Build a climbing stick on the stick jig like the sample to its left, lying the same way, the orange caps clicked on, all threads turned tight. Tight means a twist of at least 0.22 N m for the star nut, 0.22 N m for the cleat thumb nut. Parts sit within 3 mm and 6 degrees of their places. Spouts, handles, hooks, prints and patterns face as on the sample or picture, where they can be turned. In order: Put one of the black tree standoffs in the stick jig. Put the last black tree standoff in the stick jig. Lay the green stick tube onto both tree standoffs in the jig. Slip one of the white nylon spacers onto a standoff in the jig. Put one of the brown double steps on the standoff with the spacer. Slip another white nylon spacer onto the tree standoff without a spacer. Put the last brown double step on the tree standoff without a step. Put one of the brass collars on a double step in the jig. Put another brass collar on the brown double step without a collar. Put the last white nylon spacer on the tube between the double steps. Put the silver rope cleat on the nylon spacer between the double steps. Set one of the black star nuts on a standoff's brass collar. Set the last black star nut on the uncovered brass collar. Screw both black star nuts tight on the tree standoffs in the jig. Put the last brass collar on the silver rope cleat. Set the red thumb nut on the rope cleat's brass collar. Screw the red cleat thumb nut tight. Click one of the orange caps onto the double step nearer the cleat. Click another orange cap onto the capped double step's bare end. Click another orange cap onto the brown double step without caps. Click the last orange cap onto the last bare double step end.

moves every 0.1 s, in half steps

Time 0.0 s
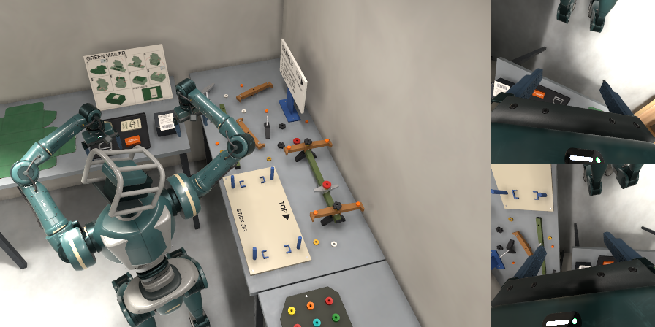C549 R438806558501600499414500449110e490778511 L353813534500600500414500450110e307772476

hold
B501500498
B503499493
B506498485
B509497476
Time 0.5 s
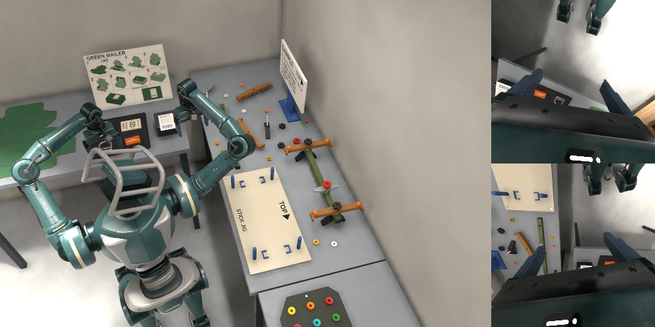C549 R440806558501600500413500450110e491778510 L354813536500600500413500451110e307772479

B512496468
B514494461
B517493454
B519492447
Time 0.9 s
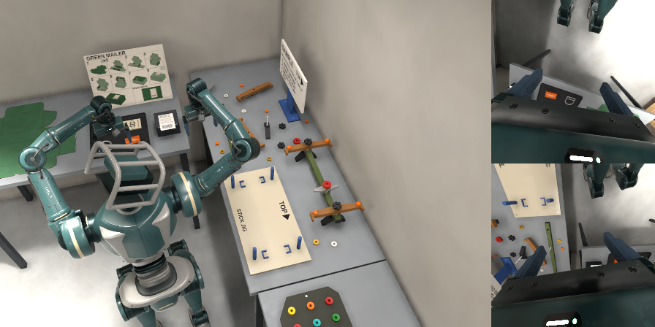C549 R450806558500600500408500460110e495778505 L362813546500600500408500461110e309772495

B522492441
B524491436
B525490431
B527489426
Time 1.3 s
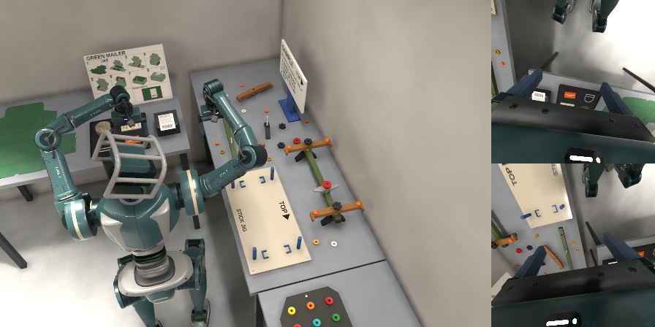C549 R464806557500600499403500475110e501778496 L375813558500600499403500476110e316772520

B528488422
B530487419
B531487416
B531487414
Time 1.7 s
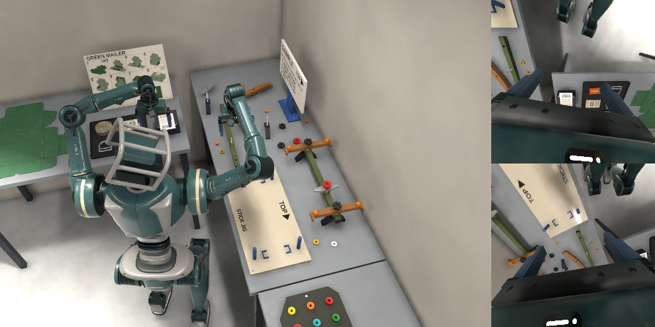C549 R487806550500600499400500501110e506778483 L401813574500600499400500502110e332772549

B531487413
B531486413
B532486414
B531487415
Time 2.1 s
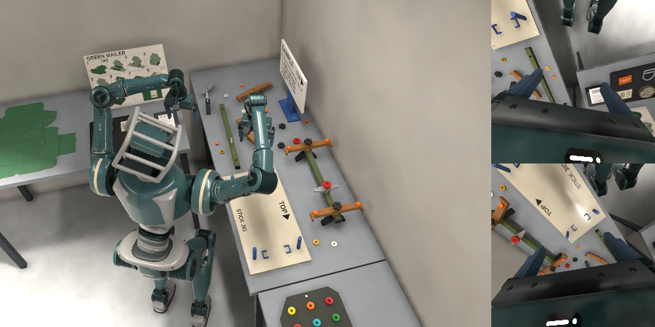C549 R506806538500600499404500526110e508778468 L430813583500600499404500527110e356772576

B530488417
B529488419
B528488423
B527489427
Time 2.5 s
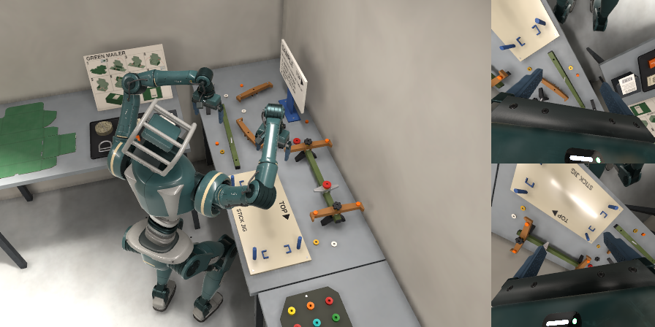C549 R521806522500600499412500548110e506778454 L457813584500600499413500549110e384772595

B525490431
B523491436
B521492443
B519493449
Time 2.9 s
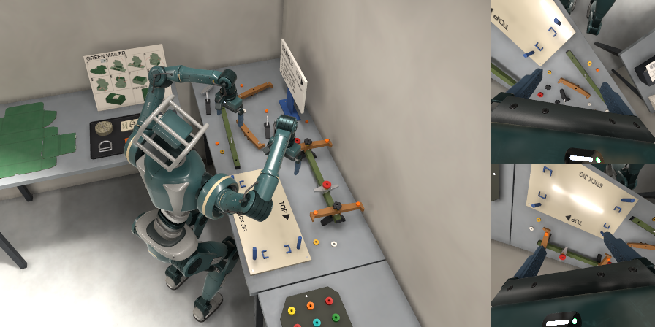C549 R530806507500600500423500564110e502778443 L478813580500600499424500565110e409772605

B517493456
B514494463
B511496470
B508498478
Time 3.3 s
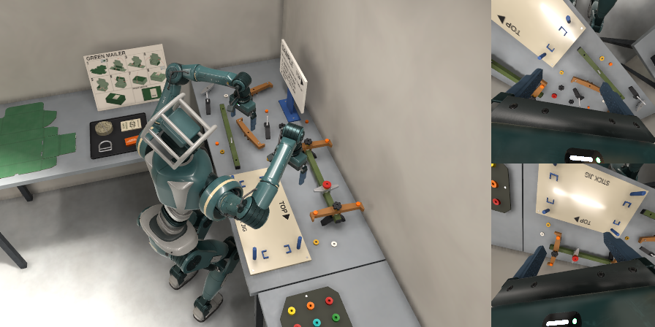C549 R534806499500600500430500571110e499778437 L490813576499600500431500572110e425772608

B505499486
hold
hold
hold
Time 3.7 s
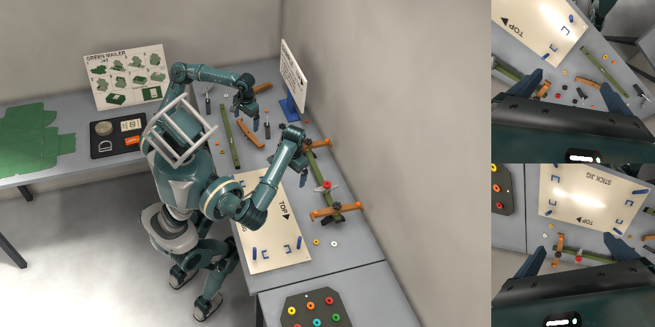C549 R534806496500600499433500574110e498778436 L494813575500600500433500575110e428772609

hold
hold
L495504509500498500460
L489508525500494500460
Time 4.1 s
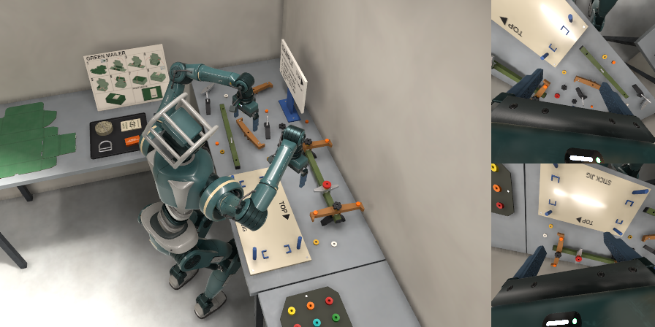C549 R534806496500600499433500574110e498778436 L493813575500600500433500574109e427772609

L478516548500488500460
L468524569500484500460
L460530584500482500460e444514550
L457532592500478500465e438516549
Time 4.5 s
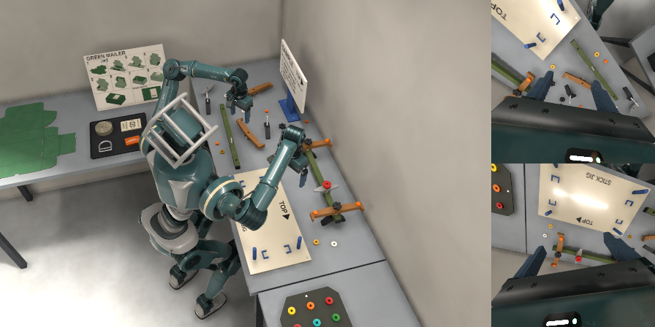C549 R534806496500600499433500574110e498778436 L486819591500600499424500565068e419774618

L455530593500478500500e438522547
L454532595500478500500e438526545
L456534596500478500500e441528539
L456534596502478500500e443530536
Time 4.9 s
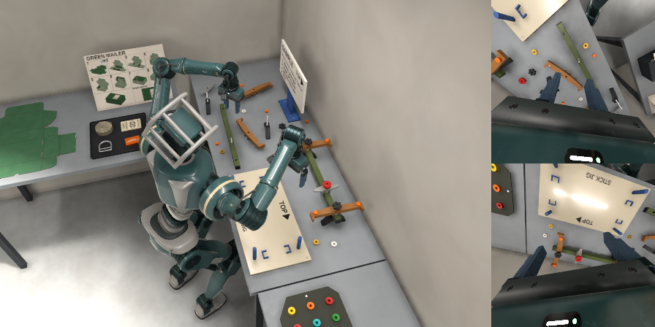C549 R534806496500600499433500574110e498778436 L477826611500600499415501552047e406780628

L455532593502478502500e446532532
L455532593500476502500e446532530
L454532595500476500500e449534526
L454532595502478500500e451534522
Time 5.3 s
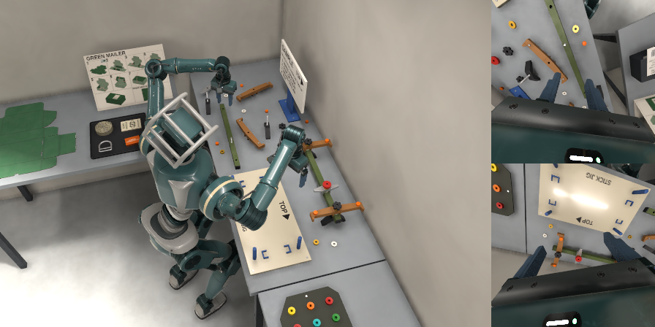C549 R534806496500600499433500574110e498778436 L468833631500600499407501537047e394787634

L454532595502478500500e455534519
L456532596500478500500e462532516
L456534596500478500500
L455534593502478502500
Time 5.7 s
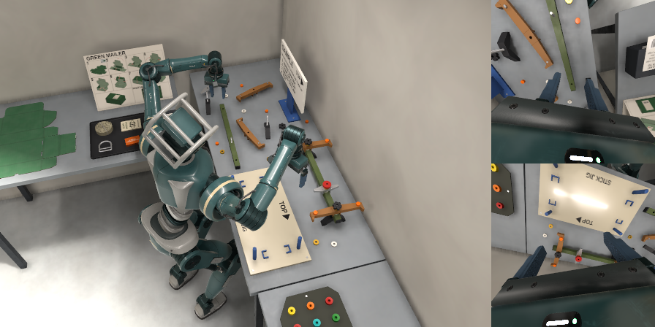C549 R534806496500600499433500574110e498778436 L460839648501600499403501524047e386794638

L455532593502478502500
L454532595502478500500
L454534595502478500500e483522508
L455534593500478500500
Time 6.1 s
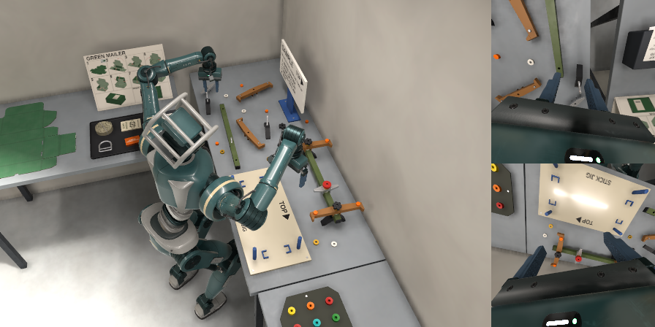C549 R534806496500600499433500574110e498778436 L450846668500600500400500508047e381800640

L457534592500478500500e497530512
L459540588502478500500e499534512
L468552567502484500500
L479560544502490500500
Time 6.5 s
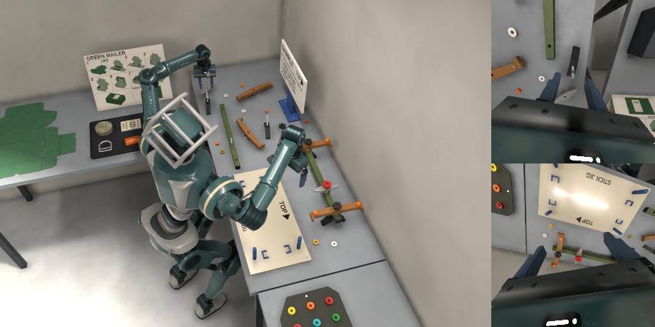C549 R534806496500600499433500574110e498778436 L441856687500600499400500492047e381806643

L491552521
L499536508e497526508
L500518500
hold
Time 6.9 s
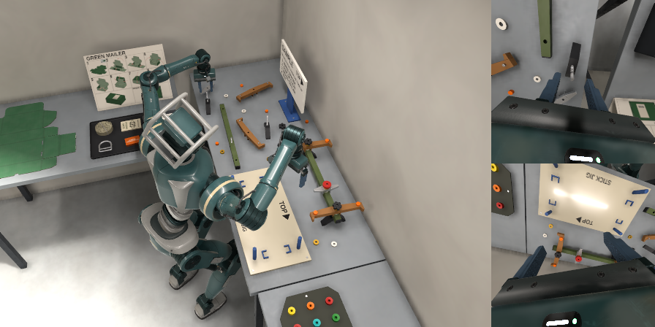C549 R534806496500600499433500574110e498778436 L441863689500600500400500491047e380811644

hold
hold
hold
L502508500
L502520500
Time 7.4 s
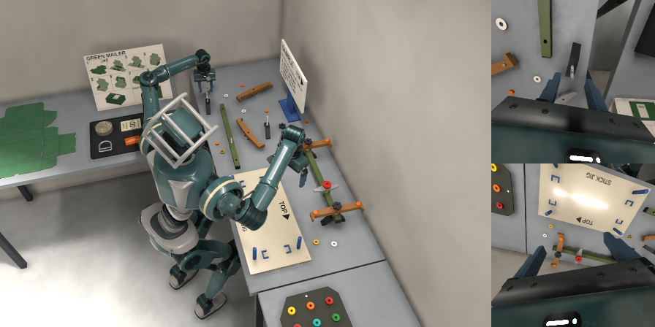C549 R534806496500600499433500574110e498778436 L441863689500600500400500491047e380811644

L502542500500502500500
L500556500
L500562500500502500500
L502556500500502498500
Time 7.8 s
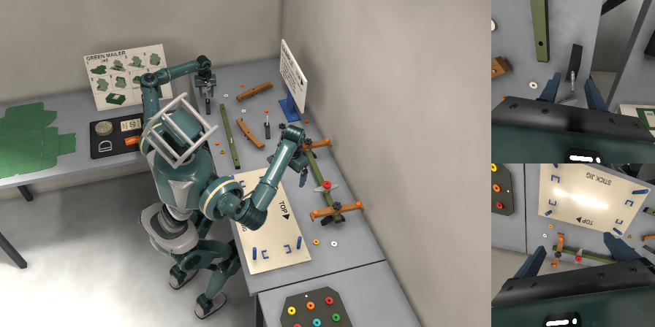C549 R534806496500600499433500574110e498778436 L441873689500600500400500492047e380815645

L502546500
L500536500
L500530500
L500522500
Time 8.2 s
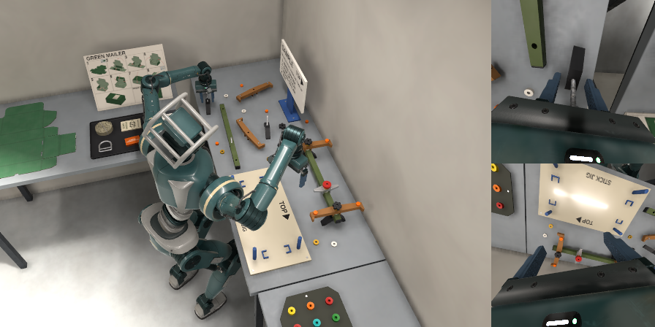C549 R534806496500600499433500574110e498778436 L441882689501600500400501493047e380818646

L500512500
L500504498
hold
L500500500500500500466
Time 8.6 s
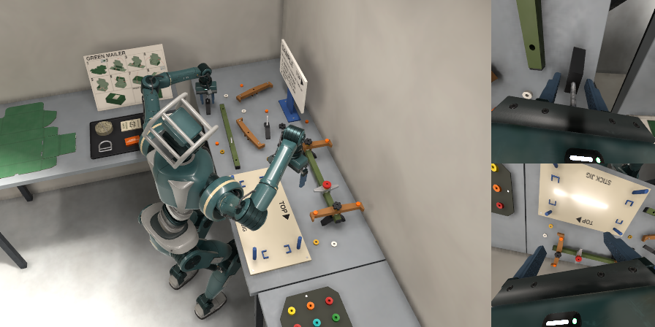C549 R534806496500600499433500574110e498778436 L441883688501600500400501493047e380818646

hold
hold
hold
hold
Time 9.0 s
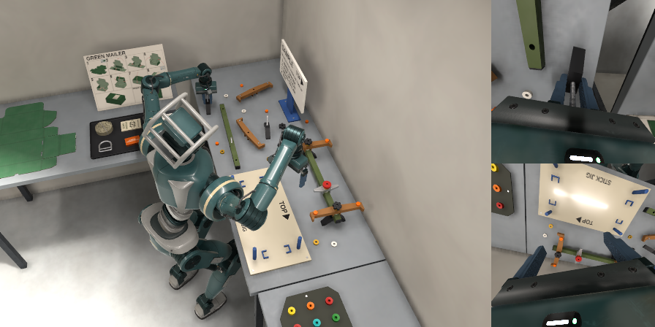C549 R534806496500600499433500574110e498778436 L441883689501600500400501493024e380818646

hold
L500494500
L500482500
L503464494500502500500
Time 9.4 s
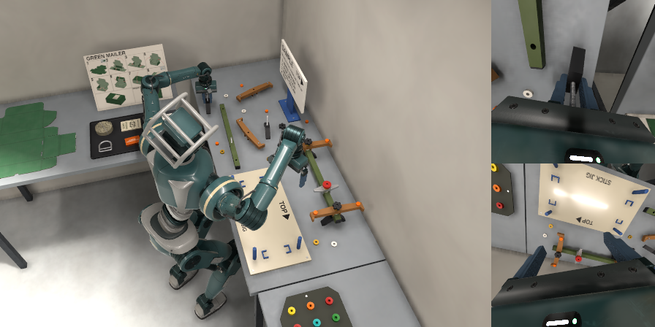C549 R534806496500600499433500574110e498778436 L441881689501600500400501493024e380818646

L508448487500504500500
L516448468500510498500e493476493
L529460441500518496500
L538474420502526496500
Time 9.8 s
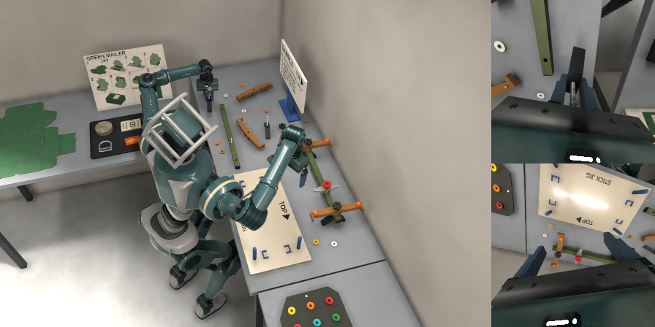C549 R534806496500600499433500574110e498778436 L446872679502600501400502503024e378814644

L543482408502528496500
L546484403501530494500
L548486401499530494500
L546486401499530494500e512486499
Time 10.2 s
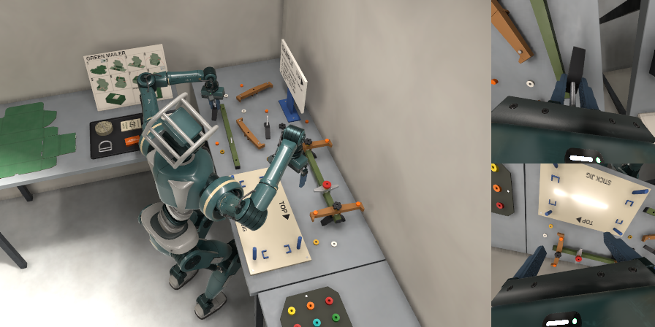C549 R534806496500600499433500574110e498778436 L455869659506600501403506524024e377813644

L546486401499530494500e520478498
L546484401501532494500
L546486401499532494500
L548486401499530494500
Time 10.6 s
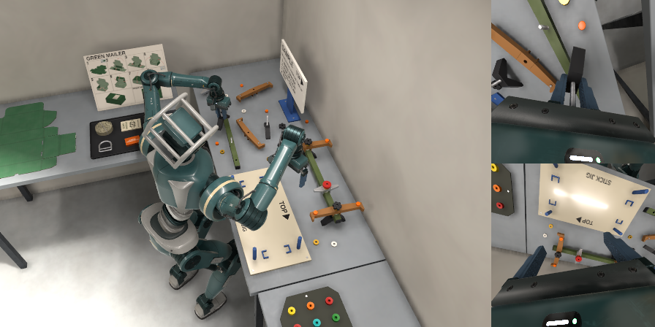C549 R534806496500600499433500574110e498778436 L464866639510599499411510545024e383809644

L546490401499530494500
L546492399499530494500e553476498
L546494399497530496500e559474495
L546494399497532496500e565478494
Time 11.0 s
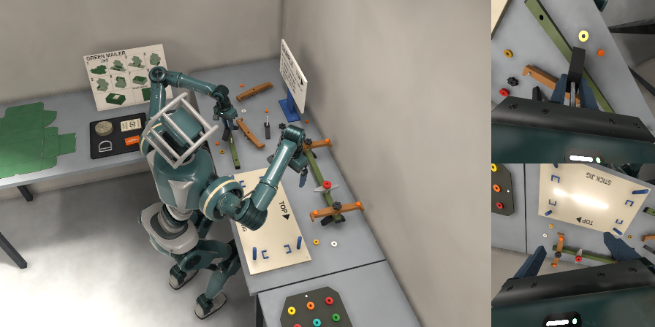C549 R534806496500600499433500574110e498778436 L474865617513599495424513563024e394804643

L546496399497532494500e570482490
L546498401497530494500e572482486
L546502401497530494500e577484483
L546502399497530494500
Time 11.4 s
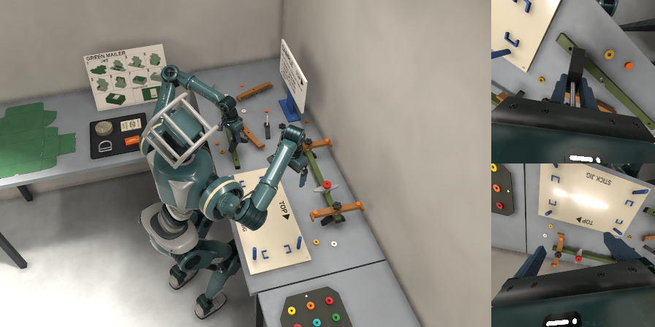C549 R534806496500600499433500574110e498778436 L483865596516598490440517578024e409800641

L544502399497530496500
L546502399497530496500
L546504401497530496500e583496464
L544502401495530495500e582498457
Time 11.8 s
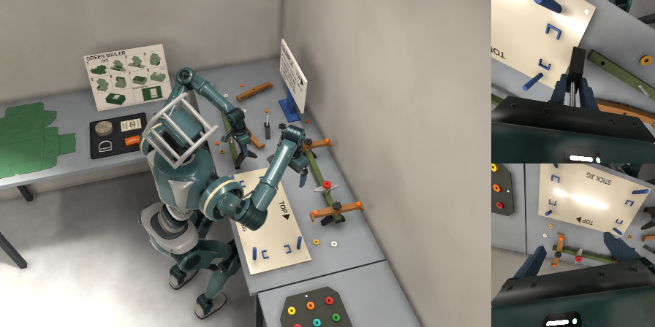C549 R534806496500600499433500574110e498778436 L492866578516598486457520588024e427799634

L542502400495530495500e578504457
L539506412497528496500e569510460
L530516431497522496500e557514464
L519522456496514498500
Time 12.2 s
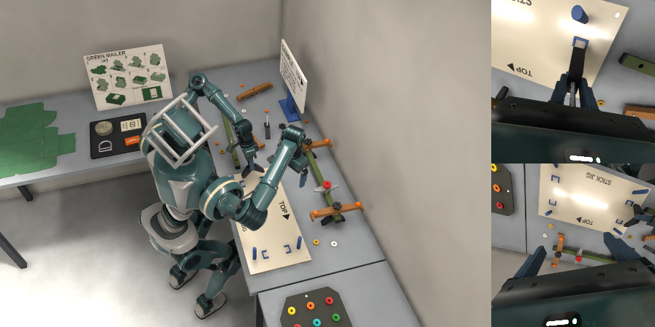C549 R534806496500600499433500574110e498778436 L499868559515597480475523594024e442801626

L510526481
L502522496
L500510500
hold
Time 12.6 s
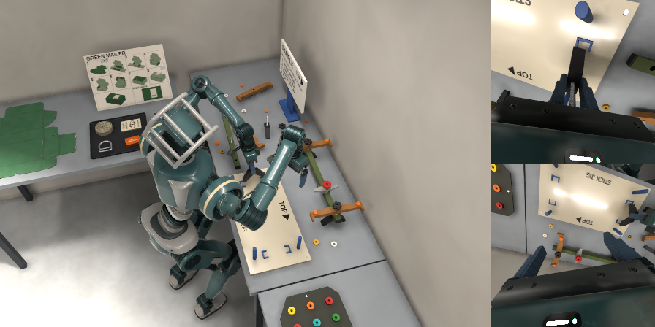C549 R534806496500600499433500574110e498778436 L501872557515597479478524594024e445803624

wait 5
L496506500
L494514499500502500500
L492520499
L494520501
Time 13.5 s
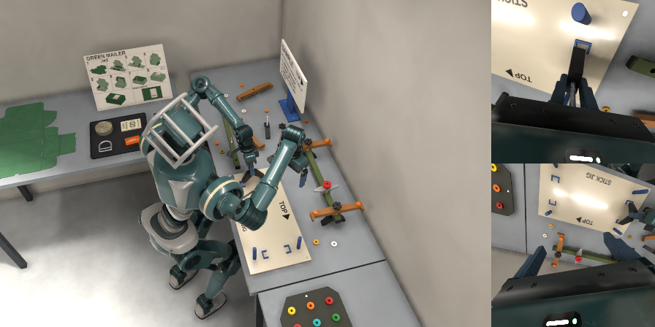C549 R534806496500600499433500574110e498778436 L500874557514597479478524595024e445804625

L496516502
L498512500
L496508500500500502500
L494504497500500504500
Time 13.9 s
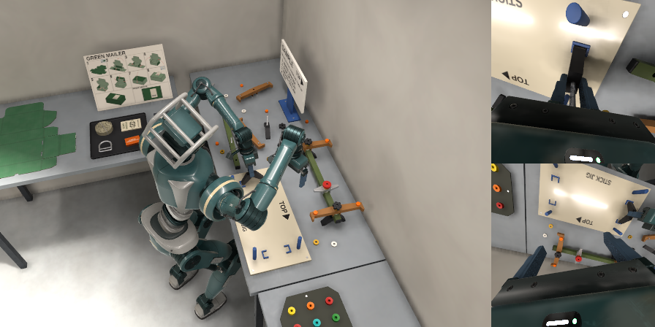C549 R534806496500600499433500574110e498778436 L499877557514597478478524595024e445806625

L498504500499500510500
L504506500496500516500
L503506504498500514500
L502502504503500506500
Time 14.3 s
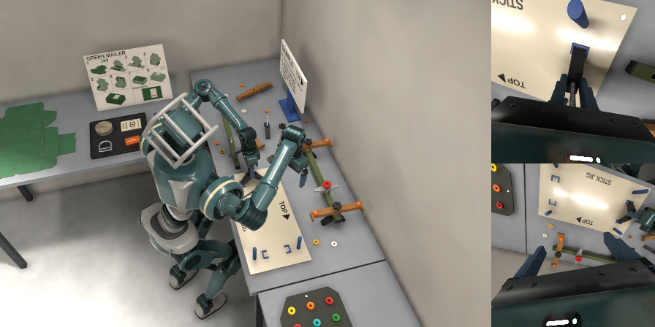C549 R534806496500600499433500574110e498778436 L499879557506597477476524594024e447808624

L502502500512500503500
L502504496520500504500
L503508490529500508500
L503510488533500508500
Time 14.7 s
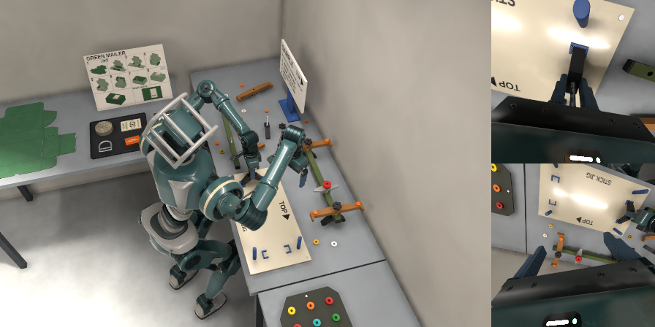C549 R534806496500600499433500574110e498778436 L499880556503599487476514596024e452805617

L503506492524500505500
Le509488479
hold
hold
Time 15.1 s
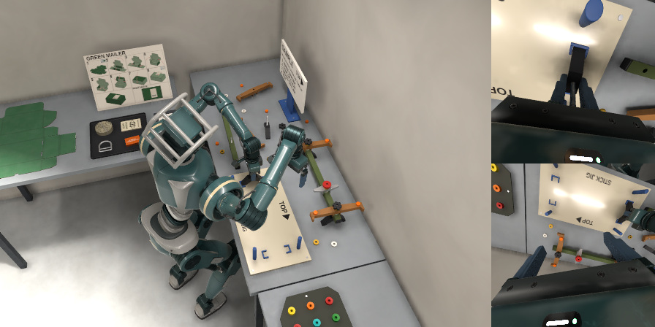C549 R534806496500600499433500574110e498778436 L500881555500600500475500597024e456802611

L500502500500500500514
hold
hold
hold
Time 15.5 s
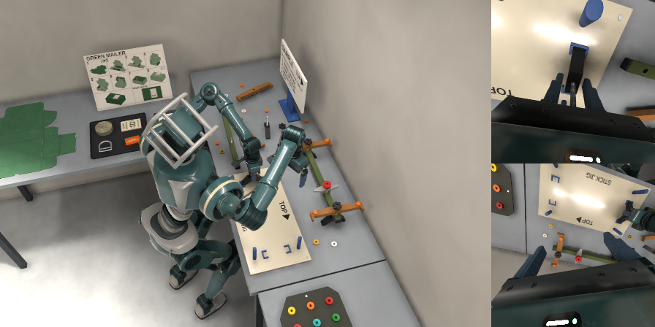C549 R534806496500600499433500574110e498778436 L500881555500600500475500597037e456802611

L500498500
L500488500
L500472500
L500446500
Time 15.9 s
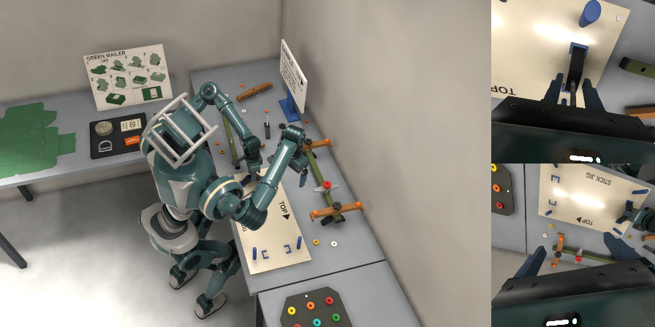C549 R534806496500600499433500574110e498778436 L500878555500600500475500597038e455801611

L500424500
L502404500
L502396502500496500508e475454493
L503396510500486500500e473452493
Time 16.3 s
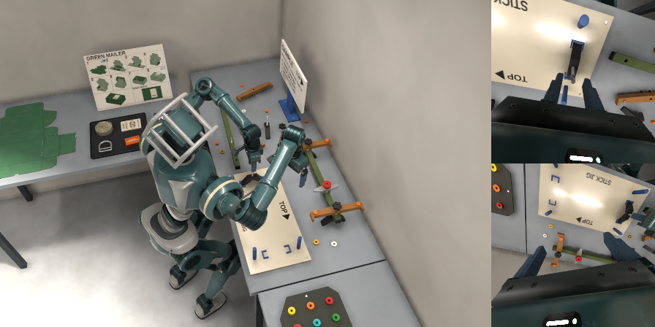C549 R534806496500600499433500574110e498778436 L500862555500600500475500597038e451794611

L504400519500476500500e470456494
L505406529500468500500
L508414535500464500500
L511434546500462500500
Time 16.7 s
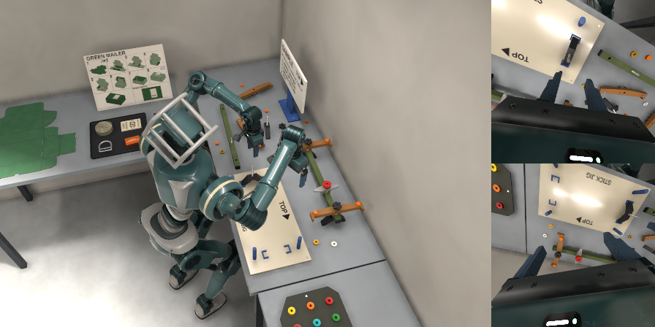C549 R534806496500600499433500574110e498778436 L501840560500600500455500589046e445785610

L513458560500462500500
L517484575500462500500
L520504585500462500500
L521518593500464502500e485510526
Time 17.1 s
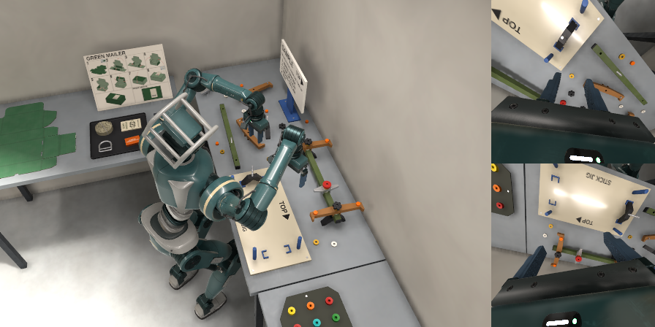C549 R534806496500600499433500574110e498778436 L505835575500600500432500573046e441785614

L523524597502464500500
L523524597502462500500
L523526597500462500500
L523524597500462500500
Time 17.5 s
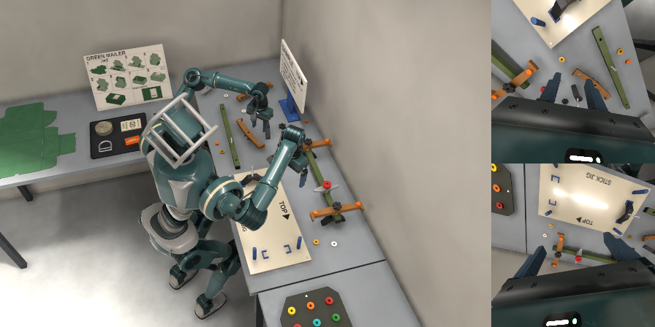C549 R534806496500600499433500574110e498778436 L509839595499600500415500552046e439789620

L521524597500464500500
L521524597502464500500
L523526597502462500500
L523524597500462498500
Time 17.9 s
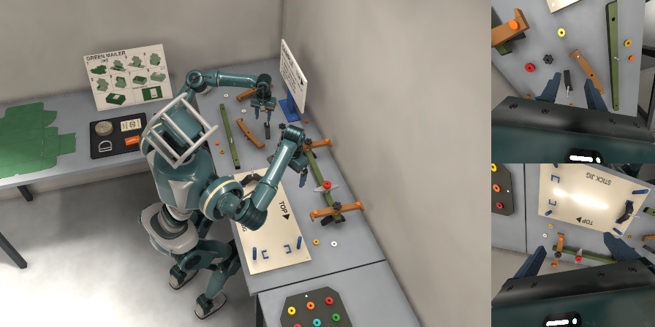C549 R534806496500600499433500574110e498778436 L514845616499600500404499527046e440795623

L523524597500464498500e518526502
L521526595500464500500
L520532587502466500500
L516546566502474500500
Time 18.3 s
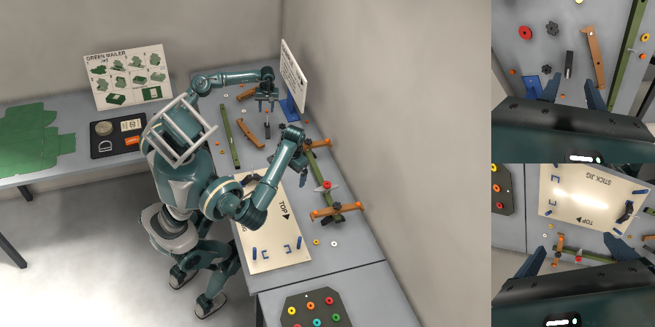C549 R534806496500600499433500574110e498778436 L519850635500600499400500501046e445802623

L511556544502484500500
L508550521500492498500
L503536508
L500518502
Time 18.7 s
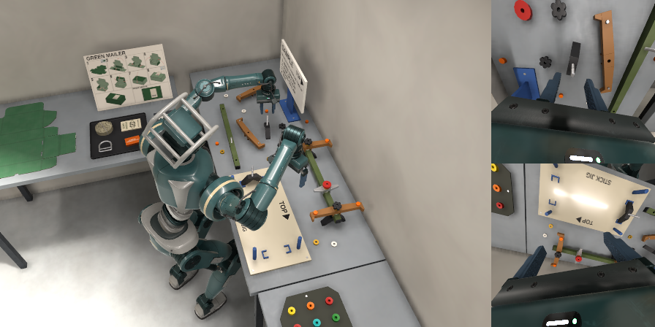C549 R534806496500600499433500574110e498778436 L520860641500600499400500493046e447808624

hold
hold
hold
hold
L500510498
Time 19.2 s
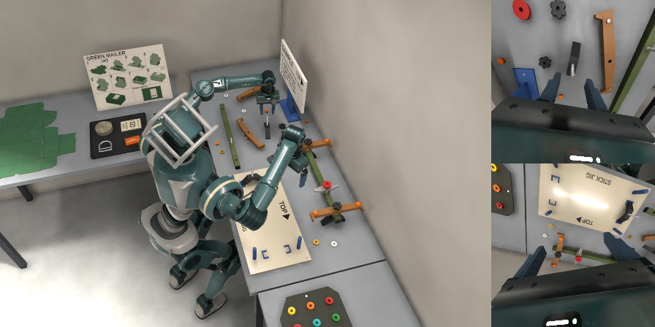C549 R534806496500600499433500574110e498778436 L520861641500600499400500494046e447808624

L500524498
L502546498500500502500
L502560498
L502566498
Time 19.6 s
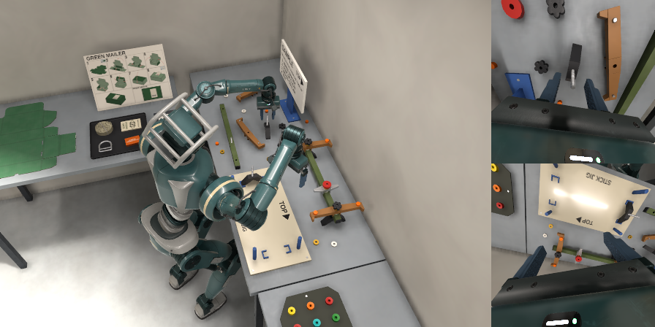C549 R534806496500600499433500574110e498778436 L521869641499600499400499494046e448812625

L500560498502500500500
L502550498
L502540500
L500530500
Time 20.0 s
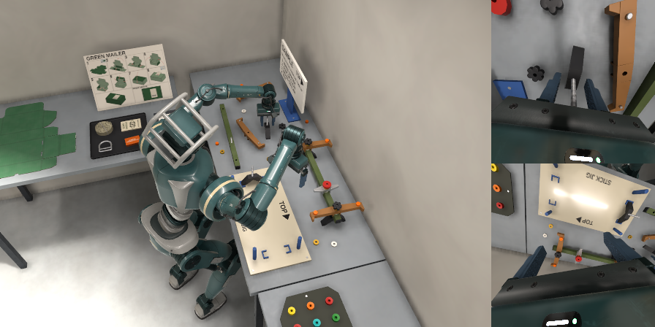C549 R534806496500600499433500574110e498778436 L521881641499600500400499493046e448816626

L500524500
L500514500
hold
hold
L500500500500500500466
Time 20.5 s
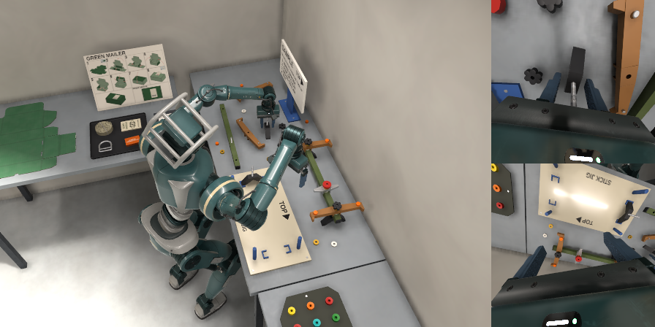C549 R534806496500600499433500574110e498778436 L521883641499600500400499493046e448818627

hold
hold
hold
hold
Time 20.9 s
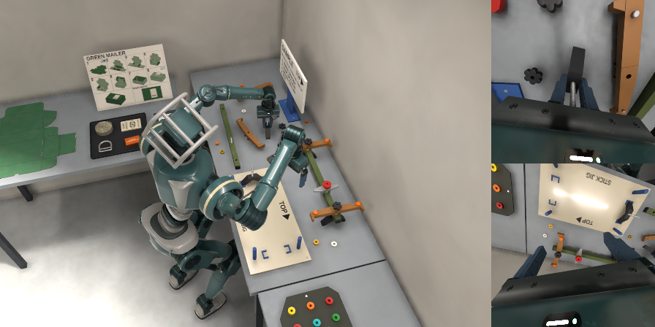C549 R534806496500600499433500574110e498778436 L521884641499600500400499493024e448818627

hold
L500492500
L500482500
L500458500
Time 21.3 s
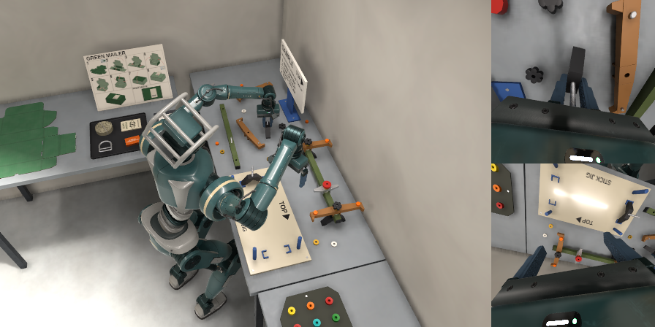C549 R534806496500600499433500574110e498778436 L521881641499600500400499493024e448817627

L500430500e499462490
L500408496
L500400486500502498500
L498412466500510496500
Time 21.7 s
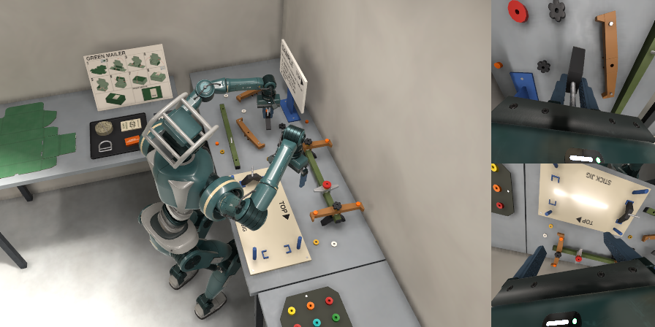C549 R534806496500600499433500574110e498778436 L521863639500600500400500495024e447809625

L497432437503518494500
L498452413503526492500
L500464401503530490500
L498472395501532490500
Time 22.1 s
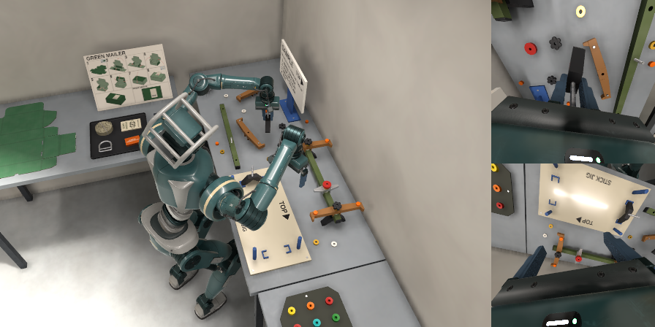C549 R534806496500600499433500574110e498778436 L520854624506600502401505511024e442799624

L497474393501532488500e483464490
L497472393499532488500e488466486
L497472391499532488500
L499472391499532488500
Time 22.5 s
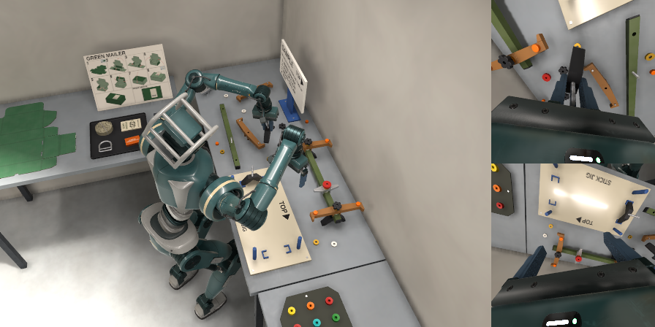C549 R534806496500600499433500574110e498778436 L519848598516599500408514536024e440792622

L499472393499532490500
L498472397497530490500
L497476403497528490500
L497480421497524492500
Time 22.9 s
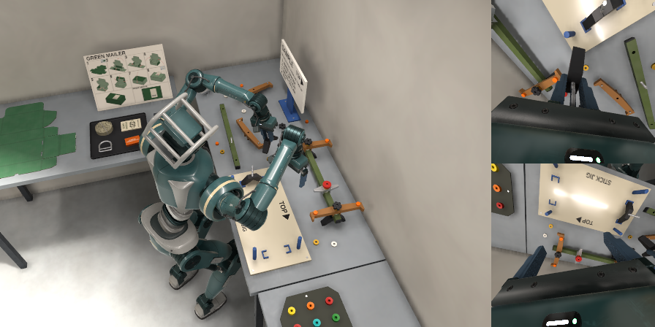C549 R534806496500600499433500574110e498778436 L519843577523597495419522555024e441789618

L498486447499516494500
L499492472498508496500
hold
hold
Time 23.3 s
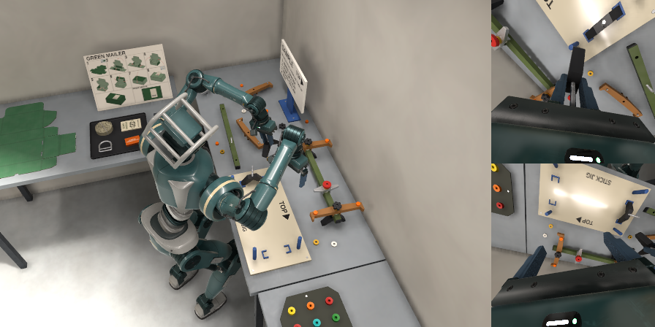C549 R534806496500600499433500574110e498778436 L519841572525597493423524559024e442788616

hold
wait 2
B498498494
B496495482
B493491469
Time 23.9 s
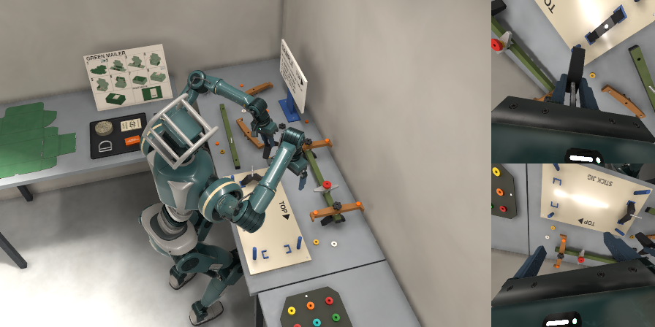C549 R533806491500600499435500576110e496778434 L520841568524597492425524561024e444788615

B491487457
B488483446
B486481437
B484479429
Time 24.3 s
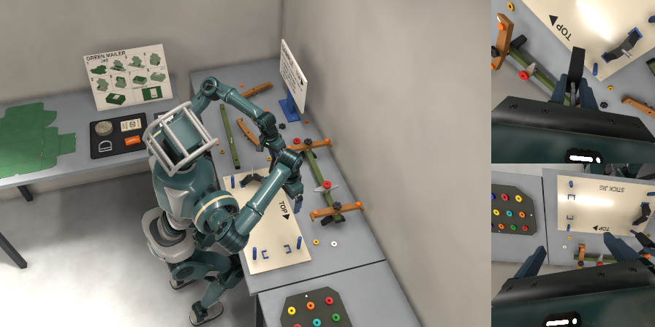C549 R528806465499600499448500586110e483778416 L528842542522597488436524573024e458788603

B482478424
B481477421
B482477421
B482478422
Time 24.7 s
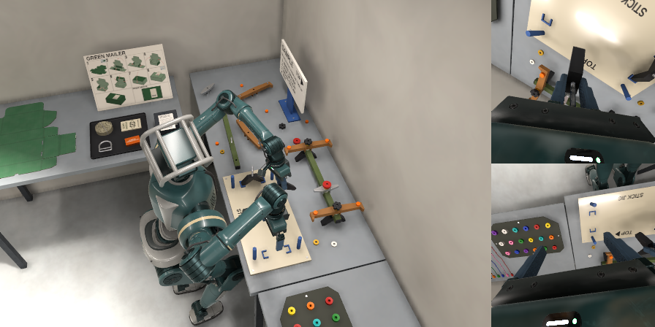C549 R515806435499600500466500594110e459778393 L530841511520597484452524584024e476788581

B483479426
B484480432
B487482440
B489485449
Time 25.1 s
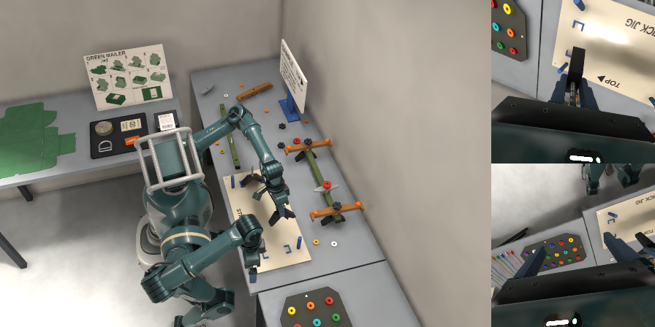C549 R495806405499600500488500599110e433778379 L526841476516597480471524593024e488788559

B491489460
B494492473
B497496486
hold
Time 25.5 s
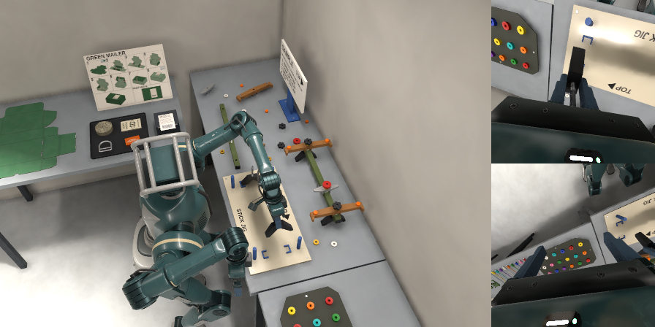C549 R487806397499600500495500600110e421778374 L523842466514597479478524595024e492788549

hold
hold
hold
L500500500
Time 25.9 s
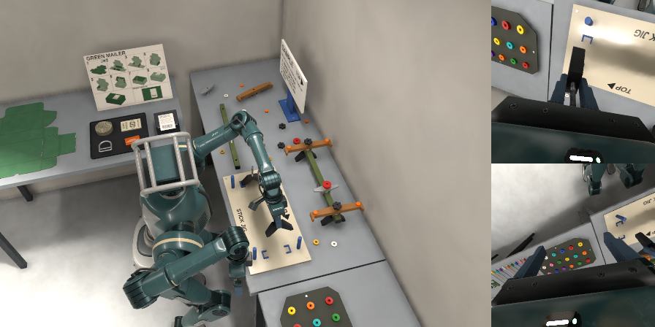C549 R487806398499600500495500600110e421778374 L523841466514597479478524595024e492788549

L500508500
L500520500
L498542498
L498560496
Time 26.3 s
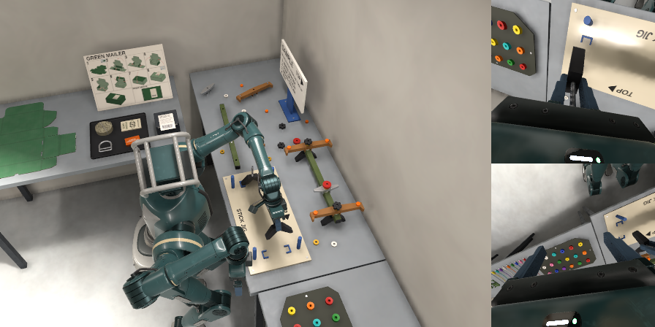C549 R487806398499600500495500600110e421778374 L523846466514597479478524595024e493790549

L498572496500502500500
L498574496
L498570498
L498562498e511518495
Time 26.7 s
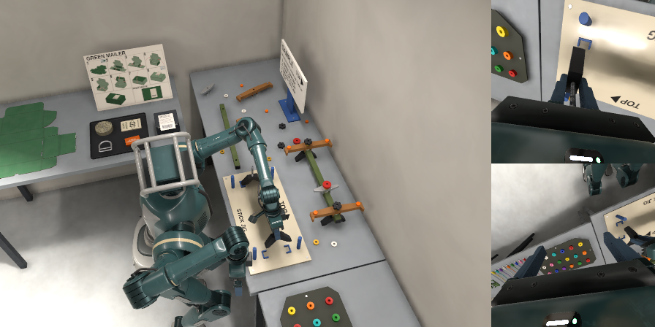C549 R487806398499600500495500600110e421778374 L523861465514597479478524595024e496796548

L500558500e509518493
L500554500e509518495
L500544500e508518497
L500526500e504508497
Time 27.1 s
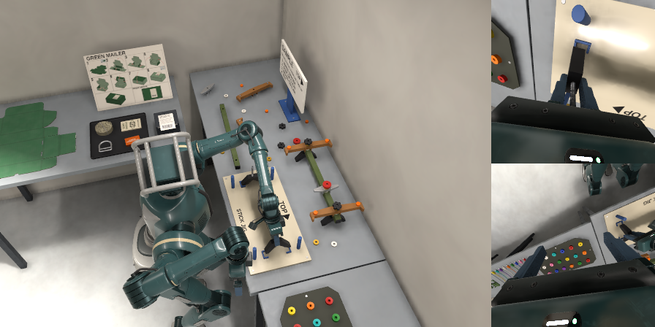C549 R487806398499600500495500600110e421778374 L523873465514597479478524595024e498800547

L498512500
hold
hold
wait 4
L500504500
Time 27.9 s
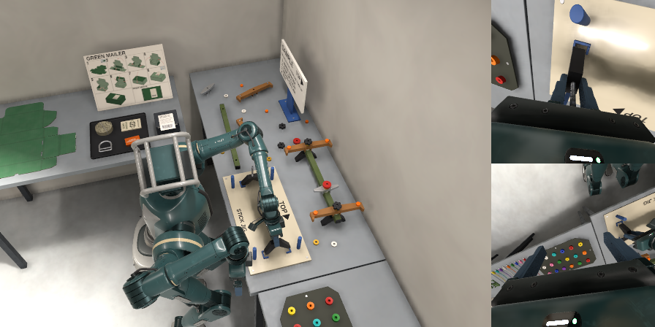C549 R487806398499600500495500600110e421778374 L523874465514597479478524595024e498800547

L500510500498502502500
L498516500
L498514500
L496508500
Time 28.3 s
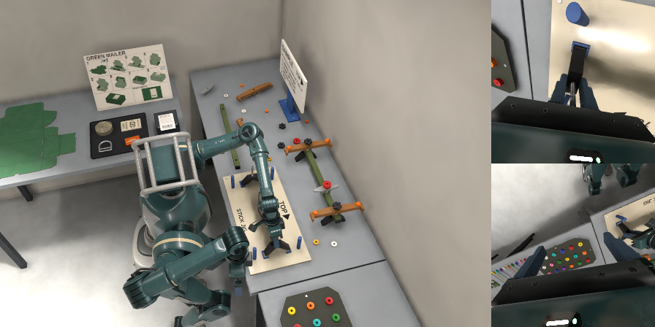C549 R487806398499600500495500600110e421778374 L523877465513597478479524595024e499802547

L494502499500500502500
L498504500497500510500
L504506502496500518500
L503506504498500514500
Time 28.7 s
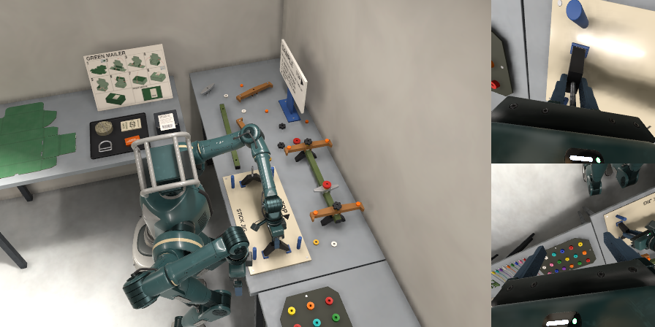C549 R487806398499600500495500600110e421778374 L523879465505597476477524594024e500805548

L502502504503500504500
L500500500512500501500
L502504496522500505500
L505510491529500508500
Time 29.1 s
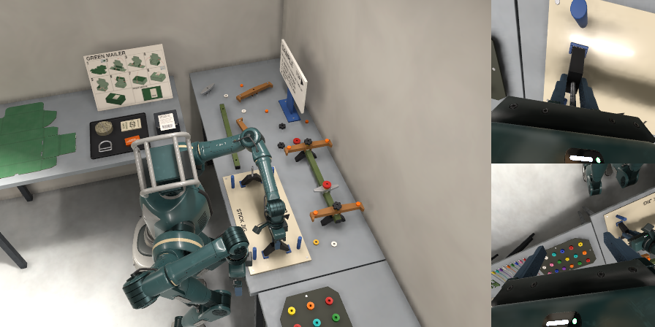C549 R487806397499600500495500600110e421778374 L523879464503599487476514596024e501805543

L505512489533500508500
L503506492522500505500
L500500496508500501500
hold
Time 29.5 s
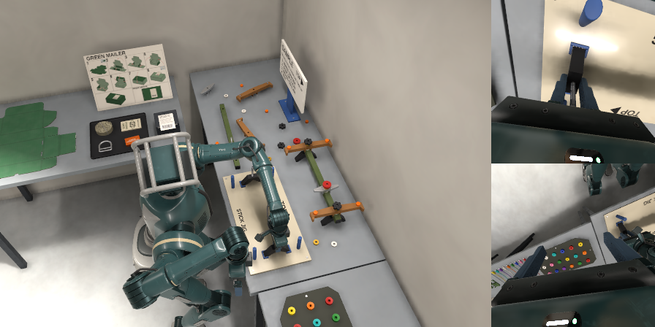C549 R487806397499600500495500600110e421778374 L524881463500600500476500597024e500807532

hold
L500500500500500500514
hold
hold
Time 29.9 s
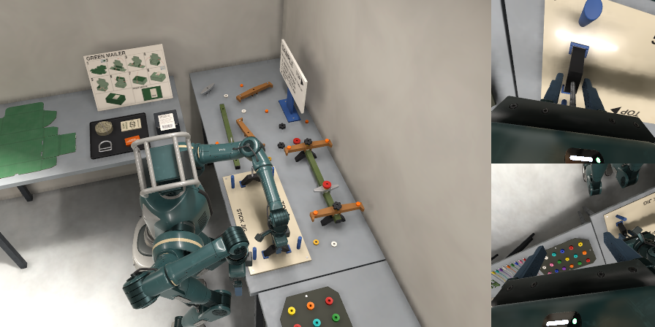C549 R487806398499600500495500600110e421778374 L524880463500600500476500597038e500807532

hold
L500498500
L500488500
L500470500
L500442500
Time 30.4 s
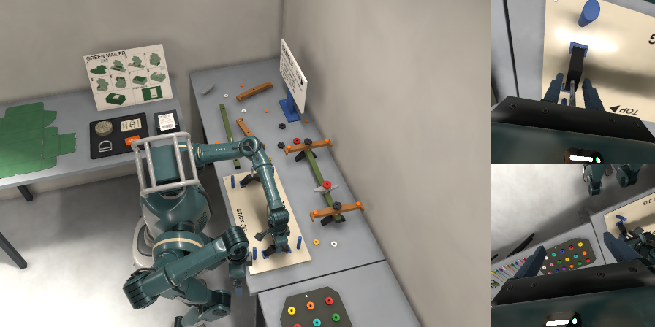C549 R487806398499600500495500600110e421778374 L523879463499600500476500597038e500806532

L500418500
L500406502e481456504
L499410508500498500509e481456508
L491430529500492500500e484460530
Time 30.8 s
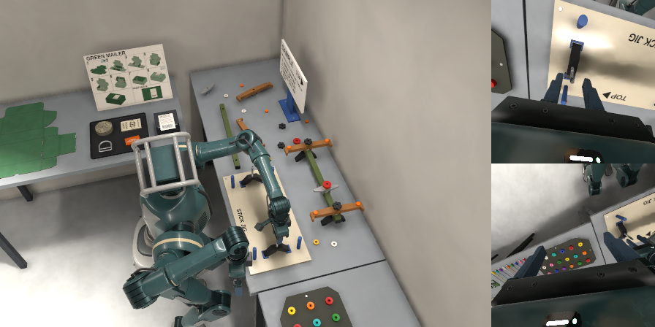C549 R487806398499600500495500600110e421778374 L523860464500600500476500597038e497797534

L483454556500486500500e485464557
L476476584500480500500
L470488599500476500500
L465496607500474500500
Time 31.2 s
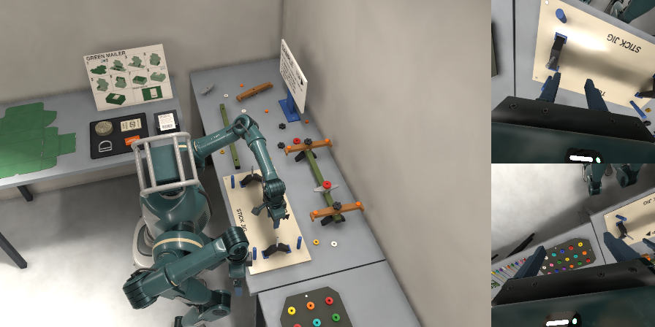C549 R487806398499600500495500600110e421778374 L519853479500600500463500593047e493791550

L465500609500474502500e465482607
L465502611500474502500e457486604
L465502611500474500500e452494601
L467502611502474500500e446502600
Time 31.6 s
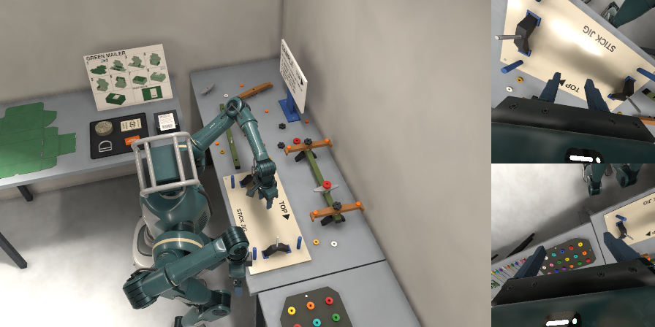C549 R487806398499600500495500600110e421778374 L511853502501600499446501584047e485788572

L467500611502474500500e440508598
L467500611502474502500e434514595
L467500611500474502500e429522592
L467500611500474500500e423530590
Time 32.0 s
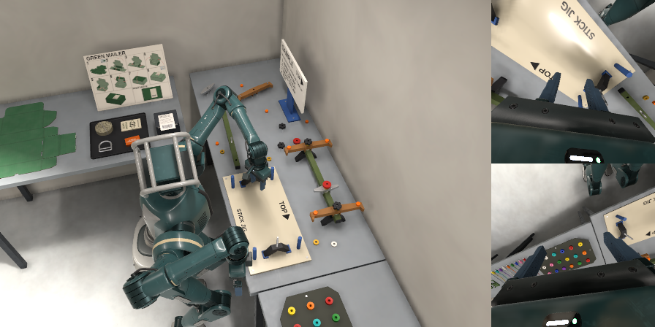C549 R487806398499600500495500600110e421778374 L505853525500600499431501573047e471791593

L465500611502474500500e420540583
L465500611502474500500e417548575
L467500611502474500500e413558568
L467500611502474502500e414566560
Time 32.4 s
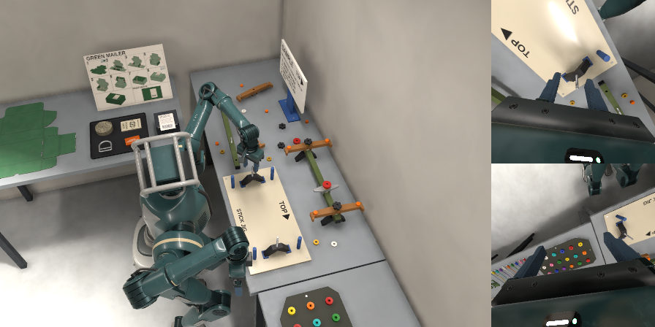C549 R487806398499600500495500600110e421778374 L497853548501600499419501559047e453801610

L467502611502474502500e417576553
L467500611502474500500
L467500611502474500500
L467500611502474502500
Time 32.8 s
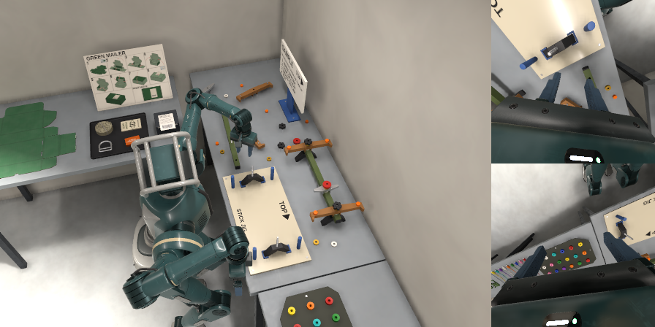C549 R487806398499600500495500600110e421778374 L490853571501600499410501543047e436819619

L469500605502474502500
L479500574502482500500
L489500539502490500500
L496498520
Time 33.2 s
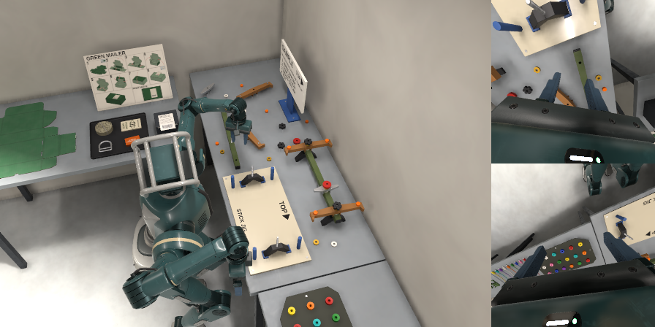C549 R487806398499600500495500600110e421778374 L486853586501600499405501531047e427831621

L496500516502496502500
L496500514
Re500502500 L496500514500496500500e488498499
L496500516e486494500
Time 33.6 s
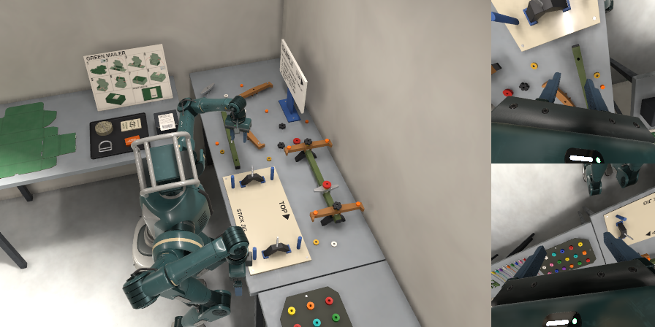C549 R487806398499600500495500600110e421778374 L485853589500600500404500529047e426832621

Re500500498 L496500518502496500500e482490500
L496498518502496500500
L494500515502496500500
L494498515500496500500
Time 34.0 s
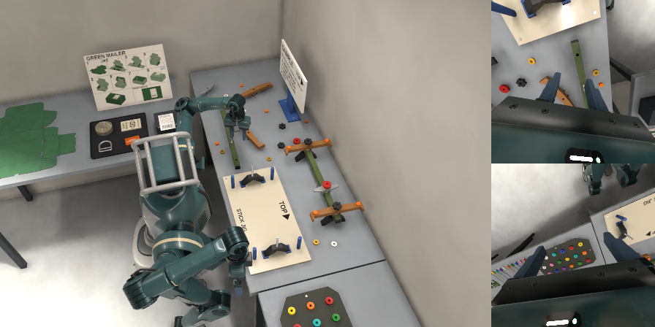C549 R487806398499600500495500600110e421778374 L484853592500600500403500526047e423831620

L494500513500496500500
L496500514
L496500514500496500500
L494500515
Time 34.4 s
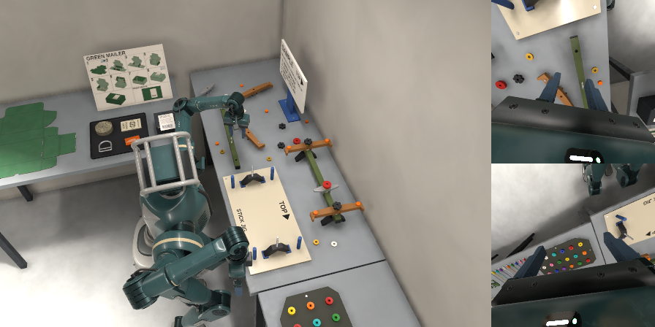C549 R487806398499600500495500600110e421778374 L483853595500600500403500524047e421832620

Re500502500 L487502543500490500500e468496496
L476502580500482500500e451496492
Re500502500 L468508603500474500500e437490488
L465518605500472500500e435480484
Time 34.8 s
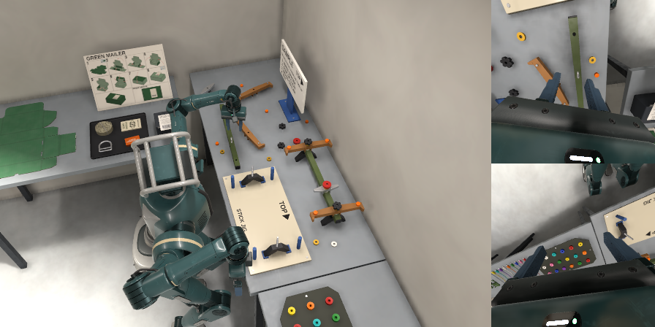C549 R487806398499600500495500600110e421778374 L480853606500600500401500515047e412831619

Re500500498 L468536599502470502500e440468483
L471552593502470500500e448468482
L474568580502472500500e461482485
L481574562502476500500e477496491
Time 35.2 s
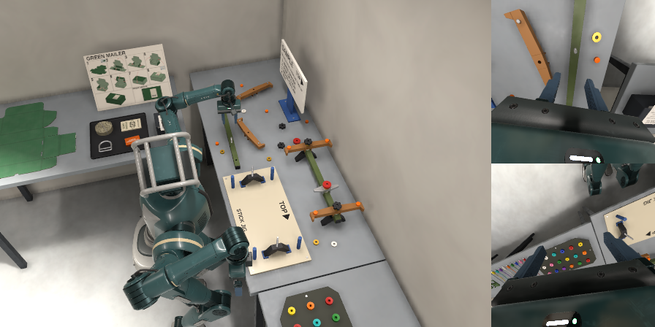C549 R487806397499600500495500600110e421778374 L473864628500600500400500491047e401825615

L489564539500480500500e485498494
L493546523500488498500
L497524510500494500500
hold
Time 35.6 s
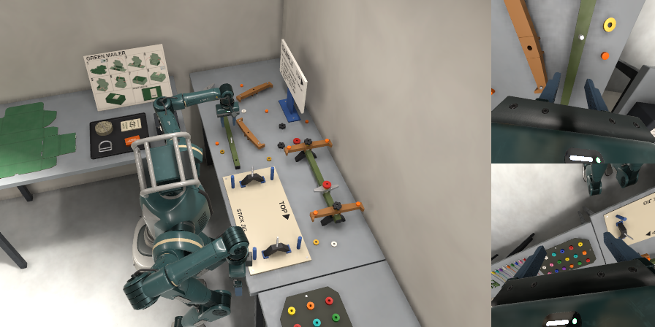C549 R487806398499600500495500600110e421778374 L471874634500600500402500481047e399825615

hold
L500500500
hold
hold
L500512498
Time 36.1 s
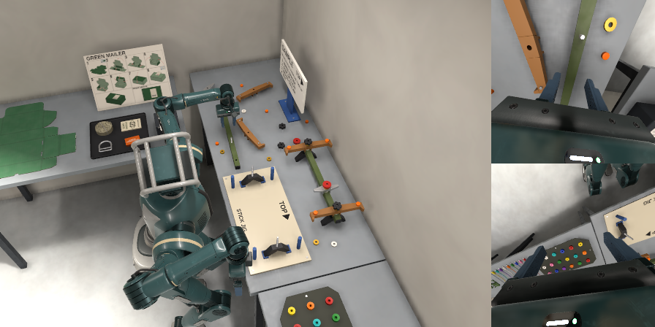C549 R487806398499600500495500600110e421778374 L471874634500600500402500481047e399825615

L500528498
L500550498
L502564498502500498500
L502562498
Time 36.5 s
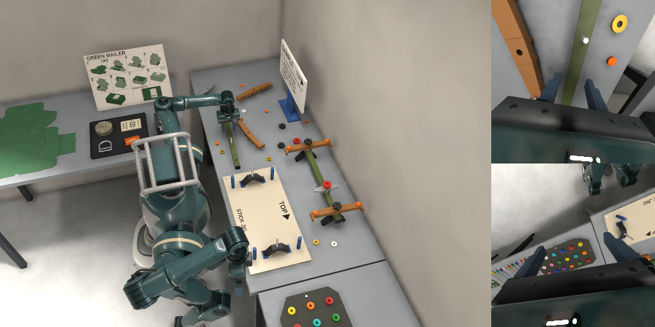C549 R487806398499600500495500600110e421778374 L472885634500600501402500480047e399825615

L500548500
L500536500
L500530500
L500518500
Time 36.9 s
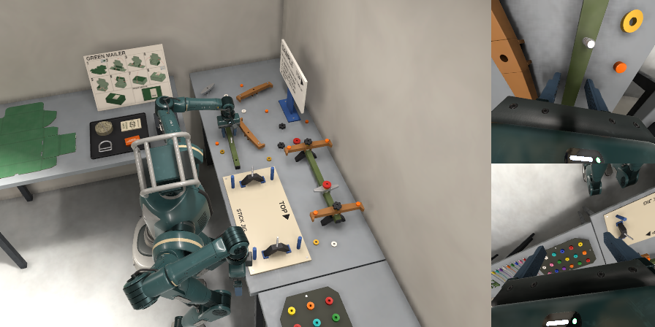C549 R487806398499600500495500600110e421778374 L472893634500600501402500480047e400824615

hold
hold
L500500500500500500466
hold
hold
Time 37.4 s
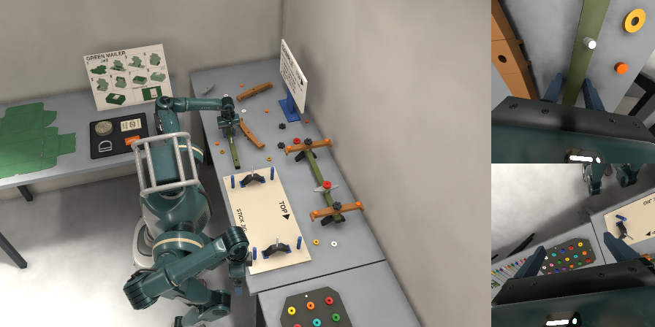C549 R487806398499600500495500600110e421778374 L472893634500600501402500480034e400824615

hold
hold
hold
L500496500
L500486500e496508500
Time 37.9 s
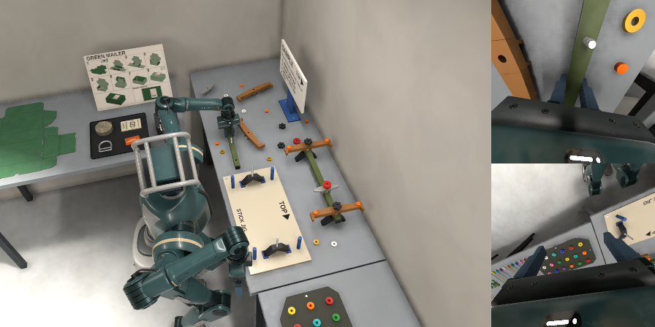C549 R487806398499600500495500600110e421778374 L472893634500600501402500480025e400824615

L500470500
L500442500
L500418498
L501404490
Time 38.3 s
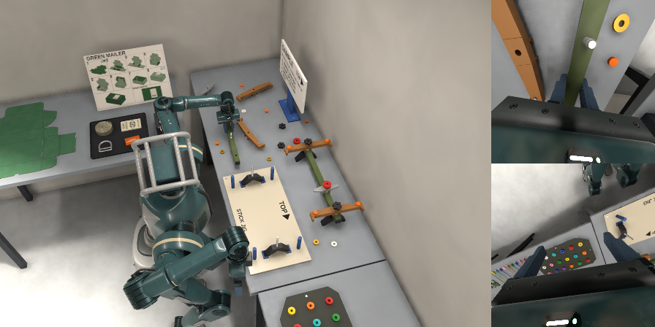C549 R487806398499600500495500600110e421778374 L472885634500600501402500480025e399825615

L503408476
L504428448e498504500
L505452420e500506500
L506472400500498500500e502508502
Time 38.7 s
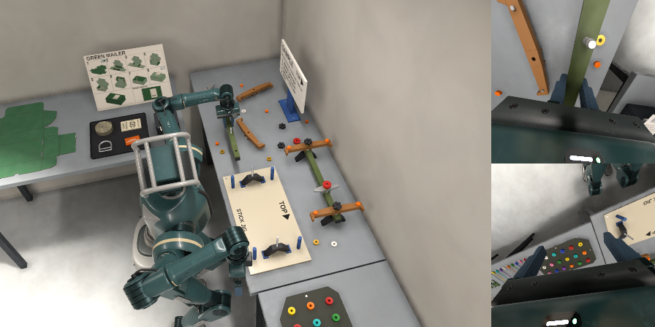C549 R487806398499600500495500600110e421779374 L472867624500600501402501480025e398825614

L507482392
L507486388
L507488388
L507486386498500500500
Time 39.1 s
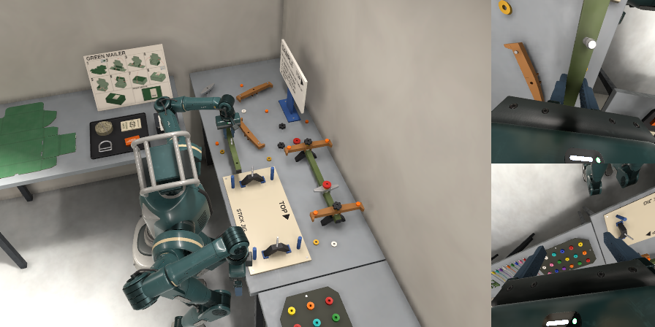C549 R487806398499600500495500600110e421778373 L473863601500600502402501479025e401826616

L507486386
L511486387498498500500e576516521
L517486389
L523486390
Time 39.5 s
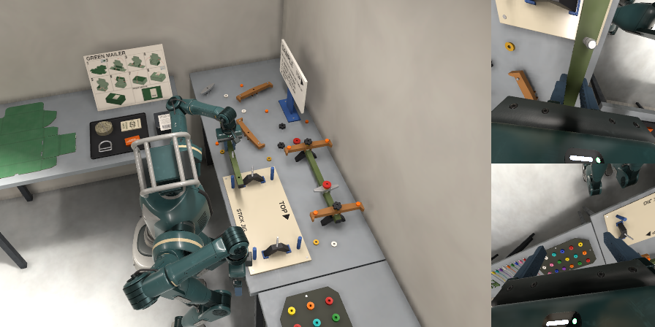C549 R487806398499600500495500600110e421779374 L475861578500600502402501478025e417828620

L529486391
L537486392496500500500e661516485
Re500500498 L545486395e661506469
Re502502498 L552486397e648486455
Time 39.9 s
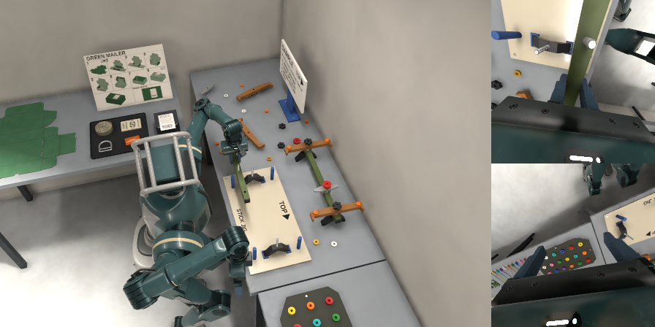C549 R487806398499600500495500600110e421778374 L482858556500600501403501478025e449831617

L558484402498500500500e627466447
L560484404498498500500e606446440
L562484405e590438436
L563484407e583448429
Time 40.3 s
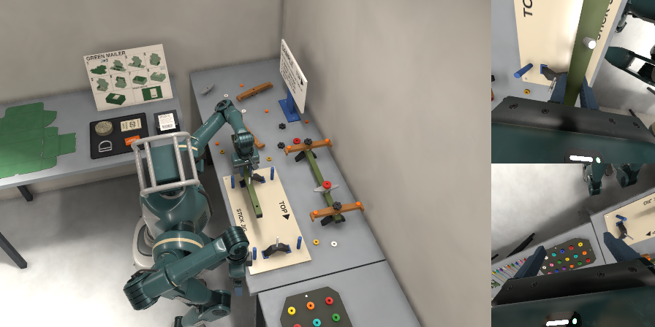C549 R487806398499600500495500600110e422778373 L493855539500600501403500477025e474822605

L563484407e576454422
L561486407498498498500e566456419
L559486410e558464418
L549496427e546484431
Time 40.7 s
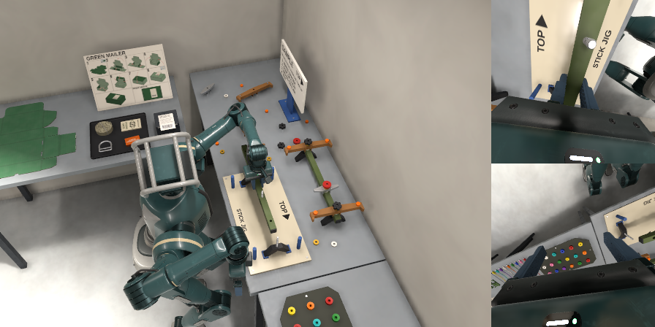C549 R487806398499600500495500600110e422778373 L507852517500600501403501476025e488813588

L539508446498500500500e532496451
L524520471
L510524487
L502516496
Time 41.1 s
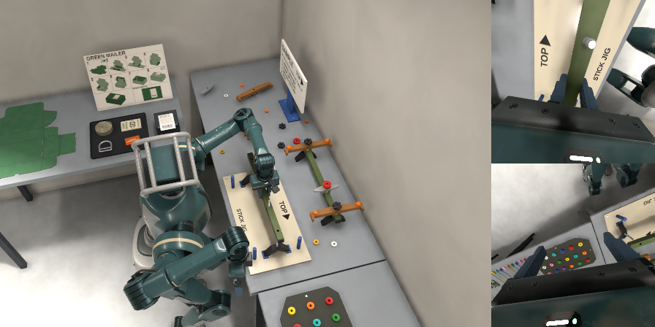C549 R487806397499600500495500600110e422778373 L512854509500600500403500476025e493813581

hold
hold
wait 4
L500502500
L500506500
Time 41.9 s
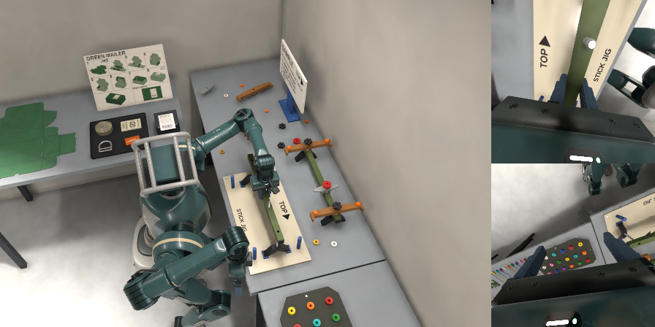C549 R487806398499600500495500600110e422778373 L512856509500600500403500476025e493814581

L500508500
L498506500500500502500
L498508498
L500510498
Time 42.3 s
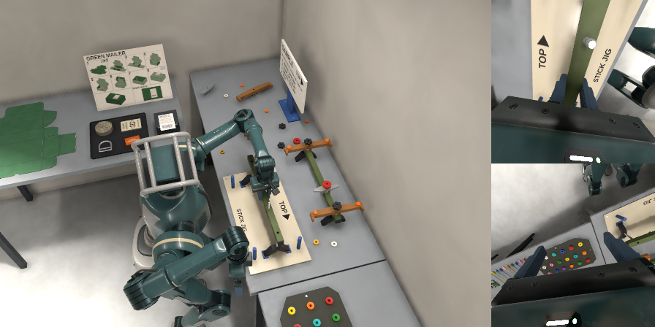C549 R487806398499600500495500600110e422778373 L512858509499600500403499476025e493815581

L500510500
L500510500
L500514500
L500516500
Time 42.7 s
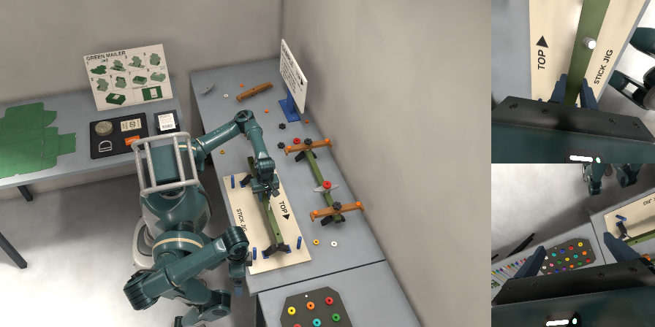C549 R487806398499600500495500600110e422778373 L512861509499600500403499476025e494816581

hold
hold
L500498500
hold
L500500500
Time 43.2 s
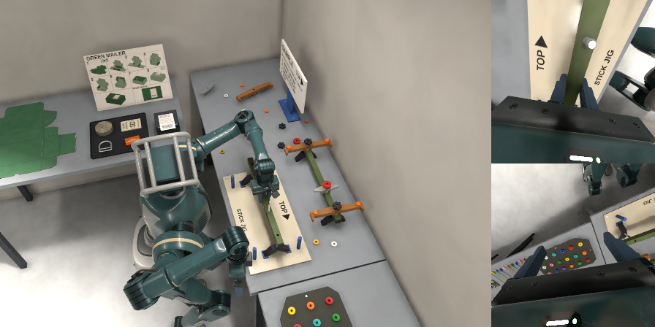C549 R487806398499600500495500600110e422778373 L512862509499600500403499476025e494817581

L500508500
L500520500
L500532500
L498542500
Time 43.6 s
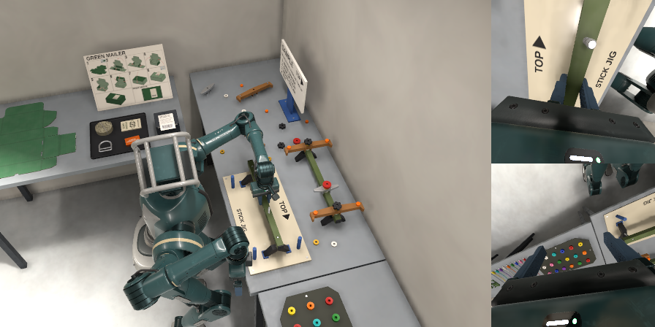C549 R487806398499600500495500600110e422778373 L512867509499600500403499476025e494819582

L498546500
L500546500
L500536500
L500526500
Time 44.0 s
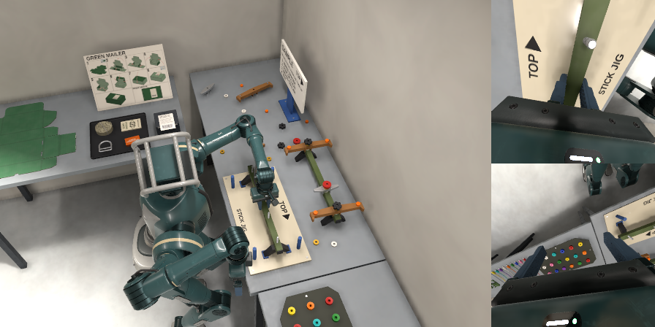C549 R487806398499600500495500600110e422778373 L512876509499600500403499476025e494824582

L500516500
L500510500500500500515
hold
hold
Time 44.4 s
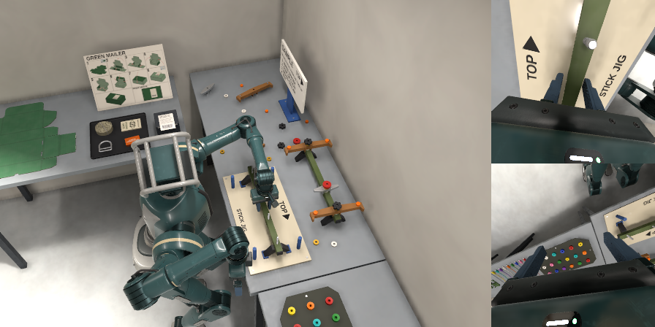C549 R487806398499600500495500600110e422778373 L512878509499600500403499476040e494825582

hold
L500498500
L500488500
L500472502
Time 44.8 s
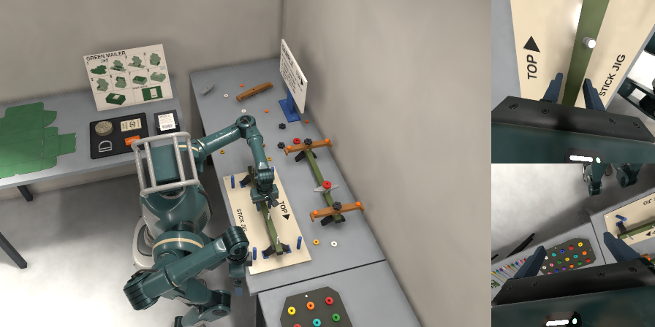C549 R487806398499600500495500600110e422778373 L512877509499600500403499476040e494825582

L501452506500498498500
L502440514500496498507
L505450539496492500500
L508470567494486499500
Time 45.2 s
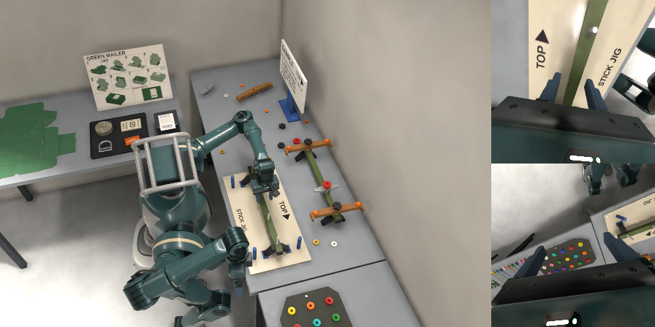C549 R487806397499600500495500600110e422778373 L512867513500600499404500473047e492820585

L511486592494480499500
L512492604494478497500e430508578
L513494608492478497500e420506577
L513494610492476497500
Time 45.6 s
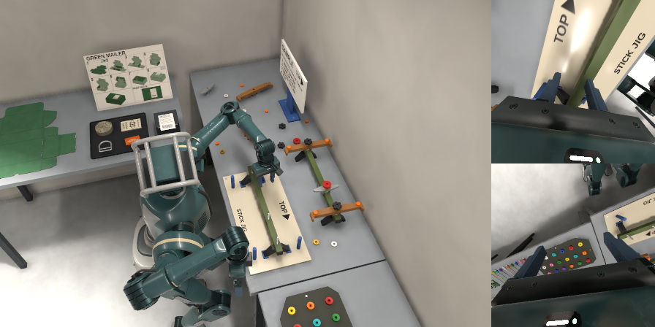C549 R487806398499600500495500600110e422779373 L515864536503600493410499457047e478822602

L513496610493476495500
L509498610495476495500
L503498611495476495500
L497500610495476495500
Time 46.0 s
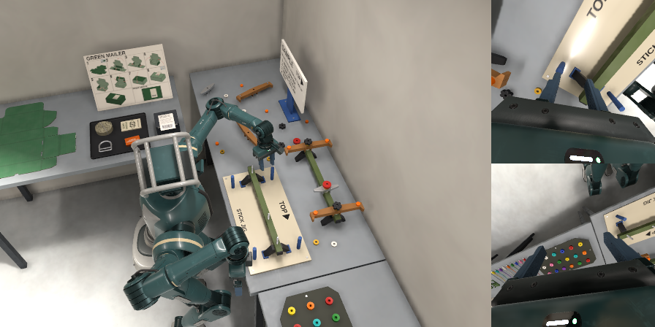C549 R487806398499600500495500600110e422779373 L517864559508599489419500442047e460826613

L489502611493476495500
L481504609495476495500
L475506608495476493500
L469508607495476493500
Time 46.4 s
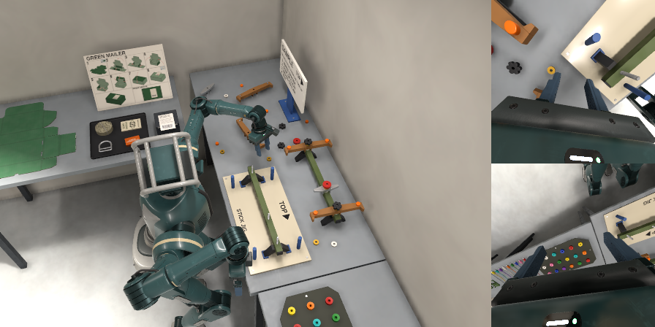C549 R487806398499600500495500600110e422779373 L513865582514598486430500428047e441829619

L467508607495476493500
L465508605495476493500
L465508605497476494500
L465508605497476494500
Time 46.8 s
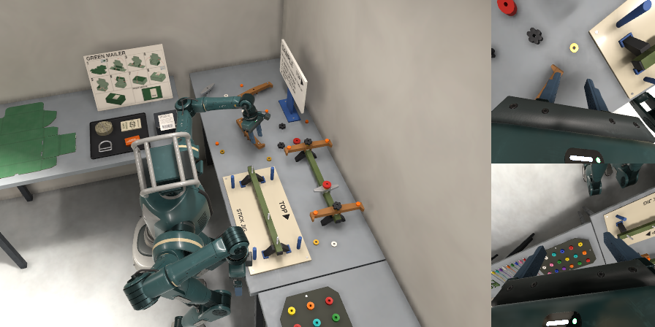C549 R487806398499600500495500600110e422779373 L506866604522596485444500417047e423831620

L465510607497476494500e440510493
Re495494505 L463510606497478494500e449512492
L463508606497478494500e457510493
L465508607497476492500e465506492
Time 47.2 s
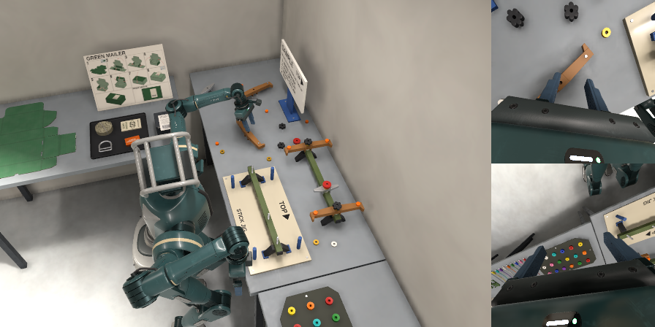C549 R487806398499600500495500600110e421778374 L498868627529595486458500409047e412833619

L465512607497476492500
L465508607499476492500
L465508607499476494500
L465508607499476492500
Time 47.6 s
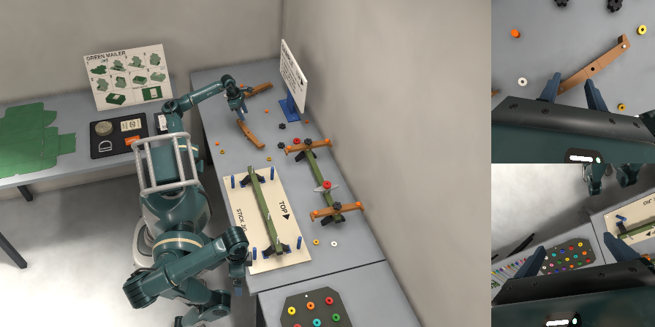C549 R487806398499600500495500600110e421778374 L491870649536593490474500403047e407833618

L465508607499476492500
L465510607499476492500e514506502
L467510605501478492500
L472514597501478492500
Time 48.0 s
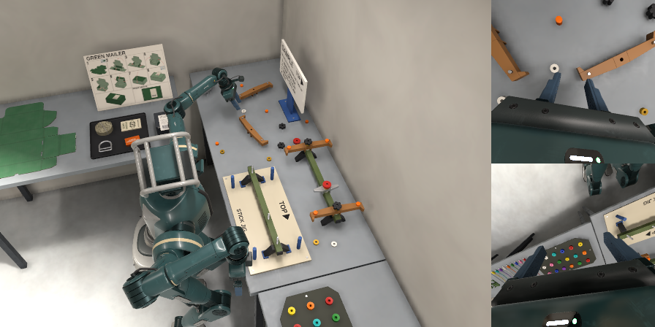C549 R487806398499600500495500600110e421778374 L484872671544590496491500400047e410834618

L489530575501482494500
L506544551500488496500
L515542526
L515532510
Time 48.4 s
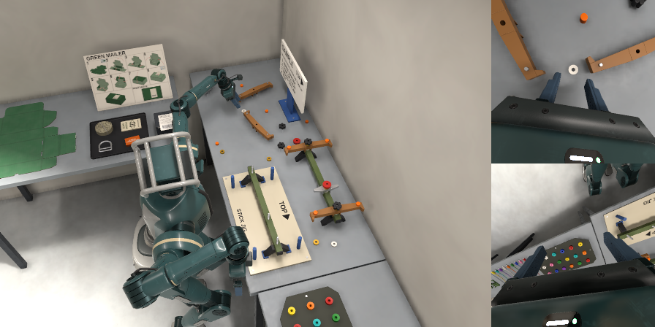C549 R487806398499600500495500600110e421778374 L485879681546589499498499400047e416833620

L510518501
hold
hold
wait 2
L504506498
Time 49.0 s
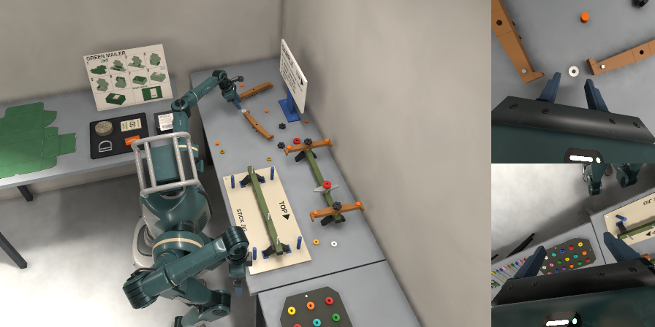C549 R487806398499600500495500600110e421778374 L486881681546589499498500400047e417833620

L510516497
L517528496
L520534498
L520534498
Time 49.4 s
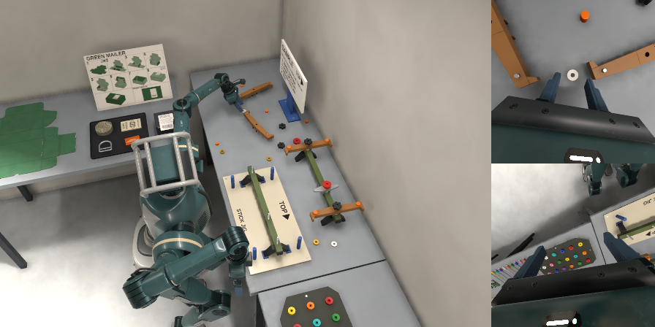C549 R487806398499600500495500600110e421778374 L488885680546589499498500400047e420833620

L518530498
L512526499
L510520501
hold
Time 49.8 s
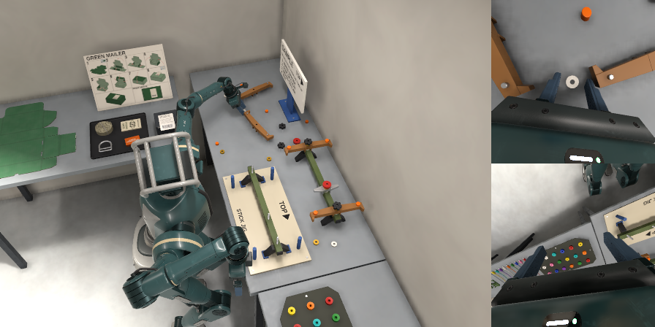C549 R487806398499600500495500600110e421778374 L492892680546589499498500400047e423833620

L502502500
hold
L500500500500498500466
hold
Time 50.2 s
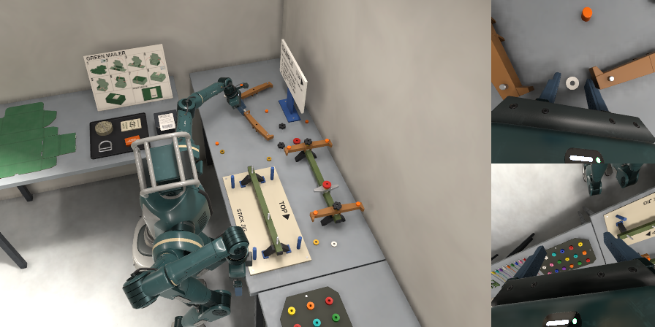C549 R487806398499600500495500600110e421778374 L492892680546589499499500400042e423833620

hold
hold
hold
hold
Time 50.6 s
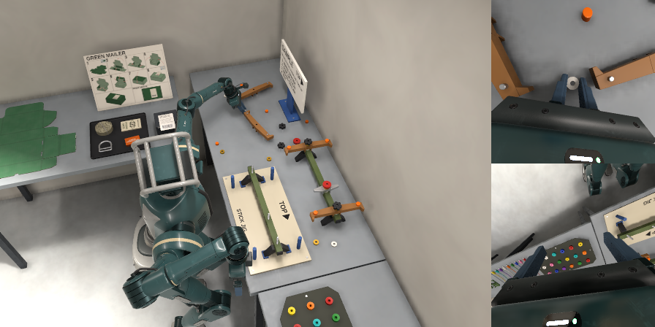C549 R487806398499600500495500600110e421778374 L492892680546589499499500400021e423833620

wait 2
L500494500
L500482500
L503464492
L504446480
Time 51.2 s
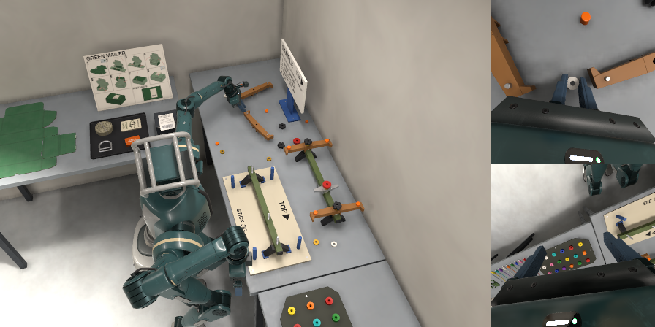C549 R487806398499600500495500600110e421778374 L492889680546589499499500400021e422833620

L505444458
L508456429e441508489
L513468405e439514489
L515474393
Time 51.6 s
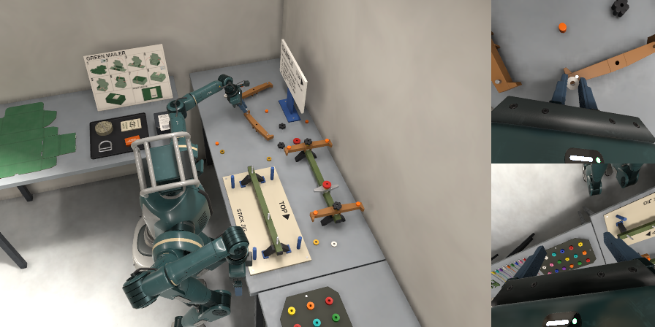C549 R487806398499600500495500600110e421778374 L494879666546589500499500400021e411834619

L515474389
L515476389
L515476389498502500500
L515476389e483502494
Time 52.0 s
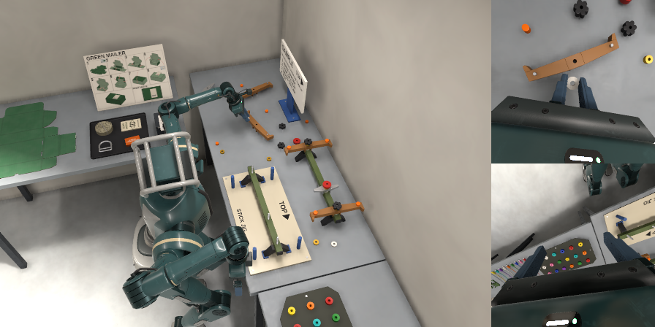C549 R487806398499600500495500600110e421778374 L496874646546589500499501400021e402834616

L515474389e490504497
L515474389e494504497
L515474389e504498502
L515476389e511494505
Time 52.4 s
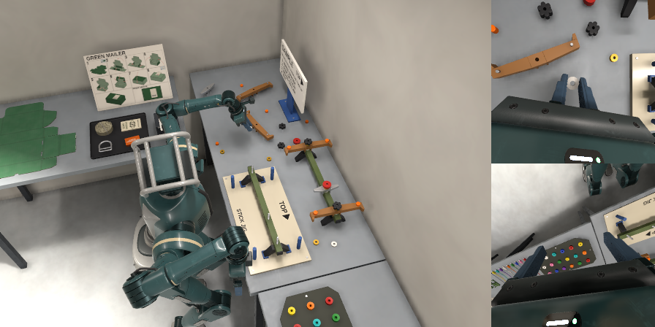C549 R487806398499600500495500600110e421778374 L499868620546589500499500400021e401834616

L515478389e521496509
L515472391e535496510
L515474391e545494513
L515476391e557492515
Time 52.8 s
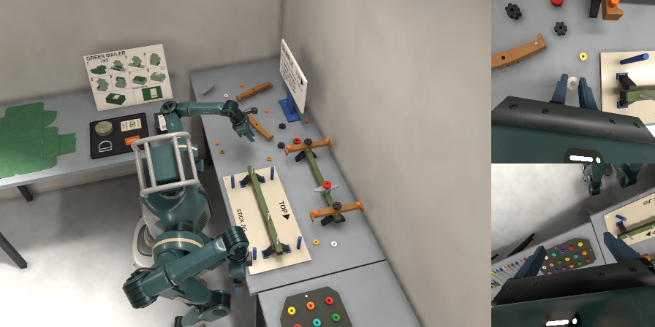C549 R487806398499600500495500600110e421778374 L502863597545589500499500400021e408834618

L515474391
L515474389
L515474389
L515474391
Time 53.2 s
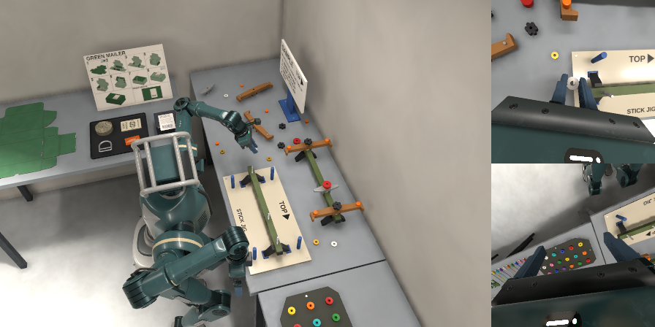C549 R487806398499600500495500600110e421778374 L505857574545589500498501400021e425830620

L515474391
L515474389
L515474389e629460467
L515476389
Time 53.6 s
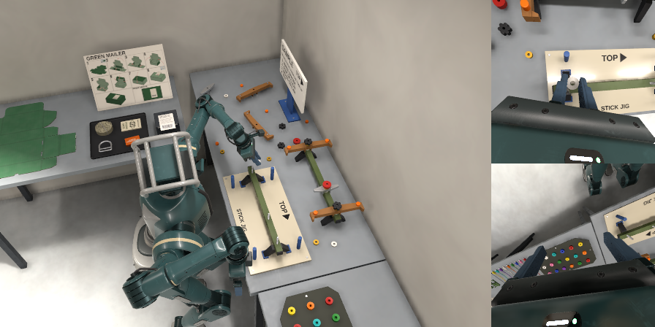C549 R487806398499600500495500600110e421778374 L507853554545589500498501400021e451824616

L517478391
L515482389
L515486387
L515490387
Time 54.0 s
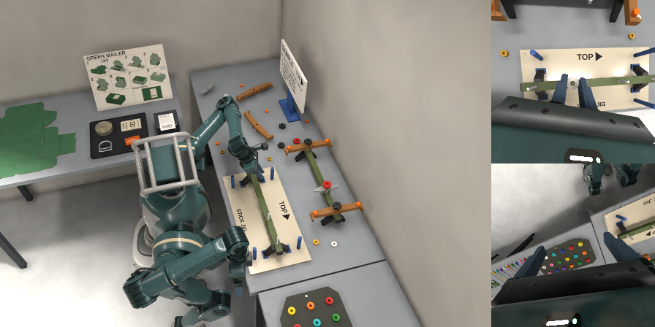C549 R487806398499600500495500600110e421778374 L511848528545589500499501400021e476815601

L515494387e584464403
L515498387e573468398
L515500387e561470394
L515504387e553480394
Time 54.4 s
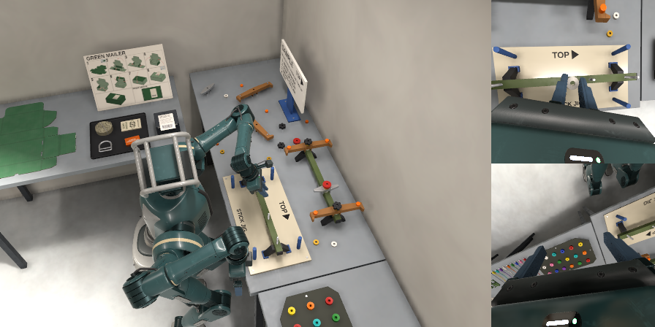C549 R487806398499600500495500600110e421778374 L514847505545589500499501400021e492808579

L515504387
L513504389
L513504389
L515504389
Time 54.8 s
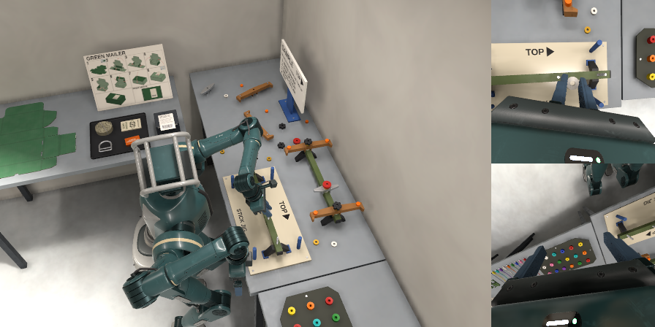C549 R487806398499600500495500600110e421778374 L517848481545589500499501400021e500806556

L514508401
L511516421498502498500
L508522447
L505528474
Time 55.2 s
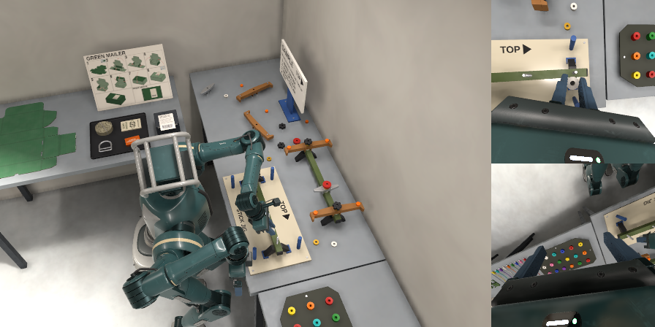C549 R487806397499600500495500600110e421778374 L519851464545589500498500400021e501806539

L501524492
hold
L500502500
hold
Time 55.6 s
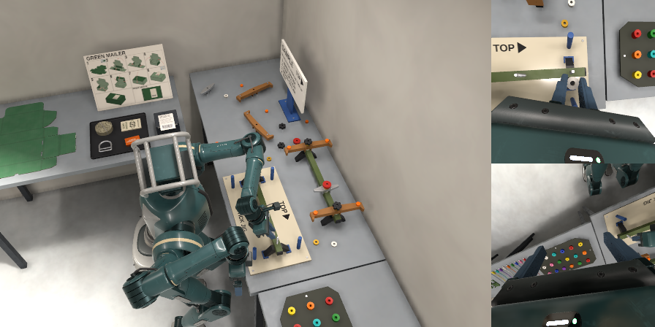C549 R487806398499600500495500600110e421778374 L519854463545589499498500400021e502808538

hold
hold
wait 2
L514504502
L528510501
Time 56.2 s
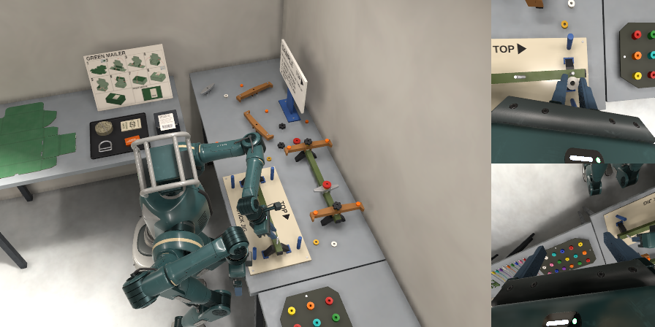C549 R487806398499600500495500600110e421778374 L521855463545589499498500400021e502808539

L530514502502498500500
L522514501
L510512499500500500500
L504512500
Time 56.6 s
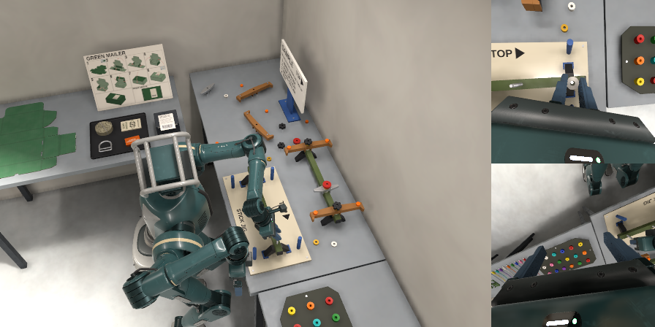C549 R487806397499600500495500600110e421778374 L525857463545589500499501400021e502810538

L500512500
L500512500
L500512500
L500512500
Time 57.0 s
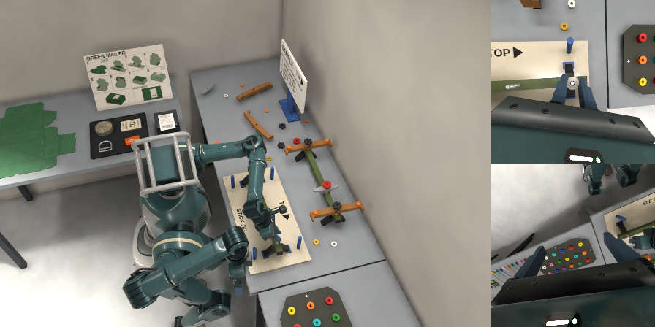C549 R487806398499600500495500600110e421778374 L525860463545589500499501400021e502811539

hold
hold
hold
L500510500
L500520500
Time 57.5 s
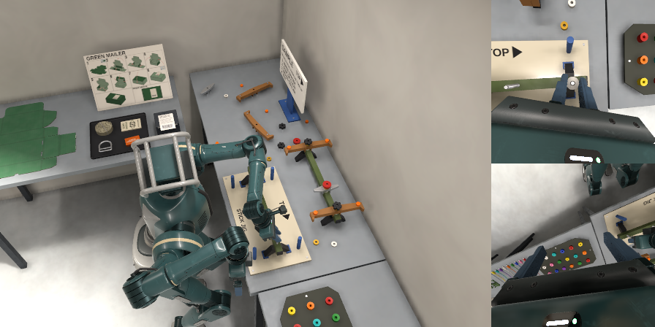C549 R487806398499600500495500600110e421778374 L525861463545589500499501400021e503812539

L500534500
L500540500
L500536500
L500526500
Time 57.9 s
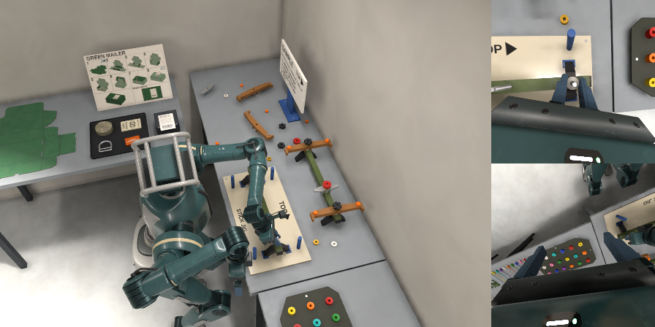C549 R487806398499600500495500600110e421778374 L525869463545589500499501400021e504816538

L500516500
L500510500500500500517
hold
L500504500
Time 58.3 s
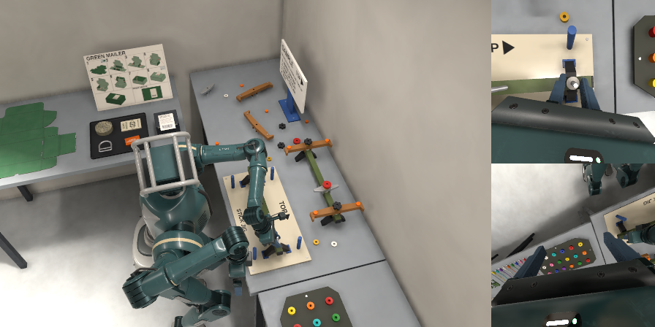C549 R487806398499600500495500600110e421778374 L525871463546589500499501400027e504817538

hold
L498502500
L494492499
L486478500
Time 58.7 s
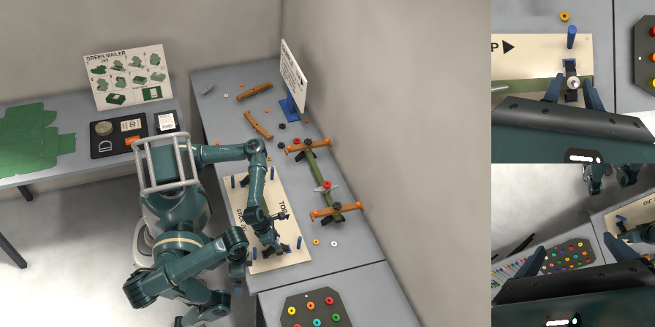C549 R487806398499600500495500600110e421778374 L525870463545589500499501400038e504817538

L475452503
L469436510500496500514
L472442531500488500500
L477460558500480500500
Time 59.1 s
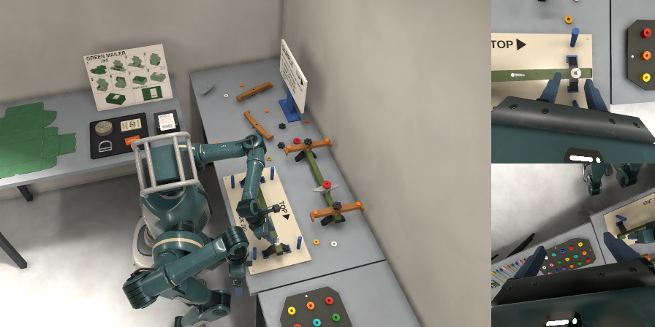C549 R487806397499600500495500600110e421778374 L519860466545589501502500400050e502811540

L484476585500470500500
L488482603500464500500e488478571
L489486611502462502500e477460578
L489488613502460502500e470456581
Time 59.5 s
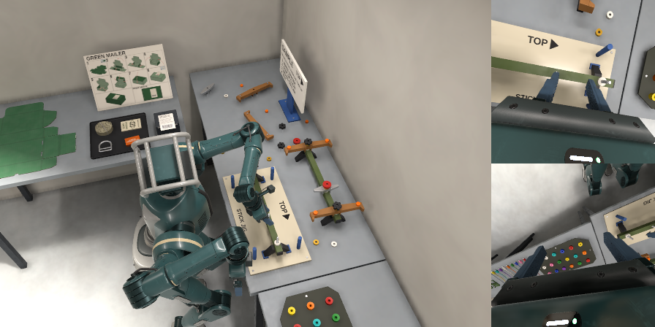C549 R487806398499600500495500600110e421778374 L516856483545589510522500402052e500805554

L489488613500460500500e460454580
L489488613500460500500e458466582
L487486613500460500500e458480580
L487486611502460500500e451474577
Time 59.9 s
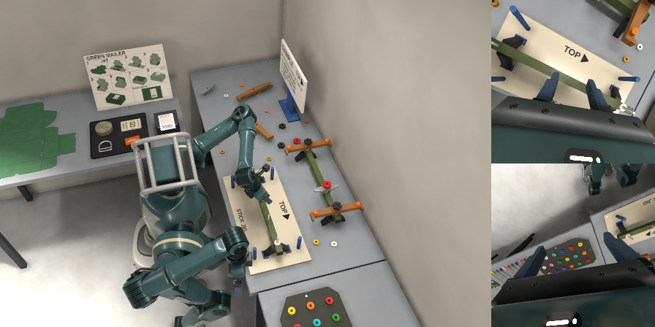C549 R487806398499600500495500600110e421778374 L514852510539589523552500414052e491798572

L487486611502460500500e445478576
L485488611500460502500e443490576
L485492611500462502500e437492573
L485496609500462500500e435498569
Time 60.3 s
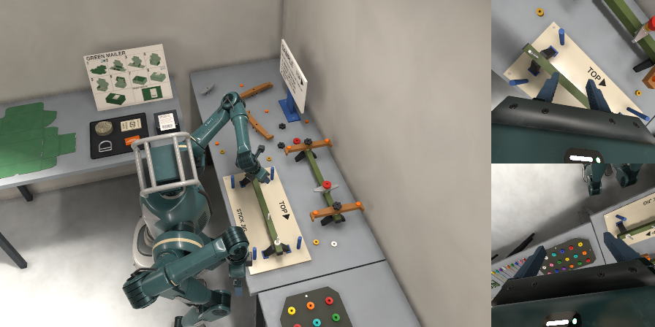C549 R487806398499600500495500600110e421778374 L511850533530589533574500432052e479795588

L485502607502460500500e442514566
L485510607502460500500e450536565
L487516607502460500500
L487522605500460500500
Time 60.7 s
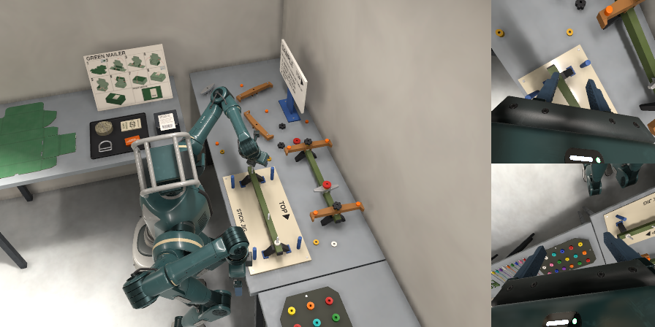C549 R487806398499600500495500600110e421778374 L508852556520589541590500456052e467801602

L486528605500462500500
L486534603502462500500
L486536603502460500500
L486536601500460500500
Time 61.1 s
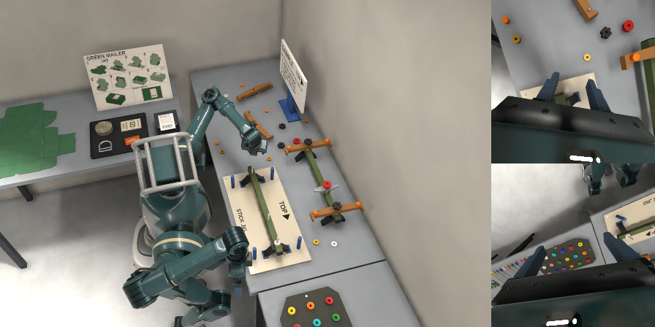C549 R487806398499600500495500600110e421778374 L505859577507589544599500483052e456812613

L486536603500462500500
L486538603502462500500
L486536601502460500500e451532518
L484536599502460500500e458528513
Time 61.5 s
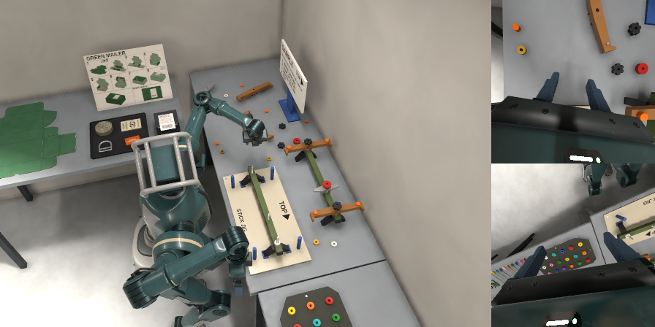C549 R487806398499600500495500600110e421778374 L502866599494589544599501512052e444821618

L486536599500462500500e463524510
L486536599500462500500
L489532593500464498500
L488530583502468500500
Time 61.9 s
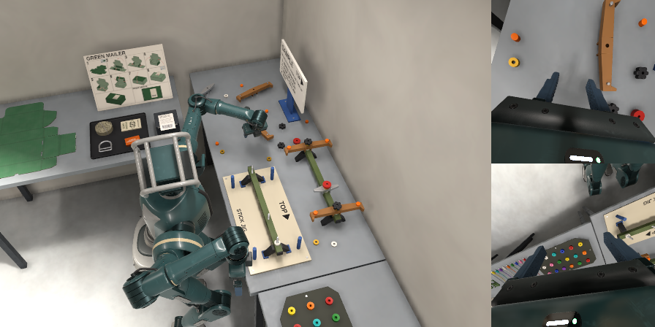C549 R487806398499600500495500600110e421778374 L499874619482590541592501539052e437826620

L493522562502476500500
L496514538502486500500
L498506516500494498500
hold
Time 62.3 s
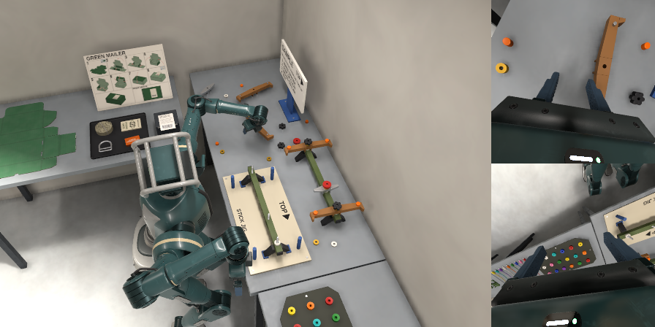C549 R487806398499600500495500600110e421778374 L498877628477589539587501550052e436827620

hold
L502498500
hold
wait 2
L505500507
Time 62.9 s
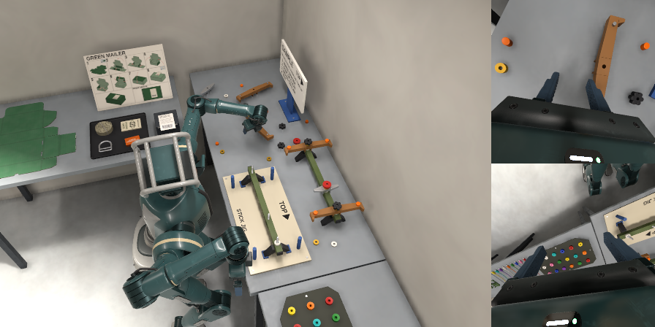C549 R487806398499600500495500600110e421778374 L498877628478590539587500550052e436827620

L512500516502498500500
L524500531
L535502544500496502500
L540500553
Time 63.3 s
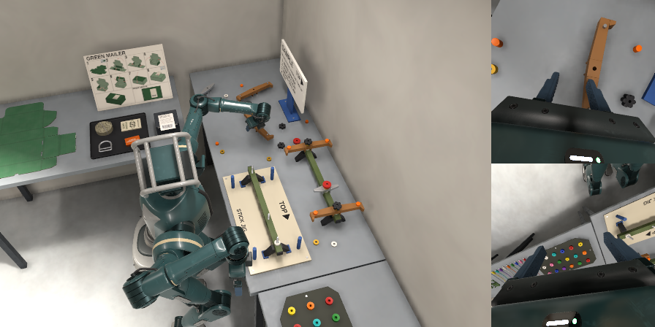C549 R487806398499600500495500600110e421778374 L503877634476589538586501552052e441825619

L540500551500496500500
L532500538
L519500524502498500500
L509500511
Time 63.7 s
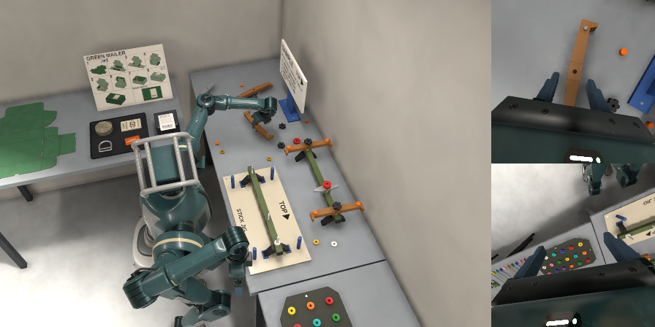C549 R487806398499600500495500600110e421778374 L509877642475589538585501553052e448823617

hold
L500500500500500498500
hold
hold
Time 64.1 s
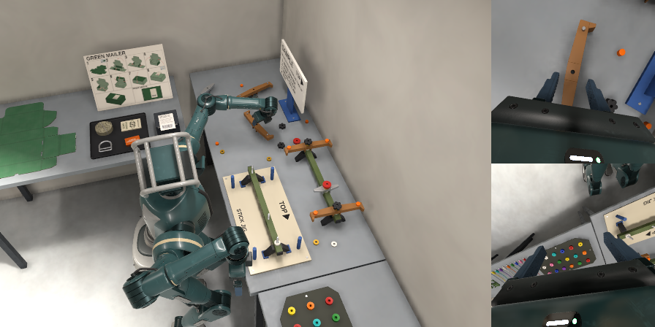C549 R487806398499600500495500600110e421778374 L510877643476589538584500554052e448823617

hold
L498508504
L493516507
L491528511
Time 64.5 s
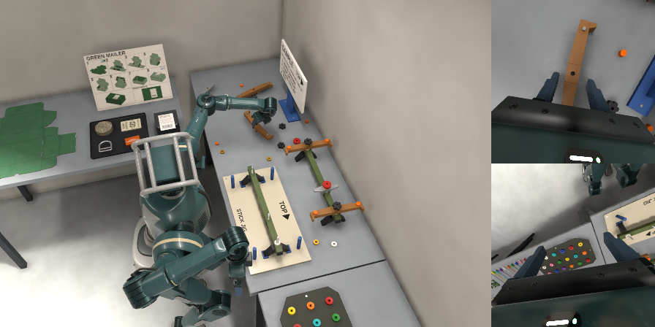C549 R487806398499600500495500600110e421778374 L509879644476589538584500554052e448824617

L488534513
L488536515
L490532513
L495526511
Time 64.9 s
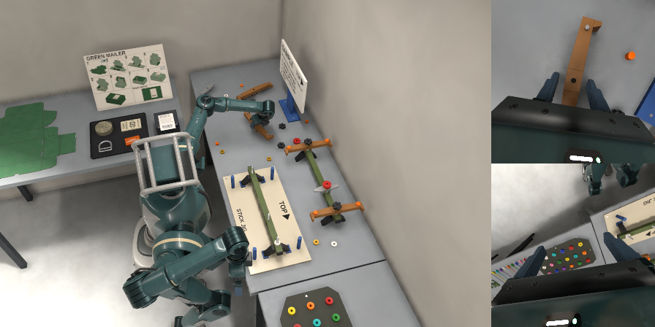C549 R487806398499600500495500600110e421778374 L507886647476589538584500554052e447826618

L495520507
L498510504
hold
L500500500
L500500500498500500466
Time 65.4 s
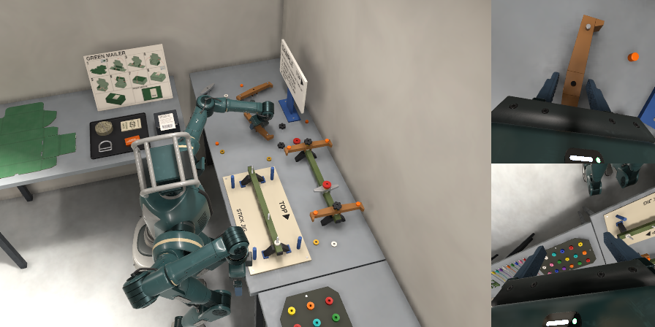C549 R487806398499600500495500600110e421778374 L506888648476589538584500554052e446826618

hold
L500500500500500500500
hold
hold
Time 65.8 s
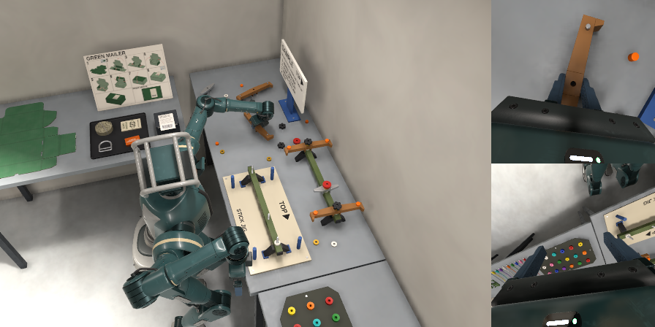C549 R487806398499600500495500600110e421778374 L506888648476589538584500554030e446826618

hold
L500494498
L505484493
L512462483e506484497
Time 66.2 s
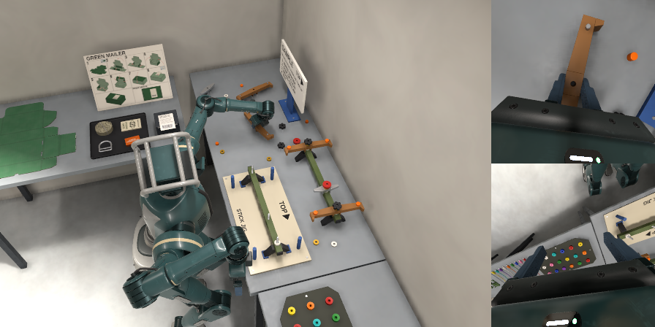C549 R487806398499600500495500600110e421778374 L507887647475589538584501554029e446826618

L519436472
L523418460500502500500
L524412449500504500500
L522424432500512500500
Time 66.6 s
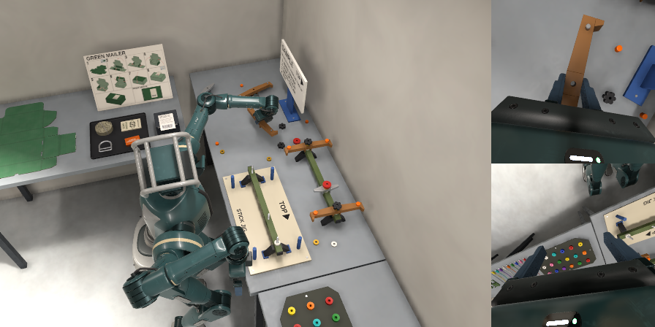C549 R487806398499600500495500600110e421778374 L512870638477589538586500552029e449821617

L518446414500520500500
L514468399500528502500
L513480393500532502500e511480493
L511486391500532500500
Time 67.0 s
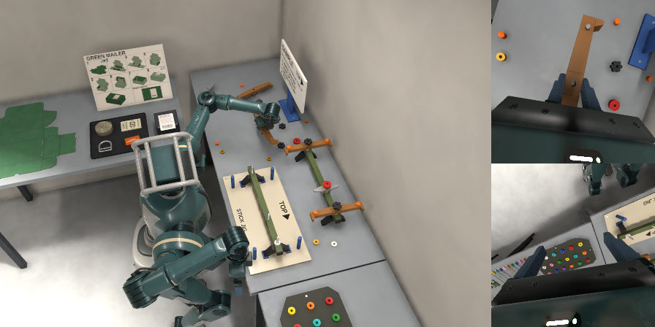C549 R487806398499600500495500600110e421778374 L514863617485589543594501533029e451818616

L509488390500532500500
L509490388498534500500
L511488389498534500500
L511488389498532500500e541470475
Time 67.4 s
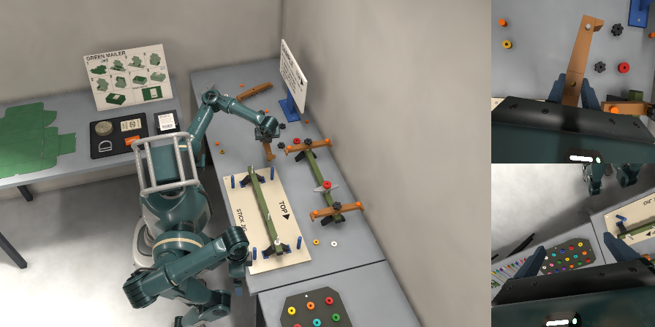C549 R487806398499600500495500600110e421778374 L516861597494589545599500512029e456814613

L511488389500532500500
L511488389500534500500
L509488388498534502500e551468460
L509488388498534502500e548452449
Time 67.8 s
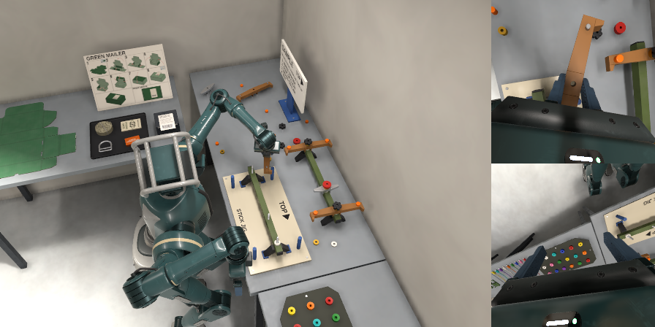C549 R487806398499600500495500600110e421778374 L518859573505589545599501488029e466808606

L511486389500532500500e549450443
L511488389500532498500e551460440
L511488389498532500500e552470438
L509488388498534500500e548474433
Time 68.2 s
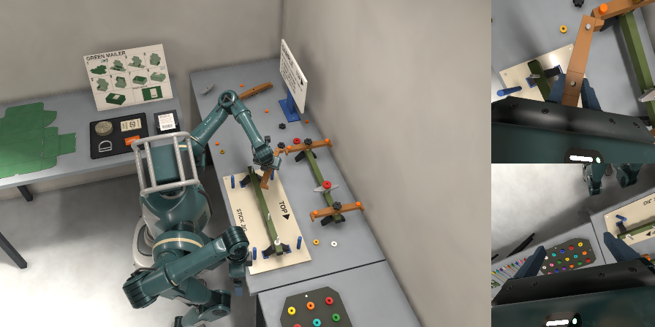C549 R487806398499600500495500600110e421778374 L520856550515589543594501465029e477799593

L511486387500534500500e547476427
L511486387500534500500e545480423
L511486387500532500500e541482422
L509488388498532500500e535484422
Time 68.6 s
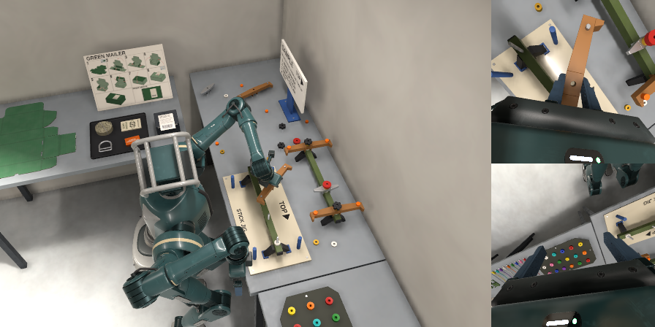C549 R487806398499600500495500600110e421778374 L522853524526589537581501441029e487794577

L509488388498534500500
L509488386500534500500
L509486386500534500500
L509486386500532500500
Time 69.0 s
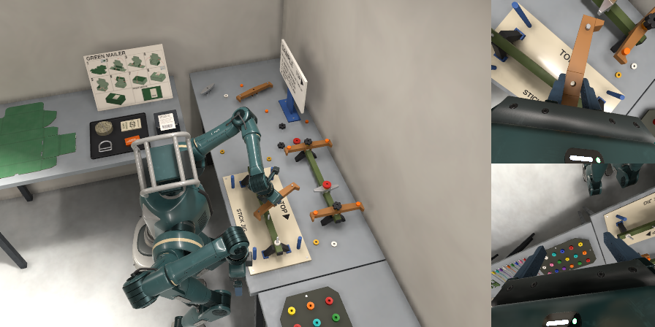C549 R487806397499600500495500600110e421778374 L524851500534589530564501423029e493792559

L509486388498532498500
L507488386498534498500
L507488386500534500500
L509492386500532500500
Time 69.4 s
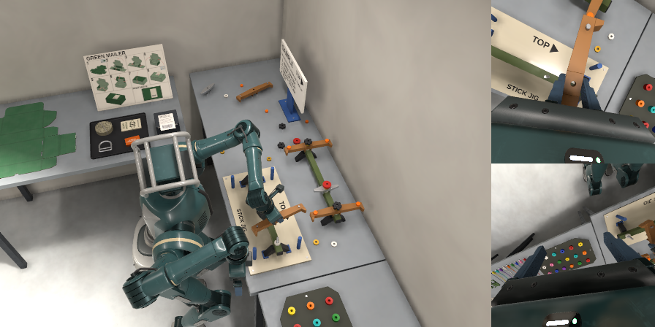C549 R487806398499600500495500600110e421778374 L525849476540589521544501410029e495793541

L509498388498532500500
L508510400498530498500
L505522422500524498500
L504530448500516500500
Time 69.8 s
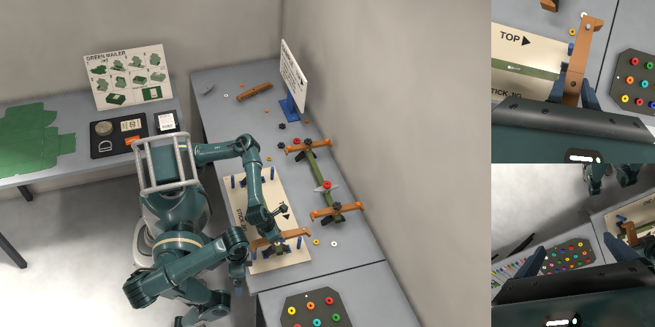C549 R487806397499600500495500600110e421778374 L526852457543589513526501404029e495797525

L503530476e506524481
L503524494
hold
L500500500500502498500
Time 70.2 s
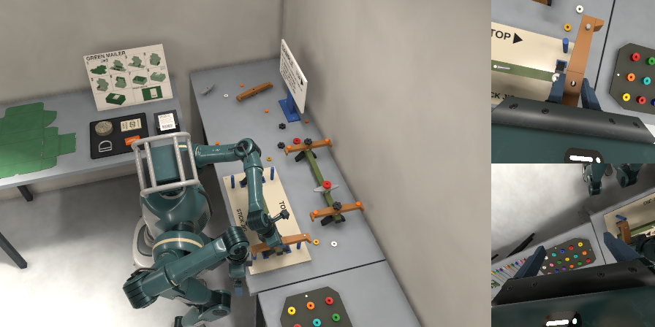C549 R487806398499600500495500600110e421778374 L527856455543589512525501403029e496800523

hold
L500498500500500500500
hold
hold
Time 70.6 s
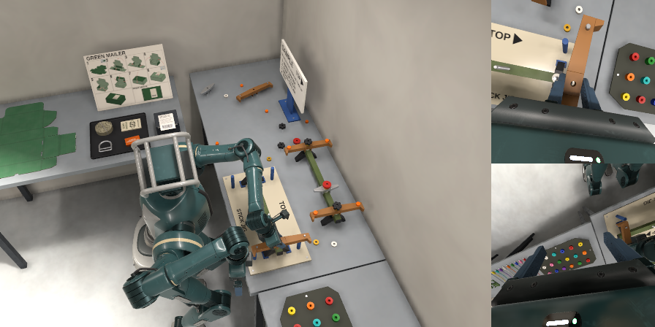C549 R487806398499600500495500600110e421778374 L527856455544589511524501403029e496800523

L498500500
hold
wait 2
L495502522
L489504543
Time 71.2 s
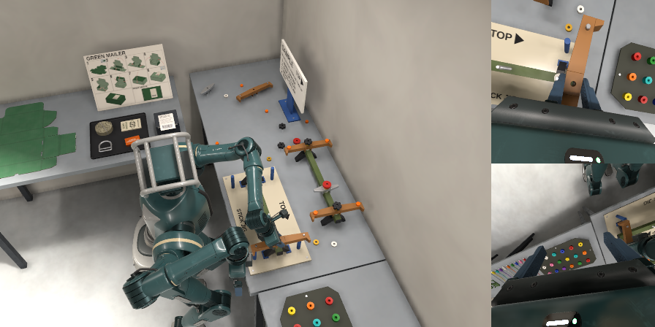C549 R487806397499600500495500600110e421778374 L526856456544589512524501403029e496800524

L490504547
L492504535
L496508518
L497510506
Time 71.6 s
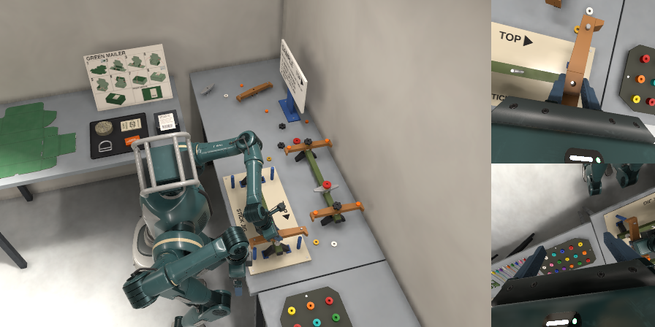C549 R487806398499600500495500600110e421778374 L525858464544589511524501403029e497799532

L500512500
L500510498
L500510500
L500510500
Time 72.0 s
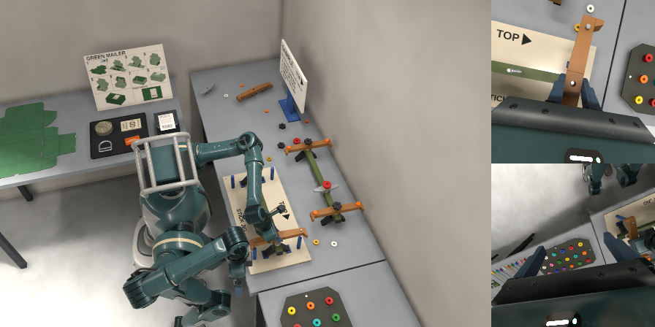C549 R487806398499600500495500600110e421778374 L525860464544589512524501403029e498800532

hold
L498502500
hold
hold
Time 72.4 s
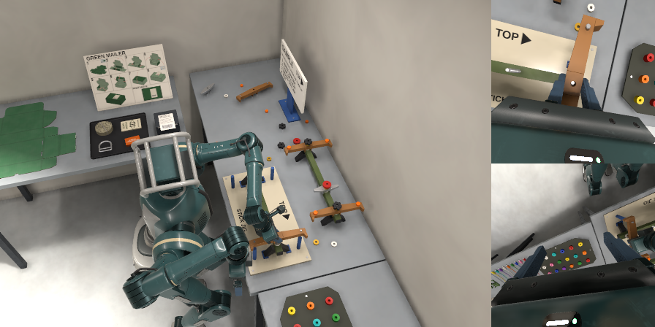C549 R487806398499600500495500600110e421778374 L525861464544589512524501403029e498801532

L500506500
L500514500
L500526500
L500532500
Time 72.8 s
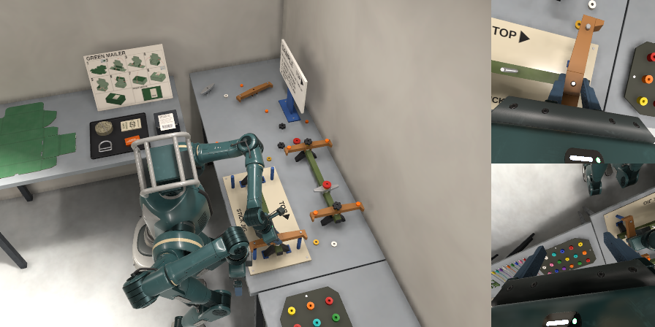C549 R487806398499600500495500600110e421778374 L525865464544589512524501403029e498802531

L500528500
L500520500
L498512500
L498508500
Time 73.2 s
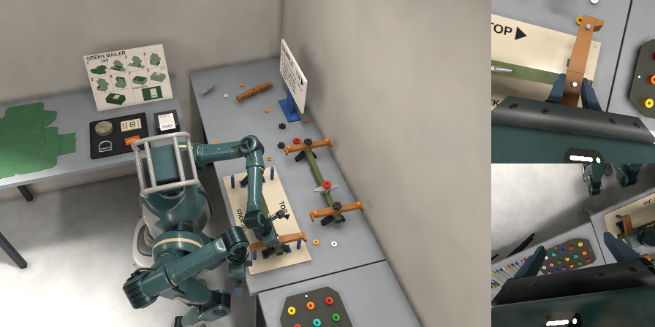C549 R487806398499600500495500600110e421778374 L525868464544589512524501403029e499804531

hold
hold
L500500500
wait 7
L500500500500500500515
hold
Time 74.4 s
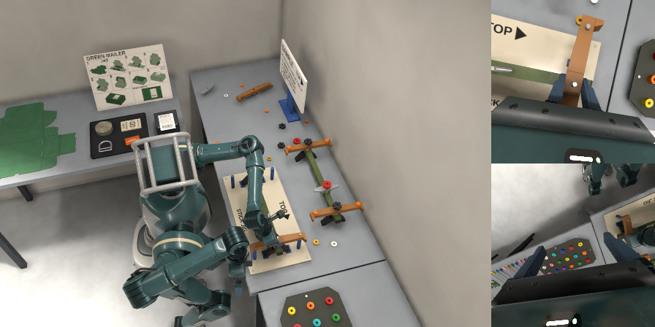C549 R487806398499600500495500600110e421778374 L525868464544589512524501403030e499804531

hold
hold
L500498500
L496494500
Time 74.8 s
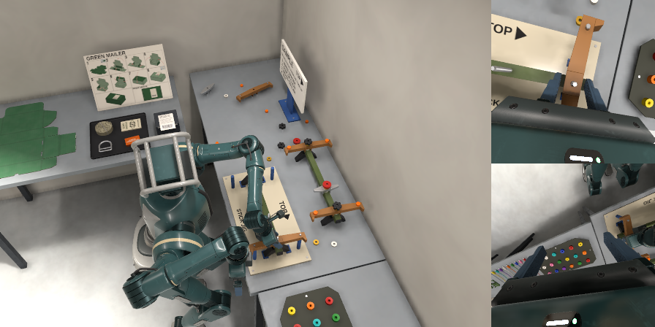C549 R487806398499600500495500600110e421778374 L525868464544589512524501403044e499804531

L490482499
L480462496
L475442493
L479430493
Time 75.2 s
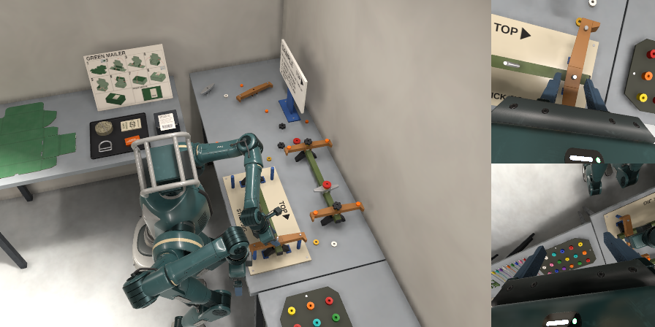C549 R487806398499600500495500600110e421778374 L522863463544589511524501403044e498800531

L484432496
L492450499
L498468500
hold
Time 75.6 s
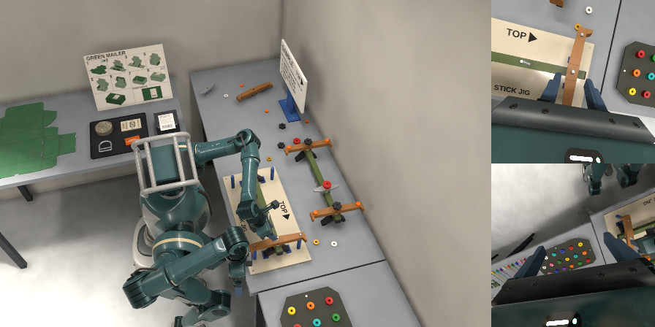C549 R487806398499600500495500600110e421778374 L519850462544589511524501403044e495795531

hold
L500500500
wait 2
B501504503
B502510508
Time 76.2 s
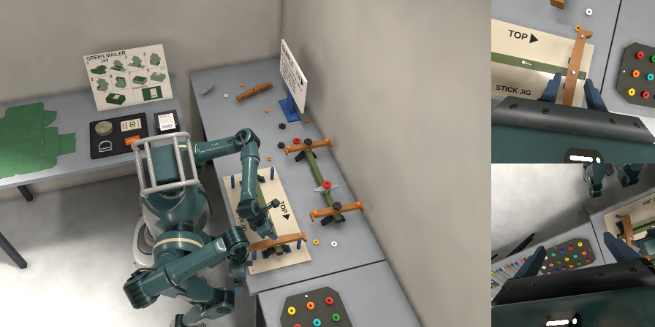C549 R487806398499600500494500600110e421778375 L519850463544589512524501403044e495795532

B504518514
B505524519
B506529523
B506532525
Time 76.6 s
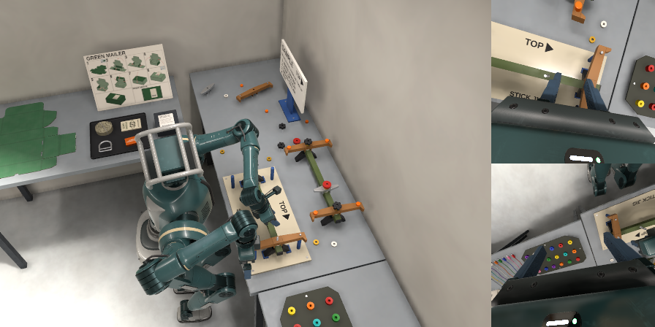C549 R494806413499600500488500599110e428778384 L522850480543589514530501405044e494795545

B507535527
B507536528
B507535528
B506532526
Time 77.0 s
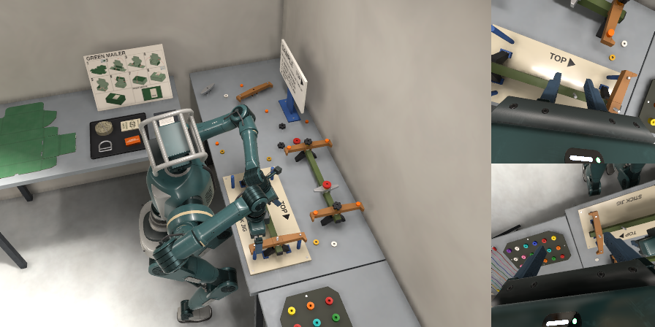C549 R501806435499600500480500598110e438778400 L524850504542589518538501407044e491795566

B506529523
B505524519
B504518515
B502511510
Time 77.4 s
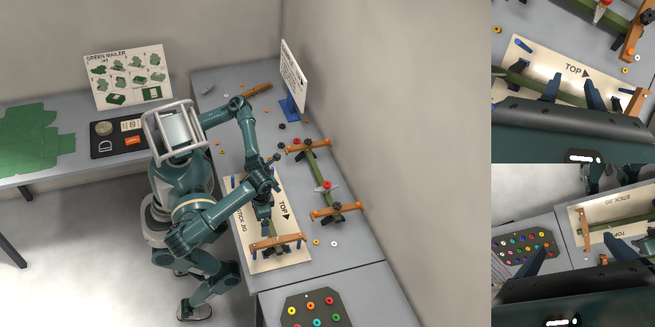C549 R505806449499600499475500597110e445778412 L524850519541589520543500410044e487795580

B501505504
hold
hold
hold
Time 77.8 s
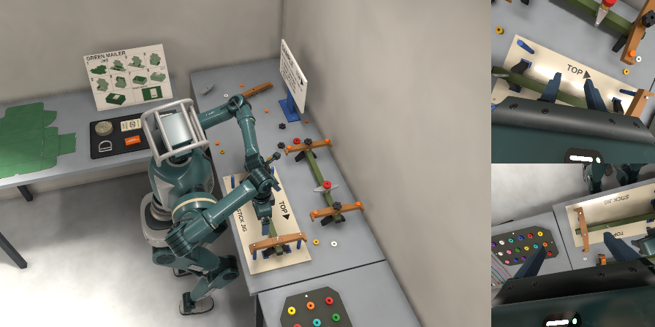C549 R505806449499600500475500597110e445778414 L524850519541589520543501410044e487795582

hold
L497502512500498500500
L491504529500496500500
L481506556500494500500
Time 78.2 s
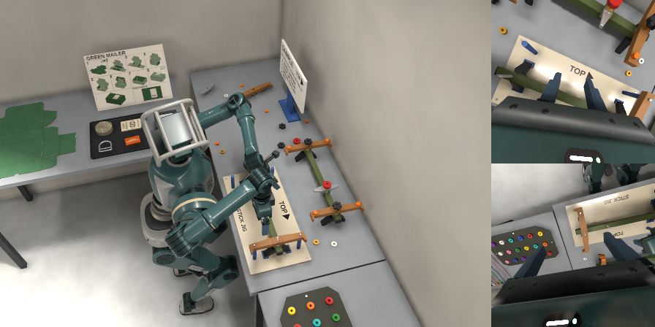C549 R505806449499600500475500597110e445778414 L523850523540589521545501410044e487795584

L475510578500490500500
L469512595500488500500
L465512605500486500500
L463512608500486502500
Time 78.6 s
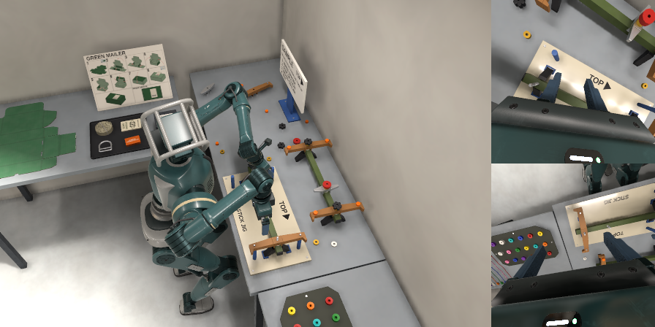C549 R505806450499600500475500597110e446778414 L516852544539589524552500415044e483795602

L463514608500484502500
L463514608502484500500
L463514606502486500500
L463514606500486502500
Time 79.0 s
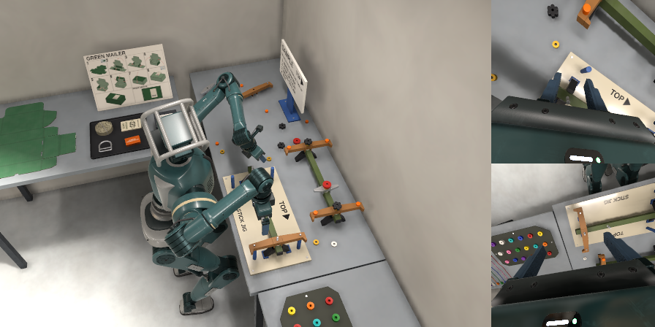C549 R505806450499600500475500597110e446778414 L509855566536589528561500421044e474797621

L463514608500486502500e431516586
L463512608502486500500
L463512606502486500500
L463514606500484500500
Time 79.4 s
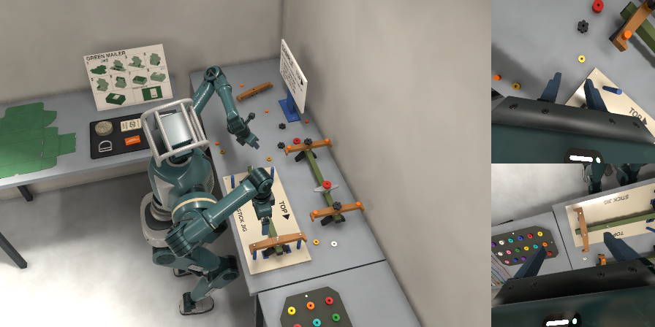C549 R505806450499600500475500597110e446778414 L501858589533589531568500427044e459802640

L465514607500484500500
L463512606502486500500
L463512606502486500500e393546550
L463512608500486500500e389550537
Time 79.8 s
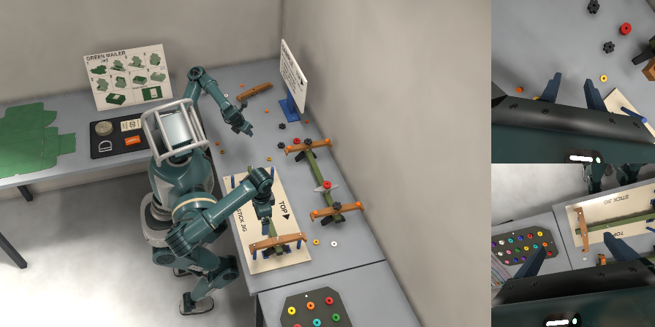C549 R505806450499600500475500597110e445778414 L495861608530589534575500434044e438812653

L463512608500486502500
L463514606502484502500
L463514606502484500500
L463514606500486500500
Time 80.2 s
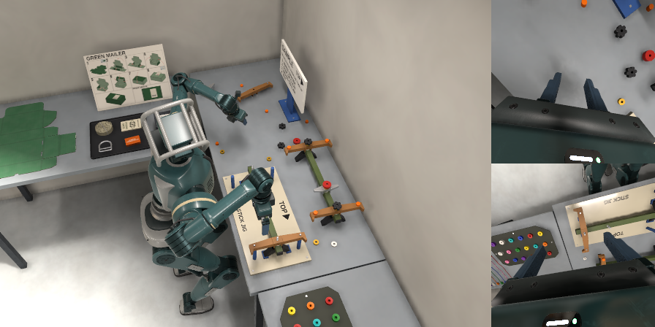C549 R505806450499600500475500597110e446778414 L486864633526589537582500443044e415824657

L463512608500486500500
L463512608502486500500
L463512606502486500500
L463514606502486500500
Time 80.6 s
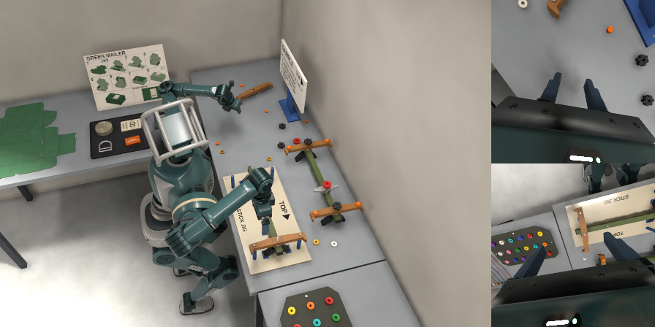C549 R505806450499600500475500597110e446778414 L479867656522589539587500451044e398834655

L463514606500484500500e456534483
L463512606500484500500
L465512605500486498500
L463514606502486500500
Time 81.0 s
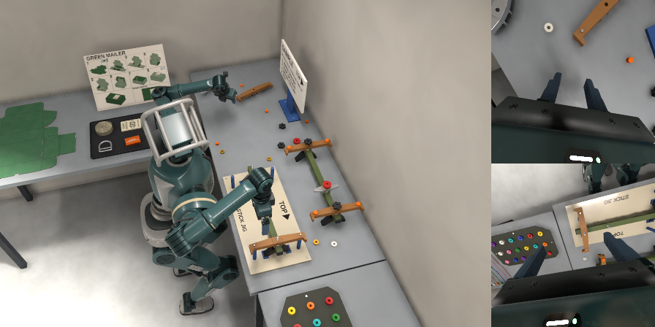C549 R505806450499600500475500597110e446778414 L471869678518590541592499461044e389840652

L463512606502486500500
L465514607502486500500e496506498
L468518603502486500500e502504500
L477534590500490500500e506498503
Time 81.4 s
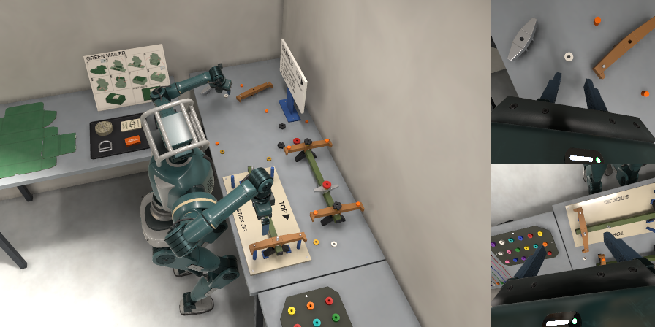C549 R505806450499600500475500597110e445778414 L465873698514589543595500469044e388841651

L490546571500494498500e506496503
L499544546502496498500
L503530525
L505516509
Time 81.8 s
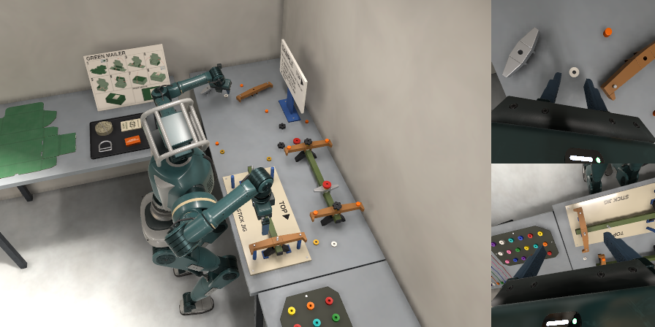C549 R505806450499600500475500597110e445778414 L463881709513589543596499473044e389840652

L504506502500500500500
hold
hold
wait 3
L500500498
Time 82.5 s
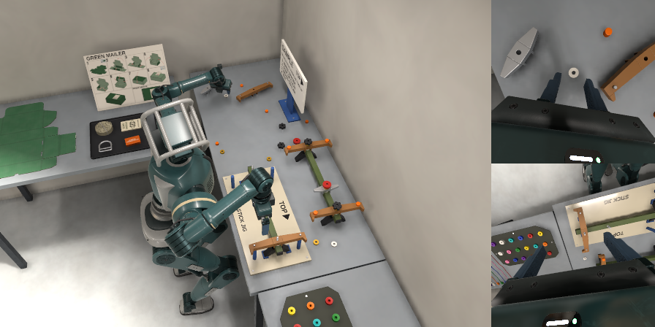C549 R505806450499600500475500597110e446778414 L463882709513589543596499473044e389840652

hold
hold
hold
L504506502
L505516507
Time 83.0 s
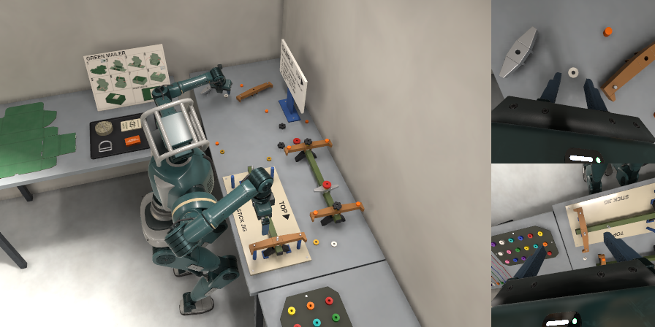C549 R505806450499600500475500597110e446778414 L464882709513589543596499473044e390840652

L507528513
L506534515
L506534515
L504532515
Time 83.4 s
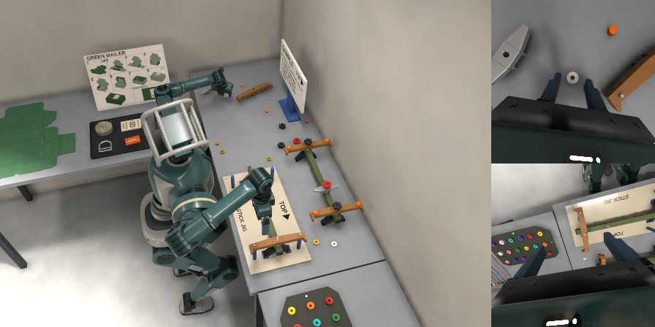C549 R505806450499600500475500597110e445778414 L465889712513589543596500473044e392838653

L505524513
L503518510
L501510506
hold
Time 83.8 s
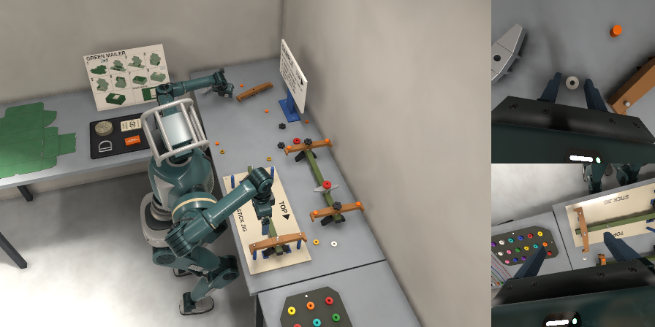C549 R505806450499600500475500597110e445778414 L466892714513589543596499473044e393837654

hold
L500500500500500500468
hold
hold
hold
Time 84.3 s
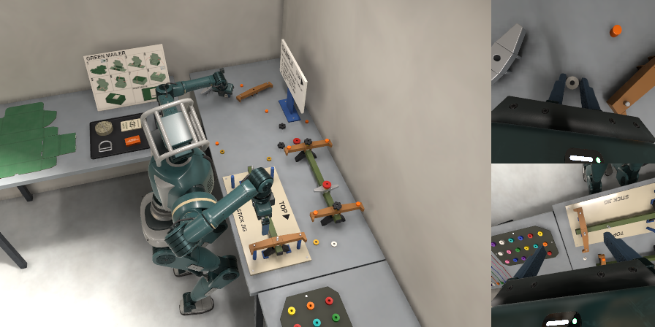C549 R505806450499600500475500597110e445778414 L466892714513589543596499473024e393837654

hold
hold
L500500498
L499490494
L497476488
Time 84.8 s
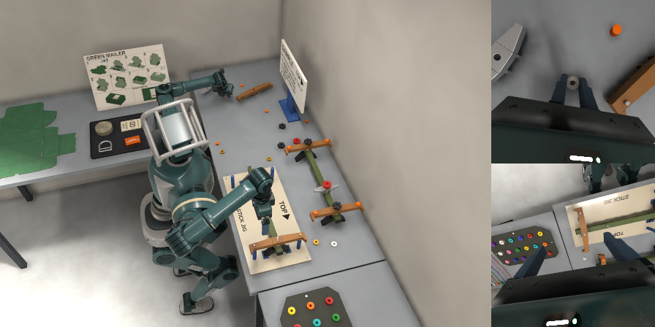C549 R505806450499600500475500597110e446778414 L466892714513589543596499473023e393838653

L495450477
L490430465e483516492
L490418450e483516492
L495418437e485514492
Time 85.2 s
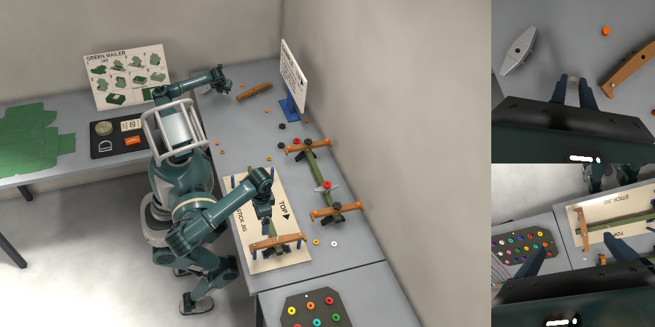C549 R505806450499600500475500597110e445778414 L464879706513589543596499473023e389840652

L505436420
L515456407
L522476396
L525484392
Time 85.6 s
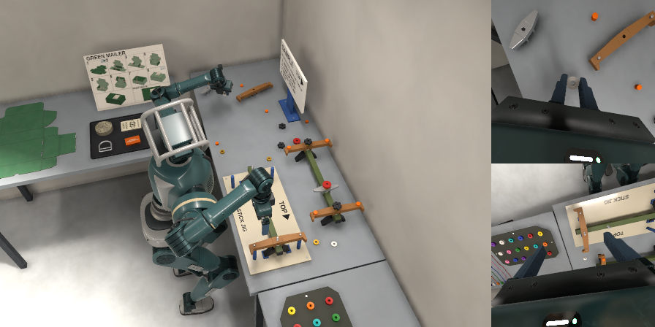C549 R505806450499600500475500597110e446778414 L466868688513589544596500473023e388841651

L527488392
L529488393e529486513
L529488391e543482515
L527488390
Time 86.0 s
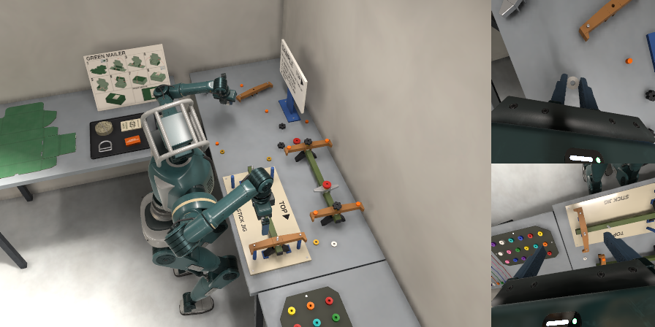C549 R505806450499600500475500597110e445778414 L471866669513589544596500473023e393838654

L527486390
L527488392
L527488392
L527490390
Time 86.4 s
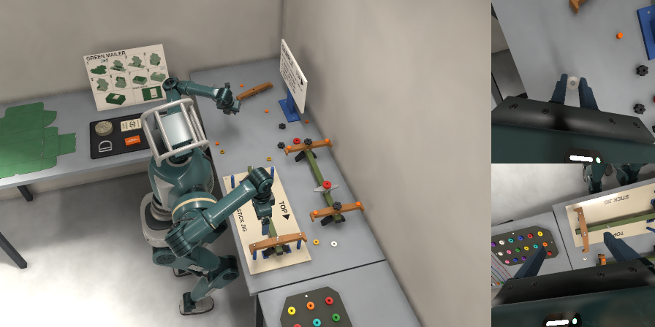C549 R505806450499600500475500597110e445778414 L477862643512589544596500473023e406829657

L527488390
L529488391e608432493
L529488391e611426481
L527486390e613424467
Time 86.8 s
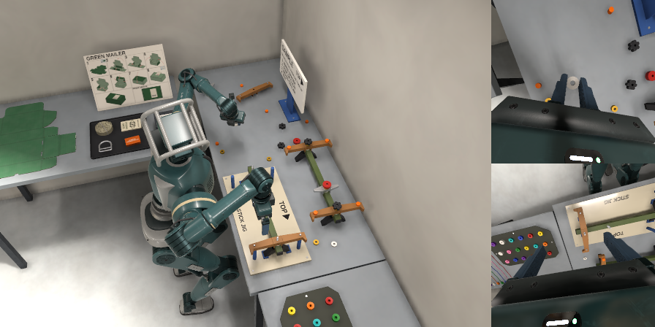C549 R505806450499600500475500597110e445778414 L482860621512589544596500473023e429815655

L527486390e609418450
L527486390e599404433
L529488393e594414421
L529488393e591434416
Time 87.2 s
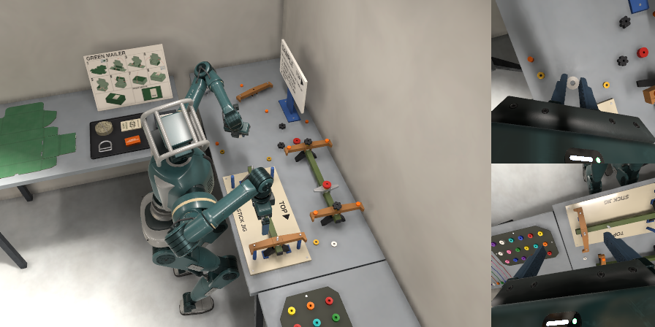C549 R505806450499600500475500597110e446778414 L487857599512589545596501473023e450797642

L529488391e580440407
L527486390e566440399
L527486390e560452398
L527486392
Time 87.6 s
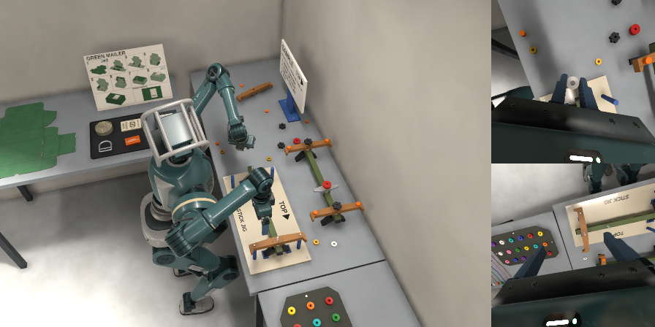C549 R505806450499600500475500597110e446778414 L493854576512589544596501473023e465785621

L527488394
L526490400e536478402
L522498418e519474412
L515510439e512486433
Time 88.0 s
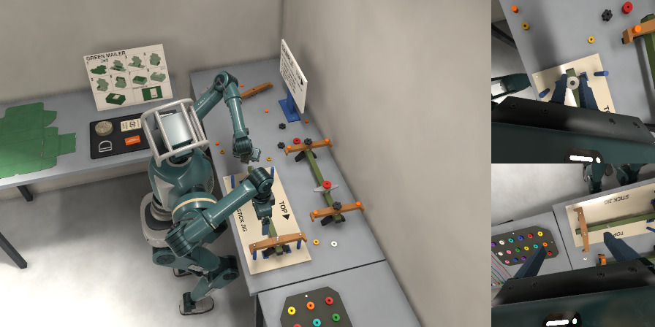C549 R505806449499600500475500597110e445778414 L498852556512589544596501473023e473781601

L508522465
L504526486
L502516498
hold
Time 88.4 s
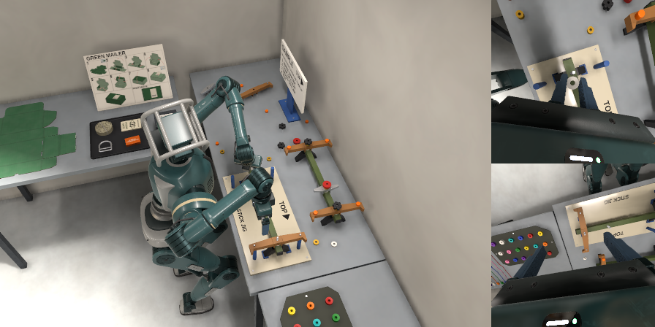C549 R505806450499600500475500597110e446778414 L499856551512589544596501473023e475782596

hold
L500500500
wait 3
L503502512
L507504525
L507506527
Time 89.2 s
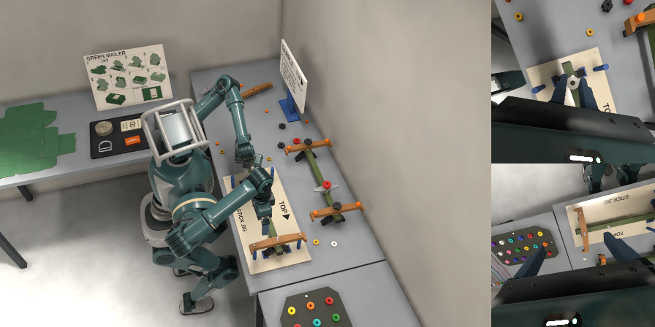C549 R505806450499600500475500597110e446778414 L500857555512589544596501473023e475782598

L506506521
L503508510
L502510502
L500512500
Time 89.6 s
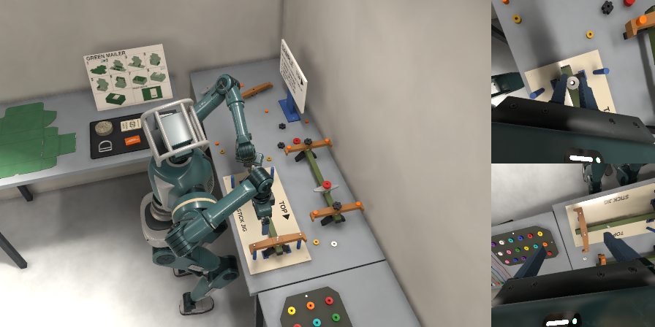C549 R505806450499600500475500597110e446778414 L500859556512589544596501473023e475783600

L500512500
L500512500
L500510500
L500506500
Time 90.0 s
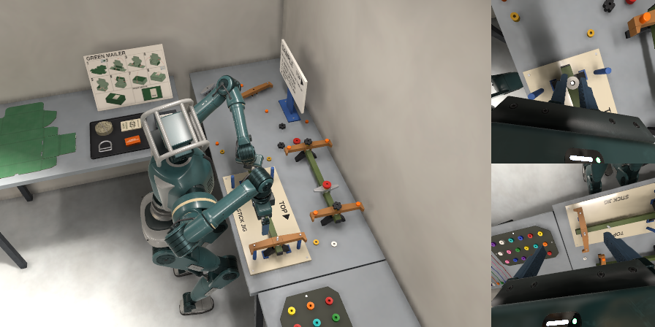C549 R505806450499600500475500597110e446778414 L500861556512589544596501473023e476784600

hold
hold
L500510500
L500520500
L498534500
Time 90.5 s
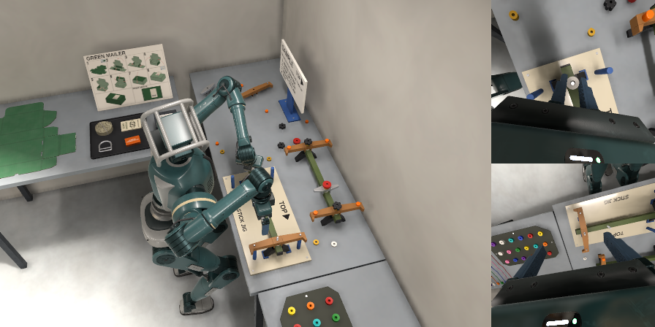C549 R505806450499600500475500597110e446778414 L500863556512589544596501473023e477785599

L500540500
L500538500
L500528500
L500516498
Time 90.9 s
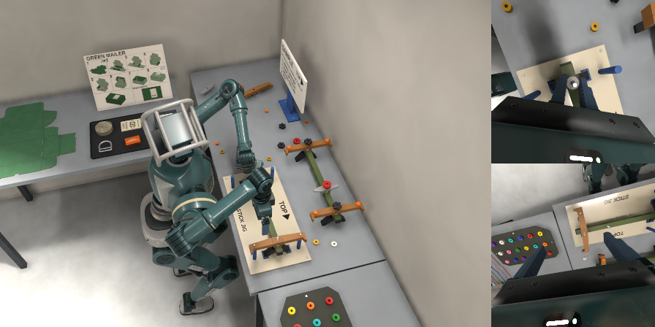C549 R505806450499600500475500597110e446778414 L500870556512589544596501473023e480788598

L500508500500500500515
hold
hold
hold
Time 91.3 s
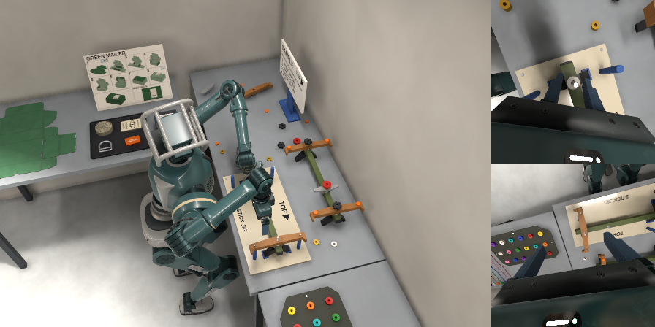C549 R505806450499600500475500597110e445778414 L500871556512589544596500473038e480788598

hold
L500488500
L500472500
L500450502
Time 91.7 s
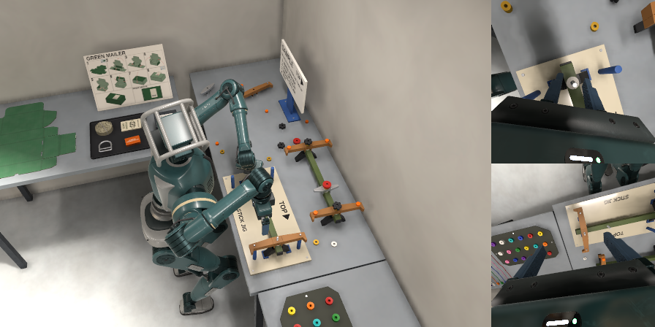C549 R505806450499600500475500597110e446778414 L500869556512589544596501473038e479787598

L499436506500502500514
L499442522500504500500
L499460544500506500500
L497484574500508500500
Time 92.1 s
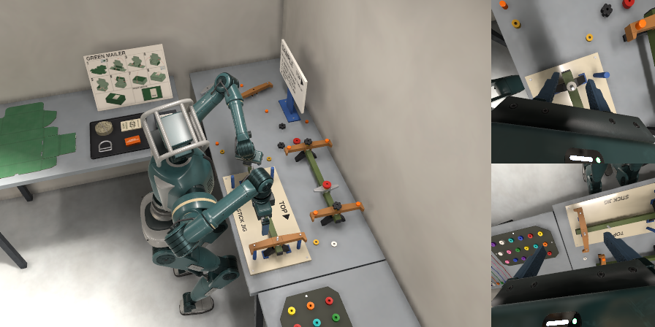C549 R505806449499600500475500597110e446778414 L500858561513589543595500470052e473783605

L497500594500512500500
L498508604500514500500
L497510608500514500500
L497510608502514500500e431526592
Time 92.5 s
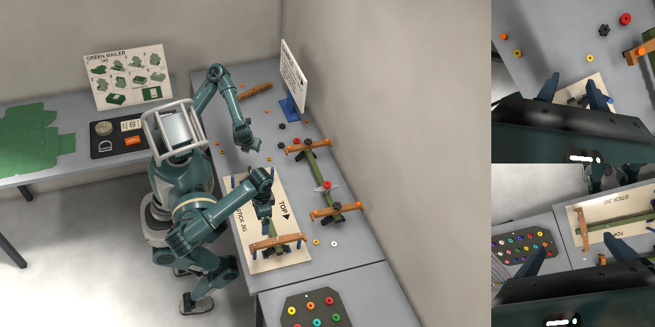C549 R505806450499600500475500597110e446778414 L500858582517589541592500461052e462786625

L497508608502514500500e423530586
L495506608502512500500e418538583
L495508608500512500500e412548578
L497508608500514500500
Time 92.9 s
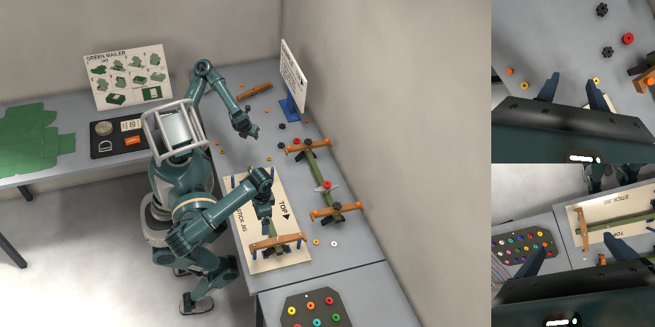C549 R505806450499600500475500597110e446778414 L499860602521589540589500454052e445795643

L497508608502514500500
L497508606502514500500
L497508606502514500500e416580542
L497506608500514500500
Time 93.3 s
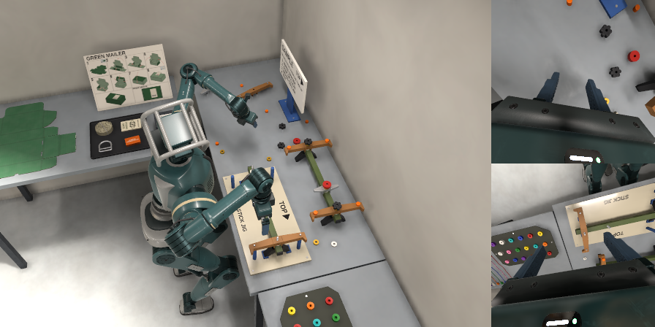C549 R505806450499600500475500597110e446778414 L499862624525589537583500445052e427809654

L497508610502514500500
L497508608502514498500
L497508608502514500500
L497506608500514500500
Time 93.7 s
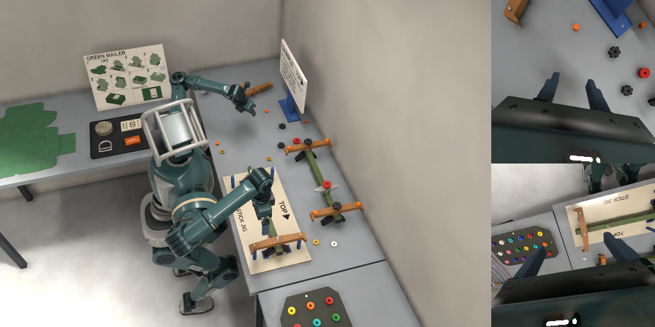C549 R505806450499600500475500597110e446778414 L498864647529589535577500436052e412823657

L497506608500514500500
L497508606502514498500
L497508608502514500500
L497508608502514500500
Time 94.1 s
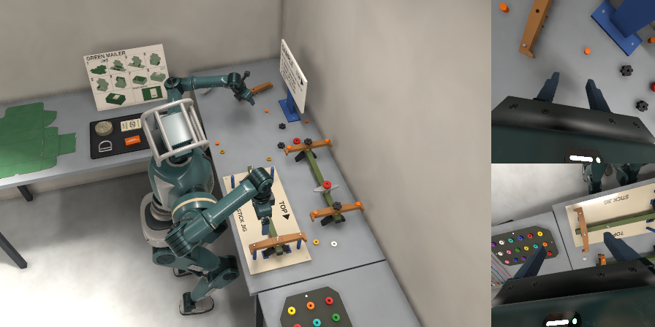C549 R505806450499600500475500597110e446778414 L498865673533589531570500428052e406829657

L497508606500514500500
L497508606500514498500
L497508606502514498500
L497510606502514500500
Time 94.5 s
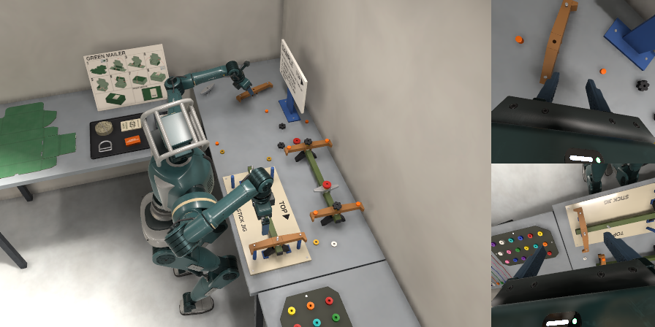C549 R505806450499600500475500597110e446778414 L497867695536589527562499422052e407829657

L500514601502514500500
L510528584502510500500
L517544562502506500500
L520542537500504500500
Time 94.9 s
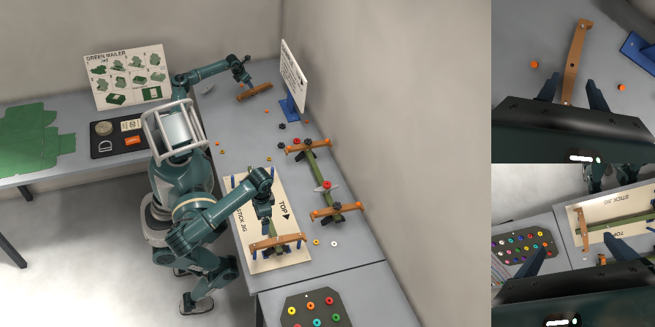C549 R505806450499600500475500597110e445778414 L499873713538589525556500417052e415826658

L516532516
L510516503
hold
hold
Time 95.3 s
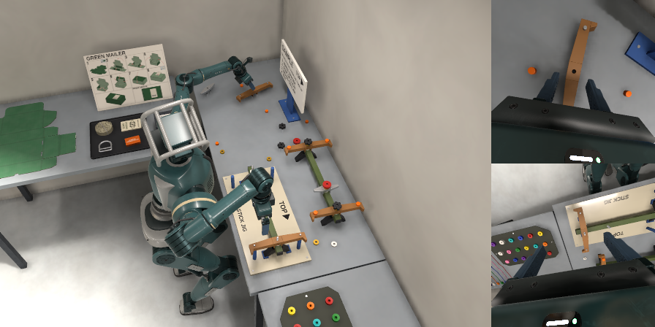C549 R505806450499600500475500597110e446778414 L501877715538589525555499417052e419825658

hold
hold
L504508502
L509518505
L515528506
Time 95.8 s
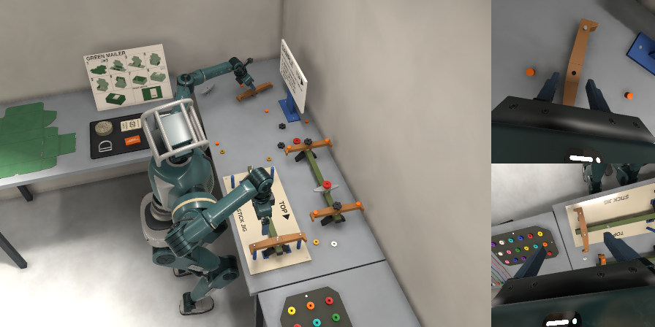C549 R505806450499600500475500597110e446778414 L501879716538589525555499417052e420826658

L517534508
L517534510
L515530508
L511524505
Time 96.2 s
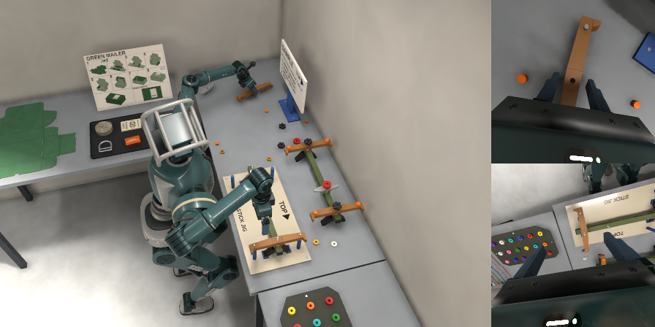C549 R505806450499600500475500597110e446778414 L505886718538589525555499417052e426827657

L507520505
L503512504
hold
hold
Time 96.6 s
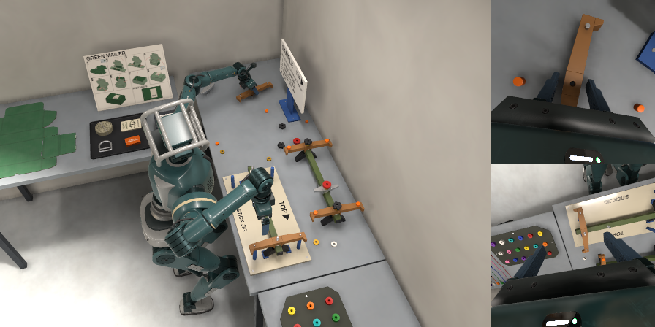C549 R505806450499600500475500597110e446778414 L506888718538589525555499417052e428827657

L500498500502500500466
hold
hold
hold
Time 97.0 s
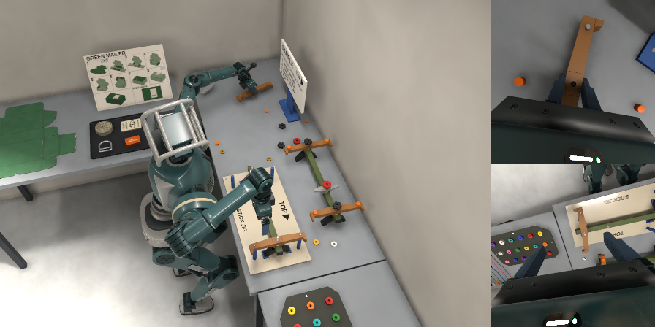C549 R505806450499600500475500597110e446778414 L506888718538589525556500417030e428827657

hold
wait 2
L495490495
L489474491
L478444485
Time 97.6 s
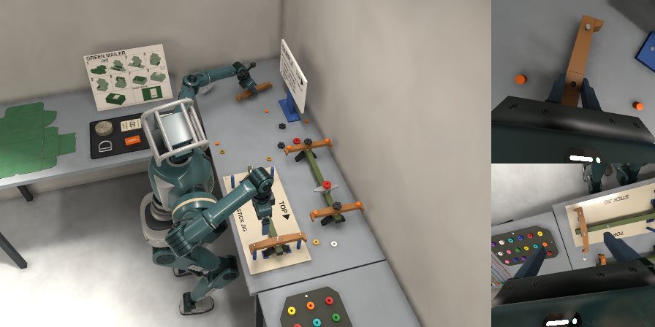C549 R505806450499600500475500597110e446778414 L505886718538589525555500417029e425827657

L468422478
L466412464
L470414448498502500500
L481434423498504500500
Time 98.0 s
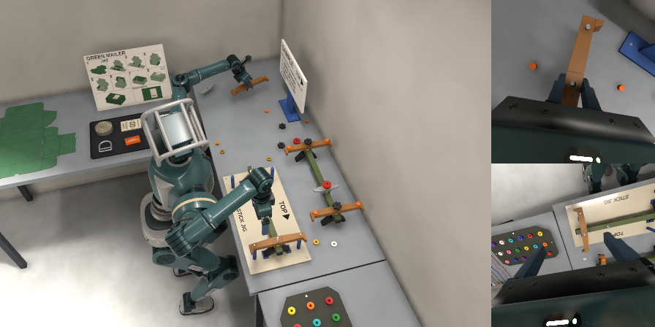C549 R505806450499600500475500597110e446778414 L499872712538589525555500417029e413826658

L491458402500506500500
L501476389500506500500
L506482384500506500500
L508484382498508500500
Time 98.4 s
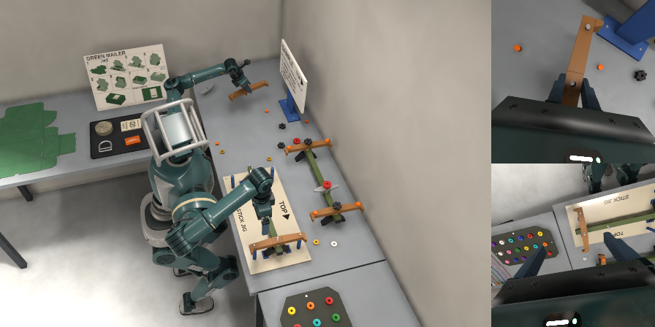C549 R505806450499600500475500597110e446778414 L497863689539589524552500415029e405830657

L506486382498508500500
L506486382498508500500
L506486382500508500500
L506486382498508502500
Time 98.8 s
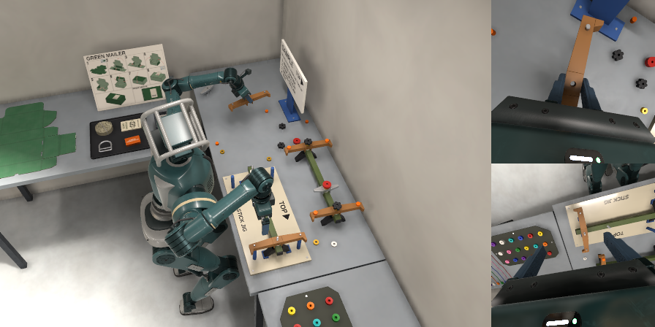C549 R505806450499600500475500597110e446778414 L498860665541589522547500412029e403831656

L506486382498508502500
L508486382498508500500
L508486382500508500500e534466502
L506486382500508500500e542454501
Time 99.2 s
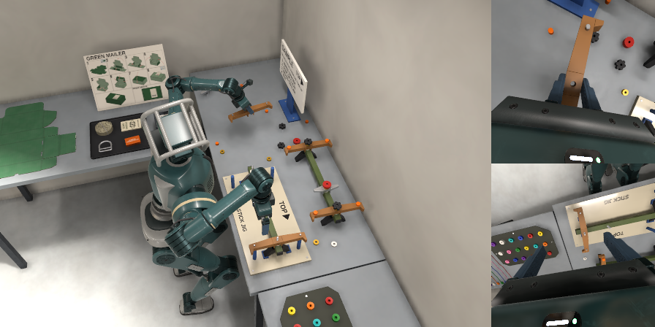C549 R505806450499600500475500597110e445778414 L499858641541589520543500410029e409827657

L506484384498508500500e551450498
L506488384498506500500e559446495
L506488384498506502500e570438488
L506486384500508500500e575432481
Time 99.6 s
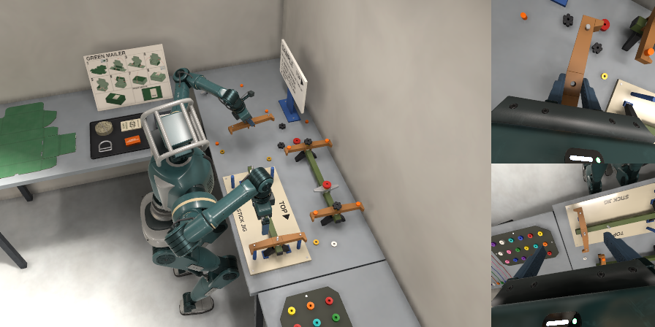C549 R505806450499600500475500597110e445778414 L500855617542589518539500408029e421815656

L506484384500508500500e582430471
L506484384498508500500e585430462
L506486384498508500500e589432450
L508486384498508500500e588432440
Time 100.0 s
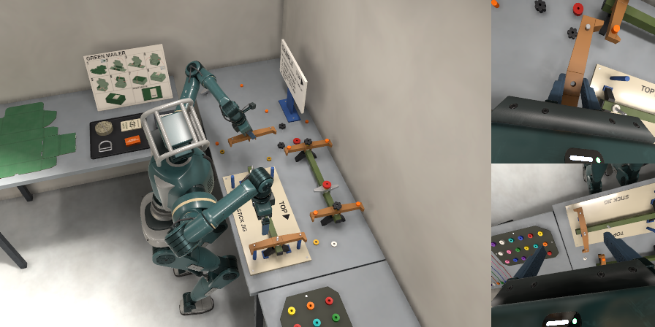C549 R505806450499600500475500597110e446778414 L501852593543589516534501406029e439800648

L508484384500508500500e587436430
L508484384498508500500e582442419
L506486384498508500500e575448414
L506492386498508500500e569456408
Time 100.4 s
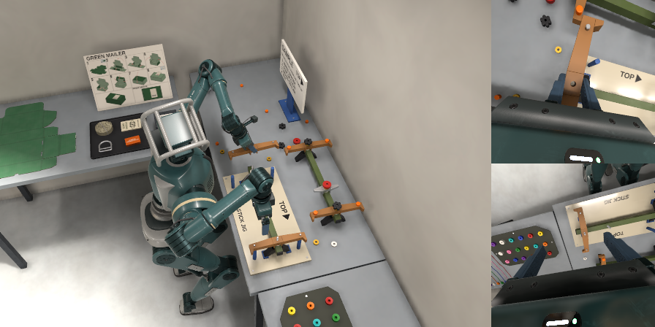C549 R505806450499600500475500597110e445778414 L502849572543589514530501404029e456787632

L505502388500506500500e566466405
L505514406500506500500e556482416
L504526430e544494435
L502530462498504500500e529502461
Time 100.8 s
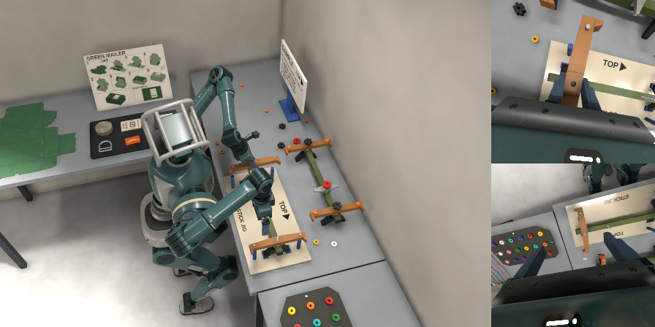C549 R505806449499600500475500597110e446778414 L503851550544589512525501403029e468782614

L502530484
L500518496
hold
hold
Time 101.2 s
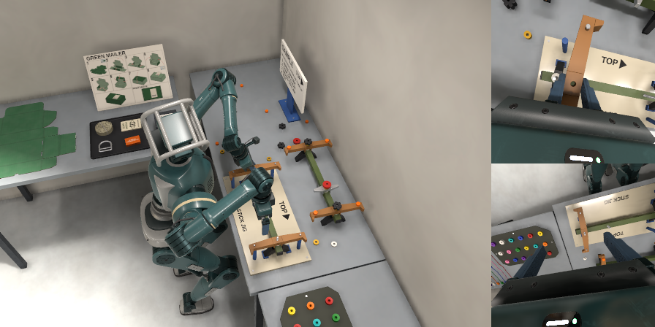C549 R505806450499600500475500597110e445778414 L503856547544589511524500403029e471783611

hold
hold
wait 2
L495500524
L491502543500498498500
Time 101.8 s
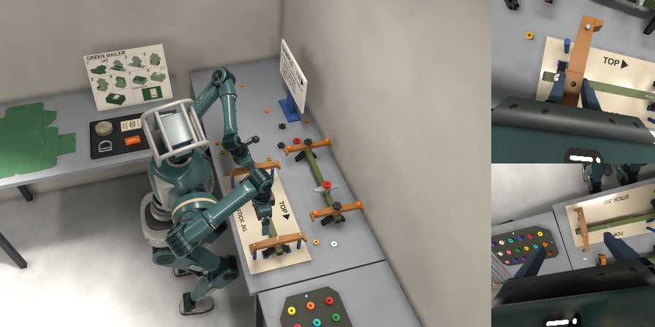C549 R505806449499600500475500597110e446778414 L503856550544589511524500403029e470784613

L488504547
L492504533
L496506518
L499508506
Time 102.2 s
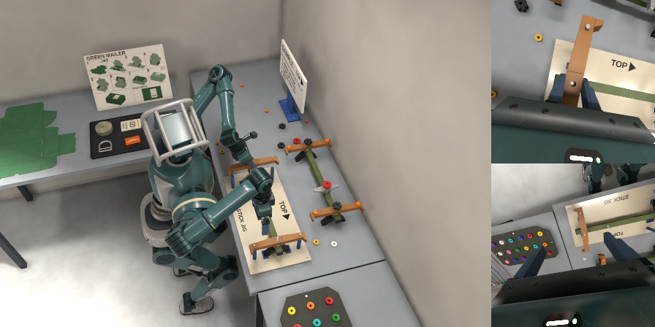C549 R505806450499600500475500597110e446778414 L501857556544589512525500403029e466785620

L500510500
L500512500
L498512500
L498510500
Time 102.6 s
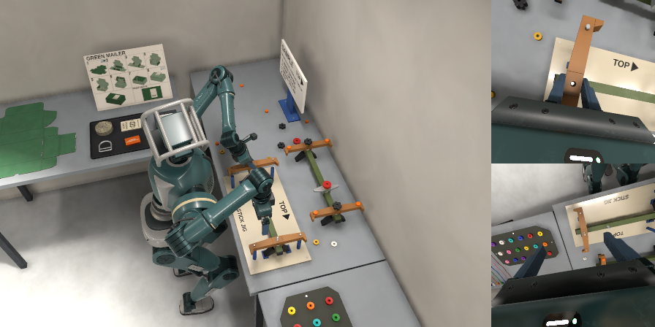C549 R505806450499600500475500597110e446778414 L501860556544589512525500403029e468786620

hold
hold
hold
L500506500
L500514500
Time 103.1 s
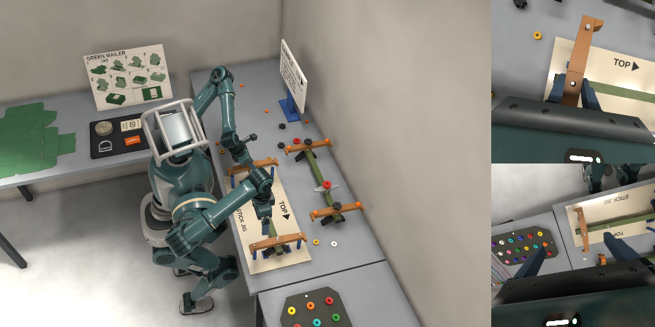C549 R505806450499600500475500597110e446778414 L501861556544589512525500403029e468787620

L500526500
L500532500
L500530500
L498520500
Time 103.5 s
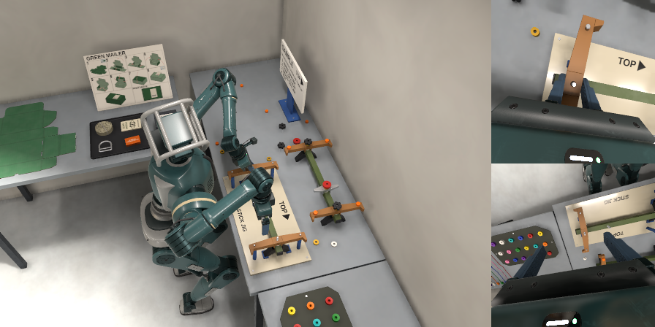C549 R505806450499600500475500597110e446778414 L502867556545589512525500403030e471789619

L498514498
L498516498e505502495
Le505502495
hold
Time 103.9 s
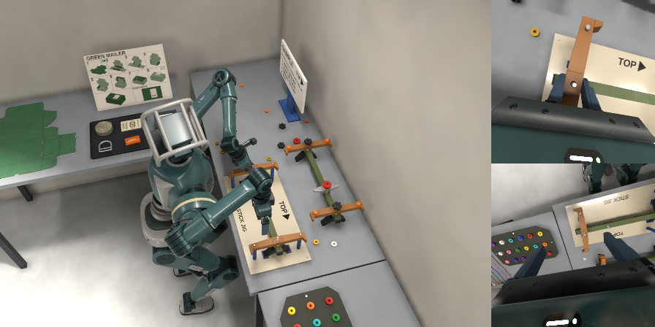C549 R505806450499600500475500597110e446778414 L502867556545588512525500403030e471789618

hold
hold
L498506500
L498500500
L498496500
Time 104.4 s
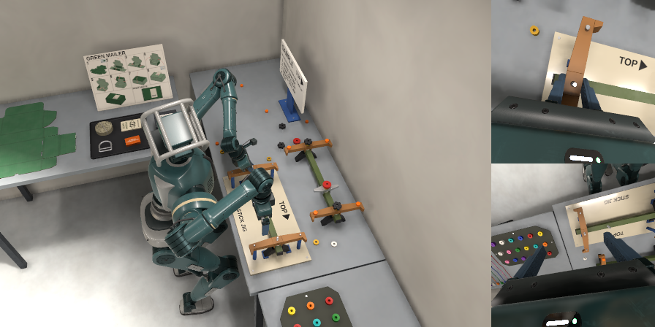C549 R505806450499600500475500597110e445778413 L501868556544589512525500403029e471789618

L496498498
L498506498
L498512500
hold
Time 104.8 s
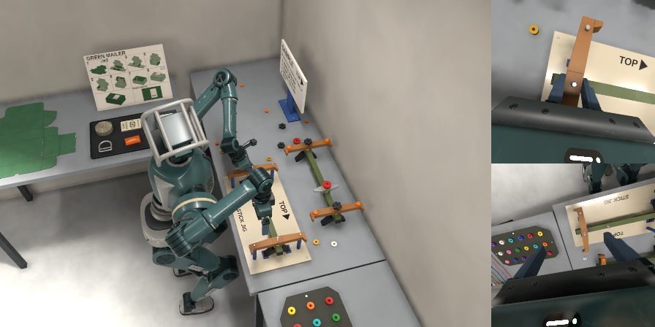C549 R505806450499600500475500597110e446778414 L501868556545589512525500403029e472789618

hold
L500502500
hold
L500504500500500504515
hold
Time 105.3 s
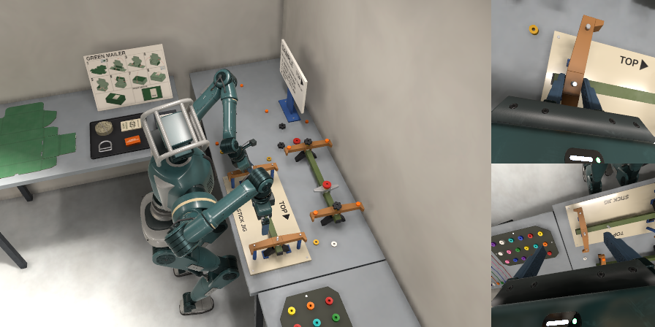C549 R505806450499600500475500597110e446778414 L501869556545589512525500403036e472789618

hold
hold
L500498500
L500488500
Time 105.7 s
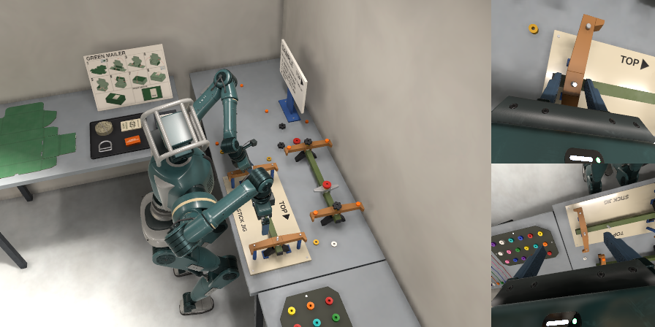C549 R505806450499600500475500597110e446778414 L501869556544589512525500403044e472790618

L500474500
L500454502
L503442508500498500500
L511444527500494500500e460482528
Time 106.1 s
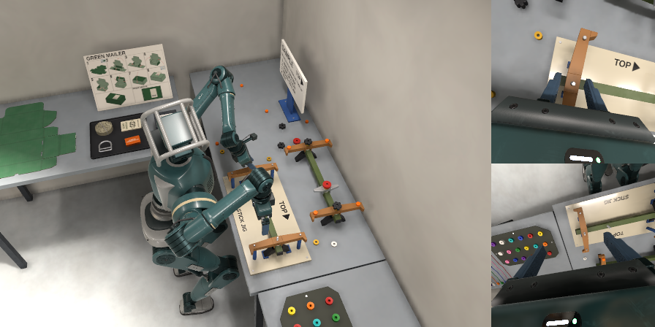C549 R505806450499600500475500597110e446778414 L502859557544589512526500403044e468787620

L518462549500490500500
L524492567500486500500
L529520578500484500500
L531542582500482500500
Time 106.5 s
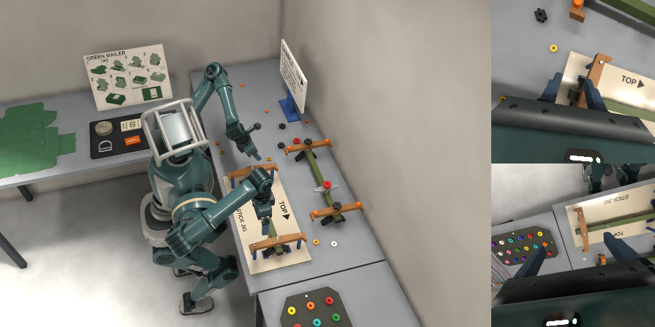C549 R505806450499600500475500597110e445778414 L507859571542589516535500406044e461789630

L529556580500480500500
L529564578500482500500
L530568572500484500500e492540529
L529568558502488500500e502534518
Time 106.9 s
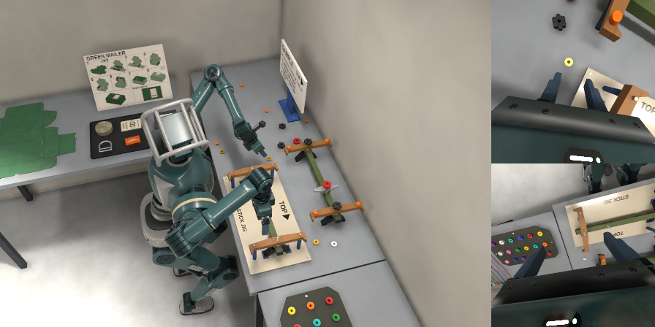C549 R505806450499600500475500597110e445778414 L512870585540589520546500411044e458799638

L527564542502492500500e511532509
L521550525
L515532512
L508514503
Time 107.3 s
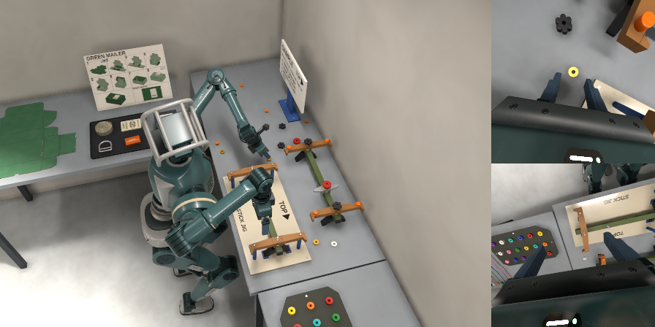C549 R505806450499600500475500597110e445778414 L517881591539589522549500413044e461804639

L502504500
hold
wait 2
L504508500
L508516503
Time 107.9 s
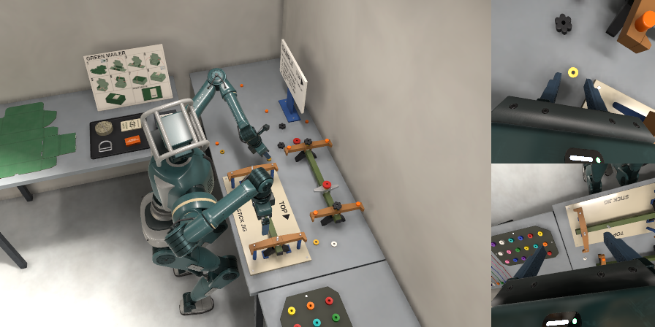C549 R505806450499600500475500597110e446778414 L518882591539589522549500413044e461805639

L511528505
L515534508
L515536508
L513532508498500498500
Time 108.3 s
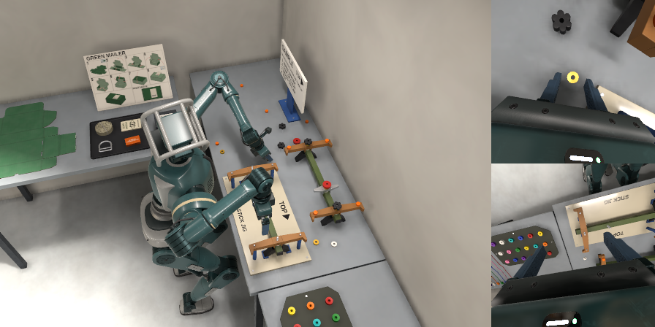C549 R505806450499600500475500597110e446778414 L521888593539589522549501413044e464809639

L511524505
L507520505e506504497
L506510503e507498493
Le502498496
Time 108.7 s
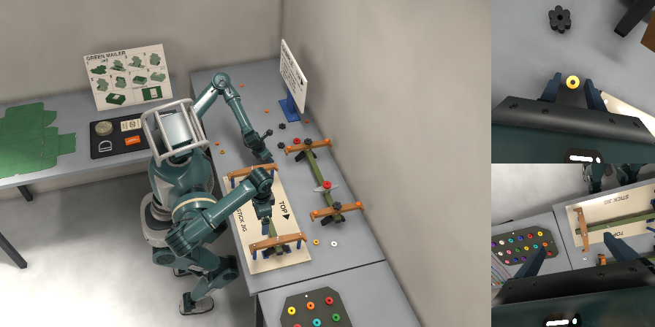C549 R505806450499600500475500597110e445778414 L522892594540589522549499413044e465810639

hold
L500502502500500500468
hold
hold
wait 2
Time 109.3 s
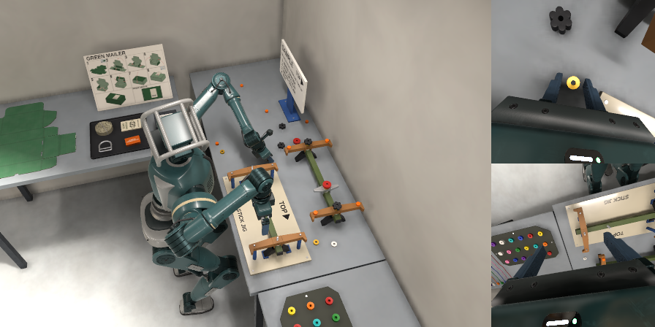C549 R505806450499600500475500597110e446778414 L522892594540589522549500413036e465810639

hold
hold
hold
L500500498
L497490496
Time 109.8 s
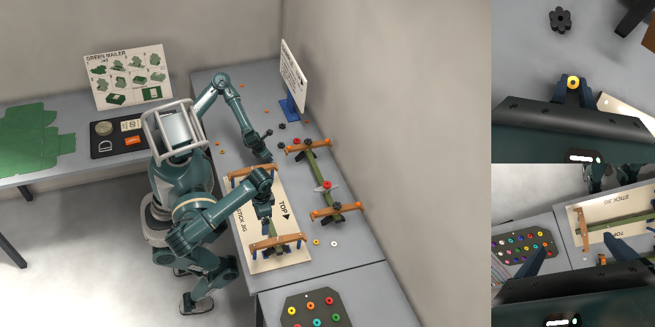C549 R505806450499600500475500597110e445778414 L522892594540589522549500413021e465810639

L489474493
L479448487
L468428480
L461414471500496500500
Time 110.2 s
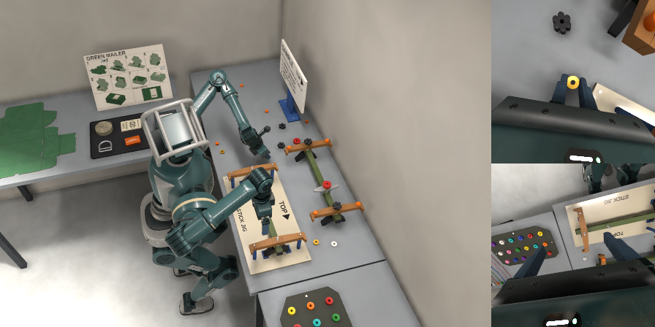C549 R505806450499600500475500597110e446778414 L518883591540589522549499413021e461805639

L458410463500492500500e484444482
L460416445502484502500
L462426429502474502500
L464436417500468500500
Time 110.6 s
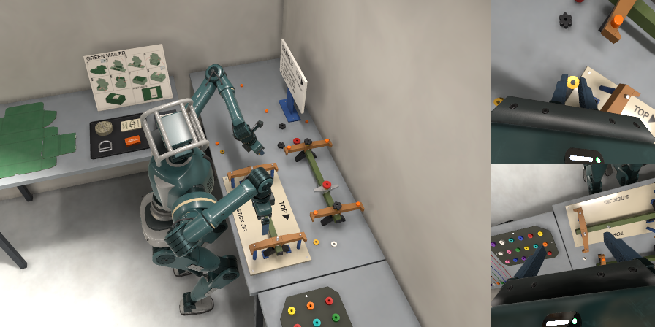C549 R505806450499600500475500597110e446778414 L510866581537589527558500419021e462794632

L466440413500466500500
L466442411500464500500e531444405
L468446414500464502500e521448404
L473456426498470500500e514460419
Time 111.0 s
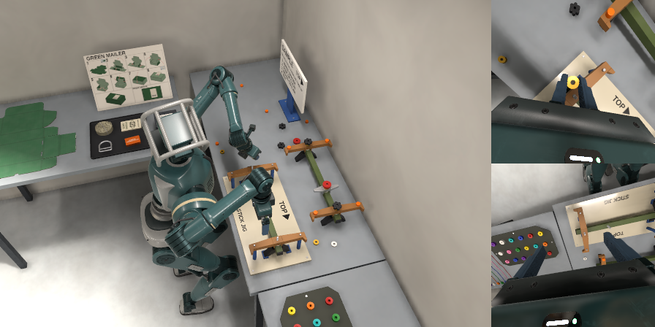C549 R505806450499600500475500597110e446778414 L502853563529589536577500436021e469782613

L477470439498476500500
L483498456500482500500
L488524468500486500500
L494536483
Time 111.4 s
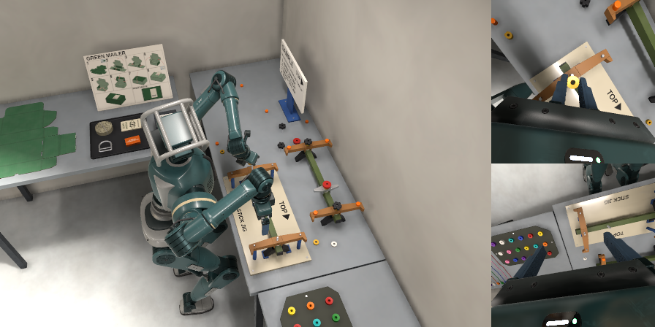C549 R505806450499600500475500597110e446778414 L498851553524589539585500447021e472779601

L498532496
L500520502
hold
hold
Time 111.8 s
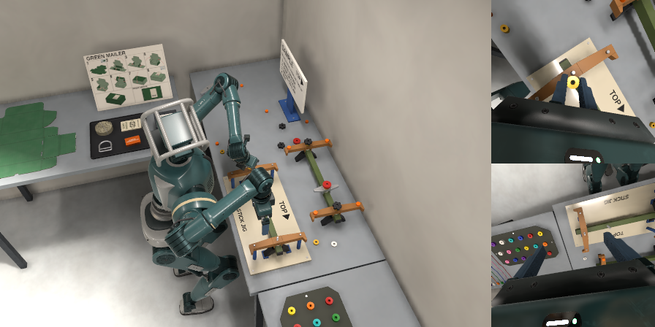C549 R505806450499600500475500597110e446778414 L498856552523589539586500449021e473780599

hold
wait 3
L507502511500500502500
L512502520
L512504522
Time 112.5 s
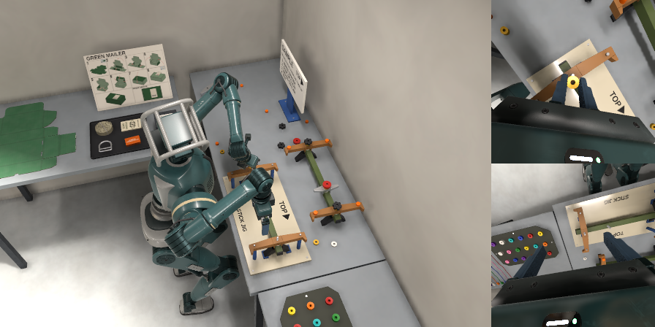C549 R505806450499600500475500597110e445778414 L499856554523589539586501449021e473781601

L508504517
L505508509
L502510502
L500512500
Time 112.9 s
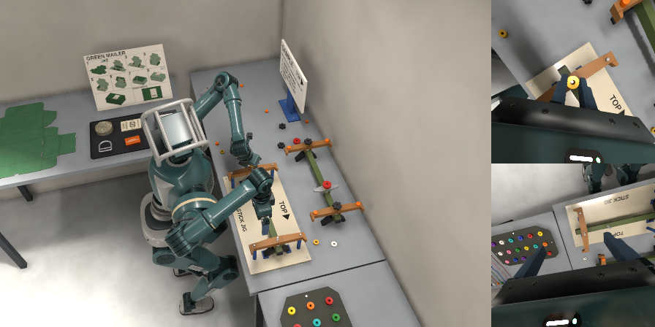C549 R505806450499600500475500597110e446778414 L500858556523589539586500449021e474782603

L500512500
L500512500
L500510500
L500506500
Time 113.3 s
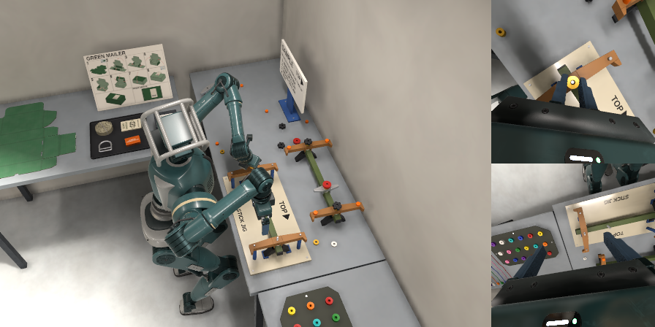C549 R505806450499600500475500597110e446778414 L500860556523589539586501449021e474783603

hold
hold
L500512500
L500522500
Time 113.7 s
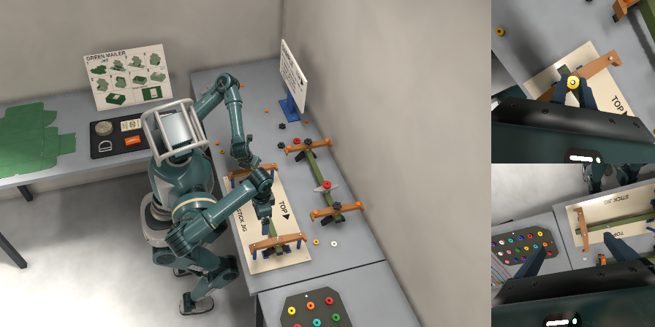C549 R505806450499600500475500597110e446778414 L500861556523589539586500449021e475783603

L500520500
L500510500500500500517
hold
hold
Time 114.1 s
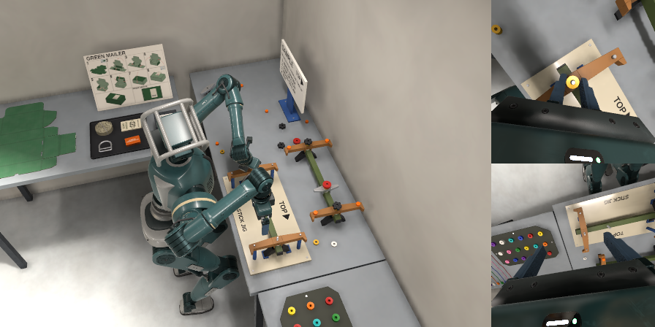C549 R505806450499600500475500597110e446778414 L500864556523589539586500449026e476784602

hold
hold
L498492500
L498478502
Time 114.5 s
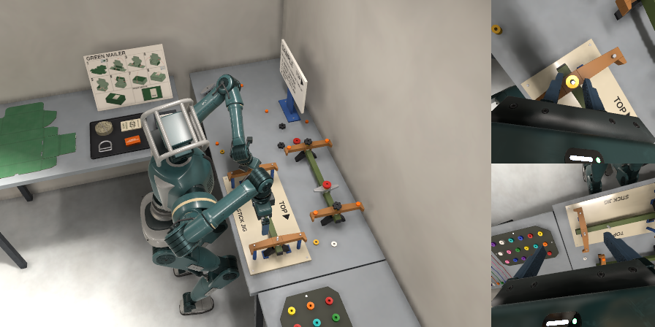C549 R505806450499600500475500597110e445778414 L500864556523589539586501449038e476784602

L497460512498500502500
L489452527496500503500
L478460552491502505500
L467474573489504507500
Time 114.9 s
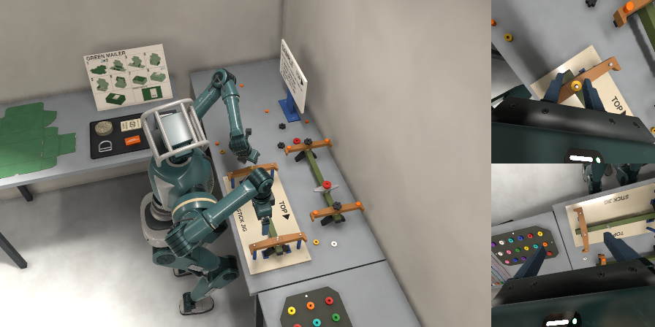C549 R505806449499600500475500597110e446778414 L499856560521590537586501449038e469782611

L462484586487504509500
L459486592487504509500
L457486594485504510500
L457486594485504510500e395550600
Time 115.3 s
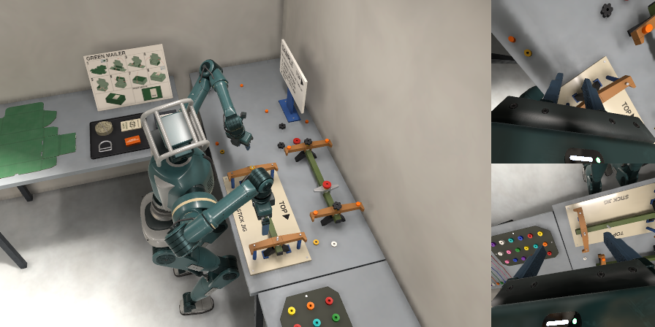C549 R505806450499600500475500597110e446778414 L490852580516595525584500445038e453789635

L457486594487504510500
L457484594487506510500
L457484594487506510500
L459484594487504510500
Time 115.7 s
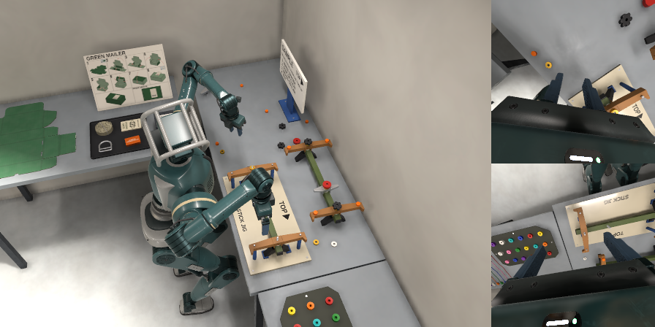C549 R505806450499600500475500597110e446778414 L481849600510598514581500442038e430803652

L457484594487504510500
L459484592487504510500
L461486588489504511500
L467488577491504509500
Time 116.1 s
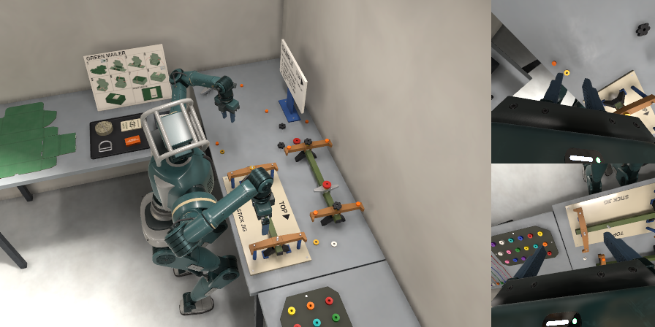C549 R505806450499600500475500597110e446778414 L473846616505600505579499439038e413819657

L475490555493502507500
L484492536495500505500
L494496517
hold
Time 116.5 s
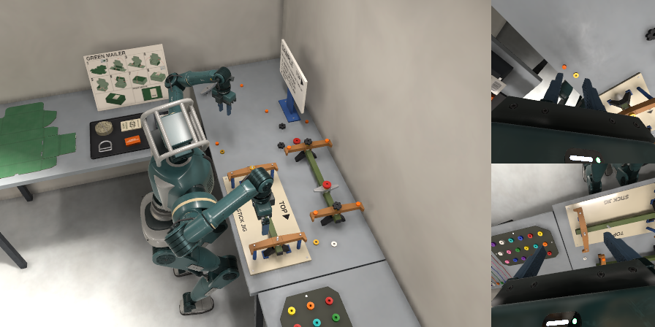C549 R505806450499600500475500597110e446778414 L468844627500600499578499438038e408824657

hold
L500500500
hold
R500500498
R501502492504504500500
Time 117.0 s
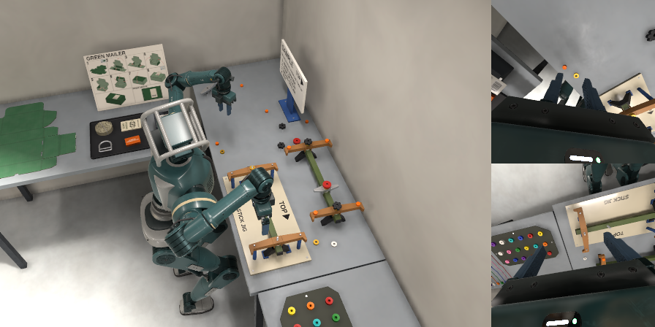C549 R505806449499600500475500597110e446778414 L468844627500600499579500438038e408824657

R502502484508510499500
R503504476512514499500
R504508470516518500500
R504512464520520500500
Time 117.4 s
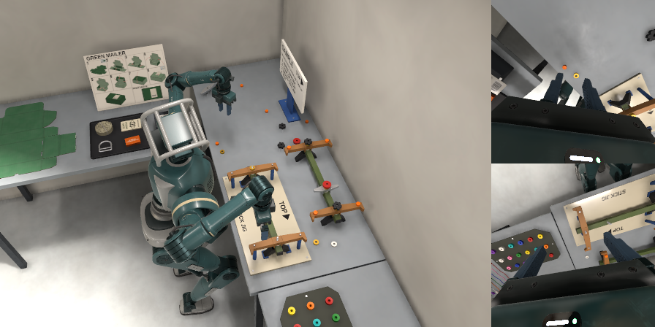C549 R506806446500600506482494598110e444782410 L468844627500600499579500438038e408824657

R507516461524524501500
R507522457526526503500
R511530455530528506500
R515536457531528508500
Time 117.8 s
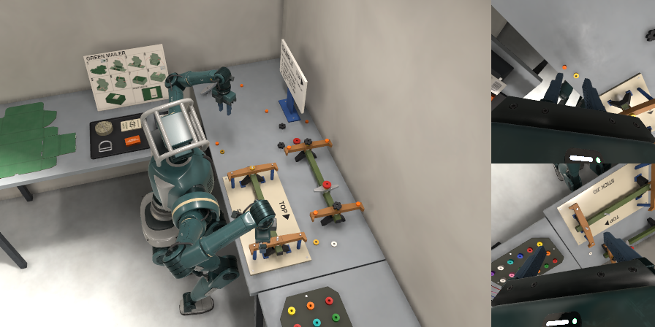C549 R507810437502597524500476597110e443793402 L468844627500600499579500438038e408824657

R521544462533526510500e510572465
R524550471535526514500e520580466
R531556479534524518500e534584470
R537560492534520520500e541580477
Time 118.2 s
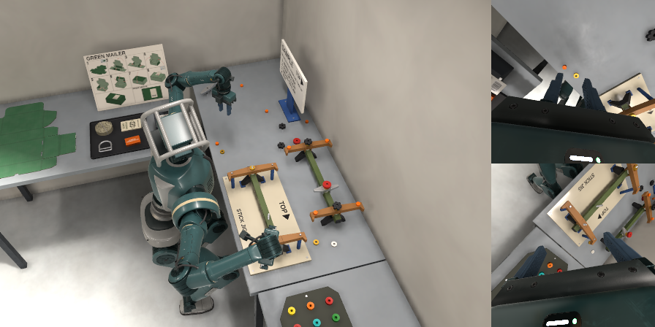C549 R511820430501588548522453586110e447810395 L468844627500600499579500438038e408824657

R544562505531516524500e552578484
R548560520527512525500e559568493
R550556534521508529500e568560500
R553550547517506530500e578552507
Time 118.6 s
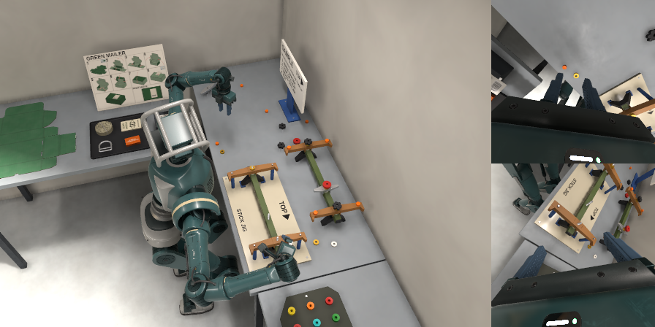C549 R521832432493575566540441570110e459824393 L468844627500600500579500438038e409824657

R554542557511502529500
R552538567505500529500e588534525
R550528572499498528500
R547518576491498525500
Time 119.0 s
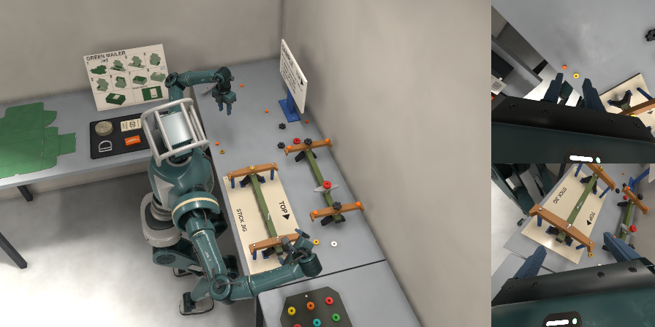C549 R533841446476567571554448567110e478833398 L468844627500600500579500438038e408823657

R544510574485498522500
R538504571480500520500
R532498566476502515500e564474542
R529492558475502511500e527386525 Le500504500
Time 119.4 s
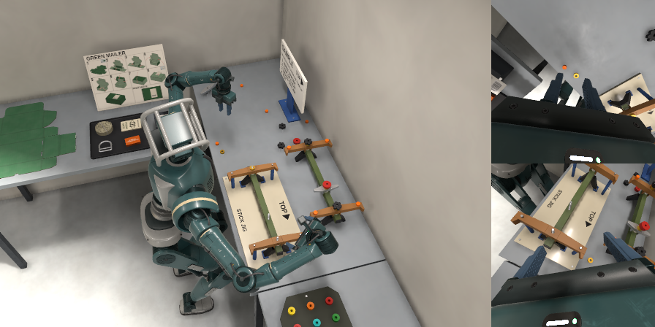C549 R542843461465571561560467573110e496835409 L468844627500600500579500438038e408823657

R527486547473504509500e521380527
R527484543467508508500e524392537
R530480540463514506500e525406543
R523478529468512502500e521432541
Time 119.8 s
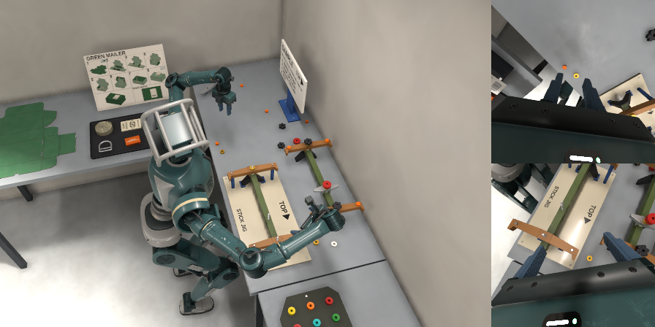C549 R547840470463580548564484575110e501816416 L468844627500600500579500438038e409824657

R516482518474510499500e512452532
R513484512478510497500e507460525
R511484509480508498500e505466523
R507486505484508498500e504472519
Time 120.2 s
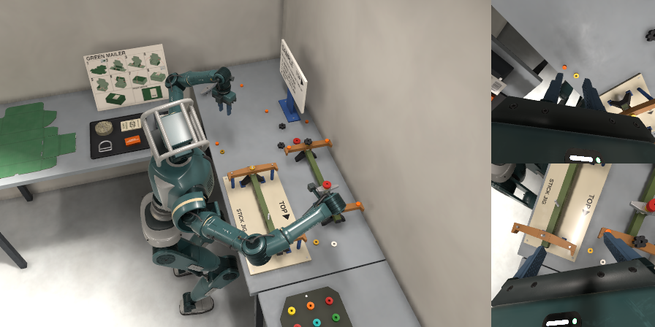C549 R550836473467587536569497572110e503807422 L468844627500600500579500438038e409824657

R506488503490506499500e502478514
R504494502494504499500
hold
R500500500
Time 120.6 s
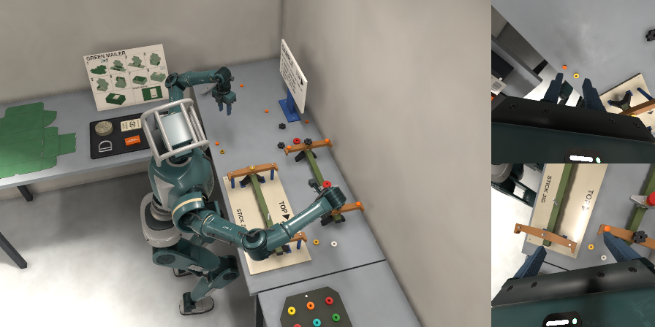C549 R551835473468589532572500570110e503804424 L468844627500600500579500438038e409824657

hold
hold
R506508501500500500460
R512520499500500500460
R522540499500500500460
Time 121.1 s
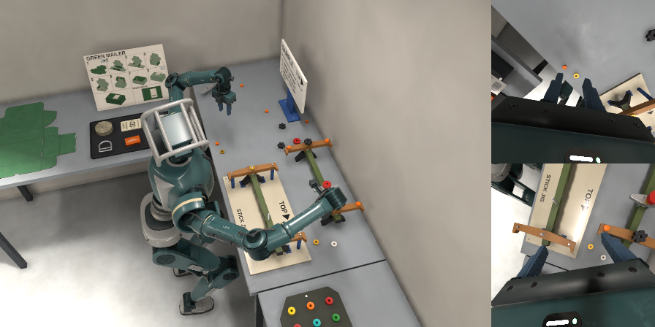C549 R551836473468589533572500570102e504805424 L468844627500600500579500438038e409824657

R530558498500498500460
R538574499500498500460
R544584499500500500466
R546588499500500500500e529528528
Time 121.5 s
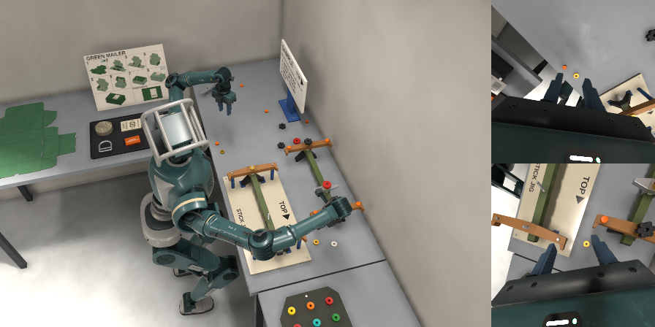C549 R558849473468589532571500570066e508810427 L468844627500600500579500438038e409824657

R546588499e528528532
R540590499
R532592498
R522586499
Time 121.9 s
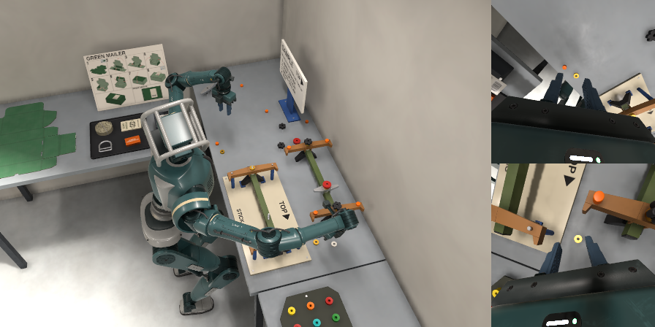C549 R568870472467589532571501570046e514818433 L468844627500600500579500438038e409824657

R512574499
R504554500
R502534500500498500500
R502514500
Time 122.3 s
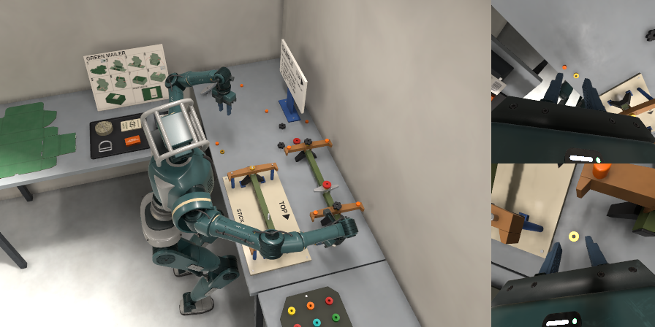C549 R569882472467589532571500571046e516823435 L468844627500600500579500438038e409824657

R500504500
hold
hold
hold
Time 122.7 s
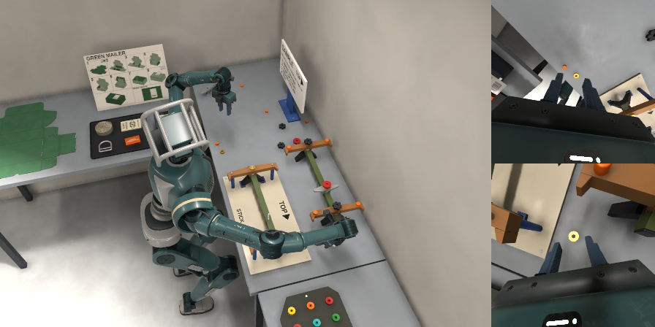C549 R569882472467589532570500571046e516823435 L468844627500600500579500438038e409824657

R498508502500502500500
R494516503
R491526507500502500500
R489532511
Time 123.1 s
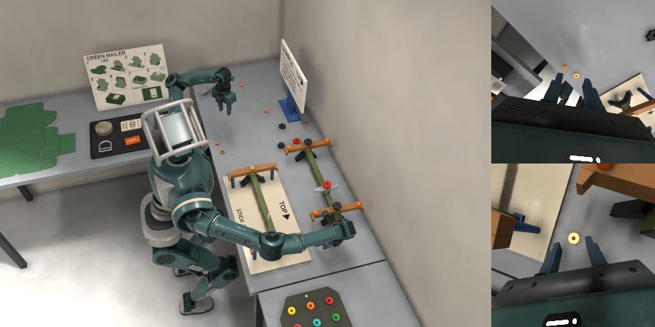C549 R568886473468589532571500570046e516824434 L468844627500600500579500438038e409824657

R486534512
R489532511
R493524507
R493518505e496498498
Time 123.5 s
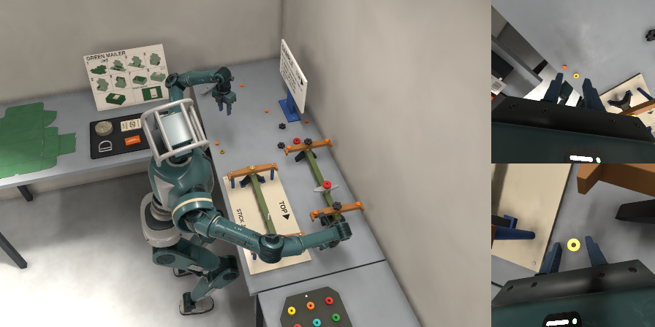C549 R566892475468589532571500570046e515827433 L468844627500600500579500438038e409824657

R496510503
hold
hold
R500500500500500500466
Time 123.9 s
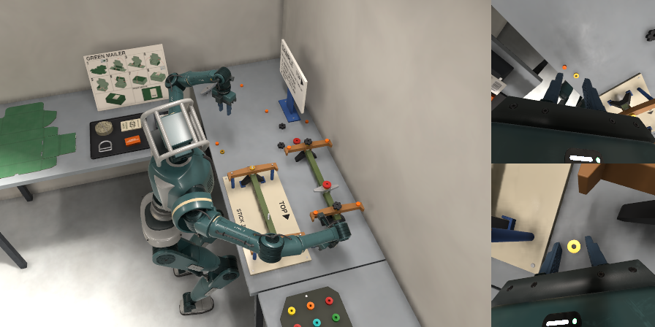C549 R565893476468589532572500570046e515826433 L468844627500600500579500438038e409824657

hold
hold
hold
hold
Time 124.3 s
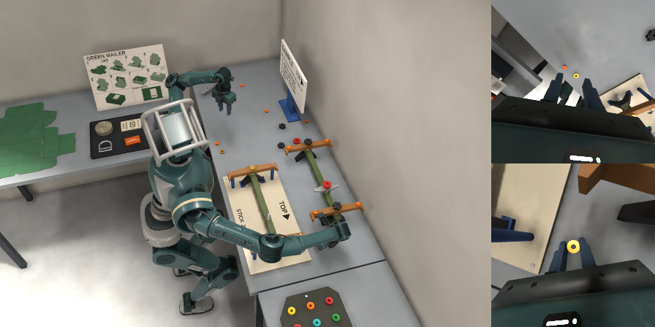C549 R565893476468589532572500570023e515826433 L468844627500600500579500438038e409824657

hold
hold
R505490495
R509474489
R518448482
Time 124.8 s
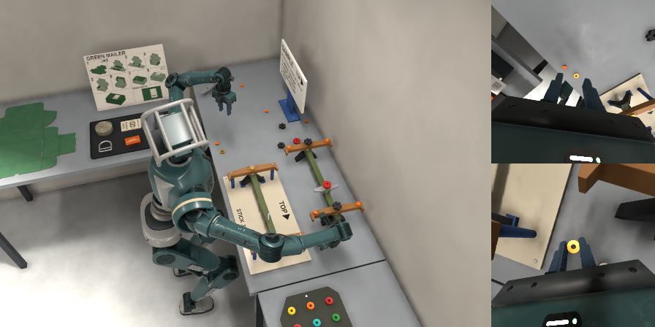C549 R567890474468589532572500570023e515826433 L468844627500600500579500438038e409824657

R525424475
R522408470500502500500
R508400469500504500500
R477404471498508500500
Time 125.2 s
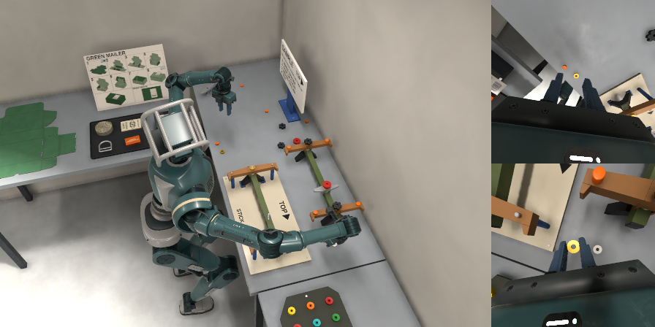C549 R570870468469589533573500568023e515820434 L468844627500600500579500438038e409824657

R449412476498512500500e449456436
R428420481500514500500e435462422
R418426482502514500500
R407440483500516500500
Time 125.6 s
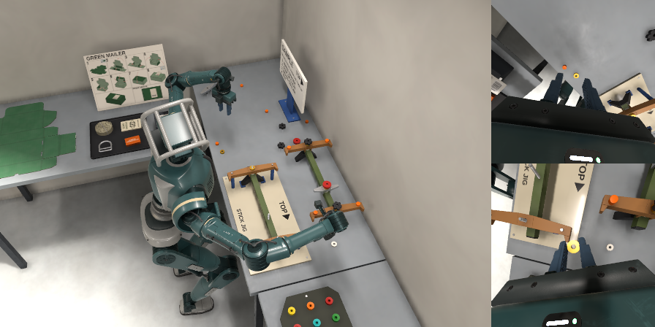C549 R554854464473589536579500561023e503812419 L468844627500600499579500438038e409824657

R400458480500516502500
R396480480500516502500
R396500480502514502500
R409514483502512500500
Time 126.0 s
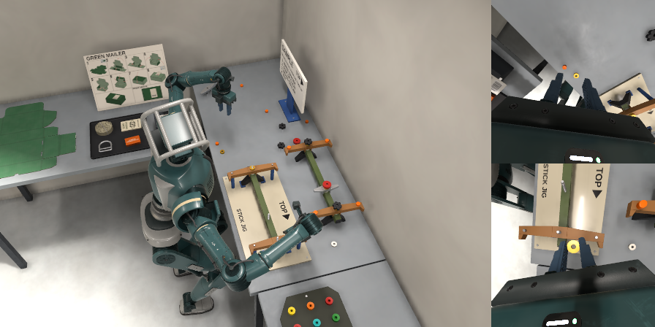C549 R535850461476589538585500553023e486818403 L468844627500600499579500438038e408824657

R433524488500508500500
R463530494500506502500
R484530496
R496520500
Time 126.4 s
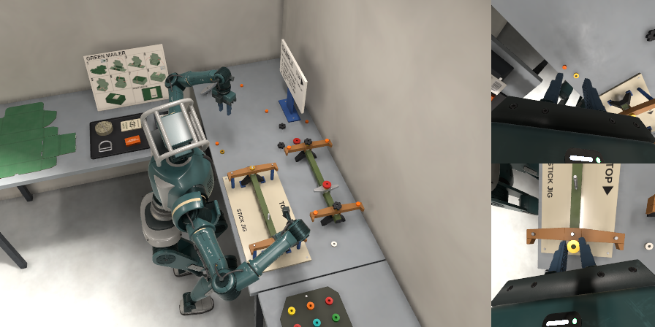C549 R526856459478589540587500549023e477825398 L468844627500600499579500438038e408824657

R498508500
hold
R500500500
hold
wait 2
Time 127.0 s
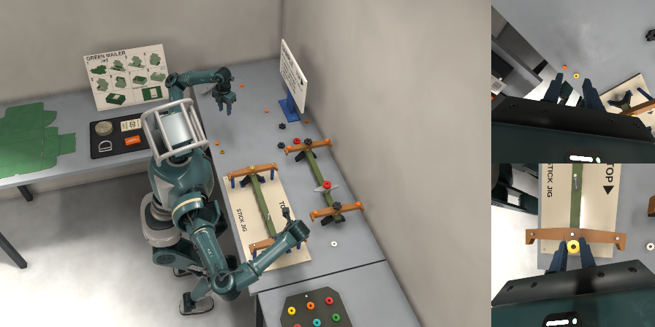C549 R526857459478589540587500549023e477825398 L468844627500600500579500438038e408824657

R492502513
R487502527
R485504528
R489504521
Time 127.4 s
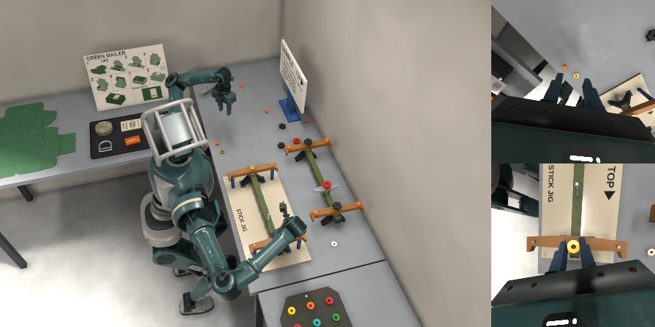C549 R523857464478589539587500549023e478825398 L468844627500600500579500438038e408824657

R495508509
R500510504502498500500
R500512500
R500512500500500500500
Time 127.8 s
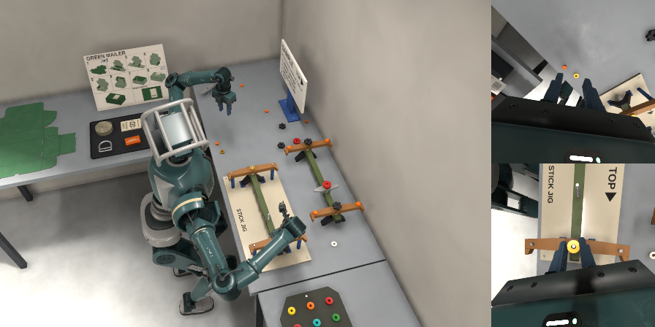C549 R523860465477589540587500549023e478825398 L468844627500600500579500438038e408824657

R500512500
R500510500
R500506500
hold
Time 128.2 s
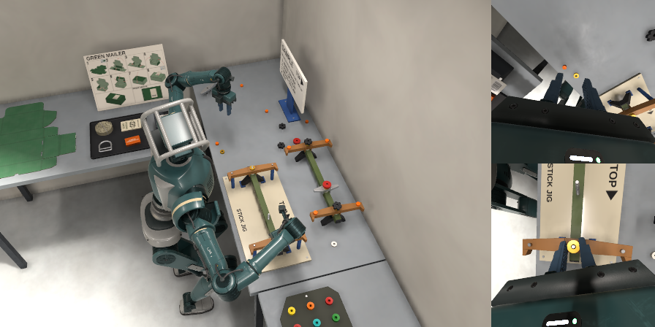C549 R523861465477589540587500549023e477826398 L468844627500600500579500438038e408824657

hold
R500512500
R500520500
R500518498
R500510498500500500515
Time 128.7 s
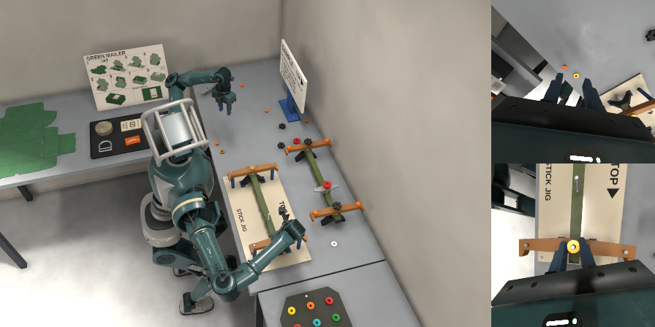C549 R523864465477589540587500549023e477827398 L468844627500600500579500438038e408824657

R500506500
hold
hold
R500502500
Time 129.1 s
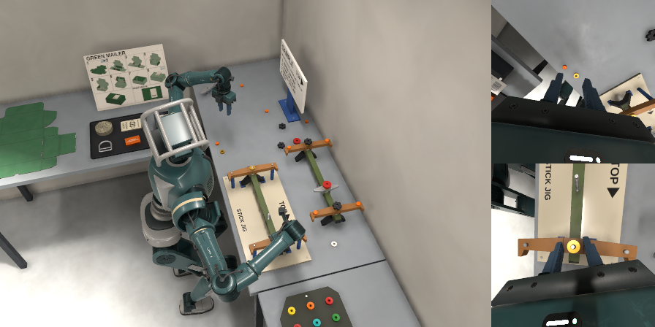C549 R523864465477589540587500549038e477827398 L468844627500600500579500438038e408824657

R502492496
R509480491
R524464487500502500500
R544458487500504500508e524470515
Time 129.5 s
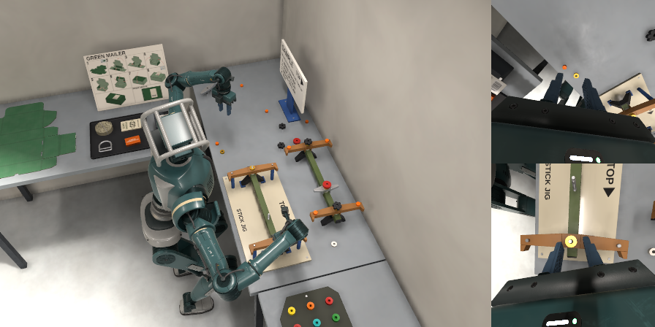C549 R525861463478589540587500549038e478826398 L468844627500600500579500438038e408824657

R571466498500508500500
R594480509500510500500
R607494515500512500500
R611502515500512500500
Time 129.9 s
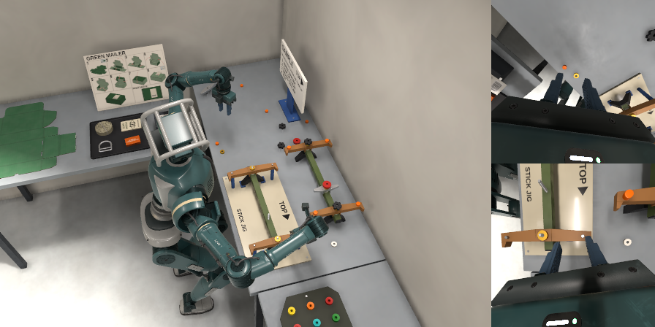C549 R546856464480589542591501542046e489817406 L468844627500600500579500438038e409824657

R611512515500514498500e567472560
R609524517500514498500e567480566
R607536515500514498500
R603546514500514500500
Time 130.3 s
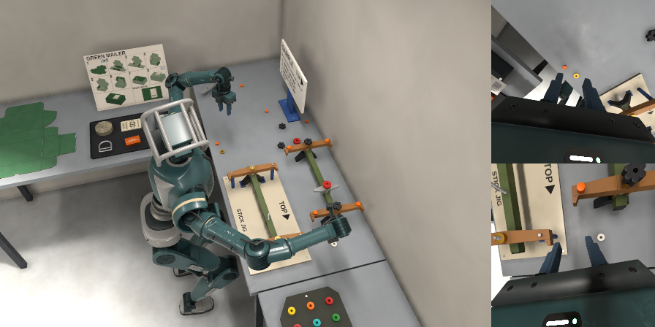C549 R566860466484589543594500534046e504813420 L468844627500600500579500438038e409824657

R597554514500514500500
R589562513500512498500
R566574508500508498500
R540580505498506498500
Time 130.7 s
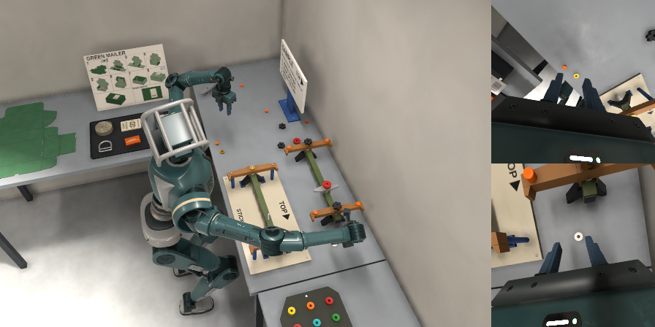C549 R585874468488589544597500526046e516820436 L468844627500600500579500438038e409824657

R518564500
R508542499
R502520500
hold
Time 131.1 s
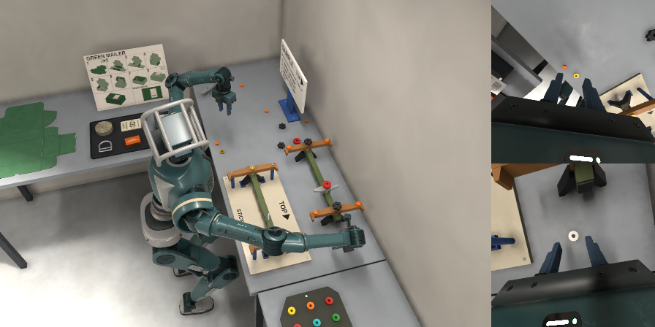C549 R586882468489589544597500525046e518826439 L468844627500600500579500438038e409824657

hold
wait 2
R498508502
R497518506502500500500
R497530512
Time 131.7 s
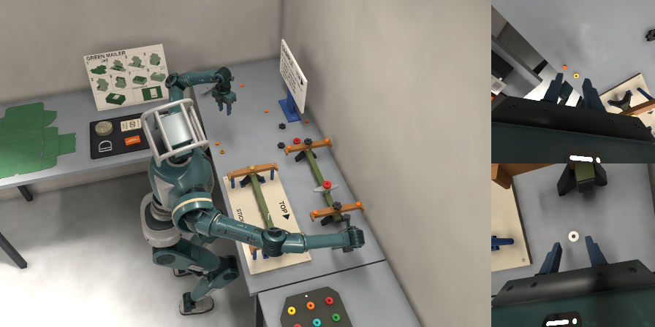C549 R586883469489589544597500524046e518826438 L468844627500600500579500438038e409824657

R496536516
R496534518
R494530515
R496526514
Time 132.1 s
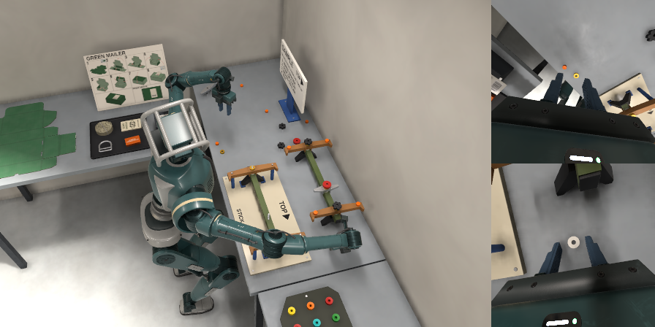C549 R585890472489589544597500525046e518829438 L468844627500600500579500438038e409824657

R497520510
R499512506
hold
hold
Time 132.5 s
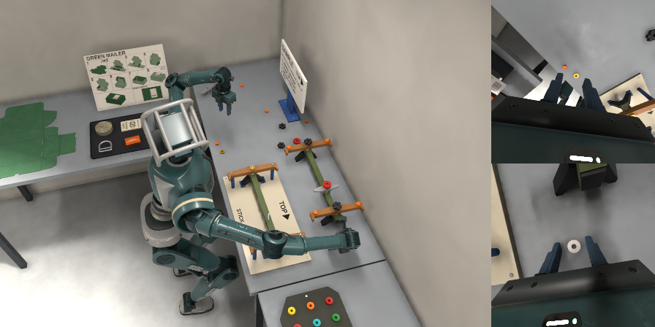C549 R585893473489589544597500524046e518830439 L468844627500600500579500438038e409824657

R500502500500500500466
hold
hold
hold
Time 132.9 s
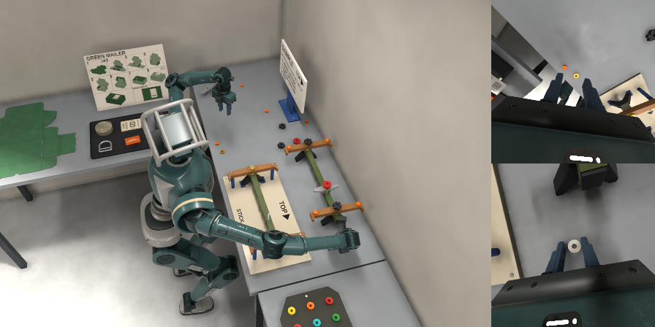C549 R585893473489589544597500524030e518830438 L468844627500600500579500438038e409824657

hold
hold
R502500500
R503490494
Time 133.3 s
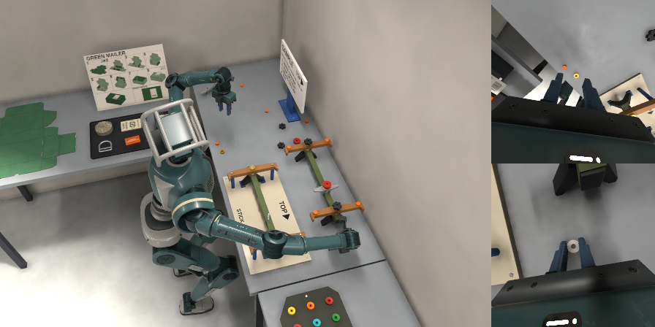C549 R585893473489589544597500524021e518830439 L468844627500600500579500438038e409824657

R501476488
R496454483500496500500e497472494
R488436484500490500500
R468428496500480502500
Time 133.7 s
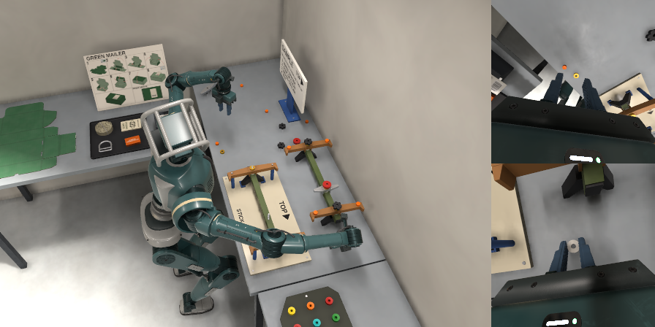C549 R584885471488589544596500528021e517825437 L468844627500600500579500438038e409824657

R446430510500472502500
R433430520500466500500
R429428522500462500500
R427428522500462502500
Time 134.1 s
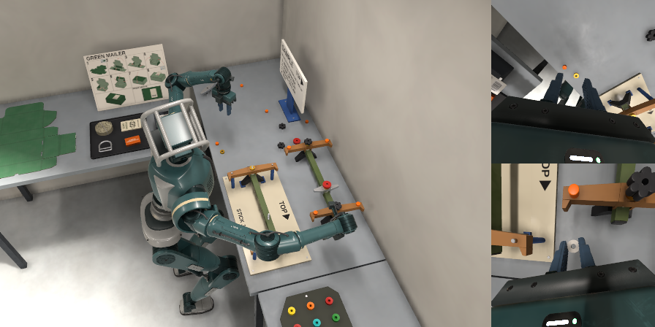C549 R569868475476589539585500552021e512817430 L468844627500600500579500438038e409824657

R427430524500462502500
R427438524502462500500e480468484
R424446525502462500500
R418458527500462502500
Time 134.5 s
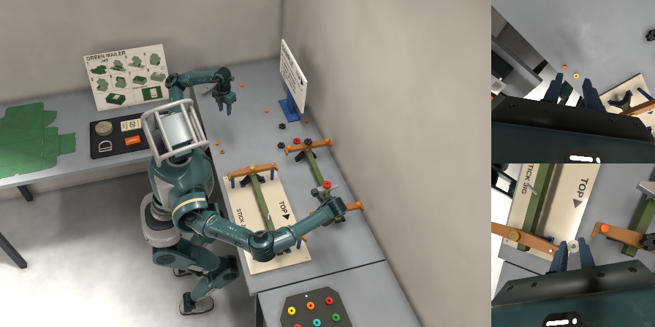C549 R554856480467589532568499573021e508811426 L468844627500600500579500438038e409824657

R414468528500462502500
R412482528500462500500
R410492530500464500500
R408502531500464502500e489494489
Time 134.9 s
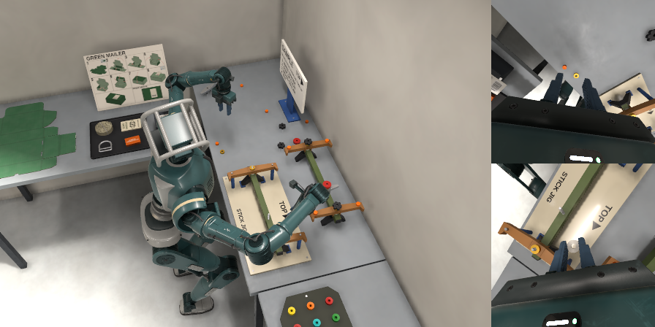C549 R535852486460589521546499589021e504809422 L468844627500600500579500438038e409824657

R410506530500466502500e493494493
R425516523500470500500e496496498
R446524518500478500500
R471528511502488502500
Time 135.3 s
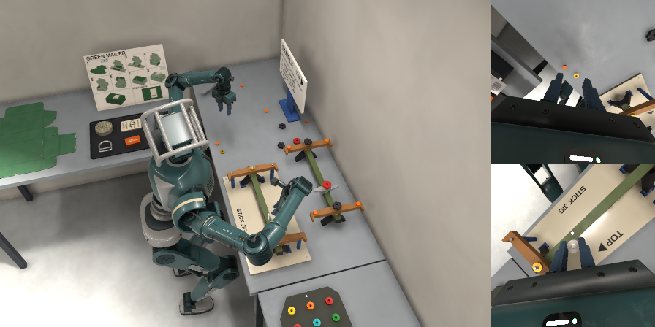C549 R520856491456589513528500596021e503808422 L468844627500600499579500438038e409824657

R489526505
R498518500
hold
hold
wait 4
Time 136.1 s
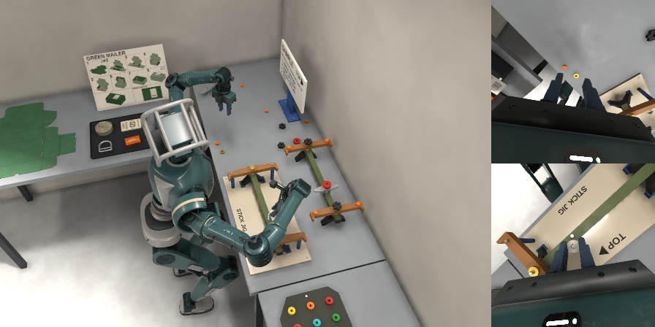C549 R520859491456589513527499596021e504810421 L468844627500600500579500438038e409824657

R487502505
R477502507498500500500
R475504505
R481504504
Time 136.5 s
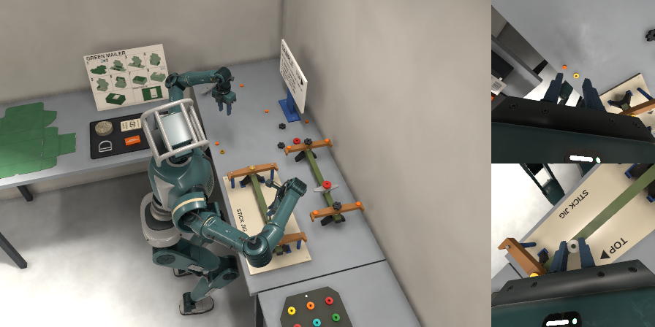C549 R516859492456589512527500596021e503810421 L468844627500600500579500438038e409824657

R490508503
R496510502
R500512500
R500512500
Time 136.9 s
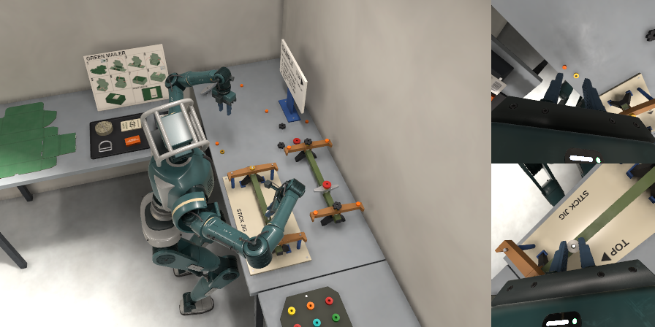C549 R515861492456589513527500596021e503811420 L468844627500600500579500438038e409824657

R500512500
R500512500
hold
hold
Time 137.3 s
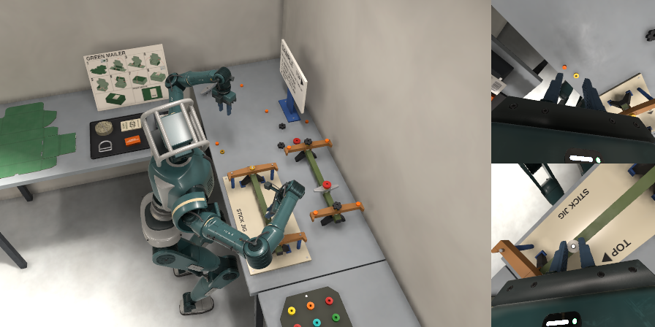C549 R515863492456589513527500596021e504812420 L468844627500600500579500438038e409824657

hold
R500506500
R500516500
R500528500
R500534498e502504500
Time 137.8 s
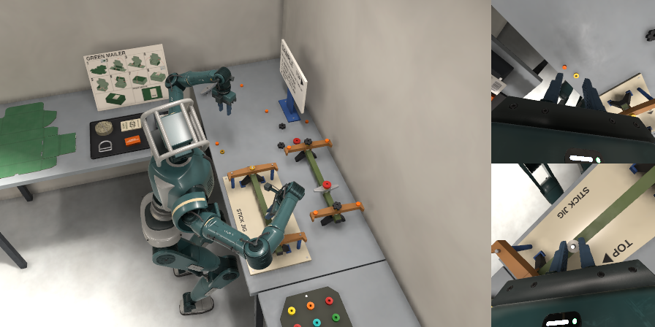C549 R515866492456589512527500596021e504813420 L468844627500600500579500438038e409824657

R502530500
R502520500
R500514500
R500508500500500500517
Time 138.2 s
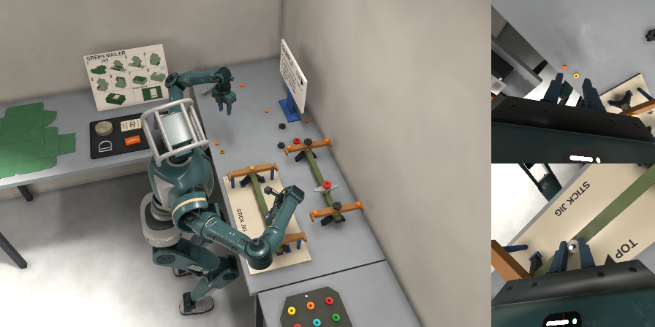C549 R515871492456589513527500596021e504814420 L468844627500600500579500438038e408824657

R500504500
hold
hold
R500502500 L502500502500500500512
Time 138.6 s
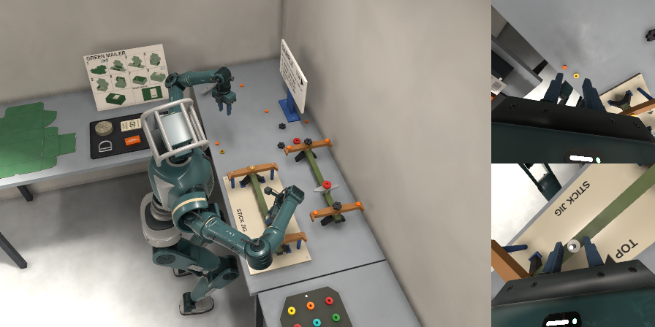C549 R515871492456589513527500596038e504814420 L468844627500600499579500438038e408824657

R504494498 L503502510
R511480495 L505506527502500500500e488500497
R521454492 L508510551504500498500e484504496
R528436487500500498500 L513514574505500495500e480516496
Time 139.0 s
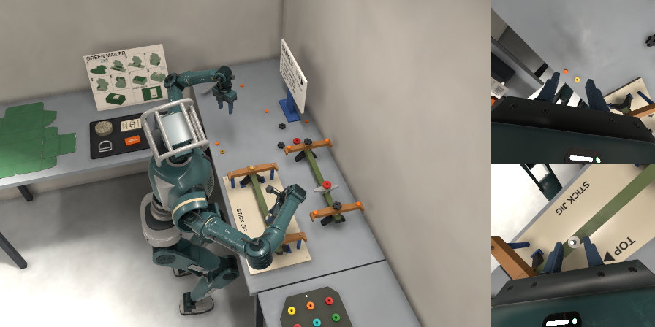C549 R516869492455589513527500596038e504812420 L469845631500600500579500438050e407824657

R522436470497500492500 L513520592505500495500e484526498
R509448455496500485500 L511520596506500497500e486526498
R499468460495500487500 L504514569506500499500
R497486475497500492500 L502508534504500498500
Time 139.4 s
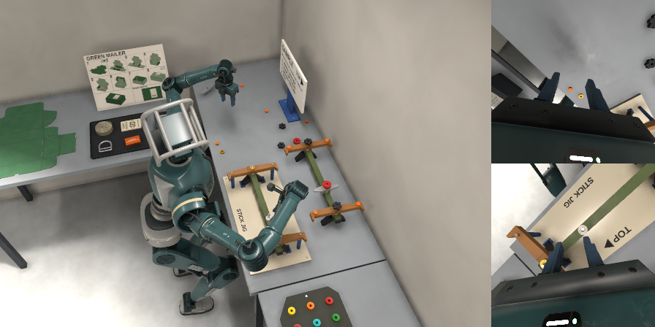C549 R520856484463592511527500596038e499810416 L472849650503600504579500438050e404829657

R498496486498500496500 L502504516
R497496488498500496500 L503504512
R497496488498500496500 L501504512502502498500
R497496488498500496500 L498504514
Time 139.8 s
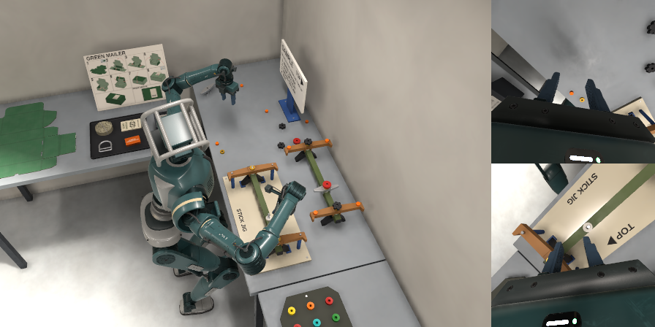C549 R519855482465593510527500596038e497810414 L472850652504600505579500438050e403830656

R497496488498500496500 L496502514
R497496488498500496500 L494502515
R497496488498500496500 L494502515502498500500
R497496488498500496500 L496504514
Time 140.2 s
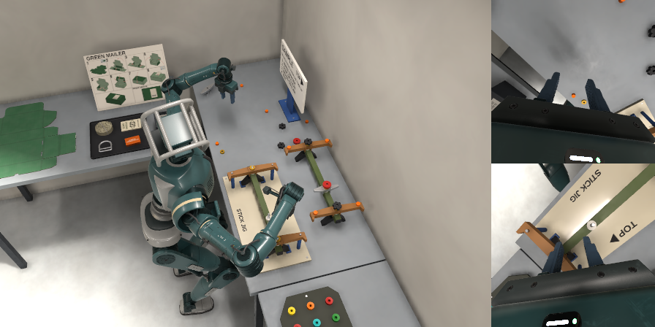C549 R519855479468594509527500596038e495811412 L471850656505600505578500438050e403831656

R496496485498500496500 L499504512
R496496485498500496500 L498504514
R497494488498500496500e494502497 L498502514500500498500e492498499
R497494488498500496500e491500493 L498502514
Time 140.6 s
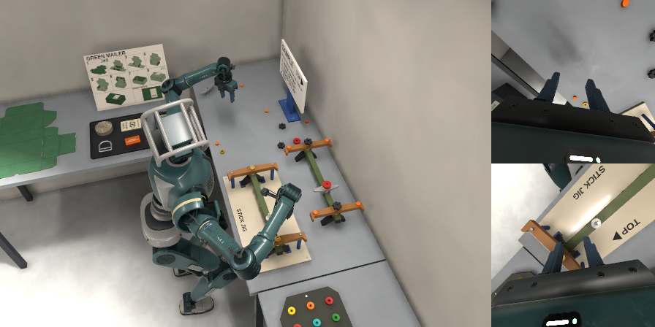C549 R518854476471595508527500596038e493812410 L471851658505600506579500438050e402832656

R497496488500500496500e487500490 L498504514502500498500
R493490471499500490500 L492508529
R487478438494500479500 L481516562504500497500
R480468415491500471500 L465522589506500497500
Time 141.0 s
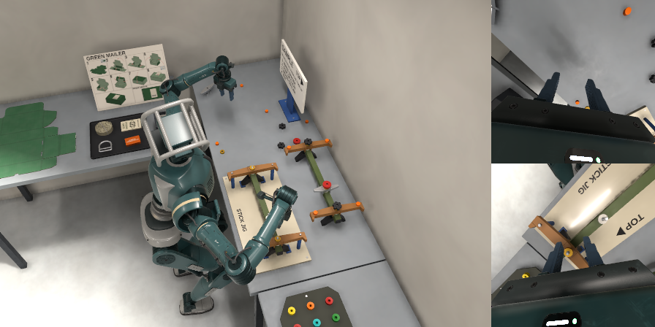C549 R517851469480598506527499596038e487814405 L469853666506600508579500438050e400834656

R478466413491500471500 L454524595507500495500
R484472428493500475500 L449526593507500495500
R490480450494500483500 L443526590507500495500
R493488471495498491500 L439526587506500497500
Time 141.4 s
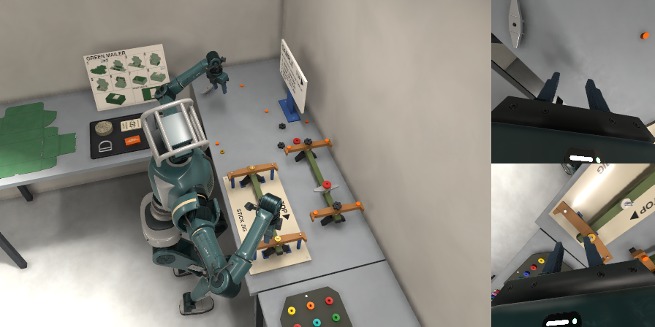C549 R513846455497600502527499596038e476822398 L460857683510599511579499438050e393840653

L439524587508500497500
L441524590509500495500
L441524590507500495500
L441526588506500497500
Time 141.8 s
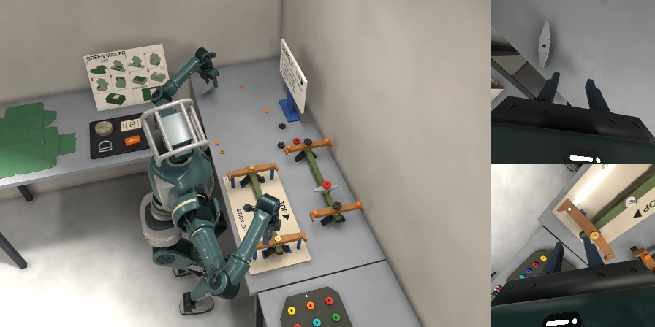C549 R513845453499600501526500597038e475823398 L448862701513598516579499438050e388843651

L443530586508500497500
L453536577506500497500
L469550561504500497500e502506500
L487554541504500498500
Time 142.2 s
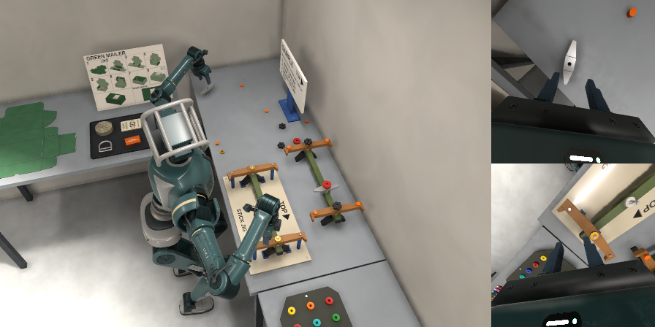C549 R513845453499600500526500597038e475823398 L437871719516597519579499438050e388843651

L499544524
L503526510
hold
hold
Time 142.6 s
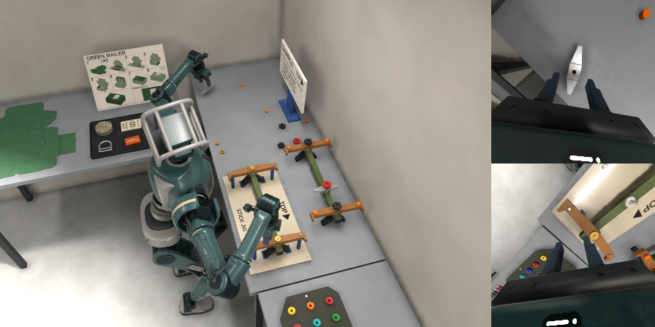C549 R513845453499600500526500597038e475823398 L437878723516596521579500438050e388844651

hold
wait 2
L504510500
L506520503
L507530507498502500500
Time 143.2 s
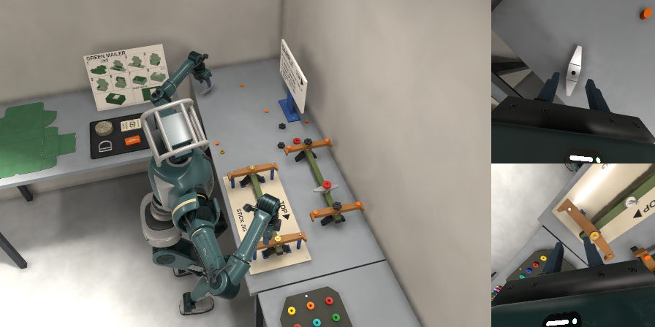C549 R513845453499600500526500597038e475823398 L437879723516596521579500438050e388844651

L509536509
L509538507
L505536507
L503528504
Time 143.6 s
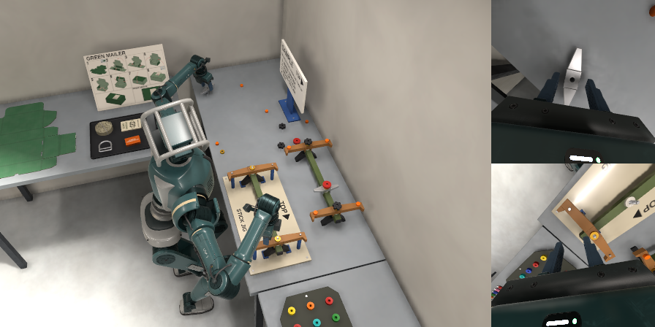C549 R513845453499600500526500597038e475823398 L439887724517597520578499438050e389843651

L503520504
L504512502
hold
hold
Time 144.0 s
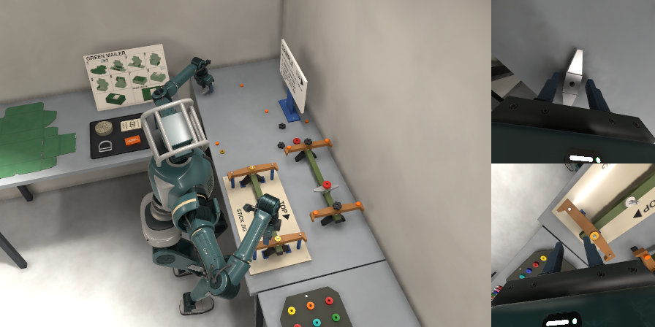C549 R513845453499600500526500597038e475823398 L440890725517597520578499438050e389843651

L500498500500500500466
hold
hold
hold
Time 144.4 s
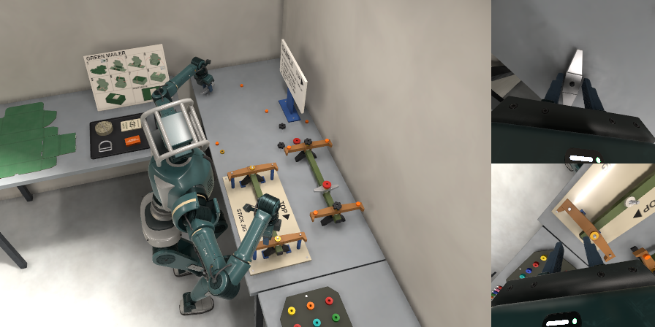C549 R513845453499600500526500597038e475823398 L440890725517597520578499438032e389843651

hold
hold
L500498500
L498488498
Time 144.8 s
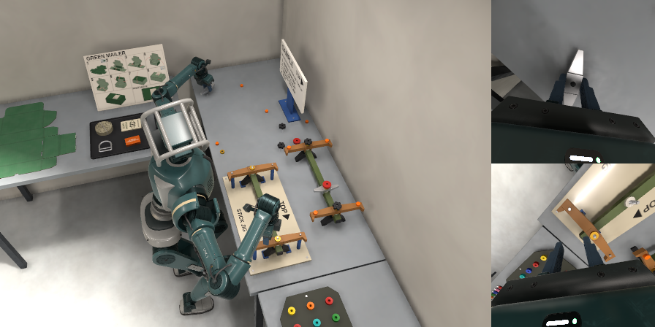C549 R513845453499600500526500597038e475823398 L439890725517597520578499438027e389843651

L497474494e498510498
L498458480500502500500
L504446464
L517456442500504500500
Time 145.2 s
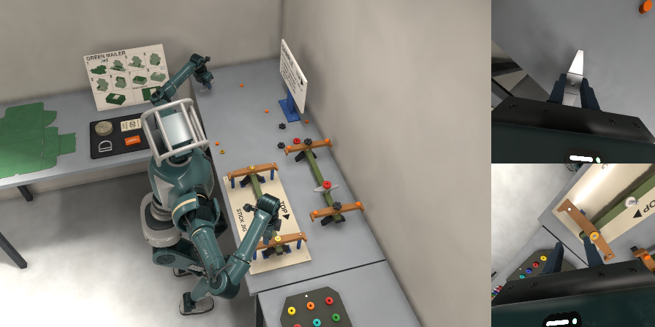C549 R513845453499600500526500597038e475823398 L440880720517596520577499437027e387845650

L534470419500506500500
L541480406500506500500e476522483
L546482401498506500500e484522486
L548482399498508500500e489514491
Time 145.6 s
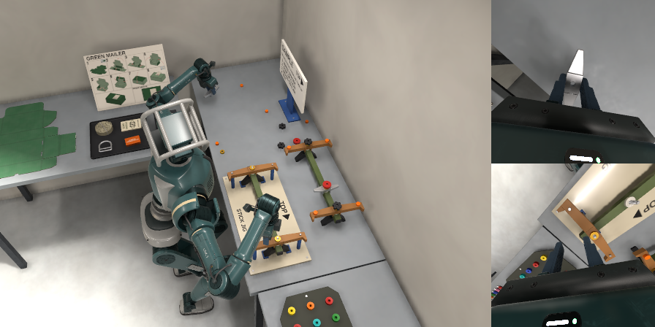C549 R513845453499600500526500597038e475823398 L448876700518596520574500433027e382849647

L548482397498508500500e495506495
L547482397498508500500e498504498
L548484397498506500500e504500502
L548484397498508500500e511494507
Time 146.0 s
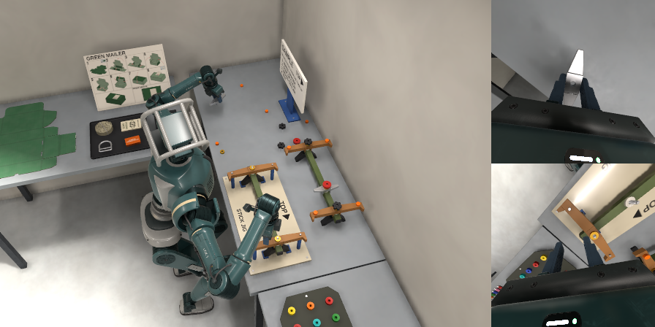C549 R513845453499600500526500597038e475823398 L458872679518596519571500430027e382849646

L548482397498508500500e515490512
L548482399498508500500e522482517
L548482399500506500500e530474522
L548482397498506500500e537466525
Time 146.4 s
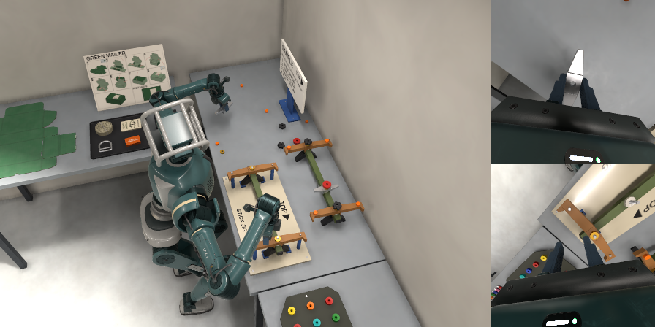C549 R513845453499600500526500597038e475823398 L467869658519596519568501426027e386846650

L547482397498508500500e545460526
L548484397498508500500
L548484397498508500500
L548482397498508500500
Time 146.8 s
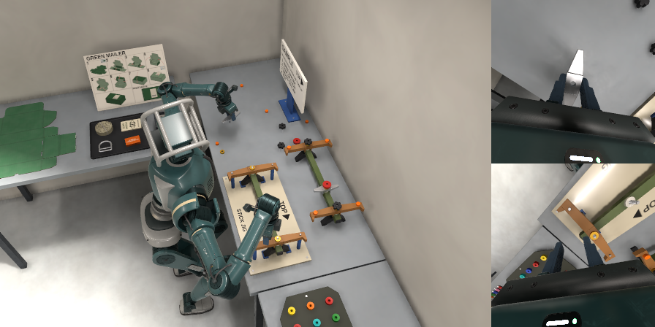C549 R513845453499600500526500597038e475823398 L475866640520596517564501423027e397836655

L548480399500508500500
L548482399498508500500
L548484397498506500500e599418500
L547482397498506500500e602414488
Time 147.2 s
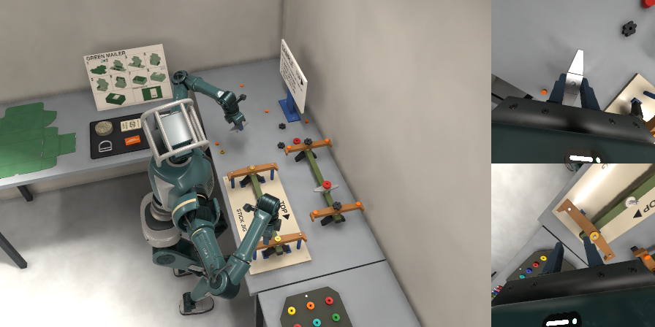C549 R513845453499600500526500597038e475823398 L486862616520596516560501420027e417821657

L546480399500508500500e606416476
L548482399498508500500e607426464
L550482399498508500500e606434454
L550482399498506500500e601440446
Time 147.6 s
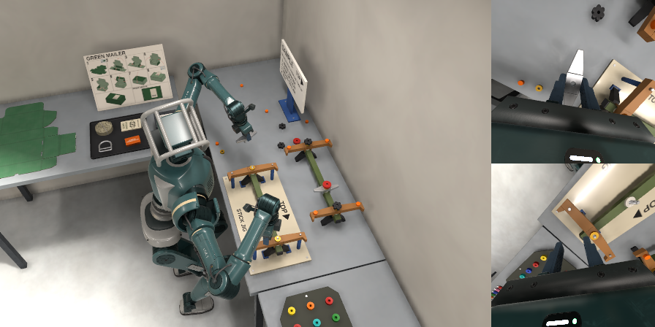C549 R513845453499600500526500597038e475823398 L496858595521597515555501417027e439804650

L548482397498506498500
L547482397500508498500
L546480399500508500500
L548480399498508500500
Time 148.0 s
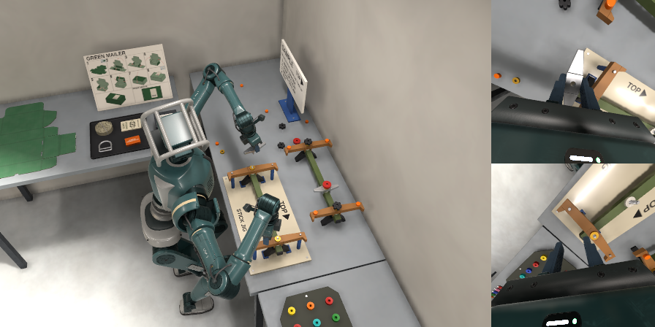C549 R513845453499600500526500597038e475823398 L505854574522597514551501414027e459795635

L548482401498508500500e568472417
L546482401500508500500e563474413
L546482401500506498500e557480410
L543484406498506498500e548490415
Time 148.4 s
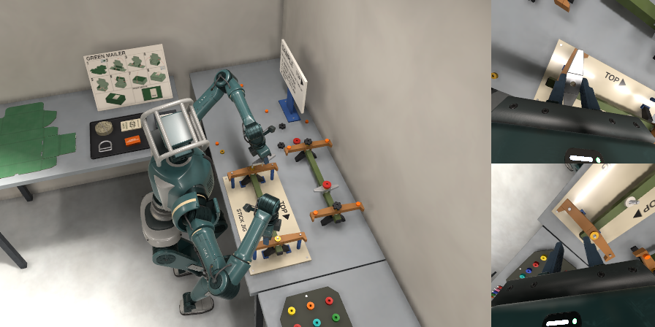C549 R513845453499600500526500597038e475823398 L515850553522597513547501412027e473789617

L540486418498506498500
L529488441
L516492464500502500500
L508496485500502500500
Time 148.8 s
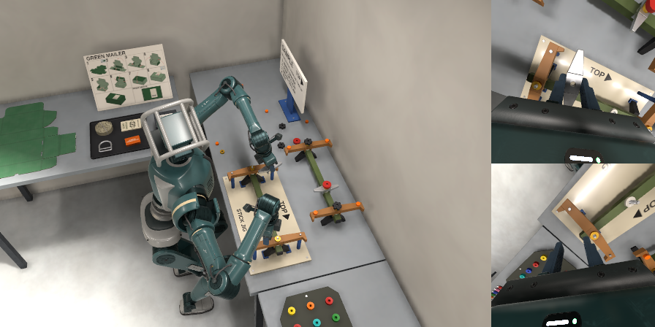C549 R513845453499600500526500597038e475823398 L520848542523597512544501410027e479789604

hold
L500500500
hold
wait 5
B500498499
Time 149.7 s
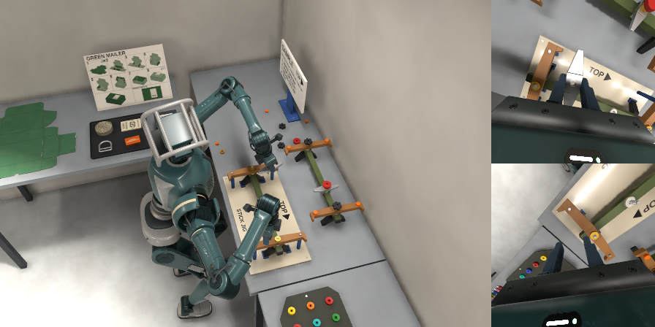C549 R513845453499600500526500597038e475823398 L520848541523597512544501410027e479789604

B498493494
L500500500 B497487488
B495480482
B493474478
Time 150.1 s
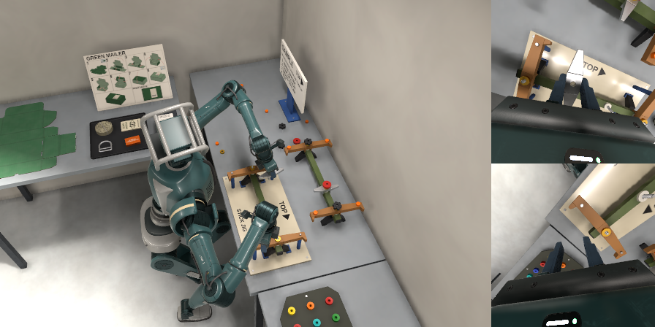C549 R510845443499600500530500595038e472823391 L521848531524597511540501409027e481789597

B492469474
B491467471
B491465469
B491465469
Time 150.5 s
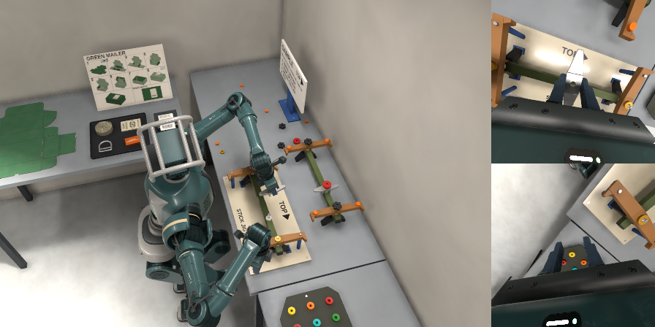C549 R503845421499600501538500593038e460823373 L521848508524597509532501405027e487789578

B491467471
B492470474
B493474477
B495479482
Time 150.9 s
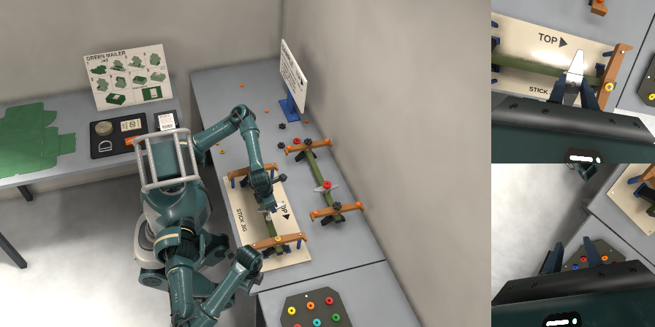C549 R495845402499600501545500590038e448823357 L519848488525597507525501403027e491789559

B497486488
B498493494
hold
hold
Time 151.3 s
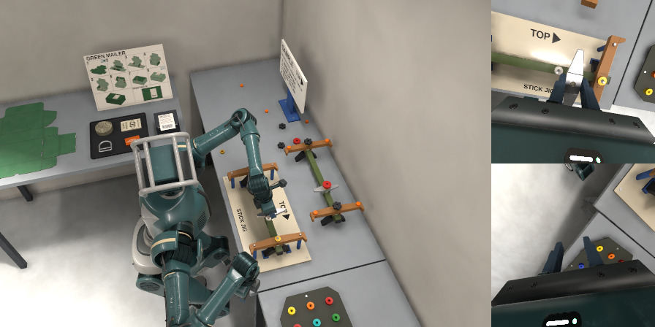C549 R492845398499600501546500589038e444823353 L519848483525597507524501403027e492789553

hold
hold
hold
L500510500
L500522500
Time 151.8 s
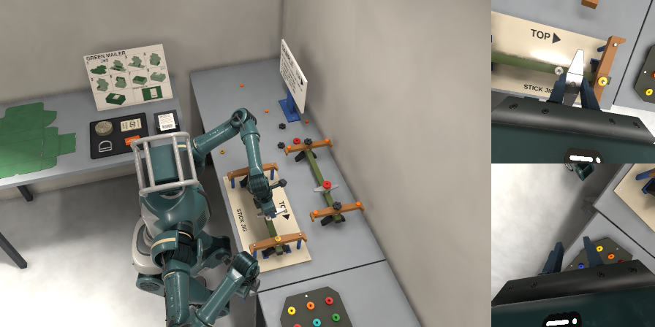C549 R493845399499600501546500589038e445823353 L519849484525597507524501403027e492789554

L500536498
L500542498498498500500
L500540498
L500530500
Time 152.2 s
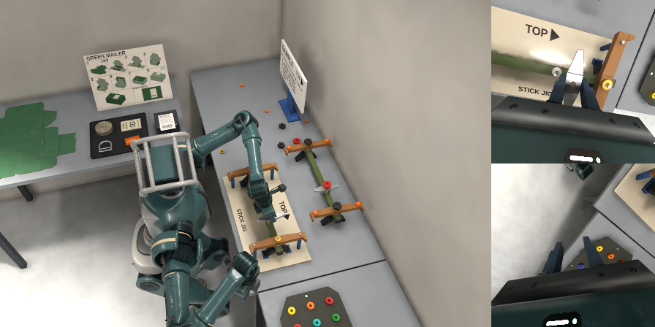C549 R493845399499600501546500589038e445823353 L519857483525597506525500403027e494792553

L498514500
L498504500
hold
hold
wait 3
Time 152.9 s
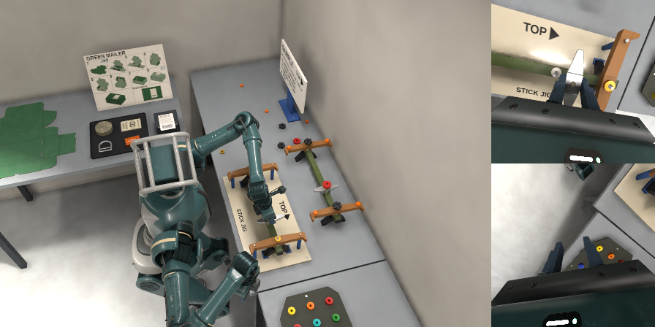C549 R493845399499600501546500589038e445823353 L519859483525597506525500403027e494793553

L497502522502502500500
L493504543
L492504547
L494504536500500502500
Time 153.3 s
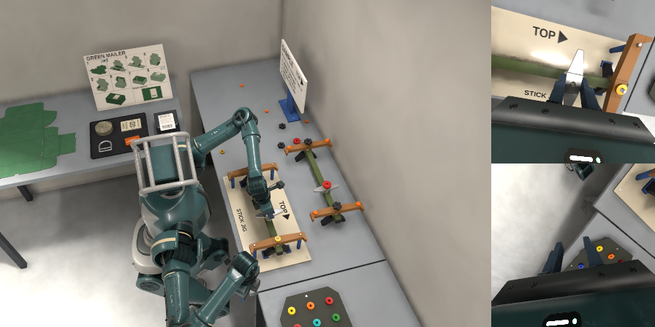C549 R493845399499600501546500589038e445823353 L518860491525597506524500403027e493793560

L496508520
L497510508
L500512500
L500512498
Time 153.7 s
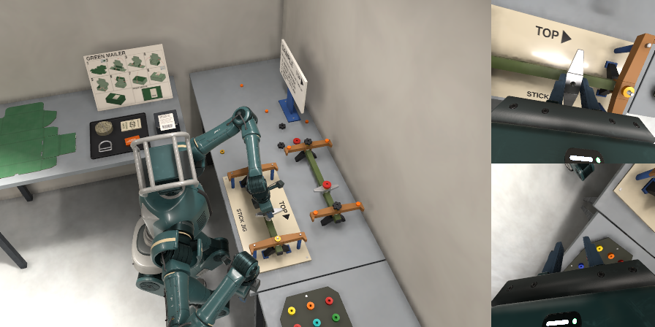C549 R493845399499600501546500589038e445823353 L517862493524597507524501403027e493794562

L500512500
L500510500
hold
hold
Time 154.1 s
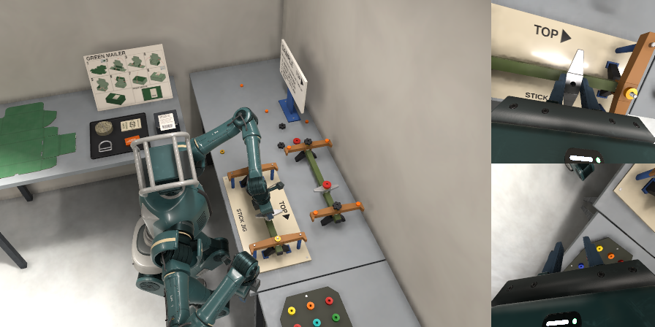C549 R493845399499600501546500589038e445823353 L517864492524597507524501403027e494795562

hold
L500510500
L500522500
L500528500
L500526500
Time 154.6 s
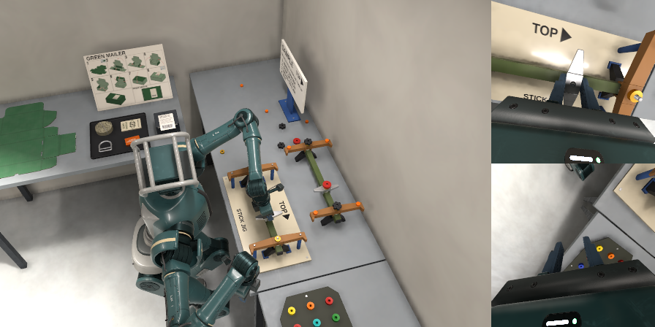C549 R493845399499600501546500589038e445823353 L517868492524597507524501403027e495797561

L500518500
L500516500
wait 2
L500508500
L500502500
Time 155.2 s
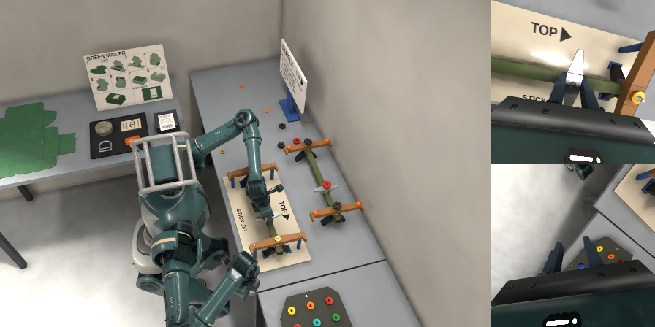C549 R492845399499600501546500589038e444823353 L517868492525597507524500403027e495797561

L498502500
L496506500
L496510500
L498516500
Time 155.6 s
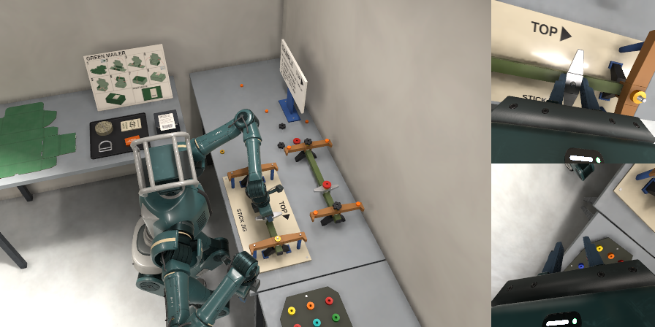C549 R493845399499600501546500589038e445823353 L517869492525597507524501403027e495797561

hold
hold
hold
L500504500500500500515
hold
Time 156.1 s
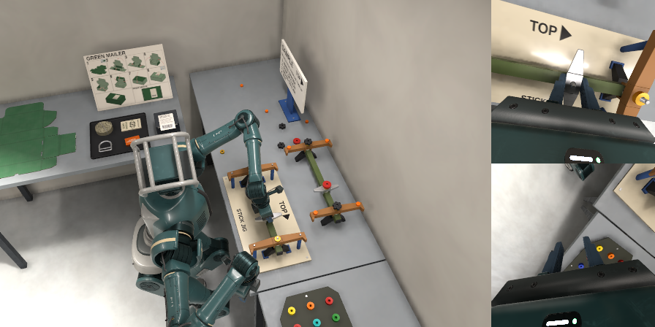C549 R493845399499600501546500589038e445823353 L517870492525597507524500403028e495798561

hold
hold
hold
hold
L498492500
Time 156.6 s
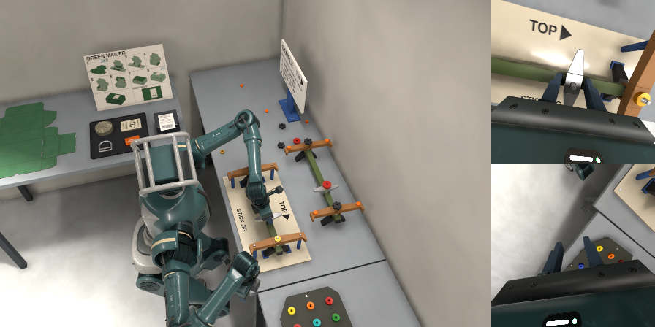C549 R493845399499600501546500589038e445823353 L517871492525597507524501403042e495798561

L496482500
L492464501
L489444507e479468510
L491434525500500500515
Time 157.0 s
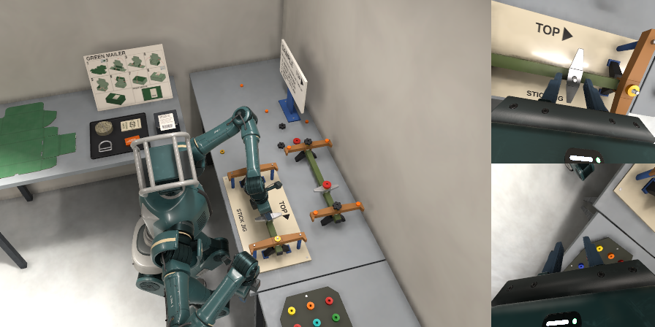C549 R493845399499600501546500589038e445823353 L515863493525597507524501403042e493794562

L498436554502500498500
L505444577502500496500
L509448592500500496500
L511452596500500496500
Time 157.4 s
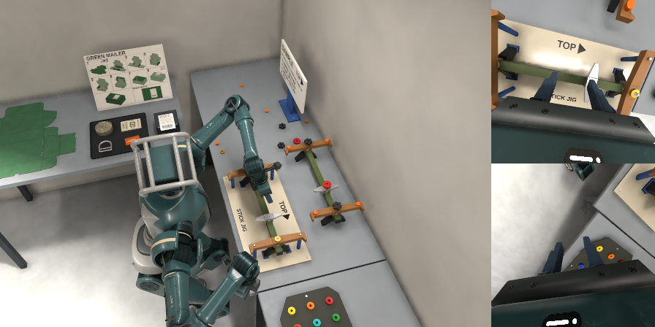C549 R493845399499600501546500589038e445823353 L516851507527596507524501403057e485791576

L512456600501500494500
L512470602503500494500
L512482606503498494500
L513498608503498494500e441532574
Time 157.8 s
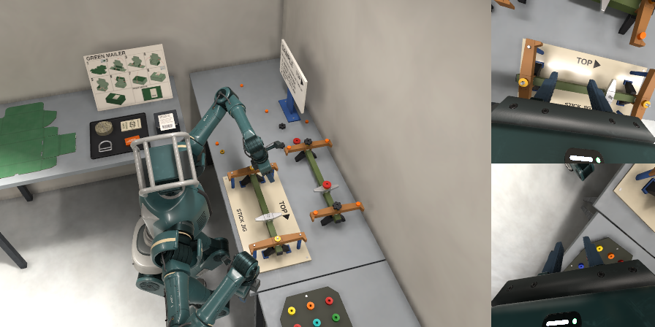C549 R493845399499600501546500589038e444823353 L519844528531595508524500403057e474795594

L513510608503500494500e439540571
L512524604503500494500e440548565
L510534602e441552559
L512538602500500496500
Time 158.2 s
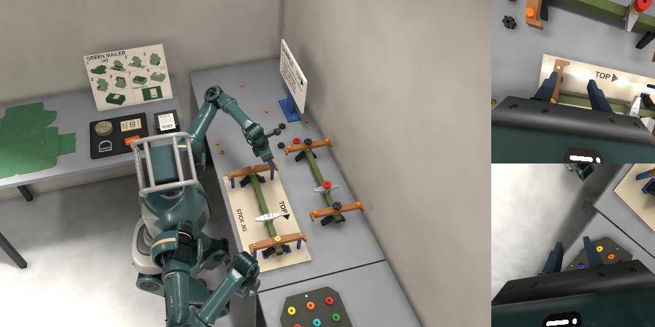C549 R493845399499600501546500589038e445823353 L521848551534594508524500403057e461805608

L512538602503500494500
L512540600503498494500
L510540600503498494500
L512538602
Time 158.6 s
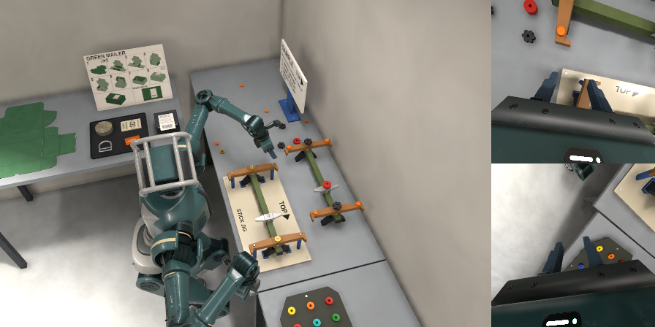C549 R493845399499600501546500589038e444823353 L524858574538592510524500403057e448817617

L512538602500500496500
L512540600501500494500
L512540600503500494500
L512540600503500494500
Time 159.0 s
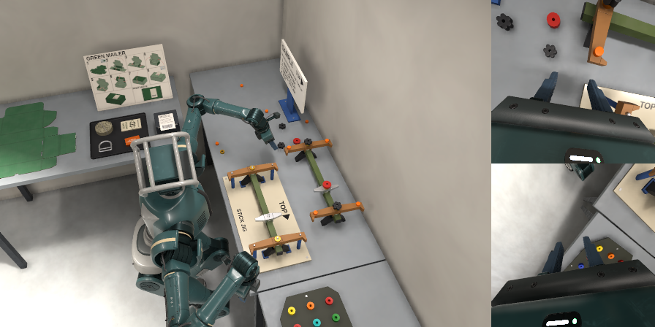C549 R493845399499600501546500589038e444823353 L527866596541591510524500403057e437827620

L514540598503500494500
L516548586
L522558565
L526556539500500498500
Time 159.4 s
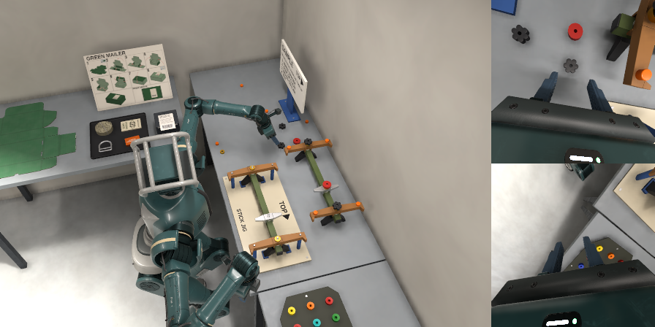C549 R493845399499600501546500589038e444823353 L530875611543590510524500403057e433830621

L520540518
L511522505
hold
hold
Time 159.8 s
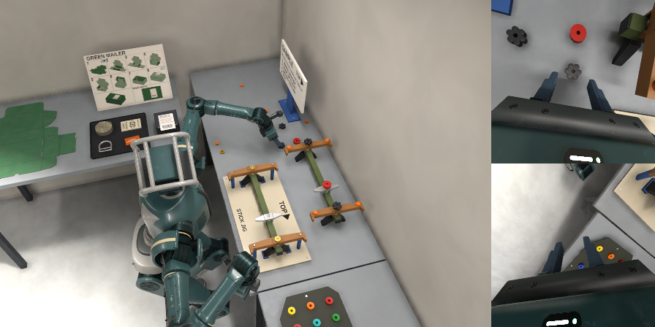C549 R493845399499600501546500589038e445823353 L533881613544589510524499403057e435830621

L500500500
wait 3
L502502500500504500500
L504504500500510500500
L506510503500520500500
L508512503500528500500
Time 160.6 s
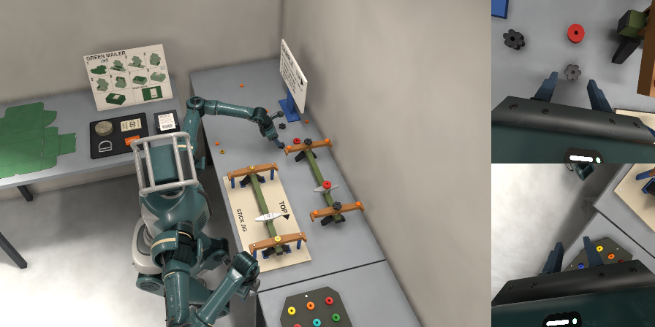C549 R493845399499600501546500589038e445823353 L534882613544589508519499402057e435830621

L507516505500534500500
L507516505500538498500
L507516505500536498500
L508514503502530500500
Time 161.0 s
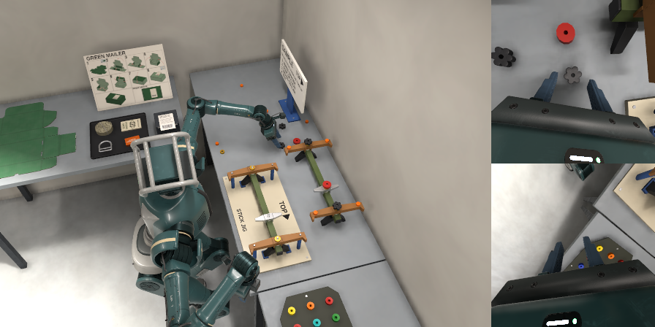C549 R493845399499600501546500589038e445823353 L536885614546589495491499400057e436830620

Re500500502 L510520501502522500500e516490498
L512528499500512500500
L516526498500506500500
L512526497
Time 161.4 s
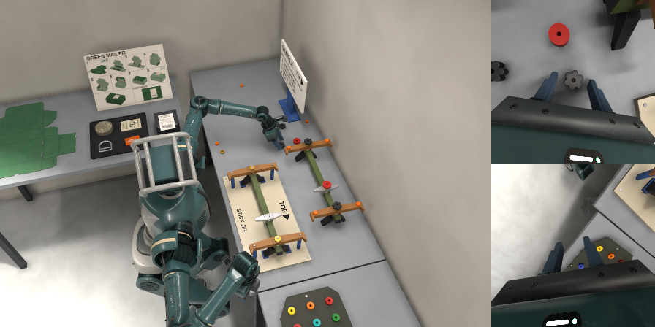C549 R493845399499600501546500589038e444823353 L538890614545589491480500402057e440829620

L508516499500500500500
hold
hold
L500500500500500500466
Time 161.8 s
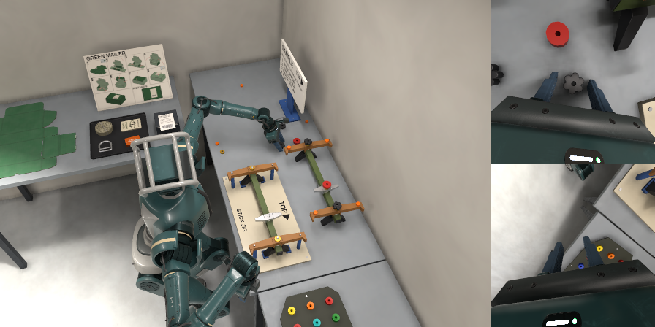C549 R493845399499600501546500589038e445823353 L539892614545589491480500402057e441829620

hold
hold
hold
hold
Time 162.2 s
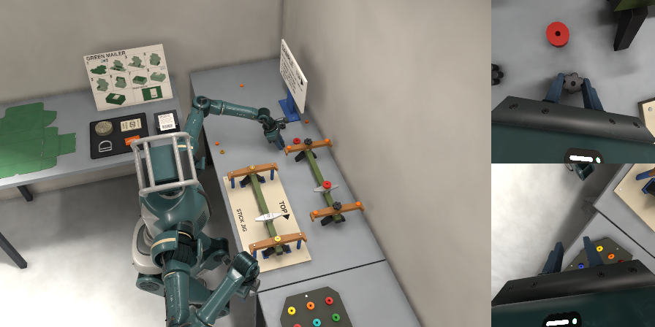C549 R493845399499600501546500589038e445823353 L539892614545589491480500402035e441829620

hold
L498498500
L494488499
L488474501
L476454495500494500500
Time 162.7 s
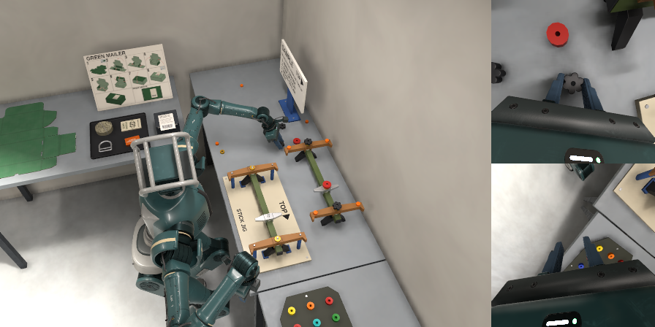C549 R493845399499600501546500589038e445823353 L538890614545589491480500402034e439829620

L466442484500488500500
L462442463500478500500
L464454445500470500500
L464458433500464500500
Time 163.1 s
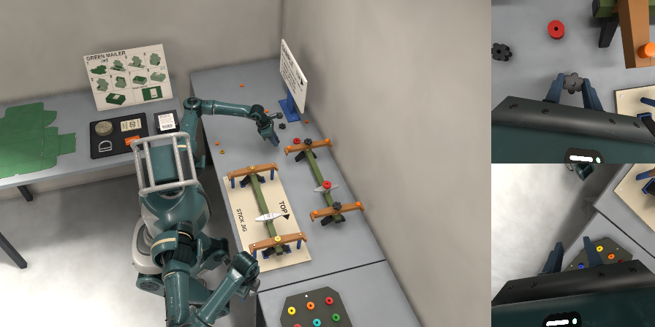C549 R493845399499600501546500589038e445823353 L531880609546589496492500400034e431831621

L462458429500462500500
L460458429498460500500
L460460429498460500500
L462458429498460502500
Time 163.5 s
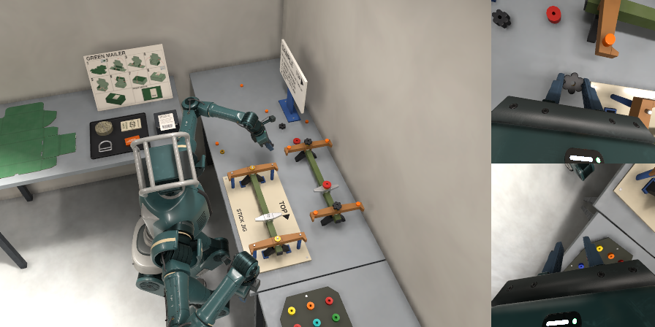C549 R493845399499600501546500589038e445823353 L522870593545589511523500403034e431831621

L462458429500460502500
L460458427500462502500
L458458427498462500500e554450486
L458458427498460500500
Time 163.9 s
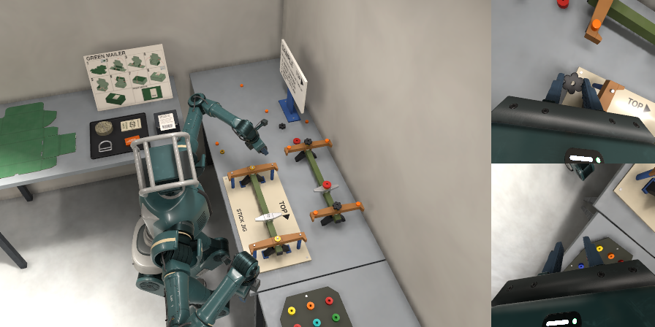C549 R493845399499600501546500589038e445823353 L514861578540589522549500413034e440823619

L458458429500460500500
L458458427498460502500
L458460427498460502500
L460466429498462502500e564426449
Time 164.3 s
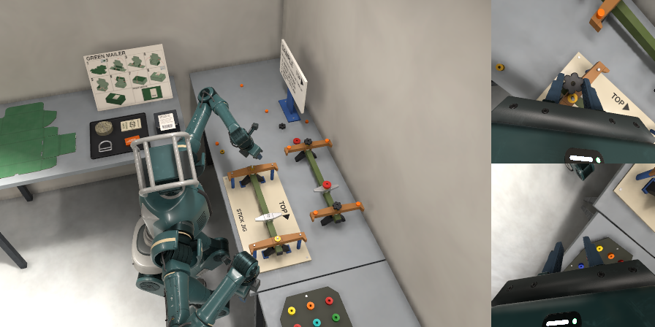C549 R493845399499600501546500589038e445823353 L504852563532589533572500430034e455809612

L462476433500464502500
L468500444498470502500
L477524457498478502500e537464460
L487536476498488500500e517474474
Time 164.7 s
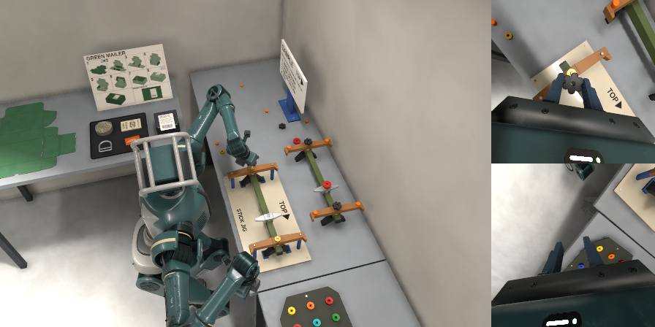C549 R493845399499600501546500589038e444823353 L498852551524589539585501447034e465798602

L495532491e507490489
L498520498e502500498
hold
hold
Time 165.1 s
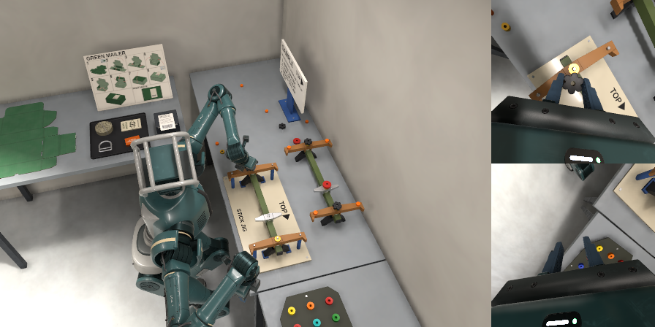C549 R493845399499600501546500589038e444823353 L497856550524589539586500449034e466797601

hold
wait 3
L510502515
L519504530500498502500
L518506532
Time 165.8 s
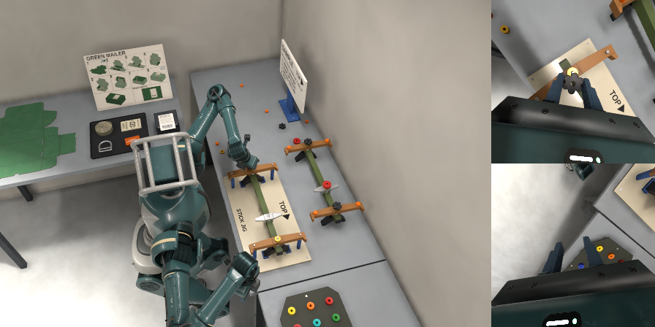C549 R493845399499600501546500589038e444823353 L499856553523589539586500449034e464799603

L513504524
L509506513
L503510504
L500512500
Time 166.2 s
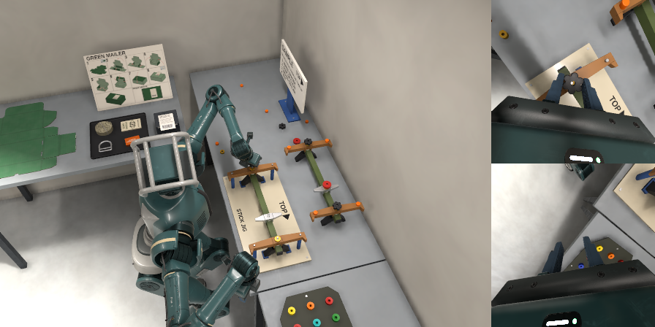C549 R493845399499600501546500589038e444823353 L501857556522589539586501449034e463801605

L500512498
L500512500
L500512500
L500510500
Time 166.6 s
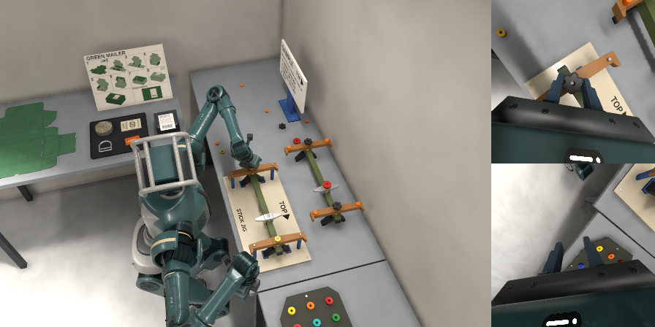C549 R493845399499600501546500589038e444823353 L501860556522589539586501449034e464802605

hold
hold
hold
L500502500500500500515
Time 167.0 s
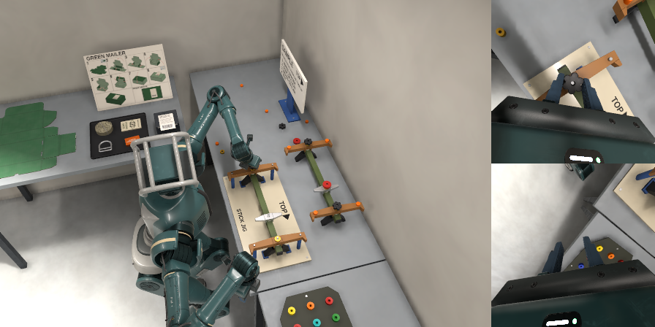C549 R493845399499600501546500589038e444823353 L501861556522589539586501449034e464802605

hold
hold
hold
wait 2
L500492500
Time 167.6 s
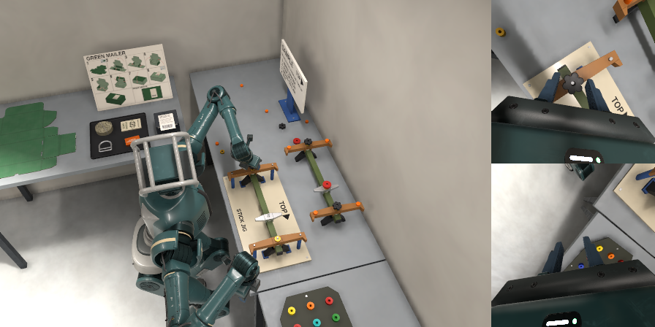C549 R493845399499600501546500589038e444823353 L501861556522589539586501449049e464802605

L500482500
L503470506
L508462517
L516470536500500500508
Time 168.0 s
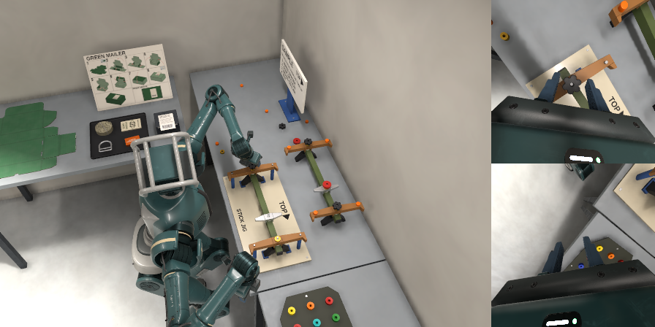C549 R493845399499600501546500589038e444823353 L502855558522589539586501449049e462801606

L523492559
L533510580
L537520593e449548536
L539522597e450546532
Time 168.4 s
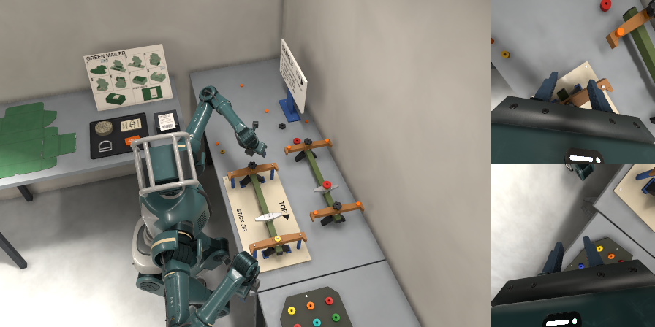C549 R493845399499600501546500589038e444823353 L508856573522589539586501449057e453810613

L541522597e457544525
L541524597e463540520
L541524597e470534515
L541522597e472528513
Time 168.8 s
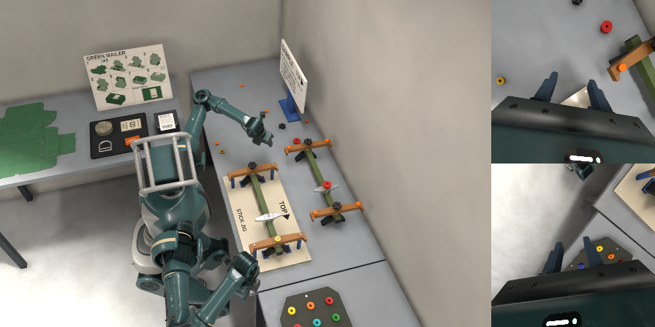C549 R493845399499600501546500589038e444823353 L516861593522590539586501449057e445818618

L541524597e481522508
L541524597e489518505
L541522597e494512503
L543522598e504508500
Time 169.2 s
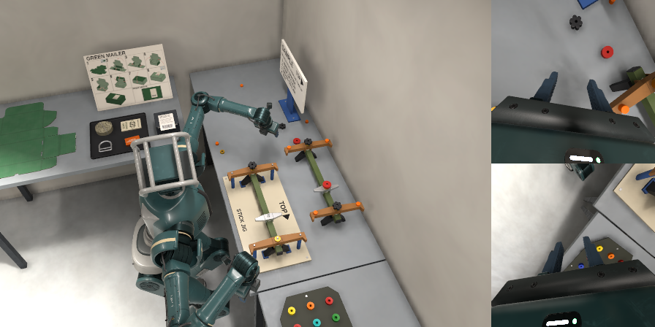C549 R493845399499600501546500589038e444823353 L525865613522590538586501449057e442822619

L543522596e506500499
L543524596e517496496
L543524596
L540534585
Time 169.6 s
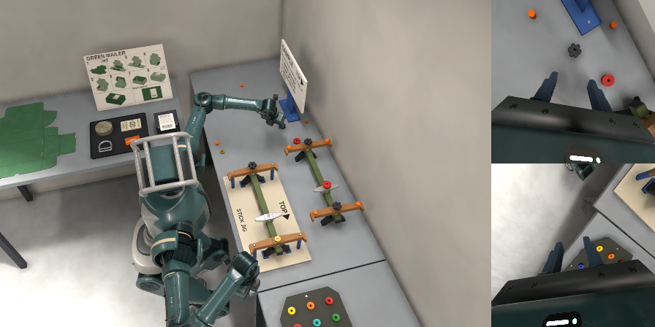C549 R493845399499600501546500589038e444823353 L532870631522590538586500449057e446822618

L536546569
L527548547
L517538528
L511522511
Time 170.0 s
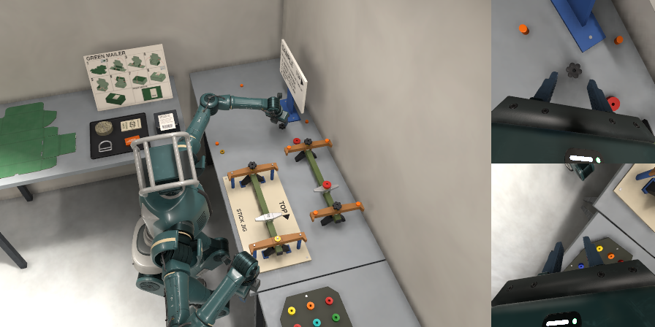C549 R493845399499600501546500589038e444823353 L538879644522590538586500449057e452822616

L506510503500502498500
hold
hold
hold
hold
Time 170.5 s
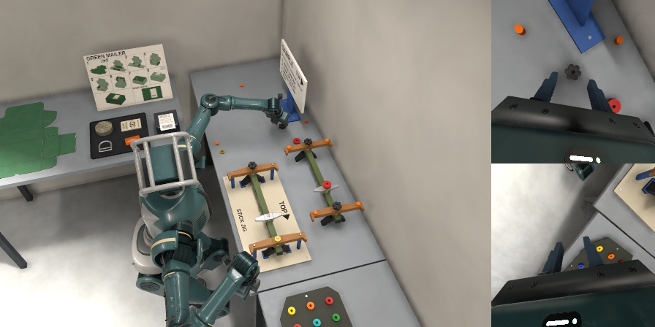C549 R493845399499600501546500589038e444823353 L539881645523589538586500449057e452823616

L500500500500504500500
L500502502500508500500
L502506504500516500500
L502510504500524500500
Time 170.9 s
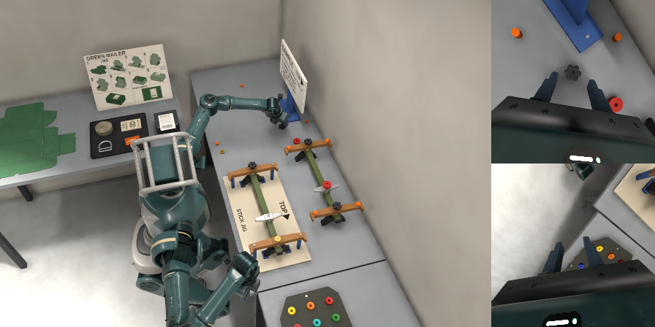C549 R493845399499600501546500589038e444823353 L539882646527589536581500442057e451823617

L501512506500532500500
L501514506500534500500
L503514508500536500500
L501514508500536500500
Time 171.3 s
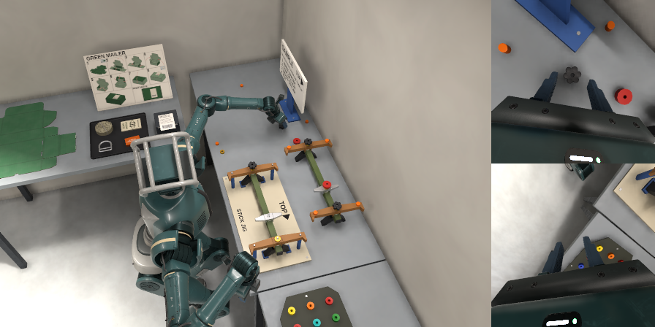C549 R493845399499600501546500589038e444823353 L540884647534589530567500425057e448825618

L501512506500530500500
L502512504500524500500
L507518505500516500500
L509526507500510500500
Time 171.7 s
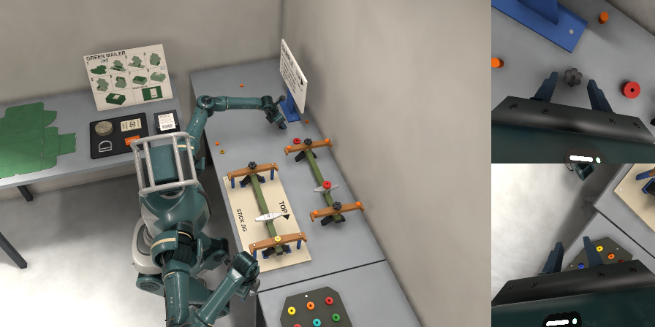C549 R493845399499600501546500589038e444823353 L541888648539589523551500414057e447827618

L511528507
L509524507
L506514503
hold
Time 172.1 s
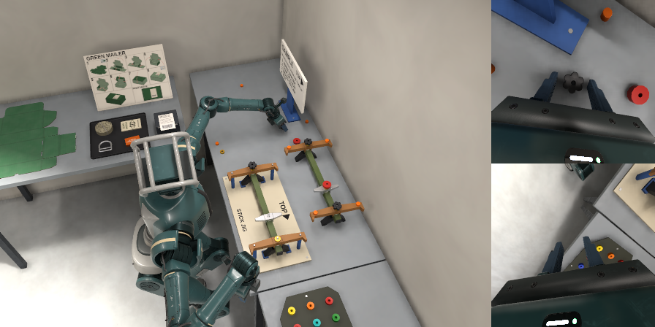C549 R493845399499600501546500589038e444823353 L542892649539589522550500414057e450828618

hold
hold
L500498500500500500466
hold
hold
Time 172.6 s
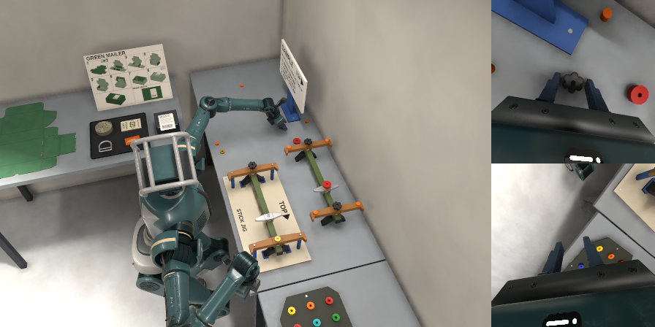C549 R493845399499600501546500589038e444823353 L542892649539589522550500414048e450828618

hold
hold
hold
L498494498
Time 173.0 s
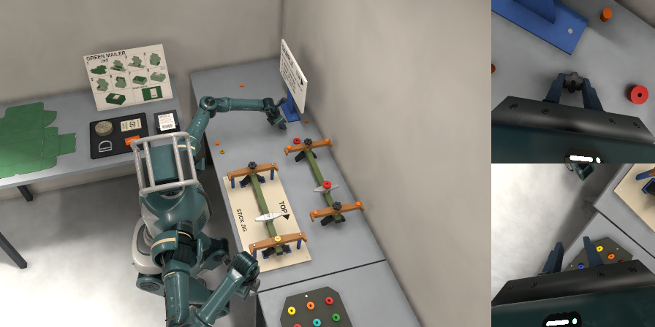C549 R493845399499600501546500589038e444823353 L542892649539589522550500414034e450828618

L495484495
L485464490
L472440485
L465420474
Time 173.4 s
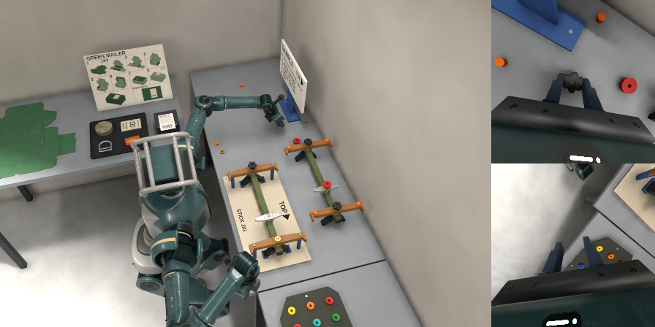C549 R493845399499600501546500589038e444823353 L538882647540589523550500414034e444827619

L462412463
L469424442500502500500
L475444419
L484464399500504502500
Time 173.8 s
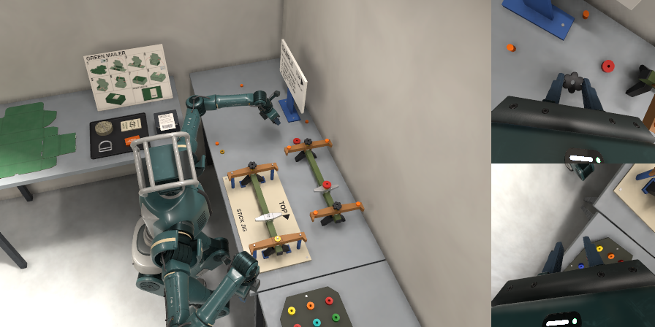C549 R493845399499600501546500589038e444823353 L532868633540589523549500413034e436828620

L491474390500504502500
L493480388498506500500
L493482386498506500500
L491484388498506502500
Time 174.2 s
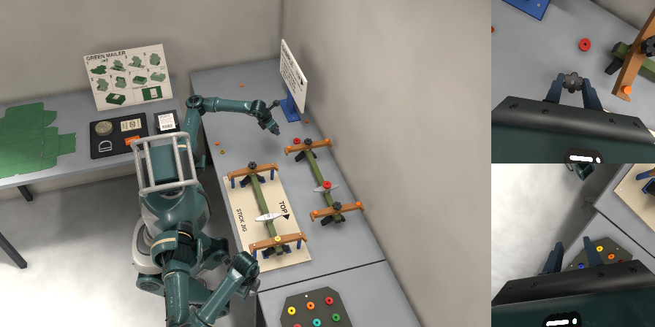C549 R493845399499600501546500589038e445823353 L530864610541589521546500411034e436828620

L493482388500506502500e529474493
L493482388e535468492
L493480388500504500500e542466489
L491482388498506500500e542464487
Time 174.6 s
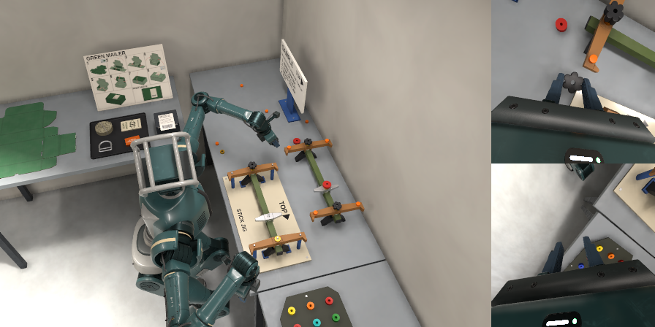C549 R493845399499600501546500589038e444823353 L528860590541589520544501410034e443822619

L491482388498506500500e550462482
L491482388498506500500e557458475
L493482388500506500500
L493480390500506500500
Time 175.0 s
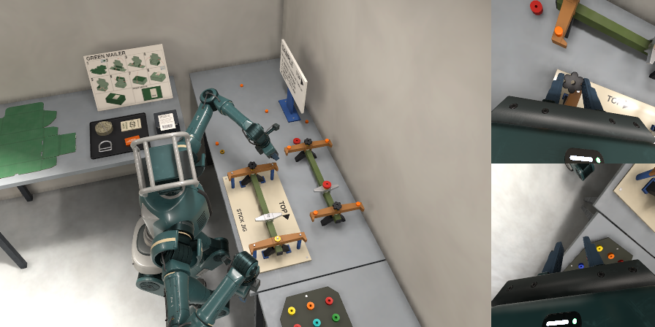C549 R493845399499600501546500589038e444823353 L526857567542589518540500408034e455813614

L493480390
L493482390498506502500e567450446
L493482390e566448437
L493480388500506500500e565450429
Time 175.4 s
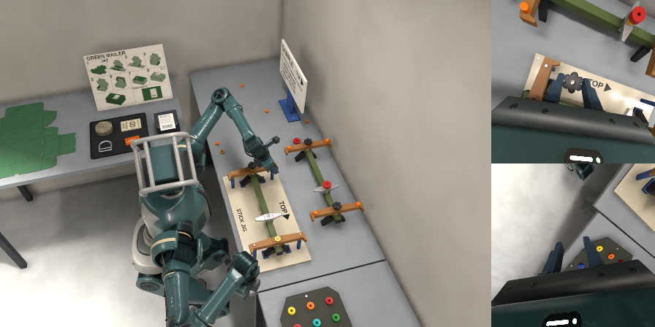C549 R493845399499600501546500589038e444823353 L524853544542589517537500407034e469803602

L493482388500506500500e562456423
L493486388498506500500e556460418
L491488390498504500500
L491490388500506500500
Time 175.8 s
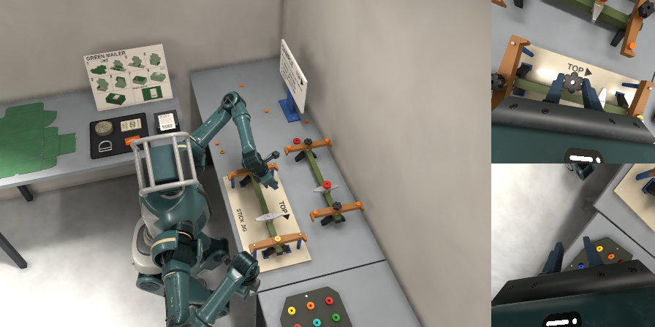C549 R493845399499600501546500589038e445823353 L523849520542589515534500406034e481794585

L491496388500506500500
L493498388500506500500
L493500388498506500500
L493502388e524488396
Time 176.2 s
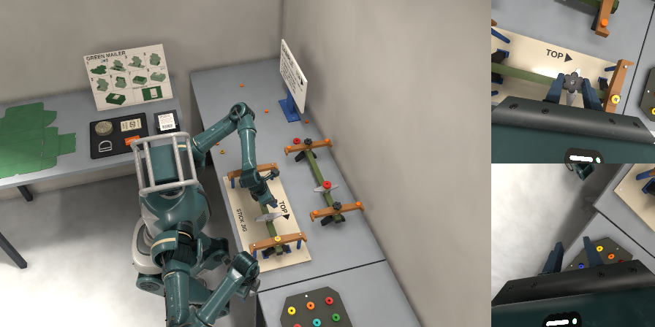C549 R493845399499600501546500589038e445823353 L521849494543589514529501404034e490790564

L491506388498504500500e517490393
L491504388500506498500
L493504388500506498500
L494510401498506500500
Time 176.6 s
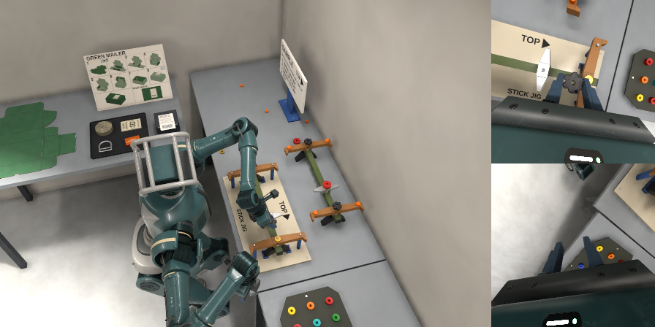C549 R493845399499600501546500589038e444823353 L519850471543589513526501404034e493789541

L495518423498504500500
L498524451
L499528476
L499524492500502500500
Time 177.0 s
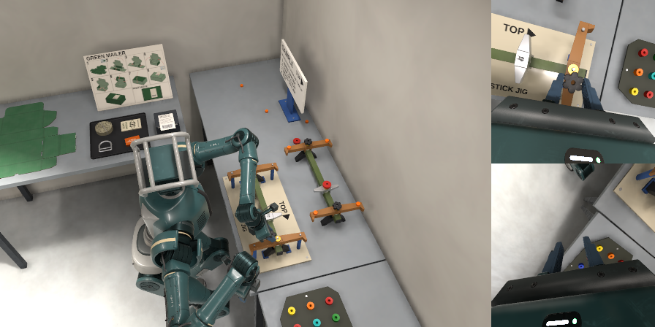C549 R493845399499600501546500589038e444823353 L518855462544589512525500403034e493792529

hold
hold
hold
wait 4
L518502504
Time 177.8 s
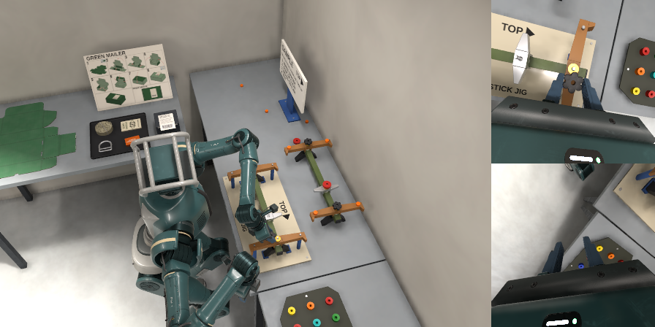C549 R493845399499600501546500589038e444823353 L518856462544589511524500403034e494793529

L533504510
L535506512
L525504509
L514506504
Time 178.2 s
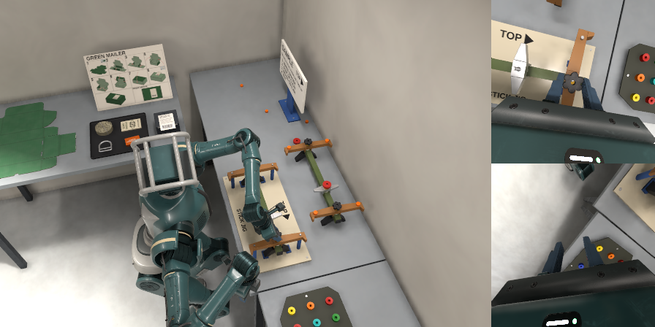C549 R493845399499600501546500589038e444823353 L524857464544589511524500403034e495795531

L504510500
L500512500
L498512500
L500512500
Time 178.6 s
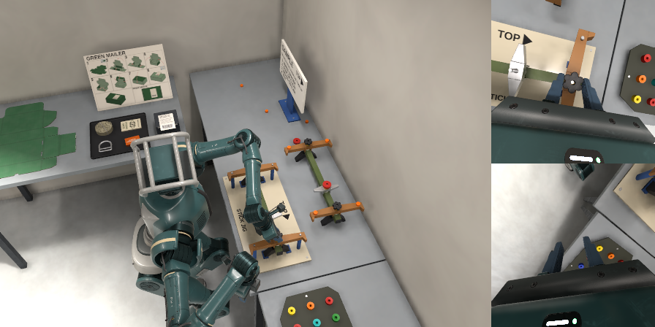C549 R493845399499600501546500589038e444823353 L525859464544589511524500403034e495796531

L500512500
L500508500
hold
hold
L500504500500500500515
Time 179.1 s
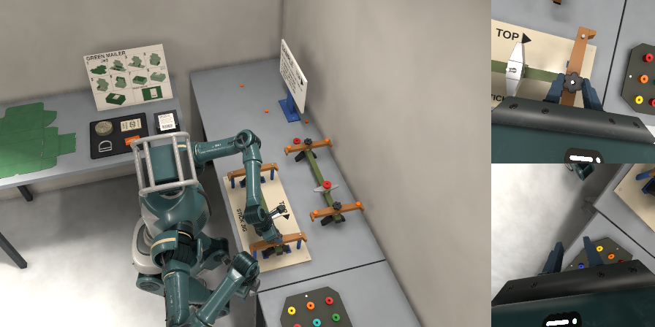C549 R493845399499600501546500589038e444823353 L525860464544589511524500403034e496796531

hold
hold
hold
R503500506500498500514 L498492500
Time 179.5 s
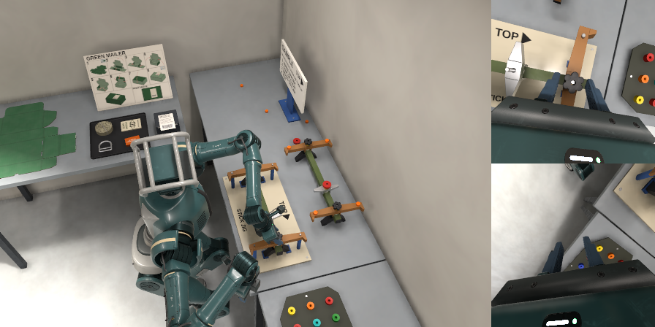C549 R493845399499600501546500589038e444823353 L525861464544589511524500403049e496797531

R508502517500496500500 L492482497
R518504536500492500500 L483470504500498500500
R527506560500488500500 L476462515500496502500
R537508581500484500500 L473466541497494506503
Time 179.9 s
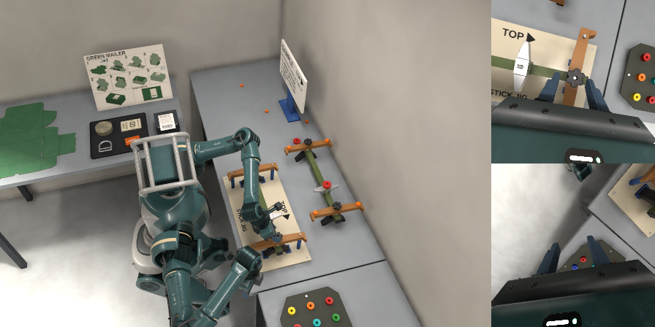C549 R496846406499600501541500591052e450818355 L521855465543589512526500403049e494793532

R543510594500482500500 L475480572497492510500
R548510600500480500500 L477494592496488514500
R548510602502480500500e580444556 L478498602496486516500
R548512600502480498500e577450564 L475498608494486515500
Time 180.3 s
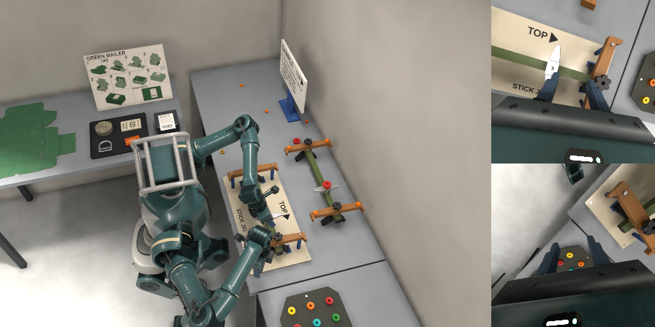C549 R506848426498600500529500596052e467806364 L517852482535593512533500406052e494792550

R546512600500480498500e576460569 L475498610494486515500
R546510600500478498500e576468575 L475498608494486515500
R546510600502478500500e571474581 L475498606494486515500
R545510596502480500500 L475498606494486515500
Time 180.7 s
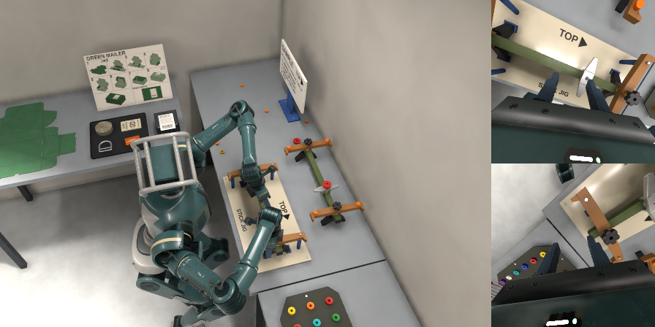C549 R516850446499600500514500599052e483799380 L511852505523597510542499409052e489794573

R542510590502482498500 L475498606494486515500
R536506573500486498500 L475498606494486513500
R524504549500490498500 L475498606494486513500e433528593
R513502526 L475498606494486515500
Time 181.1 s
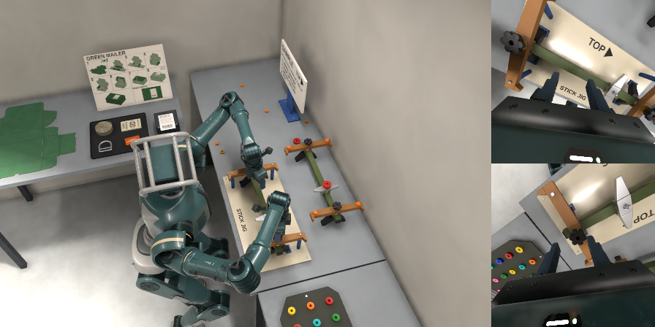C549 R523851461499600500503500600052e492798394 L506852527513599507551500414052e477801595

R505502509502498500500 L476496604492486513500
L476498600492488513500
R500500500500500500500 L479498594493488511500
L483498575495490509500
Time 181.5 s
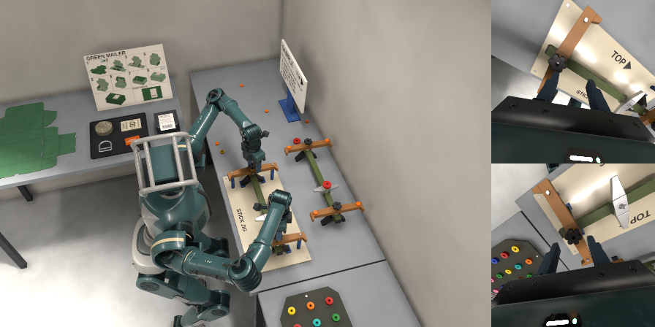C549 R524852463499600500503500600052e493798395 L501851548503600502559499419052e461810610

L488498551497494506500
L495500526500496504500
R500500498 L499500510500498502500
hold
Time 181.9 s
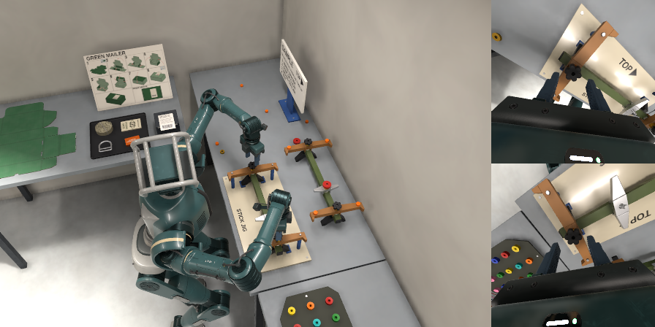C549 R524852462499600500503500600052e493798395 L500851555500600500561500421052e456813613

hold
hold
hold
R500510500 L500510500
R500520500 L500522500
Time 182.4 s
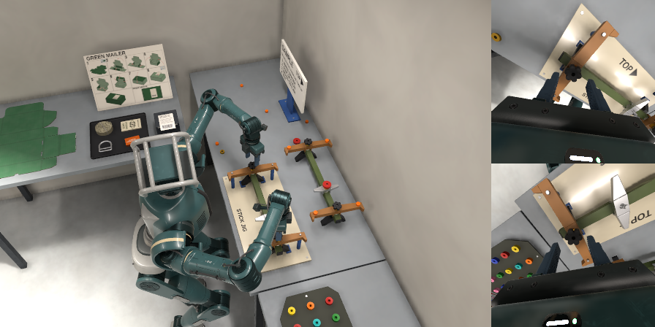C549 R524853462499600500503500600052e493798395 L500852555500600500561500421052e456813613

R500534500 L500534500
R500542500 L500540500
R500540500e504510498 L500538500
R500528500500494500500 L502528500500494500500
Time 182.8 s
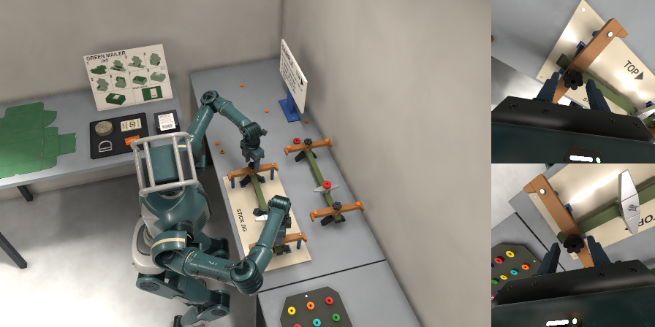C549 R524861462499600500502500600052e494801394 L500860555500600500562500421052e455816614

R500512500500470500500 L502514500500458500500e498496500
R500506500500448500500 L500506500500426500500e496490500
R500500500500458500500 L500500500500442500500
R500500500500482500500 L500500500500476500500
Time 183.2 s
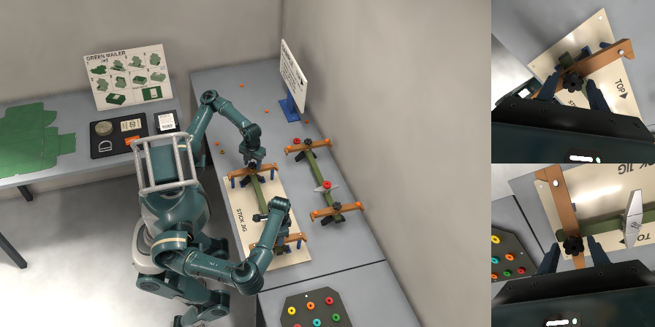C549 R524862462499600500476500597052e495803394 L500861555500600500586500449052e455815614

hold
R500500500500500500475 L500500500500500500475
hold
hold
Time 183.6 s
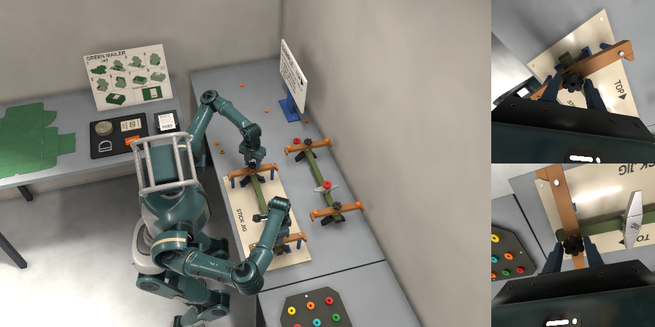C549 R524862462499600500475500597039e495803394 L500861555500600500586500449043e455815614

hold
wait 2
R500500500500500500492 L500500500500500500492
R500502500 L500502500
R500502500500508500500 L500502500500508500500
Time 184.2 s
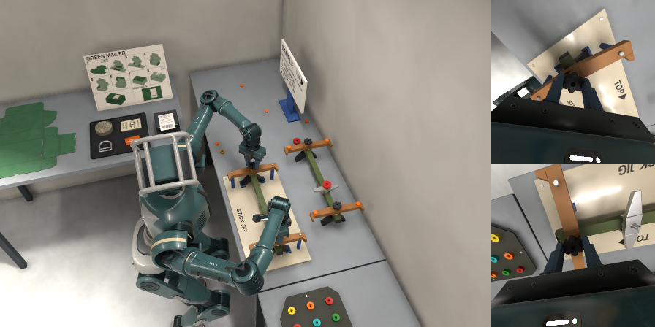C549 R524862462499600500476500597034e495803394 L500861555500600500586500449034e455815614

R500504500500544500500 L500502500500546500500
R500504500500584500500 L500502500500588500500
R500504500500604500500e492480503 L500502500500610500500
R500504498500608500500 L500502500500614500500
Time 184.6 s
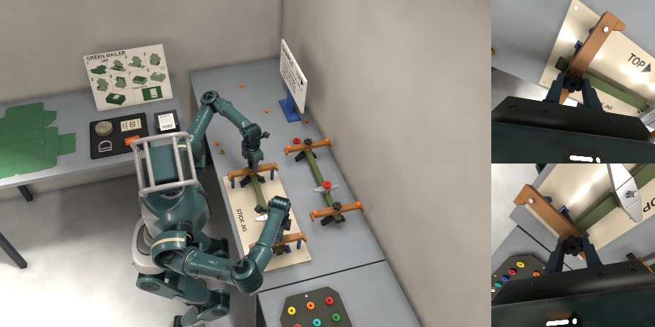C549 R524862463499600500533500594034e494800395 L500861555500600500541500409034e455817614

R500502498500610498500 L500502500500614500500
R500502498500610498500e489476505 L500502500500616500500e500502500
R500502498500610498500 L500502500500616500500
R500502498500610498500 L500502500500614500500
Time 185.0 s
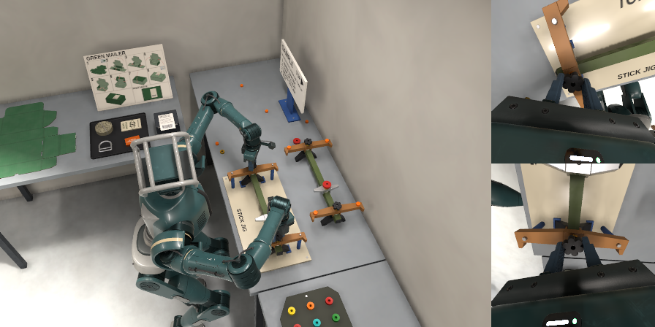C549 R524862463499600500590501544034e493796396 L500861555500600500460500408034e455818614

R500504498500610498500e489474509 L500502500500614500500
R500504498500610498500 L500502500500614500500
R500504498498610498500 L500502500500616500500
R500504498498610498500e486470514 L500502500500616500500e500502500
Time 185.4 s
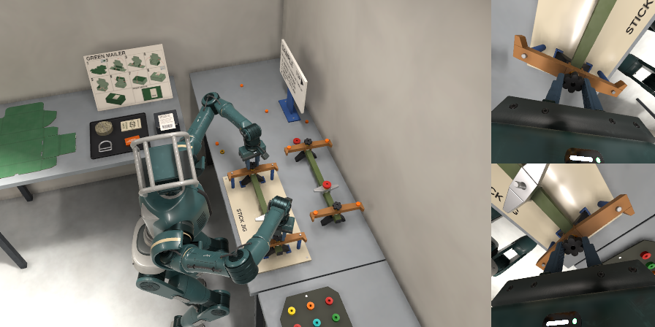C549 R524862463498600501595502467034e491791398 L500861555500600500406500467034e456819615

R500504498498610498500 L500502500500614500500
R500502498498610498500 L500502500500614500500
R500502498498610498500e484468520 L500502500500616500500
R498502498498610498500 L500502500500616500500
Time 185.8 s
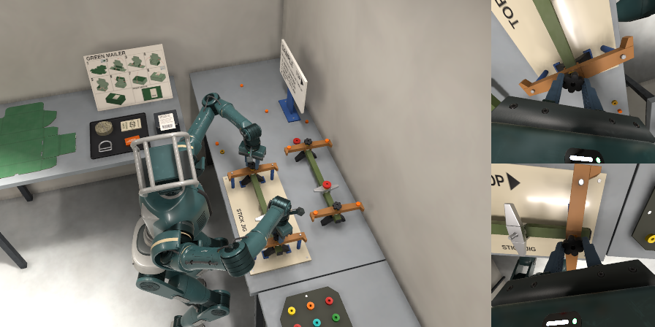C549 R524862463499600501544502410034e488785401 L500861555500600500412500547034e456820615

R498502498498610498500e490480515 L500502500500614500500e500500500
R498502498498610500500e495490509 L500502500500614500500
R498502498498610500500e499496506 L500502500500614500500
R498502498498610500500e502500502 L500502500500616500500
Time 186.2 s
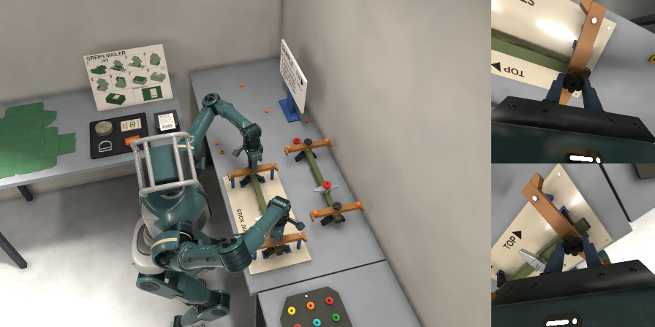C549 R524862463499600501467501406034e486783403 L500861555500600500474500597034e456821615

R500502498498610500500e502502500 L500502500500616500500
R500502498498608500500e502502502 L500500500500614500500
R500502498498608500500e502502502 L500500500500614500500
R500502498498610500500e500498504 L500500500500608500500
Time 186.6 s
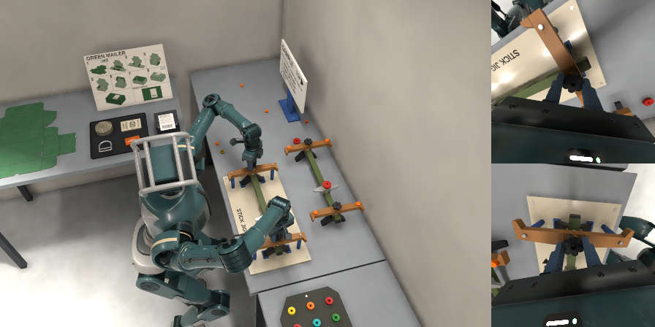C549 R524862463499600501410500456034e486783402 L500861555500600500553500585034e457822615

R500502498498610500500 L500500500500570500500
R500502498498602500500
R500502498498566500500 L500500500500504500500
hold
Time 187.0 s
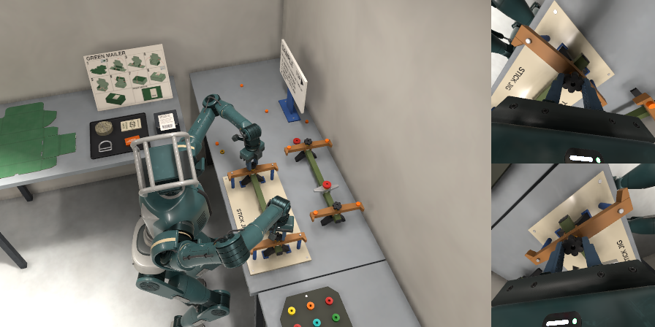C549 R524862463499600501401499512034e484780405 L500861555500600500569500572034e457822615

hold
hold
R500502500498500500512 L500500500500500500512
hold
hold
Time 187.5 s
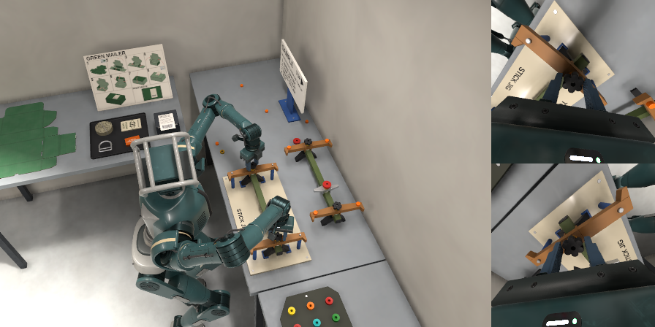C549 R524862462499600500401499514046e484780405 L500861555500600500569500572045e457822615

hold
R500500500500476500500 L500500500500476500500
R500500500500432502500 L500500500500434500500
R500500500500400502500 L500500498500402500500
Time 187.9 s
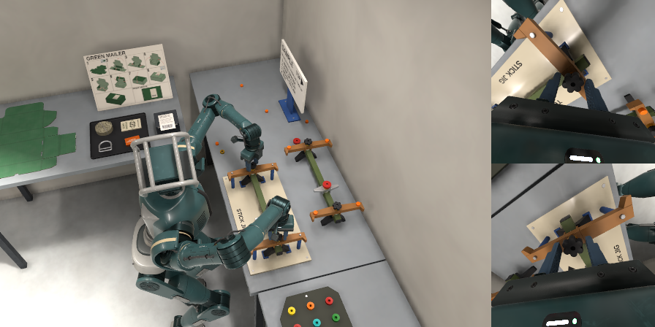C549 R523862462499600500400499493046e486781404 L500861555500600500553500585046e457822615

R500500500500390500500 L500500500500390500500
R500500500500390500500 L500500500500388500500e498488498
R500500500500388502500 L500500500500388500500
R502500500500388502500 L500500500500388500500
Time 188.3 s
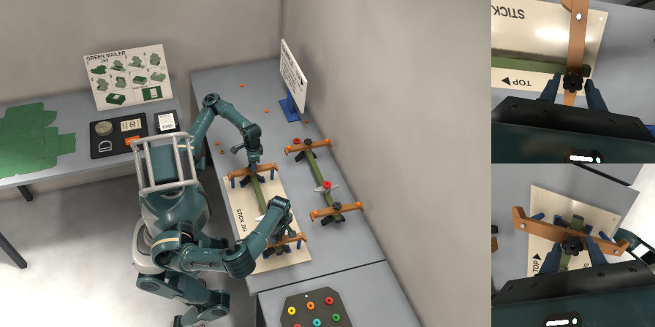C549 R523862462499600500428499430046e489788400 L500861555500600500486500599046e456821615

R502500500500388500500e510524487 L500502500500388500500
R500500500500390500500 L500502500500388500500
R498500500500390500500 L500500500500388500500
R500500500500388502500 L500500500500388500500e496488500
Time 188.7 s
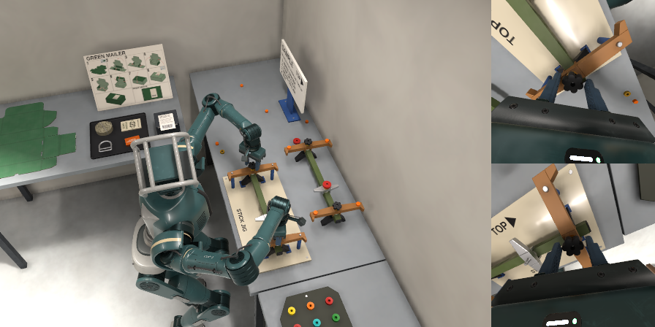C549 R523862462499600500510500401046e491794397 L500861555499600500414500550046e456821614

R500500500500388502500 L500500500500388500500
R500500500500388500500 L500500500500388498500
R500500500500388500500e507520493 L500500500500388500500
R500500500500388500500 L500500500500388500500
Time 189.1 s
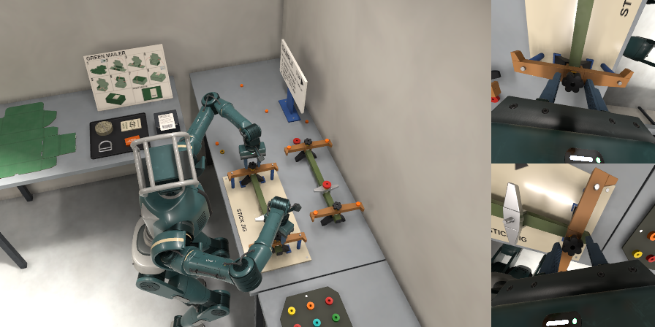C549 R524862462499600500579501439046e494799395 L500861555500600500404500472046e456819615

R500500500500390500500 L500500500500388500500
R500500500500390502500 L500500500500388500500e498490498
R500500500500388502500 L500500500500388500500
R500500502500388500500e506516497 L500500500500388500500
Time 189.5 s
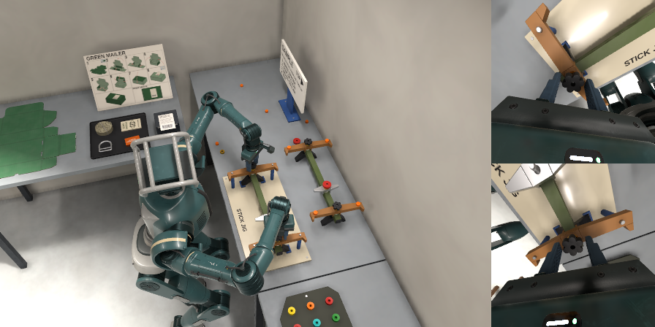C549 R524862462499600500599501514046e495803394 L500861555500600500454499411046e455818614

R500502500500388500500 L500500500500388500500
R500500500500388500500 L500500500500388500500
R500500500500388500500 L500500500500390500500
R500500500500390500500e504514498 L500500500500390500500e498492498
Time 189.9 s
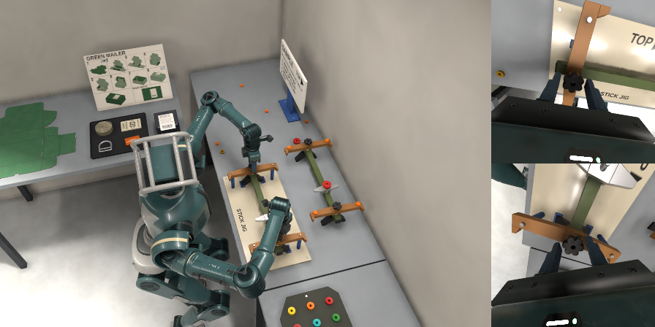C549 R524862462499600500566500575046e497808393 L500861555500600499522499402046e455817615

R500502500500390500500 L500500500502388500500
R500500500500388500500 L500500500500388500500
R500500500500388500500 L500500500500388500500
R500500500498412500481e504508502 L500500500500412500481
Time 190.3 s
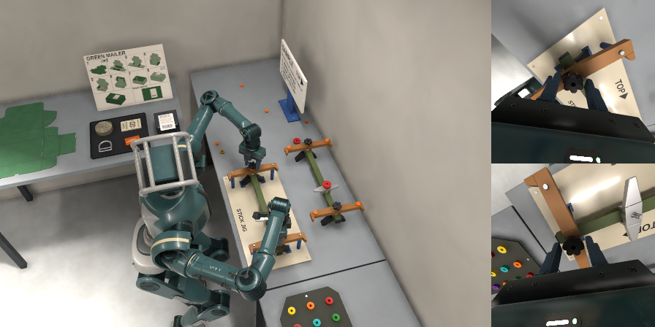C549 R524862462499600501492499600046e498811393 L500861555500600500585500448046e455816614

R500498500498456500500 L500498500500454500500
R500498500500512500500 L500498500500510500500e498494500
R500498500500566500500 L500498500500564500500e500496498
R500498500500600500500 L500498500500598500500
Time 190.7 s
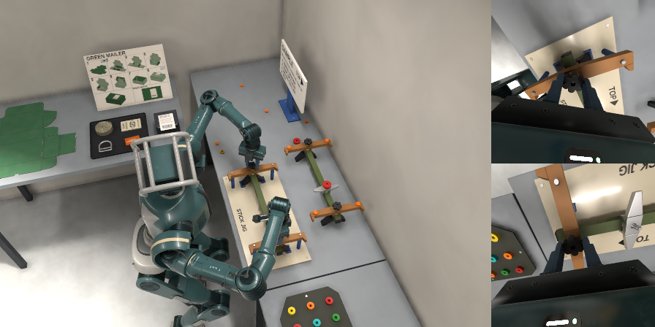C549 R524862462499600500483500599034e497810393 L500861555500600500590500457035e455816614

R500498500500612500492 L500498500500610500492
R500498500500614500500e494478501 L500498500500610500500
R500498500502614498500 L500498500500610500500
R500498500500614498500 L500498500500610500500
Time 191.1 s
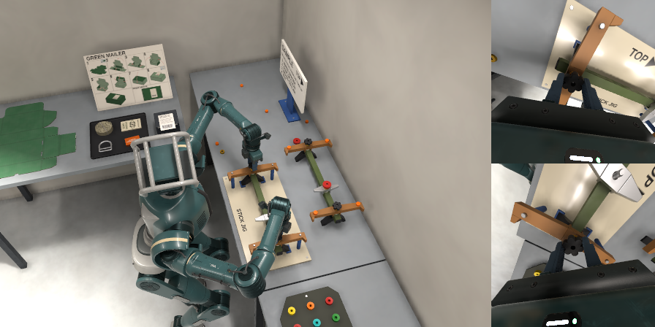C549 R523862462499600500560501580034e496807393 L500861555500600500533500406034e455817614

R500498500500614498500e492480503 L500498500500610500500e500500500
R500498500500614498500 L500498500500610500500
R500498500500612498500 L500498500500608500500
R500498500500612498500e492476503 L500498500500608500500
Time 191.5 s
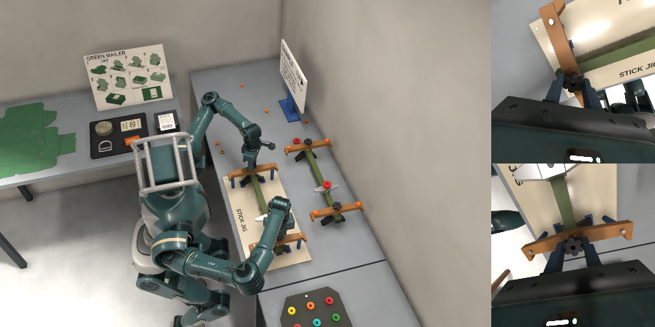C549 R523862462498600500598502521034e495803394 L500861555500600500465500406034e455818614

R500498500500614498500 L500498500500610500500
R500498498500614498500 L500498500500610500500
R500498498498614498500e489474507 L500498498500610500500
R500498498498612498500 L500498500500610500500e500500500
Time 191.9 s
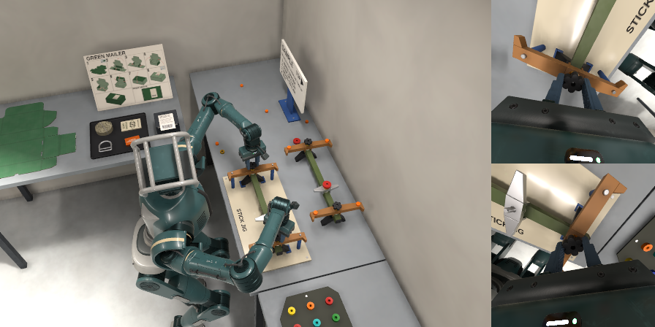C549 R523862463498600501576502435034e493799395 L500861555500600500406500467034e456819615

R500498498498612498500 L500498500500610500500
R500498498498614498500 L500498500500610500500
R500498498498614498500e488470513 L500498500500610500500
R500498498498612500500 L500498500500608500500
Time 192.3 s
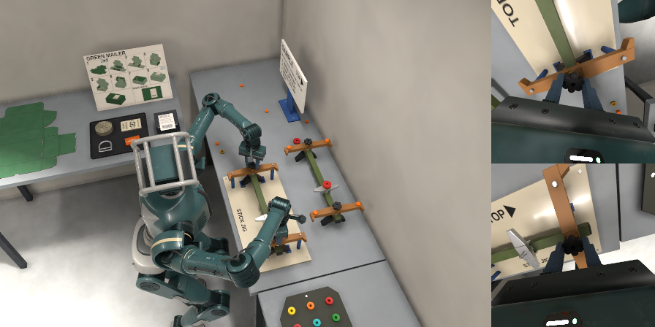C549 R523862463499600501505501400034e491794396 L500862555500600500410500544034e456820615

R500498498498612500500 L500498500500608500500
R500498498498614500500 L498498498500610500500e500500500
R500498498498614500500e485466522 L498498498500610500500
R500498498498614500500 L498498500500610500500
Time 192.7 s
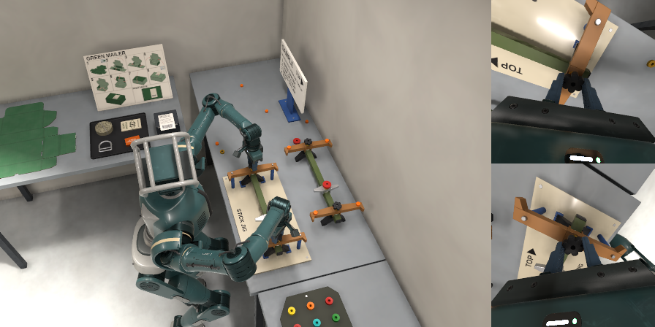C549 R523862463499600501431500428034e489788399 L500862555500600500467500595034e456821615

R500498498498614500500 L500498500500610500500
R500498498498612500500 L500498500500610500500
R500498498498612500500 L500496500500610500500
R500498498498590500500 L500496500500586500500
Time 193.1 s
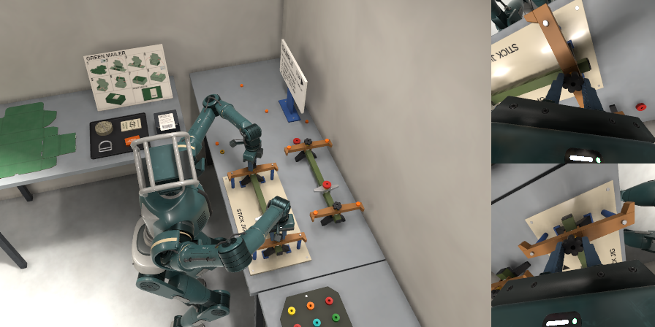C549 R524862463499600501400499500034e485782404 L500862555500600500544500590034e457822615

R500498498498546500500 L500496500500544500500
hold
hold
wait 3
L500494500
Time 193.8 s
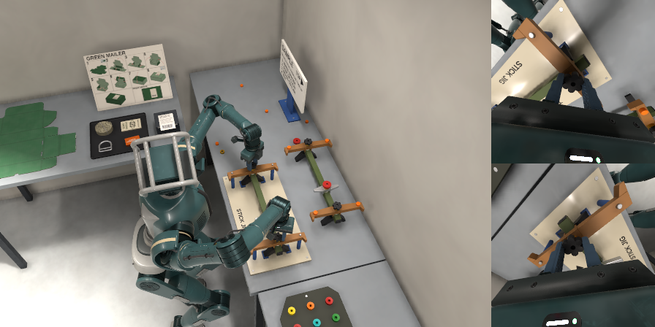C549 R524862463499600501402499521034e485780405 L500862555500600500561500580034e457823615

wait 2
R500498498498500500500
hold
R500498498498500500512 L498496500500500500512
hold
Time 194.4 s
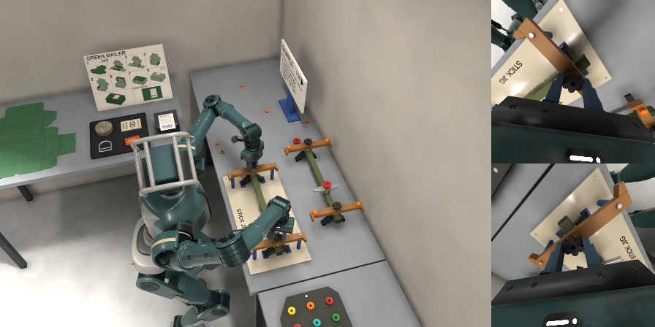C549 R524862462499600501402499521039e485780405 L500861555500600500561500580039e457823615

hold
L500500500
R500500502500474500500 L500500500500476500500e498494500
R498500502500432502500 L500500500500434500500
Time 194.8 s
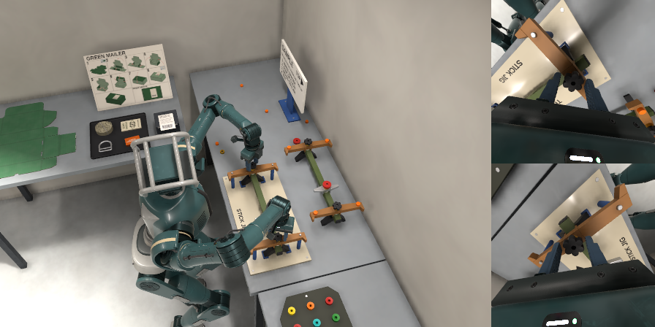C549 R524862462499600500402499520046e485780405 L500861555500600500560500580046e457822615

R498500500500400502500e514524482 L500500500500402500500
R500500498500390502500 L500500500500390500500
R500500500500390500500 L500500500500388500500e498494500
R502500500500390500500 L500500500500388500500
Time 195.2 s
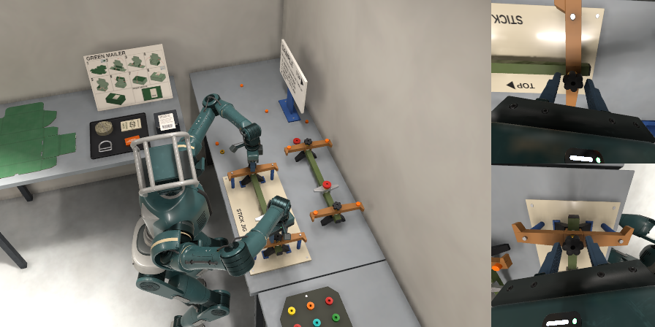C549 R523862462499600500417499444046e488786401 L500861555500600500485500599046e457821615

R500500500500388500500 L500500500500388500500
R500500500500388502500 L500500500500388500500e498494500
R500500500500388502500 L500500500500388500500
R500500500500388500500 L500500500500388500500
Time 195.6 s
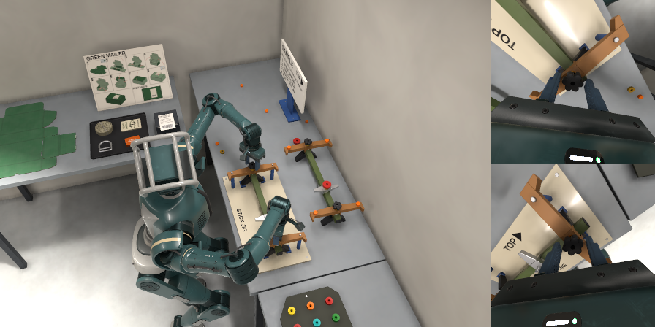C549 R523862462499600500474500404046e491792397 L500861555500600500424500565046e456820615

R500500500500388500500e509522491 L500500500500388500500e496492500
R500500500500388500500 L500500500500388500500
R500500502500388502500 L500500500500388500500
R500500500500390502500 L500500500500388500500
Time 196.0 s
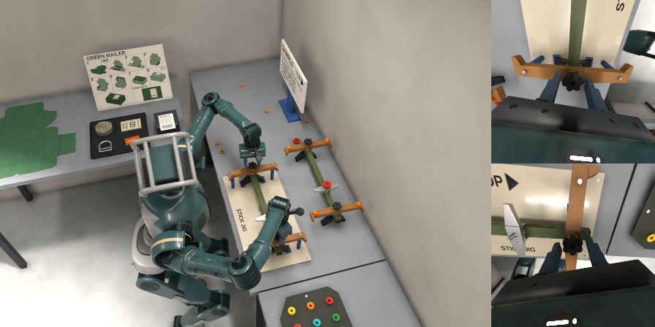C549 R523862462499600500560500420046e493797396 L500861555499600500402499481046e456819614

R500500500500390500500e507518495 L500500500500388500500e496492500
R500500500500388500500 L500500500500388500500
R500500500500388500500 L500500500500388500500
R500500500500388502500 L500500500500388500500
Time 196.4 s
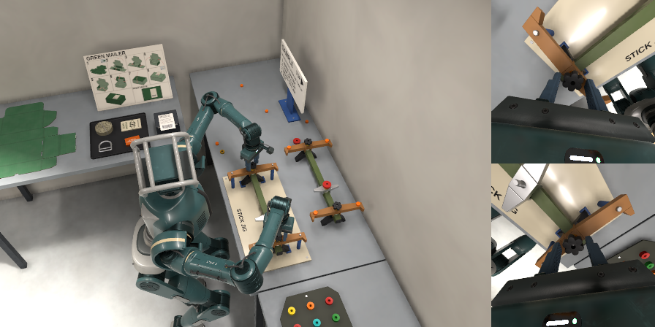C549 R524862462499600500599501488046e495802394 L500861555500600500446499416046e455818614

R500500500500388500500e506516497 L500500500500388500500e496492500
R500500500500388500500 L500500500500390500500
R500500500500388500500 L500498500500390500500
R500500500500388502500 L500500500502388500500
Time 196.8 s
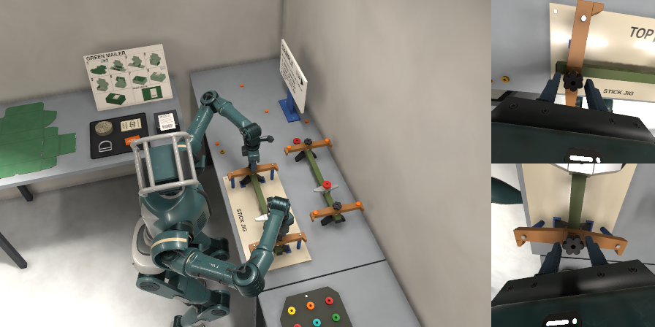C549 R523862462500600500583500555046e496806393 L500861555500600499513499401046e455817614

R500500500500388500500e504514498 L500500500502388500500e500492498
R500500500500390500500 L500500500500388500500
R500500500500390500500 L500498500500388500500
R500500500500388500500 L500500500500388500500e496490500
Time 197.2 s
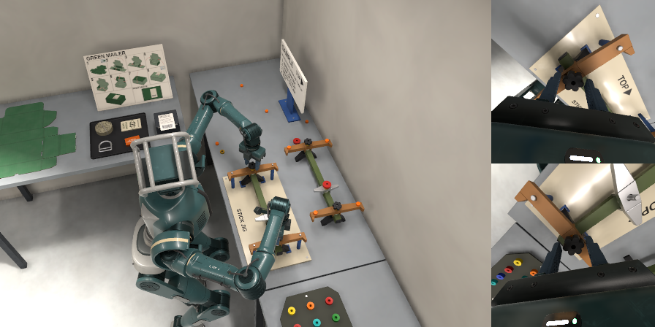C549 R523862462499600501509499600046e497810393 L500861555500600500586500449046e455816614

R500502500500412500481 L500500500500412500481
R500502500500454500500 L500502500500454500500
R500502500498510500500 L500502500500510500500
R500500500498566500500e498484504 L500502500500566500500
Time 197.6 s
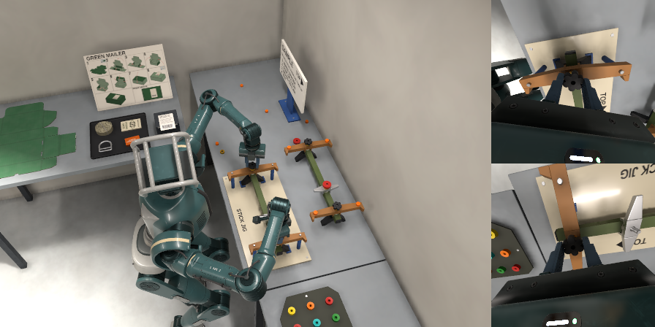C549 R523862462499600501474499596035e498812393 L500861555500600500598500482035e455815614

R500500500500600500500 L500502500500602500500
R500500500500612500492 L500502500500612500492
R500500500500612500500e494480503 L500502500500612500500
R500500500500612500500 L500502500500612500500
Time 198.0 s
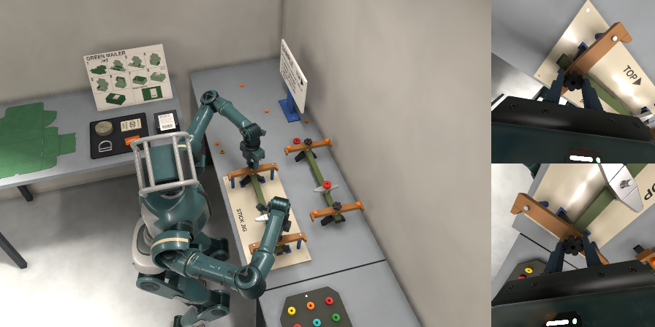C549 R523862462499600500547500588034e497808393 L500861555500600500559500420034e455816614

R500500500500612500500 L500502500500614500500e500502500
R500500500500612500500 L500502500500612500500
R500500500500612500500 L500502500500612500500
R500500500500612500500e492478503 L500502500500612500500
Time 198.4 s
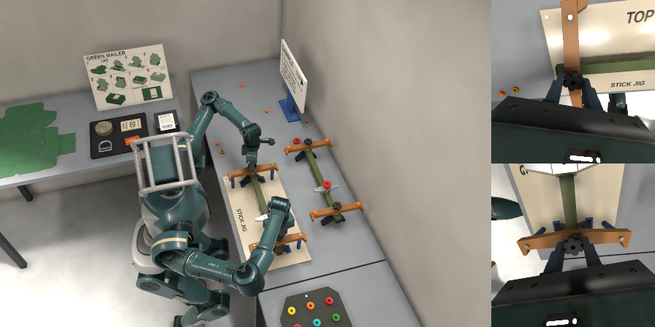C549 R524862462499600500596501527034e496805394 L500861555500600500483500401034e455817614

R500500500500612500500 L500502500500612500500
R500500500500612500500 L500502500500612500500
R500500498500610498500e491476505 L500502498500612500500e502500500
R500500498500610498500 L500502498500614500500
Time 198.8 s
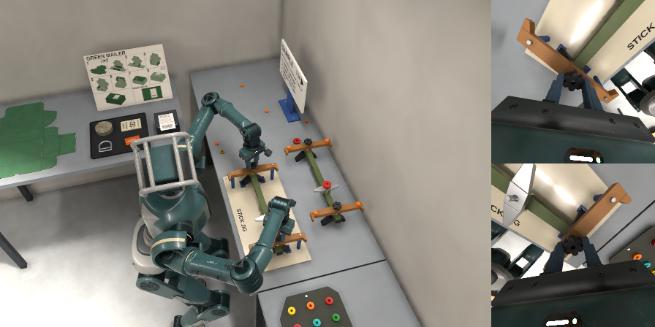C549 R524862462499600500586501450034e494800395 L500861555500600500417500444034e456819614

R500500500500612498500 L500502498500614500500
R500500500500612498500e491476509 L500502500500612500500
R500500500500612498500 L500502500500612500500
R500500498500612500500 L500502500500612500500
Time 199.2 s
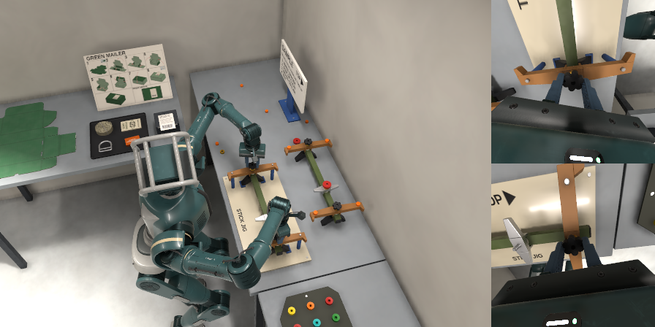C549 R524862463499600501524501403034e492795396 L500861555500600500402500521034e456820615

R500500498500612500500e486472512 L498502500500612500500e500502500
R500500500498612500500 L498502500500612500500
R500500500498612500500 L498502500500612500500
R500500498500612498500 L500502498500614500500
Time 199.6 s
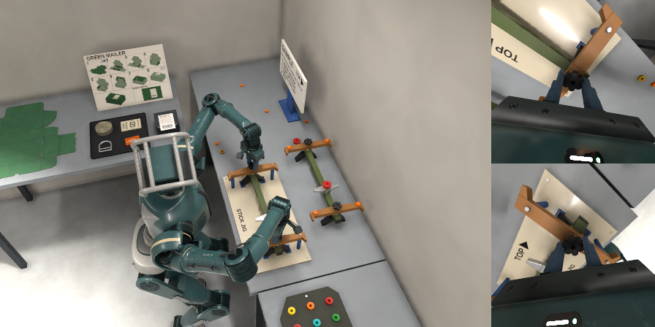C549 R524862463499600501446500416034e490790399 L500861555500600500448500585034e456821615

R500500498500610498500 L500502498500614500500e502498498
R500500500498610500500 L498502500500612500500
R500500500498612500500e483464526 L498502500500612500500
R500500500498612498500 L498502500500612500500
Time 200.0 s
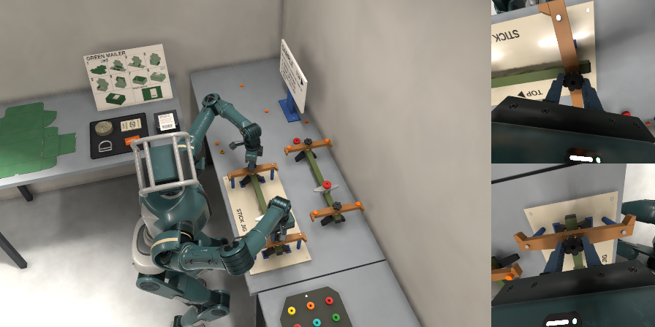C549 R524862463499600501402499480034e487784402 L500861555500600500526500597034e457821615

R500500498498588498500 L498502500500588500500
R500500498498546498500 L498500500500546500500
hold
hold
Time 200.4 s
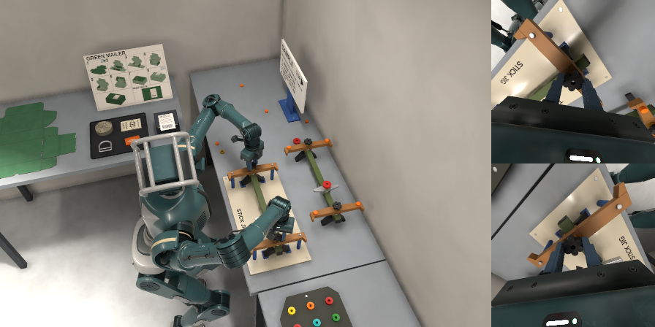C549 R524862463499600501402499520034e485780405 L500861555500600500562500579034e457822615

hold
R500500498498498500512 L500500500500500500512
hold
hold
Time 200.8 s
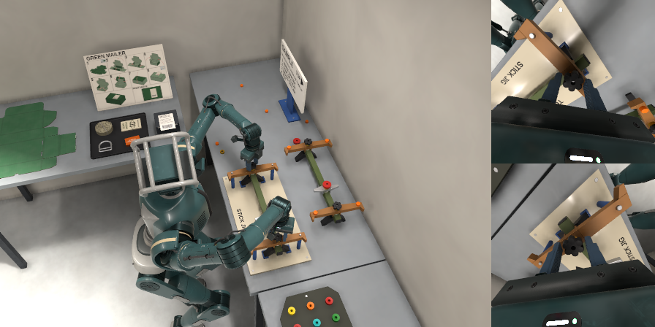C549 R524862462498600501402498520046e485780405 L500861555500600500562500579046e457822615

hold
R500500502500476498500 L500500500500476500500
R500500502500434500500 L500500500500432500500
R500500500500402500500 L500500500500400500500
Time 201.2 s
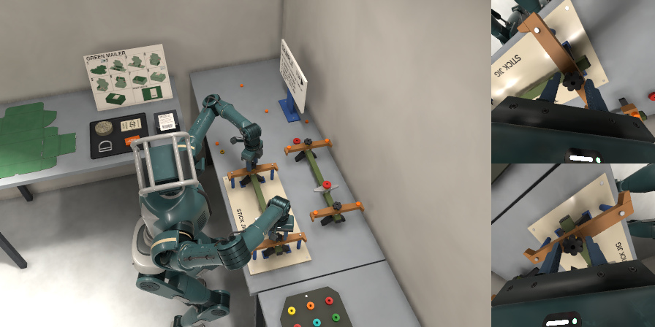C549 R523862463499600500400499499046e486782404 L500861555500600500544500590046e457822615

R500500498500390500500 L500500500500390500500e498490498
R500500500500388502500 L500500500500388500500
R500500500500388502500 L500500500500388500500
R502500500500388500500 L500502500500388500500
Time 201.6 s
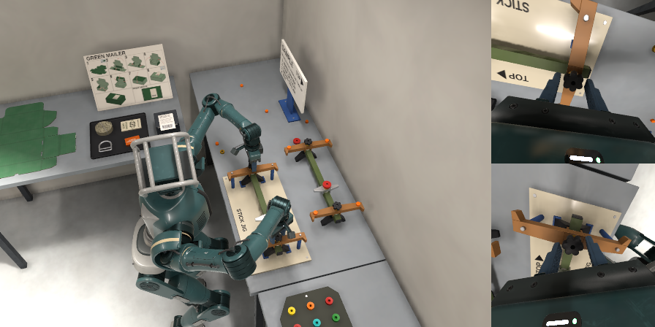C549 R523862462499600500424499435046e489789399 L500861555500600500476500597046e456821615

R500500500500388500500e512522487 L500500500500388500500e496492498
R500500500500388500500 L500500500500388500500
R500500500500388500500 L500500500500388500500
R500502500500390502500 L500500500500388500500
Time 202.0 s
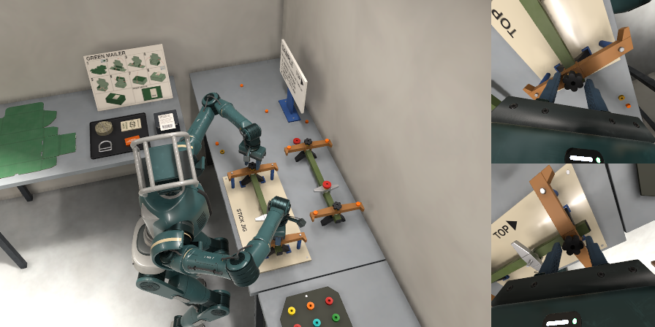C549 R524862462499600500495500400046e492794396 L500861555500600500413500550046e456820614

R500500500500390500500 L500500500500388500500
R500500502500388500500e507520495 L500500500500388500500e498492502
R500500500500388500500 L500500500500388500500
R500500500500388500500 L500500500500388500500
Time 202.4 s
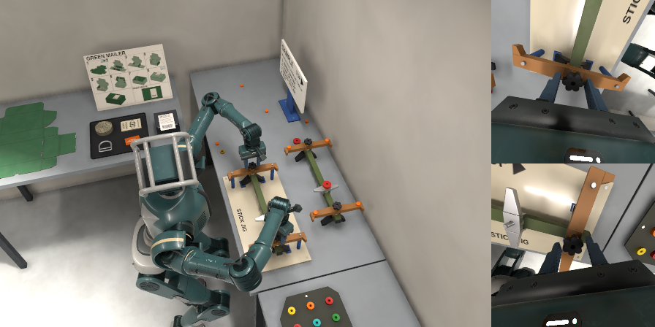C549 R524862462499600500568501427046e494799395 L500861555499600500404499472046e456819614

R500500500500388500500 L500500500500388500500
R500500500500388502500e506516497 L500500500500388500500e496490500
R500500500500388502500 L500500500500388500500
R500500500500388500500 L500500500500388498500
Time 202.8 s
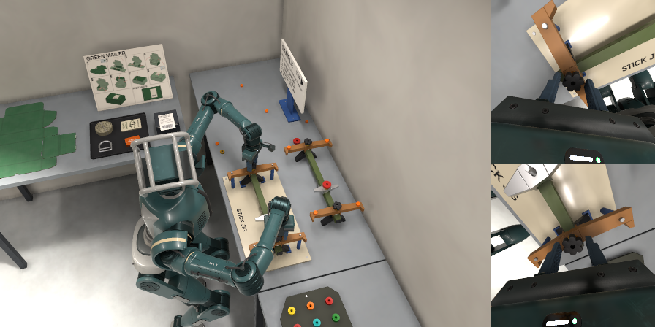C549 R524862462499600500600501509046e495803394 L500861555499600500463499407046e455818614

R500500500500388500500 L500500500500388500500
R500500500500388500500 L500500500500388500500
R500500500500390500500e504514498 L500500500500388500500e498490498
R500500500500390500500 L500500500500390500500
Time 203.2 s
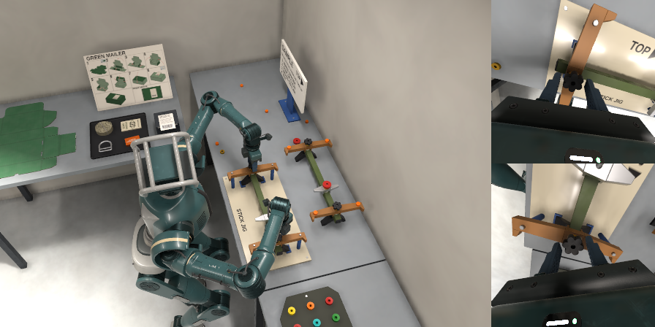C549 R524862462499600501563500578046e497808393 L500861555500600500542500409046e455817614

R500500500500388500500 L500498500500390500500
R500502500500388500500 L500500500500388500500
R500500500500388500500e504512500 L500500500500388500500e498490498
R500500500498412500481 L500500500500412500481
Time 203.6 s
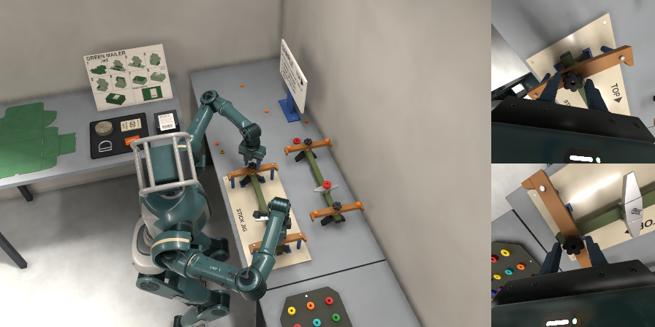C549 R524862462499600501487499599046e498811393 L500861555500600500594500467046e455816614

R500502502500454500500 L500502500500454500500
R500502502500512500500 L500502500500510502500
R500502500500566500500 L500502500500566500500
R500502500500600500500 L500502500500600500500
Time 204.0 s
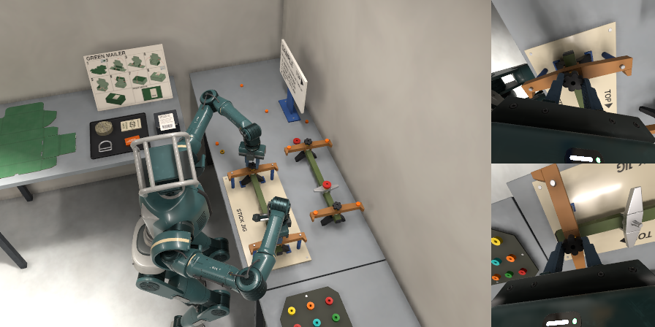C549 R524862462499600500479500598035e498811393 L500861555500600500597500475034e455816614

R500502500500612500492e494480501 L500502500500612500492
R500502500500612500500 L500502500500612500500
R500502500500612500500 L500502500500612500500e500500500
R500500500500612500500 L500502500500612500500
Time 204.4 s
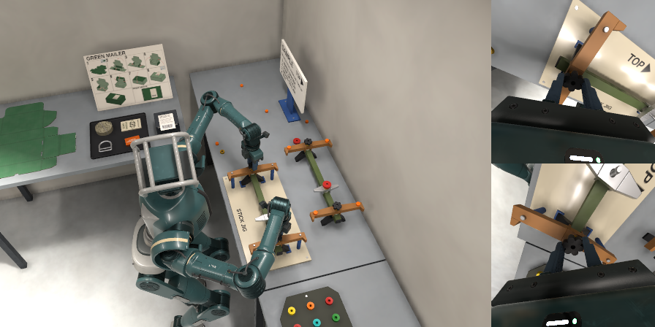C549 R524862462499600500563500578034e497807393 L500861555500600500541500409034e455817614

R500500500500612500500 L500502500500612500500
R500500500500612500500e492478503 L500502500500612500500
R500500500500612498500 L500502500500612500500
R500500500500612498500 L500502500500612500500e502500498
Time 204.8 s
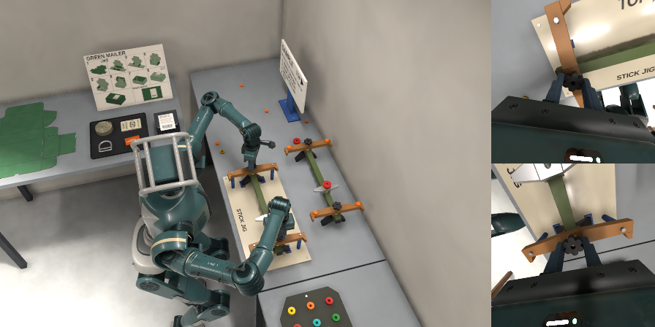C549 R523862462499600500600501508034e495803394 L500861555500600499463499407034e455818614

R500500500500612498500 L500502500500612500500
R500500500500612498500 L500502500500612500500
R500500500500612498500e491476507 L500502500500612500500
R500500500500610498500 L500502500500612500500
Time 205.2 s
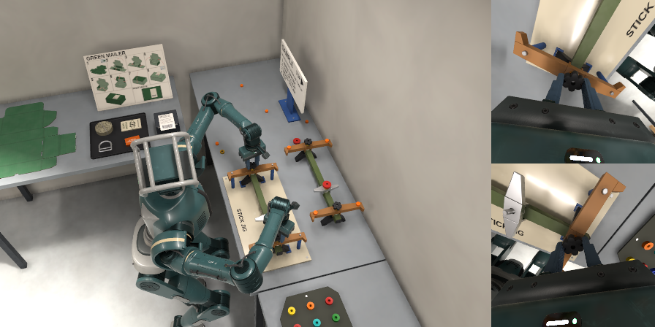C549 R523862462499600501575501434034e494799395 L500861555499600500408499462034e456819615

R500500500500610498500 L500502500500612500500
R500500500500612500500e491474509 L500502500500612500500e500502500
R500500500498612500500 L500502500500612500500
R500500500498612500500 L500502500500612500500
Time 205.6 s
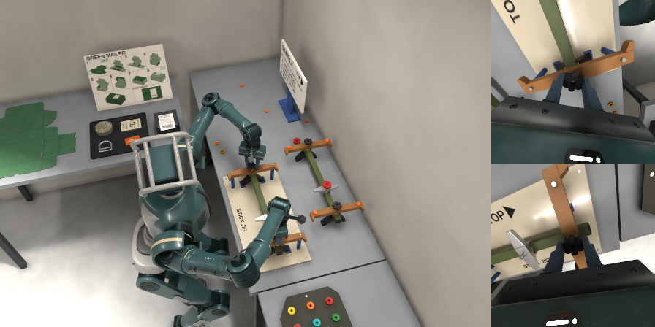C549 R523862463499600501505501400034e492794397 L500861555499600500408499540034e456820614

R500500498500612500500 L500500500500612500500
R500500498500612500500e486470514 L500500500500612500500e500502500
R500500498498612500500 L500500500500612500500
R500500500498612500500 L500500500500612500500
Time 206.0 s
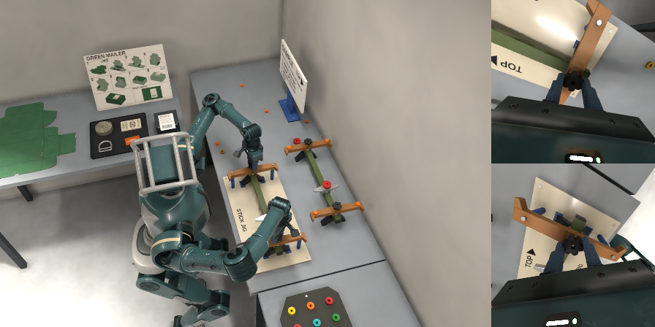C549 R523862463499600501431500428034e489789399 L500861555500600500466500594034e457821614

R500500498498612500500 L500500500500612500500
R500500498498612500500 L500500500500612500500e500502500
R500500498498612500500 L500500500500612500500
R500500498498588500500 L500500500500588500500
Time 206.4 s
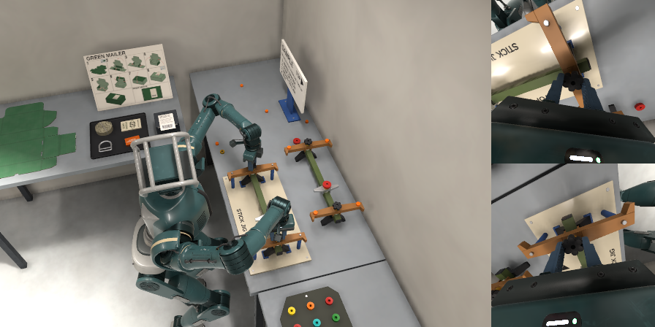C549 R524862463499600501400499500034e486783403 L500861555500600500544500590034e457822615

R500500498498544500500 L500500500500546500500
R500500498498512500500
hold
hold
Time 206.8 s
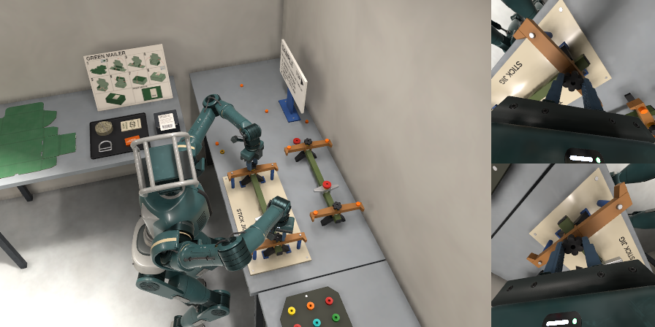C549 R524862463499600501402499520034e486782404 L500861555500600500561500579034e457822615

hold
hold
L500504500
hold
hold
L500500500
hold
hold
hold
R500500498498498500512 L500500500500500500512
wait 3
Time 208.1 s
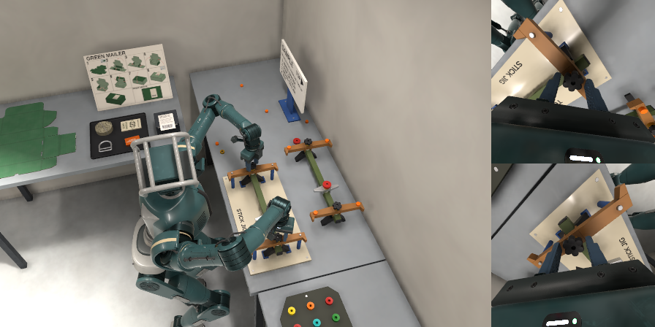C549 R524862462499600500402499519046e486782404 L500861555500600500561500579046e457822615

R500500502500484500500 L500500500500484500500
R500500502500442500500 L500502500500442500500
R500500500500406500500 L500504500500406500500
R500500500500390500500 L500504500500390500500
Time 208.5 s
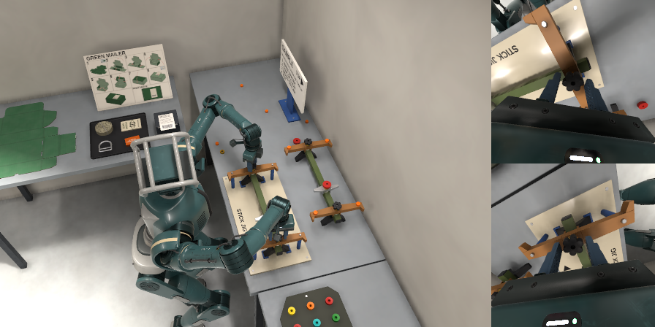C549 R524862463499600500400499493046e487785402 L500861555500600500538500593046e457822615

R500500500500390500500 L500502500500388500500e496492502
R500500500500388502500 L500500500500388500500
R500500500500388502500 L500498500500388500500
R502500500500388500500 L500500500500388500500
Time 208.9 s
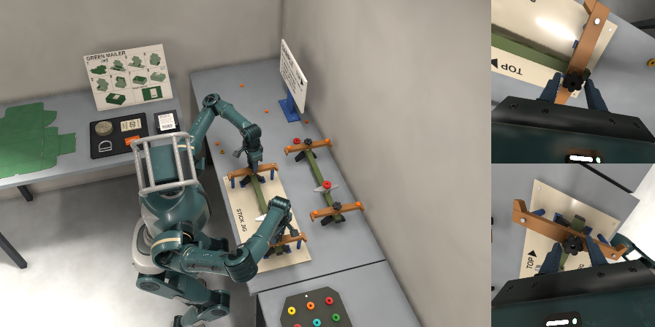C549 R523862462499600500436499423046e491791398 L500862555500600500460500591046e457821615

R500500500500390500500e509522489 L500500500500388500500
R498500500500388500500 L500500500500388500500
R500500502500388500500 L500500500500388500500e494488501
R500502500500388502500 L500500500500388498500
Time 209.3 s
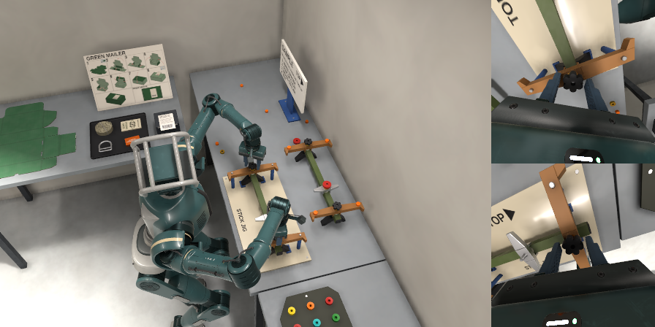C549 R523862462499600500511500401046e493796396 L500862555499600500406499534046e456820615

R500500500500388502500 L500500500500388498500
R500500500500390500500e507518495 L500500500500388500500
R502500500500390500500 L500500500500388500500
R500500500500388500500 L500500500500388500500
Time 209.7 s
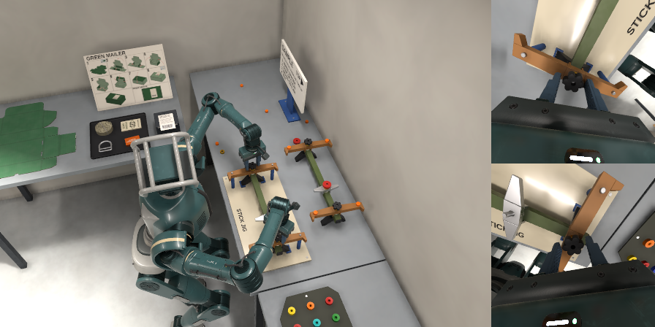C549 R524862463499600500585501447046e494801395 L500862555500600500415500447046e456819615

R500500500500388500500 L500500500500388500500
R500500500500388500500e506516497 L500500500500388500500e496492500
R500500500500388502500 L500500500500388500500
R500500500500388502500 L500500500500390500500
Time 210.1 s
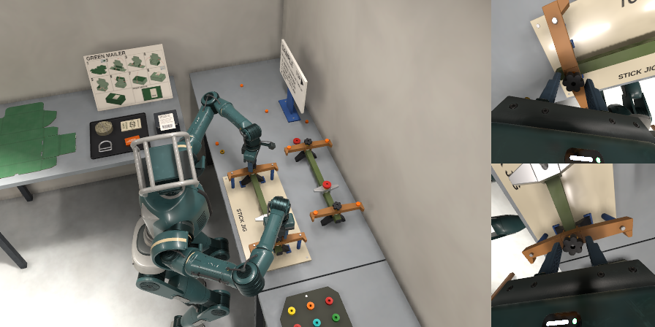C549 R524862462499600500597501525046e496805394 L500862555500600500480500402046e455818615

R500502500500388500500 L500500500500390500500
R500500500500388500500e504514498 L500500500500388500500e496492500
R500500500500388500500 L500500500500388500500
R500500500500388500500 L500500500500388500500
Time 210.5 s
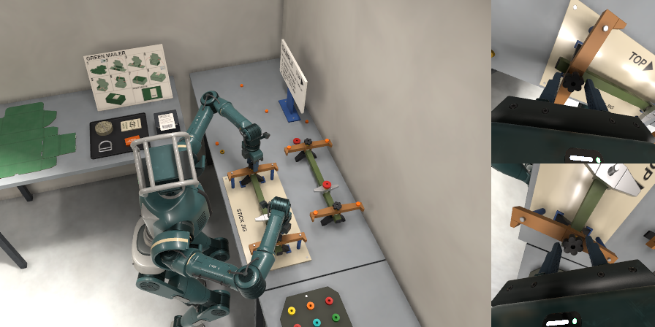C549 R524862462499600500557500582046e497809393 L500862555500600500548500412046e455817615

R500500500500388500500 L500500500500388500500
R500500500500388500500e504512500 L500500500500388500500e498490498
R500500500500406500481 L500500500500404500481
R500502500500446500500 L500500500500446500500
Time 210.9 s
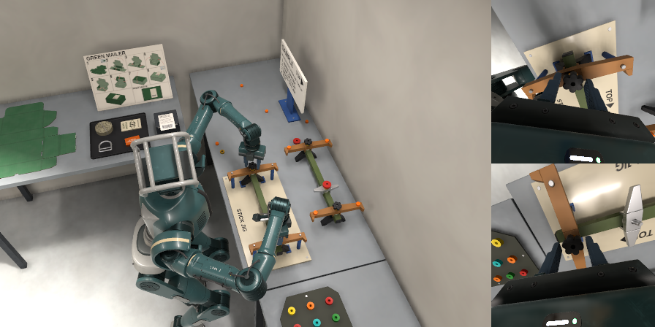C549 R524862462499600501475499597043e498812393 L500862555500600500598500479040e454816614

R500502500500500500500 L500502500500500500500
R500502500498558500500 L500502500500558500500
R500502500500598500500 L500502500500598500500
R500502500500614500492e494480501 L500502500500614500492
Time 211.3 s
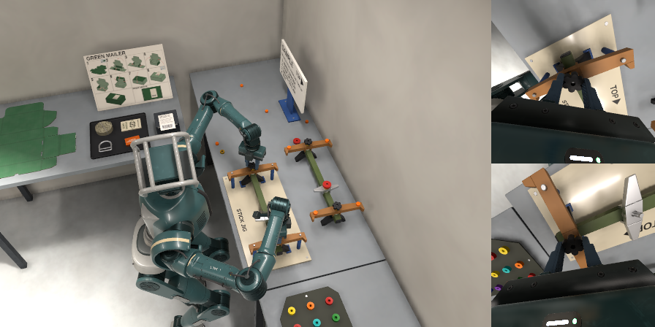C549 R524862463499600500494500600034e498812393 L500862555500600500592500461035e455817615

R500502500500616500500 L500502500502616500500
R500502500500616500500 L500502500500616500500e500500500
R500502500500616500500 L500502500500618500500
R500502500500616500500e494480503 L500502502500618500500
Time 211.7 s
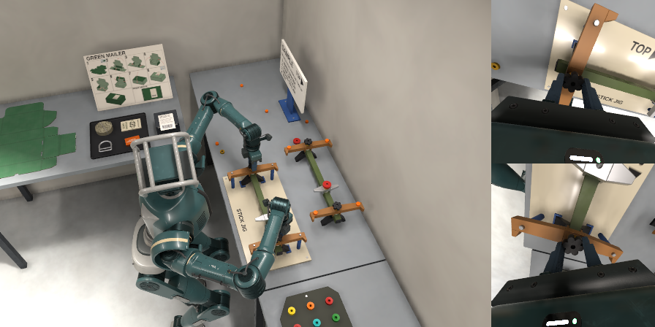C549 R524862462499600500577500564034e497808393 L500862555500600499523500403034e455818615

R500502500500618500500 L500502502500616500500
R500502500500618500500 L500502502500616500500
R500502500500616500500e493478505 L500502500502616500500e502502500
R500502500500616500500 L500502500502616500500
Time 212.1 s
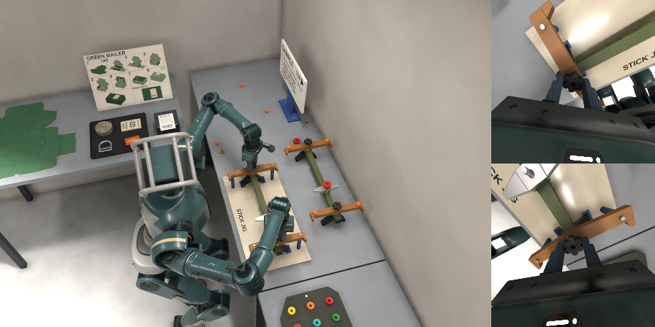C549 R523862462499600500599501485034e495803394 L500862555499600500443499418034e456819615

R500502500500616500500 L500502502500616500500
R500502500500616500500 L500502502500618500500
R502502500500616498500e491474507 L500500500500618500500e500502500
R502502500500616498500 L500500500500616500500
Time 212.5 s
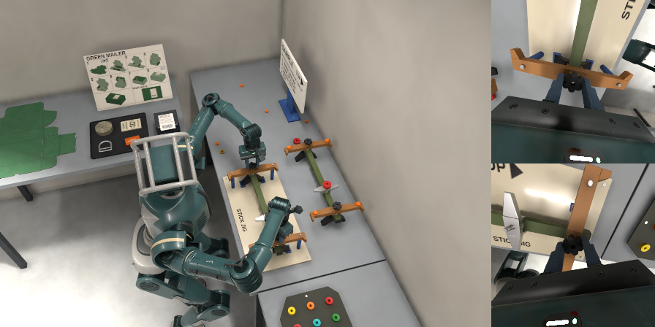C549 R523862462499600500564501423034e494799395 L500862555499600500403499478034e456820615

R502502500500616498500 L500500500500616500500
R502500500500618498500 L500500500500616500500
R502500500500608498500e489472511 L500500500500616500500e500502500
R502500500500586498500 L500500500500616500500
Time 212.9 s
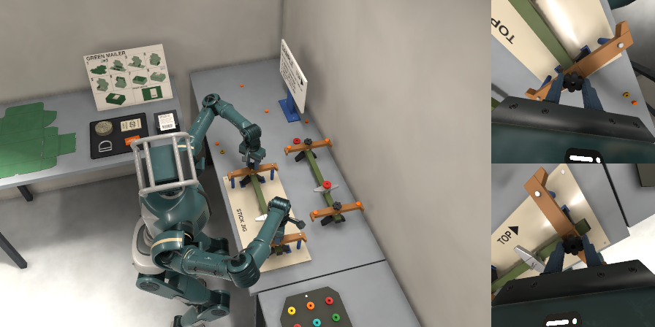C549 R523862463499600501477500403034e492794397 L500862555500600500424500565034e456821615

R502500500500568498500 L500500500500608500500
R502500500500560498500 L502500500500588500500
R502500500498558498500 L502500500500568500500
R502500500498558498500 L502500500500560500500e498498502
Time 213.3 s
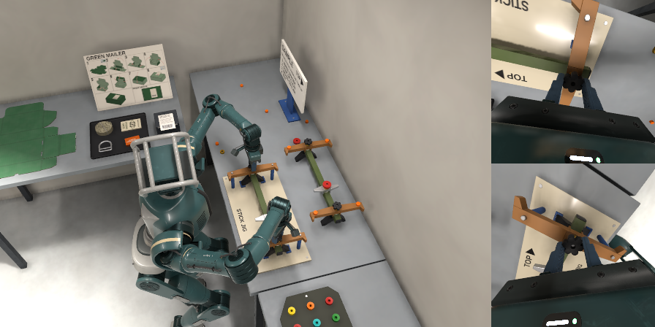C549 R523862463499600501440500420034e490791398 L500862555500600500474500597034e457822615

R500500500500558498500 L500500500500558500500
R500500500500558498500 L500500500500558500500
R500500500500552498500 L500500500500552500500
R500500500500496500500 L500500500500496500500
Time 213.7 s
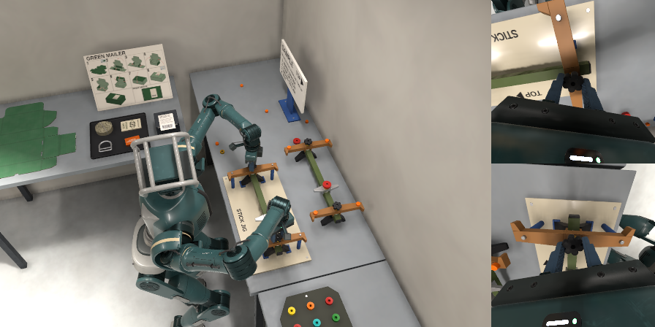C549 R523862463499600500411499454034e489788400 L500862555500600500519500598034e457822615

hold
hold
hold
hold
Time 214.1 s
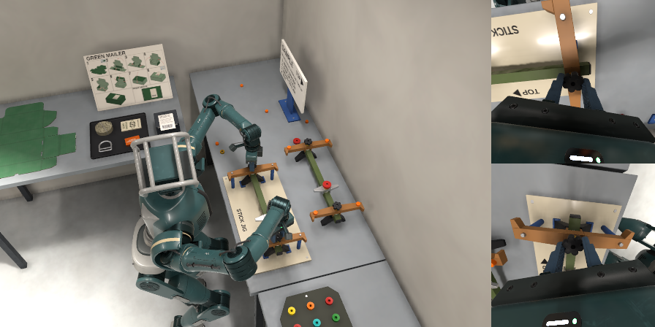C549 R523862463499600500416499446034e490789399 L500862555500600500509500600034e457822615

R500500500500512500500 L500500500500514500500
R500500500500526500500 L500500500500526500500
R500500500500524500500 L500500500500522500500
hold
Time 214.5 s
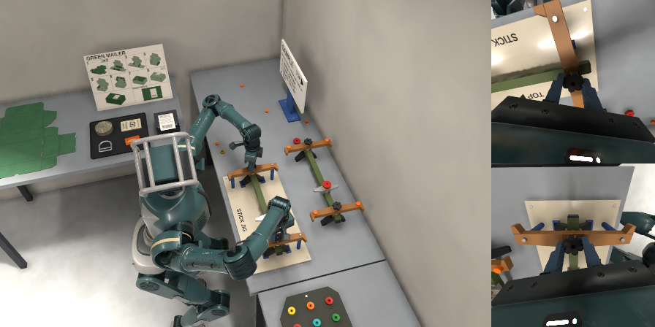C549 R523862463499600500410499456034e489788400 L500862555500600500521500598034e457823615

L500500500500504500500
hold
hold
L500500500500510500500
L500500500500518500500
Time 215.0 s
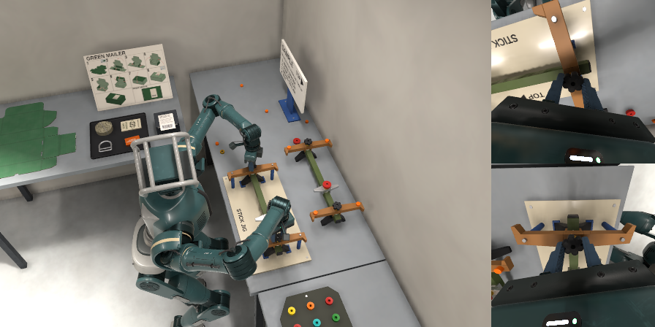C549 R523862463499600500410499456034e489788400 L500862555500600500523500597034e457823615

L500500500500514500500
L500500500500508500500
hold
hold
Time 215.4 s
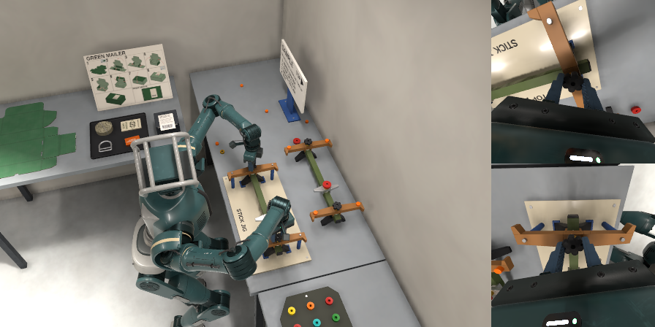C549 R523862463499600500410499456034e489788400 L500862555500600500529500596034e457823615

R500500500500502500512 L500500500500502500512
hold
hold
hold
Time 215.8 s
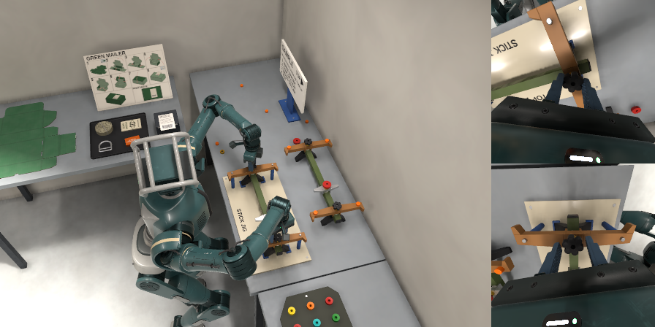C549 R523862463499600500410499456046e489788400 L500862555500600500529500596034e457823615

hold
hold
hold
hold
R500498500 L500498500
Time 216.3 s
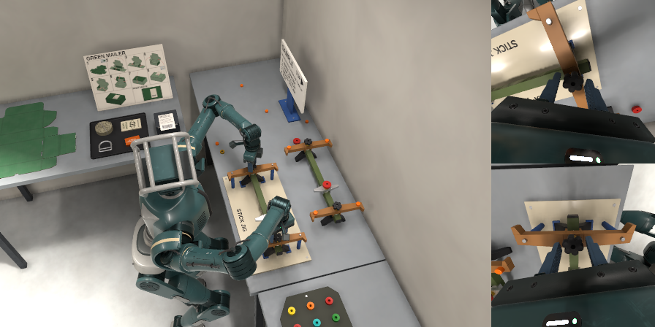C549 R523862463499600500410499457046e489788400 L500862555500600500530500595046e457823615

R500488500 L500488500
R498474498 L500474500
R495460489 L498464504500496502500
R489452475 L493462511502492502500
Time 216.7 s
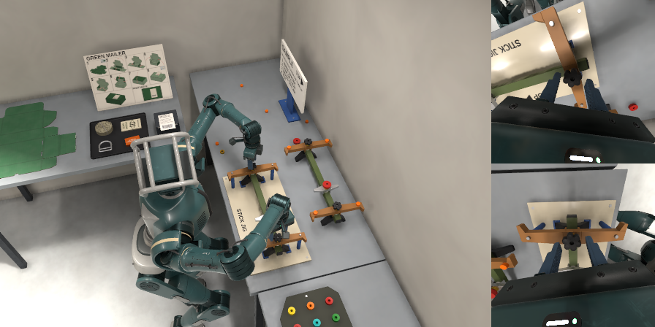C549 R523856461499600500410499457046e487787399 L500856556499600500528500596046e457821614

R478462451 L485478526502484504500
R465476425 L477498540501476508500
R457486408e437508416 L472512549501470512500
R455486402e430516413 L470518553503466512500
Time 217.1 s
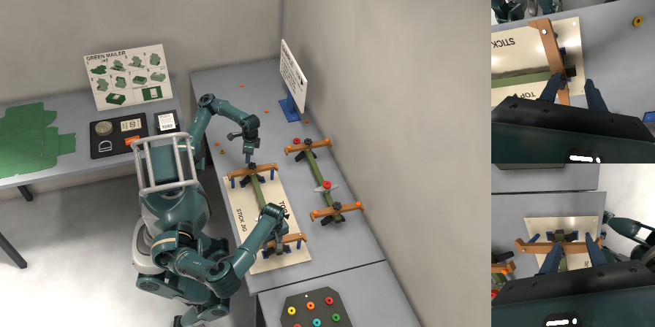C549 R515851446499600501410499457046e478787385 L495856564493600500511500599046e451823617

R454486400e428528413 L467520557503464512500
R452486400e432550411 L467518557501464512500
R452488400e434568416 L467518557498464514500
R454486400 L469518557498464514500
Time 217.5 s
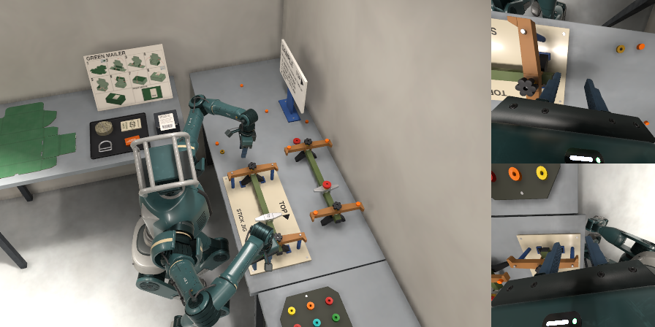C549 R505849425499600501410500456046e463797367 L488860576484599497484501599046e440827620

R454486398 L469518557499464512500
R454486400 L467518557497464512500
R457488406 L467518555497464512500
R462488417 L469518555497464512500
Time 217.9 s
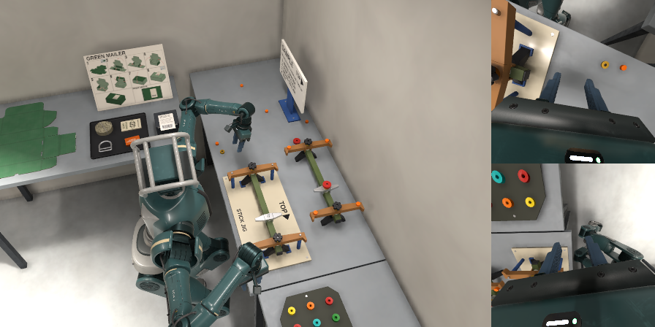C549 R496846406499600502410500456046e448813355 L482864588477597489459500591046e428831621

R473492438 L469518555495464511500
R482494462 L470518553493464511500
R492496481 L470518553493466511500
L470518553493466511500
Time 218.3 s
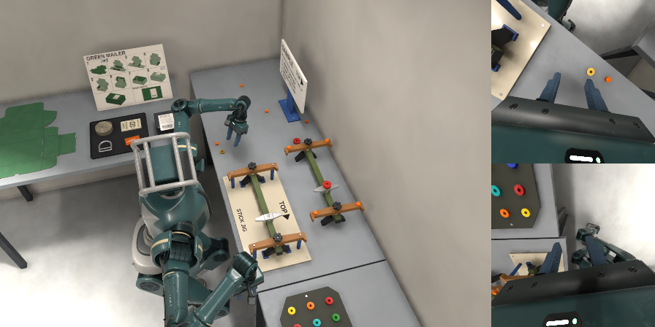C549 R492845399499600501411500455046e443821353 L475867599474594478437501578046e418833620

L469518555493464509500
L472520553493464509500e461492493
Re500494502 L474520549491466507500e465484492
L475522541491470505500e469482490
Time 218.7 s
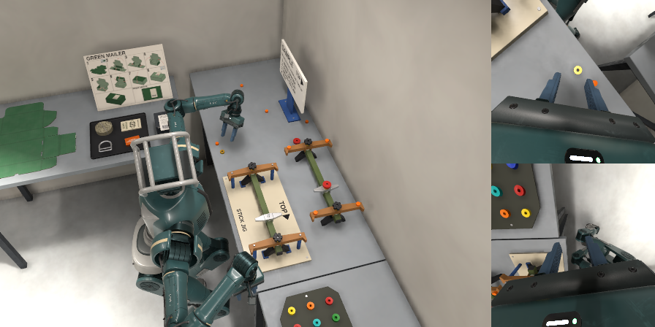C549 R493845399499600501410499455046e443821353 L469872610475590465419501559046e410832619

L475536523495478505500e471480491
L479546506498484504500e475482493
Re504508498 L485544494498492502500e481490494
L489532491
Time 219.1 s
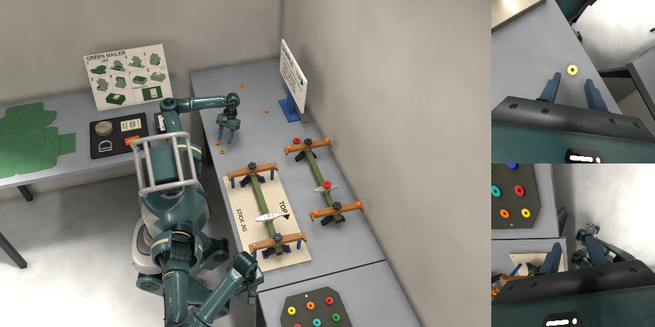C549 R493845399499600501410500455046e443821353 L466879611477589460414500551046e405829617

L495518493
hold
hold
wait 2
L498506496
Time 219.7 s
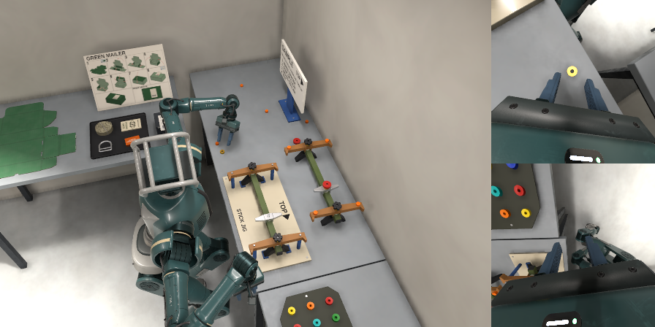C549 R493845399499600501410499456046e443822353 L465881610477589460414501551046e404829617

L497516492
L494528485
L492534481
L492534483
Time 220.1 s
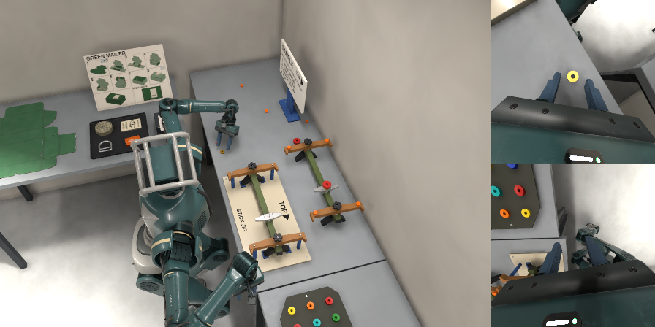C549 R493845399499600501410499455046e443822353 L464887607477589460414500551046e403829617

L492532485
L493526489500502498500
L495518491
L497510496500500500500
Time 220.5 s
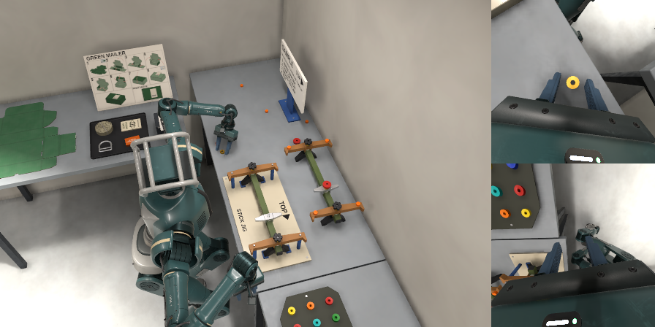C549 R493845399499600501410499455046e443822353 L463892605477589461414501552046e402828616

hold
hold
L500502500500500500466
hold
hold
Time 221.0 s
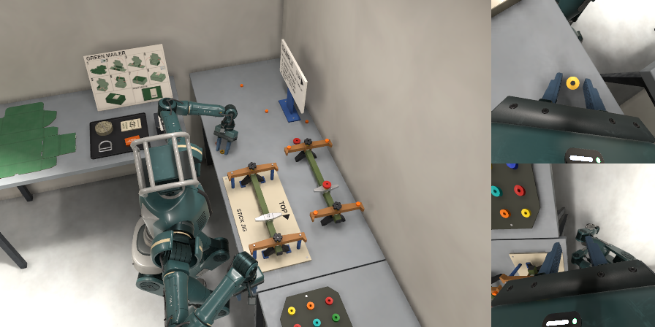C549 R493845399499600501410499455046e443822353 L463892605477589461414501551041e402828616

hold
hold
hold
L500500500
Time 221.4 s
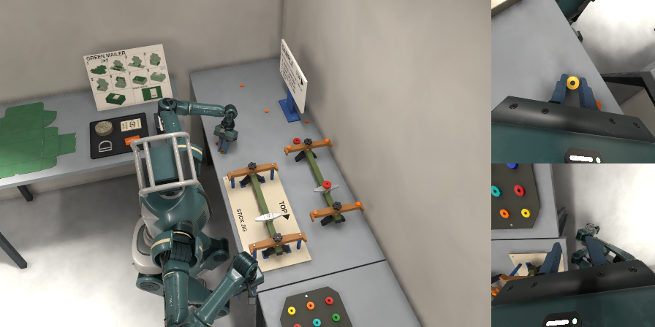C549 R493845399499600501410499455046e443822353 L463892605477589461414501551023e402828616

L500488500
L500474498
L505452491
L513434477
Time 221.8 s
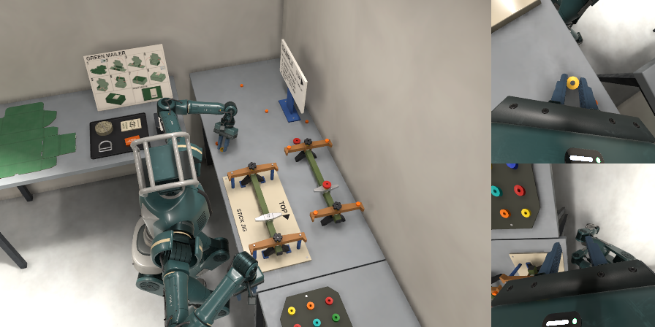C549 R493845399499600501410499456046e443822353 L463887604477589461414501551023e401828616

L526432453
L537440430e529514511
L542446418
L544446415
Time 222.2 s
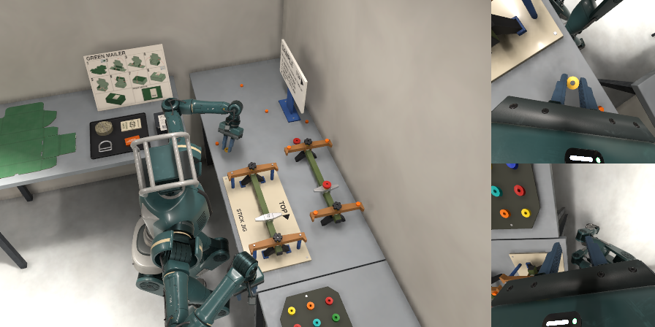C549 R493845399499600501410499455046e443822353 L469874591477589461414500552023e407830618

L544446415
L544446415
L544446415
L545446413
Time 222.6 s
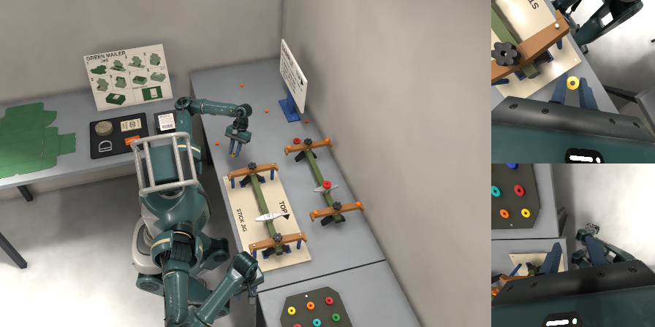C549 R493845399499600501410499455046e443822353 L478863574477589461414500552023e423830621

L545450413
L545456411498498500500
L547464409
L550472405e604488476
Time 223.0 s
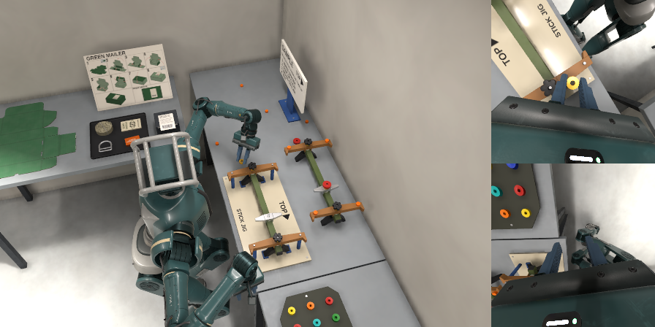C549 R493845399499600501410499455046e443822353 L489852552477589461414500551023e444830619

L550482403
L550492403
L550504403
L552512403
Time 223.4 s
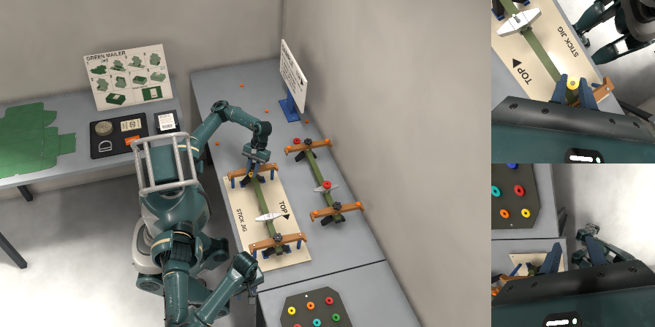C549 R493845399499600501410499455046e443822353 L498851535477589461414500551023e466828611

L552516403
L552518403e580492435
L550518403
L550518405
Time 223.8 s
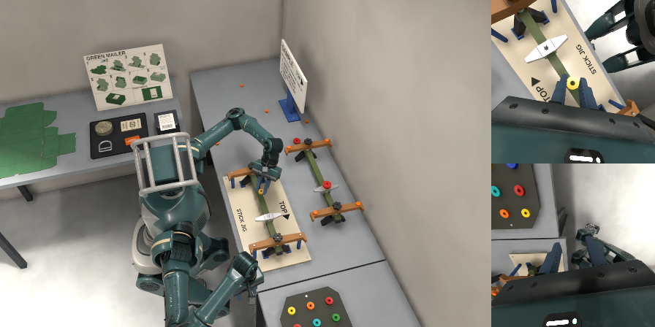C549 R493845399499600501410499455046e443822353 L508854514476589461414500551023e484827597

L549518411
L543516423
L531512443
L520508466
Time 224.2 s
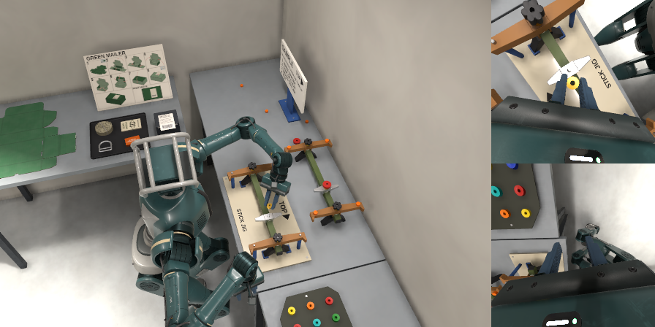C549 R493845399499600501410499455046e443822353 L517858497476589461414500551023e494827583

L510504485
hold
hold
hold
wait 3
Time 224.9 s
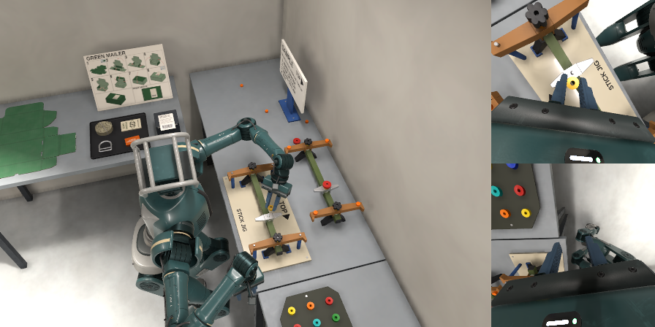C549 R493845399499600501410499455046e443822353 L518858496477589461414500551023e495828581

L495502489
L488504478
L487504476
L490504483502502500500
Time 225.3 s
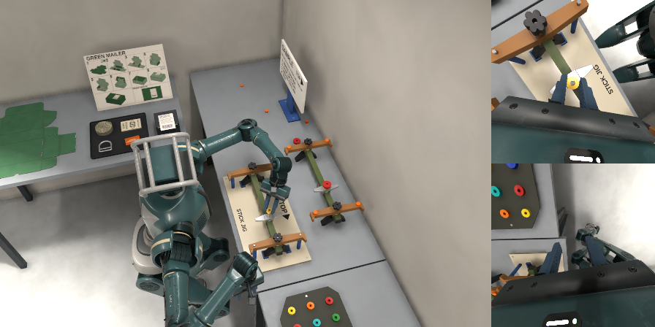C549 R493845399499600501410499456046e443822353 L516859492477589461414500551023e496828579

L495508489
L498510496500500500500
L500512500
L500512502
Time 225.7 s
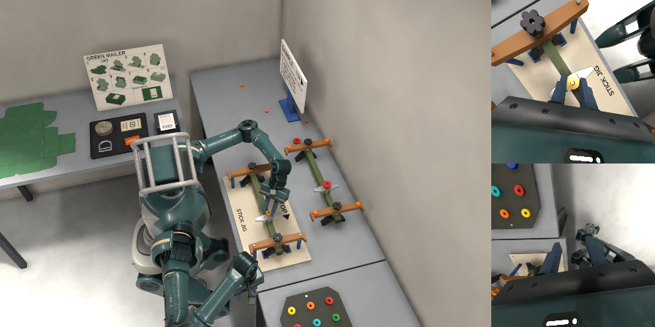C549 R493845399499600501410499455046e443822353 L515860491477589461414500551023e497828579

L500512500
L500510500
L500506500
hold
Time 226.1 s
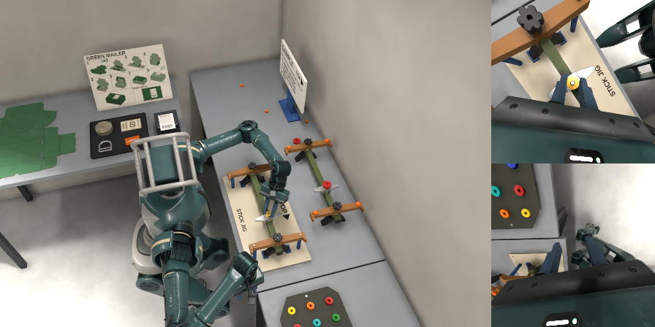C549 R493845399499600501410499455046e443822353 L515862491477589461414500551023e497829579

hold
L500510500
L500520500
L500520500
L500512500500500500515
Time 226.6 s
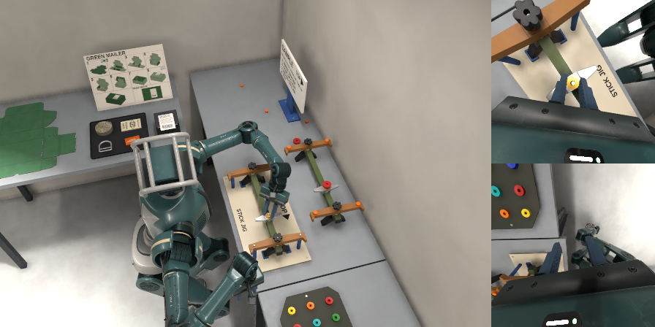C549 R493845399499600501410499455046e443822353 L516865491477589461414500551023e497831579

hold
hold
hold
L502500500
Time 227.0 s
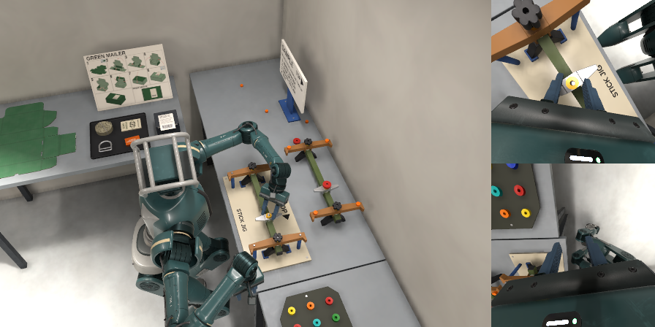C549 R493845399499600501410499455046e443822353 L515866491477589461414500551038e497831579

L503492504
L507480513
L512464532500494500500
L520456553500488500522
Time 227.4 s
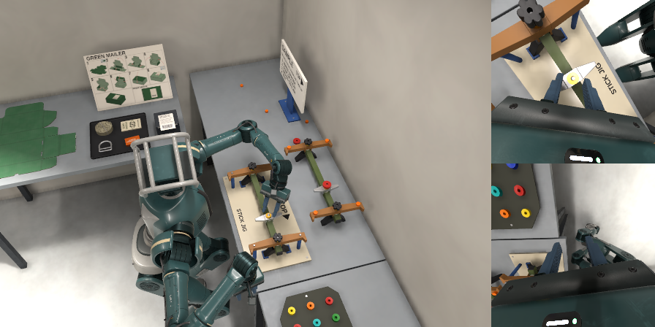C549 R493845399499600501410499456046e443822353 L517862494477589461414500550038e496830581

L527464578500476500500e466478552
L529480596500468502500
L530490604500464500500
L530494606500464500500
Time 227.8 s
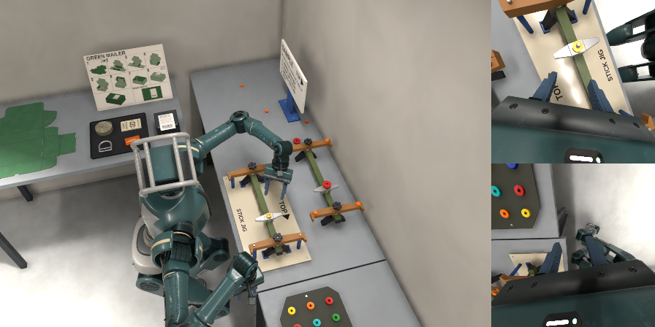C549 R493845399499600501410499455046e443822353 L523856513486589457405500531060e486827594

L530496606500462500500
L531496608500462500500
L531498608500462500500
L530500606502464500500
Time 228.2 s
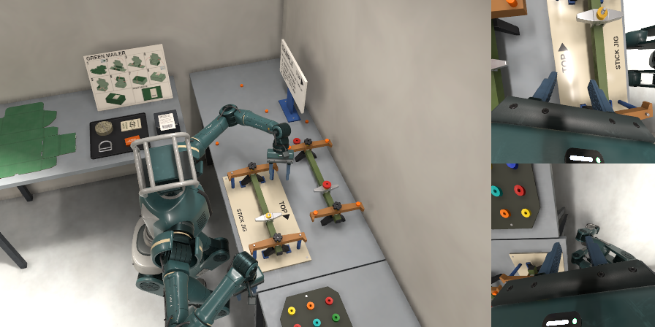C549 R493845399499600501410499455046e443822353 L529856535498589454400500504060e474829605

L529500608502462500500e452496533
L529500608500462500500e450496530
L531500608500462500500
L531502608500464500500
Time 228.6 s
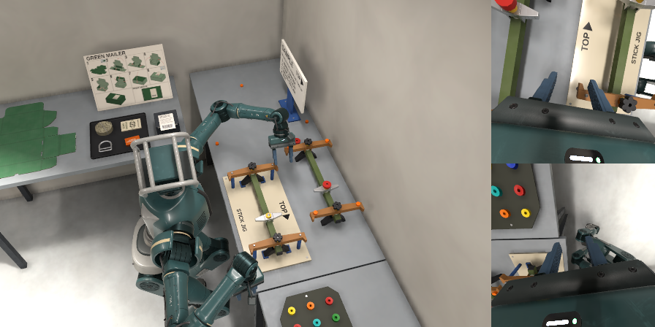C549 R492845399499600501410499455046e443822353 L536856558510589455403500477060e464828612

L531500608502464500500
L529502610502462500500
L529502610500462500500
L529504610500462500500
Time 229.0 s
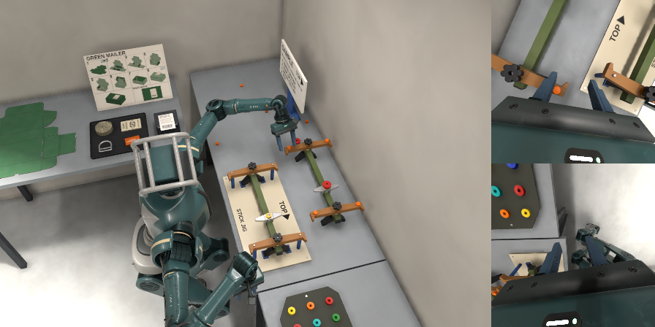C549 R493845399499600501410499456046e443822353 L542856578520589459411499455060e459829614

L529510608500462498500
L530518606502462498500
L530528606502462500500
L530536604500462500500e504502497
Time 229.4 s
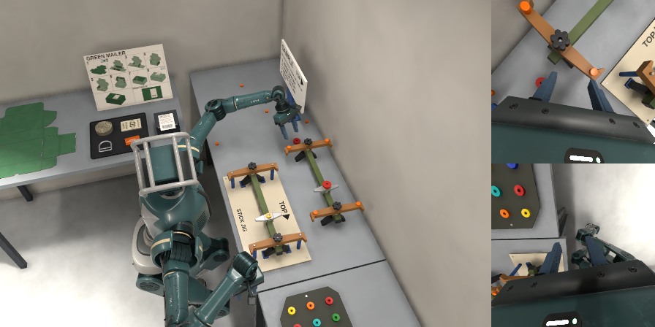C549 R493845399499600501410499455046e443822353 L548858600531589466426500432060e459830614

L527548598500464500500e508504497
L524558589502468500500e511510493
L519572565502476500500e511518495
L512578538502486498500e504524498
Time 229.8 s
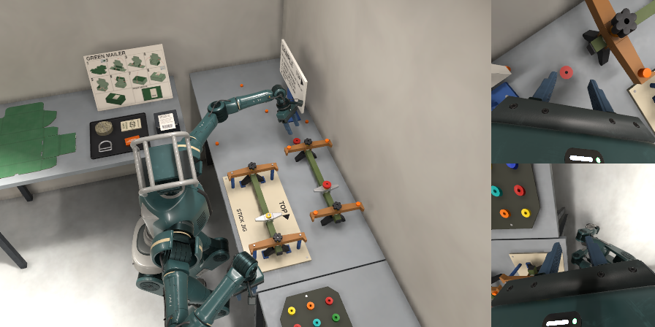C549 R493845399499600501410499455046e443822353 L554871621538589475447499415060e461832613

L504562517500494498500e500516502
L501540506e498512500
L502516500500498500500
L500506498
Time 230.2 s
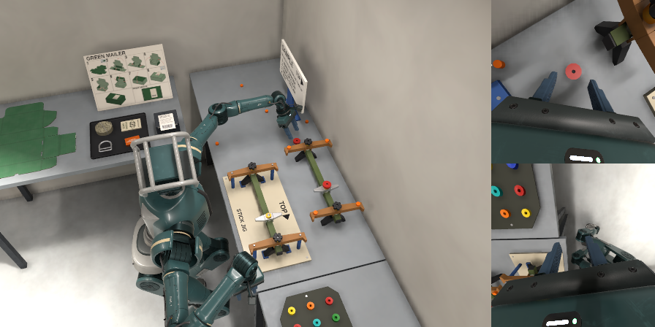C549 R493845399499600501410499456046e443821353 L554881624539589476449499414060e461835613

hold
hold
hold
L504508498
L509516495500502500500
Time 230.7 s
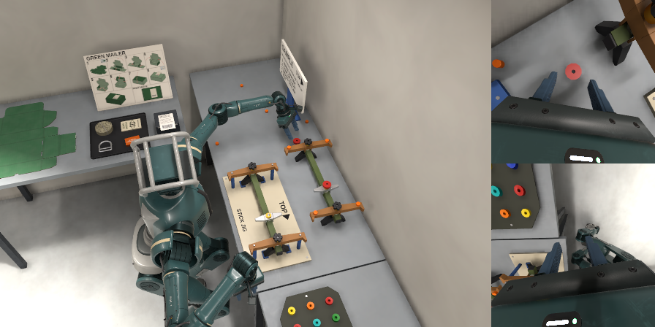C549 R493845399499600501410499455046e443821353 L555881623539589476450499414060e461835613

L513528490
L516534488502502500500
L515536490
L513532491
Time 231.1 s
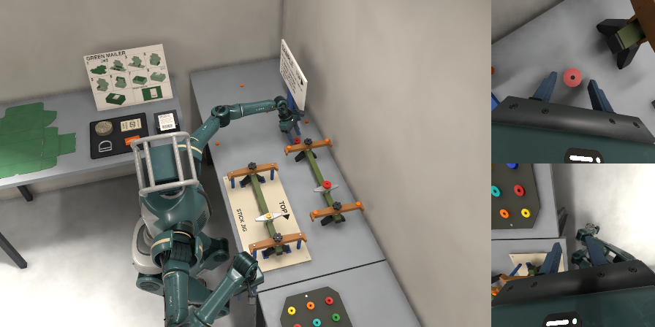C549 R493845399499600501410499456046e443821353 L557887621539589476448500414060e465837611

L511526493
L509518495
L504510498
L502504498
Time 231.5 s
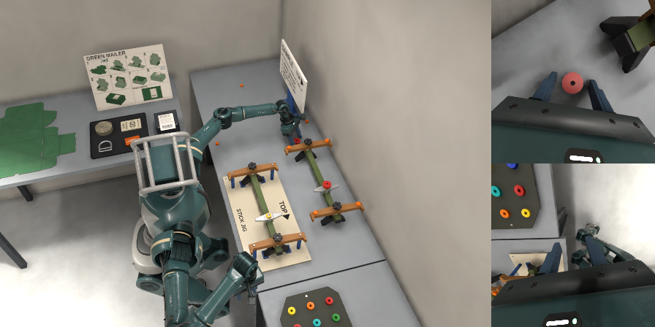C549 R493845399499600501410499455046e443821353 L559892620539589476448500414060e466839610

hold
L500500500500500498466
hold
hold
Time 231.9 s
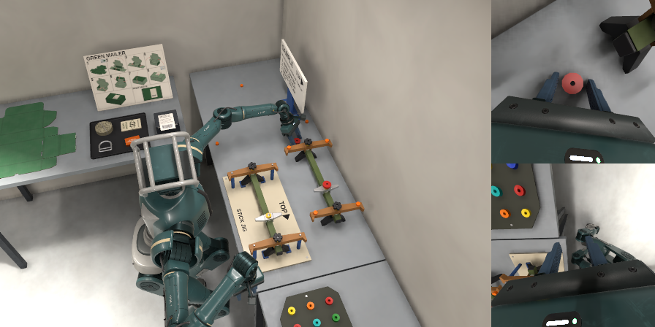C549 R493845399499600501410499455046e443821353 L559892620540589477448500414048e466839611

hold
hold
hold
L500498500
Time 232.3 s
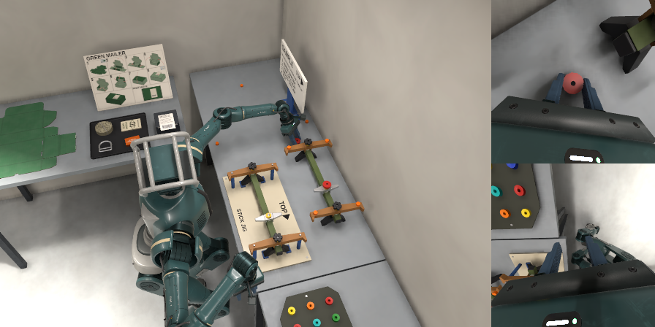C549 R493845399499600501410499455046e443821353 L559892620540589477448500414035e466839611

L496488503
L489472507
L476448513
L466426516
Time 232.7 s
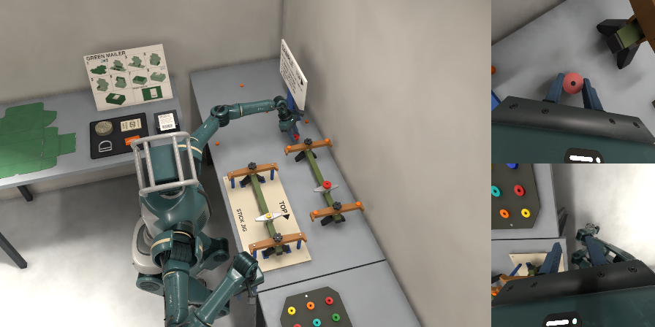C549 R493845399499600501410499455046e443821353 L556884622540589477449501414035e463837612

L460412511498498502500
L460410497498492502500
L466422466500484500500
L470434434500474500500
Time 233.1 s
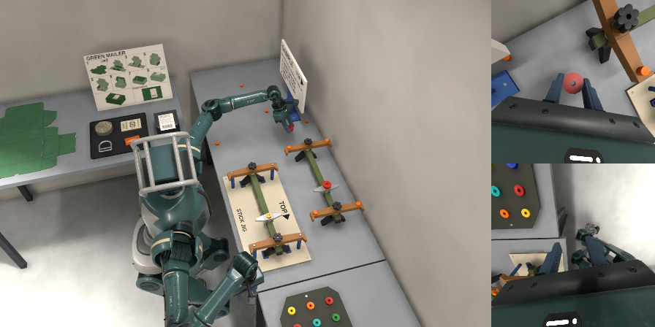C549 R493845399499600501410499455046e443821353 L549868621541589479454500411035e454832616

L474446412500470500500
L477452405498468500500
L478456401498466500500
L476458398498466502500
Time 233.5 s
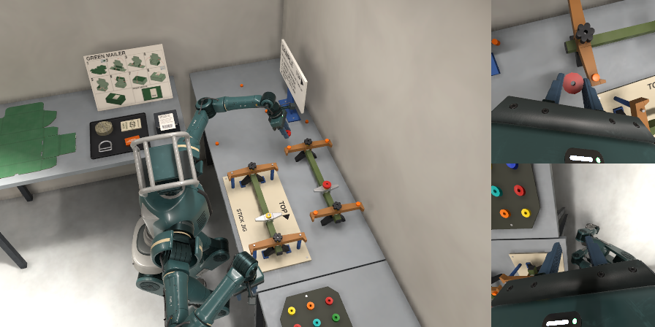C549 R493845399499600501410499456046e443821353 L544858602545589489475500403035e447830618

L476462398498464502500e511482495
L476470396498464500500e523482493
L474478394500464500500
L474484394500464502500
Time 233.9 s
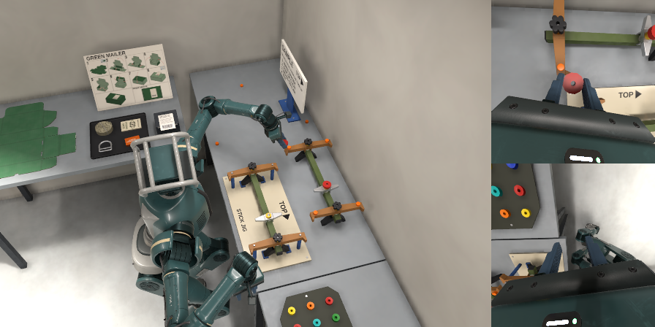C549 R492845399499600501410499455046e443822353 L538851580546589501501500400035e452827617

L474492394498464502500
L472496394498466500500
L473500392498466500500e573474460
L473502392498464500500
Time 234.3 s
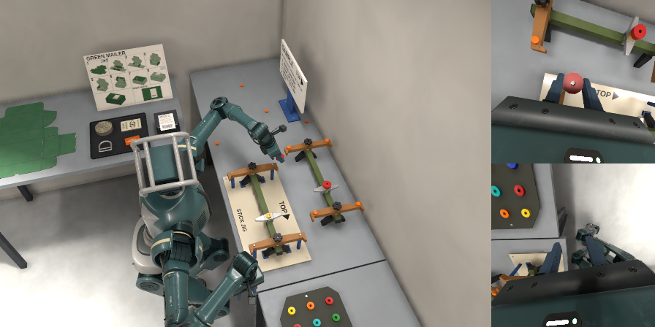C549 R493845399499600501410499455046e443822353 L531850555544589513529500404035e466822610

L473504392500464502500
L473504392500466502500e583458425
L473504392498466500500e571436414
L472502394498466500500e558420404
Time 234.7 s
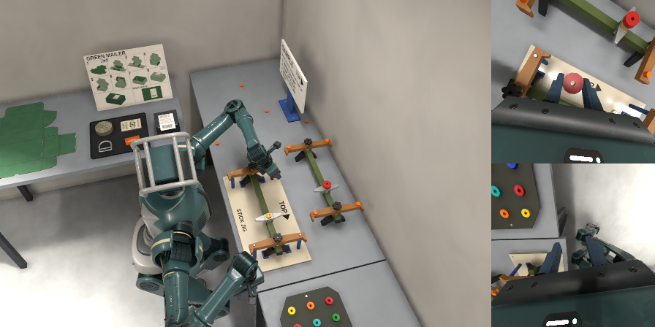C549 R493845399499600501410499455046e443822353 L525851533539589524551500414035e483813594

L472502394498466500500e545410391
L471502392498466500500e532408381
L471502392498466500500e527428374
L471502392500466500500e525452372
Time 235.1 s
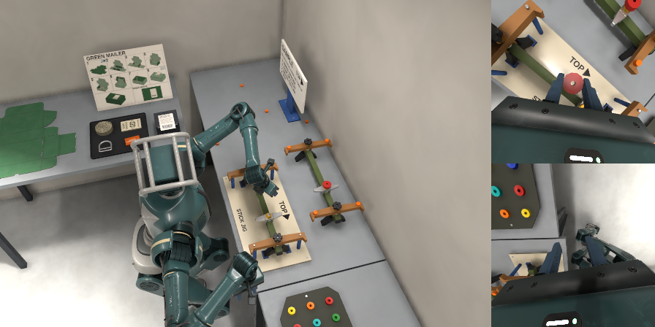C549 R493845399499600501410499455046e443822353 L520851513533589531569500427035e491795570

L471504392500466500500e513460371
L472506396498468500500e505470376
L476510413498474500500e500484397
L481518435498480500500e493486421
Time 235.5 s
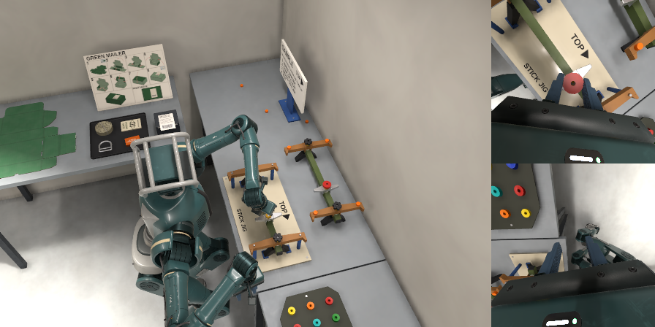C549 R493845399499600501410499456046e443821353 L514853491524589539584500446035e493789545

L490526463498488500500e494492451
L496528483
L498518496
L500506500
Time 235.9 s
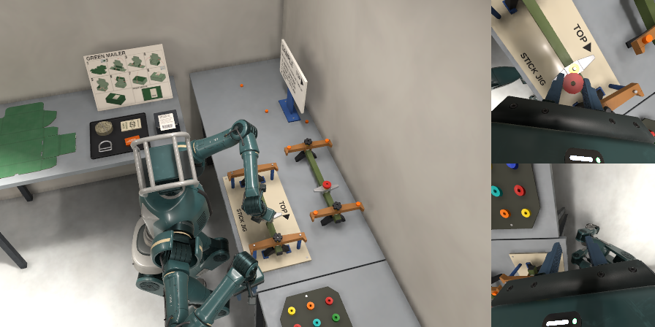C549 R493845399499600501410499455046e443822353 L513858487523589539586500449035e492789538

hold
hold
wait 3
L510502517
L519504530502500502500
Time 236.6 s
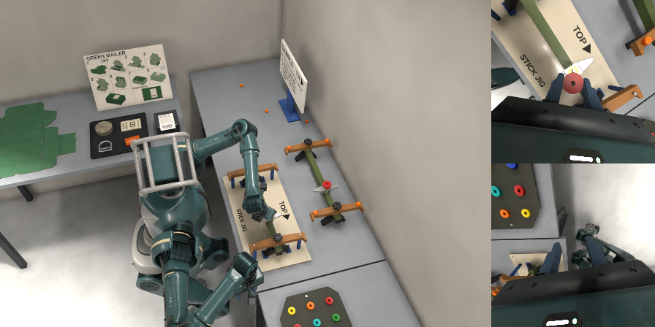C549 R492845399499600501410499456046e443822353 L514858489523589539586500449035e492789539

L518506532
L513506524
L509508513
L503510504
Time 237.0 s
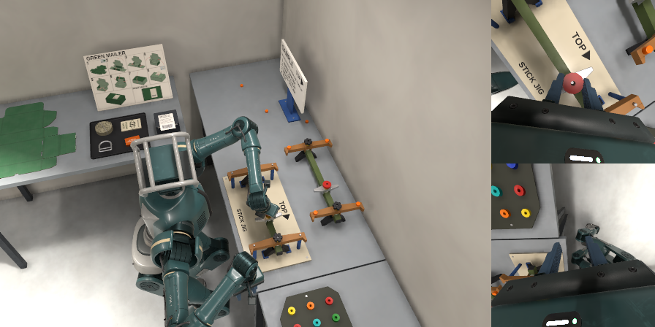C549 R493845399499600501410499456046e443822353 L517859493522589540586501449035e493790543

L500512500
L500512500500502500500
L500512500
L500512500
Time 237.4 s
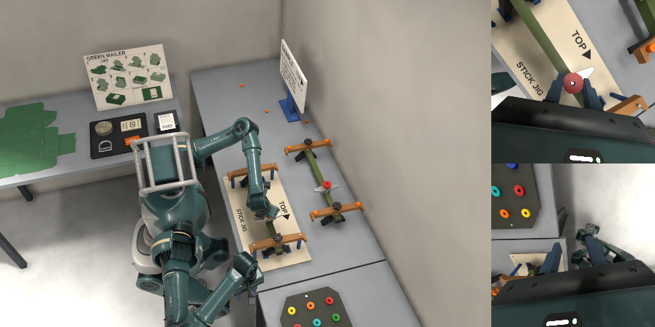C549 R493845399499600501410499456046e443822353 L517862493523589539586501449035e494791543

hold
hold
L500502500500500500517
hold
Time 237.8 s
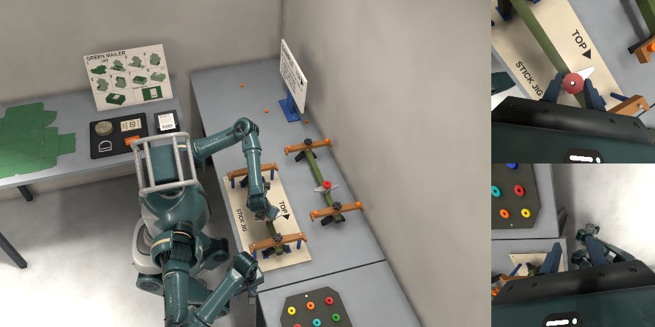C549 R493845399499600501410499455046e443822353 L517863493523589539586501449045e494791543

hold
hold
L500500500500500500497
L500500500496500503500
L500500500491500505500
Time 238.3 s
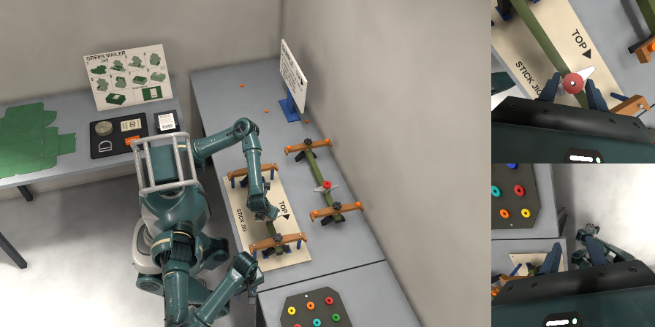C549 R493845399499600501410499455046e443822353 L517863493522590539586501449049e494792543

L500502500483500510500
L498502498474500515500
L498500498470498519500
L498500498467500520500
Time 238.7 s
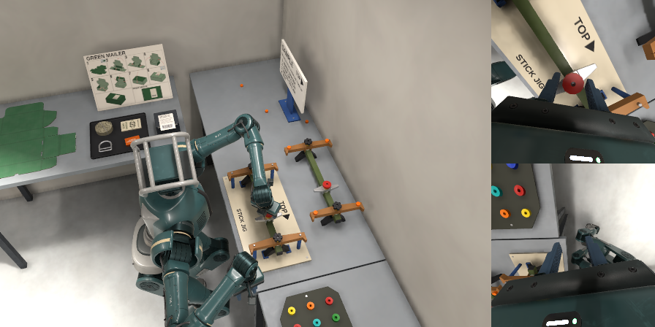C549 R493845399499600501410499455046e443822353 L516863493513596523586501449049e495795552

L498500496468500518500
L498502498472500517500
L498500498478500514500
L498500498487492509500
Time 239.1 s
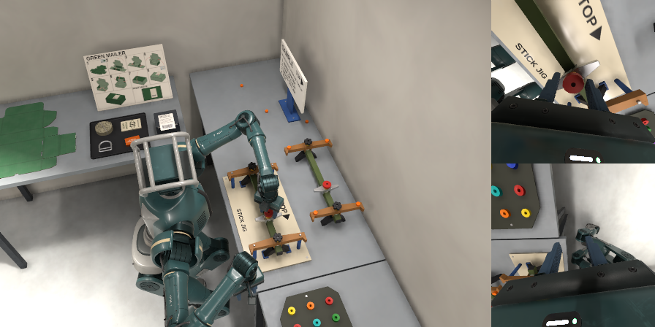C549 R493845399499600501410499455046e443822353 L516863492501600503586501448049e496800563

L500500500494460503500
L500500500498430500500
L500500500500444500500
L500500500
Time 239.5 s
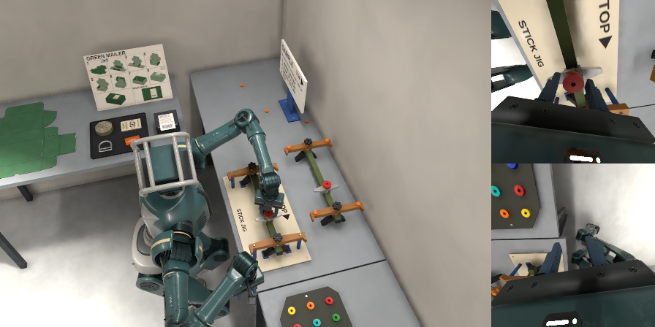C549 R493845399499600501410499456046e443822353 L516863492499600500598501481049e495799564

hold
L500500500500500500481
L500500500
hold
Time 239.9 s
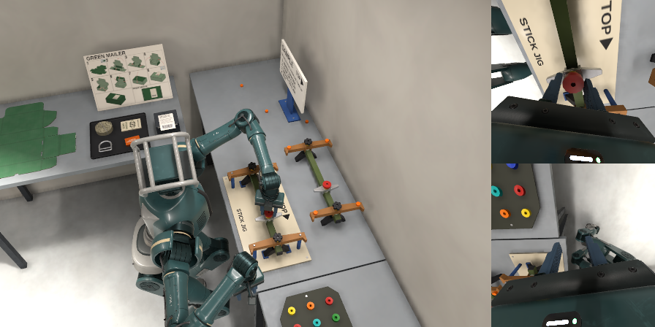C549 R493845399499600501410499455046e443822353 L516863492499600500598501482038e495799564

hold
hold
L500502500500500500491
L500502500500508500500
L500502500500546500500
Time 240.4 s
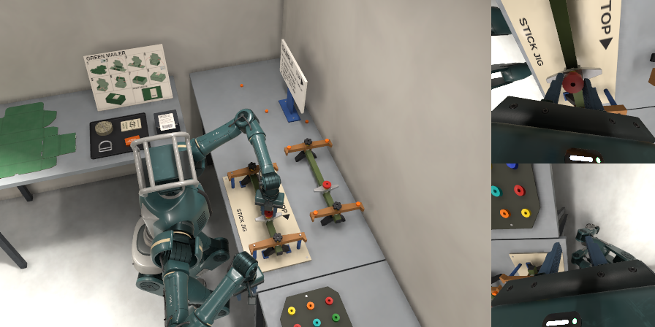C549 R493845399499600501410499455046e443822353 L516863492499600500598501482037e495799564

L500502500500590500500
L500502500500612500500
L498502500500616500500
L498502500500618500500
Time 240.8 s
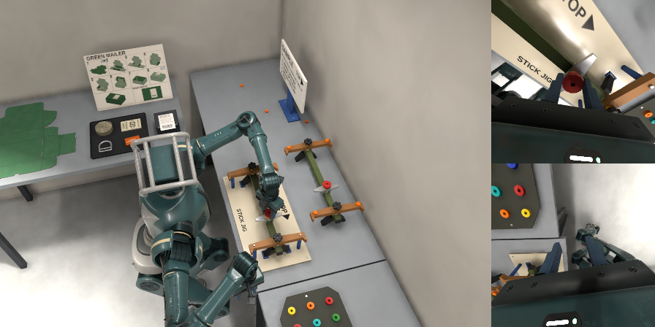C549 R493845399499600501410499455046e443822353 L516863492499600501569501428037e497804564

L498502500500618502500
L498502502500616502500
L498502502500616502500e506518503
L498502502500616502500
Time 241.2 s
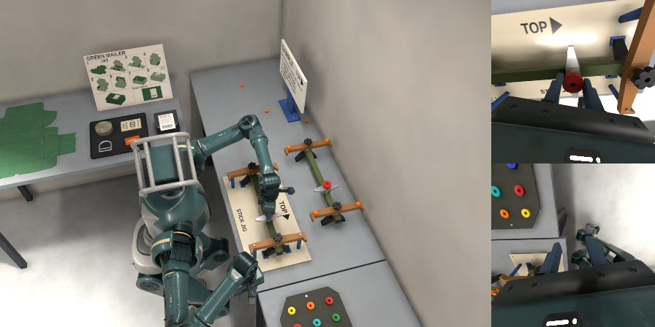C549 R493845399499600501410499456046e443822353 L516863492500600501483501402037e499808565

L498502502500618502500
L498502502500618502500
L498502502500616502500
L498502502500616502500
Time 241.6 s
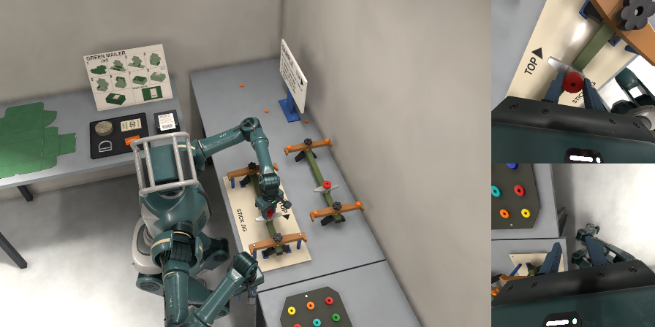C549 R493845399499600501410499455046e443822353 L516863492500600500415500447037e500813565

L498502502500616502500
L498502502500618502500
L500502502502618502500
L500502502502616502500
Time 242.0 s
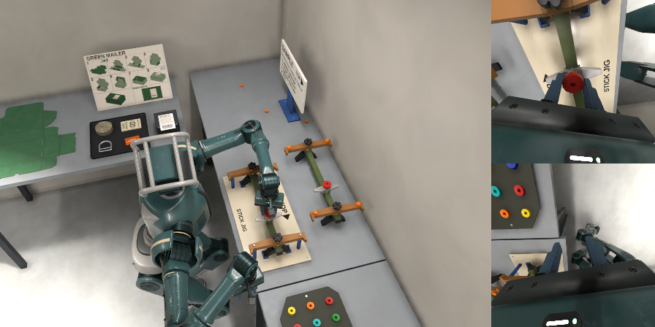C549 R493845399499600501410499455046e443822353 L516863492500600500402500518037e501817565

L500502502502616502500
L500502502502616502500e502512500
L500502502502616502500
L500502502502616502500
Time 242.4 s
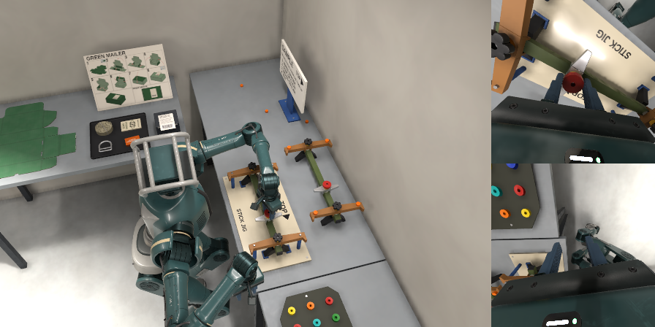C549 R492845399499600501410499455046e443822353 L516863492500600500447500585037e501820565

L500502502502616502500
L500502502502618502500
L500502502502618502500
L500502500502616500500
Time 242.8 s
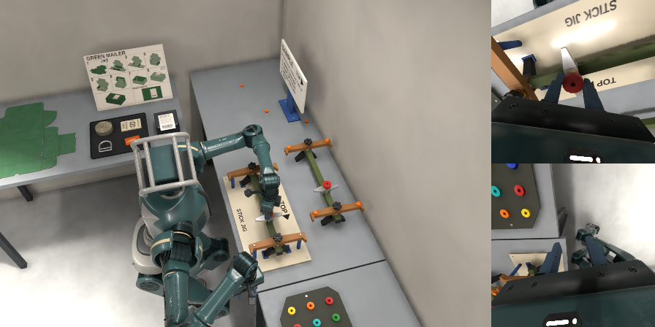C549 R493845399499600501410499456046e443822353 L516863492499600500538501593037e502823565

L500502500500608500500
L500500500500570500500
L500500500502528500500
hold
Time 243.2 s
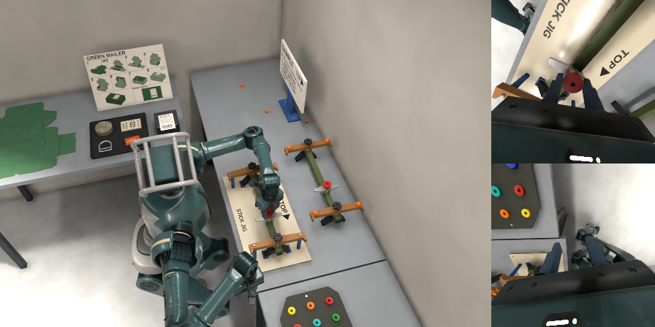C549 R493845399499600501410499455046e443822353 L516863492499600500578501562037e502824564

hold
L500500500500500500512
hold
hold
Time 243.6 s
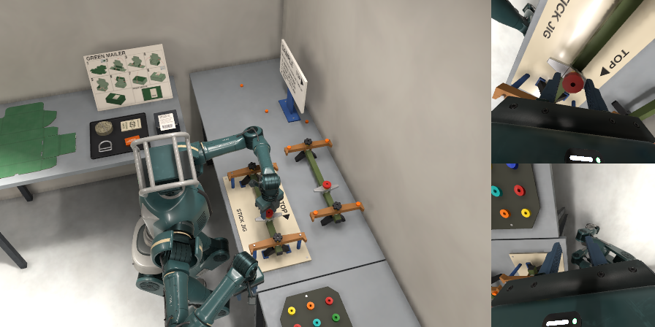C549 R493845399499600501410499455046e443822353 L516863492499600500579501562049e502824564

hold
L500500500500492500500
L500500500500454500500e498486502
L500500500500412498500
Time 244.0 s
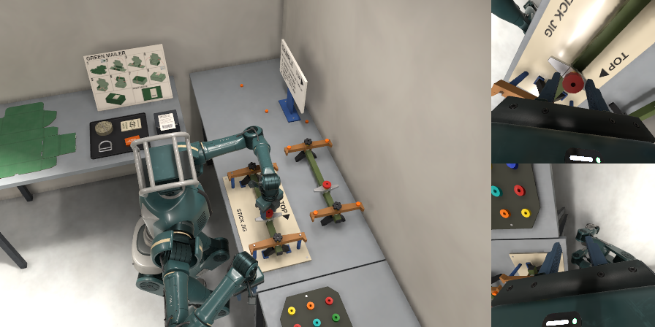C549 R493845399499600501410499455046e443822353 L516863492499600500575501566049e502823564

L500500500502388498500
L500500500500384500500
L500500500500384500500
L500500500500384500500
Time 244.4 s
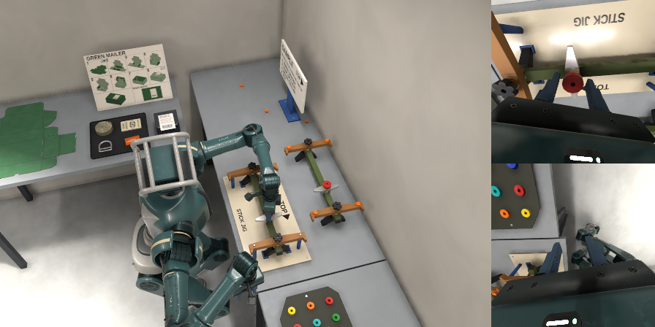C549 R493845399499600501410499455046e443822353 L516863492499600500496500600049e502821565

L500500500500384500500
L500500500500384498500
L500500500500384498500
L500500500500384500500e496480502
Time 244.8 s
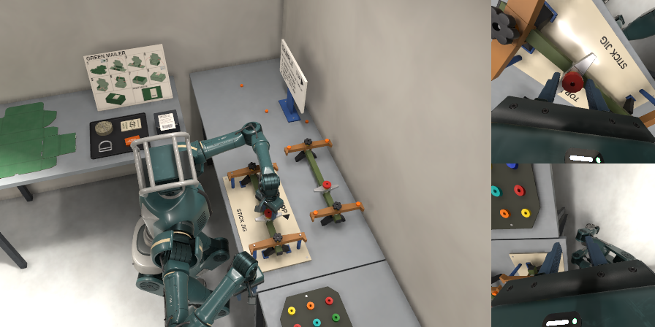C549 R493845399499600501410499455046e443822353 L516863492500600501431499572049e501818565

L500500500500384500500
L500500500500382500500
L500500500500384500500
L500500500500384500500
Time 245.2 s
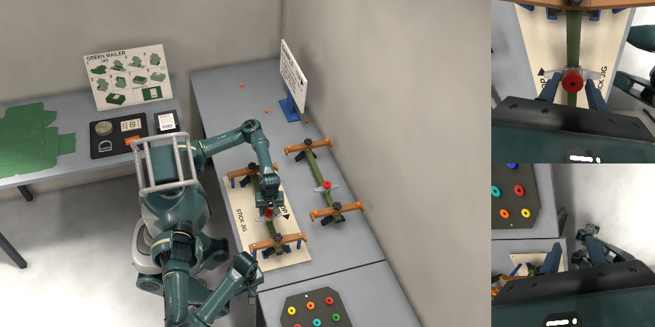C549 R493845399499600501410499455046e443822353 L516863492499600500400499496049e500815565

L500500500500384498500
L500500502502384498500e494476499
L500500500502384500500
L500500500500384500500
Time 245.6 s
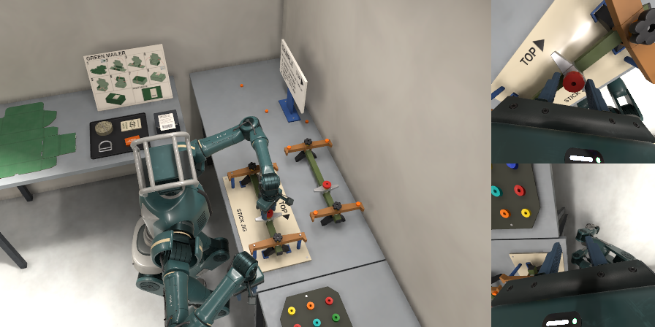C549 R493845399499600501410499455046e443821353 L516863492499600501444500417049e499811565

L500500500500384500500
L500500500500384500500
L500500500500384498500e490472497
L500500500500384498500
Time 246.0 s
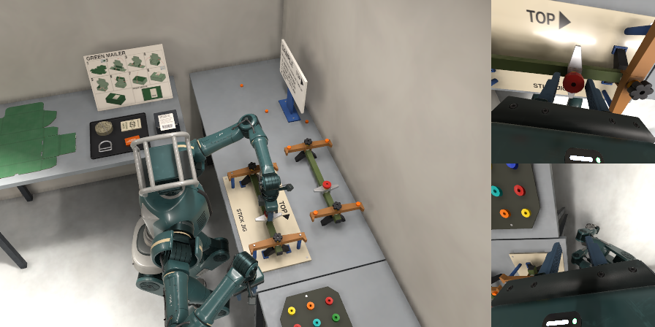C549 R493845399499600501410499455046e443822353 L516863492499600500524501403049e498807565

L500498500500384500500
L500500500500384500500
L500500500502384500500
L500500500502392500500
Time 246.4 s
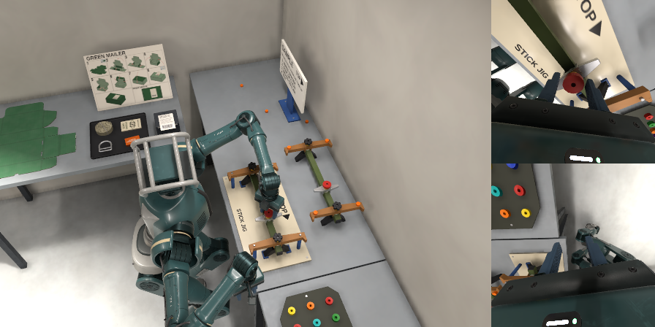C549 R493845399499600501410499456046e443822353 L516863492499600500583501444049e496802564

L502500500500430500500
L500500500500472500500
hold
L500500500500500500481
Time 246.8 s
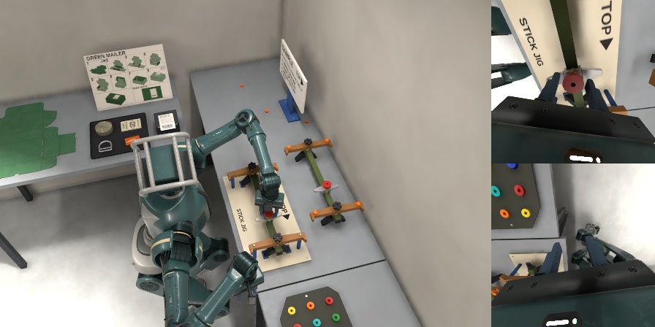C549 R493845399499600501410499455046e443822353 L516863492499600501598501483049e495800564

hold
hold
L500498500
hold
hold
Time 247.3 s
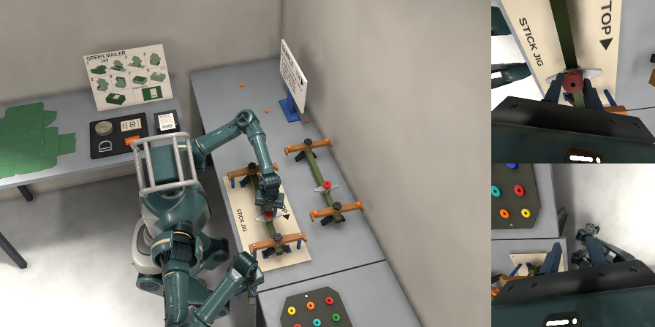C549 R493845399499600501410499455046e443822353 L516863492499600501598501482037e495800564

L500498500500508500491
L500498500500546500500
L500498500500588500500
L500498500500612500500
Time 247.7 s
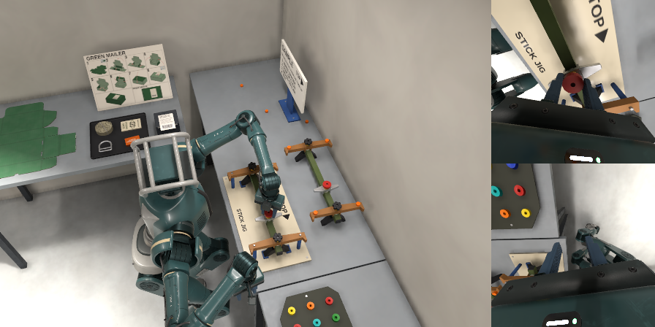C549 R493845399499600501410499455046e443822353 L516863492499600501588501453037e496802564

L498498500498616500500
L498498500500616502500
L498498500500616502500e506518503
L498498500500616502500
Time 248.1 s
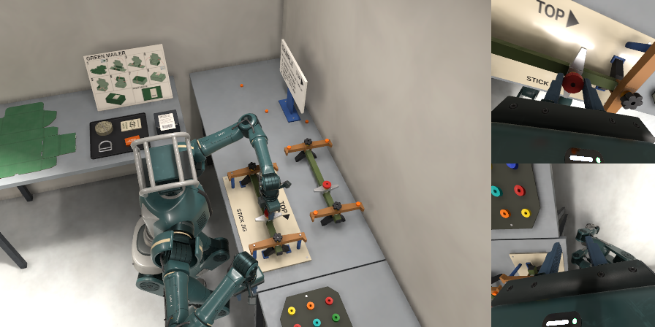C549 R493845399499600501410499455046e443822353 L516863492499600501524501403037e498807565

L498498502500618502500
L498498502500618502500
L498498502500616502500
L498498502500616502500
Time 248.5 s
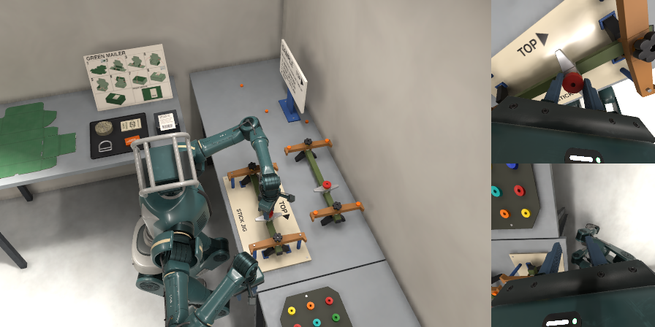C549 R493845399499600501410499456046e443822353 L516863492499600500444500417037e499811565

L498498502500616502500
L498498502500616502500
L498498502500616502500e502508502
L500498504500616502500
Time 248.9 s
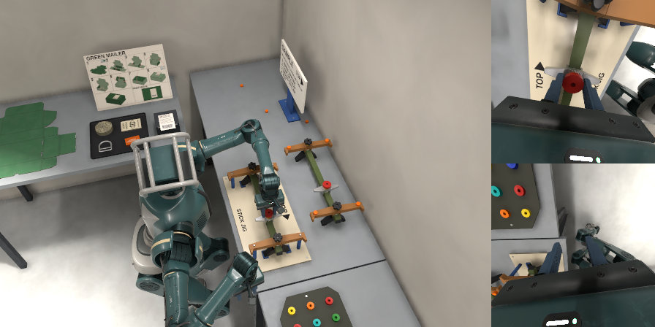C549 R493845399499600501410499455046e443822353 L516863492500600500401500486037e500815565

L500498504500616502500
L500498502500616502500
L498498502502618502500
L500498502502618502500
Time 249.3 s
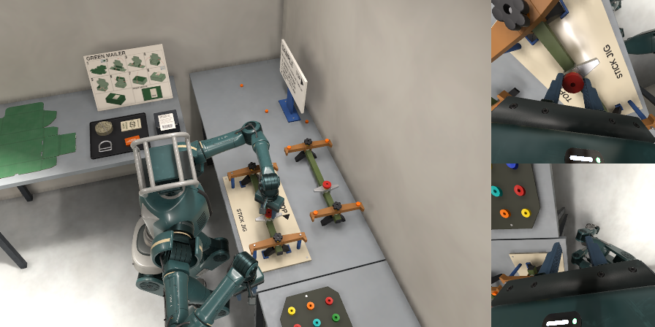C549 R493845399499600501410499455046e443822353 L516863492500600500423500564037e501818565

L500498502502616502500
L500498502500616502500
L500498502500616502500
L500498502500616500500
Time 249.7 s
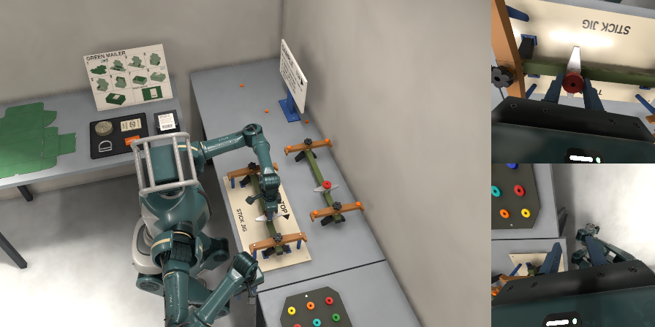C549 R493845399499600501410499455046e443822353 L516863492499600500486500599037e502822565

L500498500500616500500
L500498500500616500500
L500498500500610500500
L500498500500570500500
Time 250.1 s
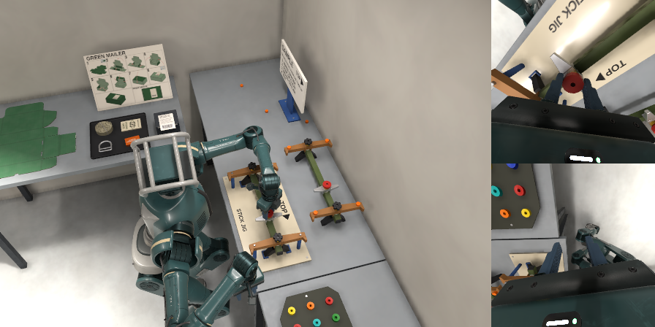C549 R493845399499600501410499455046e443822353 L516863492499600500571500571037e502824564

L500498500500528500500
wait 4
L498496498
hold
hold
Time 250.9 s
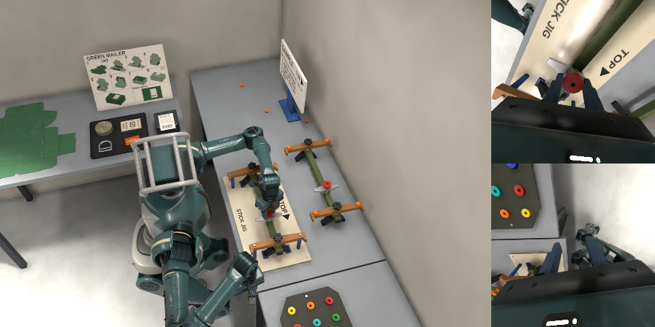C549 R493845399499600501410499455046e443822353 L516863492499600500579500562037e502824564

L498496498500500500512
hold
hold
hold
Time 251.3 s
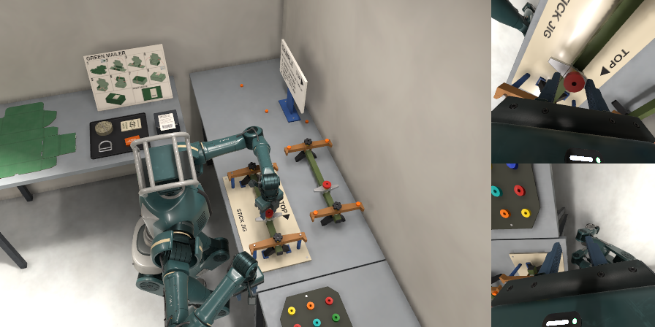C549 R493845399499600501410499456046e443822353 L516863492499600500579500562049e502824564

L502500502500474500500
L500500500500430500500e498486502
L500500500500398500500
L500500500500386500500
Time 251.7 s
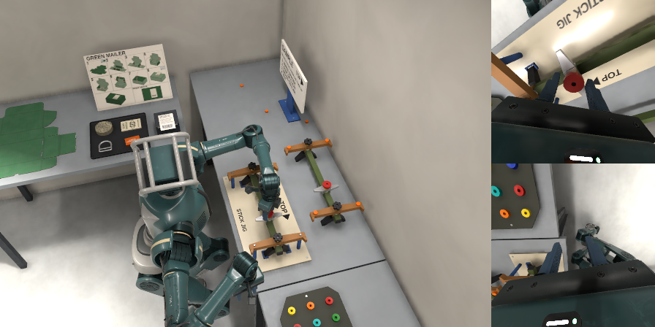C549 R493845399499600501410499455046e443822353 L516863492499600500537500593049e502822564

L500500500500384500500
L500500500500384500500
L500500500502384500500
L500500502502384500500
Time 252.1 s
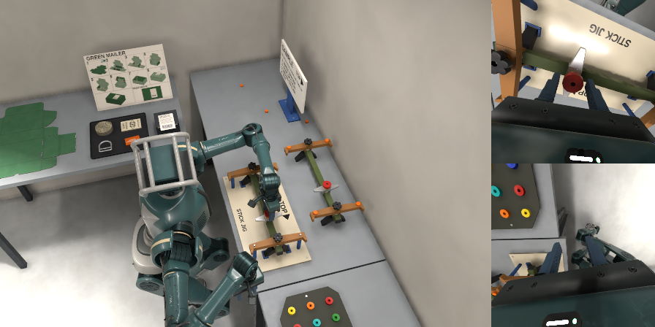C549 R493845399499600501410499455046e443822353 L516863492499600500466499594049e502820565

L500500500500384498500e496480502
L500500500500384498500
L500500500500382500500
L500500500500384500500
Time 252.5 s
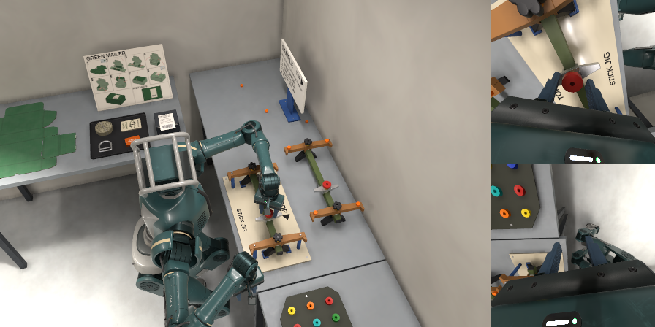C549 R493845399499600501410499456046e443822353 L516863492499600501404499527049e501817565

L500500500500384500500
L500500500500384498500
L502500500500384498500
L500500500500384500500e494476499
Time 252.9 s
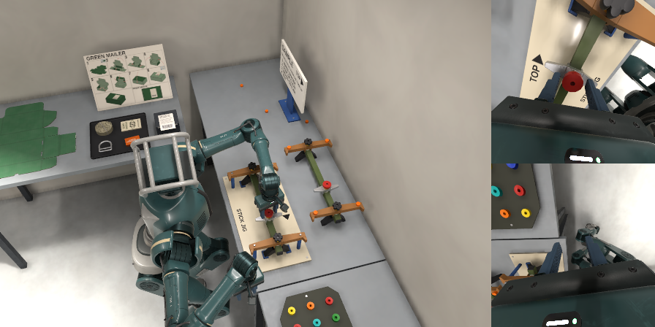C549 R493845399499600501410499455046e443822353 L516863492499600500415500447049e500814565

L500500500500384500500
L500498500500384500500
L500500500500384500500
L500500500502382500500
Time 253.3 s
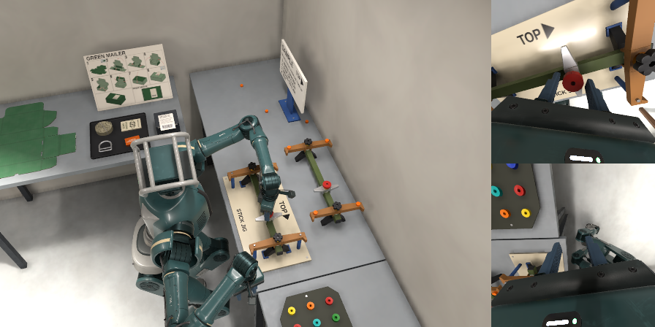C549 R493845399499600501410499455046e443822353 L516863492499600500482500402049e499809565

L500500500502384498500
L500500500500384498500
L500500500500384500500e490472497
L500500500500384500500
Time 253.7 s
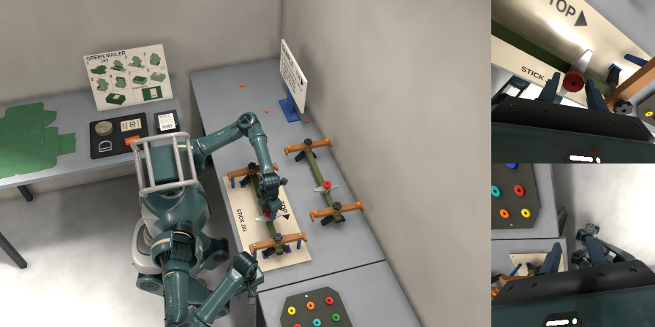C549 R493845399499600501410499455046e443822353 L516863492499600500553501415049e497805565

L500498500500384500500
L500500500500384500500
L500500500500408500481
L500500500502454500500
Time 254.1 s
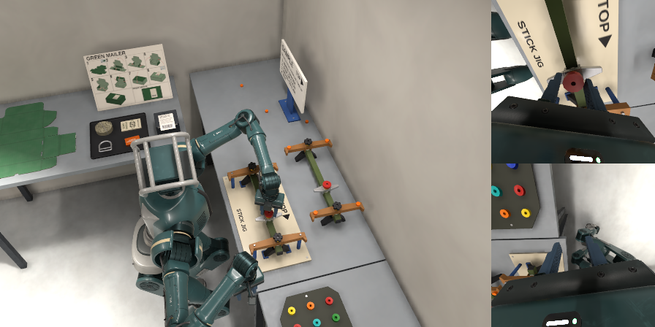C549 R493845399499600501410499455046e443822353 L516863492499600500597501477043e495800564

L500502500500512500500
L500502500500568500500
L500502500500604500500
L500502500500616500492
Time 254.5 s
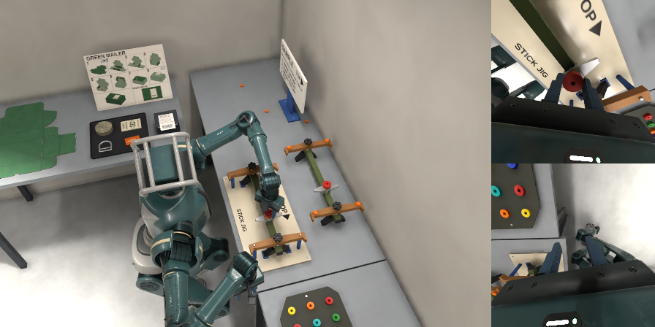C549 R493845399499600501410499455046e443822353 L516863492499600501577501436037e496802564

L500502500500618502500
L500502500500618502500
L500502500500618502500
L500502500500616500500
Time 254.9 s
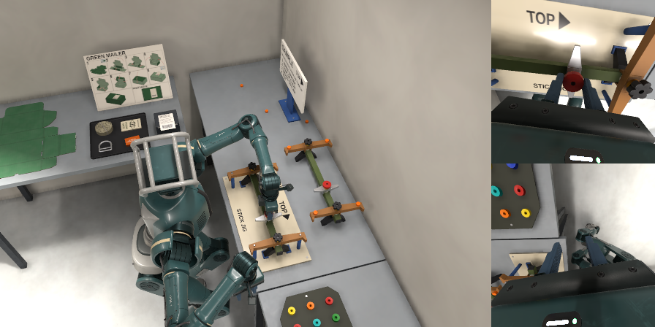C549 R493845399499600501410499455046e443822353 L516863492499600501503501400037e498808565

L500502500500616500500
L500502500500616502500
L500502500500618502500e504514500
L500502500500616502500
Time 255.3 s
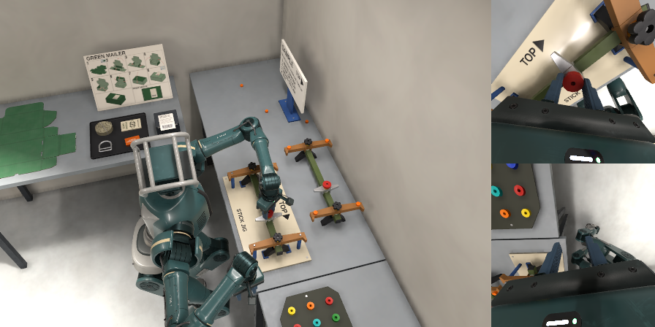C549 R493845399499600501410499456046e443822353 L516863492499600501428500431037e500812565

L500502500500616500500
L498502500500616502500
L498502500500618502500
L498502500498618502500
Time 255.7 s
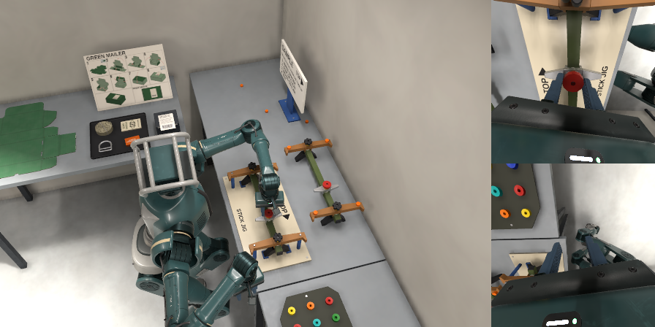C549 R493845399499600501410499456046e443822353 L516863492500600501400500507037e500815565

L498502500498616502500
L498500500500616502500
L498500500500616502500
L498500500500616502500
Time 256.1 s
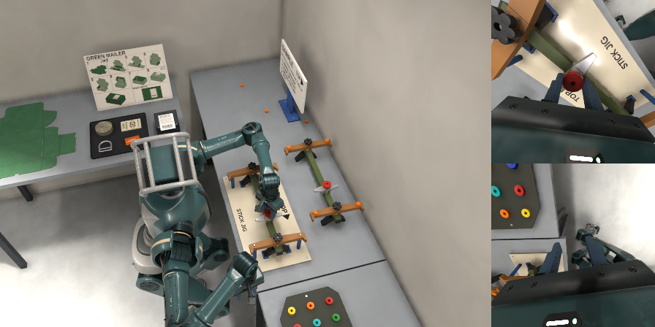C549 R493845399499600501410499455046e443822353 L516863492500600500438500579037e501819565

L498500500502616502500
L498500500502618502500
L498500500502618502500
L498500500500616502500e502508496
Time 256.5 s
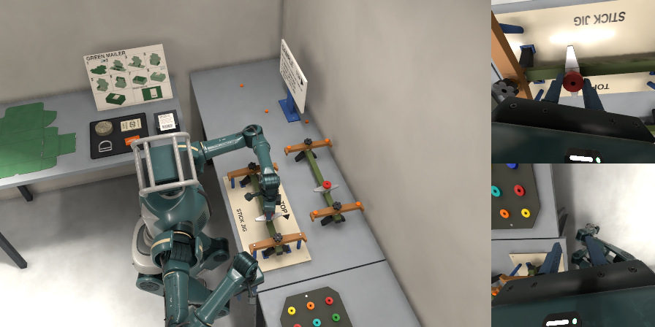C549 R493845399499600501410499455046e443822353 L516863492500600500517500598036e502822565

L498500500500616502500
L498500500500616502500
L498500500500592500500
L498500500500548500500
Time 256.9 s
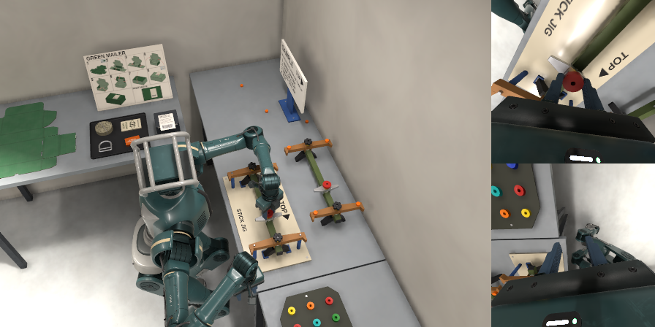C549 R493845399499600501410499455046e443821353 L516863492500600500578500563036e502824564

hold
hold
L498500500500500500512
hold
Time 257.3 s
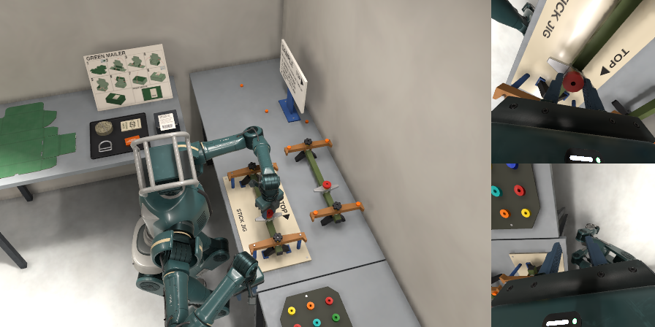C549 R493845399499600501410499455046e443821353 L516863492500600500579500561038e502824564

hold
hold
L500500500500490500500
L500500500500452500500
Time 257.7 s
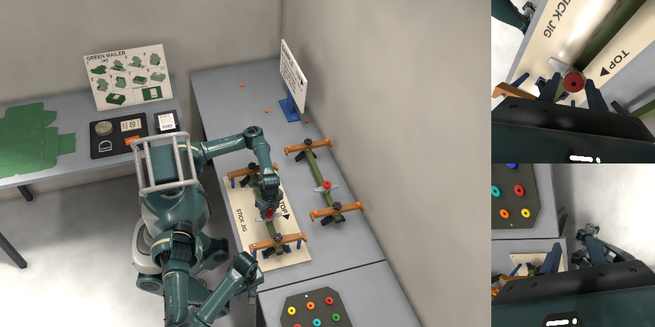C549 R493845399499600501410499455046e443821353 L516863492500600500578500563048e502824564

L500500500500410500500
L502500500502388500500e498486502
L502500500502384500500
L500500500500384500500
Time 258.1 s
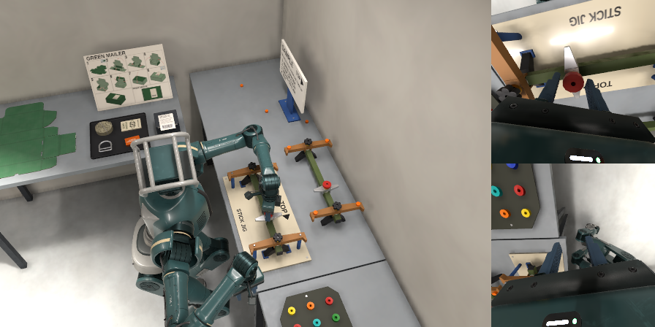C549 R493845399499600501410499455046e443822353 L516863492499600501506499600048e502822564

L500500500500384500500
L500500500500384500500
L500500500500384498500e496480503
L500500500500384498500
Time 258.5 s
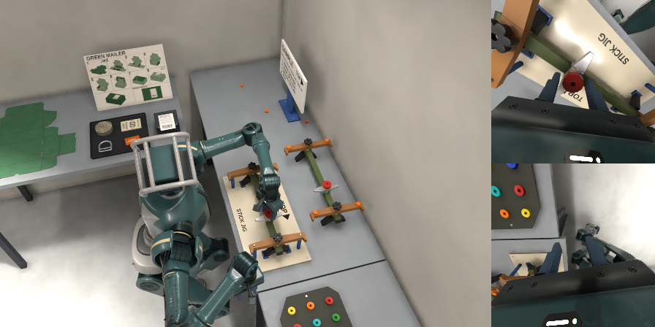C549 R493845399499600501410499455046e443822353 L516863492500600501430499572048e501819565

L500498500500384500500
L500500500500384500500
L500500500500384498500
L500500500500384500500
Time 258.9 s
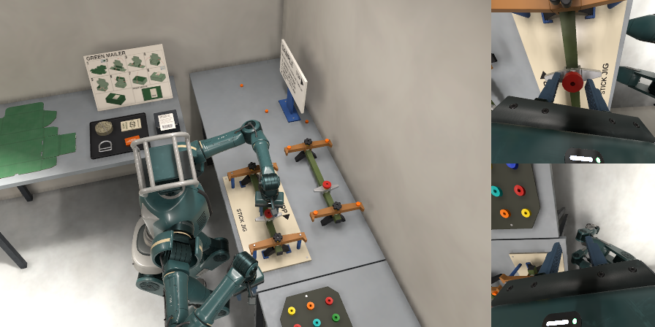C549 R493845399499600501410499455046e443822353 L516863492499600500400499507048e501816565

L500500500500384500500e494478501
L500500500500384500500
L500498500502384498500
L500500500500384500500
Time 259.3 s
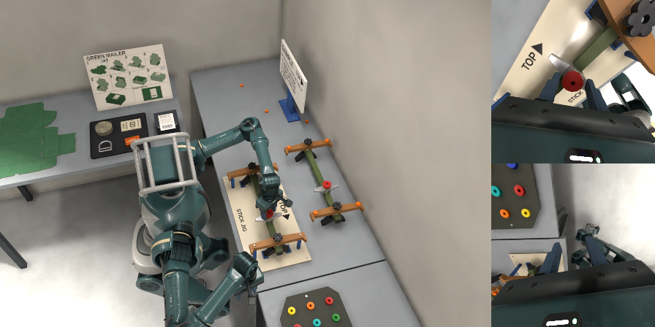C549 R493845399499600501410499455046e443822353 L516863492499600501436500424048e500812565

L500500500500384500500
L500500502500384500500
L500500500502384500500
L500500500502384498500e492474497
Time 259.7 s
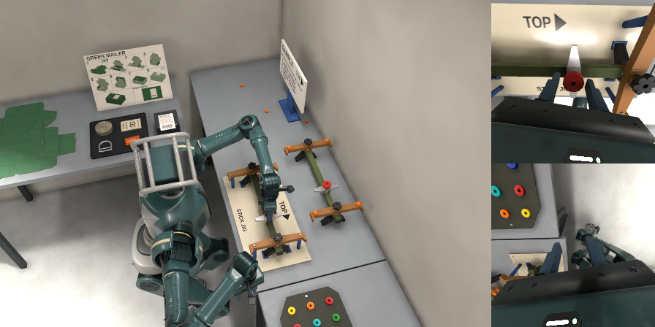C549 R493845399499600501410499455046e443822353 L516863492499600501514501401048e499809565

L500500500500384498500
L500498500500384498500
L500500500500384500500
L500500500500384500500
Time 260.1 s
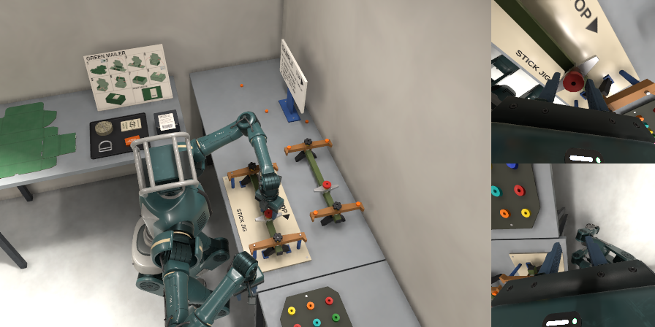C549 R493845399499600501410499455046e443822353 L516863492499600501576501435048e497804564

L500500500500390500481e491474495
L500500500500430500500
L500502500500480500500
L500502500500542500500
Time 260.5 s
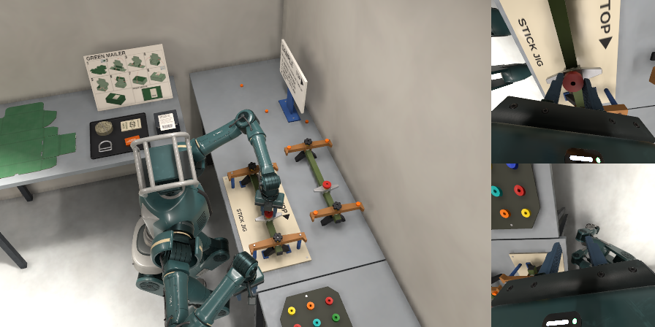C549 R493845399499600501410499455046e443822353 L516863492499600500598501481036e496800564

L498502500500590502500
L500502500500614502500
L500502500500618502493
L500502500500618500500
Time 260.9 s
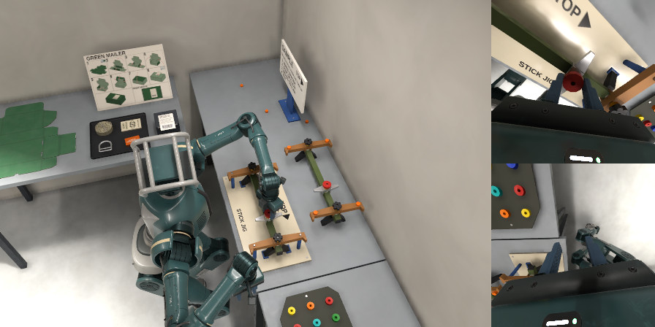C549 R492845399499600501410499455046e443822353 L516863492499600501553501415036e497805564

L500502500500618500500
L500502500500616502500
L498502500500616502500
L500502500500616502500
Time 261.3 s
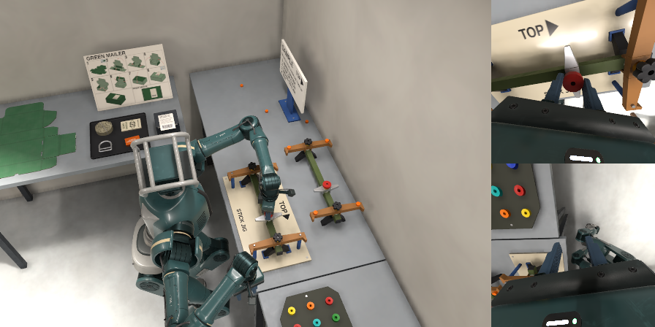C549 R493845399499600501410499456046e443822353 L516863492499600501472501404036e499810565

L500502500500616500500e504514500
L500502500500616500500
L500502500500618502500
L498502500500618502500
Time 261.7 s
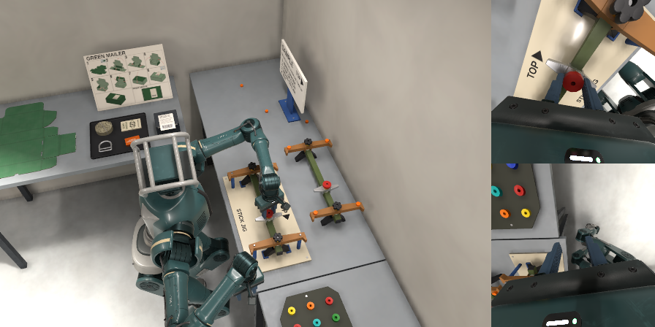C549 R493845399499600501410499456046e443822353 L516863492499600501410500457036e500813565

L498502500498616502500
L498502500498616502500
L498502498500616502500
L498502498500616502500
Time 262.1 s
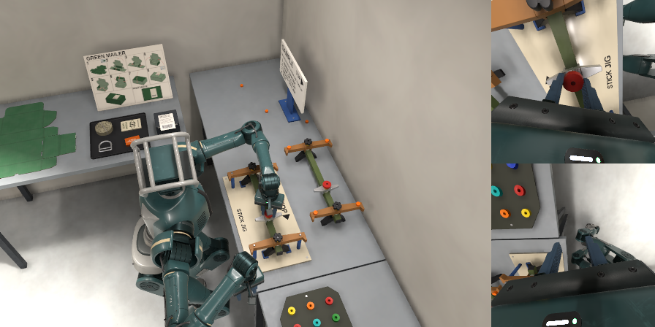C549 R493845399499600501410499455046e443822353 L516863492500600501407500537035e501817565

L498500498500616502500
L498500500500618502500
L498500500500618502500
L498500500500616502500e502510498
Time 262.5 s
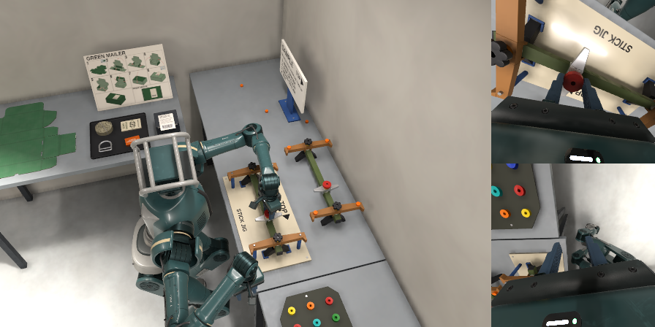C549 R493845399499600501410499456046e443822353 L516863492500600500456500590035e502821565

L498500500500616502500
L498500500500616502500
L498500500502618502500
L498500500502618502500
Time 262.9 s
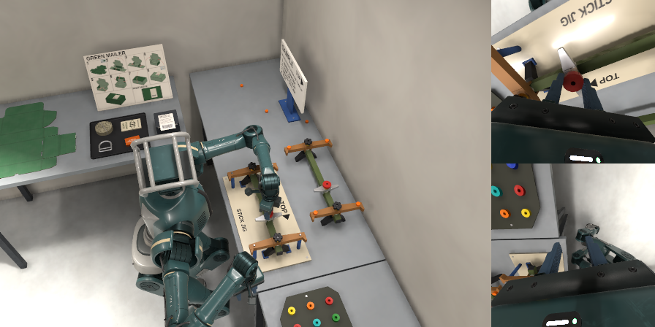C549 R493845399499600501410499455046e443822353 L516863492500600500547500588035e502823565

L498500500502608502500
L498500500502570502500
hold
hold
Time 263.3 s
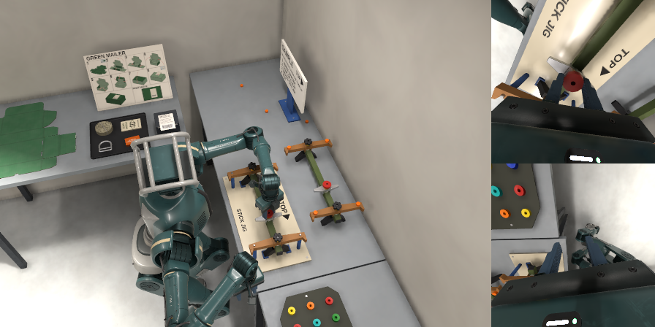C549 R493845399499600501410499455046e443822353 L516863492500600500579500562035e502824564

hold
L498500500500500502514
hold
hold
hold
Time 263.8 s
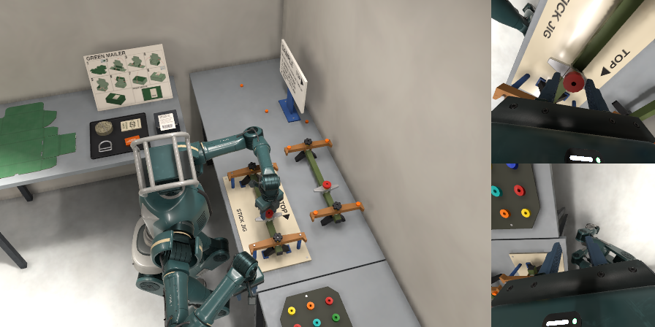C549 R493845399499600501410499455046e443822353 L516863492499600500579501561048e502825564

L500500500500474500500
L500500500500430498500
L500500502502398498500e498484500
L500500502502388500500
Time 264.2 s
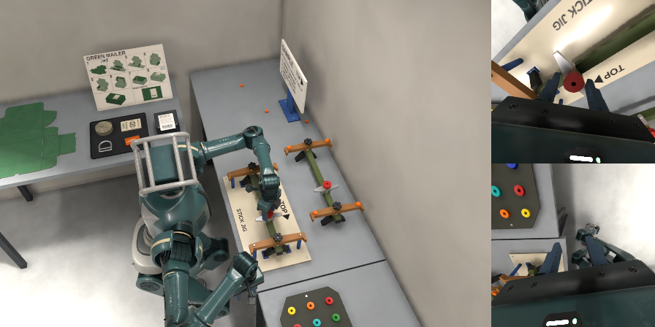C549 R493845399499600501410499455046e443822353 L516863492500600501547500588049e502823564

L502500500500386500500
L502500500500384500500
L500500500500384500500
L500500500500384498500e495480505
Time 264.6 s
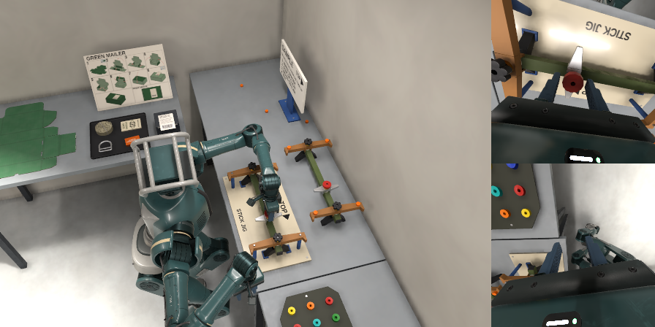C549 R493845399499600501410499456046e443822353 L516864492499600501467499594049e502821565

L500500500500384498500
L500500500500384500500
L500500500500386500500
L500500500500386500500
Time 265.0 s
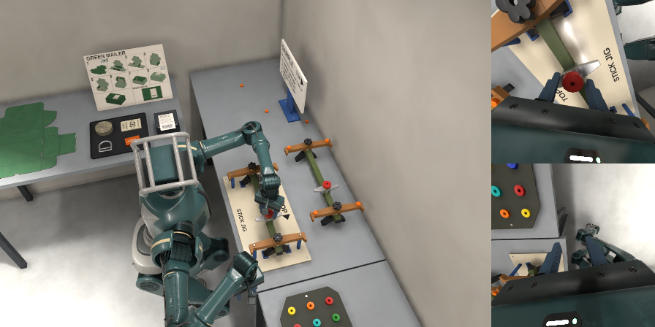C549 R493845399499600501410499455046e443822353 L516864492499600500408499539049e501817565

L500500500500384498500
L500500500502384500500
L500500500502386500500
L500498500500386498500e494478501
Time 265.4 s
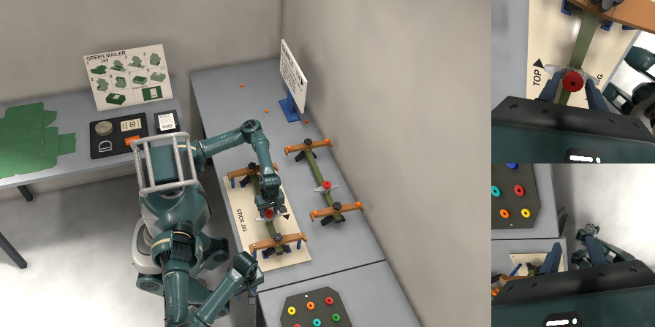C549 R493845399499600501410499455046e443822353 L516864492499600501409499459049e500815565

L500500500500384498500
L500500500500384500500
L500500500500384500500
L500498500500386498500
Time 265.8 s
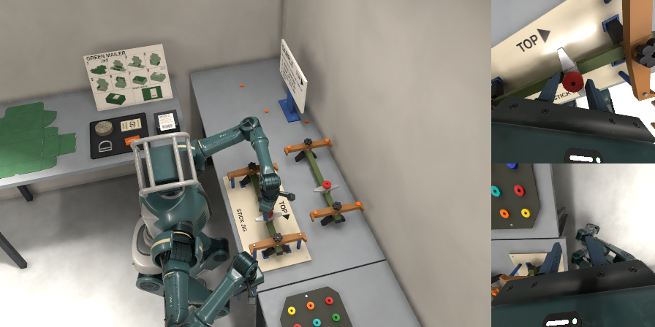C549 R493845399499600501410499456046e443822353 L516863492499600501470500405049e499811565

L498500500500386498500e492474499
L500500500500384500500
L500500500500410500481
L500502500500454500500
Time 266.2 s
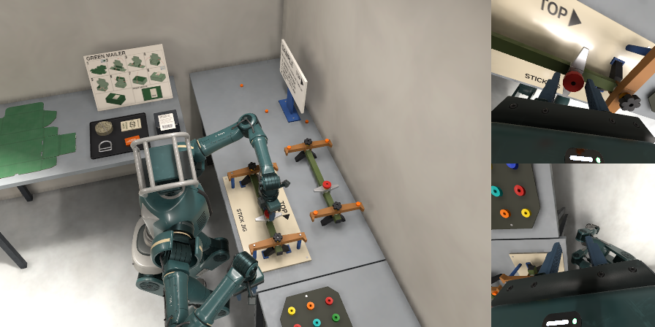C549 R493845399499600501410499455046e443822353 L516863492499600500544501410048e498806565

L500502500500512500500
L500502500500568500500
L500500500500604502500
L500500500500616502500
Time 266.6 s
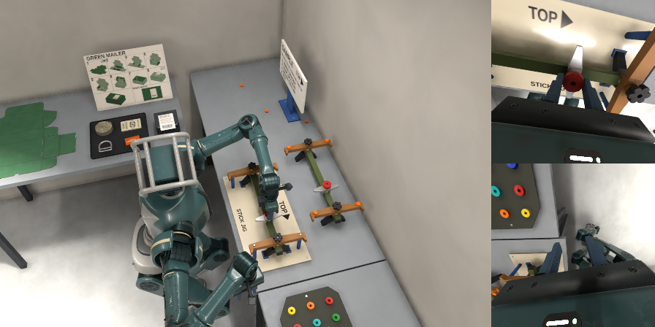C549 R493845399499600501410499455046e443822353 L516864492499600500510500400036e499809565

L500500500500616500493
L500500500500616500500
L500500500500616500500
L500500500500618500500e504514498
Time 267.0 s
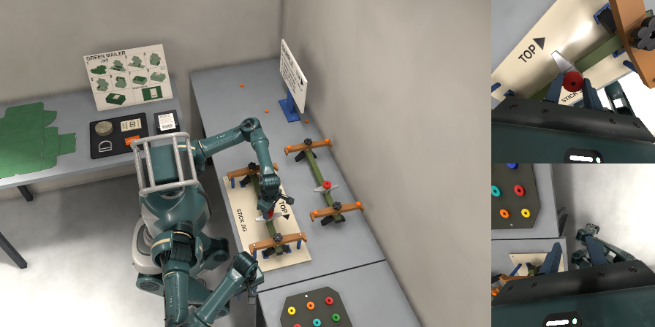C549 R493845399499600501410499455046e443822353 L516864492499600501433500426036e500813565

L500500500498618502504
L500500500498616502500
L500500500500616502500
L498500500500616502500
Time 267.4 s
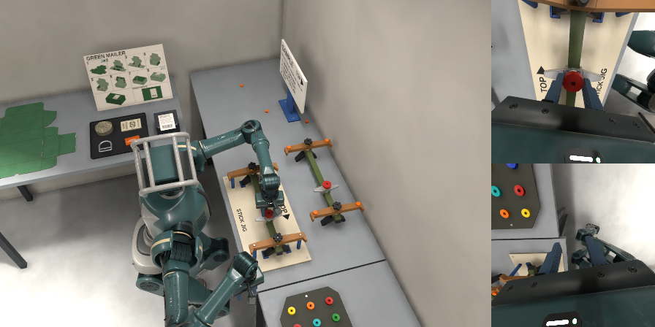C549 R493845399499600501410499455046e443822353 L516864492500600501400500501036e501817565

L498500500500616502500
L498500500500616502500
L498500500500604502500
L498500500500582502500
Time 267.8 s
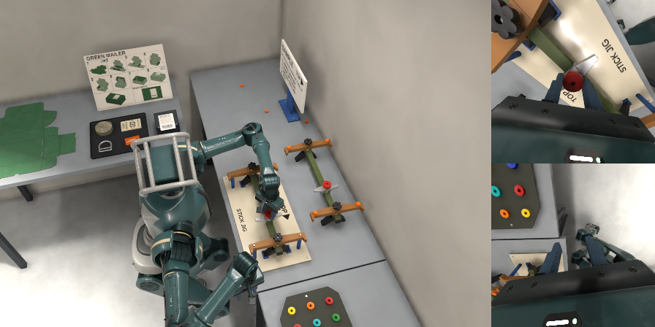C549 R493845399499600501410499455046e443822353 L516864492500600500431500572036e501820565

L498500500500566502500e500500498
L498500500500560500500
L498500500500558500500
L498500500500558502500
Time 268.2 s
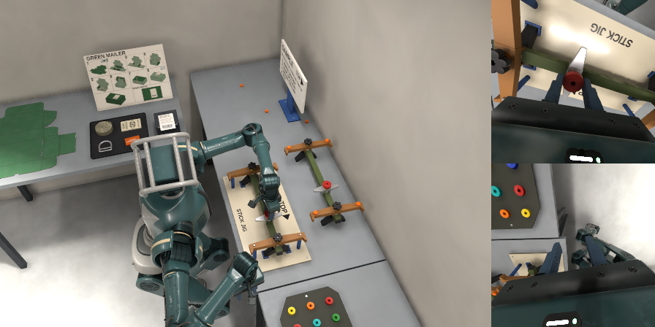C549 R493845399499600501410499456046e443822353 L516864492500600500470500595036e501821565

L498500500500558502500
L498500500500558500500
L498500500500558500500
L498500500500558502500
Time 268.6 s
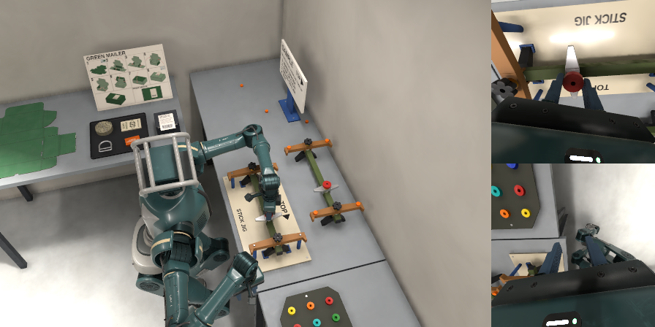C549 R493845399499600501410499455046e443822353 L516864492500600500510500599036e502822565

L498500500500552502500
L500500500500480500500
hold
hold
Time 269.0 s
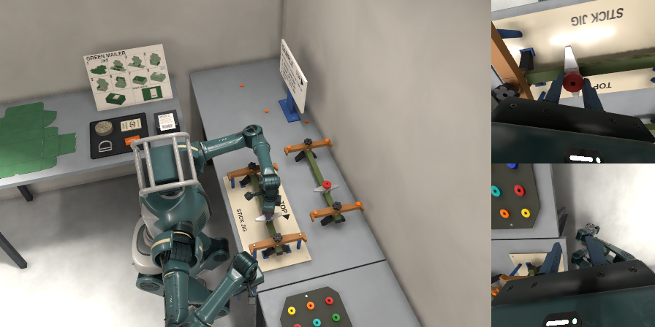C549 R493845399499600501410499455046e443822353 L516864492499600500512500599035e502822565

L500500500500498500504
hold
L500500500500506500500
L500500500500522500500
L500500500500528500500
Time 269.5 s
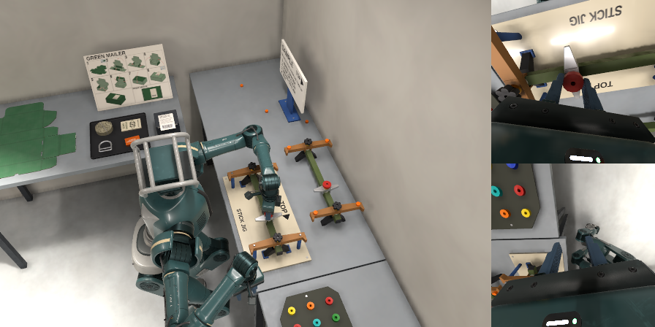C549 R493845399499600501410499455046e443822353 L516864492499600500517500599035e502823565

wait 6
L498502500
hold
hold
L500502500500504500514
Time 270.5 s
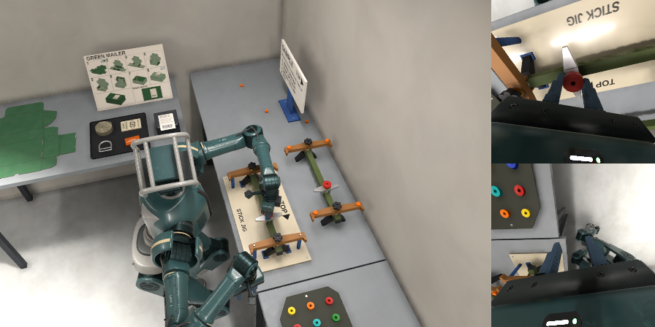C549 R493845399499600501410499455046e443822353 L516864492499600500523500597035e502823565

hold
hold
hold
L500500500500478500500
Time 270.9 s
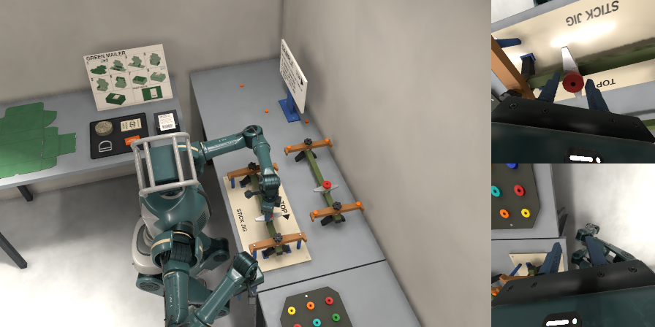C549 R493845399499600501410499455046e443822353 L516864492499600500525500597049e502823565

L500500502500436498500
L500500502500406498500
L500500500500396500500
L500500500500394500500
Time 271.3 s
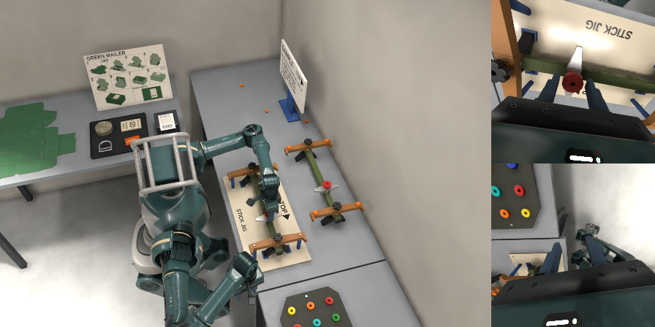C549 R493845399499600501410499455046e443822353 L516864492500600500478500597049e502822565

L500500500500394500500e498484498
L500498500500394500500
L500498500500394500500
L500500500500394500500
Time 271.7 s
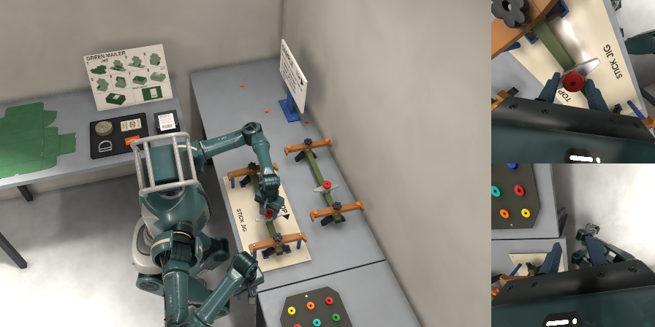C549 R493845399499600501410499455046e443822353 L516864492499600501412499547049e501819565

L500500500500394500500
L500500500500394500500e496482500
L500500500500394500500
L500494500500416500500
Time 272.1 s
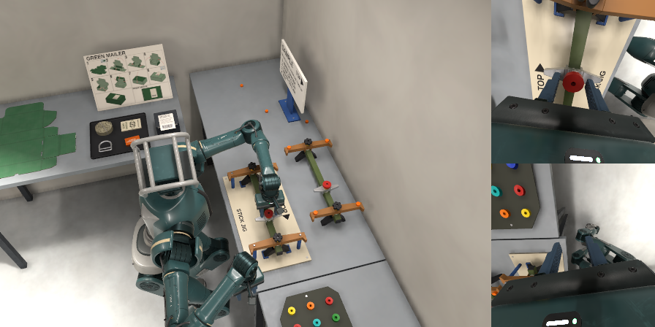C549 R493845399499600501410499455046e443822353 L516864492499600501402499482049e500816565

L500482500498458498500
L498468504
L492454513
L484452534496504498492
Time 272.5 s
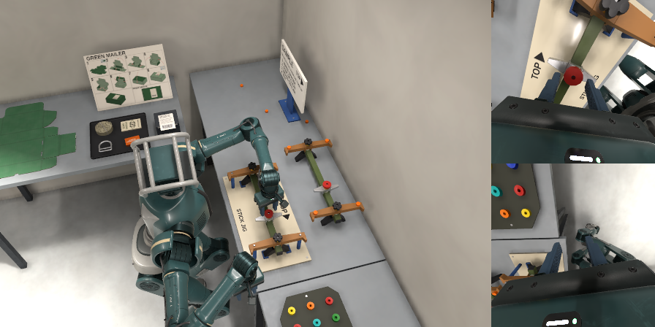C549 R493845399499600501410499456046e443822353 L515858493500600500411500455049e499812566

L473462561494506497500
L464472582492508497500
L459476592492510497500
L456478596492510497500
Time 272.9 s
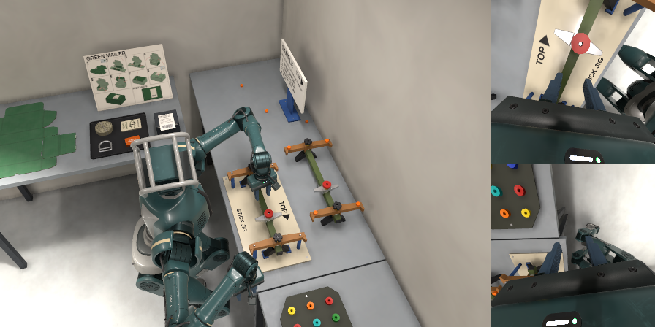C549 R493845399499600501410499455046e443822353 L509851509502600494408500460041e491812584

L456482596492510497500e426512598
L456486598492512497500
L456492598492512497500
L454498597490510499500
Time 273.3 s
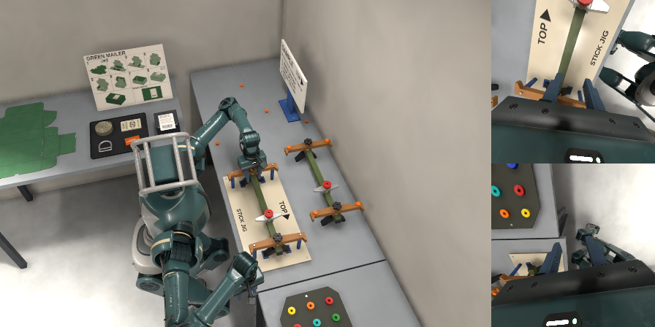C549 R493845399499600501410499455046e443822353 L500848529505599488406501467041e474816604

L454504597490510499500
L456510596492510499500
L456516596492510499500
L456522596492510499500
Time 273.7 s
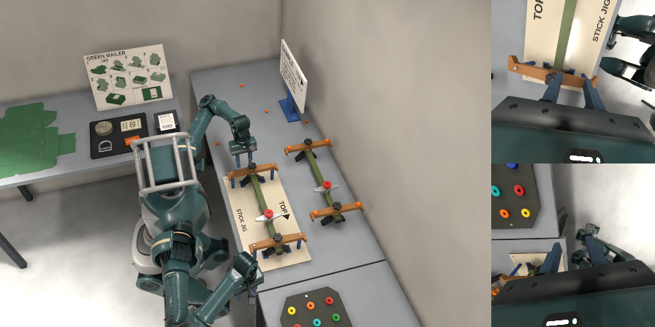C549 R493845399499600501410499455046e443822353 L490850549505598480403500474041e449825618

L456524596492510497500
L456524596492510497500
L457524594492510499500
Re500500500 L456524596492510499500e385528486
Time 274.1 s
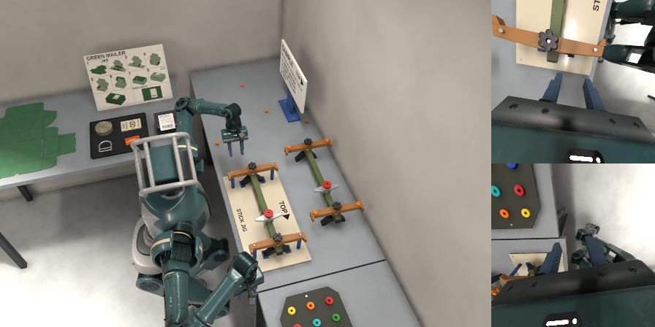C549 R493845399499600501410499456046e443822353 L481855569505596473402500481041e420831620

L456524596492510499500
L456524596490510499500
L455524593490510499500
L455524593492510499500e434498476
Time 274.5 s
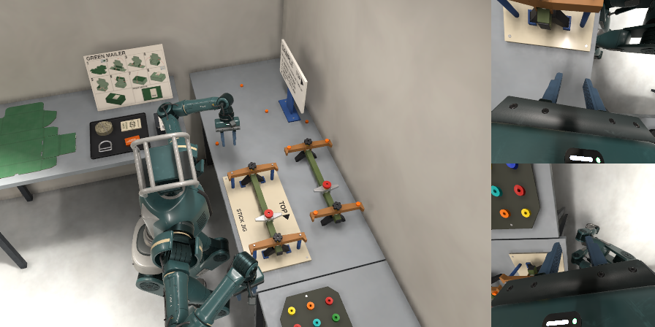C549 R493845399499600501410499455046e443822353 L473859586504594466401500487041e400836616

L456524596492510499500e444476477
L456524596492510501500e458458479
L454524595492510499500e470448482
L457528592492510499500e483450488
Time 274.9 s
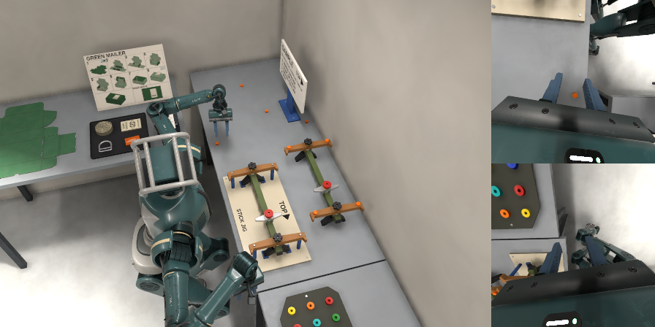C549 R493845399499600501410499455046e443822353 L463865609502591459400500495041e391829611

L459532588494510499500e497470496
L467546571496510500500e508488503
L478564548496506500500e507506505
L489564525
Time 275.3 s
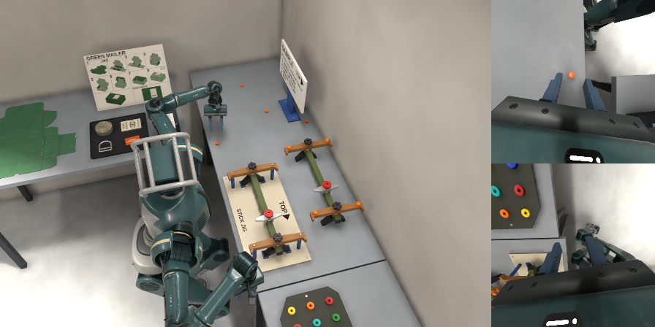C549 R493845399499600501410499455046e443822353 L456874624500589454400501500041e391825611

L497548510
L500528500
L502512498
hold
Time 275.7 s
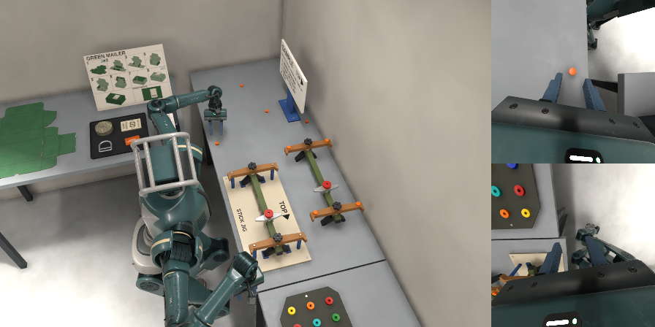C549 R493845399499600501410499455046e443822353 L456881625500589454400501500041e391826611

hold
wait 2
L500506496500502500500
L501516492
L500526484
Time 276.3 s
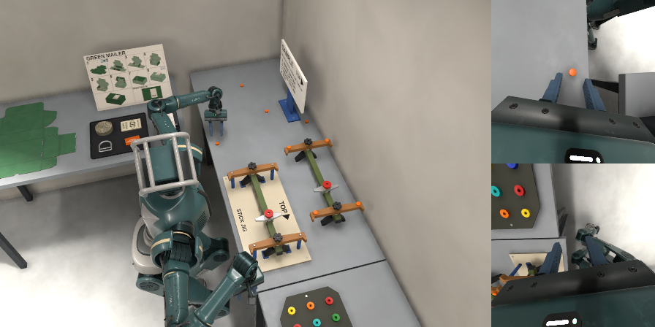C549 R493845399499600501410499455046e443822353 L456882624500589454400501501041e391826612

L500532480500502500500
L500534482
L502530484
L500524486
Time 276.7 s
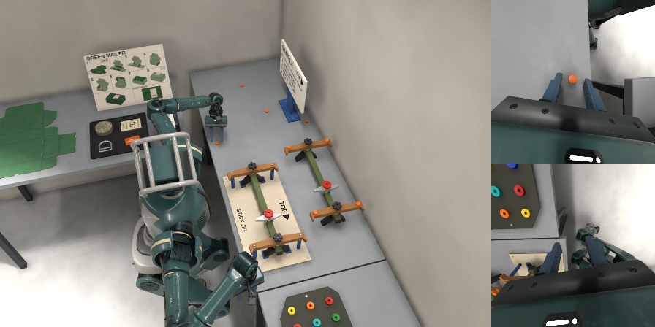C549 R493845399499600501410499455046e443822353 L456889620500589454400501502041e391826611

L499518490
L500512496
L500504498
hold
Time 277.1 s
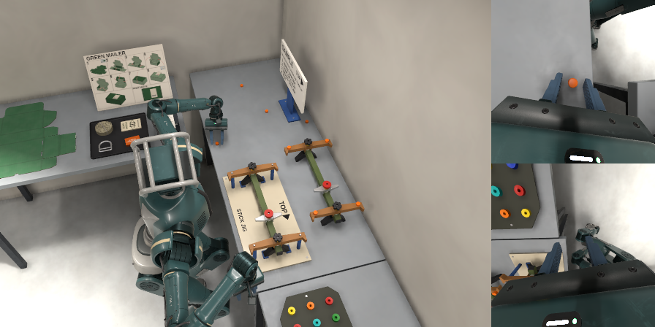C549 R493845399499600501410499455046e443822353 L456892619500589454400501502041e391826611

L500498500500500500467
hold
hold
hold
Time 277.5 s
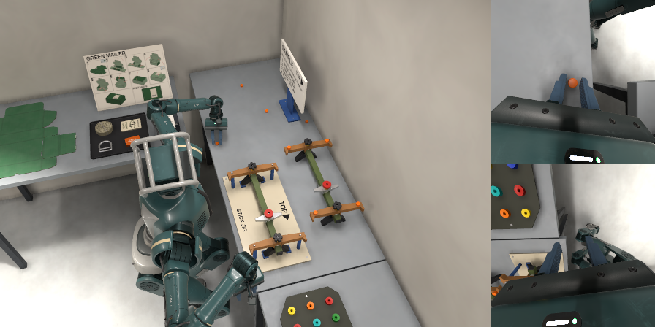C549 R493845399499600501410499455046e443822353 L456892619500589454400501502022e391826611

hold
hold
hold
L500488500
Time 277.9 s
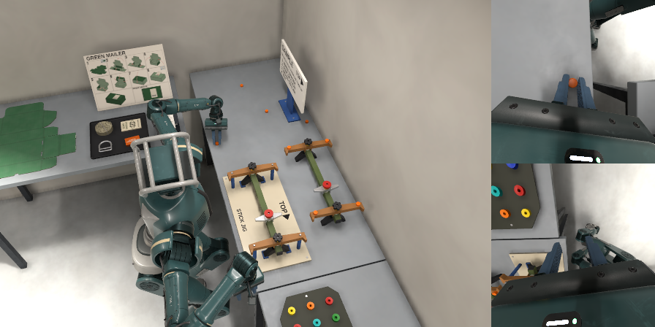C549 R493845399499600501410499455046e443822353 L456892619500589454400501502017e391826611

L500474498
L503454488
L507440475e493498495
L514442449e487500492
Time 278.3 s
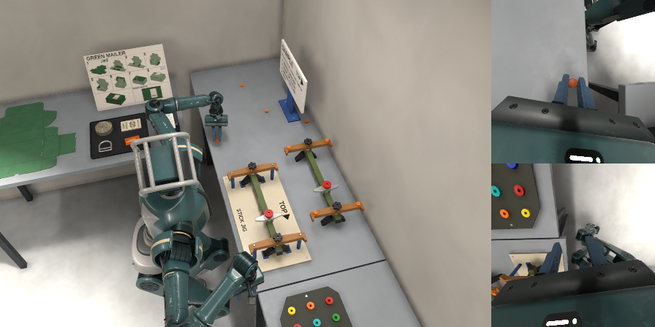C549 R493845399499600501410499455046e443822353 L457882615500589455400501502017e389825610

L521452422e493502495
L527458407
L530460403
L530460401
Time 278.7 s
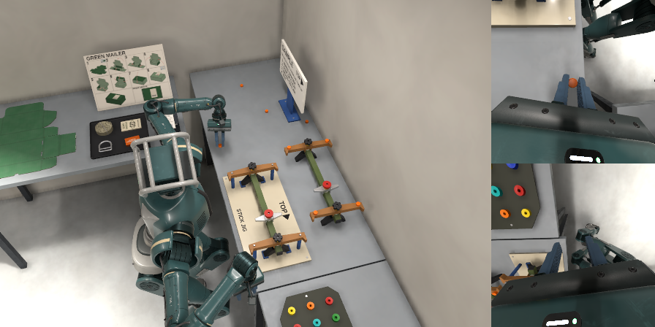C549 R493845399499600501410499455046e443822353 L462874598499589455400500502017e388825610

L528460399
L528462399
L528462401498498500500
L530460401e551512526
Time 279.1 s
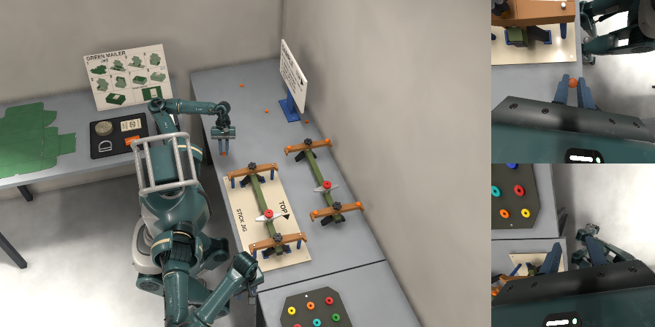C549 R493845399499600501410499455046e443822353 L468865575499589455400500502017e394825613

L530460401e569516530
L530460401
L530462401
L530466399
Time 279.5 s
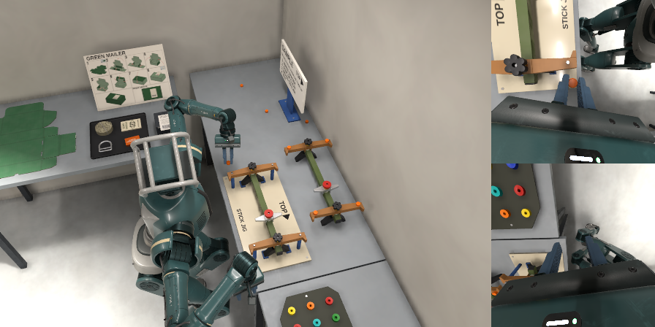C549 R493845399499600501410499455046e443822353 L474857554499589455400500502017e412828619

L530470397
L531476395498498500500
L531482395
L531486395
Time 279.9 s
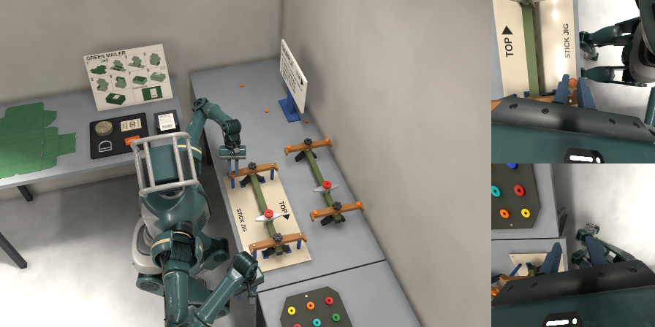C549 R493845399499600501410499455046e443822353 L480852533499589455400500501017e443831619

Re498500500 L531492393e653500448
L531498393e639490434
L531500393
L531502393
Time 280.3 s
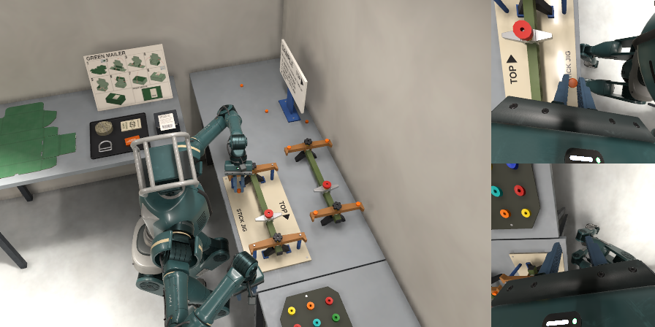C549 R493845399499600501410499455046e443821353 L486851510499589455400500501017e473830606

L531504393
L531504393
L533504395
L533504395
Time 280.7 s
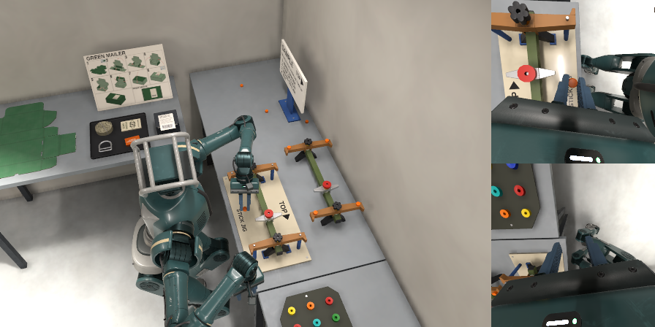C549 R493845399499600501410499455046e443821353 L493852488499589455400500501017e492828586

L533502393e552482401
L533504395e542482400
L532506399e533488405
L528512417e523498422
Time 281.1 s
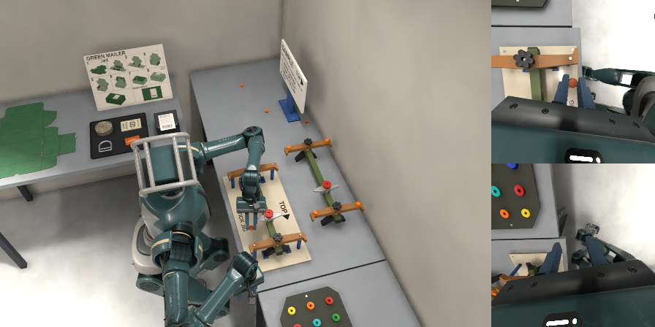C549 R493845399499600501410499455046e443821353 L498853466499589455400500501017e502825565

L521520438e514504447
L514526467
L506528487500500500500
L502518498
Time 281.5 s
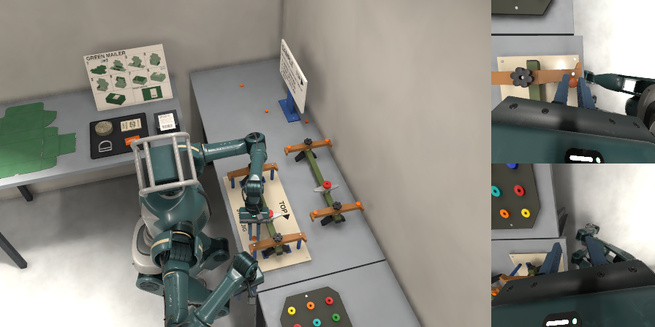C549 R493845399499600501410499455046e443821353 L501858460499589455400500501017e504827557

hold
hold
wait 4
L501504490
L500506480
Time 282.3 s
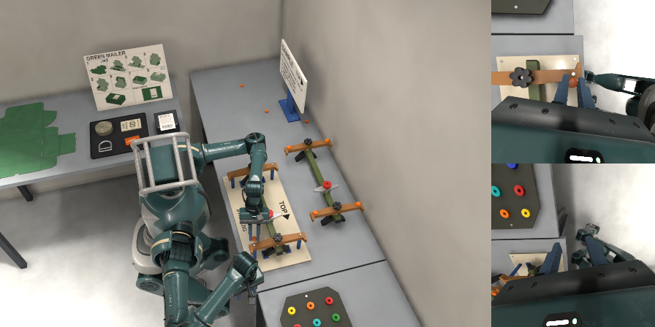C549 R493845399499600501410499455046e443821353 L501858460499589455400500501017e504827557

L501508476
L500508482498502500500
L501508492
L500510498
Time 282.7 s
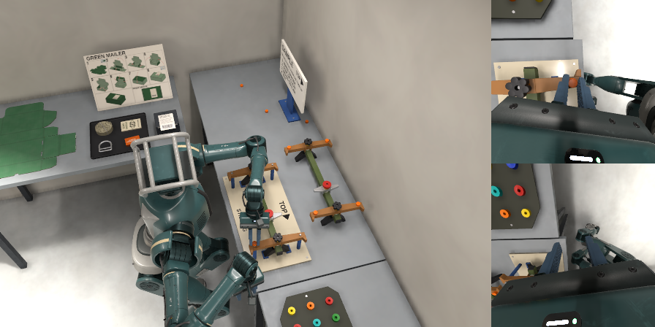C549 R493845399499600501410499455046e443821353 L501860456499589455400500502017e505828554

L500512500
L498512500
L500512500
L500512500
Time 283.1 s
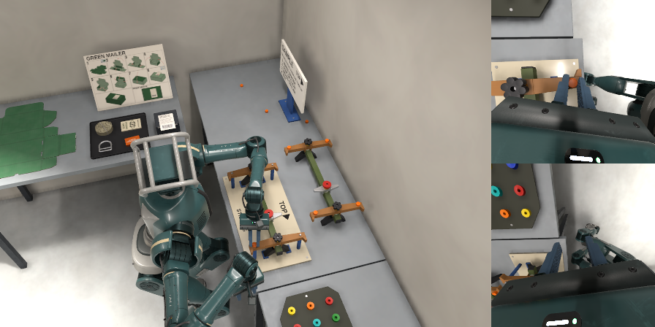C549 R493845399499600501410499455046e443821353 L501863456499589455400500502017e505829554

hold
hold
L500500500
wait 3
L500500500500500500510
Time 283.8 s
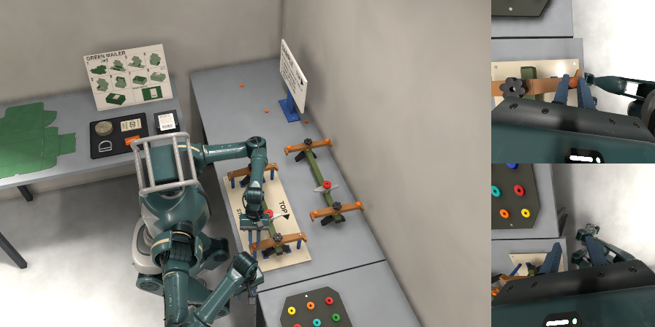C549 R493845399499600501410499455046e443821353 L501863455499589455400500502017e505829554

L500500500500500500509
hold
hold
L500496500
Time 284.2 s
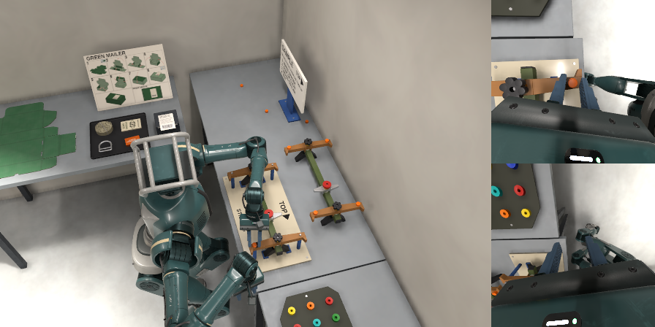C549 R493845399499600501410499455046e443821353 L501863455499589455400500502026e505829554

L500486500
L500480498
L501486494
L499496494
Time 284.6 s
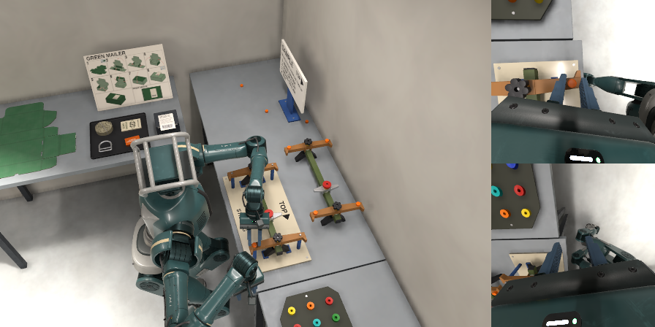C549 R493845399499600501410499455046e443821353 L501860455499589455400500502026e505828553

L498500496
hold
L500500500500500500474
hold
hold
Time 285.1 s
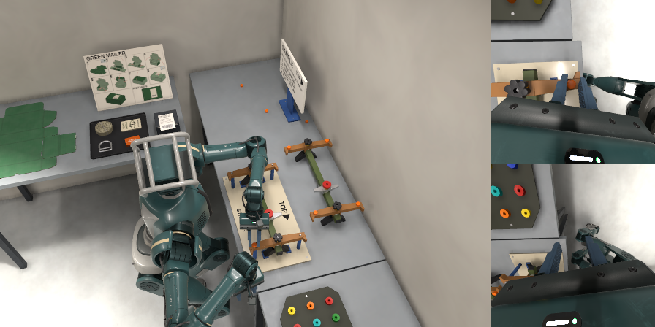C549 R493845399499600501410499455046e443821353 L501860454499589455400500502017e505828553

hold
hold
hold
hold
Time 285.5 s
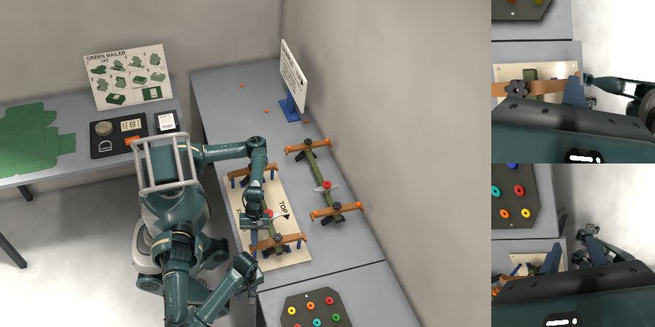C549 R493845399499600501410499455046e443821353 L501860454499589455400500502000e505828553

L502504500
L500510500
L500514500
L500518500
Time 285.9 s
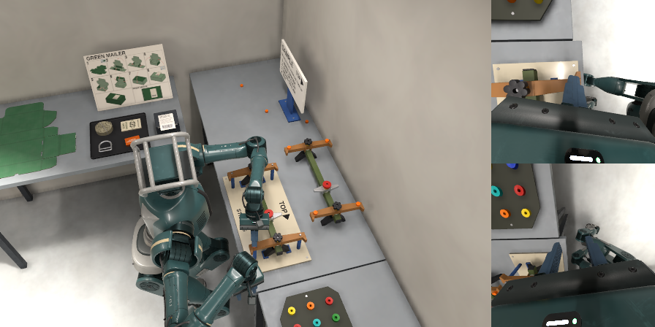C549 R492845399499600501410499455046e443821353 L501861454499589454400500502000e505828553

L500524500
L500530500
hold
hold
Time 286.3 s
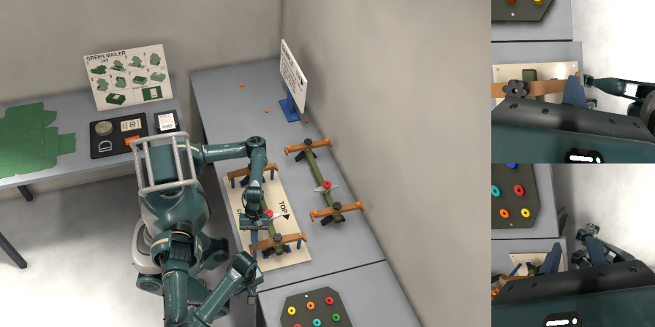C549 R492845399499600501410500455046e443821353 L501861454499588453400500502000e505829554

L502522500
L502514500
L500506500
L500496502
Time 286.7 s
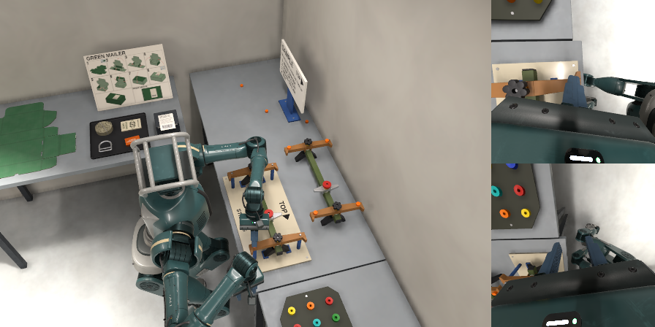C549 R493845399499600501410499455046e443821353 L501861454499589454400500502000e505829553

L501484508
L502474518500498498540
L501468544500490500500
L504466571500482500500
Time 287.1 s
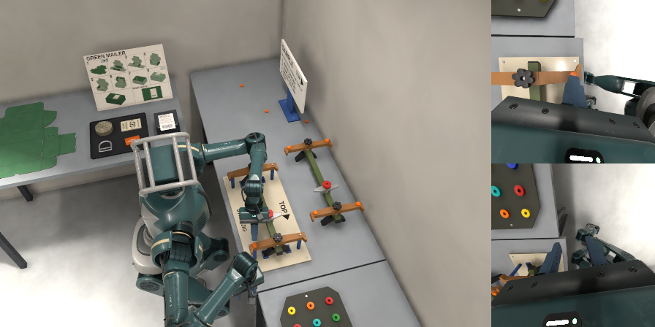C549 R493845399499600501410499455046e443821353 L501856461501589454400500497000e504826557

L507470593500476500500
L507478608500472500500
L509482614502468500500
L509482614502468500500
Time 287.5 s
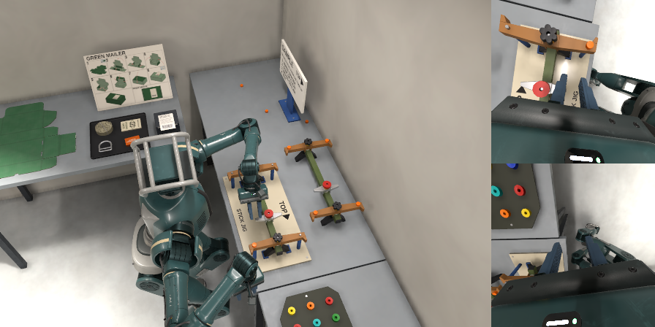C549 R493845399499600501410499455046e443821353 L503851480510589455402500479024e497824577

L507482614500468502500
L509484614500468502500
L508486616502468500500
L508488616502468500500
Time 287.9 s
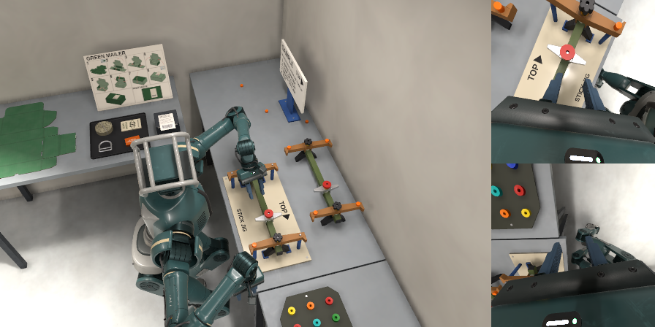C549 R493845399499600501410499455046e443821353 L504847507521589459411500455040e484825597

L506494616502468502500e408504580
L508498618500468502500
L506504618502468500500
L506508616502468500500
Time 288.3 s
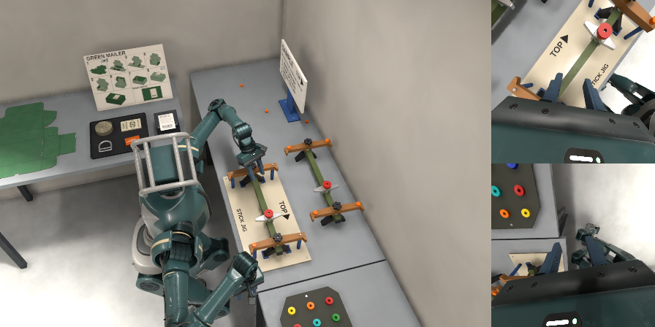C549 R493845399499600501410499455046e443821353 L506847532529589465424500435040e463827612

L507512614502468500500
L508518616500468500500
L508520616500468500500
L508520616500468500500
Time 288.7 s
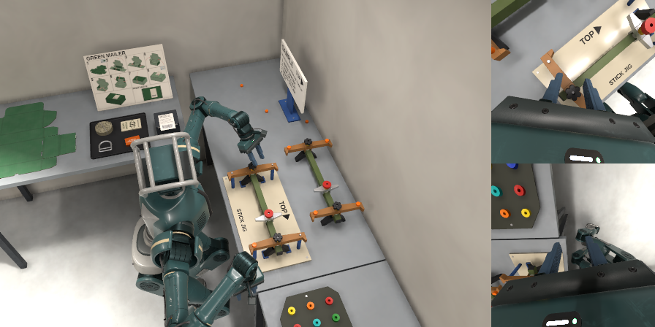C549 R493845399499600501410499455046e443821353 L508851556536589472441499419040e441830620

L506520616502468500500
L506520616502468500500
L506520616502468500500
L506522616500468500500
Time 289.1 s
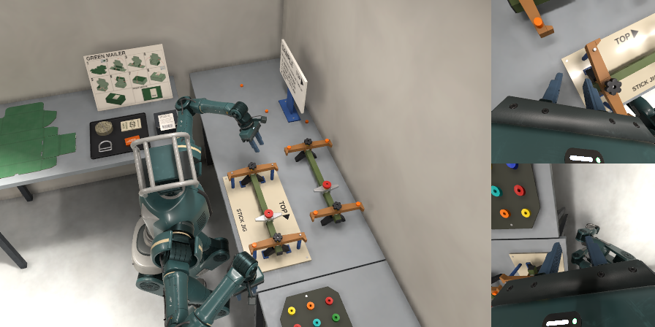C549 R493845399499600501410499455046e443821353 L509855580541589482461499408040e424830621

L506522616500468500500
L506520616500468500500
L506520616502468500500e472504499
L504520615502468500500
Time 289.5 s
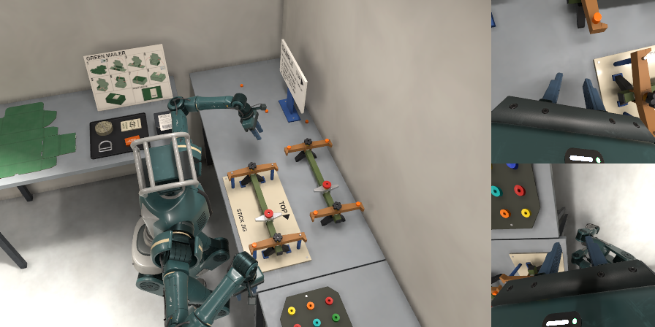C549 R493845399499600501410499455046e443821353 L511859604544589492483499401040e415829620

L504520615500468500500
L504522615500468500500
L506520616502468500500
L504520615502468500500
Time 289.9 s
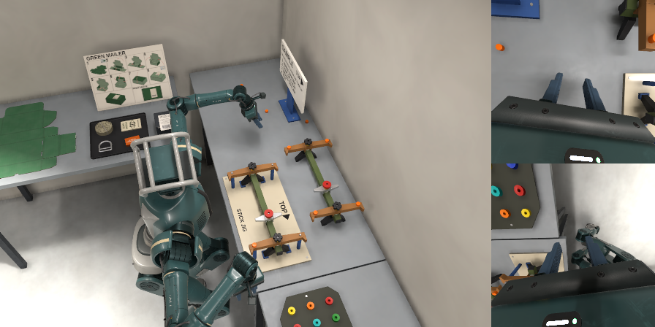C549 R493845399499600501410499455046e443821353 L512864628545589502506499400040e414829620

L504520615500468500500
L504520615500468500500
L506520616502468500500
L506520616502468498500
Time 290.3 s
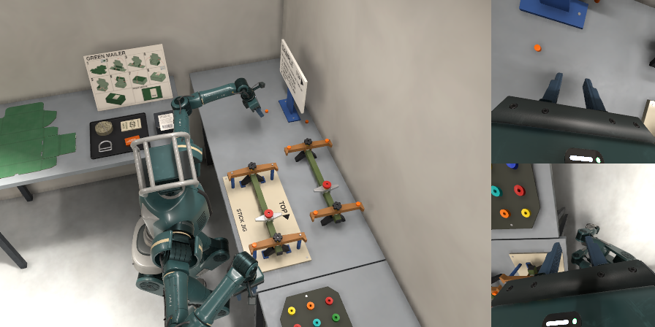C549 R493845399499600501410499455046e443821353 L513867650543589511526499404040e419829620

L505522613502468498500
L507526610502470500500
L515538592500476500500
L522550567500484500500
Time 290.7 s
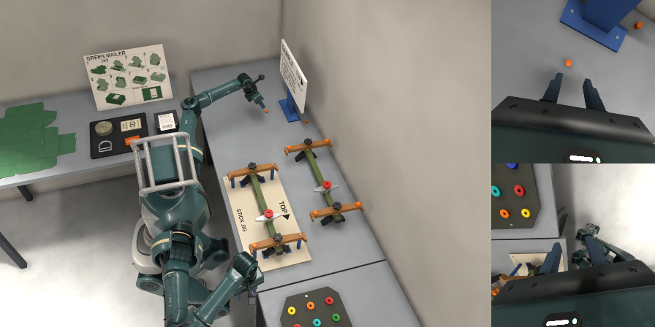C549 R493845399499600501410499455046e443821353 L515875674540589520547498412040e430831621

L522546539502492500500
L518534518502496500500
L511518505
hold
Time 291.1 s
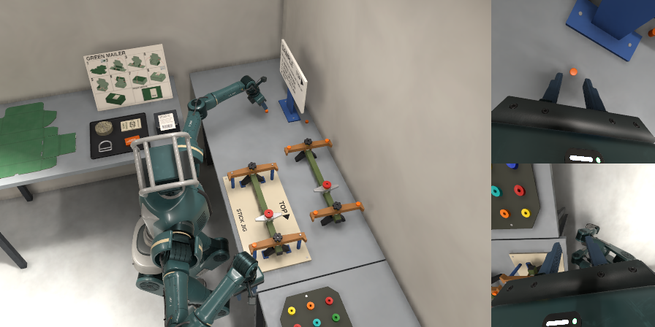C549 R493845399499600501410499455046e443821353 L518881678539589521549499413040e437834620

hold
hold
hold
L504506500
L508516503500502498500
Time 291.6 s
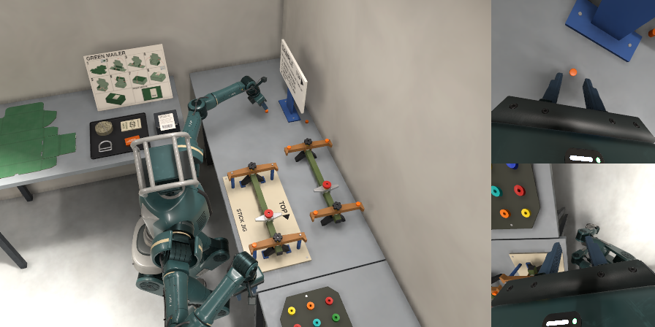C549 R493845399499600501410499455046e443821353 L518881678539589522549499413040e437834620

L514528504
L517534506
L517534508
L515530508
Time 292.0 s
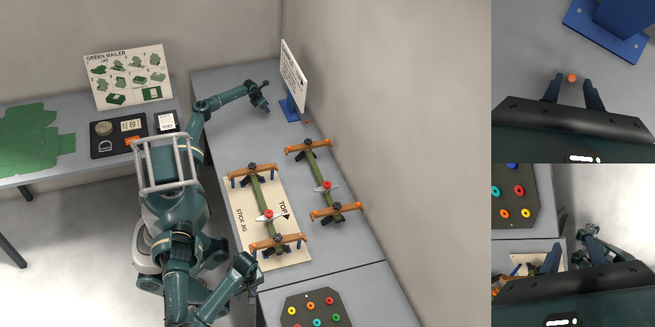C549 R493845399499600501410499455046e443821353 L522889679540589521549499413040e441836620

L511526507
L509518505
L506510503
hold
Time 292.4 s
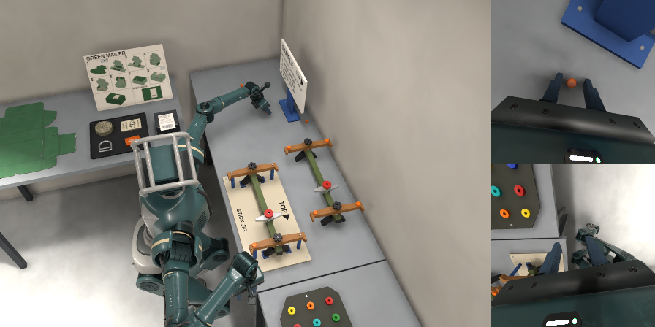C549 R493845399499600501410499455046e443821353 L523892680540589521549499413040e445838619

hold
L500500500502500500468
hold
hold
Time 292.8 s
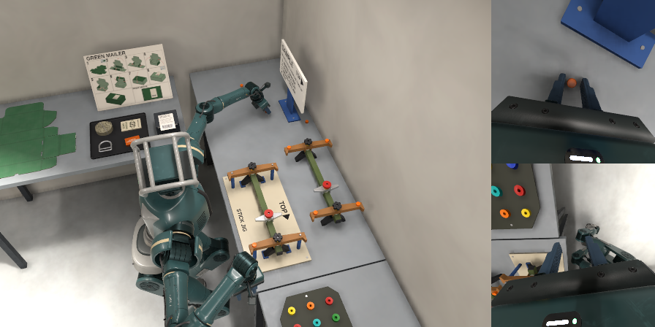C549 R493845399499600501410499455046e443821353 L523892680540589522549500413025e445838619

hold
hold
hold
L498498500
L494488497
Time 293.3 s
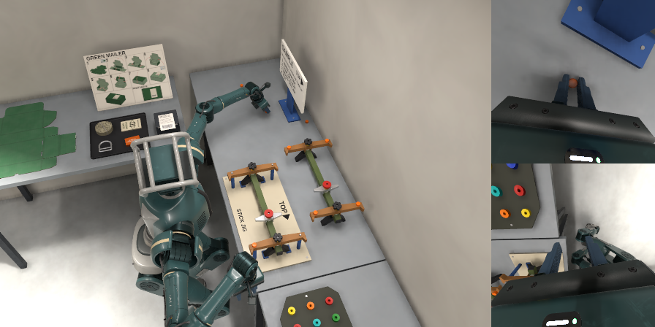C549 R493845399499600501410499455046e443821353 L523892680540589522549500413017e445837619

L489474493
L477450487
L468428480
L466414468498502500500
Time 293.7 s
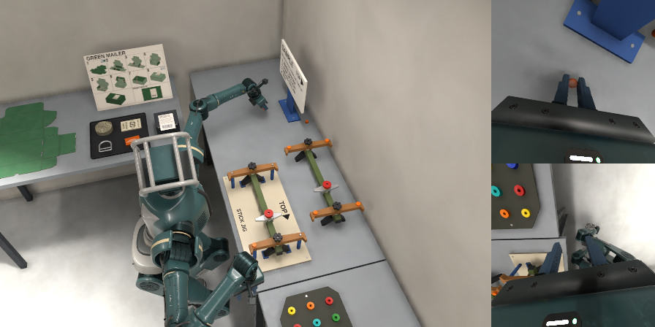C549 R493845399499600501410499455046e443821353 L519882678540589522549500413017e437834620

L469418452
L484438430
L499458409500502500500
L511476395500504500500
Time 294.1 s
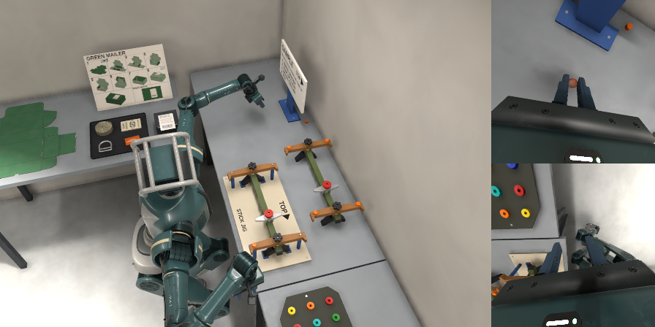C549 R492845399499600501410499455046e443821353 L515869667541589522548499412017e425830621

L517484389498506500500e480500502
L519486388e492504501
L519486388498504500500e500504502
L517486387500504502500
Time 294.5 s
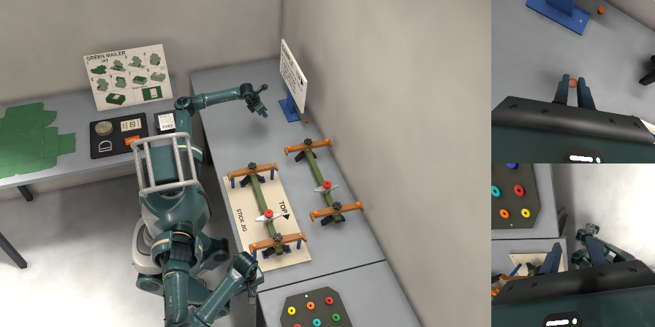C549 R493845399499600501410499455046e443821353 L518865641541589520545499411017e422830621

L517488387500504502500
L517488387498504500500
L517486389498504500500
L517486389498504502500
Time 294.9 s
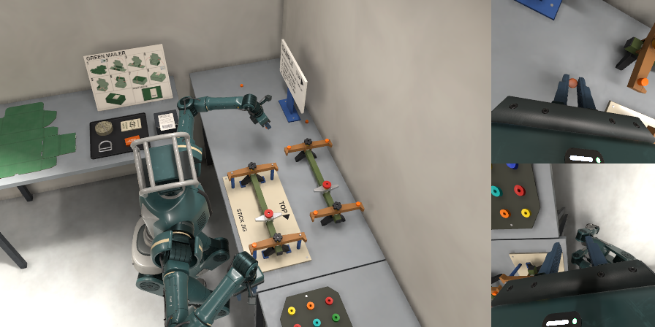C549 R493845399499600501410499455046e443821353 L521862617541589519543500410017e427831621

L517486387498504502500
L517486387500504500500
Re498500500 L517484389500504500500e567498492
L517486389500504500500
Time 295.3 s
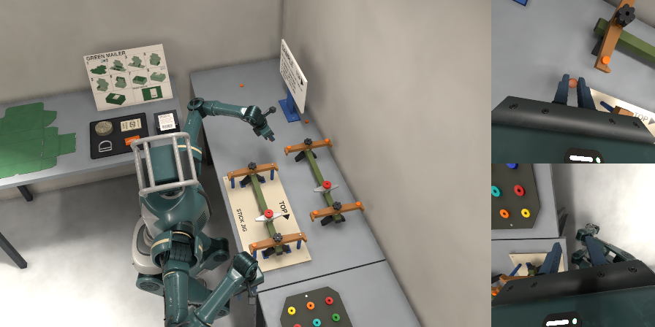C549 R493845399499600501410499455046e443821353 L525859594541589518540500408017e439831620

L519484389500504500500
L517486387498504500500
L519486388498506500500
L517486389
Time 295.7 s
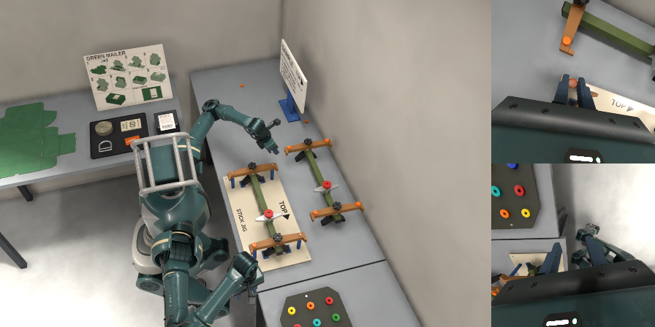C549 R493845399499600501410499455046e443821353 L528856571542589516537499407017e458831615

L517486389500504500500
L517484389500504500500
L517486387500506500500e586472436
L517488387e572448436
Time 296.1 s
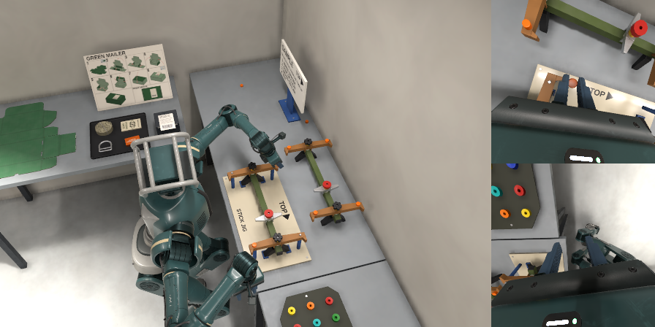C549 R493845399499600501410499455046e443821353 L531853550542589516535500406017e477828603

L517490387500504500500e565442431
L517492389498504500500e560446422
L517496387498504500500e556456416
L517498387500506500500e553468412
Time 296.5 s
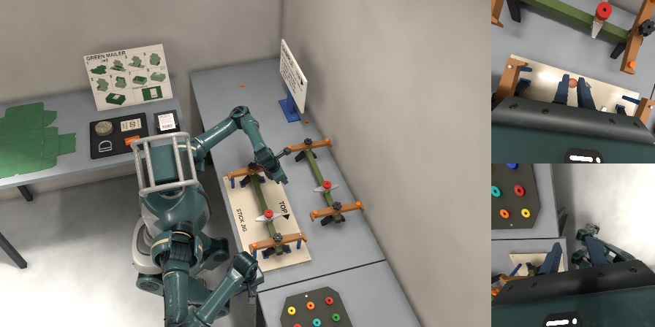C549 R493845399499600501410499455046e443821353 L535851527543589515533500405017e490816587

L517500387500506500500
L519502389
L517504389498504500500
L517504387
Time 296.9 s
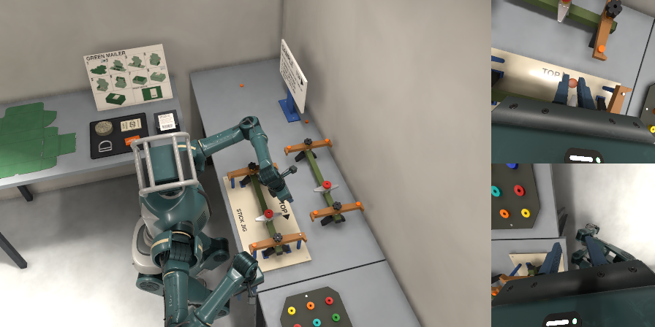C549 R493845399499600501410499455046e443821353 L539852500542590513529500404017e500814566

L517504387500506500500
L517504389
L517506393500504498500
L515512409498504498500
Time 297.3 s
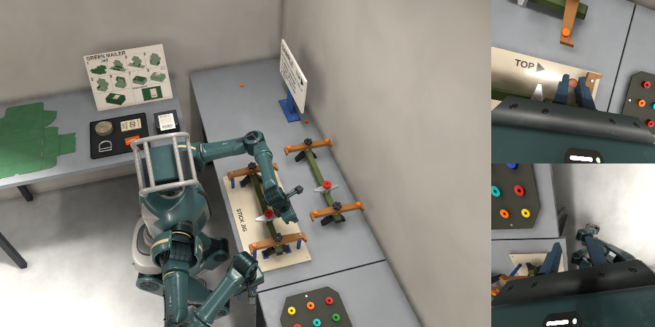C549 R493845399499600501410499455046e443821353 L542853477543590512527501404017e503813543

L512520433
L506526463
L502528484500502500500
L502518496
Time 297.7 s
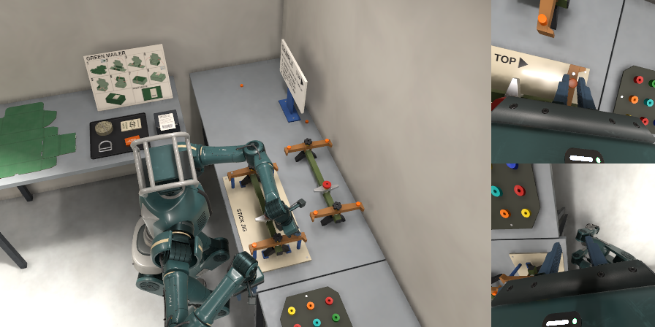C549 R493845399499600501410499455046e443821353 L543858467543589511525500403017e503816534

hold
L500500500
hold
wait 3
L510502503
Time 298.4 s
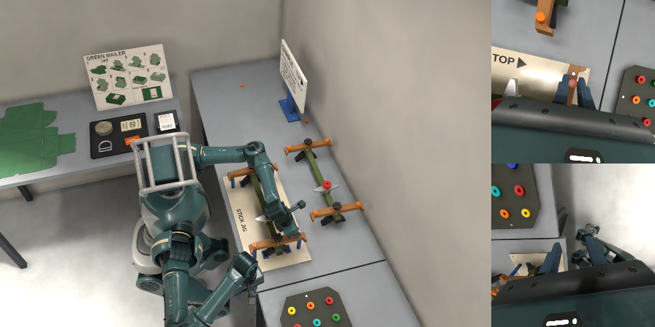C549 R493845399499600501410499455046e443821353 L544858467543590511525500403017e503816534

L521504507
L523506509500500498500
L515506506
L508508503
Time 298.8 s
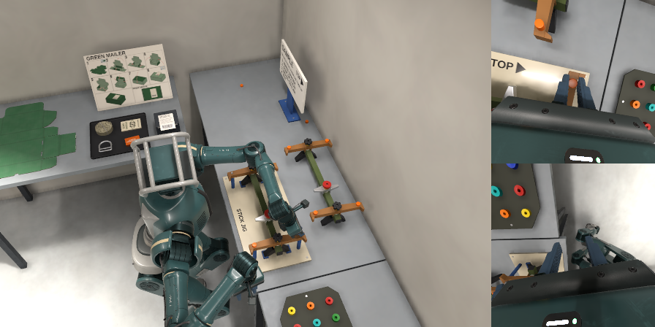C549 R493845399499600501410499455046e443821353 L547859468544589511525500403017e503817535

L504510500
L502512500
L500512500
L500512500
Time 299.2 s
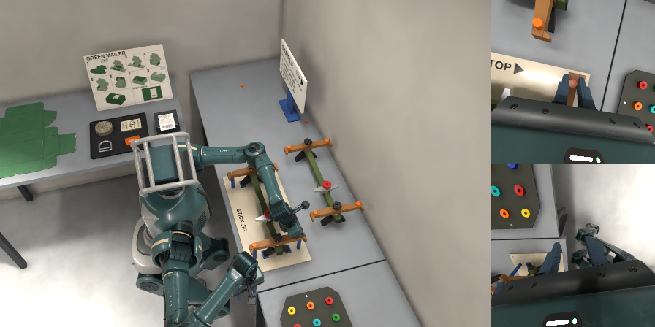C549 R493845399499600501410499455046e443821353 L548862469544589511525500403017e504818535

L500510500
hold
hold
hold
L500500502500500500510
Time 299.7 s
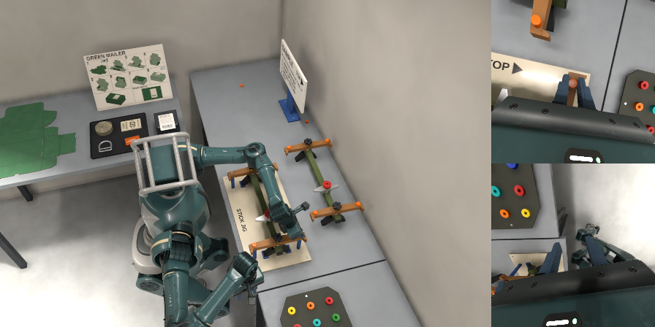C549 R493845399499600501410499455046e443821353 L548863468544589511525500403017e504819535

hold
hold
hold
L500494498
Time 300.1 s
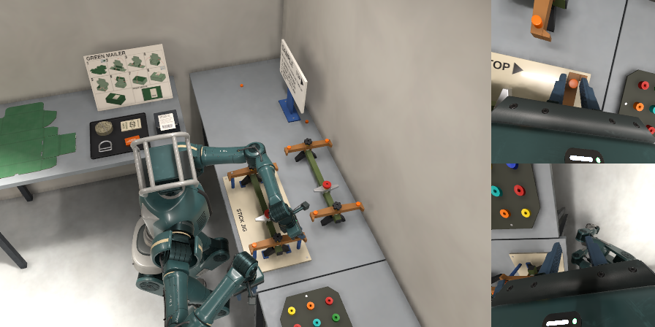C549 R493845399499600501410499455046e443821353 L548863469544589511525500403027e504819535

L500482500
L502478500
L504486500
L506496501
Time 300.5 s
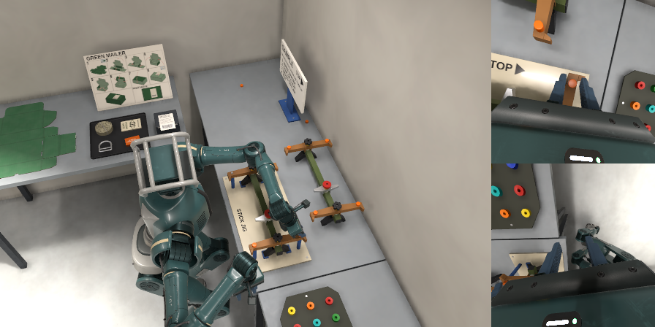C549 R493845399499600501410499455046e443821353 L548860469544589511525500403027e504817535

hold
hold
L500500500500500500473
hold
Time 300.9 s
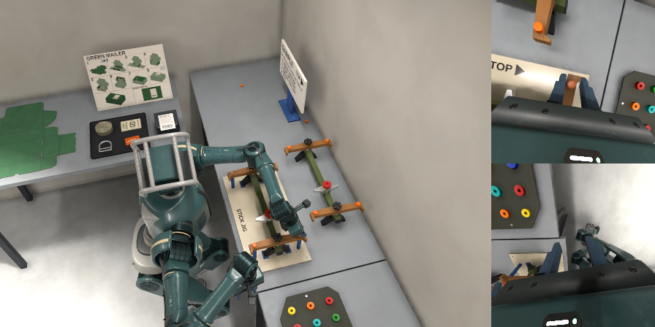C549 R493845399499600501410499455046e443821353 L549860469544589511525500403027e503817535

hold
hold
hold
hold
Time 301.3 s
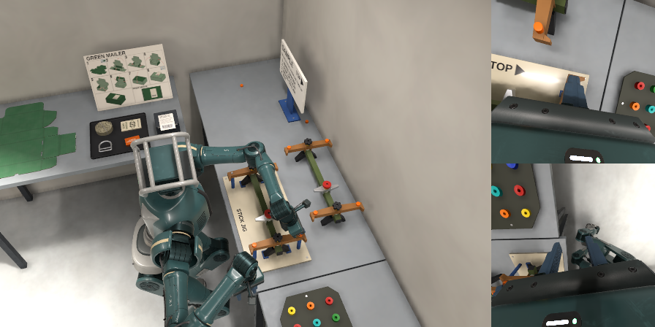C549 R493845399499600501410499455046e443821353 L549860469544589511525500403000e503817535

L500502500
L500506500
L500512500
L500516500
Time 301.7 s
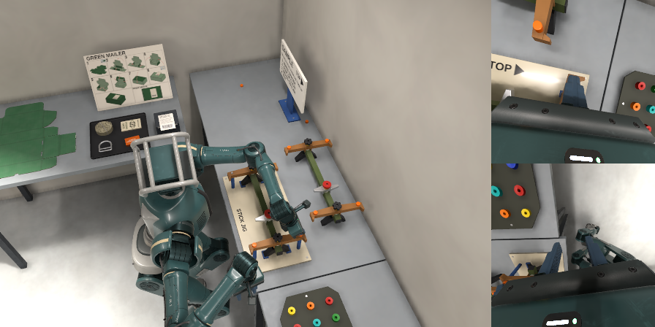C549 R493845399499600501410499455046e443821353 L549860469544589511525500403000e504818535

L500516500
L500522500
L500528500
hold
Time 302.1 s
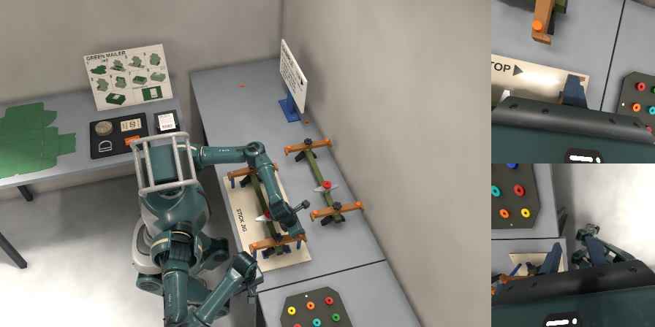C549 R492845399499600501410500455046e443821353 L549861469545588511525499403000e504818535

L500528500
hold
hold
L498520500
L498512500
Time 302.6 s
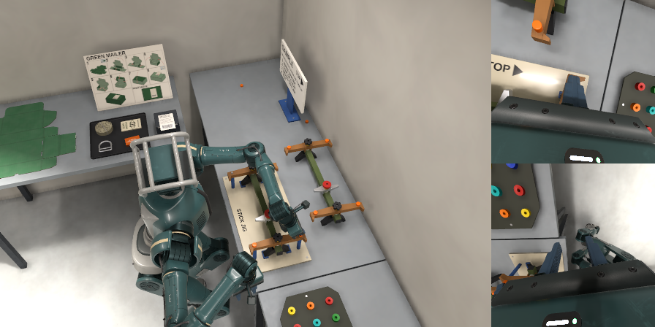C549 R492845399499600501410500455046e443821353 L549861469546588511525499403000e504818535

L500504500
L498494500
L496484500
L492474497
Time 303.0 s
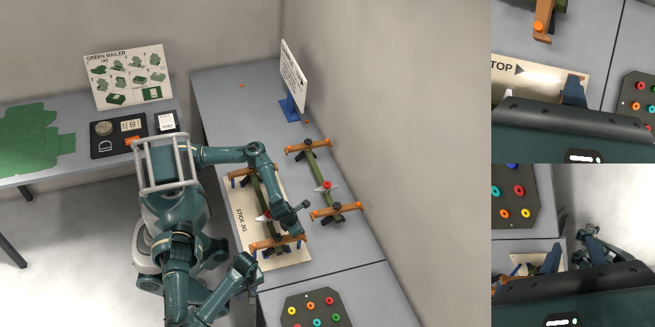C549 R493845399499600501410499455046e443821353 L548859469544589511525500403000e503817535

L488462497
L486452496
L490456497
L496470498
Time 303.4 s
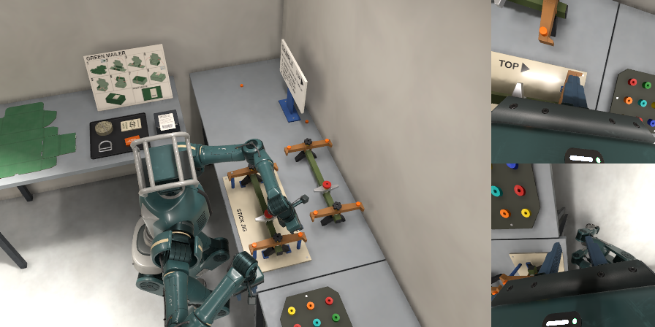C549 R493845399499600501410499455046e443821353 L546851468544589511525500403000e502813534

L498486500
hold
hold
L502500500
hold
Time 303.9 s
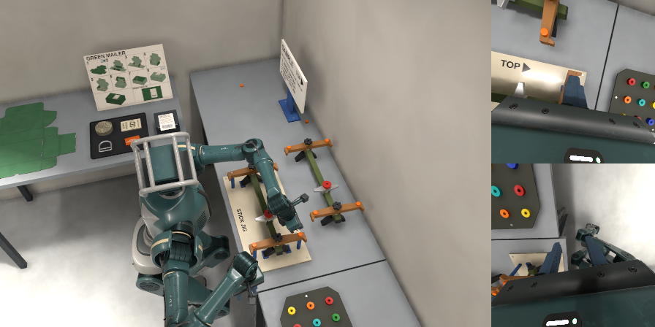C549 R493845399499600501410499455046e443821353 L546849468544589511525500403000e502812534

B501504503
B502510508
B504517514
B505523520
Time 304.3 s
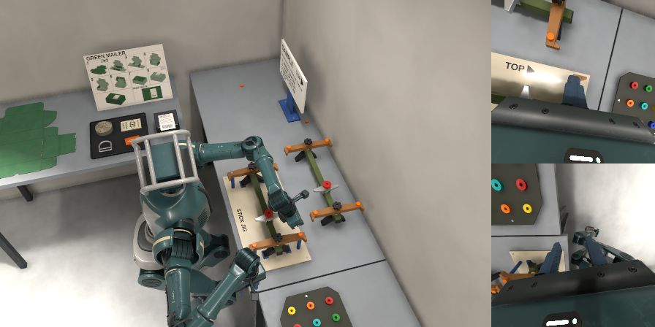C549 R495845404499600501411500454046e446821357 L547849474544589512527500404000e502812539

B506528524
B507532528
B507535530
B507536530
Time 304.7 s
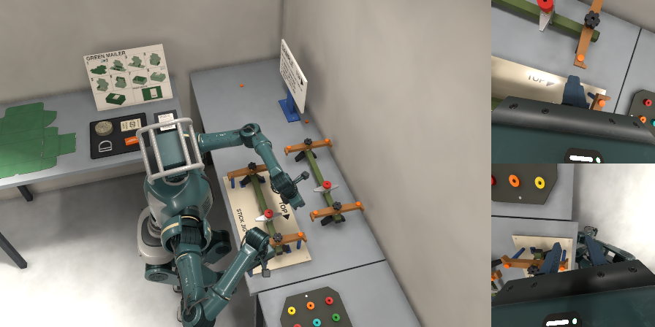C549 R503845423499600501415499447046e459821373 L550849497543589515534500406000e499812558

B507535529
B507532528
B506529525
B505524521
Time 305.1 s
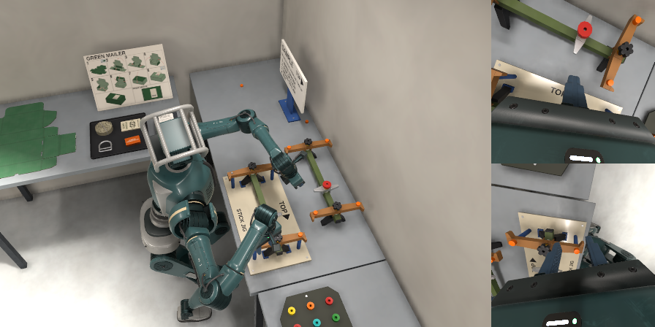C549 R510845442499600501419499441046e470821390 L550849520541589518541500409000e495812579

B504518515
B503511510
hold
hold
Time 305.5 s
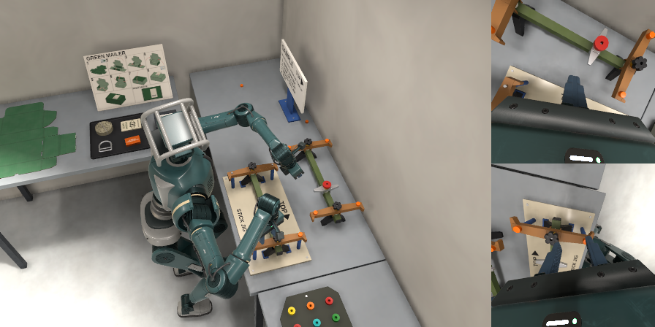C549 R513845453499600500422499437046e474821398 L550849532541589520545500411000e493812587

hold
hold
hold
L495502511500500500540
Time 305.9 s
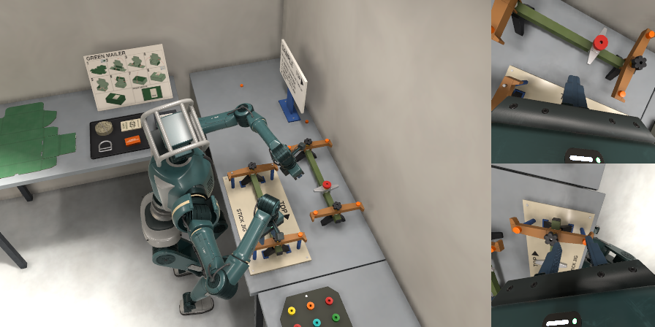C549 R512845453499600501422499438046e474821397 L550849532541589520545500411000e493812586

L489504529
L481506556500498500500
L472508579500496500500
L466512597500494500500
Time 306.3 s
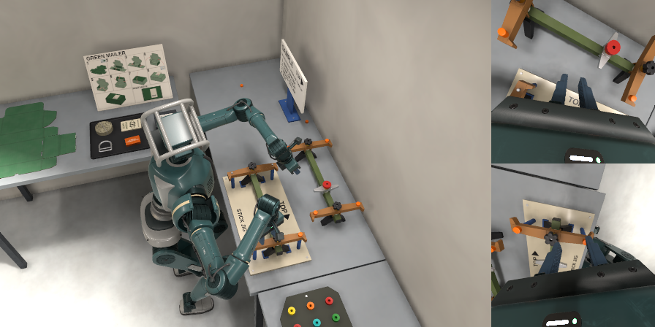C549 R512845453499600501422499438046e474821397 L547850540541589521545500411022e492812598

L463514606500494502500
L461512608500496502500
L461512608500496500500
L461512608500494500500
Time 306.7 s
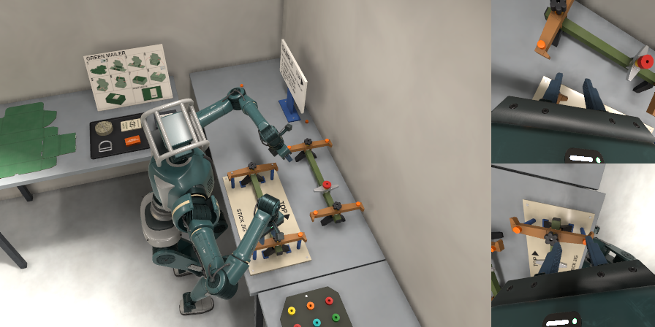C549 R512845453499600501422499438046e474821397 L539853564540589522549499413040e484815619

L461514608502494502500
L461512608502494502500
L461512608
L461512608500496500500
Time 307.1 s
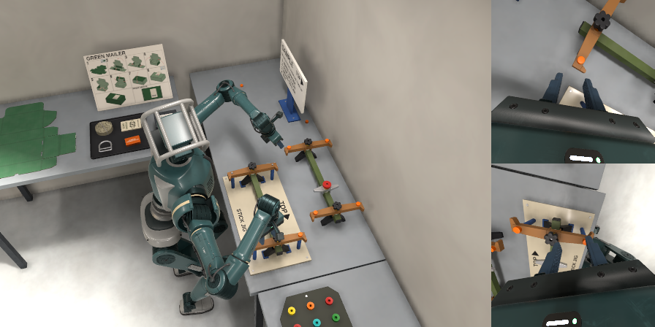C549 R512845453499600501422499438046e474821397 L531856587539589523552500414040e470819637

L463512606500494500500
L463512606500494502500
L463512608500494502500e407512551
L461512608500494500500
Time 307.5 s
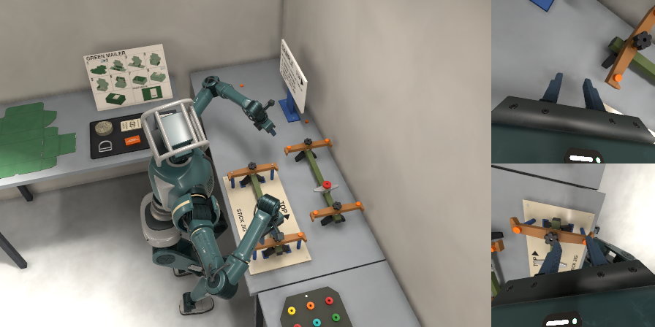C549 R513845453499600501422499438046e474821397 L523858610538589524555500416040e451823650

L461512608
L461512606502496500500
L461512608502494500500
L461512608500494500500
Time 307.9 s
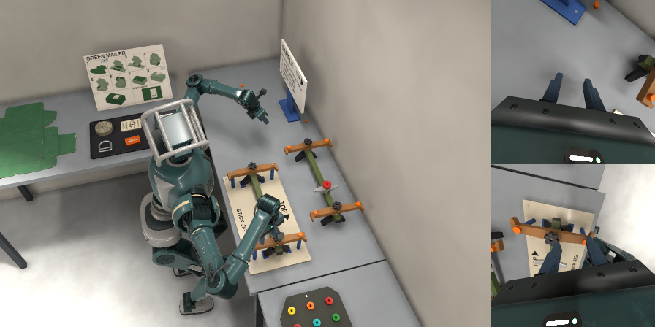C549 R512845453499600501422499438046e474821397 L515861632537589526558500418040e432827657

L461514608500494500500
L461512606
L463512606500496502500
L463512608500494500500
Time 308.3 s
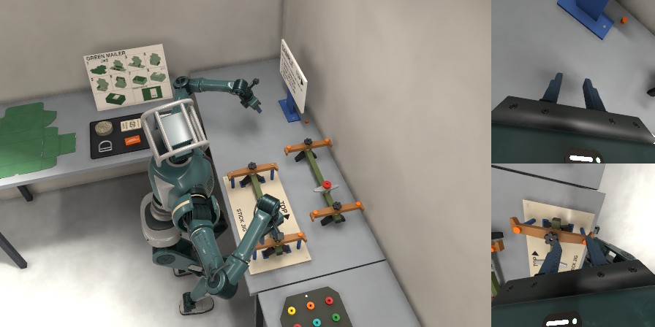C549 R512845453499600501422499438046e474821397 L507863655536589527560499420040e416830658

L461512608500494500500
L461512608502494500500
L461512606
L461512606500496500500
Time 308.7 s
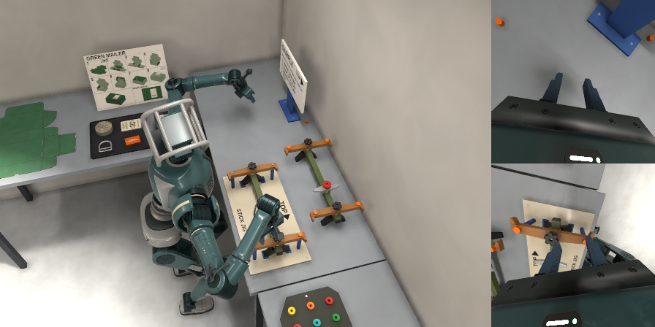C549 R512845453499600501422499438046e474821397 L499866678535589528563500423040e406831657

L461512608500494500500
L461512608
L463512606502496500500
L461512606502494500500
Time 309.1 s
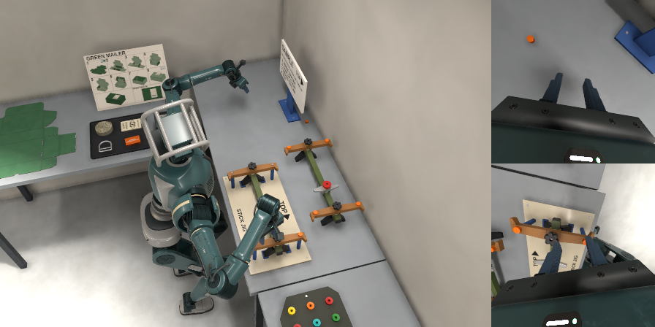C549 R512845453499600501422499438046e474821397 L491869700534589529566499425040e403831656

L461514608500494500500
L463514608500494500500
L468518603
L482532586502496500500
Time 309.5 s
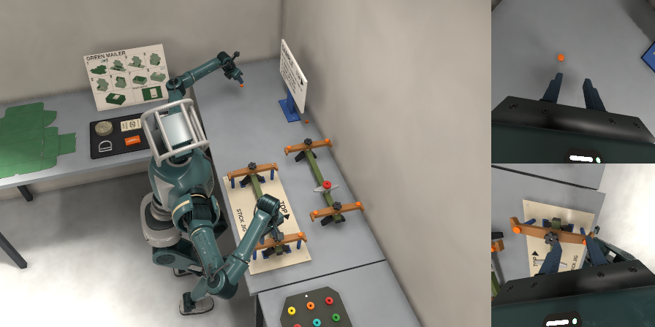C549 R512845453499600501422499438046e474821397 L484872723533589530568499427040e409832657

Re498500500 L496544568e550498504
L507544543
L509530523
L505520507
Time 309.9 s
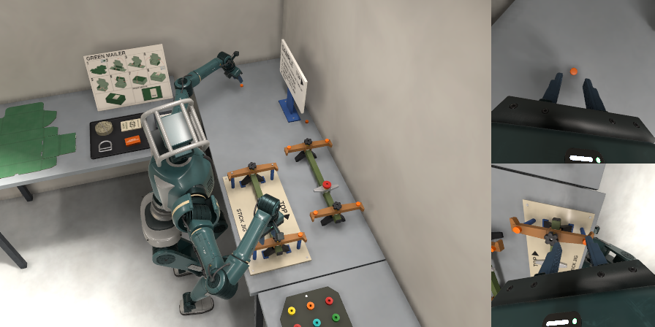C549 R512845453499600501422499438046e474821397 L484880733533589531569499428040e418832658

hold
hold
hold
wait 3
L502500498
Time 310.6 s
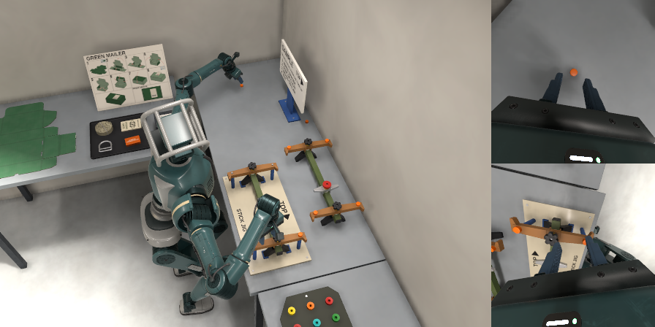C549 R512845453499600501422499438046e474821397 L484881733533589531569499428040e418832658

hold
hold
hold
L504508502
L507516505
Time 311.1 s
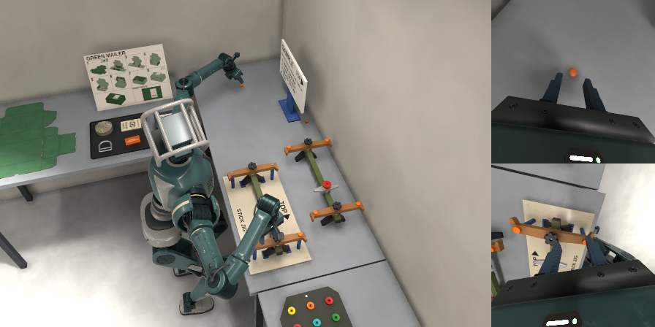C549 R512845453499600501422499438046e474821397 L485882733533589531569499428040e418832658

L511528507
L515534510
L515534510500498500500
L513530510
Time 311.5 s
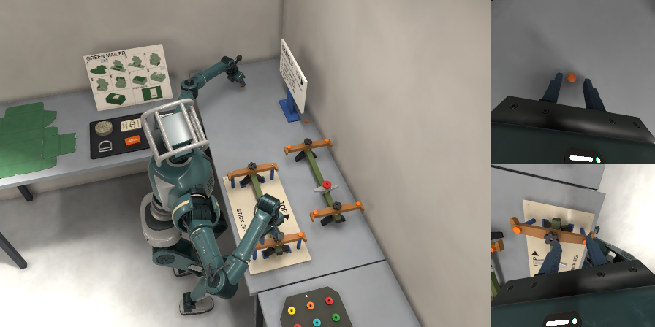C549 R512845453499600501422499438046e474821397 L487888735533589531570499428040e424834658

L509526509
L507520509
hold
hold
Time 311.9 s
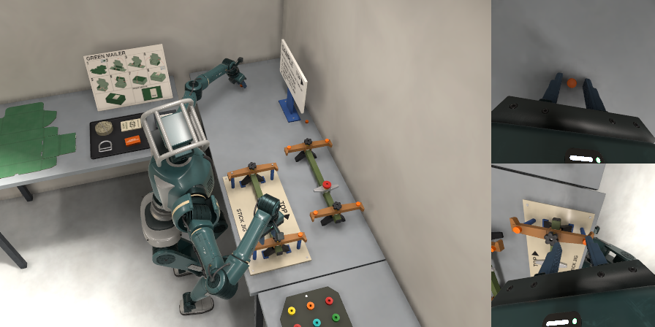C549 R513845453499600501422499438046e474821397 L489892736533589531570499429040e429836657

L500500500
hold
L500502500500500500468
hold
hold
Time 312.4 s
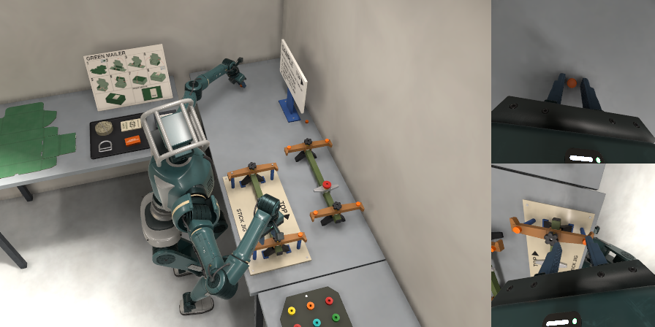C549 R512845453499600501422499438046e474821397 L489892736533589531570499429026e429836657

hold
hold
hold
L500496498
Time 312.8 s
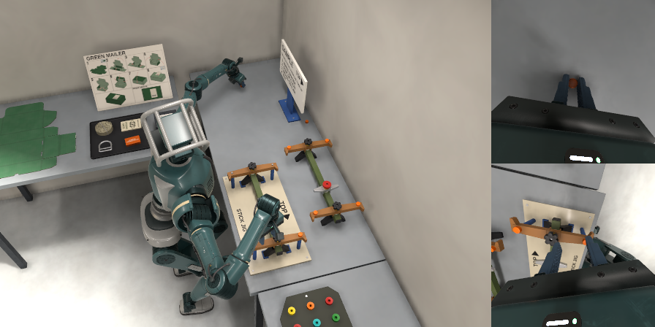C549 R512845453499600501422499438046e474821397 L489892736533589531570499429017e429836657

L497486496
L491474489500502500500
L485460476500506500500
L484452462500512500500
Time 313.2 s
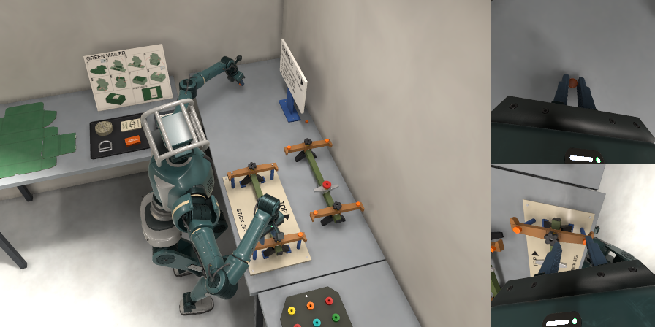C549 R513845453499600501422499438046e474821397 L487886733534589531568500427017e422834658

L488462444500520500500
L498476431498530500500
L503486424498536500500
L503488420498540500500
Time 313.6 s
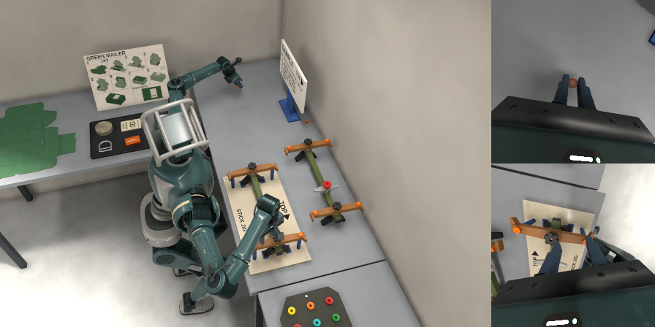C549 R512845453499600501422499438046e474821397 L486881718540589523550500414017e408832657

L502488418500540500500
L502486418500540500500
L504486416498540500500
L502488418498540500500
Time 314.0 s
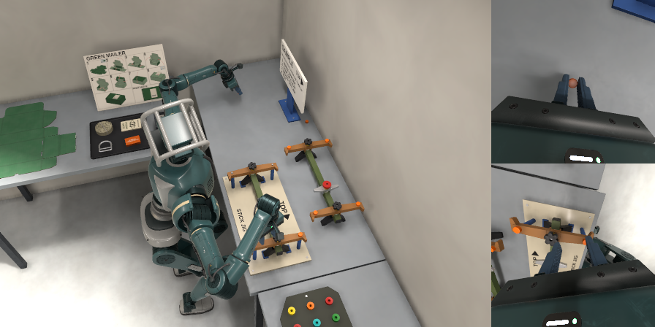C549 R512845453499600501422499438046e474821397 L486878703544589513527500404017e399832655

L502488418498540500500
L502488418498540500500
L502488418500542500500e480504496
L500488417500542500500e482506496
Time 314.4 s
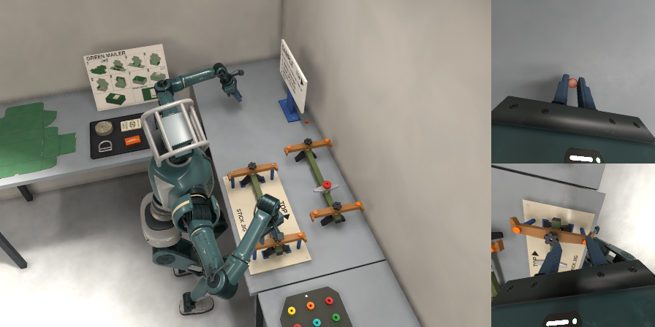C549 R512845453499600501422499438046e474821397 L486875684546589498494500400017e393832654

L498486417498540500500e486504496
L500486417498540500500e490502499
L500488417500540500500e494502497
L500488417500540502500e496500500
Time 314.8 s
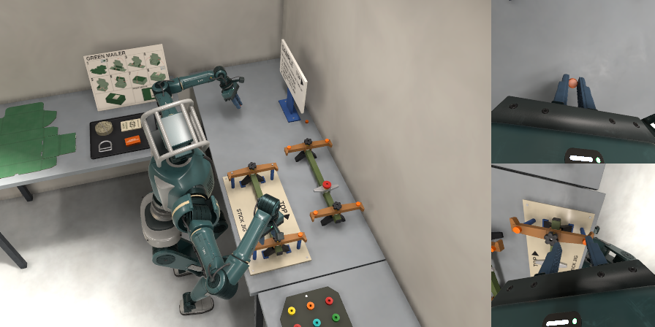C549 R512845453499600501422499438046e474821397 L486872666543589485466500406017e391832653

L500486417500540500500e500500500
L498486417498540500500e504500500
L498488419498540500500e506500503
L498486419500540500500e512500503
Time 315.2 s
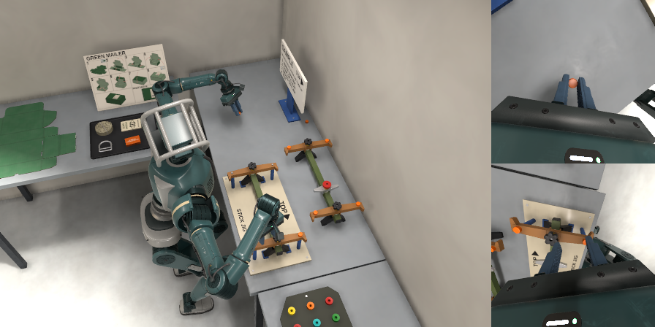C549 R512845453499600501422499438046e474821397 L485870649537589473440500420017e391832653

L498488419500540500500e515500506
L498486419500538500500
L498486419500538500500
L498486419500540500500
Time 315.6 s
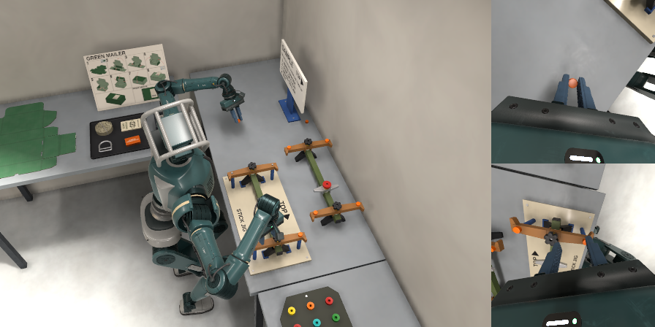C549 R512845453499600501422499438046e474821397 L484867632528589464420501440017e395832654

L496488419498540502500
L498488419498540502500
L496488419500540500500
L495486421500540500500
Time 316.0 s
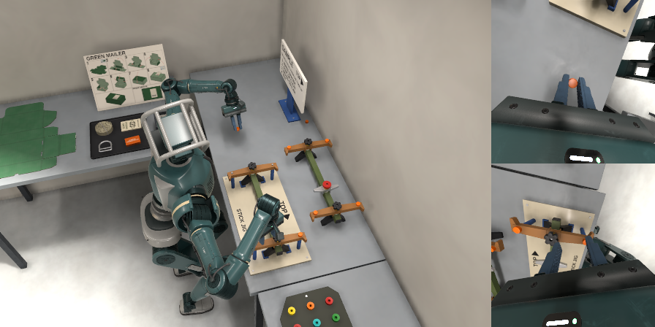C549 R513845453499600501422499438046e474821397 L483864615516589458406500466017e402831656

L495486421500540500500
L497486421500540500500
L497486421498540500500e560486503
L495486421498538500500
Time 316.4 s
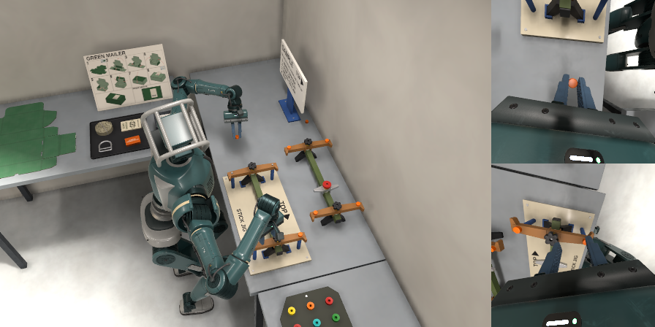C549 R513845453499600501422499438046e474821397 L483862601505589455400500491017e414830658

L495488421500538500500
L495488423500540500500
L497486423500540500500
L497486423498540500500
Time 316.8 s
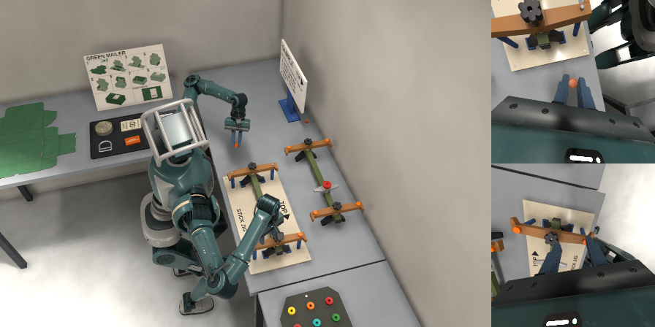C549 R512845453499600501422499438046e474821397 L481859582490589456403500523017e431827657

L497486423498538500500e587476476
L497488423500538500500e590476470
L495486423500540500500e595480461
L495486425498540500500e592484455
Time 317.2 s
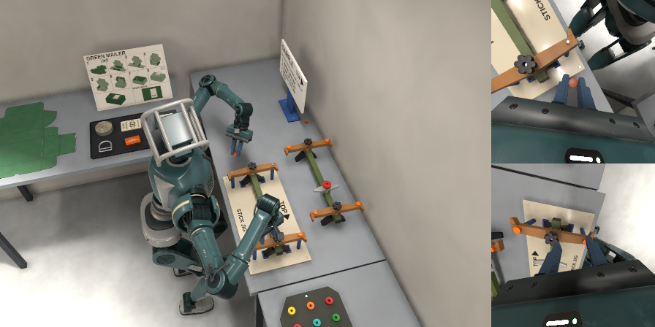C549 R512845453499600501422499438046e474821397 L480856566478589461413500550017e450822651

L497488427498538500500e587484450
L498490431500536500500e581482445
L499498441500530500500
L497508457500522500500
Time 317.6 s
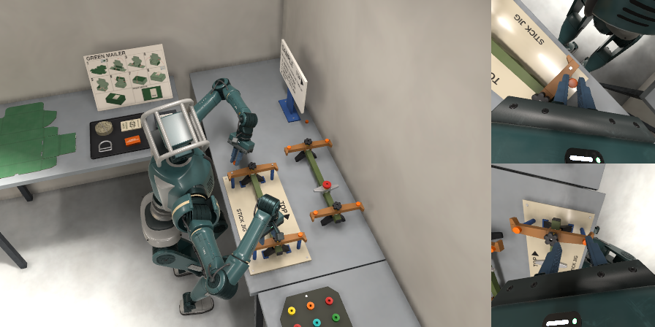C549 R513845453499600501422499438046e474821397 L480854554469589467427500568017e467819640

L499520476498512500500
L499526490
L500518498500502500500
hold
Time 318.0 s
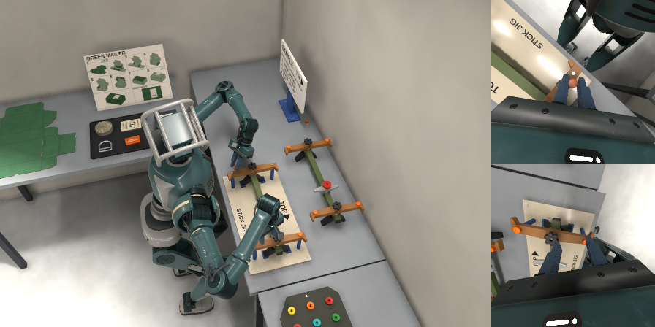C549 R512845453499600501422499438046e474821397 L480858551467589469431500572017e470821637

hold
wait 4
L491504491
L484506484
L482506482
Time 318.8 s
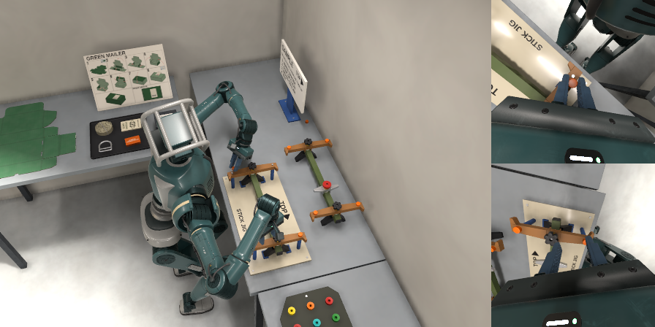C549 R512845453499600501422499438046e474821397 L478859549467589469431500572017e471821637

L488506486500498500500
L493508493
L498510498
L500512500
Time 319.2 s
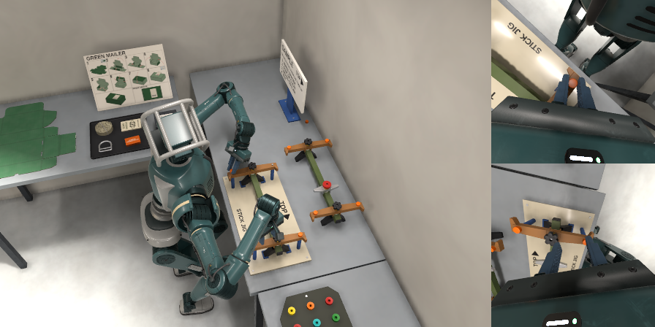C549 R512845453499600501422499438046e474821397 L476860547468589468430500571017e472822636

L500512500
L500512500
L500510500
L500508500
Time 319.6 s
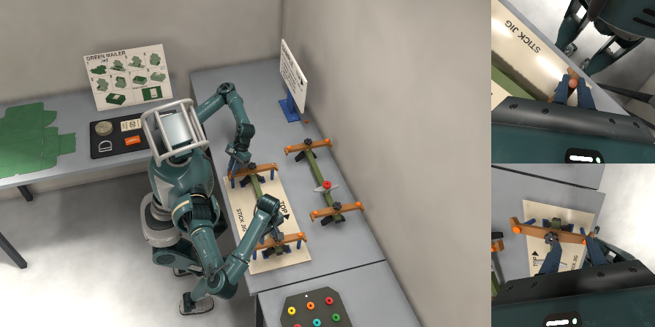C549 R512845453499600501422499438046e474821397 L476863547468589468430500572017e472823636

hold
hold
L500502500500500500510
L500502500500500500509
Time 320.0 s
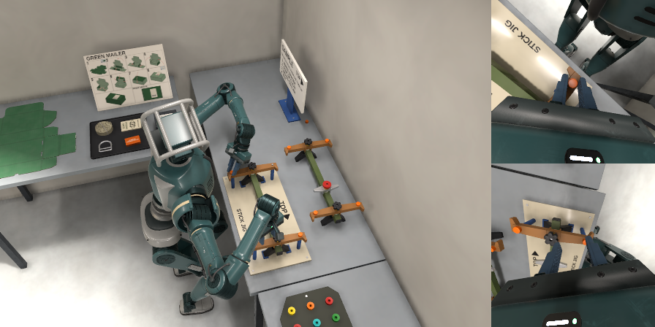C549 R512845453499600501422499438046e474821397 L476863547468589468430500572025e472823636

hold
hold
L500492500
L500480500
L498476500
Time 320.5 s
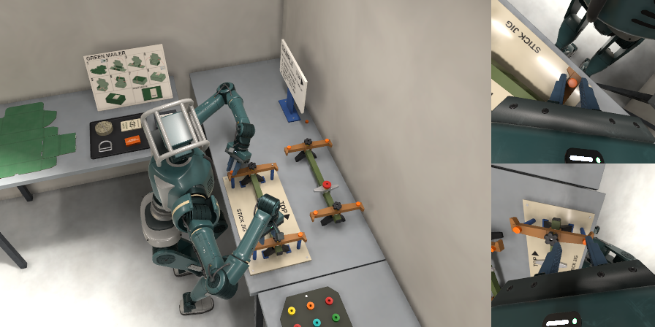C549 R512845453499600501422499438046e474821397 L476862547468589468430500571026e472822636

L496486498
L497496496
hold
L498500500
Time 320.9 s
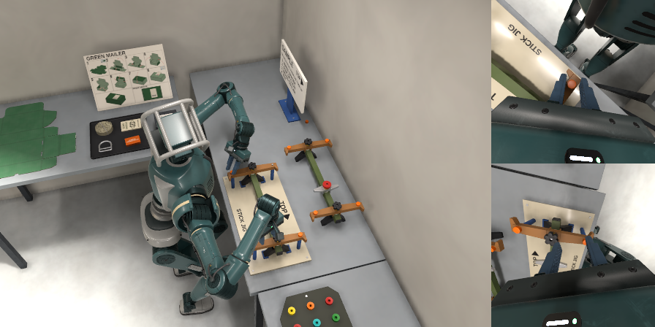C549 R512845453499600501422499438046e474821397 L476860547468589468430500572026e472821636

L498500502500500500474
L500500500
hold
hold
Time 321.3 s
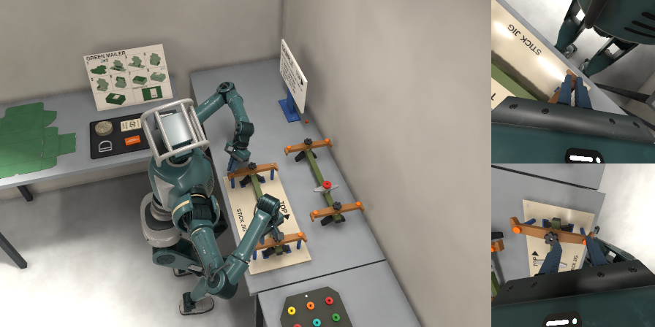C549 R512845453499600501422499438046e474821397 L475860547468589468430500572004e472821636

hold
hold
hold
L500506500
L500512500
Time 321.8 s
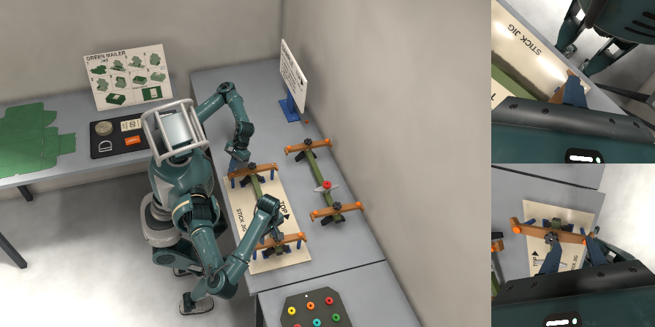C549 R512845453499600501422499438046e474821397 L475860547468589468430500572000e472822636

L500516500
L500518502
L500524502
L500528500
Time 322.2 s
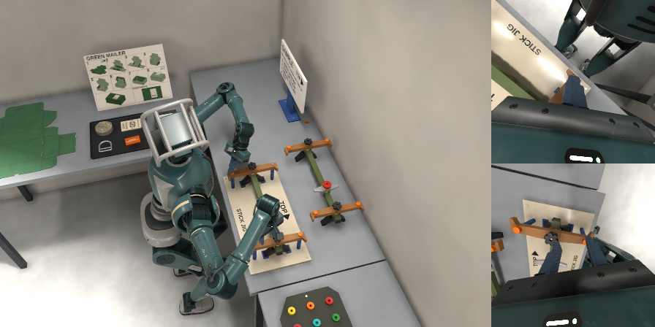C549 R512845453499600501422500438046e474821397 L475861547468589468430501572000e472822636

L502528500
hold
hold
L502520500e500500502
L502514500
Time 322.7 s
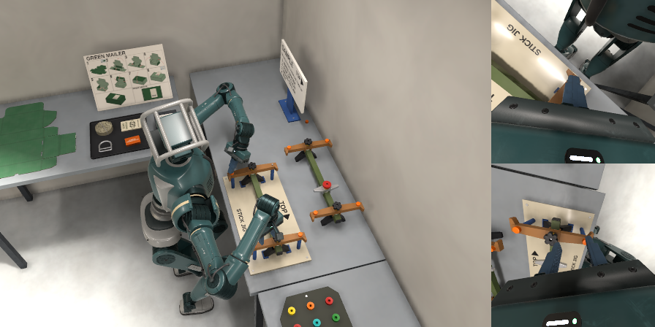C549 R512845453499600501422500438046e474821397 L475861547467589467430501572000e472822636

L502504500
L502494502
L505484505
L511474511500502498536
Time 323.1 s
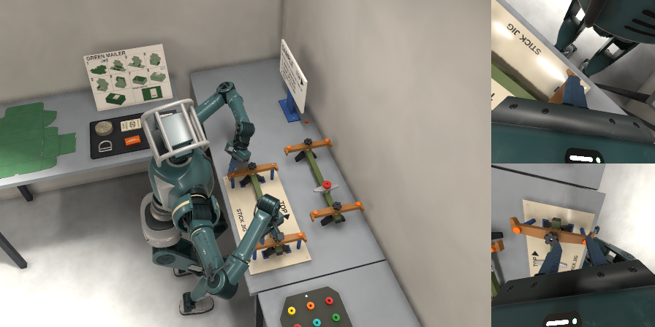C549 R513845453499600501422499438046e474821397 L476860547467589468430500572000e472821636

L522466533507504493500
L534466554512506487500
L546480574518510482500
L552498589523512477500
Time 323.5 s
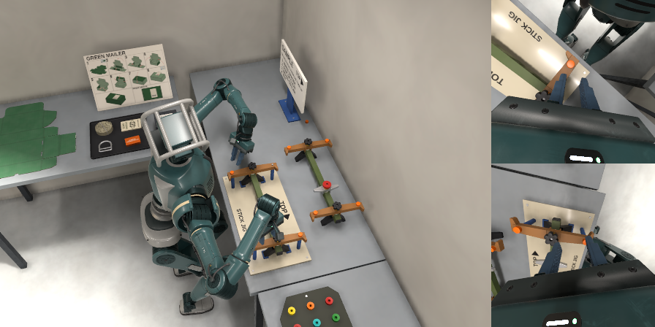C549 R512845453499600501422499438046e474821397 L482854558474594476434500575031e468817638

L555510595523514473500e465490526
L557516599524514471500
L559518598524514471500
L559518598524514471500
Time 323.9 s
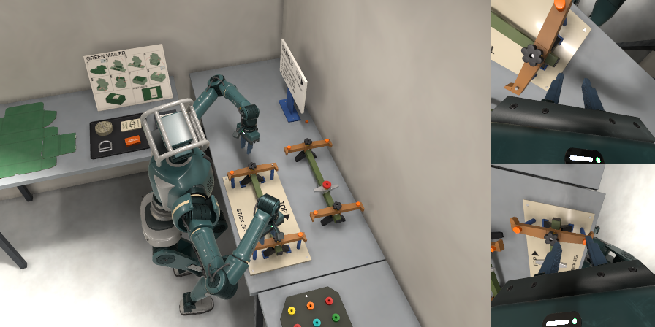C549 R512845453499600501422499438046e474821397 L494856578492599494441500581036e461817644

L559518598522514468500
L559516598522514468500
L559516596520514468500
L559516596520514468500
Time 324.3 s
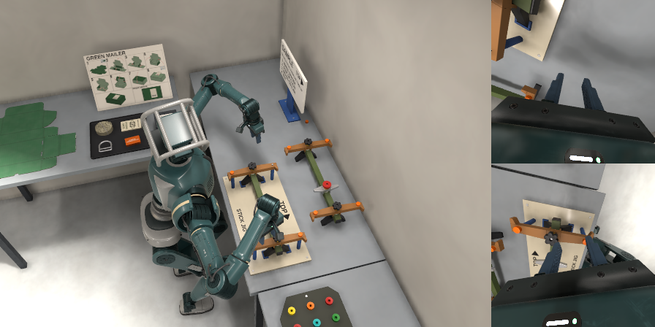C549 R512845453499600501422499438046e474821397 L505859595511599507449500586036e452821650

L559516596518514466500e445514524
L559514594518514466500
L559512594518514466500
L559512594516514466500
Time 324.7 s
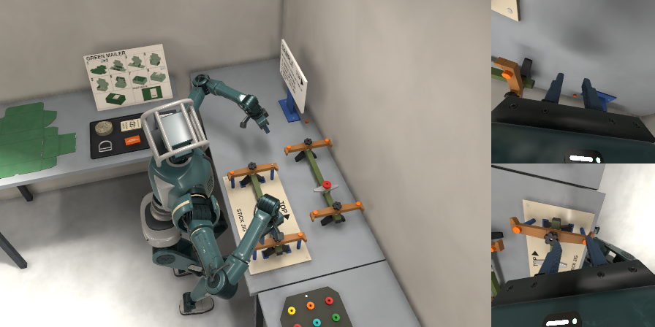C549 R512845453499600501422499438046e474821397 L517862615535592517457500590036e441824654

L559512594514514465500
L560512592514514465500
L562512590512514463500
L564516588512514465500
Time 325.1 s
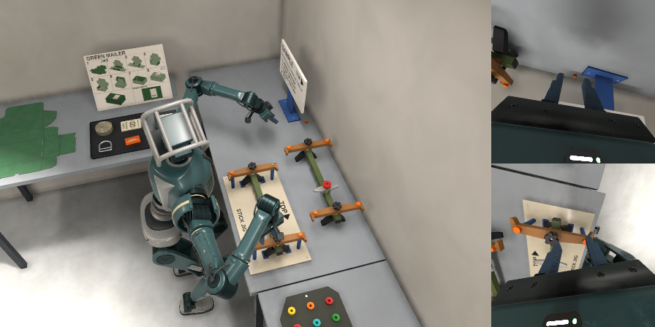C549 R512845453499600501422499438046e474821397 L532865637560577521467500594036e431829657

L571526579510512469500
L579540566507510477500
L585556548504506484500
L587564532
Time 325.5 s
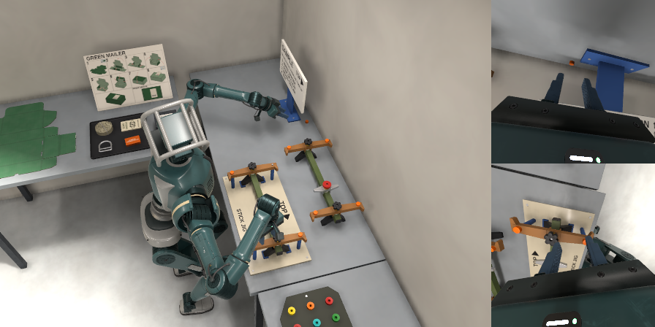C549 R512845453499600501422499438046e474821397 L547872651574565520473500596036e434834657

L582566520e573518480
L573560515e569514478
L555544511
L536528504
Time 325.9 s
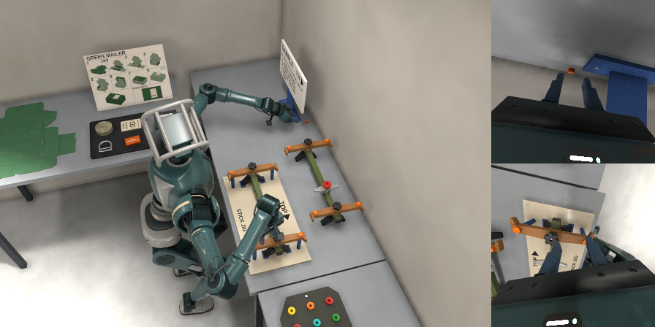C549 R513845453499600501422499438046e474821397 L562884656574564521474500596036e447837652

L518512500
hold
L502500498
hold
hold
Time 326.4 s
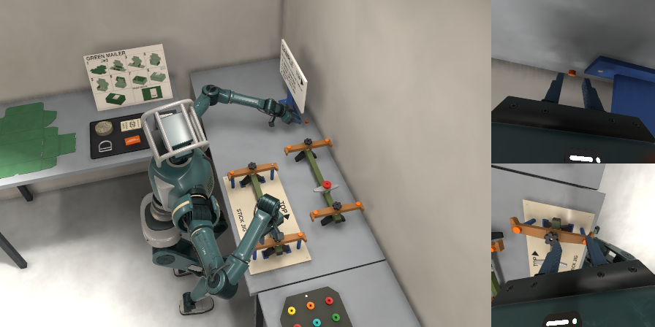C549 R512845453499600501422499438046e474821397 L564886656574564520474500596036e450838651

hold
L508502501
L518506504
L531510508
L539512511
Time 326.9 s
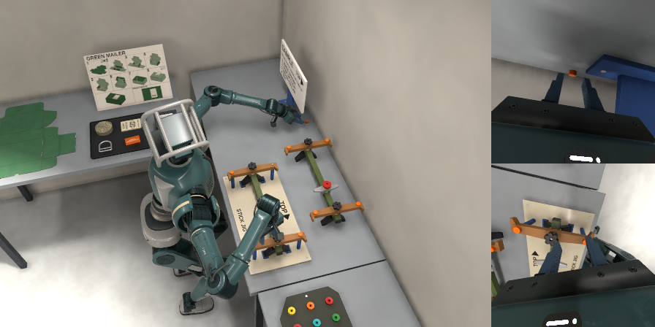C549 R512845453499600501422499438046e474821397 L568887657574564520474500596036e453839650

L535512508
L527510507
L521512507
L520512504
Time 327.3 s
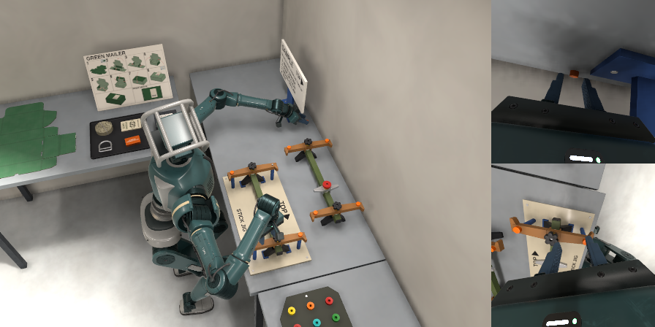C549 R512845453499600501422499438046e474821397 L574889658574564520474500596036e459840646

L518512504
L516510504
hold
hold
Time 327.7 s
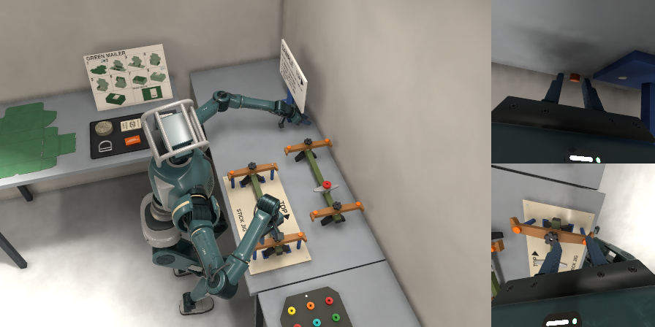C549 R512845453499600501422499438046e474821397 L577891659574564520474500596036e463841644

hold
L500500500500500500472
hold
hold
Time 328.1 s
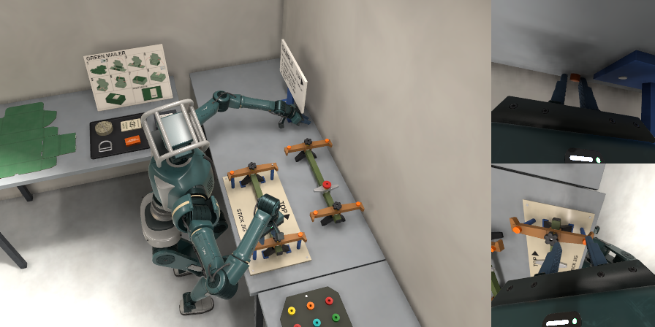C549 R512845453499600501422499438046e474821397 L577891659575564520474500596023e463841644

hold
hold
hold
L498498500
L492494499
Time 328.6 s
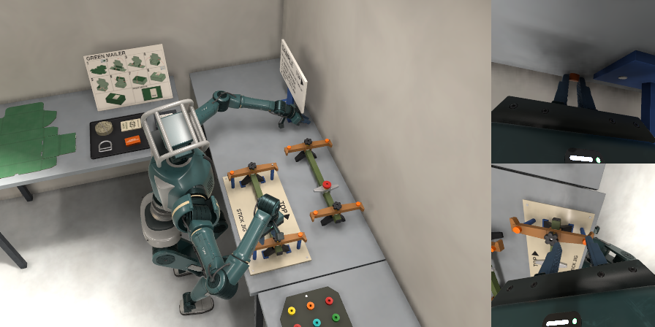C549 R513845453499600501422499438046e474821397 L577891659574564520474500596017e463841644

L484488496
L477484493
L469480492
L459480489
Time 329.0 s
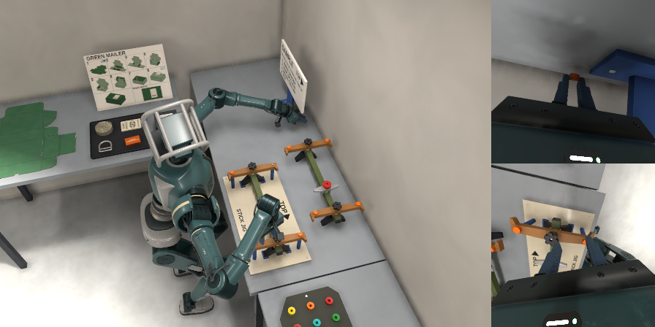C549 R513845453499600501422499438046e474821397 L571887657575563520474500596017e458840647

L453482486
L459486489
L471488492
L479488493
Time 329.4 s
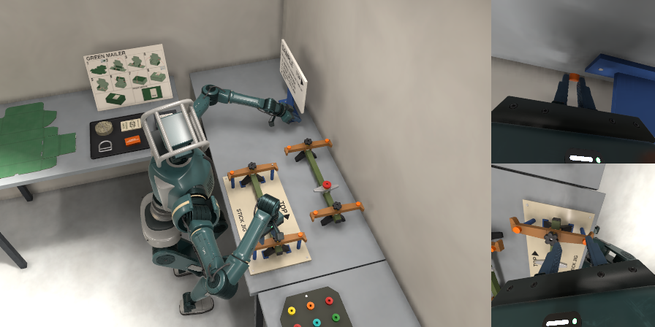C549 R512845453499600501422499438046e474821397 L564885655575564520474500596017e449838652

L477482493
L463466492
L445448485
L432436480
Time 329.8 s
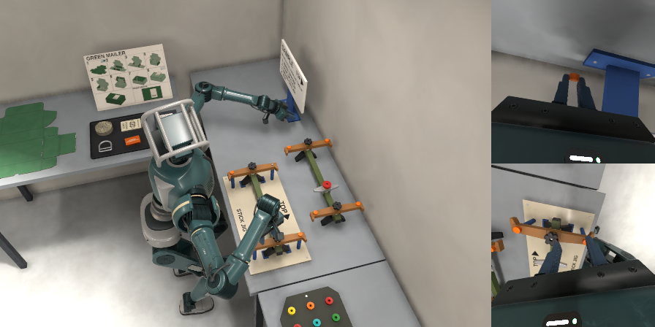C549 R513845453499600501422499438046e474821397 L556878653575564520474500596017e441835655

L427432471500498500500
L433436454498494500500
L444444433498488500500
L460456415500482500500
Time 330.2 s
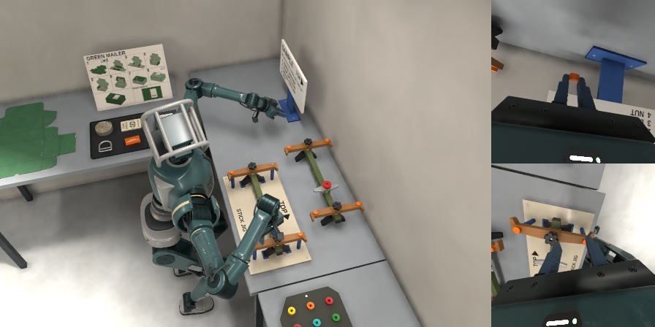C549 R512845453499600501422499438046e474821397 L541864642573563525468501595017e431832657

L473468404500480502500e543484491
L482474399500478502500e564478485
L482476397500478500500
L482476397500476500500
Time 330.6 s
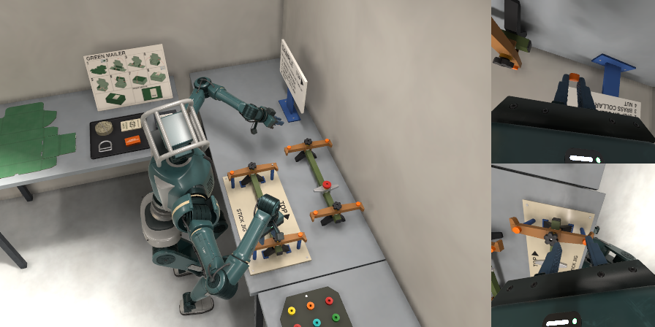C549 R512845453499600501422499438046e474821397 L537859624569564534455500589017e442828654

L482474397500476500500
L480476397500478500500
L480476399500478500500
L480480399500476502500e598450421
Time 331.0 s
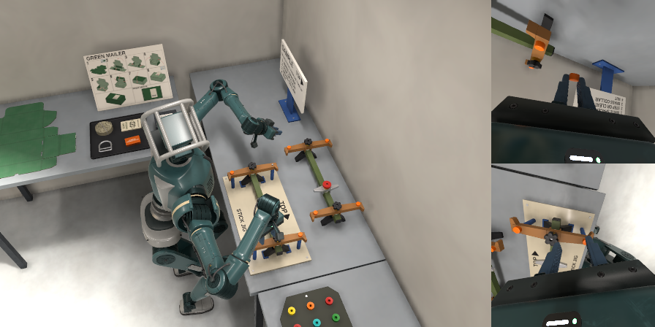C549 R512845453499600501422499438046e474821397 L532853600562564547439500580017e463824644

L482484397500476502500e589426408
L480488395500478500500e577418396
L480496395500478500500e566422387
L480502397500476500500e553426377
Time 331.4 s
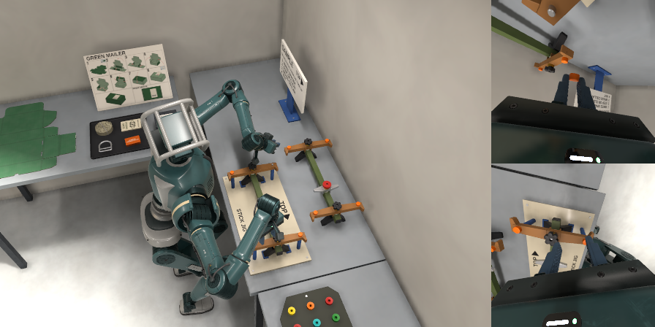C549 R512845453499600501422499438046e474821397 L528851578553563557427499568017e480808623

L480508401500478500500e539434376
L484518417500482500500e523448392
L487524438498488500500e512462415
L494528465498494502500e506480446
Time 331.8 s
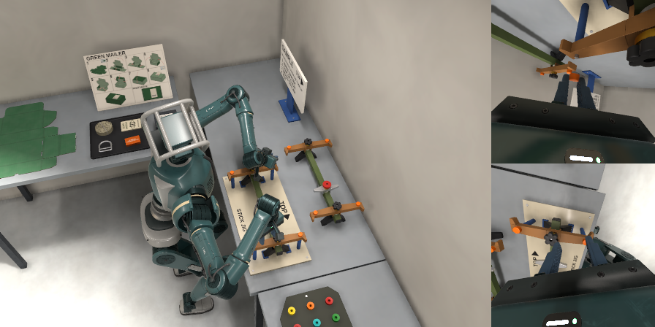C549 R513845453499600501422499438046e474821397 L524855563545563563419499559017e485797599

L498528486498498502500e503492474
L500518498
L500506500
hold
hold
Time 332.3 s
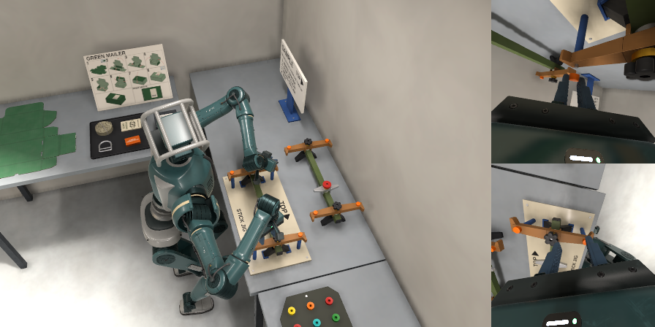C549 R512845453499600501422499438046e474821397 L524858562545564563419499559017e486796596

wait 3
L500506502e499496494
L502514502500498498500e497492490
L502516502e497492488
L500516500500500500500e499494488
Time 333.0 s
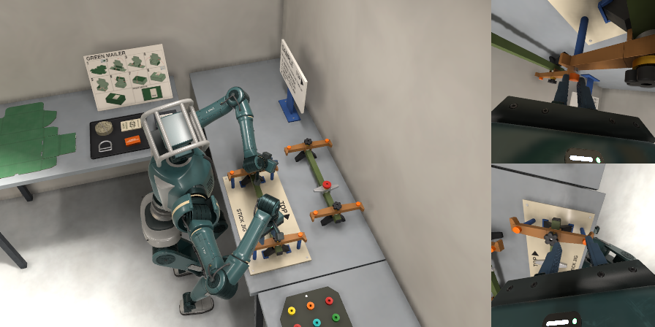C549 R512845453499600501422499438046e474821397 L525860562545563563418500558017e485795595

L500514500e497490490
L500510500e497490490
L500506500e497494494
hold
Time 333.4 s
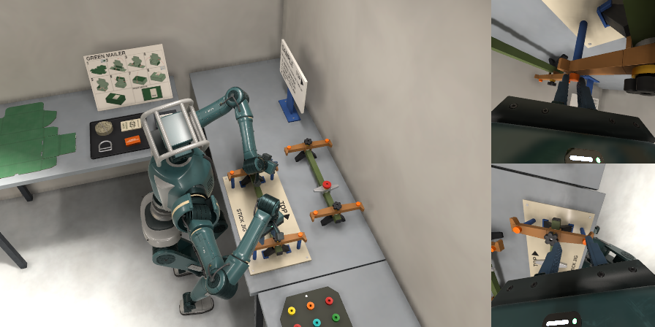C549 R512845453499600501422499438046e474821397 L524862562545563563419500558017e485793593

hold
hold
L500500500500500500510
hold
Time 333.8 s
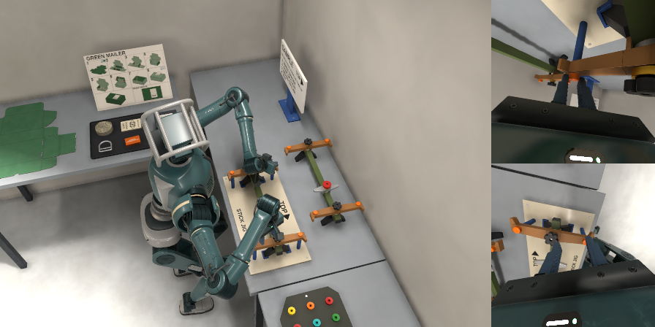C549 R512845453499600501422499438046e474821397 L524862562545563563419500558023e485793593

hold
hold
L500498500
L500486500e491480493
L500474500e481464488
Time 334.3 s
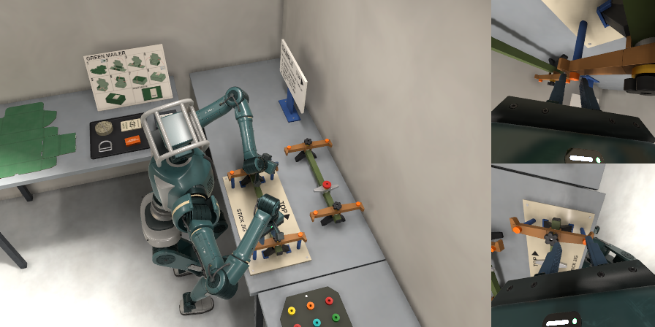C549 R513845453499600501422499438046e474821397 L524861562545564563419500558027e484792592

L498480496e483472488
L497494496
L496500498
L498498500
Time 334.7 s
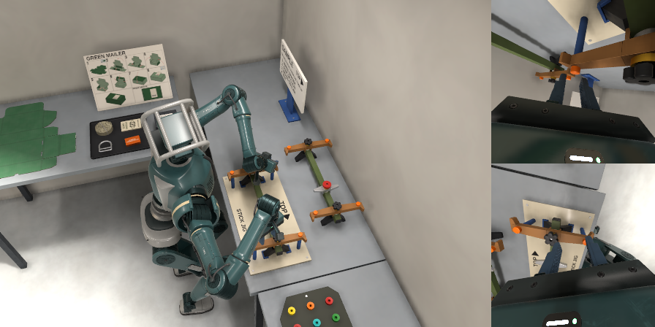C549 R513845453499600501422499438046e474821397 L524859562545563563419500558027e482788591

hold
L500500500500500500473
hold
hold
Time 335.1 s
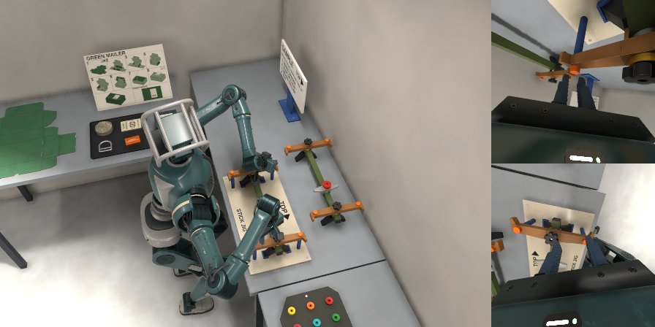C549 R512845453499600501422499438046e474821397 L524859562545563563419500558012e482788591

hold
hold
hold
hold
L500506500
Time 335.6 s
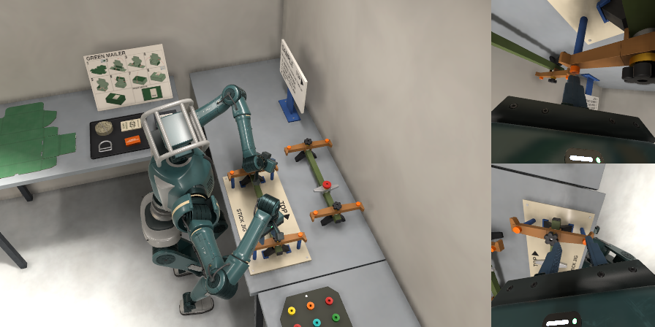C549 R512845453499600501422499438046e474821397 L524859562545563563419500558000e482788591

L500512500
L500514500
L500514500
L500518500
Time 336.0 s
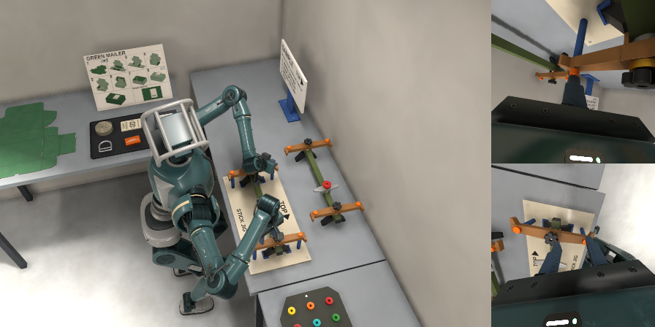C549 R512845453499600501422500438046e474821397 L524860561545563563419500558000e483789590

L500522500
L500522500
L500522502
hold
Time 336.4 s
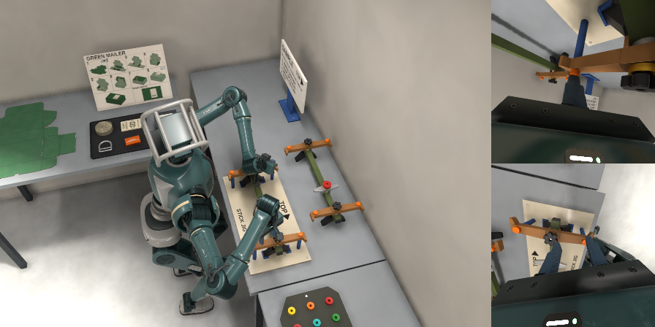C549 R512845453499600501422500438046e474821397 L524861561546562564419501558000e483789589

hold
L500516502
L500508502
L500500502
L500492500
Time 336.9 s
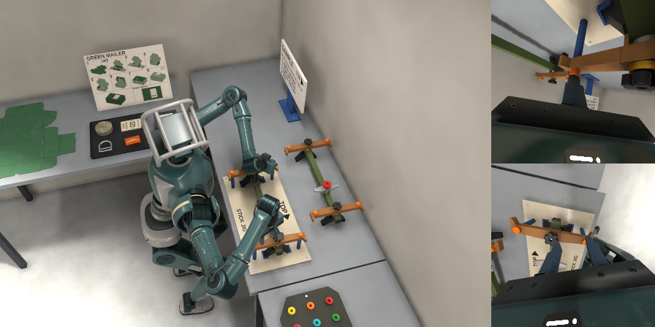C549 R512845453499600501422499438046e474821397 L524860561545563564419500558000e483789590

L495484493
L489478489498500502540
L483474494493500505540
L479470506487500509540
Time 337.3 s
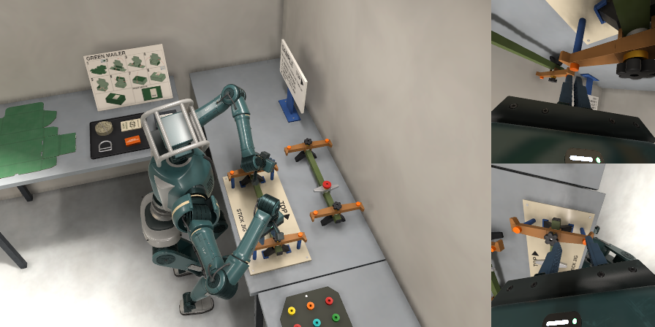C549 R512845453499600501422499438046e474821397 L522856560544565562419499558010e481787591

L479470526480500514540
L481472542476500517540
L482474552471500521540
L479472556469500521533
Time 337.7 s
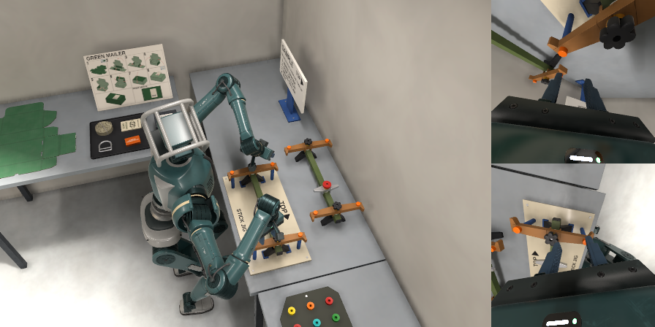C549 R513845453499600501422499438046e474821397 L518850567535579550419500558046e474786608

L479470556469500523500
L479470556471500523500
L479470556471500523500
L479468554469500521500
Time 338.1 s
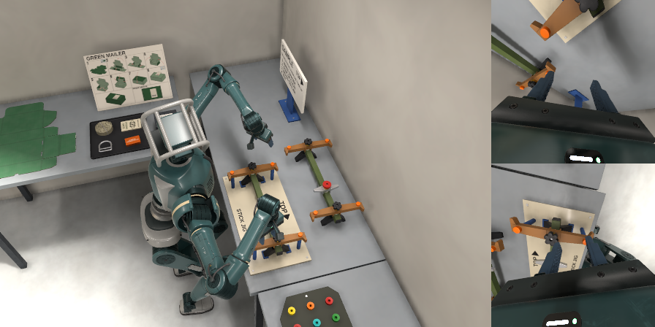C549 R512845453499600501422499438046e474821397 L514845578524592533419500559070e464790628

L479468554469500521500
L479468554471500523500e454522549
L480470550473500521500
L483472544476500517500
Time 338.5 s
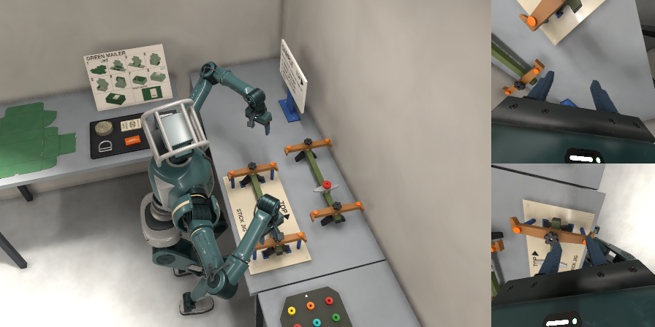C549 R512845453499600501422499438046e474821397 L509837590507599509419500559070e454795639

L486482533482500514500
L492490519491498509500
L497494508
L500496502500500500500
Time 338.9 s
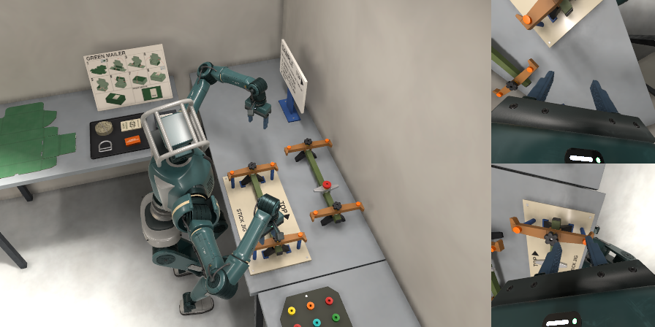C549 R512845453499600501422499438046e474821397 L507834595500600500419500559070e451798642

hold
hold
hold
hold
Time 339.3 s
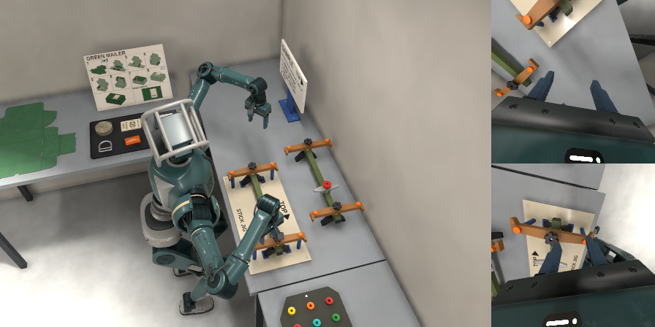C549 R512845453499600501422499438046e474821397 L507834595501600500419500559070e451798642

hold
hold
hold
hold
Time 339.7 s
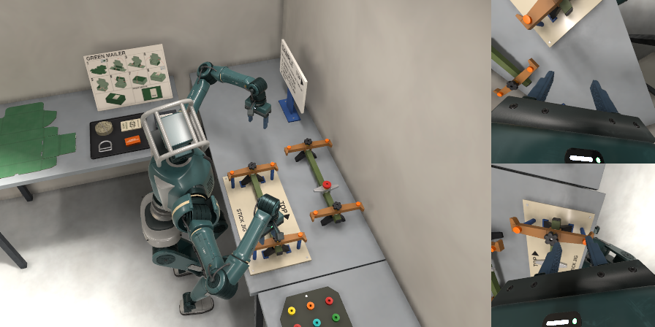C549 R512845453499600501422499438046e474821397 L507834595501600500419500559070e451798642

done
